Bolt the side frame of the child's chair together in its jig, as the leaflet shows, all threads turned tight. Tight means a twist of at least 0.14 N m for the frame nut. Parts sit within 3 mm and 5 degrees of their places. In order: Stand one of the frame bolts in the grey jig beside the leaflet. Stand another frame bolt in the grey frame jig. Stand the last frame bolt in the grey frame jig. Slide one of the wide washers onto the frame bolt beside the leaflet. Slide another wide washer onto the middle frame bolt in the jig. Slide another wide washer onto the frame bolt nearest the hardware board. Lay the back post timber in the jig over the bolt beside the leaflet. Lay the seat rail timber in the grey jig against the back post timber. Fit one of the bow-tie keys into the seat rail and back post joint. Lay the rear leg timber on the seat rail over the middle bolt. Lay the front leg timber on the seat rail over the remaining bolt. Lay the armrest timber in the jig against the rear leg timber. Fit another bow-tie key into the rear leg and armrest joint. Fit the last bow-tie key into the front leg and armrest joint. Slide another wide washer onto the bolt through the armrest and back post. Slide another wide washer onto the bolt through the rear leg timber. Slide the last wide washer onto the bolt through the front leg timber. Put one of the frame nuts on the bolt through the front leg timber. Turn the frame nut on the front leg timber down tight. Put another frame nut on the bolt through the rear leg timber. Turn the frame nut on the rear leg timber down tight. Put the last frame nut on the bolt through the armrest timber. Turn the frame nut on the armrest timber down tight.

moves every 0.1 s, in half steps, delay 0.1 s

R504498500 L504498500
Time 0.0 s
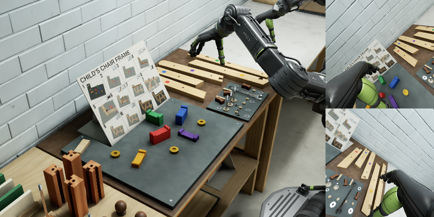C534 R609677651500600501426500568096t515488623i521606624m504606625r487607622l472604602e683641687 L544666581500600500574500432096t515512623i521394624m504394625r487393622l472396602e592643499

R504492500 L504492500
R504480500e498482500 L504480500e500484500
R502468500e498468500 L504468500e500470498
R502468500e498468500 L502466500e498470498
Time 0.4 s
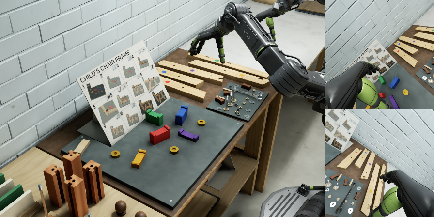C534 R609675651501600501426500568096t515488623i521606624m504606625r487607622l472604602e683640687 L544663581500600500574500432096t515512623i521394624m504394625r487393622l472396602e592641499

R504484500e498482500 L502482500e498484500
hold
hold
hold
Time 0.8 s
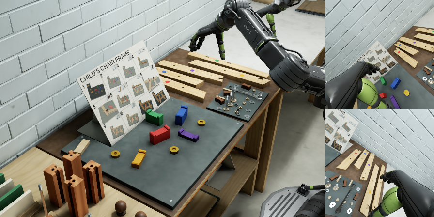C534 R609672651501600501426500568096t515488623i521606624m504606625r487607622l472604602e683635687 L544660581500600500574500432096t515512623i521394624m504394625r487393622l472396602e592637499

hold
hold
B500504501
B501509502
B501515503
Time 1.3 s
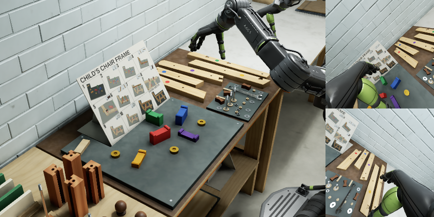C534 R609672651500600501426500568096t515488623i521606624m504606625r487607622l472604602e682635686 L544660580500600500574500432096t515512623i521394624m504394625r487393622l472396602e591637498

B501521505
B502527506
B502531507
B502536508
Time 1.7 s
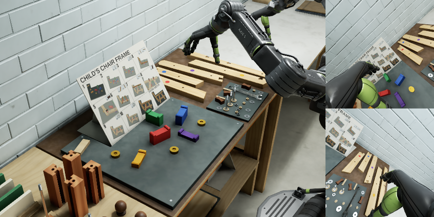C534 R601672643500600501425500567096t515488623i521606624m504606625r487607622l472604602e675635680 L537660571500600500575500434096t515512623i521394624m504394625r487393622l472396602e586637491

B502541509
B503545510
B503549511
B503553511
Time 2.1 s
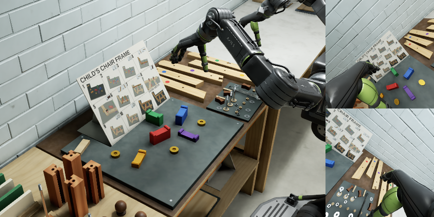C534 R586672628500600501423500564096t515488623i521606624m504606625r487607622l472604602e660635668 L524660555500600500577500436096t515512623i521394624m504394625r487393622l472396602e577637477

L502498498 B503556512
B503558513
B504560514
B504561513
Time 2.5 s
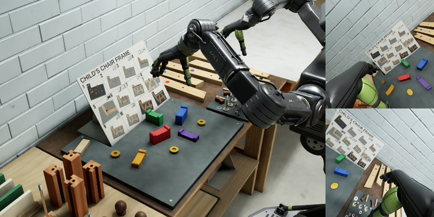C534 R567672606501600501421500561096t515488623i521606624m504606625r487607622l472604602e640635650 L508660531500600500579500439096t515512623i521394624m504394625r487393622l472396602e564637456

R502498500 B504562513
B503564514
B503563514
B503563514
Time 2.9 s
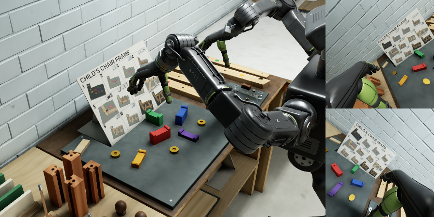C534 R547672582501600501419500558096t515488623i521606624m504606625r487607622l472604602e618635629 L491660505500600500581500442096t515512623i521394624m504394625r487393622l472396602e550637432

B504562514
B504560514
B504557513
B503555512
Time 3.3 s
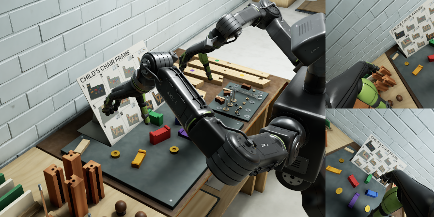C534 R528672558501600501416500555096t515488623i521606624m504606625r487607622l472604602e597635608 L475660478500600500584500445096t515512623i521394624m504394625r487393622l472396602e537637408

B503553511
B503549510
B502545510
B502540509
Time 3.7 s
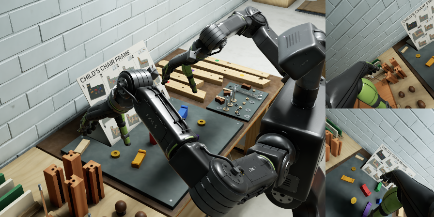C534 R515672539501600501415500552096t515488623i521606624m504606625r487607622l472604602e580635589 L464660458500600500585500448096t515512623i521394624m504394625r487393622l472396602e527637387

B502536508
B502531507
B502525506
B501520504
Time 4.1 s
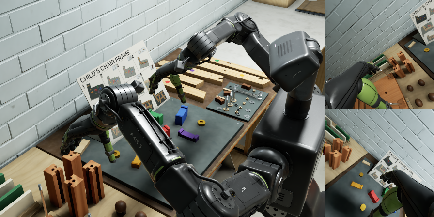C534 R503672523500600501413500550096t515488623i521606624m504606625r487607622l472604602e569635575 L456660440500600500587500450096t515512623i521394624m504394625r487393622l472396602e520637372

B501515503
B501509502
hold
hold
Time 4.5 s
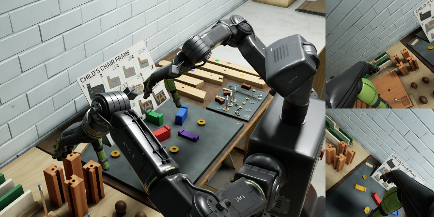C534 R500672517500600501413500549096t515488623i521606624m504606625r487607622l472604602e564635569 L453660434500600500587500451096t515512623i521394624m504394625r487393622l472396602e517637366

hold
hold
hold
hold
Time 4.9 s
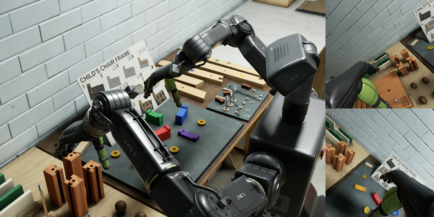C534 R500672518500600501413500549096t515488623i521606624m504606625r487607622l472604602e564635569 L453660435500600500587500451096t515512623i521394624m504394625r487393622l472396602e517637366

hold
hold
hold
hold
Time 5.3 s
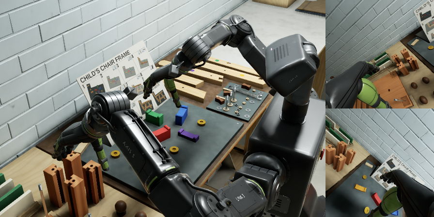C534 R500672518500600501413500549096t515488623i521606624m504606625r487607622l472604602e564635569 L453660434500600500587500451096t515512623i521394624m504394625r487393622l472396602e517637365

R504500499498500500500
R503504494494500499500
R505508491488500499500e501504504
R508512487482500496500e505504509
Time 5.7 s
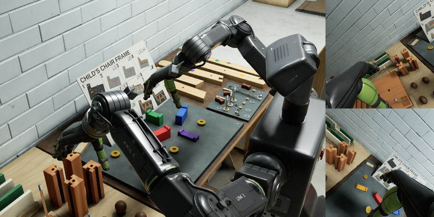C534 R500673517501600498413502549096t515488623i521606624m504606625r487607622l472604602e563636569 L453660434500600500587500451096t515512623i521394624m504394625r487393622l472396602e517637365

R510514481474500495500e507508511
R511518475468500494500e506514515
R514518469463502491500e508516517
R517516464455504490500e511516522
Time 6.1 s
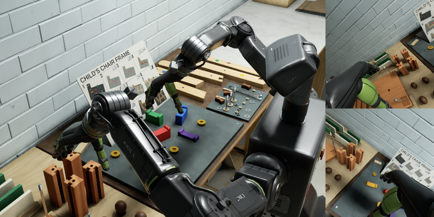C534 R502676511505597478413515548096t515488623i521606624m504606625r487607622l472604602e565638572 L453660435500600500587500451096t515512623i521394624m504394625r487393622l472396602e517637365

R517512458449506488500e513520524
R520506456443508487500e517522526
R520498454437512484500e519526528
R520486456432516482500e521528529
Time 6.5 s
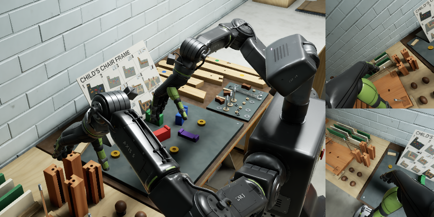C534 R506678500512581442418541541096t515488623i521606624m504606625r487607622l472604602e568642577 L453660435500600500587500451096t515512623i521394624m504394625r487393622l472396602e517637365

R515474460426522479500e523530529
R510460465420526476500e526532531
R501448476415530471500e528536532
R491438493411536467500e533534530
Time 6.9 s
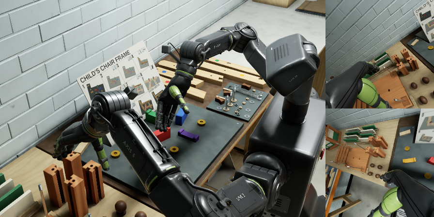C534 R508671490508535407434572521096t515488623i521606624m504606625r487607622l472604602e573648583 L453660435500600500587500451096t515512623i521394624m504394625r487393622l472396602e517637365

R480432514410542465500e537532529
R467430538408546460500e539536529
R456436565404550458500e539540527
R448450592405554456500e543538525
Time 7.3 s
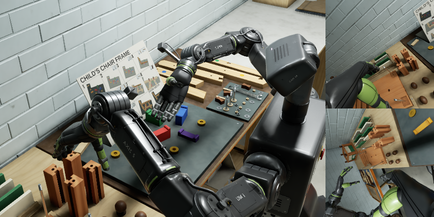C534 R502656492483478404455589488096t515488623i521606624m504606625r487607622l472604602e580655589 L453660435500600500587500451096t515512623i521394624m504394625r487393622l472396602e517637365

R443468620403558452500e545538524
R444494644403562450500
R449524667404566448500
R464556681404570448500
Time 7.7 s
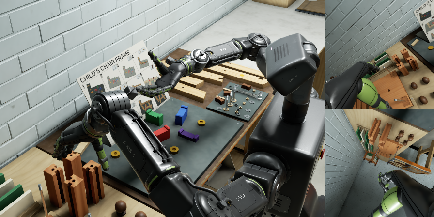C534 R488648518434440455470576442096t515488623i521606624m504606625r487607622l472604602e590663594 L453660435500600500587500451096t515512623i521394624m504394625r487393622l472396602e517637365

R484588694404574446500e555534513
R514616701406580444500e563534512
R546636699408582444500
R579642689414584449500
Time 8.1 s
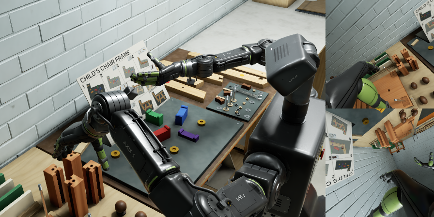C534 R482666562411470535455539420096t515488623i521606624m504606625r487607622l472604602e603670598 L453660435500600500587500451096t515512623i521394624m504394625r487393622l472396602e517637365

R606632672419582454500
R626616653424580460500
R637592632429574469500 L502498498
R641570614434570476500
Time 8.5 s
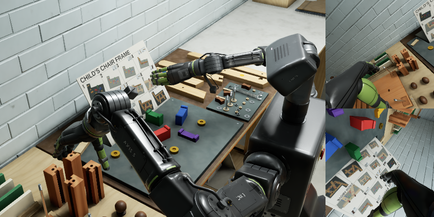C534 R508700605456541580417515446096t515488623i521606624m504606625r487607622l472604602e619673598 L453660435500600500587500451096t515512623i521394624m504394625r487393622l472396602e517637365

R639548596437564484500
R634530577443560491500
R627514562446554497500
R619502549449550502500
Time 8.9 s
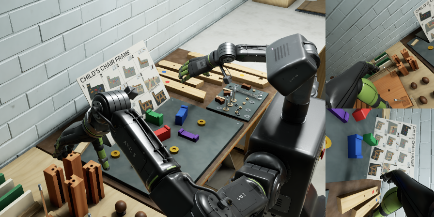C534 R538712624496577563402508484096t515488623i521606624m504606625r487607622l472604602e636674594 L453660435500600500587500451096t515512623i521394624m504394625r487393622l472396602e517637365

R610494538455546505500
R600486526459540507500
R591482517463536509500e552490470 Le500500500
R579478510467532510500e546486471
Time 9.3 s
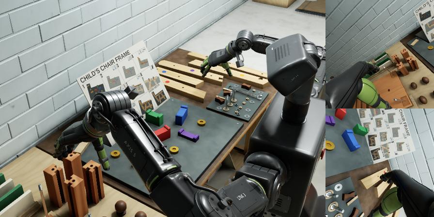C534 R560712630508593537401504511096t515488623i521606624m504606625r487607622l472604602e650674588 L453660435500600500587500451096t515512623i521394624m504394625r487393622l472396602e517637365

R570478507471528508500e540486471
R558474503474524511500
R550478500477520509500
R540478499483516508500
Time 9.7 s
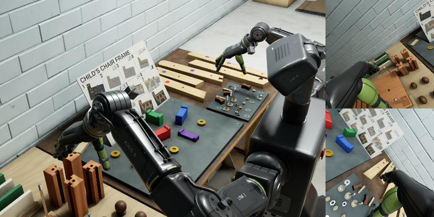C534 R576707631505599511406501533096t515488623i521606624m504606625r487607622l472604602e659671582 L453660435500600500587500451096t515512623i521394624m504394625r487393622l472396602e517637365

R532480498487512506500
R524484499489508507500
R514490500494506503500
R508494499496504501500
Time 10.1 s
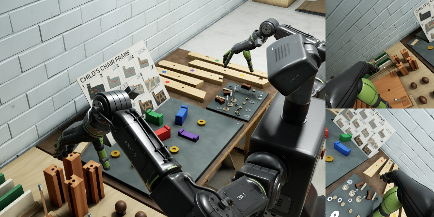C534 R583704630500600501409500541096t515488623i521606624m504606625r487607622l472604602e664671578 L453660435500600500587500451096t515512623i521394624m504394625r487393622l472396602e517637365

hold
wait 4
R498498498
hold
hold
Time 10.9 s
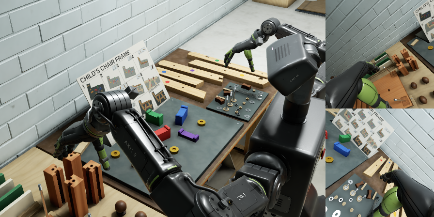C534 R583703630500600500409500542096t515488623i521606624m504606625r487607622l472604602e664671578 L453660435500600500587500451096t515512623i521394624m504394625r487393622l472396602e517637365

R498498500
Ri499500500m500496500
Ri498500500m500476497r500484501l500495502
Ri496500500m501449480r500456492l502471507
Ri495500500m502445456r502437465l506442492
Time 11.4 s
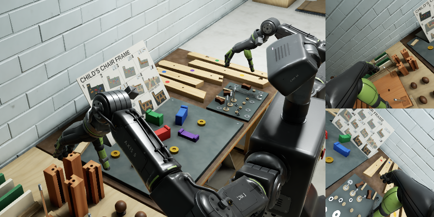C534 R583703630500600500409500542095t515488623i520606624m504591624r487598623l472601604e664671578 L453660435500600500587500451096t515512623i521394624m504394625r487393622l472396602e517637365

Rm502465456r503451448l507441464
Rm501487472r502477457l505466455
Rl501492465
Rm500498495l500500488
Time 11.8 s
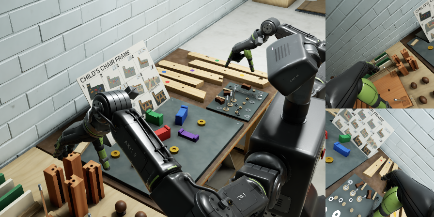C534 R583703630500600500409500542071t515488623i515604624m506545579r490539572l479538569e664671578 L453660435500600500587500451096t515512623i521394624m504394625r487393622l472396602e517637365

Rt500503501i500497501r500501495l501500494 L500500500
R500514498t500512501i500488501 L506506513502506496500
R500532498t500511501m500500499 L512512530507514493500
R500552500t500512500i500489497 L520520547511520489500
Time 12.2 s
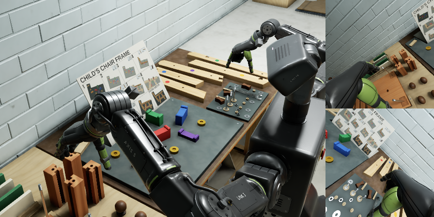C534 R583705630500600500409500542059t515495625i515595626m506543575r490540566l479539560e664671578 L454661437502600501585499448096t515512623i521394624m504394625r487393622l472396602e517637365

R500566500502500498500t500509496i500490489 L527528560514526488500
R500568500t500511489i501488482 L530532568516530486500
R500564500t501512483i501490485 L532532570516530484500
R500550500t500509486i501490492 L532534570516530484500
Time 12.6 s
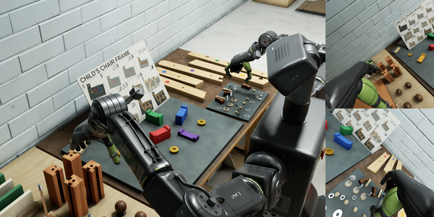C534 R583719630501600500409500542037t516509618i516579612m506543574r490540566l479539559e665670577 L461667450512599510573498432096t515512623i521394624m504394625r487393622l472396602e513639367

R500536498t501511491i501489498 L532534570516530484500
R498518498t501511497i501488500 L530530566516530486500
Rt501511499i501493500 L527528560516526486500
Rt501509500i501495500 L520522547513520490500
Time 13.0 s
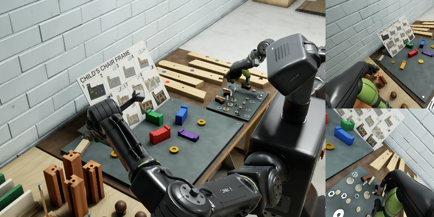C534 R583726630500600500409500542017t517522606i517567608m506543574r490540566l479539559e665670577 L468674465526595516556498417096t515512623i521394624m504394625r487393622l472396602e507639372

Ri500497500 L516516534509516493500
R500498498t500505500 L510508519
Rt500498499i501495499m500500499 L503502504502502498500
Rt500497500i500499500m500501500 L500498498
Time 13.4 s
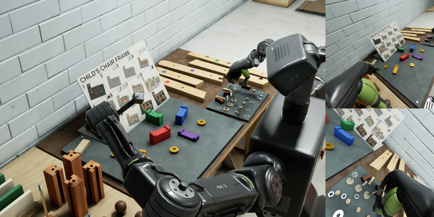C534 R583726630500600500409500542008t517531607i518563608m506543574r490540566l479539559e665670577 L471677472532593518548500412096t515512623i521394624m504394625r487393622l472396602e503640376

Rt500500499i500497499
Rt501509497i501492496m500500498r500500498l500501498
Rt500502500i500500499m500500501r500501500l500500501
Rt500500501i500503501m500500501r500500501l500500501
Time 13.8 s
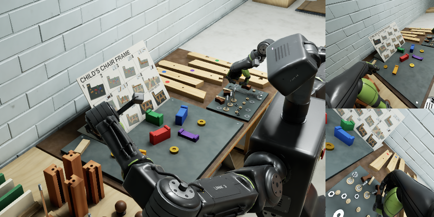C534 R583726630500600500409500542003t518533605i519557606m506544573r490540565l479539558e665670577 L471677472532593518548500412096t515512623i521394624m504394625r487393622l472396602e503640376

Rr500500501 L499498496
Rt500499501
hold
hold
R492504499500500502500
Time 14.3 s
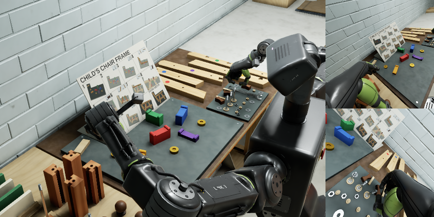C534 R583726630500600500409500542007t518531607i518562608m506544574r490540566l479539560e665670577 L471677472532593518548500412096t515512623i521394624m504394625r487393622l472396602e503640376

R486512498
R490520499500498502500
R496524500
R500528498
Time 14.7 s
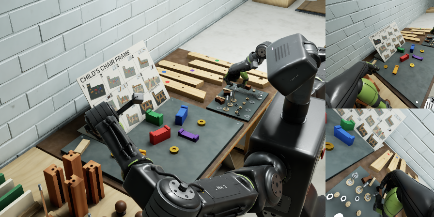C534 R581729630499600500409499541007t518531607i518562608m506544574r490540566l479539560e664670578 L471677472532593518548500412096t515512623i521394624m504394625r487393622l472396602e503640376

R500528498
R500528498
R500524498
R500514498 L500500498
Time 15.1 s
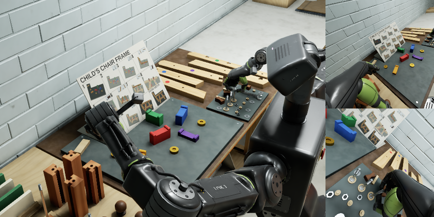C534 R581736630499600500409499541007t518531607i518562608m506544574r490540566l479539560e663670579 L471677472532593518548500412096t515512623i521394624m504394625r487393622l472396602e503640376

hold
hold
R500498498
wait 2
Rt500505500i500495501
hold
Ri500495500
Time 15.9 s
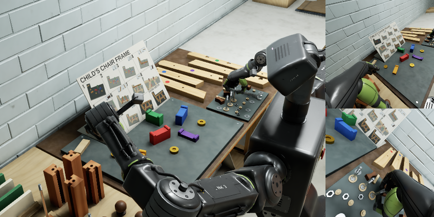C534 R581737630499600500409499541006t518532607i518562608m506544574r490540566l479539560e663670579 L471677472532593518548500412096t515512623i521394624m504394625r487393622l472396602e503640376

Rt500502500i501494500
Ri501494500
Rt500497499i500499499
Rt500500498i500499498m500500499r500500499l500500499
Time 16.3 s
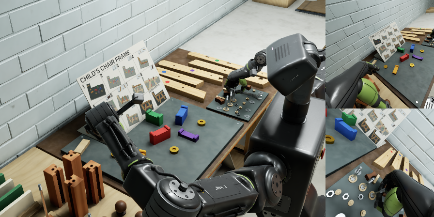C534 R581737630499600500409499541000t518536607i519555609m506544574r490540566l479539560e663670579 L471677472532593518548500412096t515512623i521394624m504394625r487393622l472396602e503640376

Rt500503497i500498497m500500497r500500497l500500497
Rt500503498l501500497
Rt500503499i500496498m500500497r500500497
Ri501496499m500500497r500500497l501501498
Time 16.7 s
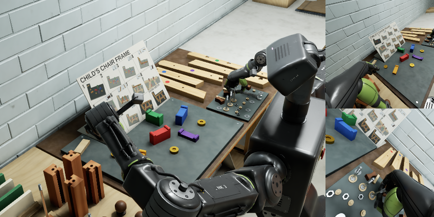C534 R581737630499600500409499541000t517535605i519555607m506544572r490540564l479539557e663670579 L471677472532593518548500412096t515512623i521394624m504394625r487393622l472396602e503640376

Rm500500497l500500498
R500492498t501503499m500500497r500500497l500500498
R500484498m500500497r500500497l500500498
R500470498m500500497l500501498
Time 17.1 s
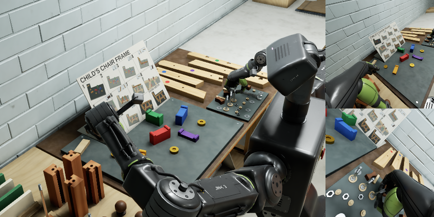C534 R581737630499600500409499541000t517535606i519554608m506544569r490540561l479540555e663670579 L471677472532593518548500412096t515512623i521394624m504394625r487393622l472396602e503640376

R498456498
R491438493t500504499i500496498m500501498r500501499l500501499
R482420484
R469414474
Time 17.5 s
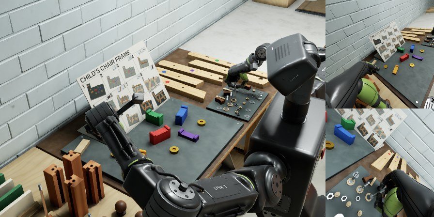C534 R580728630499600500409499541000t518535606i519554608m506544565r490540559l478540553e664670578 L471677472532593518548500412096t515512623i521394624m504394625r487393622l472396602e503640376

R454418464r500501499
R439430452500502500500
R428444445
R423460440
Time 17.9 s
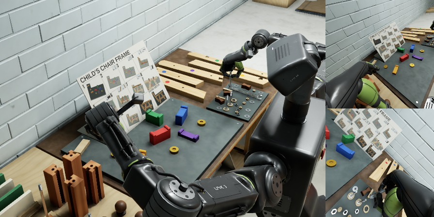C534 R571712623499600501409499541000t517535606i519554608m506545565r490541558l478541553e661670580 L471677472532593518548500412096t515512623i521394624m504394625r487393622l472396602e503640376

R419474438500500502500
R417484437
R415492435
R415498435502502502500
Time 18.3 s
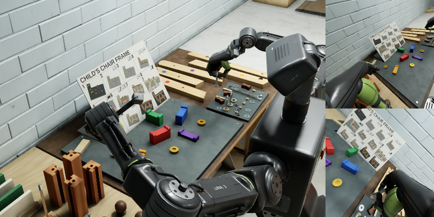C534 R554705610498600500409498542000t517535606i519554608m506545565r490541558l478541553e651672587 L471677472532593518548500412096t515512623i521394624m504394625r487393622l472396602e503640376

R415502435
R417506435e415512532
R419510436e410512525
R419514436502502502500e409508521
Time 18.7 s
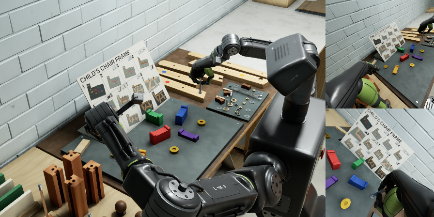C534 R536706596497600501409497542000t517535606i519554608m506545565r490541558l478541553e634675595 L471677472532593518548500412096t515512623i521394624m504394625r487393622l472396602e503640376

R419518436e404512514
R419516436e400516508
R419518436502500502500
R419520436502502502500
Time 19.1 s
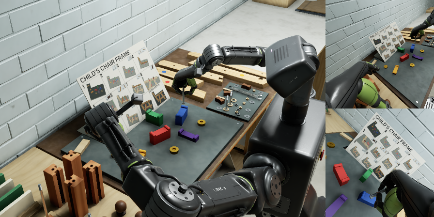C534 R518710583497600501410496543000t517535606i519554608m506545565r490541558l478541553e613678598 L471677472532593518548500412096t515512623i521394624m504394625r487393622l472396602e503641376

R419522436
R419522438502502502500
R421520438
R423520438
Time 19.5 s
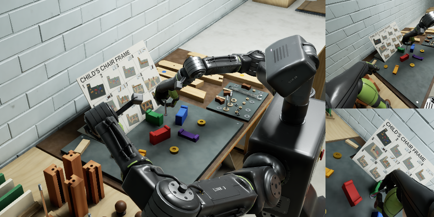C534 R500715569496600502410495544000t517535606i519554608m506545565r490541558l478541553e590682595 L471677472532593518548500412096t515512623i521394624m504394625r487393622l472396602e503641376

R423522438500500504500
R421524438e415510453
R421524438502500502500e416504447
R421522438
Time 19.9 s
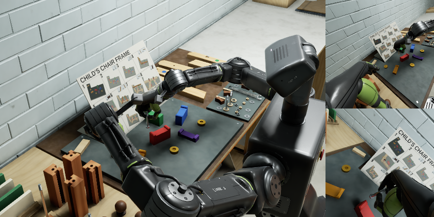C534 R485719557494600502411494544000t517535606i519554608m506545565r490541558l478541553e571685587 L471677471532593518548500412096t515512623i521394624m504394625r487393622l472396602e503640376

R423524438502502502500
R426524443
R432524447
R447522459
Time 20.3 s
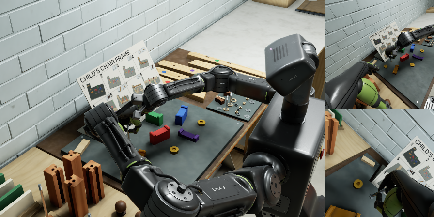C534 R465726542494600503411493545000t517535606i519554608m506545565r490541558l478541553e554687573 L470677471532593518548500412096t515512623i521394624m504394625r487393622l472396602e503640376

R463520471
R480514485
R493506495
R502498500500500502500
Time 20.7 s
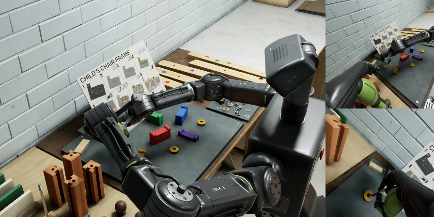C534 R456731535494600503411493545000t517535606i519554608m506545565r490541558l478541553e547689563 L470677471532593518548500412096t515512623i521394624m504394625r487393622l472396602e503640376

R504496500
R502496500500500502500
hold
R502498500500502500500
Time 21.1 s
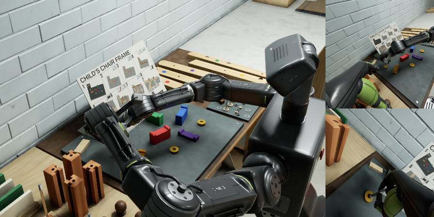C534 R456731535493600503411492545000t517535606i519554608m506545565r490541558l478541553e547689563 L471677471532593518548500412096t515512623i521394624m504394625r487393622l472396602e503640376

R502500500500506500500
R500500498500508500500
R500498496500508500500
R500500498500506502500e495494493
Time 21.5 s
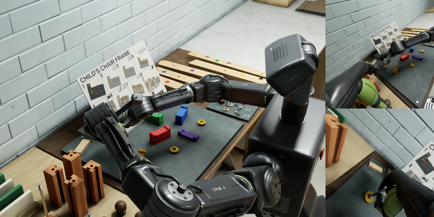C534 R455731535493600504413492548000t517535606i519554608m506545565r490541558l478541553e546689562 L471677471532593518548500412096t515512623i521394624m504394625r487393622l472396602e503640376

R500506500
R502510502
R504512500
R504506500
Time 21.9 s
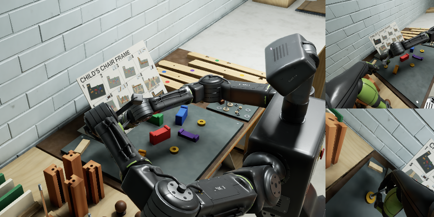C534 R455732534493600504414492550000t517535606i519554608m506545565r490541558l478541553e546689561 L471677471532593518548500412096t515512623i521394624m504394625r487393622l472396602e503640376

hold
hold
hold
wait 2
R506498503
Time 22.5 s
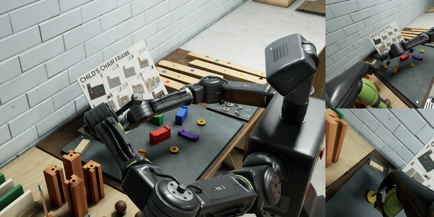C534 R455734534493600504414492550000t517535606i519554608m506545565r490541558l478541553e546690561 L471677471532593518548500412096t515512623i521394624m504394625r487393622l472396602e503640376

R506496503
hold
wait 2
R504498500t500502499i500498499r500501500
Rt500501500i500499500r500501500
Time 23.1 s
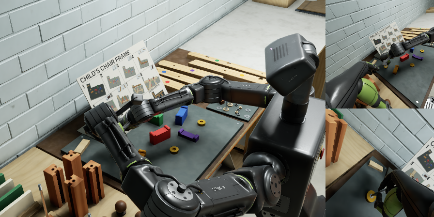C534 R455734535493600504414492550000t517535606i519554608m506545565r490541558l478541553e546690562 L471677471532593518548500412096t515512623i521394624m504394625r487393622l472396602e503640376

Rt500498500i500502500r500499500
Rt500496500i500504499r500499500
Rt500494500i499508499m500500501r500499501l500500501
Ri499507500m500498504r500500502l500500503
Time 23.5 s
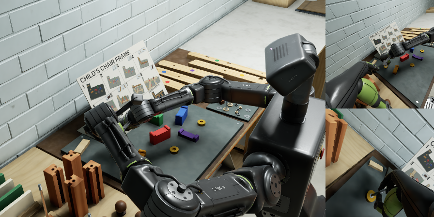C534 R455734535493600504414492550002t517534606i519556608m506545565r490541558l478541553e546690562 L471677471532593518548500412096t515512623i521394624m504394625r487393622l472396602e503640376

Rt500499500m500499507r500499506
Rm500499507l500500503
R502488500t500502500m500500505
R502466500r500500502l500500502
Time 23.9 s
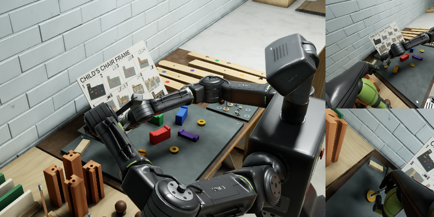C534 R456734535493600504414492550008t517530606i518563608m506543571r491540563l478541556e546690562 L471677471532593518548500412096t515512623i521394624m504394625r487393622l472396602e503640376

R511444507m500500502r500500502l501498503
R532438522
R556446539498500498500l500500501
R574464553l500500501e554486567
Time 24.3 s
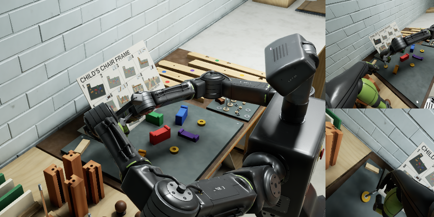C534 R458724536493600504414492550007t517531606i518563608m506543574r491540565l479539559e548686565 L470677471533593518548500412096t515512623i521394624m504394625r487393622l472396602e503640376

R585482563498502498500e566494571
R591492566e572498567
R591494566
R589498563498502498500
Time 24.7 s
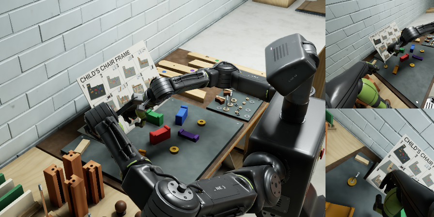C534 R475719549493600503414493551007t517531606i518563608m506543574r491540566l479539560e562684580 L471677471532593518548500412096t515512623i521394624m504394625r487393622l472396602e503640376

R589498563
R589498565499502496500
R591500566e596490540
R591502564
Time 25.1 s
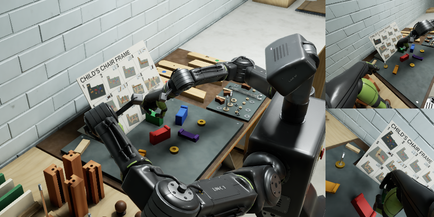C534 R494719563495600502415494552007t517531606i518563608m506543574r491540566l479539560e581685591 L471677471533593518548500412096t515512623i521394624m504394625r487393622l472396602e503640376

R591500564498502498500
R589500563
R589500563498502498500
R589502563
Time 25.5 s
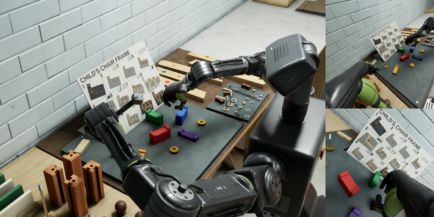C534 R510719575496600502415496553007t517531606i518563608m506543574r491540566l479539560e604683597 L471677471532593518548500412096t515512623i521394624m504394625r487393622l472396602e503640376

R589502563500502498500
R589502563500502498500
R589502561498502498500
R589502561498502498500
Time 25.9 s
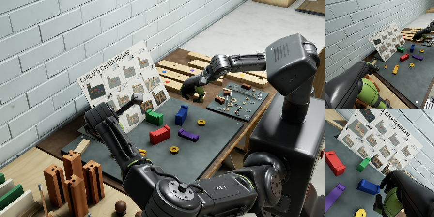C534 R531720590497600502416497554007t517531606i518563608m506543574r491540566l479539560e628680596 L471677472532593518548500412096t515512623i521394624m504394625r487393622l472396602e503640376

R589502561
R589502561498502498500
R589502561
R589504559
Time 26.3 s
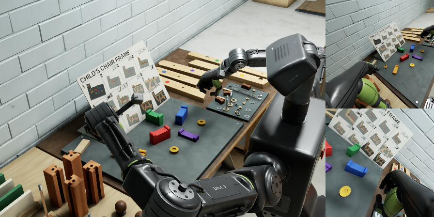C534 R550721603498600500417498556007t517531606i518563608m506543574r491540566l479539560e648673589 L471677472532593518548500412096t515512623i521394624m504394625r487393622l472396602e503640376

R587506559500502498500e562480457
R580506554e547488463
R567508547
R550512534
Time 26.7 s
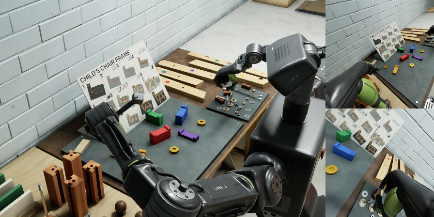C534 R569723616499600500418499557007t517531606i518563608m506543574r491540566l479539560e662668580 L471677472532593518548500412096t515512623i521394624m504394625r487393622l472396602e503640376

R532512520
R515504510
hold
hold
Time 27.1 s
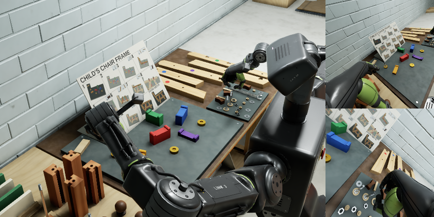C534 R576725622499600500418499557007t517531606i518563608m506543574r491540566l479539560e665667577 L471677472532593518548500412096t515512623i521394624m504394625r487393622l472396602e503640376

hold
hold
R499498496
R497498496
R497498496
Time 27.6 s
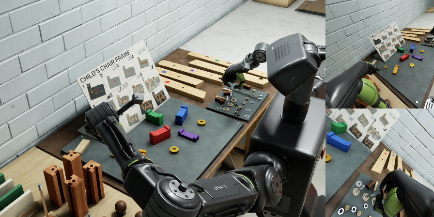C534 R576725621500600500418499557007t517531606i518563608m506543574r491540566l479539560e665667577 L471677472532593518548500412096t515512623i521394624m504394625r487393622l472396602e503640376

hold
hold
R500500498
R498508498
R499518496500500502500
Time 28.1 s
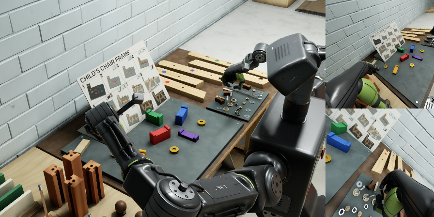C534 R576725621500600500418499557007t517531606i518563608m506543574r491540566l479539560e665667577 L471677472532593518548500412096t515512623i521394624m504394625r487393622l472396602e503640376

R498524498
R500526500
R500528498
R500528498
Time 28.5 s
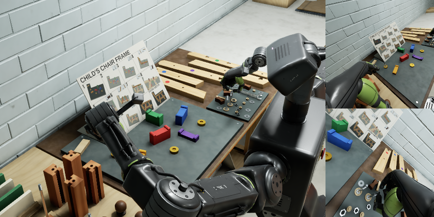C534 R575730621499600500418499557007t517531606i518563608m506543574r491540566l479539560e664667577 L471677472532593518548500412096t515512623i521394624m504394625r487393622l472396602e503640376

R500528498
R500526500
R500516500
hold
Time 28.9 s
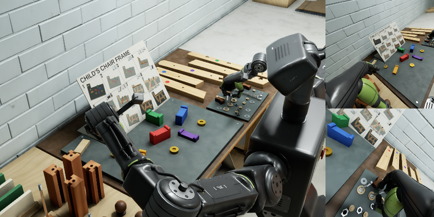C534 R576736621499600500418499557007t517531606i518563608m506543574r491540566l479539560e663667578 L471677472532593518548500412096t515512623i521394624m504394625r487393622l472396602e503640376

hold
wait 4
R502496500
hold
R500498498
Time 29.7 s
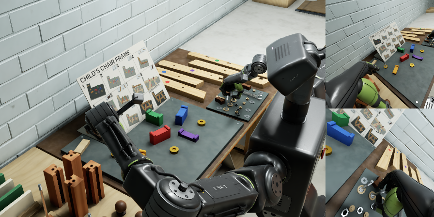C534 R575737621499600500418499557007t517531606i518563608m506543574r491540566l479539560e663667578 L471677472532593518548500412096t515512623i521394624m504394625r487393622l472396602e503640376

hold
Rt500505500i500495500
hold
Rt500504500i501495500
Ri501495500
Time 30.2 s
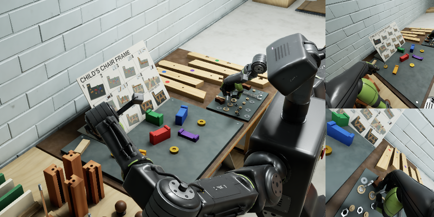C534 R576737621499600500418499557002t517535606i518560608m506543574r491540566l479539560e663667578 L471677472532593518548500412096t515512623i521394624m504394625r487393622l472396602e503640376

Rt500501500i501495500
Ri500495500
Rt500499499i500499499l500500499
Rt501502497i501498497m500500497r500500498l500500497
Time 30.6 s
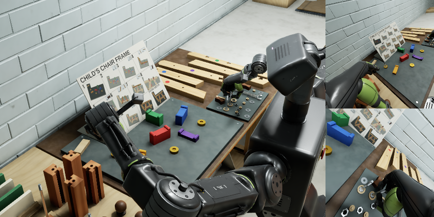C534 R576737621499600500418499557000t517536607i519555609m506543574r491540566l479539560e663667578 L471677472532593518548500412096t515512623i521394624m504394625r487393622l472396602e503640376

Ri501498497r500500497l501500497
Rt501505498i501496498m500500497
Rt500504499m500500497r500500497l501501498
Rm500500497r500500497l500500498
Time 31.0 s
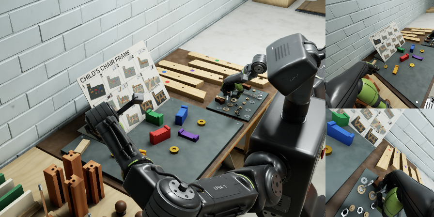C534 R576737621499600500418499557000t518536605i519555607m506543571r491540563l479539557e663667578 L471677472532593518548500412096t515512623i521394624m504394625r487393622l472396602e503640376

R500496500t500503499i500496499m500500497l500500498
R500488498m500500497r499500497l500500498
R500476498
R500460498m500500497r500501498l500501498
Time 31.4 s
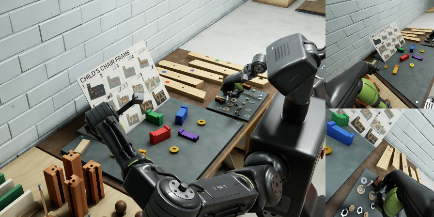C534 R576736621499600500418499557000t517536606i519555608m506543568r491540560l479540554e663667578 L471677472532593518548500412096t515512623i521394624m504394625r487393622l472396602e503640376

R499446496
R495426489
R488410482m500501499r499502499l500501499e507506495
R472412464
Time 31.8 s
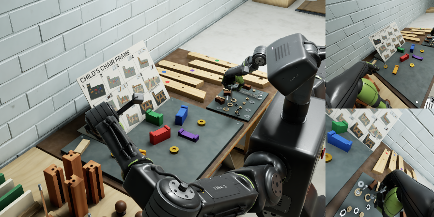C534 R575726620499600500418499557000t517536606i519555608m507543565r491541558l479541553e665666577 L471677472532593518548500412096t515512623i521394624m504394625r487393622l472396602e503640376

R456428444
R444462431500500500500
R437494422502502502500
R432512415
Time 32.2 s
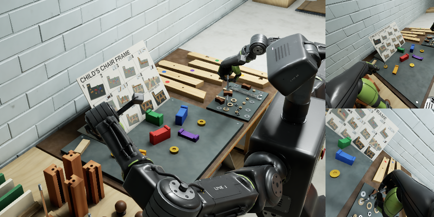C534 R567711610499600501418499557000t517536606i519555608m507544564r490542557l478541552e662668579 L471677472532593518548500412096t515512623i521394624m504394625r487393622l472396602e503640376

R432516415502502502500
R434516415
R434516415500502502500
R432516415502502502500
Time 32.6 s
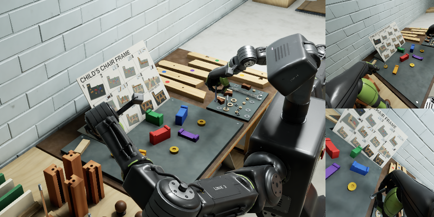C534 R553714592497600502418497558000t517536606i519555608m507544564r490542557l478541552e650672588 L471677472532593518548500412096t515512623i521394624m504394625r487393622l472396602e503640376

R434516417502502502500
R434516417502502502500e379536531
R434518415502502502500e367534520
R434518415e366532510
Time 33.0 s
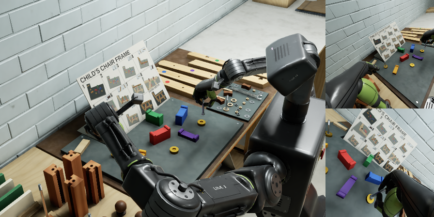C534 R538718574496600502419495559000t517536606i519555608m507544564r490542557l478541552e627680596 L471677472532593518548500412096t515512623i521394624m504394625r487393622l472396602e503640376

R436520416502502502500
R436520416
R438522418
R441522422502500500500
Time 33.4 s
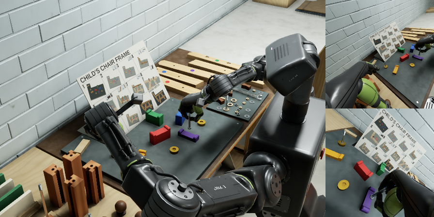C534 R524723556494600504420493560000t517536606i519555608m507544564r490542557l478541552e598688596 L471677472532593518548500412096t515512623i521394624m504394625r487393622l472396602e503640376

R448522431502502502500
R462522447
R478520467
R490510485
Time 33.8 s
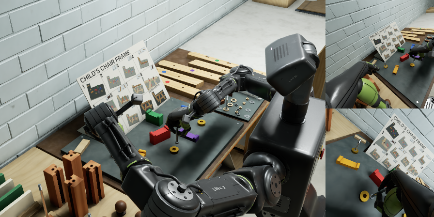C534 R512728542494600505421492561000t517536606i519555608m507544564r490542557l478541552e577694588 L470677471532593518548500412096t515512623i521394624m504394625r487393622l472396602e503640376

R499502496
Re500492502
hold
hold
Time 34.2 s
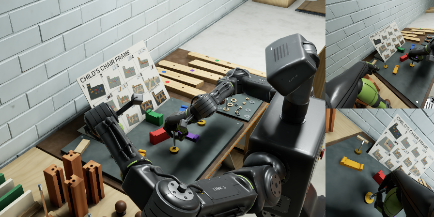C534 R511730540494600505421492561000t517536606i519555608m507544564r490542557l478541552e575695586 L471677471532593518548500412096t515512623i521394624m504394625r487393622l472396602e503640376

hold
hold
R504498502
R506498503
hold
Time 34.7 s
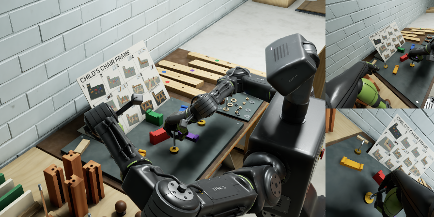C534 R511730540494600504421492561000t517536606i519555608m507544564r490542557l478541552e575694587 L471677471532593518548500412096t515512623i521394624m504394625r487393622l472396602e503640376

hold
Rt501503500i501496497
hold
R502500502500502500500
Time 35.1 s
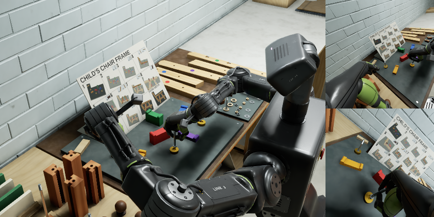C534 R511730540494600504421492561000t518536606i519554608m507544564r490542557l478541552e575694587 L471677471532593518548500412096t515512623i521394624m504394625r487393622l472396602e503640376

R502504502500506502500
R502506500500510504500
R502506498500512504500
R502506500500510504500
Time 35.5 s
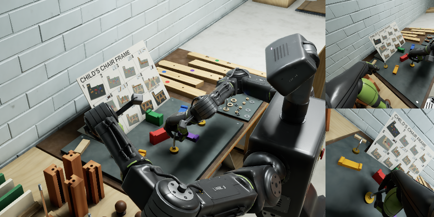C534 R511731540492600504424491565000t518536607i519554608m507544564r490542557l478541552e575695586 L471677471532593518548500412096t515512623i521394624m504394625r487393622l472396602e503640376

R502508500
R504510500
R504512500
R502508500
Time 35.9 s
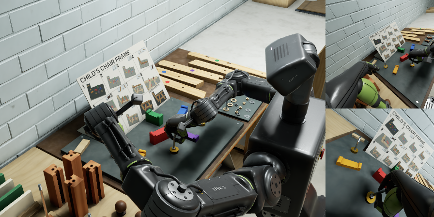C534 R511733540491600505427490567000t518536607i519554607m507544564r490542557l478541552e575697585 L471677471532593518548500412096t515512623i521394624m504394625r487393622l472396602e503640376

R502506500
hold
hold
hold
R504494500
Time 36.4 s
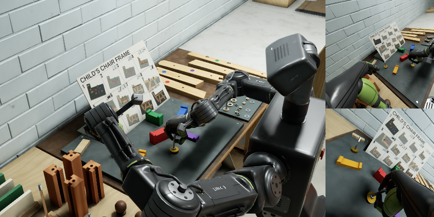C534 R511734540491599505427490567000t518536607i519554607m507544564r490542557l478541552e575698585 L471677471532593518548500412096t515512623i521394624m504394625r487393622l472396602e503640376

R504486500
hold
R502492500t500504498i500497499
hold
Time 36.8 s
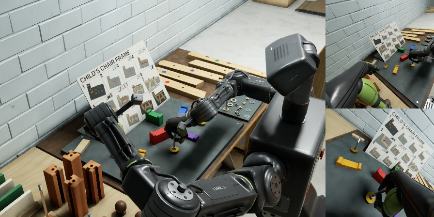C534 R511732540491600504427491567000t518535607i519554607m507544564r490542557l478541552e574697585 L471677471533593518548500412096t515512623i521394624m504394625r487393622l472396602e503640376

hold
R502498502499498496500
R502498502495498491500
R502502502
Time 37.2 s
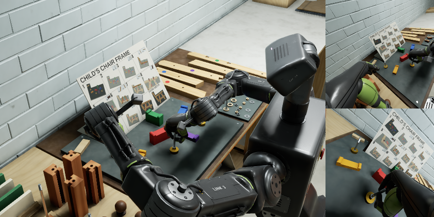C534 R511732540493600504426492567000t518536607i519554608m507544564r490542557l478541552e574697585 L471677471532593518548500412096t515512623i521394624m504394625r487393622l472396602e503640376

R502508500
R504512500
R504510500
R502504502
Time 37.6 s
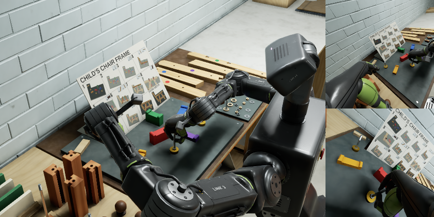C534 R511734540495600502426495567000t518536607i519554608m507544564r490542557l478541552e575697585 L471677471532593518548500412096t515512623i521394624m504394625r487393622l472396602e503640376

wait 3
Rt500502499i500498500
Rt500500499i500499500
Rt500498500i500502500
Rt500496500i499504499
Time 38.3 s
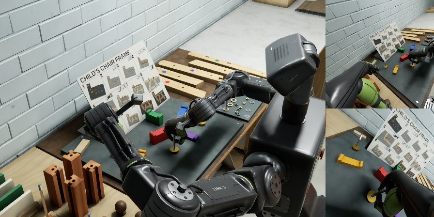C534 R511734540495600502426495567000t518535607i519555608m507544564r490542557l478541552e575698585 L471677471532593518548500412096t515512623i521394624m504394625r487393622l472396602e503640376

Rt500494500i499508499m500500502r500500502l500500502
Rt500496500i499507500m500499506l501498503
Rt500499500m500499507r500498506l500499503
Rm500500506l501497504
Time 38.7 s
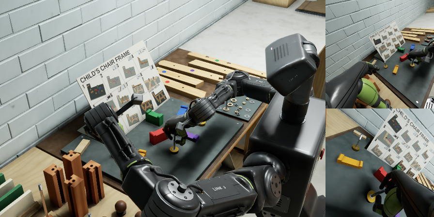C534 R511734540495600502426495567008t518530607i518562607m507544568r490542559l478540554e575698585 L471677471532593518548500412096t515512623i521394624m504394625r487393622l472396602e503640376

R502484500m500500504r500499505
R502460500t500501500i500499500r500500502l501499503
R513440512500498500500m500500502r500500502e502448516
R528436532500494498500e532434534
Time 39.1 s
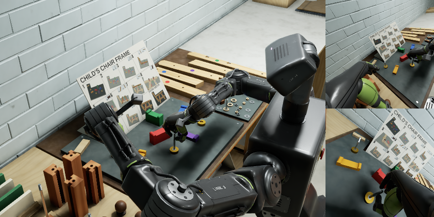C534 R511729540495600502425495566007t518531607i518563608m507543573r490540564l479538558e574696585 L471677471532593518548500412096t515512623i521394624m504394625r487393622l472396602e503640376

R547448556500488498500l500500501e577450546
R563474574498484498500r500500501e619470549
R572494585498480500500e652482543
R574500588498478498500e664488528
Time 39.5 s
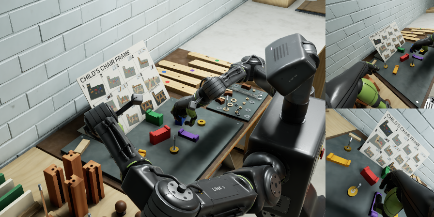C534 R521721553496600502419496559006t518531607i518563608m507543574r490540566l479538559e589685594 L471677471533593518548500412096t515512623i521394624m504394625r487393622l472396602e503640376

R572500587500476498500
R572500587500476498500
R572500587500474498500
R572500585498474498500
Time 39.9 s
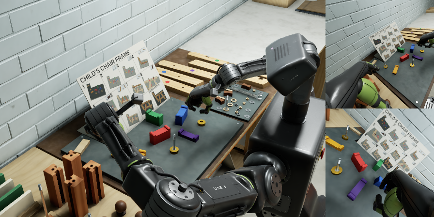C534 R537721572497600501410497544006t518531607i518563608m507543574r490540566l478538559e624681597 L471677472532593518548500412096t515512623i521394624m504394625r487393622l472396602e503640376

R572500585498474498500
R572500585498474500500
R572500585500474500500
R572502583500474498500
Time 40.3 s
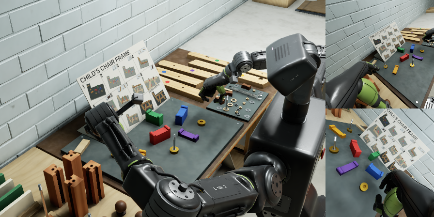C534 R552722590498600500404498526006t518531607i518563608m507543574r490540566l478538559e650672588 L471677472532593518548500412096t515512623i521394624m504394625r487393622l472396602e503640376

R569504581500478498500e542490471
R565508575498480498500e527496479
R553510561500484500500
R539514543500490498500
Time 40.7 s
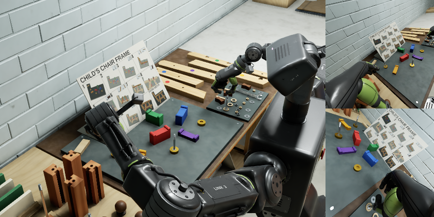C534 R566723608499600500401499511006t518531607i518563608m507543574r490540566l478538559e660669581 L471677472532593518548500412096t515512623i521394624m504394625r487393622l472396602e503640376

R521510525500494498500
R507504507
hold
R500498498
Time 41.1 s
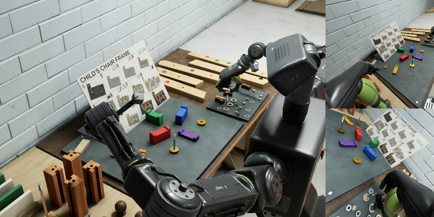C534 R570725612500600500400500508006t518531607i518563608m507543574r490540566l478538559e661668580 L471677472532593518548500412096t515512623i521394624m504394625r487393622l472396602e503640376

hold
R500504498
R500514498502500502500
R500522498
R500524498
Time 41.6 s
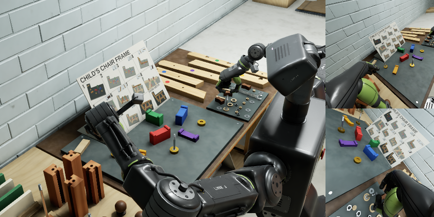C534 R570727612499600500400499508006t518531607i518563608m507543574r490540566l478538559e661668580 L471677472532593518548500412096t515512623i521394624m504394625r487393622l472396602e503640376

R500526498
R500528498
R500528500
R500528500
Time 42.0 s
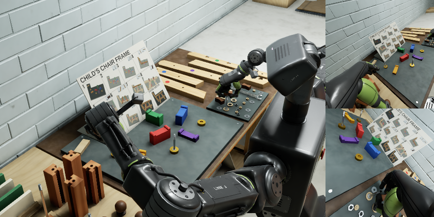C534 R570732612499600500400499508006t518531607i518563608m507543574r490540566l478538559e660668581 L471677472532593518548500412096t515512623i521394624m504394625r487393622l472396602e503640376

R500520498
R500510496
R500500498
hold
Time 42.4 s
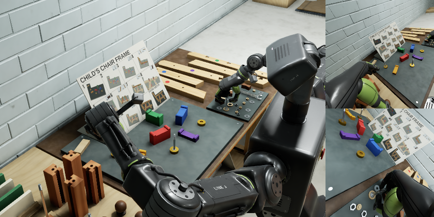C534 R570738612499600500400499508006t518531607i518563608m507543574r490540566l478538559e660669581 L471677472532593518548500412096t515512623i521394624m504394625r487393622l472396602e503640376

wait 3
R499498496
hold
R498498498
hold
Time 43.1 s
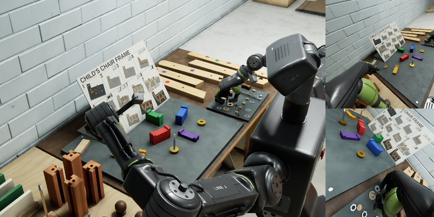C534 R570737612499600500400499508006t518531607i518563608m507543574r490540566l478538559e660669581 L471677472532593518548500412096t515512623i521394624m504394625r487393622l472396602e503640376

hold
Rt500505500i501495500
hold
Ri501495500
Ri500495500
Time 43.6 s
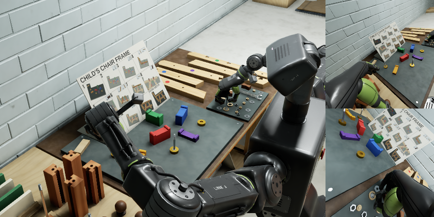C534 R570737612499600500400499508001t518535607i518559608m507543574r490540566l478538559e659669582 L471677472532593518548500412096t515512623i521394624m504394625r487393622l472396602e503640376

Ri500495500
Rt500497499i500499499
Rt500500498i500499498m500500499r500500499l500501499
Rt501502498i501498498m500500497r500500497l501501498
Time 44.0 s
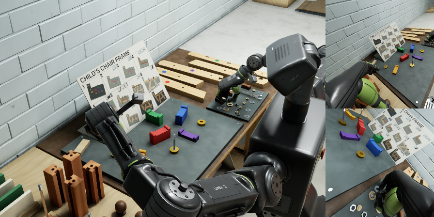C534 R570737612499600500400499508000t517535607i519555608m507543574r490540566l478538559e659669582 L471677472532593518548500412096t515512623i521394624m504394625r487393622l472396602e503640376

Ri501497498l501501497
Rt500503499i500497499m500500497r500500497
Ri500497499m500500497r500500497l501500498
Rt500503499m500500497r500500497l500500498
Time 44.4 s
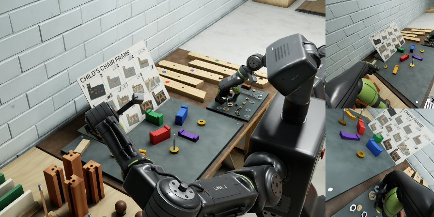C534 R570737612499600500400499508000t518535606i519555607m507544571r490540563l479540556e659669582 L471677472532593518548500412096t515512623i521394624m504394625r487393622l472396602e503640376

R500496498m500500497r500500497l500500498
R500488498i501497499m500500497r500500497l500501498
R498480498t501504499m500500497r500501498
R495476493
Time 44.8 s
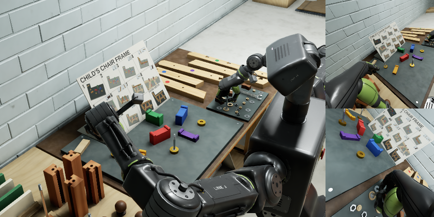C534 R570737612499600500400499508000t518535606i519554607m507544567r490540560l479540554e660668581 L471677472532593518548500412096t515512623i521394624m504394625r487393622l472396602e503640376

R488474484i500496498m500501498r500501499l500501499
R469476470500500502500
R453480454500502502500
R443484443500502504500t500504498r500501499
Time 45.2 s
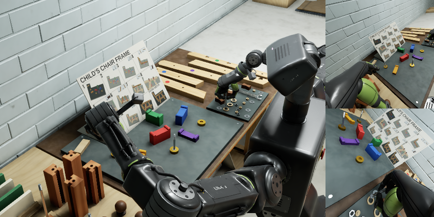C534 R566732609498600500400498508000t518536606i519554607m507544564r490541558l478541553e659668582 L471677472532593518548500412096t515512623i521394624m504394625r487393622l472396602e503640376

R435484438501504504500
R431486435501504506500
R431488435
R437492440500502504500
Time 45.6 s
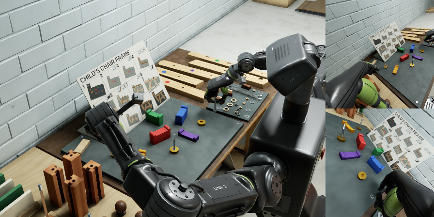C534 R553729596495600501401495510000t518536606i519554608m507545564r490542558l478541552e653671586 L471677472532593518548500412096t515512623i521394624m504394625r487393622l472396602e503640376

R446496447500502504500
R462504463500502504500
R477510475
R492508487
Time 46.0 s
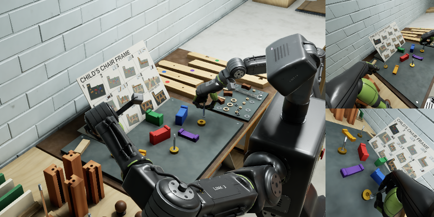C534 R541728585493600500401493511000t518536606i519554608m507545564r490542558l478541552e644676591 L471677472532593518548500412096t515512623i521394624m504394625r487393622l472396602e503640376

R499502494
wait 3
R502498500
hold
R502498500
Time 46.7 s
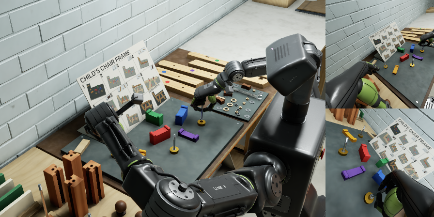C534 R540730584492600500401492511000t518536606i519554608m507545564r490542558l478541552e643677592 L471677472532593518548500412096t515512623i521394624m504394625r487393622l472396602e503640376

hold
hold
R502502500502504500500
R502504498502508500500
R500504498502510502500
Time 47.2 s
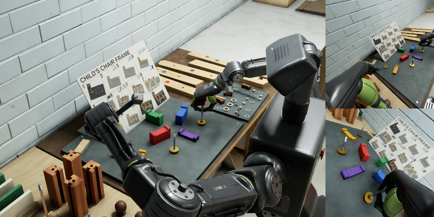C534 R540730584492600501401492513000t518536606i519554608m507545564r490542558l478541552e643677592 L471677472532593518548500412096t515512623i521394624m504394625r487393622l472396602e503640376

R500504498502508502500
R500508498
R502512498500502500500
R502512500
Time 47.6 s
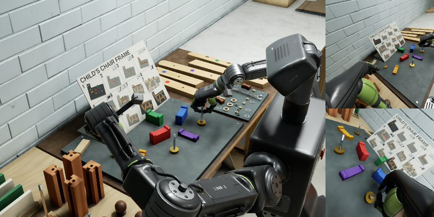C534 R540732584492600502402491517000t518536606i519554608m507545564r490542558l478541552e642677592 L471677472532593518548500412096t515512623i521394624m504394625r487393622l472396602e503640376

R502510500
hold
R500500498
hold
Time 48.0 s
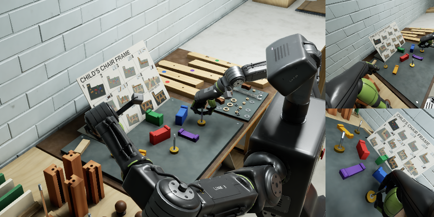C534 R540734584492600502402491518000t518536606i519554607m507545564r490542558l478541552e642677592 L471677472532593518548500412096t515512623i521394624m504394625r487393622l472396602e503640376

hold
Rt500502499i500497499
Rt500501500i500499500
Rt500499500i500501500
Rt500497501i500503500
Rt500495501i499505500
Rt499487499i498516499m500499504r500498503l500498502
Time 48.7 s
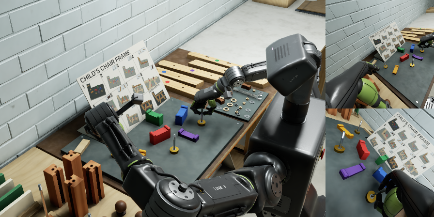C534 R540734584492600502402491518001t517534606i519556608m507545564r490542558l478541552e642677592 L471677472532593518548500412096t515512623i521394624m504394625r487393622l472396602e503640376

Rt499490500i498513500m500500506r500497504l500498503
Rt500494500m500500506r500499506l500499502
Rm499500506l500500502
Rr500501503
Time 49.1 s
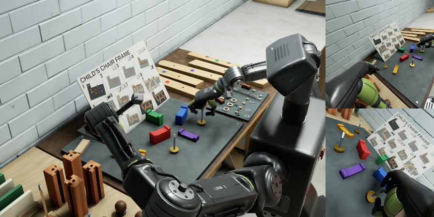C534 R540734584492600502402491518019t517523607i517570608m507544570r490540563l478540555e642677592 L471677472532593518548500412096t515512623i521394624m504394625r487393622l472396602e503640376

R502494498r500500502l501500502
R502472498m500500501r500500502
R506448501l500500502
R527442507500494498500l500500502
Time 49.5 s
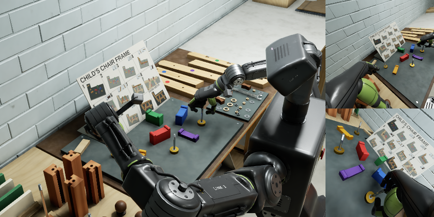C534 R540731584492600502402491518018t517524607i517570608m506544574r490540565l479540557e643677592 L471677472532593518548500412096t515512623i521394624m504394625r487393622l472396602e503640376

R555452515500488498500
R582482522500482496500e576466459
R598512526500476496500l500500501e579468447
R601530529499472496500e571470446
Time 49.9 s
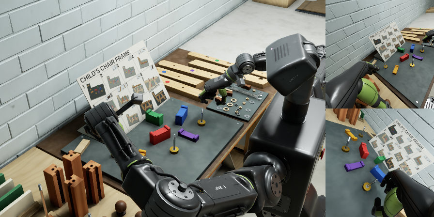C534 R553724588494600502401494508018t517524607i517570608m506544574r490540566l478540559e653671586 L471677472532593518548500412096t515512623i521394624m504394625r487393622l472396602e503640376

R601538529499470494500e556476453
R598540526499468494500e548484457
R596540526499470494500e537494464
R590542523500474496500
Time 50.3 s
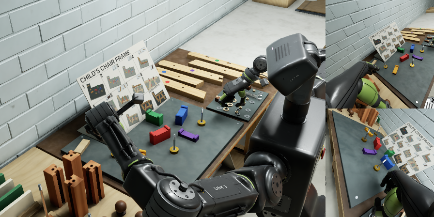C534 R572731593497600501401497490018t517524607i517570608m506544574r490540566l478540559e666666575 L471677472532593518548500412096t515512623i521394624m504394625r487393622l472396602e503640376

R580540522500480496500
R559536515500486496500
R535530508500492498500
R516516504
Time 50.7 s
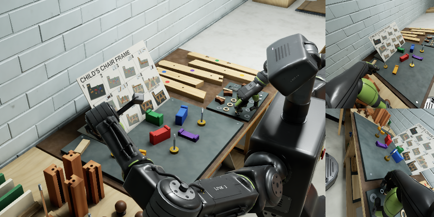C534 R590741598499600500403500475018t517524607i517570608m506544574r490540566l478540559e671666570 L471677472532593518548500412096t515512623i521394624m504394625r487393622l472396602e503640376

R504504500500498500500
hold
hold
hold
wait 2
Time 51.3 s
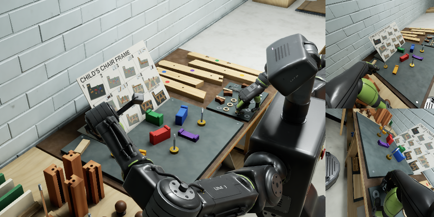C534 R591743598499600500404500473018t517524607i517570608m506544574r490540566l478540559e671667570 L471677472532593518548500412096t515512623i521394624m504394625r487393622l472396602e503640376

R498498500
hold
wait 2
R500514502
R498526504
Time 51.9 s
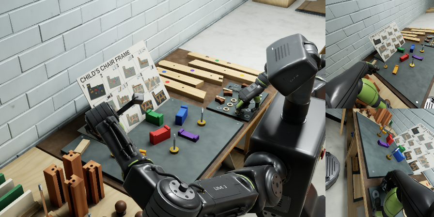C534 R591743599499600500404500473018t517524607i517570608m506544574r490540566l478540559e671667570 L471677472532593518548500412096t515512623i521394624m504394625r487393622l472396602e503640376

R498524502
R498514500
R500510498
R500508498
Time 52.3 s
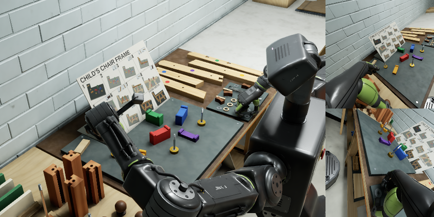C534 R590747599499600500404500473018t517524607i517570608m506544574r490540566l478540559e670668572 L471677472532593518548500412096t515512623i521394624m504394625r487393622l472396602e503640376

hold
hold
hold
Rt500505500i500496501
hold
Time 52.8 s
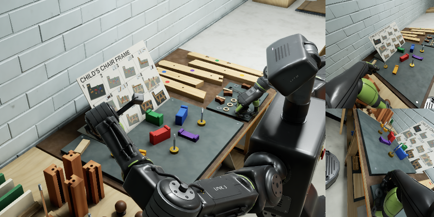C534 R590748599499600500404499474018t517523607i517570607m506544574r490540566l478540559e669668572 L471677471532593518548500412096t515512623i521394624m504394625r487393622l472396602e503640376

Ri500495501
Ri500495501
Rt500501500i500495500
Rt500497500i501495500
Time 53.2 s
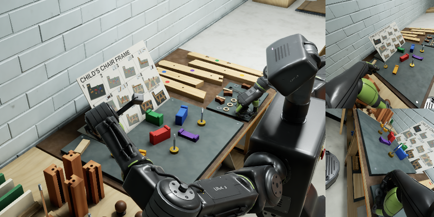C534 R590748599499600500404499474011t517528607i517565608m506544574r490540566l478540559e669668572 L471677471532593518548500412096t515512623i521394624m504394625r487393622l472396602e503640376

Ri501495500
Rt500499500i500499500
Rt500504499i500499499m500500499r500500499l501500499
Rt500506499i500498499m500500497r500500497l501500497
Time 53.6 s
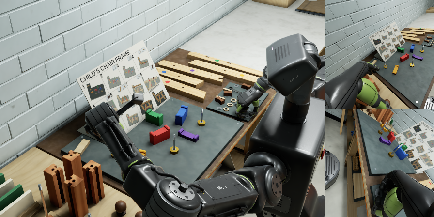C534 R590748599499600500404499474011t517526606i518561607m506544574r490540566l478540559e669668572 L471677471532593518548500412096t515512623i521394624m504394625r487393622l472396602e503640376

R502502500
Rt500503499m500500497r500500497
Rm500500497r500500497l500500498
Rm500500497l500500498
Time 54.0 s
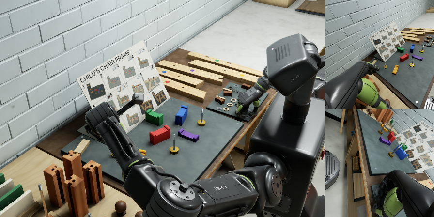C534 R591748599499600500404499473009t517529607i518563608m506544571r490540563l479540557e669668572 L471677471532593518548500412096t515512623i521394624m504394625r487393622l472396602e503640376

R500498500m500500497r500500497l500500498
R500488500m500500497r500500497l500501498
R496476498
R493464495i501495498m500501498r499501498l500501498
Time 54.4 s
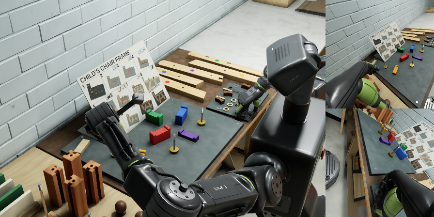C534 R590747599499600500404500473009t517529607i518563608m506544567r490540560l479540554e670668572 L471677472532593518548500412096t515512623i521394624m504394625r487393622l472396602e503640376

R475454487
R453448476
R432448465r500502499
R416456459
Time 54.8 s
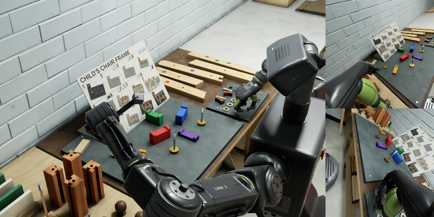C534 R585738597499600500404500473010t517529607i518563608m506545565r490541558l478541552e670666572 L471677471532593518548500412096t515512623i521394624m504394625r487393622l472396602e503640376

R409462455
R405470454
R405472454
R405476452
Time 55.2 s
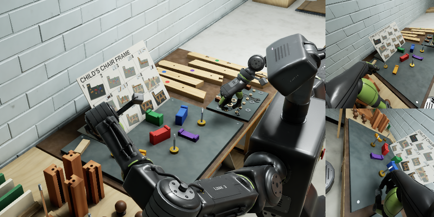C534 R567730587500600500404500473010t517529607i518563608m506545565r490543557l478541552e661668580 L471677472532593518548500412096t515512623i521394624m504394625r487393622l472396602e503640376

R403478452
R403482452500502500500
R405482452
R403484452e395528535
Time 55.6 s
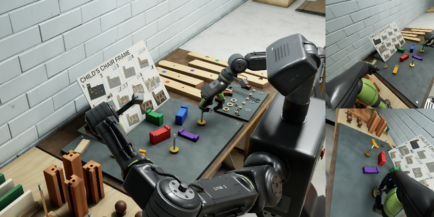C534 R546726577500600500404500473010t517529607i518563608m506545565r490543557l478541552e643675591 L471677472532593518548500412096t515512623i521394624m504394625r487393622l472396602e503640376

R403484452e388522527
R405486450e385516518
R405488450
R405488452502500500500
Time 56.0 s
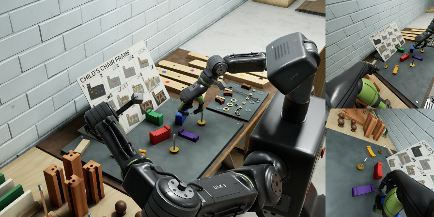C534 R525723567500600500404500473010t517529607i518563608m506545565r490543557l478541552e620681597 L471677472532593518548500412096t515512623i521394624m504394625r487393622l472396602e503640376

R405486452
R407488450
R407490450
R405490452e395494469
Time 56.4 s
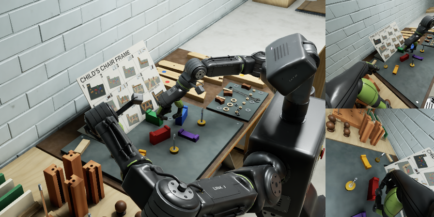C534 R504721557501600500404501473010t517529607i518563608m506545565r490543557l478541552e595683596 L471677472532593518548500412096t515512623i521394624m504394625r487393622l472396602e503640376

R405490452
R407490452
R407494452
R407498452
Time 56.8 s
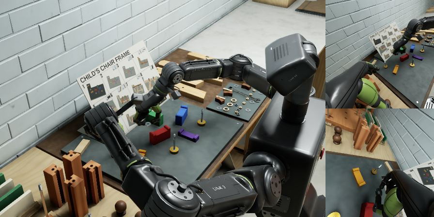C534 R483719546501600500404501473010t517529607i518563608m506545565r490543557l478541552e573682588 L471677471532593518548500412096t515512623i521394624m504394625r487393622l472396602e503640376

R409502455
R417504457
R433510468
R456516478
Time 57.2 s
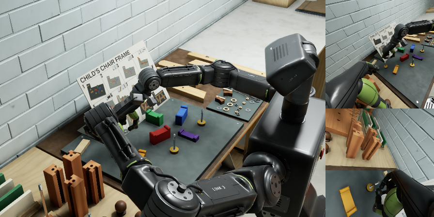C534 R463720536501600500404501473010t517529607i518563608m506545565r490543557l478541552e555682574 L470677471532593518548500412096t515512623i521394624m504394625r487393622l472396602e503640376

R477516491
hold
R502500502
R504498500
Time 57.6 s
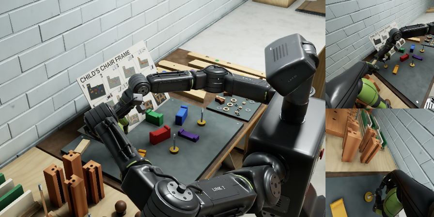C534 R456723533500600500404500473010t517529607i518563608m506545565r490543557l478541552e550683568 L471677471532593518548500412096t515512623i521394624m504394625r487393622l472396602e503640376

hold
hold
hold
R506498503
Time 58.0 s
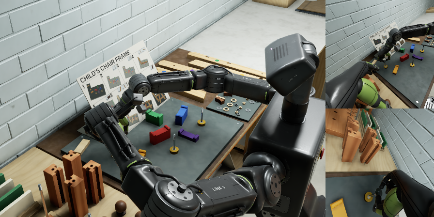C534 R456723533500600500404500473010t517529607i518563608m506545565r490543557l478541552e550683568 L471677471532593518548500412096t515512623i521394624m504394625r487393622l472396602e503640376

hold
hold
hold
R500500502
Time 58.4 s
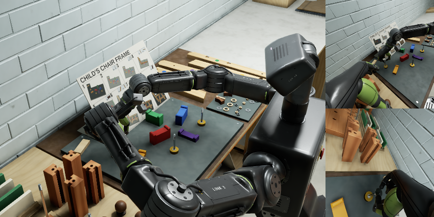C534 R457723533500600500404500473010t517529607i518563608m506545565r490543557l478541552e550683569 L471677471532593518548500412096t515512623i521394624m504394625r487393622l472396602e503640376

R496504503
R496506503
R498506504e497500496
R498504504t499502498e497498496
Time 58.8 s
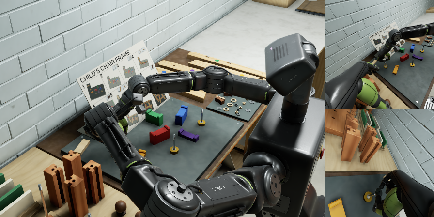C534 R456724534500600500404500473010t517529607i518563608m506545565r490543557l478541552e549684568 L471677471532593518548500412096t515512623i521394624m504394625r487393622l472396602e503640376

R498504504e499500496
R500506500e499502496
R504508500
hold
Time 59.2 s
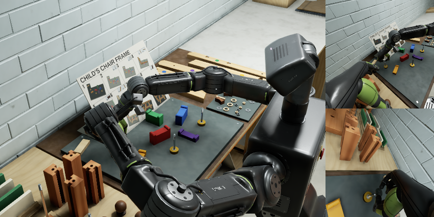C534 R455726534500600500404500473009t517529607i518563608m506545565r490543557l478541552e549683567 L471677471532593518548500412096t515512623i521394624m504394625r487393622l472396602e503640376

hold
hold
R502516500
R502534500
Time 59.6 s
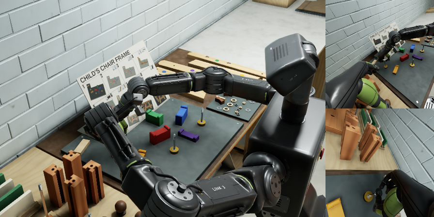C534 R455727534500600500404500473009t517529607i518563608m506545565r490543557l478541552e549684568 L471677471532593518548500412096t515512623i521394624m504394625r487393622l472396602e503640376

R504544499
R504544500
R504542500
R504540500
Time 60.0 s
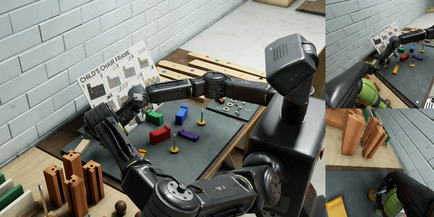C534 R455736534500600500404500473009t517529607i518563608m506545565r490543557l478541552e550688567 L471677471532593518548500412096t515512623i521394624m504394625r487393622l472396602e503640376

R504530500
R504522500
hold
hold
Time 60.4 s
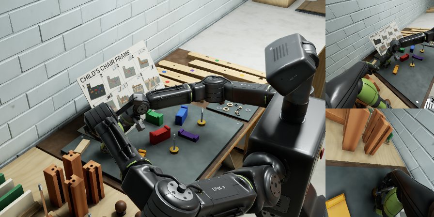C534 R455742534500600500404500473009t517529607i518563608m506545565r490543557l478541552e550692566 L471677471532593518548500412096t515512623i521394624m504394625r487393622l472396602e503640376

hold
Rt500501500i501497499
Rt501500500i500499500
Rt500498500i500502500
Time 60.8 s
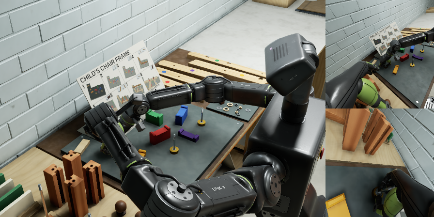C534 R455743534500600500404500473009t517529607i518563608m506545565r490543557l478541552e550692566 L471677471532593518548500412096t515512623i521394624m504394625r487393622l472396602e503640376

Rt499495500i499505500
Rt499493501i499508499m500499502r500500502l500500502
R502498502t500496500i499506500m500499505r500498503
Rm500500506r500497504l501498505
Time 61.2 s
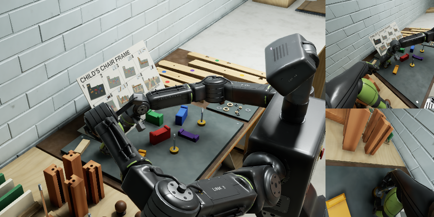C534 R455743534500600500404500473018t516524607i517569608m506544566r490542558l478541553e550692566 L471677471532593518548500412096t515512623i521394624m504394625r487393622l472396602e503640376

Rm500500506r500499503
R502486500i500500499m500500504r500500502l500500503
R502464502m500499503r500500502l500500502
R501436504500500502500r500500502l500500502
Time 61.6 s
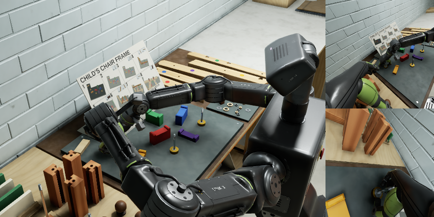C534 R455741534500600500404500473019t517523607i517571608m506544573r490541562l478540557e550692566 L471677471533593518548500412096t515512623i521394624m504394625r487393622l472396602e503640376

R504412502m500500501r500500502e497454510
R521412511r500500502e509454523
R549434526500498500500r500500502e533470544
R575460544r500500502l500500501e555488561
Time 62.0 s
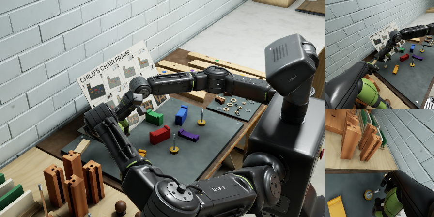C534 R458725536499600501404499473019t517523607i517570607m506544574r490540564l478539559e551684569 L470677471533593518548500412096t515512623i521394624m504394625r487393622l472396602e503640376

R590480551500496500500e572498567
R598492554
R600498553500496498500
R600498553
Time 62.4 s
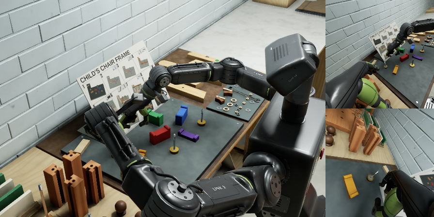C534 R476721547499600501404499471019t517523607i517570607m506544574r490540566l478539560e566683584 L471677472532593518548500412096t515512623i521394624m504394625r487393622l472396602e503640376

R598498552498496498500
R598500552498496500500
R598500552498496500500e603496533
R598502554500496498500e602492525
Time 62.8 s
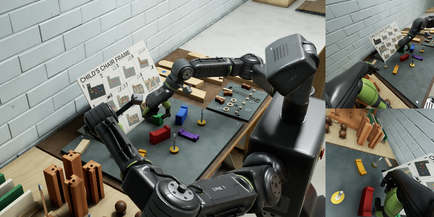C534 R497721558499600501405499469019t517523607i517570607m506544574r490540566l478539560e587684594 L471677471533593518548500412096t515512623i521394624m504394625r487393622l472396602e503640376

R598502554500496498500e603490517
R598502552500494498500
R599502550
R596500552498496500500
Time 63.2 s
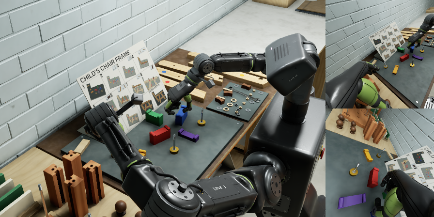C534 R518722569499600501406500466019t517523607i517570607m506544574r490540566l478539560e610682598 L471677472532593518548500412096t515512623i521394624m504394625r487393622l472396602e503640376

R596502552498496500500
R598504552500496500500
R599504550500496498500
R597504550498494498500
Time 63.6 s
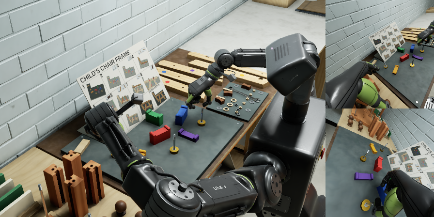C534 R539723581499600501407499463019t517523607i517570607m506544574r490540566l478539560e633678595 L471677472532593518548500412096t515512623i521394624m504394625r487393622l472396602e503640376

R597506550
R597510550500496500500
R597512550500496500500
R597514550500496500500e555480462
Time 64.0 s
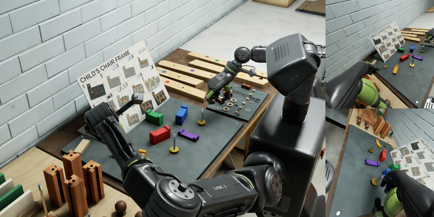C534 R559725592499600500408499461019t517523607i517570607m506544574r490540566l478539560e651672587 L471677472532593518548500412096t515512623i521394624m504394625r487393622l472396602e503640376

R597518550500496498500
R593522550500496500500
R591530547500496500500
R585540545
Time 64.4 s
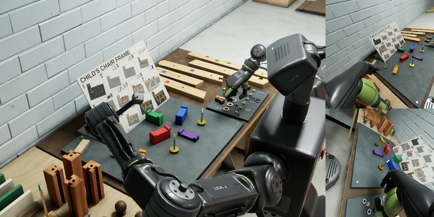C534 R580729603499600500409499458019t517523607i517570607m506544574r490540566l478539560e662667579 L471677472532593518548500412096t515512623i521394624m504394625r487393622l472396602e503640376

R572548537
R551550526500498498500
R528546516
R511532505
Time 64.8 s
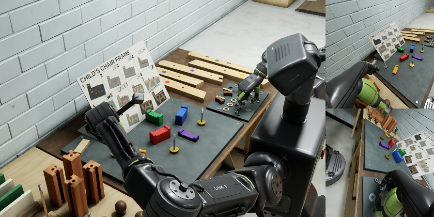C534 R593740610500600500410499457019t517523607i517570607m506544574r490540566l478539560e665667576 L471677472532593518548500412096t515512623i521394624m504394625r487393622l472396602e503640376

hold
hold
hold
R500498498
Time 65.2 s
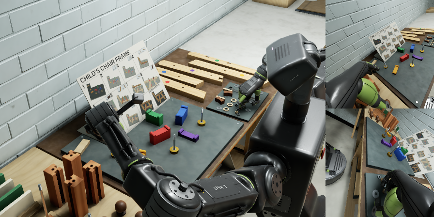C534 R594743611500600500410500457019t517523607i517570607m506544574r490540566l478539560e665667577 L471677472532593518548500412096t515512623i521394624m504394625r487393622l472396602e503640376

R500500498
R500512500
R500522500
R500520502
R500514500502500500500
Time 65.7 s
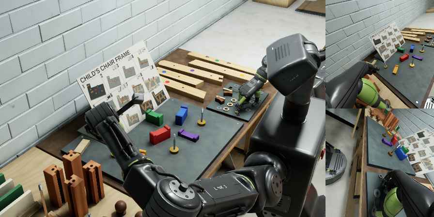C534 R594745611500600500410500457019t517523607i517570607m506544574r490540566l478539560e664667578 L471677472532593518548500412096t515512623i521394624m504394625r487393622l472396602e503640376

R500508498
R500506498
R498504500
hold
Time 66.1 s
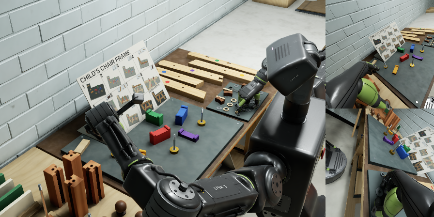C534 R594748611500600501410500457019t517523607i517570607m506544574r490540566l478539560e663668578 L471677472532593518548500412096t515512623i521394624m504394625r487393622l472396602e503640376

R500500498i500500501
Rt500501500
Rt500505500i500496501
hold
Ri501495501
Ri501495500
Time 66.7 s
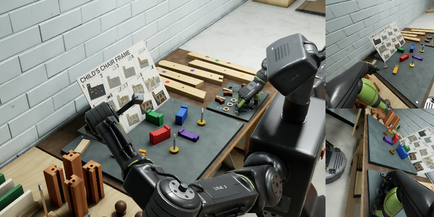C534 R594748611500600501410500457014t517527607i517568607m506544574r490540566l478539560e663668578 L471677472532593518548500412096t515512623i521394624m504394625r487393622l472396602e503640376

Rt501501500i501495500
Rt500502500i500495500
Rt500503500i500496501
Rt500501500i499500500
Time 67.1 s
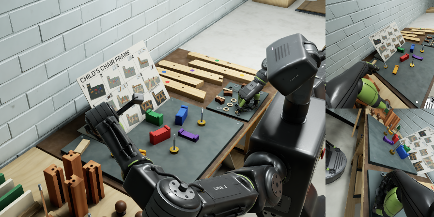C534 R594748611500600501410500457009t517529607i518563607m506544574r490540566l478539560e663668578 L471677472532593518548500412096t515512623i521394624m504394625r487393622l472396602e503640376

Rt500501499i500498499m500500499r500500499l501500499
Rt501503498i501497498m500500497r500500497l501500497
hold
Rt501504498i501495498m500500497r500500497
Rm500500497r500500497l501500498
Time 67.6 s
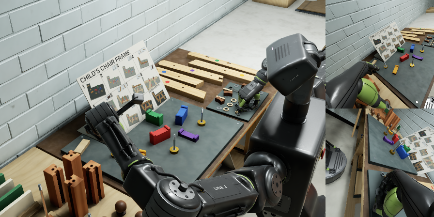C534 R594748611500600501410500457008t518530607i518563607m506544572r490540564l479539557e663668578 L471677472532593518548500412096t515512623i521394624m504394625r487393622l472396602e503640376

Rm500500497l501500498
R500498498m500500497r500500497l500500498
R500490498m500500497r500500497l500500498
R498480498
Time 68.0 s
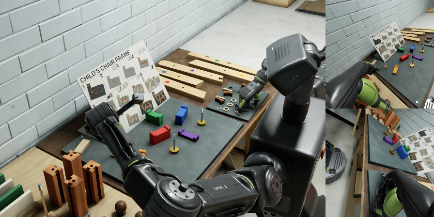C534 R594748611500600501410500457008t518530607i518563608m506544568r490540561l479539555e663668578 L471677472532593518548500412096t515512623i521394624m504394625r487393622l472396602e503640376

R489472491t500503498m500500497r500501498l500501498
R478468481
R458466463
R440466446m500501500r499501499l500501499
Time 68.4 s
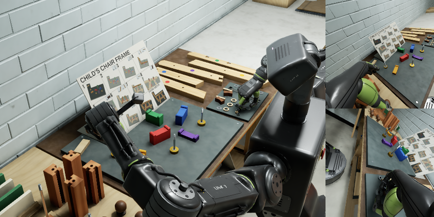C534 R592743609500600501410500457008t518530607i518563608m506544565r490541558l479540553e664667577 L471677472532593518548500412096t515512623i521394624m504394625r487393622l472396602e503640376

R425468436
R420470432
R420472430
R420474428
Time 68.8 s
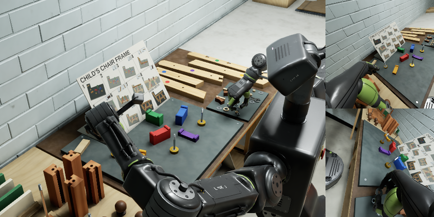C534 R578737596500600501410500457009t518530607i518563608m506545565r490542557l478541552e662667579 L471677472532593518548500412096t515512623i521394624m504394625r487393622l472396602e503640376

R418474427
R418476427
R418476427
R418476427
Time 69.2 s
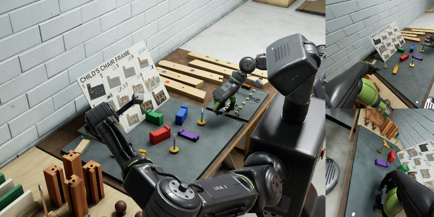C534 R560732581500600501410500457009t518530607i518563608m506545565r490542557l478541552e654670586 L471677472532593518548500412096t515512623i521394624m504394625r487393622l472396602e503640376

R418476427
R418478427
R418480427e397528532
R418480427
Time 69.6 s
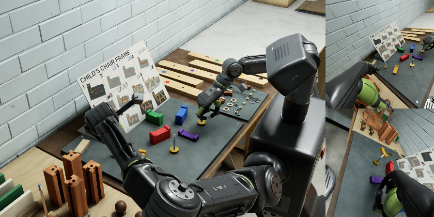C534 R542727565500600500410500457009t518530607i518563608m506545565r490542557l478541552e637679594 L471677472532593518548500412096t515512623i521394624m504394625r487393622l472396602e503640376

R420480428
R422482428
R426484430
R433488439502502500500
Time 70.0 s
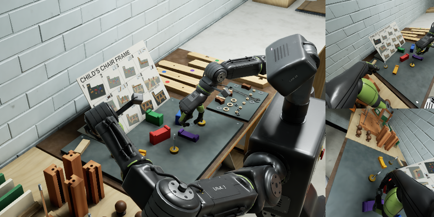C534 R525723550500600500410500456009t518530607i518563608m506545565r490542557l478541552e612683598 L471677472532593518548500412096t515512623i521394624m504394625r487393622l472396602e503640376

R450496451
R466504468
R484504484
hold
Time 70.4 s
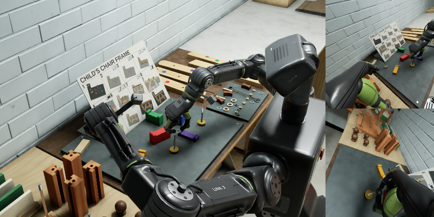C534 R513723539500600501410501457009t518530607i518563608m506545565r490542557l478541552e594685596 L470677471532593518548500412096t515512623i521394624m504394625r487393622l472396602e503640376

hold
hold
R500504502498498502500
R498508504496498501500 L502498500
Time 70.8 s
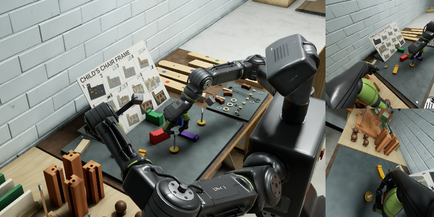C534 R512723539500600501410500457009t518530607i518563608m506545565r490542557l478541552e593686595 L471677471532593518548500412096t515512623i521394624m504394625r487393622l472396602e503640376

R497510506
R498508504
R498506502
R498506502t499503498r500501500
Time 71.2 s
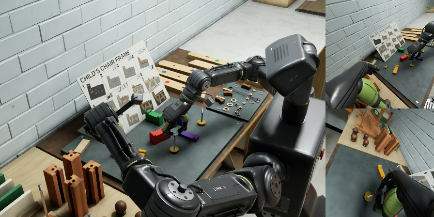C534 R511725540499600499410499457009t518530607i518563608m506545565r490542557l478541552e594687595 L471677471532593518548500412096t515512623i521394624m504394625r487393622l472396602e503640376

R500508500
R502506500
R502504498
R502500500
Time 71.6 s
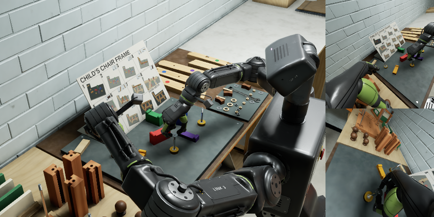C534 R511727540499600499410499456009t517530607i518563608m506545565r490542557l478541552e594688595 L471677471532593518548500412096t515512623i521394624m504394625r487393622l472396602e503640376

hold
hold
R502516500
R504534499
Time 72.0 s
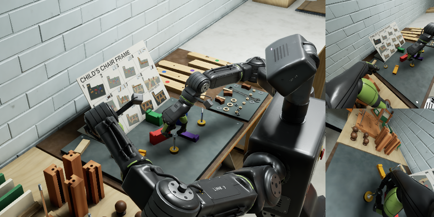C534 R511727540499600499410499456009t517530607i518563608m506545565r490542557l478541552e594688595 L471677471532593518548500412096t515512623i521394624m504394625r487393622l472396602e503640376

R504544499
R502544500
R502544500e502514496
R502540500t499501499i500496499l500500501e504510499
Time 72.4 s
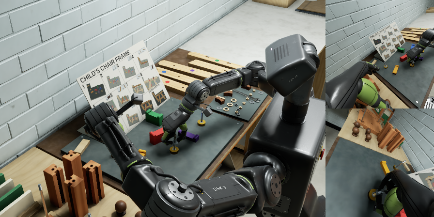C534 R511737540499600499410499456008t517530606i518562608m506545565r490542557l478541552e595692594 L471677471532593518548500412096t515512623i521394624m504394625r487393622l472396602e503640376

R502528500m500499501r500499501
R504520500m500499502r500499502l501499502
R502508500r500499502
R502502500i501496498m500500502r500500502
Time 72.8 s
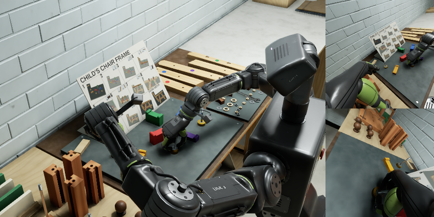C534 R511743539499600499410499456008t517530606i518563608m506544566r490541559l478540553e595694594 L471677471532593518548500412096t515512623i521394624m504394625r487393622l472396602e503640376

hold
hold
Ri500498499
Rt500499500i499500500m500500499
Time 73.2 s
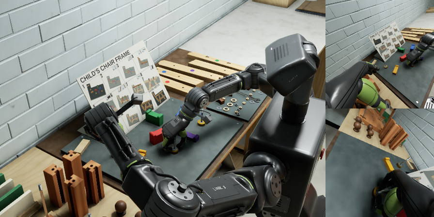C534 R511743539499600499410499456008t517530606i518563608m506544568r490541560l479540554e595694594 L471677471532593518548500412096t515512623i521394624m504394625r487393622l472396602e503640376

Rt500498500i500502500
Rt500495500i500504500
Rt500494501i499508500m500500502r500499501l500500501
Rt500496500i499506499m500500505r500499503l500500502
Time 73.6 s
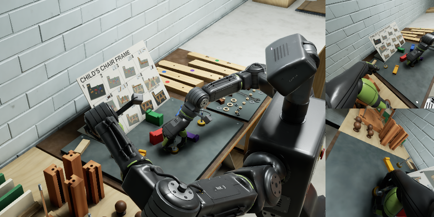C534 R511743540499600499410499457013t517527606i518565608m506544567r490541560l479540554e595694594 L471677471532593518548500412096t515512623i521394624m504394625r487393622l472396602e503640376

Rm500500506r500498503l500500503
Rr500499503
R502486500m500500503r500500502
R502464502r500500502l500500502
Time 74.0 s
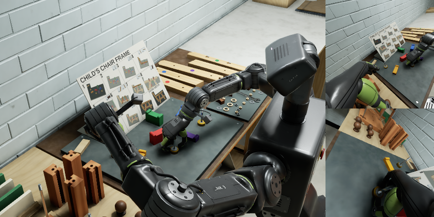C534 R511743540499600499410499457018t517524606i517570607m506544573r490540564l478540557e595694594 L471677471532593518548500412096t515512623i521394624m504394625r487393622l472396602e503640376

R500436504
R502414502r500500502
R515410512500502500500l501499501
R534422532500510500500
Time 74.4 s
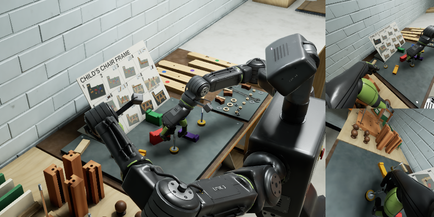C534 R511729540499600499410499457018t517524606i517570607m506544574r490540566l478540559e595689595 L471677471532593518548500412096t515512623i521394624m504394625r487393622l472396602e503640376

R556448555500516500500
R572474569498522500500
R579494576498526498500
R581504578500530498500
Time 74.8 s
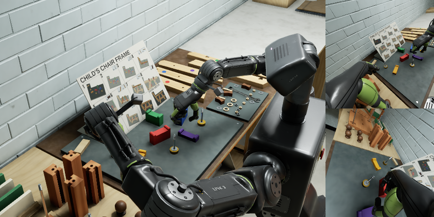C534 R523719552499600498405498469018t517524606i517570607m506544574r490540566l479539560e609683598 L471677471533593518548500412096t515512623i521394624m504394625r487393622l472396602e503640376

R579506580500532500500
R579510578500534500500
R579512576500534498500
R578512574500536498500
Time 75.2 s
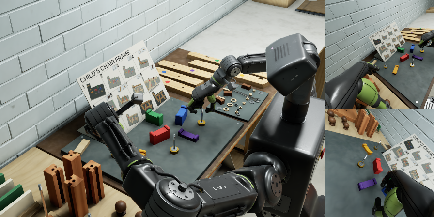C534 R540722570499600499400499493018t517524606i517570607m506544574r490540566l479539560e635678594 L471677472532593518548500412096t515512623i521394624m504394625r487393622l472396602e503640376

R577512576500538498500
R579514576500538498500
R579516576502538498500e570472452
R577516576502538500500e562476451
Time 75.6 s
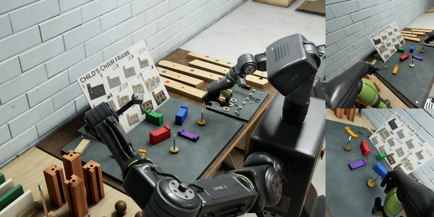C534 R554724584499600498401500517018t517524606i517570607m506544574r490540566l479539560e654670585 L471677472532593518548500412096t515512623i521394624m504394625r487393622l472396602e503640376

R575516576500538500500e550480456
R578518574500538498500e543480459
R576516574502538498500
R578518574502538498500
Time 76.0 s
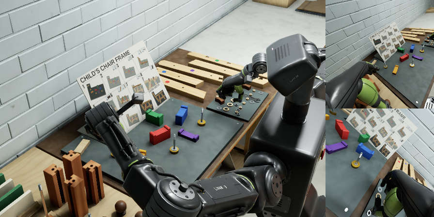C534 R573729602499600499412500547018t517524606i517570607m506544574r490540566l479539560e666666575 L471677472532593518548500412096t515512623i521394624m504394625r487393622l472396602e503640376

R577518576500538500500
R577518576500536500500
R577518576502536498500e514498484
R578518574502534498500
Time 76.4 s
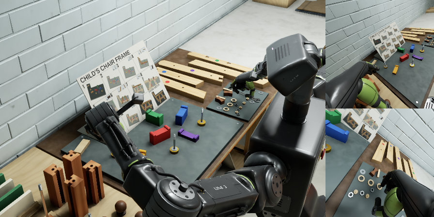C534 R589733619499600499428500569018t517524606i517570607m506544574r490540566l479539560e671662569 L471677472532593518548500412096t515512623i521394624m504394625r487393622l472396602e503640376

R576518574502532500500
R576522574500530500500
R572520571500526498500
R568520567500522498500
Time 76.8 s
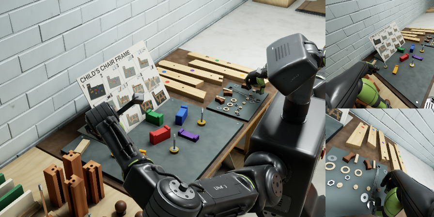C534 R604737633499600499444500583018t517524606i517570607m506544574r490540566l479539560e672662568 L471677472532593518548500412096t515512623i521394624m504394625r487393622l472396602e503640376

R556520553502518498500e497512506
R540520537502512500500
R522512521502506500500
R507504509
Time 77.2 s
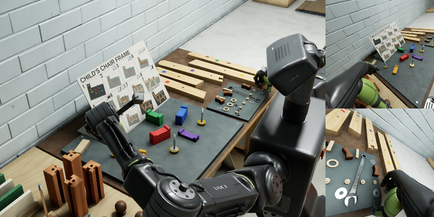C534 R617742646499600500456500590018t517524606i517570607m506544574r490540566l479539560e671664570 L471677472532593518548500412096t515512623i521394624m504394625r487393622l472396602e503640376

hold
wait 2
R500496498
R500498498
R498510500
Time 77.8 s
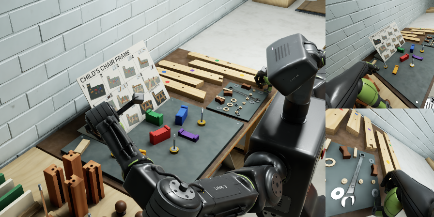C534 R617743647500600500457500590018t517524606i517570607m506544574r490540566l479539560e671664570 L471677472532593518548500412096t515512623i521394624m504394625r487393622l472396602e503640376

R496520500500500502500
R496520501
R498512500
R500508498
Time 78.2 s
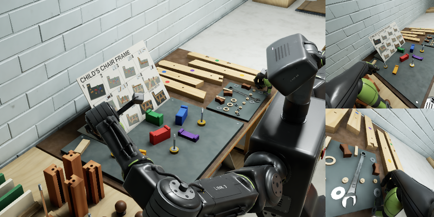C534 R617746647499600500457500590018t517524606i517570607m506544574r490540566l479539560e670664571 L471677472532593518548500412096t515512623i521394624m504394625r487393622l472396602e503640376

R498506498
R498504500
hold
Ri500500501
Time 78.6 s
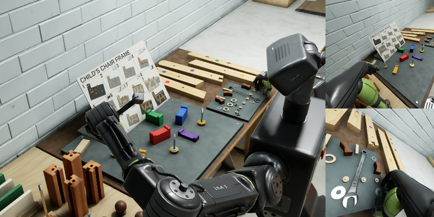C534 R616748647499600500457499590018t517524606i517570607m506544574r490540566l479539560e669665572 L471677472532593518548500412096t515512623i521394624m504394625r487393622l472396602e503640376

R500498498
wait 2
R500500498t500505500i500495500
Rt501505500
hold
Ri500496500
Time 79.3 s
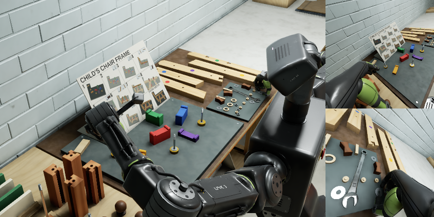C534 R616748647499600500457499590012t517528606i517566607m506544574r490540566l479539560e669665572 L471677472532593518548500412096t515512623i521394624m504394625r487393622l472396602e503640376

Rt500501500i500496500
Rt499497500i500496501
Rt499496500i500496501
Ri501496500
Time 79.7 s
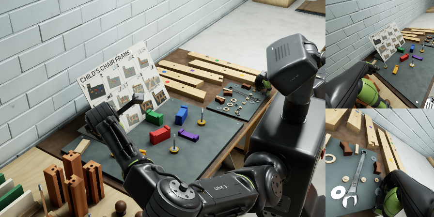C534 R616748647499600500457499590010t517528606i518562607m506544574r490540566l479539560e669665572 L471677472532593518548500412096t515512623i521394624m504394625r487393622l472396602e503640376

Ri501495500
Ri500495500
Ri500496500
Rt500502500i500500499
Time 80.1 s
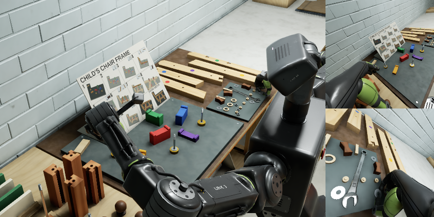C534 R616748647498600500457499590011t517525606i518558608m506544574r490540566l479539560e669665572 L471677472532593518548500412096t515512623i521394624m504394625r487393622l472396602e503640376

Rt501505498i501498498m500500498r500500498l500500498
Rm500500497r500500497
Ri500496499m500500497l501500497
Rm500500497r500500497
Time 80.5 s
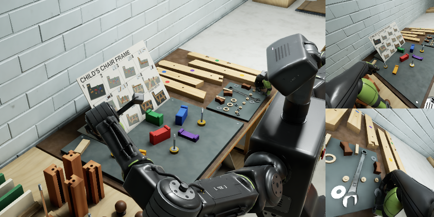C534 R617748647499600500457499590010t517527607i519560608m506544572r490540564l479539558e669665572 L471677472532593518548500412096t515512623i521394624m504394625r487393622l472396602e503640376

Rm500500497r500500497l501500497
hold
R500496500t500503499i501495498m500500497r500500497l500500498
R500486500
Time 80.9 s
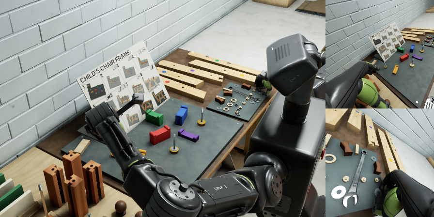C534 R617748647499600500457499590009t518527607i518560608m506544568r490539561l479539555e669665572 L471677471532593518548500412096t515512623i521394624m504394625r487393622l472396602e503640376

R496476498500498500500t499501499m500500497r500501498l500501498
R491466493i501496498l500501499
R480460481500494500500m500501500r499502500l500501500
R462456465500488500500m500500502
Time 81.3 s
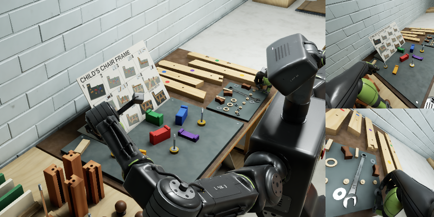C534 R615743646499600500455499590009t517527607i518560608m506544565r490540559l479540553e670664571 L471677472532593518548500412096t515512623i521394624m504394625r487393622l472396602e503640376

R444456451500482500500t500501499l500500501
R431462441500478500500
R425468434500474500500e502500496
R422474432500470500500e500506502
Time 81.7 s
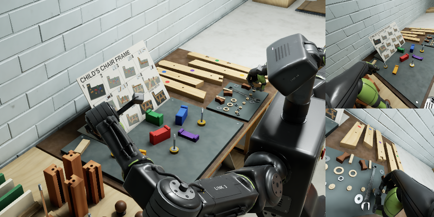C534 R603735635499600500443499582009t517527607i518560608m506544567r490541560l478540554e672662568 L471677472532593518548500412096t515512623i521394624m504394625r487393622l472396602e503640376

R422476432500466500500e493504509
R421478434500464500500e486506516
R422480432500464500500e483512520
R421478434500464500500
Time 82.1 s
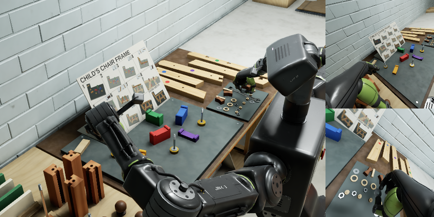C534 R587730621500600500425499566009t517527607i518560608m506544567r490541560l478540554e671662570 L471677472532593518548500412096t515512623i521394624m504394625r487393622l472396602e503640376

R423478434498464500500
R422482432498462500500
R422482432500464500500
R422482432500466500500
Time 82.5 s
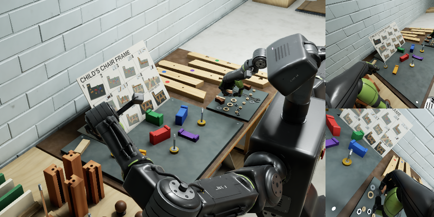C534 R572726608500600500411500546009t517527607i518560608m506544567r490541560l478540554e666665576 L471677472532593518548500412096t515512623i521394624m504394625r487393622l472396602e503640376

R421482434500466500500
R421482434498468500500
R425486434498472500500
R431490439500476502500
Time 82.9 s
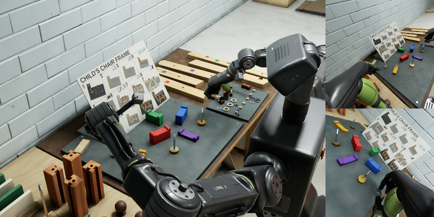C534 R553722592500600500402500520009t517527607i518560608m506544567r490541560l478540554e655670585 L471677472532593518548500412096t515512623i521394624m504394625r487393622l472396602e503640376

R444496451500482502500
R458502465500488500500
R476504479500494500500
R491502491
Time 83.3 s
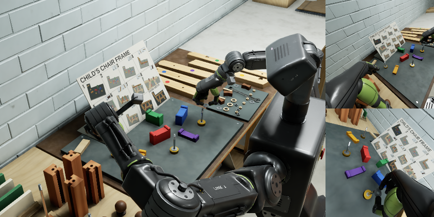C534 R542722583500600500400500508009t517527607i518560608m506544567r490541560l478540554e643675592 L471677472532593518548500412096t515512623i521394624m504394625r487393622l472396602e503640376

R500500496
hold
hold
hold
hold
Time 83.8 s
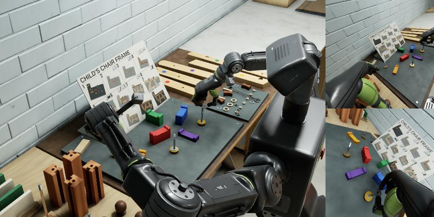C534 R542723582500600500400500508009t517527607i518560608m506544567r490541560l478540554e641676592 L471677472532593518548500412096t515512623i521394624m504394625r487393622l472396602e503640376

R500498498
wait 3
R498500500
R496502503
R495504505500498502500
R497504506
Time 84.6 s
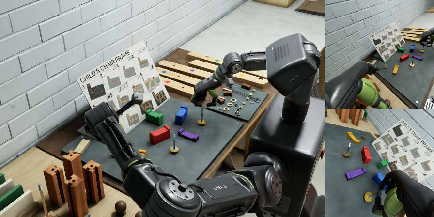C534 R541723582500600500400500508009t517527607i518560608m506544567r490541560l478540554e640676592 L471677472532593518548500412096t515512623i521394624m504394625r487393622l472396602e503640376

R498504504
R498504504
R498506504
R498506502
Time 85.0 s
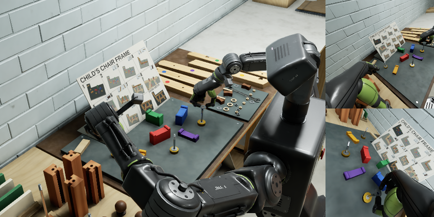C534 R540725584499600500400499507009t517527607i518560608m506544567r490541560l478540554e640677593 L471677472532593518548500412096t515512623i521394624m504394625r487393622l472396602e503640376

R500506500
R500506498
R502504498
hold
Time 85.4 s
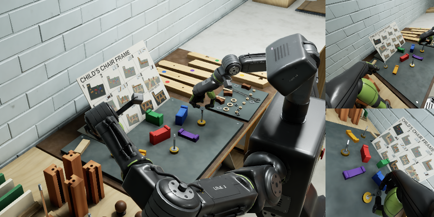C534 R540726584499600500400499507009t517527607i518560608m506544567r490541560l478540554e640677593 L471677472532593518548500412096t515512623i521394624m504394625r487393622l472396602e503640376

hold
hold
R502516500
R502534500
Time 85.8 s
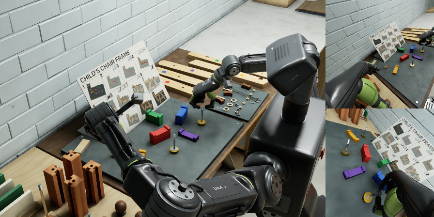C534 R540727584499600500400499507009t517527607i518560608m506544567r490541560l478540554e640677593 L471677472532593518548500412096t515512623i521394624m504394625r487393622l472396602e503640376

R502544498
R502544498
R502546498
R500540500
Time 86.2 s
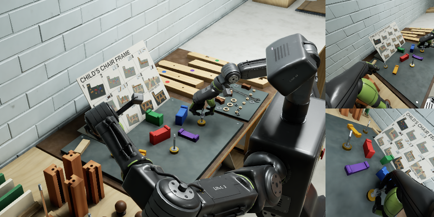C534 R540737584499600500400499507009t517527607i519559608m506544567r490541560l478540554e639679593 L471677472532593518548500412096t515512623i521394624m504394625r487393622l472396602e503640376

R500530500
R502520498
hold
R502502498t499501499i500496498
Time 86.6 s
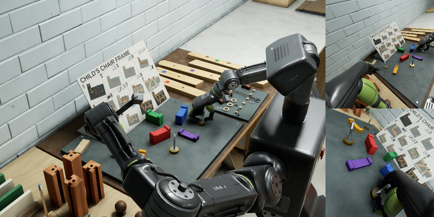C534 R540743584499600500400499507009t517527607i518560608m506544567r490541560l478540554e638680593 L471677472532593518548500412096t515512623i521394624m504394625r487393622l472396602e503640376

hold
Ri501495498
Rm500500499
Ri501497499
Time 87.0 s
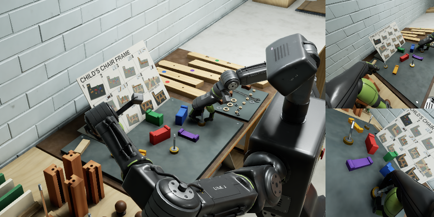C534 R540743584499600499400499507009t516527607i518559608m506544567r490541560l478540554e638680593 L471677472532593518548500412096t515512623i521394624m504394625r487393622l472396602e503640376

Rt500501500i499500500m500500501
Rt500498500i499502500m500500501
Rt500495501i499504500
Rt500493500i499510499m500500501r500500501l500500501
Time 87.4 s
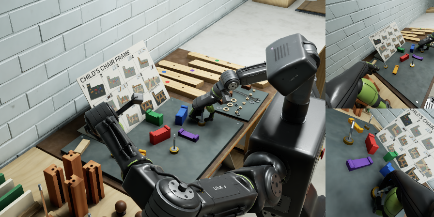C534 R540743584499600499400499507011t516526607i518560608m506544568r490541560l478540554e638680593 L471677472532593518548500412096t515512623i521394624m504394625r487393622l472396602e503640376

Rt500498499m500500504r500500502l501499502
Rm500500505l501499504
Rr500500502l501499504
R502488500m500500503r500500502
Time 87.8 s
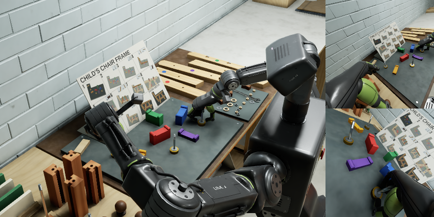C534 R540743584499600499400499507019t516523606i517570607m506544572r490541562l479539557e638680593 L471677472532593518548500412096t515512623i521394624m504394625r487393622l472396602e503640376

R502472500r500500502l500500502
R502452502r500500502
R502438500r500500502
R500430498
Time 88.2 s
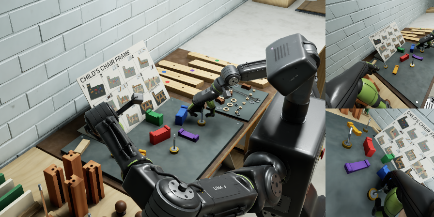C534 R540736585499600500400499507018t516523606i517570607m506544574r490541564l478539559e639679593 L471677472532593518548500412096t515512623i521394624m504394625r487393622l472396602e503640376

R500432498r500499501
R500442498r500499501
R500456498
R500470498
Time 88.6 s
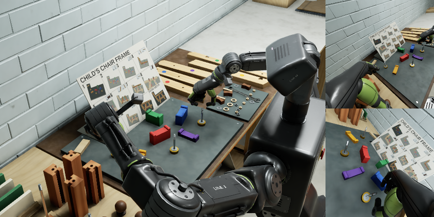C534 R540723584499600500400499507018t516523606i517570607m506544574r490540566l478539560e640677593 L471677472532593518548500412096t515512623i521394624m504394625r487393622l472396602e503640376

hold
R502496500
hold
hold
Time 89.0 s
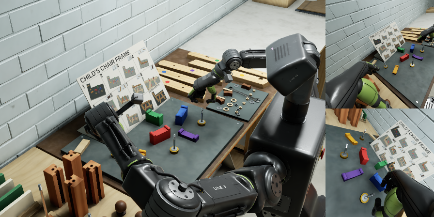C534 R540721585499600500400499507018t516523606i517570607m506544574r490540566l478539560e640677593 L471677472532593518548500412096t515512623i521394624m504394625r487393622l472396602e503640376

B500498502
B500491509
B500480520
B500468531
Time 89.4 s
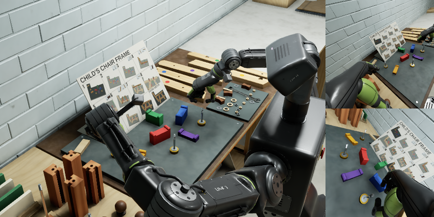C534 R539720585499600500400499505018t516523606i517570607m506544574r490540566l478539560e639677594 L471677471532593519550500413096t515512623i521394624m504394625r487393622l472396602e505640376

B501458540
B502450547
B502444553
B502441557
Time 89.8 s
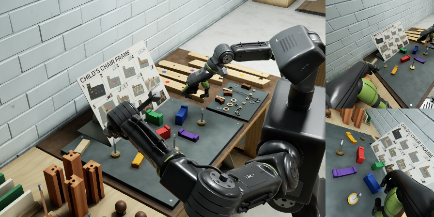C534 R533721595499600500400499493018t516523606i517570607m506544574r490540566l478539560e632677614 L481677473529593523560500420096t515512623i521394624m504394625r487393622l472396602e523640382

B502439559
B503440558
B503443555
B502448550
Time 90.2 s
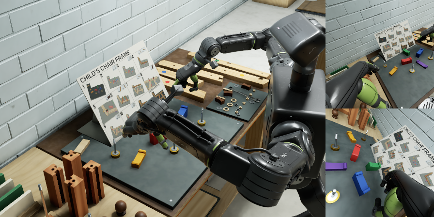C534 R524721605499600500403499477018t516523606i517570607m506544574r490540566l478539560e617677642 L491677476526593527572500430096t515512623i521394624m504394625r487393622l472396602e550640395

B501455544
B501463536
B500473526
B500485515
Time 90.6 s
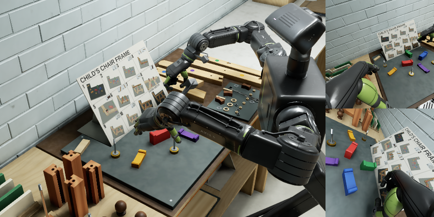C534 R514721613499600499407499464018t516523606i517570607m506544574r490540566l478539560e602677661 L500677482521593530581500441096t515512623i521394624m504394625r487393622l472396602e568640407

hold
hold
hold
hold
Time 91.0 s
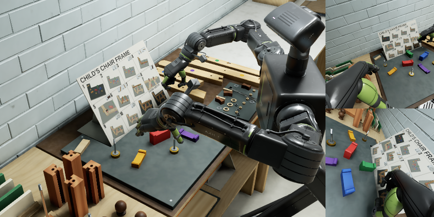C534 R513720613499600500407499462018t516523606i517570607m506544574r490540566l478539560e598677665 L500677481521593531582500443096t515512623i521394624m504394625r487393622l472396602e572640410

hold
hold
hold
hold
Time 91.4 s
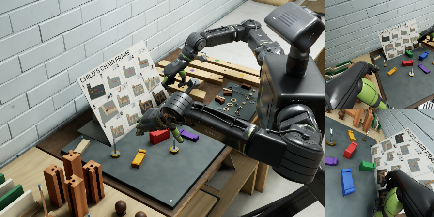C534 R513721613499600499407499462018t516523606i517570607m506544574r490540566l478539560e599677664 L500677482521593531582500443096t515512623i521394624m504394625r487393622l472396602e572640410

hold
Rt501500501i500501502
Rt501497506i499506509m499500508r500500503
Rt502486516i500519517m499506527r500498518l501497510
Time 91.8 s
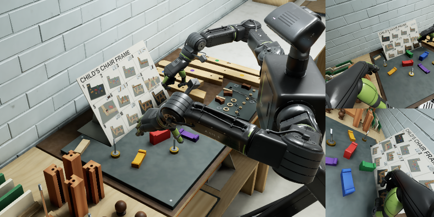C534 R513721613499600499407499462019t517523607i517571609m506543574r490540566l478539560e599677665 L500677481521593531582500443096t515512623i521394624m504394625r487393622l472396602e572640410

Rt501474517i501529514m498538547r498518546l500505533
Rt498470510i503527506m500560541r497556552l496534547
Rt498478502i502510501m501556524r498562537l491563533
Rt497489499i502502501m499532505r500549510l492556512
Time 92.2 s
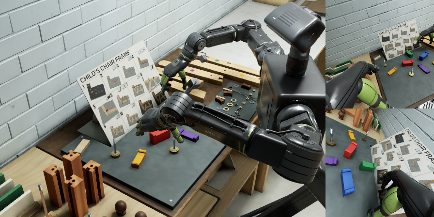C534 R513721613499600499407499462072t518499624i519601624m506572621r488555612l479544593e599677665 L500677481521593531582500443096t515512623i521394624m504394625r487393622l472396602e572640410

Ri502502500m499512500r500521498l498532496
Rr500509498l501510496
Rl501506497
R507498505t500509501i500487501m499491499r500491500l500495502
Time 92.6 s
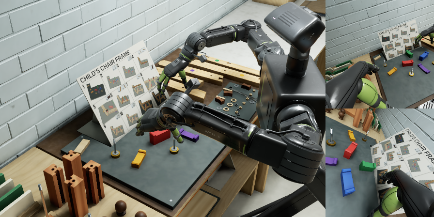C534 R513721613499600499407499462096t515488623i521605624m504606626r487606622l472601604e599677665 L500677481521593531582500443096t515512623i521394624m504394625r487393622l472396602e572640410

R522494521500496500500t500511501i500484501m500488499r500489500l500493504
R539494541500494500500t500514501m500489500r500489500
R555498557500490500500t500512500i500496500m500488500r500489500l500493503
R568504569500486500500t500505500i500496500m500494500r500496500l500494502
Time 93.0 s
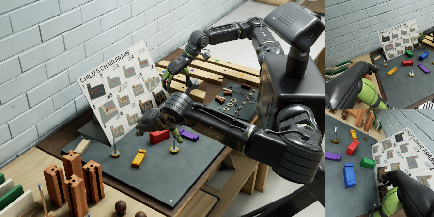C534 R518720619499600499409499459076t515501625i521590625m504595625r488595622l472595607e605674665 L500677481521593531582500443096t515512623i521394624m504394625r487393622l472396602e572640410

R571508575500484500500t500504500m500495500r500496500
R571510575500484500500t500503500i500498500m500500501r500497500
R570508573500482500500t501511500i500496500m500498500
R571508575500480500500t500502500i500498500m500499500e563490480
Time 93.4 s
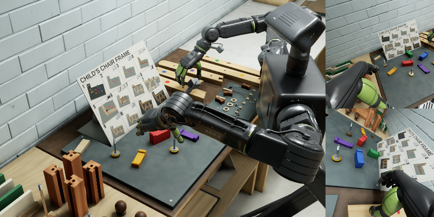C534 R531722633499600500413499451066t515506624i521587625m504589625r488589622l472589609e624665662 L501677481521593531582500443096t515512623i521394624m504394625r487393622l472396602e572640410

R571510575500478500500t500498500i500499500m500498500
R571512575500478500500i500501500
R572512573500478498500
R570512573500480498500t500499500i500501500m500499500
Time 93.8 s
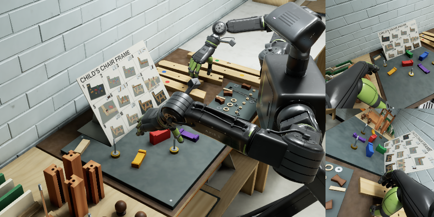C534 R546725650499600499421499439063t515508625i521585625m504587625r488587622l472589609e637664658 L501677481521593531582500443096t515512623i521394624m504394625r487393622l472396602e572640410

R569512575502480498500
R569512575502480500500
R570512573500480500500
R570514573500480498500
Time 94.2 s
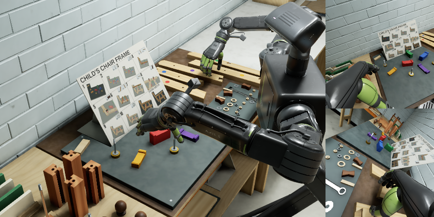C534 R563728668499600500432499427064t515507625i521586625m504586626r488587622l472589609e642665656 L501677481521593531582500443096t515512623i521394624m504394625r487393622l472396602e572640410

R570514573502482498500
R566516571502484498500
R561516564500488498500
R550518554500490500500
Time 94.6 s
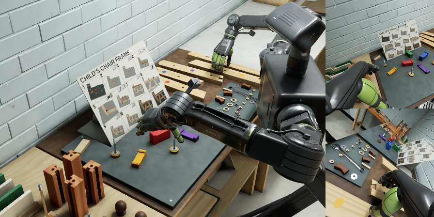C534 R578732684500600500442500419064t515507625i521586625m504586626r488587622l472589609e641667656 L501677482521593531582500443096t515512623i521394624m504394625r487393622l472396602e572640410

R536518539502492500500
R521514523
R511506509
R502500500
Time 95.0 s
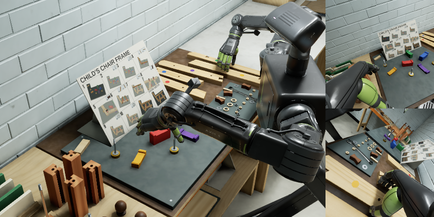C534 R585735691500600500445500416064t515507625i521586625m504586626r488587622l472589609e639668658 L501677482521593531582500443096t515512623i521394624m504394625r487393622l472396602e572640410

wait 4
R498498498
hold
hold
R494510499
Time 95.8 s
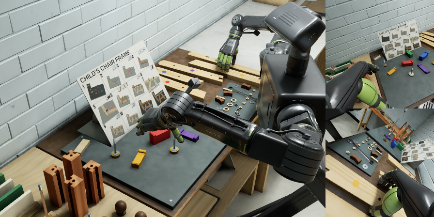C534 R585735691500600500445500416064t515507625i521586625m504586626r488587622l472589609e638668658 L501677482521593531582500443096t515512623i521394624m504394625r487393622l472396602e572640410

R492522501500500498500
R494526501
R496524500
R498524498
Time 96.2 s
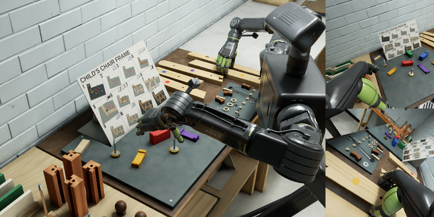C534 R584740692501600500445501416064t515507625i521586625m504586626r488587622l472589609e636670659 L501677482521593531582500443096t515512623i521394624m504394625r487393622l472396602e572640410

R500522498
R500512498
hold
Rm500502500
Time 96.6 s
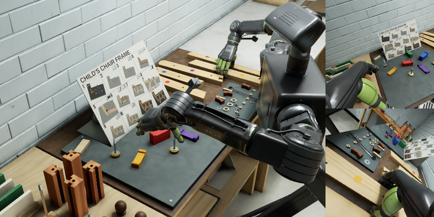C534 R584744692500600500445500416063t515507625i521586625m504585625r488587622l472589609e635671659 L501677482521593531582500443096t515512623i521394624m504394625r487393622l472396602e572640410

hold
R500502498502500498500t500505500i500494500m500495500r500495500l500493500
Rt500511500i500488500m500490500r500489500l500488500
Rt500511500r500489500l500489500
Rt500499500i500500499m501500500r500494500l500495500
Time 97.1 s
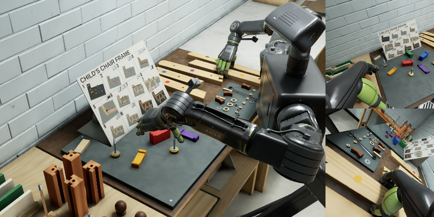C534 R584744692500600500445500416053t515511625i521580626m504580625r488580622l472580609e635671659 L501677482521593531582500443096t515512623i521394624m504394625r487393622l472396602e572640410

Rt501515498i500495499m500498499r500498499
Rt502531494i500488498m500495498r500497499
Rt503542489i499481497m500490498r500495499
Ri499480497r500495499
Rt503541488i499477495m500486497l500497500
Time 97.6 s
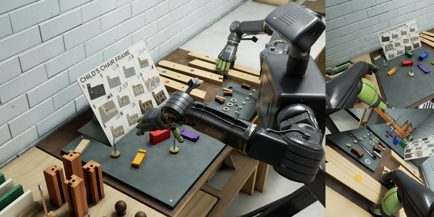C534 R584744692500600501445501416051t515513624i521579625m504580625r487580622l472577609e635671659 L501677482521593531582500443096t515512623i521394624m504394625r487393622l472396602e572640410

Rt503540488
Rl500498500
Rt502539489i500478496m501487497
R498494498t502537490i500479496m501488497
R498480498t501535491i500480497m501488498
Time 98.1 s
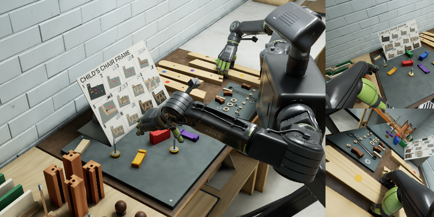C534 R584744692501600501445501416051t516514625i520579625m504579625r487579622l472575609e635671659 L501677482521593531582500443096t515512623i521394624m504394625r487393622l472396602e572640410

R499462496t501533492i500481497m500489498r501496500
R498450484t500531492i500482497
R494446467t500530493m500490498
R487448442500498500500t500529494i500483498
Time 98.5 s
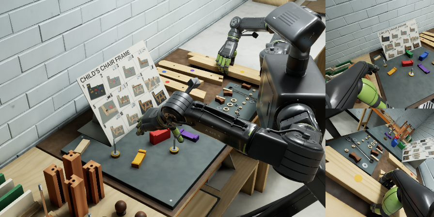C534 R584737690501600501445501416051t516513624i521579625m504580625r488580622l472575609e638669658 L501677482521593530582500443096t515512623i521394624m504394625r487393622l472396602e572640410

R481450421
R479452407500498500500
R478454403500498500500i500483497
R476456400498496502500
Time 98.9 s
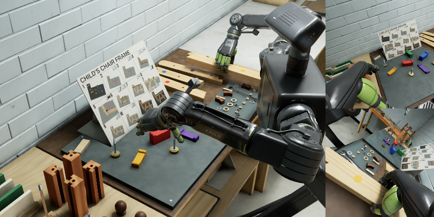C534 R580727673501600501447502415051t515513625i521579626m504579625r488579622l472575609e646665653 L501677482521593531582500443096t515512623i521394624m504394625r487393622l472396602e572640410

R474458400498496502500t500531493
R472458400
R470460402500498500500t501532493i499483497
R468460403500496500500t501533492m500490498
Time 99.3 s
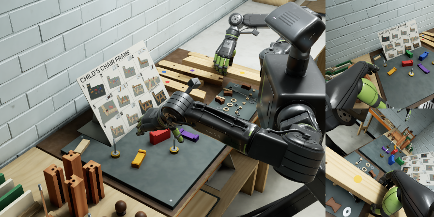C534 R574719652500600501448501414051t515513625i521579626m504579625r488579622l472575609e652662649 L501677482521593530582500443096t515512623i521394624m504394625r487393622l472396602e572640410

R466460403498496500500t501534492i499482497
R464462403498496502500
R461462405500496502500
R457462406500496500500
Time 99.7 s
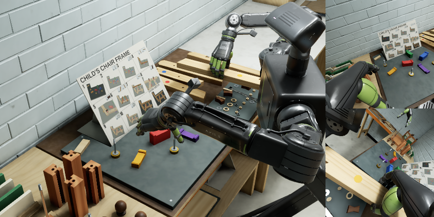C534 R567711631500600501451501413051t515513625i521579626m504579626r488579622l472575609e650660650 L501677481521593530582500443096t515512623i521394624m504394625r487393622l472396602e572640410

R455462406498496500500
R451462407498496502500
R454464416500496502500
R470476448
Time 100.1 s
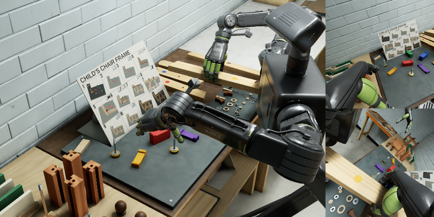C534 R557703611500600501454501411051t515513625i521579626m504579626r488579622l472575609e638660657 L501677481521593531582500443096t515512623i521394624m504394625r487393622l472396602e572640410

R490490481498500500500
hold
hold
hold
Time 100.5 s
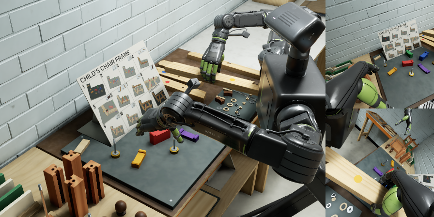C534 R555702607500600501455501411051t515513625i521579626m504579626r488579622l472575609e630662660 L501677481521593531582500443096t515512623i521394624m504394625r487393622l472396602e572640410

R500496500
hold
R500496502
hold
hold
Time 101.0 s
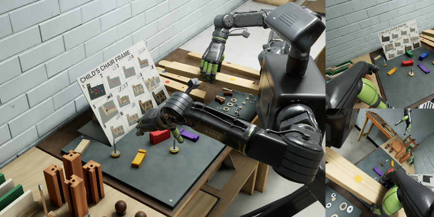C534 R555702607500600500455500411051t515513625i521579626m504579626r488579622l472575609e630662660 L501677481521593531582500443096t515512623i521394624m504394625r487393622l472396602e572640410

hold
R476482463500498500500
R450468429500496500500
R436464414500494500500
R432464417500496500500
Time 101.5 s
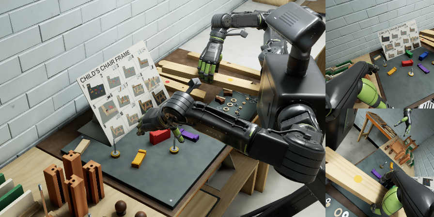C534 R552699602500600500456500410051t515513625i520579626m504579626r488579622l472575609e618667664 L501676481521593531582500443096t515512623i521394624m504394625r487393622l472396602e572640410

R431464419500496500500e311564477
R431464421500496502500e330534455
R431466421502496502500t502533492m501489497e350516443
R429470423500494502500e371504436
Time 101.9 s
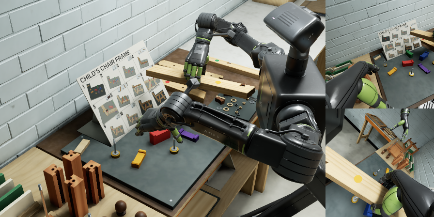C534 R535692583500600500459500409051t515513625i520579626m504579626r488579622l472575609e579680660 L500677482521593530582500443096t515512623i521394624m504394625r487393622l472396602e572640410

R424472426500494502500e389496432
R422476432500496500500e404490428
R417478435500496502500e420486432
R415480437500496502500
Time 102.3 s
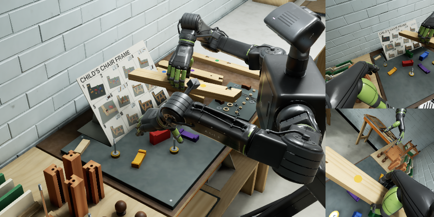C534 R518686567501600501462501408051t515513624i521579626m504579625r488579622l472575609e554679645 L500677481521593531582500443096t515512623i521394624m504394625r487393622l472396602e572640410

R415486439500496502500
R415488441500496502500
R412496445500496502500
R410500447498496502500
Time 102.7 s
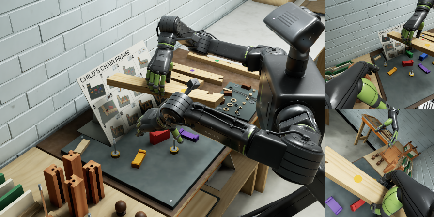C534 R500683554501600501465501407051t515513624i521579626m504579625r488579622l472575609e539676629 L500677481521593531582500443096t515512623i521394624m504394625r487393622l472396602e572640410

R410510449498496502500
R409518453500496504500
R415532455500496504500
R421546458
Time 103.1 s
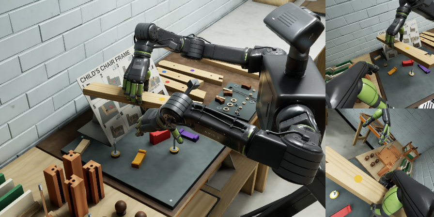C534 R480686542500600501467501406051t515513624i521579626m504579625r488579622l472575609e531673612 L500677481521593531582500443096t515512623i521394624m504394625r487393622l472396602e572640410

R430562465498498502500
R441576473
R458584483
R475582491e500534480
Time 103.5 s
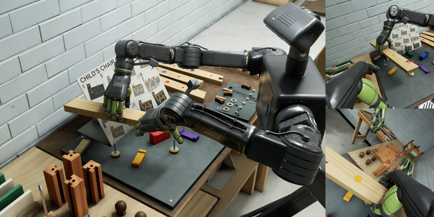C534 R464699534501600501469501405051t515513624i521579626m504579625r488579622l472575609e527675596 L500677481521593531582500443096t515512623i521394624m504394625r487393622l472396602e572640410

R490568499e499528494
R498546502
R501520504
R502504502
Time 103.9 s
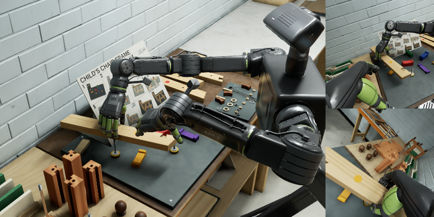C534 R460713532500600501469501405051t515513624i521579626m504579625r488579622l472575609e527682594 L500677481521593531582500443096t515512623i521394624m504394625r487393622l472396602e572640410

R502496502
hold
hold
hold
R506494503
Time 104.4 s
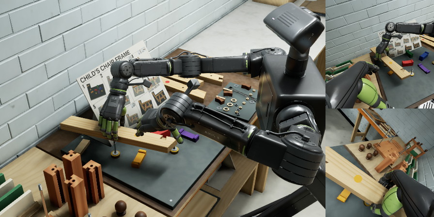C534 R460715532500600501469501405051t515513624i521579626m504579625r488579622l472575609e527682594 L500677481521593531582500443096t515512623i521394624m504394625r487393622l472396602e572640410

R505494505
R505494505
hold
hold
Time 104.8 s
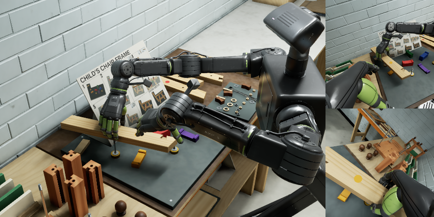C534 R460715532500600501469500405051t515513624i521579626m504579625r488579622l472575609e527683595 L500677481521593531582500443096t515512623i521394624m504394625r487393622l472396602e572640410

hold
R502500500498496500500
R500506498496496498500
R502510498
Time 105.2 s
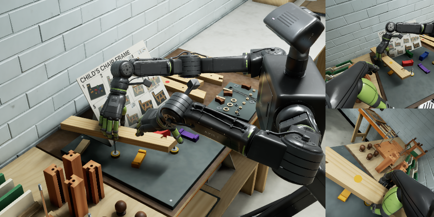C534 R460715532500600500470500405051t515513624i521579626m504579625r488579622l472575609e527683595 L500677481521593531582500443096t515512623i521394624m504394625r487393622l472396602e572640410

R502510500
R504510502
R504512502
R504512502
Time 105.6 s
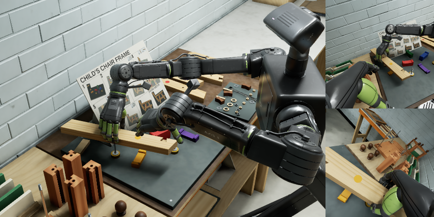C534 R460719532501600499470499405051t515513624i521579626m504579625r488579622l472575609e527684594 L500677481521593531582500443096t515512623i521394624m504394625r487393622l472396602e572640410

R502510502
R502504502
hold
hold
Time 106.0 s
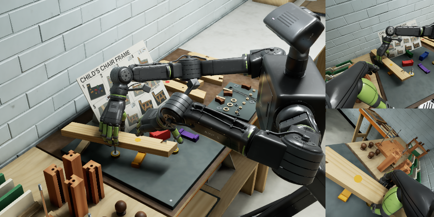C534 R460721532501600499470499405051t515513624i521579626m504579625r488579622l472575609e527686594 L500677481521593531582500443096t515512623i521394624m504394625r487393622l472396602e572640410

R504510502
R504524502
R504532502
R504532502500498502500t500533492i500482496r500496499
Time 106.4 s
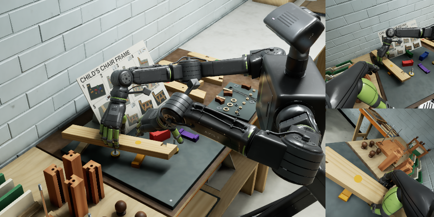C534 R460725532501600499470499405051t515513624i521579626m504579625r488579622l472575609e528688594 L500677481521593531582500443096t515512623i521394624m504394625r487393622l472396602e572640410

R504530502
R504528502
R502522502
R504516502
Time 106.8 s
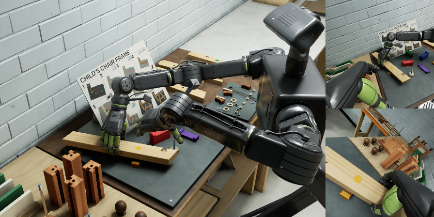C534 R460731532500600499471499404051t515513624i521579625m504579625r488580622l472575609e529692594 L500677481521593531582500443096t515512623i521394624m504394625r487393622l472396602e572640410

R502510500
R502510502
hold
R504500502
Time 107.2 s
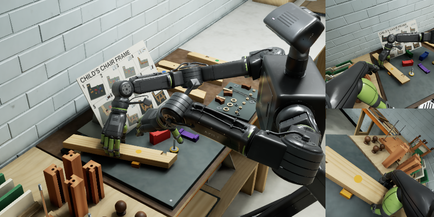C534 R460735532500600499471499404051t515513624i521579625m504579625r487579622l472575609e529693593 L500677481521593531582500443096t515512623i521394624m504394625r487393622l472396602e572640410

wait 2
R504500502t500518498i500491499m500494499r500498500
Rt500499500i500499500m500499500r500499500
Rt500498500i500502500m500502500r500502500l500502500
Rt500496500i500504500m500504500r500504500l500505500
Rt500491499i500510500m500511500r500510500l500513500
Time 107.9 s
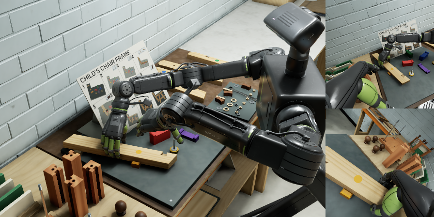C534 R460736532500600499471499404055t515510625i521581625m504581625r487581622l472576609e529694593 L500677481521593531582500443096t515512623i521394624m504394625r487393622l472396602e572640410

Rt500491500i500511500r500509500l501513500
Rt500495500i500506500m500505500
Rt501500500i500501500
R502484500t500502500l500502499
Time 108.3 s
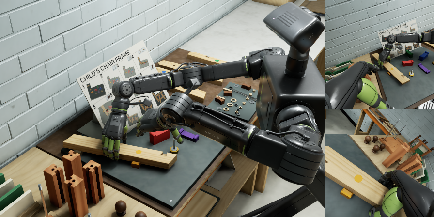C534 R460736532500600499471499404073t515502624i521591625m504590626r487590622l473590609e529694593 L500677481521593531582500443096t515512623i521394624m504394625r487393622l472396602e572640410

R502464502i500499500
R502444502
R502434502
R504436500
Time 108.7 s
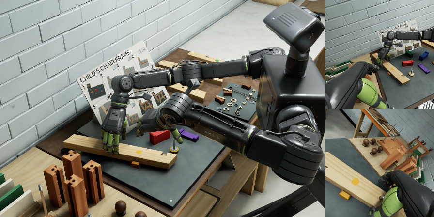C534 R460728532500600499471499404071t515504624i521590625m504589626r487590622l473588609e528691594 L500677481521593531582500443096t515512623i521394624m504394625r487393622l472396602e572640410

R504448500e492466497
R502466502
R501484504
hold
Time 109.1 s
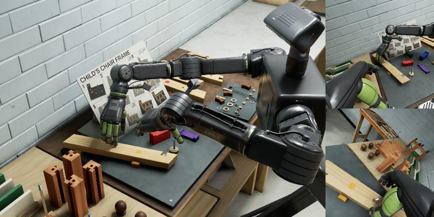C534 R460719532500600499471499404071t515504624i521589625m504589626r487590622l473588609e527685594 L500677481521593531582500443096t515512623i521394624m504394625r487393622l472396602e572640410

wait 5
R502498500
hold
hold
R504498502
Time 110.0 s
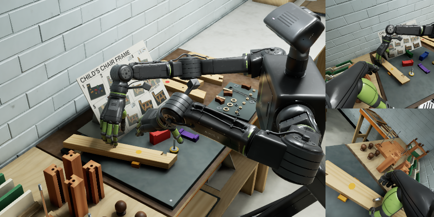C534 R460719532500600499471499404071t515504624i521589625m504589626r487590622l473588609e527685594 L500677481521593531582500443096t515512623i521394624m504394625r487393622l472396602e572640410

B497498502
B488492507
B476484515
B464476522
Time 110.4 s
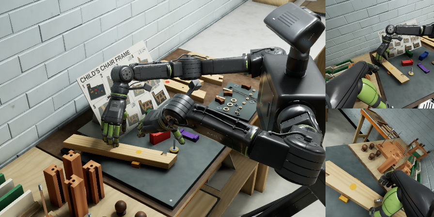C534 R462720531501600499472500404070t515504624i521589625m504589626r487590622l473588609e529685595 L503678481521593531583500444096t515512623i521394624m504394625r487393622l472396602e575640411

B456470527
B451467530
B452467530
B457470527
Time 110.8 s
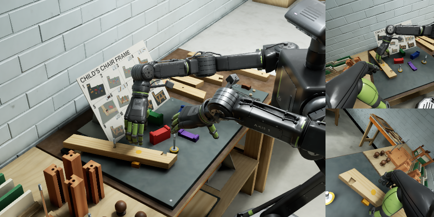C534 R484718532500600499480499402070t515504624i521589625m504589626r487590622l473588609e542685600 L529676485518593532587501451096t515512623i521394624m504394625r487393622l472396602e603640419

B465476522
B475483516
B488492508
hold
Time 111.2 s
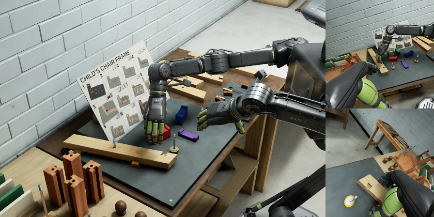C534 R498718533500600499486499401070t515504624i521589625m504589626r487590622l473588609e554685604 L546676489516593533590501456096t515512623i521394624m504394625r487393622l472396602e626640429

R494502497500500498500
R496502498
hold
hold
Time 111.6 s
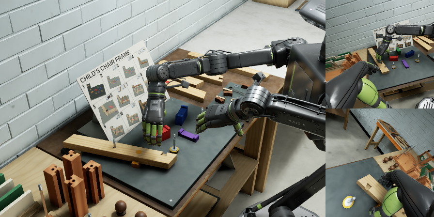C534 R497719532501600499486499401070t515504624i521589625m504589626r487590622l473588609e554684603 L544677488516593534590500456096t515512623i521394624m504394625r487393622l472396602e627640429

hold
hold
hold
hold
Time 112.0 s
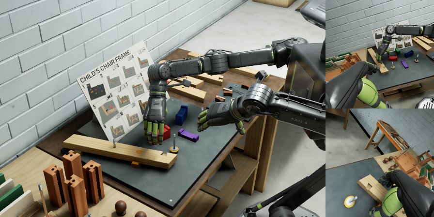C534 R498719533501600499486499401070t515504624i521589625m504589626r487590622l473588609e554685604 L545677489516593534590500456096t515512623i521394624m504394625r487393622l472396602e627640429

R507496525t500502500i500498500m500498500r500498500l499502499
R515494554500502500500t500505500m500499499
R520496581500504500500t500501500i500499500
R525500594500506500500
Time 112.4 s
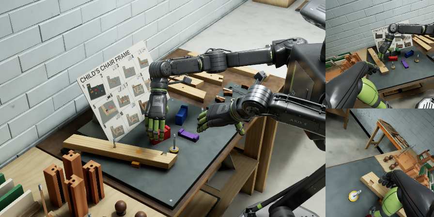C534 R499719539501600499485499401066t515507624i521588625m504588625r487589622l473587610e554686610 L545677488516593534590500456096t515512623i521394624m504394625r487393622l472396602e627640429

R526502602500506500500t500499500
R527504604500506500500m500500501
R527506604500506498500e535512595
R527506604500508498500
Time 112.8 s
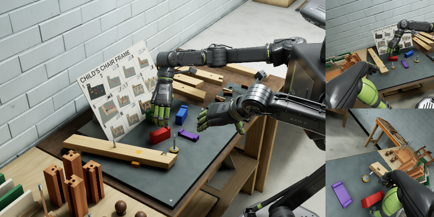C534 R505720561500600499481499402067t515506624i521588625m504588625r487588622l473587610e559692631 L545677489516593534590500456096t515512623i521394624m504394625r487393622l472396602e627640429

R527506604500508500500
R527506606500508500500
R527508606500506498500
R527508604500506498500
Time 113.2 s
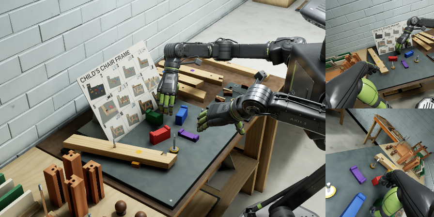C534 R510721583500600499475499403067t515506624i521588625m504588626r487588622l473587610e569694650 L545677489516593534590500456096t515512623i521394624m504394625r487393622l472396602e627640429

R527508604500508500500
R527508604502510500500
R527508604502510500500e561486560
R525506604500508500500e560482554
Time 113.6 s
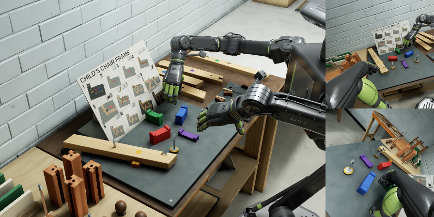C534 R516724606500600500469500405067t515506624i521588625m504588626r487588622l473587610e581694665 L545677489516593534590500456096t515512623i521394624m504394625r487393622l472396602e627640429

R527508604500508500500e559482548
R528508602500508500500e557482541
R528506602500508500500
R528508602500508500500
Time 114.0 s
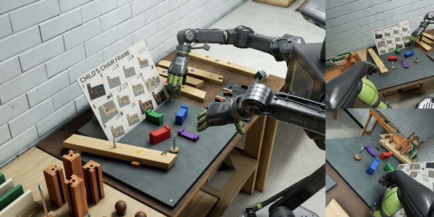C534 R521726628500600500463499407067t515506624i521588625m504588626r487588622l473587610e595690676 L545677489516593534590500456096t515512623i521394624m504394625r487393622l472396602e627640429

R528508602500508500500
R528508602502508500500
R527508604502508500500
R528510602500508500500
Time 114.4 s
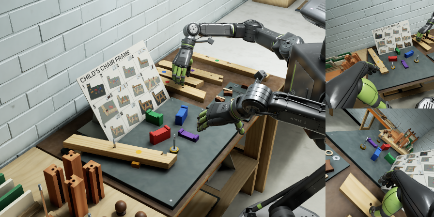C534 R527728650499600500458500409067t515506624i521588625m504588626r487588622l473587610e607685682 L545677489516593534590500456096t515512623i521394624m504394625r487393622l472396602e627640429

R528510602500508498500
R528510602502508498500
R528510602502506500500
R526512600500506502500
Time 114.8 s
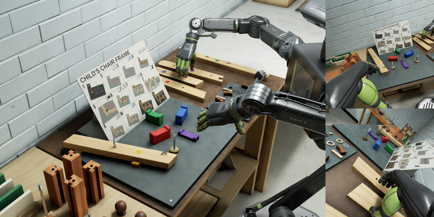C534 R532730670500600500453500412067t515506624i521588625m504588626r487588622l473587610e613681685 L545677489516593533590500456096t515512623i521394624m504394625r487393622l472396602e627640429

R527512592500506500500
R524514582
R517514560502502500500
R511512540502502500500
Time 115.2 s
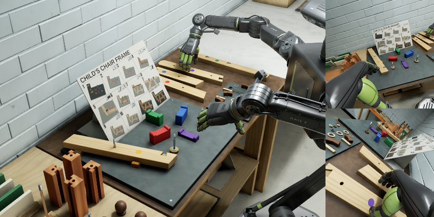C534 R537734692500600500450500414067t515506624i521588625m504588626r487588622l473587610e614681685 L545677489516593533590500456096t515512623i521394624m504394625r487393622l472396602e627640429

R508506519
R503500504
hold
hold
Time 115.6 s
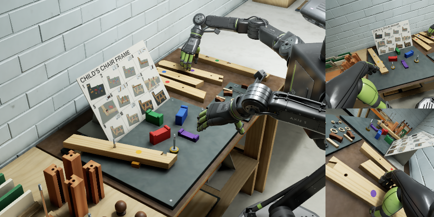C534 R538736696500600500449500414067t515506624i521588625m504588626r487588622l473587610e613682684 L545677489516593533590500456096t515512623i521394624m504394625r487393622l472396602e627640429

hold
hold
R502496496
R501496494
hold
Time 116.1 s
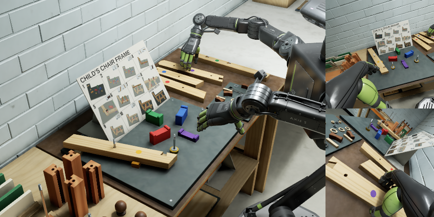C534 R538735696500600501449500414067t515506624i521588625m504588626r487588622l473587610e613682684 L545677489516593533590500456096t515512623i521394624m504394625r487393622l472396602e627640429

hold
hold
R496510500
R492522501
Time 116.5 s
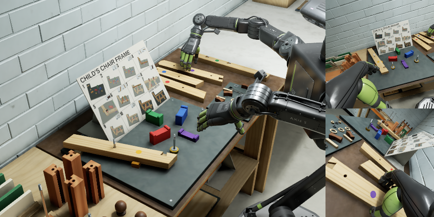C534 R538736696500600501449500414067t515506624i521588625m504588626r487588622l473587610e613682684 L545677489516593533590500456096t515512623i521394624m504394625r487393622l472396602e627640429

R494526499
R498524498
R502522498
R502520498
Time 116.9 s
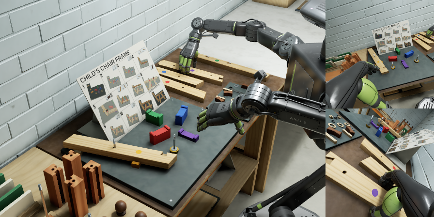C534 R536742696500600501449500414067t515506624i521588625m504588626r487588622l473587610e610685683 L545677489516593533590500456096t515512623i521394624m504394625r487393622l472396602e627640429

R502512498
hold
hold
hold
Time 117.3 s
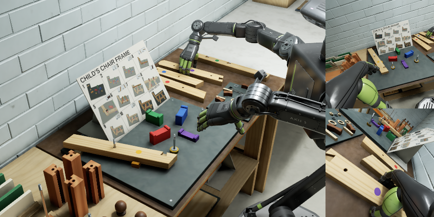C534 R537744696500600501449500414067t515506624i521588625m504588626r487588622l473587610e610686683 L545677489516593533590500456096t515512623i521394624m504394625r487393622l472396602e627640429

Rt500506500i500494500m500494500r500494500l499499499
Rt500512500i500488500m500488500r500488500l499492499
Rt500512500i500488500m500488500r500488500
Rt500503500i500499500m500500499r500495500l500497498
Rt501518498i500495500m500499499
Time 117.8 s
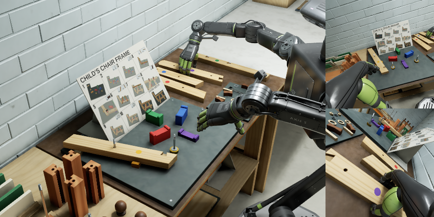C534 R536744696500600501449500414053t515511625i521580626m504580626r487579622l473579610e610686683 L545677489516593533590500456096t515512623i521394624m504394625r487393622l472396602e627640429

Rt503534493i500487498m500495498r500496499
Rt503540489i500482497m500491498
Ri499481497m500490498
Rt503540488i499476495m500486497r501494499l500496500
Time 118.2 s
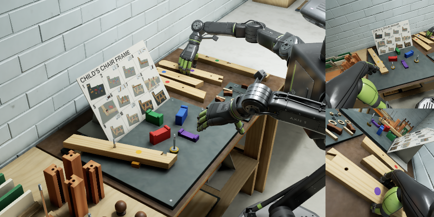C534 R537744696500600501449500414051t516515624i521581626m504581625r487580622l473580609e610686683 L545677489516593533590500456096t515512623i521394624m504394625r487393622l472396602e627640429

Rt502539488
Rm501486497
hold
R502494498t501536490i500478496m501487498
R502478500t501535490i500479496m500488497
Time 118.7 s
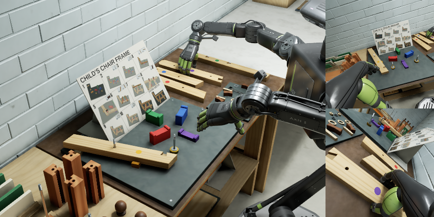C534 R536744696500600501449500414051t516515625i520581626m504581625r487580622l473577609e610686683 L545677489516593533590500456096t515512623i521394624m504394625r487393622l472396602e627640429

R502458498500502500500t500534491i500480496m500488498r500495499
R501442490t500532492i500481497m500489498
R499434476500504500500t500531492i500482497
R498434451500512500500t500530493m501490498
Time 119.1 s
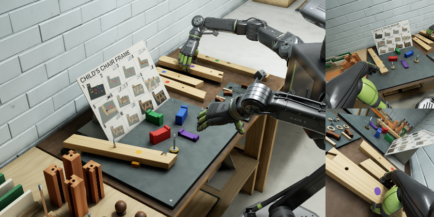C534 R536736695500600501448501415051t516514625i521580626m504580625r487580621l473576609e611684684 L545677489516593533590500456096t515512623i521394624m504394625r487393622l472396602e627640429

R495438425500520500500t500529493i500483497r501496500
R496448405500526500500
R495456395500530500500
R495464391500534500500t500531493i499483497e535466506
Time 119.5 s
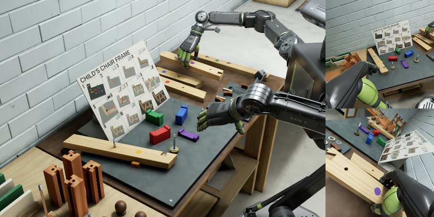C534 R535725678501600501435501424051t515514624i521580625m504580625r488580622l473576609e620674686 L545677489516593533590500456096t515512623i521394624m504394625r487393622l472396602e627640429

R493470392500538502500t500533492i499482497m500489498r500495499
R493474394500540502500
R495478397500540500500
R492480398500540500500
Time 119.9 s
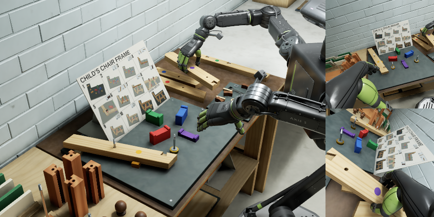C534 R534719656500600502417501444051t515514624i521580625m504580625r487580622l473576609e625669687 L545677489516593533590500456096t515512623i521394624m504394625r487393622l472396602e627640429

R492482400498540500500
R494482405498540500500
R493484406500540502500
R493484406500540502500
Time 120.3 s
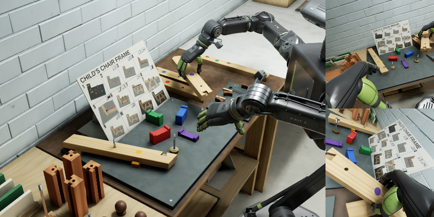C534 R532716635501600501405501470051t515514624i521580625m504580625r487580622l473576609e618676686 L545677489516593533590500456096t515512623i521394624m504394625r487393622l472396602e627640429

R493484406500540500500e398566457
R493486406500542500500e388560442
R494486405502540500500e382552425
R496486403502540500500e382536411
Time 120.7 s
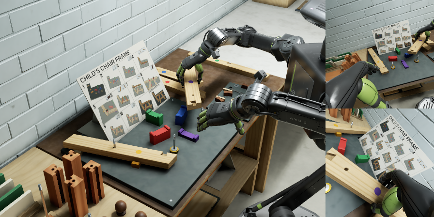C534 R530714615501600500400501499051t515514624i521580625m504580625r487580622l473576609e598690677 L545677489516593533590500456096t515512623i521394624m504394625r487393622l472396602e627640429

R496486399502540500500e385504403
R497488397500540500500e395476402
R495488395500538500500e406456398
R493492392500536500500e416428393
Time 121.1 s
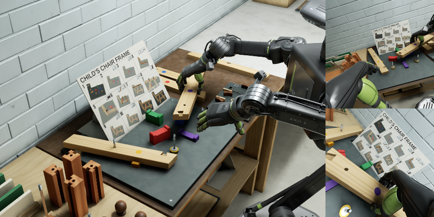C534 R529712593501600500404501528051t515514624i521580625m504580625r487580622l473576609e574692658 L545677489516593533590500456096t515512623i521394624m504394625r487393622l472396602e627640429

R493494390502536502500e429414390
R494498399502532502500e444420394
R495502409500526502500e464442401
R498512435498518500500e479466425
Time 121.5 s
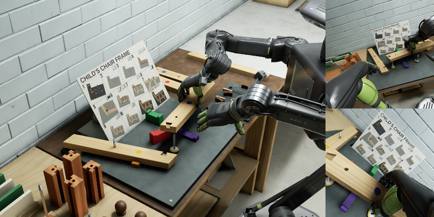C534 R527712570501600502414500551051t515514624i521580625m504580625r487580622l473576609e558676635 L545677488516593534590500456096t515512623i521394624m504394625r487393622l472396602e627640429

R499514460498510500500e489480454
R500510484e496488481
hold
hold
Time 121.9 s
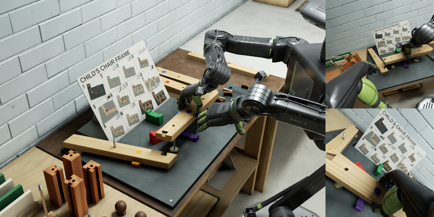C534 R527715562501600501417500556051t515514624i521580625m504580625r487580622l473576609e555671623 L545677489516593534590500456096t515512623i521394624m504394625r487393622l472396602e627640429

hold
hold
hold
R501498504
hold
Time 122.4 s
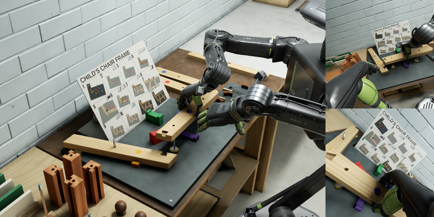C534 R527715562501600501417501556051t515514624i521580625m504580625r487580622l473576609e555670624 L545677488516593534590500456096t515512623i521394624m504394625r487393622l472396602e627640429

R503498504500502500500
hold
R502496502
hold
R502500502500498500500
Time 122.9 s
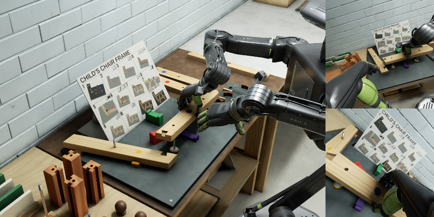C534 R527715562501600501418501557051t515514624i521580625m504580625r487580622l473576609e555671624 L545677488516593534590500456096t515512623i521394624m504394625r487393622l472396602e627640429

R504506502498496502500e501498506
R506512503498494500500e503490510
R504512502e501490504
R504512502500500500500e500490498
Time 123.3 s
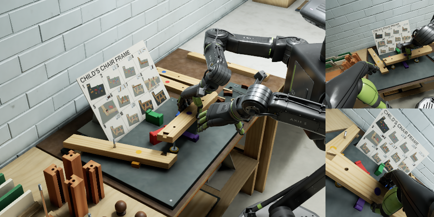C534 R527718563501600500416501554051t515514624i521580625m504580625r487580622l473576609e556670625 L545677489516593534590500456096t515512623i521394624m504394625r487393622l472396602e627640429

R502510500e500490500
R502514502e500492498
R502512502e500492498
R502506502e500492498
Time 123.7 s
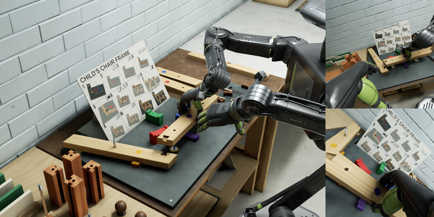C534 R527721562501600500416501555051t515514624i521580625m504580625r487580622l473576609e556668625 L545677488516593534590500456096t515512623i521394624m504394625r487393622l472396602e627640429

R502502502
hold
hold
hold
R502510502e500494498
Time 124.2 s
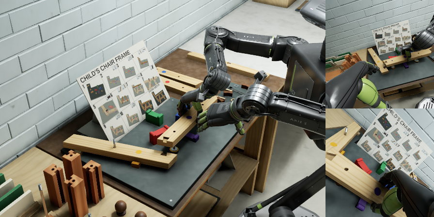C534 R527722562501600500416501555051t515514624i521580625m504580625r487580622l473576609e556667625 L545677489516593534590500456096t515512623i521394624m504394625r487393622l472396602e627640429

R502524502e500490498
R502530502498500502500e499500494
R502530502e499510496
R502532502
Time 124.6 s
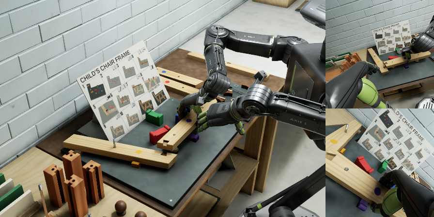C534 R527727562501600499416501555051t515514624i521580625m504580625r487580622l473576609e556667624 L545677488516593534590500456096t515512623i521394624m504394625r487393622l472396602e627640429

R504528502
R502520502
R502518502
R502514500
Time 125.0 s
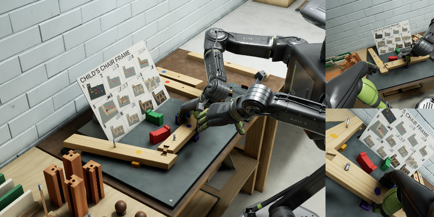C534 R527734563501600499416501555051t515514624i521580625m504580626r487580622l473576609e555670624 L545677489516593534590500456096t515512623i521394624m504394625r487393622l472396602e627640429

R502510502
R502504502
hold
hold
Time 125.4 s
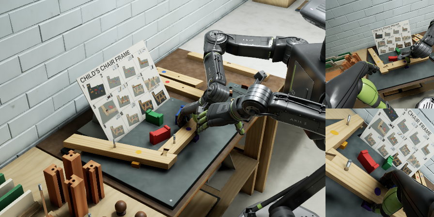C534 R527736562501600499416501555051t515514624i521580625m504580626r487580621l473576609e555672624 L545677488516593534590500456096t515512623i521394624m504394625r487393622l472396602e627640429

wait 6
R502500502t500517498i500491499m500494499r500498500
Rt501500500i500499500m500499500r500499500
Rt500498500i500502500m500502500r500502500l500502500
Rt500497500i500505500m500505500r500505500l500505500
Rt500490499i500511500m500511500r500510500l500512500
Rt500489500i500513500r500509500l500511500
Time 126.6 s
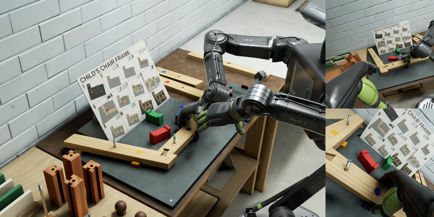C534 R527736562501600499416501555056t515511625i521582625m504582626r487582622l473578609e555672624 L545677489516593534590500456096t515512623i521394624m504394625r487393622l472396602e627640429

Rt500494500i500508500m500504500r500505500
Ri500499500
R502486502t500502500l500501500
R502464502t500502500
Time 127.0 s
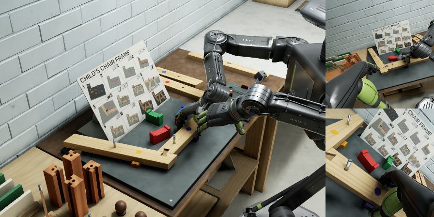C534 R527737562501600499416501555074t515502624i521593626m504590626r487590622l473589609e555672624 L545677488516593534590500456096t515512623i521394624m504394625r487393622l472396602e627640429

R502452502l500502500
R502454502
R502470502
R502484502
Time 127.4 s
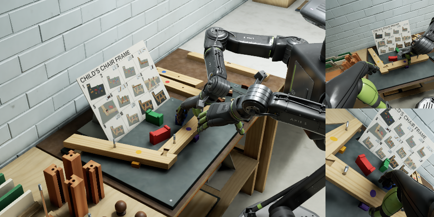C534 R527730562501600499416501555071t515504624i521590626m504590626r487590622l473591609e556668625 L545677488516593534590500456096t515512623i521394624m504394625r487393622l472396602e627640429

R502496502e500492498
hold
hold
hold
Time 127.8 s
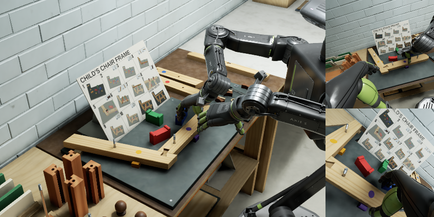C534 R527727562501600499416501555071t515504624i521590626m504590626r487590622l473590609e556667625 L545677488516593534590500456096t515512623i521394624m504394625r487393622l472396602e627640429

Rm500499499
Rt501497500i499505500m500487497r500493499l500501500
Rt501491500i497510500m501465480r501469489l502483502
Rt500486499i495513499m502459462r502452466l506456489
Rt500487499i496511498m502469458r502460450l506449464
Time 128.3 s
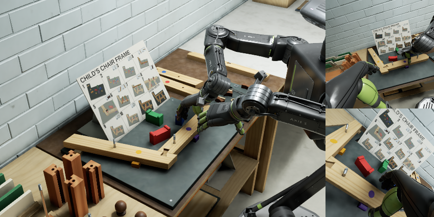C534 R527727562501600499416501555068t515498625i519598626m504564615r488570616l474580611e556667625 L545677489516593534590500456096t515512623i521394624m504394625r487393622l472396602e627640429

Rr502481458l503469451
Ri499502499r501497477
Rm500499494l500502486
Rm500500495l500502496
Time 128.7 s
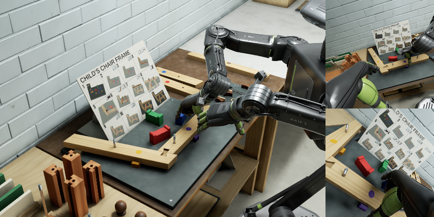C534 R527727562501600499416501555071t515488623i516605624m506543579r490540568l478538563e556667624 L545677488516593534590500456096t515512623i521394624m504394625r487393622l472396602e627640429

Rr500500499l501500498
hold
Rl500500498
Rl500500499
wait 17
R497496524500492500500t500508502i500492502
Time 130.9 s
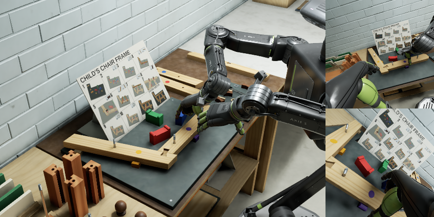C534 R527727562501600499416501555071t515488623i515605624m506543574r490540566l479539560e556667625 L545677488516593534590500456096t515512623i521394624m504394625r487393622l472396602e627640429

R490494549500482500500t500516501i500482498
R487496573500474500500t500516498i500483497
R488502583500468500500t500512494i500487490
R494506584500464500500t500510488i501488484e548498601
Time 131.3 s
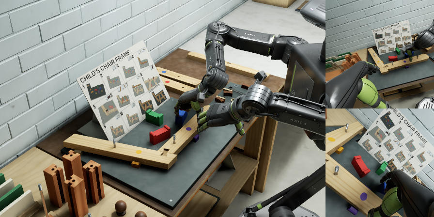C534 R525727571501600499410501545049t515502624i515589623m506543574r490540566l479539560e559666636 L545677488516593534590500456096t515512623i521394624m504394625r487393622l472396602e627640429

R500506581500464500500t501511485i501489487e556502600
R509506576500464500500t501512488i501490493e563506594
R515506572500462500500t501513493i501491498e570510589
R523506571500462500500i501495500e580508588
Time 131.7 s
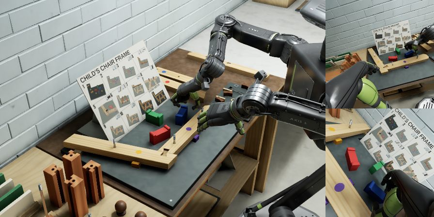C534 R525728588501600500402501519028t516516609i516575608m506543574r490540566l479539560e571667657 L545677489516593534590500456096t515512623i521394624m504394625r487393622l472396602e627640429

R533508573500464500500t500503499i500496500
R542508572500464500500i500498500
R550506571500462500500t500499500
R558506572498462500500t501503500
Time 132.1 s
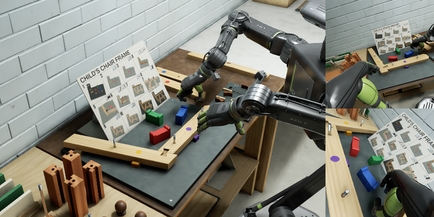C534 R531730603500600500400500492018t516523606i517569608m506543574r490540566l479539560e589669674 L545677489516593534590500456096t515512623i521394624m504394625r487393622l472396602e627640429

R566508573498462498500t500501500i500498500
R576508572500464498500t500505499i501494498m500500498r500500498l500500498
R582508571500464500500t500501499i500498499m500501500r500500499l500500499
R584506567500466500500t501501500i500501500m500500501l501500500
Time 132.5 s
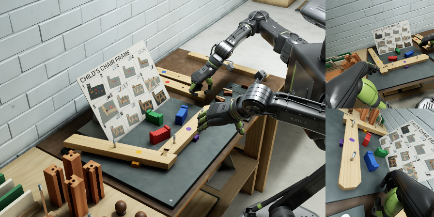C534 R545732618501600500406500465015t517525606i517566607m506543574r490540566l479539559e616674686 L545677489516593534590500456096t515512623i521394624m504394625r487393622l472396602e627640429

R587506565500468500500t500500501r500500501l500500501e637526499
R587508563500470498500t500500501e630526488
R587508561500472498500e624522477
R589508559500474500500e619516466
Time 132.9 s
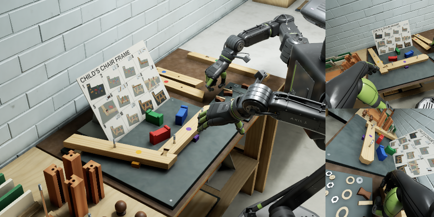C534 R563733633500600499417500444014t517526606i517567607m506543575r490540566l478539559e646680686 L545677489516593534590500456096t515512623i521394624m504394625r487393622l472396602e627640429

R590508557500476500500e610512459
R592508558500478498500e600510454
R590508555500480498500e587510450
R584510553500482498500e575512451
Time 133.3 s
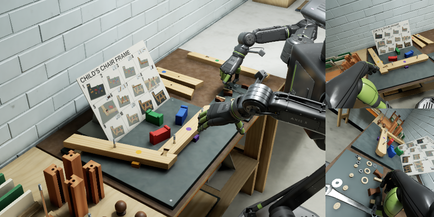C534 R582735645499600499427499431014t517526607i517567607m506543575r490540566l478539560e671683677 L546677489516593534590500456096t515512623i521394624m504394625r487393622l472396602e627640429

R573512547502486498500
R556514535502490498500
R538512523500492498500
R519508512
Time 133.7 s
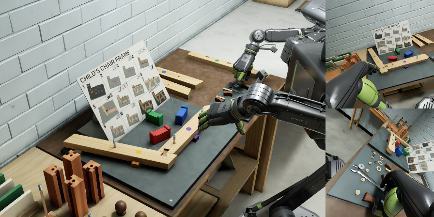C534 R596737654499600500434500425014t517526607i517567607m506543575r490540566l478539560e684685668 L546677489516593533590500456096t515512623i521394624m504394625r487393622l472396602e627640429

hold
hold
hold
hold
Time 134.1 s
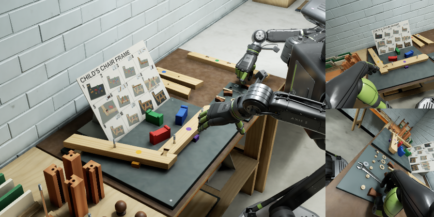C534 R600739657500600500436500423014t517526607i517567607m506543575r490540566l478539560e686685667 L546677489516593533590500456096t515512623i521394624m504394625r487393622l472396602e627640429

hold
R496500498
hold
hold
hold
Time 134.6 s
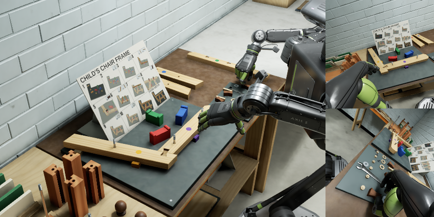C534 R600739656500600500436500423014t517526607i517567607m506543575r490540566l478539560e685685667 L546677489516593533590500456096t515512623i521394624m504394625r487393622l472396602e627640429

R498512500500504500500
R498524500500506502500e506496497
R500524500e502486500
R500516500502502500500e500480504
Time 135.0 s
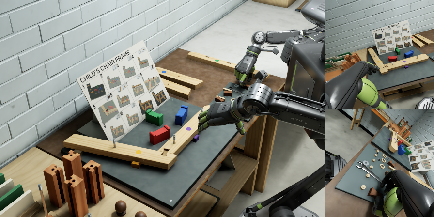C534 R599742656500600500434500424014t517526607i517567607m506543575r490540566l478539560e686684667 L546677489516593533590500456096t515512623i521394624m504394625r487393622l472396602e627640429

R498514500e497482506
R498512498500500500500e495488505
R500508500e496494503
R500502500
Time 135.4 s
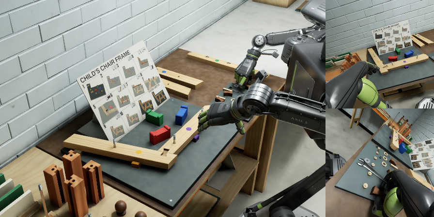C534 R599745656500600500434500425014t517526607i517567607m506543575r490540566l478539560e685681668 L546677489516593533590500456096t515512623i521394624m504394625r487393622l472396602e627640429

hold
hold
Rt500505500i500495500
hold
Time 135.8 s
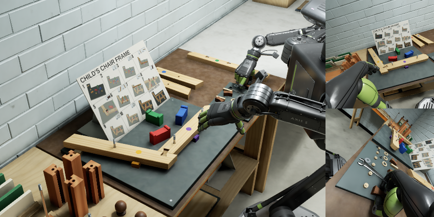C534 R600746656499600500434500425014t517526607i517567607m506543575r490540566l478539560e685681668 L546677489516593533590500456096t515512623i521394624m504394625r487393622l472396602e627640429

hold
Ri500495500
Rt500501500i500495500
Rt500502500
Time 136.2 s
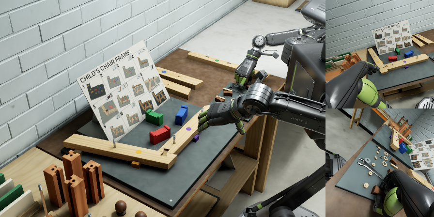C534 R600746656499600500434500425006t517531607i518561608m506543575r490540566l478539560e685681668 L546677489516593533590500456096t515512623i521394624m504394625r487393622l472396602e627640429

Rt501503500i501495500
Rt501504500i501495500
Rt500499499i500499499
Rt500502498i500498498m500500498r500500499l501500499
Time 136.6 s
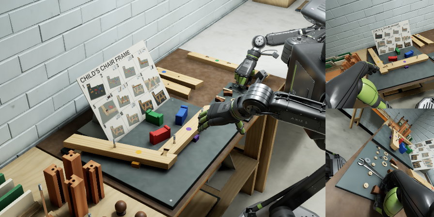C534 R600746656499600500434500425002t518533607i519558609m506543575r490540566l478539560e685681668 L546677489516593533590500456096t515512623i521394624m504394625r487393622l472396602e627640429

Rt500503497i500497497m500500497r500500497l501500497
Ri501496498m500500497
Rt500503499m500500497r500500497
Rm500500497r500500497l501500497
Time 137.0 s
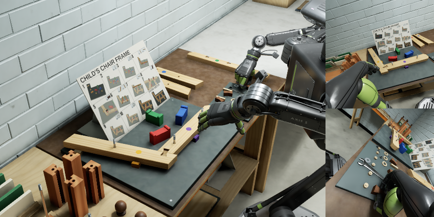C534 R600746656499600500434500425002t518533606i518558608m506543572r490540563l479539557e685681668 L546677489516593533590500456096t515512623i521394624m504394625r487393622l472396602e627640429

R498498500t500501500i500497499m500500497
R496488498m500500497r500501498l500501498
R493478495m500501498
R476472483500502500500
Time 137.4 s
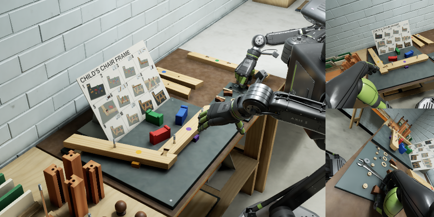C534 R599744656499600500434500425002t518533607i518558608m506543568r490540560l479540554e685680668 L546677489516593533590500456096t515512623i521394624m504394625r487393622l472396602e627640429

R458472469500506500500
R435474454500508500500
R420474444500510500500
R413478439500512500500e409494551
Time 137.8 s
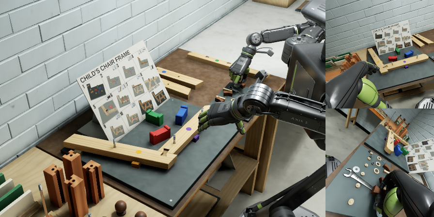C534 R589739649499600500431500428003t518533607i518558608m506544567r490541560l479540554e679678673 L546677489516593533590500456096t515512623i521394624m504394625r487393622l472396602e627640429

R411480437500514500500e397498548
R409482434502514500500t500502499i501497498m500500501e387494547
R412482433502516500500t500503499i501495498r500501500e380494538
R414484431500518500500m500500499r500501499
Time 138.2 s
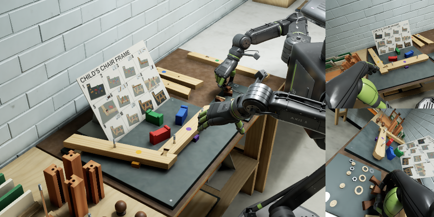C534 R570735635500600501425501434003t518533607i518558608m506544568r490541560l479540554e657676684 L545677489516593533590500456096t515512623i521394624m504394625r487393622l472396602e627640429

R414480431500518502500t500504498l500501499
R416484431500518502500i501495497m500500498r499501498
R416486429500520502500m500500498l500501498
R416484427500522502500
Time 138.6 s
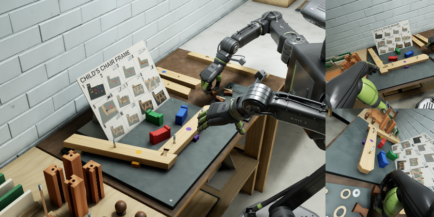C534 R552731620500600501417501444003t518533607i519558608m506544566r490542559l478541553e629675687 L545677489516593533590500456096t515512623i521394624m504394625r487393622l472396602e627640429

R418484425500522502500
R422484426500522502500e377488453
R425484422500522502500e382486445
R427484419500524502500e386484431
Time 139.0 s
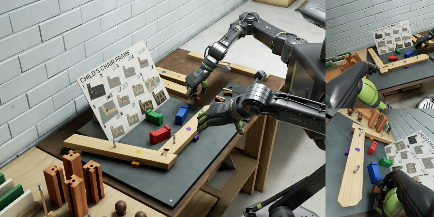C534 R534729604500600501409500458003t518533607i519558608m506544565r490542558l478541552e600674680 L545677489516593533590500456096t515512623i521394624m504394625r487393622l472396602e627640429

R432486417500526500500
R436484416500528502500
R438482412500528502500t500503498r500500499
R443484408500528502500t500503499i500496498r501500500l501500501
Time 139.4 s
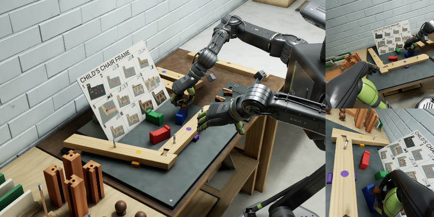C534 R519726586500600500403500477003t518533607i519558608m506544565r490542558l478541552e577671664 L545677489516593534590500456096t515512623i521394624m504394625r487393622l472396602e627640429

R447484405500528502500m500500501e425488388
R456486402500530502500t500504498i501495497e436486383
R462486399500530502500r499500500
R470492398500530500500t500503498m500500499
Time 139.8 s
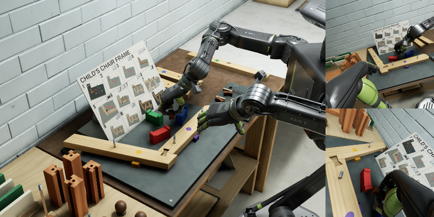C534 R508723565500600501400500498003t517533607i518558608m506544566r491542558l479541553e561668641 L545677489516593533590500456096t515512623i521394624m504394625r487393622l472396602e627640429

R476494396500530500500t500503499i501496498m500501500
R485498393500528502500t500502499m500500501e480504367
R491504394500526502500t500503499r500500501e492506366
R494516405500522502500t500502499l500499501e502512371
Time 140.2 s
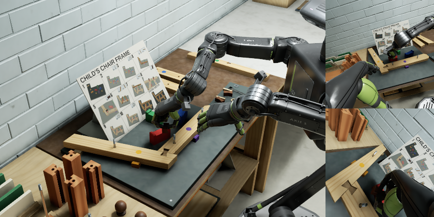C534 R503723542501600500402501520003t517533607i519558608m506544566r490542558l479541553e554669614 L545677488516593534590500456096t515512623i521394624m504394625r487393622l472396602e627640429

R498528419500518502500m500500501e509530390
R500536450500510502500t500503499e511544429 Le500500500
R501534476500506502500i500495497
R500522496t500504498m500500499r500500499l501501499
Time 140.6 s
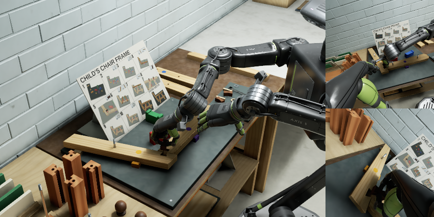C534 R502729527501600501405500531003t517533607i519558608m506544567r490542559l478540554e555674592 L545677488516593534590500456096t515512623i521394624m504394625r487393622l472396602e627640429

R502506500m500500498
Ri501495497
Rt500503498l500500499
Rt500502499i501496498m500500501l500499500
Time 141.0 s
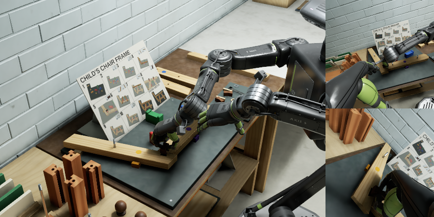C534 R502731527500600501405500532003t517533607i518558608m506544565r490542558l479541553e556677590 L545677489516593534590500456096t515512623i521394624m504394625r487393622l472396602e627640429

Rr500500501l500499501
R503496504m500500502
R505496505r500500502
hold
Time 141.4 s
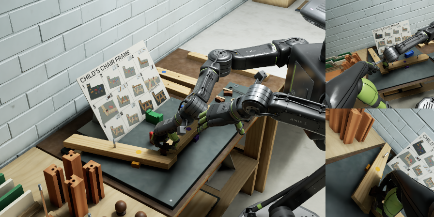C534 R502731527500600501405500531003t517533607i519558608m506544567r490542559l478540554e556677590 L545677488516593534590500456096t515512623i521394624m504394625r487393622l472396602e627640429

hold
hold
R502500502494500503500
R502504502489500505500
R503510504492500503500
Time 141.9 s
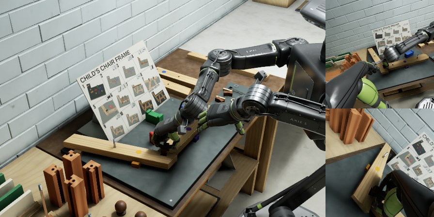C534 R502731526499600499405500531003t517533607i519558608m506544567r490542560l478540554e555677591 L545677488516593534590500456096t515512623i521394624m504394625r487393622l472396602e627640429

R504514502
R502516502
R502514502
R502508502
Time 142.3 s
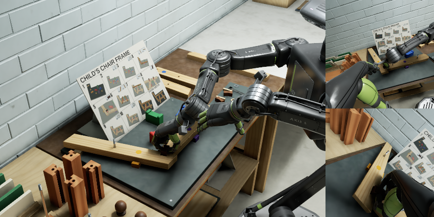C534 R502734527498600495405500532003t517533607i519558608m506544567r490542560l478540554e555679593 L545677489516593534590500456096t515512623i521394624m504394625r487393622l472396602e627640429

hold
R502498502
hold
Ri500497498m500500501l500500501
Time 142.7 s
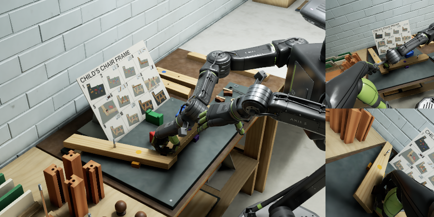C534 R502736527498600496405500532003t517533607i519558608m506544567r490542560l478540554e555680593 L545677488516593534590500456096t515512623i521394624m504394625r487393622l472396602e627640429

Rt500501500i500499500m500500501l500500501
Rt500499500i500501500m500500499l500500499
Rt500496500i500503500m500500499l500500499
Rt500494500i500505500
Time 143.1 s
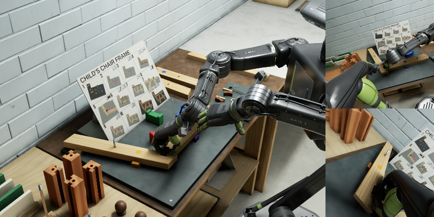C534 R502736527498600496405500531003t517533607i518558609m506544568r490542560l478540555e555680593 L545677488516593534590500456096t515512623i521394624m504394625r487393622l472396602e627640429

Rt500492500i499510499m500500503r500500502l500500502
Rt500496500i499508500m500500505l500500503
Ri499505500m500500506
R504494502t500501500r500500502
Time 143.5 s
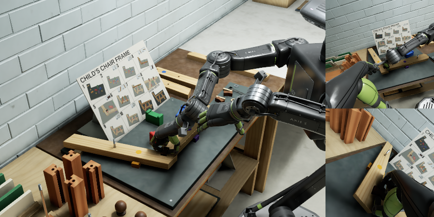C534 R502736527498600495405500531015t517525607i518567608m506544569r490542562l478540555e555680593 L545677488516593534590500456096t515512623i521394624m504394625r487393622l472396602e627640429

R504480502m500500503r500500502l501500502
R502466502r500500502
R502464502
R502468502r500499501l500500501
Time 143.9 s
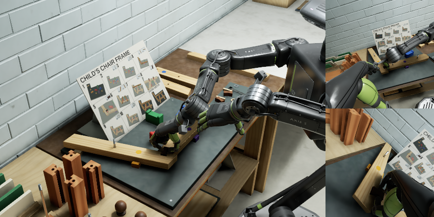C534 R502732527498600495405500531015t517526607i517568608m506544574r490542564l478540558e555678593 L545677488516593534590500456096t515512623i521394624m504394625r487393622l472396602e627640429

R502480502r500499501
hold
Rr500499501l501499501
R502498502
hold
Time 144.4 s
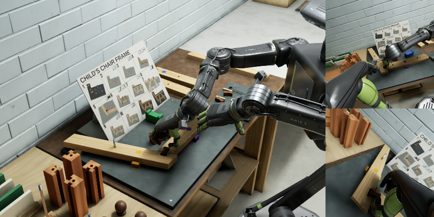C534 R502728527498600496405500532015t517526607i517568608m506544574r490540566l479539560e555676593 L545677488516593534590500456096t515512623i521394624m504394625r487393622l472396602e627640429

Rt500498503i499503505m500500504r500500501
Rt500488513i499515515m499505523r500498512l500499504
Rt500474517i501529516m498528544r498512541l500501525
Rt499468512i502532509m497551544r496539554l497524546
Rt499475504i505521501m498552527r497565541l492558540
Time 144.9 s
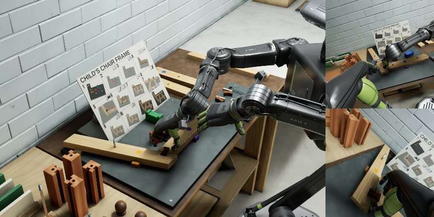C534 R502728527498600496405500532036t518515619i516584623m505548598r490538582l479537567e555676593 L545677488516593534590500456096t515512623i521394624m504394625r487393622l472396602e627640429

Rt498487500m501533509r499549518l492563517
Rt498494500i503503500m501519501r501527501l495542498
Rt499497499r501513498l500517494
Rr500509498
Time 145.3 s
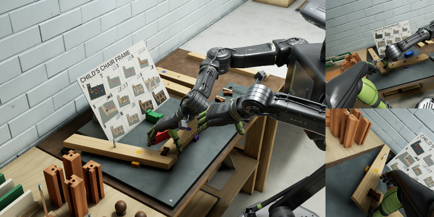C534 R502728527498600496405500531096t515489623i521606624m504603626r487599623l471601604e555676593 L545677488516593534590500456096t515512623i521394624m504394625r487393622l472396602e627640429

R503496506t500506501i500492501m500495499r500498499l501498501
R509492525500498500500t500516501i500484501m500488499r500490499l500491504
R514486548500496500500i500485501r500489499l500490505
R523486575500492500500t500505500i500495500m500489500r500490500l500495502e491486586
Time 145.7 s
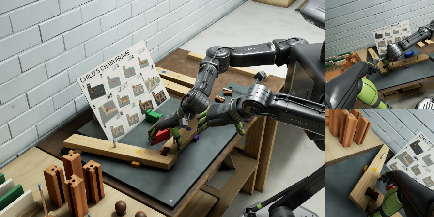C534 R503728530498600496405500531082t515499624i521594625m504598625r488598622l472596607e554676596 L545677488516593534590500456096t515512623i521394624m504394625r487393622l472396602e627640429

R529490594500490500500t500503500i500497500m500494500r500495500l500498501e497486606
R532494603500488500500t500503500m500500501r500496500e506492614
R531496605500488500500t500503500i500498500m500498500e514496613
R531498605500488500500t500501500
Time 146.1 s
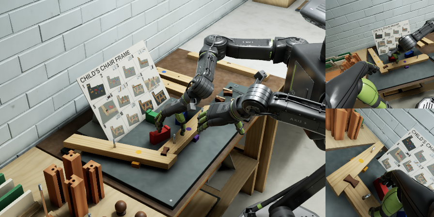C534 R508726547498600495403499524072t515504624i521590625m504591625r488591622l473591608e554674617 L545677489516593534590500456096t515512623i521394624m504394625r487393622l472396602e627640429

R531498607500486500500
R531500607500484498500
R531500607502484498500e553496607
R531500607502484500500e562494602
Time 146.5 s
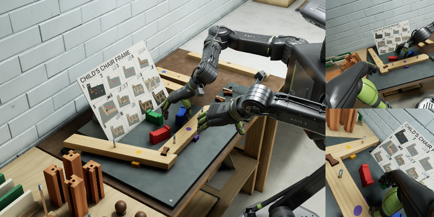C534 R515726572498600495401499513069t515505624i521589625m504589625r488590621l473592608e561674642 L545677489516593534590500456096t515512623i521394624m504394625r487393622l472396602e627640429

R529502606500482500500e574498602
R527502606500480498500
R525502608500480498500
R525502608502480500500
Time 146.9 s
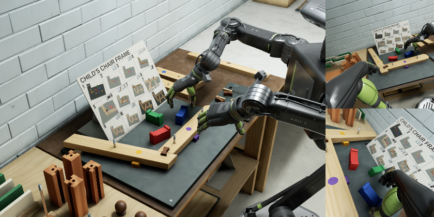C534 R521727594499600496400499499069t515505624i521589625m504589625r488590621l473592608e577674664 L545677489516593534590500456096t515512623i521394624m504394625r487393622l472396602e627640429

R523502608502478500500
R521502607500474500500
R517504609500472500500
R511504608502470500500
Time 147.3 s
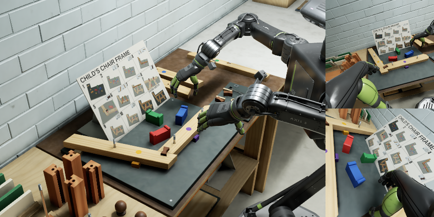C534 R526728617499600496402498482069t515505624i521589625m504589625r488590621l473592608e599675680 L545677489516593534590500456096t515512623i521394624m504394625r487393622l472396602e627640429

R505504605502466500500
R497504602502464500500
R492506598502462500500
R481506586502460498500
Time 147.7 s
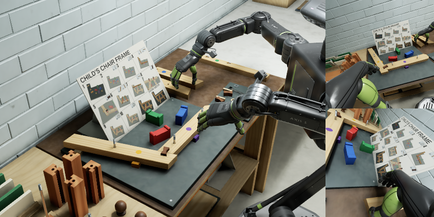C534 R526729640499600497409498458069t515505624i521589625m504589625r488590621l473592608e615675685 L545677489516593534590500456096t515512623i521394624m504394625r487393622l472396602e627640429

R471506575502460498500
R458508561502460500500
R449508554502460502500e432500478 Le502500500
R438510545504464502500
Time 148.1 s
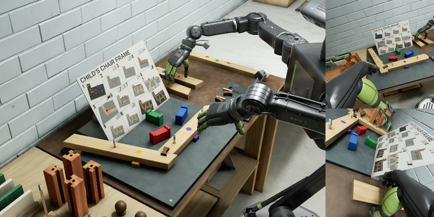C534 R518731656501600498425499434069t515505624i521589625m504589625r488590621l473592608e610675684 L545677489516593533590500456096t515512623i521394624m504394625r487393622l472396602e627640429

R435510536504468502500
R449516522502476500500
R464516516502486500500
R483510508502494500500
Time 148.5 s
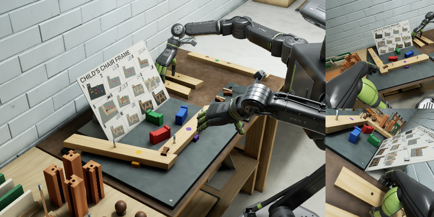C534 R506735663501600500440500420069t515505624i521589625m504589625r488590621l473592608e592677676 L545677489516593533590500456096t515512623i521394624m504394625r487393622l472396602e627640429

hold
hold
hold
hold
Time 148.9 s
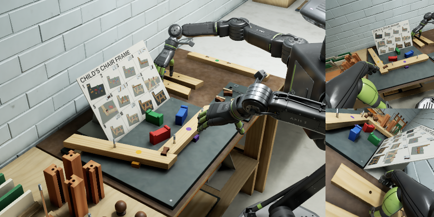C534 R504736664501600500441501419069t515505624i521589625m504589625r488590621l473592608e588678674 L545677489516593533590500456096t515512623i521394624m504394625r487393622l472396602e627640429

hold
hold
R500498498
hold
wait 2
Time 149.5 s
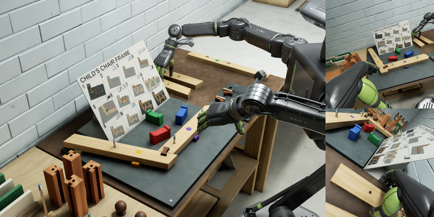C534 R504736664500600500441501419069t515505624i521589625m504589625r488590621l473592608e588678674 L545677489516593533590500456096t515512623i521394624m504394625r487393622l472396602e627640429

R504508497
R504520497500500502500
R504524499
R502522500
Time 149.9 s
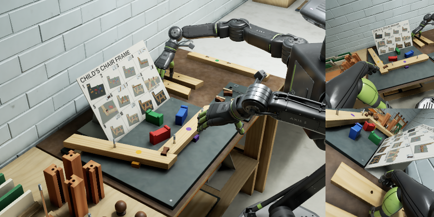C534 R504739663500600500441500419069t515505624i521589625m504589625r488590621l473592608e589679674 L545677489516593533590500456096t515512623i521394624m504394625r487393622l472396602e627640429

R502524500
R502522498
R502512498
hold
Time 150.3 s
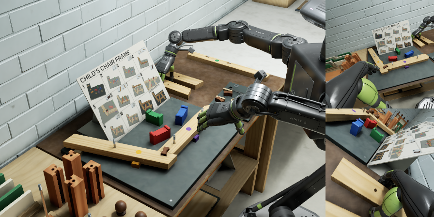C534 R504744663500600500441500419069t515505624i521589625m504589625r488590621l473592608e588681673 L545677489516593533590500456096t515512623i521394624m504394625r487393622l472396602e627640429

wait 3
Rt500506500i500494500m500494500r500494500l500495501
Rt500512500i500488500m500488500r500488500l500488501
Rt500512500i500488500m500488500r500488500l500487500
Rt500501500i500499500m499500500r500494500l500495500
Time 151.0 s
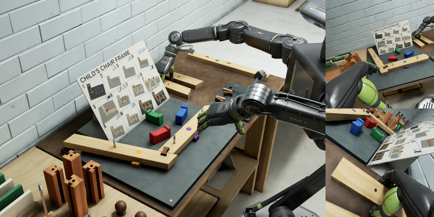C534 R504744663500600500441500419059t515509624i521583625m504584625r488584621l473586610e588681673 L545677489516593533590500456096t515512623i521394624m504394625r487393622l472396602e627640429

Rt500511499i500497500m500500499r500499500
Rt501527496i499489499m500496499r500498500l500501500
Rt503540489i499480496m500490498r500495499
Rt503537490r500493499
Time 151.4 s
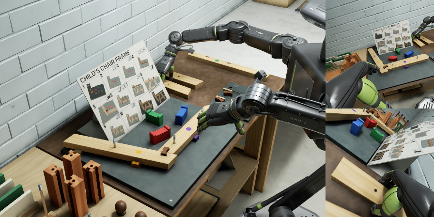C534 R504744663500600500441500419053t515513624i521581626m504581625r487581622l473581609e588681673 L545677489516593533590500456096t515512623i521394624m504394625r487393622l472396602e627640429

Rt503539488i500476495m500486497l500496500
hold
Rt502538488i500475495r501493499
Ri499476495
Rt501537489m501488498
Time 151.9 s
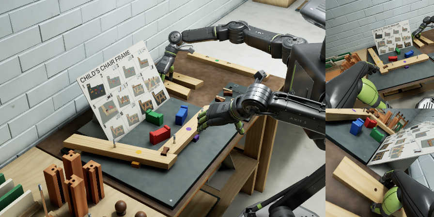C534 R504744663500600500441500419051t517515624i521581625m503581625r487580621l473576609e588681673 L545677489516593533590500456096t515512623i521394624m504394625r487393622l472396602e627640429

Rt500536490i500477496
R502494498t500534491i500478496
R502478498t499533491i500479496m500489498r501494499
R502460498t499532492i499480497m500490498
R508444497t499531492i500481497r500495500
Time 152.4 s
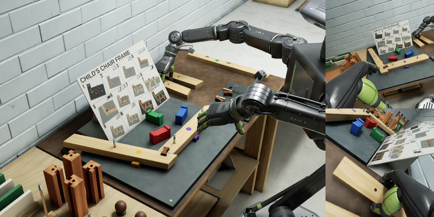C534 R504743663500600500441500419051t517515624i521580625m504580625r488580621l473576609e588681673 L545677489516593533590500456096t515512623i521394624m504394625r487393622l472396602e627640429

R521438495t499530493
R547434492500504500500e554470533 Le498500500
R570434484500506500500i499482497
R584438470500508500500
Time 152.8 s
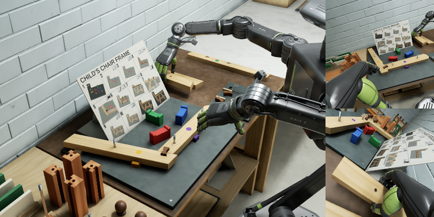C534 R509731662500600501440500420051t515514624i521580625m504580625r487580622l473576609e595676678 L545677489516593533590500456096t515512623i521394624m504394625r487393622l472396602e627640429

R584446454500510500500
R573454432500512500500t500532492i500481497r501494499
R555462414500512498500
R533466399500512500500t501533492
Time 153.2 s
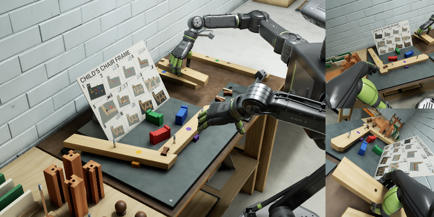C534 R526720653499600501434500425051t515514624i521580625m504580625r487580622l473576609e613674685 L545677489516593533590500456096t515512623i521394624m504394625r487393622l472396602e627640429

R517472393500512500500
R506476390500510500500
R498480389498508500500
R489482390498508500500e436486476
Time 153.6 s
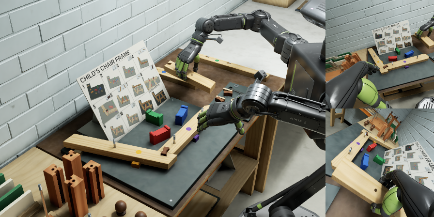C534 R530714631499600501428500430051t515514624i521580625m504580625r488580622l473576609e612673685 L545677489516593533590500456096t515512623i521394624m504394625r487393622l472396602e627640429

R485484391500506500500e427480471
R481484391500506500500
R479488391500506500500
R477490392500506500500
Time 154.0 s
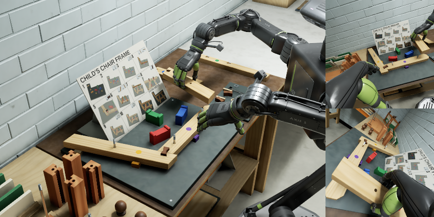C534 R527712608500600501425500434051t515514624i521580625m504580625r488580622l473576609e597670679 L545677489516593533590500456096t515512623i521394624m504394625r487393622l472396602e627640429

R477490394500506500500
R475490392498506502500e422478432
R473492394
R473492394500504502500
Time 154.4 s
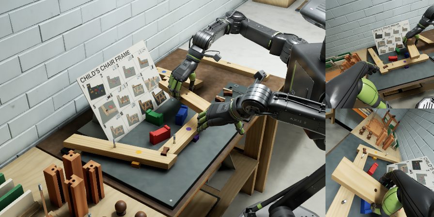C534 R522710585500600501423501437051t515514624i521580625m504580625r488580622l473576609e579666666 L545677489516593533590500456096t515512623i521394624m504394625r487393622l472396602e627640429

R473496396500504500500
R471498396500504500500
R470502398500504502500e449490405
R474506404
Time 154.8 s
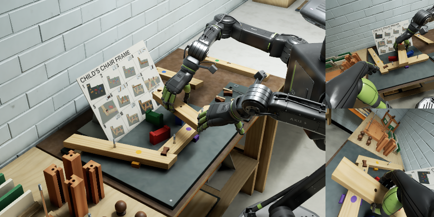C534 R515710562500600501421501439051t515514624i521580625m504580625r488580622l473576609e565664647 L545677489516593533590500456096t515512623i521394624m504394625r487393622l472396602e627640429

R476512416500502502500
R483518440
R490522465
R497514488
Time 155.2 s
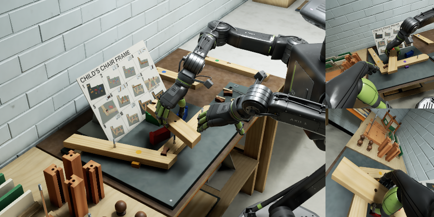C534 R510713543500600501420501440051t515514624i521580625m504580625r488580622l473576609e557664629 L545677488516593534590500456096t515512623i521394624m504394625r487393622l472396602e627640429

hold
hold
R502496502
hold
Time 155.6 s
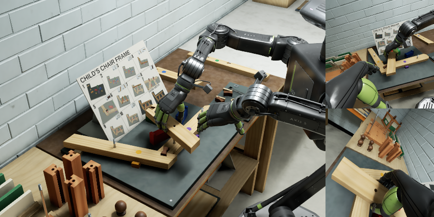C534 R509715541500600501420501440051t515514624i521580625m504580625r488580622l473576609e557665628 L545677489516593534590500456096t515512623i521394624m504394625r487393622l472396602e627640429

R501500504500498502500
R503506506500496502500
R503510506
R503512504
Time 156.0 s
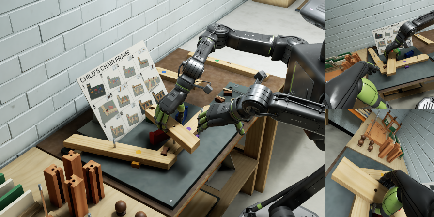C534 R509716542499600501421500439051t515514624i521580625m504580625r488580622l473576609e557666628 L545677488516593534590500456096t515512623i521394624m504394625r487393622l472396602e627640429

R502512502
R502512502
R502512502
R502510502
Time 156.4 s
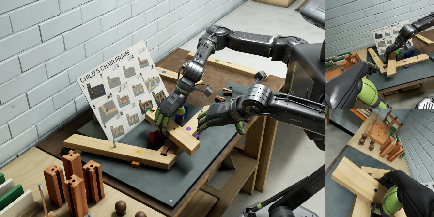C534 R509720542499600501421500439051t515514624i521580625m504580625r488580622l473576609e556668628 L545677488516593534590500456096t515512623i521394624m504394625r487393622l472396602e627640429

R502504502
hold
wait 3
R503496504
hold
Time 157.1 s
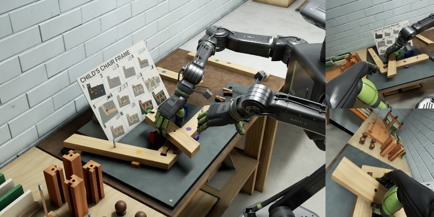C534 R509722542499600501421500439051t515514624i521580625m504580625r488580622l473576609e556669628 L545677488516593534590500456096t515512623i521394624m504394625r487393622l472396602e627640429

hold
hold
R502512502
R502524502498500498500
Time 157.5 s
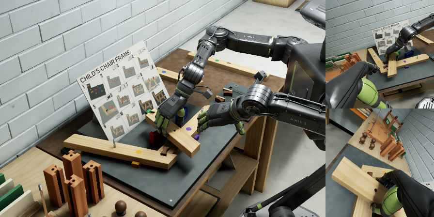C534 R509722542499600501421500439051t515514624i521580625m504580625r488580622l473576609e557669629 L545677488516593534590500456096t515512623i521394624m504394625r487393622l472396602e627640429

R501526504e498512498
R501518504e500506500
R502514502e499506496
R502514502e499508496
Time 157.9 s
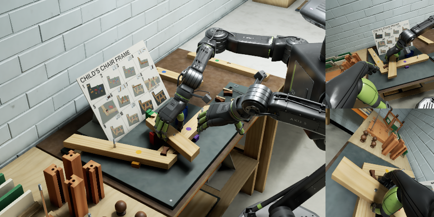C534 R509727542500600500421500439051t515514624i521580625m504580625r488580622l473576609e556671629 L545677488516593534590500456096t515512623i521394624m504394625r487393622l472396602e627640429

R502504502
hold
R502498502
hold
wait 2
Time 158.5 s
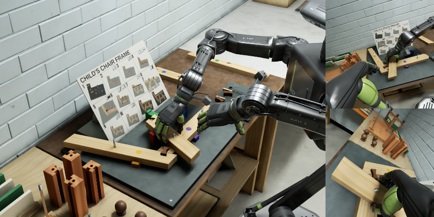C534 R509729542500600500421500439051t515514624i521580625m504580625r488580622l473576609e556672629 L545677488516593534590500456096t515512623i521394624m504394625r487393622l472396602e627640429

R501498504
R501500504
hold
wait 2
Rt500528493i500484497m501491498r500495499
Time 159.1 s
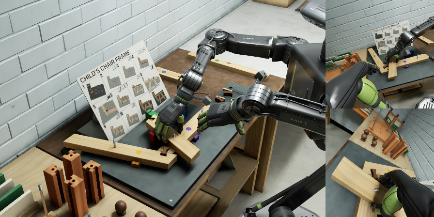C534 R509729542500600500421500439051t515514624i521580625m504580625r488580622l473576609e556672629 L545677488516593534590500456096t515512623i521394624m504394625r487393622l472396602e627640429

Rt500512498i500493499m500496499r500498500
Rt500499500i500501500m500501500r500501500l500501500
Rt500498500i500503500m500503500r500503500l500503500
Rt500496500i500505500m500505500r500505500l500505500
R502500502t500488500i500511500m500512500r500511500l500512500
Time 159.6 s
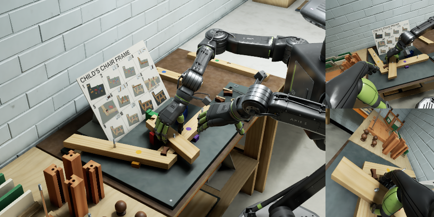C534 R509729542500600500421500439055t516512624i521582625m504582625r488582622l473577609e556672629 L545677488516593534590500456096t515512623i521394624m504394625r487393622l472396602e627640429

Rt500491500m500509500r500508500
Rt499495500i500503500m500503500r500504500
R502494500l500503499
R502478502t500501500
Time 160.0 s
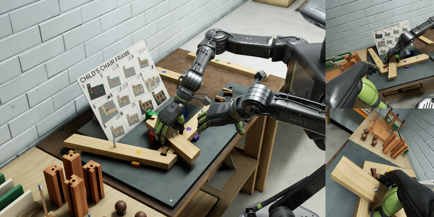C534 R509729542500600500421500439074t515503624i522592625m504592625r488591622l473589609e556672629 L545677489516593534590500456096t515512623i521394624m504394625r487393622l472396602e627640429

R501456504t500501500l500502499
R505450529500498500500t500501500
R507456561500496500500
R507470590500496500500l500499500
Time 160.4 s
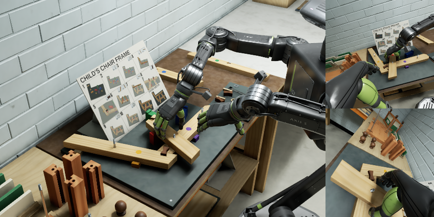C534 R509723544500600501421500438071t515504624i521589625m504590625r488590622l473591608e557669631 L545677488516593534590500456096t515512623i521394624m504394625r487393622l472396602e627640429

R507478604500494500500l500501500e536490581
R507484610500494500500l500501500e544492584
R509486610500494500500
R509488606500492500500
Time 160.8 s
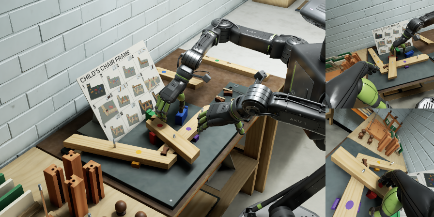C534 R510718565499600501424500436071t515504624i521589625m504590625r488590622l472592608e565667648 L545677489516593534590500456096t515512623i521394624m504394625r487393622l472396602e627640429

R509492608500492498500
R507492608500492498500
R509492608500492498500
R509492608500490500500e554504549
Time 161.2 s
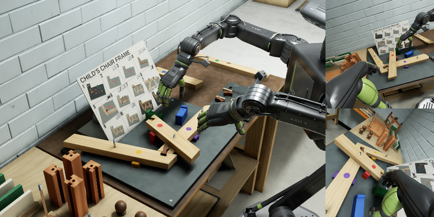C534 R512716588499600500427500431071t515504624i521589625m504590625r488590622l473592608e577670664 L545677489516593534590500456096t515512623i521394624m504394625r487393622l472396602e627640429

R509492608500490500500e553502543
R509490608500492500500e554502539
R509492608500492498500
R507492608500490500500
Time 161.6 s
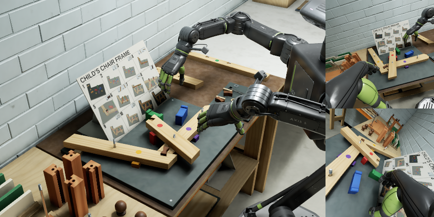C534 R513715611500600500432500427071t515504624i521589625m504590625r488590622l473592608e589671674 L545677489516593534590500456096t515512623i521394624m504394625r487393622l472396602e627640429

R509496606500490500500
R509498606500492500500
R509500606500492500500
R509504606500492500500
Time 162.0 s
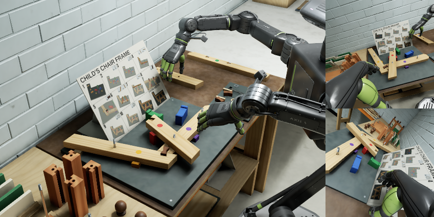C534 R514714634499600500437500423071t515504624i521589625m504590625r488590622l473592608e598673679 L545677489516593534590500456096t515512623i521394624m504394625r487393622l472396602e627640429

R509506606500492500500
R509514604500492500500
R510520602500492500500e500500500
R510530600502494500500e492502499
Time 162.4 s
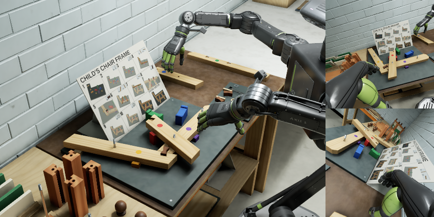C534 R516716657499600499441499419071t515504624i521589625m504590625r488590622l473592608e602674681 L545677489516593533590500456096t515512623i521394624m504394625r487393622l472396602e627640429

R509542594502494500500e484506496
R509558576
R505562555
R504558533502498500500
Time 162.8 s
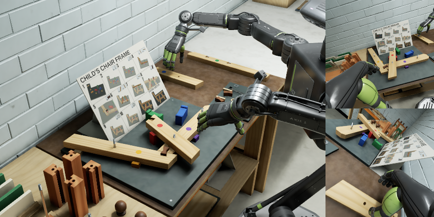C534 R517725677500600499444499417071t515504624i521589625m504590625r488590622l473592608e600675680 L545677489516593533590500456096t515512623i521394624m504394625r487393622l472396602e627640429

R502544514
R501524504
hold
R502498498
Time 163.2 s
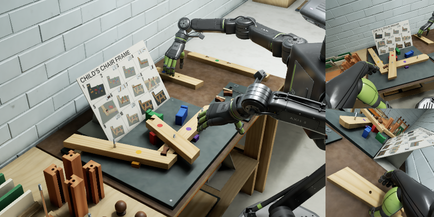C534 R518736682500600500445500416071t515504624i521589625m504590625r488590622l473592608e597679679 L545677489516593533590500456096t515512623i521394624m504394625r487393622l472396602e627640429

hold
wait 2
R500496496
R501496494
hold
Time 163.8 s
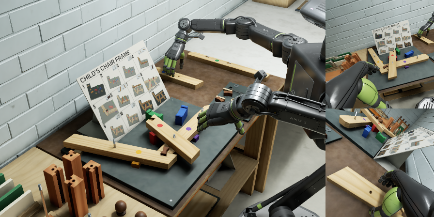C534 R518736682500600500445500416071t515504624i521589625m504590625r488590622l473592608e597679679 L545677489516593533590500456096t515512623i521394624m504394625r487393622l472396602e627640429

hold
R502498498
R502508496
R504520497
R504524499
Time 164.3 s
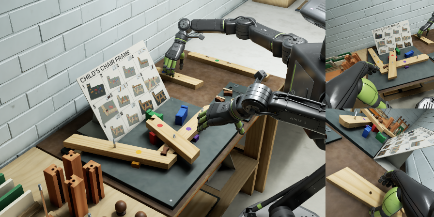C534 R518737681500600500445500416071t515504624i521589625m504590625r488590622l473592608e597679679 L545677489516593533590500456096t515512623i521394624m504394625r487393622l472396602e627640429

R502524498
R500522498
R502522498
hold
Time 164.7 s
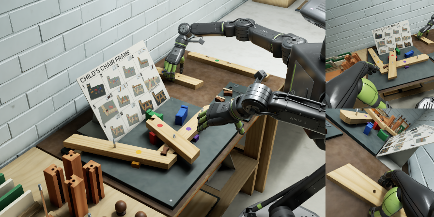C534 R518742681500600500445500416071t515504624i521589625m504590625r488590622l473592608e597681678 L545677489516593533590500456096t515512623i521394624m504394625r487393622l472396602e627640429

R502502500
hold
hold
Rt500506500i500494500m500494500r500495500l500495501
Rt500512500i500488500m500488500r500488500l500488501
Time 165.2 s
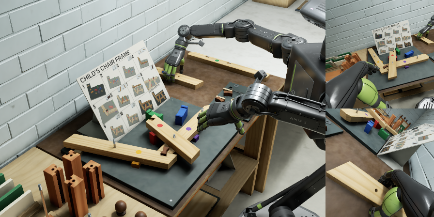C534 R518744681500600500445500416071t515504624i521589625m504590625r488590622l473592608e596682678 L545677489516593533590500456096t515512623i521394624m504394625r487393622l472396602e627640429

Rt500512500i500488500m500488500l500487501
Rt500511500i500494500m500490500r500489500l500491500
Ri499497500m500500499r500499500l500499500
Rt502525496i499490499m500497499r500497499
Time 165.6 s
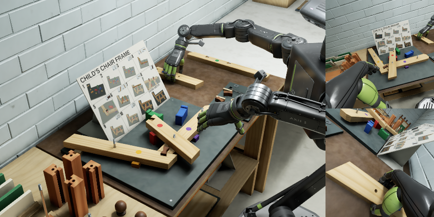C534 R518744681500600500445500416053t515511625i522580626m504580626r488579622l473578610e596682678 L545677489516593533590500456096t515512623i521394624m504394625r487393622l472396602e627640429

Rt503540490i499482497m500493498r500495499
Rt503538489i500481496m500491498r500495499
Rt502540488i500476495m500486497l500496500
Rr501494499
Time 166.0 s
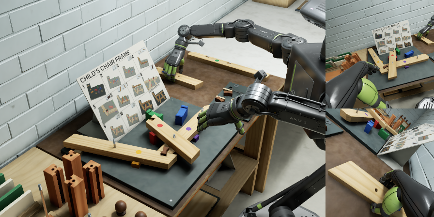C534 R518744682500600500445500416051t516515624i521581625m504581625r487580622l473580610e596682678 L545677489516593533590500456096t515512623i521394624m504394625r487393622l472396602e627640429

hold
Rt501539488l500499500
Rt501537489i499477495m501487497
Rt500535490i499478496m501488498r500495499
R502494498t500533491i499479496
R502478498t500532492i500480497m500489498
R504460497
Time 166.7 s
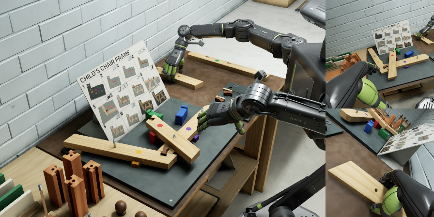C534 R518744681500600500445500416051t516514625i521580625m504580625r487580621l473577610e596682678 L545677489516593533590500456096t515512623i521394624m504394625r487393622l472396602e627640429

R513454490t499532492i500481497
R527452477t499531493m501490498r501496500
R545454461500496500500
R559454445498494500500
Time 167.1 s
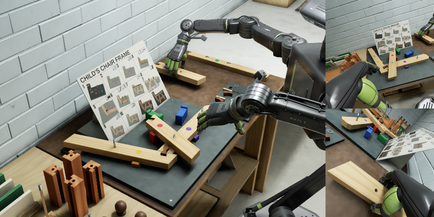C534 R521735678500600500445500416051t515514625i521580626m504580625r488580622l473577610e602679681 L545677489516593533590500456096t515512623i521394624m504394625r487393622l472396602e627640429

R565456429498492500500
R560456419500492500500
R551458412500490500500
R542462406500490500500
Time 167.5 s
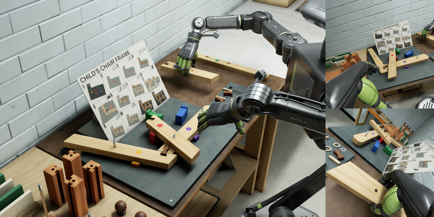C534 R534726663499600501450500413051t515514625i521580626m504580625r488580622l473577610e616675686 L545677489516593533590500456096t515512623i521394624m504394625r487393622l472396602e627640429

R532464401500492500500t501533492
R525468396500492500500
R515470395498492500500
R509474394498492500500
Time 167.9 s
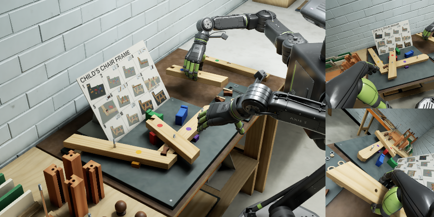C534 R541720642499600501456500410051t515514625i521580626m504580625r488580622l473577610e620674686 L545677489516593533590500456096t515512623i521394624m504394625r487393622l472396602e627640429

R505476394500494500500
R503478394500494500500e449496488 Le500500500
R499478393500494500500e440492482
R495480393500496502500e432492476
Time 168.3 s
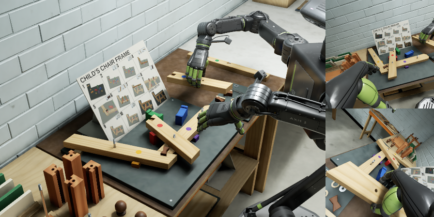C534 R541715619499600501461500408051t515514625i521580626m504580625r488580622l473577610e611674684 L545677489516593533590500456096t515512623i521394624m504394625r487393622l472396602e627640429

R493486392500496500500
R493488394500496500500
R494492401500496502500
R495498413
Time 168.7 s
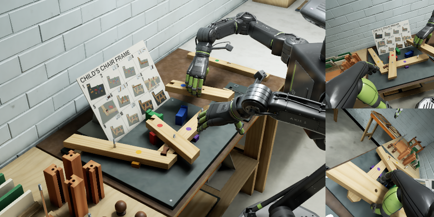C534 R539713596500600501464501407051t515514625i521580626m504580625r488580622l473577610e595673678 L545677489516593533590500456096t515512623i521394624m504394625r487393622l472396602e627640429

R496506435
R497512459498498500500
R500508482
hold
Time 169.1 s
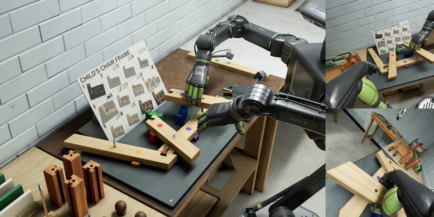C534 R538715584500600500465500406051t515514625i521580626m504580625r488580622l473577610e585674671 L545677489516593534590500456096t515512623i521394624m504394625r487393622l472396602e627640429

hold
hold
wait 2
R500498502
hold
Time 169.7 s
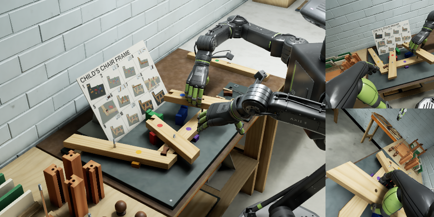C534 R538715584499600500465500406051t515514625i521580626m504580625r488580622l473577610e584674671 L545677489516593534590500456096t515512623i521394624m504394625r487393622l472396602e627640429

R502498502t502533492m500489498r500495499
hold
hold
hold
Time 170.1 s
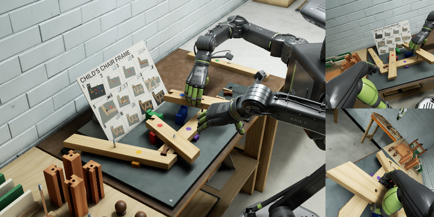C534 R538715584499600500465500406051t515514625i521580626m504580625r488580622l473577610e584674671 L545677489516593534590500456096t515512623i521394624m504394625r487393622l472396602e627640429

R502502502e502496500
R502510502500498502500e504498502
R502512502
R502512500
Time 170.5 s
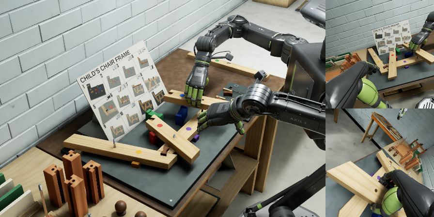C534 R538717584499600500466500406051t515514625i521580626m504580625r488580622l473576610e585673671 L545677489516593534590500456096t515512623i521394624m504394625r487393622l472396602e627640429

R502512500
R502514500
R502512500
R502510500
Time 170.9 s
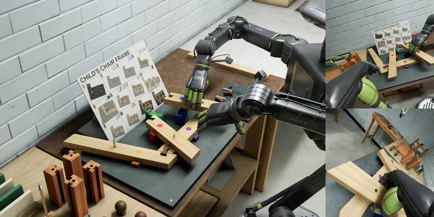C534 R538720584499600500466500406051t515514625i521580626m504580625r488580622l473576610e585675671 L545677489516593534590500456096t515512623i521394624m504394625r487393622l472396602e627640429

R502506500
hold
hold
hold
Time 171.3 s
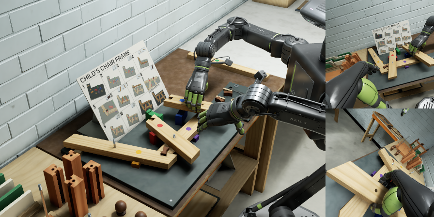C534 R538722584499600500466499406051t515514625i521580626m504580625r488580622l473576610e585676671 L545677489516593534590500456096t515512623i521394624m504394625r487393622l472396602e627640429

R502512502498498500500
R502524502
R502526502
R500518500
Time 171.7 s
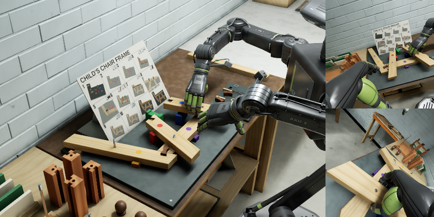C534 R538725584499600499467499406051t515514625i521580626m504580625r488580622l473576610e585677671 L545677489516593534590500456096t515512623i521394624m504394625r487393622l472396602e627640429

R502514500
R502512500
R502506500
hold
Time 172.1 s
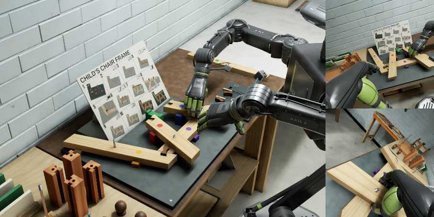C534 R538729584499600499467499406051t516514625i521580626m504580625r488580622l473576610e585678671 L545677489516593534590500456096t515512623i521394624m504394625r487393622l472396602e627640429

hold
R502500500t500525495i500486498m500492498r500497500
Rt500509499i500495499m500497499r500499500
Rt500499500i500501500m500501500r500501500l500501500
Rt500497500i500503500m500503500r500503500l500503500
Rt500495500i500505500m500505500r500505500
Rt500489500i500512500m500512500r500511500l500511500
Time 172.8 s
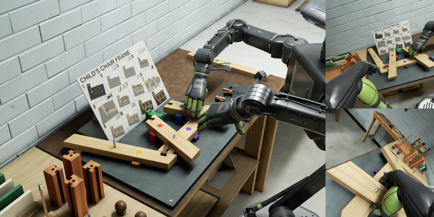C534 R538729584499600499467499406055t516511625i521581626m504581625r488581622l473577610e585678671 L545677489516593534590500456096t515512623i521394624m504394625r487393622l472396602e627640429

Rt500492500i500508500m500507500r500507500
Rt500496500i500503500l500507499
R502494500t500501500l500504499
R502474502
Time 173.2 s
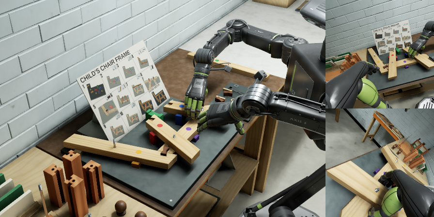C534 R538729584499600499467499406073t516502625i522591626m504590625r487590622l473588609e585678671 L545677489516593534590500456096t515512623i521394624m504394625r487393622l472396602e627640429

R503452506
R510446531
R521454561500502498500
R529470588500504498500
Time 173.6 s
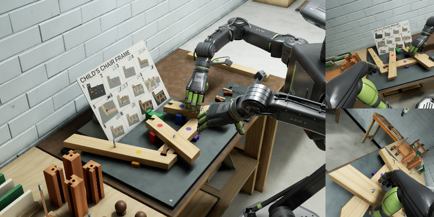C534 R538723585499600499467499406071t515504625i521589626m504590625r487590622l473591609e587676673 L545677489516593534590500456096t515512623i521394624m504394625r487393622l472396602e627640429

R532484601500504500500
R533496607500506500500
R533502607500506498500
R533506605500506498500
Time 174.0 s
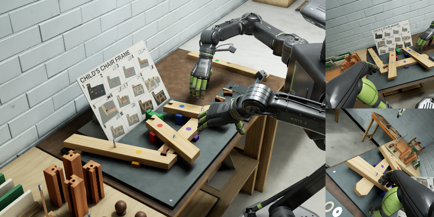C534 R545718607499600499463499407071t515504625i521589626m504590625r487590622l473591609e606675683 L545677489516593534590500456096t515512623i521394624m504394625r487393622l472396602e627640429

R533506605500506500500
R533508605500506500500
R533510605500506498500
R534512603500506498500e572500503 Le498500500
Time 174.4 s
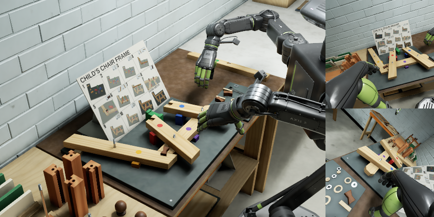C534 R551719630499600499459498409071t515504625i521589626m504590625r487590622l473591609e626673687 L545677489516593534590500456096t515512623i521394624m504394625r487393622l472396602e627640429

R533512605502508500500
R532512603502508500500
R534516603500508498500
R534514603500506498500
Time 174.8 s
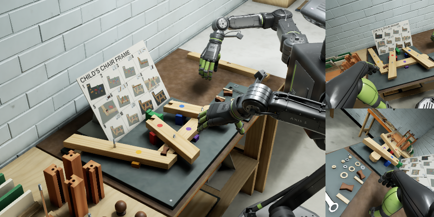C534 R558722652499600499454499411071t515504625i521589626m504590625r487590622l473591609e640673687 L545677489516593533590500456096t515512623i521394624m504394625r487393622l472396602e627640429

R534514603502506500500
R532514603502508500500
R532516603500508498500
R532516603500506498500e504508500
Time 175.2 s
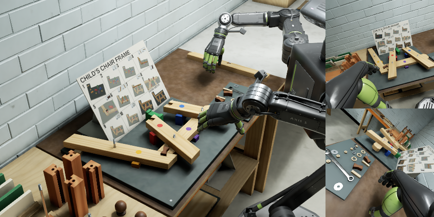C534 R565726675499600499449499414071t515504625i521589626m504590625r487590622l473591609e648672686 L545677489516593533590500456096t515512623i521394624m504394625r487393622l472396602e627640429

R532516603502506500500
R532516601502506500500
R532516599502506500500
R529518592
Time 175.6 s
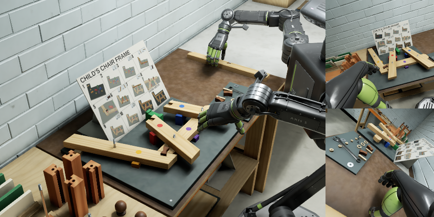C534 R572730698499600499445499416071t515504625i521589626m504590625r487590622l473591609e648674686 L545677489516593533590500456096t515512623i521394624m504394625r487393622l472396602e627640429

R526518584502504500500
R518518565
R513516542
R506508519
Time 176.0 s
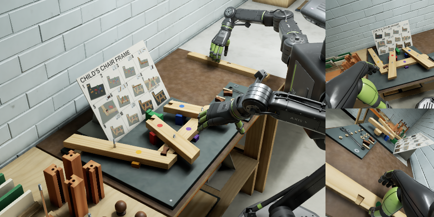C534 R578734716499600500443499418071t515504625i521589626m504590625r487590622l473591609e641674687 L545677489516593533590500456096t515512623i521394624m504394625r487393622l472396602e627640429

R503500504
hold
hold
hold
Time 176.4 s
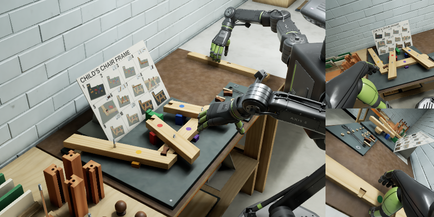C534 R579736718499600500443500418071t515504625i521589626m504590625r487590622l473591609e639675687 L545677489516593533590500456096t515512623i521394624m504394625r487393622l472396602e627640429

hold
R498498498
R499498496
hold
hold
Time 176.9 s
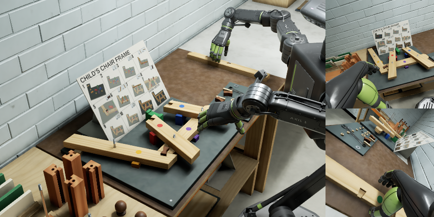C534 R578736718499600500443500418071t515504625i521589626m504590625r487590622l473591609e639675687 L545677489516593533590500456096t515512623i521394624m504394625r487393622l472396602e627640429

hold
R500510500t500504500i500496500m500495500r500496500l500495501
R500522502500502498500l500495501
R500526500i500496500m500495500r500495500l500497500
R500524498t499500500i500501500m500499500l499501499
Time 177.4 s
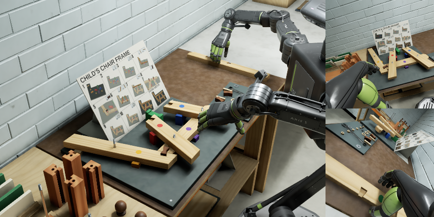C534 R579738719500600500442500418065t516506625i521586626m504586625r488587622l473585610e638675687 L545677489516593533590500456096t515512623i521394624m504394625r487393622l472396602e627640429

R500522498t500508500i499496500m500498500l499503498
R500520498t500502500i500498500m500499500
R502512500t500508500i500495500m500497500
Rt500498500i500501500m500499500
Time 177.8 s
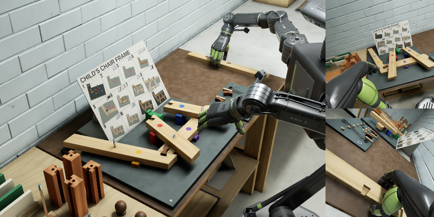C534 R579744719500600500442500418057t515511625i521583626m504584625r488584622l474583611e636675687 L545677489516593533590500456096t515512623i521394624m504394625r487393622l472396602e627640429

R500498498i500501500m500501500
Rm500501500
hold
hold
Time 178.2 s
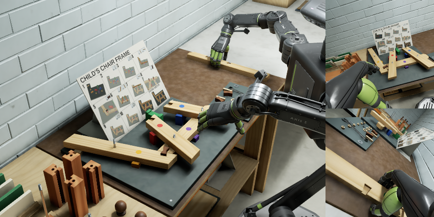C534 R579745719500600500442500418059t515510625i521584626m504584625r488584622l474583611e636675687 L545677489516593533590500456096t515512623i521394624m504394625r487393622l472396602e627640429

Rt500511500i500488500m500488500r500488500l499496498
hold
Rt500511500i500488500m500488500r500488500
Rt500501499i500498499m500500499l499494499
Rt501517496i500493498m500498498r500497499
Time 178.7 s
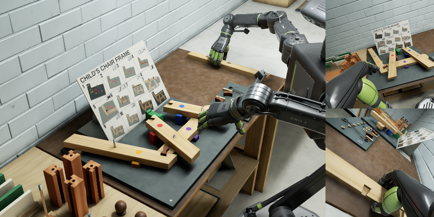C534 R579745719500600500442500418043t515516625i521574626m504574626r487574622l473579609e636675687 L545677489516593533590500456096t515512623i521394624m504394625r487393622l472396602e627640429

Rt502533490i499486496m500495497r500496499l500495500
Rt503540486i499482495m500491497r500495498
Rt503538488i499481495
Rt503538487i500478494m500488497l500497500
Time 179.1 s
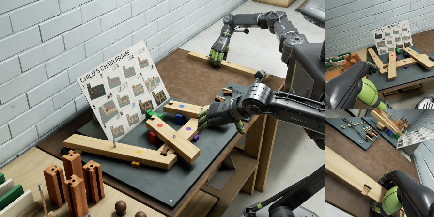C534 R579745719500600500442500418040t516519624i521574625m504574625r487574622l472573609e635676687 L545677489516593533590500456096t515512623i521394624m504394625r487393622l472396602e627640429

Rr501494499
hold
Rl500498500
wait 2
R500492498
R500484498
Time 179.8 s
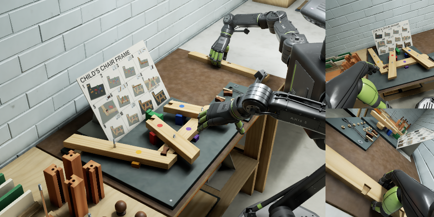C534 R579745719500600500442500418040t516519624i521574625m504574625r487573622l472571609e636675687 L545677489516593533590500456096t515512623i521394624m504394625r487393622l472396602e627640429

R500476498t501537487m501489497
R500474496t501537488i499479495
R502472498
R502472498
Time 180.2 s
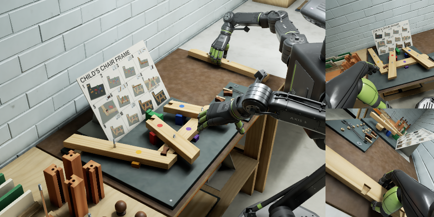C534 R578742719500600500442500418040t517519624i521574625m504574625r487573622l473570609e637675687 L545677489516593533590500456096t515512623i521394624m504394625r487393622l472396602e627640429

R500474498t500535489i499480495m500490498
R499476496
R500476498t499534489i500481495
R500476498t499533490
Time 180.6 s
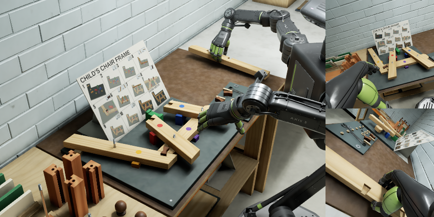C534 R579737719500600500442500418040t517519624i521574625m504574625r487573622l473570609e638675687 L545677489516593533590500456096t515512623i521394624m504394625r487393622l472396602e627640429

R502480498t499532490i500482495m501491497r500496499
hold
R500494498t499531491i499482496
Ri499483496r501496499
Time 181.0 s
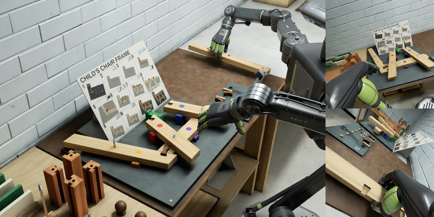C534 R579733719500600500442500419040t516518624i521573625m504573625r487573622l473570609e639674687 L545677489516593533590500456096t515512623i521394624m504394625r487393622l472396602e627640429

hold
R496488487
R483478472500504500500
R470470450500510500500
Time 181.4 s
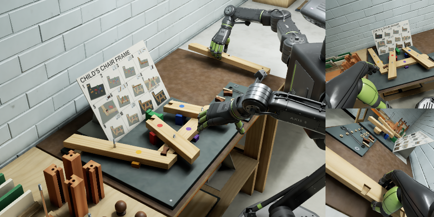C534 R578733718500600500442500418040t516518624i520574625m504573625r488573622l473570609e639674687 L545677489516593533590500456096t515512623i521394624m504394625r487393622l472396602e627640429

R456468430500516500500
R448468419498520500500t499532490l501499500
R444470413498524500500
R443472410500526500500e516502498
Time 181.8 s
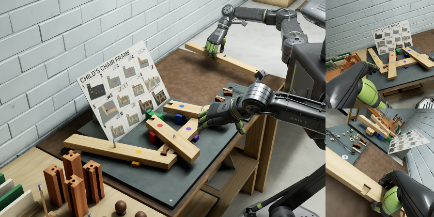C534 R569727705500600500434500425040t516518624i520574625m504574625r488573622l473570609e645673686 L545677489516593533590500456096t515512623i521394624m504394625r487393622l472396602e627640429

R443474410500526500500t499533490i500482495l500499500
R442474412498528500500
R443478410498530500500
R443476410498532500500
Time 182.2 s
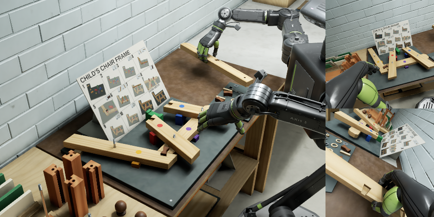C534 R557722686500600500421500439040t515519624i521573625m504574625r488574622l473571609e646672686 L545677489516593533590500456096t515512623i521394624m504394625r487393622l472396602e627640429

R443476410500532500500
R443476410500534502500
R443478410498534502500
R443478410498536500500
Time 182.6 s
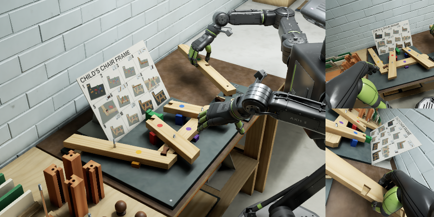C534 R544718667500600500409500459040t515518624i521573625m504574625r488574622l473571609e640671687 L545677489516593533590500456096t515512623i521394624m504394625r487393622l472396602e627640429

R443478410498536500500
R443478410498536502500
R443478410498536502500
R443478410500536500500
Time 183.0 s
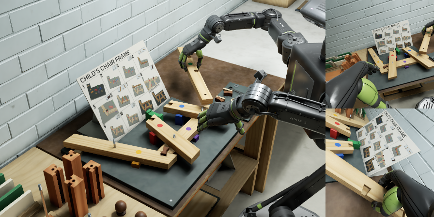C534 R532714648499600499401499483040t515518624i521573625m504574625r488574622l473571609e624673687 L545677489516593533590500456096t515512623i521394624m504394625r487393622l472396602e627640429

R443478408500534500500e381510465
R443482410498534502500e381504453
R443482410498534502500
R445484411500532500500
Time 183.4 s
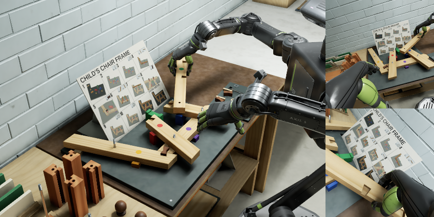C534 R519711629499600499400499509040t515518624i521573625m504574625r488574622l473571609e599675680 L545677489516593533590500456096t515512623i521394624m504394625r487393622l472396602e627640429

R445482409500530502500
R445488409498530502500
R445490409498528500500
R445494411500526500500e421488402
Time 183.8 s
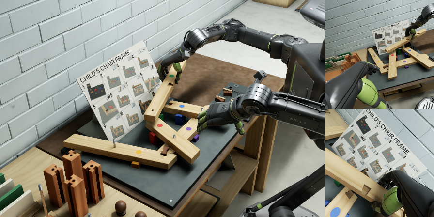C534 R506708609499600499405499531040t515518624i521573625m504574625r488574622l473571609e576676663 L545677489516593533590500456096t515512623i521394624m504394625r487393622l472396602e627640429

R445500411500524502500
R448506415498522502500
R453516424498518502500
R465526443500514502500
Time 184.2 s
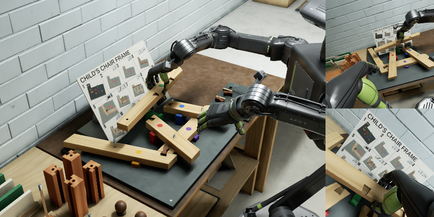C534 R494709590499600498412500548040t515518624i521573625m504574625r488574622l473571609e561675641 L545677489516593533590500456096t515512623i521394624m504394625r487393622l472396602e627640429

R480530467
R492524487
R500510500498500502500
Rt501534490i500482496m500490497r500496499l499499500
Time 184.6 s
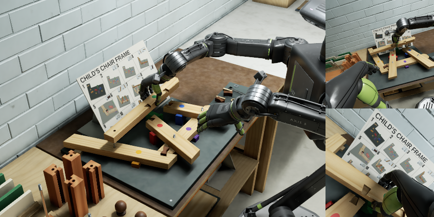C534 R488715581499600499416500554040t515518624i521573625m504574625r488574622l473571609e557677630 L545677488516593534590500456096t515512623i521394624m504394625r487393622l472396602e627640429

hold
R502496500
hold
Rt500533490l500498500
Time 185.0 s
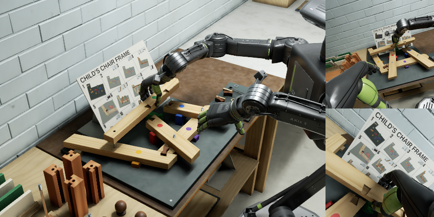C534 R488716581498600498416500554040t515518624i521573626m504574625r487574622l472571609e557677630 L545677489516593534590500456096t515512623i521394624m504394625r487393622l472396602e627640429

R503496504
hold
Rt500532491i499483496
hold
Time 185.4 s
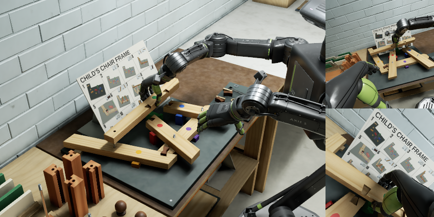C534 R488716581498600498416500554040t515518624i521573626m504574625r487574621l473571609e557677630 L545677489516593534590500456096t515512623i521394624m504394625r487393622l472396602e627640429

hold
R500502502498502504500
R498508502495502505500
R498512502
R500510502
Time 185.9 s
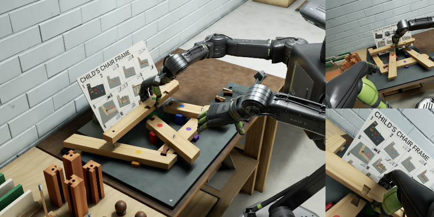C534 R488717581496600497416499555040t515518624i521573626m504573625r487574621l472571609e557678631 L545677488516593534590500456096t515512623i521394624m504394625r487393622l472396602e627640429

R502510502
R504512502
R504512502
R502512502
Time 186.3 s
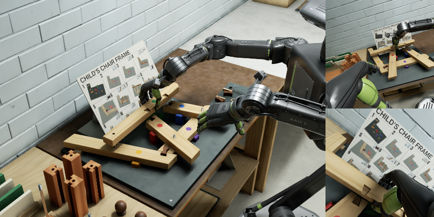C534 R488721581496600496416499555040t515518624i521573626m504573625r487574621l472571609e557680631 L545677489516593534590500456096t515512623i521394624m504394625r487393622l472396602e627640429

hold
hold
hold
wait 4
R502508502
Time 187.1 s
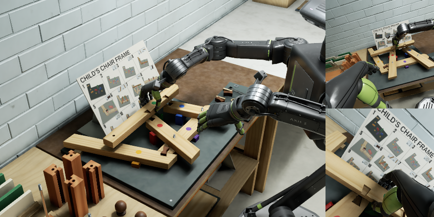C534 R488722581496600496416499555040t515518624i521573626m504573625r487574621l472571609e557681631 L545677489516593534590500456096t515512623i521394624m504394625r487393622l472396602e627640429

R502522502498500502500e502508502
R504524502e502510502
R502518502498500500500e500504500
R502514502e500510498
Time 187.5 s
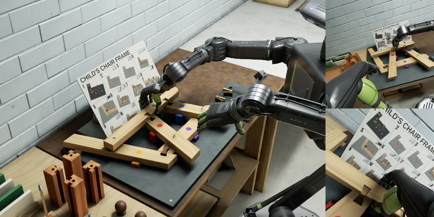C534 R488726581496600496416499554040t515518624i521573626m504573625r487574621l472571609e558683632 L545677489516593534590500456096t515512623i521394624m504394625r487393622l472396602e627640429

R502510502e500508498
hold
hold
hold
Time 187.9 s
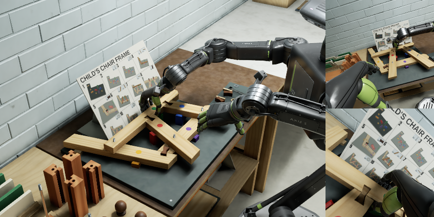C534 R488729581496600496416499554040t515518624i521573626m504573625r487573621l472571609e558684631 L545677489516593534590500456096t515512623i521394624m504394625r487393622l472396602e627640429

R502498502t500517497i500491499m500495499r500499500l500499500
Rt500499500i500499500m500499500r500499500l500500501
Rt500498500i500502500m500502500r500502500l500502500
Rt500496500i500504500m500504500r500505500l500505500
Rt500491500i500511500m500511500r500511500l500513500
Rt500491499r500509500
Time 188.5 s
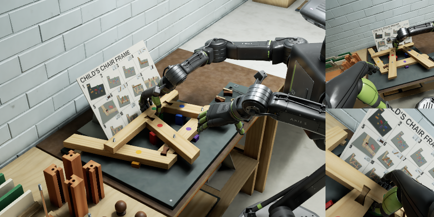C534 R488729581496600495416499554045t515515625i521575626m504575625r487575622l473573609e558684632 L545677489516593534590500456096t515512623i521394624m504394625r487393622l472396602e627640429

Rt500496499i500506499m500506500
Rl500504499
R502492500t500502500
R504482500
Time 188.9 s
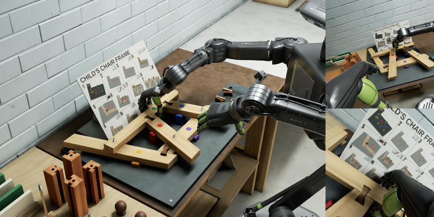C534 R488729581496600495416499554061t515508624i521584625m504584625r487584622l473585610e558684632 L545677489516593534590500456096t515512623i521394624m504394625r487393622l472396602e627640429

R504472502
R502470502
R502476502
hold
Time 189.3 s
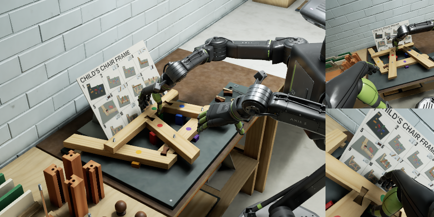C534 R488725581496600495416499555060t515509624i521584625m504584625r487584622l473586609e558682632 L545677489516593534590500456096t515512623i521394624m504394625r487393622l472396602e627640429

hold
hold
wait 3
R500500502
hold
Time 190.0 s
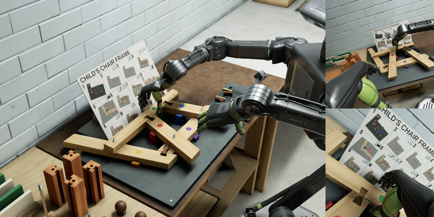C534 R488723581496600495416499554060t515509624i521584625m504584625r487584622l473586609e558682632 L545677489516593534590500456096t515512623i521394624m504394625r487393622l472396602e627640429

R502498502
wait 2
Rt500498501i500503501m500495499r500499500
Rt500492501i498510501m501479490r500484495l501493501
Rt500484500i496514500m502466472r501463478l503473496
Rt500482498i495517498m502466458r502460458l506455476
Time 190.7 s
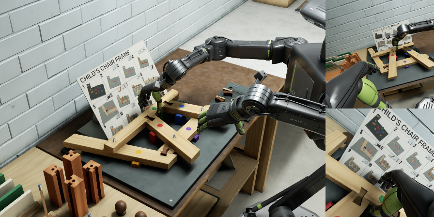C534 R488723581496600495416499554061t515507625i520588626m504577623r487580621l473585609e557682632 L545677489516593534590500456096t515512623i521394624m504394625r487393622l472396602e627640429

Rt500486498i496512498m503482463r503474451l505461455
Rm501494478l503481457
Rm500498493l501497477
Rm500499496r500500497l500501492
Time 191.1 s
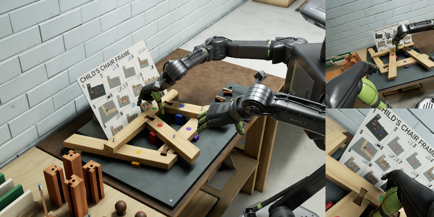C534 R488723581496600495416499555072t515488623i515605624m506545579r490540570l478538569e557682632 L545677489516593534590500456096t515512623i521394624m504394625r487393622l472396602e627640429

R506498503500498500500t500506501i500495501r500500499l501501497
R520496515500492500500t500512501i500488501
R539494527500484500500t500514501i500488501
R554496539500476502500t500512498i500491499l500500499
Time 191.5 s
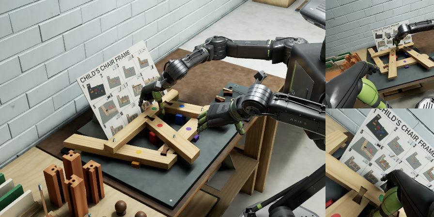C534 R489723582496600495415499552063t515493624i515599626m506544575r490540566l479539560e558682634 L545677488516593534590500456096t515512623i521394624m504394625r487393622l472396602e627640429

R563500546500468502500t500511492i500491490e542500586
R565504546500464500500t501514483i500489484e548498585
R561506542500464500500i501489484e551500577
R558508539500464500500t500511489i501490490
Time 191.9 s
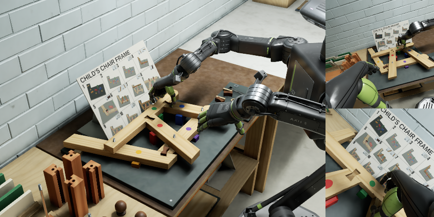C534 R502723591496600495406498533038t516510617i515582617m506544575r490540566l478539560e567682651 L545677489516593534590500456096t515512623i521394624m504394625r487393622l472396602e627640429

R556508539500464498500t501510496i502490496
R554504537500462500500t500506499i500498499
R552506537500462500500t501505499i501496499m500500498r500500499l501500499
R550506534500464500500t500499500i500496500m500500499r501500500l501500500
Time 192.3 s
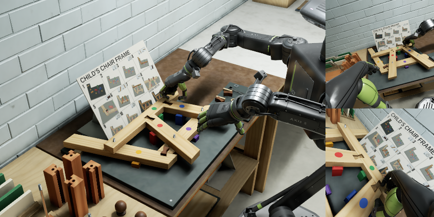C534 R513725599497600495400497506020t517523606i517571607m506544575r490540566l478539560e580682666 L545677489516593534590500456096t515512623i521394624m504394625r487393622l472396602e627640429

R548506534502464500500t501500500
R548506532502462500500t500502501m500500501r500500501
R548506532500462500500t500502499i500498499
R548506532500464500500t500510497i501490496m500500498r499500498l500500498
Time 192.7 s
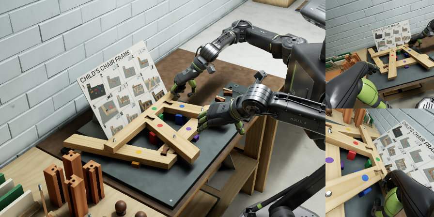C534 R524727606498600496402497478017t517523607i517568607m506544574r491540566l479539560e594681677 L545677489516593534590500456096t515512623i521394624m504394625r487393622l472396602e627640429

R550506532500464500500t500502499i500497499m501500500r500500499l500500499
R550506532502462500500t501507498i501494498m500500498r500500498l500500498
R548504532502462500500t500497502i499506503m500500502r500500501l500500501
R549506530500462500500i499505502
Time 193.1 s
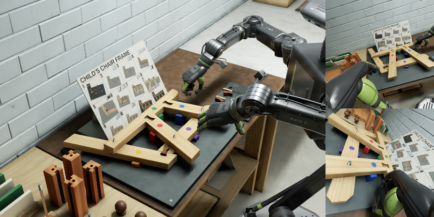C534 R534729613498600496412497453009t517529605i518563606m507543573r490540565l479539558e608678683 L545677489516593534590500456096t515512623i521394624m504394625r487393622l472396602e627640429

R549506530500462500500
R550506532502462500500
R550506532502464500500t500499500
R552506533502462500500
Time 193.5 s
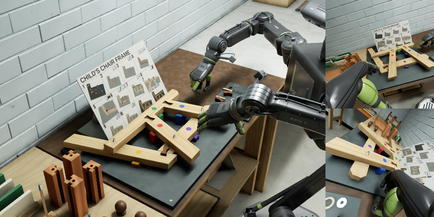C534 R544730620499600496428497431013t517527607i517567608m506543574r490540566l479539559e620675686 L545677489516593534590500456096t515512623i521394624m504394625r487393622l472396602e627640429

R554506535502462500500
R556508535502462498500
R558510535500462498500
R560510538500462500500e544494501
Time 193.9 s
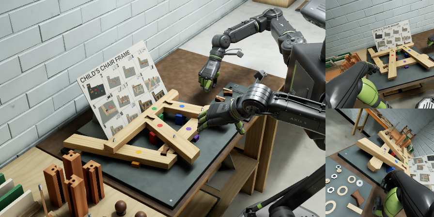C534 R556732627499600498449498414014t517526606i517568608m506543574r490540566l479539559e630672687 L545677489516593534590500456096t515512623i521394624m504394625r487393622l472396602e627640429

R562510540502462500500
R564512540502464500500
R562516540502470500500
R548518532502478500500
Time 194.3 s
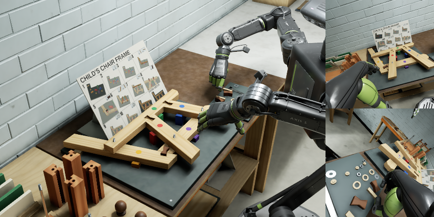C534 R569735636500600499474499403014t517526606i517568608m506543574r490540566l479539559e639670687 L545677489516593533590500456096t515512623i521394624m504394625r487393622l472396602e627640429

R532516520502484498500
R517510510
hold
R500500500500500500500
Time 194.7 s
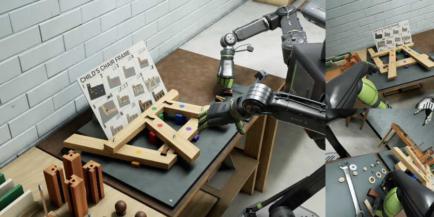C534 R576738641500600500486500401014t517526606i517568608m506543574r490540566l479539559e644668686 L545677489516593533590500456096t515512623i521394624m504394625r487393622l472396602e627640429

R500498498
R500500498
R500510498
R500522500
R500524500
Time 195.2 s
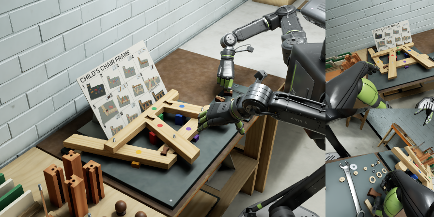C534 R576739641500600500486500401014t517526606i517568608m506543574r490540566l479539559e644668686 L545677489516593533590500456096t515512623i521394624m504394625r487393622l472396602e627640429

R500518500
R500514500
R500512500
hold
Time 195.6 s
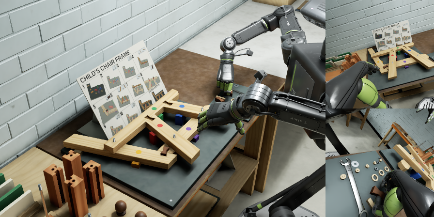C534 R576744641500600500486500401014t517526606i517568608m506543574r490540566l479539559e642669687 L545677489516593533590500456096t515512623i521394624m504394625r487393622l472396602e627640429

hold
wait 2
R500500498
R500498496
R500498496
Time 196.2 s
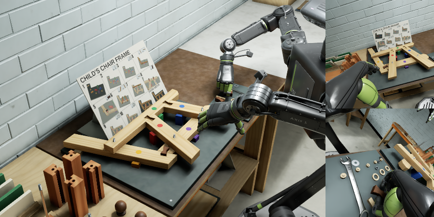C534 R576745641500600500486500401014t517526606i517568608m506543574r490540566l479539559e642669687 L545677489516593533590500456096t515512623i521394624m504394625r487393622l472396602e627640429

hold
hold
Rt500505500i500495500
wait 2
Ri500495500
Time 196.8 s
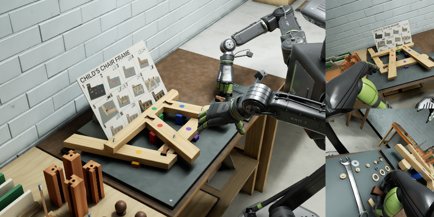C534 R576745641500600500486500401009t517530607i518564608m506543574r490540566l479539559e642669687 L545677489516593533590500456096t515512623i521394624m504394625r487393622l472396602e627640429

Rt500501500i500495500
Rt500497500
Rt500496500i501495500
Ri501495500
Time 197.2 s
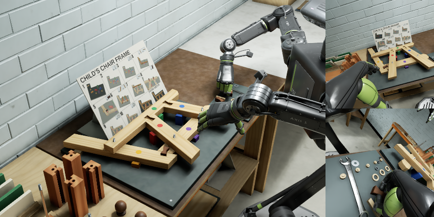C534 R576745641500600500486500401005t517531606i518559608m506543574r490540566l479539559e642669687 L545677489516593533590500456096t515512623i521394624m504394625r487393622l472396602e627640429

Ri500495500
Ri500495500
Rt500502499i500499499
Rt501505499i501497498m500500498r500500499l500500499
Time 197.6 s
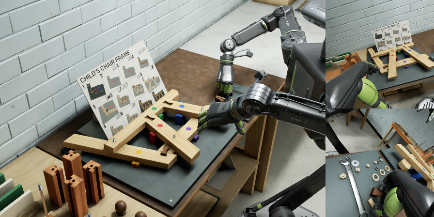C534 R576745641500600500486500401006t517528607i519554608m506543574r490540566l479539559e642669687 L545677489516593533590500456096t515512623i521394624m504394625r487393622l472396602e627640429

Rt501506498i501497497m500500497r500500497l501500497
Rt500503499i500497498
Rt499501499m500500497r500500497
Rm500500497r500500497l500500498
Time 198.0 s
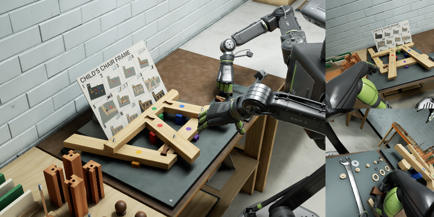C534 R576745641500600500486500401003t518531607i519555608m506543572r490540563l479539557e642669687 L545677489516593533590500456096t515512623i521394624m504394625r487393622l472396602e627640429

Ri501496498m500500497
Rm500500497r500501498l500501498
R500494500
R500484500
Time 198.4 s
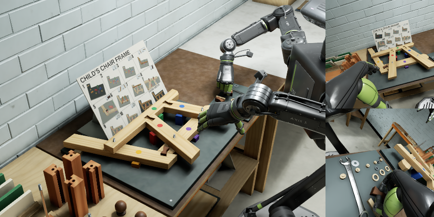C534 R576745641500600500486500401004t518531606i519555608m507544568r490540561l479540555e642669687 L545677489516593533590500456096t515512623i521394624m504394625r487393622l472396602e627640429

R493470493
R482460484500502500500
R465454472500504500500
R447454455500506500500
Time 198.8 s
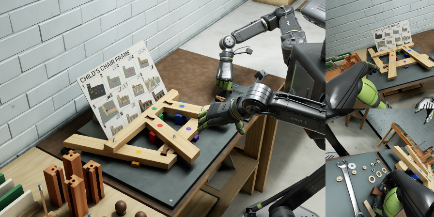C534 R574739639500600500485500401004t517530606i519555608m507544567r490541560l479540554e641669687 L545677489516593533590500456096t515512623i521394624m504394625r487393622l472396602e627640429

R432458443500508500500
R423466438500510500500
R421470438500512500500
R421474438500512502500
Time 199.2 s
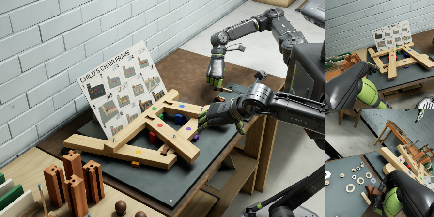C534 R561731628500600500480500402004t517530606i519555608m507544567r490541560l479540554e628673687 L545677489516593533590500456096t515512623i521394624m504394625r487393622l472396602e627640429

R421476436500512502500t500501499r500501499
R421478436500514500500t500502499m500501499l500500499
R421480436502516500500i501495497m500501498r500501498l500501498e407506468
R421482436502514502500t500503498m500500497r499501498e414504463
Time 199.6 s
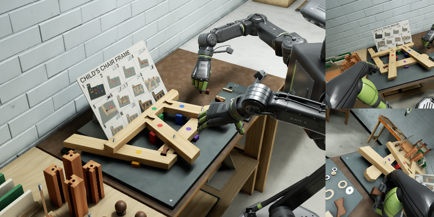C534 R544726615501600500471500404004t517530607i519555608m507544567r490541559l479540554e608678683 L545677489516593533590500456096t515512623i521394624m504394625r487393622l472396602e627640429

R421482436500514502500t500504497i501494496m500500497r499501498l500501498e417506457
R423486434500514502500i501493496r500501498e419506452
R423484436500514502500i501493496m500501499e424500448
R423486436500514502500i501493496m500501499l500500499e426498443
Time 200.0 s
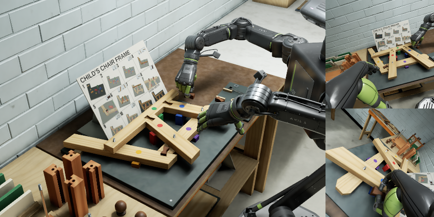C534 R526723601500600500461500408003t518531607i519556608m507544564r490542557l478542552e589678674 L545677489516593533590500456096t515512623i521394624m504394625r487393622l472396602e627640429

R421486436500514502500e429494437
R421488436500514502500e430496429
R421490436500514502500e437498426
R421492436500512502500e441498420
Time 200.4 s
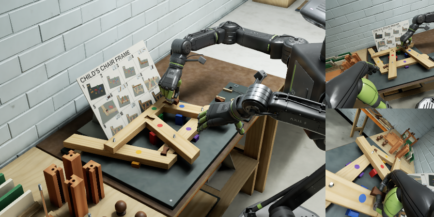C534 R509720587500600500452500412004t518532607i519556608m507545563r490543556l478542551e573677660 L545677489516593533590500456096t515512623i521394624m504394625r487393622l472396602e627640429

R425496440500510502500e446498417
R432504445500508502500e455500420
R447510457500506502500
R463518471500504502500
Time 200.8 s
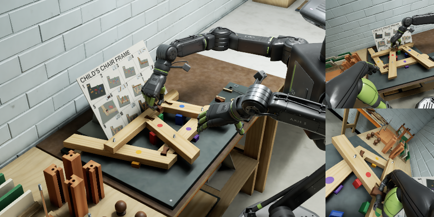C534 R492720574501600500445500416004t518532607i519556608m507545563r490543556l478542551e562677643 L545677489516593534590500456096t515512623i521394624m504394625r487393622l472396602e627640429

R481518488
R494508497500502502500t499501498i501495497
Rt499500499i501497498m500499501l501500501
Ri501496498m500499502r500499501l501499502
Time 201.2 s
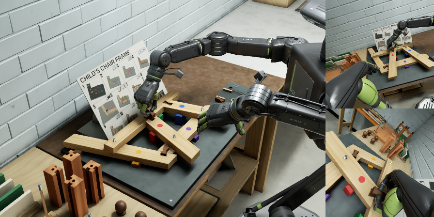C534 R487723569500600500443500418004t518532607i519556608m507545563r490543556l478542551e559678636 L545677488516593534590500456096t515512623i521394624m504394625r487393622l472396602e627640429

R502498502500500500500m500499503r500499502
R502498502
hold
hold
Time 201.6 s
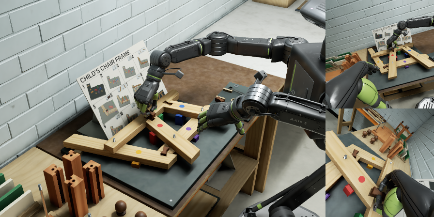C534 R487723569500600500443500418004t517531607i519555608m507544566r490542558l479541553e559678636 L545677489516593534590500456096t515512623i521394624m504394625r487393622l472396602e627640429

Rm500500501l500500501
R503496504
hold
R503498504i501496498m500500499
Rl500500499
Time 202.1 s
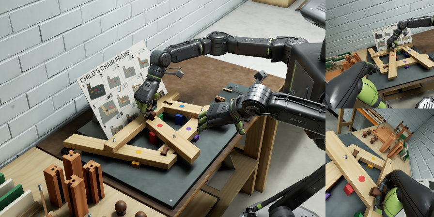C534 R487723570500600500443500418004t517531607i519555608m507544566r490542558l478541554e559678636 L545677489516593534590500456096t515512623i521394624m504394625r487393622l472396602e627640429

hold
R502498500t500502498
R502502498502506502500m500501499r499501499
R500506498505510507500l501501499
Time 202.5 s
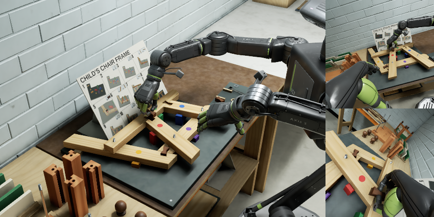C534 R487723570500600500443500418004t517531606i519555608m507544565r490542558l478541553e559678636 L545677489516593534590500456096t515512623i521394624m504394625r487393622l472396602e627640429

R500510500503508506500i500495497
R502512500m500500499r500500499
R502516502
R502516502i501496498
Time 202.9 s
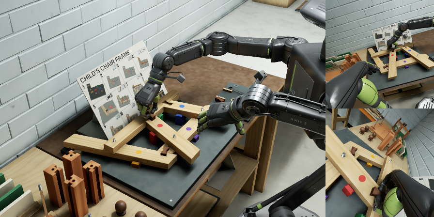C534 R487725569497600502439500421004t517531606i519555608m507545564r490543557l479541552e559679637 L545677489516593534590500456096t515512623i521394624m504394625r487393622l472396602e627640429

Rt500501499m500500501
Rr500500501l500500501
Rt500502499i501495497
Ri501494497m500500499r500500499l500500499
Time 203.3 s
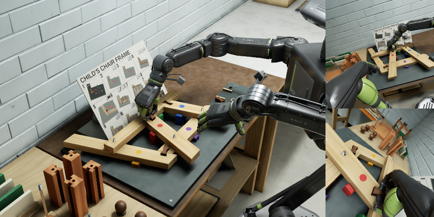C534 R487728569497600502439500421004t517531606i519555608m507545565r490542557l478541552e559680637 L545677488516593534590500456096t515512623i521394624m504394625r487393622l472396602e627640429

Ri501496498r500500499l500500499
Rt500500499i500498499m500500499
Rt500498500i500501500m500500501r500500501l500500501
Rt500496501i500503500
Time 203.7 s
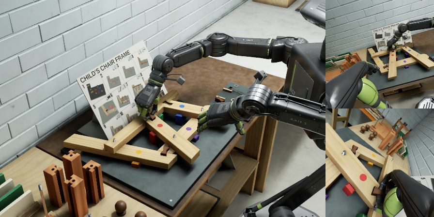C534 R487728569497600502439500421004t517531606i519556608m507545564r490542557l478541551e559680637 L545677489516593534590500456096t515512623i521394624m504394625r487393622l472396602e627640429

Rt499494501i499505500
Rt499493500i498512499m500499504r500498503l501498502
Rt500498499m500499507r500498504l501499503
R502498500t500501500i499506500m500499507r500499503l500499502
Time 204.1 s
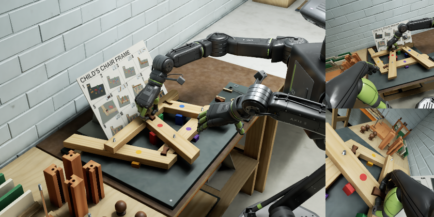C534 R487728570497600502439500421015t516524607i518564608m507544567r490541559l478540553e559680637 L545677489516593534590500456096t515512623i521394624m504394625r487393622l472396602e627640429

R502496500t501503500m500500505r500500502l501498503
R502482500m500500503r500500502l501498503
R502466502
R502464502r500500502
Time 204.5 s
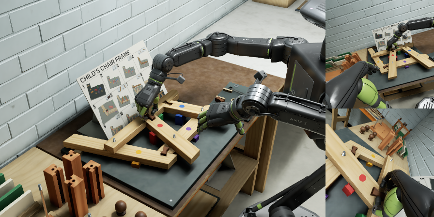C534 R487726569497600502439500421014t517526606i517567608m507544573r490541563l479538557e559679637 L545677489516593534590500456096t515512623i521394624m504394625r487393622l472396602e627640429

R502470502r500500502l500500501
R502482502r500500502
Rr500500502l500501501
R502498500
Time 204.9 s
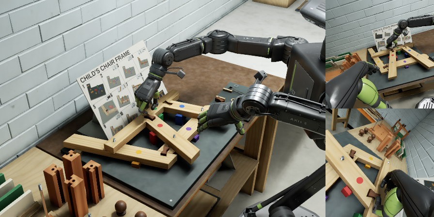C534 R487721570497600502439500421014t517527606i517567608m507543574r490540565l479538558e559677637 L545677489516593534590500456096t515512623i521394624m504394625r487393622l472396602e627640429

Rl500501501
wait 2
B501502498
B503508494
B507517488
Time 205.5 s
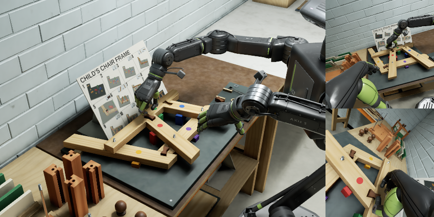C534 R487721569497600502439500421014t517527606i517567608m507543574r490540566l478539559e559677637 L545677489516593533590500456096t515512623i521394624m504394625r487393622l472396602e627640429

B511527481
B515536474
B518543469
B521549464
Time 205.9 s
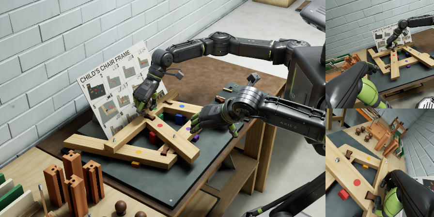C534 R484721568497600502435499424014t517527606i517567608m507543574r490540566l478539559e560677630 L538677484518593532587500451096t515512623i521394624m504394625r487393622l472396602e617640420

B523554461
B525557458
B527560456
R502498500 B527561454
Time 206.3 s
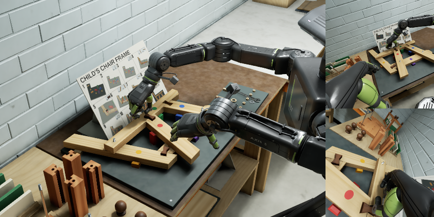C534 R479721563497600502427500432014t517527606i517567608m507543574r490540566l478539559e562677617 L523677473521593530581500442096t515512623i521394624m504394625r487393622l472396602e593640401

B527561455
B526559456
B525556458
B522552461
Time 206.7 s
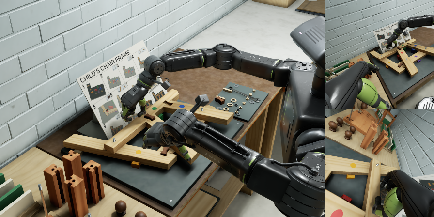C534 R472721558498600503418500443014t517527606i517567608m507543574r490540566l478539559e561677601 L503677463525593527573500431096t515512623i521394624m504394625r487393622l472396602e564640383

B520547466
B517540471
B514532476
B510524482
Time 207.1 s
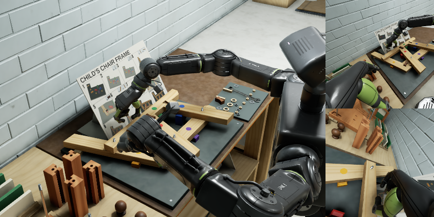C534 R466721556498600503412500452014t517527606i517567608m507543574r490540566l478539559e560677589 L487677458528593524565500424096t515512623i521394624m504394625r487393622l472396602e539640372

B506515489
B502506496
R506496503500500500500
hold
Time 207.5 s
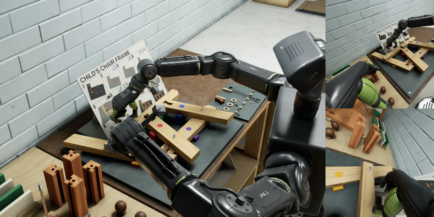C534 R464721555498600503411500455014t517527606i517567608m507543574r490540566l478539559e559677585 L482677457529593523562500422096t515512623i521394624m504394625r487393622l472396602e530640368

hold
hold
hold
hold
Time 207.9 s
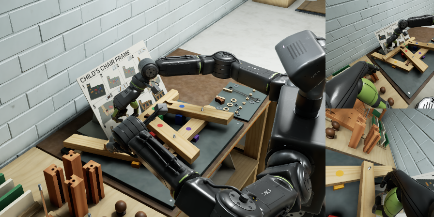C534 R465721556498600503411500455014t517527606i517567608m507543574r490540566l478539559e559677585 L482677457529593523562500422096t515512623i521394624m504394625r487393622l472396602e530640368

hold
hold
hold
R521492513500504500500t499494500i499505499
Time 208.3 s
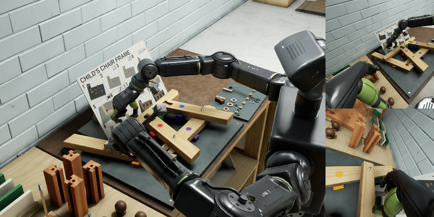C534 R464721555498600503411500455014t517527606i517567608m507543574r490540566l478539559e559677585 L482677457529593523562500422096t515512623i521394624m504394625r487393622l472396602e530640368

R541486527500510500500t498490502i499511500
R563488546500518500500t498490501i499510499
R578494556500524500500i499506500
R587502561500530500500
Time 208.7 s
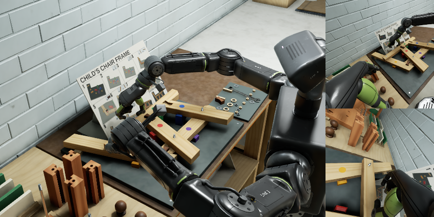C534 R472719560499600504408500461027t516518608i516576608m507544574r490540566l478539559e566676591 L482677457529593523562500422096t515512623i521394624m504394625r487393622l472396602e530640368

R589506561500532500500
R587508561498534500500e590494539
R585508559498536500500
R585508559500538500500
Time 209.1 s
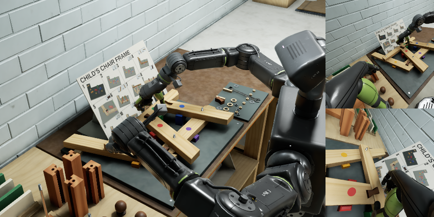C534 R490720573499600503401499484030t515516607i516578608m507544574r490540566l478539559e586675602 L482677457529593523562500422096t515512623i521394624m504394625r487393622l472396602e530640368

R584510557500538500500
R580508554500538500500
R580508554500536500500
R580510554498536500500
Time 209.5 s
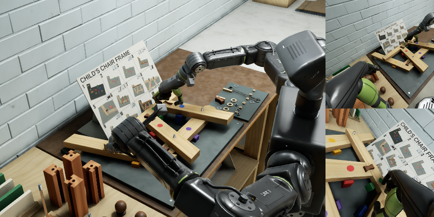C534 R508723586499600503401499512030t515516607i516578608m507544574r490540566l478539559e605676606 L482677457529593523562500422096t515512623i521394624m504394625r487393622l472396602e530640368

R580510554498538500500
R578510554500538500500
R580510554500536500500
R582510556498536500500
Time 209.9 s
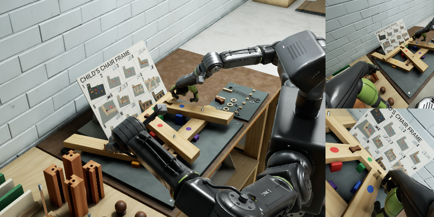C534 R525725598499600502408498539030t515516607i516578608m507544574r490540566l478539559e622675606 L482677457529593523562500422096t515512623i521394624m504394625r487393622l472396602e530640368

R584510557498538500500
R588512557500536498500
R587512559500534498500
R587516559498532500500
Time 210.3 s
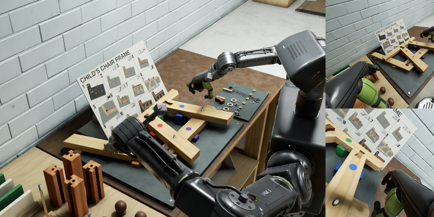C534 R542728610500600501422499562030t515516607i516578608m507544574r490540566l478539559e638674602 L482677457529593523562500422096t515512623i521394624m504394625r487393622l472396602e530640368

R586520557500530500500e562494473
R578526552500526500500e552498474
R567530545500520500500
R546532532500514500500
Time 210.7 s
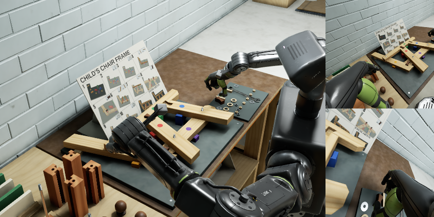C534 R560733622500600500437500578030t515516607i516578608m507544574r490540566l478539559e652672596 L483677457529593523562500422096t515512623i521394624m504394625r487393622l472396602e530640368

R526530517
R509516507
R504504500500502498500
R500498498
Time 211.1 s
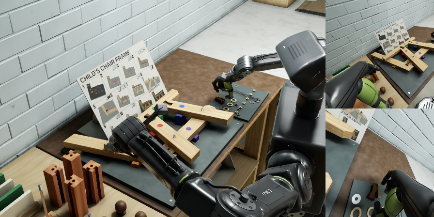C534 R567739627500600500442500582030t515516607i516578608m507544574r490540566l478539559e655671594 L483677457529593523562500422096t515512623i521394624m504394625r487393622l472396602e530640368

hold
hold
hold
R498498498
R496498498
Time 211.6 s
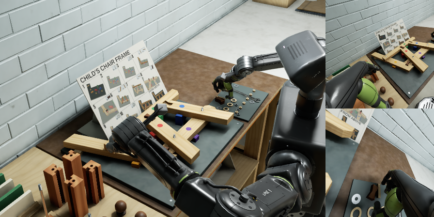C534 R567739627500600500443500582030t515516607i516578608m507544574r490540566l478539559e655671594 L483677457529593523562500422096t515512623i521394624m504394625r487393622l472396602e530640368

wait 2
R500498498
hold
R498506498500498502500
R492518497500496504500
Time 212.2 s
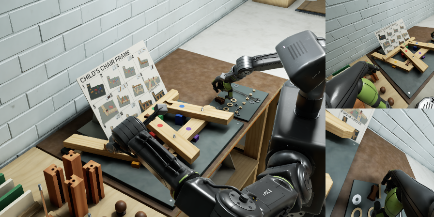C534 R567739627500600500443500582030t515516607i516578608m507544574r490540566l478539559e654672595 L483677457529593523562500422096t515512623i521394624m504394625r487393622l472396602e530640368

R490524497500494502500
R494520497
R498514498
R500512500
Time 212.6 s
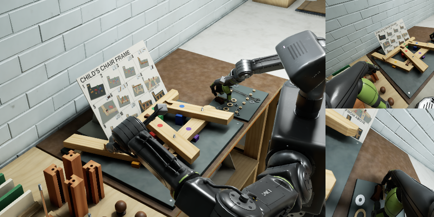C534 R565743626499600500440500580030t515516607i516578608m507544574r490540566l478539559e653672596 L482677457529593523562500422096t515512623i521394624m504394625r487393622l472396602e530640368

R500510498
hold
hold
hold
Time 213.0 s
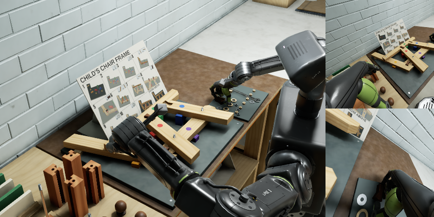C534 R565746626499600500440500580030t515516607i516578608m507544574r490540566l478539559e652672596 L482677457529593523562500422096t515512623i521394624m504394625r487393622l472396602e530640368

Rt501504499i501495500
hold
Ri501495500
Rt501504500i501495500
Ri500495500
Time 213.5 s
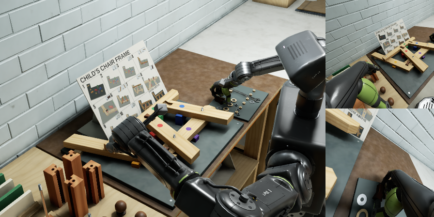C534 R565746626499600500440500580024t516519606i517573608m507544574r490540566l478539559e652672596 L482677457529593523562500422096t515512623i521394624m504394625r487393622l472396602e530640368

Rt500499500i500499500
Rt500502499i500497498m500500499r500500499l501500499
Rt500505498i501495497m500500497r500500497l501500497
hold
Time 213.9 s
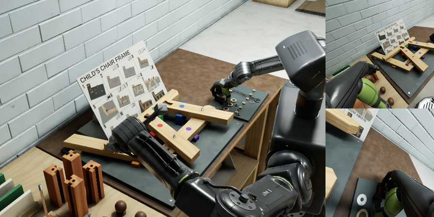C534 R565745626499600500440500580023t517520606i517571607m507544573r490540565l479539559e652672596 L482677457529593523562500422096t515512623i521394624m504394625r487393622l472396602e530640368

R500498500t500506499i501493499m500500497r500500497
Rt500506499m500500497r500500497l501500498
Rm500500497l501501498
R500492498m500500497r500500497l500501498
R500484498i501493497m500500497r500500497l500500498
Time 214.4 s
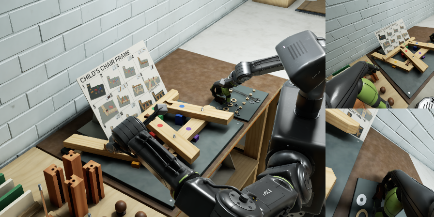C534 R565746627499600500440500580022t516521607i517571608m507544569r490540561l479539555e652672596 L482677457529593523562500422096t515512623i521394624m504394625r487393622l472396602e530640368

R491476495
R477472487500498500500m500500497r500501497l500501498
R457466477500494500500
R438462466500492500500
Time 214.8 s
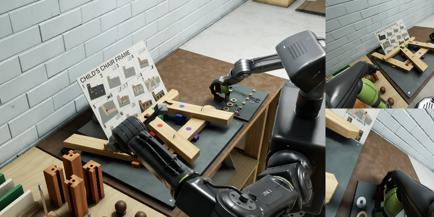C534 R563741626499600500440500580022t516521607i517571608m507544566r490540558l479540553e652672596 L483677457529593523562500422096t515512623i521394624m504394625r487393622l472396602e530640368

R424460460500490500500i501493498m500501498r499501499l500501499
R417462457500486500500
R415462457500484500500
R415462457500484500500r500501499
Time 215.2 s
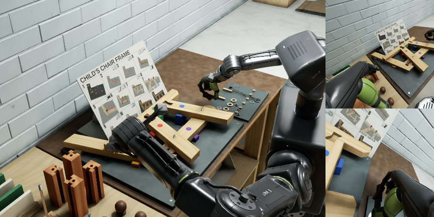C534 R548734618499600500434500575022t516521607i517571608m507545563r490542557l478542552e641674601 L482677457529593523562500422096t515512623i521394624m504394625r487393622l472396602e530640368

R415462455500484500500
R413464455502484500500e417500516
R413466457502484500500e412496511
R413470457500486500500e410494507
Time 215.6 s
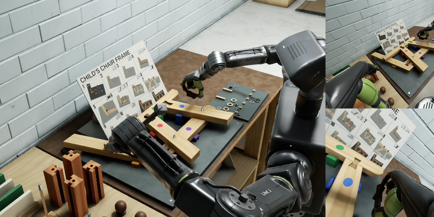C534 R529726609499600500425500567022t516521607i517571608m507545563r490542556l478542551e624675606 L482677457529593523562500422096t515512623i521394624m504394625r487393622l472396602e530640368

R419478458500486500500e415496502
R424482460500488500500
R439496468500492502500
R460510479500496502500
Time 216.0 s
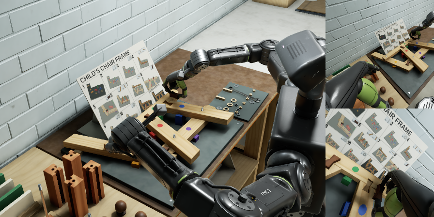C534 R511721600500600500419500559022t516521607i517571608m507545563r490542556l478542551e606674606 L482677457529593523562500422096t515512623i521394624m504394625r487393622l472396602e530640368

R481516490
hold
hold
hold
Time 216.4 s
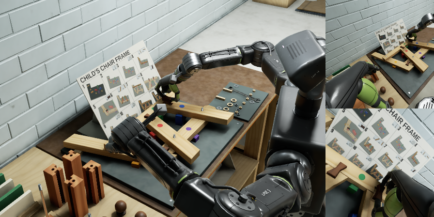C534 R505724597500600500418500557022t516521607i517571608m507545563r490542556l478542551e600675605 L482677457529593523562500422096t515512623i521394624m504394625r487393622l472396602e530640368

hold
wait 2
R504498500
hold
hold
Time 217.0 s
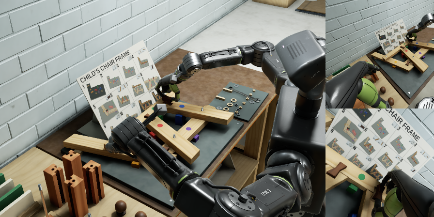C534 R505724597500600500418500557022t516521607i517571608m507545563r490542556l478542551e600675605 L482677457529593523562500422096t515512623i521394624m504394625r487393622l472396602e530640368

hold
R500502496496498501500
R500506496491496505500
R502510498
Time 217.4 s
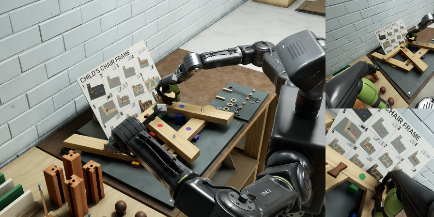C534 R505724597499600498417500556022t516521607i517571608m507545563r490542556l478542551e600675605 L482677457529593523562500422096t515512623i521394624m504394625r487393622l472396602e530640368

R504514500
R502516498
R502514498
R502510498
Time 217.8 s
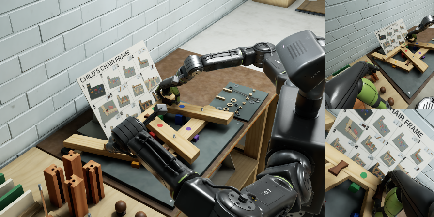C534 R505728597497600496417500556022t516521607i517571608m507545563r490542556l478542551e602677605 L482677457529593523562500422096t515512623i521394624m504394625r487393622l472396602e530640368

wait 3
Rt500503499i501496499
Rt500499500i500499500
Rt500498500i500502500
Rt499496500i499504500
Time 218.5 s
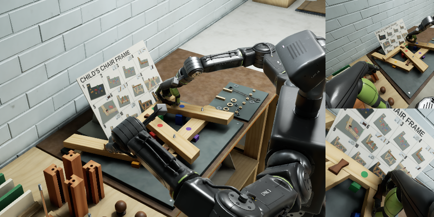C534 R505729597497600496417500556022t516521607i517572608m507545563r490542556l478542551e602677605 L482677457529593523562500422096t515512623i521394624m504394625r487393622l472396602e530640368

Rt497494501i499507499m500499503r500499502l500499501
Rt499496501i499507500m500499506r500497503l500498504
Rt500498500i499505500r500498506l500499503
Ri500501500m500500506r500499504l501499505
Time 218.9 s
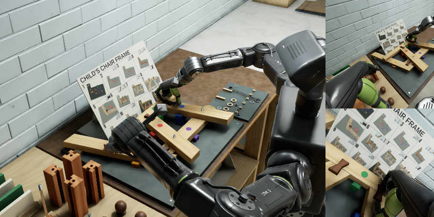C534 R505729597497600496417500556030t515515607i516578607m507544565r490541558l478541553e602677605 L482677457529593523562500422096t515512623i521394624m504394625r487393622l472396602e530640368

R504488500i500499500m500500506r500500503l501499504
R508468501t501500500i500498500r500500502l501499504
R527460507500506500500i500499500r500500502l500500502
R558472517500516500500r500500502l500500502
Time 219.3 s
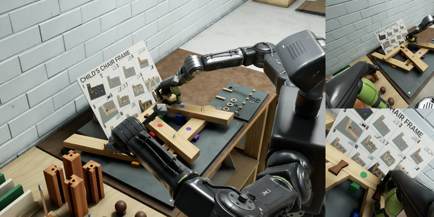C534 R506726597497600496417500556031t516515607i516579608m507543573r490540563l479539558e602676606 L482677457529593523562500422096t515512623i521394624m504394625r487393622l472396602e530640368

R584490524500526498500r500500502
R595506528502532498500m500500501r500500502
R595516528502534498500
R592522525500536496500
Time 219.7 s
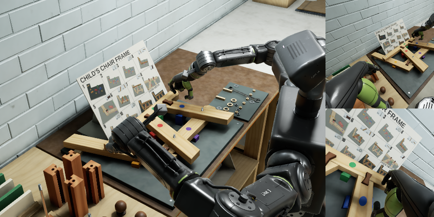C534 R521723602497600497428500569031t516515607i516578608m507544574r490540565l478539560e615675606 L482677457529593523562500422096t515512623i521394624m504394625r487393622l472396602e530640368

R590522525500536496500
R590522525502536496500
R592526525502536496500
R594530526502536498500
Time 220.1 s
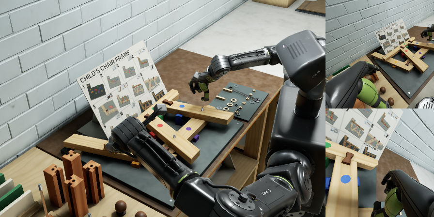C534 R541728608499600498449501586031t516515607i516578608m507544574r490540566l478539560e629675605 L482677457529593523562500422096t515512623i521394624m504394625r487393622l472396602e530640368

R588534525502530498500
R578540522502524498500
R557542515502516498500
R533540508e517502496
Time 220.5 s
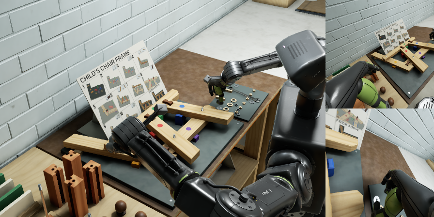C534 R559736613499600500469500595031t516515607i516578608m507544574r490540566l478539560e642673601 L483677457529593523562500422096t515512623i521394624m504394625r487393622l472396602e530640368

R514528504500502498500e504506500
Re500504502
R500500498
hold
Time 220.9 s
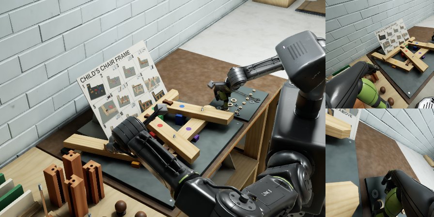C534 R564742614500600500473500596031t516515607i516578608m507544574r490540566l478539560e644674600 L482677457529593523562500422096t515512623i521394624m504394625r487393622l472396602e530640368

hold
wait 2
R498498500
hold
hold
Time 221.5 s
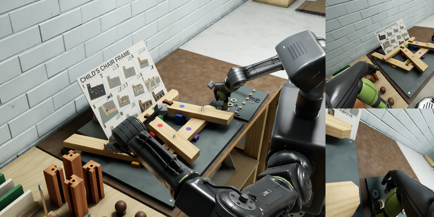C534 R563743614500600500473500596031t516515607i516578608m507544574r490540566l478539560e644674600 L482677457529593523562500422096t515512623i521394624m504394625r487393622l472396602e530640368

hold
Rt500505499i500495500
R502500498
Ri500495500
R500502498t501504500i501495500
R500510500500500502500
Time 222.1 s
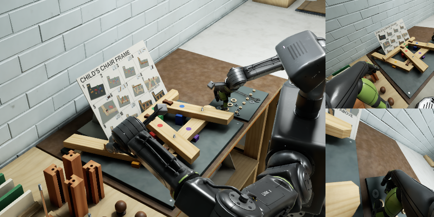C534 R563743614500600500473500596024t516520606i516574608m507544574r490540566l478539560e644674600 L482677457529593523562500422096t515512623i521394624m504394625r487393622l472396602e530640368

R500520500500500504500
R500520498t500502500
R500514498
R500508498t499500500
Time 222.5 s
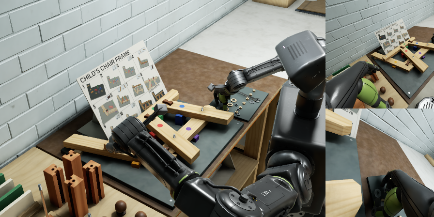C534 R563746614499600500473500596019t517523607i517570608m507544574r490540566l478539560e643674600 L482677457529593523562500422096t515512623i521394624m504394625r487393622l472396602e530640368

R500506498t500500499i500497499m500500499l500500499
R500504498t500501500i499500500m499500500l501500500
Ri500501500
hold
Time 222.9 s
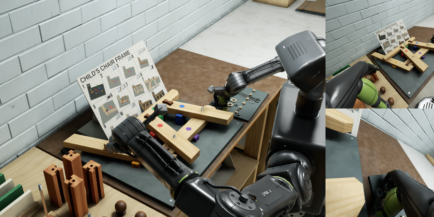C534 R563748614499600500473500596017t517524606i517568607m506544574r490540566l479539559e642674601 L482677457529593523562500422096t515512623i521394624m504394625r487393622l472396602e530640368

hold
Rt501505500i500496501
hold
Ri500495500
Ri500495500m501500500
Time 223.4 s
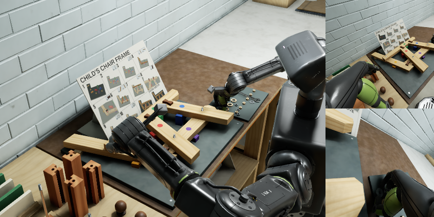C534 R563748614499600500473500596012t517528607i517567608m506543574r490540566l479539560e642674601 L482677457529593523562500422096t515512623i521394624m504394625r487393622l472396602e530640368

Rt500501500i501495500
Rt500497500i501495500
Rt500498500i500499500
Rt500502499i500498499m500500498r500500499l500500499
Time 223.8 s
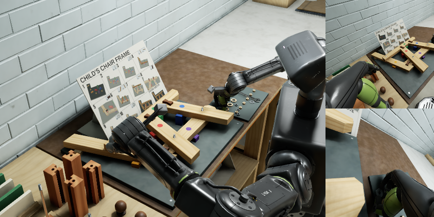C534 R563748614499600500473500596010t517527607i518562608m507543574r490540566l479539560e642674601 L482677457529593523562500422096t515512623i521394624m504394625r487393622l472396602e530640368

Rt500505498i500497498m500500497r500500497l500500497
Rm500500497
Rm500500497r500500497
Rm500500497r500500497l501500498
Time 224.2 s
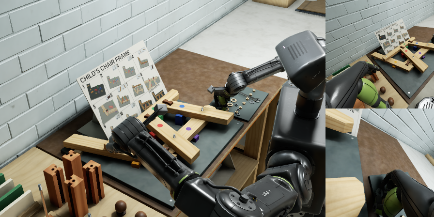C534 R563748614499600500473500596009t517529607i518563608m507543571r490540563l479539557e642674601 L482677457529593523562500422096t515512623i521394624m504394625r487393622l472396602e530640368

Rm500500497l501501498
Rm500500497r500500497l500501498
R500494500m500500497l500500498
R500486500
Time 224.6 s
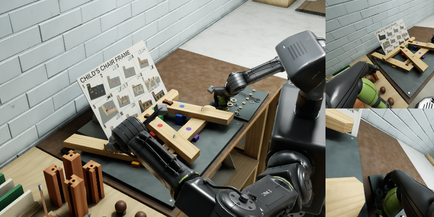C534 R563748614499600500473500596009t517529607i518563608m507544568r490540561l479540555e642674601 L482677457529593523562500422096t515512623i521394624m504394625r487393622l472396602e530640368

R500472500t500502499m500501498r500501499l500501498
R499460496t500501499i501497499m500501500l500501499
R488446486r500502500l500501500
R469432476500498500500i501496499m500500502l500500501
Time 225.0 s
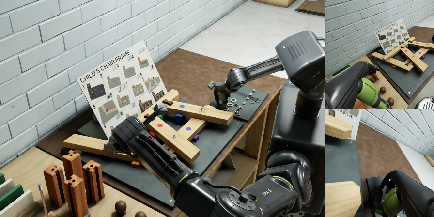C534 R563742614499600500473500596010t518529607i518563608m507544566r490541559l479541553e644673600 L482677457529593523562500422096t515512623i521394624m504394625r487393622l472396602e530640368

R450432462r500501501
R434438450500498500500
R423448440500498498500
R419458436500496498500e388502523
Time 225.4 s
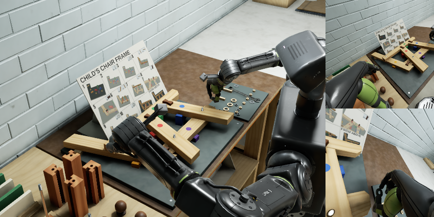C534 R551728605499600500471500596010t518529607i518563608m507544567r490542560l478541554e635675603 L483677457529593523562500422096t515512623i521394624m504394625r487393622l472396602e530640368

R417468435500496500500e385496514
R415472435500496500500e384494506
R416478431500496500500
R416480433500496500500
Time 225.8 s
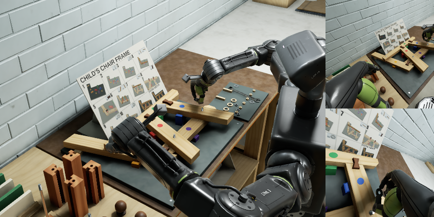C534 R533722591500600500469500595010t518529607i518563608m507544567r490542560l478541554e611675606 L482677457529593523562500422096t515512623i521394624m504394625r487393622l472396602e530640368

R416486433500496500500
R416488433500494502500
R416490433500494502500e396494463
R416490433500496500500e401480454
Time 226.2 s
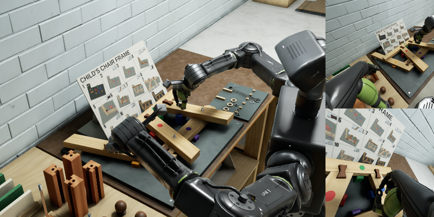C534 R514719577499600500465500594010t518529607i518563608m507544567r490542560l478541554e586675602 L482677457529593523562500422096t515512623i521394624m504394625r487393622l472396602e530640368

R414490433500496500500e406474448
R413492435500494502500i501495498m500500499e411480441
R415494435t500502499r499500499e415490435
R417494435500496502500i501495497l500500499e420494430
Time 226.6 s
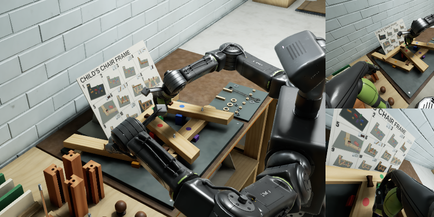C534 R495718562500600500462500593010t518529607i518563608m507544567r490542560l478541554e566671591 L482677457529593523562500422096t515512623i521394624m504394625r487393622l472396602e530640368

R415496435500496500500i500495497m500500499r500500498
R415498435500494500500t500503498m500500498
R415498435r500501499l501501499
R417502435500496502500
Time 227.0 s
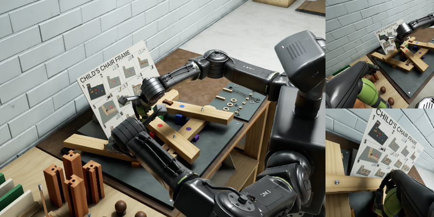C534 R476717548501600500459500591010t518529607i518563608m507544565r490542558l478541553e550670575 L482677457529593523562500422096t515512623i521394624m504394625r487393622l472396602e530640368

R421506440
R426510445500498502500
R439516456500498502500
R461522471
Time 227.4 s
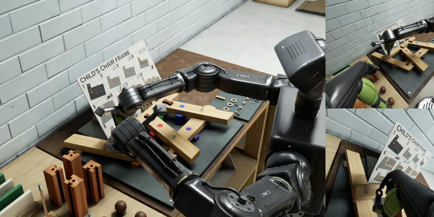C534 R459719535501600500458501591010t518529607i518563608m507544565r490542558l479542552e538671553 L482677457529593523562500422096t515512623i521394624m504394625r487393622l472396602e530640368

R479518487
R494508497t500502498i501496498
R502500502t499501499m500500501r500500501l500499501
Rm500500502r500499501
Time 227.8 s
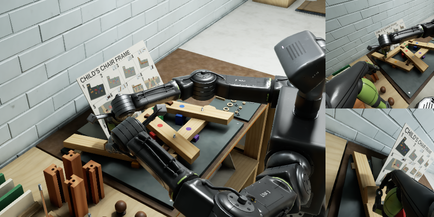C534 R455723532500600500457500590010t518529607i518563608m507544565r490542558l479542552e535673544 L482677457529593523562500422096t515512623i521394624m504394625r487393622l472396602e530640368

Rm500500503r500499502l500499502
hold
hold
R506498503
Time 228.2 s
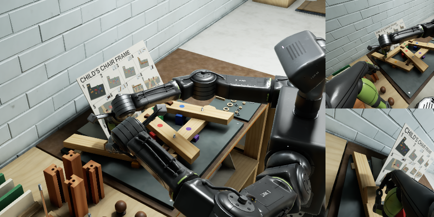C534 R455723532500600500457500590010t517529607i518563608m507544567r490541560l478540554e535673544 L482677457529593523562500422096t515512623i521394624m504394625r487393622l472396602e530640368

hold
hold
hold
R501504504500498502500
R501510506
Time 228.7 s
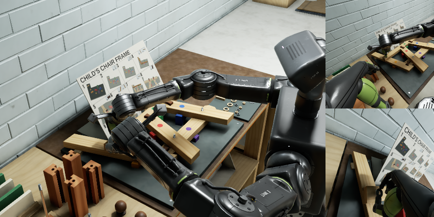C534 R455723532500600500457500590010t517529607i518563608m507544568r490541560l478540554e535673544 L482677457529593523562500422096t515512623i521394624m504394625r487393622l472396602e530640368

R503510508500498502500
R505506509
R505504509
R505506505
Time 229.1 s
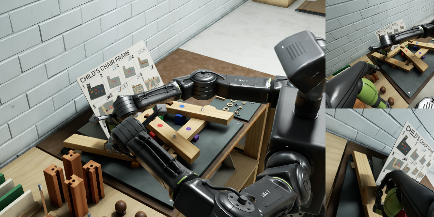C534 R455725534499600500456500590010t517529607i518563608m507544568r490541560l478540554e536675546 L482677457529593523562500422096t515512623i521394624m504394625r487393622l472396602e530640368

R504506502
R504506500
hold
hold
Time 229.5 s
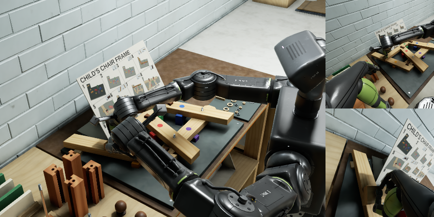C534 R455727534499600500456500590010t517529607i518563608m507544568r490541560l478540554e536676547 L482677457529593523562500422096t515512623i521394624m504394625r487393622l472396602e530640368

R502498502
Rt500502498i500497499
hold
hold
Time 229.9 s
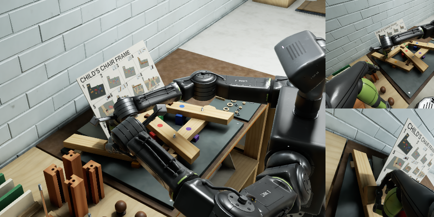C534 R455727534499600500456500590010t517529607i518563608m507544568r490541560l478540554e536676547 L482677457529593523562500422096t515512623i521394624m504394625r487393622l472396602e530640368

R504504500
R504510500
R502510502
R502502502
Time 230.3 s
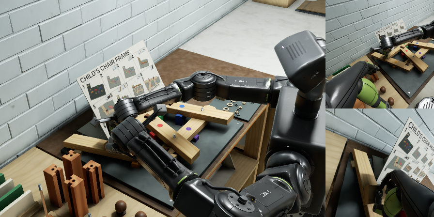C534 R455728534499600500456500590010t517529607i518563608m507544568r490541560l478540554e536677547 L482677457529593523562500422096t515512623i521394624m504394625r487393622l472396602e530640368

hold
hold
Rt500501499i500497499
Ri500499500
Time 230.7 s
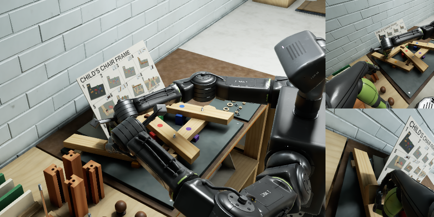C534 R455729534499600500456500590010t517529607i518563608m507544568r490541560l478540554e536677547 L482677457529593523562500422096t515512623i521394624m504394625r487393622l472396602e530640368

Rt500499500i500501500
Rt500496501i500503500
Rt499494501i499506500
Rt499495500i499506500m500500503r500500502l500500502
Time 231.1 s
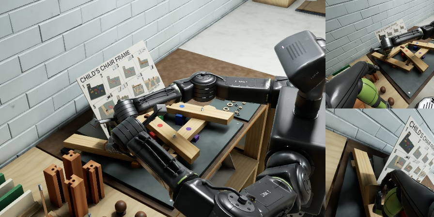C534 R455729534499600500456500590013t517527607i518565608m507544568r490541560l478540554e536677547 L482677457529593523562500422096t515512623i521394624m504394625r487393622l472396602e530640368

Rt500498499m500499505r500498503l501498503
Rm500499505r500498503
R504494500r500499503l501499503
R506476503m500500502
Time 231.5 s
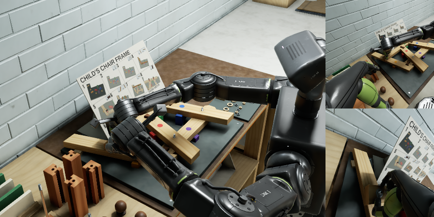C534 R455729534499600500456500590018t517524606i517570608m507543573r490540563l479538557e536677547 L482677457529593523562500422096t515512623i521394624m504394625r487393622l472396602e530640368

R513456510r500500502
R534454532r500500502
R558466555l500500501
R574478572e546486602
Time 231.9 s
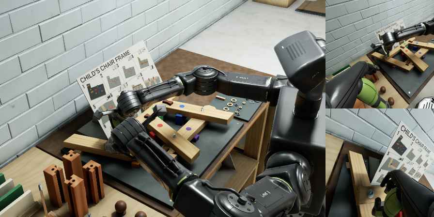C534 R460721538499600500456499590018t517524606i517570608m507543574r490540566l479539559e538674552 L482677457529593523562500422096t515512623i521394624m504394625r487393622l472396602e530640368

R579490576e552492599
R581496578e557498592
R581500577e568502589
R582504575e569504579
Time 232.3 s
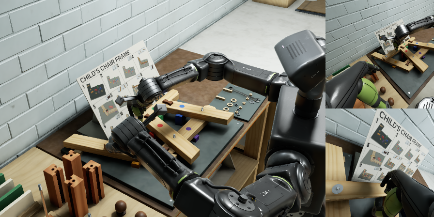C534 R476719554498600500456499590018t517524606i517570608m507543574r490540566l479539560e549672574 L482677457529593523562500422096t515512623i521394624m504394625r487393622l472396602e530640368

R581504577e577502576
R581506577
R581506577
R581510577
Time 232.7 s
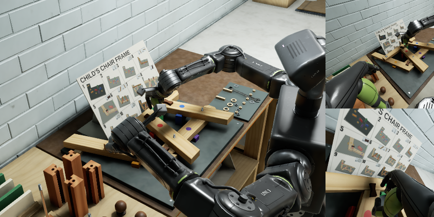C534 R493721570498600500456499590018t517524606i517570608m507543574r490540566l479539560e566673591 L482677457529593523562500422096t515512623i521394624m504394625r487393622l472396602e530639368

R579508576500500498500
R580508574
R580510574
R582510575e601498529
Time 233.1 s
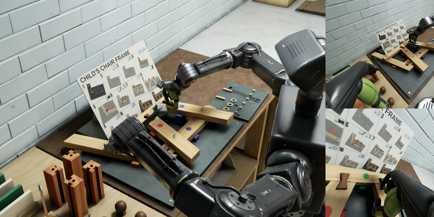C534 R508723585499600500456500590018t517524606i517570608m507543574r490540566l479539560e586675602 L482677457529593523562500422096t515512623i521394624m504394625r487393622l472396602e530640368

R580510574e602496521
R580510574e603500513
R582510575e602500505
R582510575
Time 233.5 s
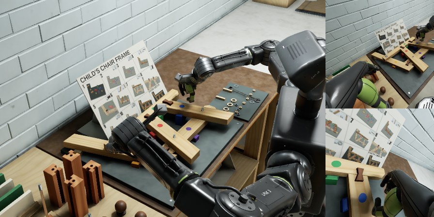C534 R527726603499600500456500590018t517524606i517570608m507543574r490540566l479539560e608675606 L482677457529593523562500422096t515512623i521394624m504394625r487393622l472396602e530640368

R580512572
R580512572
R580512572500502500500
R580512572
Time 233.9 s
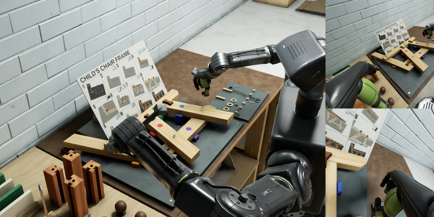C534 R544728619499600500456500590018t517524606i517570608m507543574r490540566l479539560e630674605 L482677457529593523562500422096t515512623i521394624m504394625r487393622l472396602e530640368

R580512572
R582512573
R582514573e559498475
R580514572e549502476
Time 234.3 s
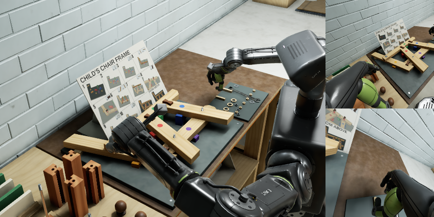C534 R559731633499600500457500590018t517524606i517570608m507543574r490540566l479539560e646673599 L482677457529593523562500422096t515512623i521394624m504394625r487393622l472396602e530640368

R578516572
R578518570
R578520568500500498500
R573520565
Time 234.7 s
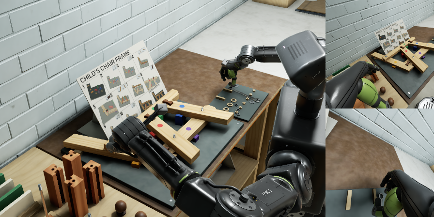C534 R578736650499600500457500590018t517524606i517570608m507543574r490540566l479539560e655673594 L483677457529593523562500422096t515512623i521394624m504394625r487393622l472396602e530640368

R563524558
R547524542
R529522526
R513512510
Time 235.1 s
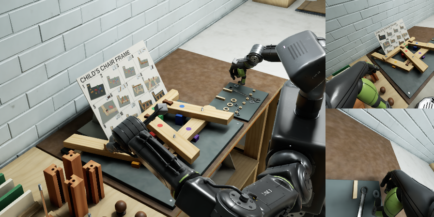C534 R590741662500600500457500590018t517524606i517570608m507543574r490540566l479539560e657672593 L483677457529593523562500422096t515512623i521394624m504394625r487393622l472396602e530640368

hold
R500498498
hold
R500500498
R498510500e500508502
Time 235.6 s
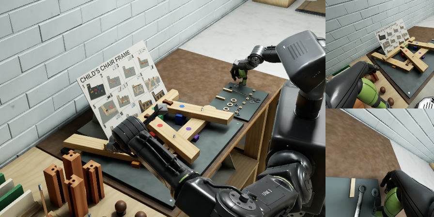C534 R591743663500600500457500590018t517524606i517570608m507543574r490540566l479539560e657672593 L483677457529593523562500422096t515512623i521394624m504394625r487393622l472396602e530640368

R496522501500500502500
R496520501
R500514498
R500508498
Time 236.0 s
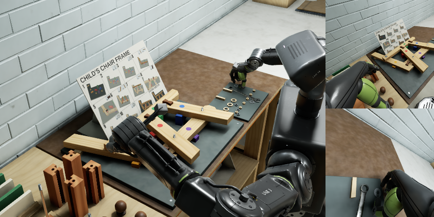C534 R590747663499600500457500590018t517524606i517570608m507543574r490540566l479539560e656673594 L483677457529593523562500422096t515512623i521394624m504394625r487393622l472396602e530640368

R500506498
hold
hold
Rt501505500i501495500
hold
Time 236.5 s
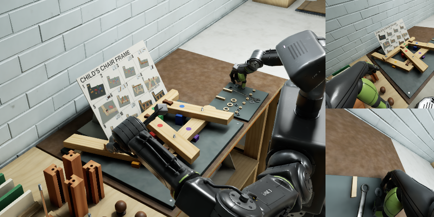C534 R590748663499600500457499590018t517524606i517570608m507543574r490540566l479539560e655673594 L483677457529593523562500422096t515512623i521394624m504394625r487393622l472396602e530640368

hold
Rt500502500i500495501
hold
Rt500502500i500496500
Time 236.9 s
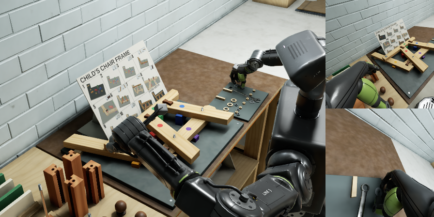C534 R590748663499600500457500590010t518529606i518565607m507543574r490540566l479539560e655673594 L483677457529593523562500422096t515512623i521394624m504394625r487393622l472396602e530640368

Rt500503500i501495500
Rt500499500i500499500
Rt500502499i500497499m500500499r500501498l500501498
R500502498t500503498i500497498m500500497r500500497l501500497
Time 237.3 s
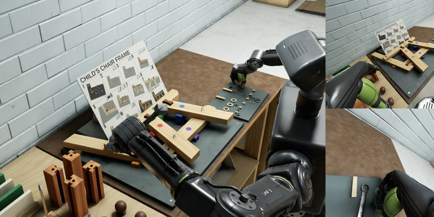C534 R590748663499600500457499590008t517529607i518562608m507543574r490540566l479539560e655673594 L483677457529593523562500422096t515512623i521394624m504394625r487393622l472396602e530640368

Rt501505498i501496499l501500497
Rm500500497r500500497l501500497
Rm500500497r500500497
Rt500503498m500500497l500500498
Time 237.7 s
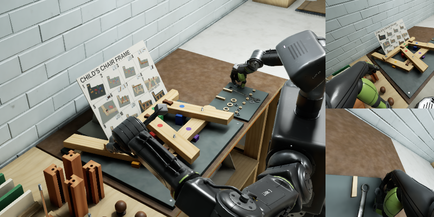C534 R590748663499600500457499590008t518530607i518562608m507543571r490540563l479539557e655673594 L483677457529593523562500422096t515512623i521394624m504394625r487393622l472396602e530640368

R498500498m500500497r500500497l500500498
R498492498
R498482498500498500500m500500497r500501498l500501498
R497468494
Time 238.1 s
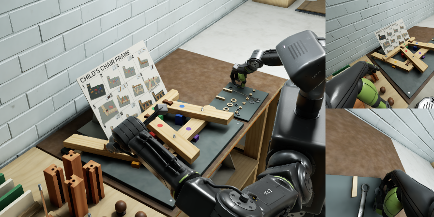C534 R590748663499600500457500590008t518530607i518562609m507543567r490540559l479539554e656673594 L483677457529593523562500422096t515512623i521394624m504394625r487393622l472396602e530640368

R490460483
R477456461t500501499i500496498m500501499r499502499l500501500
R463456441m500501501r499501500
R453458426m500500502r500501501l500500501
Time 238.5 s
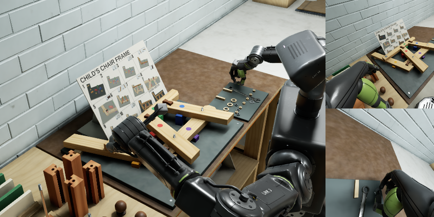C534 R588740659499600500456499590008t518530607i518562609m507544565r490541558l479540553e658672592 L483677457529593523562500422096t515512623i521394624m504394625r487393622l472396602e530640368

R448464417r500500502e506504497
R444470413m500500502l501499501e496508503
R443472410i501495498
R443476410t500502498m499500500
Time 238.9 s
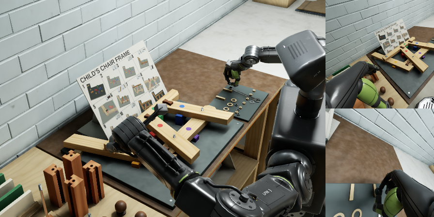C534 R577733642499600500456499590008t518530607i518562609m507544567r490542560l478540554e659673591 L483677457529593523562500422096t515512623i521394624m504394625r487393622l472396602e530640368

R443478410t500503498i501495497m500500499r500500499l500501499
R443480410500500498500m500500498r500500498
R443480410r500501498
R443482410m500500498l500500499
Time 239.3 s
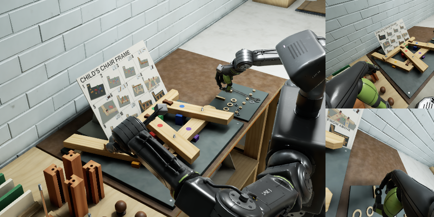C534 R565728623499600501456499590008t518530607i518562608m506544567r490542559l478541553e653673595 L483677457529593523562500422096t515512623i521394624m504394625r487393622l472396602e530640368

R443484410
R443484410
R443484410
R443486410
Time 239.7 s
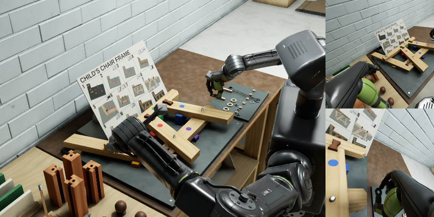C534 R553725604500600500456499590008t518530607i518562608m507544565r490543558l478541552e638674602 L482677457529593523562500422096t515512623i521394624m504394625r487393622l472396602e530640368

R443486408
R443486408e376498511
R443486408e371492500
R443486410e370494488
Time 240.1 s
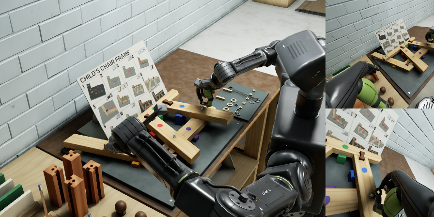C534 R540722584500600500456500590008t518530607i518562608m507544565r490543558l478541552e614675606 L482677457529593523562500422096t515512623i521394624m504394625r487393622l472396602e530640368

R443488410500500500500e372496478
R443490408e375478466 Le500500500
R443490408e381456455
R445492409e388438442
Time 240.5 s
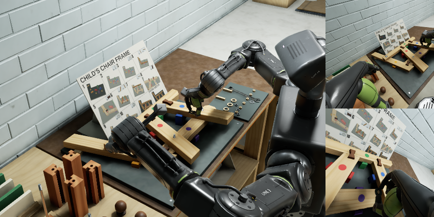C534 R528720565500600500456500590008t518530607i518562608m507544565r490543558l478541552e587672602 L482677457529593523562500422096t515512623i521394624m504394625r487393622l472396602e530640368

R445494411e398432431
R450500417e412436427
R455504426e426444426
R468512448500500502500e449468443
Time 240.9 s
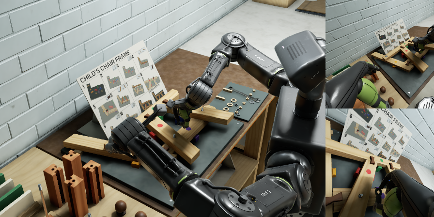C534 R516720546500600500457500590008t518530607i518562608m507544565r490543558l478541552e564659588 L482677457529593523562500422096t515512623i521394624m504394625r487393622l472396602e530640368

R480516467
R492512485t500502499r500500499
Rt500501499i501496498m500500501r500499500l501500501
Rm500500502r500499501
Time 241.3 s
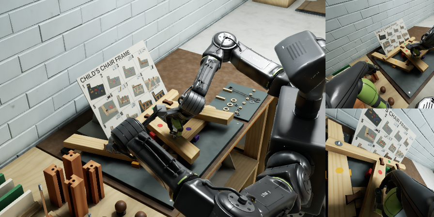C534 R510723537500600501457499590008t518530607i518562608m507544565r490543558l478541552e556655579 L482677457529593523562500422096t515512623i521394624m504394625r487393622l472396602e530640368

Rr500499502l501500502
Rm500500502
R505500505
R509504507
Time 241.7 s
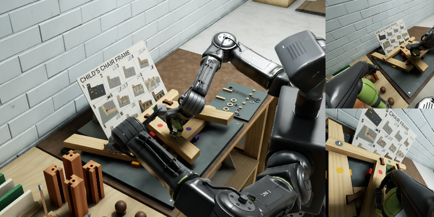C534 R510723537500600500457500590008t518530607i518562608m506544567r490541560l479541554e556655579 L482677457529593523562500422096t515512623i521394624m504394625r487393622l472396602e530640368

R509506507498500502500
R509506507
R507506507
R505506507
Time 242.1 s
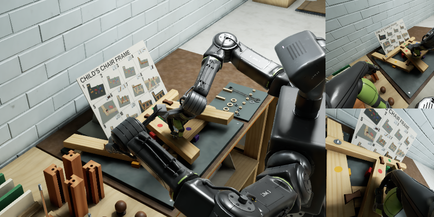C534 R511724539499600499456500590008t518530607i518562608m506544567r490541560l479541554e558656581 L482677457529593523562500422096t515512623i521394624m504394625r487393622l472396602e530640368

R505506507
R505508507
R503508504
R502506500
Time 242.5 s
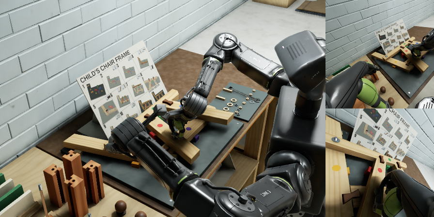C534 R512726540499600499457500590008t518530607i518562608m506544567r490541560l479541554e558657582 L482677457529593523562500422096t515512623i521394624m504394625r487393622l472396602e530640368

hold
R502500500
hold
hold
R504506500
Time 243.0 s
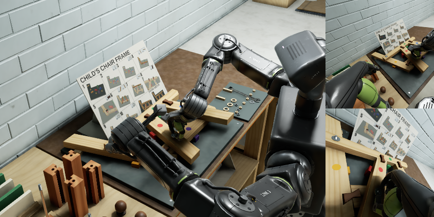C534 R512727540499600499457500590008t518530607i518562608m506544567r490541560l479541554e558658582 L482677457529593523562500422096t515512623i521394624m504394625r487393622l472396602e530640368

R504512500
R502510500
hold
hold
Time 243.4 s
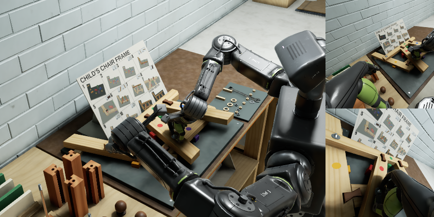C534 R512729540499600499457500590008t518530607i518562608m506544567r490541560l479541554e557659582 L482677457529593523562500422096t515512623i521394624m504394625r487393622l472396602e530640368

hold
Rt500501499i500498499
Rt500499500i500499500
Rt500498500i500502500
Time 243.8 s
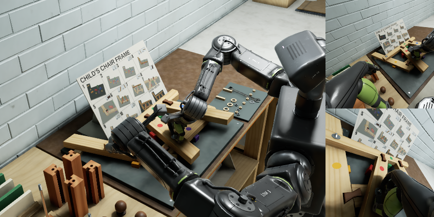C534 R512729540499600499457500590008t518530607i518562608m506544567r490541560l479541554e557659582 L482677457529593523562500422096t515512623i521394624m504394625r487393622l472396602e530640368

Rt500495501i500505500
Rt499494501i499509500m500500502r500500502l500499501
Rt499496500i499506500m500500504r500499503
Rm500500505r500498503l500500502
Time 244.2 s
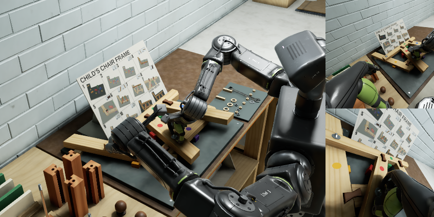C534 R512729540499600499457500590016t517525607i517568608m506544568r490541561l479540555e557659582 L482677457529593523562500422096t515512623i521394624m504394625r487393622l472396602e530640368

Rt500499499m500500504r500499503l500500502
R503486504m500500503
R505464507r500500502l500500502
R513456528500494500500r500500502
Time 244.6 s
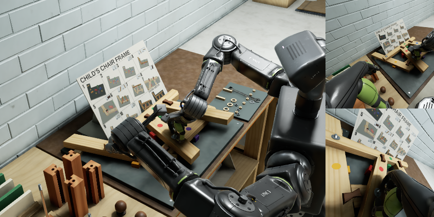C534 R512727540499600499457500590018t517523606i517570608m506544573r490540564l478540557e558659582 L482677457529593523562500422096t515512623i521394624m504394625r487393622l472396602e530640368

R525464561500488500500l500500502
R535478589500482500500e596492570
R546492600500478500500e616504573
R554500601500476500500l501499501e631514566
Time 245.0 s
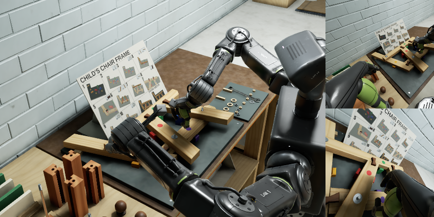C534 R517721554499600499447500585018t517523606i517570608m506544574r490540566l478540559e571656592 L482677457529593523562500422096t515512623i521394624m504394625r487393622l472396602e530640368

R561504596500476500500
R565506591500476500500
R572508585500476500500
R577508582500478498500
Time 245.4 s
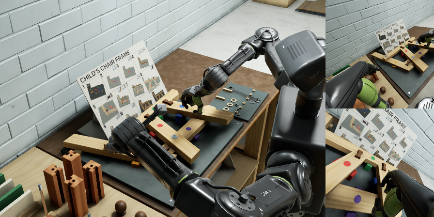C534 R530722574499600499433500574018t517523606i517570608m506544574r490540566l479539560e601661604 L482677457529593523562500422096t515512623i521394624m504394625r487393622l472396602e530640368

R581508578500480498500
R586508573500480500500
R588510569500480500500
R589510565500482500500e632570440
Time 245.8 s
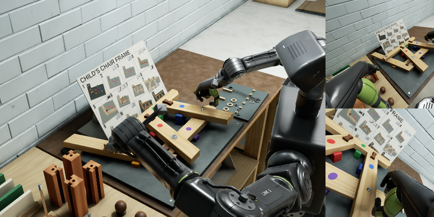C534 R545724588499600499424500564018t517523606i517570608m506544574r490540566l479539560e636674603 L482677457529593523562500422096t515512623i521394624m504394625r487393622l472396602e530640368

R591512564500482498500e613566431
R591512562500484498500e598556427
R593514562500484498500
R593516560500486500500
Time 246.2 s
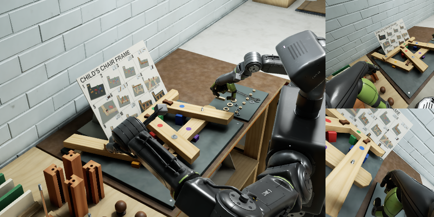C534 R566727604499600499415500553018t517523606i517570608m506544574r490540566l479539560e661688589 L483677457529593523562500422096t515512623i521394624m504394625r487393622l472396602e530640368

R594518558500486500500e559524433
R592520556502488500500e546520439
R590524555502488500500e535518448
R584532551500490498500e525514459
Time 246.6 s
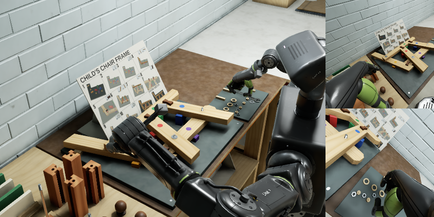C534 R586731617499600500411499545018t517523606i517570608m506544574r490540566l479539560e674693574 L483677457529593523562500422096t515512623i521394624m504394625r487393622l472396602e530640368

R577540546500492498500e516514470
R558542535500494498500
R534540520500496500500
R515528508
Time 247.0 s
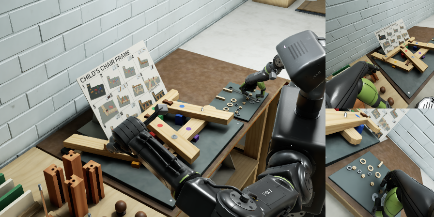C534 R601740626500600499409500541018t517523606i517570608m506544574r490540566l479539560e678696567 L483677457529593523562500422096t515512623i521394624m504394625r487393622l472396602e530640368

hold
R500502500
R498498500
hold
hold
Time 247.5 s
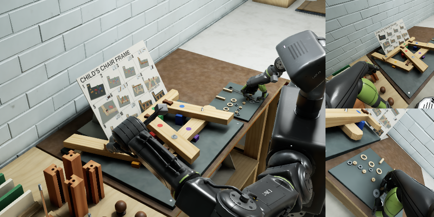C534 R602742627499600500408500540018t517523606i517570608m506544574r490540566l479539560e678697566 L483677457529593523562500422096t515512623i521394624m504394625r487393622l472396602e530640368

hold
R496498498
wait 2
R498498500
hold
R498502500
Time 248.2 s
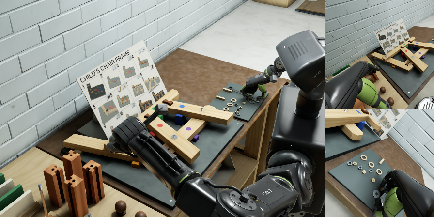C534 R602742626500600500408500540018t517523606i517570608m506544574r490540566l479539560e678697566 L483677457529593523562500422096t515512623i521394624m504394625r487393622l472396602e530640368

R500512500502498500500
R500522502
R500520502
R498512500
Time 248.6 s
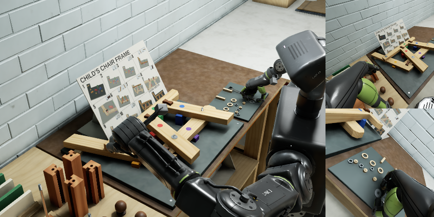C534 R602746627500600500408499539018t517523606i517570608m506544574r490540566l479539560e678697566 L483677457529593523562500422096t515512623i521394624m504394625r487393622l472396602e530640368

R498510498
R500508500
R500504500
hold
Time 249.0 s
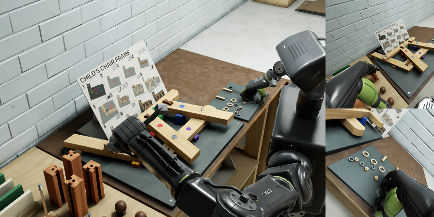C534 R602748627499600501408499539018t517523606i517569607m506544574r490540566l479539560e678698566 L483677457529593523562500422096t515512623i521394624m504394625r487393622l472396602e530640368

hold
Rt500505500i500495500
R500500500500500500500
hold
Rt501502500i501495501
Rt501502500
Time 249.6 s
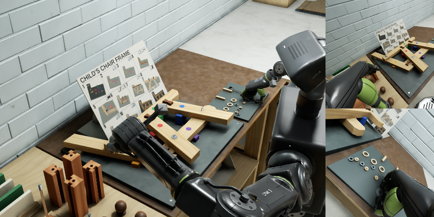C534 R602748627499600501408499539012t517528606i517565607m506544574r490540566l479539560e678698566 L483677457529593523562500422096t515512623i521394624m504394625r487393622l472396602e530640368

Rt500497500i501495500
Rt500499499i500499499
R498502498t500502499i500498499m500500499r500501499l500500498
Rt500504499i500498499m500500497r500500497l500500497
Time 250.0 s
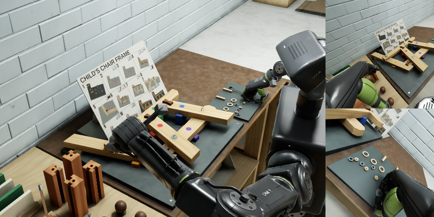C534 R602748627499600501408499540011t517526606i518561608m506544574r490540566l479539560e678698566 L483677457529593523562500422096t515512623i521394624m504394625r487393622l472396602e530640368

Rt500504499i500497499
Rm500500497r500500497l501500497
Rm500500497r500500497
Rm500500497r500500497l501501498
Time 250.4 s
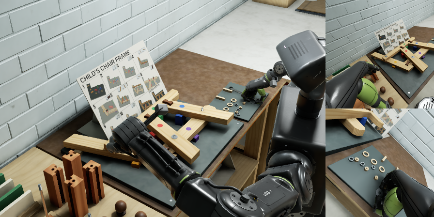C534 R602748627499600501408499540010t517529607i518563608m507544571r490540563l479539557e678698566 L483677457529593523562500422096t515512623i521394624m504394625r487393622l472396602e530640368

Rm500500497r500500497l500500498
R498496500e498508498
R498488500m500500497r500501498l500501498
R496476500
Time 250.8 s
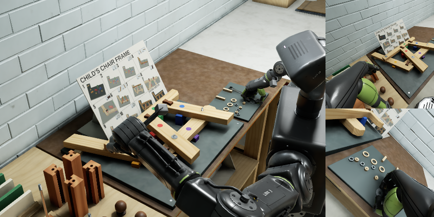C534 R602748627499600501408499539009t517529607i518563608m507544567r491540560l479539554e678698566 L483677457529593523562500422096t515512623i521394624m504394625r487393622l472396602e530640368

R495468495
R480462485500498500500m500501499r499501499l500501499
R459458471500494500500
R441460456500488500500e489492521
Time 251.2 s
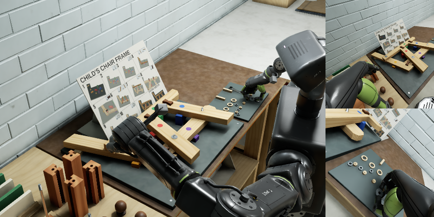C534 R600742626499600501408499539010t517529607i518563608m507544565r490541558l479541553e678697567 L483677457529593523562500422096t515512623i521394624m504394625r487393622l472396602e530640368

R428466447500484500500e484492528
R421470442500482500500e477488538
R421472440500480500500e468486544
R421470440500478500500e462484550
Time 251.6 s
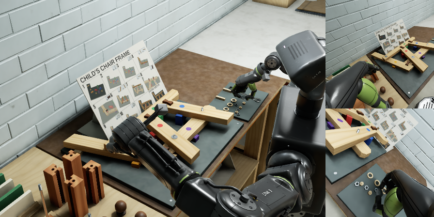C534 R586734615499600501404499529010t517529607i518563608m507545565r490541558l479541552e675694573 L483677457529593523562500422096t515512623i521394624m504394625r487393622l472396602e530640368

R419470440500478500500e459478553
R419470440500478500500e449472558
R419472442498476500500e442472559
R419472442498478500500e436472559
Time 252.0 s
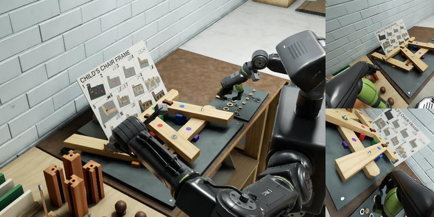C534 R571729603500600501401499515010t517529607i518563608m507545565r490541558l479541552e666690584 L483677457529593523562500422096t515512623i521394624m504394625r487393622l472396602e530640368

R419474440500480500500
R422478442500482500500
R428482445500484502500
R441488456500488502500
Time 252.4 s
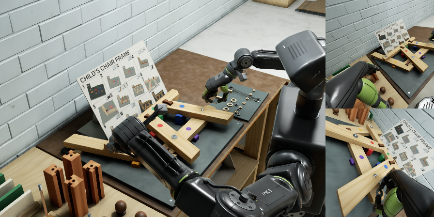C534 R552723589501600500400501497010t517529607i518563608m507545565r490541558l479541552e650682597 L482677457529593523562500422096t515512623i521394624m504394625r487393622l472396602e530640368

R458498467500492500500
R476504481500496500500
hold
R500498498
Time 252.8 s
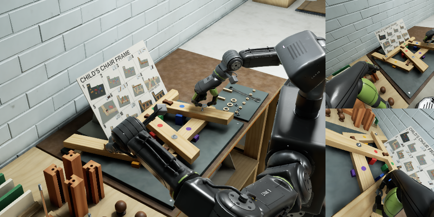C534 R542723582501600500400501491010t517529607i518563608m507545565r490541558l479541552e639676602 L482677457529593523562500422096t515512623i521394624m504394625r487393622l472396602e530640368

R502498500500500502500
hold
hold
R498502502498500502500
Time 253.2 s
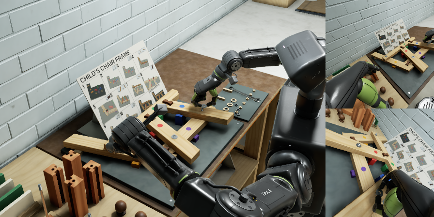C534 R542723582500600500400500490010t517529607i518563608m507545565r490541558l479541552e639676602 L482677457529593523562500422096t515512623i521394624m504394625r487393622l472396602e530640368

R496506503
R495508505
R496506503500498502500
R496506501
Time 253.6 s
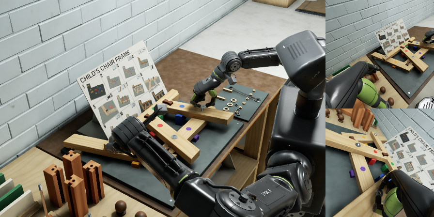C534 R541724583499600499400499490010t517529607i518563608m507545565r490541558l479541552e639676602 L482677457529593523562500422096t515512623i521394624m504394625r487393622l472396602e530640368

R498506502500500500500
R500506502
R500506500
R500504498t499502499i501495498r500501500
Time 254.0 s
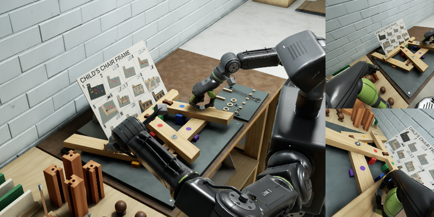C534 R540726583499600499401499490009t517529607i518562608m507545565r490541558l479541552e639676602 L482677457529593523562500422096t515512623i521394624m504394625r487393622l472396602e530640368

Rt499501499i501496499m500499501l500500501
Rm500499502r500500501l500499502
Rr500500502
Rm500500502
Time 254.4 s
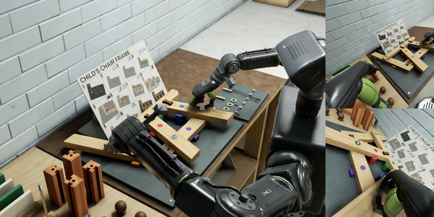C534 R540727583499600499401499490009t517529607i518562608m507544566r490542558l478541553e638676602 L482677457529593523562500422096t515512623i521394624m504394625r487393622l472396602e530640368

hold
R502498498
R504498499
hold
hold
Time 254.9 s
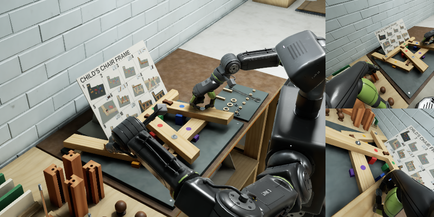C534 R540727583499600499401498490009t517529607i518562608m507544567r490542560l478540554e639676602 L482677457529593523562500422096t515512623i521394624m504394625r487393622l472396602e530640368

hold
R500502498
R500506500
R502510500
R502508500
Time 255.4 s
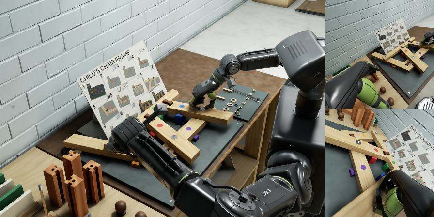C534 R540728583499600499401499490009t517529607i518562608m507544567r490542560l478540554e639676602 L482677457529593523562500422096t515512623i521394624m504394625r487393622l472396602e530640368

R502504498
hold
hold
Rt500501499i500498499
Rt501500500i500499500
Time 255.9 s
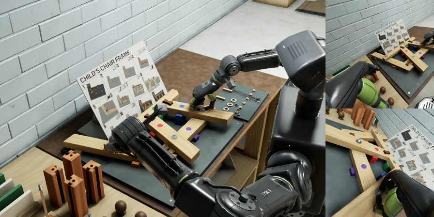C534 R540729583499600499401498490009t517529607i518562608m507544567r490542560l478540554e639676602 L482677457529593523562500422096t515512623i521394624m504394625r487393622l472396602e530640368

Rt500498500i500502500
Rt500495500i500505500
Rt499493500i499509500m500500502r500499502l500500501
Rt500496500i499509500m500500504r500498503l500500502
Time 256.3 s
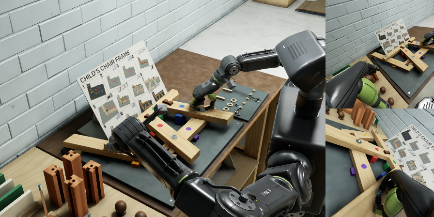C534 R540729583499600499401499490010t517528607i518562608m507544567r490542560l478540554e639676602 L482677457529593523562500422096t515512623i521394624m504394625r487393622l472396602e530640368

R500498500i498507500m500500505r500498503
Ri498505500m500500504r500499503l500500502
R500488500t500501500i499503500m500500503
R502468500i499501500r500500502l500500502
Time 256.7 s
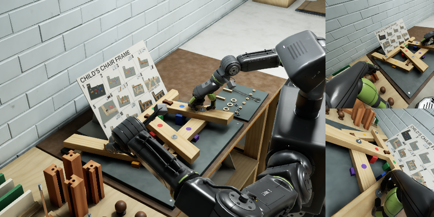C534 R540729583499600499401499490020t517523607i517572608m507544572r490540563l478540556e639676602 L482677457529593523562500422096t515512623i521394624m504394625r487393622l472396602e530640368

R519462506i500498500r500500502
R546470518i500497500l501500501
R571488529500498500500i500497500l501499502e569538466
R582508534500496498500i500498500l501499501e578548457
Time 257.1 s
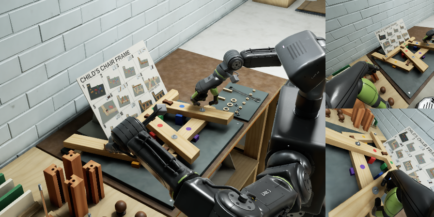C534 R544723585499600499401498490019t517524607i517572608m507544574r490540566l478540558e644678600 L482677457529593523562500422096t515512623i521394624m504394625r487393622l472396602e530640368

R586524535500496498500e577550449
R586532535
R584538535500498498500
R582542534500496498500
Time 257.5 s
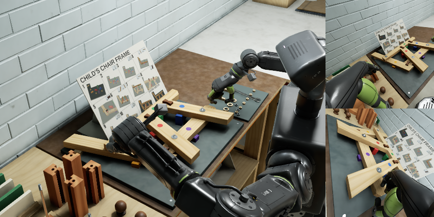C534 R562727593499600499401499488018t517524607i517570608m507544574r490540566l479539559e660688589 L483677457529593523562500422096t515512623i521394624m504394625r487393622l472396602e530640368

R573544531
R561546526e536522456
R546544520
R525538511
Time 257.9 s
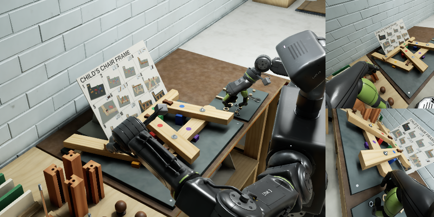C534 R578737600499600499401499487018t517524607i517570608m507544574r490540566l479539559e671693578 L483677457529593523562500422096t515512623i521394624m504394625r487393622l472396602e530640368

R511526505502498498500
hold
hold
R498498498
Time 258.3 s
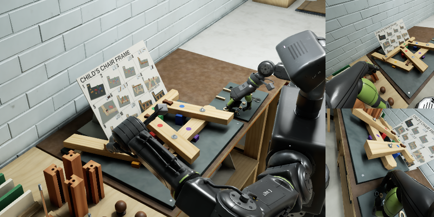C534 R582743601500600500401500486018t517524607i517570608m507544574r490540566l479539559e673694576 L483677457529593523562500422096t515512623i521394624m504394625r487393622l472396602e530640368

hold
Rt501504500i501495500
R500500500
R500508500
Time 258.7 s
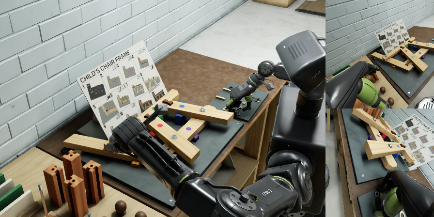C534 R582743601500600500401500486017t517524607i517569608m507544574r490540566l479539559e672694576 L483677457529593523562500422096t515512623i521394624m504394625r487393622l472396602e530640368

R500518502500500502500t500503498i500496498m500500499r500501499
R500522502t500501500i499500500m500500501r500501500
R498516502t500501499i501496499m500500499r500501499
R498512500t500499501i500502501m500500501r500500501
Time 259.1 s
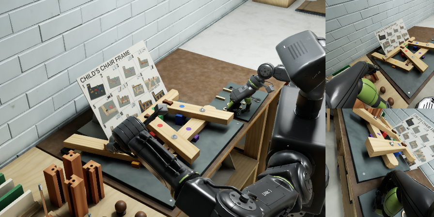C534 R582746602499600500401499486010t517529606i518564607m507544574r490540565l479539559e673694575 L483677457529593523562500422096t515512623i521394624m504394625r487393622l472396602e530640368

R500508500e498508498
R500506500
hold
hold
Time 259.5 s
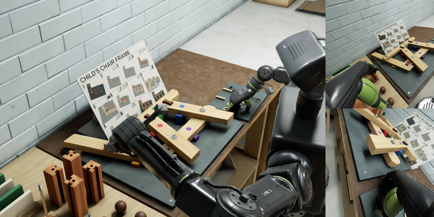C534 R582748602499600500401499486011t517528606i518565607m507544574r490540566l479539559e672695575 L483677457529593523562500422096t515512623i521394624m504394625r487393622l472396602e530640368

Ri499501501
hold
Rt500505500i500496501
hold
Ri500496501
Ri500495500
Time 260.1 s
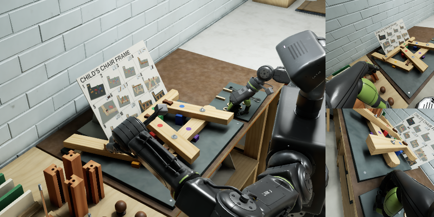C534 R581748602499600500401499486006t517532606i518562608m507544574r490540566l479539559e672695575 L483677457529593523562500422096t515512623i521394624m504394625r487393622l472396602e530640368

Rt500501500
Rt500498500i500495500
Rt500499499i500499499
Rt501503498i501497498m500500498r500500498l500500499
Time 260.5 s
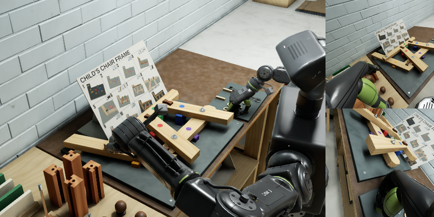C534 R581748602499600500401499486004t517532606i518558608m507544574r490540566l479539559e672695575 L483677457529593523562500422096t515512623i521394624m504394625r487393622l472396602e530640368

Rt501508496i501495497m500500497r500500497l500500497
Rt501509496i501494497m500500497l501500497
Ri501492497m500500497r500500497
Rm500500497r500500497l501501498
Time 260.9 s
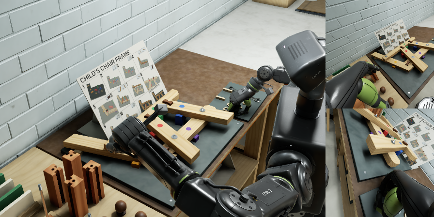C534 R582748602499600500401499486002t518534605i518558607m507544571r490540563l479539557e672695575 L483677457529593523562500422096t515512623i521394624m504394625r487393622l472396602e530640368

Rt501508497m500500497l500500498
Rm500500497r500500497l500500498
R500496500m500500497r500500497l500500498
R500488500
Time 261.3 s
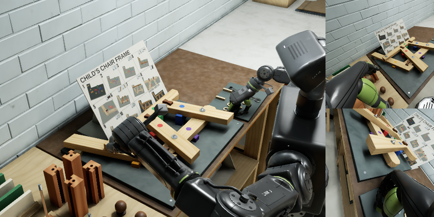C534 R582748602499600500401499486002t518534606i518558607m507544568r490540560l479540554e672695575 L483677457529593523562500422096t515512623i521394624m504394625r487393622l472396602e530640368

R498476500t501510496i502491496m500500497r500501498l500501498
R498464498
R491450493500494500500
R477436489500486500500t500509495m500501498r499501498l500501499e483490524
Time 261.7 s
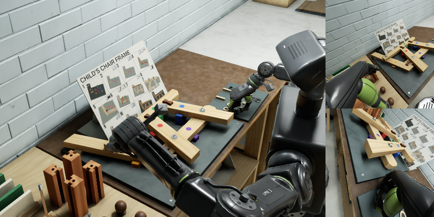C534 R582742602499600500401499485002t518534607i519558608m507544565r490541558l479541552e672694575 L483677457529593523562500422096t515512623i521394624m504394625r487393622l472396602e530640368

R464436485500476500500e469490539
R456446480500470500500e458484547
R454458480500466500500i501490494r500502499e454480549
R458470481500464500500e452478546
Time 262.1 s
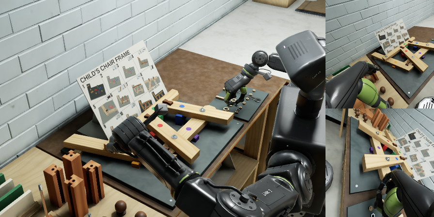C534 R574730598499600500405499467002t517534606i519558608m507545563r490541556l478541551e667691583 L483677457529593523562500422096t515512623i521394624m504394625r487393622l472396602e530640368

R460476481500462500500e450478544
R462482481498464500500
R462484483498464500500
R464486483500464500500
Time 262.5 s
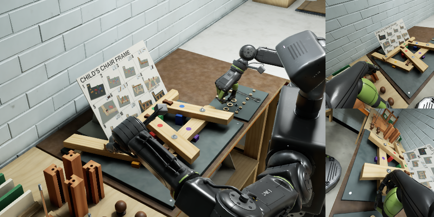C534 R565726594500600500418500443002t517534606i518558608m507545563r490543556l478542551e657686592 L483677457529593523562500422096t515512623i521394624m504394625r487393622l472396602e530640368

R464488483500464500500
R466488484500464500500
R466488484500464502500
R464490481500464502500
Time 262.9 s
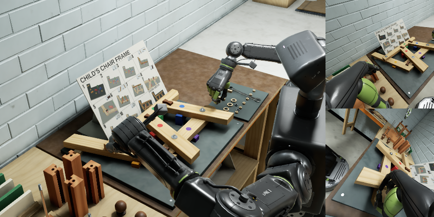C534 R559724591500600500434500425002t517534606i518558608m507545563r490543556l478542551e645679599 L482677457529593523562500422096t515512623i521394624m504394625r487393622l472396602e530640368

R462490481500464500500
R460490481500464500500
R458490479500464500500
R458492479500468500500
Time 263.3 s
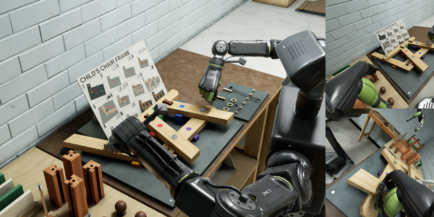C534 R549722587500600500459500409002t517534606i518558608m507545563r490543556l478542551e631672604 L482677457529593523562500422096t515512623i521394624m504394625r487393622l472396602e530640368

R464498481500474500500e437470506
R473506487500482500500
R483506490500490502500
R495504495500496502500
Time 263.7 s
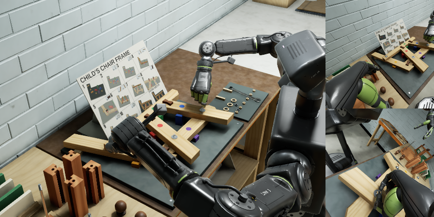C534 R542722584500600500476500403002t517534606i518558608m507545563r490543556l478542551e618666606 L482677457529593523562500422096t515512623i521394624m504394625r487393622l472396602e530640368

hold
hold
R502498498
R500502498500500498500
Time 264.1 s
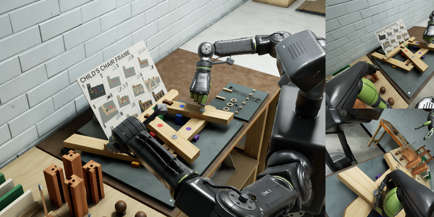C534 R541723584499600500477499403002t517534606i518558608m507545563r490543556l478542551e617666606 L482677457529593523562500422096t515512623i521394624m504394625r487393622l472396602e530640368

R498506498501500494500
R496508498
R497508496
R497506496
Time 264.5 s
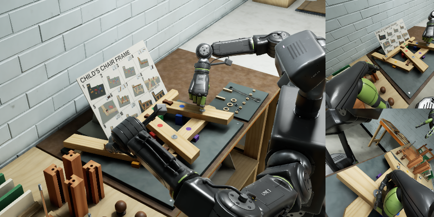C534 R541725583502600500477500403002t517534606i518558608m507545563r490543556l478542551e615666606 L482677457529593523562500422096t515512623i521394624m504394625r487393622l472396602e530640368

R497506496
R498506498
R500508498
R502506500500514500500
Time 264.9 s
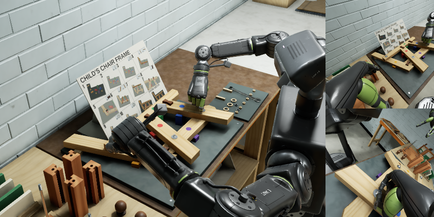C534 R540726583502600500477500403002t517534606i518558608m507545563r490543556l478542551e614666606 L482677457529593523562500422096t515512623i521394624m504394625r487393622l472396602e530640368

R502504500500540500500
R504502502502566500500
R504502502502586498500
R503502504500596500500
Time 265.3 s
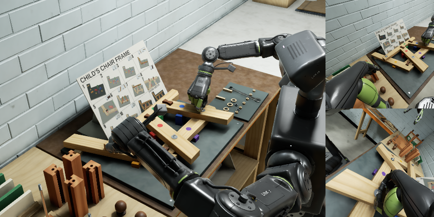C534 R540727583502600500445501416002t517534606i518558608m507545563r490543556l478542551e621668606 L482677457529593523562500422096t515512623i521394624m504394625r487393622l472396602e530640368

R503502504500596500500
R504502502502590500500
R502504502502586500500
R504504502500584500500
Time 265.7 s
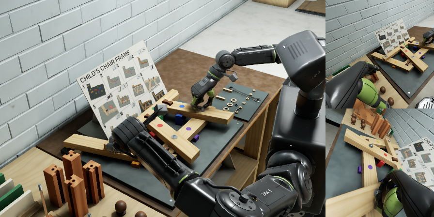C534 R540727583502600498405501469002t518534606i518558608m507545563r490543556l478542551e635674603 L482677457529593523562500422096t515512623i521394624m504394625r487393622l472396602e530640368

R504504502500584500500
R504502502502586500500
R504502502502588500500
R504502502502590500500
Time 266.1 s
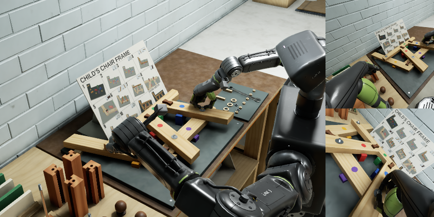C534 R540727584500600497404501529002t518534606i518558608m507545563r490543556l478542551e637675602 L482677457529593523562500422096t515512623i521394624m504394625r487393622l472396602e530640368

R504502500502590500500e426470515
R502502500502582500500
R502500500502566500500
R502500500502538500500e451480502
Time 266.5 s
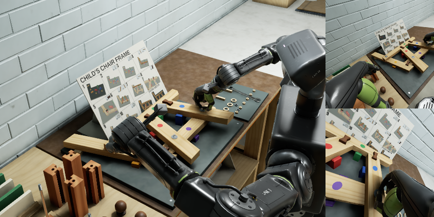C534 R541727584498600498438501579002t517534606i518558608m507545563r490543556l478542551e624670605 L482677457529593523562500422096t515512623i521394624m504394625r487393622l472396602e530639368

hold
hold
hold
R504500499500526496500
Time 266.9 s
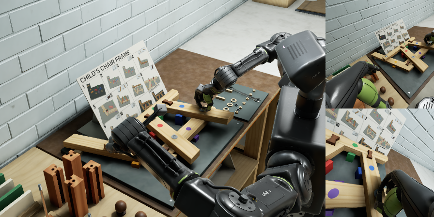C534 R541727584498600499447500585002t517534606i518558608m507545563r490543556l478542551e618667606 L482677457529593523562500422096t515512623i521394624m504394625r487393622l472396602e530640368

R504500497502554496500
R503500494502574496500
R503500494500584498500e405476486
R502500496500590500500
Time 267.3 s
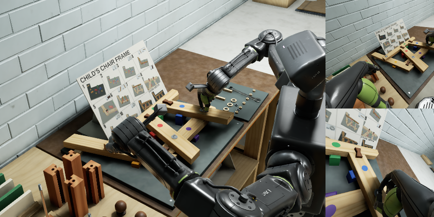C534 R541727583499600500478500598002t517534606i518558608m507545563r490543556l478542551e606664605 L482677457529593523562500422096t515512623i521394624m504394625r487393622l472396602e530640368

R504498497502588500500
R504498497500578500500e442482481
R502498496500562500500
R502498498500536500500
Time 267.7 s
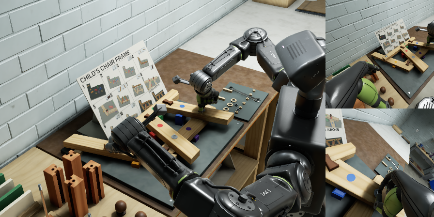C534 R541727583500600500545500589002t517534606i518558608m507545563r490543556l478542551e591661602 L482677457529593523562500422096t515512623i521394624m504394625r487393622l472396602e530640368

hold
hold
R502498498500500500500
hold
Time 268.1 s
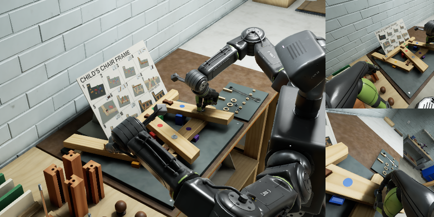C534 R542727583500600500554500584002t517534606i518558608m507545563r490543556l478542551e588660601 L482677457529593523562500422096t515512623i521394624m504394625r487393622l472396602e530640368

Rt501505498i501495497
R502500500t499500500i500499500
R502500500500484500500t500498500i500502500
R502500502500456500500t500495500i500504500
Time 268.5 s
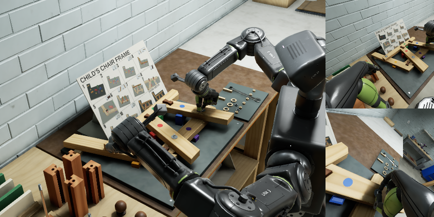C534 R541727583500600500553500585003t517534606i518558608m507545563r490543556l478542551e588660601 L482677457529593523562500422096t515512623i521394624m504394625r487393622l472396602e530640368

R502500502500428500500t500493500i499508500m500499503r500499502l500499501e541494511
R501498504500406500500t500495500m500499507r500497503l500499504
R502498502500396500500t500499500i499504500m500498507r500499505l500499503
R502498502498392500500m499499507r500499503l501499505
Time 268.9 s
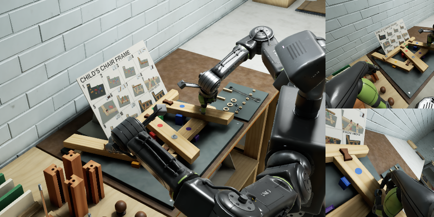C534 R541728583500600500498500600013t517527606i517565608m507544567r490541558l478540553e597660603 L482677457529593523562500422096t515512623i521394624m504394625r487393622l472396602e530640368

R500498502498392500500t500502500i500499500m499500505r500500502l500500503
R500500502500394500500r500501504l500500503
R500500502500398500500r500500504l500500502
R498498502498404502500
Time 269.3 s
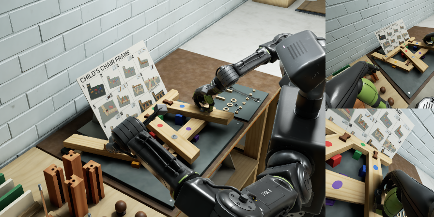C534 R541728583501600500428501569010t517529606i517565608m506543573r490541563l478540557e621668606 L482677457529593523562500422096t515512623i521394624m504394625r487393622l472396602e530640368

R498498500498408502500m500500501
R500500500498414500500r500499501l501500501
R500498500498416500500r500499501
R498498500498418502500
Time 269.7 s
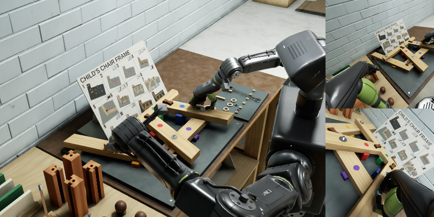C534 R541728583501600500401501510010t517529606i517565608m506543574r490540565l478540559e637675603 L482677457529593523562500422096t515512623i521394624m504394625r487393622l472396602e530640368

R498496500498418502500r500500501l500499501
R498498498498418500500
R498498498500414500500
R500498498500408502500
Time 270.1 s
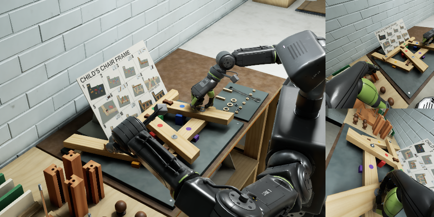C534 R540728583501600500412501452010t517529606i517565608m506543574r490540566l478539560e635674603 L482677457529593523562500422096t515512623i521394624m504394625r487393622l472396602e530640368

R500496496498402502500
R500496496498396500500
R500498496498392500500e401470506
R500498496498390502500
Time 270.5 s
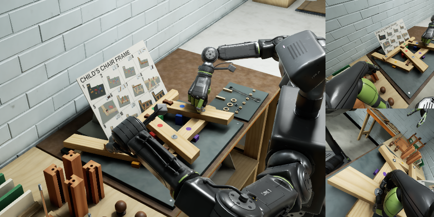C534 R540728583500600500457500410010t517529606i517565608m506543574r490540566l478539560e621670606 L482677457529593523562500422096t515512623i521394624m504394625r487393622l472396602e530640368

R500496496500394502500
R502498496500408500500
R504498499500430500500
R504498499500462500500
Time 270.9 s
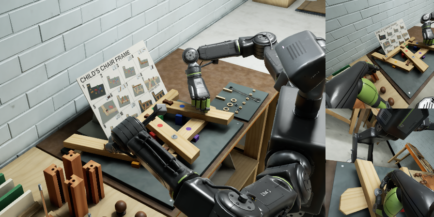C534 R540728583500600500537500407010t517529606i517565608m506543574r490540566l478539560e601666605 L482677457529593523562500422096t515512623i521394624m504394625r487393622l472396602e530640368

hold
R502498500
hold
hold
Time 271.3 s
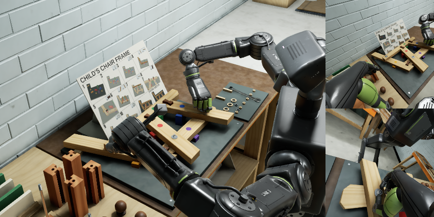C534 R540728583500600500546500411010t517529606i517565608m506543574r490540566l478539560e597666604 L482677457529593523562500422096t515512623i521394624m504394625r487393622l472396602e530640368

R500498498t500502500i500497500
Rt500505500i501495500
Ri501494500
Ri501494500
Ri500494500
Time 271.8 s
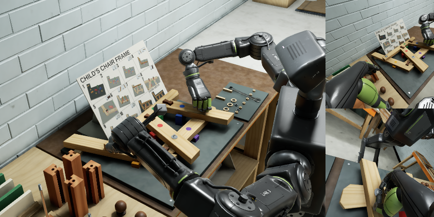C534 R540728583500600500546500411004t517533606i518561608m506543574r490540566l478539560e597666604 L482677457529593523562500422096t515512623i521394624m504394625r487393622l472396602e530640368

R502500498500506500500t500498500i500499499e498494500
R502500498502530500500t501500498i501497497m500500499r500500499l501500499e520498504
R500498500502558500500t501504497i501495496m500500497r500500497l501500497
R502498502500584500500t501507497i501493497
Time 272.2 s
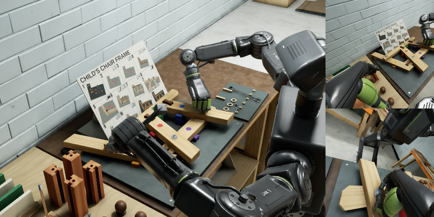C534 R540728582500600500542500409003t517532607i518559608m506543574r490540566l478539560e599666605 L482677457529593523562500422096t515512623i521394624m504394625r487393622l472396602e530640368

R502498502500602500500i501494497m500500497r500500497l501500497
R504498502502608500500t500506498i501492497m500500497r500500497l501500497
R504500502502610500500t500507497m500500497r500500497
R504500500500604502500m500500497r500500497l500500498
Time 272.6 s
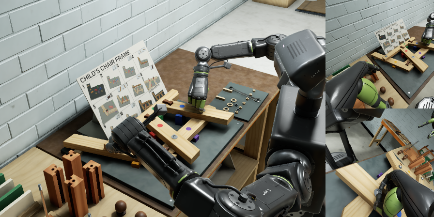C534 R540728583501600501470501405002t518534606i518558608m506543570r490540562l479539556e617669606 L482677457529593523562500422096t515512623i521394624m504394625r487393622l472396602e530640368

R502498500500600502500t501507497i502492496m500500497r500500497l500500498
R502498500502592500500
R502500500502586500500m500500497r500501498l500501498
R504500500502584500500e535516490
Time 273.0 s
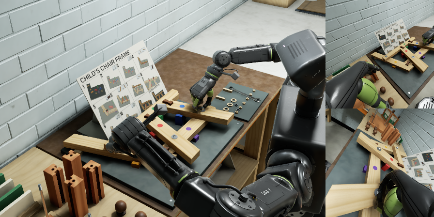C534 R540727583501600500414501450001t517534606i519557608m506543566r491540559l479539553e634673604 L482677457529593523562500422096t515512623i521394624m504394625r487393622l472396602e530640368

R504500499500584500500
R504500500500584500500m500501498r499501499l500501499
R504500500502584500500
R502500500502586500500
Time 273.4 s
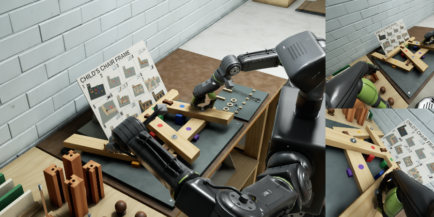C534 R541727583501600499400501508001t517535606i520557608m506544564r490541558l479540552e638675602 L482677457529593523562500422096t515512623i521394624m504394625r487393622l472396602e530640368

R502500500502588500500m500501499r500501499l500501499e440476515 Le500500498
R502498498502594500500
R502498500502602500500
R502498498502608500500r500502499e372458506
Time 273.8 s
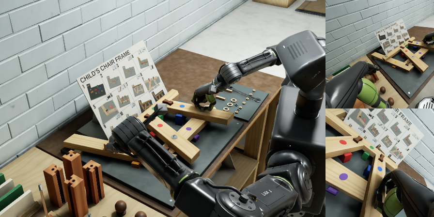C534 R541727583500600499425501566001t517535606i520557608m506545562r490542556l478542551e627671605 L482677457529593523562500422096t515512623i521394624m504394625r487393622l472396602e530640368

R502498496502610498500
R502498498502610498500
R502498496502610498500e394480481
R502498496502600498500e414472477
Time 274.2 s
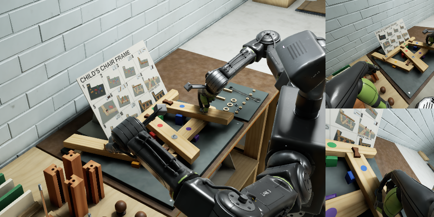C534 R541728583499600499495501600002t517535606i520557608m506545562r490543556l478542551e601665605 L482677457529593523562500422096t515512623i521394624m504394625r487393622l472396602e530640368

R502498496500584498500e436466476
R502498498500556498500
hold
R502498500500504500500
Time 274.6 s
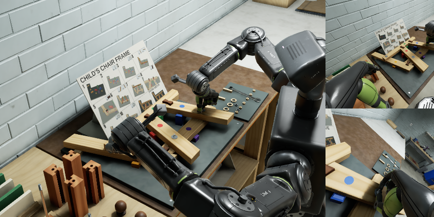C534 R541728583500600500553500585002t517535606i520557608m506545562r490543556l478542551e588659601 L482677457529593523562500422096t515512623i521394624m504394625r487393622l472396602e530640368

hold
hold
hold
Rt501504498i500494497
Rt500501500i500499500
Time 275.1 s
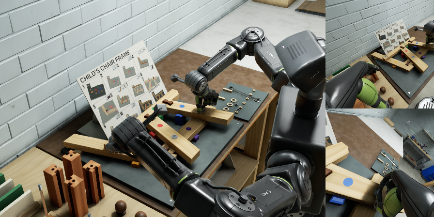C534 R541728583500600500554500584002t517535606i520557608m506545562r490543556l478542551e588659601 L482677457529593523562500422096t515512623i521394624m504394625r487393622l472396602e530640368

Rt500498500i500501500
Rt500496500i501504500
Rt500494500i500507499m500500501r500499501l500500501
Rt500494500i499508499m500499505r500498504l500499504
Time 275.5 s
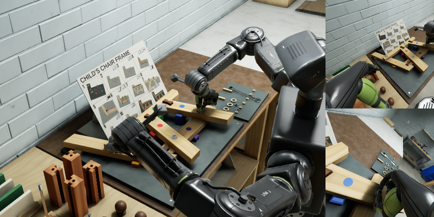C534 R541728583500600500554500584005t517533606i519559609m506545562r490543556l478542551e588659601 L482677457529593523562500422096t515512623i521394624m504394625r487393622l472396602e530640368

Rt500498501i498504500m500498507r500499503l500499503
Rm500498508r500498506l501498505
R502498500500492500500i499499500m500500506r500499504l500500503e504490500
R502498500500468500500m500500505r500500504l500500503
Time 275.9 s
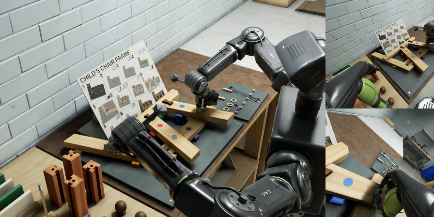C534 R541728583500600500554500584011t517528607i518566608m506543569r490542560l478540554e588659601 L482677457529593523562500422096t515512623i521394624m504394625r487393622l472396602e530640368

R502498500500440500500r500500503l500500502
R504498502500416500500m500500502
R501498504498402500500
R502498502498398500500r500500502l501500501e597516518
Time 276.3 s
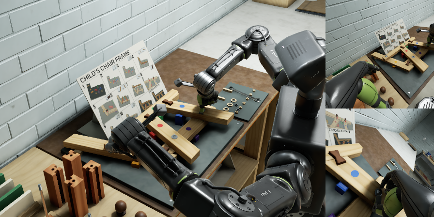C534 R541728583500600500517500599010t517529607i518565608m506543574r490541564l478540558e594659603 L482677457529593523562500422096t515512623i521394624m504394625r487393622l472396602e530640368

R502498500498396500500
R500498500500396500500
R500500502500398500500r500499500l500499501
R500500502500402500500
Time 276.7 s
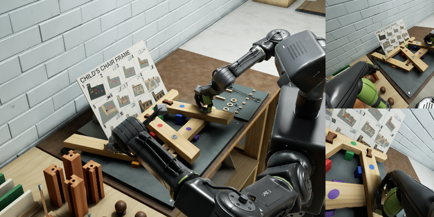C534 R541728583501600499444501583010t517529607i518565608m506543574r490541566l479540559e617665606 L482677457529593523562500422096t515512623i521394624m504394625r487393622l472396602e530640368

R500498502498404502500
R500498502498410502500
R500498500498414500500
R498500498498416500500
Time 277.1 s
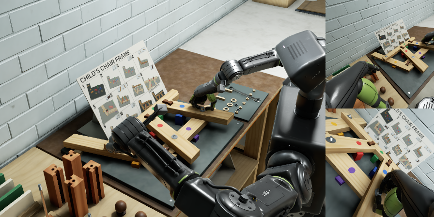C534 R541728583500600500404500526010t517529607i518565608m506543574r490540566l479539560e636675603 L482677457529593523562500422096t515512623i521394624m504394625r487393622l472396602e530640368

R498498500498418502500
R498498500498420502500
R498496498500416500500
R500498496500412500500
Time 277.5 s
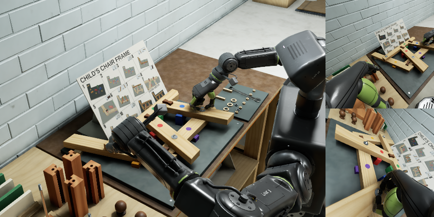C534 R540728583500600500405500468010t517529607i518565608m506543574r490540566l479539560e637675603 L482677457529593523562500422096t515512623i521394624m504394625r487393622l472396602e530640368

R500498496498408500500
R499498496498402502500
R499496496498396502500
R500498496500396500500
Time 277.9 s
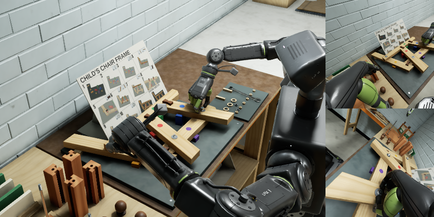C534 R540728583500600500446500416010t517529607i518565608m506543574r490540566l479539560e624670605 L482677457529593523562500422096t515512623i521394624m504394625r487393622l472396602e530640368

R500498496500396500500e400478498
R502498496500396500500
R502498496500404500500e417486488
R504498499500418500500
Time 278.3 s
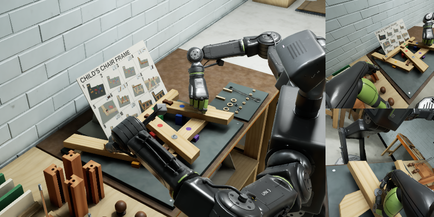C534 R540728583500600500520500402010t517529607i518565608m506543574r490540566l479539560e603666605 L482677457529593523562500422096t515512623i521394624m504394625r487393622l472396602e530640368

R504498500500444500500
R502498498500474500500
hold
hold
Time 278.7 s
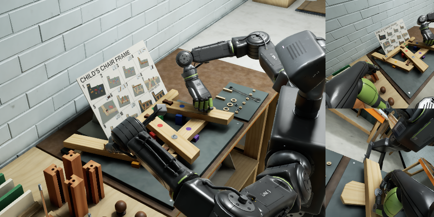C534 R540728583500600500559500419010t517529607i518565608m506543574r490540566l479539560e594665603 L482677457529593523562500422096t515512623i521394624m504394625r487393622l472396602e530640368

R502498500
hold
Rt500505500i500495500
hold
R504498500i500495500
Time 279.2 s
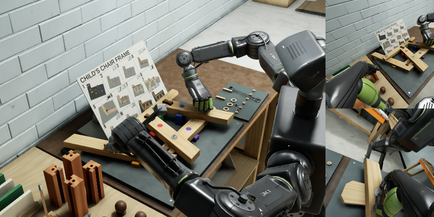C534 R540728583500600500559500419007t517531607i518563608m506543574r490540566l479539560e594665603 L482677457529593523562500422096t515512623i521394624m504394625r487393622l472396602e530640368

Ri501495500
Rt500501500i501495500
Rt500497500i501494500
Rt500500498i500498498
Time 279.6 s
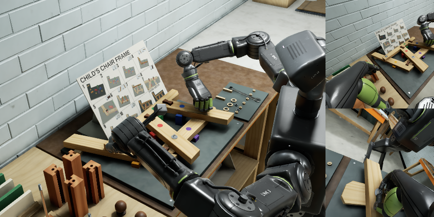C534 R540728583500600500559500419003t517533607i519558609m506543574r490540566l479539560e594665604 L482677457529593523562500422096t515512623i521394624m504394625r487393622l472396602e530640368

Rt501504497i501496497m500500497r500500498l500501498
Rt501508496i501495495r500500497l501500497
Rm500500497l501501497
Rt501507497i501492496m500500497r500500497l501501497
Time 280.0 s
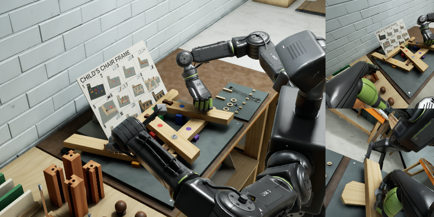C534 R540728583500600500559500419002t518534606i519558608m506543572r490540564l479539558e594665604 L482677457529593523562500422096t515512623i521394624m504394625r487393622l472396602e530640368

Rm500500497r500500497
R502498498500504500500m500500497r500500497l500500498
R502498500500528500500m500500497r500500497l500500498e514498504
R500498500500554500500
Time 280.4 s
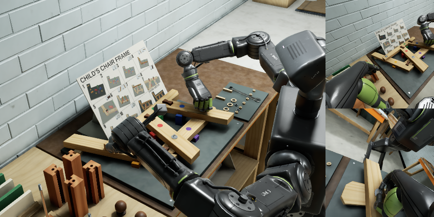C534 R540728583500600500556500417002t518534606i518558608m506543568r491540560l479540555e594665604 L482677457529593523562500422096t515512623i521394624m504394625r487393622l472396602e530640368

R500498500500580502500m500500497r500501497l500501498
R502498502500596502500e581512512
R502498502500602500500
R502500502502604500500m500501498r499501499l500501498
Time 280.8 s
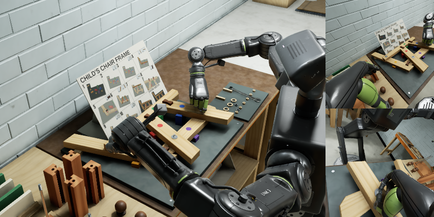C534 R540728583500600500499500400002t518534606i518558608m506543565r491541558l479541552e607666606 L482677457529593523562500422096t515512623i521394624m504394625r487393622l472396602e530640368

R502500502502606500500
R502498500500604500500
R504498500500598500500t501507498i502492496m500501499r500502499
R504498500502594500500
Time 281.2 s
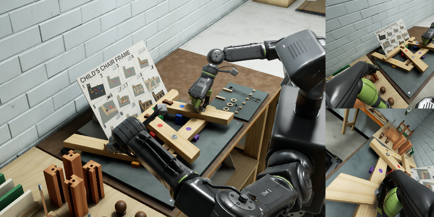C534 R540728583501600500430501429001t518534605i518557608m506544563r490541557l478542551e626671605 L482677457529593523562500422096t515512623i521394624m504394625r487393622l472396602e530640368

R504500500502588500500
R504500500500584500500
R504500500500582500500
R502500500502584500500
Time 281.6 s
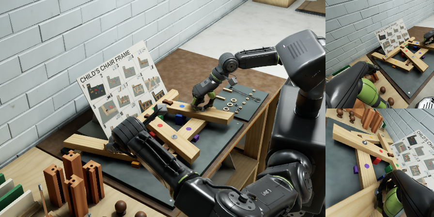C534 R540728583501600500401501484001t517535606i520557608m506545563r490543556l478542551e637675602 L482677457529593523562500422096t515512623i521394624m504394625r487393622l472396602e530640368

R502500500502584500500
R504500500502586500500
R504498500502592502500
R502498500502598502500e413466518 Le502500500
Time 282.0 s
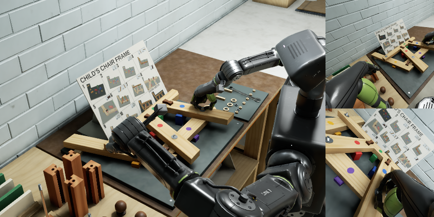C534 R541728583501600500411501545001t517535606i520557608m506545563r490543556l478542551e635674603 L482677457529593523562500422096t515512623i521394624m504394625r487393622l472396602e530640368

R502498500502602500500
R502498500502604500500
R502498496500604500500
R502498496500606500500e383470486
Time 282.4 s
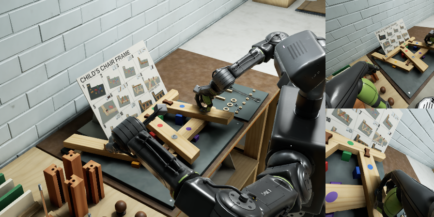C534 R541728583500600500465500594002t517534606i520557608m506545563r490543556l478542551e614667606 L482677457529593523562500422096t515512623i521394624m504394625r487393622l472396602e530640368

R502498496502604500500
R502498496502598500500e418484480
R502498498500584500500e440480481
R502498498500560500500e460476483
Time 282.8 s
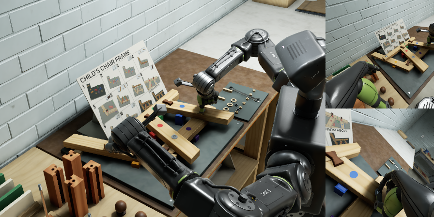C534 R541728583500600500537500593002t517534606i520557608m506545563r490543556l478542551e592662603 L482677457529593523562500422096t515512623i521394624m504394625r487393622l472396602e530640368

R502498498500530500500
hold
hold
hold
hold
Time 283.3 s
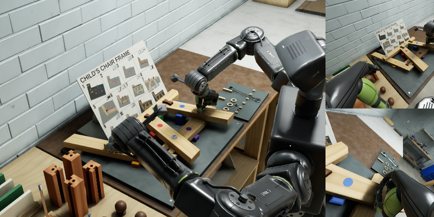C534 R541728583500600500554500584002t517534606i520557608m506545563r490543556l478542551e587659601 L482677457529593523562500422096t515512623i521394624m504394625r487393622l472396602e530640368

Rt503507497
R504498502
hold
hold
hold
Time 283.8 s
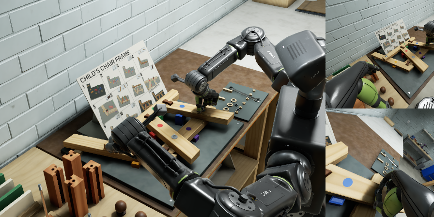C534 R542728583500600500554500584002t519534606i520557608m506545563r490543556l478542551e588659601 L482677457529593523562500422096t515512623i521394624m504394625r487393622l472396602e530640368

Rt501504498i500495497
Rt500501500i500499500
Rt500498500i500502500
Rt500496501i500504500
Rt500493501i500508499m500499502r500499502l500499501
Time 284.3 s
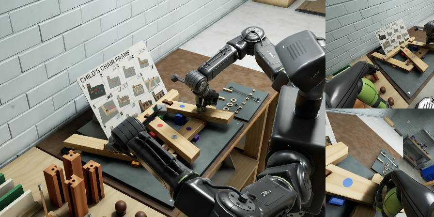C534 R542728583500600500554500584003t518533607i519558609m506545563r490543556l478542551e588659601 L482677457529593523562500422096t515512623i521394624m504394625r487393622l472396602e530640368

Rt499493501i498507499m500499506r500498504l500499503
Rt499498500m500498507r500499503l501498506
Rt499501499i498501500m500499507r500499506l500499504
R502498498500486500500t500503499m500500506r500499505
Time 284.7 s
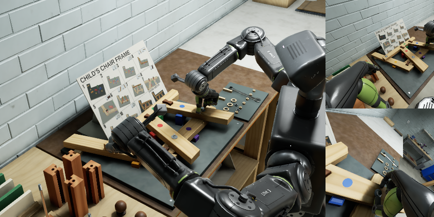C534 R542728583500600500554500584013t518526607i518566607m506544568r490541559l478541553e588659601 L482677457529593523562500422096t515512623i521394624m504394625r487393622l472396602e530640368

R502498500500458500500r500499505l500500502
R502498502500430500500r500500502
R502498502500406500500m500500501r500500502e565500516
R502498502500394500500l500500502
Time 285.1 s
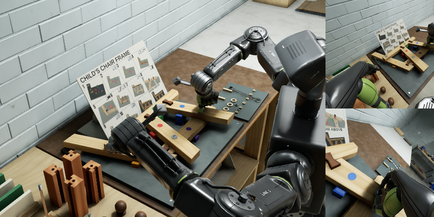C534 R541728583500600500528500596011t518529606i517566608m506544573r490540565l478540557e592660602 L482677457529593523562500422096t515512623i521394624m504394625r487393622l472396602e530640368

R502498502498388500500
R502500502498390500500
R502500502500394500500
R500498502500398500500l501499501
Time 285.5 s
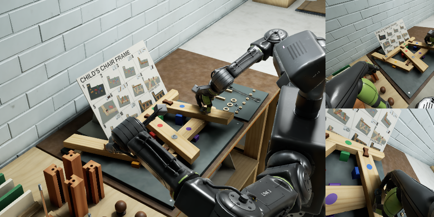C534 R541728583500600499451501587010t518529606i517566608m506543574r490540566l478540559e615665606 L482677457529593523562500422096t515512623i521394624m504394625r487393622l472396602e530640368

R498498502498406500500
R498498500498412500500
R500500500498414500500
R500500500498414502500
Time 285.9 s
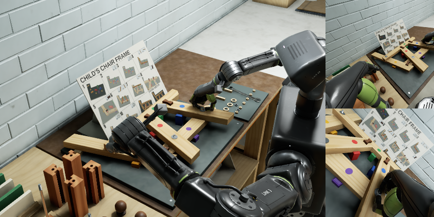C534 R541728583501600500406501534010t518529606i517566608m506543574r490540566l479539560e635674603 L482677457529593523562500422096t515512623i521394624m504394625r487393622l472396602e530640368

R500498500498416502500
R498496500498416502500
R498498498498416500500
R499498496500414500500
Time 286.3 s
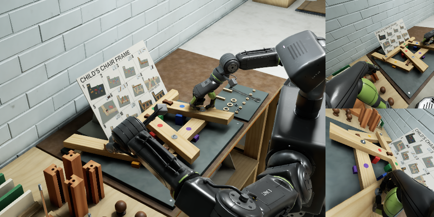C534 R541728584501600500404500473010t518529606i517566608m506543574r490540566l479539560e637675602 L482677457529593523562500422096t515512623i521394624m504394625r487393622l472396602e530640368

R499496496500408502500
R500498496498402502500
R500498496498396500500
R500498496498392500500e403470506
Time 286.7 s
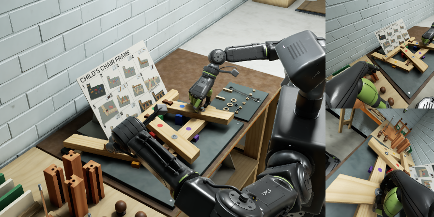C534 R540728584500600500440500420010t518529606i517566608m506543574r490540566l479539560e626671605 L482677457529593523562500422096t515512623i521394624m504394625r487393622l472396602e530640368

R500498496498388502500
R500496496500390502500
R502498496500402500500
R504498497500420500500e435486488
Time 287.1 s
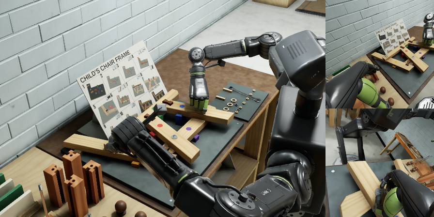C534 R540728583500600500517500401010t518529606i517566608m506543574r490540566l479539560e605666606 L482677457529593523562500422096t515512623i521394624m504394625r487393622l472396602e530640368

R504498499500452500500
hold
hold
hold
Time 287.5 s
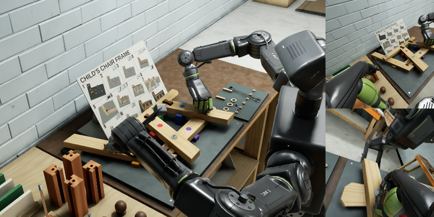C534 R540728583500600500553500415010t518529606i517566608m506543574r490540566l479539560e596665604 L482677457529593523562500422096t515512623i521394624m504394625r487393622l472396602e530640368

Rt500504500i501495500
hold
R500500498t500504500i501495500
Ri501495500
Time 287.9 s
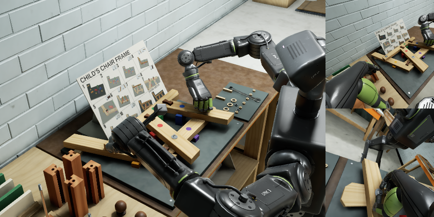C534 R540728583500600500552500415006t518532606i518562608m506543574r490540566l479539560e596665604 L482677457529593523562500422096t515512623i521394624m504394625r487393622l472396602e530640368

Ri500495500
Rt500497500i500495500
Rt500500499i500498499
Rt500504497i501496497m500500498r500500498l500500498
Rt500507496i501494495m500500497r500500497
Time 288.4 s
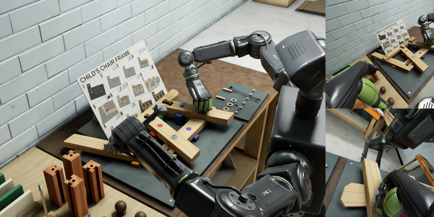C534 R540728583500600500552500415004t518532606i518558608m506543574r490540566l479539560e596665604 L482677457529593523562500422096t515512623i521394624m504394625r487393622l472396602e530640368

Ri501494496m500500497l501500497
Rt500507498i501492497m500500497r500500497l501501497
Rm500500497r500500497
R502496498500502500500m500500497r500500497l500500498
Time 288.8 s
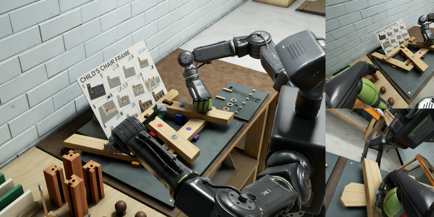C534 R540728583500600500552500415001t518534606i518557607m506543570r490540562l479540556e596665604 L482677457529593523562500422096t515512623i521394624m504394625r487393622l472396602e530640368

R502498500500526500500m500500497r500500497l500500498
R500498500502556500500
R502498500502584500500m500500497r500501497l500501498
R502498502502602500500
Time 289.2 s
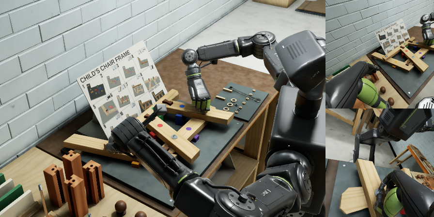C534 R540728583500600501527500404001t517534606i518557608m507544567r490540559l479540554e600666605 L482677457529593523562500422096t515512623i521394624m504394625r487393622l472396602e530640368

R502498502500610500500e598514504
R502498502500612500500t502507497m500501498r499501498l500501498
R502500502502608502500
R502500502502604502500
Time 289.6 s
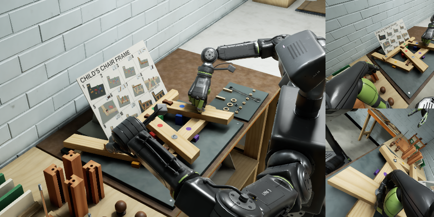C534 R540728583501600500449501414001t517534606i518557608m507544564r490541557l478541552e620669606 L482677457529593523562500422096t515512623i521394624m504394625r487393622l472396602e530640368

R502500500500596500500m500501499r500502499
R504500500500588500500
R504500500502582500500
R504500500502582500500
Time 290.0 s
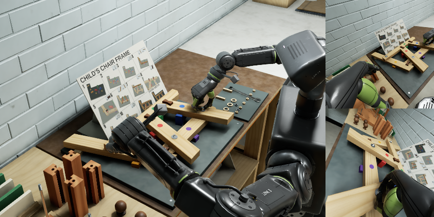C534 R540728583500600500406500465002t517534606i518557608m507545563r490543556l478541551e635674603 L482677457529593523562500422096t515512623i521394624m504394625r487393622l472396602e530640368

R504500502500582500500
R504500502500582500500
R504500500502586500500
R504498500502590500500
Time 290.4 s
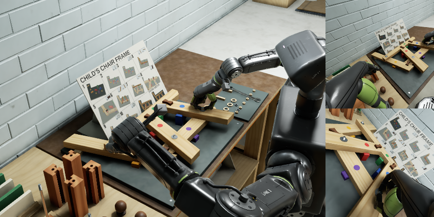C534 R541728583500600500403501524002t517534606i518557608m507545563r490543556l478541551e638675602 L482677457529593523562500422096t515512623i521394624m504394625r487393622l472396602e530640368

R504498500502596500500
R502498500502602500500e397466518
R502498498502608502500
R502498498502612500500e369458500
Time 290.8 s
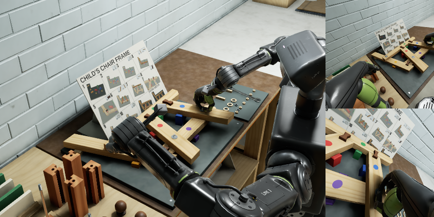C534 R541728583500600500442500582002t518534606i518557608m507545563r490543556l478541551e622671606 L482677457529593523562500422096t515512623i521394624m504394625r487393622l472396602e530640368

R502498498502612500500
R502498496502612500500e389482482
R503498494500604500500e412476479
R502498496500588500500e434468478
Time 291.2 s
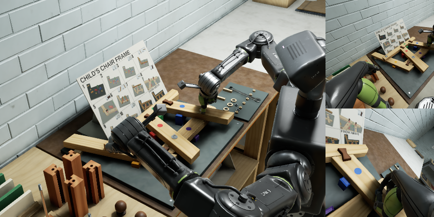C534 R541728583499600500511500599002t518534606i518557608m507545563r490543556l478541551e597665604 L482677457529593523562500422096t515512623i521394624m504394625r487393622l472396602e530640368

R504498499500562500500e460474483
R504498500500530500500
R502498500
hold
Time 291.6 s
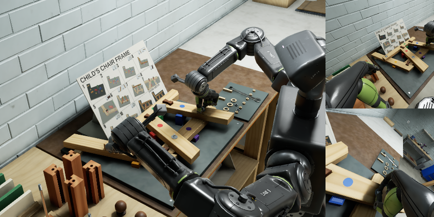C534 R542728583500600500555500584002t518534606i518557608m507545563r490543556l478541551e588660601 L482677457529593523562500422096t515512623i521394624m504394625r487393622l472396602e530640368

hold
Rt501504498i501496498
Rt499500500i500499500
Rt500498500i500502500
Rt500495500i499504499
Rt500493500i499508499m500499503r500499502l500499501
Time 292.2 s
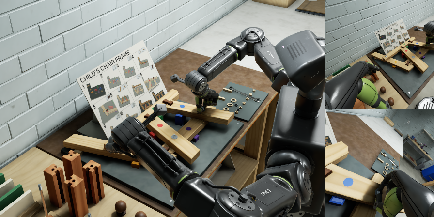C534 R541728583500600500554500584003t517533607i518558609m507545563r490543556l478541551e588660601 L482677457529593523562500422096t515512623i521394624m504394625r487393622l472396602e530640368

Rm500499506r500496503l500498505
R502498500t500499500r500499505l500499504
Ri500501500m500500506r500499504l501499503
R502498500500484500500t500502500m500500505r500500507l501500502
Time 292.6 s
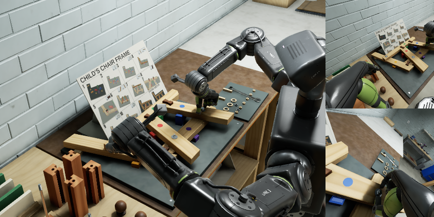C534 R542728583500600500554500584013t517527607i517566608m507544568r490540559l478540554e588660601 L482677457529593523562500422096t515512623i521394624m504394625r487393622l472396602e530640368

R502498500500456500500m500499505r500499505
R502498502500428500500r500500504l500500502
R501498504500406500500e567500516
R504498502498394500500l500500502
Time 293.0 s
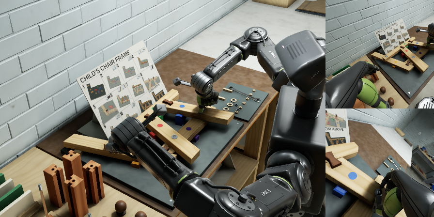C534 R541728583500600500527500596011t517529607i518566608m507543573r490540565l479540557e593660602 L482677457529593523562500422096t515512623i521394624m504394625r487393622l472396602e530640368

R502498500498388500500
R500500502498388500500l500500502
R500500502500392500500
R500498502500398500500l501500501
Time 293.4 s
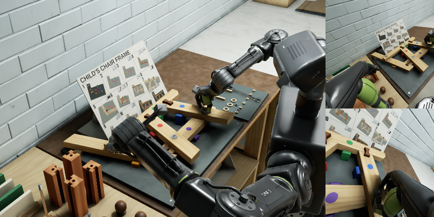C534 R541728583501600499449501586011t517529607i518566608m507543574r490541566l478539559e616665606 L482677457529593523562500422096t515512623i521394624m504394625r487393622l472396602e530640368

R500498502500404502500
R500498500498408502500
R500498500496414500500
R498498500498416500500
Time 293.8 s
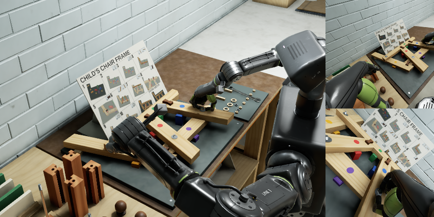C534 R541728583501600500405500531011t517529607i518566608m507543574r490541566l479540559e636675603 L482677457529593523562500422096t515512623i521394624m504394625r487393622l472396602e530640368

R498498500498416502500
R498498498498416502500
R498498498500418502500
R498498498500414500500
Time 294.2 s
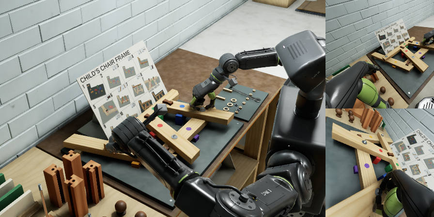C534 R541728584501600500402500478011t517529607i518566608m507543574r490541566l479540559e637675602 L482677457529593523562500422096t515512623i521394624m504394625r487393622l472396602e530640368

R500498498498408500500
R500496496498400502500
R501498494498394502500
R501498494500390500500e397472505
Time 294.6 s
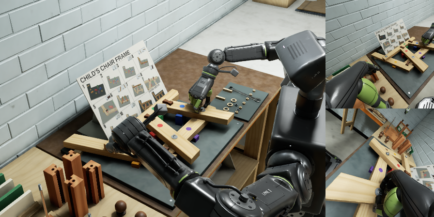C534 R540728584500600500443500418011t517529607i518566608m507543574r490541566l479540559e625671605 L482677457529593523562500422096t515512623i521394624m504394625r487393622l472396602e530640368

R500498496500390500500
R500496496500394502500
R502498496500408500500e417490490
R502498498500430500500
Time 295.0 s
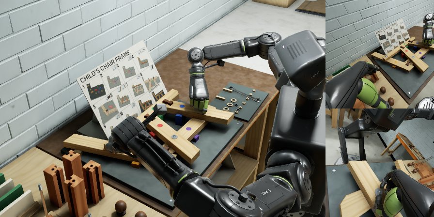C534 R540728583500600500519500402011t517529607i518566608m507543574r490541566l479540559e604667605 L482677457529593523562500422096t515512623i521394624m504394625r487393622l472396602e530640368

R504500499500462500500
R504500500500488500500
R502498500
hold
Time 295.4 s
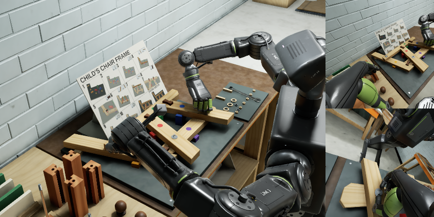C534 R540729583500600500550500413011t517529607i518566608m507543574r490541566l479540559e597666604 L482677457529593523562500422096t515512623i521394624m504394625r487393622l472396602e530640368

hold
Rt500502500i500498500
Rt500505500i500495500
hold
Ri500495500
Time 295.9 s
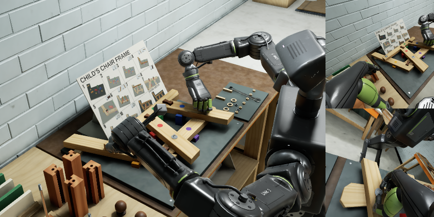C534 R540729583500600500550500413008t517530607i518564608m507543574r490541566l479540559e596666604 L482677457529593523562500422096t515512623i521394624m504394625r487393622l472396602e530640368

Ri500495500
R500498498502504500500t500496500i501495500
R500498498502530500500t500497500i500499500
R500496500500560500500t501502498i501498498e545500508
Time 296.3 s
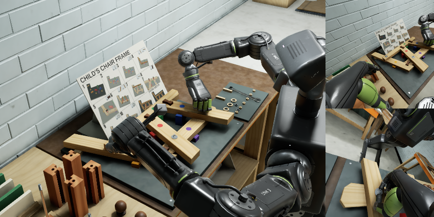C534 R540729583500600500549500413003t517533607i518559608m507543574r490541566l479540559e596666604 L482677457529593523562500422096t515512623i521394624m504394625r487393622l472396602e530640368

R502498502500586500500t501506497i501495496m500500497r500500497l500500497
R502498502500602500500t501508497i501493496
R502498502502610500500m500500497r500500497
R502496502502610500500t500507498i501493497m500500497r500500497l501500498
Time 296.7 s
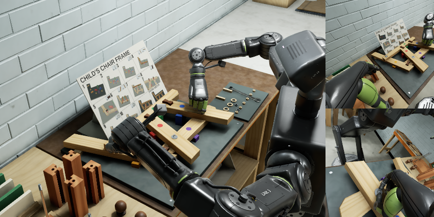C534 R540729583501600501493501400002t518533605i519558607m507543572r490541564l479540557e610667606 L482677457529593523562500422096t515512623i521394624m504394625r487393622l472396602e530640368

R502496500502604502500m500500497l501501498
R504498500502600502500t501507497i501492497m500500497r500500497l501501498
R504498500500594502500m500500497r500500497l500500498
R502498500500588500500
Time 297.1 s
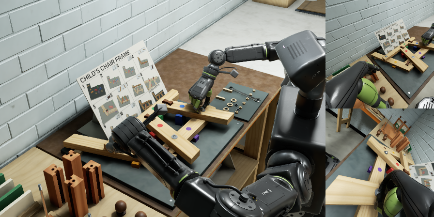C534 R540728583501600501425501434001t517534606i518557607m507543568r490540561l479540555e630672604 L482677457529593523562500422096t515512623i521394624m504394625r487393622l472396602e530640368

R504498500500584500500m500500497r500501497l500500498
R504500500502584500500
R504500500502584500500
R504498500502584500500m500501498r499501499l500501499
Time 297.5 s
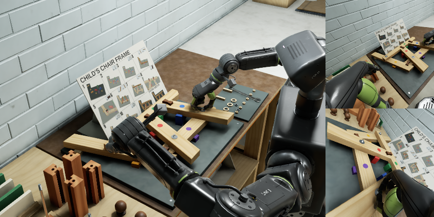C534 R540728583501600500400501491001t517534606i518557608m507543565r491541557l479540553e638675602 L482677457529593523562500422096t515512623i521394624m504394625r487393622l472396602e530640368

R502498500502586500500
R502498500502590500500
R502498500502598502500m500501499r500501499l500501499e415472518 Le500500500
R502498500502606502500
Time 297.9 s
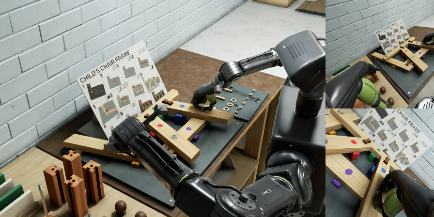C534 R541728583501600500414501551001t517534606i518557608m507544563r490542557l478541552e631673604 L482677457529593523562500422096t515512623i521394624m504394625r487393622l472396602e530640368

R502496498502612500500
R502498496500614498500e364462495
R502498496500612498500
R502496496502610498500e394474479
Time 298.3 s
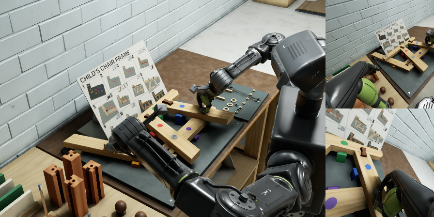C534 R541728583499600499476501597002t518534606i518557608m507545562r490543556l478542551e607666606 L482677457529593523562500422096t515512623i521394624m504394625r487393622l472396602e530640368

R502498496502600498500e416472478
R502496498500582500500e440466477
R502496498500552500500
hold
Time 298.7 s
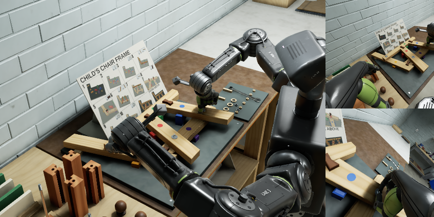C534 R541729583499600500546500589002t518534606i518557608m507545562r490543556l478542551e589660602 L482677457529593523562500422096t515512623i521394624m504394625r487393622l472396602e530640368

hold
Rt501505498i502493496
R502496500500496500500t500502499i500497498
R502496500500474500500t500499500i500501500
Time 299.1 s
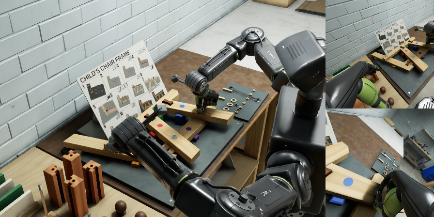C534 R541729583499600500554500584002t518534606i518557609m507545562r490543556l478542551e588660601 L482677457529593523562500422096t515512623i521394624m504394625r487393622l472396602e530640368

R502498502500446500500t500497501i499503500
R502498502498420500500t500495501i500504500e549498512
R502498502498402500500t499493500i499508499m500499504r500500503l501498502
R502498502500396500500t500496499i500506499m500498507r500499504l500499503
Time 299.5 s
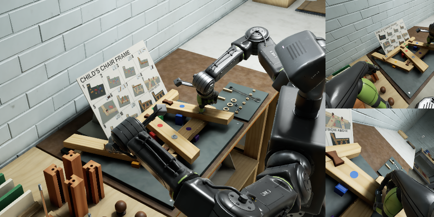C534 R541728583500600499520501598006t518531607i518560609m507545562r490543556l478542551e594660603 L482677457529593523562500422096t515512623i521394624m504394625r487393622l472396602e530640368

R502500502500396500500t500500499i500503499m500498508r500498507l501498506
R500500502498396500500m500499507l500499504
R500500502498396500500m500500505r500500504
R500498502500400500500r500500502l500500502
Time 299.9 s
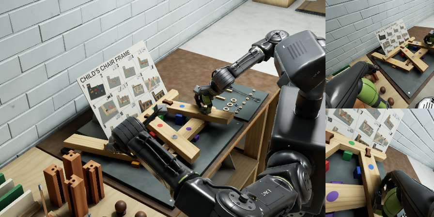C534 R541728583500600499446501584011t518528606i518566608m507543571r490541562l479540556e617666606 L482677457529593523562500422096t515512623i521394624m504394625r487393622l472396602e530640368

R500498500500406500500r500500502
R500498500498412500500
R498500500498416502500r500500502l500500501
R498500500498418502500
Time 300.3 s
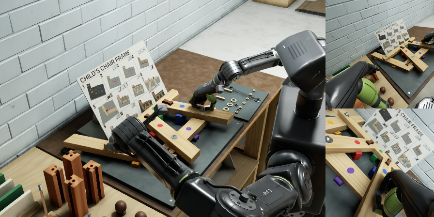C534 R541728583501600500405501530010t518529606i518565608m507543574r490541565l478540558e635674603 L482677457529593523562500422096t515512623i521394624m504394625r487393622l472396602e530640368

R500498500498418500500m500500501
R498498498498418500500l501499501
R498498498498416502500
R500498496498412502500
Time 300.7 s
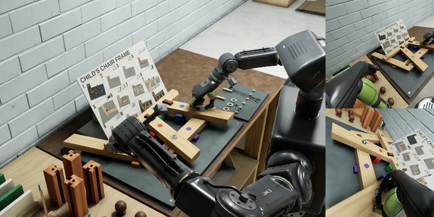C534 R540728584501600500404501471010t518529606i518565608m507543574r490541566l478539559e636675603 L482677457529593523562500422096t515512623i521394624m504394625r487393622l472396602e530640368

R500496496500406502500
R499498496500400500500e420466512
R499498496500396500500
R500496496498394502500
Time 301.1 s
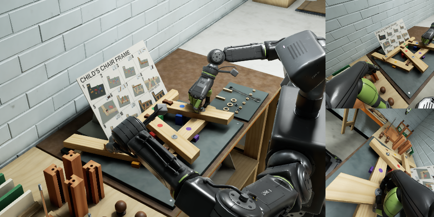C534 R540729583501600500444501417010t518529606i518565608m507543574r490541566l479539560e624670605 L482677457529593523562500422096t515512623i521394624m504394625r487393622l472396602e530640368

R503498494498394500500e402480498
R502498496500394500500
R502498496500398500500e409484487
R502498496500414500500
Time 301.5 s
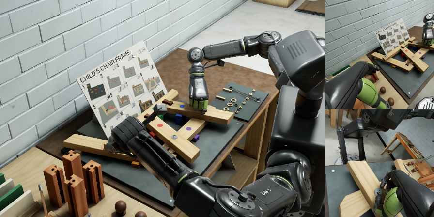C534 R540728583500600500518500402010t518529606i518565608m507543574r490541566l479539560e604665605 L482677457529593523562500422096t515512623i521394624m504394625r487393622l472396602e530640368

R502498498500434500500
R504500500500464500500
hold
hold
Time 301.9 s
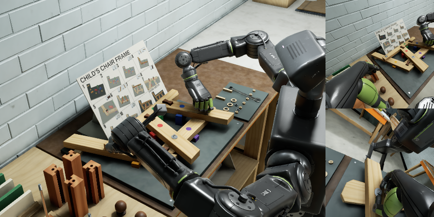C534 R540729583500600500562500422010t518529606i518565608m507543574r490541566l479539560e593664603 L482677457529593523562500422096t515512623i521394624m504394625r487393622l472396602e530640368

R502498498
Rt500505500i500495500
hold
R502496498i500495500
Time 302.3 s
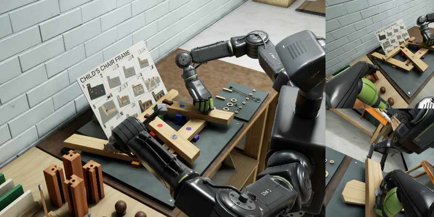C534 R540729583500600500562500422009t518530606i518564608m507543574r490541566l479539560e593664603 L482677457529593523562500422096t515512623i521394624m504394625r487393622l472396602e530640368

Ri501495500
Rt500499500i501495500
Rt500496500i501495500
Rt500500499i500499499m500500499r500500499
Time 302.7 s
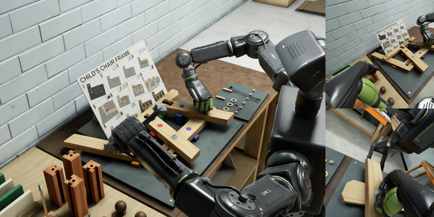C534 R540728582500600500562500422003t518533606i519558608m507543574r490541566l479539560e593664603 L482677457529593523562500422096t515512623i521394624m504394625r487393622l472396602e530640368

Rt500504498i500497497m500500497r500500497l500501498
Rt501508497i501495496l501500497
Rm500500497r500500497
Rt501507497i502492496m500500497r500500497l501500497
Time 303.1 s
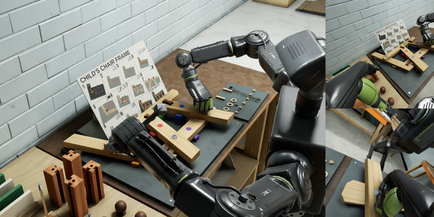C534 R540728582500600500562500422002t518533606i518558607m507543572r490541564l479539558e593664603 L482677457529593523562500422096t515512623i521394624m504394625r487393622l472396602e530640368

Rm500500497r500500497
Rm500500497r500500497l500500498
R502500500m500500497r500500497l500500498
R502500500500508500500e502496500
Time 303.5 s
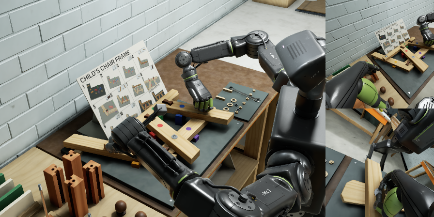C534 R540728582500600500562500422001t518534606i520557608m507543569r490540561l479539555e593664603 L482677457529593523562500422096t515512623i521394624m504394625r487393622l472396602e530640368

R502500500500534500500m500500497r500501497l500501498e520496504
R502500500500562500500
R502500502500584500500
R502500502502598500500i500492496m500501498r499501499l500501499
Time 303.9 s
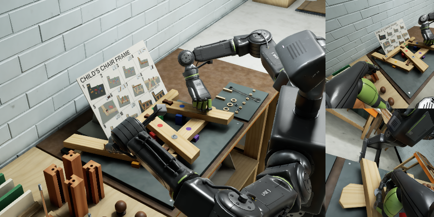C534 R540728582500600500542500409001t518534606i520558608m507543565r491541558l479540552e598664604 L482677457529593523562500422096t515512623i521394624m504394625r487393622l472396602e530640368

R502500502502606500500e598514508
R502500502500606502500
R502500502500606502500m500501499r500501499l500501499
R502500500500604500500
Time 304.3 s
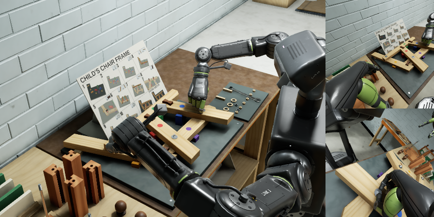C534 R540728583500600501470501405002t518534606i518558608m507544563r490542557l478541552e616667606 L482677457529593523562500422096t515512623i521394624m504394625r487393622l472396602e530640368

R502500500500598500500
R504500500502592500500
R504500500502588500500
R502500500502584500500
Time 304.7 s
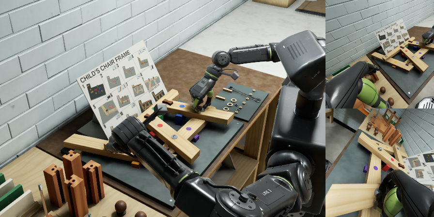C534 R540728583501600500415501448002t518534606i518558608m507545563r490543556l478542551e633673604 L482677457529593523562500422096t515512623i521394624m504394625r487393622l472396602e530640368

R502500500502582500500
R504500500502582502500
R504500500502582502500
R504500500502586500500
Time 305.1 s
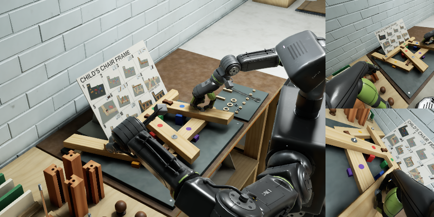C534 R540728583500600500400501506002t518534606i518558608m507545563r490543556l478542551e638675602 L482677457529593523562500422096t515512623i521394624m504394625r487393622l472396602e530640368

R502500498502590500500
R502498498502594500500e415466516
R502498498500598500500
R502498498502602500500
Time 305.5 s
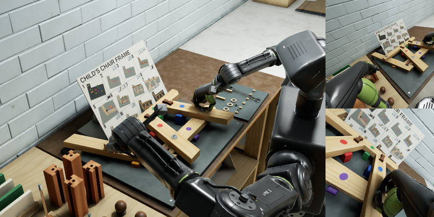C534 R541728583500600500424500565002t518534606i518558608m507545563r490543556l478542551e627671605 L482677457529593523562500422096t515512623i521394624m504394625r487393622l472396602e530640368

R502498496502606500500e371458496
R502498496502606500500
R502498496500606500500e398474481
R502498496500600498500
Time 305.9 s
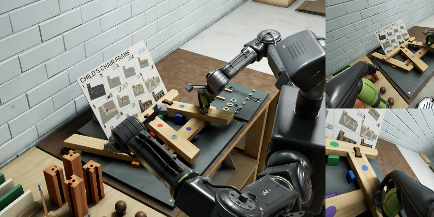C534 R541728583499600500490500600002t518534606i518558608m507545563r490543556l478542551e602664605 L482677457529593523562500422096t515512623i521394624m504394625r487393622l472396602e530639368

R502498496500586498500e436480480
R500498496500564500500e456474482
R500498498500534500500
hold
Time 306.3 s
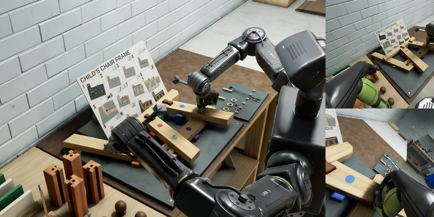C534 R541728583499600500550500587002t518534606i518558608m507545563r490543556l478542551e588659601 L482677457529593523562500422096t515512623i521394624m504394625r487393622l472396602e530640368

R502498498
R502498498498500500500
hold
Rt500504498i501495497
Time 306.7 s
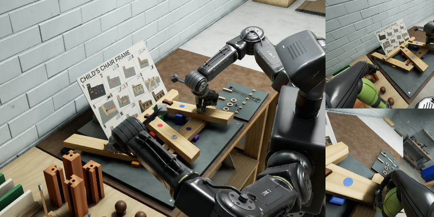C534 R541728583500600500554500584002t518534606i518558608m507545563r490543556l478542551e587659601 L482677457529593523562500422096t515512623i521394624m504394625r487393622l472396602e530640368

Rt500501500i500499500
Rt500498500i500502500
Rt500496501i499504500
Rt500493501i499507500m500499502r500499501l500499501
Rt500496500i499507499m500499506r500497503
Ri500504499m500498507r500498506l501498505
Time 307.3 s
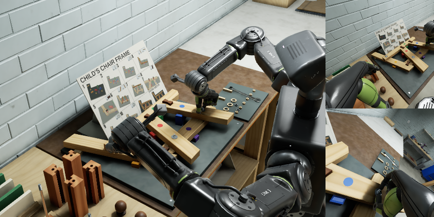C534 R541728583500600500554500584008t518530607i518562608m507545563r490542556l478542551e587659601 L482677457529593523562500422096t515512623i521394624m504394625r487393622l472396602e530640368

Rm500499507l501499503
R502498500500490500500t500501500i500499500m499500506l500500504
R502498500500462500500r500500502l500499504
R502498502500432500500r500500502l500499504e539492511
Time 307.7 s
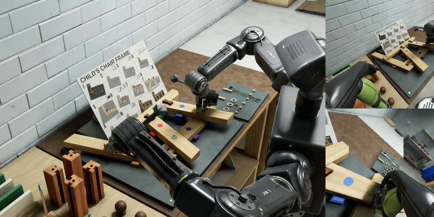C534 R541728583500600500552500585011t518528606i518566607m507543572r490540562l478540555e588659601 L482677457529593523562500422096t515512623i521394624m504394625r487393622l472396602e530640368

R502498502500410500500m500500501r500500502l501499503
R502498502500396500500r500500502
R502498502498392500500r500500502
R500500502498392500500
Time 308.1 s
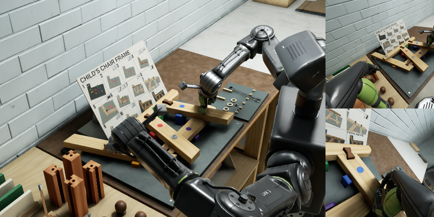C534 R541728583500600500493500600010t518529607i517565608m506543574r490540564l479539559e600660604 L482677457529593523562500422096t515512623i521394624m504394625r487393622l472396602e530640368

R500500504498392500500r500500501
R500498502500396500500
R500498502500404502500
R500498500498410502500
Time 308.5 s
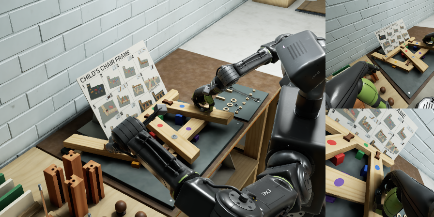C534 R541728583501600500424501565010t518529607i517565608m506543574r490540566l479539559e626670605 L482677457529593523562500422096t515512623i521394624m504394625r487393622l472396602e530640368

R500498500498414500500
R498500500498416500500
R498500500498418500500
R498498500498416502500
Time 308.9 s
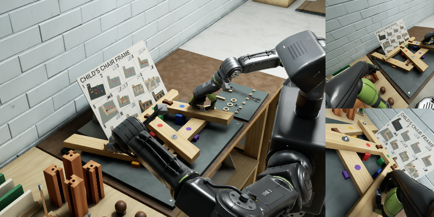C534 R541728583501600500400501506010t518529607i517565608m506543574r490540566l479539559e638676602 L482677457529593523562500422096t515512623i521394624m504394625r487393622l472396602e530640368

R498496498498416502500
R500498498500414502500
R500498496500410500500
R500498496498404500500
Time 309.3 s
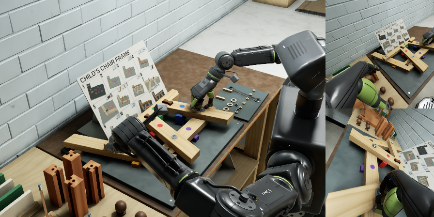C534 R540728583501600500415501448010t518529607i517565608m506543574r490540566l479539559e633674604 L482677457529593523562500422096t515512623i521394624m504394625r487393622l472396602e530640368

R499496496498396500500
R500498496498392502500e405468506
R501498494498390502500
R502496496500392502500
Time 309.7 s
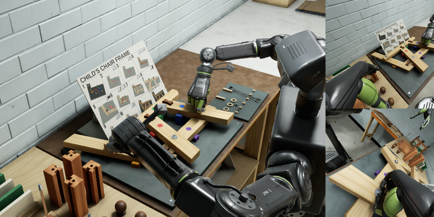C534 R540728583501600500472500404010t518529607i517565608m506543574r490540566l479539559e616668606 L482677457529593523562500422096t515512623i521394624m504394625r487393622l472396602e530640368

R502498496500406500500
R504498499500424500500
R504498499500456500500
hold
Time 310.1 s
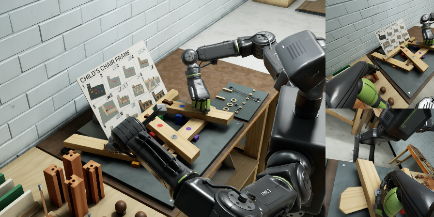C534 R540728583500600500540500408010t518529607i517565608m506543574r490540566l479539559e599666605 L482677457529593523562500422096t515512623i521394624m504394625r487393622l472396602e530640368

hold
R500498500t500505500i501495500
R500498502
hold
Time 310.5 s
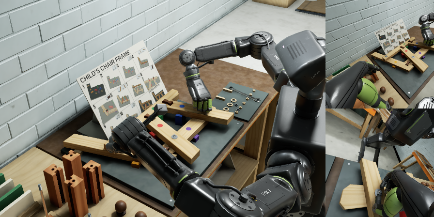C534 R540728583500600500546500411009t518530607i518564608m506543574r490540566l479539559e597666604 L482677457529593523562500422096t515512623i521394624m504394625r487393622l472396602e530640368

Ri500495500
Rt500501500i500495500
R502498498500504500500t500501500i499500500
R500498500502528500500t500499499i500499499e518494502
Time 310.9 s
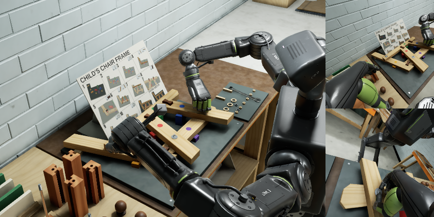C534 R540728583500600500546500411002t518534607i518559608m506543574r490540566l479539559e597666604 L482677457529593523562500422096t515512623i521394624m504394625r487393622l472396602e530640368

R500498500502558500500t501503497i501496497m500500498r500500498l500500498
R502498500500586500500t501505496i502493496m500500497r500500497
R502498502500602500500t501506497m500500497l501500497
R502498502500608500500t500507498i501492497m500500497r500500497e600516502
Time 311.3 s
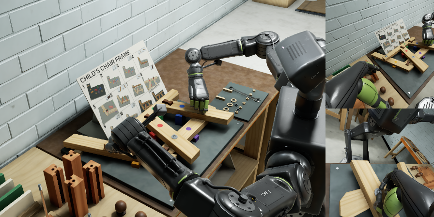C534 R540728583501600501509501400002t518534605i519559607m506543572r490540564l479539558e606666606 L482677457529593523562500422096t515512623i521394624m504394625r487393622l472396602e530640368

R502498502502608500500m500500497r500500497l501501497
R502500500502604500500m500500497
R504500500502600502500t501507497m500500497r500500497l500500498
R504500500502594502500m500500497l500500498
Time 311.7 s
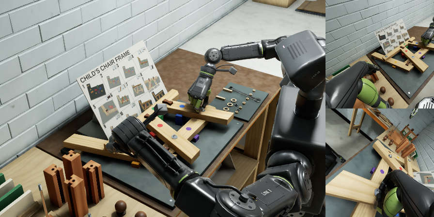C534 R540728583501600500436501423002t518534606i518558608m506543568r490540561l479540555e626671605 L482677457529593523562500422096t515512623i521394624m504394625r487393622l472396602e530640368

R504502500500586500500m500500497r500501497l500500498
R504502500500582500500
R504502500502582498500m500501498l500501498
R504502499502582498500
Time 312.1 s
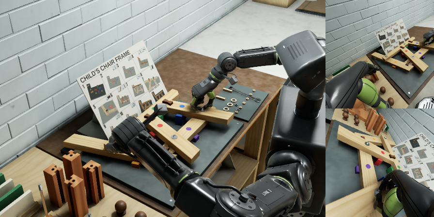C534 R540728584501600499404500471002t518534606i518558608m506543565r490540558l479540553e637675602 L482677457529593523562500422096t515512623i521394624m504394625r487393622l472396602e530640368

R504500500502584500500m500501498r499501499
R504500500504586500500
R502500498504588500500m500501499r500501499l500501499
R502500498502596500500e409468515
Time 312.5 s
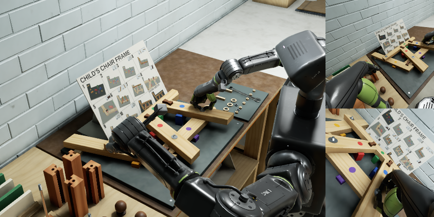C534 R541728584500600499407501538002t518534606i518558608m506545563r490541557l479541551e635674603 L482677457529593523562500422096t515512623i521394624m504394625r487393622l472396602e530640368

R502500498502606498500
R502500498502610498500t500506497i502492495r499501499
R502500496502610498500e368460494
R502498496502612498500
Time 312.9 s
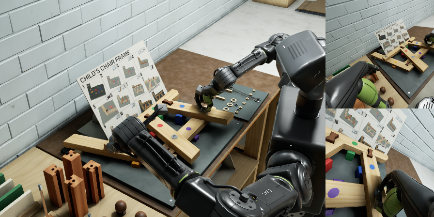C534 R541728583499600498458501591002t518534606i518558608m506545563r490542556l478542551e613668606 L482677457529593523562500422096t515512623i521394624m504394625r487393622l472396602e530640368

R502498496502610498500
R500498496502598498500e416480478
R500498496502580498500e438470478
R502498498502550498500
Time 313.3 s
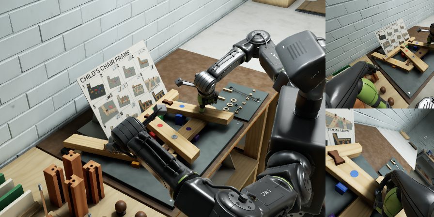C534 R541728583499600499534501594003t518534606i519558608m506545563r489543556l478542550e592663603 L482677457529593523562500422096t515512623i521394624m504394625r487393622l472396602e530640368

R502498498500520498500
hold
hold
Rt501505498i501493496
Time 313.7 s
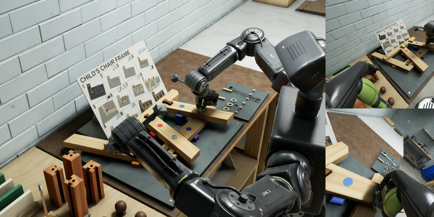C534 R541728583499600500554500584002t518534606i519558608m506545563r489543556l478542550e588660601 L482677457529593523562500422096t515512623i521394624m504394625r487393622l472396602e530640368

Rt500502499i500497498
Rt500499500i500501500
Rt500497501i500503500
Rt500494501i500505500
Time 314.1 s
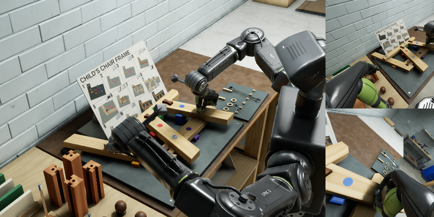C534 R541728583500600500554500584003t518534606i519559608m506545563r489543556l478542550e588660601 L482677457529593523562500422096t515512623i521394624m504394625r487393622l472396602e530640368

Rt500495500i499507500m500499504r500500503l501498502
R502498500i499505500m500498507r500499503l501498505
Ri499502500m500498508r500498507l500499504
Rm500499507r500500504l500499506
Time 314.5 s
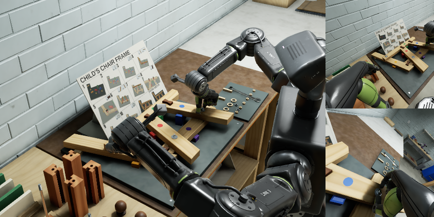C534 R541728583500600500554500584011t518528606i518565608m506544568r490542559l479540553e588660601 L482677457529593523562500422096t515512623i521394624m504394625r487393622l472396602e530640368

R502498500500478500500m500500505r500500504
R502498502500450500500r500500503l501499504
R502498502498424500500r500500502e545496512
R502498502498408500500r500500502
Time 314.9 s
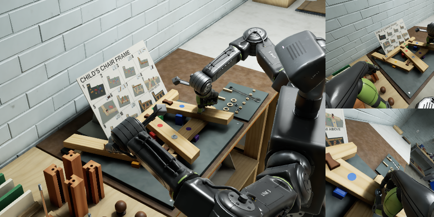C534 R541728583500600500532500595011t518528606i518565608m506543574r490541564l478539559e590660602 L482677457529593523562500422096t515512623i521394624m504394625r487393622l472396602e530640368

R502498502500398500500
R502500502500396500500r500499501
R502500502498396500500
R500498502498396500500r500499501
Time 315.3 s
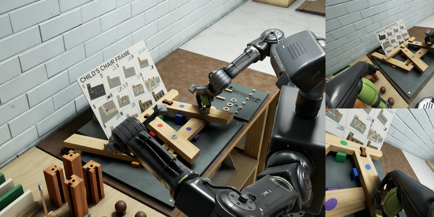C534 R541728583501600499459501591011t518528606i518565608m506543574r490541565l479539559e608663605 L482677457529593523562500422096t515512623i521394624m504394625r487393622l472396602e530640368

R500498502500400500500
R500498502500404502500
R500498500498408502500
R498498500498412502500
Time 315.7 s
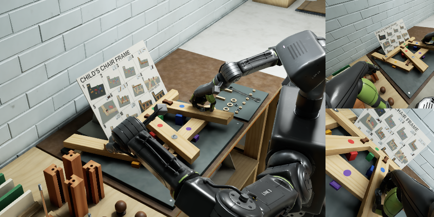C534 R541728583501600500408501540011t518528606i518565608m506543574r490540566l479539559e632673604 L482677457529593523562500422096t515512623i521394624m504394625r487393622l472396602e530640368

R498498500498416500500
R498498500498418500500
R498498500498418502500
R498498498498416502500
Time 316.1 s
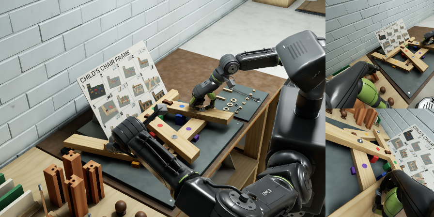C534 R540728583501600500402501480011t518528606i518565608m506543574r490540566l479539559e638675602 L482677457529593523562500422096t515512623i521394624m504394625r487393622l472396602e530640368

R499498496498414500500
R500498496500410500500
R500496496500404502500e428470511
R500496496498398502500
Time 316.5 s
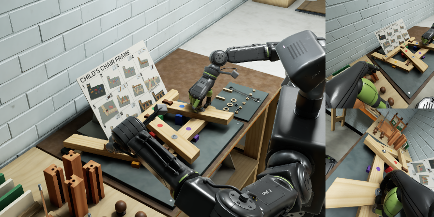C534 R540728583501600500433501426011t518528606i518565608m506543574r490540566l479539559e629672605 L482677457529593523562500422096t515512623i521394624m504394625r487393622l472396602e530640368

R500496498498396502500
R500500496500396500500e399478500
R500498496500396500500
R502498496500400500500e413480487
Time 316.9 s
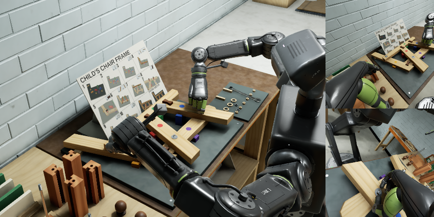C534 R540728583500600500503500400011t518528606i518565608m506543574r490540566l479539559e610667606 L482677457529593523562500422096t515512623i521394624m504394625r487393622l472396602e530639368

R504498497500412500500
R504496499500430500500
R502498500500462500500
R502500500500488500500
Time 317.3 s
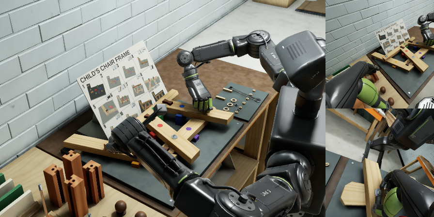C534 R540728583500600500558500418011t518528606i518565608m506543574r490540566l479539559e595664604 L482677457529593523562500422096t515512623i521394624m504394625r487393622l472396602e530640368

hold
hold
Rt499505501i500495500
hold
R502498498t500504500i501495500
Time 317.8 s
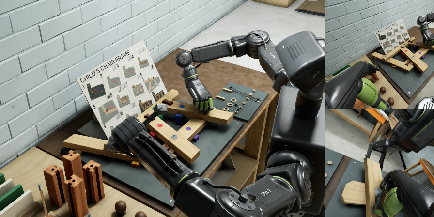C534 R540728583500600500559500420010t518529606i518564608m506543574r490540566l479539559e594664603 L482677457529593523562500422096t515512623i521394624m504394625r487393622l472396602e530640368

Rt500502500i501494500
hold
Rt500502500
Rt500499499i500498498
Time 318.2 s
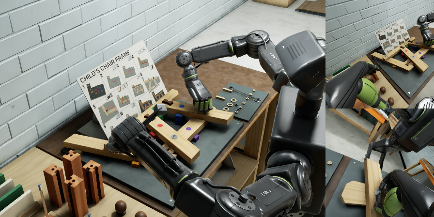C534 R540728583500600500559500419002t517533607i519558609m506543574r490540566l479539559e594664603 L482677457529593523562500422096t515512623i521394624m504394625r487393622l472396602e530640368

Rt501503498i501496497m500500498r500500498l500501499
Rt501506496i501493495m500500497r500500497l501500497
Ri501493496m500500497
Rt500507497i501492496m500500497r500500497l501501497
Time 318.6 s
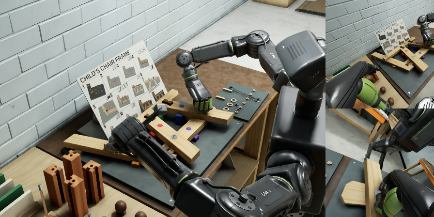C534 R540728583500600500559500419002t518534606i518558608m506543572r490540564l479539558e594664603 L482677457529593523562500422096t515512623i521394624m504394625r487393622l472396602e530640368

Rm500500497r500500497l501501497
Rt501507497i502491496m500500497
Rm500500497r500500497l500500498
R502500500500506500500
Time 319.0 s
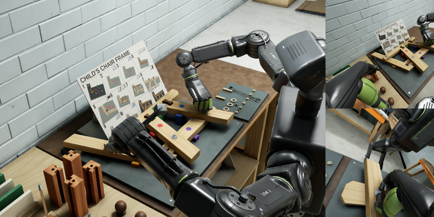C534 R540728583500600500559500419002t518534606i519557608m506543568r490540561l479540554e594664603 L482677457529593523562500422096t515512623i521394624m504394625r487393622l472396602e530640368

R502500500500530500500m500500497r500501497l500500498
R502500502500560500500
R502500502500586500500e567506512
R502500502502600500500t500507496m500501498r500501498l500501499
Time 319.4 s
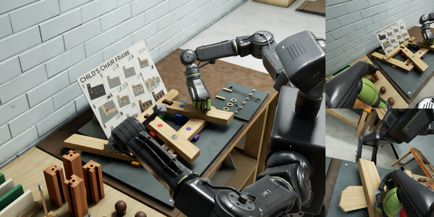C534 R540728583500600500532500405001t518534606i519557608m506543565r490541558l479540552e598665604 L482677457529593523562500422096t515512623i521394624m504394625r487393622l472396602e530640368

R502500502502606500500
R502500502500608500500
R504500502500610502500m500501499r500501499l500501499
R504500502502608502500
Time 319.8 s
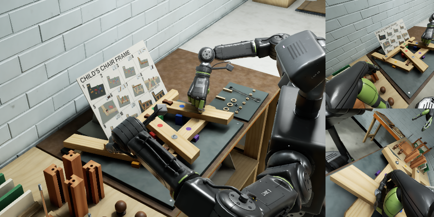C534 R540728583501600501457501410002t518534606i519557608m506544563r490542556l478541551e617668606 L482677457529593523562500422096t515512623i521394624m504394625r487393622l472396602e530640368

R504500500500600500500
R504500500500590500500
R504500500502586500500
R504500500502586500500
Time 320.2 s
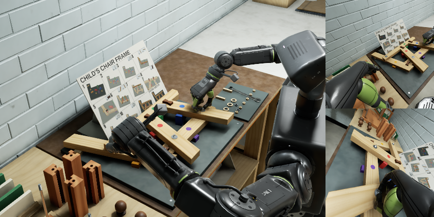C534 R540728583501600500409501460002t517534606i519557608m506545563r490542556l478542551e634674603 L482677457529593523562500422096t515512623i521394624m504394625r487393622l472396602e530640368

R504500500502586500500
R504500500502584500500
R502500500502584502500
R502500500502582502500
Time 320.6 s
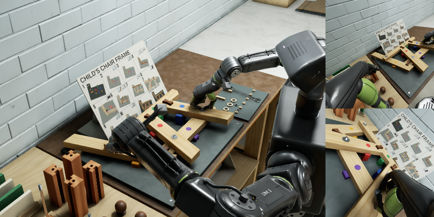C534 R541728584501600500402501520002t517534606i519557609m506545563r490542556l478542551e638675602 L482677457529593523562500422096t515512623i521394624m504394625r487393622l472396602e530640368

R504500499500576500500e448476514 Le500500500
R502498498500558500500
R502498500502532500500
hold
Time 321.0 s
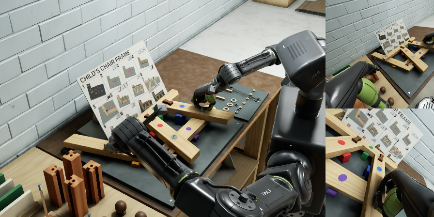C534 R541728583500600499422500563002t517534606i519557609m506545563r490542556l478542551e629671605 L482677457529593523562500422096t515512623i521394624m504394625r487393622l472396602e530640368

hold
Rt501505498i500493496r500501500
Rt500502499i500497498
Rt500499500i500501500r500499500
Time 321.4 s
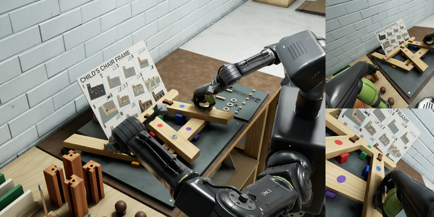C534 R541728583500600500423500564002t517534606i519557609m506545563r490543556l478542551e627671605 L482677457529593523562500422096t515512623i521394624m504394625r487393622l472396602e530640368

Rt500497500i500503500r500499500
Rt500494500i500505500
Rt500494501i499508499m500499505r500499502l500499501
Rt500498500i499506499m500499506r500499506l501498505
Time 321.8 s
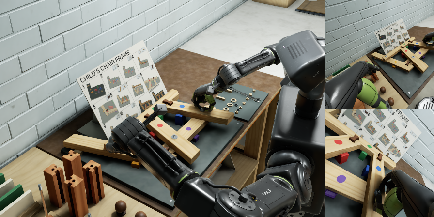C534 R541728584500600500423500564006t517531606i519560609m506545563r490542556l478542551e627671605 L482677457529593523562500422096t515512623i521394624m504394625r487393622l472396602e530640368

Ri499503499m500500506r500499505l500499504
R500498498500496500500t500501500m500500506l500500505
R500498498500472500500m500500505r499501504l500499504
R500498500498446500500m500499504l501499504
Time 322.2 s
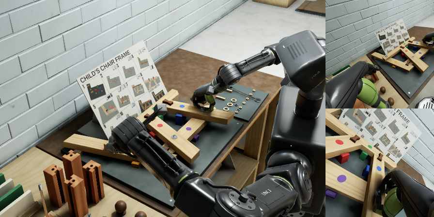C534 R541728583500600500421500562011t517529606i518566608m506544571r491541561l478540556e627671605 L482677457529593523562500422096t515512623i521394624m504394625r487393622l472396602e530640368

R502498500498428500500
R502500500498420500500m500500501r500500502
R500500500500416500500m500500501r500499501
R498498498500416502500
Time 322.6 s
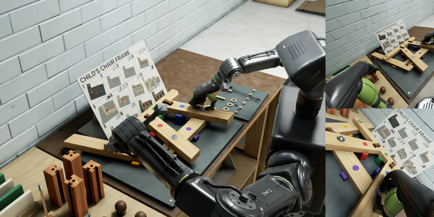C534 R541728583501600499401501513011t517529607i518566608m506544574r490541565l479539559e637675603 L483677457529593523562500422096t515512623i521394624m504394625r487393622l472396602e530640368

R496496498500416502500r500499501
R498498498498414500500
R499498496498412500500
R500498496500410502500
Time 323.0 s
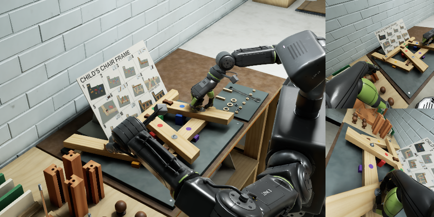C534 R540728584501600500412501453011t517529607i518566608m506543574r490540566l479539559e635674603 L482677457529593523562500422096t515512623i521394624m504394625r487393622l472396602e530640368

R500496496500400502500
R500496496498394500500e410472511
R500498496498404500500
R500498496500424502500
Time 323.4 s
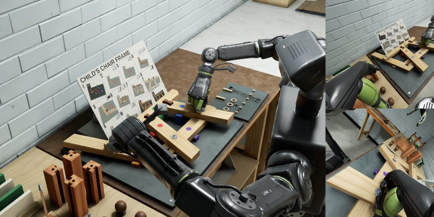C534 R540728583501600500464500407011t517529607i518566608m506543574r490540566l479539559e620670606 L482677457529593523562500422096t515512623i521394624m504394625r487393622l472396602e530640368

R502498496500456500500
R502496498500484500500
hold
hold
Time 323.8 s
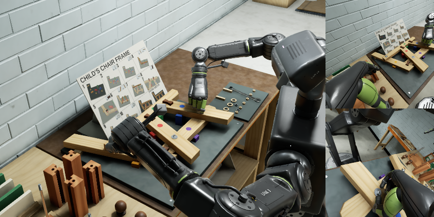C534 R540728583500600500492500400011t517529607i518566608m506543574r490540566l479539559e611668606 L482677457529593523562500422096t515512623i521394624m504394625r487393622l472396602e530640368

R502500498t500505500i500495500
hold
hold
Ri500495500
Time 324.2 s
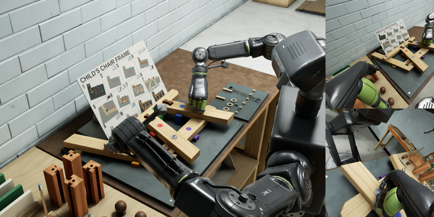C534 R540728583500600500491500400005t517533607i518562608m506543574r490540566l479539559e611668606 L482677457529593523562500422096t515512623i521394624m504394625r487393622l472396602e530640368

Ri500495500
Rt500497500
Rt501501498i501497498
R502500500500504500500t501510495i502490494m500500498r500500498l500500498
R502500500500528500500t502518490i503484489m500500497r500500497
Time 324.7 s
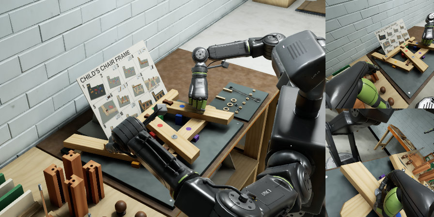C534 R540728583500600500491500400003t517532606i518558608m506543574r490540566l479539559e611668606 L482677457529593523562500422096t515512623i521394624m504394625r487393622l472396602e530640368

R502498500500558500500t502519489i504482488m500500497l501500497
R504500502502586500500t503521488i504480487m500500497r500500497
R504500502502600500500m500500497r500500497l501501497
R504500502502600500500m500500497
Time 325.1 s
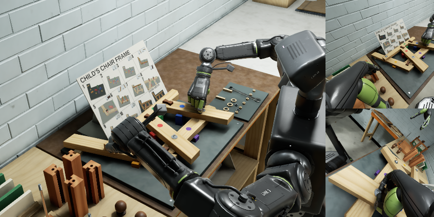C534 R540728583501600501454501411001t517534606i519558608m506543571r490540563l479539556e621670606 L482677457529593523562500422096t515512623i521394624m504394625r487393622l472396602e530640368

R504502502500594500500i504480486m500500497r500500497l500500498
R504502500500588500500m500500497r500501497l500500498
R504502500502584500500
R504502500502582500500m500500497r500501498l500501498
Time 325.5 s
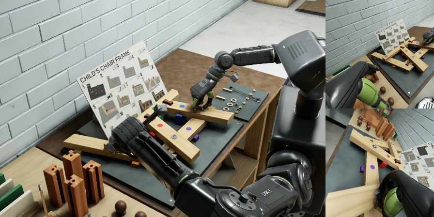C534 R540728583501600500408501461001t517534606i519558608m507544567r490540559l479540554e635674603 L482677457529593523562500422096t515512623i521394624m504394625r487393622l472396602e530640368

R506502501502582500500
R506502501502584500500m500501498r500501498
R504502502502584500500
R504502500502578500500m500501499l500501499
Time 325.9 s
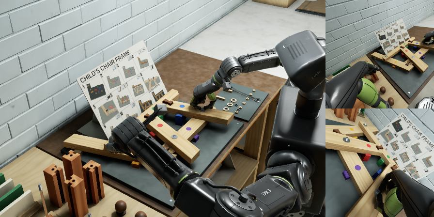C534 R540728583500600499402500520001t516534606i519558608m507544564r490541557l478541552e637675602 L482677457529593523562500422096t515512623i521394624m504394625r487393622l472396602e530640368

R504500500502568500500e448480514 Le500500500
R504500502502542500500r499502499
hold
hold
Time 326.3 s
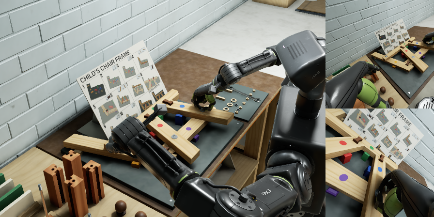C534 R541728583499600499421500561002t516534606i519558609m506545563r490542556l478542551e629672605 L482677457529593523562500422096t515512623i521394624m504394625r487393622l472396602e530640368

hold
hold
R504502500500520498500
R504500500500540498500
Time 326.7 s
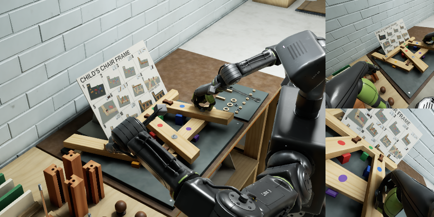C534 R541728583499600499422500563002t516534606i519558609m506545563r490543556l478542551e629672605 L482677457529593523562500422096t515512623i521394624m504394625r487393622l472396602e530640368

R504500500500548498500
R504500500502546500500
R504500500502530500500
Rt507521487
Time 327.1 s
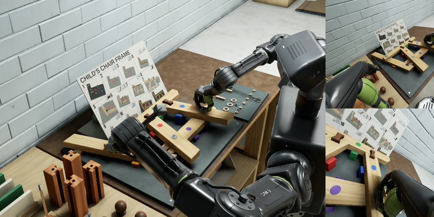C534 R541728583499600500445500584002t514534606i519558609m506545563r489543556l478542551e619669606 L482677457529593523562500422096t515512623i521394624m504394625r487393622l472396602e530640368

hold
hold
R506500501500520498500e478486501
R506500501500540500500
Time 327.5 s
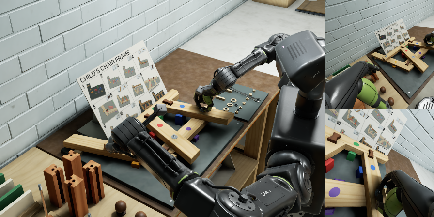C534 R541728583499600500448500586002t514534606i519558609m506545563r489543556l478542551e617668606 L482677457529593523562500422096t515512623i521394624m504394625r487393622l472396602e530640368

R506500501500548500500
R506500501500546498500
R506500501500530498500
Rt511521486
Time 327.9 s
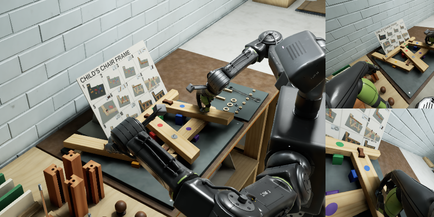C534 R540728583500600500477500597002t512534607i519558609m506545563r489543556l478542551e607665606 L482677457529593523562500422096t515512623i521394624m504394625r487393622l472396602e530640368

R508502501
hold
Rt508517490i503484489
Rt502506497i501494497
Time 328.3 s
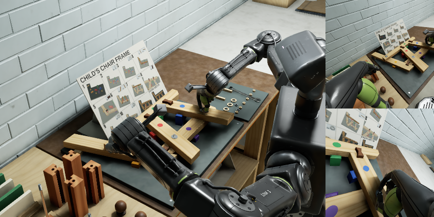C534 R541728583499600500479500598003t514534607i519558609m506545563r489543556l478542551e605665605 L482677457529593523562500422096t515512623i521394624m504394625r487393622l472396602e530640368

Rt498499500i500501500
Rt498497501i500503500
Rt498494501i500506500
Rt501492501i499509499m500499505r500498504l500499504
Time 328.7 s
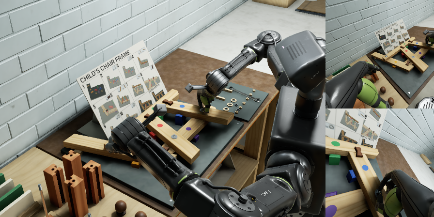C534 R541728583500600500480500598005t513532607i519560609m506545563r489543556l478542551e605665605 L482677457529593523562500422096t515512623i521394624m504394625r487393622l472396602e530640368

Rt503497499i499506499m500498507r500499503l500499503
Rt504500499i499502499m500498508r500498507l501498506
R500494498m500500506r500499504l501500503
R504476500m500501504r500500504l500500503
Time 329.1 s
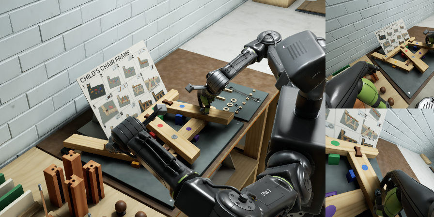C534 R541728583500600500479500598012t516528607i518567608m507543571r490541561l478540556e605665605 L482677457529593523562500422096t515512623i521394624m504394625r487393622l472396602e530640368

R511462505500496500500r500500502l500500502
R524472515500484500500r500500502
R538490523500472500500m500500501r500500502
R545504526500466500500r500500502l501500501
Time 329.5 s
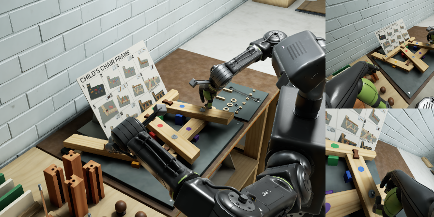C534 R544723585500600500472500596012t517528607i518566608m506544574r490541564l478540558e611665606 L482677457529593523562500422096t515512623i521394624m504394625r487393622l472396602e530640368

R543510525500464500500
R539512525500462500500r500499501
R538512523500462500500l500499501
R538514521500462500500
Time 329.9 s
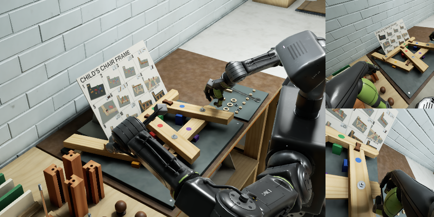C534 R553725591500600500447500585011t517528607i518566608m506544574r490541566l479540559e633673604 L482677457529593523562500422096t515512623i521394624m504394625r487393622l472396602e530640368

R536514521500462500500
R534514520498462500500e580542455
R534514520498462500500
R534514520500462500500
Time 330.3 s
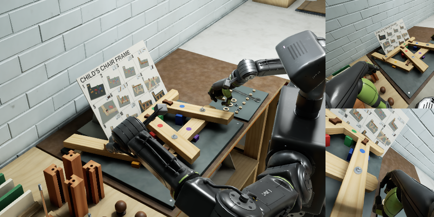C534 R560728595500600500426500567011t517528607i518566608m506544574r490540566l478539560e652682595 L483677457529593523562500422096t515512623i521394624m504394625r487393622l472396602e530640368

R534514518500462500500
R532514518500462500500
R534516520500462500500e541512463
R534516520500462500500e532510468
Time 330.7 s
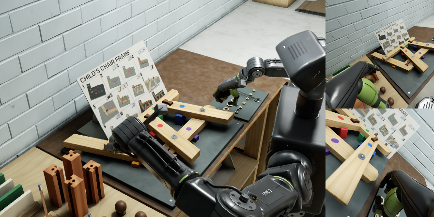C534 R567732600500600500410500544011t517528607i518566608m506544574r490540566l478539560e664686586 L483677457529593523562500422096t515512623i521394624m504394625r487393622l472396602e530640368

R536516521500462500500e526506473
R538518523500462500500e521500478
R538520523500462500500e514504484
R539522523500462500500e510506487
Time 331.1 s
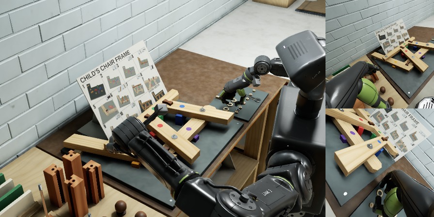C534 R575736605500600500402500518011t517528607i518566608m506544574r490540566l478539560e670688580 L483677457529593523562500422096t515512623i521394624m504394625r487393622l472396602e530640368

R538524523498466500500e505506493
R532526520500476500500e503506494
R523524513500484500500e500508496
R511514505
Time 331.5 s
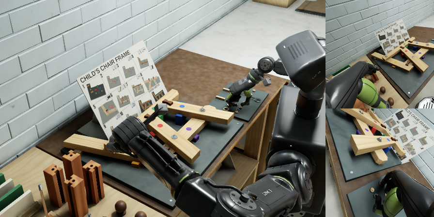C534 R582741609500600499400500498011t517528607i518566608m506544574r490540566l478539560e672689578 L483677457529593523562500422096t515512623i521394624m504394625r487393622l472396602e530640368

R502504500
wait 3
R500498500
hold
R498498500
hold
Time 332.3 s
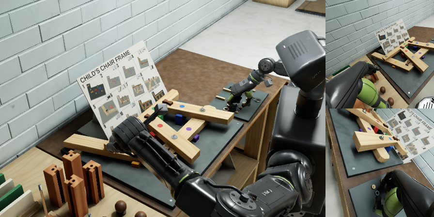C534 R583743610500600499400500495011t517528607i518566608m506544574r490540566l478539560e672690578 L483677457529593523562500422096t515512623i521394624m504394625r487393622l472396602e530640368

hold
hold
R496512501502498500500
R494524503
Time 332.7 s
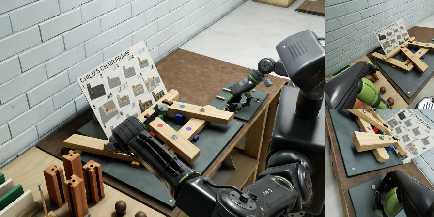C534 R583743610500600500400500495011t517528607i518566608m506544574r490540566l478539560e672690578 L483677457529593523562500422096t515512623i521394624m504394625r487393622l472396602e530640368

R496522503
R498512500
R498508500
R500508500
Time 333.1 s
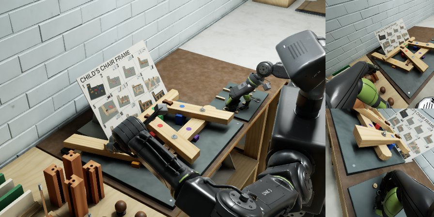C534 R582747611500600500400500494011t517528607i518566608m506544574r490540566l478539560e671690579 L483677457529593523562500422096t515512623i521394624m504394625r487393622l472396602e530640368

hold
hold
hold
Rt500505500i500496501
hold
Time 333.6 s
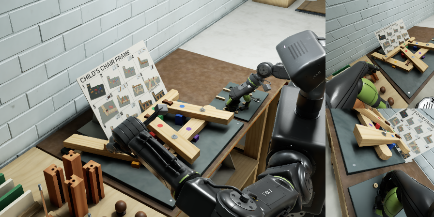C534 R582748611499600500400499494011t517528607i518565607m506544574r490540566l478539560e671690579 L483677457529593523562500422096t515512623i521394624m504394625r487393622l472396602e530640368

Ri500495500
Ri500495500
Ri500495500
R500502498500500500500t500502500i500495501
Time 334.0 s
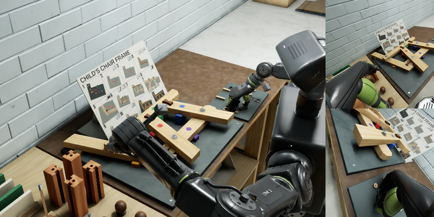C534 R582748611500600500400500494004t517533607i518560608m507544574r490540566l478539560e671690579 L483677457529593523562500422096t515512623i521394624m504394625r487393622l472396602e530640368

Rt500498499i500499500
Rt501502498i501498498m500500499r500500499l501500499
Rt501506496i501495496m500500497r500500497l501500497
R502502500t501509496i501493496
Rm500500497r500500497
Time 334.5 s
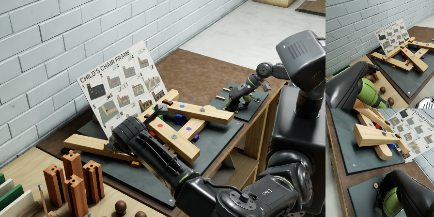C534 R582748611499600500400499494002t518534606i519558607m507544572r490540564l479539558e671690579 L483677457529593523562500422096t515512623i521394624m504394625r487393622l472396602e530640368

Rt500509497i501492497m500500497r500500497l501501497
Rm500500497
Rm500500497r500500497
R502500500i502491496m500500497r500501497l500500498
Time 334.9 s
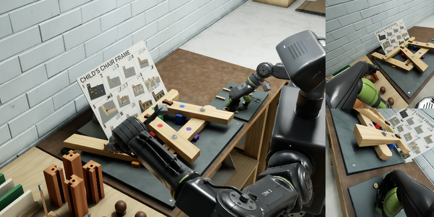C534 R582748611499600500400499494002t518534606i518558607m507544569r490540561l479540555e671690579 L483677457529593523562500422096t515512623i521394624m504394625r487393622l472396602e530640368

R502492500
R500482500m500500497r500501497l500500498
R496468498t500505497i500494497m500500497l500501498
R493456491500498500500t500503498i500496498r500501498e500500500
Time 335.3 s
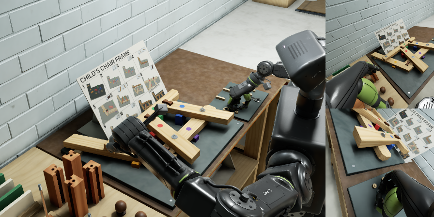C534 R582746611500600500400500494001t518534606i519558608m507544565r490541558l479540553e671690579 L483677457529593523562500422096t515512623i521394624m504394625r487393622l472396602e530640368

R478442479500490500500m500501498l500501499e493498509
R464432465500484500500r500502499l500501500e481492522
R448438451500474500500m500501500e470486535
R439450442500466500500e458486543
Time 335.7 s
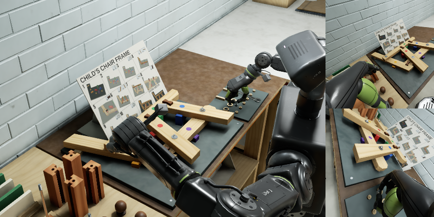C534 R578735607499600500401499488002t518534606i519558608m507545563r490542557l478541551e670688581 L483677457529593523562500422096t515512623i521394624m504394625r487393622l472396602e530640368

R437462440500464500500
R441472440498462500500
R444480445498462500500
R446484447500462500500
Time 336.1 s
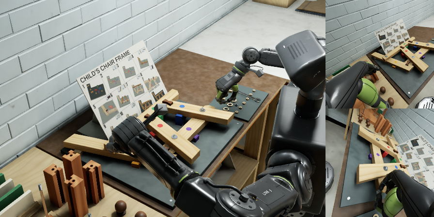C534 R564726593500600500409500459002t518534606i519558608m507545564r490543556l478541552e660684590 L483677457529593523562500422096t515512623i521394624m504394625r487393622l472396602e530640368

R450486449500462500500
R452488452500462500500
R451490454500464500500
R452492452500464500500
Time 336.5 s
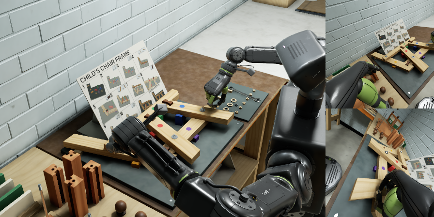C534 R553724582500600501424501435002t518534606i519558608m507545564r490543556l478541552e646678599 L482677457529593523562500422096t515512623i521394624m504394625r487393622l472396602e530640368

R454492452500462500500
R453492454498462502500
R454494452498462502500i501495497
R452494452500462500500t501505498i501494496
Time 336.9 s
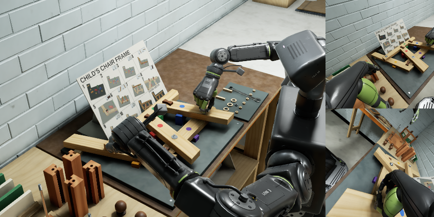C534 R543723572500600500445500417002t518534606i519558608m507545564r490543556l478541552e629672605 L482677457529593523562500422096t515512623i521394624m504394625r487393622l472396602e530640368

R452494452500462500500i501493496m500500499l500500499e411470505
R452494450500464500500t501507497i502492495e409472499
R450492448500464502500e408476493
R448494445500462502500t501508496i502491494e403482486
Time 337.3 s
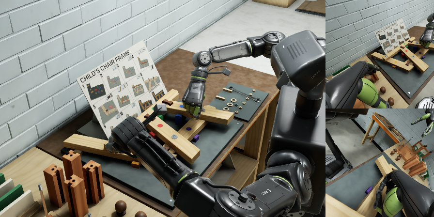C534 R532722562501600500470501405002t518534606i519557608m507545563r490543556l478541551e610666606 L482677457529593523562500422096t515512623i521394624m504394625r487393622l472396602e530640368

R444494445500462502500t501509496i501490494e396484477
R443496443500462500500
R443498441500466500500
R447502443500470500500
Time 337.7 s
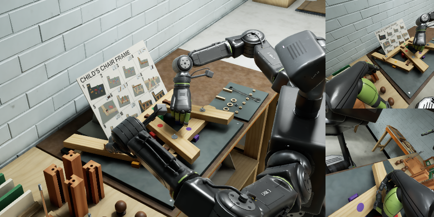C534 R521721551500600501495501400002t518534606i518557608m507545563r490543556l478541551e588662601 L482677457529593523562500422096t515512623i521394624m504394625r487393622l472396602e530640368

R457506454500478500500
R472510468500486502500t500508496i502491495e453502474
R488506486500492502500t500507497i502492496
R498500498t500504499i501495498
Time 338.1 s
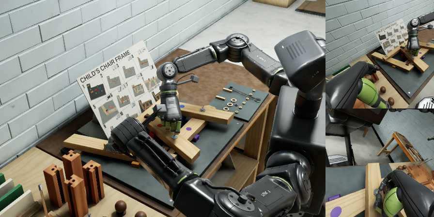C534 R511723541500600501513501401002t518534606i519557608m507545563r490543556l478541551e572663594 L482677457529593523562500422096t515512623i521394624m504394625r487393622l472396602e530640368

hold
R502498500i500495497m500500501l501500501
hold
R500500498
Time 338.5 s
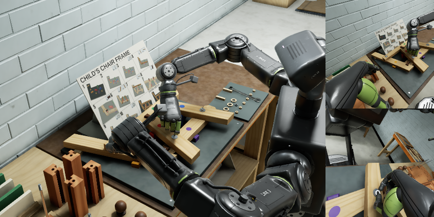C534 R511723541500600501514501401002t518533607i519556607m507545563r490543556l478541551e571663594 L482677457529593523562500422096t515512623i521394624m504394625r487393622l472396602e530640368

R500502496t500504498
R501502494t500503498i500498500
R501502494500500498500t499502501i500498502m499499511r500497510l500498508
R500504496t499502501
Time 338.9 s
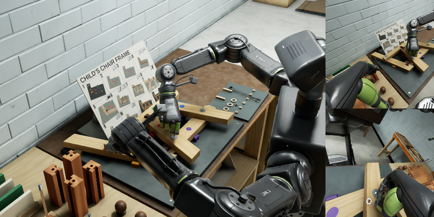C534 R510724540500600501514501401000t518539605i519552606m507545564r490543557l478541552e571663593 L482677457529593523562500422096t515512623i521394624m504394625r487393622l472396602e530640368

R500506496t500503502
R499508496t500504500m500500503
Rt500503498i500497498m501500500r500500499
Rt500502498i500497499m500500497r500500497l501500498
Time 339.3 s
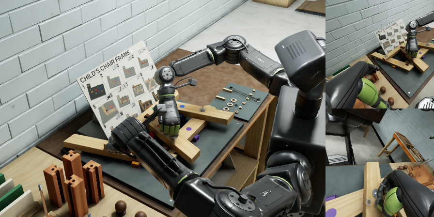C534 R510726539501600501513501401000t518540607i519552608m506543574r490540566l478539559e569664592 L482677457529593523562500422096t515512623i521394624m504394625r487393622l472396602e530640368

Rm500500497
Rt500501499i500498499
Rt500497500i499504500m500500501r500500501
Rt500491501i498512500m500500502r500500502l500500502
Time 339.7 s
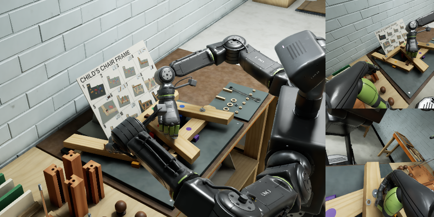C534 R510725539501600501513501401000t517539606i519551608m506543571r490540563l479539557e569664592 L482677457529593523562500422096t515512623i521394624m504394625r487393622l472396602e530640368

Rt500489501i498514500
Rm500500502r500500502
Rt500496500
Rt500499499
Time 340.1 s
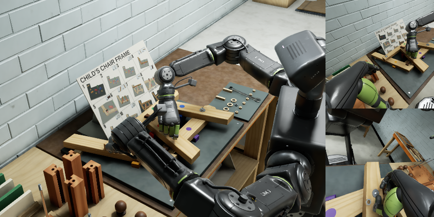C534 R510725539501600501513501401010t517529607i517565608m506543574r490540566l479539559e569664592 L482677457529593523562500422096t515512623i521394624m504394625r487393622l472396602e530640368

hold
R502496500
R502488500
R502482500
R504480500
R504484500
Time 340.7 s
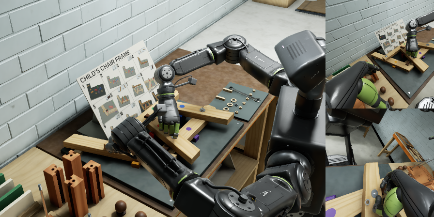C534 R510724539501600501513501401011t517529606i517566608m506543574r490540566l479539559e569663592 L482677457529593523562500422096t515512623i521394624m504394625r487393622l472396602e530640368

hold
hold
R502498500
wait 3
R504498500
hold
hold
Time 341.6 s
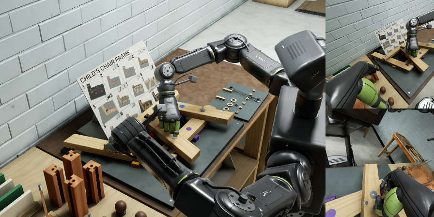C534 R510722539501600501514501401011t517529606i517566608m506543574r490540566l479539559e570663592 L482677457529593523562500422096t515512623i521394624m504394625r487393622l472396602e530640368

hold
R504498502500508500500
R503498504500518500500
R505496509500528500500
R505496511500534500500
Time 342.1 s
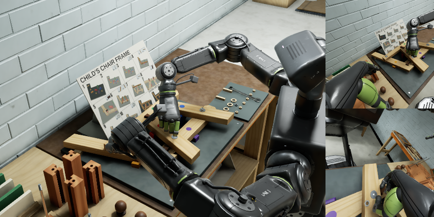C534 R510722539501600501507501400011t517529606i517566608m506543574r490540566l479539559e571663594 L482677457529593523562500422096t515512623i521394624m504394625r487393622l472396602e530640368

R505496509500538500500e529486514
R503498506500538500500
R503496506500538502500
R503498508502538502500
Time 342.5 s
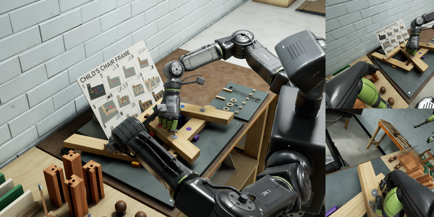C534 R511721541502600500481501402011t517529606i517566608m506543574r490540566l479539559e578660597 L482677457529593523562500422096t515512623i521394624m504394625r487393622l472396602e530640368

R503496508502538500500
R505496507500538500500
R505498507500538500500e524480505
R503498506500538500500
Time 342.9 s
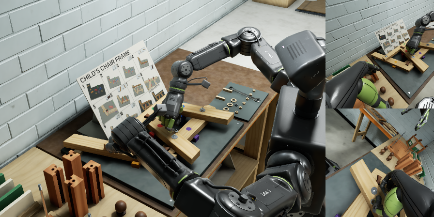C534 R511721542501600500454501411011t517529606i517566608m506543574r490540566l479539559e584658599 L482677457529593523562500422096t515512623i521394624m504394625r487393622l472396602e530640368

R503496506500538502500
R503498506502538502500
R503498506502538500500e516484502
R503498506500538500500
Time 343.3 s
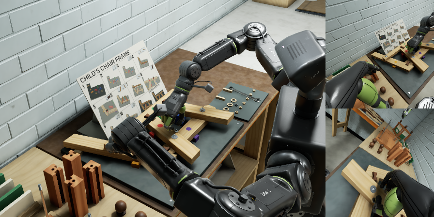C534 R511721544501600500431501428011t517529606i517566608m506543574r490540566l479539559e589654600 L482677457529593523562500422096t515512623i521394624m504394625r487393622l472396602e530640368

R505498507500540500500e514500504
R503498506500540500500
R503498506500538500500
R503496506502538502500
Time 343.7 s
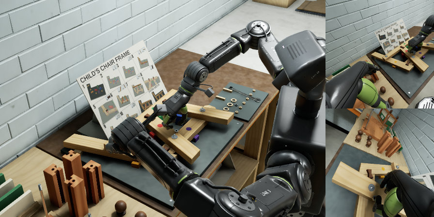C534 R512721545501600500415501447011t517529606i517566608m506543574r490540566l479539559e592653600 L482677457529593523562500422096t515512623i521394624m504394625r487393622l472396602e530640368

R503500508502540502500
R503500508500540502500
R503502506500536500500
R503504506500532500500
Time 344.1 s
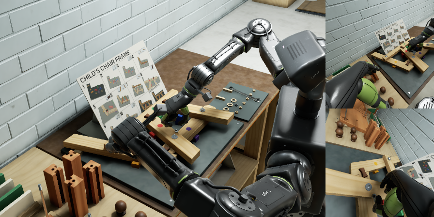C534 R512721547500600500403500476011t517529606i517566608m506543574r490540566l479539559e592651600 L482677457529593523562500422096t515512623i521394624m504394625r487393622l472396602e530640368

R503510506500526500500
R503512504500518500500
R504508502
hold
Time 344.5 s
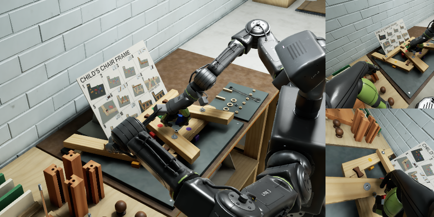C534 R512723548500600500400500495011t517529606i517566608m506543574r490540566l479539559e590652600 L482677457529593523562500422096t515512623i521394624m504394625r487393622l472396602e530640368

hold
hold
R504514499500500502500
R506526497498500502500
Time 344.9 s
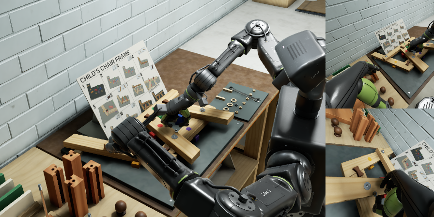C534 R512724548500600500400500496011t517529606i517566608m506543574r490540566l479539559e590652600 L482677457529593523562500422096t515512623i521394624m504394625r487393622l472396602e530640368

R506524497
R504514499
R502510500
R502508500
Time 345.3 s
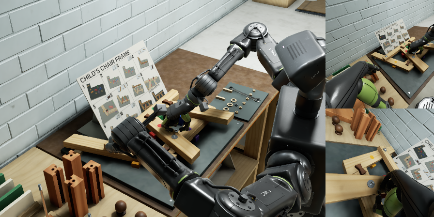C534 R513729547500600499400500496011t517529606i517566608m506543574r490540566l479539559e590655600 L482677457529593523562500422096t515512623i521394624m504394625r487393622l472396602e530640368

hold
hold
Rt500505500i500496501
hold
hold
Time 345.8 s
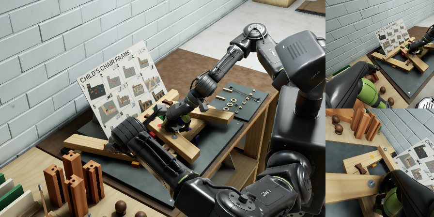C534 R513729547499600499400499496008t517531606i518564607m506543574r490540566l479539559e589655600 L482677457529593523562500422096t515512623i521394624m504394625r487393622l472396602e530640368

Ri500496501
Rt500501500i500496501
Rt500501500i500496500
Rt500502500i500495500
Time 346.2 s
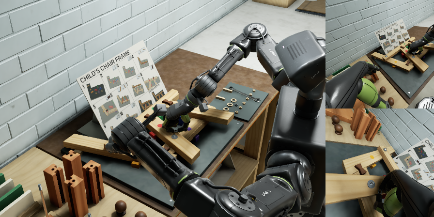C534 R513729547499600499400499496003t517534606i518560608m506543574r490540566l479539559e589655600 L482677457529593523562500422096t515512623i521394624m504394625r487393622l472396602e530640368

Rt500500499i500498499r500500499
Rt501504497i501496498m500500497r500500498l500500498
Rt501508495i501493496r500500497
Rm500500497r500500497l501500497
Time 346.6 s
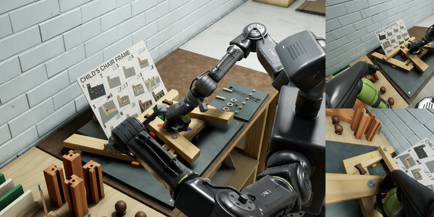C534 R513729547499600499400499496002t517534606i518558607m506543573r490540565l479539558e589655600 L482677457529593523562500422096t515512623i521394624m504394625r487393622l472396602e530640368

Rt501508496i501492496m500500497r500500497
R504502500m500500497r500500497l501501498
Rm500500497r500500497l500500498
R504500500m500500497r500500497l500500498
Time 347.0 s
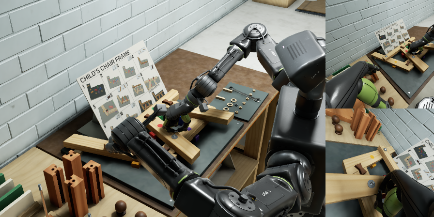C534 R513729547499600499400499496001t518535605i518558607m507544569r491540561l479540556e589655600 L482677457529593523562500422096t515512623i521394624m504394625r487393622l472396602e530640368

R504494500
R504484500500498500500m500500497r500501497l500501498
R502476498500496500500
R502476496500492500500i502491496m500500497l500501498
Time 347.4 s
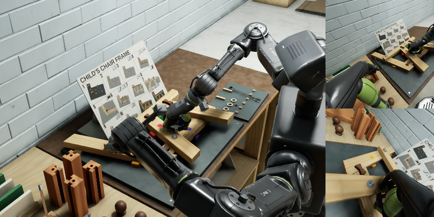C534 R513727547499600499400499495001t518535605i518558607m507544566r491540558l479540553e590655600 L482677457529593523562500422096t515512623i521394624m504394625r487393622l472396602e530640368

R500482496500482500500e508506503
R500486496500474500500m500501498r499501499e511510505
R500490496500468500500l500501499
R500490496500466500500
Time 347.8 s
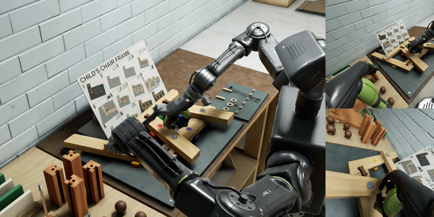C534 R513724547500600499402500481002t518534606i519558608m507544563r490541557l479541552e592655601 L482677457529593523562500422096t515512623i521394624m504394625r487393622l472396602e530640368

R500492496500464500500t501509496m500501500r500502499
R503494494500462500500
R501494494500462500500
R501494494500464500500
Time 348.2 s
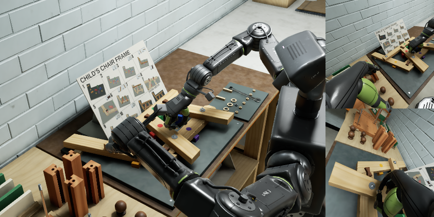C534 R513723545500600499411500455002t518534606i519558608m507545563r490543556l478542551e593655601 L482677457529593523562500422096t515512623i521394624m504394625r487393622l472396602e530640368

R500496496500464500500e490506499
R502496496500462500500
R500494496500462502500
R501496494500462502500
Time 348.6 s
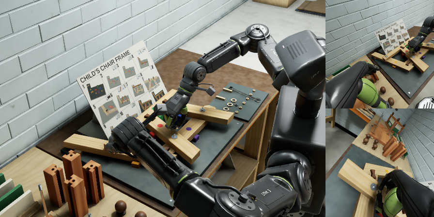C534 R512722545500600499426500433002t518534606i519558608m507545563r490543556l478542551e592657601 L482677457529593523562500422096t515512623i521394624m504394625r487393622l472396602e530640368

R503496494500462500500
R503494494500462500500
R500494496500464500500
R500496496500464500500e477508493
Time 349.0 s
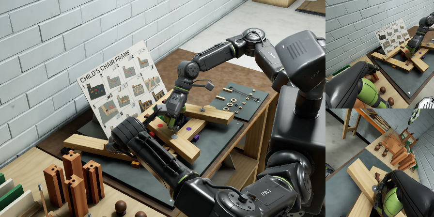C534 R512721544500600499447499415002t518534606i519558608m507545563r490543556l478542551e588661601 L482677457529593523562500422096t515512623i521394624m504394625r487393622l472396602e530640368

R501496494500462500500
R501496494500462500500
R501498494500464500500
R500496496500464500500
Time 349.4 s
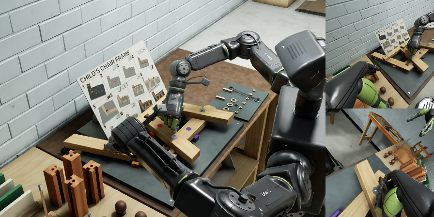C534 R512721543500600500472500404002t518534606i519558608m507545563r490543556l478542551e583663600 L482677457529593523562500422096t515512623i521394624m504394625r487393622l472396602e530640368

R502496496500464500500e469502486
R503498494500464500500
R501502494500466500500
R501504494500470500500
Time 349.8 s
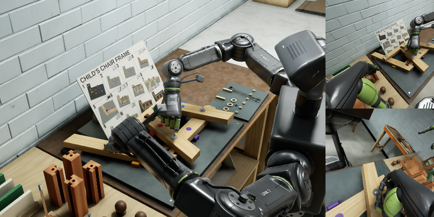C534 R512721541500600500498500400002t518534606i519558608m507545563r490543556l478542551e577664597 L482677457529593523562500422096t515512623i521394624m504394625r487393622l472396602e530640368

R500508496500478500500
R502510498500486500500
R502506498500492500500
R502500500
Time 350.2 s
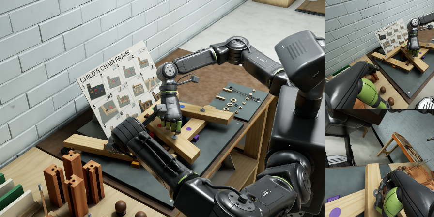C534 R512723541500600500513500401002t518534606i519558608m507545563r490543556l478542551e572666595 L482677457529593523562500422096t515512623i521394624m504394625r487393622l472396602e530640368

hold
hold
R498504498498500500500
R497508496496500500500
R497510494496500500500
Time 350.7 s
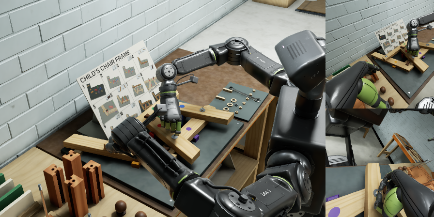C534 R511724540500600499514499401002t518534606i519558608m507545563r490543556l478542551e571667594 L482677457529593523562500422096t515512623i521394624m504394625r487393622l472396602e530640368

R499508494
R499506496
R499506496
R500508498
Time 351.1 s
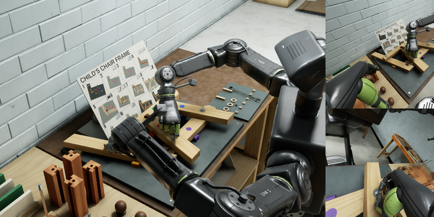C534 R510726539501600498514497401002t518534606i519558608m507545563r490543556l478542551e570668594 L482677457529593523562500422096t515512623i521394624m504394625r487393622l472396602e530640368

R502508500500504500500t502508497e500500500
R504506502500528500500e523490513
R503502504500554500500
R503502506502578500500
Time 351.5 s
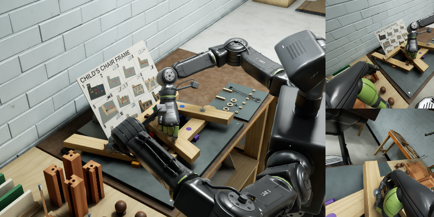C534 R510727539500600497500497400002t518534606i519558608m507545563r490543556l478542551e572668594 L482677457529593523562500422096t515512623i521394624m504394625r487393622l472396602e530640368

R503502506502592500500e563472528
R503502504500586502500
R503502504500572502500e535452506
R501502504500566500500
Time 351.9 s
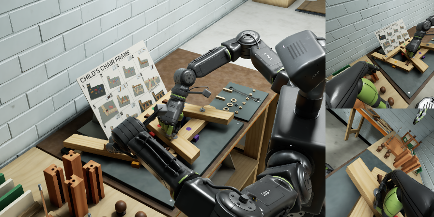C534 R510727540499600498443497418002t518534606i519558607m507545563r490543556l478542551e583662600 L482677457529593523562500422096t515512623i521394624m504394625r487393622l472396602e530640368

R503502504502562500500
R504502502502556500500e503468492
R504502502500554500500e502500500
R504502502500556500500e501528508
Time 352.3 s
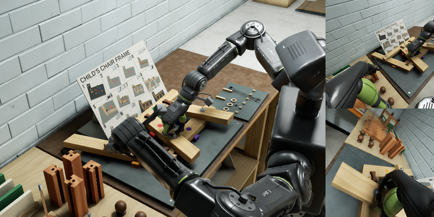C534 R510727540499600499414498449002t519534606i519558607m507545563r490543556l478542551e586652598 L482677457529593523562500422096t515512623i521394624m504394625r487393622l472396602e530640368

R506502503502566502500e493554509
R503502504502578502500e476558501
R503500504502590502500
R504500500502598502500
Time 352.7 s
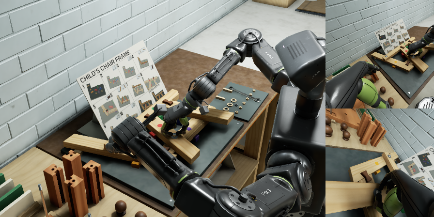C534 R511727540498600499400498497002t519534606i519558607m507545563r490543556l478542551e585661600 L482677457529593523562500422096t515512623i521394624m504394625r487393622l472396602e530640368

R504500500502594502500
R504498500502578502500e427494455
R504498500502554500500
hold
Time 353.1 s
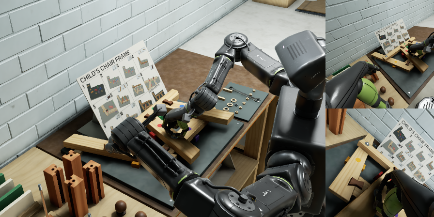C534 R511727540497600501417497556002t519534606i519557607m507545563r490543556l478542551e570662593 L482677457529593523562500422096t515512623i521394624m504394625r487393622l472396602e530640368

R502498502500506500500
hold
hold
R502498498499528496500
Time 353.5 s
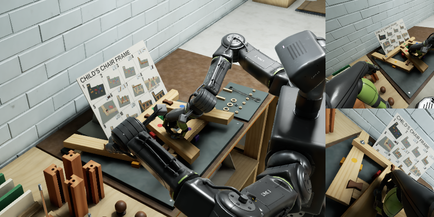C534 R511727540497600501420497560002t518534606i519557608m507545563r490543556l478542551e567662591 L482677457529593523562500422096t515512623i521394624m504394625r487393622l472396602e530640368

R503498494497560494500
R503500492496584498500e437490442
R505500495498600500500e438458430
R505498495500606500500e442434414
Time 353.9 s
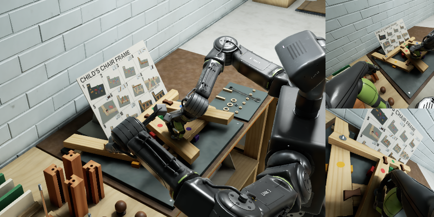C534 R512728540500600499456501590002t518534606i519558608m507545563r490543556l478542551e559661584 L482677457529593523562500422096t515512623i521394624m504394625r487393622l472396602e530640368

R504498497502604500500e454440418
R502498496502592500500e468460436
R502498498500574500500e480470451
R502498500498544500500
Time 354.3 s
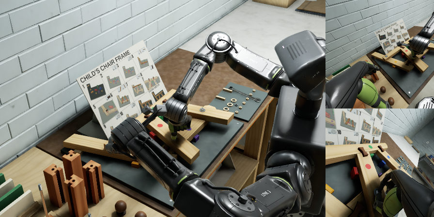C534 R512728539500600500525499597002t519534606i519558608m507545563r490543556l478542551e549650568 L482677457529593523562500422096t515512623i521394624m504394625r487393622l472396602e530640368

hold
hold
R500498502t501506497i501494496
R500498502500494502500t500502499i500498499
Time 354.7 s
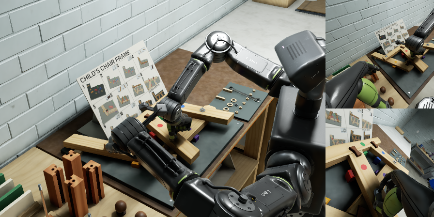C534 R512728539501600500538500593002t519534607i519558608m507545563r490543556l478542551e548648565 L482677457529593523562500422096t515512623i521394624m504394625r487393622l472396602e530640368

R500498502500470502500t500499500i500501500
R501498504500442500500t500496500i500503500
R501500504500416500500t500494500i500505500e525476523
R501500504500398500500t500494501i499506500m500499505r500498504l501498502
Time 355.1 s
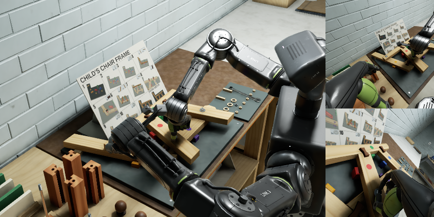C534 R512728539500600500517500599004t518533606i519560608m507545563r490543556l478542551e550647567 L482677457529593523562500422096t515512623i521394624m504394625r487393622l472396602e530640368

R501498504500392500500t499497500m500498507r500499504l501497503
R500496504500390500500t499500500i499502500m500498507r500498507l501498506e557486557
R500498502500390500500m500500506l500499505
R500498500500390500500m500500505r500500504e579516578
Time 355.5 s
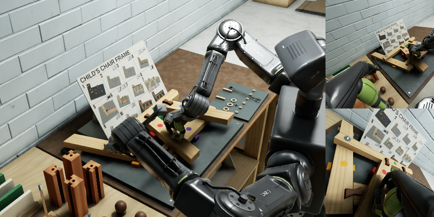C534 R511728540500600500434500575011t518528607i518565608m507543570r490541562l479539556e560642577 L482677457529593523562500422096t515512623i521394624m504394625r487393622l472396602e530640368

R500500502500390500500r500500502l500500502
R500500504500392500500r500500502l500500502
R500498502500406500500
R500498502498420498500
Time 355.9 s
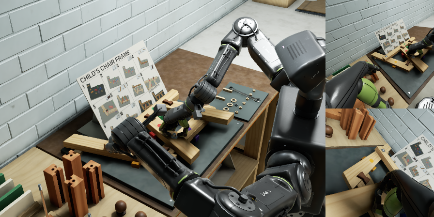C534 R511728539500600501400500505010t518529607i518565608m507543574r490541565l479539559e577646592 L482677457529593523562500422096t515512623i521394624m504394625r487393622l472396602e530640368

R500498500498426498500r500500501
R498498500498434500500e510482497
R498498500500444502500e504494500
R500498500500450502500e506530515
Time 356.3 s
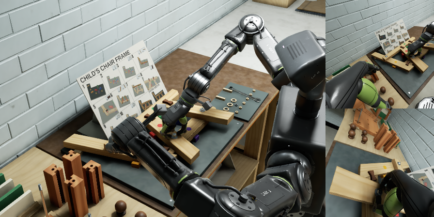C534 R511728539501600500410501456010t518529607i518565608m507543574r490541566l478539559e583645595 L482677457529593523562500422096t515512623i521394624m504394625r487393622l472396602e530640368

R502498498500450500500e507562525
R504498500498442498500e501580524
R504498499498432500500e490588517
R502498498498426502500e479590507
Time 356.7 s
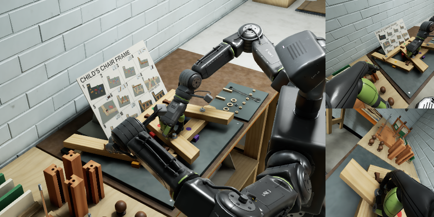C534 R510727539501600500434501425010t518529607i518565608m507543574r490541566l478539559e584655598 L482677457529593523562500422096t515512623i521394624m504394625r487393622l472396602e530640368

R502500498500414500500
R502498498500400500500
R502496496498392500500
R502498496498388500500
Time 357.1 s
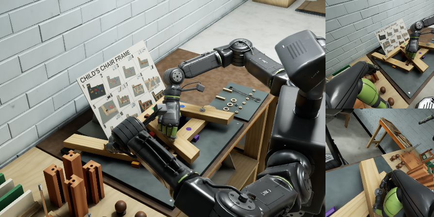C534 R510728539500600501495501400010t518529607i518565608m507543574r490541566l478539559e576669597 L482677457529593523562500422096t515512623i521394624m504394625r487393622l472396602e530640368

R502498498500398500500e420506444
R504498499500414500500
R504498500500442500500
R504500500500474500500
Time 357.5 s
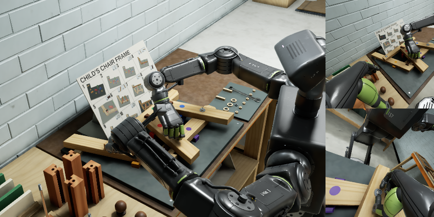C534 R510728539500600499559499419010t518529607i518565608m507543574r490541566l478539559e561672587 L482677457529593523562500422096t515512623i521394624m504394625r487393622l472396602e530640368

hold
hold
R502498502
hold
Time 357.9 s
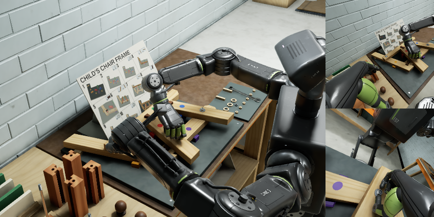C534 R510728539500600500564500423010t518529607i518565608m507543574r490541566l478539559e559673585 L482677457529593523562500422096t515512623i521394624m504394625r487393622l472396602e530640368

hold
R502498502
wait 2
Rt500501500i500499500
R502498500t500505500i500495500
hold
Ri500495500
Ri501495500
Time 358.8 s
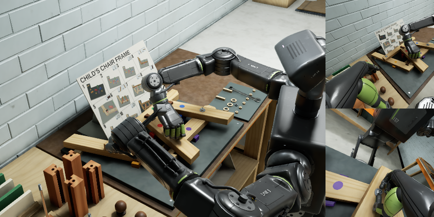C534 R510728539500600500564500423005t518532607i518562608m507543574r490541566l478539559e559673585 L482677457529593523562500422096t515512623i521394624m504394625r487393622l472396602e530640368

Rt500501500i501495500
R502498500502506502500t500498499i500499499
R502498500502530502500t500501498i500497497m500500499r500500499l501500499
R502498502500558500500t501505497i501495496m500500497r500500497l501500497e540496533
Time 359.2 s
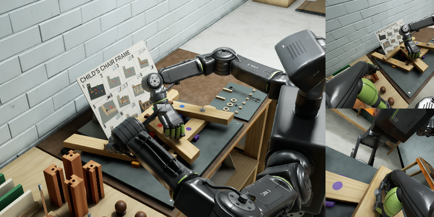C534 R510728539500600500563500422003t518533607i519558609m507543574r490541566l478539559e559673585 L482677457529593523562500422096t515512623i521394624m504394625r487393622l472396602e530640368

R501498504500586500500t501507497i501494497
R501498504500602500500t501507497i501493497m500500497r500500497e574488551
R503498504500610502500m500500497r500500497l501500497
R504498502500608502500i501492497m500500497e578474540
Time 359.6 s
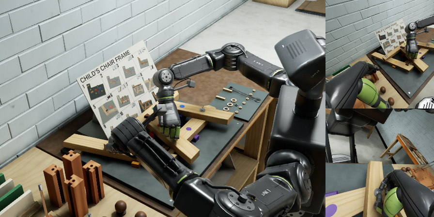C534 R510728539500600501510501401001t518534605i518558607m507543571r490540563l479539557e571671594 L482677457529593523562500422096t515512623i521394624m504394625r487393622l472396602e530640368

R502498502500596502500t501506498m500500497r500500497e559464525
R502498502500582500500m500500497r500500497l500500498
R502500502502576500500e528456505
R502500502502572500500m500500497r499501497l500501498
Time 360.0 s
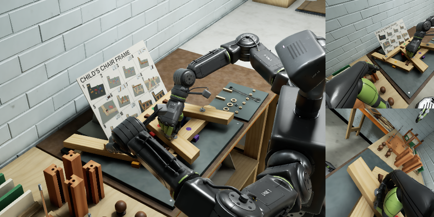C534 R510727540500600501443501418001t518534606i518557608m507543567r491540560l480539554e584664600 L482677457529593523562500422096t515512623i521394624m504394625r487393622l472396602e530640368

R504500500500568500500e508482499
R504500500500566502500e505516505
R502500502500570502500m500501498r500501499l500501499
R501500504500578500500
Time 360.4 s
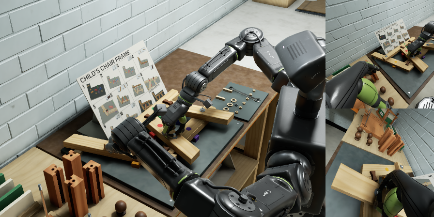C534 R511728539501600501410501456001t518534606i518557608m507543564r490541557l479540552e586661601 L482677457529593523562500422096t515512623i521394624m504394625r487393622l472396602e530640368

R502498502500584500500
R502498500502594502500m500501499r500501499l500501500
R502498500502604502500
R504498500502610500500
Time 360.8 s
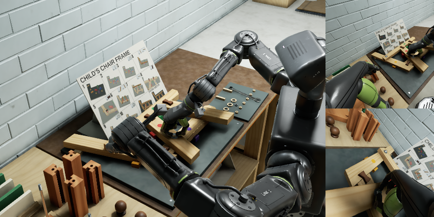C534 R511728540501600500401501515001t518534606i518557608m507545563r490542556l478541551e579662598 L482677457529593523562500422096t515512623i521394624m504394625r487393622l472396602e530640368

R504498500502612500500e404500432
R504498499502614500500e412498431
R504500499500614500500e423478424
R502500498500612500500e436446418
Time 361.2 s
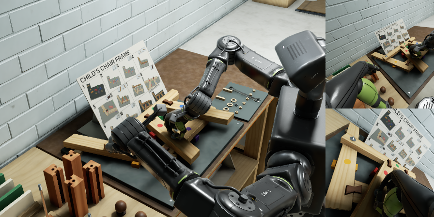C534 R511728540500600499443501582002t518534606i518557608m507545562r490542556l478542551e561662586 L482677457529593523562500422096t515512623i521394624m504394625r487393622l472396602e530640368

R504498499502610498500e448430413
R502496498500598498500e463440423
R502496500500580500500e476472451
R502498500500548500500
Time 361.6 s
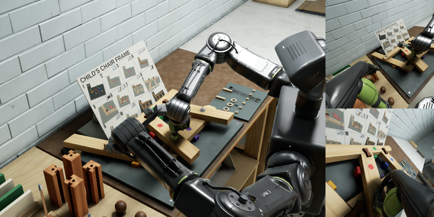C534 R511728540500600500517500599002t517534606i518557608m507545562r490542556l478542551e550651569 L482677457529593523562500422096t515512623i521394624m504394625r487393622l472396602e530640368

R502498500498520498500
hold
hold
Rt501505497i501494496
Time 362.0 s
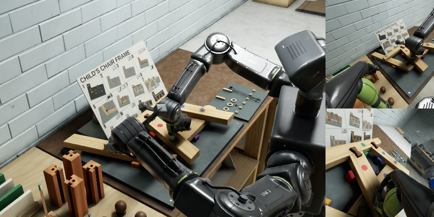C534 R511728540500600500538500593002t517534606i518557608m507545562r490542556l478542551e548650566 L482677457529593523562500422096t515512623i521394624m504394625r487393622l472396602e530640368

R502498500500494500500t500502499i500498499
R502498502500470500500t500499500i500501500
R502498502498440500500t500496501i500503500
R501498504498414500500t500494501i499504500e527476526
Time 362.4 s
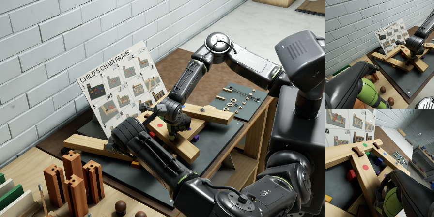C534 R511728540500600500529500596003t517534606i518558609m507545562r490542556l478542551e549650567 L482677457529593523562500422096t515512623i521394624m504394625r487393622l472396602e530640368

R501498504500396500500t500493500i499508499m500499505r500498503l500500502
R501498504500390500500t500497500i499506499m500499506r500498506l500499503
R500498502500388500500t500500499i500503500m500500506r500498506l501497504e561486560
R500498502500388500500t500502500m500500506r500500503l501498505
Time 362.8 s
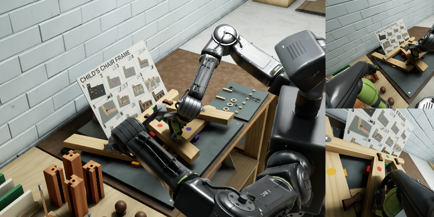C534 R511728540500600500468500595012t517527606i518564608m507544565r490541558l478542552e557645575 L482677457529593523562500422096t515512623i521394624m504394625r487393622l472396602e530640368

R500498502500386500500i500499500m499500505r500500502l500500503e582502571
R500498502500388500500m499499505r500500502l500500503
R500498502498390500500e580506552
R500498502498406500500r500500502
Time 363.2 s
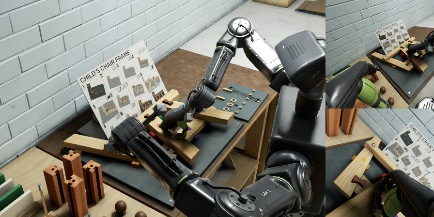C534 R511728540501600500405501531011t517529606i517565608m506544573r490540563l478540557e573645589 L482677457529593523562500422096t515512623i521394624m504394625r487393622l472396602e530640368

R500498502498424500500r500500502l500500501e537488513
R500500500500432498500
R498498500500440500500e504470486
R498496500500448500500e502490496
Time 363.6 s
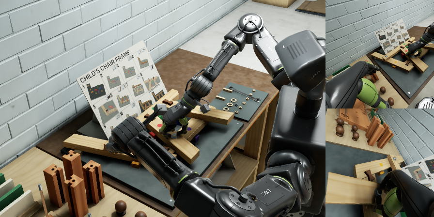C534 R511728540501600501405502470010t517529606i517565608m506543574r490540565l478539559e582643593 L482677457529593523562500422096t515512623i521394624m504394625r487393622l472396602e530640368

R500496500500454500500e506530517
R502498498498454500500
R504500500498452500500e506574531
R504500499498442500500e501590528
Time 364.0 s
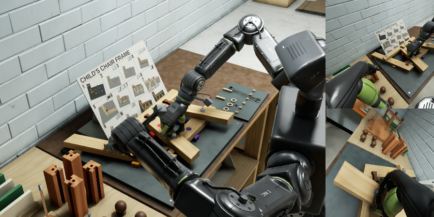C534 R510728539501600501421501439010t517529606i517565608m506543574r490540566l478539559e583646595 L482677457529593523562500422096t515512623i521394624m504394625r487393622l472396602e530640368

R504500499500428500500e488598519
R502498498500418500500e469590502
R502498498498406500500
R502498496498392500500
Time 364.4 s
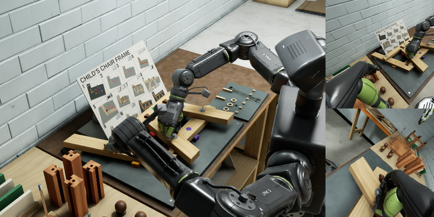C534 R510728540501600501459501409010t517529606i517565608m506543574r490540566l478539559e581665599 L482677457529593523562500422096t515512623i521394624m504394625r487393622l472396602e530640368

R502496496498386502500
R502496496498388500500e418512444
R502498498500400500500
R504498500502418500500e440490448
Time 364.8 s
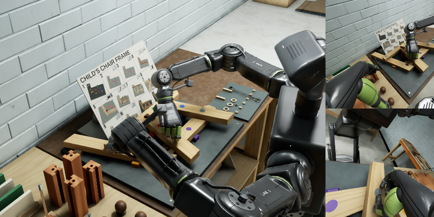C534 R510728539500600499537500407010t517529606i517565608m506543574r490540566l478539559e565672590 L482677457529593523562500422096t515512623i521394624m504394625r487393622l472396602e530640368

R504498500502452500500
R502496500502482500500
hold
hold
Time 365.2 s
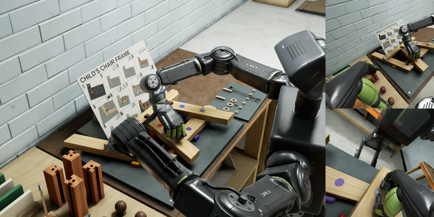C534 R510728539500600500570500428010t517529606i517565608m506543574r490540566l478539559e557671583 L482677457529593523562500422096t515512623i521394624m504394625r487393622l472396602e530640368

R502498502t500504500i500495500
Rt500505500
R504498500i501495500
R504498500i501495500
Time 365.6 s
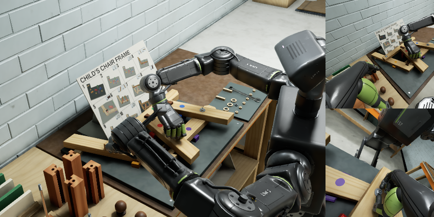C534 R510728539500600500570500429006t517532606i518562608m506543574r490540566l478539559e557671583 L482677457529593523562500422096t515512623i521394624m504394625r487393622l472396602e530640368

Ri501495500
Rt500496500i500497500
Rt501500499i500498498
Rt501504497i501496496m500500497r500500498l501500498
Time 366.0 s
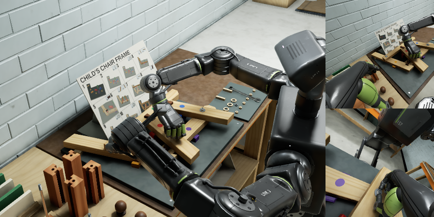C534 R510728539500600501570500428003t517533607i519558609m506543574r490540566l478539559e557671583 L482677457529593523562500422096t515512623i521394624m504394625r487393622l472396602e530640368

Rt501507497i501493496r500500497
Rm501500497l501501497
Rt500506498i501492497m501500497r500500497
Rm500500497r500500497l500500498
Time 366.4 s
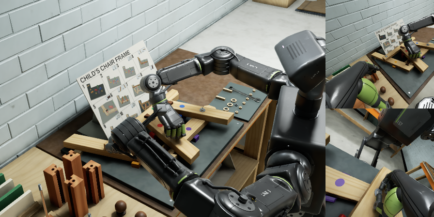C534 R510728539500600501570500428002t518534606i518558607m506543571r490540563l479540557e557671583 L482677457529593523562500422096t515512623i521394624m504394625r487393622l472396602e530640368

R502500502500504500500m500500497l500500498
R502500502500526500500t501507497i502492496m500500497r500500497l500500498
R502500502500556502500e534498532
R501500504500586502500m500500497r500501497l500501498
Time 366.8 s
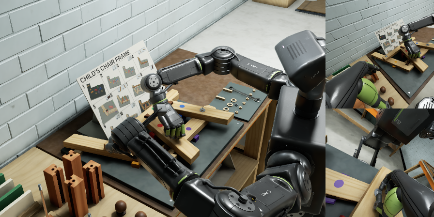C534 R510728539500600501564501423002t518534606i518558608m507543568r490540560l479540554e558671585 L482677457529593523562500422096t515512623i521394624m504394625r487393622l472396602e530640368

R501500504500604500500e576488556
R501500504500612500500
R501502504500614500500m500501498r499501499l500501498
R502500502500600502500e567464530
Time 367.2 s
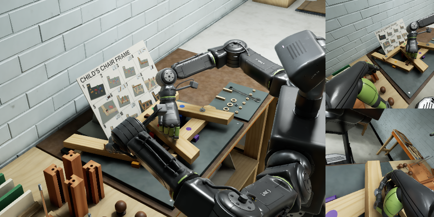C534 R510728539500600501499501400001t518534606i520557608m507543565r490541557l479541552e573669595 L482677457529593523562500422096t515512623i521394624m504394625r487393622l472396602e530640368

R504500502500586502500
R502502502502578500500m500501499r500501499e532450506
R502502502500572500500
R504502502500566500500
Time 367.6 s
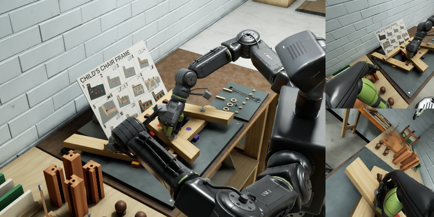C534 R510727540500600501438501422002t518534606i520557608m507545563r490542557l478542551e584660599 L482677457529593523562500422096t515512623i521394624m504394625r487393622l472396602e530640368

R504502502500562500500e506484499
R504502500502564500500e503516506
R504502502502572500500e491542505
R504502502502578500500e483556506
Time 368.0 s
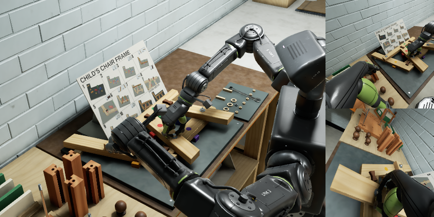C534 R510728539501600500409501458002t518534606i520557608m507545563r490542556l478542551e586657599 L482677457529593523562500422096t515512623i521394624m504394625r487393622l472396602e530640368

R504500502502588502500e463550493
R504500502502602502500
R504500500500612500500
R504500500500614500500e401488435
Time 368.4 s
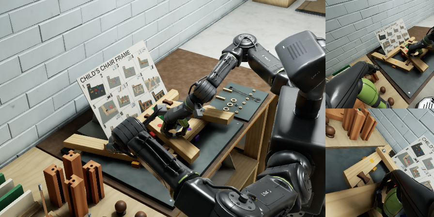C534 R511728540500600500402500521002t518534606i520557608m507545563r490542556l478542551e578665598 L482677457529593523562500422096t515512623i521394624m504394625r487393622l472396602e530640368

R504500500502614500500
R504500499504614499500e411476423
R504500499502614498500e424444414
R504498499502614498500e439426410
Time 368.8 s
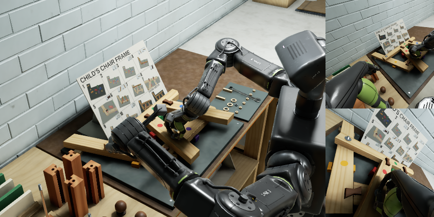C534 R511728540499600499441501581002t518534606i520557608m507545563r490542556l478542551e559663584 L482677457529593523562500422096t515512623i521394624m504394625r487393622l472396602e530640368

R504498499502608498500e454434416
R504498500500592498500e470458436
R502496500500566500500e483474458
R502496500500532498500
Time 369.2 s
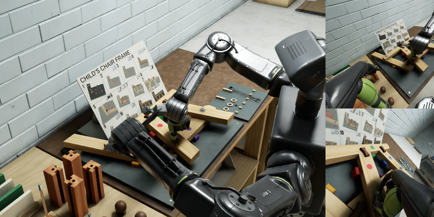C534 R511728540499600500524501597002t517534606i520557608m507545563r490542556l478542551e549650568 L482677457529593523562500422096t515512623i521394624m504394625r487393622l472396602e530640368

R504498500500510498500
hold
hold
R502498500t502505498i500494496r500501500
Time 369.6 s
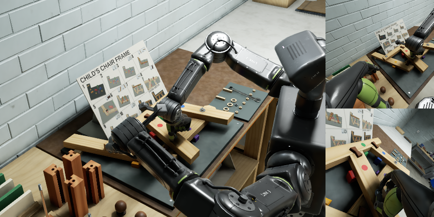C534 R511728540499600500538500593002t517534606i520557608m507545563r490542556l478542551e548649565 L482677457529593523562500422096t515512623i521394624m504394625r487393622l472396602e530640368

Rt501502499i500497498
Rt500499500i500501500r500499500
Rt500497501i501503500r500499500
Rt500495501i501504500
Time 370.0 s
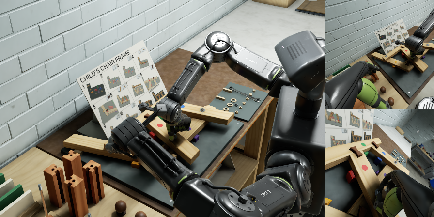C534 R511728540500600500538500593002t517534606i519558608m507545563r490543556l478542551e548649565 L482677457529593523562500422096t515512623i521394624m504394625r487393622l472396602e530640368

Rt500493500i499508499m500499504r500500503l500499503
Rt500496500i498506500m500498507r500499504
Rt500499500i498503500m500499508r500497505l501498506
R504498500500498500500i499500500m500499507r500499506l500499504
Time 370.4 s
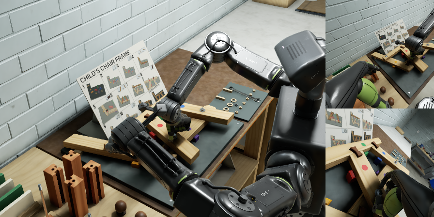C534 R511728540500600500538500593012t517527606i519565608m507544566r490541559l478541553e548649565 L482677457529593523562500422096t515512623i521394624m504394625r487393622l472396602e530640368

R504498502500476500500m500500505l500500503
R502498502498446500500t500501500r500501503l500500502
R501498504498418500500r500500502e525476523
R501496504500398500500
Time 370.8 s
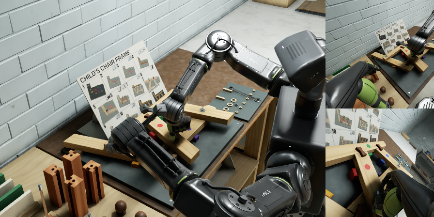C534 R511728540500600500520500598011t517528607i518565608m507543573r490540564l478540557e550648567 L482677457529593523562500422096t515512623i521394624m504394625r487393622l472396602e530640368

R501496504500390500500r500500501l500500501
R500498502500388500500e557486559
R500500502500388500500
R500498500500386500500l501499501e581520582
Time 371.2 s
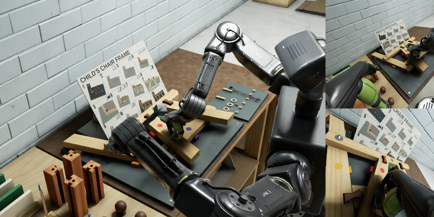C534 R511728540501600500444501583010t517529607i518565608m507543574r490540566l478540559e559643577 L482677457529593523562500422096t515512623i521394624m504394625r487393622l472396602e530640368

R500498502498388500500
R500498504498390500500
R500500502500402500500e566508540
R500500502500420500500
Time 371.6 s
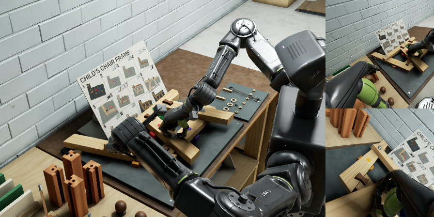C534 R511728540501600500401501514010t517529607i518565608m507543574r490540566l479539560e577647592 L482677457529593523562500422096t515512623i521394624m504394625r487393622l472396602e530640368

R500498500498432500500
R500498500498436500500
R500498500498442500500
R498498500500446500500e503528512
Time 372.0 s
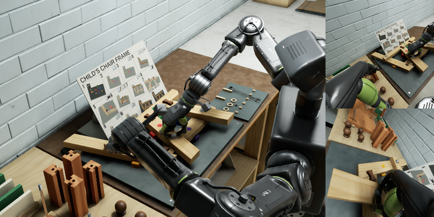C534 R511728540501600500408501461010t517529607i518565608m507543574r490540566l479539560e583646595 L482677457529593523562500422096t515512623i521394624m504394625r487393622l472396602e530640368

R500498498500448500500e503560523
R504500499500446500500e503576525
R504498499500434500500e492586517
R504498499498422500500e481586508
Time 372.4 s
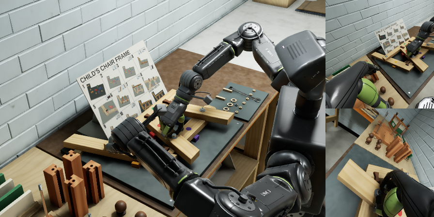C534 R510728539500600501429501429010t517529607i518565608m507543574r490540566l479539560e584656599 L482677457529593523562500422096t515512623i521394624m504394625r487393622l472396602e530640368

R502498498498410500500
R502498498498398500500
R502496496498390500500
R502498496498386500500
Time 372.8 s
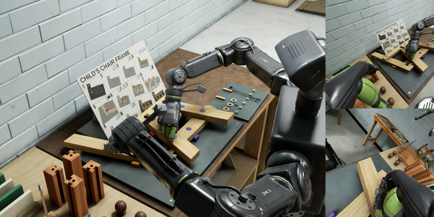C534 R510728540500600501476501403010t517529607i518565608m507543574r490540566l479539560e576670597 L482677457529593523562500422096t515512623i521394624m504394625r487393622l472396602e530640368

R504498499500392500500e419510442
R504498499500408500500
R504498500502430500500e453484456
R504500502502464500500
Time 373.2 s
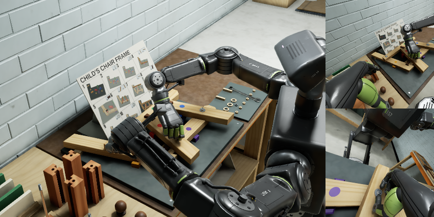C534 R510728539500600499559499419010t517529607i518565608m507543574r490540566l479539560e560673586 L482677457529593523562500422096t515512623i521394624m504394625r487393622l472396602e530640368

hold
hold
hold
hold
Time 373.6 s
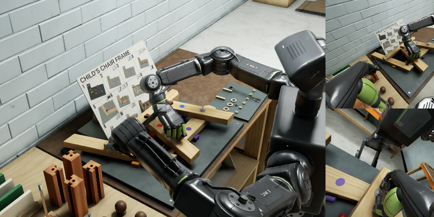C534 R510728539500600500571500429010t517529607i518565608m507543574r490540566l479539560e557671583 L482677457529593523562500422096t515512623i521394624m504394625r487393622l472396602e530640368

Rt500505500i500495500
R502496500
Ri501495500
R502498500i501495500
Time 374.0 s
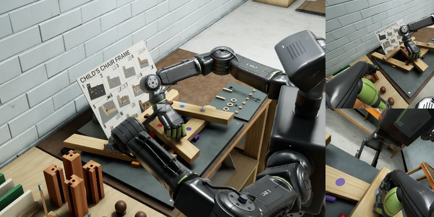C534 R510728539500600500571500429004t517533607i518561608m507543574r490540566l479539560e557671583 L482677457529593523562500422096t515512623i521394624m504394625r487393622l472396602e530640368

Ri501495500
R502498500500504502500t500497499i500499499
R502498502500530502500t500500498i500498498r500500499l500500499
R502500502500560500500t501504497i501496497m500500497r500500497l500500497
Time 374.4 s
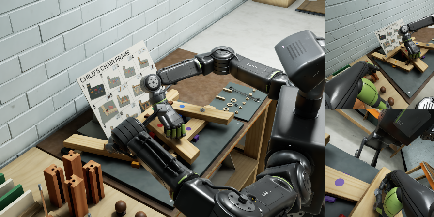C534 R510728539499600500568501427004t517532606i519559608m507543574r490540566l479539560e557671583 L482677457529593523562500422096t515512623i521394624m504394625r487393622l472396602e530640368

R501500504500588500500t501507497i501493496e557494547
R501498504502604500500i501494497m500500497r500500497l501500497
R501498504502612502500t500506498i501492497m500500497r500500497l501501497
R502500502500612502500m500500497e579476544
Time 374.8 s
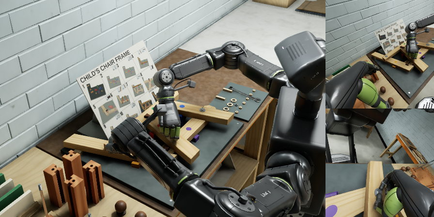C534 R510728539500600502508502400002t518534605i518558607m507543571r490540562l479539556e569670593 L482677457529593523562500422096t515512623i521394624m504394625r487393622l472396602e530640368

R502500502500600502500m500500497r500500497l500500498e565464530
R501500504500586502500m500500497r500500497l500500498e546456516
R501502504500578500500
R504502502500572500500m500500497r500501498l500501498
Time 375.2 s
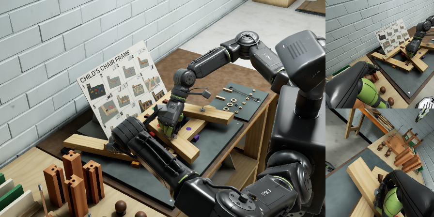C534 R510728539500600501442501419002t518534606i518558608m507544567r491540559l479540553e582663599 L482677457529593523562500422096t515512623i521394624m504394625r487393622l472396602e530640368

R504502502502568500500
R504502502502564500500e506490501
R504502502502566500500i502492495m500501498r499501499l500501499e500520504
R504502502500576500500
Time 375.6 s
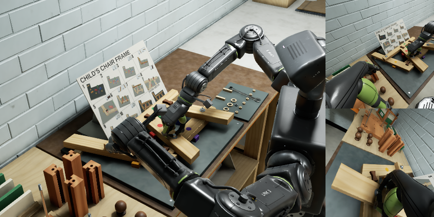C534 R510728539501600500411501455002t518534606i518558608m507544564r491541557l479541552e586657599 L482677457529593523562500422096t515512623i521394624m504394625r487393622l472396602e530640368

R501500504500582502500
R502500502502590502500i501492496r500501499
R502500500502602500500
R502500500502610500500e410492449
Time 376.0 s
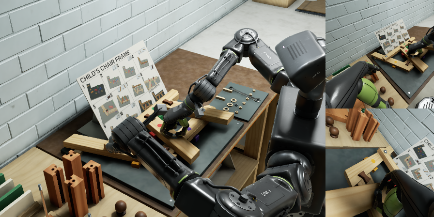C534 R511728540501600499401501516002t518534606i519558608m507545563r490542556l478541551e581660598 L482677457529593523562500422096t515512623i521394624m504394625r487393622l472396602e530640368

R504500500502612500500
R504500500502614500500
R504500499502614498500e417494425
R504500499502614498500e428462417
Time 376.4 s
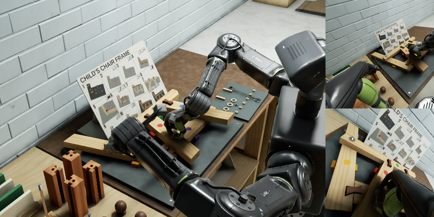C534 R511728540500600499444501583002t517534606i518558608m507545563r490542556l478541551e562660587 L482677457529593523562500422096t515512623i521394624m504394625r487393622l472396602e530640368

R504500499502614498500e442450414
R504500499502606500500e458462428
R502500498500588500500e472474446
R502500500498558498500
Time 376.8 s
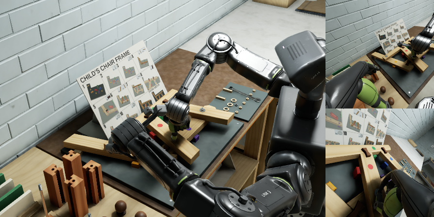C534 R511728540499600500512500599002t517534606i518558608m507545563r490542556l478541551e550652570 L482677457529593523562500422096t515512623i521394624m504394625r487393622l472396602e530640368

R502498500498528498500
hold
hold
Rr500501499
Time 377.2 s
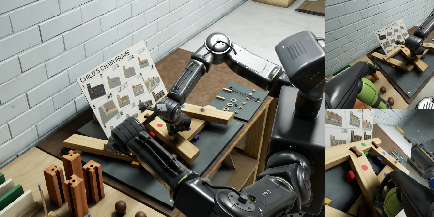C534 R511728540500600500538500593002t517534606i518558608m507545563r490542556l478541551e548651567 L482677457529593523562500422096t515512623i521394624m504394625r487393622l472396602e530640368

Rt501503499i501496498r500501500
Rt500499500i500501500r500499500
Rt500497501i500502500r500499500
Rt499495501i499505500
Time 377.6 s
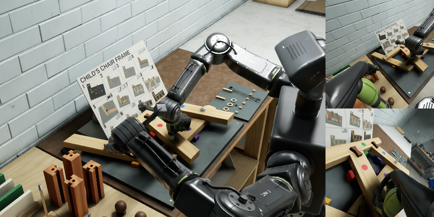C534 R511728539500600499538500593003t517534606i518559608m507545563r490542556l478541551e548651567 L482677457529593523562500422096t515512623i521394624m504394625r487393622l472396602e530640368

Rt500494500i499507499m500499503r500499502l500499501
Rt500497500m500499507r500499504l500499503
Ri500503500m500499508r500499508l501497504
Rm500500506l501499505
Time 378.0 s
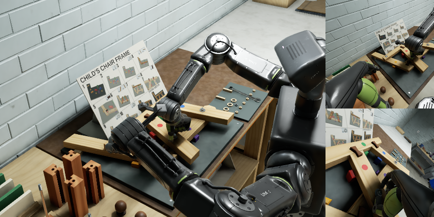C534 R511728539500600499538501593011t517528606i518565607m507543567r490541559l478540553e548651567 L482677457529593523562500422096t515512623i521394624m504394625r487393622l472396602e530640368

R502498502500480500500m500500505
R502498502500452500500r500500502l500500502
R503498504500424502500r500500502l500500502e522476519
R501498504500402502500
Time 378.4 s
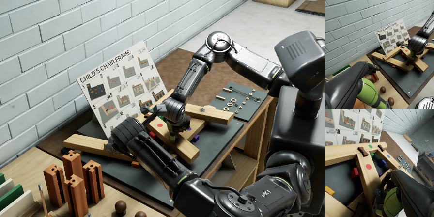C534 R511728539501600499515501599011t517528606i518566608m507543574r490540565l479539557e549650568 L482677457529593523562500422096t515512623i521394624m504394625r487393622l472396602e530640368

R501498504500390500500l500500502
R502498502500388500500e556484555
R500498502500388500500
R498498502500388500500e576500570
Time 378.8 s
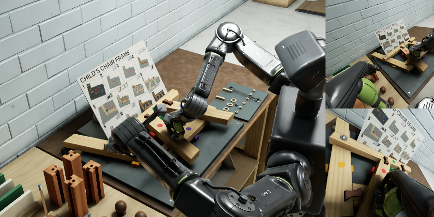C534 R511728540500600500439501579011t517528606i518566608m507543574r490540566l479539559e559645577 L482677457529593523562500422096t515512623i521394624m504394625r487393622l472396602e530640368

R500498502500388498500
R500498502500388498500e585508561
R500500502498400500500
R500498502498418500500e548494522
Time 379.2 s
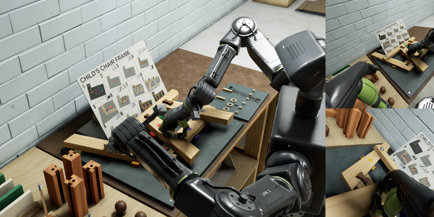C534 R511728540501600501400501509011t517528606i518566608m507543574r490540566l478539559e575646591 L482677457529593523562500422096t515512623i521394624m504394625r487393622l472396602e530640368

R500498502498430500500e524472501
R500498500498436500500
R498498500500446500500
R498498500500452502500e503510506
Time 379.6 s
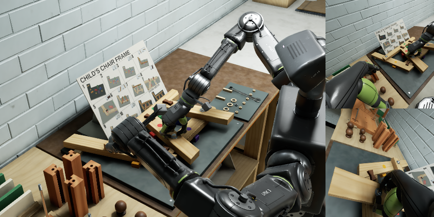C534 R511728540501600500409501459011t517528606i518566608m507543574r490540566l478539559e582641593 L482677457529593523562500422096t515512623i521394624m504394625r487393622l472396602e530640368

R500498500500454500500e507550525
R504498500498454500500e510574533
R504498499498450500500e506582531
R504498499500436500500e493590521
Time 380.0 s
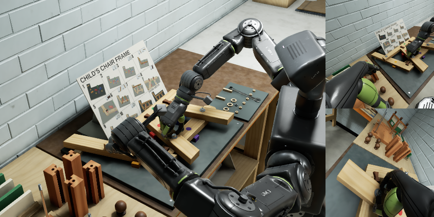C534 R510728539501600500427501431011t517528606i518566608m507543574r490540566l478539559e583649596 L482677457529593523562500422096t515512623i521394624m504394625r487393622l472396602e530640368

R502500498500422500500e479594509
R502500498498410500500e461580493
R502498498498398500500
R502496496498388500500
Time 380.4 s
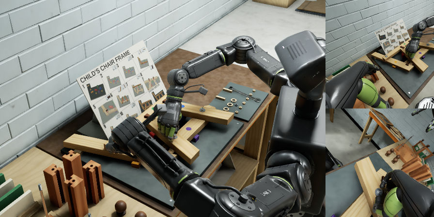C534 R510728539500600501478501403011t517528606i518566608m507543574r490540566l478539559e579667598 L482677457529593523562500422096t515512623i521394624m504394625r487393622l472396602e530640368

R502496496500386500500e414514445
R504498499500394500500
R504498499500408500500e434500446
R504498500500434500500e455488458
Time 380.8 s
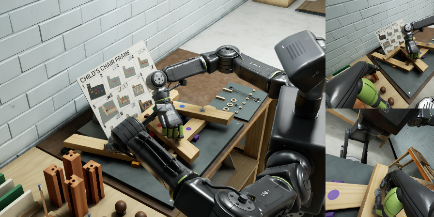C534 R510728539500600500554500416011t517528606i518566608m507543574r490540566l478539559e563672588 L482677457529593523562500422096t515512623i521394624m504394625r487393622l472396602e530640368

R502496502502468500500
R504498502502492500500
hold
hold
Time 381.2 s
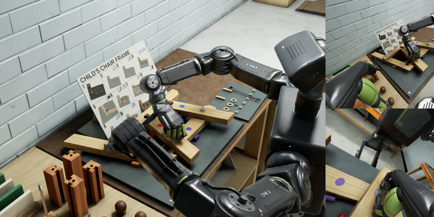C534 R510728539500600500571500429011t517528606i518566608m507543574r490540566l478539559e557671583 L482677457529593523562500422096t515512623i521394624m504394625r487393622l472396602e530640368

hold
Rt500505500i500495500
hold
Ri500495500
Ri501495500
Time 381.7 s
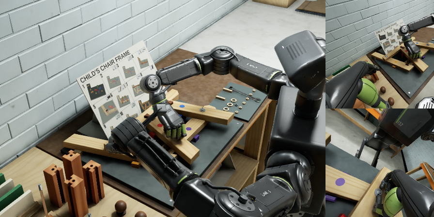C534 R510728539500600500571500429006t517532606i518562608m507543574r490540566l478539559e557671583 L482677457529593523562500422096t515512623i521394624m504394625r487393622l472396602e530640368

Rt500501500i500495500
Rt501502500i501495500
Rt500500499i500498499
Rt501503497i501496496m500500498r500500498l500500498
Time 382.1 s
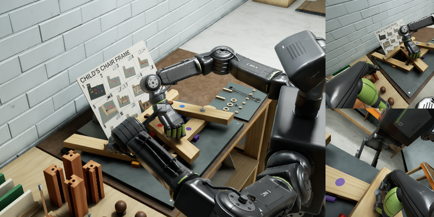C534 R510728539500600500571500429002t518533607i518558609m507543574r490540566l478539559e557671583 L482677457529593523562500422096t515512623i521394624m504394625r487393622l472396602e530640368

Rt500506496i501494495m500500497r500500497l501500497
Rt501506497m500500497
R502498502t501507497i502492496m500500497r500500497l501501497
Rm500500497r500500497
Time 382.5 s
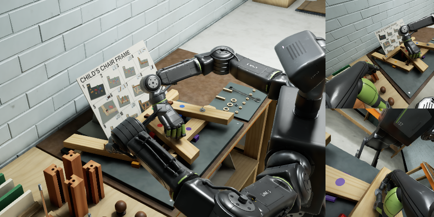C534 R510728539500600500571500429002t518534606i518558608m507543571r490540563l479539556e557671583 L482677457529593523562500422096t515512623i521394624m504394625r487393622l472396602e530640368

R502498500500502500500m500500497l500501498
R502500500500526500500i501492496m500500497r500500497l500500498
R502500502500558502500
R501500504500586502500m500500497r500501497l500501498e558494550
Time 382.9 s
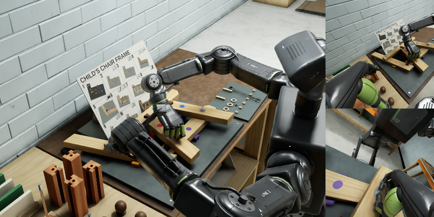C534 R510728539500600501561501420001t518534606i519558608m507543567r490540560l479540554e558671584 L482677457529593523562500422096t515512623i521394624m504394625r487393622l472396602e530640368

R501500504500604500500
R501500504500612500500
R501500504502612502500m500501498r499501498l500501499e583478546
R502500502500600502500e567458530
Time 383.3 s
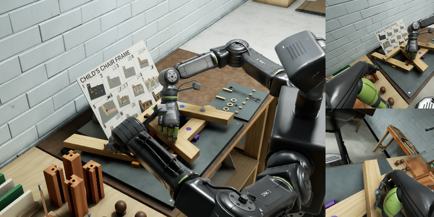C534 R510728539500600501489501401002t518534606i519558608m507543565r491541558l479541552e573669595 L482677457529593523562500422096t515512623i521394624m504394625r487393622l472396602e530640368

R502500502500586502500
R502500502500578500500
R502500502500570500500e518454498
R502500502500566500500
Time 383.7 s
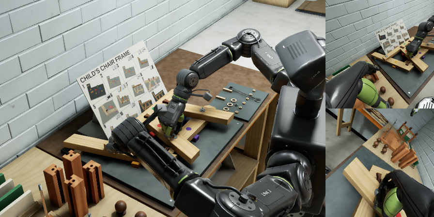C534 R510728539500600501433501426002t518534606i519558608m507544563r490542556l478542551e584661600 L482677457529593523562500422096t515512623i521394624m504394625r487393622l472396602e530640368

R504500502502562500500e506482499
R504500500502564500500e503518506
R502502502500572500500e497544510
R502500502500580502500e483552504
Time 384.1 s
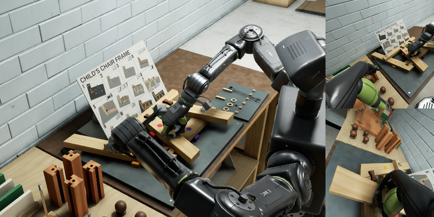C534 R511728539501600501407501463002t518534606i519558608m507544563r490542556l478542551e585657599 L482677457529593523562500422096t515512623i521394624m504394625r487393622l472396602e530640368

R502500502502588502500e463546493
R502500502502598502500
R502500500500608500500
R504498500500612500500e406496442
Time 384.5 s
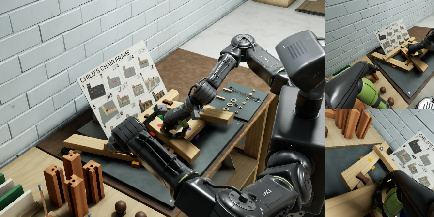C534 R511728540500600500404501529002t518534606i519558608m507544563r490542556l478542551e578665598 L482677457529593523562500422096t515512623i521394624m504394625r487393622l472396602e530640368

R504498500502614500500e406490432
R504500499502614500500e411472421
R504500499502614498500e422444412
R504498499502614498500e437430410
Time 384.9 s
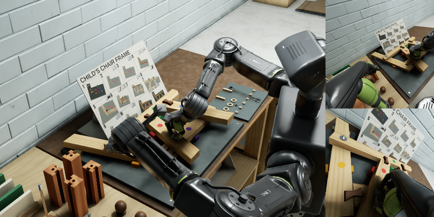C534 R511728540500600499457501590002t517534606i519558608m507544563r490542556l478542551e560663585 L482677457529593523562500422096t515512623i521394624m504394625r487393622l472396602e530640368

R504498499502608498500e452436415
R502498500500594498500e468458434
R502498500500570500500e480474453
R502498500500538500500
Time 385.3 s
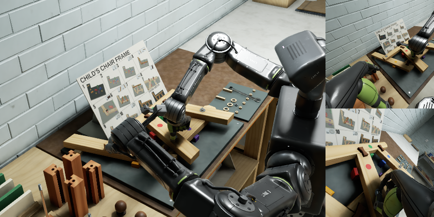C534 R511728540500600500528500596002t517534606i519558608m507544563r490542556l478542551e549650568 L482677457529593523562500422096t515512623i521394624m504394625r487393622l472396602e530640368

hold
hold
hold
Rt501504498i501495497r500501500
Rt500501500i500499500r500500499
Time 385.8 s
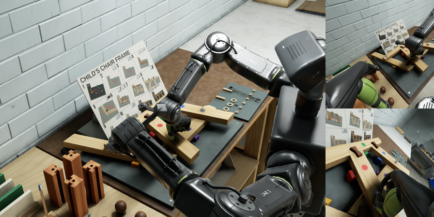C534 R511728540500600500538500593002t517534606i519558608m507544563r490542556l478542551e548649565 L482677457529593523562500422096t515512623i521394624m504394625r487393622l472396602e530640368

Rt500498500i500502500r500499500
Rt500496501i500504500r500499500
Rt500493501i499507499m500500502r500500502l500499501
Rm500499506r500499504l500500503
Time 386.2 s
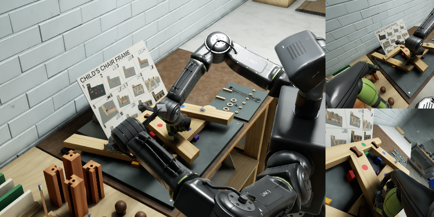C534 R511728540500600500538500593006t517531606i519561608m507544563r490541556l478542551e548649565 L482677457529593523562500422096t515512623i521394624m504394625r487393622l472396602e530640368

Rt500498500m500500506l500499504
Ri499501500m499500506r500499506l501497504
R504496502500488500500m499500505l501498504
R504498502500460500500m500499504r500500504l501499504
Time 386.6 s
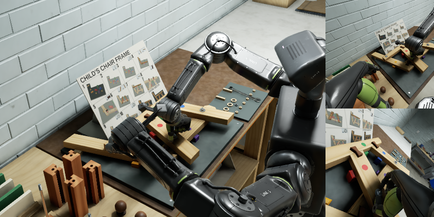C534 R511728540500600500537500593012t517528607i518565607m506544570r490540562l478539556e548649565 L482677457529593523562500422096t515512623i521394624m504394625r487393622l472396602e530640368

R502498502500432500500t500501500m500500502e518480516
R502498502498408500500m500500502r500500502
R501498504498394500500l500500501e543476544
R501498504500390500500
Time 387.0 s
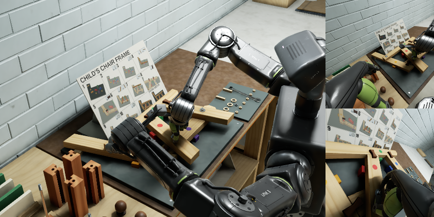C534 R511728540501600499482501598011t517529607i517565608m506543574r490540565l479539559e552645569 L482677457529593523562500422096t515512623i521394624m504394625r487393622l472396602e530640368

R500496502500388500500e561488560
R500498502500388500500
R500498502500388500500e584528583
R500500502500388500500
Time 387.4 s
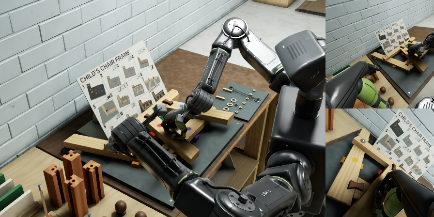C534 R511728540501600500415501553011t517529607i517565608m506543574r490540566l479539559e565643582 L482677457529593523562500422096t515512623i521394624m504394625r487393622l472396602e530640368

R500500502498394500500
R500498502498412500500e555502531
R498498502498426500500
R498498500498432500500
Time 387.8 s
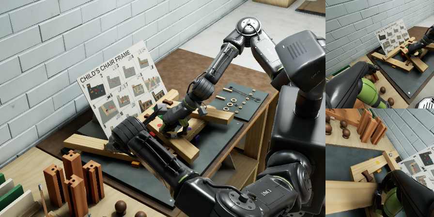C534 R511728540501600501401501484011t517529607i517565608m506543574r490540566l479539559e581647594 L482677457529593523562500422096t515512623i521394624m504394625r487393622l472396602e530640368

R500498500500438500500
R500496500500446500500e505512507
R500498500500448500500e504548519
R502500500498448500500e505570525
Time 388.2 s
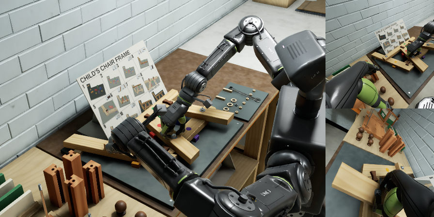C534 R510728539501600501417501444011t517529607i517565608m506543574r490540566l479539559e583646595 L482677457529593523562500422096t515512623i521394624m504394625r487393622l472396602e530640368

R504500499498440500500e496582520
R504498499498428500500e486588512
R502498498498420500500e474578501
R502498498500408500500
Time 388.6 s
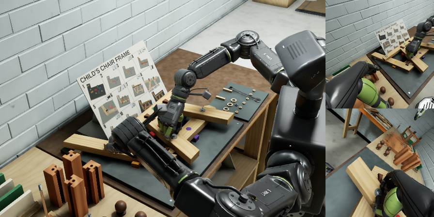C534 R510728540501600500451501413011t517529607i517565608m506543574r490540566l479539559e583662599 L482677457529593523562500422096t515512623i521394624m504394625r487393622l472396602e530640368

R502496496500394502500
R502496496498388502500
R502498496498386500500e416510443
R504498499500398500500
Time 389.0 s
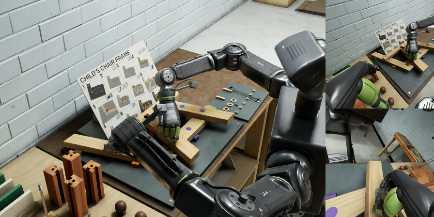C534 R510728539499600500525500403011t517529607i517565608m506543574r490540566l479539559e570672594 L482677457529593523562500422096t515512623i521394624m504394625r487393622l472396602e530640368

R504498500502416500500e440490448
R504500502502448500500
hold
hold
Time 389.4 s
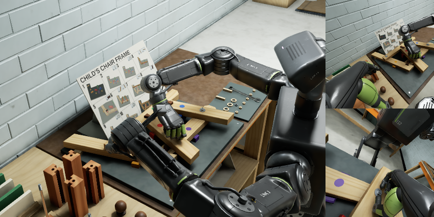C534 R510728539500600500569500428011t517529607i517565608m506543574r490540566l479539559e558671584 L482677457529593523562500422096t515512623i521394624m504394625r487393622l472396602e530640368

hold
Rt500503500i500497500
R502498500t500505500i500495500
hold
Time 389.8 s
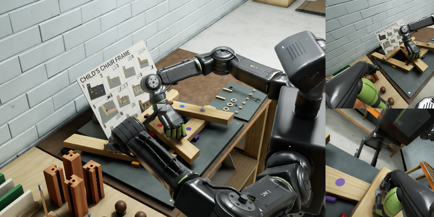C534 R510728539499600500569500428009t517530607i518564608m506543574r490540566l479539559e557671584 L482677457529593523562500422096t515512623i521394624m504394625r487393622l472396602e530640368

Ri500495500
Ri501495500
Rt500501500i501495500
Rt500498499i500499499
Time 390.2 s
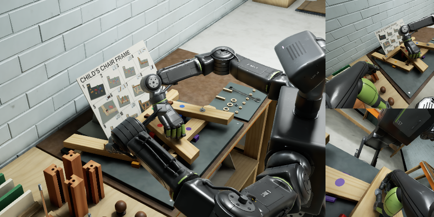C534 R510728539499600500569501428003t517533607i518559608m506543574r490540566l479539559e557671584 L482677457529593523562500422096t515512623i521394624m504394625r487393622l472396602e530640368

Rt500502498i500497498m500500499r500500499l500500499
Rt501505496i501495496m500500497r500500497l501500497
Rt501506497i501493496
Rt501506497i502492496m500500497r500500497
Rt501507498m500500497r500500497l501500497
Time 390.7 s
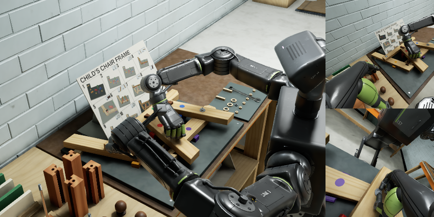C534 R510728539499600500569501428002t518534605i518558607m506543572r490540564l479539557e557671584 L482677457529593523562500422096t515512623i521394624m504394625r487393622l472396602e530640368

Rm500500497
Ri501492496m500500497r500500497
R502498500500502500500m500500497r500501497l500500498
R502500500500524500500
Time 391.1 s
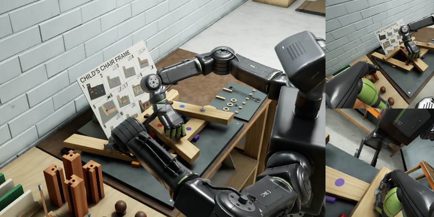C534 R510728539499600500569501428001t518534606i519558608m506543569r490540561l479539555e557671584 L482677457529593523562500422096t515512623i521394624m504394625r487393622l472396602e530640368

R502500502500554500500m500500497r500501497l500501498e533498530
R501500504500582500500
R501500504500602500500e570490553
R502500502500610502500t501506497m500501498r499501499l500501499
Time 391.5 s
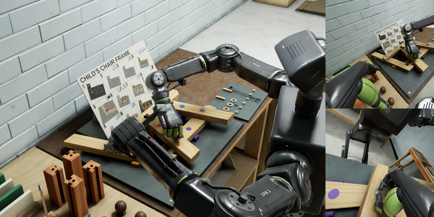C534 R510728539500600501540501408001t518534606i519558608m506544565r490541557l479540552e564671589 L482677457529593523562500422096t515512623i521394624m504394625r487393622l472396602e530640368

R502500502500612502500
R502500502500602502500e565466530
R502500502500586500500m500501499r500502499l500501499
R502500502500578500500e532450506
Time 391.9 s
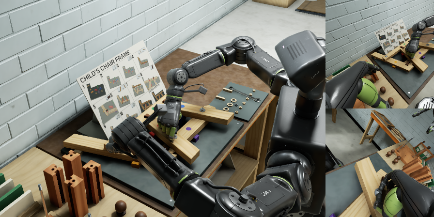C534 R510728539500600501463501407002t518534606i519558608m506544563r490542557l479541551e580666599 L482677457529593523562500422096t515512623i521394624m504394625r487393622l472396602e530640368

R502500502500572500500
R504500502500568502500
R504500500500564500500e506488499
R504500500500564500500e501520504
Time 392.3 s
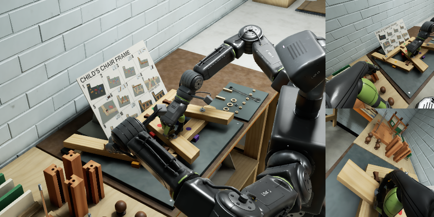C534 R510728540500600501421501439002t518534606i519558608m506545563r490543556l478542550e585656599 L482677457529593523562500422096t515512623i521394624m504394625r487393622l472396602e530640368

R502502502502572500500e493542507
R502500502502580502500
R502500502500590502500
R502500502500602502500
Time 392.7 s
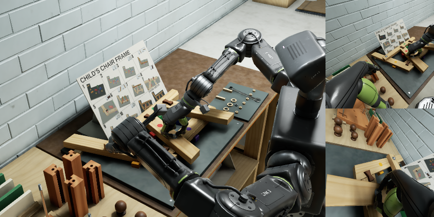C534 R511728540501600500401501485002t518534606i519558608m506545563r490543556l478542550e584661600 L482677457529593523562500422096t515512623i521394624m504394625r487393622l472396602e530640368

R502500500502610500500
R502498500502614500500e403498440
R504498500502614500500
R504500499502614500500e415492425
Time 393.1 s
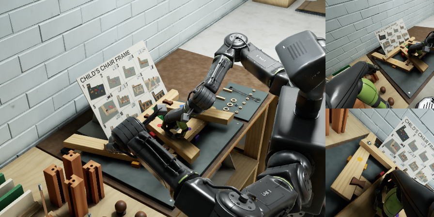C534 R511728540500600499419501559002t517534606i519558608m506545563r490543556l478542550e568662591 L482677457529593523562500422096t515512623i521394624m504394625r487393622l472396602e530640368

R504500499502614498500e426460416
R504500499500614498500e440436412
R504498499500608498500e455442420
R502498498500592500500e470458436
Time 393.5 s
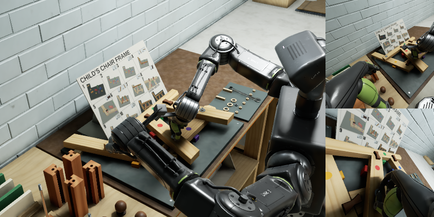C534 R511728540500600499489501599002t517534606i519558608m506545563r490543556l478542550e553655575 L482677457529593523562500422096t515512623i521394624m504394625r487393622l472396602e530640368

R502498500500566500500
R502498500500534500500
hold
hold
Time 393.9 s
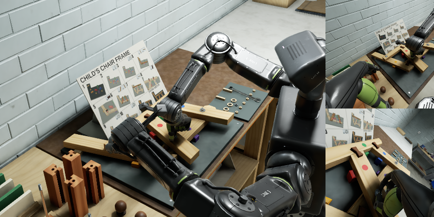C534 R511728540499600500537500593002t517534606i519558608m506545563r490543556l478542550e548650566 L482677457529593523562500422096t515512623i521394624m504394625r487393622l472396602e530640368

R502498500498500498500
hold
hold
Rt501504499i501496498
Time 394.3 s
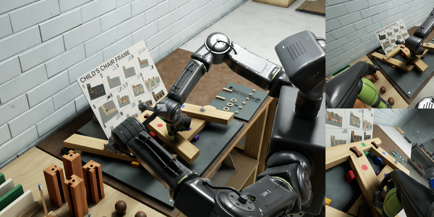C534 R511728540500600500538500593002t517534606i519558608m506545563r490543556l478542550e548650566 L482677457529593523562500422096t515512623i521394624m504394625r487393622l472396602e530640368

R502500500t500501500i500499500
Rt500498500i500502500
Rt500496500i499504500
Rt500493500i499508500m500499502r500499502l500499501
Rt500496500m500498506r500498504l500499503
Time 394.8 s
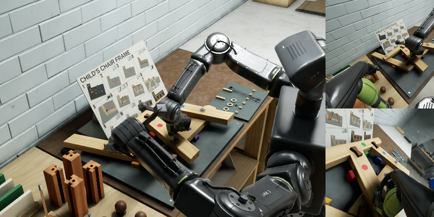C534 R511728539500600500538500593004t517533606i519559608m506545563r490543556l478542550e548650566 L482677457529593523562500422096t515512623i521394624m504394625r487393622l472396602e530640368

Ri499504499m500498507r500497505l501498506
Rt500501500m500499507r500499506l500499504
R504498500500486500500m500500506
R502498502500460500500i500499500r500501503l500500502e509484505
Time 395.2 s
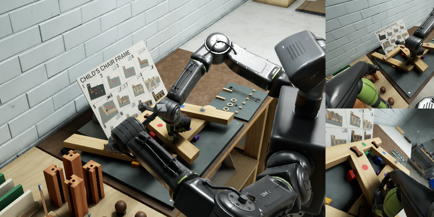C534 R511728539500600500538500593011t517528606i518566607m506543570r490540561l478540555e548650566 L482677457529593523562500422096t515512623i521394624m504394625r487393622l472396602e530640368

R502498502500430500500r500500502
R501498504500408500500r500500502
R501498504500394500500m500500501l500500502e543478546
R501498504500390500500r500499501
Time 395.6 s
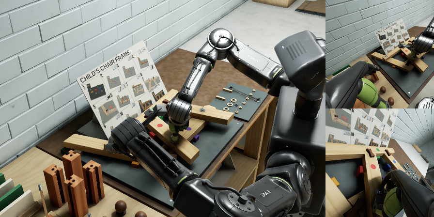C534 R511728540501600500492500600010t517529606i518565607m506543573r490541565l478540557e552647570 L482677457529593523562500422096t515512623i521394624m504394625r487393622l472396602e530640368

R502498502500392500500r500499501e563488564
R500498502498390500500l501500501
R500498500498390500500
R500498502500390500500l501499501e587530575
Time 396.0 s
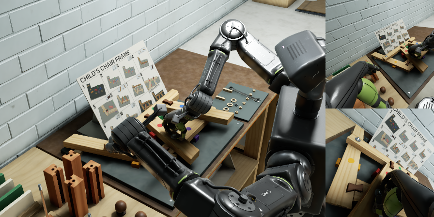C534 R511728540501600500422501562010t517529606i518565607m506543574r490540566l478540559e565644583 L482677457529593523562500422096t515512623i521394624m504394625r487393622l472396602e530640368

R500498502500396500500
R500500504500410500500
R500500502498422500500e536492515
R498498500498430498500
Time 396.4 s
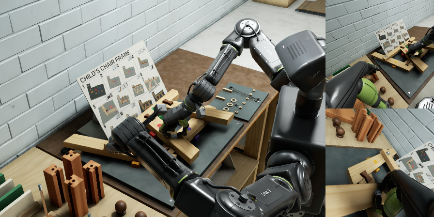C534 R511728540501600501400501491010t517529606i518565607m506543574r490540566l479539560e581649595 L482677457529593523562500422096t515512623i521394624m504394625r487393622l472396602e530640368

R498496500500440500500
R500498500500446502500e507516509
R502498500498448500500e509548521
R502500500498446500500e503570523
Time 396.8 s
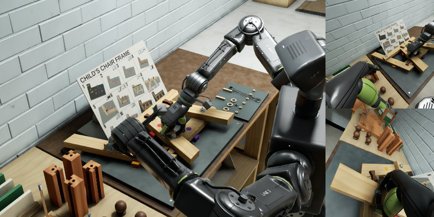C534 R510728539500600501414501448010t517529606i518565607m506543574r490540566l479539560e584647596 L482677457529593523562500422096t515512623i521394624m504394625r487393622l472396602e530640368

R502498498500436500500e496584520
R504498497500428500500e486590512
R504498499498422500500e470580498
R502498498498408500500
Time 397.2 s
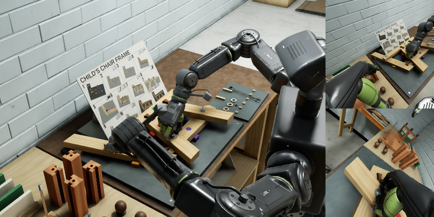C534 R510728539500600501445501416010t517529606i518565607m506543574r490540566l479539560e583664600 L482677457529593523562500422096t515512623i521394624m504394625r487393622l472396602e530640368

R502498496498394500500
R502498496500390500500e421518454
R502498498500392502500
R502496498500406500500e430504447
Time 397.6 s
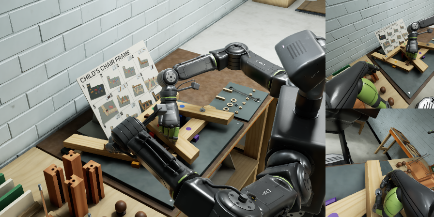C534 R510728539500600500515500401010t517529606i518565607m506543574r490540566l479539560e570672594 L482677457529593523562500422096t515512623i521394624m504394625r487393622l472396602e530640368

R504498500500426500500
R504498502500458500500
hold
hold
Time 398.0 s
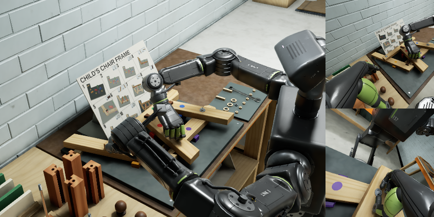C534 R510728539500600499563500423010t517529606i518565607m506543574r490540566l479539560e559674585 L482677457529593523562500422096t515512623i521394624m504394625r487393622l472396602e530640368

R502498500502500500500
R502498500
Rt500505500i500495500
hold
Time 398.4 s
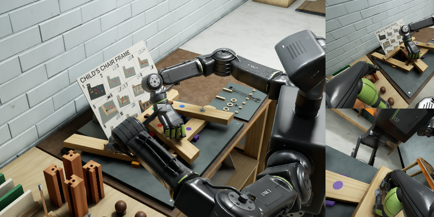C534 R510728539500600500564500423010t517529606i518565607m506543574r490540566l479539560e559673585 L482677457529593523562500422096t515512623i521394624m504394625r487393622l472396602e530640368

hold
Ri500495500
R502498500t500501500
Rt500502500i500495500
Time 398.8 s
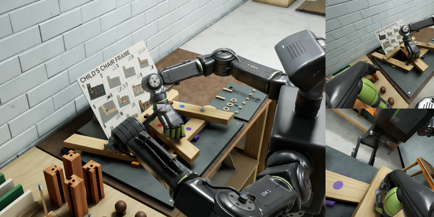C534 R510728539500600500564500423003t517534606i518560608m506543574r490540566l479539560e559673585 L482677457529593523562500422096t515512623i521394624m504394625r487393622l472396602e530640368

R502498500500508500500t500499499i500499499
R502500502500532500500t501503498i501496497m500500498r500501498l500500498e520494517 Le498500504
R502500502500562500500t501506496i501494495m500500497r500500497l501500497
R501498504502588500500i501494497m500500497
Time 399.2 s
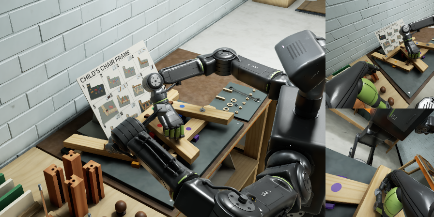C534 R510728539500600500556500417002t517533606i518558608m506543574r490540566l479539560e560673586 L482677457529593523562500422096t515512623i521394624m504394625r487393622l472396602e530640368

R501498504502604502500t501507497i502493497m500500497r500500497l501501497e578492554
R502498502502610502500m500500497r500500497
R502500502500608502500i501492496m500500497l500500498e572474537
R502500502500594502500m500500497r500500497l500500498e559460525
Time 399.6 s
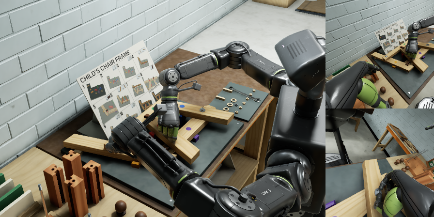C534 R510728539500600502488502401001t518534605i519558608m506543570r490540562l479540556e575671597 L482677457529593523562500422096t515512623i521394624m504394625r487393622l472396602e530639368

R502500502500582502500
R502500502500576500500m500500497r500501497l500501498
R502500502500570500500
R502500502500568500500
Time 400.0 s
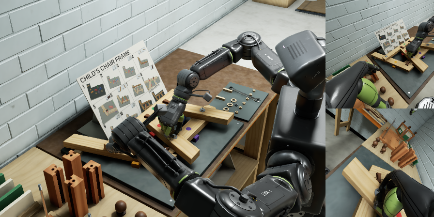C534 R510728539501600501431501427001t518534605i518558608m506543567r490540559l479540554e585663600 L482677457529593523562500422096t515512623i521394624m504394625r487393622l472396602e530640368

R504502500500566500500m500501498r499501498l500501498e504502502
R504502500502572500500e494528503
R502500502502582500500
R502500502500588502500t501506498m500501499r500502499l500501499
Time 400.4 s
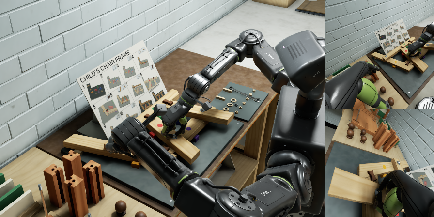C534 R511728539501600500405501469002t518534605i518558608m506544564r490541557l478541551e586663601 L482677457529593523562500422096t515512623i521394624m504394625r487393622l472396602e530640368

R502500500502598502500
R502500500502608500500e415496455
R502500500502612500500
R504500500502612500500
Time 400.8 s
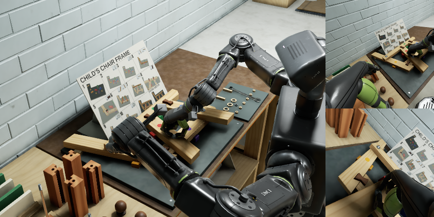C534 R511728540501600499407501538002t518534606i518558608m506545563r490543556l478542551e574664595 L482677457529593523562500422096t515512623i521394624m504394625r487393622l472396602e530640368

R504500499502612500500e412490427
R504500499502612498500e423454420
R504500499502612498500e435430409
R504500499502610498500e450430413
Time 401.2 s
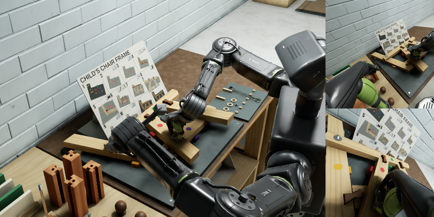C534 R511728540500600499464501593002t517534606i518558608m506545563r490543556l478542551e556660581 L482677457529593523562500422096t515512623i521394624m504394625r487393622l472396602e530640368

R502498498500596498500e466454431
R502498498500574500500e478470449
R502498500500542500500
hold
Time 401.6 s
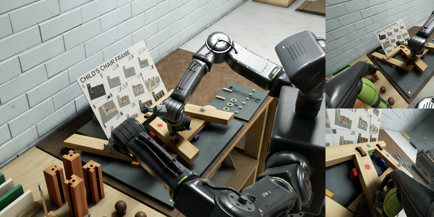C534 R511728539499600500531500595002t517534606i518558608m506545563r490543556l478542551e549649567 L482677457529593523562500422096t515512623i521394624m504394625r487393622l472396602e530640368

hold
Rt500505498i501494497
R502498500498496498500t500501499i500498499
R502498500498472498500t500499500i500501500
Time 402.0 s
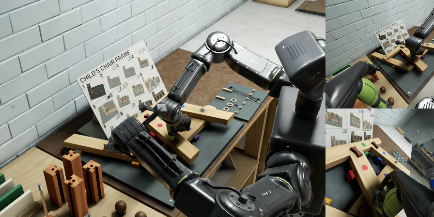C534 R511728540499600500537500593002t517534606i518558608m506545563r490543556l478542551e548649566 L482677457529593523562500422096t515512623i521394624m504394625r487393622l472396602e530640368

R502498500500442498500t500496501i499504500e513482510
R502498502500416500500t500494501i499507500m500500501
R502498502500400500500t500494501i499507500m500499505r500499502l500499501
R502498502500394500500t500498500i499504500m500498507r500498506l501498505e546478548
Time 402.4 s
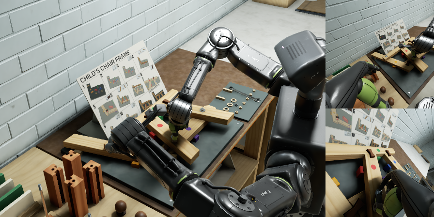C534 R511728540500600500490500600009t517530607i518563608m506545563r490543556l478542551e551646568 L482677457529593523562500422096t515512623i521394624m504394625r487393622l472396602e530640368

R502498502500394500500i500501500m500498508r500498504l500498504
R500498502500394498500m500500506r500499507l501498506e565492564
R500498502500392498500r500499505e577514578
R500498502498392500500m500501502l501499504
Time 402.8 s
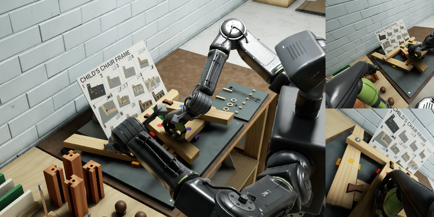C534 R511728540501600500422501563011t517529607i517565608m506543572r490541562l478539556e563643580 L482677457529593523562500422096t515512623i521394624m504394625r487393622l472396602e530640368

R500498504498394500500r500500502
R500498504500404500500m500500501
R500500502500412500500r500500501
R500500500498422500500e527486507
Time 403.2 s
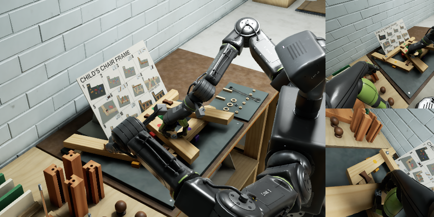C534 R511728540501600501400501493011t517529607i518565608m506544574r490540566l479539559e579647593 L482677457529593523562500422096t515512623i521394624m504394625r487393622l472396602e530640368

R498498500498436500500
R498496500500444500500e506500503
R500498498500448500500e510536519
R502498498498446500500e507564525
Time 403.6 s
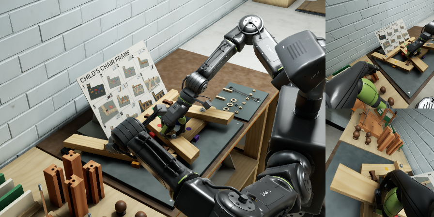C534 R510728539501600501414501449011t517529607i518565608m506544574r490540566l479539559e583645595 L482677457529593523562500422096t515512623i521394624m504394625r487393622l472396602e530640368

R504498500498440500500e501582524
R504498500498434500500e492588517
R504498499498430500500e479582505
R502500496500416500500
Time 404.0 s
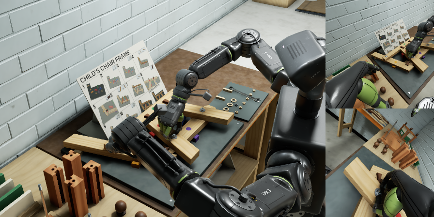C534 R510728540501600500444501417011t517529607i518565608m506544574r490540566l479539559e583661599 L482677457529593523562500422096t515512623i521394624m504394625r487393622l472396602e530640368

R502498496500404502500
R502498496498396502500
R502498498498392500500e418514450
R502498498500390500500
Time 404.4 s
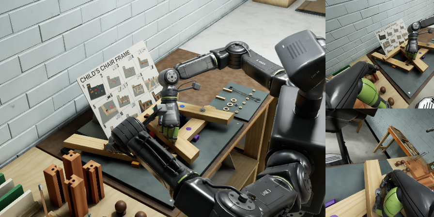C534 R510728539500600500511500401011t517529607i518565608m506544574r490540566l479539559e573671595 L482677457529593523562500422096t515512623i521394624m504394625r487393622l472396602e530640368

R504498500500390500500e421498436
R504498500500404500500
R504496500502420500500e452486450
R504498502502450500500
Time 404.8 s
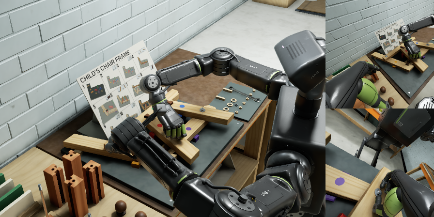C534 R510728539500600499576499434011t517529607i518565608m506544574r490540566l479539559e557672583 L482677457529593523562500422096t515512623i521394624m504394625r487393622l472396602e530640368

R504498502502480500500
hold
hold
Rt500503500i500496500
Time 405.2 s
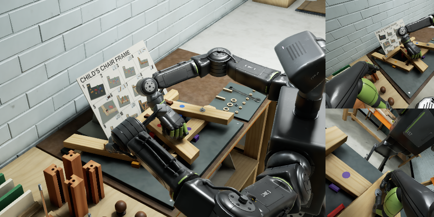C534 R511728539500600500585500447011t517529607i518565608m506544574r490540566l479539559e553670579 L482677457529593523562500422096t515512623i521394624m504394625r487393622l472396602e530640368

Rt500505500i500495500
Ri500495500
Ri501494500
Ri501494500
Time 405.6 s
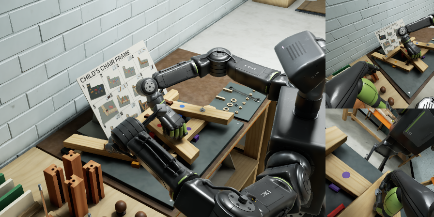C534 R510728539500600500585500447004t517533607i518561608m506544574r490540566l479539559e553670579 L482677457529593523562500422096t515512623i521394624m504394625r487393622l472396602e530640368

R502498502500506500500t500501500i500497500
R502498502500528500500t500500499i500498498
R502500502500554502500t501503497i501496496m500500497r500500497l500501498
R502500502500576502500t501506496i501493495l501500497e547500546
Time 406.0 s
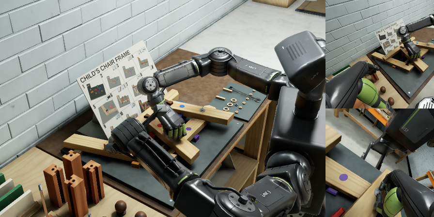C534 R510728539500600500576500435003t517533606i518558608m506544574r490540566l479539559e555671581 L482677457529593523562500422096t515512623i521394624m504394625r487393622l472396602e530640368

R502498502500592500500i501494497m500500497r500500497
R502498502500600500500t501507497i502492497m500500497r500500497l501501497e570492555
R502500502500602500500m500500497r500500497l501501497
R502500502502602502500m500500497r500500497
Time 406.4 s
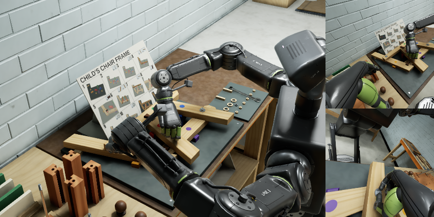C534 R510728539500600501519501402002t518534606i519558608m507544570r490540562l479539555e566670591 L482677457529593523562500422096t515512623i521394624m504394625r487393622l472396602e530640368

R501500504502600502500m500500497r500500497l500500498e570478537
R501500504500592502500
R502500502500584502500m500500497r500501497l500500498e543454513
R502500502500576500500
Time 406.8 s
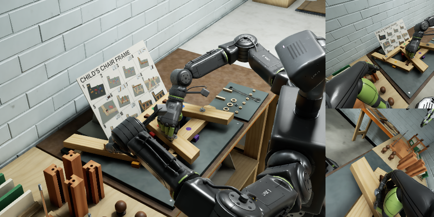C534 R510728539500600501458501409002t518534606i520557608m507544567r490540559l479540553e581666599 L482677457529593523562500422096t515512623i521394624m504394625r487393622l472396602e530640368

R502500502500568500500e518448498
R504502502500564500500m500501498r499501499l500501499e510470497
R504502500502564500500e507504505
R504502502502568500500e497536506
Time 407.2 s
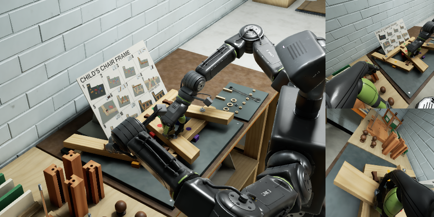C534 R510728539501600500415501447002t518534606i520557608m507544564r490541557l479540551e585656599 L482677457529593523562500422096t515512623i521394624m504394625r487393622l472396602e530640368

R504502502500574500500i500492496r500501499l500501500e491554507
R502500502500576502500e478550499
R502500502502572502500
R502500502502556500500
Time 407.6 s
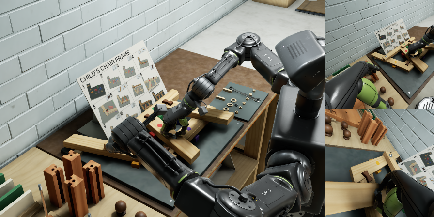C534 R511728540500600499400500496002t517534606i519557608m507545563r490542556l478541551e584665600 L482677457529593523562500422096t515512623i521394624m504394625r487393622l472396602e530640368

R500500502502530500500
hold
hold
Rt502505497i501494496r500501500
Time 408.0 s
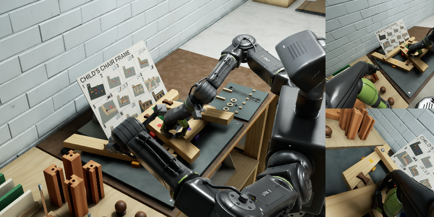C534 R511728540500600500401500515002t517534606i518557608m507545563r490542556l478541551e579666598 L482677457529593523562500422096t515512623i521394624m504394625r487393622l472396602e530640368

R502500502500500498500t501502499i501498499
Rt500499500i500501500r500499500
R500500500t500496501i500503500r500499500
Rt500494501i499505500
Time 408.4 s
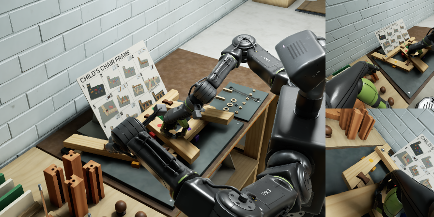C534 R511728540500600500401500515003t517533606i519558608m507545563r490542556l478542551e579666598 L482677457529593523562500422096t515512623i521394624m504394625r487393622l472396602e530640368

R502500500t500493500i499507500m500499505r500499504l500499503
Rt500496500m500500506
Rt500500499m500500506l501497504
R502498500500498500500t500502500m500500506r500499505l501499504
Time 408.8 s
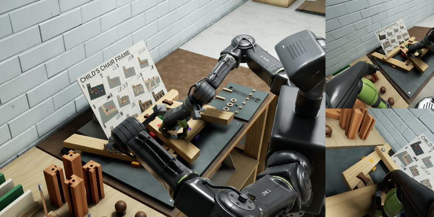C534 R510728540501600500401500515013t517526607i518565608m507544568r490541560l478540554e579666598 L482677457529593523562500422096t515512623i521394624m504394625r487393622l472396602e530640368

R502498500500480500500m500499505l500500503
R502498500500456500500r500500504l500500503
R502500500498434500500r500500502
R502500500498422498500m500500501r500500502l500500502e533488512
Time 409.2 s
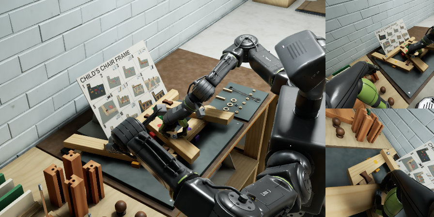C534 R510728539501600500400501499011t517528607i518565608m507543573r490540564l478540557e582666600 L482677457529593523562500422096t515512623i521394624m504394625r487393622l472396602e530640368

R502498500500422500500
R500496500500426502500
R500496500498430500500l501500501
R500496498498436500500
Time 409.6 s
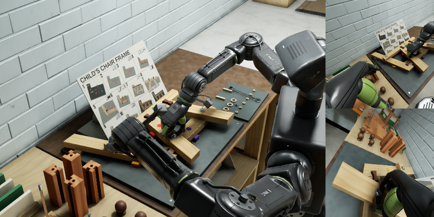C534 R510728540501600501419501441011t517529607i518565608m507543574r490540566l478539559e587665601 L482677457529593523562500422096t515512623i521394624m504394625r487393622l472396602e530640368

R502498496498448500500e486510496
R504498499500470500500
hold
hold
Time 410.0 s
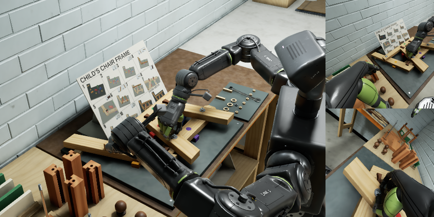C534 R510728539500600500440501420011t517529607i518565608m507543574r490540566l479539560e584667601 L482677457529593523562500422096t515512623i521394624m504394625r487393622l472396602e530640368

hold
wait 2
R502500498
hold
hold
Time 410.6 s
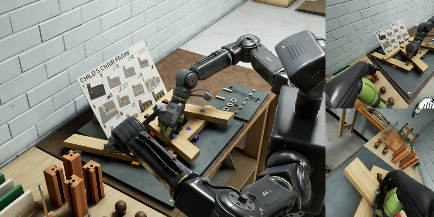C534 R510728539501600501440501420011t517529607i518565608m507543574r490540566l479539560e584667601 L482677457529593523562500422096t515512623i521394624m504394625r487393622l472396602e530640368

hold
Rt500505500i500494500
R504498500
Ri501494500
Ri501494500
Rt501497500i501494500
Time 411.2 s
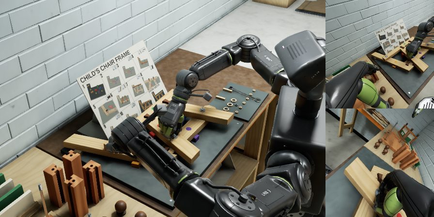C534 R510728539501600501440501420004t517532607i518560608m507543574r490540566l479539560e584667601 L482677457529593523562500422096t515512623i521394624m504394625r487393622l472396602e530640368

Rt500498499i500499499
R502500500t501506496i501493495m500500499r500500499l500500498
R502500502500504500500t502515492i503486490m500500497r500500497
R502498502500526502500t502520489i504482487l500500497
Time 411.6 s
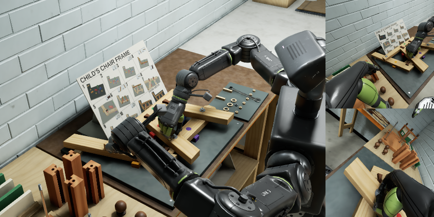C534 R510728539501600501440501420003t518532606i518557608m507543574r490540566l479539560e584667601 L482677457529593523562500422096t515512623i521394624m504394625r487393622l472396602e530640368

R504500502500552502500m500500497r500500497
R504500502500566500500t502520488i505479485m500500497r500500497l501500497
R504500502502568500500m500500497r500500497
R504500502502568500500m500500497r500500497l501501498
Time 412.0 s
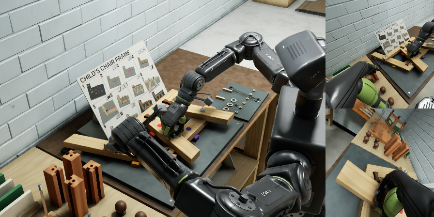C534 R510728539500600500418500442002t518534606i519557608m507543570r490540562l479539556e587664601 L482677457529593523562500422096t515512623i521394624m504394625r487393622l472396602e530640368

R502500502500576500500m500500497r500500497l500500498
R502500502500582502500
R504500502502590502500m500500497r500501497l500500498
R504500502502598500500
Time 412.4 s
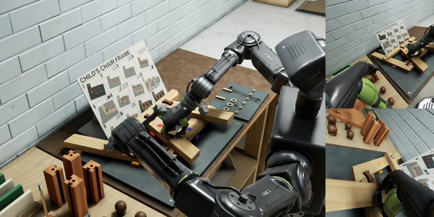C534 R511728539501600500400501492001t518534606i518557609m507543566r491540559l479540554e583664600 L482677457529593523562500422096t515512623i521394624m504394625r487393622l472396602e530640368

R504500500500602500500
R504500500500602502500m500501498r499501499l500501499e416502447
R506500501502602500500
R506500499502602498500e422484432
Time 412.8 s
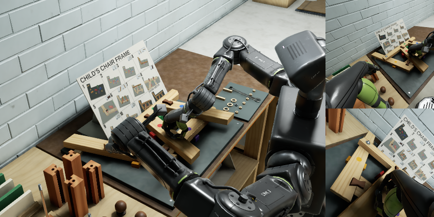C534 R511728539500600499420501561001t517534606i518557609m507544564r490541557l479540552e567664591 L482677457529593523562500422096t515512623i521394624m504394625r487393622l472396602e530640368

R506500499500594500500m500501499r500502499l500501499e438458432
R506500499500578500500e455446438
R506500499500552500500e473458456
R506500501500524500500
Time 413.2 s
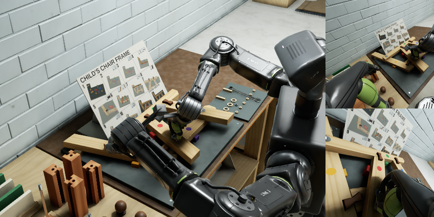C534 R511728540500600500475500597002t516534606i518558609m507545562r490543556l478542551e554658578 L482677457529593523562500422096t515512623i521394624m504394625r487393622l472396602e530640368

hold
hold
R504500500498520498500e490484481
R506500499498540498500e484480470
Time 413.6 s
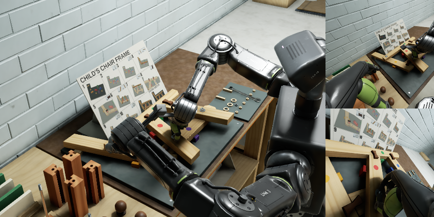C534 R511728540500600500486500599002t516534606i518558609m507545562r490543556l478542551e553655575 L482677457529593523562500422096t515512623i521394624m504394625r487393622l472396602e530640368

R506500499500548500500e484480468
R506500499500544500500e485488472
R506500499498528500500
hold
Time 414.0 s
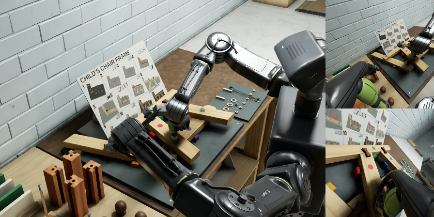C534 R511728540500600501516499599002t515534606i519558609m507545562r490543556l478542551e550651569 L482677457529593523562500422096t515512623i521394624m504394625r487393622l472396602e530640368

R506500499498502500500
Rt507520487
Rt505515492i503483488
Rt502505498i501493497
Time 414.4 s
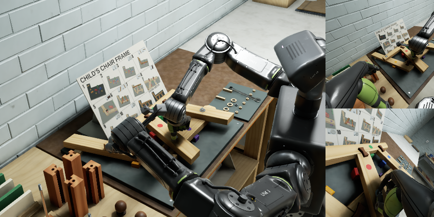C534 R511728540500600500521500598002t514534607i519558609m507545562r490543556l478542551e549651568 L482677457529593523562500422096t515512623i521394624m504394625r487393622l472396602e530640368

Rt500499500i500501500
Rt499496501i499503500
Rt499494501i499506500
Rt501492501i499509499m500499505r500498504l500498504
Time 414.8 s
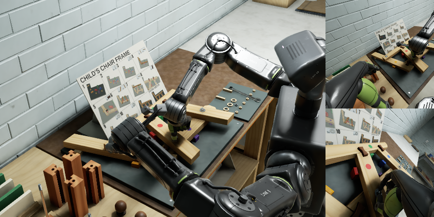C534 R512728539500600500521500598004t514533607i519559609m507545562r490543556l478542551e549651568 L482677457529593523562500422096t515512623i521394624m504394625r487393622l472396602e530640368

Rt503498499i499508498m500498507r500499504l500499503
Ri499504498m500499508r500498507l501498506
R502498502500496500500i500499499m500500507
R502498502500474500500i500498500r500500504l500500503
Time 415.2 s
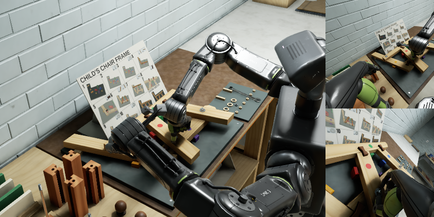C534 R512729539500600500520500598012t517528607i517567607m507544570r490541561l478540556e549651569 L482677457529593523562500422096t515512623i521394624m504394625r487393622l472396602e530640368

R502498502500446500500m499500503r500500502l500500502
R502498502500422500500r500500502l500500502e529480530
R501498504498408500500
R500498504498400500500m500500501r500500502e550482549
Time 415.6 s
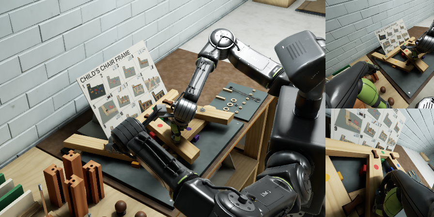C534 R511729539501600500476500597011t517529606i518566608m506544574r490541565l478539559e553649572 L482677457529593523562500422096t515512623i521394624m504394625r487393622l472396602e530640368

R500498502500398500500
R500498502500400500500
R500498502500400500500e575504564
R500498502498400500500
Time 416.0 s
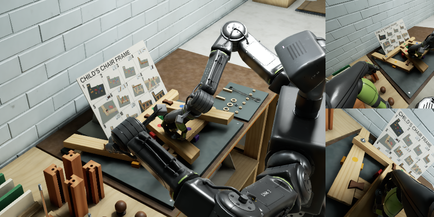C534 R511729540501600500422501562011t517529606i518566608m506544574r490541566l478539559e565647584 L482677457529593523562500422096t515512623i521394624m504394625r487393622l472396602e530640368

R500498500498402500500e575506549
R500498502498410500500
R500500502498416500500e541480513
R500500500498426500500
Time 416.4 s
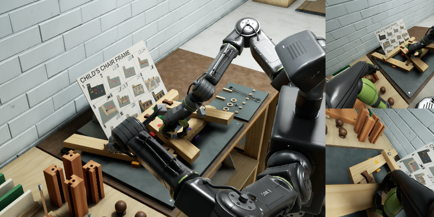C534 R511729539501600500401501488011t517529606i518566608m506544574r490541566l478539559e580648594 L482677457529593523562500422096t515512623i521394624m504394625r487393622l472396602e530640368

R500496500500440500500
R500496500500448500500e504500502
R500496500500464502500
hold
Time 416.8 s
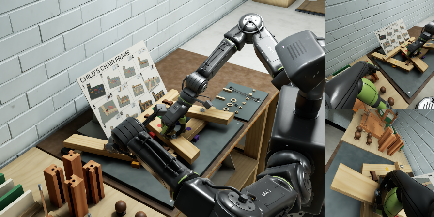C534 R510728539501600501414501448011t517529606i518566608m506544574r490541566l478539559e583643594 L482677457529593523562500422096t515512623i521394624m504394625r487393622l472396602e530640368

R504500500500496500500
hold
R502498498
hold
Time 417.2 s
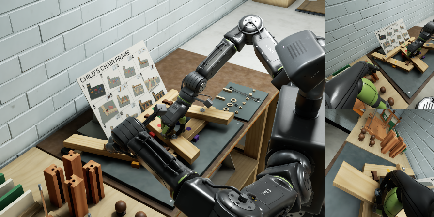C534 R510728539500600501416501445011t517529606i518566608m506544574r490541566l478539559e583645595 L482677457529593523562500422096t515512623i521394624m504394625r487393622l472396602e530640368

hold
Rt501505500i501495500e501508504
R504498500
R504498500i500495500e505514507
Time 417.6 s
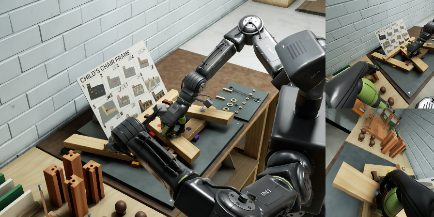C534 R510728539500600500416501445008t517531606i518564608m506544574r490541566l478539559e583646595 L482677457529593523562500422096t515512623i521394624m504394625r487393622l472396602e530640368

Rt500502500i500495500e505516509
Rt500496500i500495500
Rt500496500i501495500e501514506
Rt500499500i500499500
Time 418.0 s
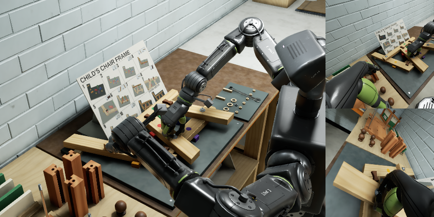C534 R511728539500600501416500445004t518532607i518558608m506544574r490541566l478539559e584648596 L482677457529593523562500422096t515512623i521394624m504394625r487393622l472396602e530640368

R504500500500504500500t501509497i502493496m500500498r500500498l500500499e503518506
R504498502500518500500t502517492i503487491m500500497r500500497l501500497e505522509
R504500502500536500500t503521488i504482487m500500497e503534510
R504500502500552500500m500500497r500500497
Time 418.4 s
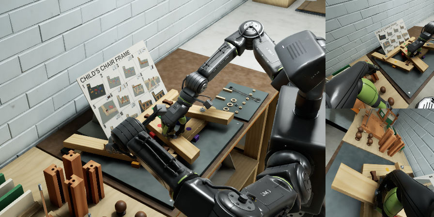C534 R510728539501600501412501453002t517533606i518558608m506544572r490541564l479539557e585652598 L482677457529593523562500422096t515512623i521394624m504394625r487393622l472396602e530640368

R504500502500560502500t504521488i505480486m500500497r500500497l501500498
R504500502500556502500m500500497l500500498
R504500502500546502500m500500497r500500497l500500498
R502500500500528500500t505521487m500500497l500500498
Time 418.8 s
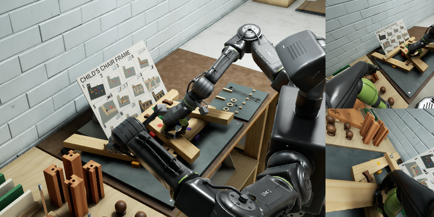C534 R511728540500600500401500490002t515534607i518558608m506544569r490541561l479539555e583655598 L482677457529593523562500422096t515512623i521394624m504394625r487393622l472396602e530640368

Rm500500497r500500497l500501498
hold
Rt506521486m500500497r499501498l500501498
Rt505516491i504484490m500500498r500501499
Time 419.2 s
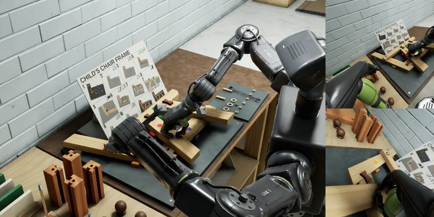C534 R511728540500600500400500498002t515534607i518557608m506544565r491541558l479540553e581656598 L482677457529593523562500422096t515512623i521394624m504394625r487393622l472396602e530640368

Rt501506497i501494497m500500501r500500501l500499500
Rt500499500i500501500l500499501
Rt500497500i500503500
Rt500494500i499506500
Rt501492500i499509500m500500504r500500502l500500503
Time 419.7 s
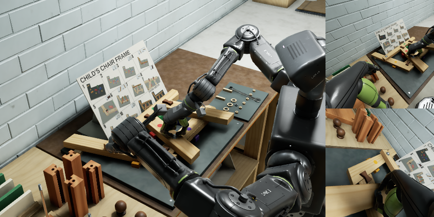C534 R511728540500600500400500498003t515533607i518558608m506544566r490541559l478540553e581656597 L482677457529593523562500422096t515512623i521394624m504394625r487393622l472396602e530640368

Rt502496500i499506500m500500506r500500504
Rt502500500m500500506
R504496500m500500504r500500504l500500502
R504480500m500500503
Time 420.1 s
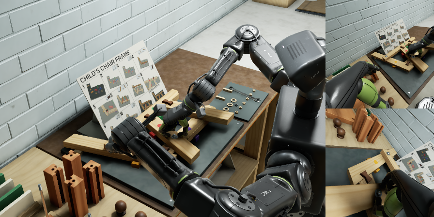C534 R511728539500600500400500498013t516526607i517566608m506544571r490541562l478540555e581656597 L482677457529593523562500422096t515512623i521394624m504394625r487393622l472396602e530640368

R502466500l500500502
R502462500r500500502
R502466500l501500502
R502480500l501499502
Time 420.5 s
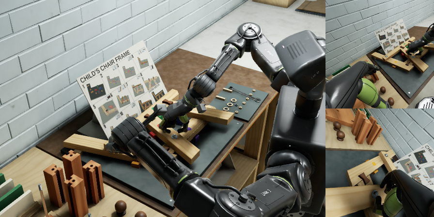C534 R511723540500600500400500498012t517528607i517566608m506543574r490541565l478540557e583653597 L482677457529593523562500422096t515512623i521394624m504394625r487393622l472396602e530640368

R502492500
Rl500500501
hold
B500500501
B504500510
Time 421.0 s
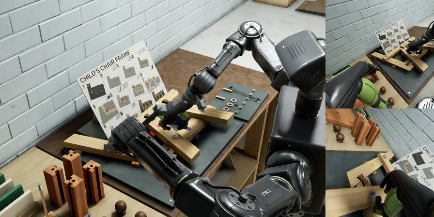C534 R511720540500600500400500498012t517528607i517566608m506543574r491540566l479539559e583652597 L482677457529593523562500422096t515512623i521394624m504394625r487393622l472396602e530640368

B512500527
B520500545
B524500557
B526501562
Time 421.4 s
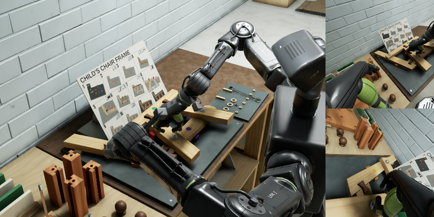C534 R503720534500600500400500491012t517528607i517566608m506543574r491540566l479539560e570652597 L481676450527593525568501426096t515512623i521394624m504394625r487393622l472396602e534640365

B525501558
B520500547
B513500531
B505500513
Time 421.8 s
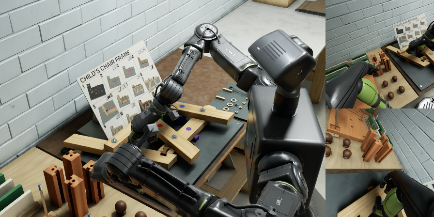C534 R482721519501600500403501474012t517528607i517566608m506543574r491540566l479539560e540652593 L474677432523593530579500439096t515512623i521394624m504394625r487393622l472396602e543640357

hold
hold
hold
hold
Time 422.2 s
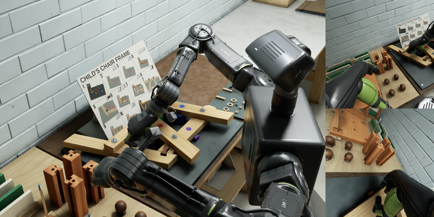C534 R482720517500600500404500472012t517528607i517566608m506543574r491540566l479539560e536652592 L476677430522593530580501441096t515512623i521394624m504394625r487393622l472396602e545640356

hold
hold
hold
R506496503
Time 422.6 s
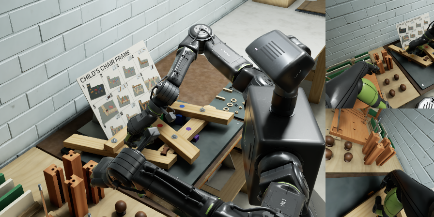C534 R481721517501600500404501472012t517528607i517566608m506543574r491540566l479539560e536652592 L474677430522593530580500441096t515512623i521394624m504394625r487393622l472396602e544640357

R518486516500498500500
R534478534500494500500
R554480555500490500500 L502498502
R570488571500488500500
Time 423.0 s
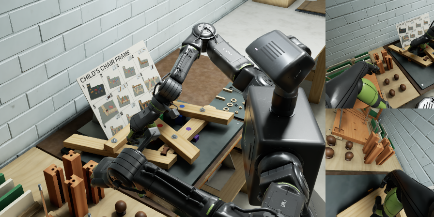C534 R484718520500600500405500470012t517528607i517566608m506543574r491540566l479539560e541652595 L475677430522593530580500441096t515512623i521394624m504394625r487393622l472396602e544640357

R579496580500486498500
R581500580500482498500
R581502578500480498500
R581504578500480498500
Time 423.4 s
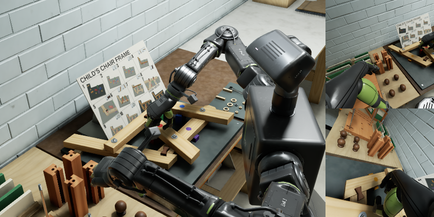C534 R500717536500600500408500460012t517528607i517566608m506543574r491540566l479539560e566662608 L475677430522593530580500441096t515512623i521394624m504394625r487393622l472396602e544640357

R581506578500480498500
R581508578498478498500e639602481
R583508579498478498500e625600463
R581508577500476498500e609588453
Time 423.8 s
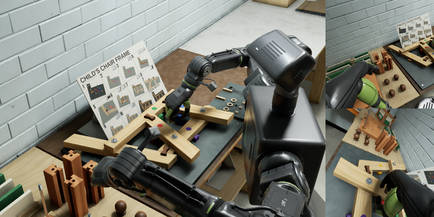C534 R514718551500600500414500449012t517528607i517566608m506543574r491540566l479539560e598683609 L475677430522593530580500441096t515512623i521394624m504394625r487393622l472396602e544640357

R581510578500476498500
R579510580500476498500
R579512580500478498500e560536453
R579510580500478498500e550532458
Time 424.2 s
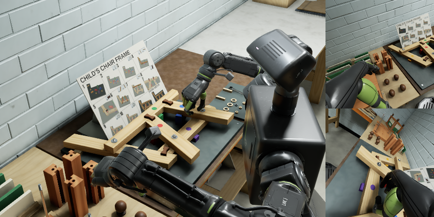C534 R534721570499600500425499434012t517528607i517566608m506543574r491540566l479539560e619699597 L475677430522593530580500441096t515512623i521394624m504394625r487393622l472396602e544639357

R581512580500478498500e541522463
R579514580500478498500e540496473
R579516580500478498500e542462483
R579516580500478498500e546436489
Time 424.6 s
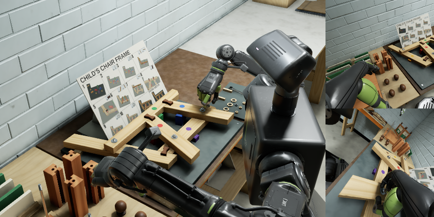C534 R550724586499600499437499423012t517528607i517566608m506543574r491540566l479539560e629703589 L475677430522593530580500441096t515512623i521394624m504394625r487393622l472396602e544640357

R577518580502480498500e539430493
R577522578502482498500e529426497
R575528576502484498500e516438502
R572532573500484498500e505446507
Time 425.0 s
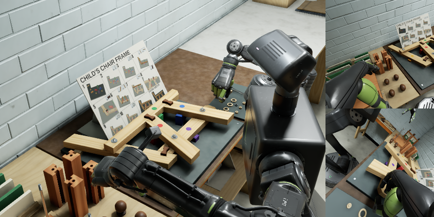C534 R567728603500600499449499414012t517528607i517566608m506543574r491540566l479539560e637690587 L475677430522593530580500441096t515512623i521394624m504394625r487393622l472396602e544640357

R562540566500486500500e497464510
R554546555502490500500e495468509
R536546537502494498500e493482509
R518538518502496498500
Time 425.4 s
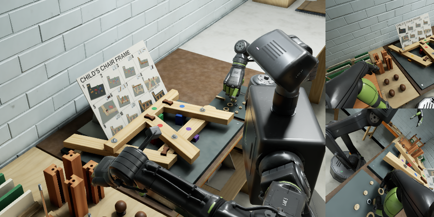C534 R581737617499600499457499410012t517528607i517566608m506543574r491540566l479539560e638681588 L475677430522593530580500441096t515512623i521394624m504394625r487393622l472396602e544639357

R505522507
hold
hold
hold
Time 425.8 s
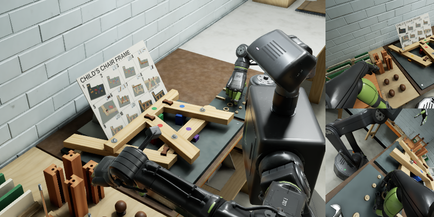C534 R584743620500600500459500409012t517528607i517566608m506543574r491540566l479539560e637681589 L475677430522593530580500441096t515512623i521394624m504394625r487393622l472396602e544640357

R498498498
hold
R497498496
hold
R496498498
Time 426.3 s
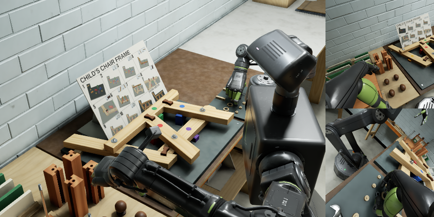C534 R584743620500600500459500409012t517528607i517566608m506543574r491540566l479539560e637681589 L475677430522593530580500441096t515512623i521394624m504394625r487393622l472396602e544640357

hold
hold
R494512501
R488526501
R490524501
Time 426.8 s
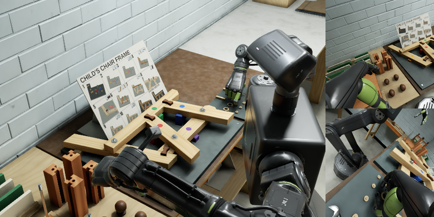C534 R583744620500600500459500409012t517528607i517566608m506543574r491540566l479539560e636681590 L475677430522593530580500441096t515512623i521394624m504394625r487393622l472396602e544640357

R496514500
R500508500
R500508498
R498504498
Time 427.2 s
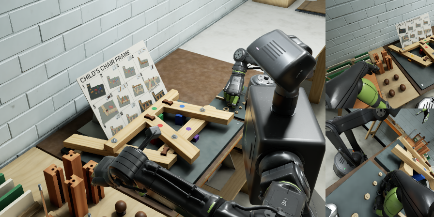C534 R582748620500600500459500409012t517528607i517566608m506543574r491540566l479539560e635682590 L475677430522593530580500441096t515512623i521394624m504394625r487393622l472396602e544640357

Rt501500500
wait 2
Rt500505499i500495500
Rt500505500
hold
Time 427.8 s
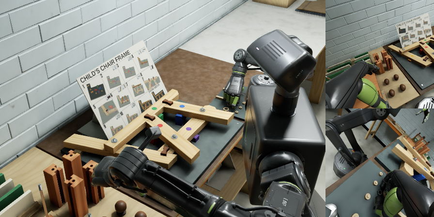C534 R582748620500600500459500409011t517529607i517565608m506543574r491540566l479539560e635683591 L475677430522593530580500441096t515512623i521394624m504394625r487393622l472396602e544640357

Rt500502500i500495500
hold
Rt500498500i500496500
Rt500499500i500499500
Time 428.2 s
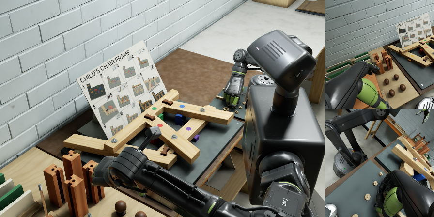C534 R582748620500600500459500409003t517533606i518559607m506543574r491540566l479539560e635683591 L475677430522593530580500441096t515512623i521394624m504394625r487393622l472396602e544640357

Rt501503498i501497498m500500498r500500498l500500499
Rt501508496i501494496m500500497r500500497l501500497
Rt501508496i501493496m500500497
Rt500508497i501492497m500500497r499500497
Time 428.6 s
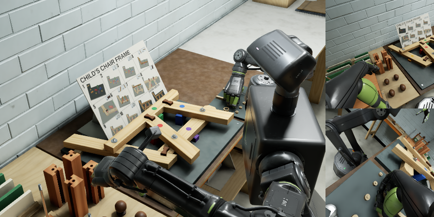C534 R582749620500600500459500409002t518533605i519558607m506544572r491540564l479539559e635683590 L475677430522593530580500441096t515512623i521394624m504394625r487393622l472396602e544640357

Rm500500497r499500497l501500498
Rm500500497l500500498
Ri502491496m500500497r500500497l500500498
R500496500m500500497l500500498
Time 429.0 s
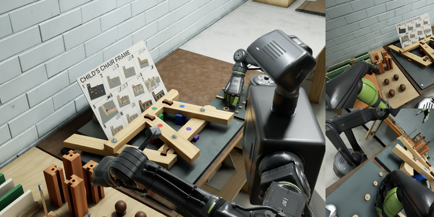C534 R582748620500600500459500409002t518534606i518558607m506544569r490540561l479539556e635683590 L475677430522593530580500441096t515512623i521394624m504394625r487393622l472396602e544640357

R500486500
R496472498m500500497r500501497l500501498
R493460495
R481448488
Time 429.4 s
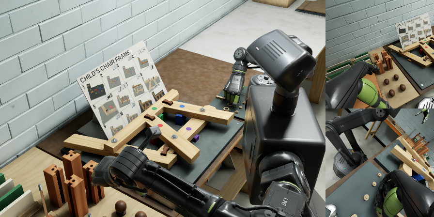C534 R582746620500600500459500409002t518534606i519557608m506544565r490540559l479540553e635682590 L475677430522593530580500441096t515512623i521394624m504394625r487393622l472396602e544640357

R465436476502498500500m500501498r500501499l500501499
R444434461500496500500
R426442449500494500500
R414456443500492500500t501508496i501491494r500501499l500501499
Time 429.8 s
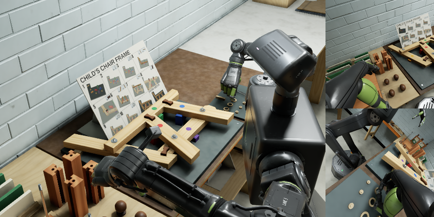C534 R575733615500600501460501408002t518534606i519557608m506544563r490542557l478541552e636678591 L475677430522593530580500441096t515512623i521394624m504394625r487393622l472396602e544640357

R411466441500490500500
R411472441500490500500
R409476438498490500500e447504536
R409482438498490500500
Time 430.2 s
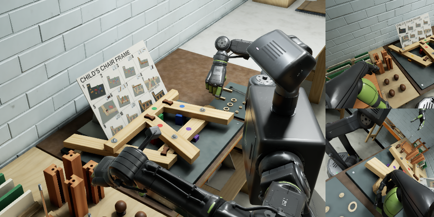C534 R557726603500600501466501406002t518534606i519557608m506545562r490542556l478542551e628676597 L475677430522593530580500441096t515512623i521394624m504394625r487393622l472396602e544640357

R409486438500490502500
R407488438500488502500
R407490438500488500500
R409492436500488500500
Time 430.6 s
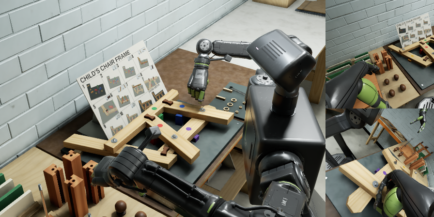C534 R537722590500600500474500403002t518534606i519557608m506545562r490542556l478542551e613676605 L475677430522593530580500441096t515512623i521394624m504394625r487393622l472396602e544640357

R409494436500488502500
R409494436500488502500
R409494436500488502500
R409496436500488502500
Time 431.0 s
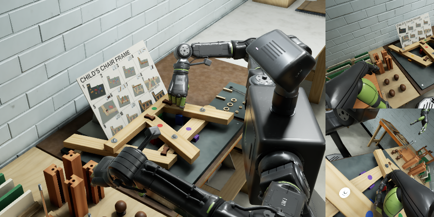C534 R517721576501600500483500401002t518534606i519557608m506545562r490542556l478542551e591674610 L475677430522593530580500441096t515512623i521394624m504394625r487393622l472396602e544640357

R409496436500488502500
R411496439500488500500
R411496437500488500500e388490474 Le500500500
R411496437500488502500e393490467
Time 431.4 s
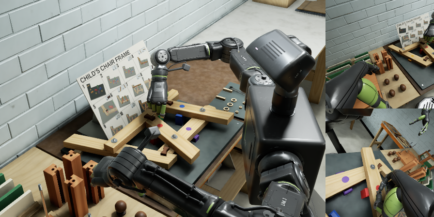C534 R497721563501600500492500400002t518534606i519557608m506545562r490542556l478542551e566673609 L475677430522593530580500441096t515512623i521394624m504394625r487393622l472396602e544640357

R411496437500490502500e393494457
R411498437500490502500e397498449
R411500437500490502500e399498439
R415500439500492502500e407498434
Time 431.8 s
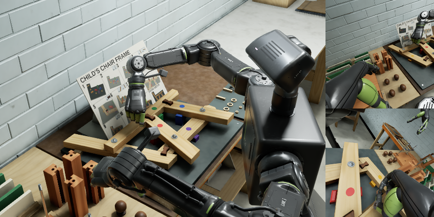C534 R478721549501600500500500400002t518534606i519557608m506545562r490542556l478542551e543672600 L475677430522593530580500441096t515512623i521394624m504394625r487393622l472396602e544640357

R422502444500494502500
R435504454500494502500
R454508466
R474508481500498502500
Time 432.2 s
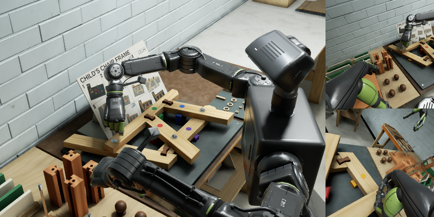C534 R460722537501600500506500400002t518534606i519557608m506545562r490542556l478542551e525672586 L475677430522593530580500441096t515512623i521394624m504394625r487393622l472396602e544640357

R491504493
hold
hold
hold
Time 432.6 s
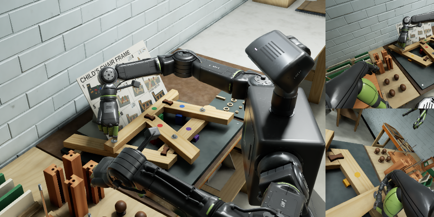C534 R456723534500600500507500400002t518534606i519557608m506545562r490542556l478542551e522673582 L475677430522593530580500441096t515512623i521394624m504394625r487393622l472396602e544640357

R502498502
hold
R503498504
R505498505
hold
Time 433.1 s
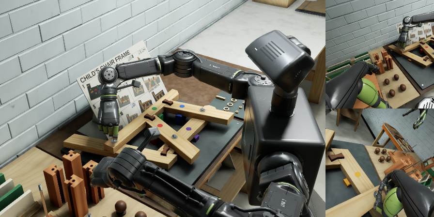C534 R457723535500600500507500400002t518534606i519557608m506545562r490542556l478542551e522673582 L475677430522593530580500441096t515512623i521394624m504394625r487393622l472396602e544640357

hold
hold
R498500500
R496500500
R496502500
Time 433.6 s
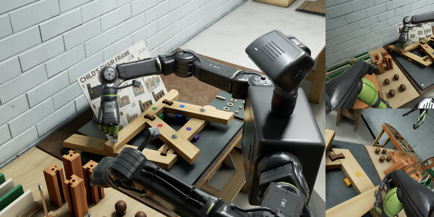C534 R457723535500600500507500400002t518534606i519557608m506545562r490542556l478542551e522673582 L475677430522593530580500441096t515512623i521394624m504394625r487393622l472396602e544640357

R496502498
R498504498
R499506496
R499506496
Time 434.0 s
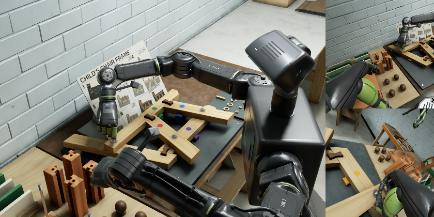C534 R455724535500600500507500400002t518534606i519557608m506545562r490542556l478542551e521674581 L475677430522593530580500441096t515512623i521394624m504394625r487393622l472396602e544640357

R499506496
R500508500
R502508502500506500500
R502504502500528500500e517494522
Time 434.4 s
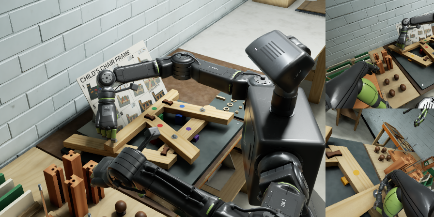C534 R455726534500600500507500400002t518534606i519557608m506545562r490542556l478542551e520675580 L475677430522593530580500441096t515512623i521394624m504394625r487393622l472396602e544640357

R503500504502554500500
R503498506502576500500
R501500506500590500500e550472549
R501498506500586502500t500507497r499501500
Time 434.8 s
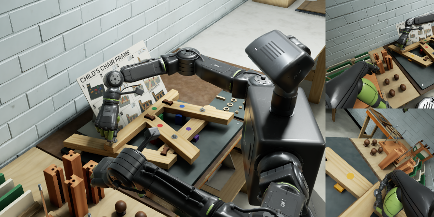C534 R455727534500600501472501404002t518534606i519557608m506545562r490542556l478542551e527673587 L475677430522593530580500441096t515512623i521394624m504394625r487393622l472396602e544640357

R503498504500578502500e530456522
R501500504500572502500
R501500504500570500500
R503500504500568500500
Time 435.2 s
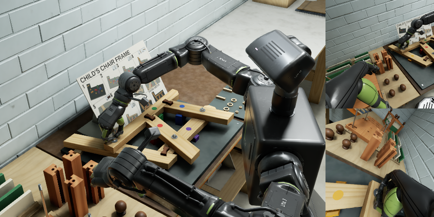C534 R455727535500600500424500435002t518534606i519557608m506545562r489543556l478542551e533664593 L475677430522593530580500441096t515512623i521394624m504394625r487393622l472396602e544640357

R504500502502570500500e496500498
R504500502502578500500e485536494
R503500504500590502500e477538487
R503498504500596502500
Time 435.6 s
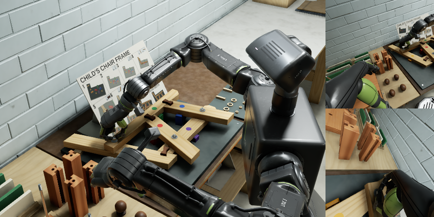C534 R455727535501600500402501482002t518534606i519557608m506545562r489543556l478542551e533663592 L475677430522593530580500441096t515512623i521394624m504394625r487393622l472396602e544639357

R504498502500600500500
R504498500502590500500
R504498500502574502500
R504498500500546500500
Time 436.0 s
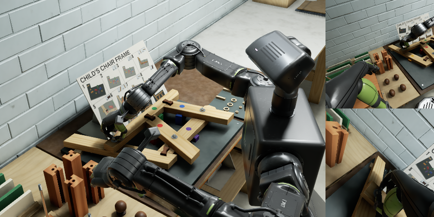C534 R455727535500600500413500549002t518534606i519557608m506545562r489543556l478542551e524666584 L475677430522593530580500441096t515512623i521394624m504394625r487393622l472396602e544640357

R504498502500520500500
hold
R502498502
R502498500500500500500
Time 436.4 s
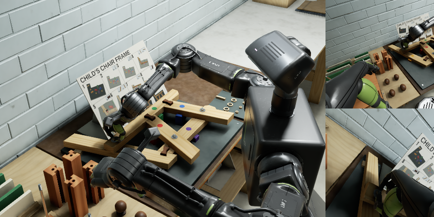C534 R456727535500600500425500566002t518534606i519557608m506545562r489543556l478542551e520666580 L475677430522593530580500441096t515512623i521394624m504394625r487393622l472396602e544640357

R502498498500520500500
R504498497500548500500e472500462
R506498497500576500500
R506498497500594500500e457494426
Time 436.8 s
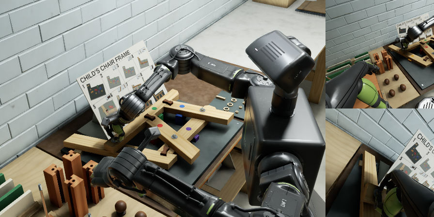C534 R456727535500600500437500578002t517534607i519557608m506545562r489543556l478542551e518666576 L475677430522593530580500441096t515512623i521394624m504394625r487393622l472396602e544640357

R506500497500602500500t501509496i502490494e458470412
R504498497502602500500e467454407
R504498499502604500500e473470410
R502498498500602502500e477502427
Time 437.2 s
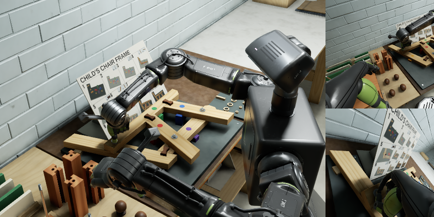C534 R457727534500600500505500600002t518534607i520557607m506545562r489543556l478542551e509661559 L475677430522593530580500441096t515512623i521394624m504394625r487393622l472396602e544640357

R500498498500592502500
R502498500500576500500
R504498500498546500500
R504498502498518500500
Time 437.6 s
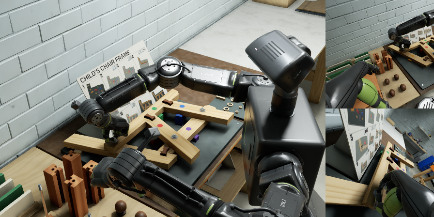C534 R456727534500600501566499575002t518534607i520557608m506545562r489543556l478542551e505664547 L475677430522593530580500441096t515512623i521394624m504394625r487393622l472396602e544640357

hold
R502498502
hold
hold
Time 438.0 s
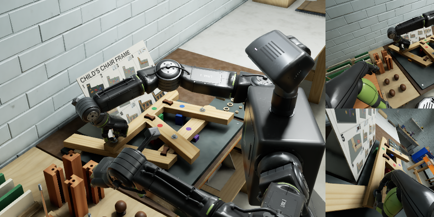C534 R457727534500600500572500569002t518534607i520557608m506545562r489543556l478542551e505665546 L475677430522593530580500441096t515512623i521394624m504394625r487393622l472396602e544640357

R500500502t500508497i500491495
R500502504500494502500t500503499i500496498
R500502504500470502500t500499500i500501500
R501502504500440500500t501497500i501503500e505474521
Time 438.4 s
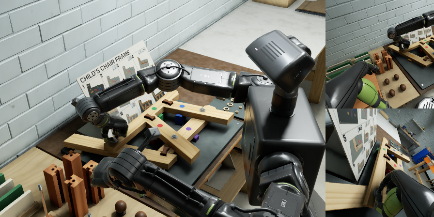C534 R456727534500600500571500570002t517534607i519557608m506545562r489543556l478542551e505665546 L475677430522593530580500441096t515512623i521394624m504394625r487393622l472396602e544640357

R501500506500412500500t500495500i500505500
R501498504500396500500t500493501i500508500m500499504r500498503l501498502
R501496504500390500500t500497500i499506500m500499506r501497504l500499503e529458560
R501496504500388500500r500498507l501498506
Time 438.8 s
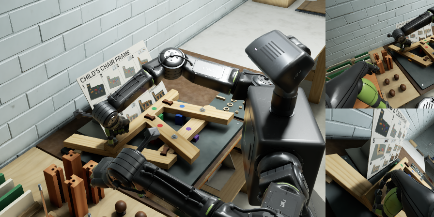C534 R456728534500600500509500600011t518527607i519564608m506544564r490542557l478541552e508658554 L475677430522593530580500441096t515512623i521394624m504394625r487393622l472396602e544640357

R501496504500388500500t500502499i499500500m500500506r500499505l501499504e540470571
R501498504500388500500i499499500m500500506l500500502
R500498502498388498500r500500502l500500502e552488581
R500498502498390498500i499500500m500500503r500500502
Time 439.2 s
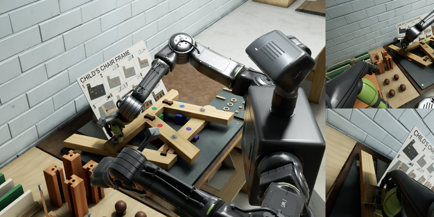C534 R456727535500600500432500574011t518528606i518565608m506543572r490540563l478540556e517652570 L475677430522593530580500441096t515512623i521394624m504394625r487393622l472396602e544640357

R500498502498390500500r500500502e557508576
R500500502498394500500r500500502l501500501
R500498502500408500500l501500501e541504543
R500498502498424500500
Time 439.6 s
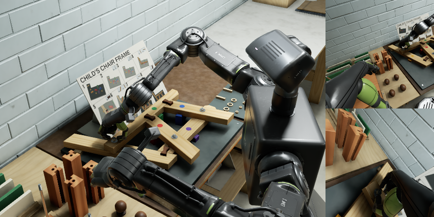C534 R456727534501600500400501503010t518529606i517565608m506543574r490540566l479540558e529653586 L475677430522593530580500441096t515512623i521394624m504394625r487393622l472396602e544640357

R500498500498432500500l500499501e518502516
R500500500498434500500
R500498500500436500500e504542517
R500498500500438500500e500566518
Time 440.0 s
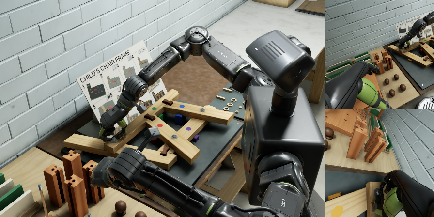C534 R455727534500600500411500455010t518529606i517565608m507543574r490540566l478539560e533654590 L475677430522593530580500441096t515512623i521394624m504394625r487393622l472396602e544640357

R502500500498436500500e495574511
R502500500498426500500e484580498
R502498498498416500500e470582482
R502498496500408500500e458570461
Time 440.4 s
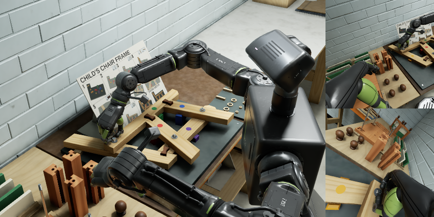C534 R455727535501600500444500417010t518529606i517565608m507543574r490540566l478539560e532669592 L475677430522593530580500441096t515512623i521394624m504394625r487393622l472396602e544640357

R502498496500398502500
R502496496498396502500
R504498497498406500500
R504496497500430500500
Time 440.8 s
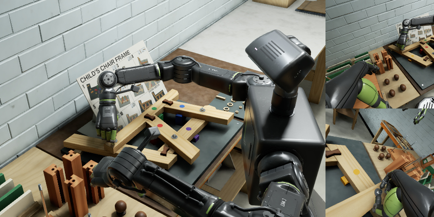C534 R455727534500600500504500400010t518529606i517565608m507543574r490540566l478539560e521679581 L475677430522593530580500441096t515512623i521394624m504394625r487393622l472396602e544640357

R504496500502464500500
R502496502
hold
hold
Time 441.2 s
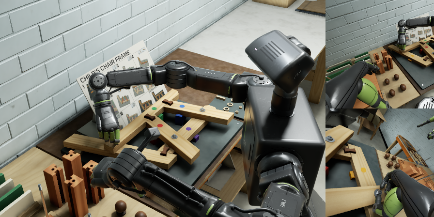C534 R455727533500600500535500406010t518529606i517565608m507543574r490540566l478539560e515679572 L475677430522593530580500441096t515512623i521394624m504394625r487393622l472396602e544640357

Rt500505500i501495500
hold
Ri501495500
Ri501495500
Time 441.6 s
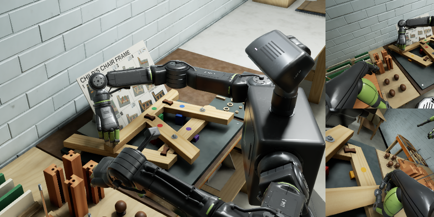C534 R455727534500600500535500406004t518533606i518561608m507543574r490540566l478539560e515679572 L475677430522593530580500441096t515512623i521394624m504394625r487393622l472396602e544640357

Ri500495500
R502498502500506500500t500497500i500499500
R502498502500530500500t500500499i500498498m500500499r500500499e520494531
R501500504500560500500t501504497i501496496m500500497r500500497l501501498
R501498506502588502500t500507497i501493496
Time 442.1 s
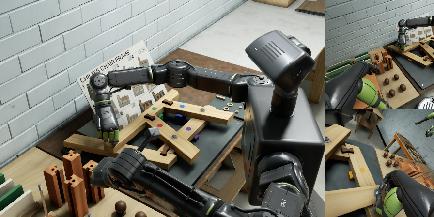C534 R455727533500600500526500403004t518532606i519558608m507543574r490540566l478539560e516679574 L475677430522593530580500441096t515512623i521394624m504394625r487393622l472396602e544640357

R503498504502602502500m500500497r500500497l501501497
R503498504500602502500t500506498i501492497m500500497r500500497e562474566
R503498504500594502500m500500497l500500498
R501498504500588500500m500500497r500500497l500500498
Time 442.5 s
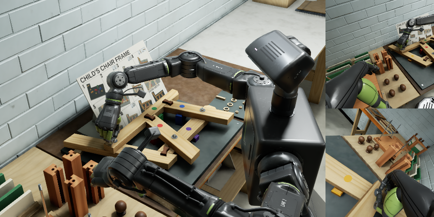C534 R455727534500600501460501408002t518534605i518558608m507543570r490540562l479540557e529676590 L475677430522593530580500441096t515512623i521394624m504394625r487393622l472396602e544640357

R502500502500580500500m500500497l500500498
R504500502500576502500e511470507
R504500502500574502500i502492495m500500497r500501497l500501498e504464500
R504500502500576500500
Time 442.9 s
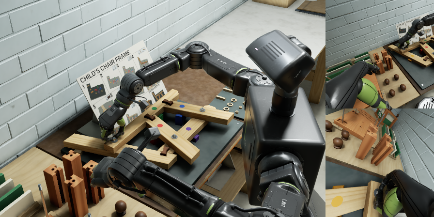C534 R455727534501600501419501441002t518534606i518558608m507544567r490540560l479540554e534669594 L475677430522593530580500441096t515512623i521394624m504394625r487393622l472396602e544640357

R504500502500578500500
R502498502502586502500m500501498r500501498l500501498
R504498500502600502500e453490456
R504498499500610502500
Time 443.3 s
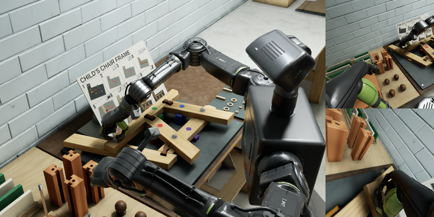C534 R456727535501600500400501502002t518534606i519558608m507544564r490541557l478541552e531666591 L475677430522593530580500441096t515512623i521394624m504394625r487393622l472396602e544640357

R504498499500614502500r500502499e435494425
R504498499500614500500
R504498499502614500500
R504500499500614498500e447498409
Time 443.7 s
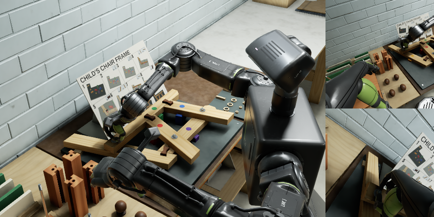C534 R456727535500600499433500574002t518534606i519558608m507545563r490543556l478542551e518665577 L475677430522593530580500441096t515512623i521394624m504394625r487393622l472396602e544640357

R504500497500614498500e455476404
R504500499500614500500e464468403
R502500498500614500500e470478404
R500500498500606500500e478506421
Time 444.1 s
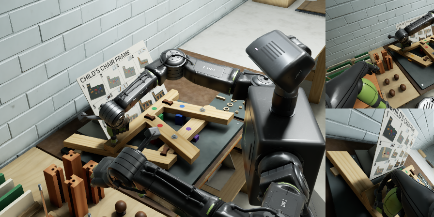C534 R456728534500600500511500599002t518534606i519558608m507545563r490543556l478542551e509661558 L475677430522593530580500441096t515512623i521394624m504394625r487393622l472396602e544640357

R500500498500590500500
R502500500498564500500
R502500500498530500500
hold
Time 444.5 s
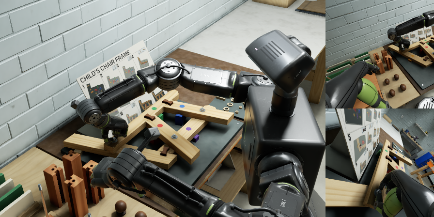C534 R456728534500600501566499575002t518534606i519558608m507545563r490543556l478542551e505665545 L475677430522593530580500441096t515512623i521394624m504394625r487393622l472396602e544639357

R502500502500500502500
R502500502
hold
Ri501492496
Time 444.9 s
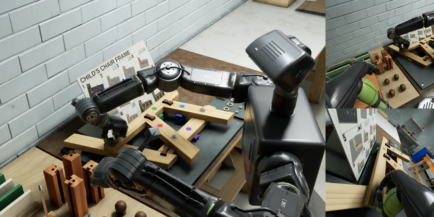C534 R456728534500600500572500569002t518534606i519558608m507545563r490543556l478542551e505665545 L475677430522593530580500441096t515512623i521394624m504394625r487393622l472396602e544640357

Rt500503499i500496498
Rt500499500i500501500
R502500502500480500500t500497501i500502500
R502500502500452500500t500495501i500504500e506478517
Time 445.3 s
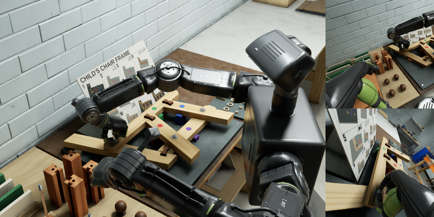C534 R456728534500600500572500570002t518534606i519558608m507545563r490543556l478542551e505665545 L475677430522593530580500441096t515512623i521394624m504394625r487393622l472396602e544640357

R503498504500424500500t500494500i499507500m500499503r500498502l500499502
R503496504500402500500t500497500m500499507r500499504l500499503e520452547
R503494504500390500500i499503500m500499509r500498507l501498506
R501496504500388500500t500501500
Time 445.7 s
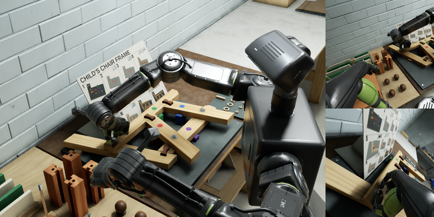C534 R456728534500600500528500596011t518528606i518565608m507544566r490542557l478541553e508658552 L475677430522593530580500441096t515512623i521394624m504394625r487393622l472396602e544640357

R501498504500388498500m500500504r500499503l500500503e540466571
R501498504500388498500m500500503r500500502l500500502
R500498504498388500500r500500502l500500502
R500498502498388500500l501499502e556494583
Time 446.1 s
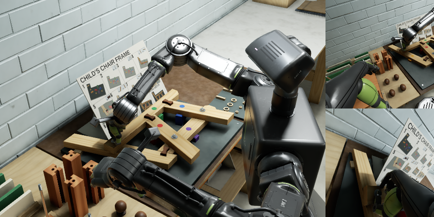C534 R456728535500600500447500585010t518529606i518565608m507543573r490541563l478540557e516651567 L475677430522593530580500441096t515512623i521394624m504394625r487393622l472396602e544640357

R500498502500388500500r500500502
R500498502500392498500
R500498502498402498500r500499501e546512554
R500498502498418500500
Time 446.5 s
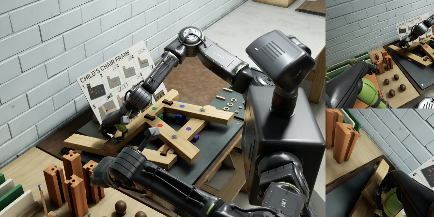C534 R456727534501600501402500519010t518529606i518565608m507543574r490541565l479539559e528652584 L475677430522593530580500441096t515512623i521394624m504394625r487393622l472396602e544640357

R500498502498430500500
R500500500498434500500
R498500498498434500500
R500498500498436500500e500552514
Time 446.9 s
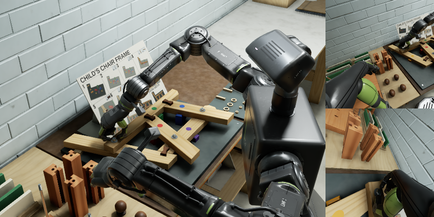C534 R455727534501600500407501464010t518529606i518565608m507543574r490540566l479539559e533654590 L475677430522593530580500441096t515512623i521394624m504394625r487393622l472396602e544640357

R500498500500436500500e498570514
R502500500500430500500e488578503
R502498498500420500500e477582489
R502500498498412500500
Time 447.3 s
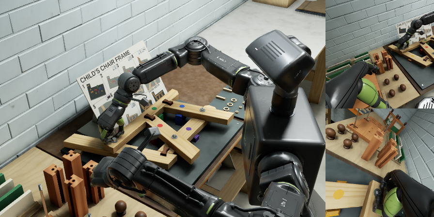C534 R455727534500600500429501430010t518529606i518565608m507543574r490540566l479539559e532667592 L475677430522593530580500441096t515512623i521394624m504394625r487393622l472396602e544640357

R502498498498402500500
R502498496498394502500
R503498494498402502500
R502496496500418500500
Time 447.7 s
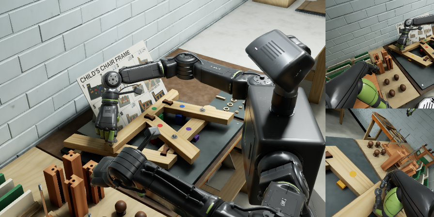C534 R455728534500600500498500400010t518529606i518565608m507543574r490540566l479539559e522677582 L475677430522593530580500441096t515512623i521394624m504394625r487393622l472396602e544640357

R504496500502450500500
hold
hold
R502498502500500500500
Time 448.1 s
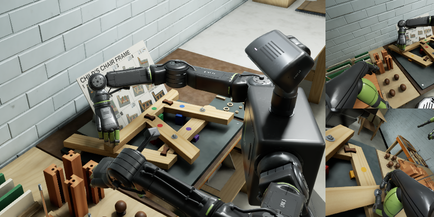C534 R455728533500600500536500407010t518529606i518565608m507543574r490540566l479539559e514678571 L475677430522593530580500441096t515512623i521394624m504394625r487393622l472396602e544640357

hold
hold
hold
hold
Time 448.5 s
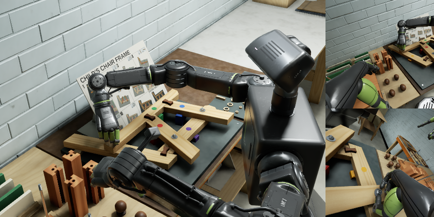C534 R455728534500600500536499407010t518529606i518565608m507543574r490540566l479539559e514678571 L475677430522593530580500441096t515512623i521394624m504394625r487393622l472396602e544640357

Rt500505500i500495500
R504496502502500502500
Ri501495500
R502498500500500500500i501495500
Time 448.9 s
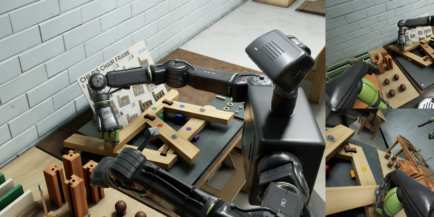C534 R455727534500600500536501407004t518533606i518561608m507543574r490540566l479539559e514678571 L475677430522593530580500441096t515512623i521394624m504394625r487393622l472396602e544640357

Rt500501500i501495500
R502500500500504500500t500499500i500499500
R502498502500530500500t500500499i500498498m500500499
R501500504500560500500t501504497i501495496m500500497r500500497l500500498
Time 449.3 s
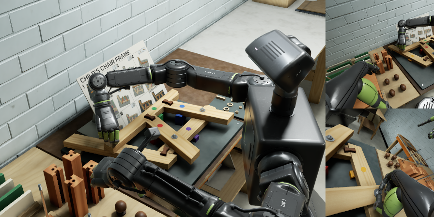C534 R454728533500600501533501406003t518533607i519559608m507543574r490540566l479539559e514678571 L475677430522593530580500441096t515512623i521394624m504394625r487393622l472396602e544640357

R503498504502588500500t501506496i501493496l501500497e561494580
R503498504502604502500t501506497i501494497m500500497r500500497
R503498504500600502500t500507498i501492497m500500497r500500497l501501497e560472566
R503498504500590502500t500506498m500500497r500500497
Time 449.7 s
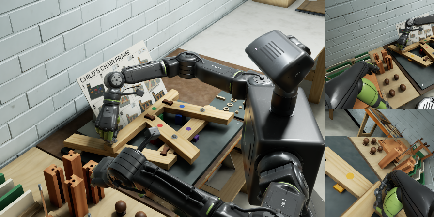C534 R455728534500600501469501405001t518534605i518558607m507543571r491540563l479539557e526677586 L475677430522593530580500441096t515512623i521394624m504394625r487393622l472396602e544640357

R503498504500586500500m500500497l500500498
R504500502500580500500m500500497r500500497l500500498
R504500502500574502500e509464505
R504500502502574502500m500500497r499501497l500501498
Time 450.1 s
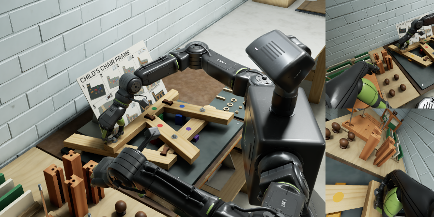C534 R455727534501600500420501440001t518534606i518558608m507543567r491540559l479540554e534670594 L475677430522593530580500441096t515512623i521394624m504394625r487393622l472396602e544640357

R504500502502576500500e493470491
R502500502500578500500
R502498502500582502500m500501498r500501499l500501499
R504498502500596502500e458490461
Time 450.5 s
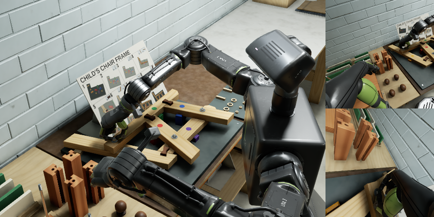C534 R455727535501600500400501490001t518534606i518558608m507543565r490540557l479541552e533664592 L475677430522593530580500441096t515512623i521394624m504394625r487393622l472396602e544640357

R504498500500608500500
R504498499502612500500m500501499r500502499l500501499
R504498499502614500500e435500419
R504498499500614500500
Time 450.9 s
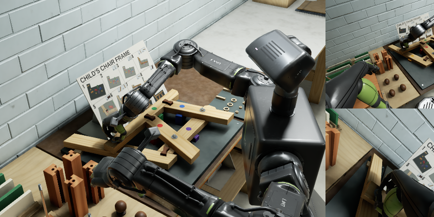C534 R456728535501600500416501555002t518534606i518558608m507544563r490542556l478542551e522663582 L475677430522593530580500441096t515512623i521394624m504394625r487393622l472396602e544640357

R504500499500614500500e446508413
R504500499500614500500e453492408
R504500499500614500500e460478402
R502500498500616500500e468482403
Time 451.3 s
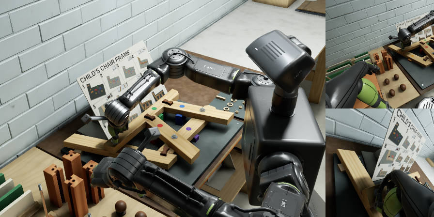C534 R456728534500600500495500600002t517534606i518558608m507545563r490543556l478542551e511663564 L475677430522593530580500441096t515512623i521394624m504394625r487393622l472396602e544640357

R500500498500610500500e474506416
R500500498498594500500
R502500500498572500500
R502500500498540500500
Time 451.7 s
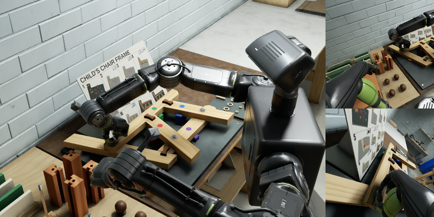C534 R456728534500600500564500577002t517534606i518558608m507545563r490543556l478542551e506663548 L475677430522593530580500441096t515512623i521394624m504394625r487393622l472396602e544639357

hold
hold
hold
Rt500504498i501495497
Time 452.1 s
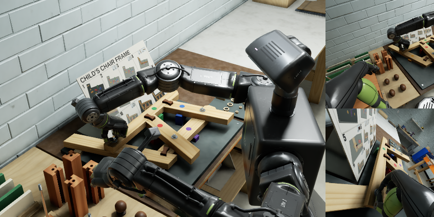C534 R456728534500600500572500570002t517534606i518558608m507545563r490543556l478542551e505666545 L475677430522593530580500441096t515512623i521394624m504394625r487393622l472396602e544640357

Rt500501499i500499499
R502502502t500498500i500502500
Rt500495502i499504500
Rt500493501i499507500m500500501r500500501l500500501
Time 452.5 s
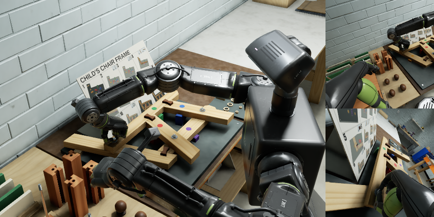C534 R456728534500600500572500570004t517533606i518559608m507545563r490543556l478542551e505666545 L475677430522593530580500441096t515512623i521394624m504394625r487393622l472396602e544640357

Rt500494500m500499505r500500503l500498504
Rt500499499m500498507r500499504l500499503
Rm500498508r500498507l500499504
R504496502500492500500m499500506r500499504
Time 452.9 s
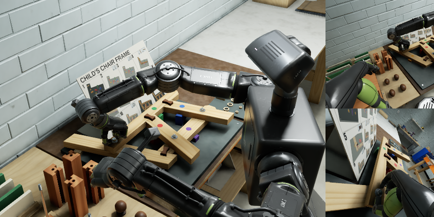C534 R456729534500600500572500570012t517528606i517565608m507543568r490542559l478541554e505666545 L475677430522593530580500441096t515512623i521394624m504394625r487393622l472396602e544640357

R504496502500468500500m499500504r499501503l501498504
R502498502500440500500m500501503r500500502e511472526
R501498504498416500500m500500502r500500502l501499503
R503496506498402500500i500499499
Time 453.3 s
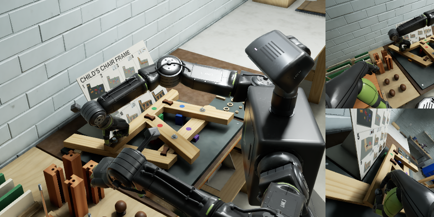C534 R456728534500600500547500588011t517529606i517566608m506543573r490541564l478539558e506663548 L475677430522593530580500441096t515512623i521394624m504394625r487393622l472396602e544640357

R503496506500398500500r500499501e525460556
R501496504500398500500r500499501l500500501
R500496502500398500500e535470563
R500498502498398500500
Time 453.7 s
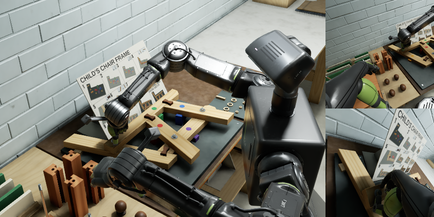C534 R456728535501600500473500596010t517529606i517565608m506543574r490541565l479539559e512655561 L475677430522593530580500441096t515512623i521394624m504394625r487393622l472396602e544640357

R500498502498398500500r500500501e546484572
R501498504500400500500
R502498502500398500500
R500498502498400500500e552510567
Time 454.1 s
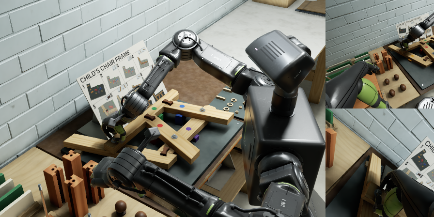C534 R456728534501600500414500551010t517529606i517565608m506543574r490540566l479539560e521651576 L475677430522593530580500441096t515512623i521394624m504394625r487393622l472396602e544640357

R498498502498404500500
R500500502498410500500
R500500502498420498500e525510527
R498498502498432498500
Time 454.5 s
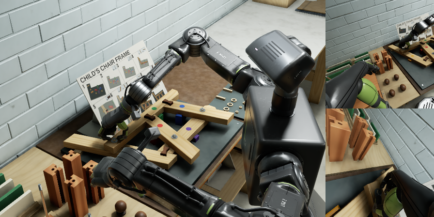C534 R456728534501600500401501485010t517529606i517565608m506543574r490540566l479539560e531654588 L475677430522593530580500441096t515512623i521394624m504394625r487393622l472396602e544640357

R498496500498436502500
R500498498498436502500e504548517
R502498498500434500500e496574514
R502500500500432500500e493580507
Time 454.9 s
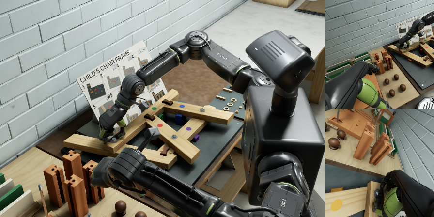C534 R455727534500600500419500441010t517529606i517565608m506543574r490540566l479539560e533659592 L475677430522593530580500441096t515512623i521394624m504394625r487393622l472396602e544640357

R502500500500424500500e479582491
R502500498500412500500
R502500498498402500500
R500496496498398500500
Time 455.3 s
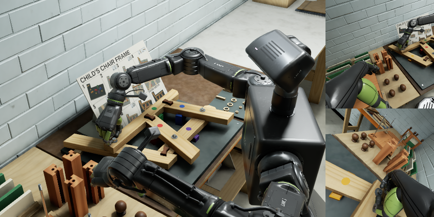C534 R455728534501600501465501406010t517529606i517565608m506543574r490540566l479539560e529675590 L475677430522593530580500441096t515512623i521394624m504394625r487393622l472396602e544640357

R502498496498402500500
R504498497500416502500
R504496499500440502500
R504496502502470500500
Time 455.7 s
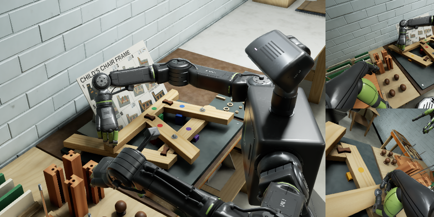C534 R455728533500600500529500404010t517529606i517565608m506543574r490540566l479539560e517679575 L475677430522593530580500441096t515512623i521394624m504394625r487393622l472396602e544640357

hold
hold
hold
Rt500505500i500495500
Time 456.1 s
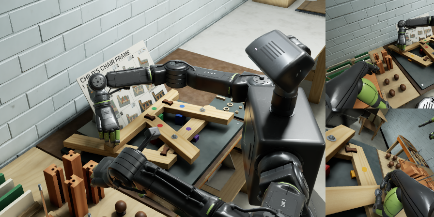C534 R455728534500600500537500407010t517529606i517565608m506543574r490540566l479539560e514678571 L475677430522593530580500441096t515512623i521394624m504394625r487393622l472396602e544640357

hold
hold
R502498500i500495500
Ri500495500
R502498500500506500500t500499500i501495500
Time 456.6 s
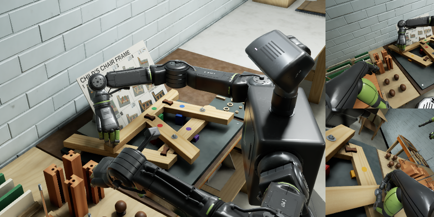C534 R455728534500600501536500407003t517534606i518560608m506543574r490540566l479539560e514678571 L475677430522593530580500441096t515512623i521394624m504394625r487393622l472396602e544640357

R502498502500528500500t500499499i500499498r500500499
R501500504500554500500t501503498i501497497m500500498r500500497l500500498
R501500506500580502500t501507496i501495496m500500497l501500497e555498575
R503498504502596502500t501507497m500500497r500500497
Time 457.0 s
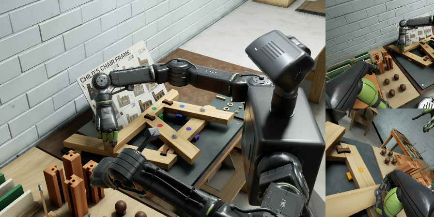C534 R454728534500600501517501401003t517533606i518558607m506543574r490540565l478539559e518679577 L475677430522593530580500441096t515512623i521394624m504394625r487393622l472396602e544640357

R503496504500598500500t501507498i501493497m500500497r500500497l501501497
R502496502500594502500m500500497r500500497e548470550
R502496502500586502500m500500497r500500497l500500498
R504496502500580502500i502492497m500500497r500500497l500500498e526464521
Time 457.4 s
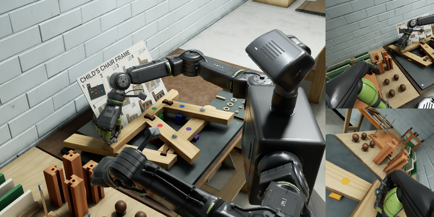C534 R455728534500600501450501413001t518535605i518558607m506543570r490540561l479540556e530675591 L475677430522593530580500441096t515512623i521394624m504394625r487393622l472396602e544640357

R502498502500576502500m500500497l500500498
R502498502500574502500i501492496m500500497r500501497l500501498e504464500
R504498502500574500500
R504498502500574500500t501507497m500500497l500501498
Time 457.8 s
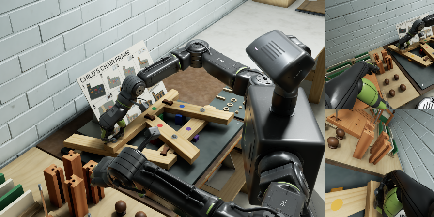C534 R455728534500600501412500453001t518535606i519557608m506543566r490540558l479540553e534668594 L475677430522593530580500441096t515512623i521394624m504394625r487393622l472396602e544640357

R502498502500582500500e476488479
R502498502500590502500m500501498r499501499l500501499
R504498500502598502500
R504498500500602502500e443490439
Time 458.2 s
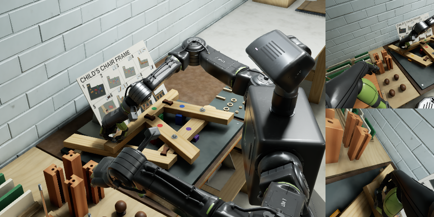C534 R456728535501600500401501510001t518535606i518557608m506544563r490541557l478541551e530665590 L475677430522593530580500441096t515512623i521394624m504394625r487393622l472396602e544640357

R502498500500604500500
R504496500500604500500
R504498499500604500500
R504498499500604500500e450506417
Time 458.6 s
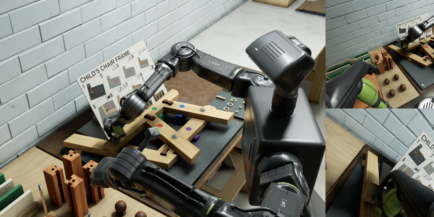C534 R456728535500600499434501575001t518535606i518557608m506544563r490542556l478542551e518664576 L475677430522593530580500441096t515512623i521394624m504394625r487393622l472396602e544640357

R504500499500604498500e457480410
R504500499500604498500e463470407
R502498498500604500500e471480412
R500498498500602502500
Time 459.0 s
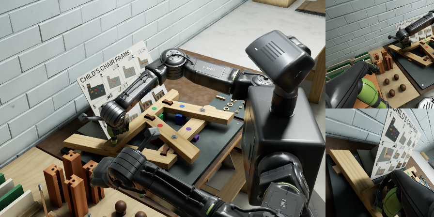C534 R456728534501600500505500600001t518534606i518557608m506544563r490542556l478542551e509662559 L475677430522593530580500441096t515512623i521394624m504394625r487393622l472396602e544640357

R500498500500592500500
R502500500500574500500
R504500500500546500500
R504500502500518500500
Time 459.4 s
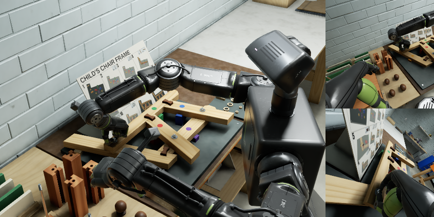C534 R456728534500600500566500575001t518535606i518557608m506544563r490542556l478542551e505666547 L475677430522593530580500441096t515512623i521394624m504394625r487393622l472396602e544640357

Re499496492
R502498502
hold
Rt500506497i501493496m500501500r500501499
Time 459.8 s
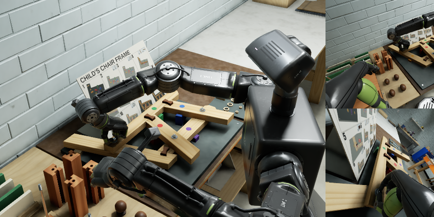C534 R456729534500600500572500569001t518535606i518557608m506544563r490542556l478542551e505666545 L475677430522593530580500441096t515512623i521394624m504394625r487393622l472396602e544639357

Rt500502499i500497499
R504498502500498500500t500499500i500501500m500499500r500499500
R504498502500474500500t500497500i499503500m500499500r500499500
R501498504500446500500t500495500i499504499
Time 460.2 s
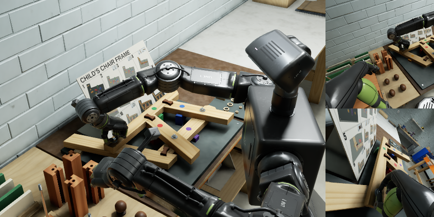C534 R456728534500600500570500571003t517534606i518559608m506544563r490542556l478542551e505666545 L475677430522593530580500441096t515512623i521394624m504394625r487393622l472396602e544639357

R501498504500418500500t500493501i499507499m500499504r500499502l501498502
R503496504498398500500t500497501m500499507r500499506l501498503e522456553
R503496504498390500500i500503500m500499507r500500505l500498506
R501496504500390500500t500501500m500500506r500500503l500499505
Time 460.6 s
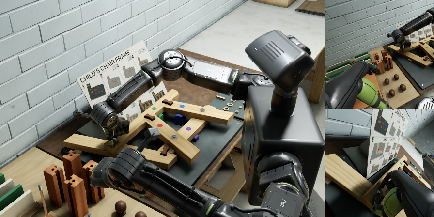C534 R456728534500600500513500599011t517528607i517565607m506543568r490540560l479540554e508659554 L475677430522593530580500441096t515512623i521394624m504394625r487393622l472396602e544640357

R501498504500390500500m500501505r500500502e538472571
R500498504498388500500r500500502
R500498502498388500500r500500502l501500502e552484581
R500498502500388500500m500500501r500500502
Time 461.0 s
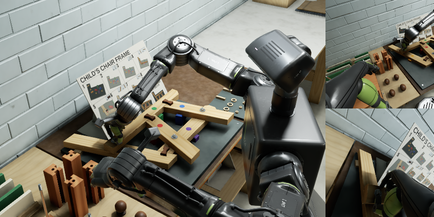C534 R456728535500600500436501577011t517529607i518565608m506544573r490541563l478539558e516653569 L475677430522593530580500441096t515512623i521394624m504394625r487393622l472396602e544640357

R500498502500388500500r500500502
R500500502498390498500r500500502e554514567
R500498502498404500500e545500546
R500498502498420500500
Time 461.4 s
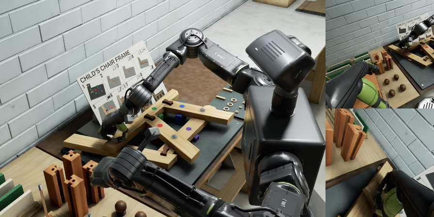C534 R456728534501600501400501506011t517529607i518565608m506543574r490541565l479539559e528654585 L475677430522593530580500441096t515512623i521394624m504394625r487393622l472396602e544640357

R500498500498430500500
R500498500498432500500
R500498500500436500500
R500500500500436500500e500556514
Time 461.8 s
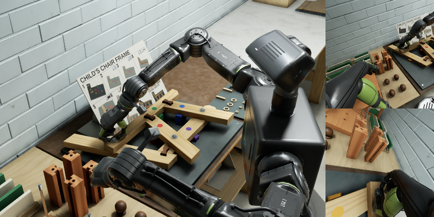C534 R455728534501600500410501456011t517529606i518565608m506543574r490541566l479539559e533655590 L475677430522593530580500441096t515512623i521394624m504394625r487393622l472396602e544640357

R500500500500436500500e497572512
R502500500498428500500e488578501
R502498496498420500500e474578485
R502498496498412500500e458574463
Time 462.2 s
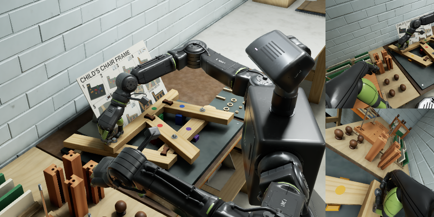C534 R455728534500600500442501418011t517529606i518565608m506543574r490541566l479539559e532668592 L475677430522593530580500441096t515512623i521394624m504394625r487393622l472396602e544640357

R502498498500400500500
R502498498498396502500
R502498496498406502500
R504496497500428500500
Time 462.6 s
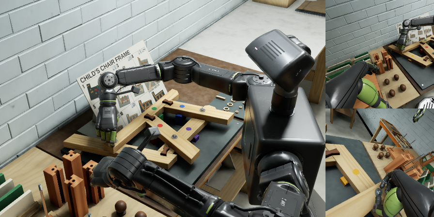C534 R455728534500600499509499400011t517529606i518565608m506543574r490541566l479539559e521680581 L475677430522593530580500441096t515512623i521394624m504394625r487393622l472396602e544639357

R504494499502460500500
hold
hold
hold
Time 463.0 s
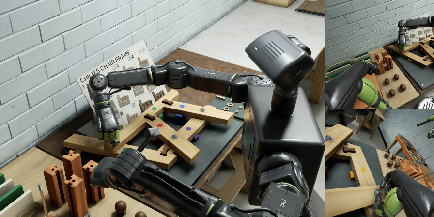C534 R455728533500600500534500406011t517529606i518565608m506543574r490541566l479539559e515680572 L475677430522593530580500441096t515512623i521394624m504394625r487393622l472396602e544640356

Rt500505500i500495500
hold
Ri500495500
Ri500495500
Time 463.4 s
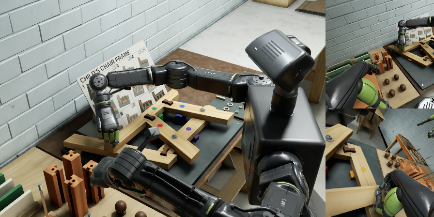C534 R455728534500600500534500406005t517533607i518561608m506543574r490541566l479539559e515679572 L475677430522593530580500441096t515512623i521394624m504394625r487393622l472396602e544640357

Rt500498500i501495500
R502498502500506500500t500496500i501495500
R502498502500530500500t500500499i500499499e517496528
R502500502500560500500t501505497i501497497m500500498r500500498l500500498
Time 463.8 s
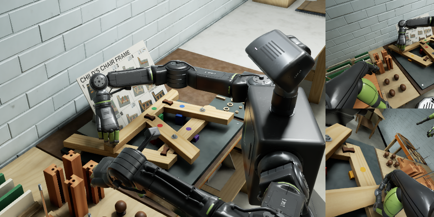C534 R455728533500600500532500405004t517531607i519557608m506543574r490541566l479539559e515679572 L475677430522593530580500441096t515512623i521394624m504394625r487393622l472396602e544640357

R503498504502588500500t501508497i501495496m500500497r500500497
R503498506502602502500m500500497l501500497e567488579
R503496504500600502500t500506498i501492496m500500497r500500497e559470564
R503498504500592502500m500500497r500500497l501501497
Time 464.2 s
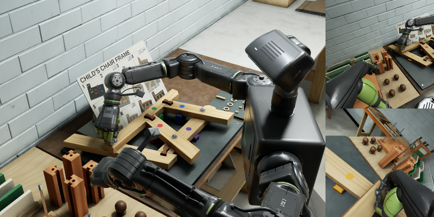C534 R455728534500600501467501406002t518534606i519558607m506544571r490541563l479539557e526678587 L475677430522593530580500441096t515512623i521394624m504394625r487393622l472396602e544640356

R504498502500584502500m500500497
R502498502500578502500m500500497r500500497l500500498
R502498502500576500500m500500497l500500498
R504498502500576500500e500464498
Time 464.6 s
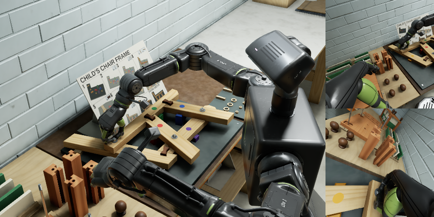C534 R455728534500600501419501441002t517534606i518558608m506544567r490540560l479540554e534672594 L475677430522593530580500441096t515512623i521394624m504394625r487393622l472396602e544640357

R504498502502578500500m500500497r500501498l500501498
R504498502502580502500
R502498500500588502500
R502496500500600502500t501506497i502491495m500501498r499501499l500501499e453494456
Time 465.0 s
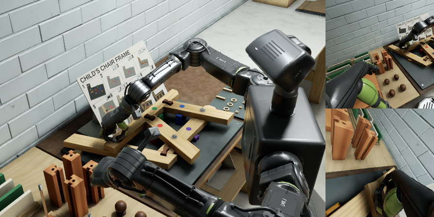C534 R456728534501600501401501487001t517534606i518558608m507544564r490541558l479540552e532666592 L475677430522593530580500441096t515512623i521394624m504394625r487393622l472396602e544639357

R504496500500610502500
R504496500502612502500e436494428
R504496499502612500500r500501499
R504496499502614500500e440504412
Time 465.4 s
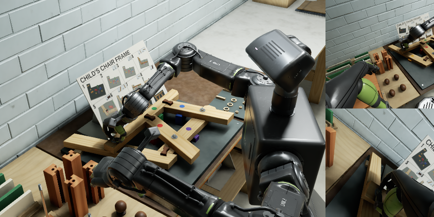C534 R456728535500600500426500567002t518534606i519557608m507545563r490542557l478541551e521666581 L475677430522593530580500441096t515512623i521394624m504394625r487393622l472396602e544639357

R504496499500614500500e448496411
R504498499500614500500e455478406
R502498498500614500500e462466401
R502498498500612500500e470474404
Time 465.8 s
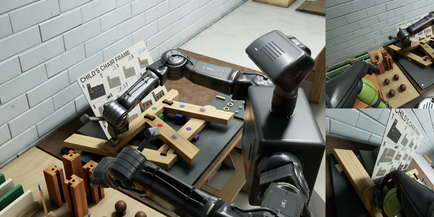C534 R456729534500600500500500600002t518534606i519557608m507545563r490543556l478541551e511664563 L475677430522593530580500441096t515512623i521394624m504394625r487393622l472396602e544640357

R500496498500606500500
R500496500500592500500
R502498500500564500500e489526460
R504498500500530500500
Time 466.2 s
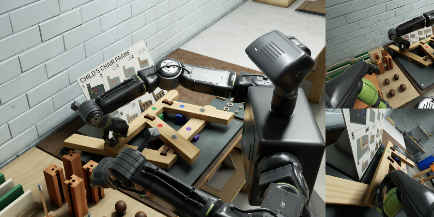C534 R456729534500600500567500575002t518534606i519557608m507545563r490543556l478541551e506665547 L475677430522593530580500441096t515512623i521394624m504394625r487393622l472396602e544640357

hold
hold
hold
Rt500503499i500495497
R502496502498494502500t500501500i500499500
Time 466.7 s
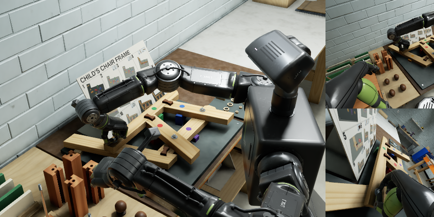C534 R456729534500600500572500570001t518534606i519557608m507545563r490543556l478541551e505665545 L475677430522593530580500441096t515512623i521394624m504394625r487393622l472396602e544640357

R501496504498472502500t500498500i500502500
R503498504500446500500t500496500i500504500
R503498504500422500500t500493500i500508499m500499502r500499502l500500502
R501498504500404500500t500493500i499507499m500499506r500499504e519460545
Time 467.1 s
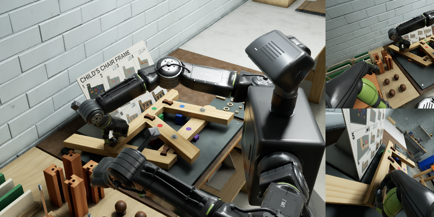C534 R456728534500600499556501583005t517532606i519559609m507545563r490543556l478541551e506663548 L475677430522593530580500441096t515512623i521394624m504394625r487393622l472396602e544640357

R501496504500398500500t500498500i499504499m500498507r500499503l501498505
R501496504500398500500m500499507r500499506l500499503
R501496504500396500500i500499500m500500506l501497504e534470565
R501498504500396500500r500499505l501499503
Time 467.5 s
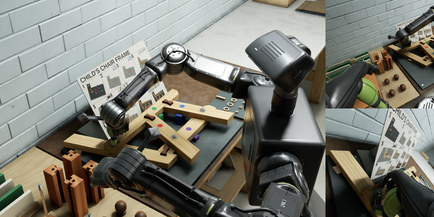C534 R456728534500600500486500599012t517528606i518566607m507543570r490541560l478540555e511655560 L475677430522593530580500441096t515512623i521394624m504394625r487393622l472396602e544640357

R500498502498398500500r500500502e544482570
R500498502498398498500r500500502l500500502
R500498502500398500500
R500500504500398500500m500500501l500500501e552510569
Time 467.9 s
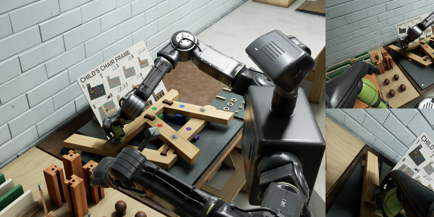C534 R456728534501600500421501562011t517528606i518565608m507543574r490540565l479539558e520651575 L475677430522593530580500441096t515512623i521394624m504394625r487393622l472396602e544640357

R500500502498402500500
R500498502498408500500e539510543
R500498502498418498500
R498498500498430500500
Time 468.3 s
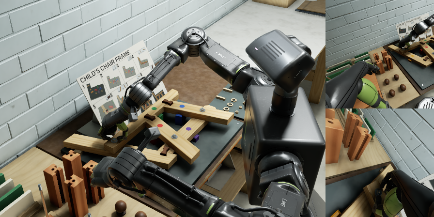C534 R456728534501600501400501494011t517528606i518565608m507543574r490540566l479539559e531653587 L475677430522593530580500441096t515512623i521394624m504394625r487393622l472396602e544640357

R498498498498436500500
R500498500500436500500e502544514
R502498500500434500500e500568516
R504500500498432500500e495580509
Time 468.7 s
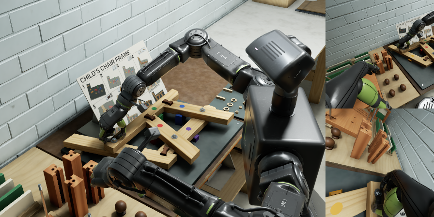C534 R455728534501600501412501452011t517528606i518565608m507543574r490540566l479539559e533658591 L475677430522593530580500441096t515512623i521394624m504394625r487393622l472396602e544640357

R502500498498426500500e483580494
R502500498500414500500e467574474 Le496502501
R502498498500404500500
R502498498498398500500
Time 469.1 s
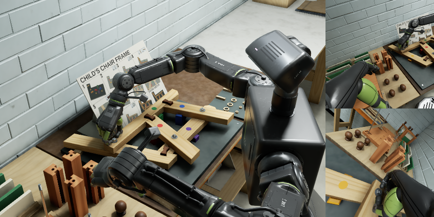C534 R455728534501600501455501411011t517528606i518565608m507543574r490540566l479539559e529675590 L475677430522593530580500441096t515512623i521394624m504394625r487393622l472396602e544640357

R502498496498400502500
R504496497498412502500
R504496499500434500500
R504496500502464500500
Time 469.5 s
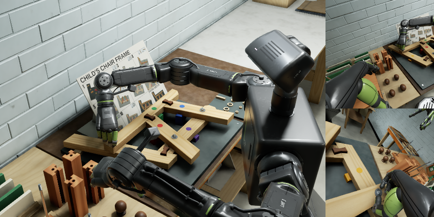C534 R455728534500600500523500403011t517528606i518565608m507543574r490540566l479539559e517679576 L475677430522593530580500441096t515512623i521394624m504394625r487393622l472396602e544640356

hold
hold
hold
R500498502t500504500i500495500
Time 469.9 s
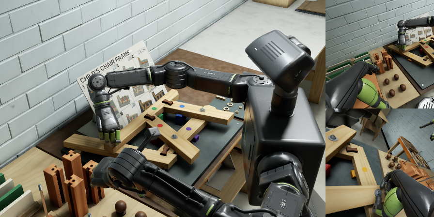C534 R455728534500600500539500408011t517528606i518565608m507543574r490540566l479539559e514679571 L475677430522593530580500441096t515512623i521394624m504394625r487393622l472396602e544640356

hold
Rt500504500i500495500
Rt500503500i501495500
Ri501495500
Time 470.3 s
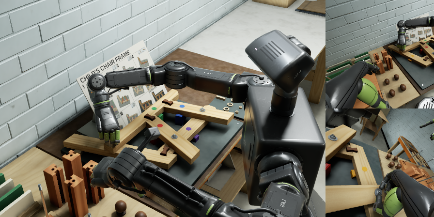C534 R455728534500600501539501408005t517532606i518561608m507543574r490540566l479539559e514679570 L475677430522593530580500441096t515512623i521394624m504394625r487393622l472396602e544640356

R502498502500506500500t500502500i500499500
R502500502500528500500t500499500i500499499e519496528
R502500502500556500500t500502498i500496497m500500498r500500499l500501499
R503498504500580500500t501505497i501493496m500500497r500500497l501500497
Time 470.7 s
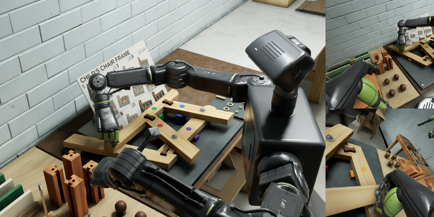C534 R454728533500600501531501405002t517533606i518559608m507543574r490540566l479539559e515678573 L475677430522593530580500441096t515512623i521394624m504394625r487393622l472396602e544640356

R503498504500594500500t501507497i501493496m500500497
R501498506502598502500i502492496m500500497r500500497l501501497e562484568
R501498504502594502500m500500497r500500497l501501497e552466553
R504498502500588502500m500500497
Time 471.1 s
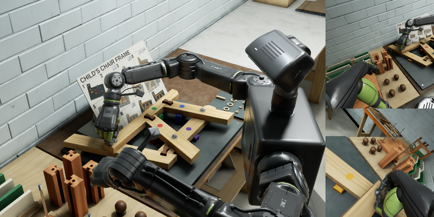C534 R454728534501600501467502405001t518534605i518558608m507543571r490540563l479539556e527677588 L475677430522593530580500441096t515512623i521394624m504394625r487393622l472396602e544640356

R504498502500580502500m500500497r500500497l500500498
R502498502500576502500e517468512
R502498502500574502500m500500497r500501497l500500498e508460503
R504498502500574500500
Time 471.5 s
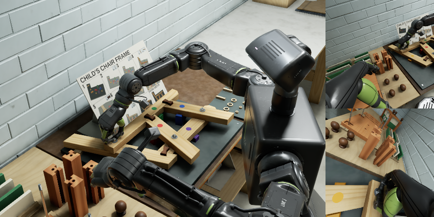C534 R455728534500600501420501440001t518534606i519558608m507543567r490540560l479540554e534670594 L475677430522593530580500441096t515512623i521394624m504394625r487393622l472396602e544640356

R504498502500574500500m500500497r500501498l500501498
R502498500500582500500
R502498500500592502500m500501498r499501498e462490465
R504498500500598502500
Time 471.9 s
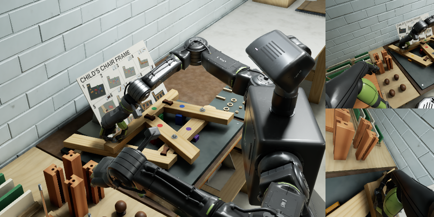C534 R455728535501600500400501492001t518534606i519558608m507543564r490541557l479541552e532665592 L475677430522593530580500441096t515512623i521394624m504394625r487393622l472396602e544640357

R504498500502602502500e443488439
R504498500502604500500
R504498500500606500500
R504498499500606500500
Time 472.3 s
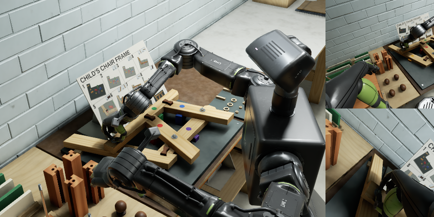C534 R456728535500600500415500553002t518534606i519558608m507544563r490542556l478541551e521663580 L475677430522593530580500441096t515512623i521394624m504394625r487393622l472396602e544640357

R504498499500604500500e451508419
R504500499500604498500e458492416
R504500499500604498500e465474411
R502500498500604500500e471472410
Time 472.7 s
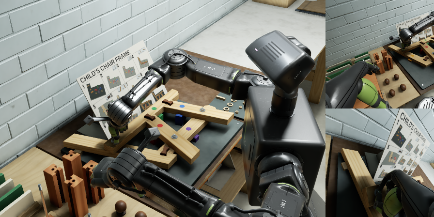C534 R456728535500600500485500599002t518534606i519558608m507544563r490542556l478541551e511664564 L475677430522593530580500441096t515512623i521394624m504394625r487393622l472396602e544640357

R500500498500604502500
R500500498498594502500e479526441
R502500500498576500500
R502500500498548500500
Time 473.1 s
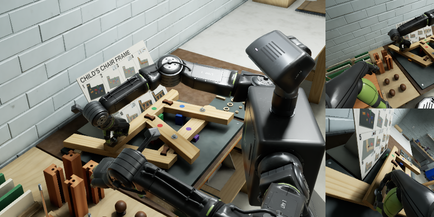C534 R456728534499600500556500583002t518534606i519558608m507544563r490542556l478541551e506664549 L475677430522593530580500441096t515512623i521394624m504394625r487393622l472396602e544640357

hold
hold
Ri501493496r500501500l500501500
R502500502500494500500t500502499i500497499
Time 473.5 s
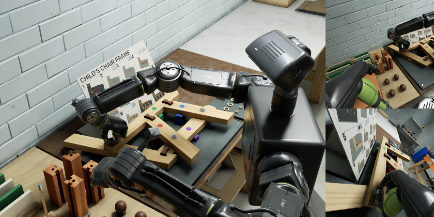C534 R456728534500600500572500569002t518534606i519558608m507544563r490542556l478541551e505666546 L475677430522593530580500441096t515512623i521394624m504394625r487393622l472396602e544640356

R502500502500472500500t500499500i500501500r500499500l500499500
R501500504500446500500t500497501i500503500r500499500l500499500
R503500504498420500500t500495501i500505500e513468540
R501496504498404500500t500493502i499507500m500499504r500500503l500500502
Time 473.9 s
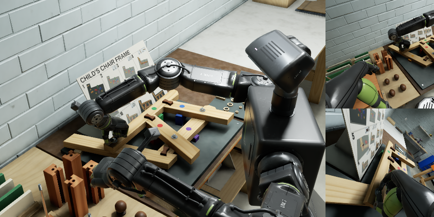C534 R456729534500600500556500583004t518533606i519559608m507544563r490541556l478541551e506664549 L475677430522593530580500441096t515512623i521394624m504394625r487393622l472396602e544640356

R503496504500398500500t500497500m500499507r500499504l501499503e524460553
R501496504500398500500i499503500m500499507r500501505l501499506
R501496504500398500500i499500500m500500506r500499505
R501498504500398500500m500500504r500499504e540474567
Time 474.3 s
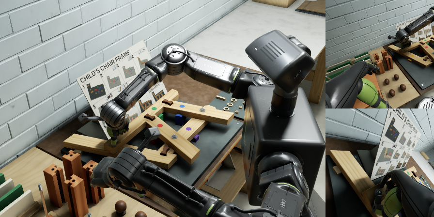C534 R456728534500600500486500599011t518528607i518566608m507543569r490541560l478540554e511656560 L475677430522593530580500441096t515512623i521394624m504394625r487393622l472396602e544640356

R500498504500398500500m500501503r500498503l500500502
R500498502498398498500r500500502l500500502
R500498502498398498500r500500502e551502573
R500498502498398500500
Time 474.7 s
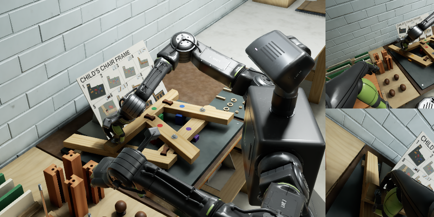C534 R456728535501600500422501562011t518528607i518565608m507544574r490540565l478539558e520653576 L475677430522593530580500441096t515512623i521394624m504394625r487393622l472396602e544640356

R500498502498402500500
R500500502498408500500e539512543
R500498502498418500500
R498498502498428500500
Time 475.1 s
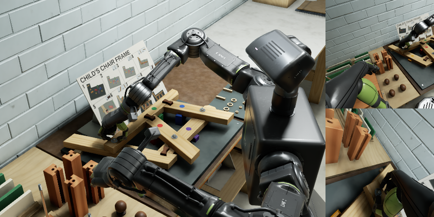C534 R456728534501600500400501494011t518528607i518565608m507544574r490540566l478539559e531654588 L475677430522593530580500441096t515512623i521394624m504394625r487393622l472396602e544640356

R498498500498434500500
R500498498500434500500e504544515
R502498498500432500500e497568512
R502500500498432500500e491578505
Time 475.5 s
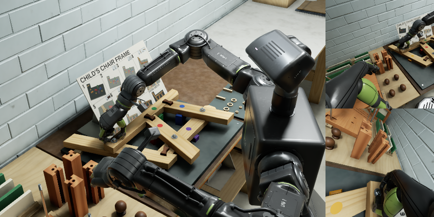C534 R455728534501600501416501446011t518528607i518565608m507544574r490540566l478539559e533660592 L475677430522593530580500441096t515512623i521394624m504394625r487393622l472396602e544640357

R502498500498426500500e481578492
R502500498500414500500e465574470
R502500496500402500500
R502498496498398502500
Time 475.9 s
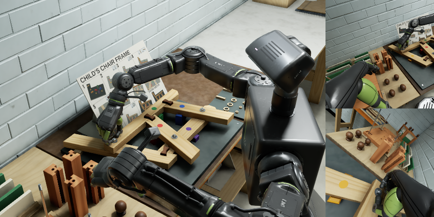C534 R455728534501600501449501414011t518528607i518565608m507544574r490540566l478539559e529676590 L475677430522593530580500441096t515512623i521394624m504394625r487393622l472396602e544640357

R502496496498400502500
R504496499500414500500
R504496499500438500500
R502496500500468500500
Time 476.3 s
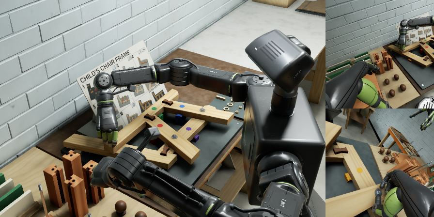C534 R455728534500600500525500403011t518528607i518565608m507544574r490540566l478539559e517680575 L475677430522593530580500441096t515512623i521394624m504394625r487393622l472396602e544640356

Re488490482
hold
hold
hold
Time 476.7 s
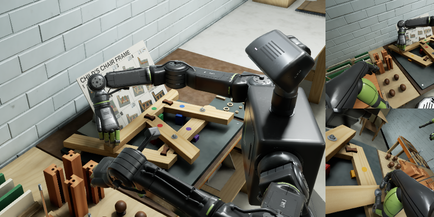C534 R455728534500600500538500408011t518528607i518565608m507544574r490540566l478539559e514678570 L475677430522593530580500441096t515512623i521394624m504394625r487393622l472396602e544640356

Rt500505500i501495500
hold
Ri500494500
R504498502i500494500
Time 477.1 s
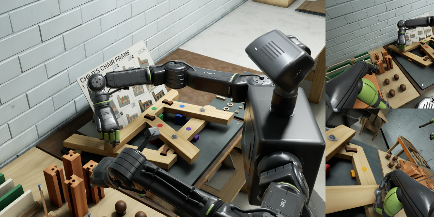C534 R455728534500600500538500407005t518532607i519561608m507544574r490540566l478539559e514678570 L475677430522593530580500441096t515512623i521394624m504394625r487393622l472396602e544640356

Rt499501500i500495500
R502500502500506500500t499502500i500500499
R502500502500528500500t500500499i501497498
R502500502502554500500t501503497i501495496m500500497r500501498l501500498
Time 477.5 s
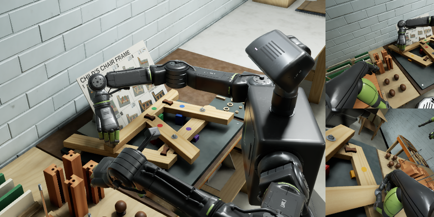C534 R455728534500600500534500406002t517534607i518559608m507544574r490540566l478539559e514678571 L475677430522593530580500441096t515512623i521394624m504394625r487393622l472396602e544640356

R501498504502580502500t501505496i501492496r500500497
R501498506502596502500m500500497l501501497e563494578
R503498504500598502500t501507497i502491496m500500497r500500497
R503498504500594502500m500500497r500500497l501500498e550468552
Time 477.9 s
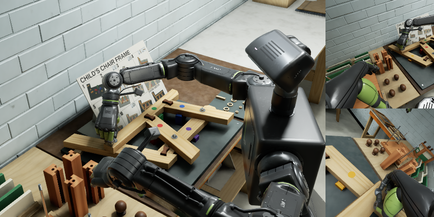C534 R454728534500600502475502403002t518534606i518558608m507544571r490540563l479540557e524678585 L475677430522593530580500441096t515512623i521394624m504394625r487393622l472396602e544640356

R501498504500588502500m500500497l500500498
R502498502500580500500m500500497r500500497l500500498
R504500502500576500500
R504498502500574502500m500500497r500501497l500501498e506466503
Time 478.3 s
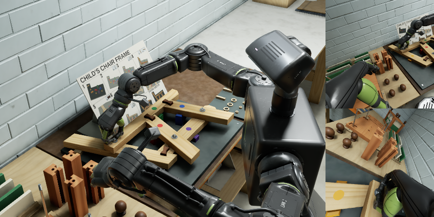C534 R455728534501600501423501436002t518534606i519557608m507544567r490540560l479540554e533672593 L475677430522593530580500441096t515512623i521394624m504394625r487393622l472396602e544640357

R504498502500572502500
R502498502500574502500m500500497r500501498l500501498
R502500502500582500500e475486477
R504498500502592500500
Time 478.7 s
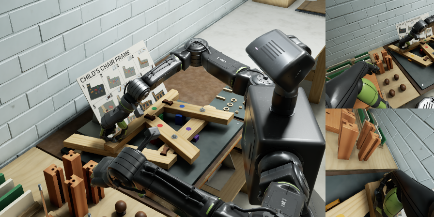C534 R455728535501600500403501477002t518534606i519557609m507544564r490541558l478541552e533667593 L475677430522593530580500441096t515512623i521394624m504394625r487393622l472396602e544640356

R504498500502598500500t500506497m500501499r500501499l500500499
R502498500500602502500e443498441
R504498500500604502500
R504498500502606500500r499501499e441498422
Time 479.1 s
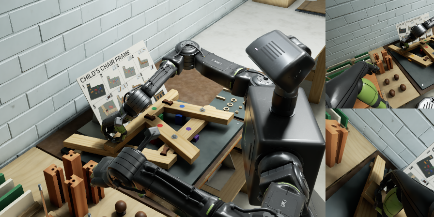C534 R456728535500600499415501553002t518534606i519557609m507545562r490542556l478542551e524665584 L475677430522593530580500441096t515512623i521394624m504394625r487393622l472396602e544640357

R504498499500604500500
R504500497500604500500e451506419
R504500499500604498500e458484414
R504500499500604498500e463468407
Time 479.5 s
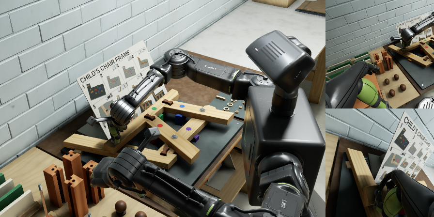C534 R456728534500600500476500597002t518534606i519557609m507545562r490542556l478542551e513666569 L475677430522593530580500441096t515512623i521394624m504394625r487393622l472396602e544640357

R502500498500604500500e471478412
R502500498500604500500e476496418
R500500498498592500500
R500500498498574502500
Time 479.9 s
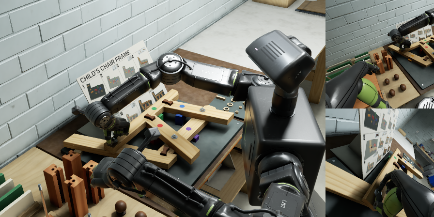C534 R456728534500600500550500587002t518534606i519557609m507545562r490542556l478542551e507661551 L475677430522593530580500441096t515512623i521394624m504394625r487393622l472396602e544640357

R502500500500546502500
R502500502500518500500
hold
hold
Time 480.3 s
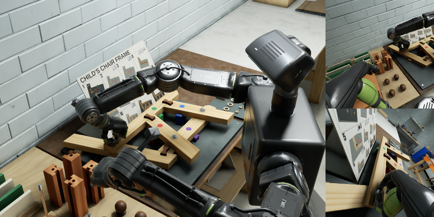C534 R456728534500600500572500569002t518534606i519557609m507545562r490542556l478542551e505666545 L475677430522593530580500441096t515512623i521394624m504394625r487393622l472396602e544640357

Ri501493496r500501500
Rt500502499i500497498
Rt500499500i500501500r500499500
Rt500497500i500503500r500499500
Rt500495500i500505500
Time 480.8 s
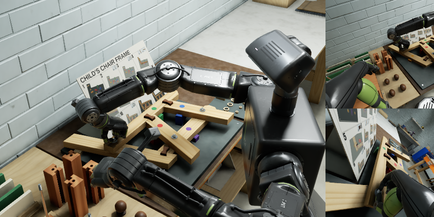C534 R456728534500600500572500569002t518534606i519558609m507545562r490543556l478542551e505666545 L475677430522593530580500441096t515512623i521394624m504394625r487393622l472396602e544640356

Rt500492502i499508500m500499504r500499503l500499503
Rt500497500i499506499m500498507
Ri499503499m500499508r500499507l501498506
R504498500500498500500t500502499m499499507
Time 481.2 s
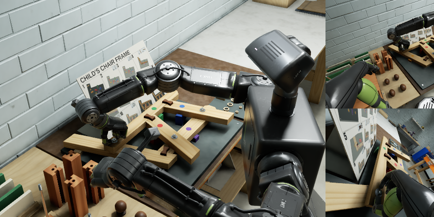C534 R456729534500600500572500569013t518527607i519565608m507544566r490541558l478541553e505666545 L475677430522593530580500441096t515512623i521394624m504394625r487393622l472396602e544640356

R504498502500476500500m499500505l500500503
R501498504500446500500r500499503l500500502e509472521
R501496504500418500500r500500502
R503496504500400500500r500500502
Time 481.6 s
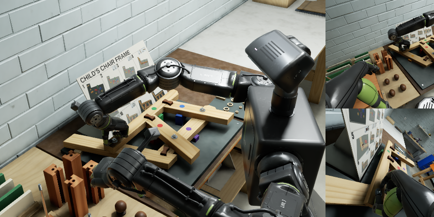C534 R456729534500600500557500582011t518528606i518566608m506543573r490540564l478540557e506663548 L475677430522593530580500441096t515512623i521394624m504394625r487393622l472396602e544640356

R503496504498392500500m500500501l501500501e527456560
R501496504498390500500r500500501l501500501
R500496504500390500500
R500498504500390500500e543476574
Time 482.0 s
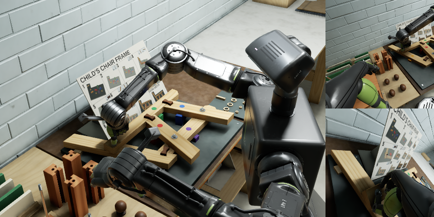C534 R456728534500600499483501599010t518529606i518566608m506543574r490540566l479539559e511654560 L475677430522593530580500441096t515512623i521394624m504394625r487393622l472396602e544640356

R500498504500388500500
R502498502498388500500e554498581
R502498502498390498500
R500498502498390498500e554510567
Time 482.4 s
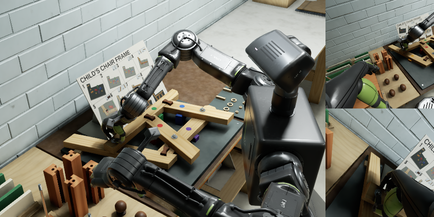C534 R456728534501600500416501554010t518529606i518566608m506543574r490540566l479539559e522651577 L475677430522593530580500441096t515512623i521394624m504394625r487393622l472396602e544640356

R498498502498404500500e544502548
R498498502498420502500
R498498500498430500500e518504518
R500500500500434500500
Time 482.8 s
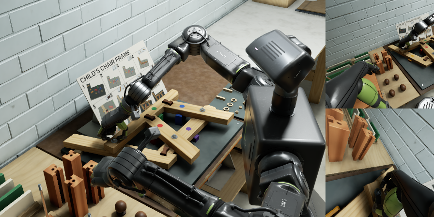C534 R455728534501600500401501486010t518529606i518566608m506543574r490540566l479539559e531652588 L475677430522593530580500441096t515512623i521394624m504394625r487393622l472396602e544640357

R500498500500436500500e508538519
R502500500500438500500e502566520
R502500500498436500500e498578516
R502498500498428500500e488580503
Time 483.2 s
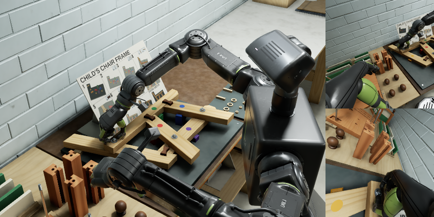C534 R455728534501600501418501443010t518529606i518566608m506543574r490540566l479539559e533659591 L475677430522593530580500441096t515512623i521394624m504394625r487393622l472396602e544640357

R502498498498420500500e475580487
R502498496500412500500e462570467 Le498502500
R502500496500400500500
R502496496498396502500
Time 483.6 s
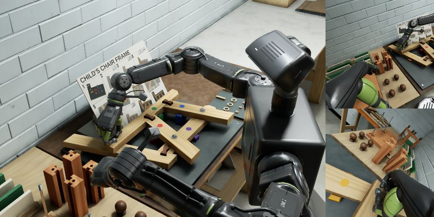C534 R455728534501600501461501408010t518529606i518566608m506543574r490540566l479539559e528676589 L475677430522593530580500441096t515512623i521394624m504394625r487393622l472396602e544640356

R502498496498406502500
R504496499500428500500
R504496500500462500500
hold
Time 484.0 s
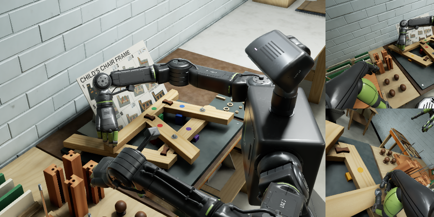C534 R455728533500600500526500404010t518529606i518566608m506543574r490540566l479539559e516679574 L475677430522593530580500441096t515512623i521394624m504394625r487393622l472396602e544640356

hold
R502498502502500500500
hold
Rt500505500i500495500
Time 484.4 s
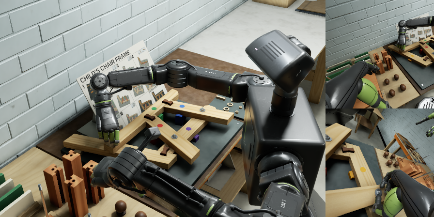C534 R455728534500600500531500405010t518529606i518566608m506543574r490540566l479539559e515679573 L475677430522593530580500441096t515512623i521394624m504394625r487393622l472396602e544640356

hold
Ri500495500
Ri501495500
Ri501495500
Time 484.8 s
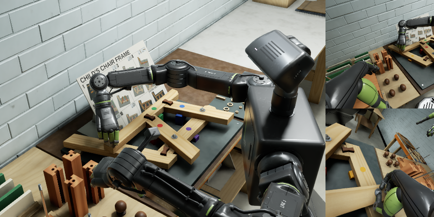C534 R455728534500600500531500405005t518533606i518562608m506543574r490540566l479539559e515679573 L475677430522593530580500441096t515512623i521394624m504394625r487393622l472396602e544640356

Rt500501500i501495500
R502498502500508500500t500498500i500499500
R502498502502530500500t500502499i500497498m500500499r500500499l500500499e519496528
R503500504502556500500t500505497i500495496m500500497r500500497l500500497
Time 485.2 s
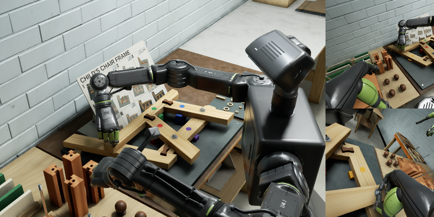C534 R454728534500600500529500404002t518533606i519558609m506543574r490540566l479539559e516679573 L475677430522593530580500441096t515512623i521394624m504394625r487393622l472396602e544640356

R503498504500580502500t501507496i501494496
R501498504500592502500t501507497i502492496m500500497r500500497l501501497e560486570
R501498504500594500500t501507497m500500497r500500497l501501498
R503498504500592500500m500500497l501501498
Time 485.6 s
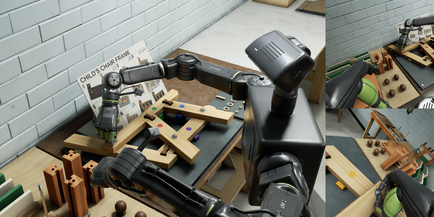C534 R454728534500600502477501403001t518534605i519558608m506543571r490540563l479540556e526677586 L475677430522593530580500441096t515512623i521394624m504394625r487393622l472396602e544640356

R504500502500586502500m500500497r500500497l500500498
R504500502500580502500m501500497l500500498
R504500502500576500500m501500497r500501497l500500498
R504500502500576500500e502500502
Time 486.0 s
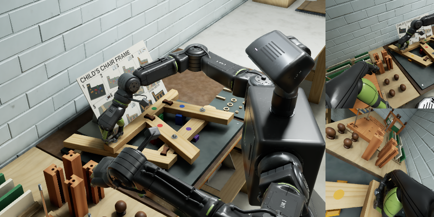C534 R455728534501600501424501435001t518534606i520558608m506543567r490540560l479540554e534672594 L475677430522593530580500441096t515512623i521394624m504394625r487393622l472396602e544640356

R504500502502578500500m500500497r500501498l500501498e494528497 Le498496502
R504500502502584502500e484536486 Le500498502
R504500500500592502500m500501498r500501498
R504498500500588500500
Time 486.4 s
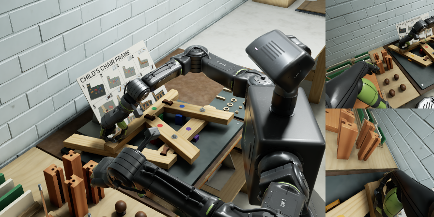C534 R455728535501600501401501486001t518534606i520558608m507543564r490541557l478541551e533675593 L475677430522593530580500441096t515512623i521394624m504394625r487393622l472396602e544640357

R502498500502574500500
R502498500502546500500
hold
hold
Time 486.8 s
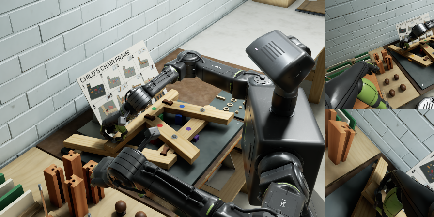C534 R456728535500600500407500537002t518534606i520558608m507544563r490542556l478541551e526676587 L475677430522593530580500441096t515512623i521394624m504394625r487393622l472396602e544640357

Rt500506498i500493496m500501500r500501500
R502500500500498500500t500502499i500497498
R502500500500476500500t500499500i500501500m500499500r500499500
R502500500500448500500t500497501i500503500m500499500r500499500
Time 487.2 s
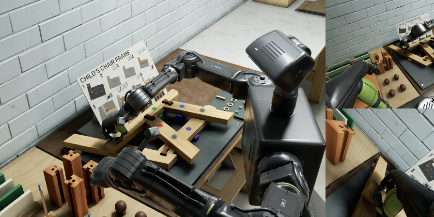C534 R456728535501600500408501538002t518534606i519558608m507545563r490542556l478541551e526676586 L475677430522593530580500441096t515512623i521394624m504394625r487393622l472396602e544640357

R500500500498424498500t500495501i500505500e534496532
R500500500498412498500t499493501i499508500m500500504r500500503l500500502
R500498502498412500500t500497500m500500506r500499503l500499503e527492524
R500496500498416502500i499503500m499500508r500499507l500498506
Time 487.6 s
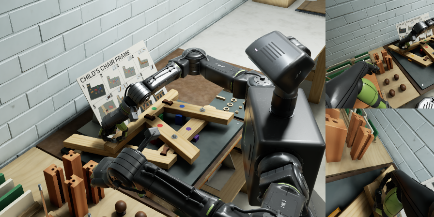C534 R455728534502600501401502489009t518529607i519563608m507544564r490541557l478541551e532676592 L475677430522593530580500441096t515512623i521394624m504394625r487393622l472396602e544640357

R500496500498422502500m499500506
R502498498498430500500m500500505l500500503
R500496498498452500500m500500503r500500502l501500502
R502496498498478502500t499500500r500500502
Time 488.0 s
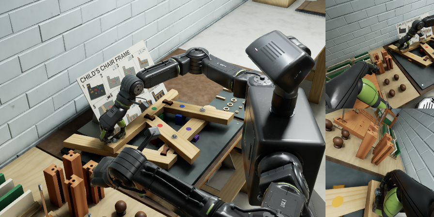C534 R455728534501600501422501437011t518528607i518566608m506544572r490540563l478539557e534677594 L475677430522593530580500441096t515512623i521394624m504394625r487393622l472396602e544640357

R504498500500494500500i499499500
Rr500500502l500500501
Rt500501500i500498500l500500501
Rt500505500i501494500
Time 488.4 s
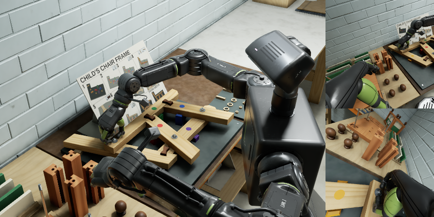C534 R455728534501600500429501430011t517528607i517565608m506544574r491540565l479539558e534678593 L475677430522593530580500441096t515512623i521394624m504394625r487393622l472396602e544640357

R502500500
Ri500494500
Ri500494500
Rt500501500i500494500
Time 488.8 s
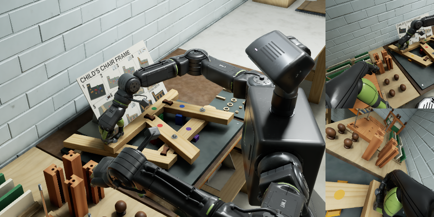C534 R455728534501600500429501430004t517533607i518560608m506544574r491540566l479539559e534678593 L475677430522593530580500441096t515512623i521394624m504394625r487393622l472396602e544640357

Rt500498500i500498499
Rt501506496i502492494m500500499r500500498l500500499
Rt502515491i503485489m500500497r500500497l500500497
R504498502500518500500t503519488i505481486e502486502
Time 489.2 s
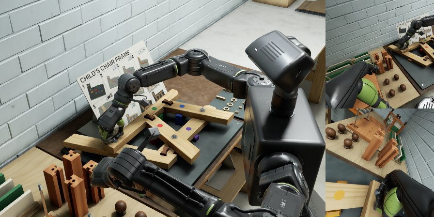C534 R455728534501600500429501430002t517533606i518557608m506544574r491540566l479539559e533678593 L475677430522593530580500441096t515512623i521394624m504394625r487393622l472396602e544640357

R504498502502546500500i504481486m500500497r500500497l501501497
R504500502502568502500t503520488i504479485m500500497r499500497l501501498e505492505 Le498496502
R504498502500580502500t502520488m500500497l501501498
R504500502500584502500m500500497r500500497l500500498
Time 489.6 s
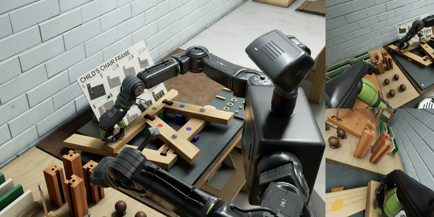C534 R455728534501600501412501453001t518534606i518558608m506544570r490540562l479540555e534675594 L475677430522593530580500441096t515512623i521394624m504394625r487393622l472396602e544640357

R504500502502592500500m500500497l500500498
R506500503502602500500
R506500501502610500500m500500497r500501497l500501498
R506500501502612502500e436498432
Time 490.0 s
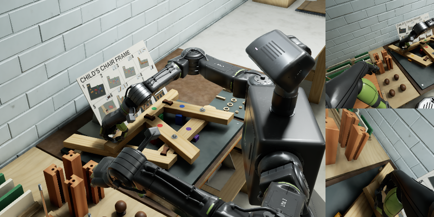C534 R455728534501600500402501518001t517534606i518558609m506544566r490540559l479540553e529675590 L475677430522593530580500441096t515512623i521394624m504394625r487393622l472396602e544640357

R506500501500612502500
R506500501500610500500m500501498r499501499l500501499e441500420
R506500499500598498500e449484423
R506500499502582498500e462470433 Le498496500
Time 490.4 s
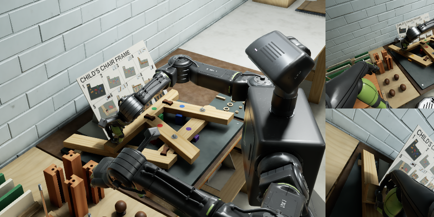C534 R456728534500600499446501584001t516534606i518558609m506544564r490541557l478542552e516676575 L475677430522593530580500441096t515512623i521394624m504394625r487393622l472396602e544640357

R506500501502552500500r500501499
R506500501500522500500
Re497498494
hold
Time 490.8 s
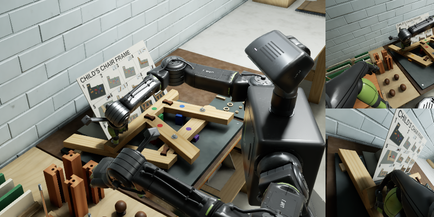C534 R456728534500600500483500599002t516534606i518558609m506545563r490542556l478542551e511672566 L475677430522593530580500441096t515512623i521394624m504394625r487393622l472396602e544640357

hold
R504500500498518500500e492490483
R504500500498538500500e486474466
R504500499500546500500e485470458
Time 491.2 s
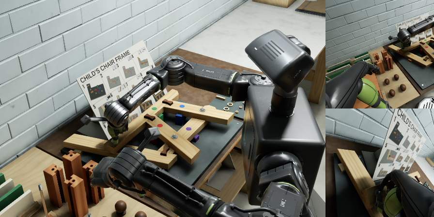C534 R456728534500600500488500599002t516534606i518558609m506545563r490542556l478542551e511670564 L475677430522593530580500441096t515512623i521394624m504394625r487393622l472396602e544640356

R504500499500544500500e487478460
R504500500498528500500
hold
hold
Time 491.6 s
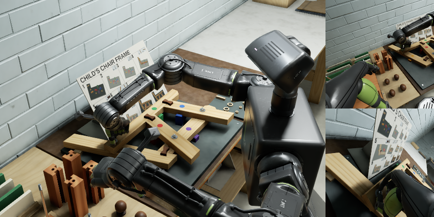C534 R456728534500600500516500599002t515534606i518558609m506545563r490542556l478542551e508666558 L475677430522593530580500441096t515512623i521394624m504394625r487393622l472396602e544640357

Rt507520488r500501500
R504500500498504500500
R504500499498520500500e494494481
R504500499498538500500e490484465
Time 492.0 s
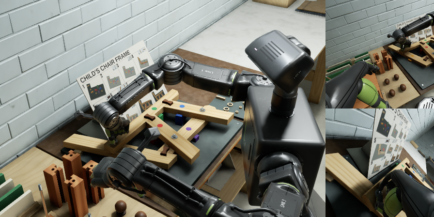C534 R456728534500600500518500598002t515534606i518558609m506545563r490543556l478542551e508666557 L475677430522593530580500441096t515512623i521394624m504394625r487393622l472396602e544640357

R504500499498546500500e489488460
R502500498498546500500
R502500498498530500500
hold
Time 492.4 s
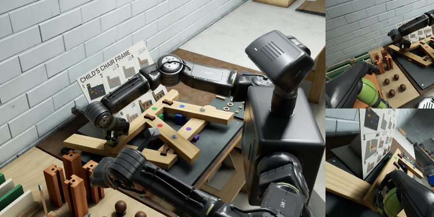C534 R456728534500600500546500589002t514534606i519558609m506545563r490543556l478542551e506664551 L475677430522593530580500441096t515512623i521394624m504394625r487393622l472396602e544640357

hold
R504500499498520500500
R504502499498540500500e493508473
R502502498498548500500
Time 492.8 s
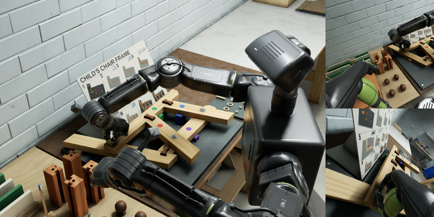C534 R456728534500600500554500584002t514534607i519558609m506545563r490543556l478542551e506665549 L475677430522593530580500441096t515512623i521394624m504394625r487393622l472396602e544640357

R498502500500544500500
R498502502498528502500
R498502502498512502500
hold
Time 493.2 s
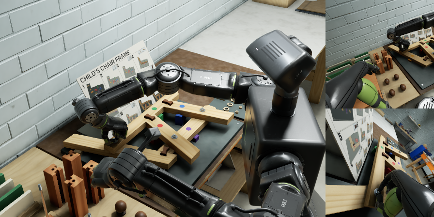C534 R456728533500600500576500565002t515534607i518557609m506545563r490543556l478542551e505667544 L475677430522593530580500441096t515512623i521394624m504394625r487393622l472396602e544640357

hold
Rt507516491i504484489
Rt502506497i501494497
Rt500499500i500501500
Rt500496501i500503500
Rt500494501i499505500
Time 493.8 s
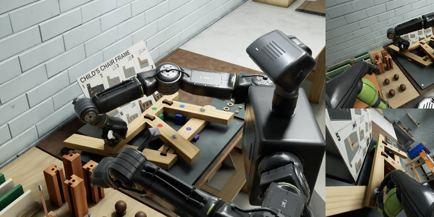C534 R456728533500600500577500563003t515534607i518558609m506545563r490543556l478542551e505668544 L475677430522593530580500441096t515512623i521394624m504394625r487393622l472396602e544640357

Rt500484501i498518499m500499505r500498503l501498502
Ri497523498m500498507r500499503l500499503
Ri498519498m500498508r500498507l500499504
Rt500497499i499505499m500500506r500500504l500499503
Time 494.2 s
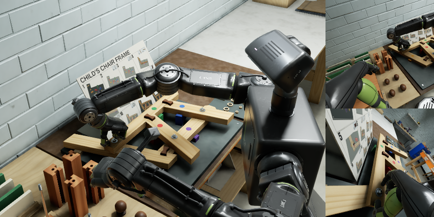C534 R456729533500600500577500564027t515519608i516578608m506543568r490542559l478541553e505668544 L475677430522593530580500441096t515512623i521394624m504394625r487393622l472396602e544640357

Ri500497500m500501505r500500504l501497504
R504494502t501499499r500500502l501498503
R504474502r500500502l501500504
R504452502r500500502l500500502
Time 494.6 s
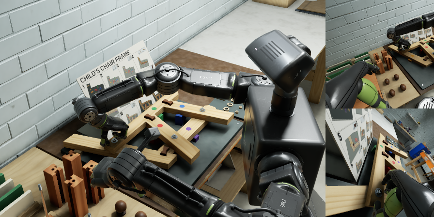C534 R456729533500600499577501564028t515517607i516578607m506543574r490541563l479538557e505668545 L475677430522593530580500441096t515512623i521394624m504394625r487393622l472396602e544640357

R510430501500496500500l500500501
R520420498500490500500r500499501e516422502
R543430497500478500500r500499501e527420529
R563448496500468500500e535422545
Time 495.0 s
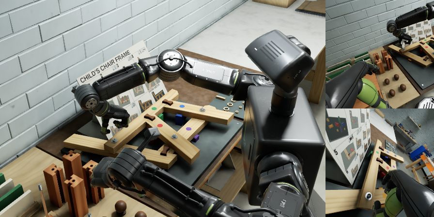C534 R458714533499600500574501568029t516517607i516578607m506544574r490541565l479539559e507655545 L475677430522593530580500441096t515512623i521394624m504394625r487393622l472396602e544640357

R573456495500464500500e542418539
R575456495500464500500e547416526
R575458495500466498500e547430524
R573458493500466498500e548436520
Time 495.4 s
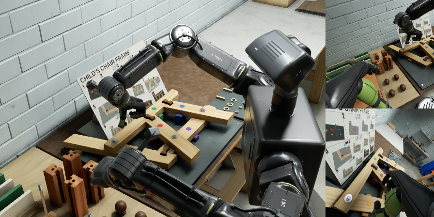C534 R472706532499600500556501583029t516517607i516578607m506544574r490540566l479539559e516637554 L475677430522593530580500441096t515512623i521394624m504394625r487393622l472396602e544640357

R565462494498466498500e549440514
R559466495498470498500e543452513
R547474498500478498500
R532480498500484500500
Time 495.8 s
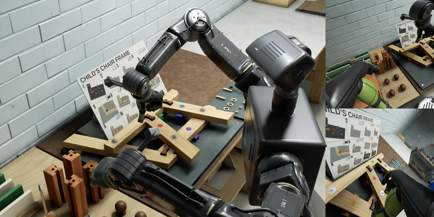C534 R487697530500600499532501595029t516517607i516578607m506544574r490540566l479539559e526625558 L475677430522593530580500441096t515512623i521394624m504394625r487393622l472396602e544640357

R518490500
hold
hold
hold
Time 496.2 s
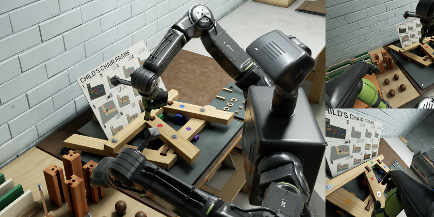C534 R490695530500600499528501596029t516517607i516578607m506544574r490540566l479539559e529622559 L475677430522593530580500441096t515512623i521394624m504394625r487393622l472396602e544640357

hold
hold
hold
hold
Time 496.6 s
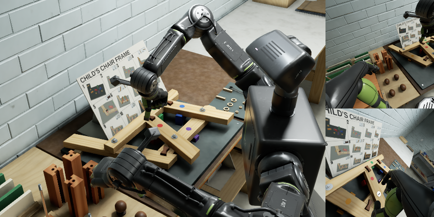C534 R490695530500600499528501596029t516517607i516578607m506544574r490540566l479539559e529622559 L475677430522593530580500441096t515512623i521394624m504394625r487393622l472396602e544640357

R502498502
hold
hold
hold
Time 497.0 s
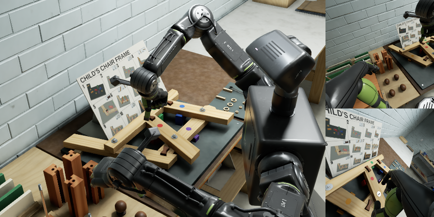C534 R490695530500600499528501596029t516517607i516578607m506544574r490540566l479539559e529622559 L475677430522593530580500441096t515512623i521394624m504394625r487393622l472396602e544640357

done
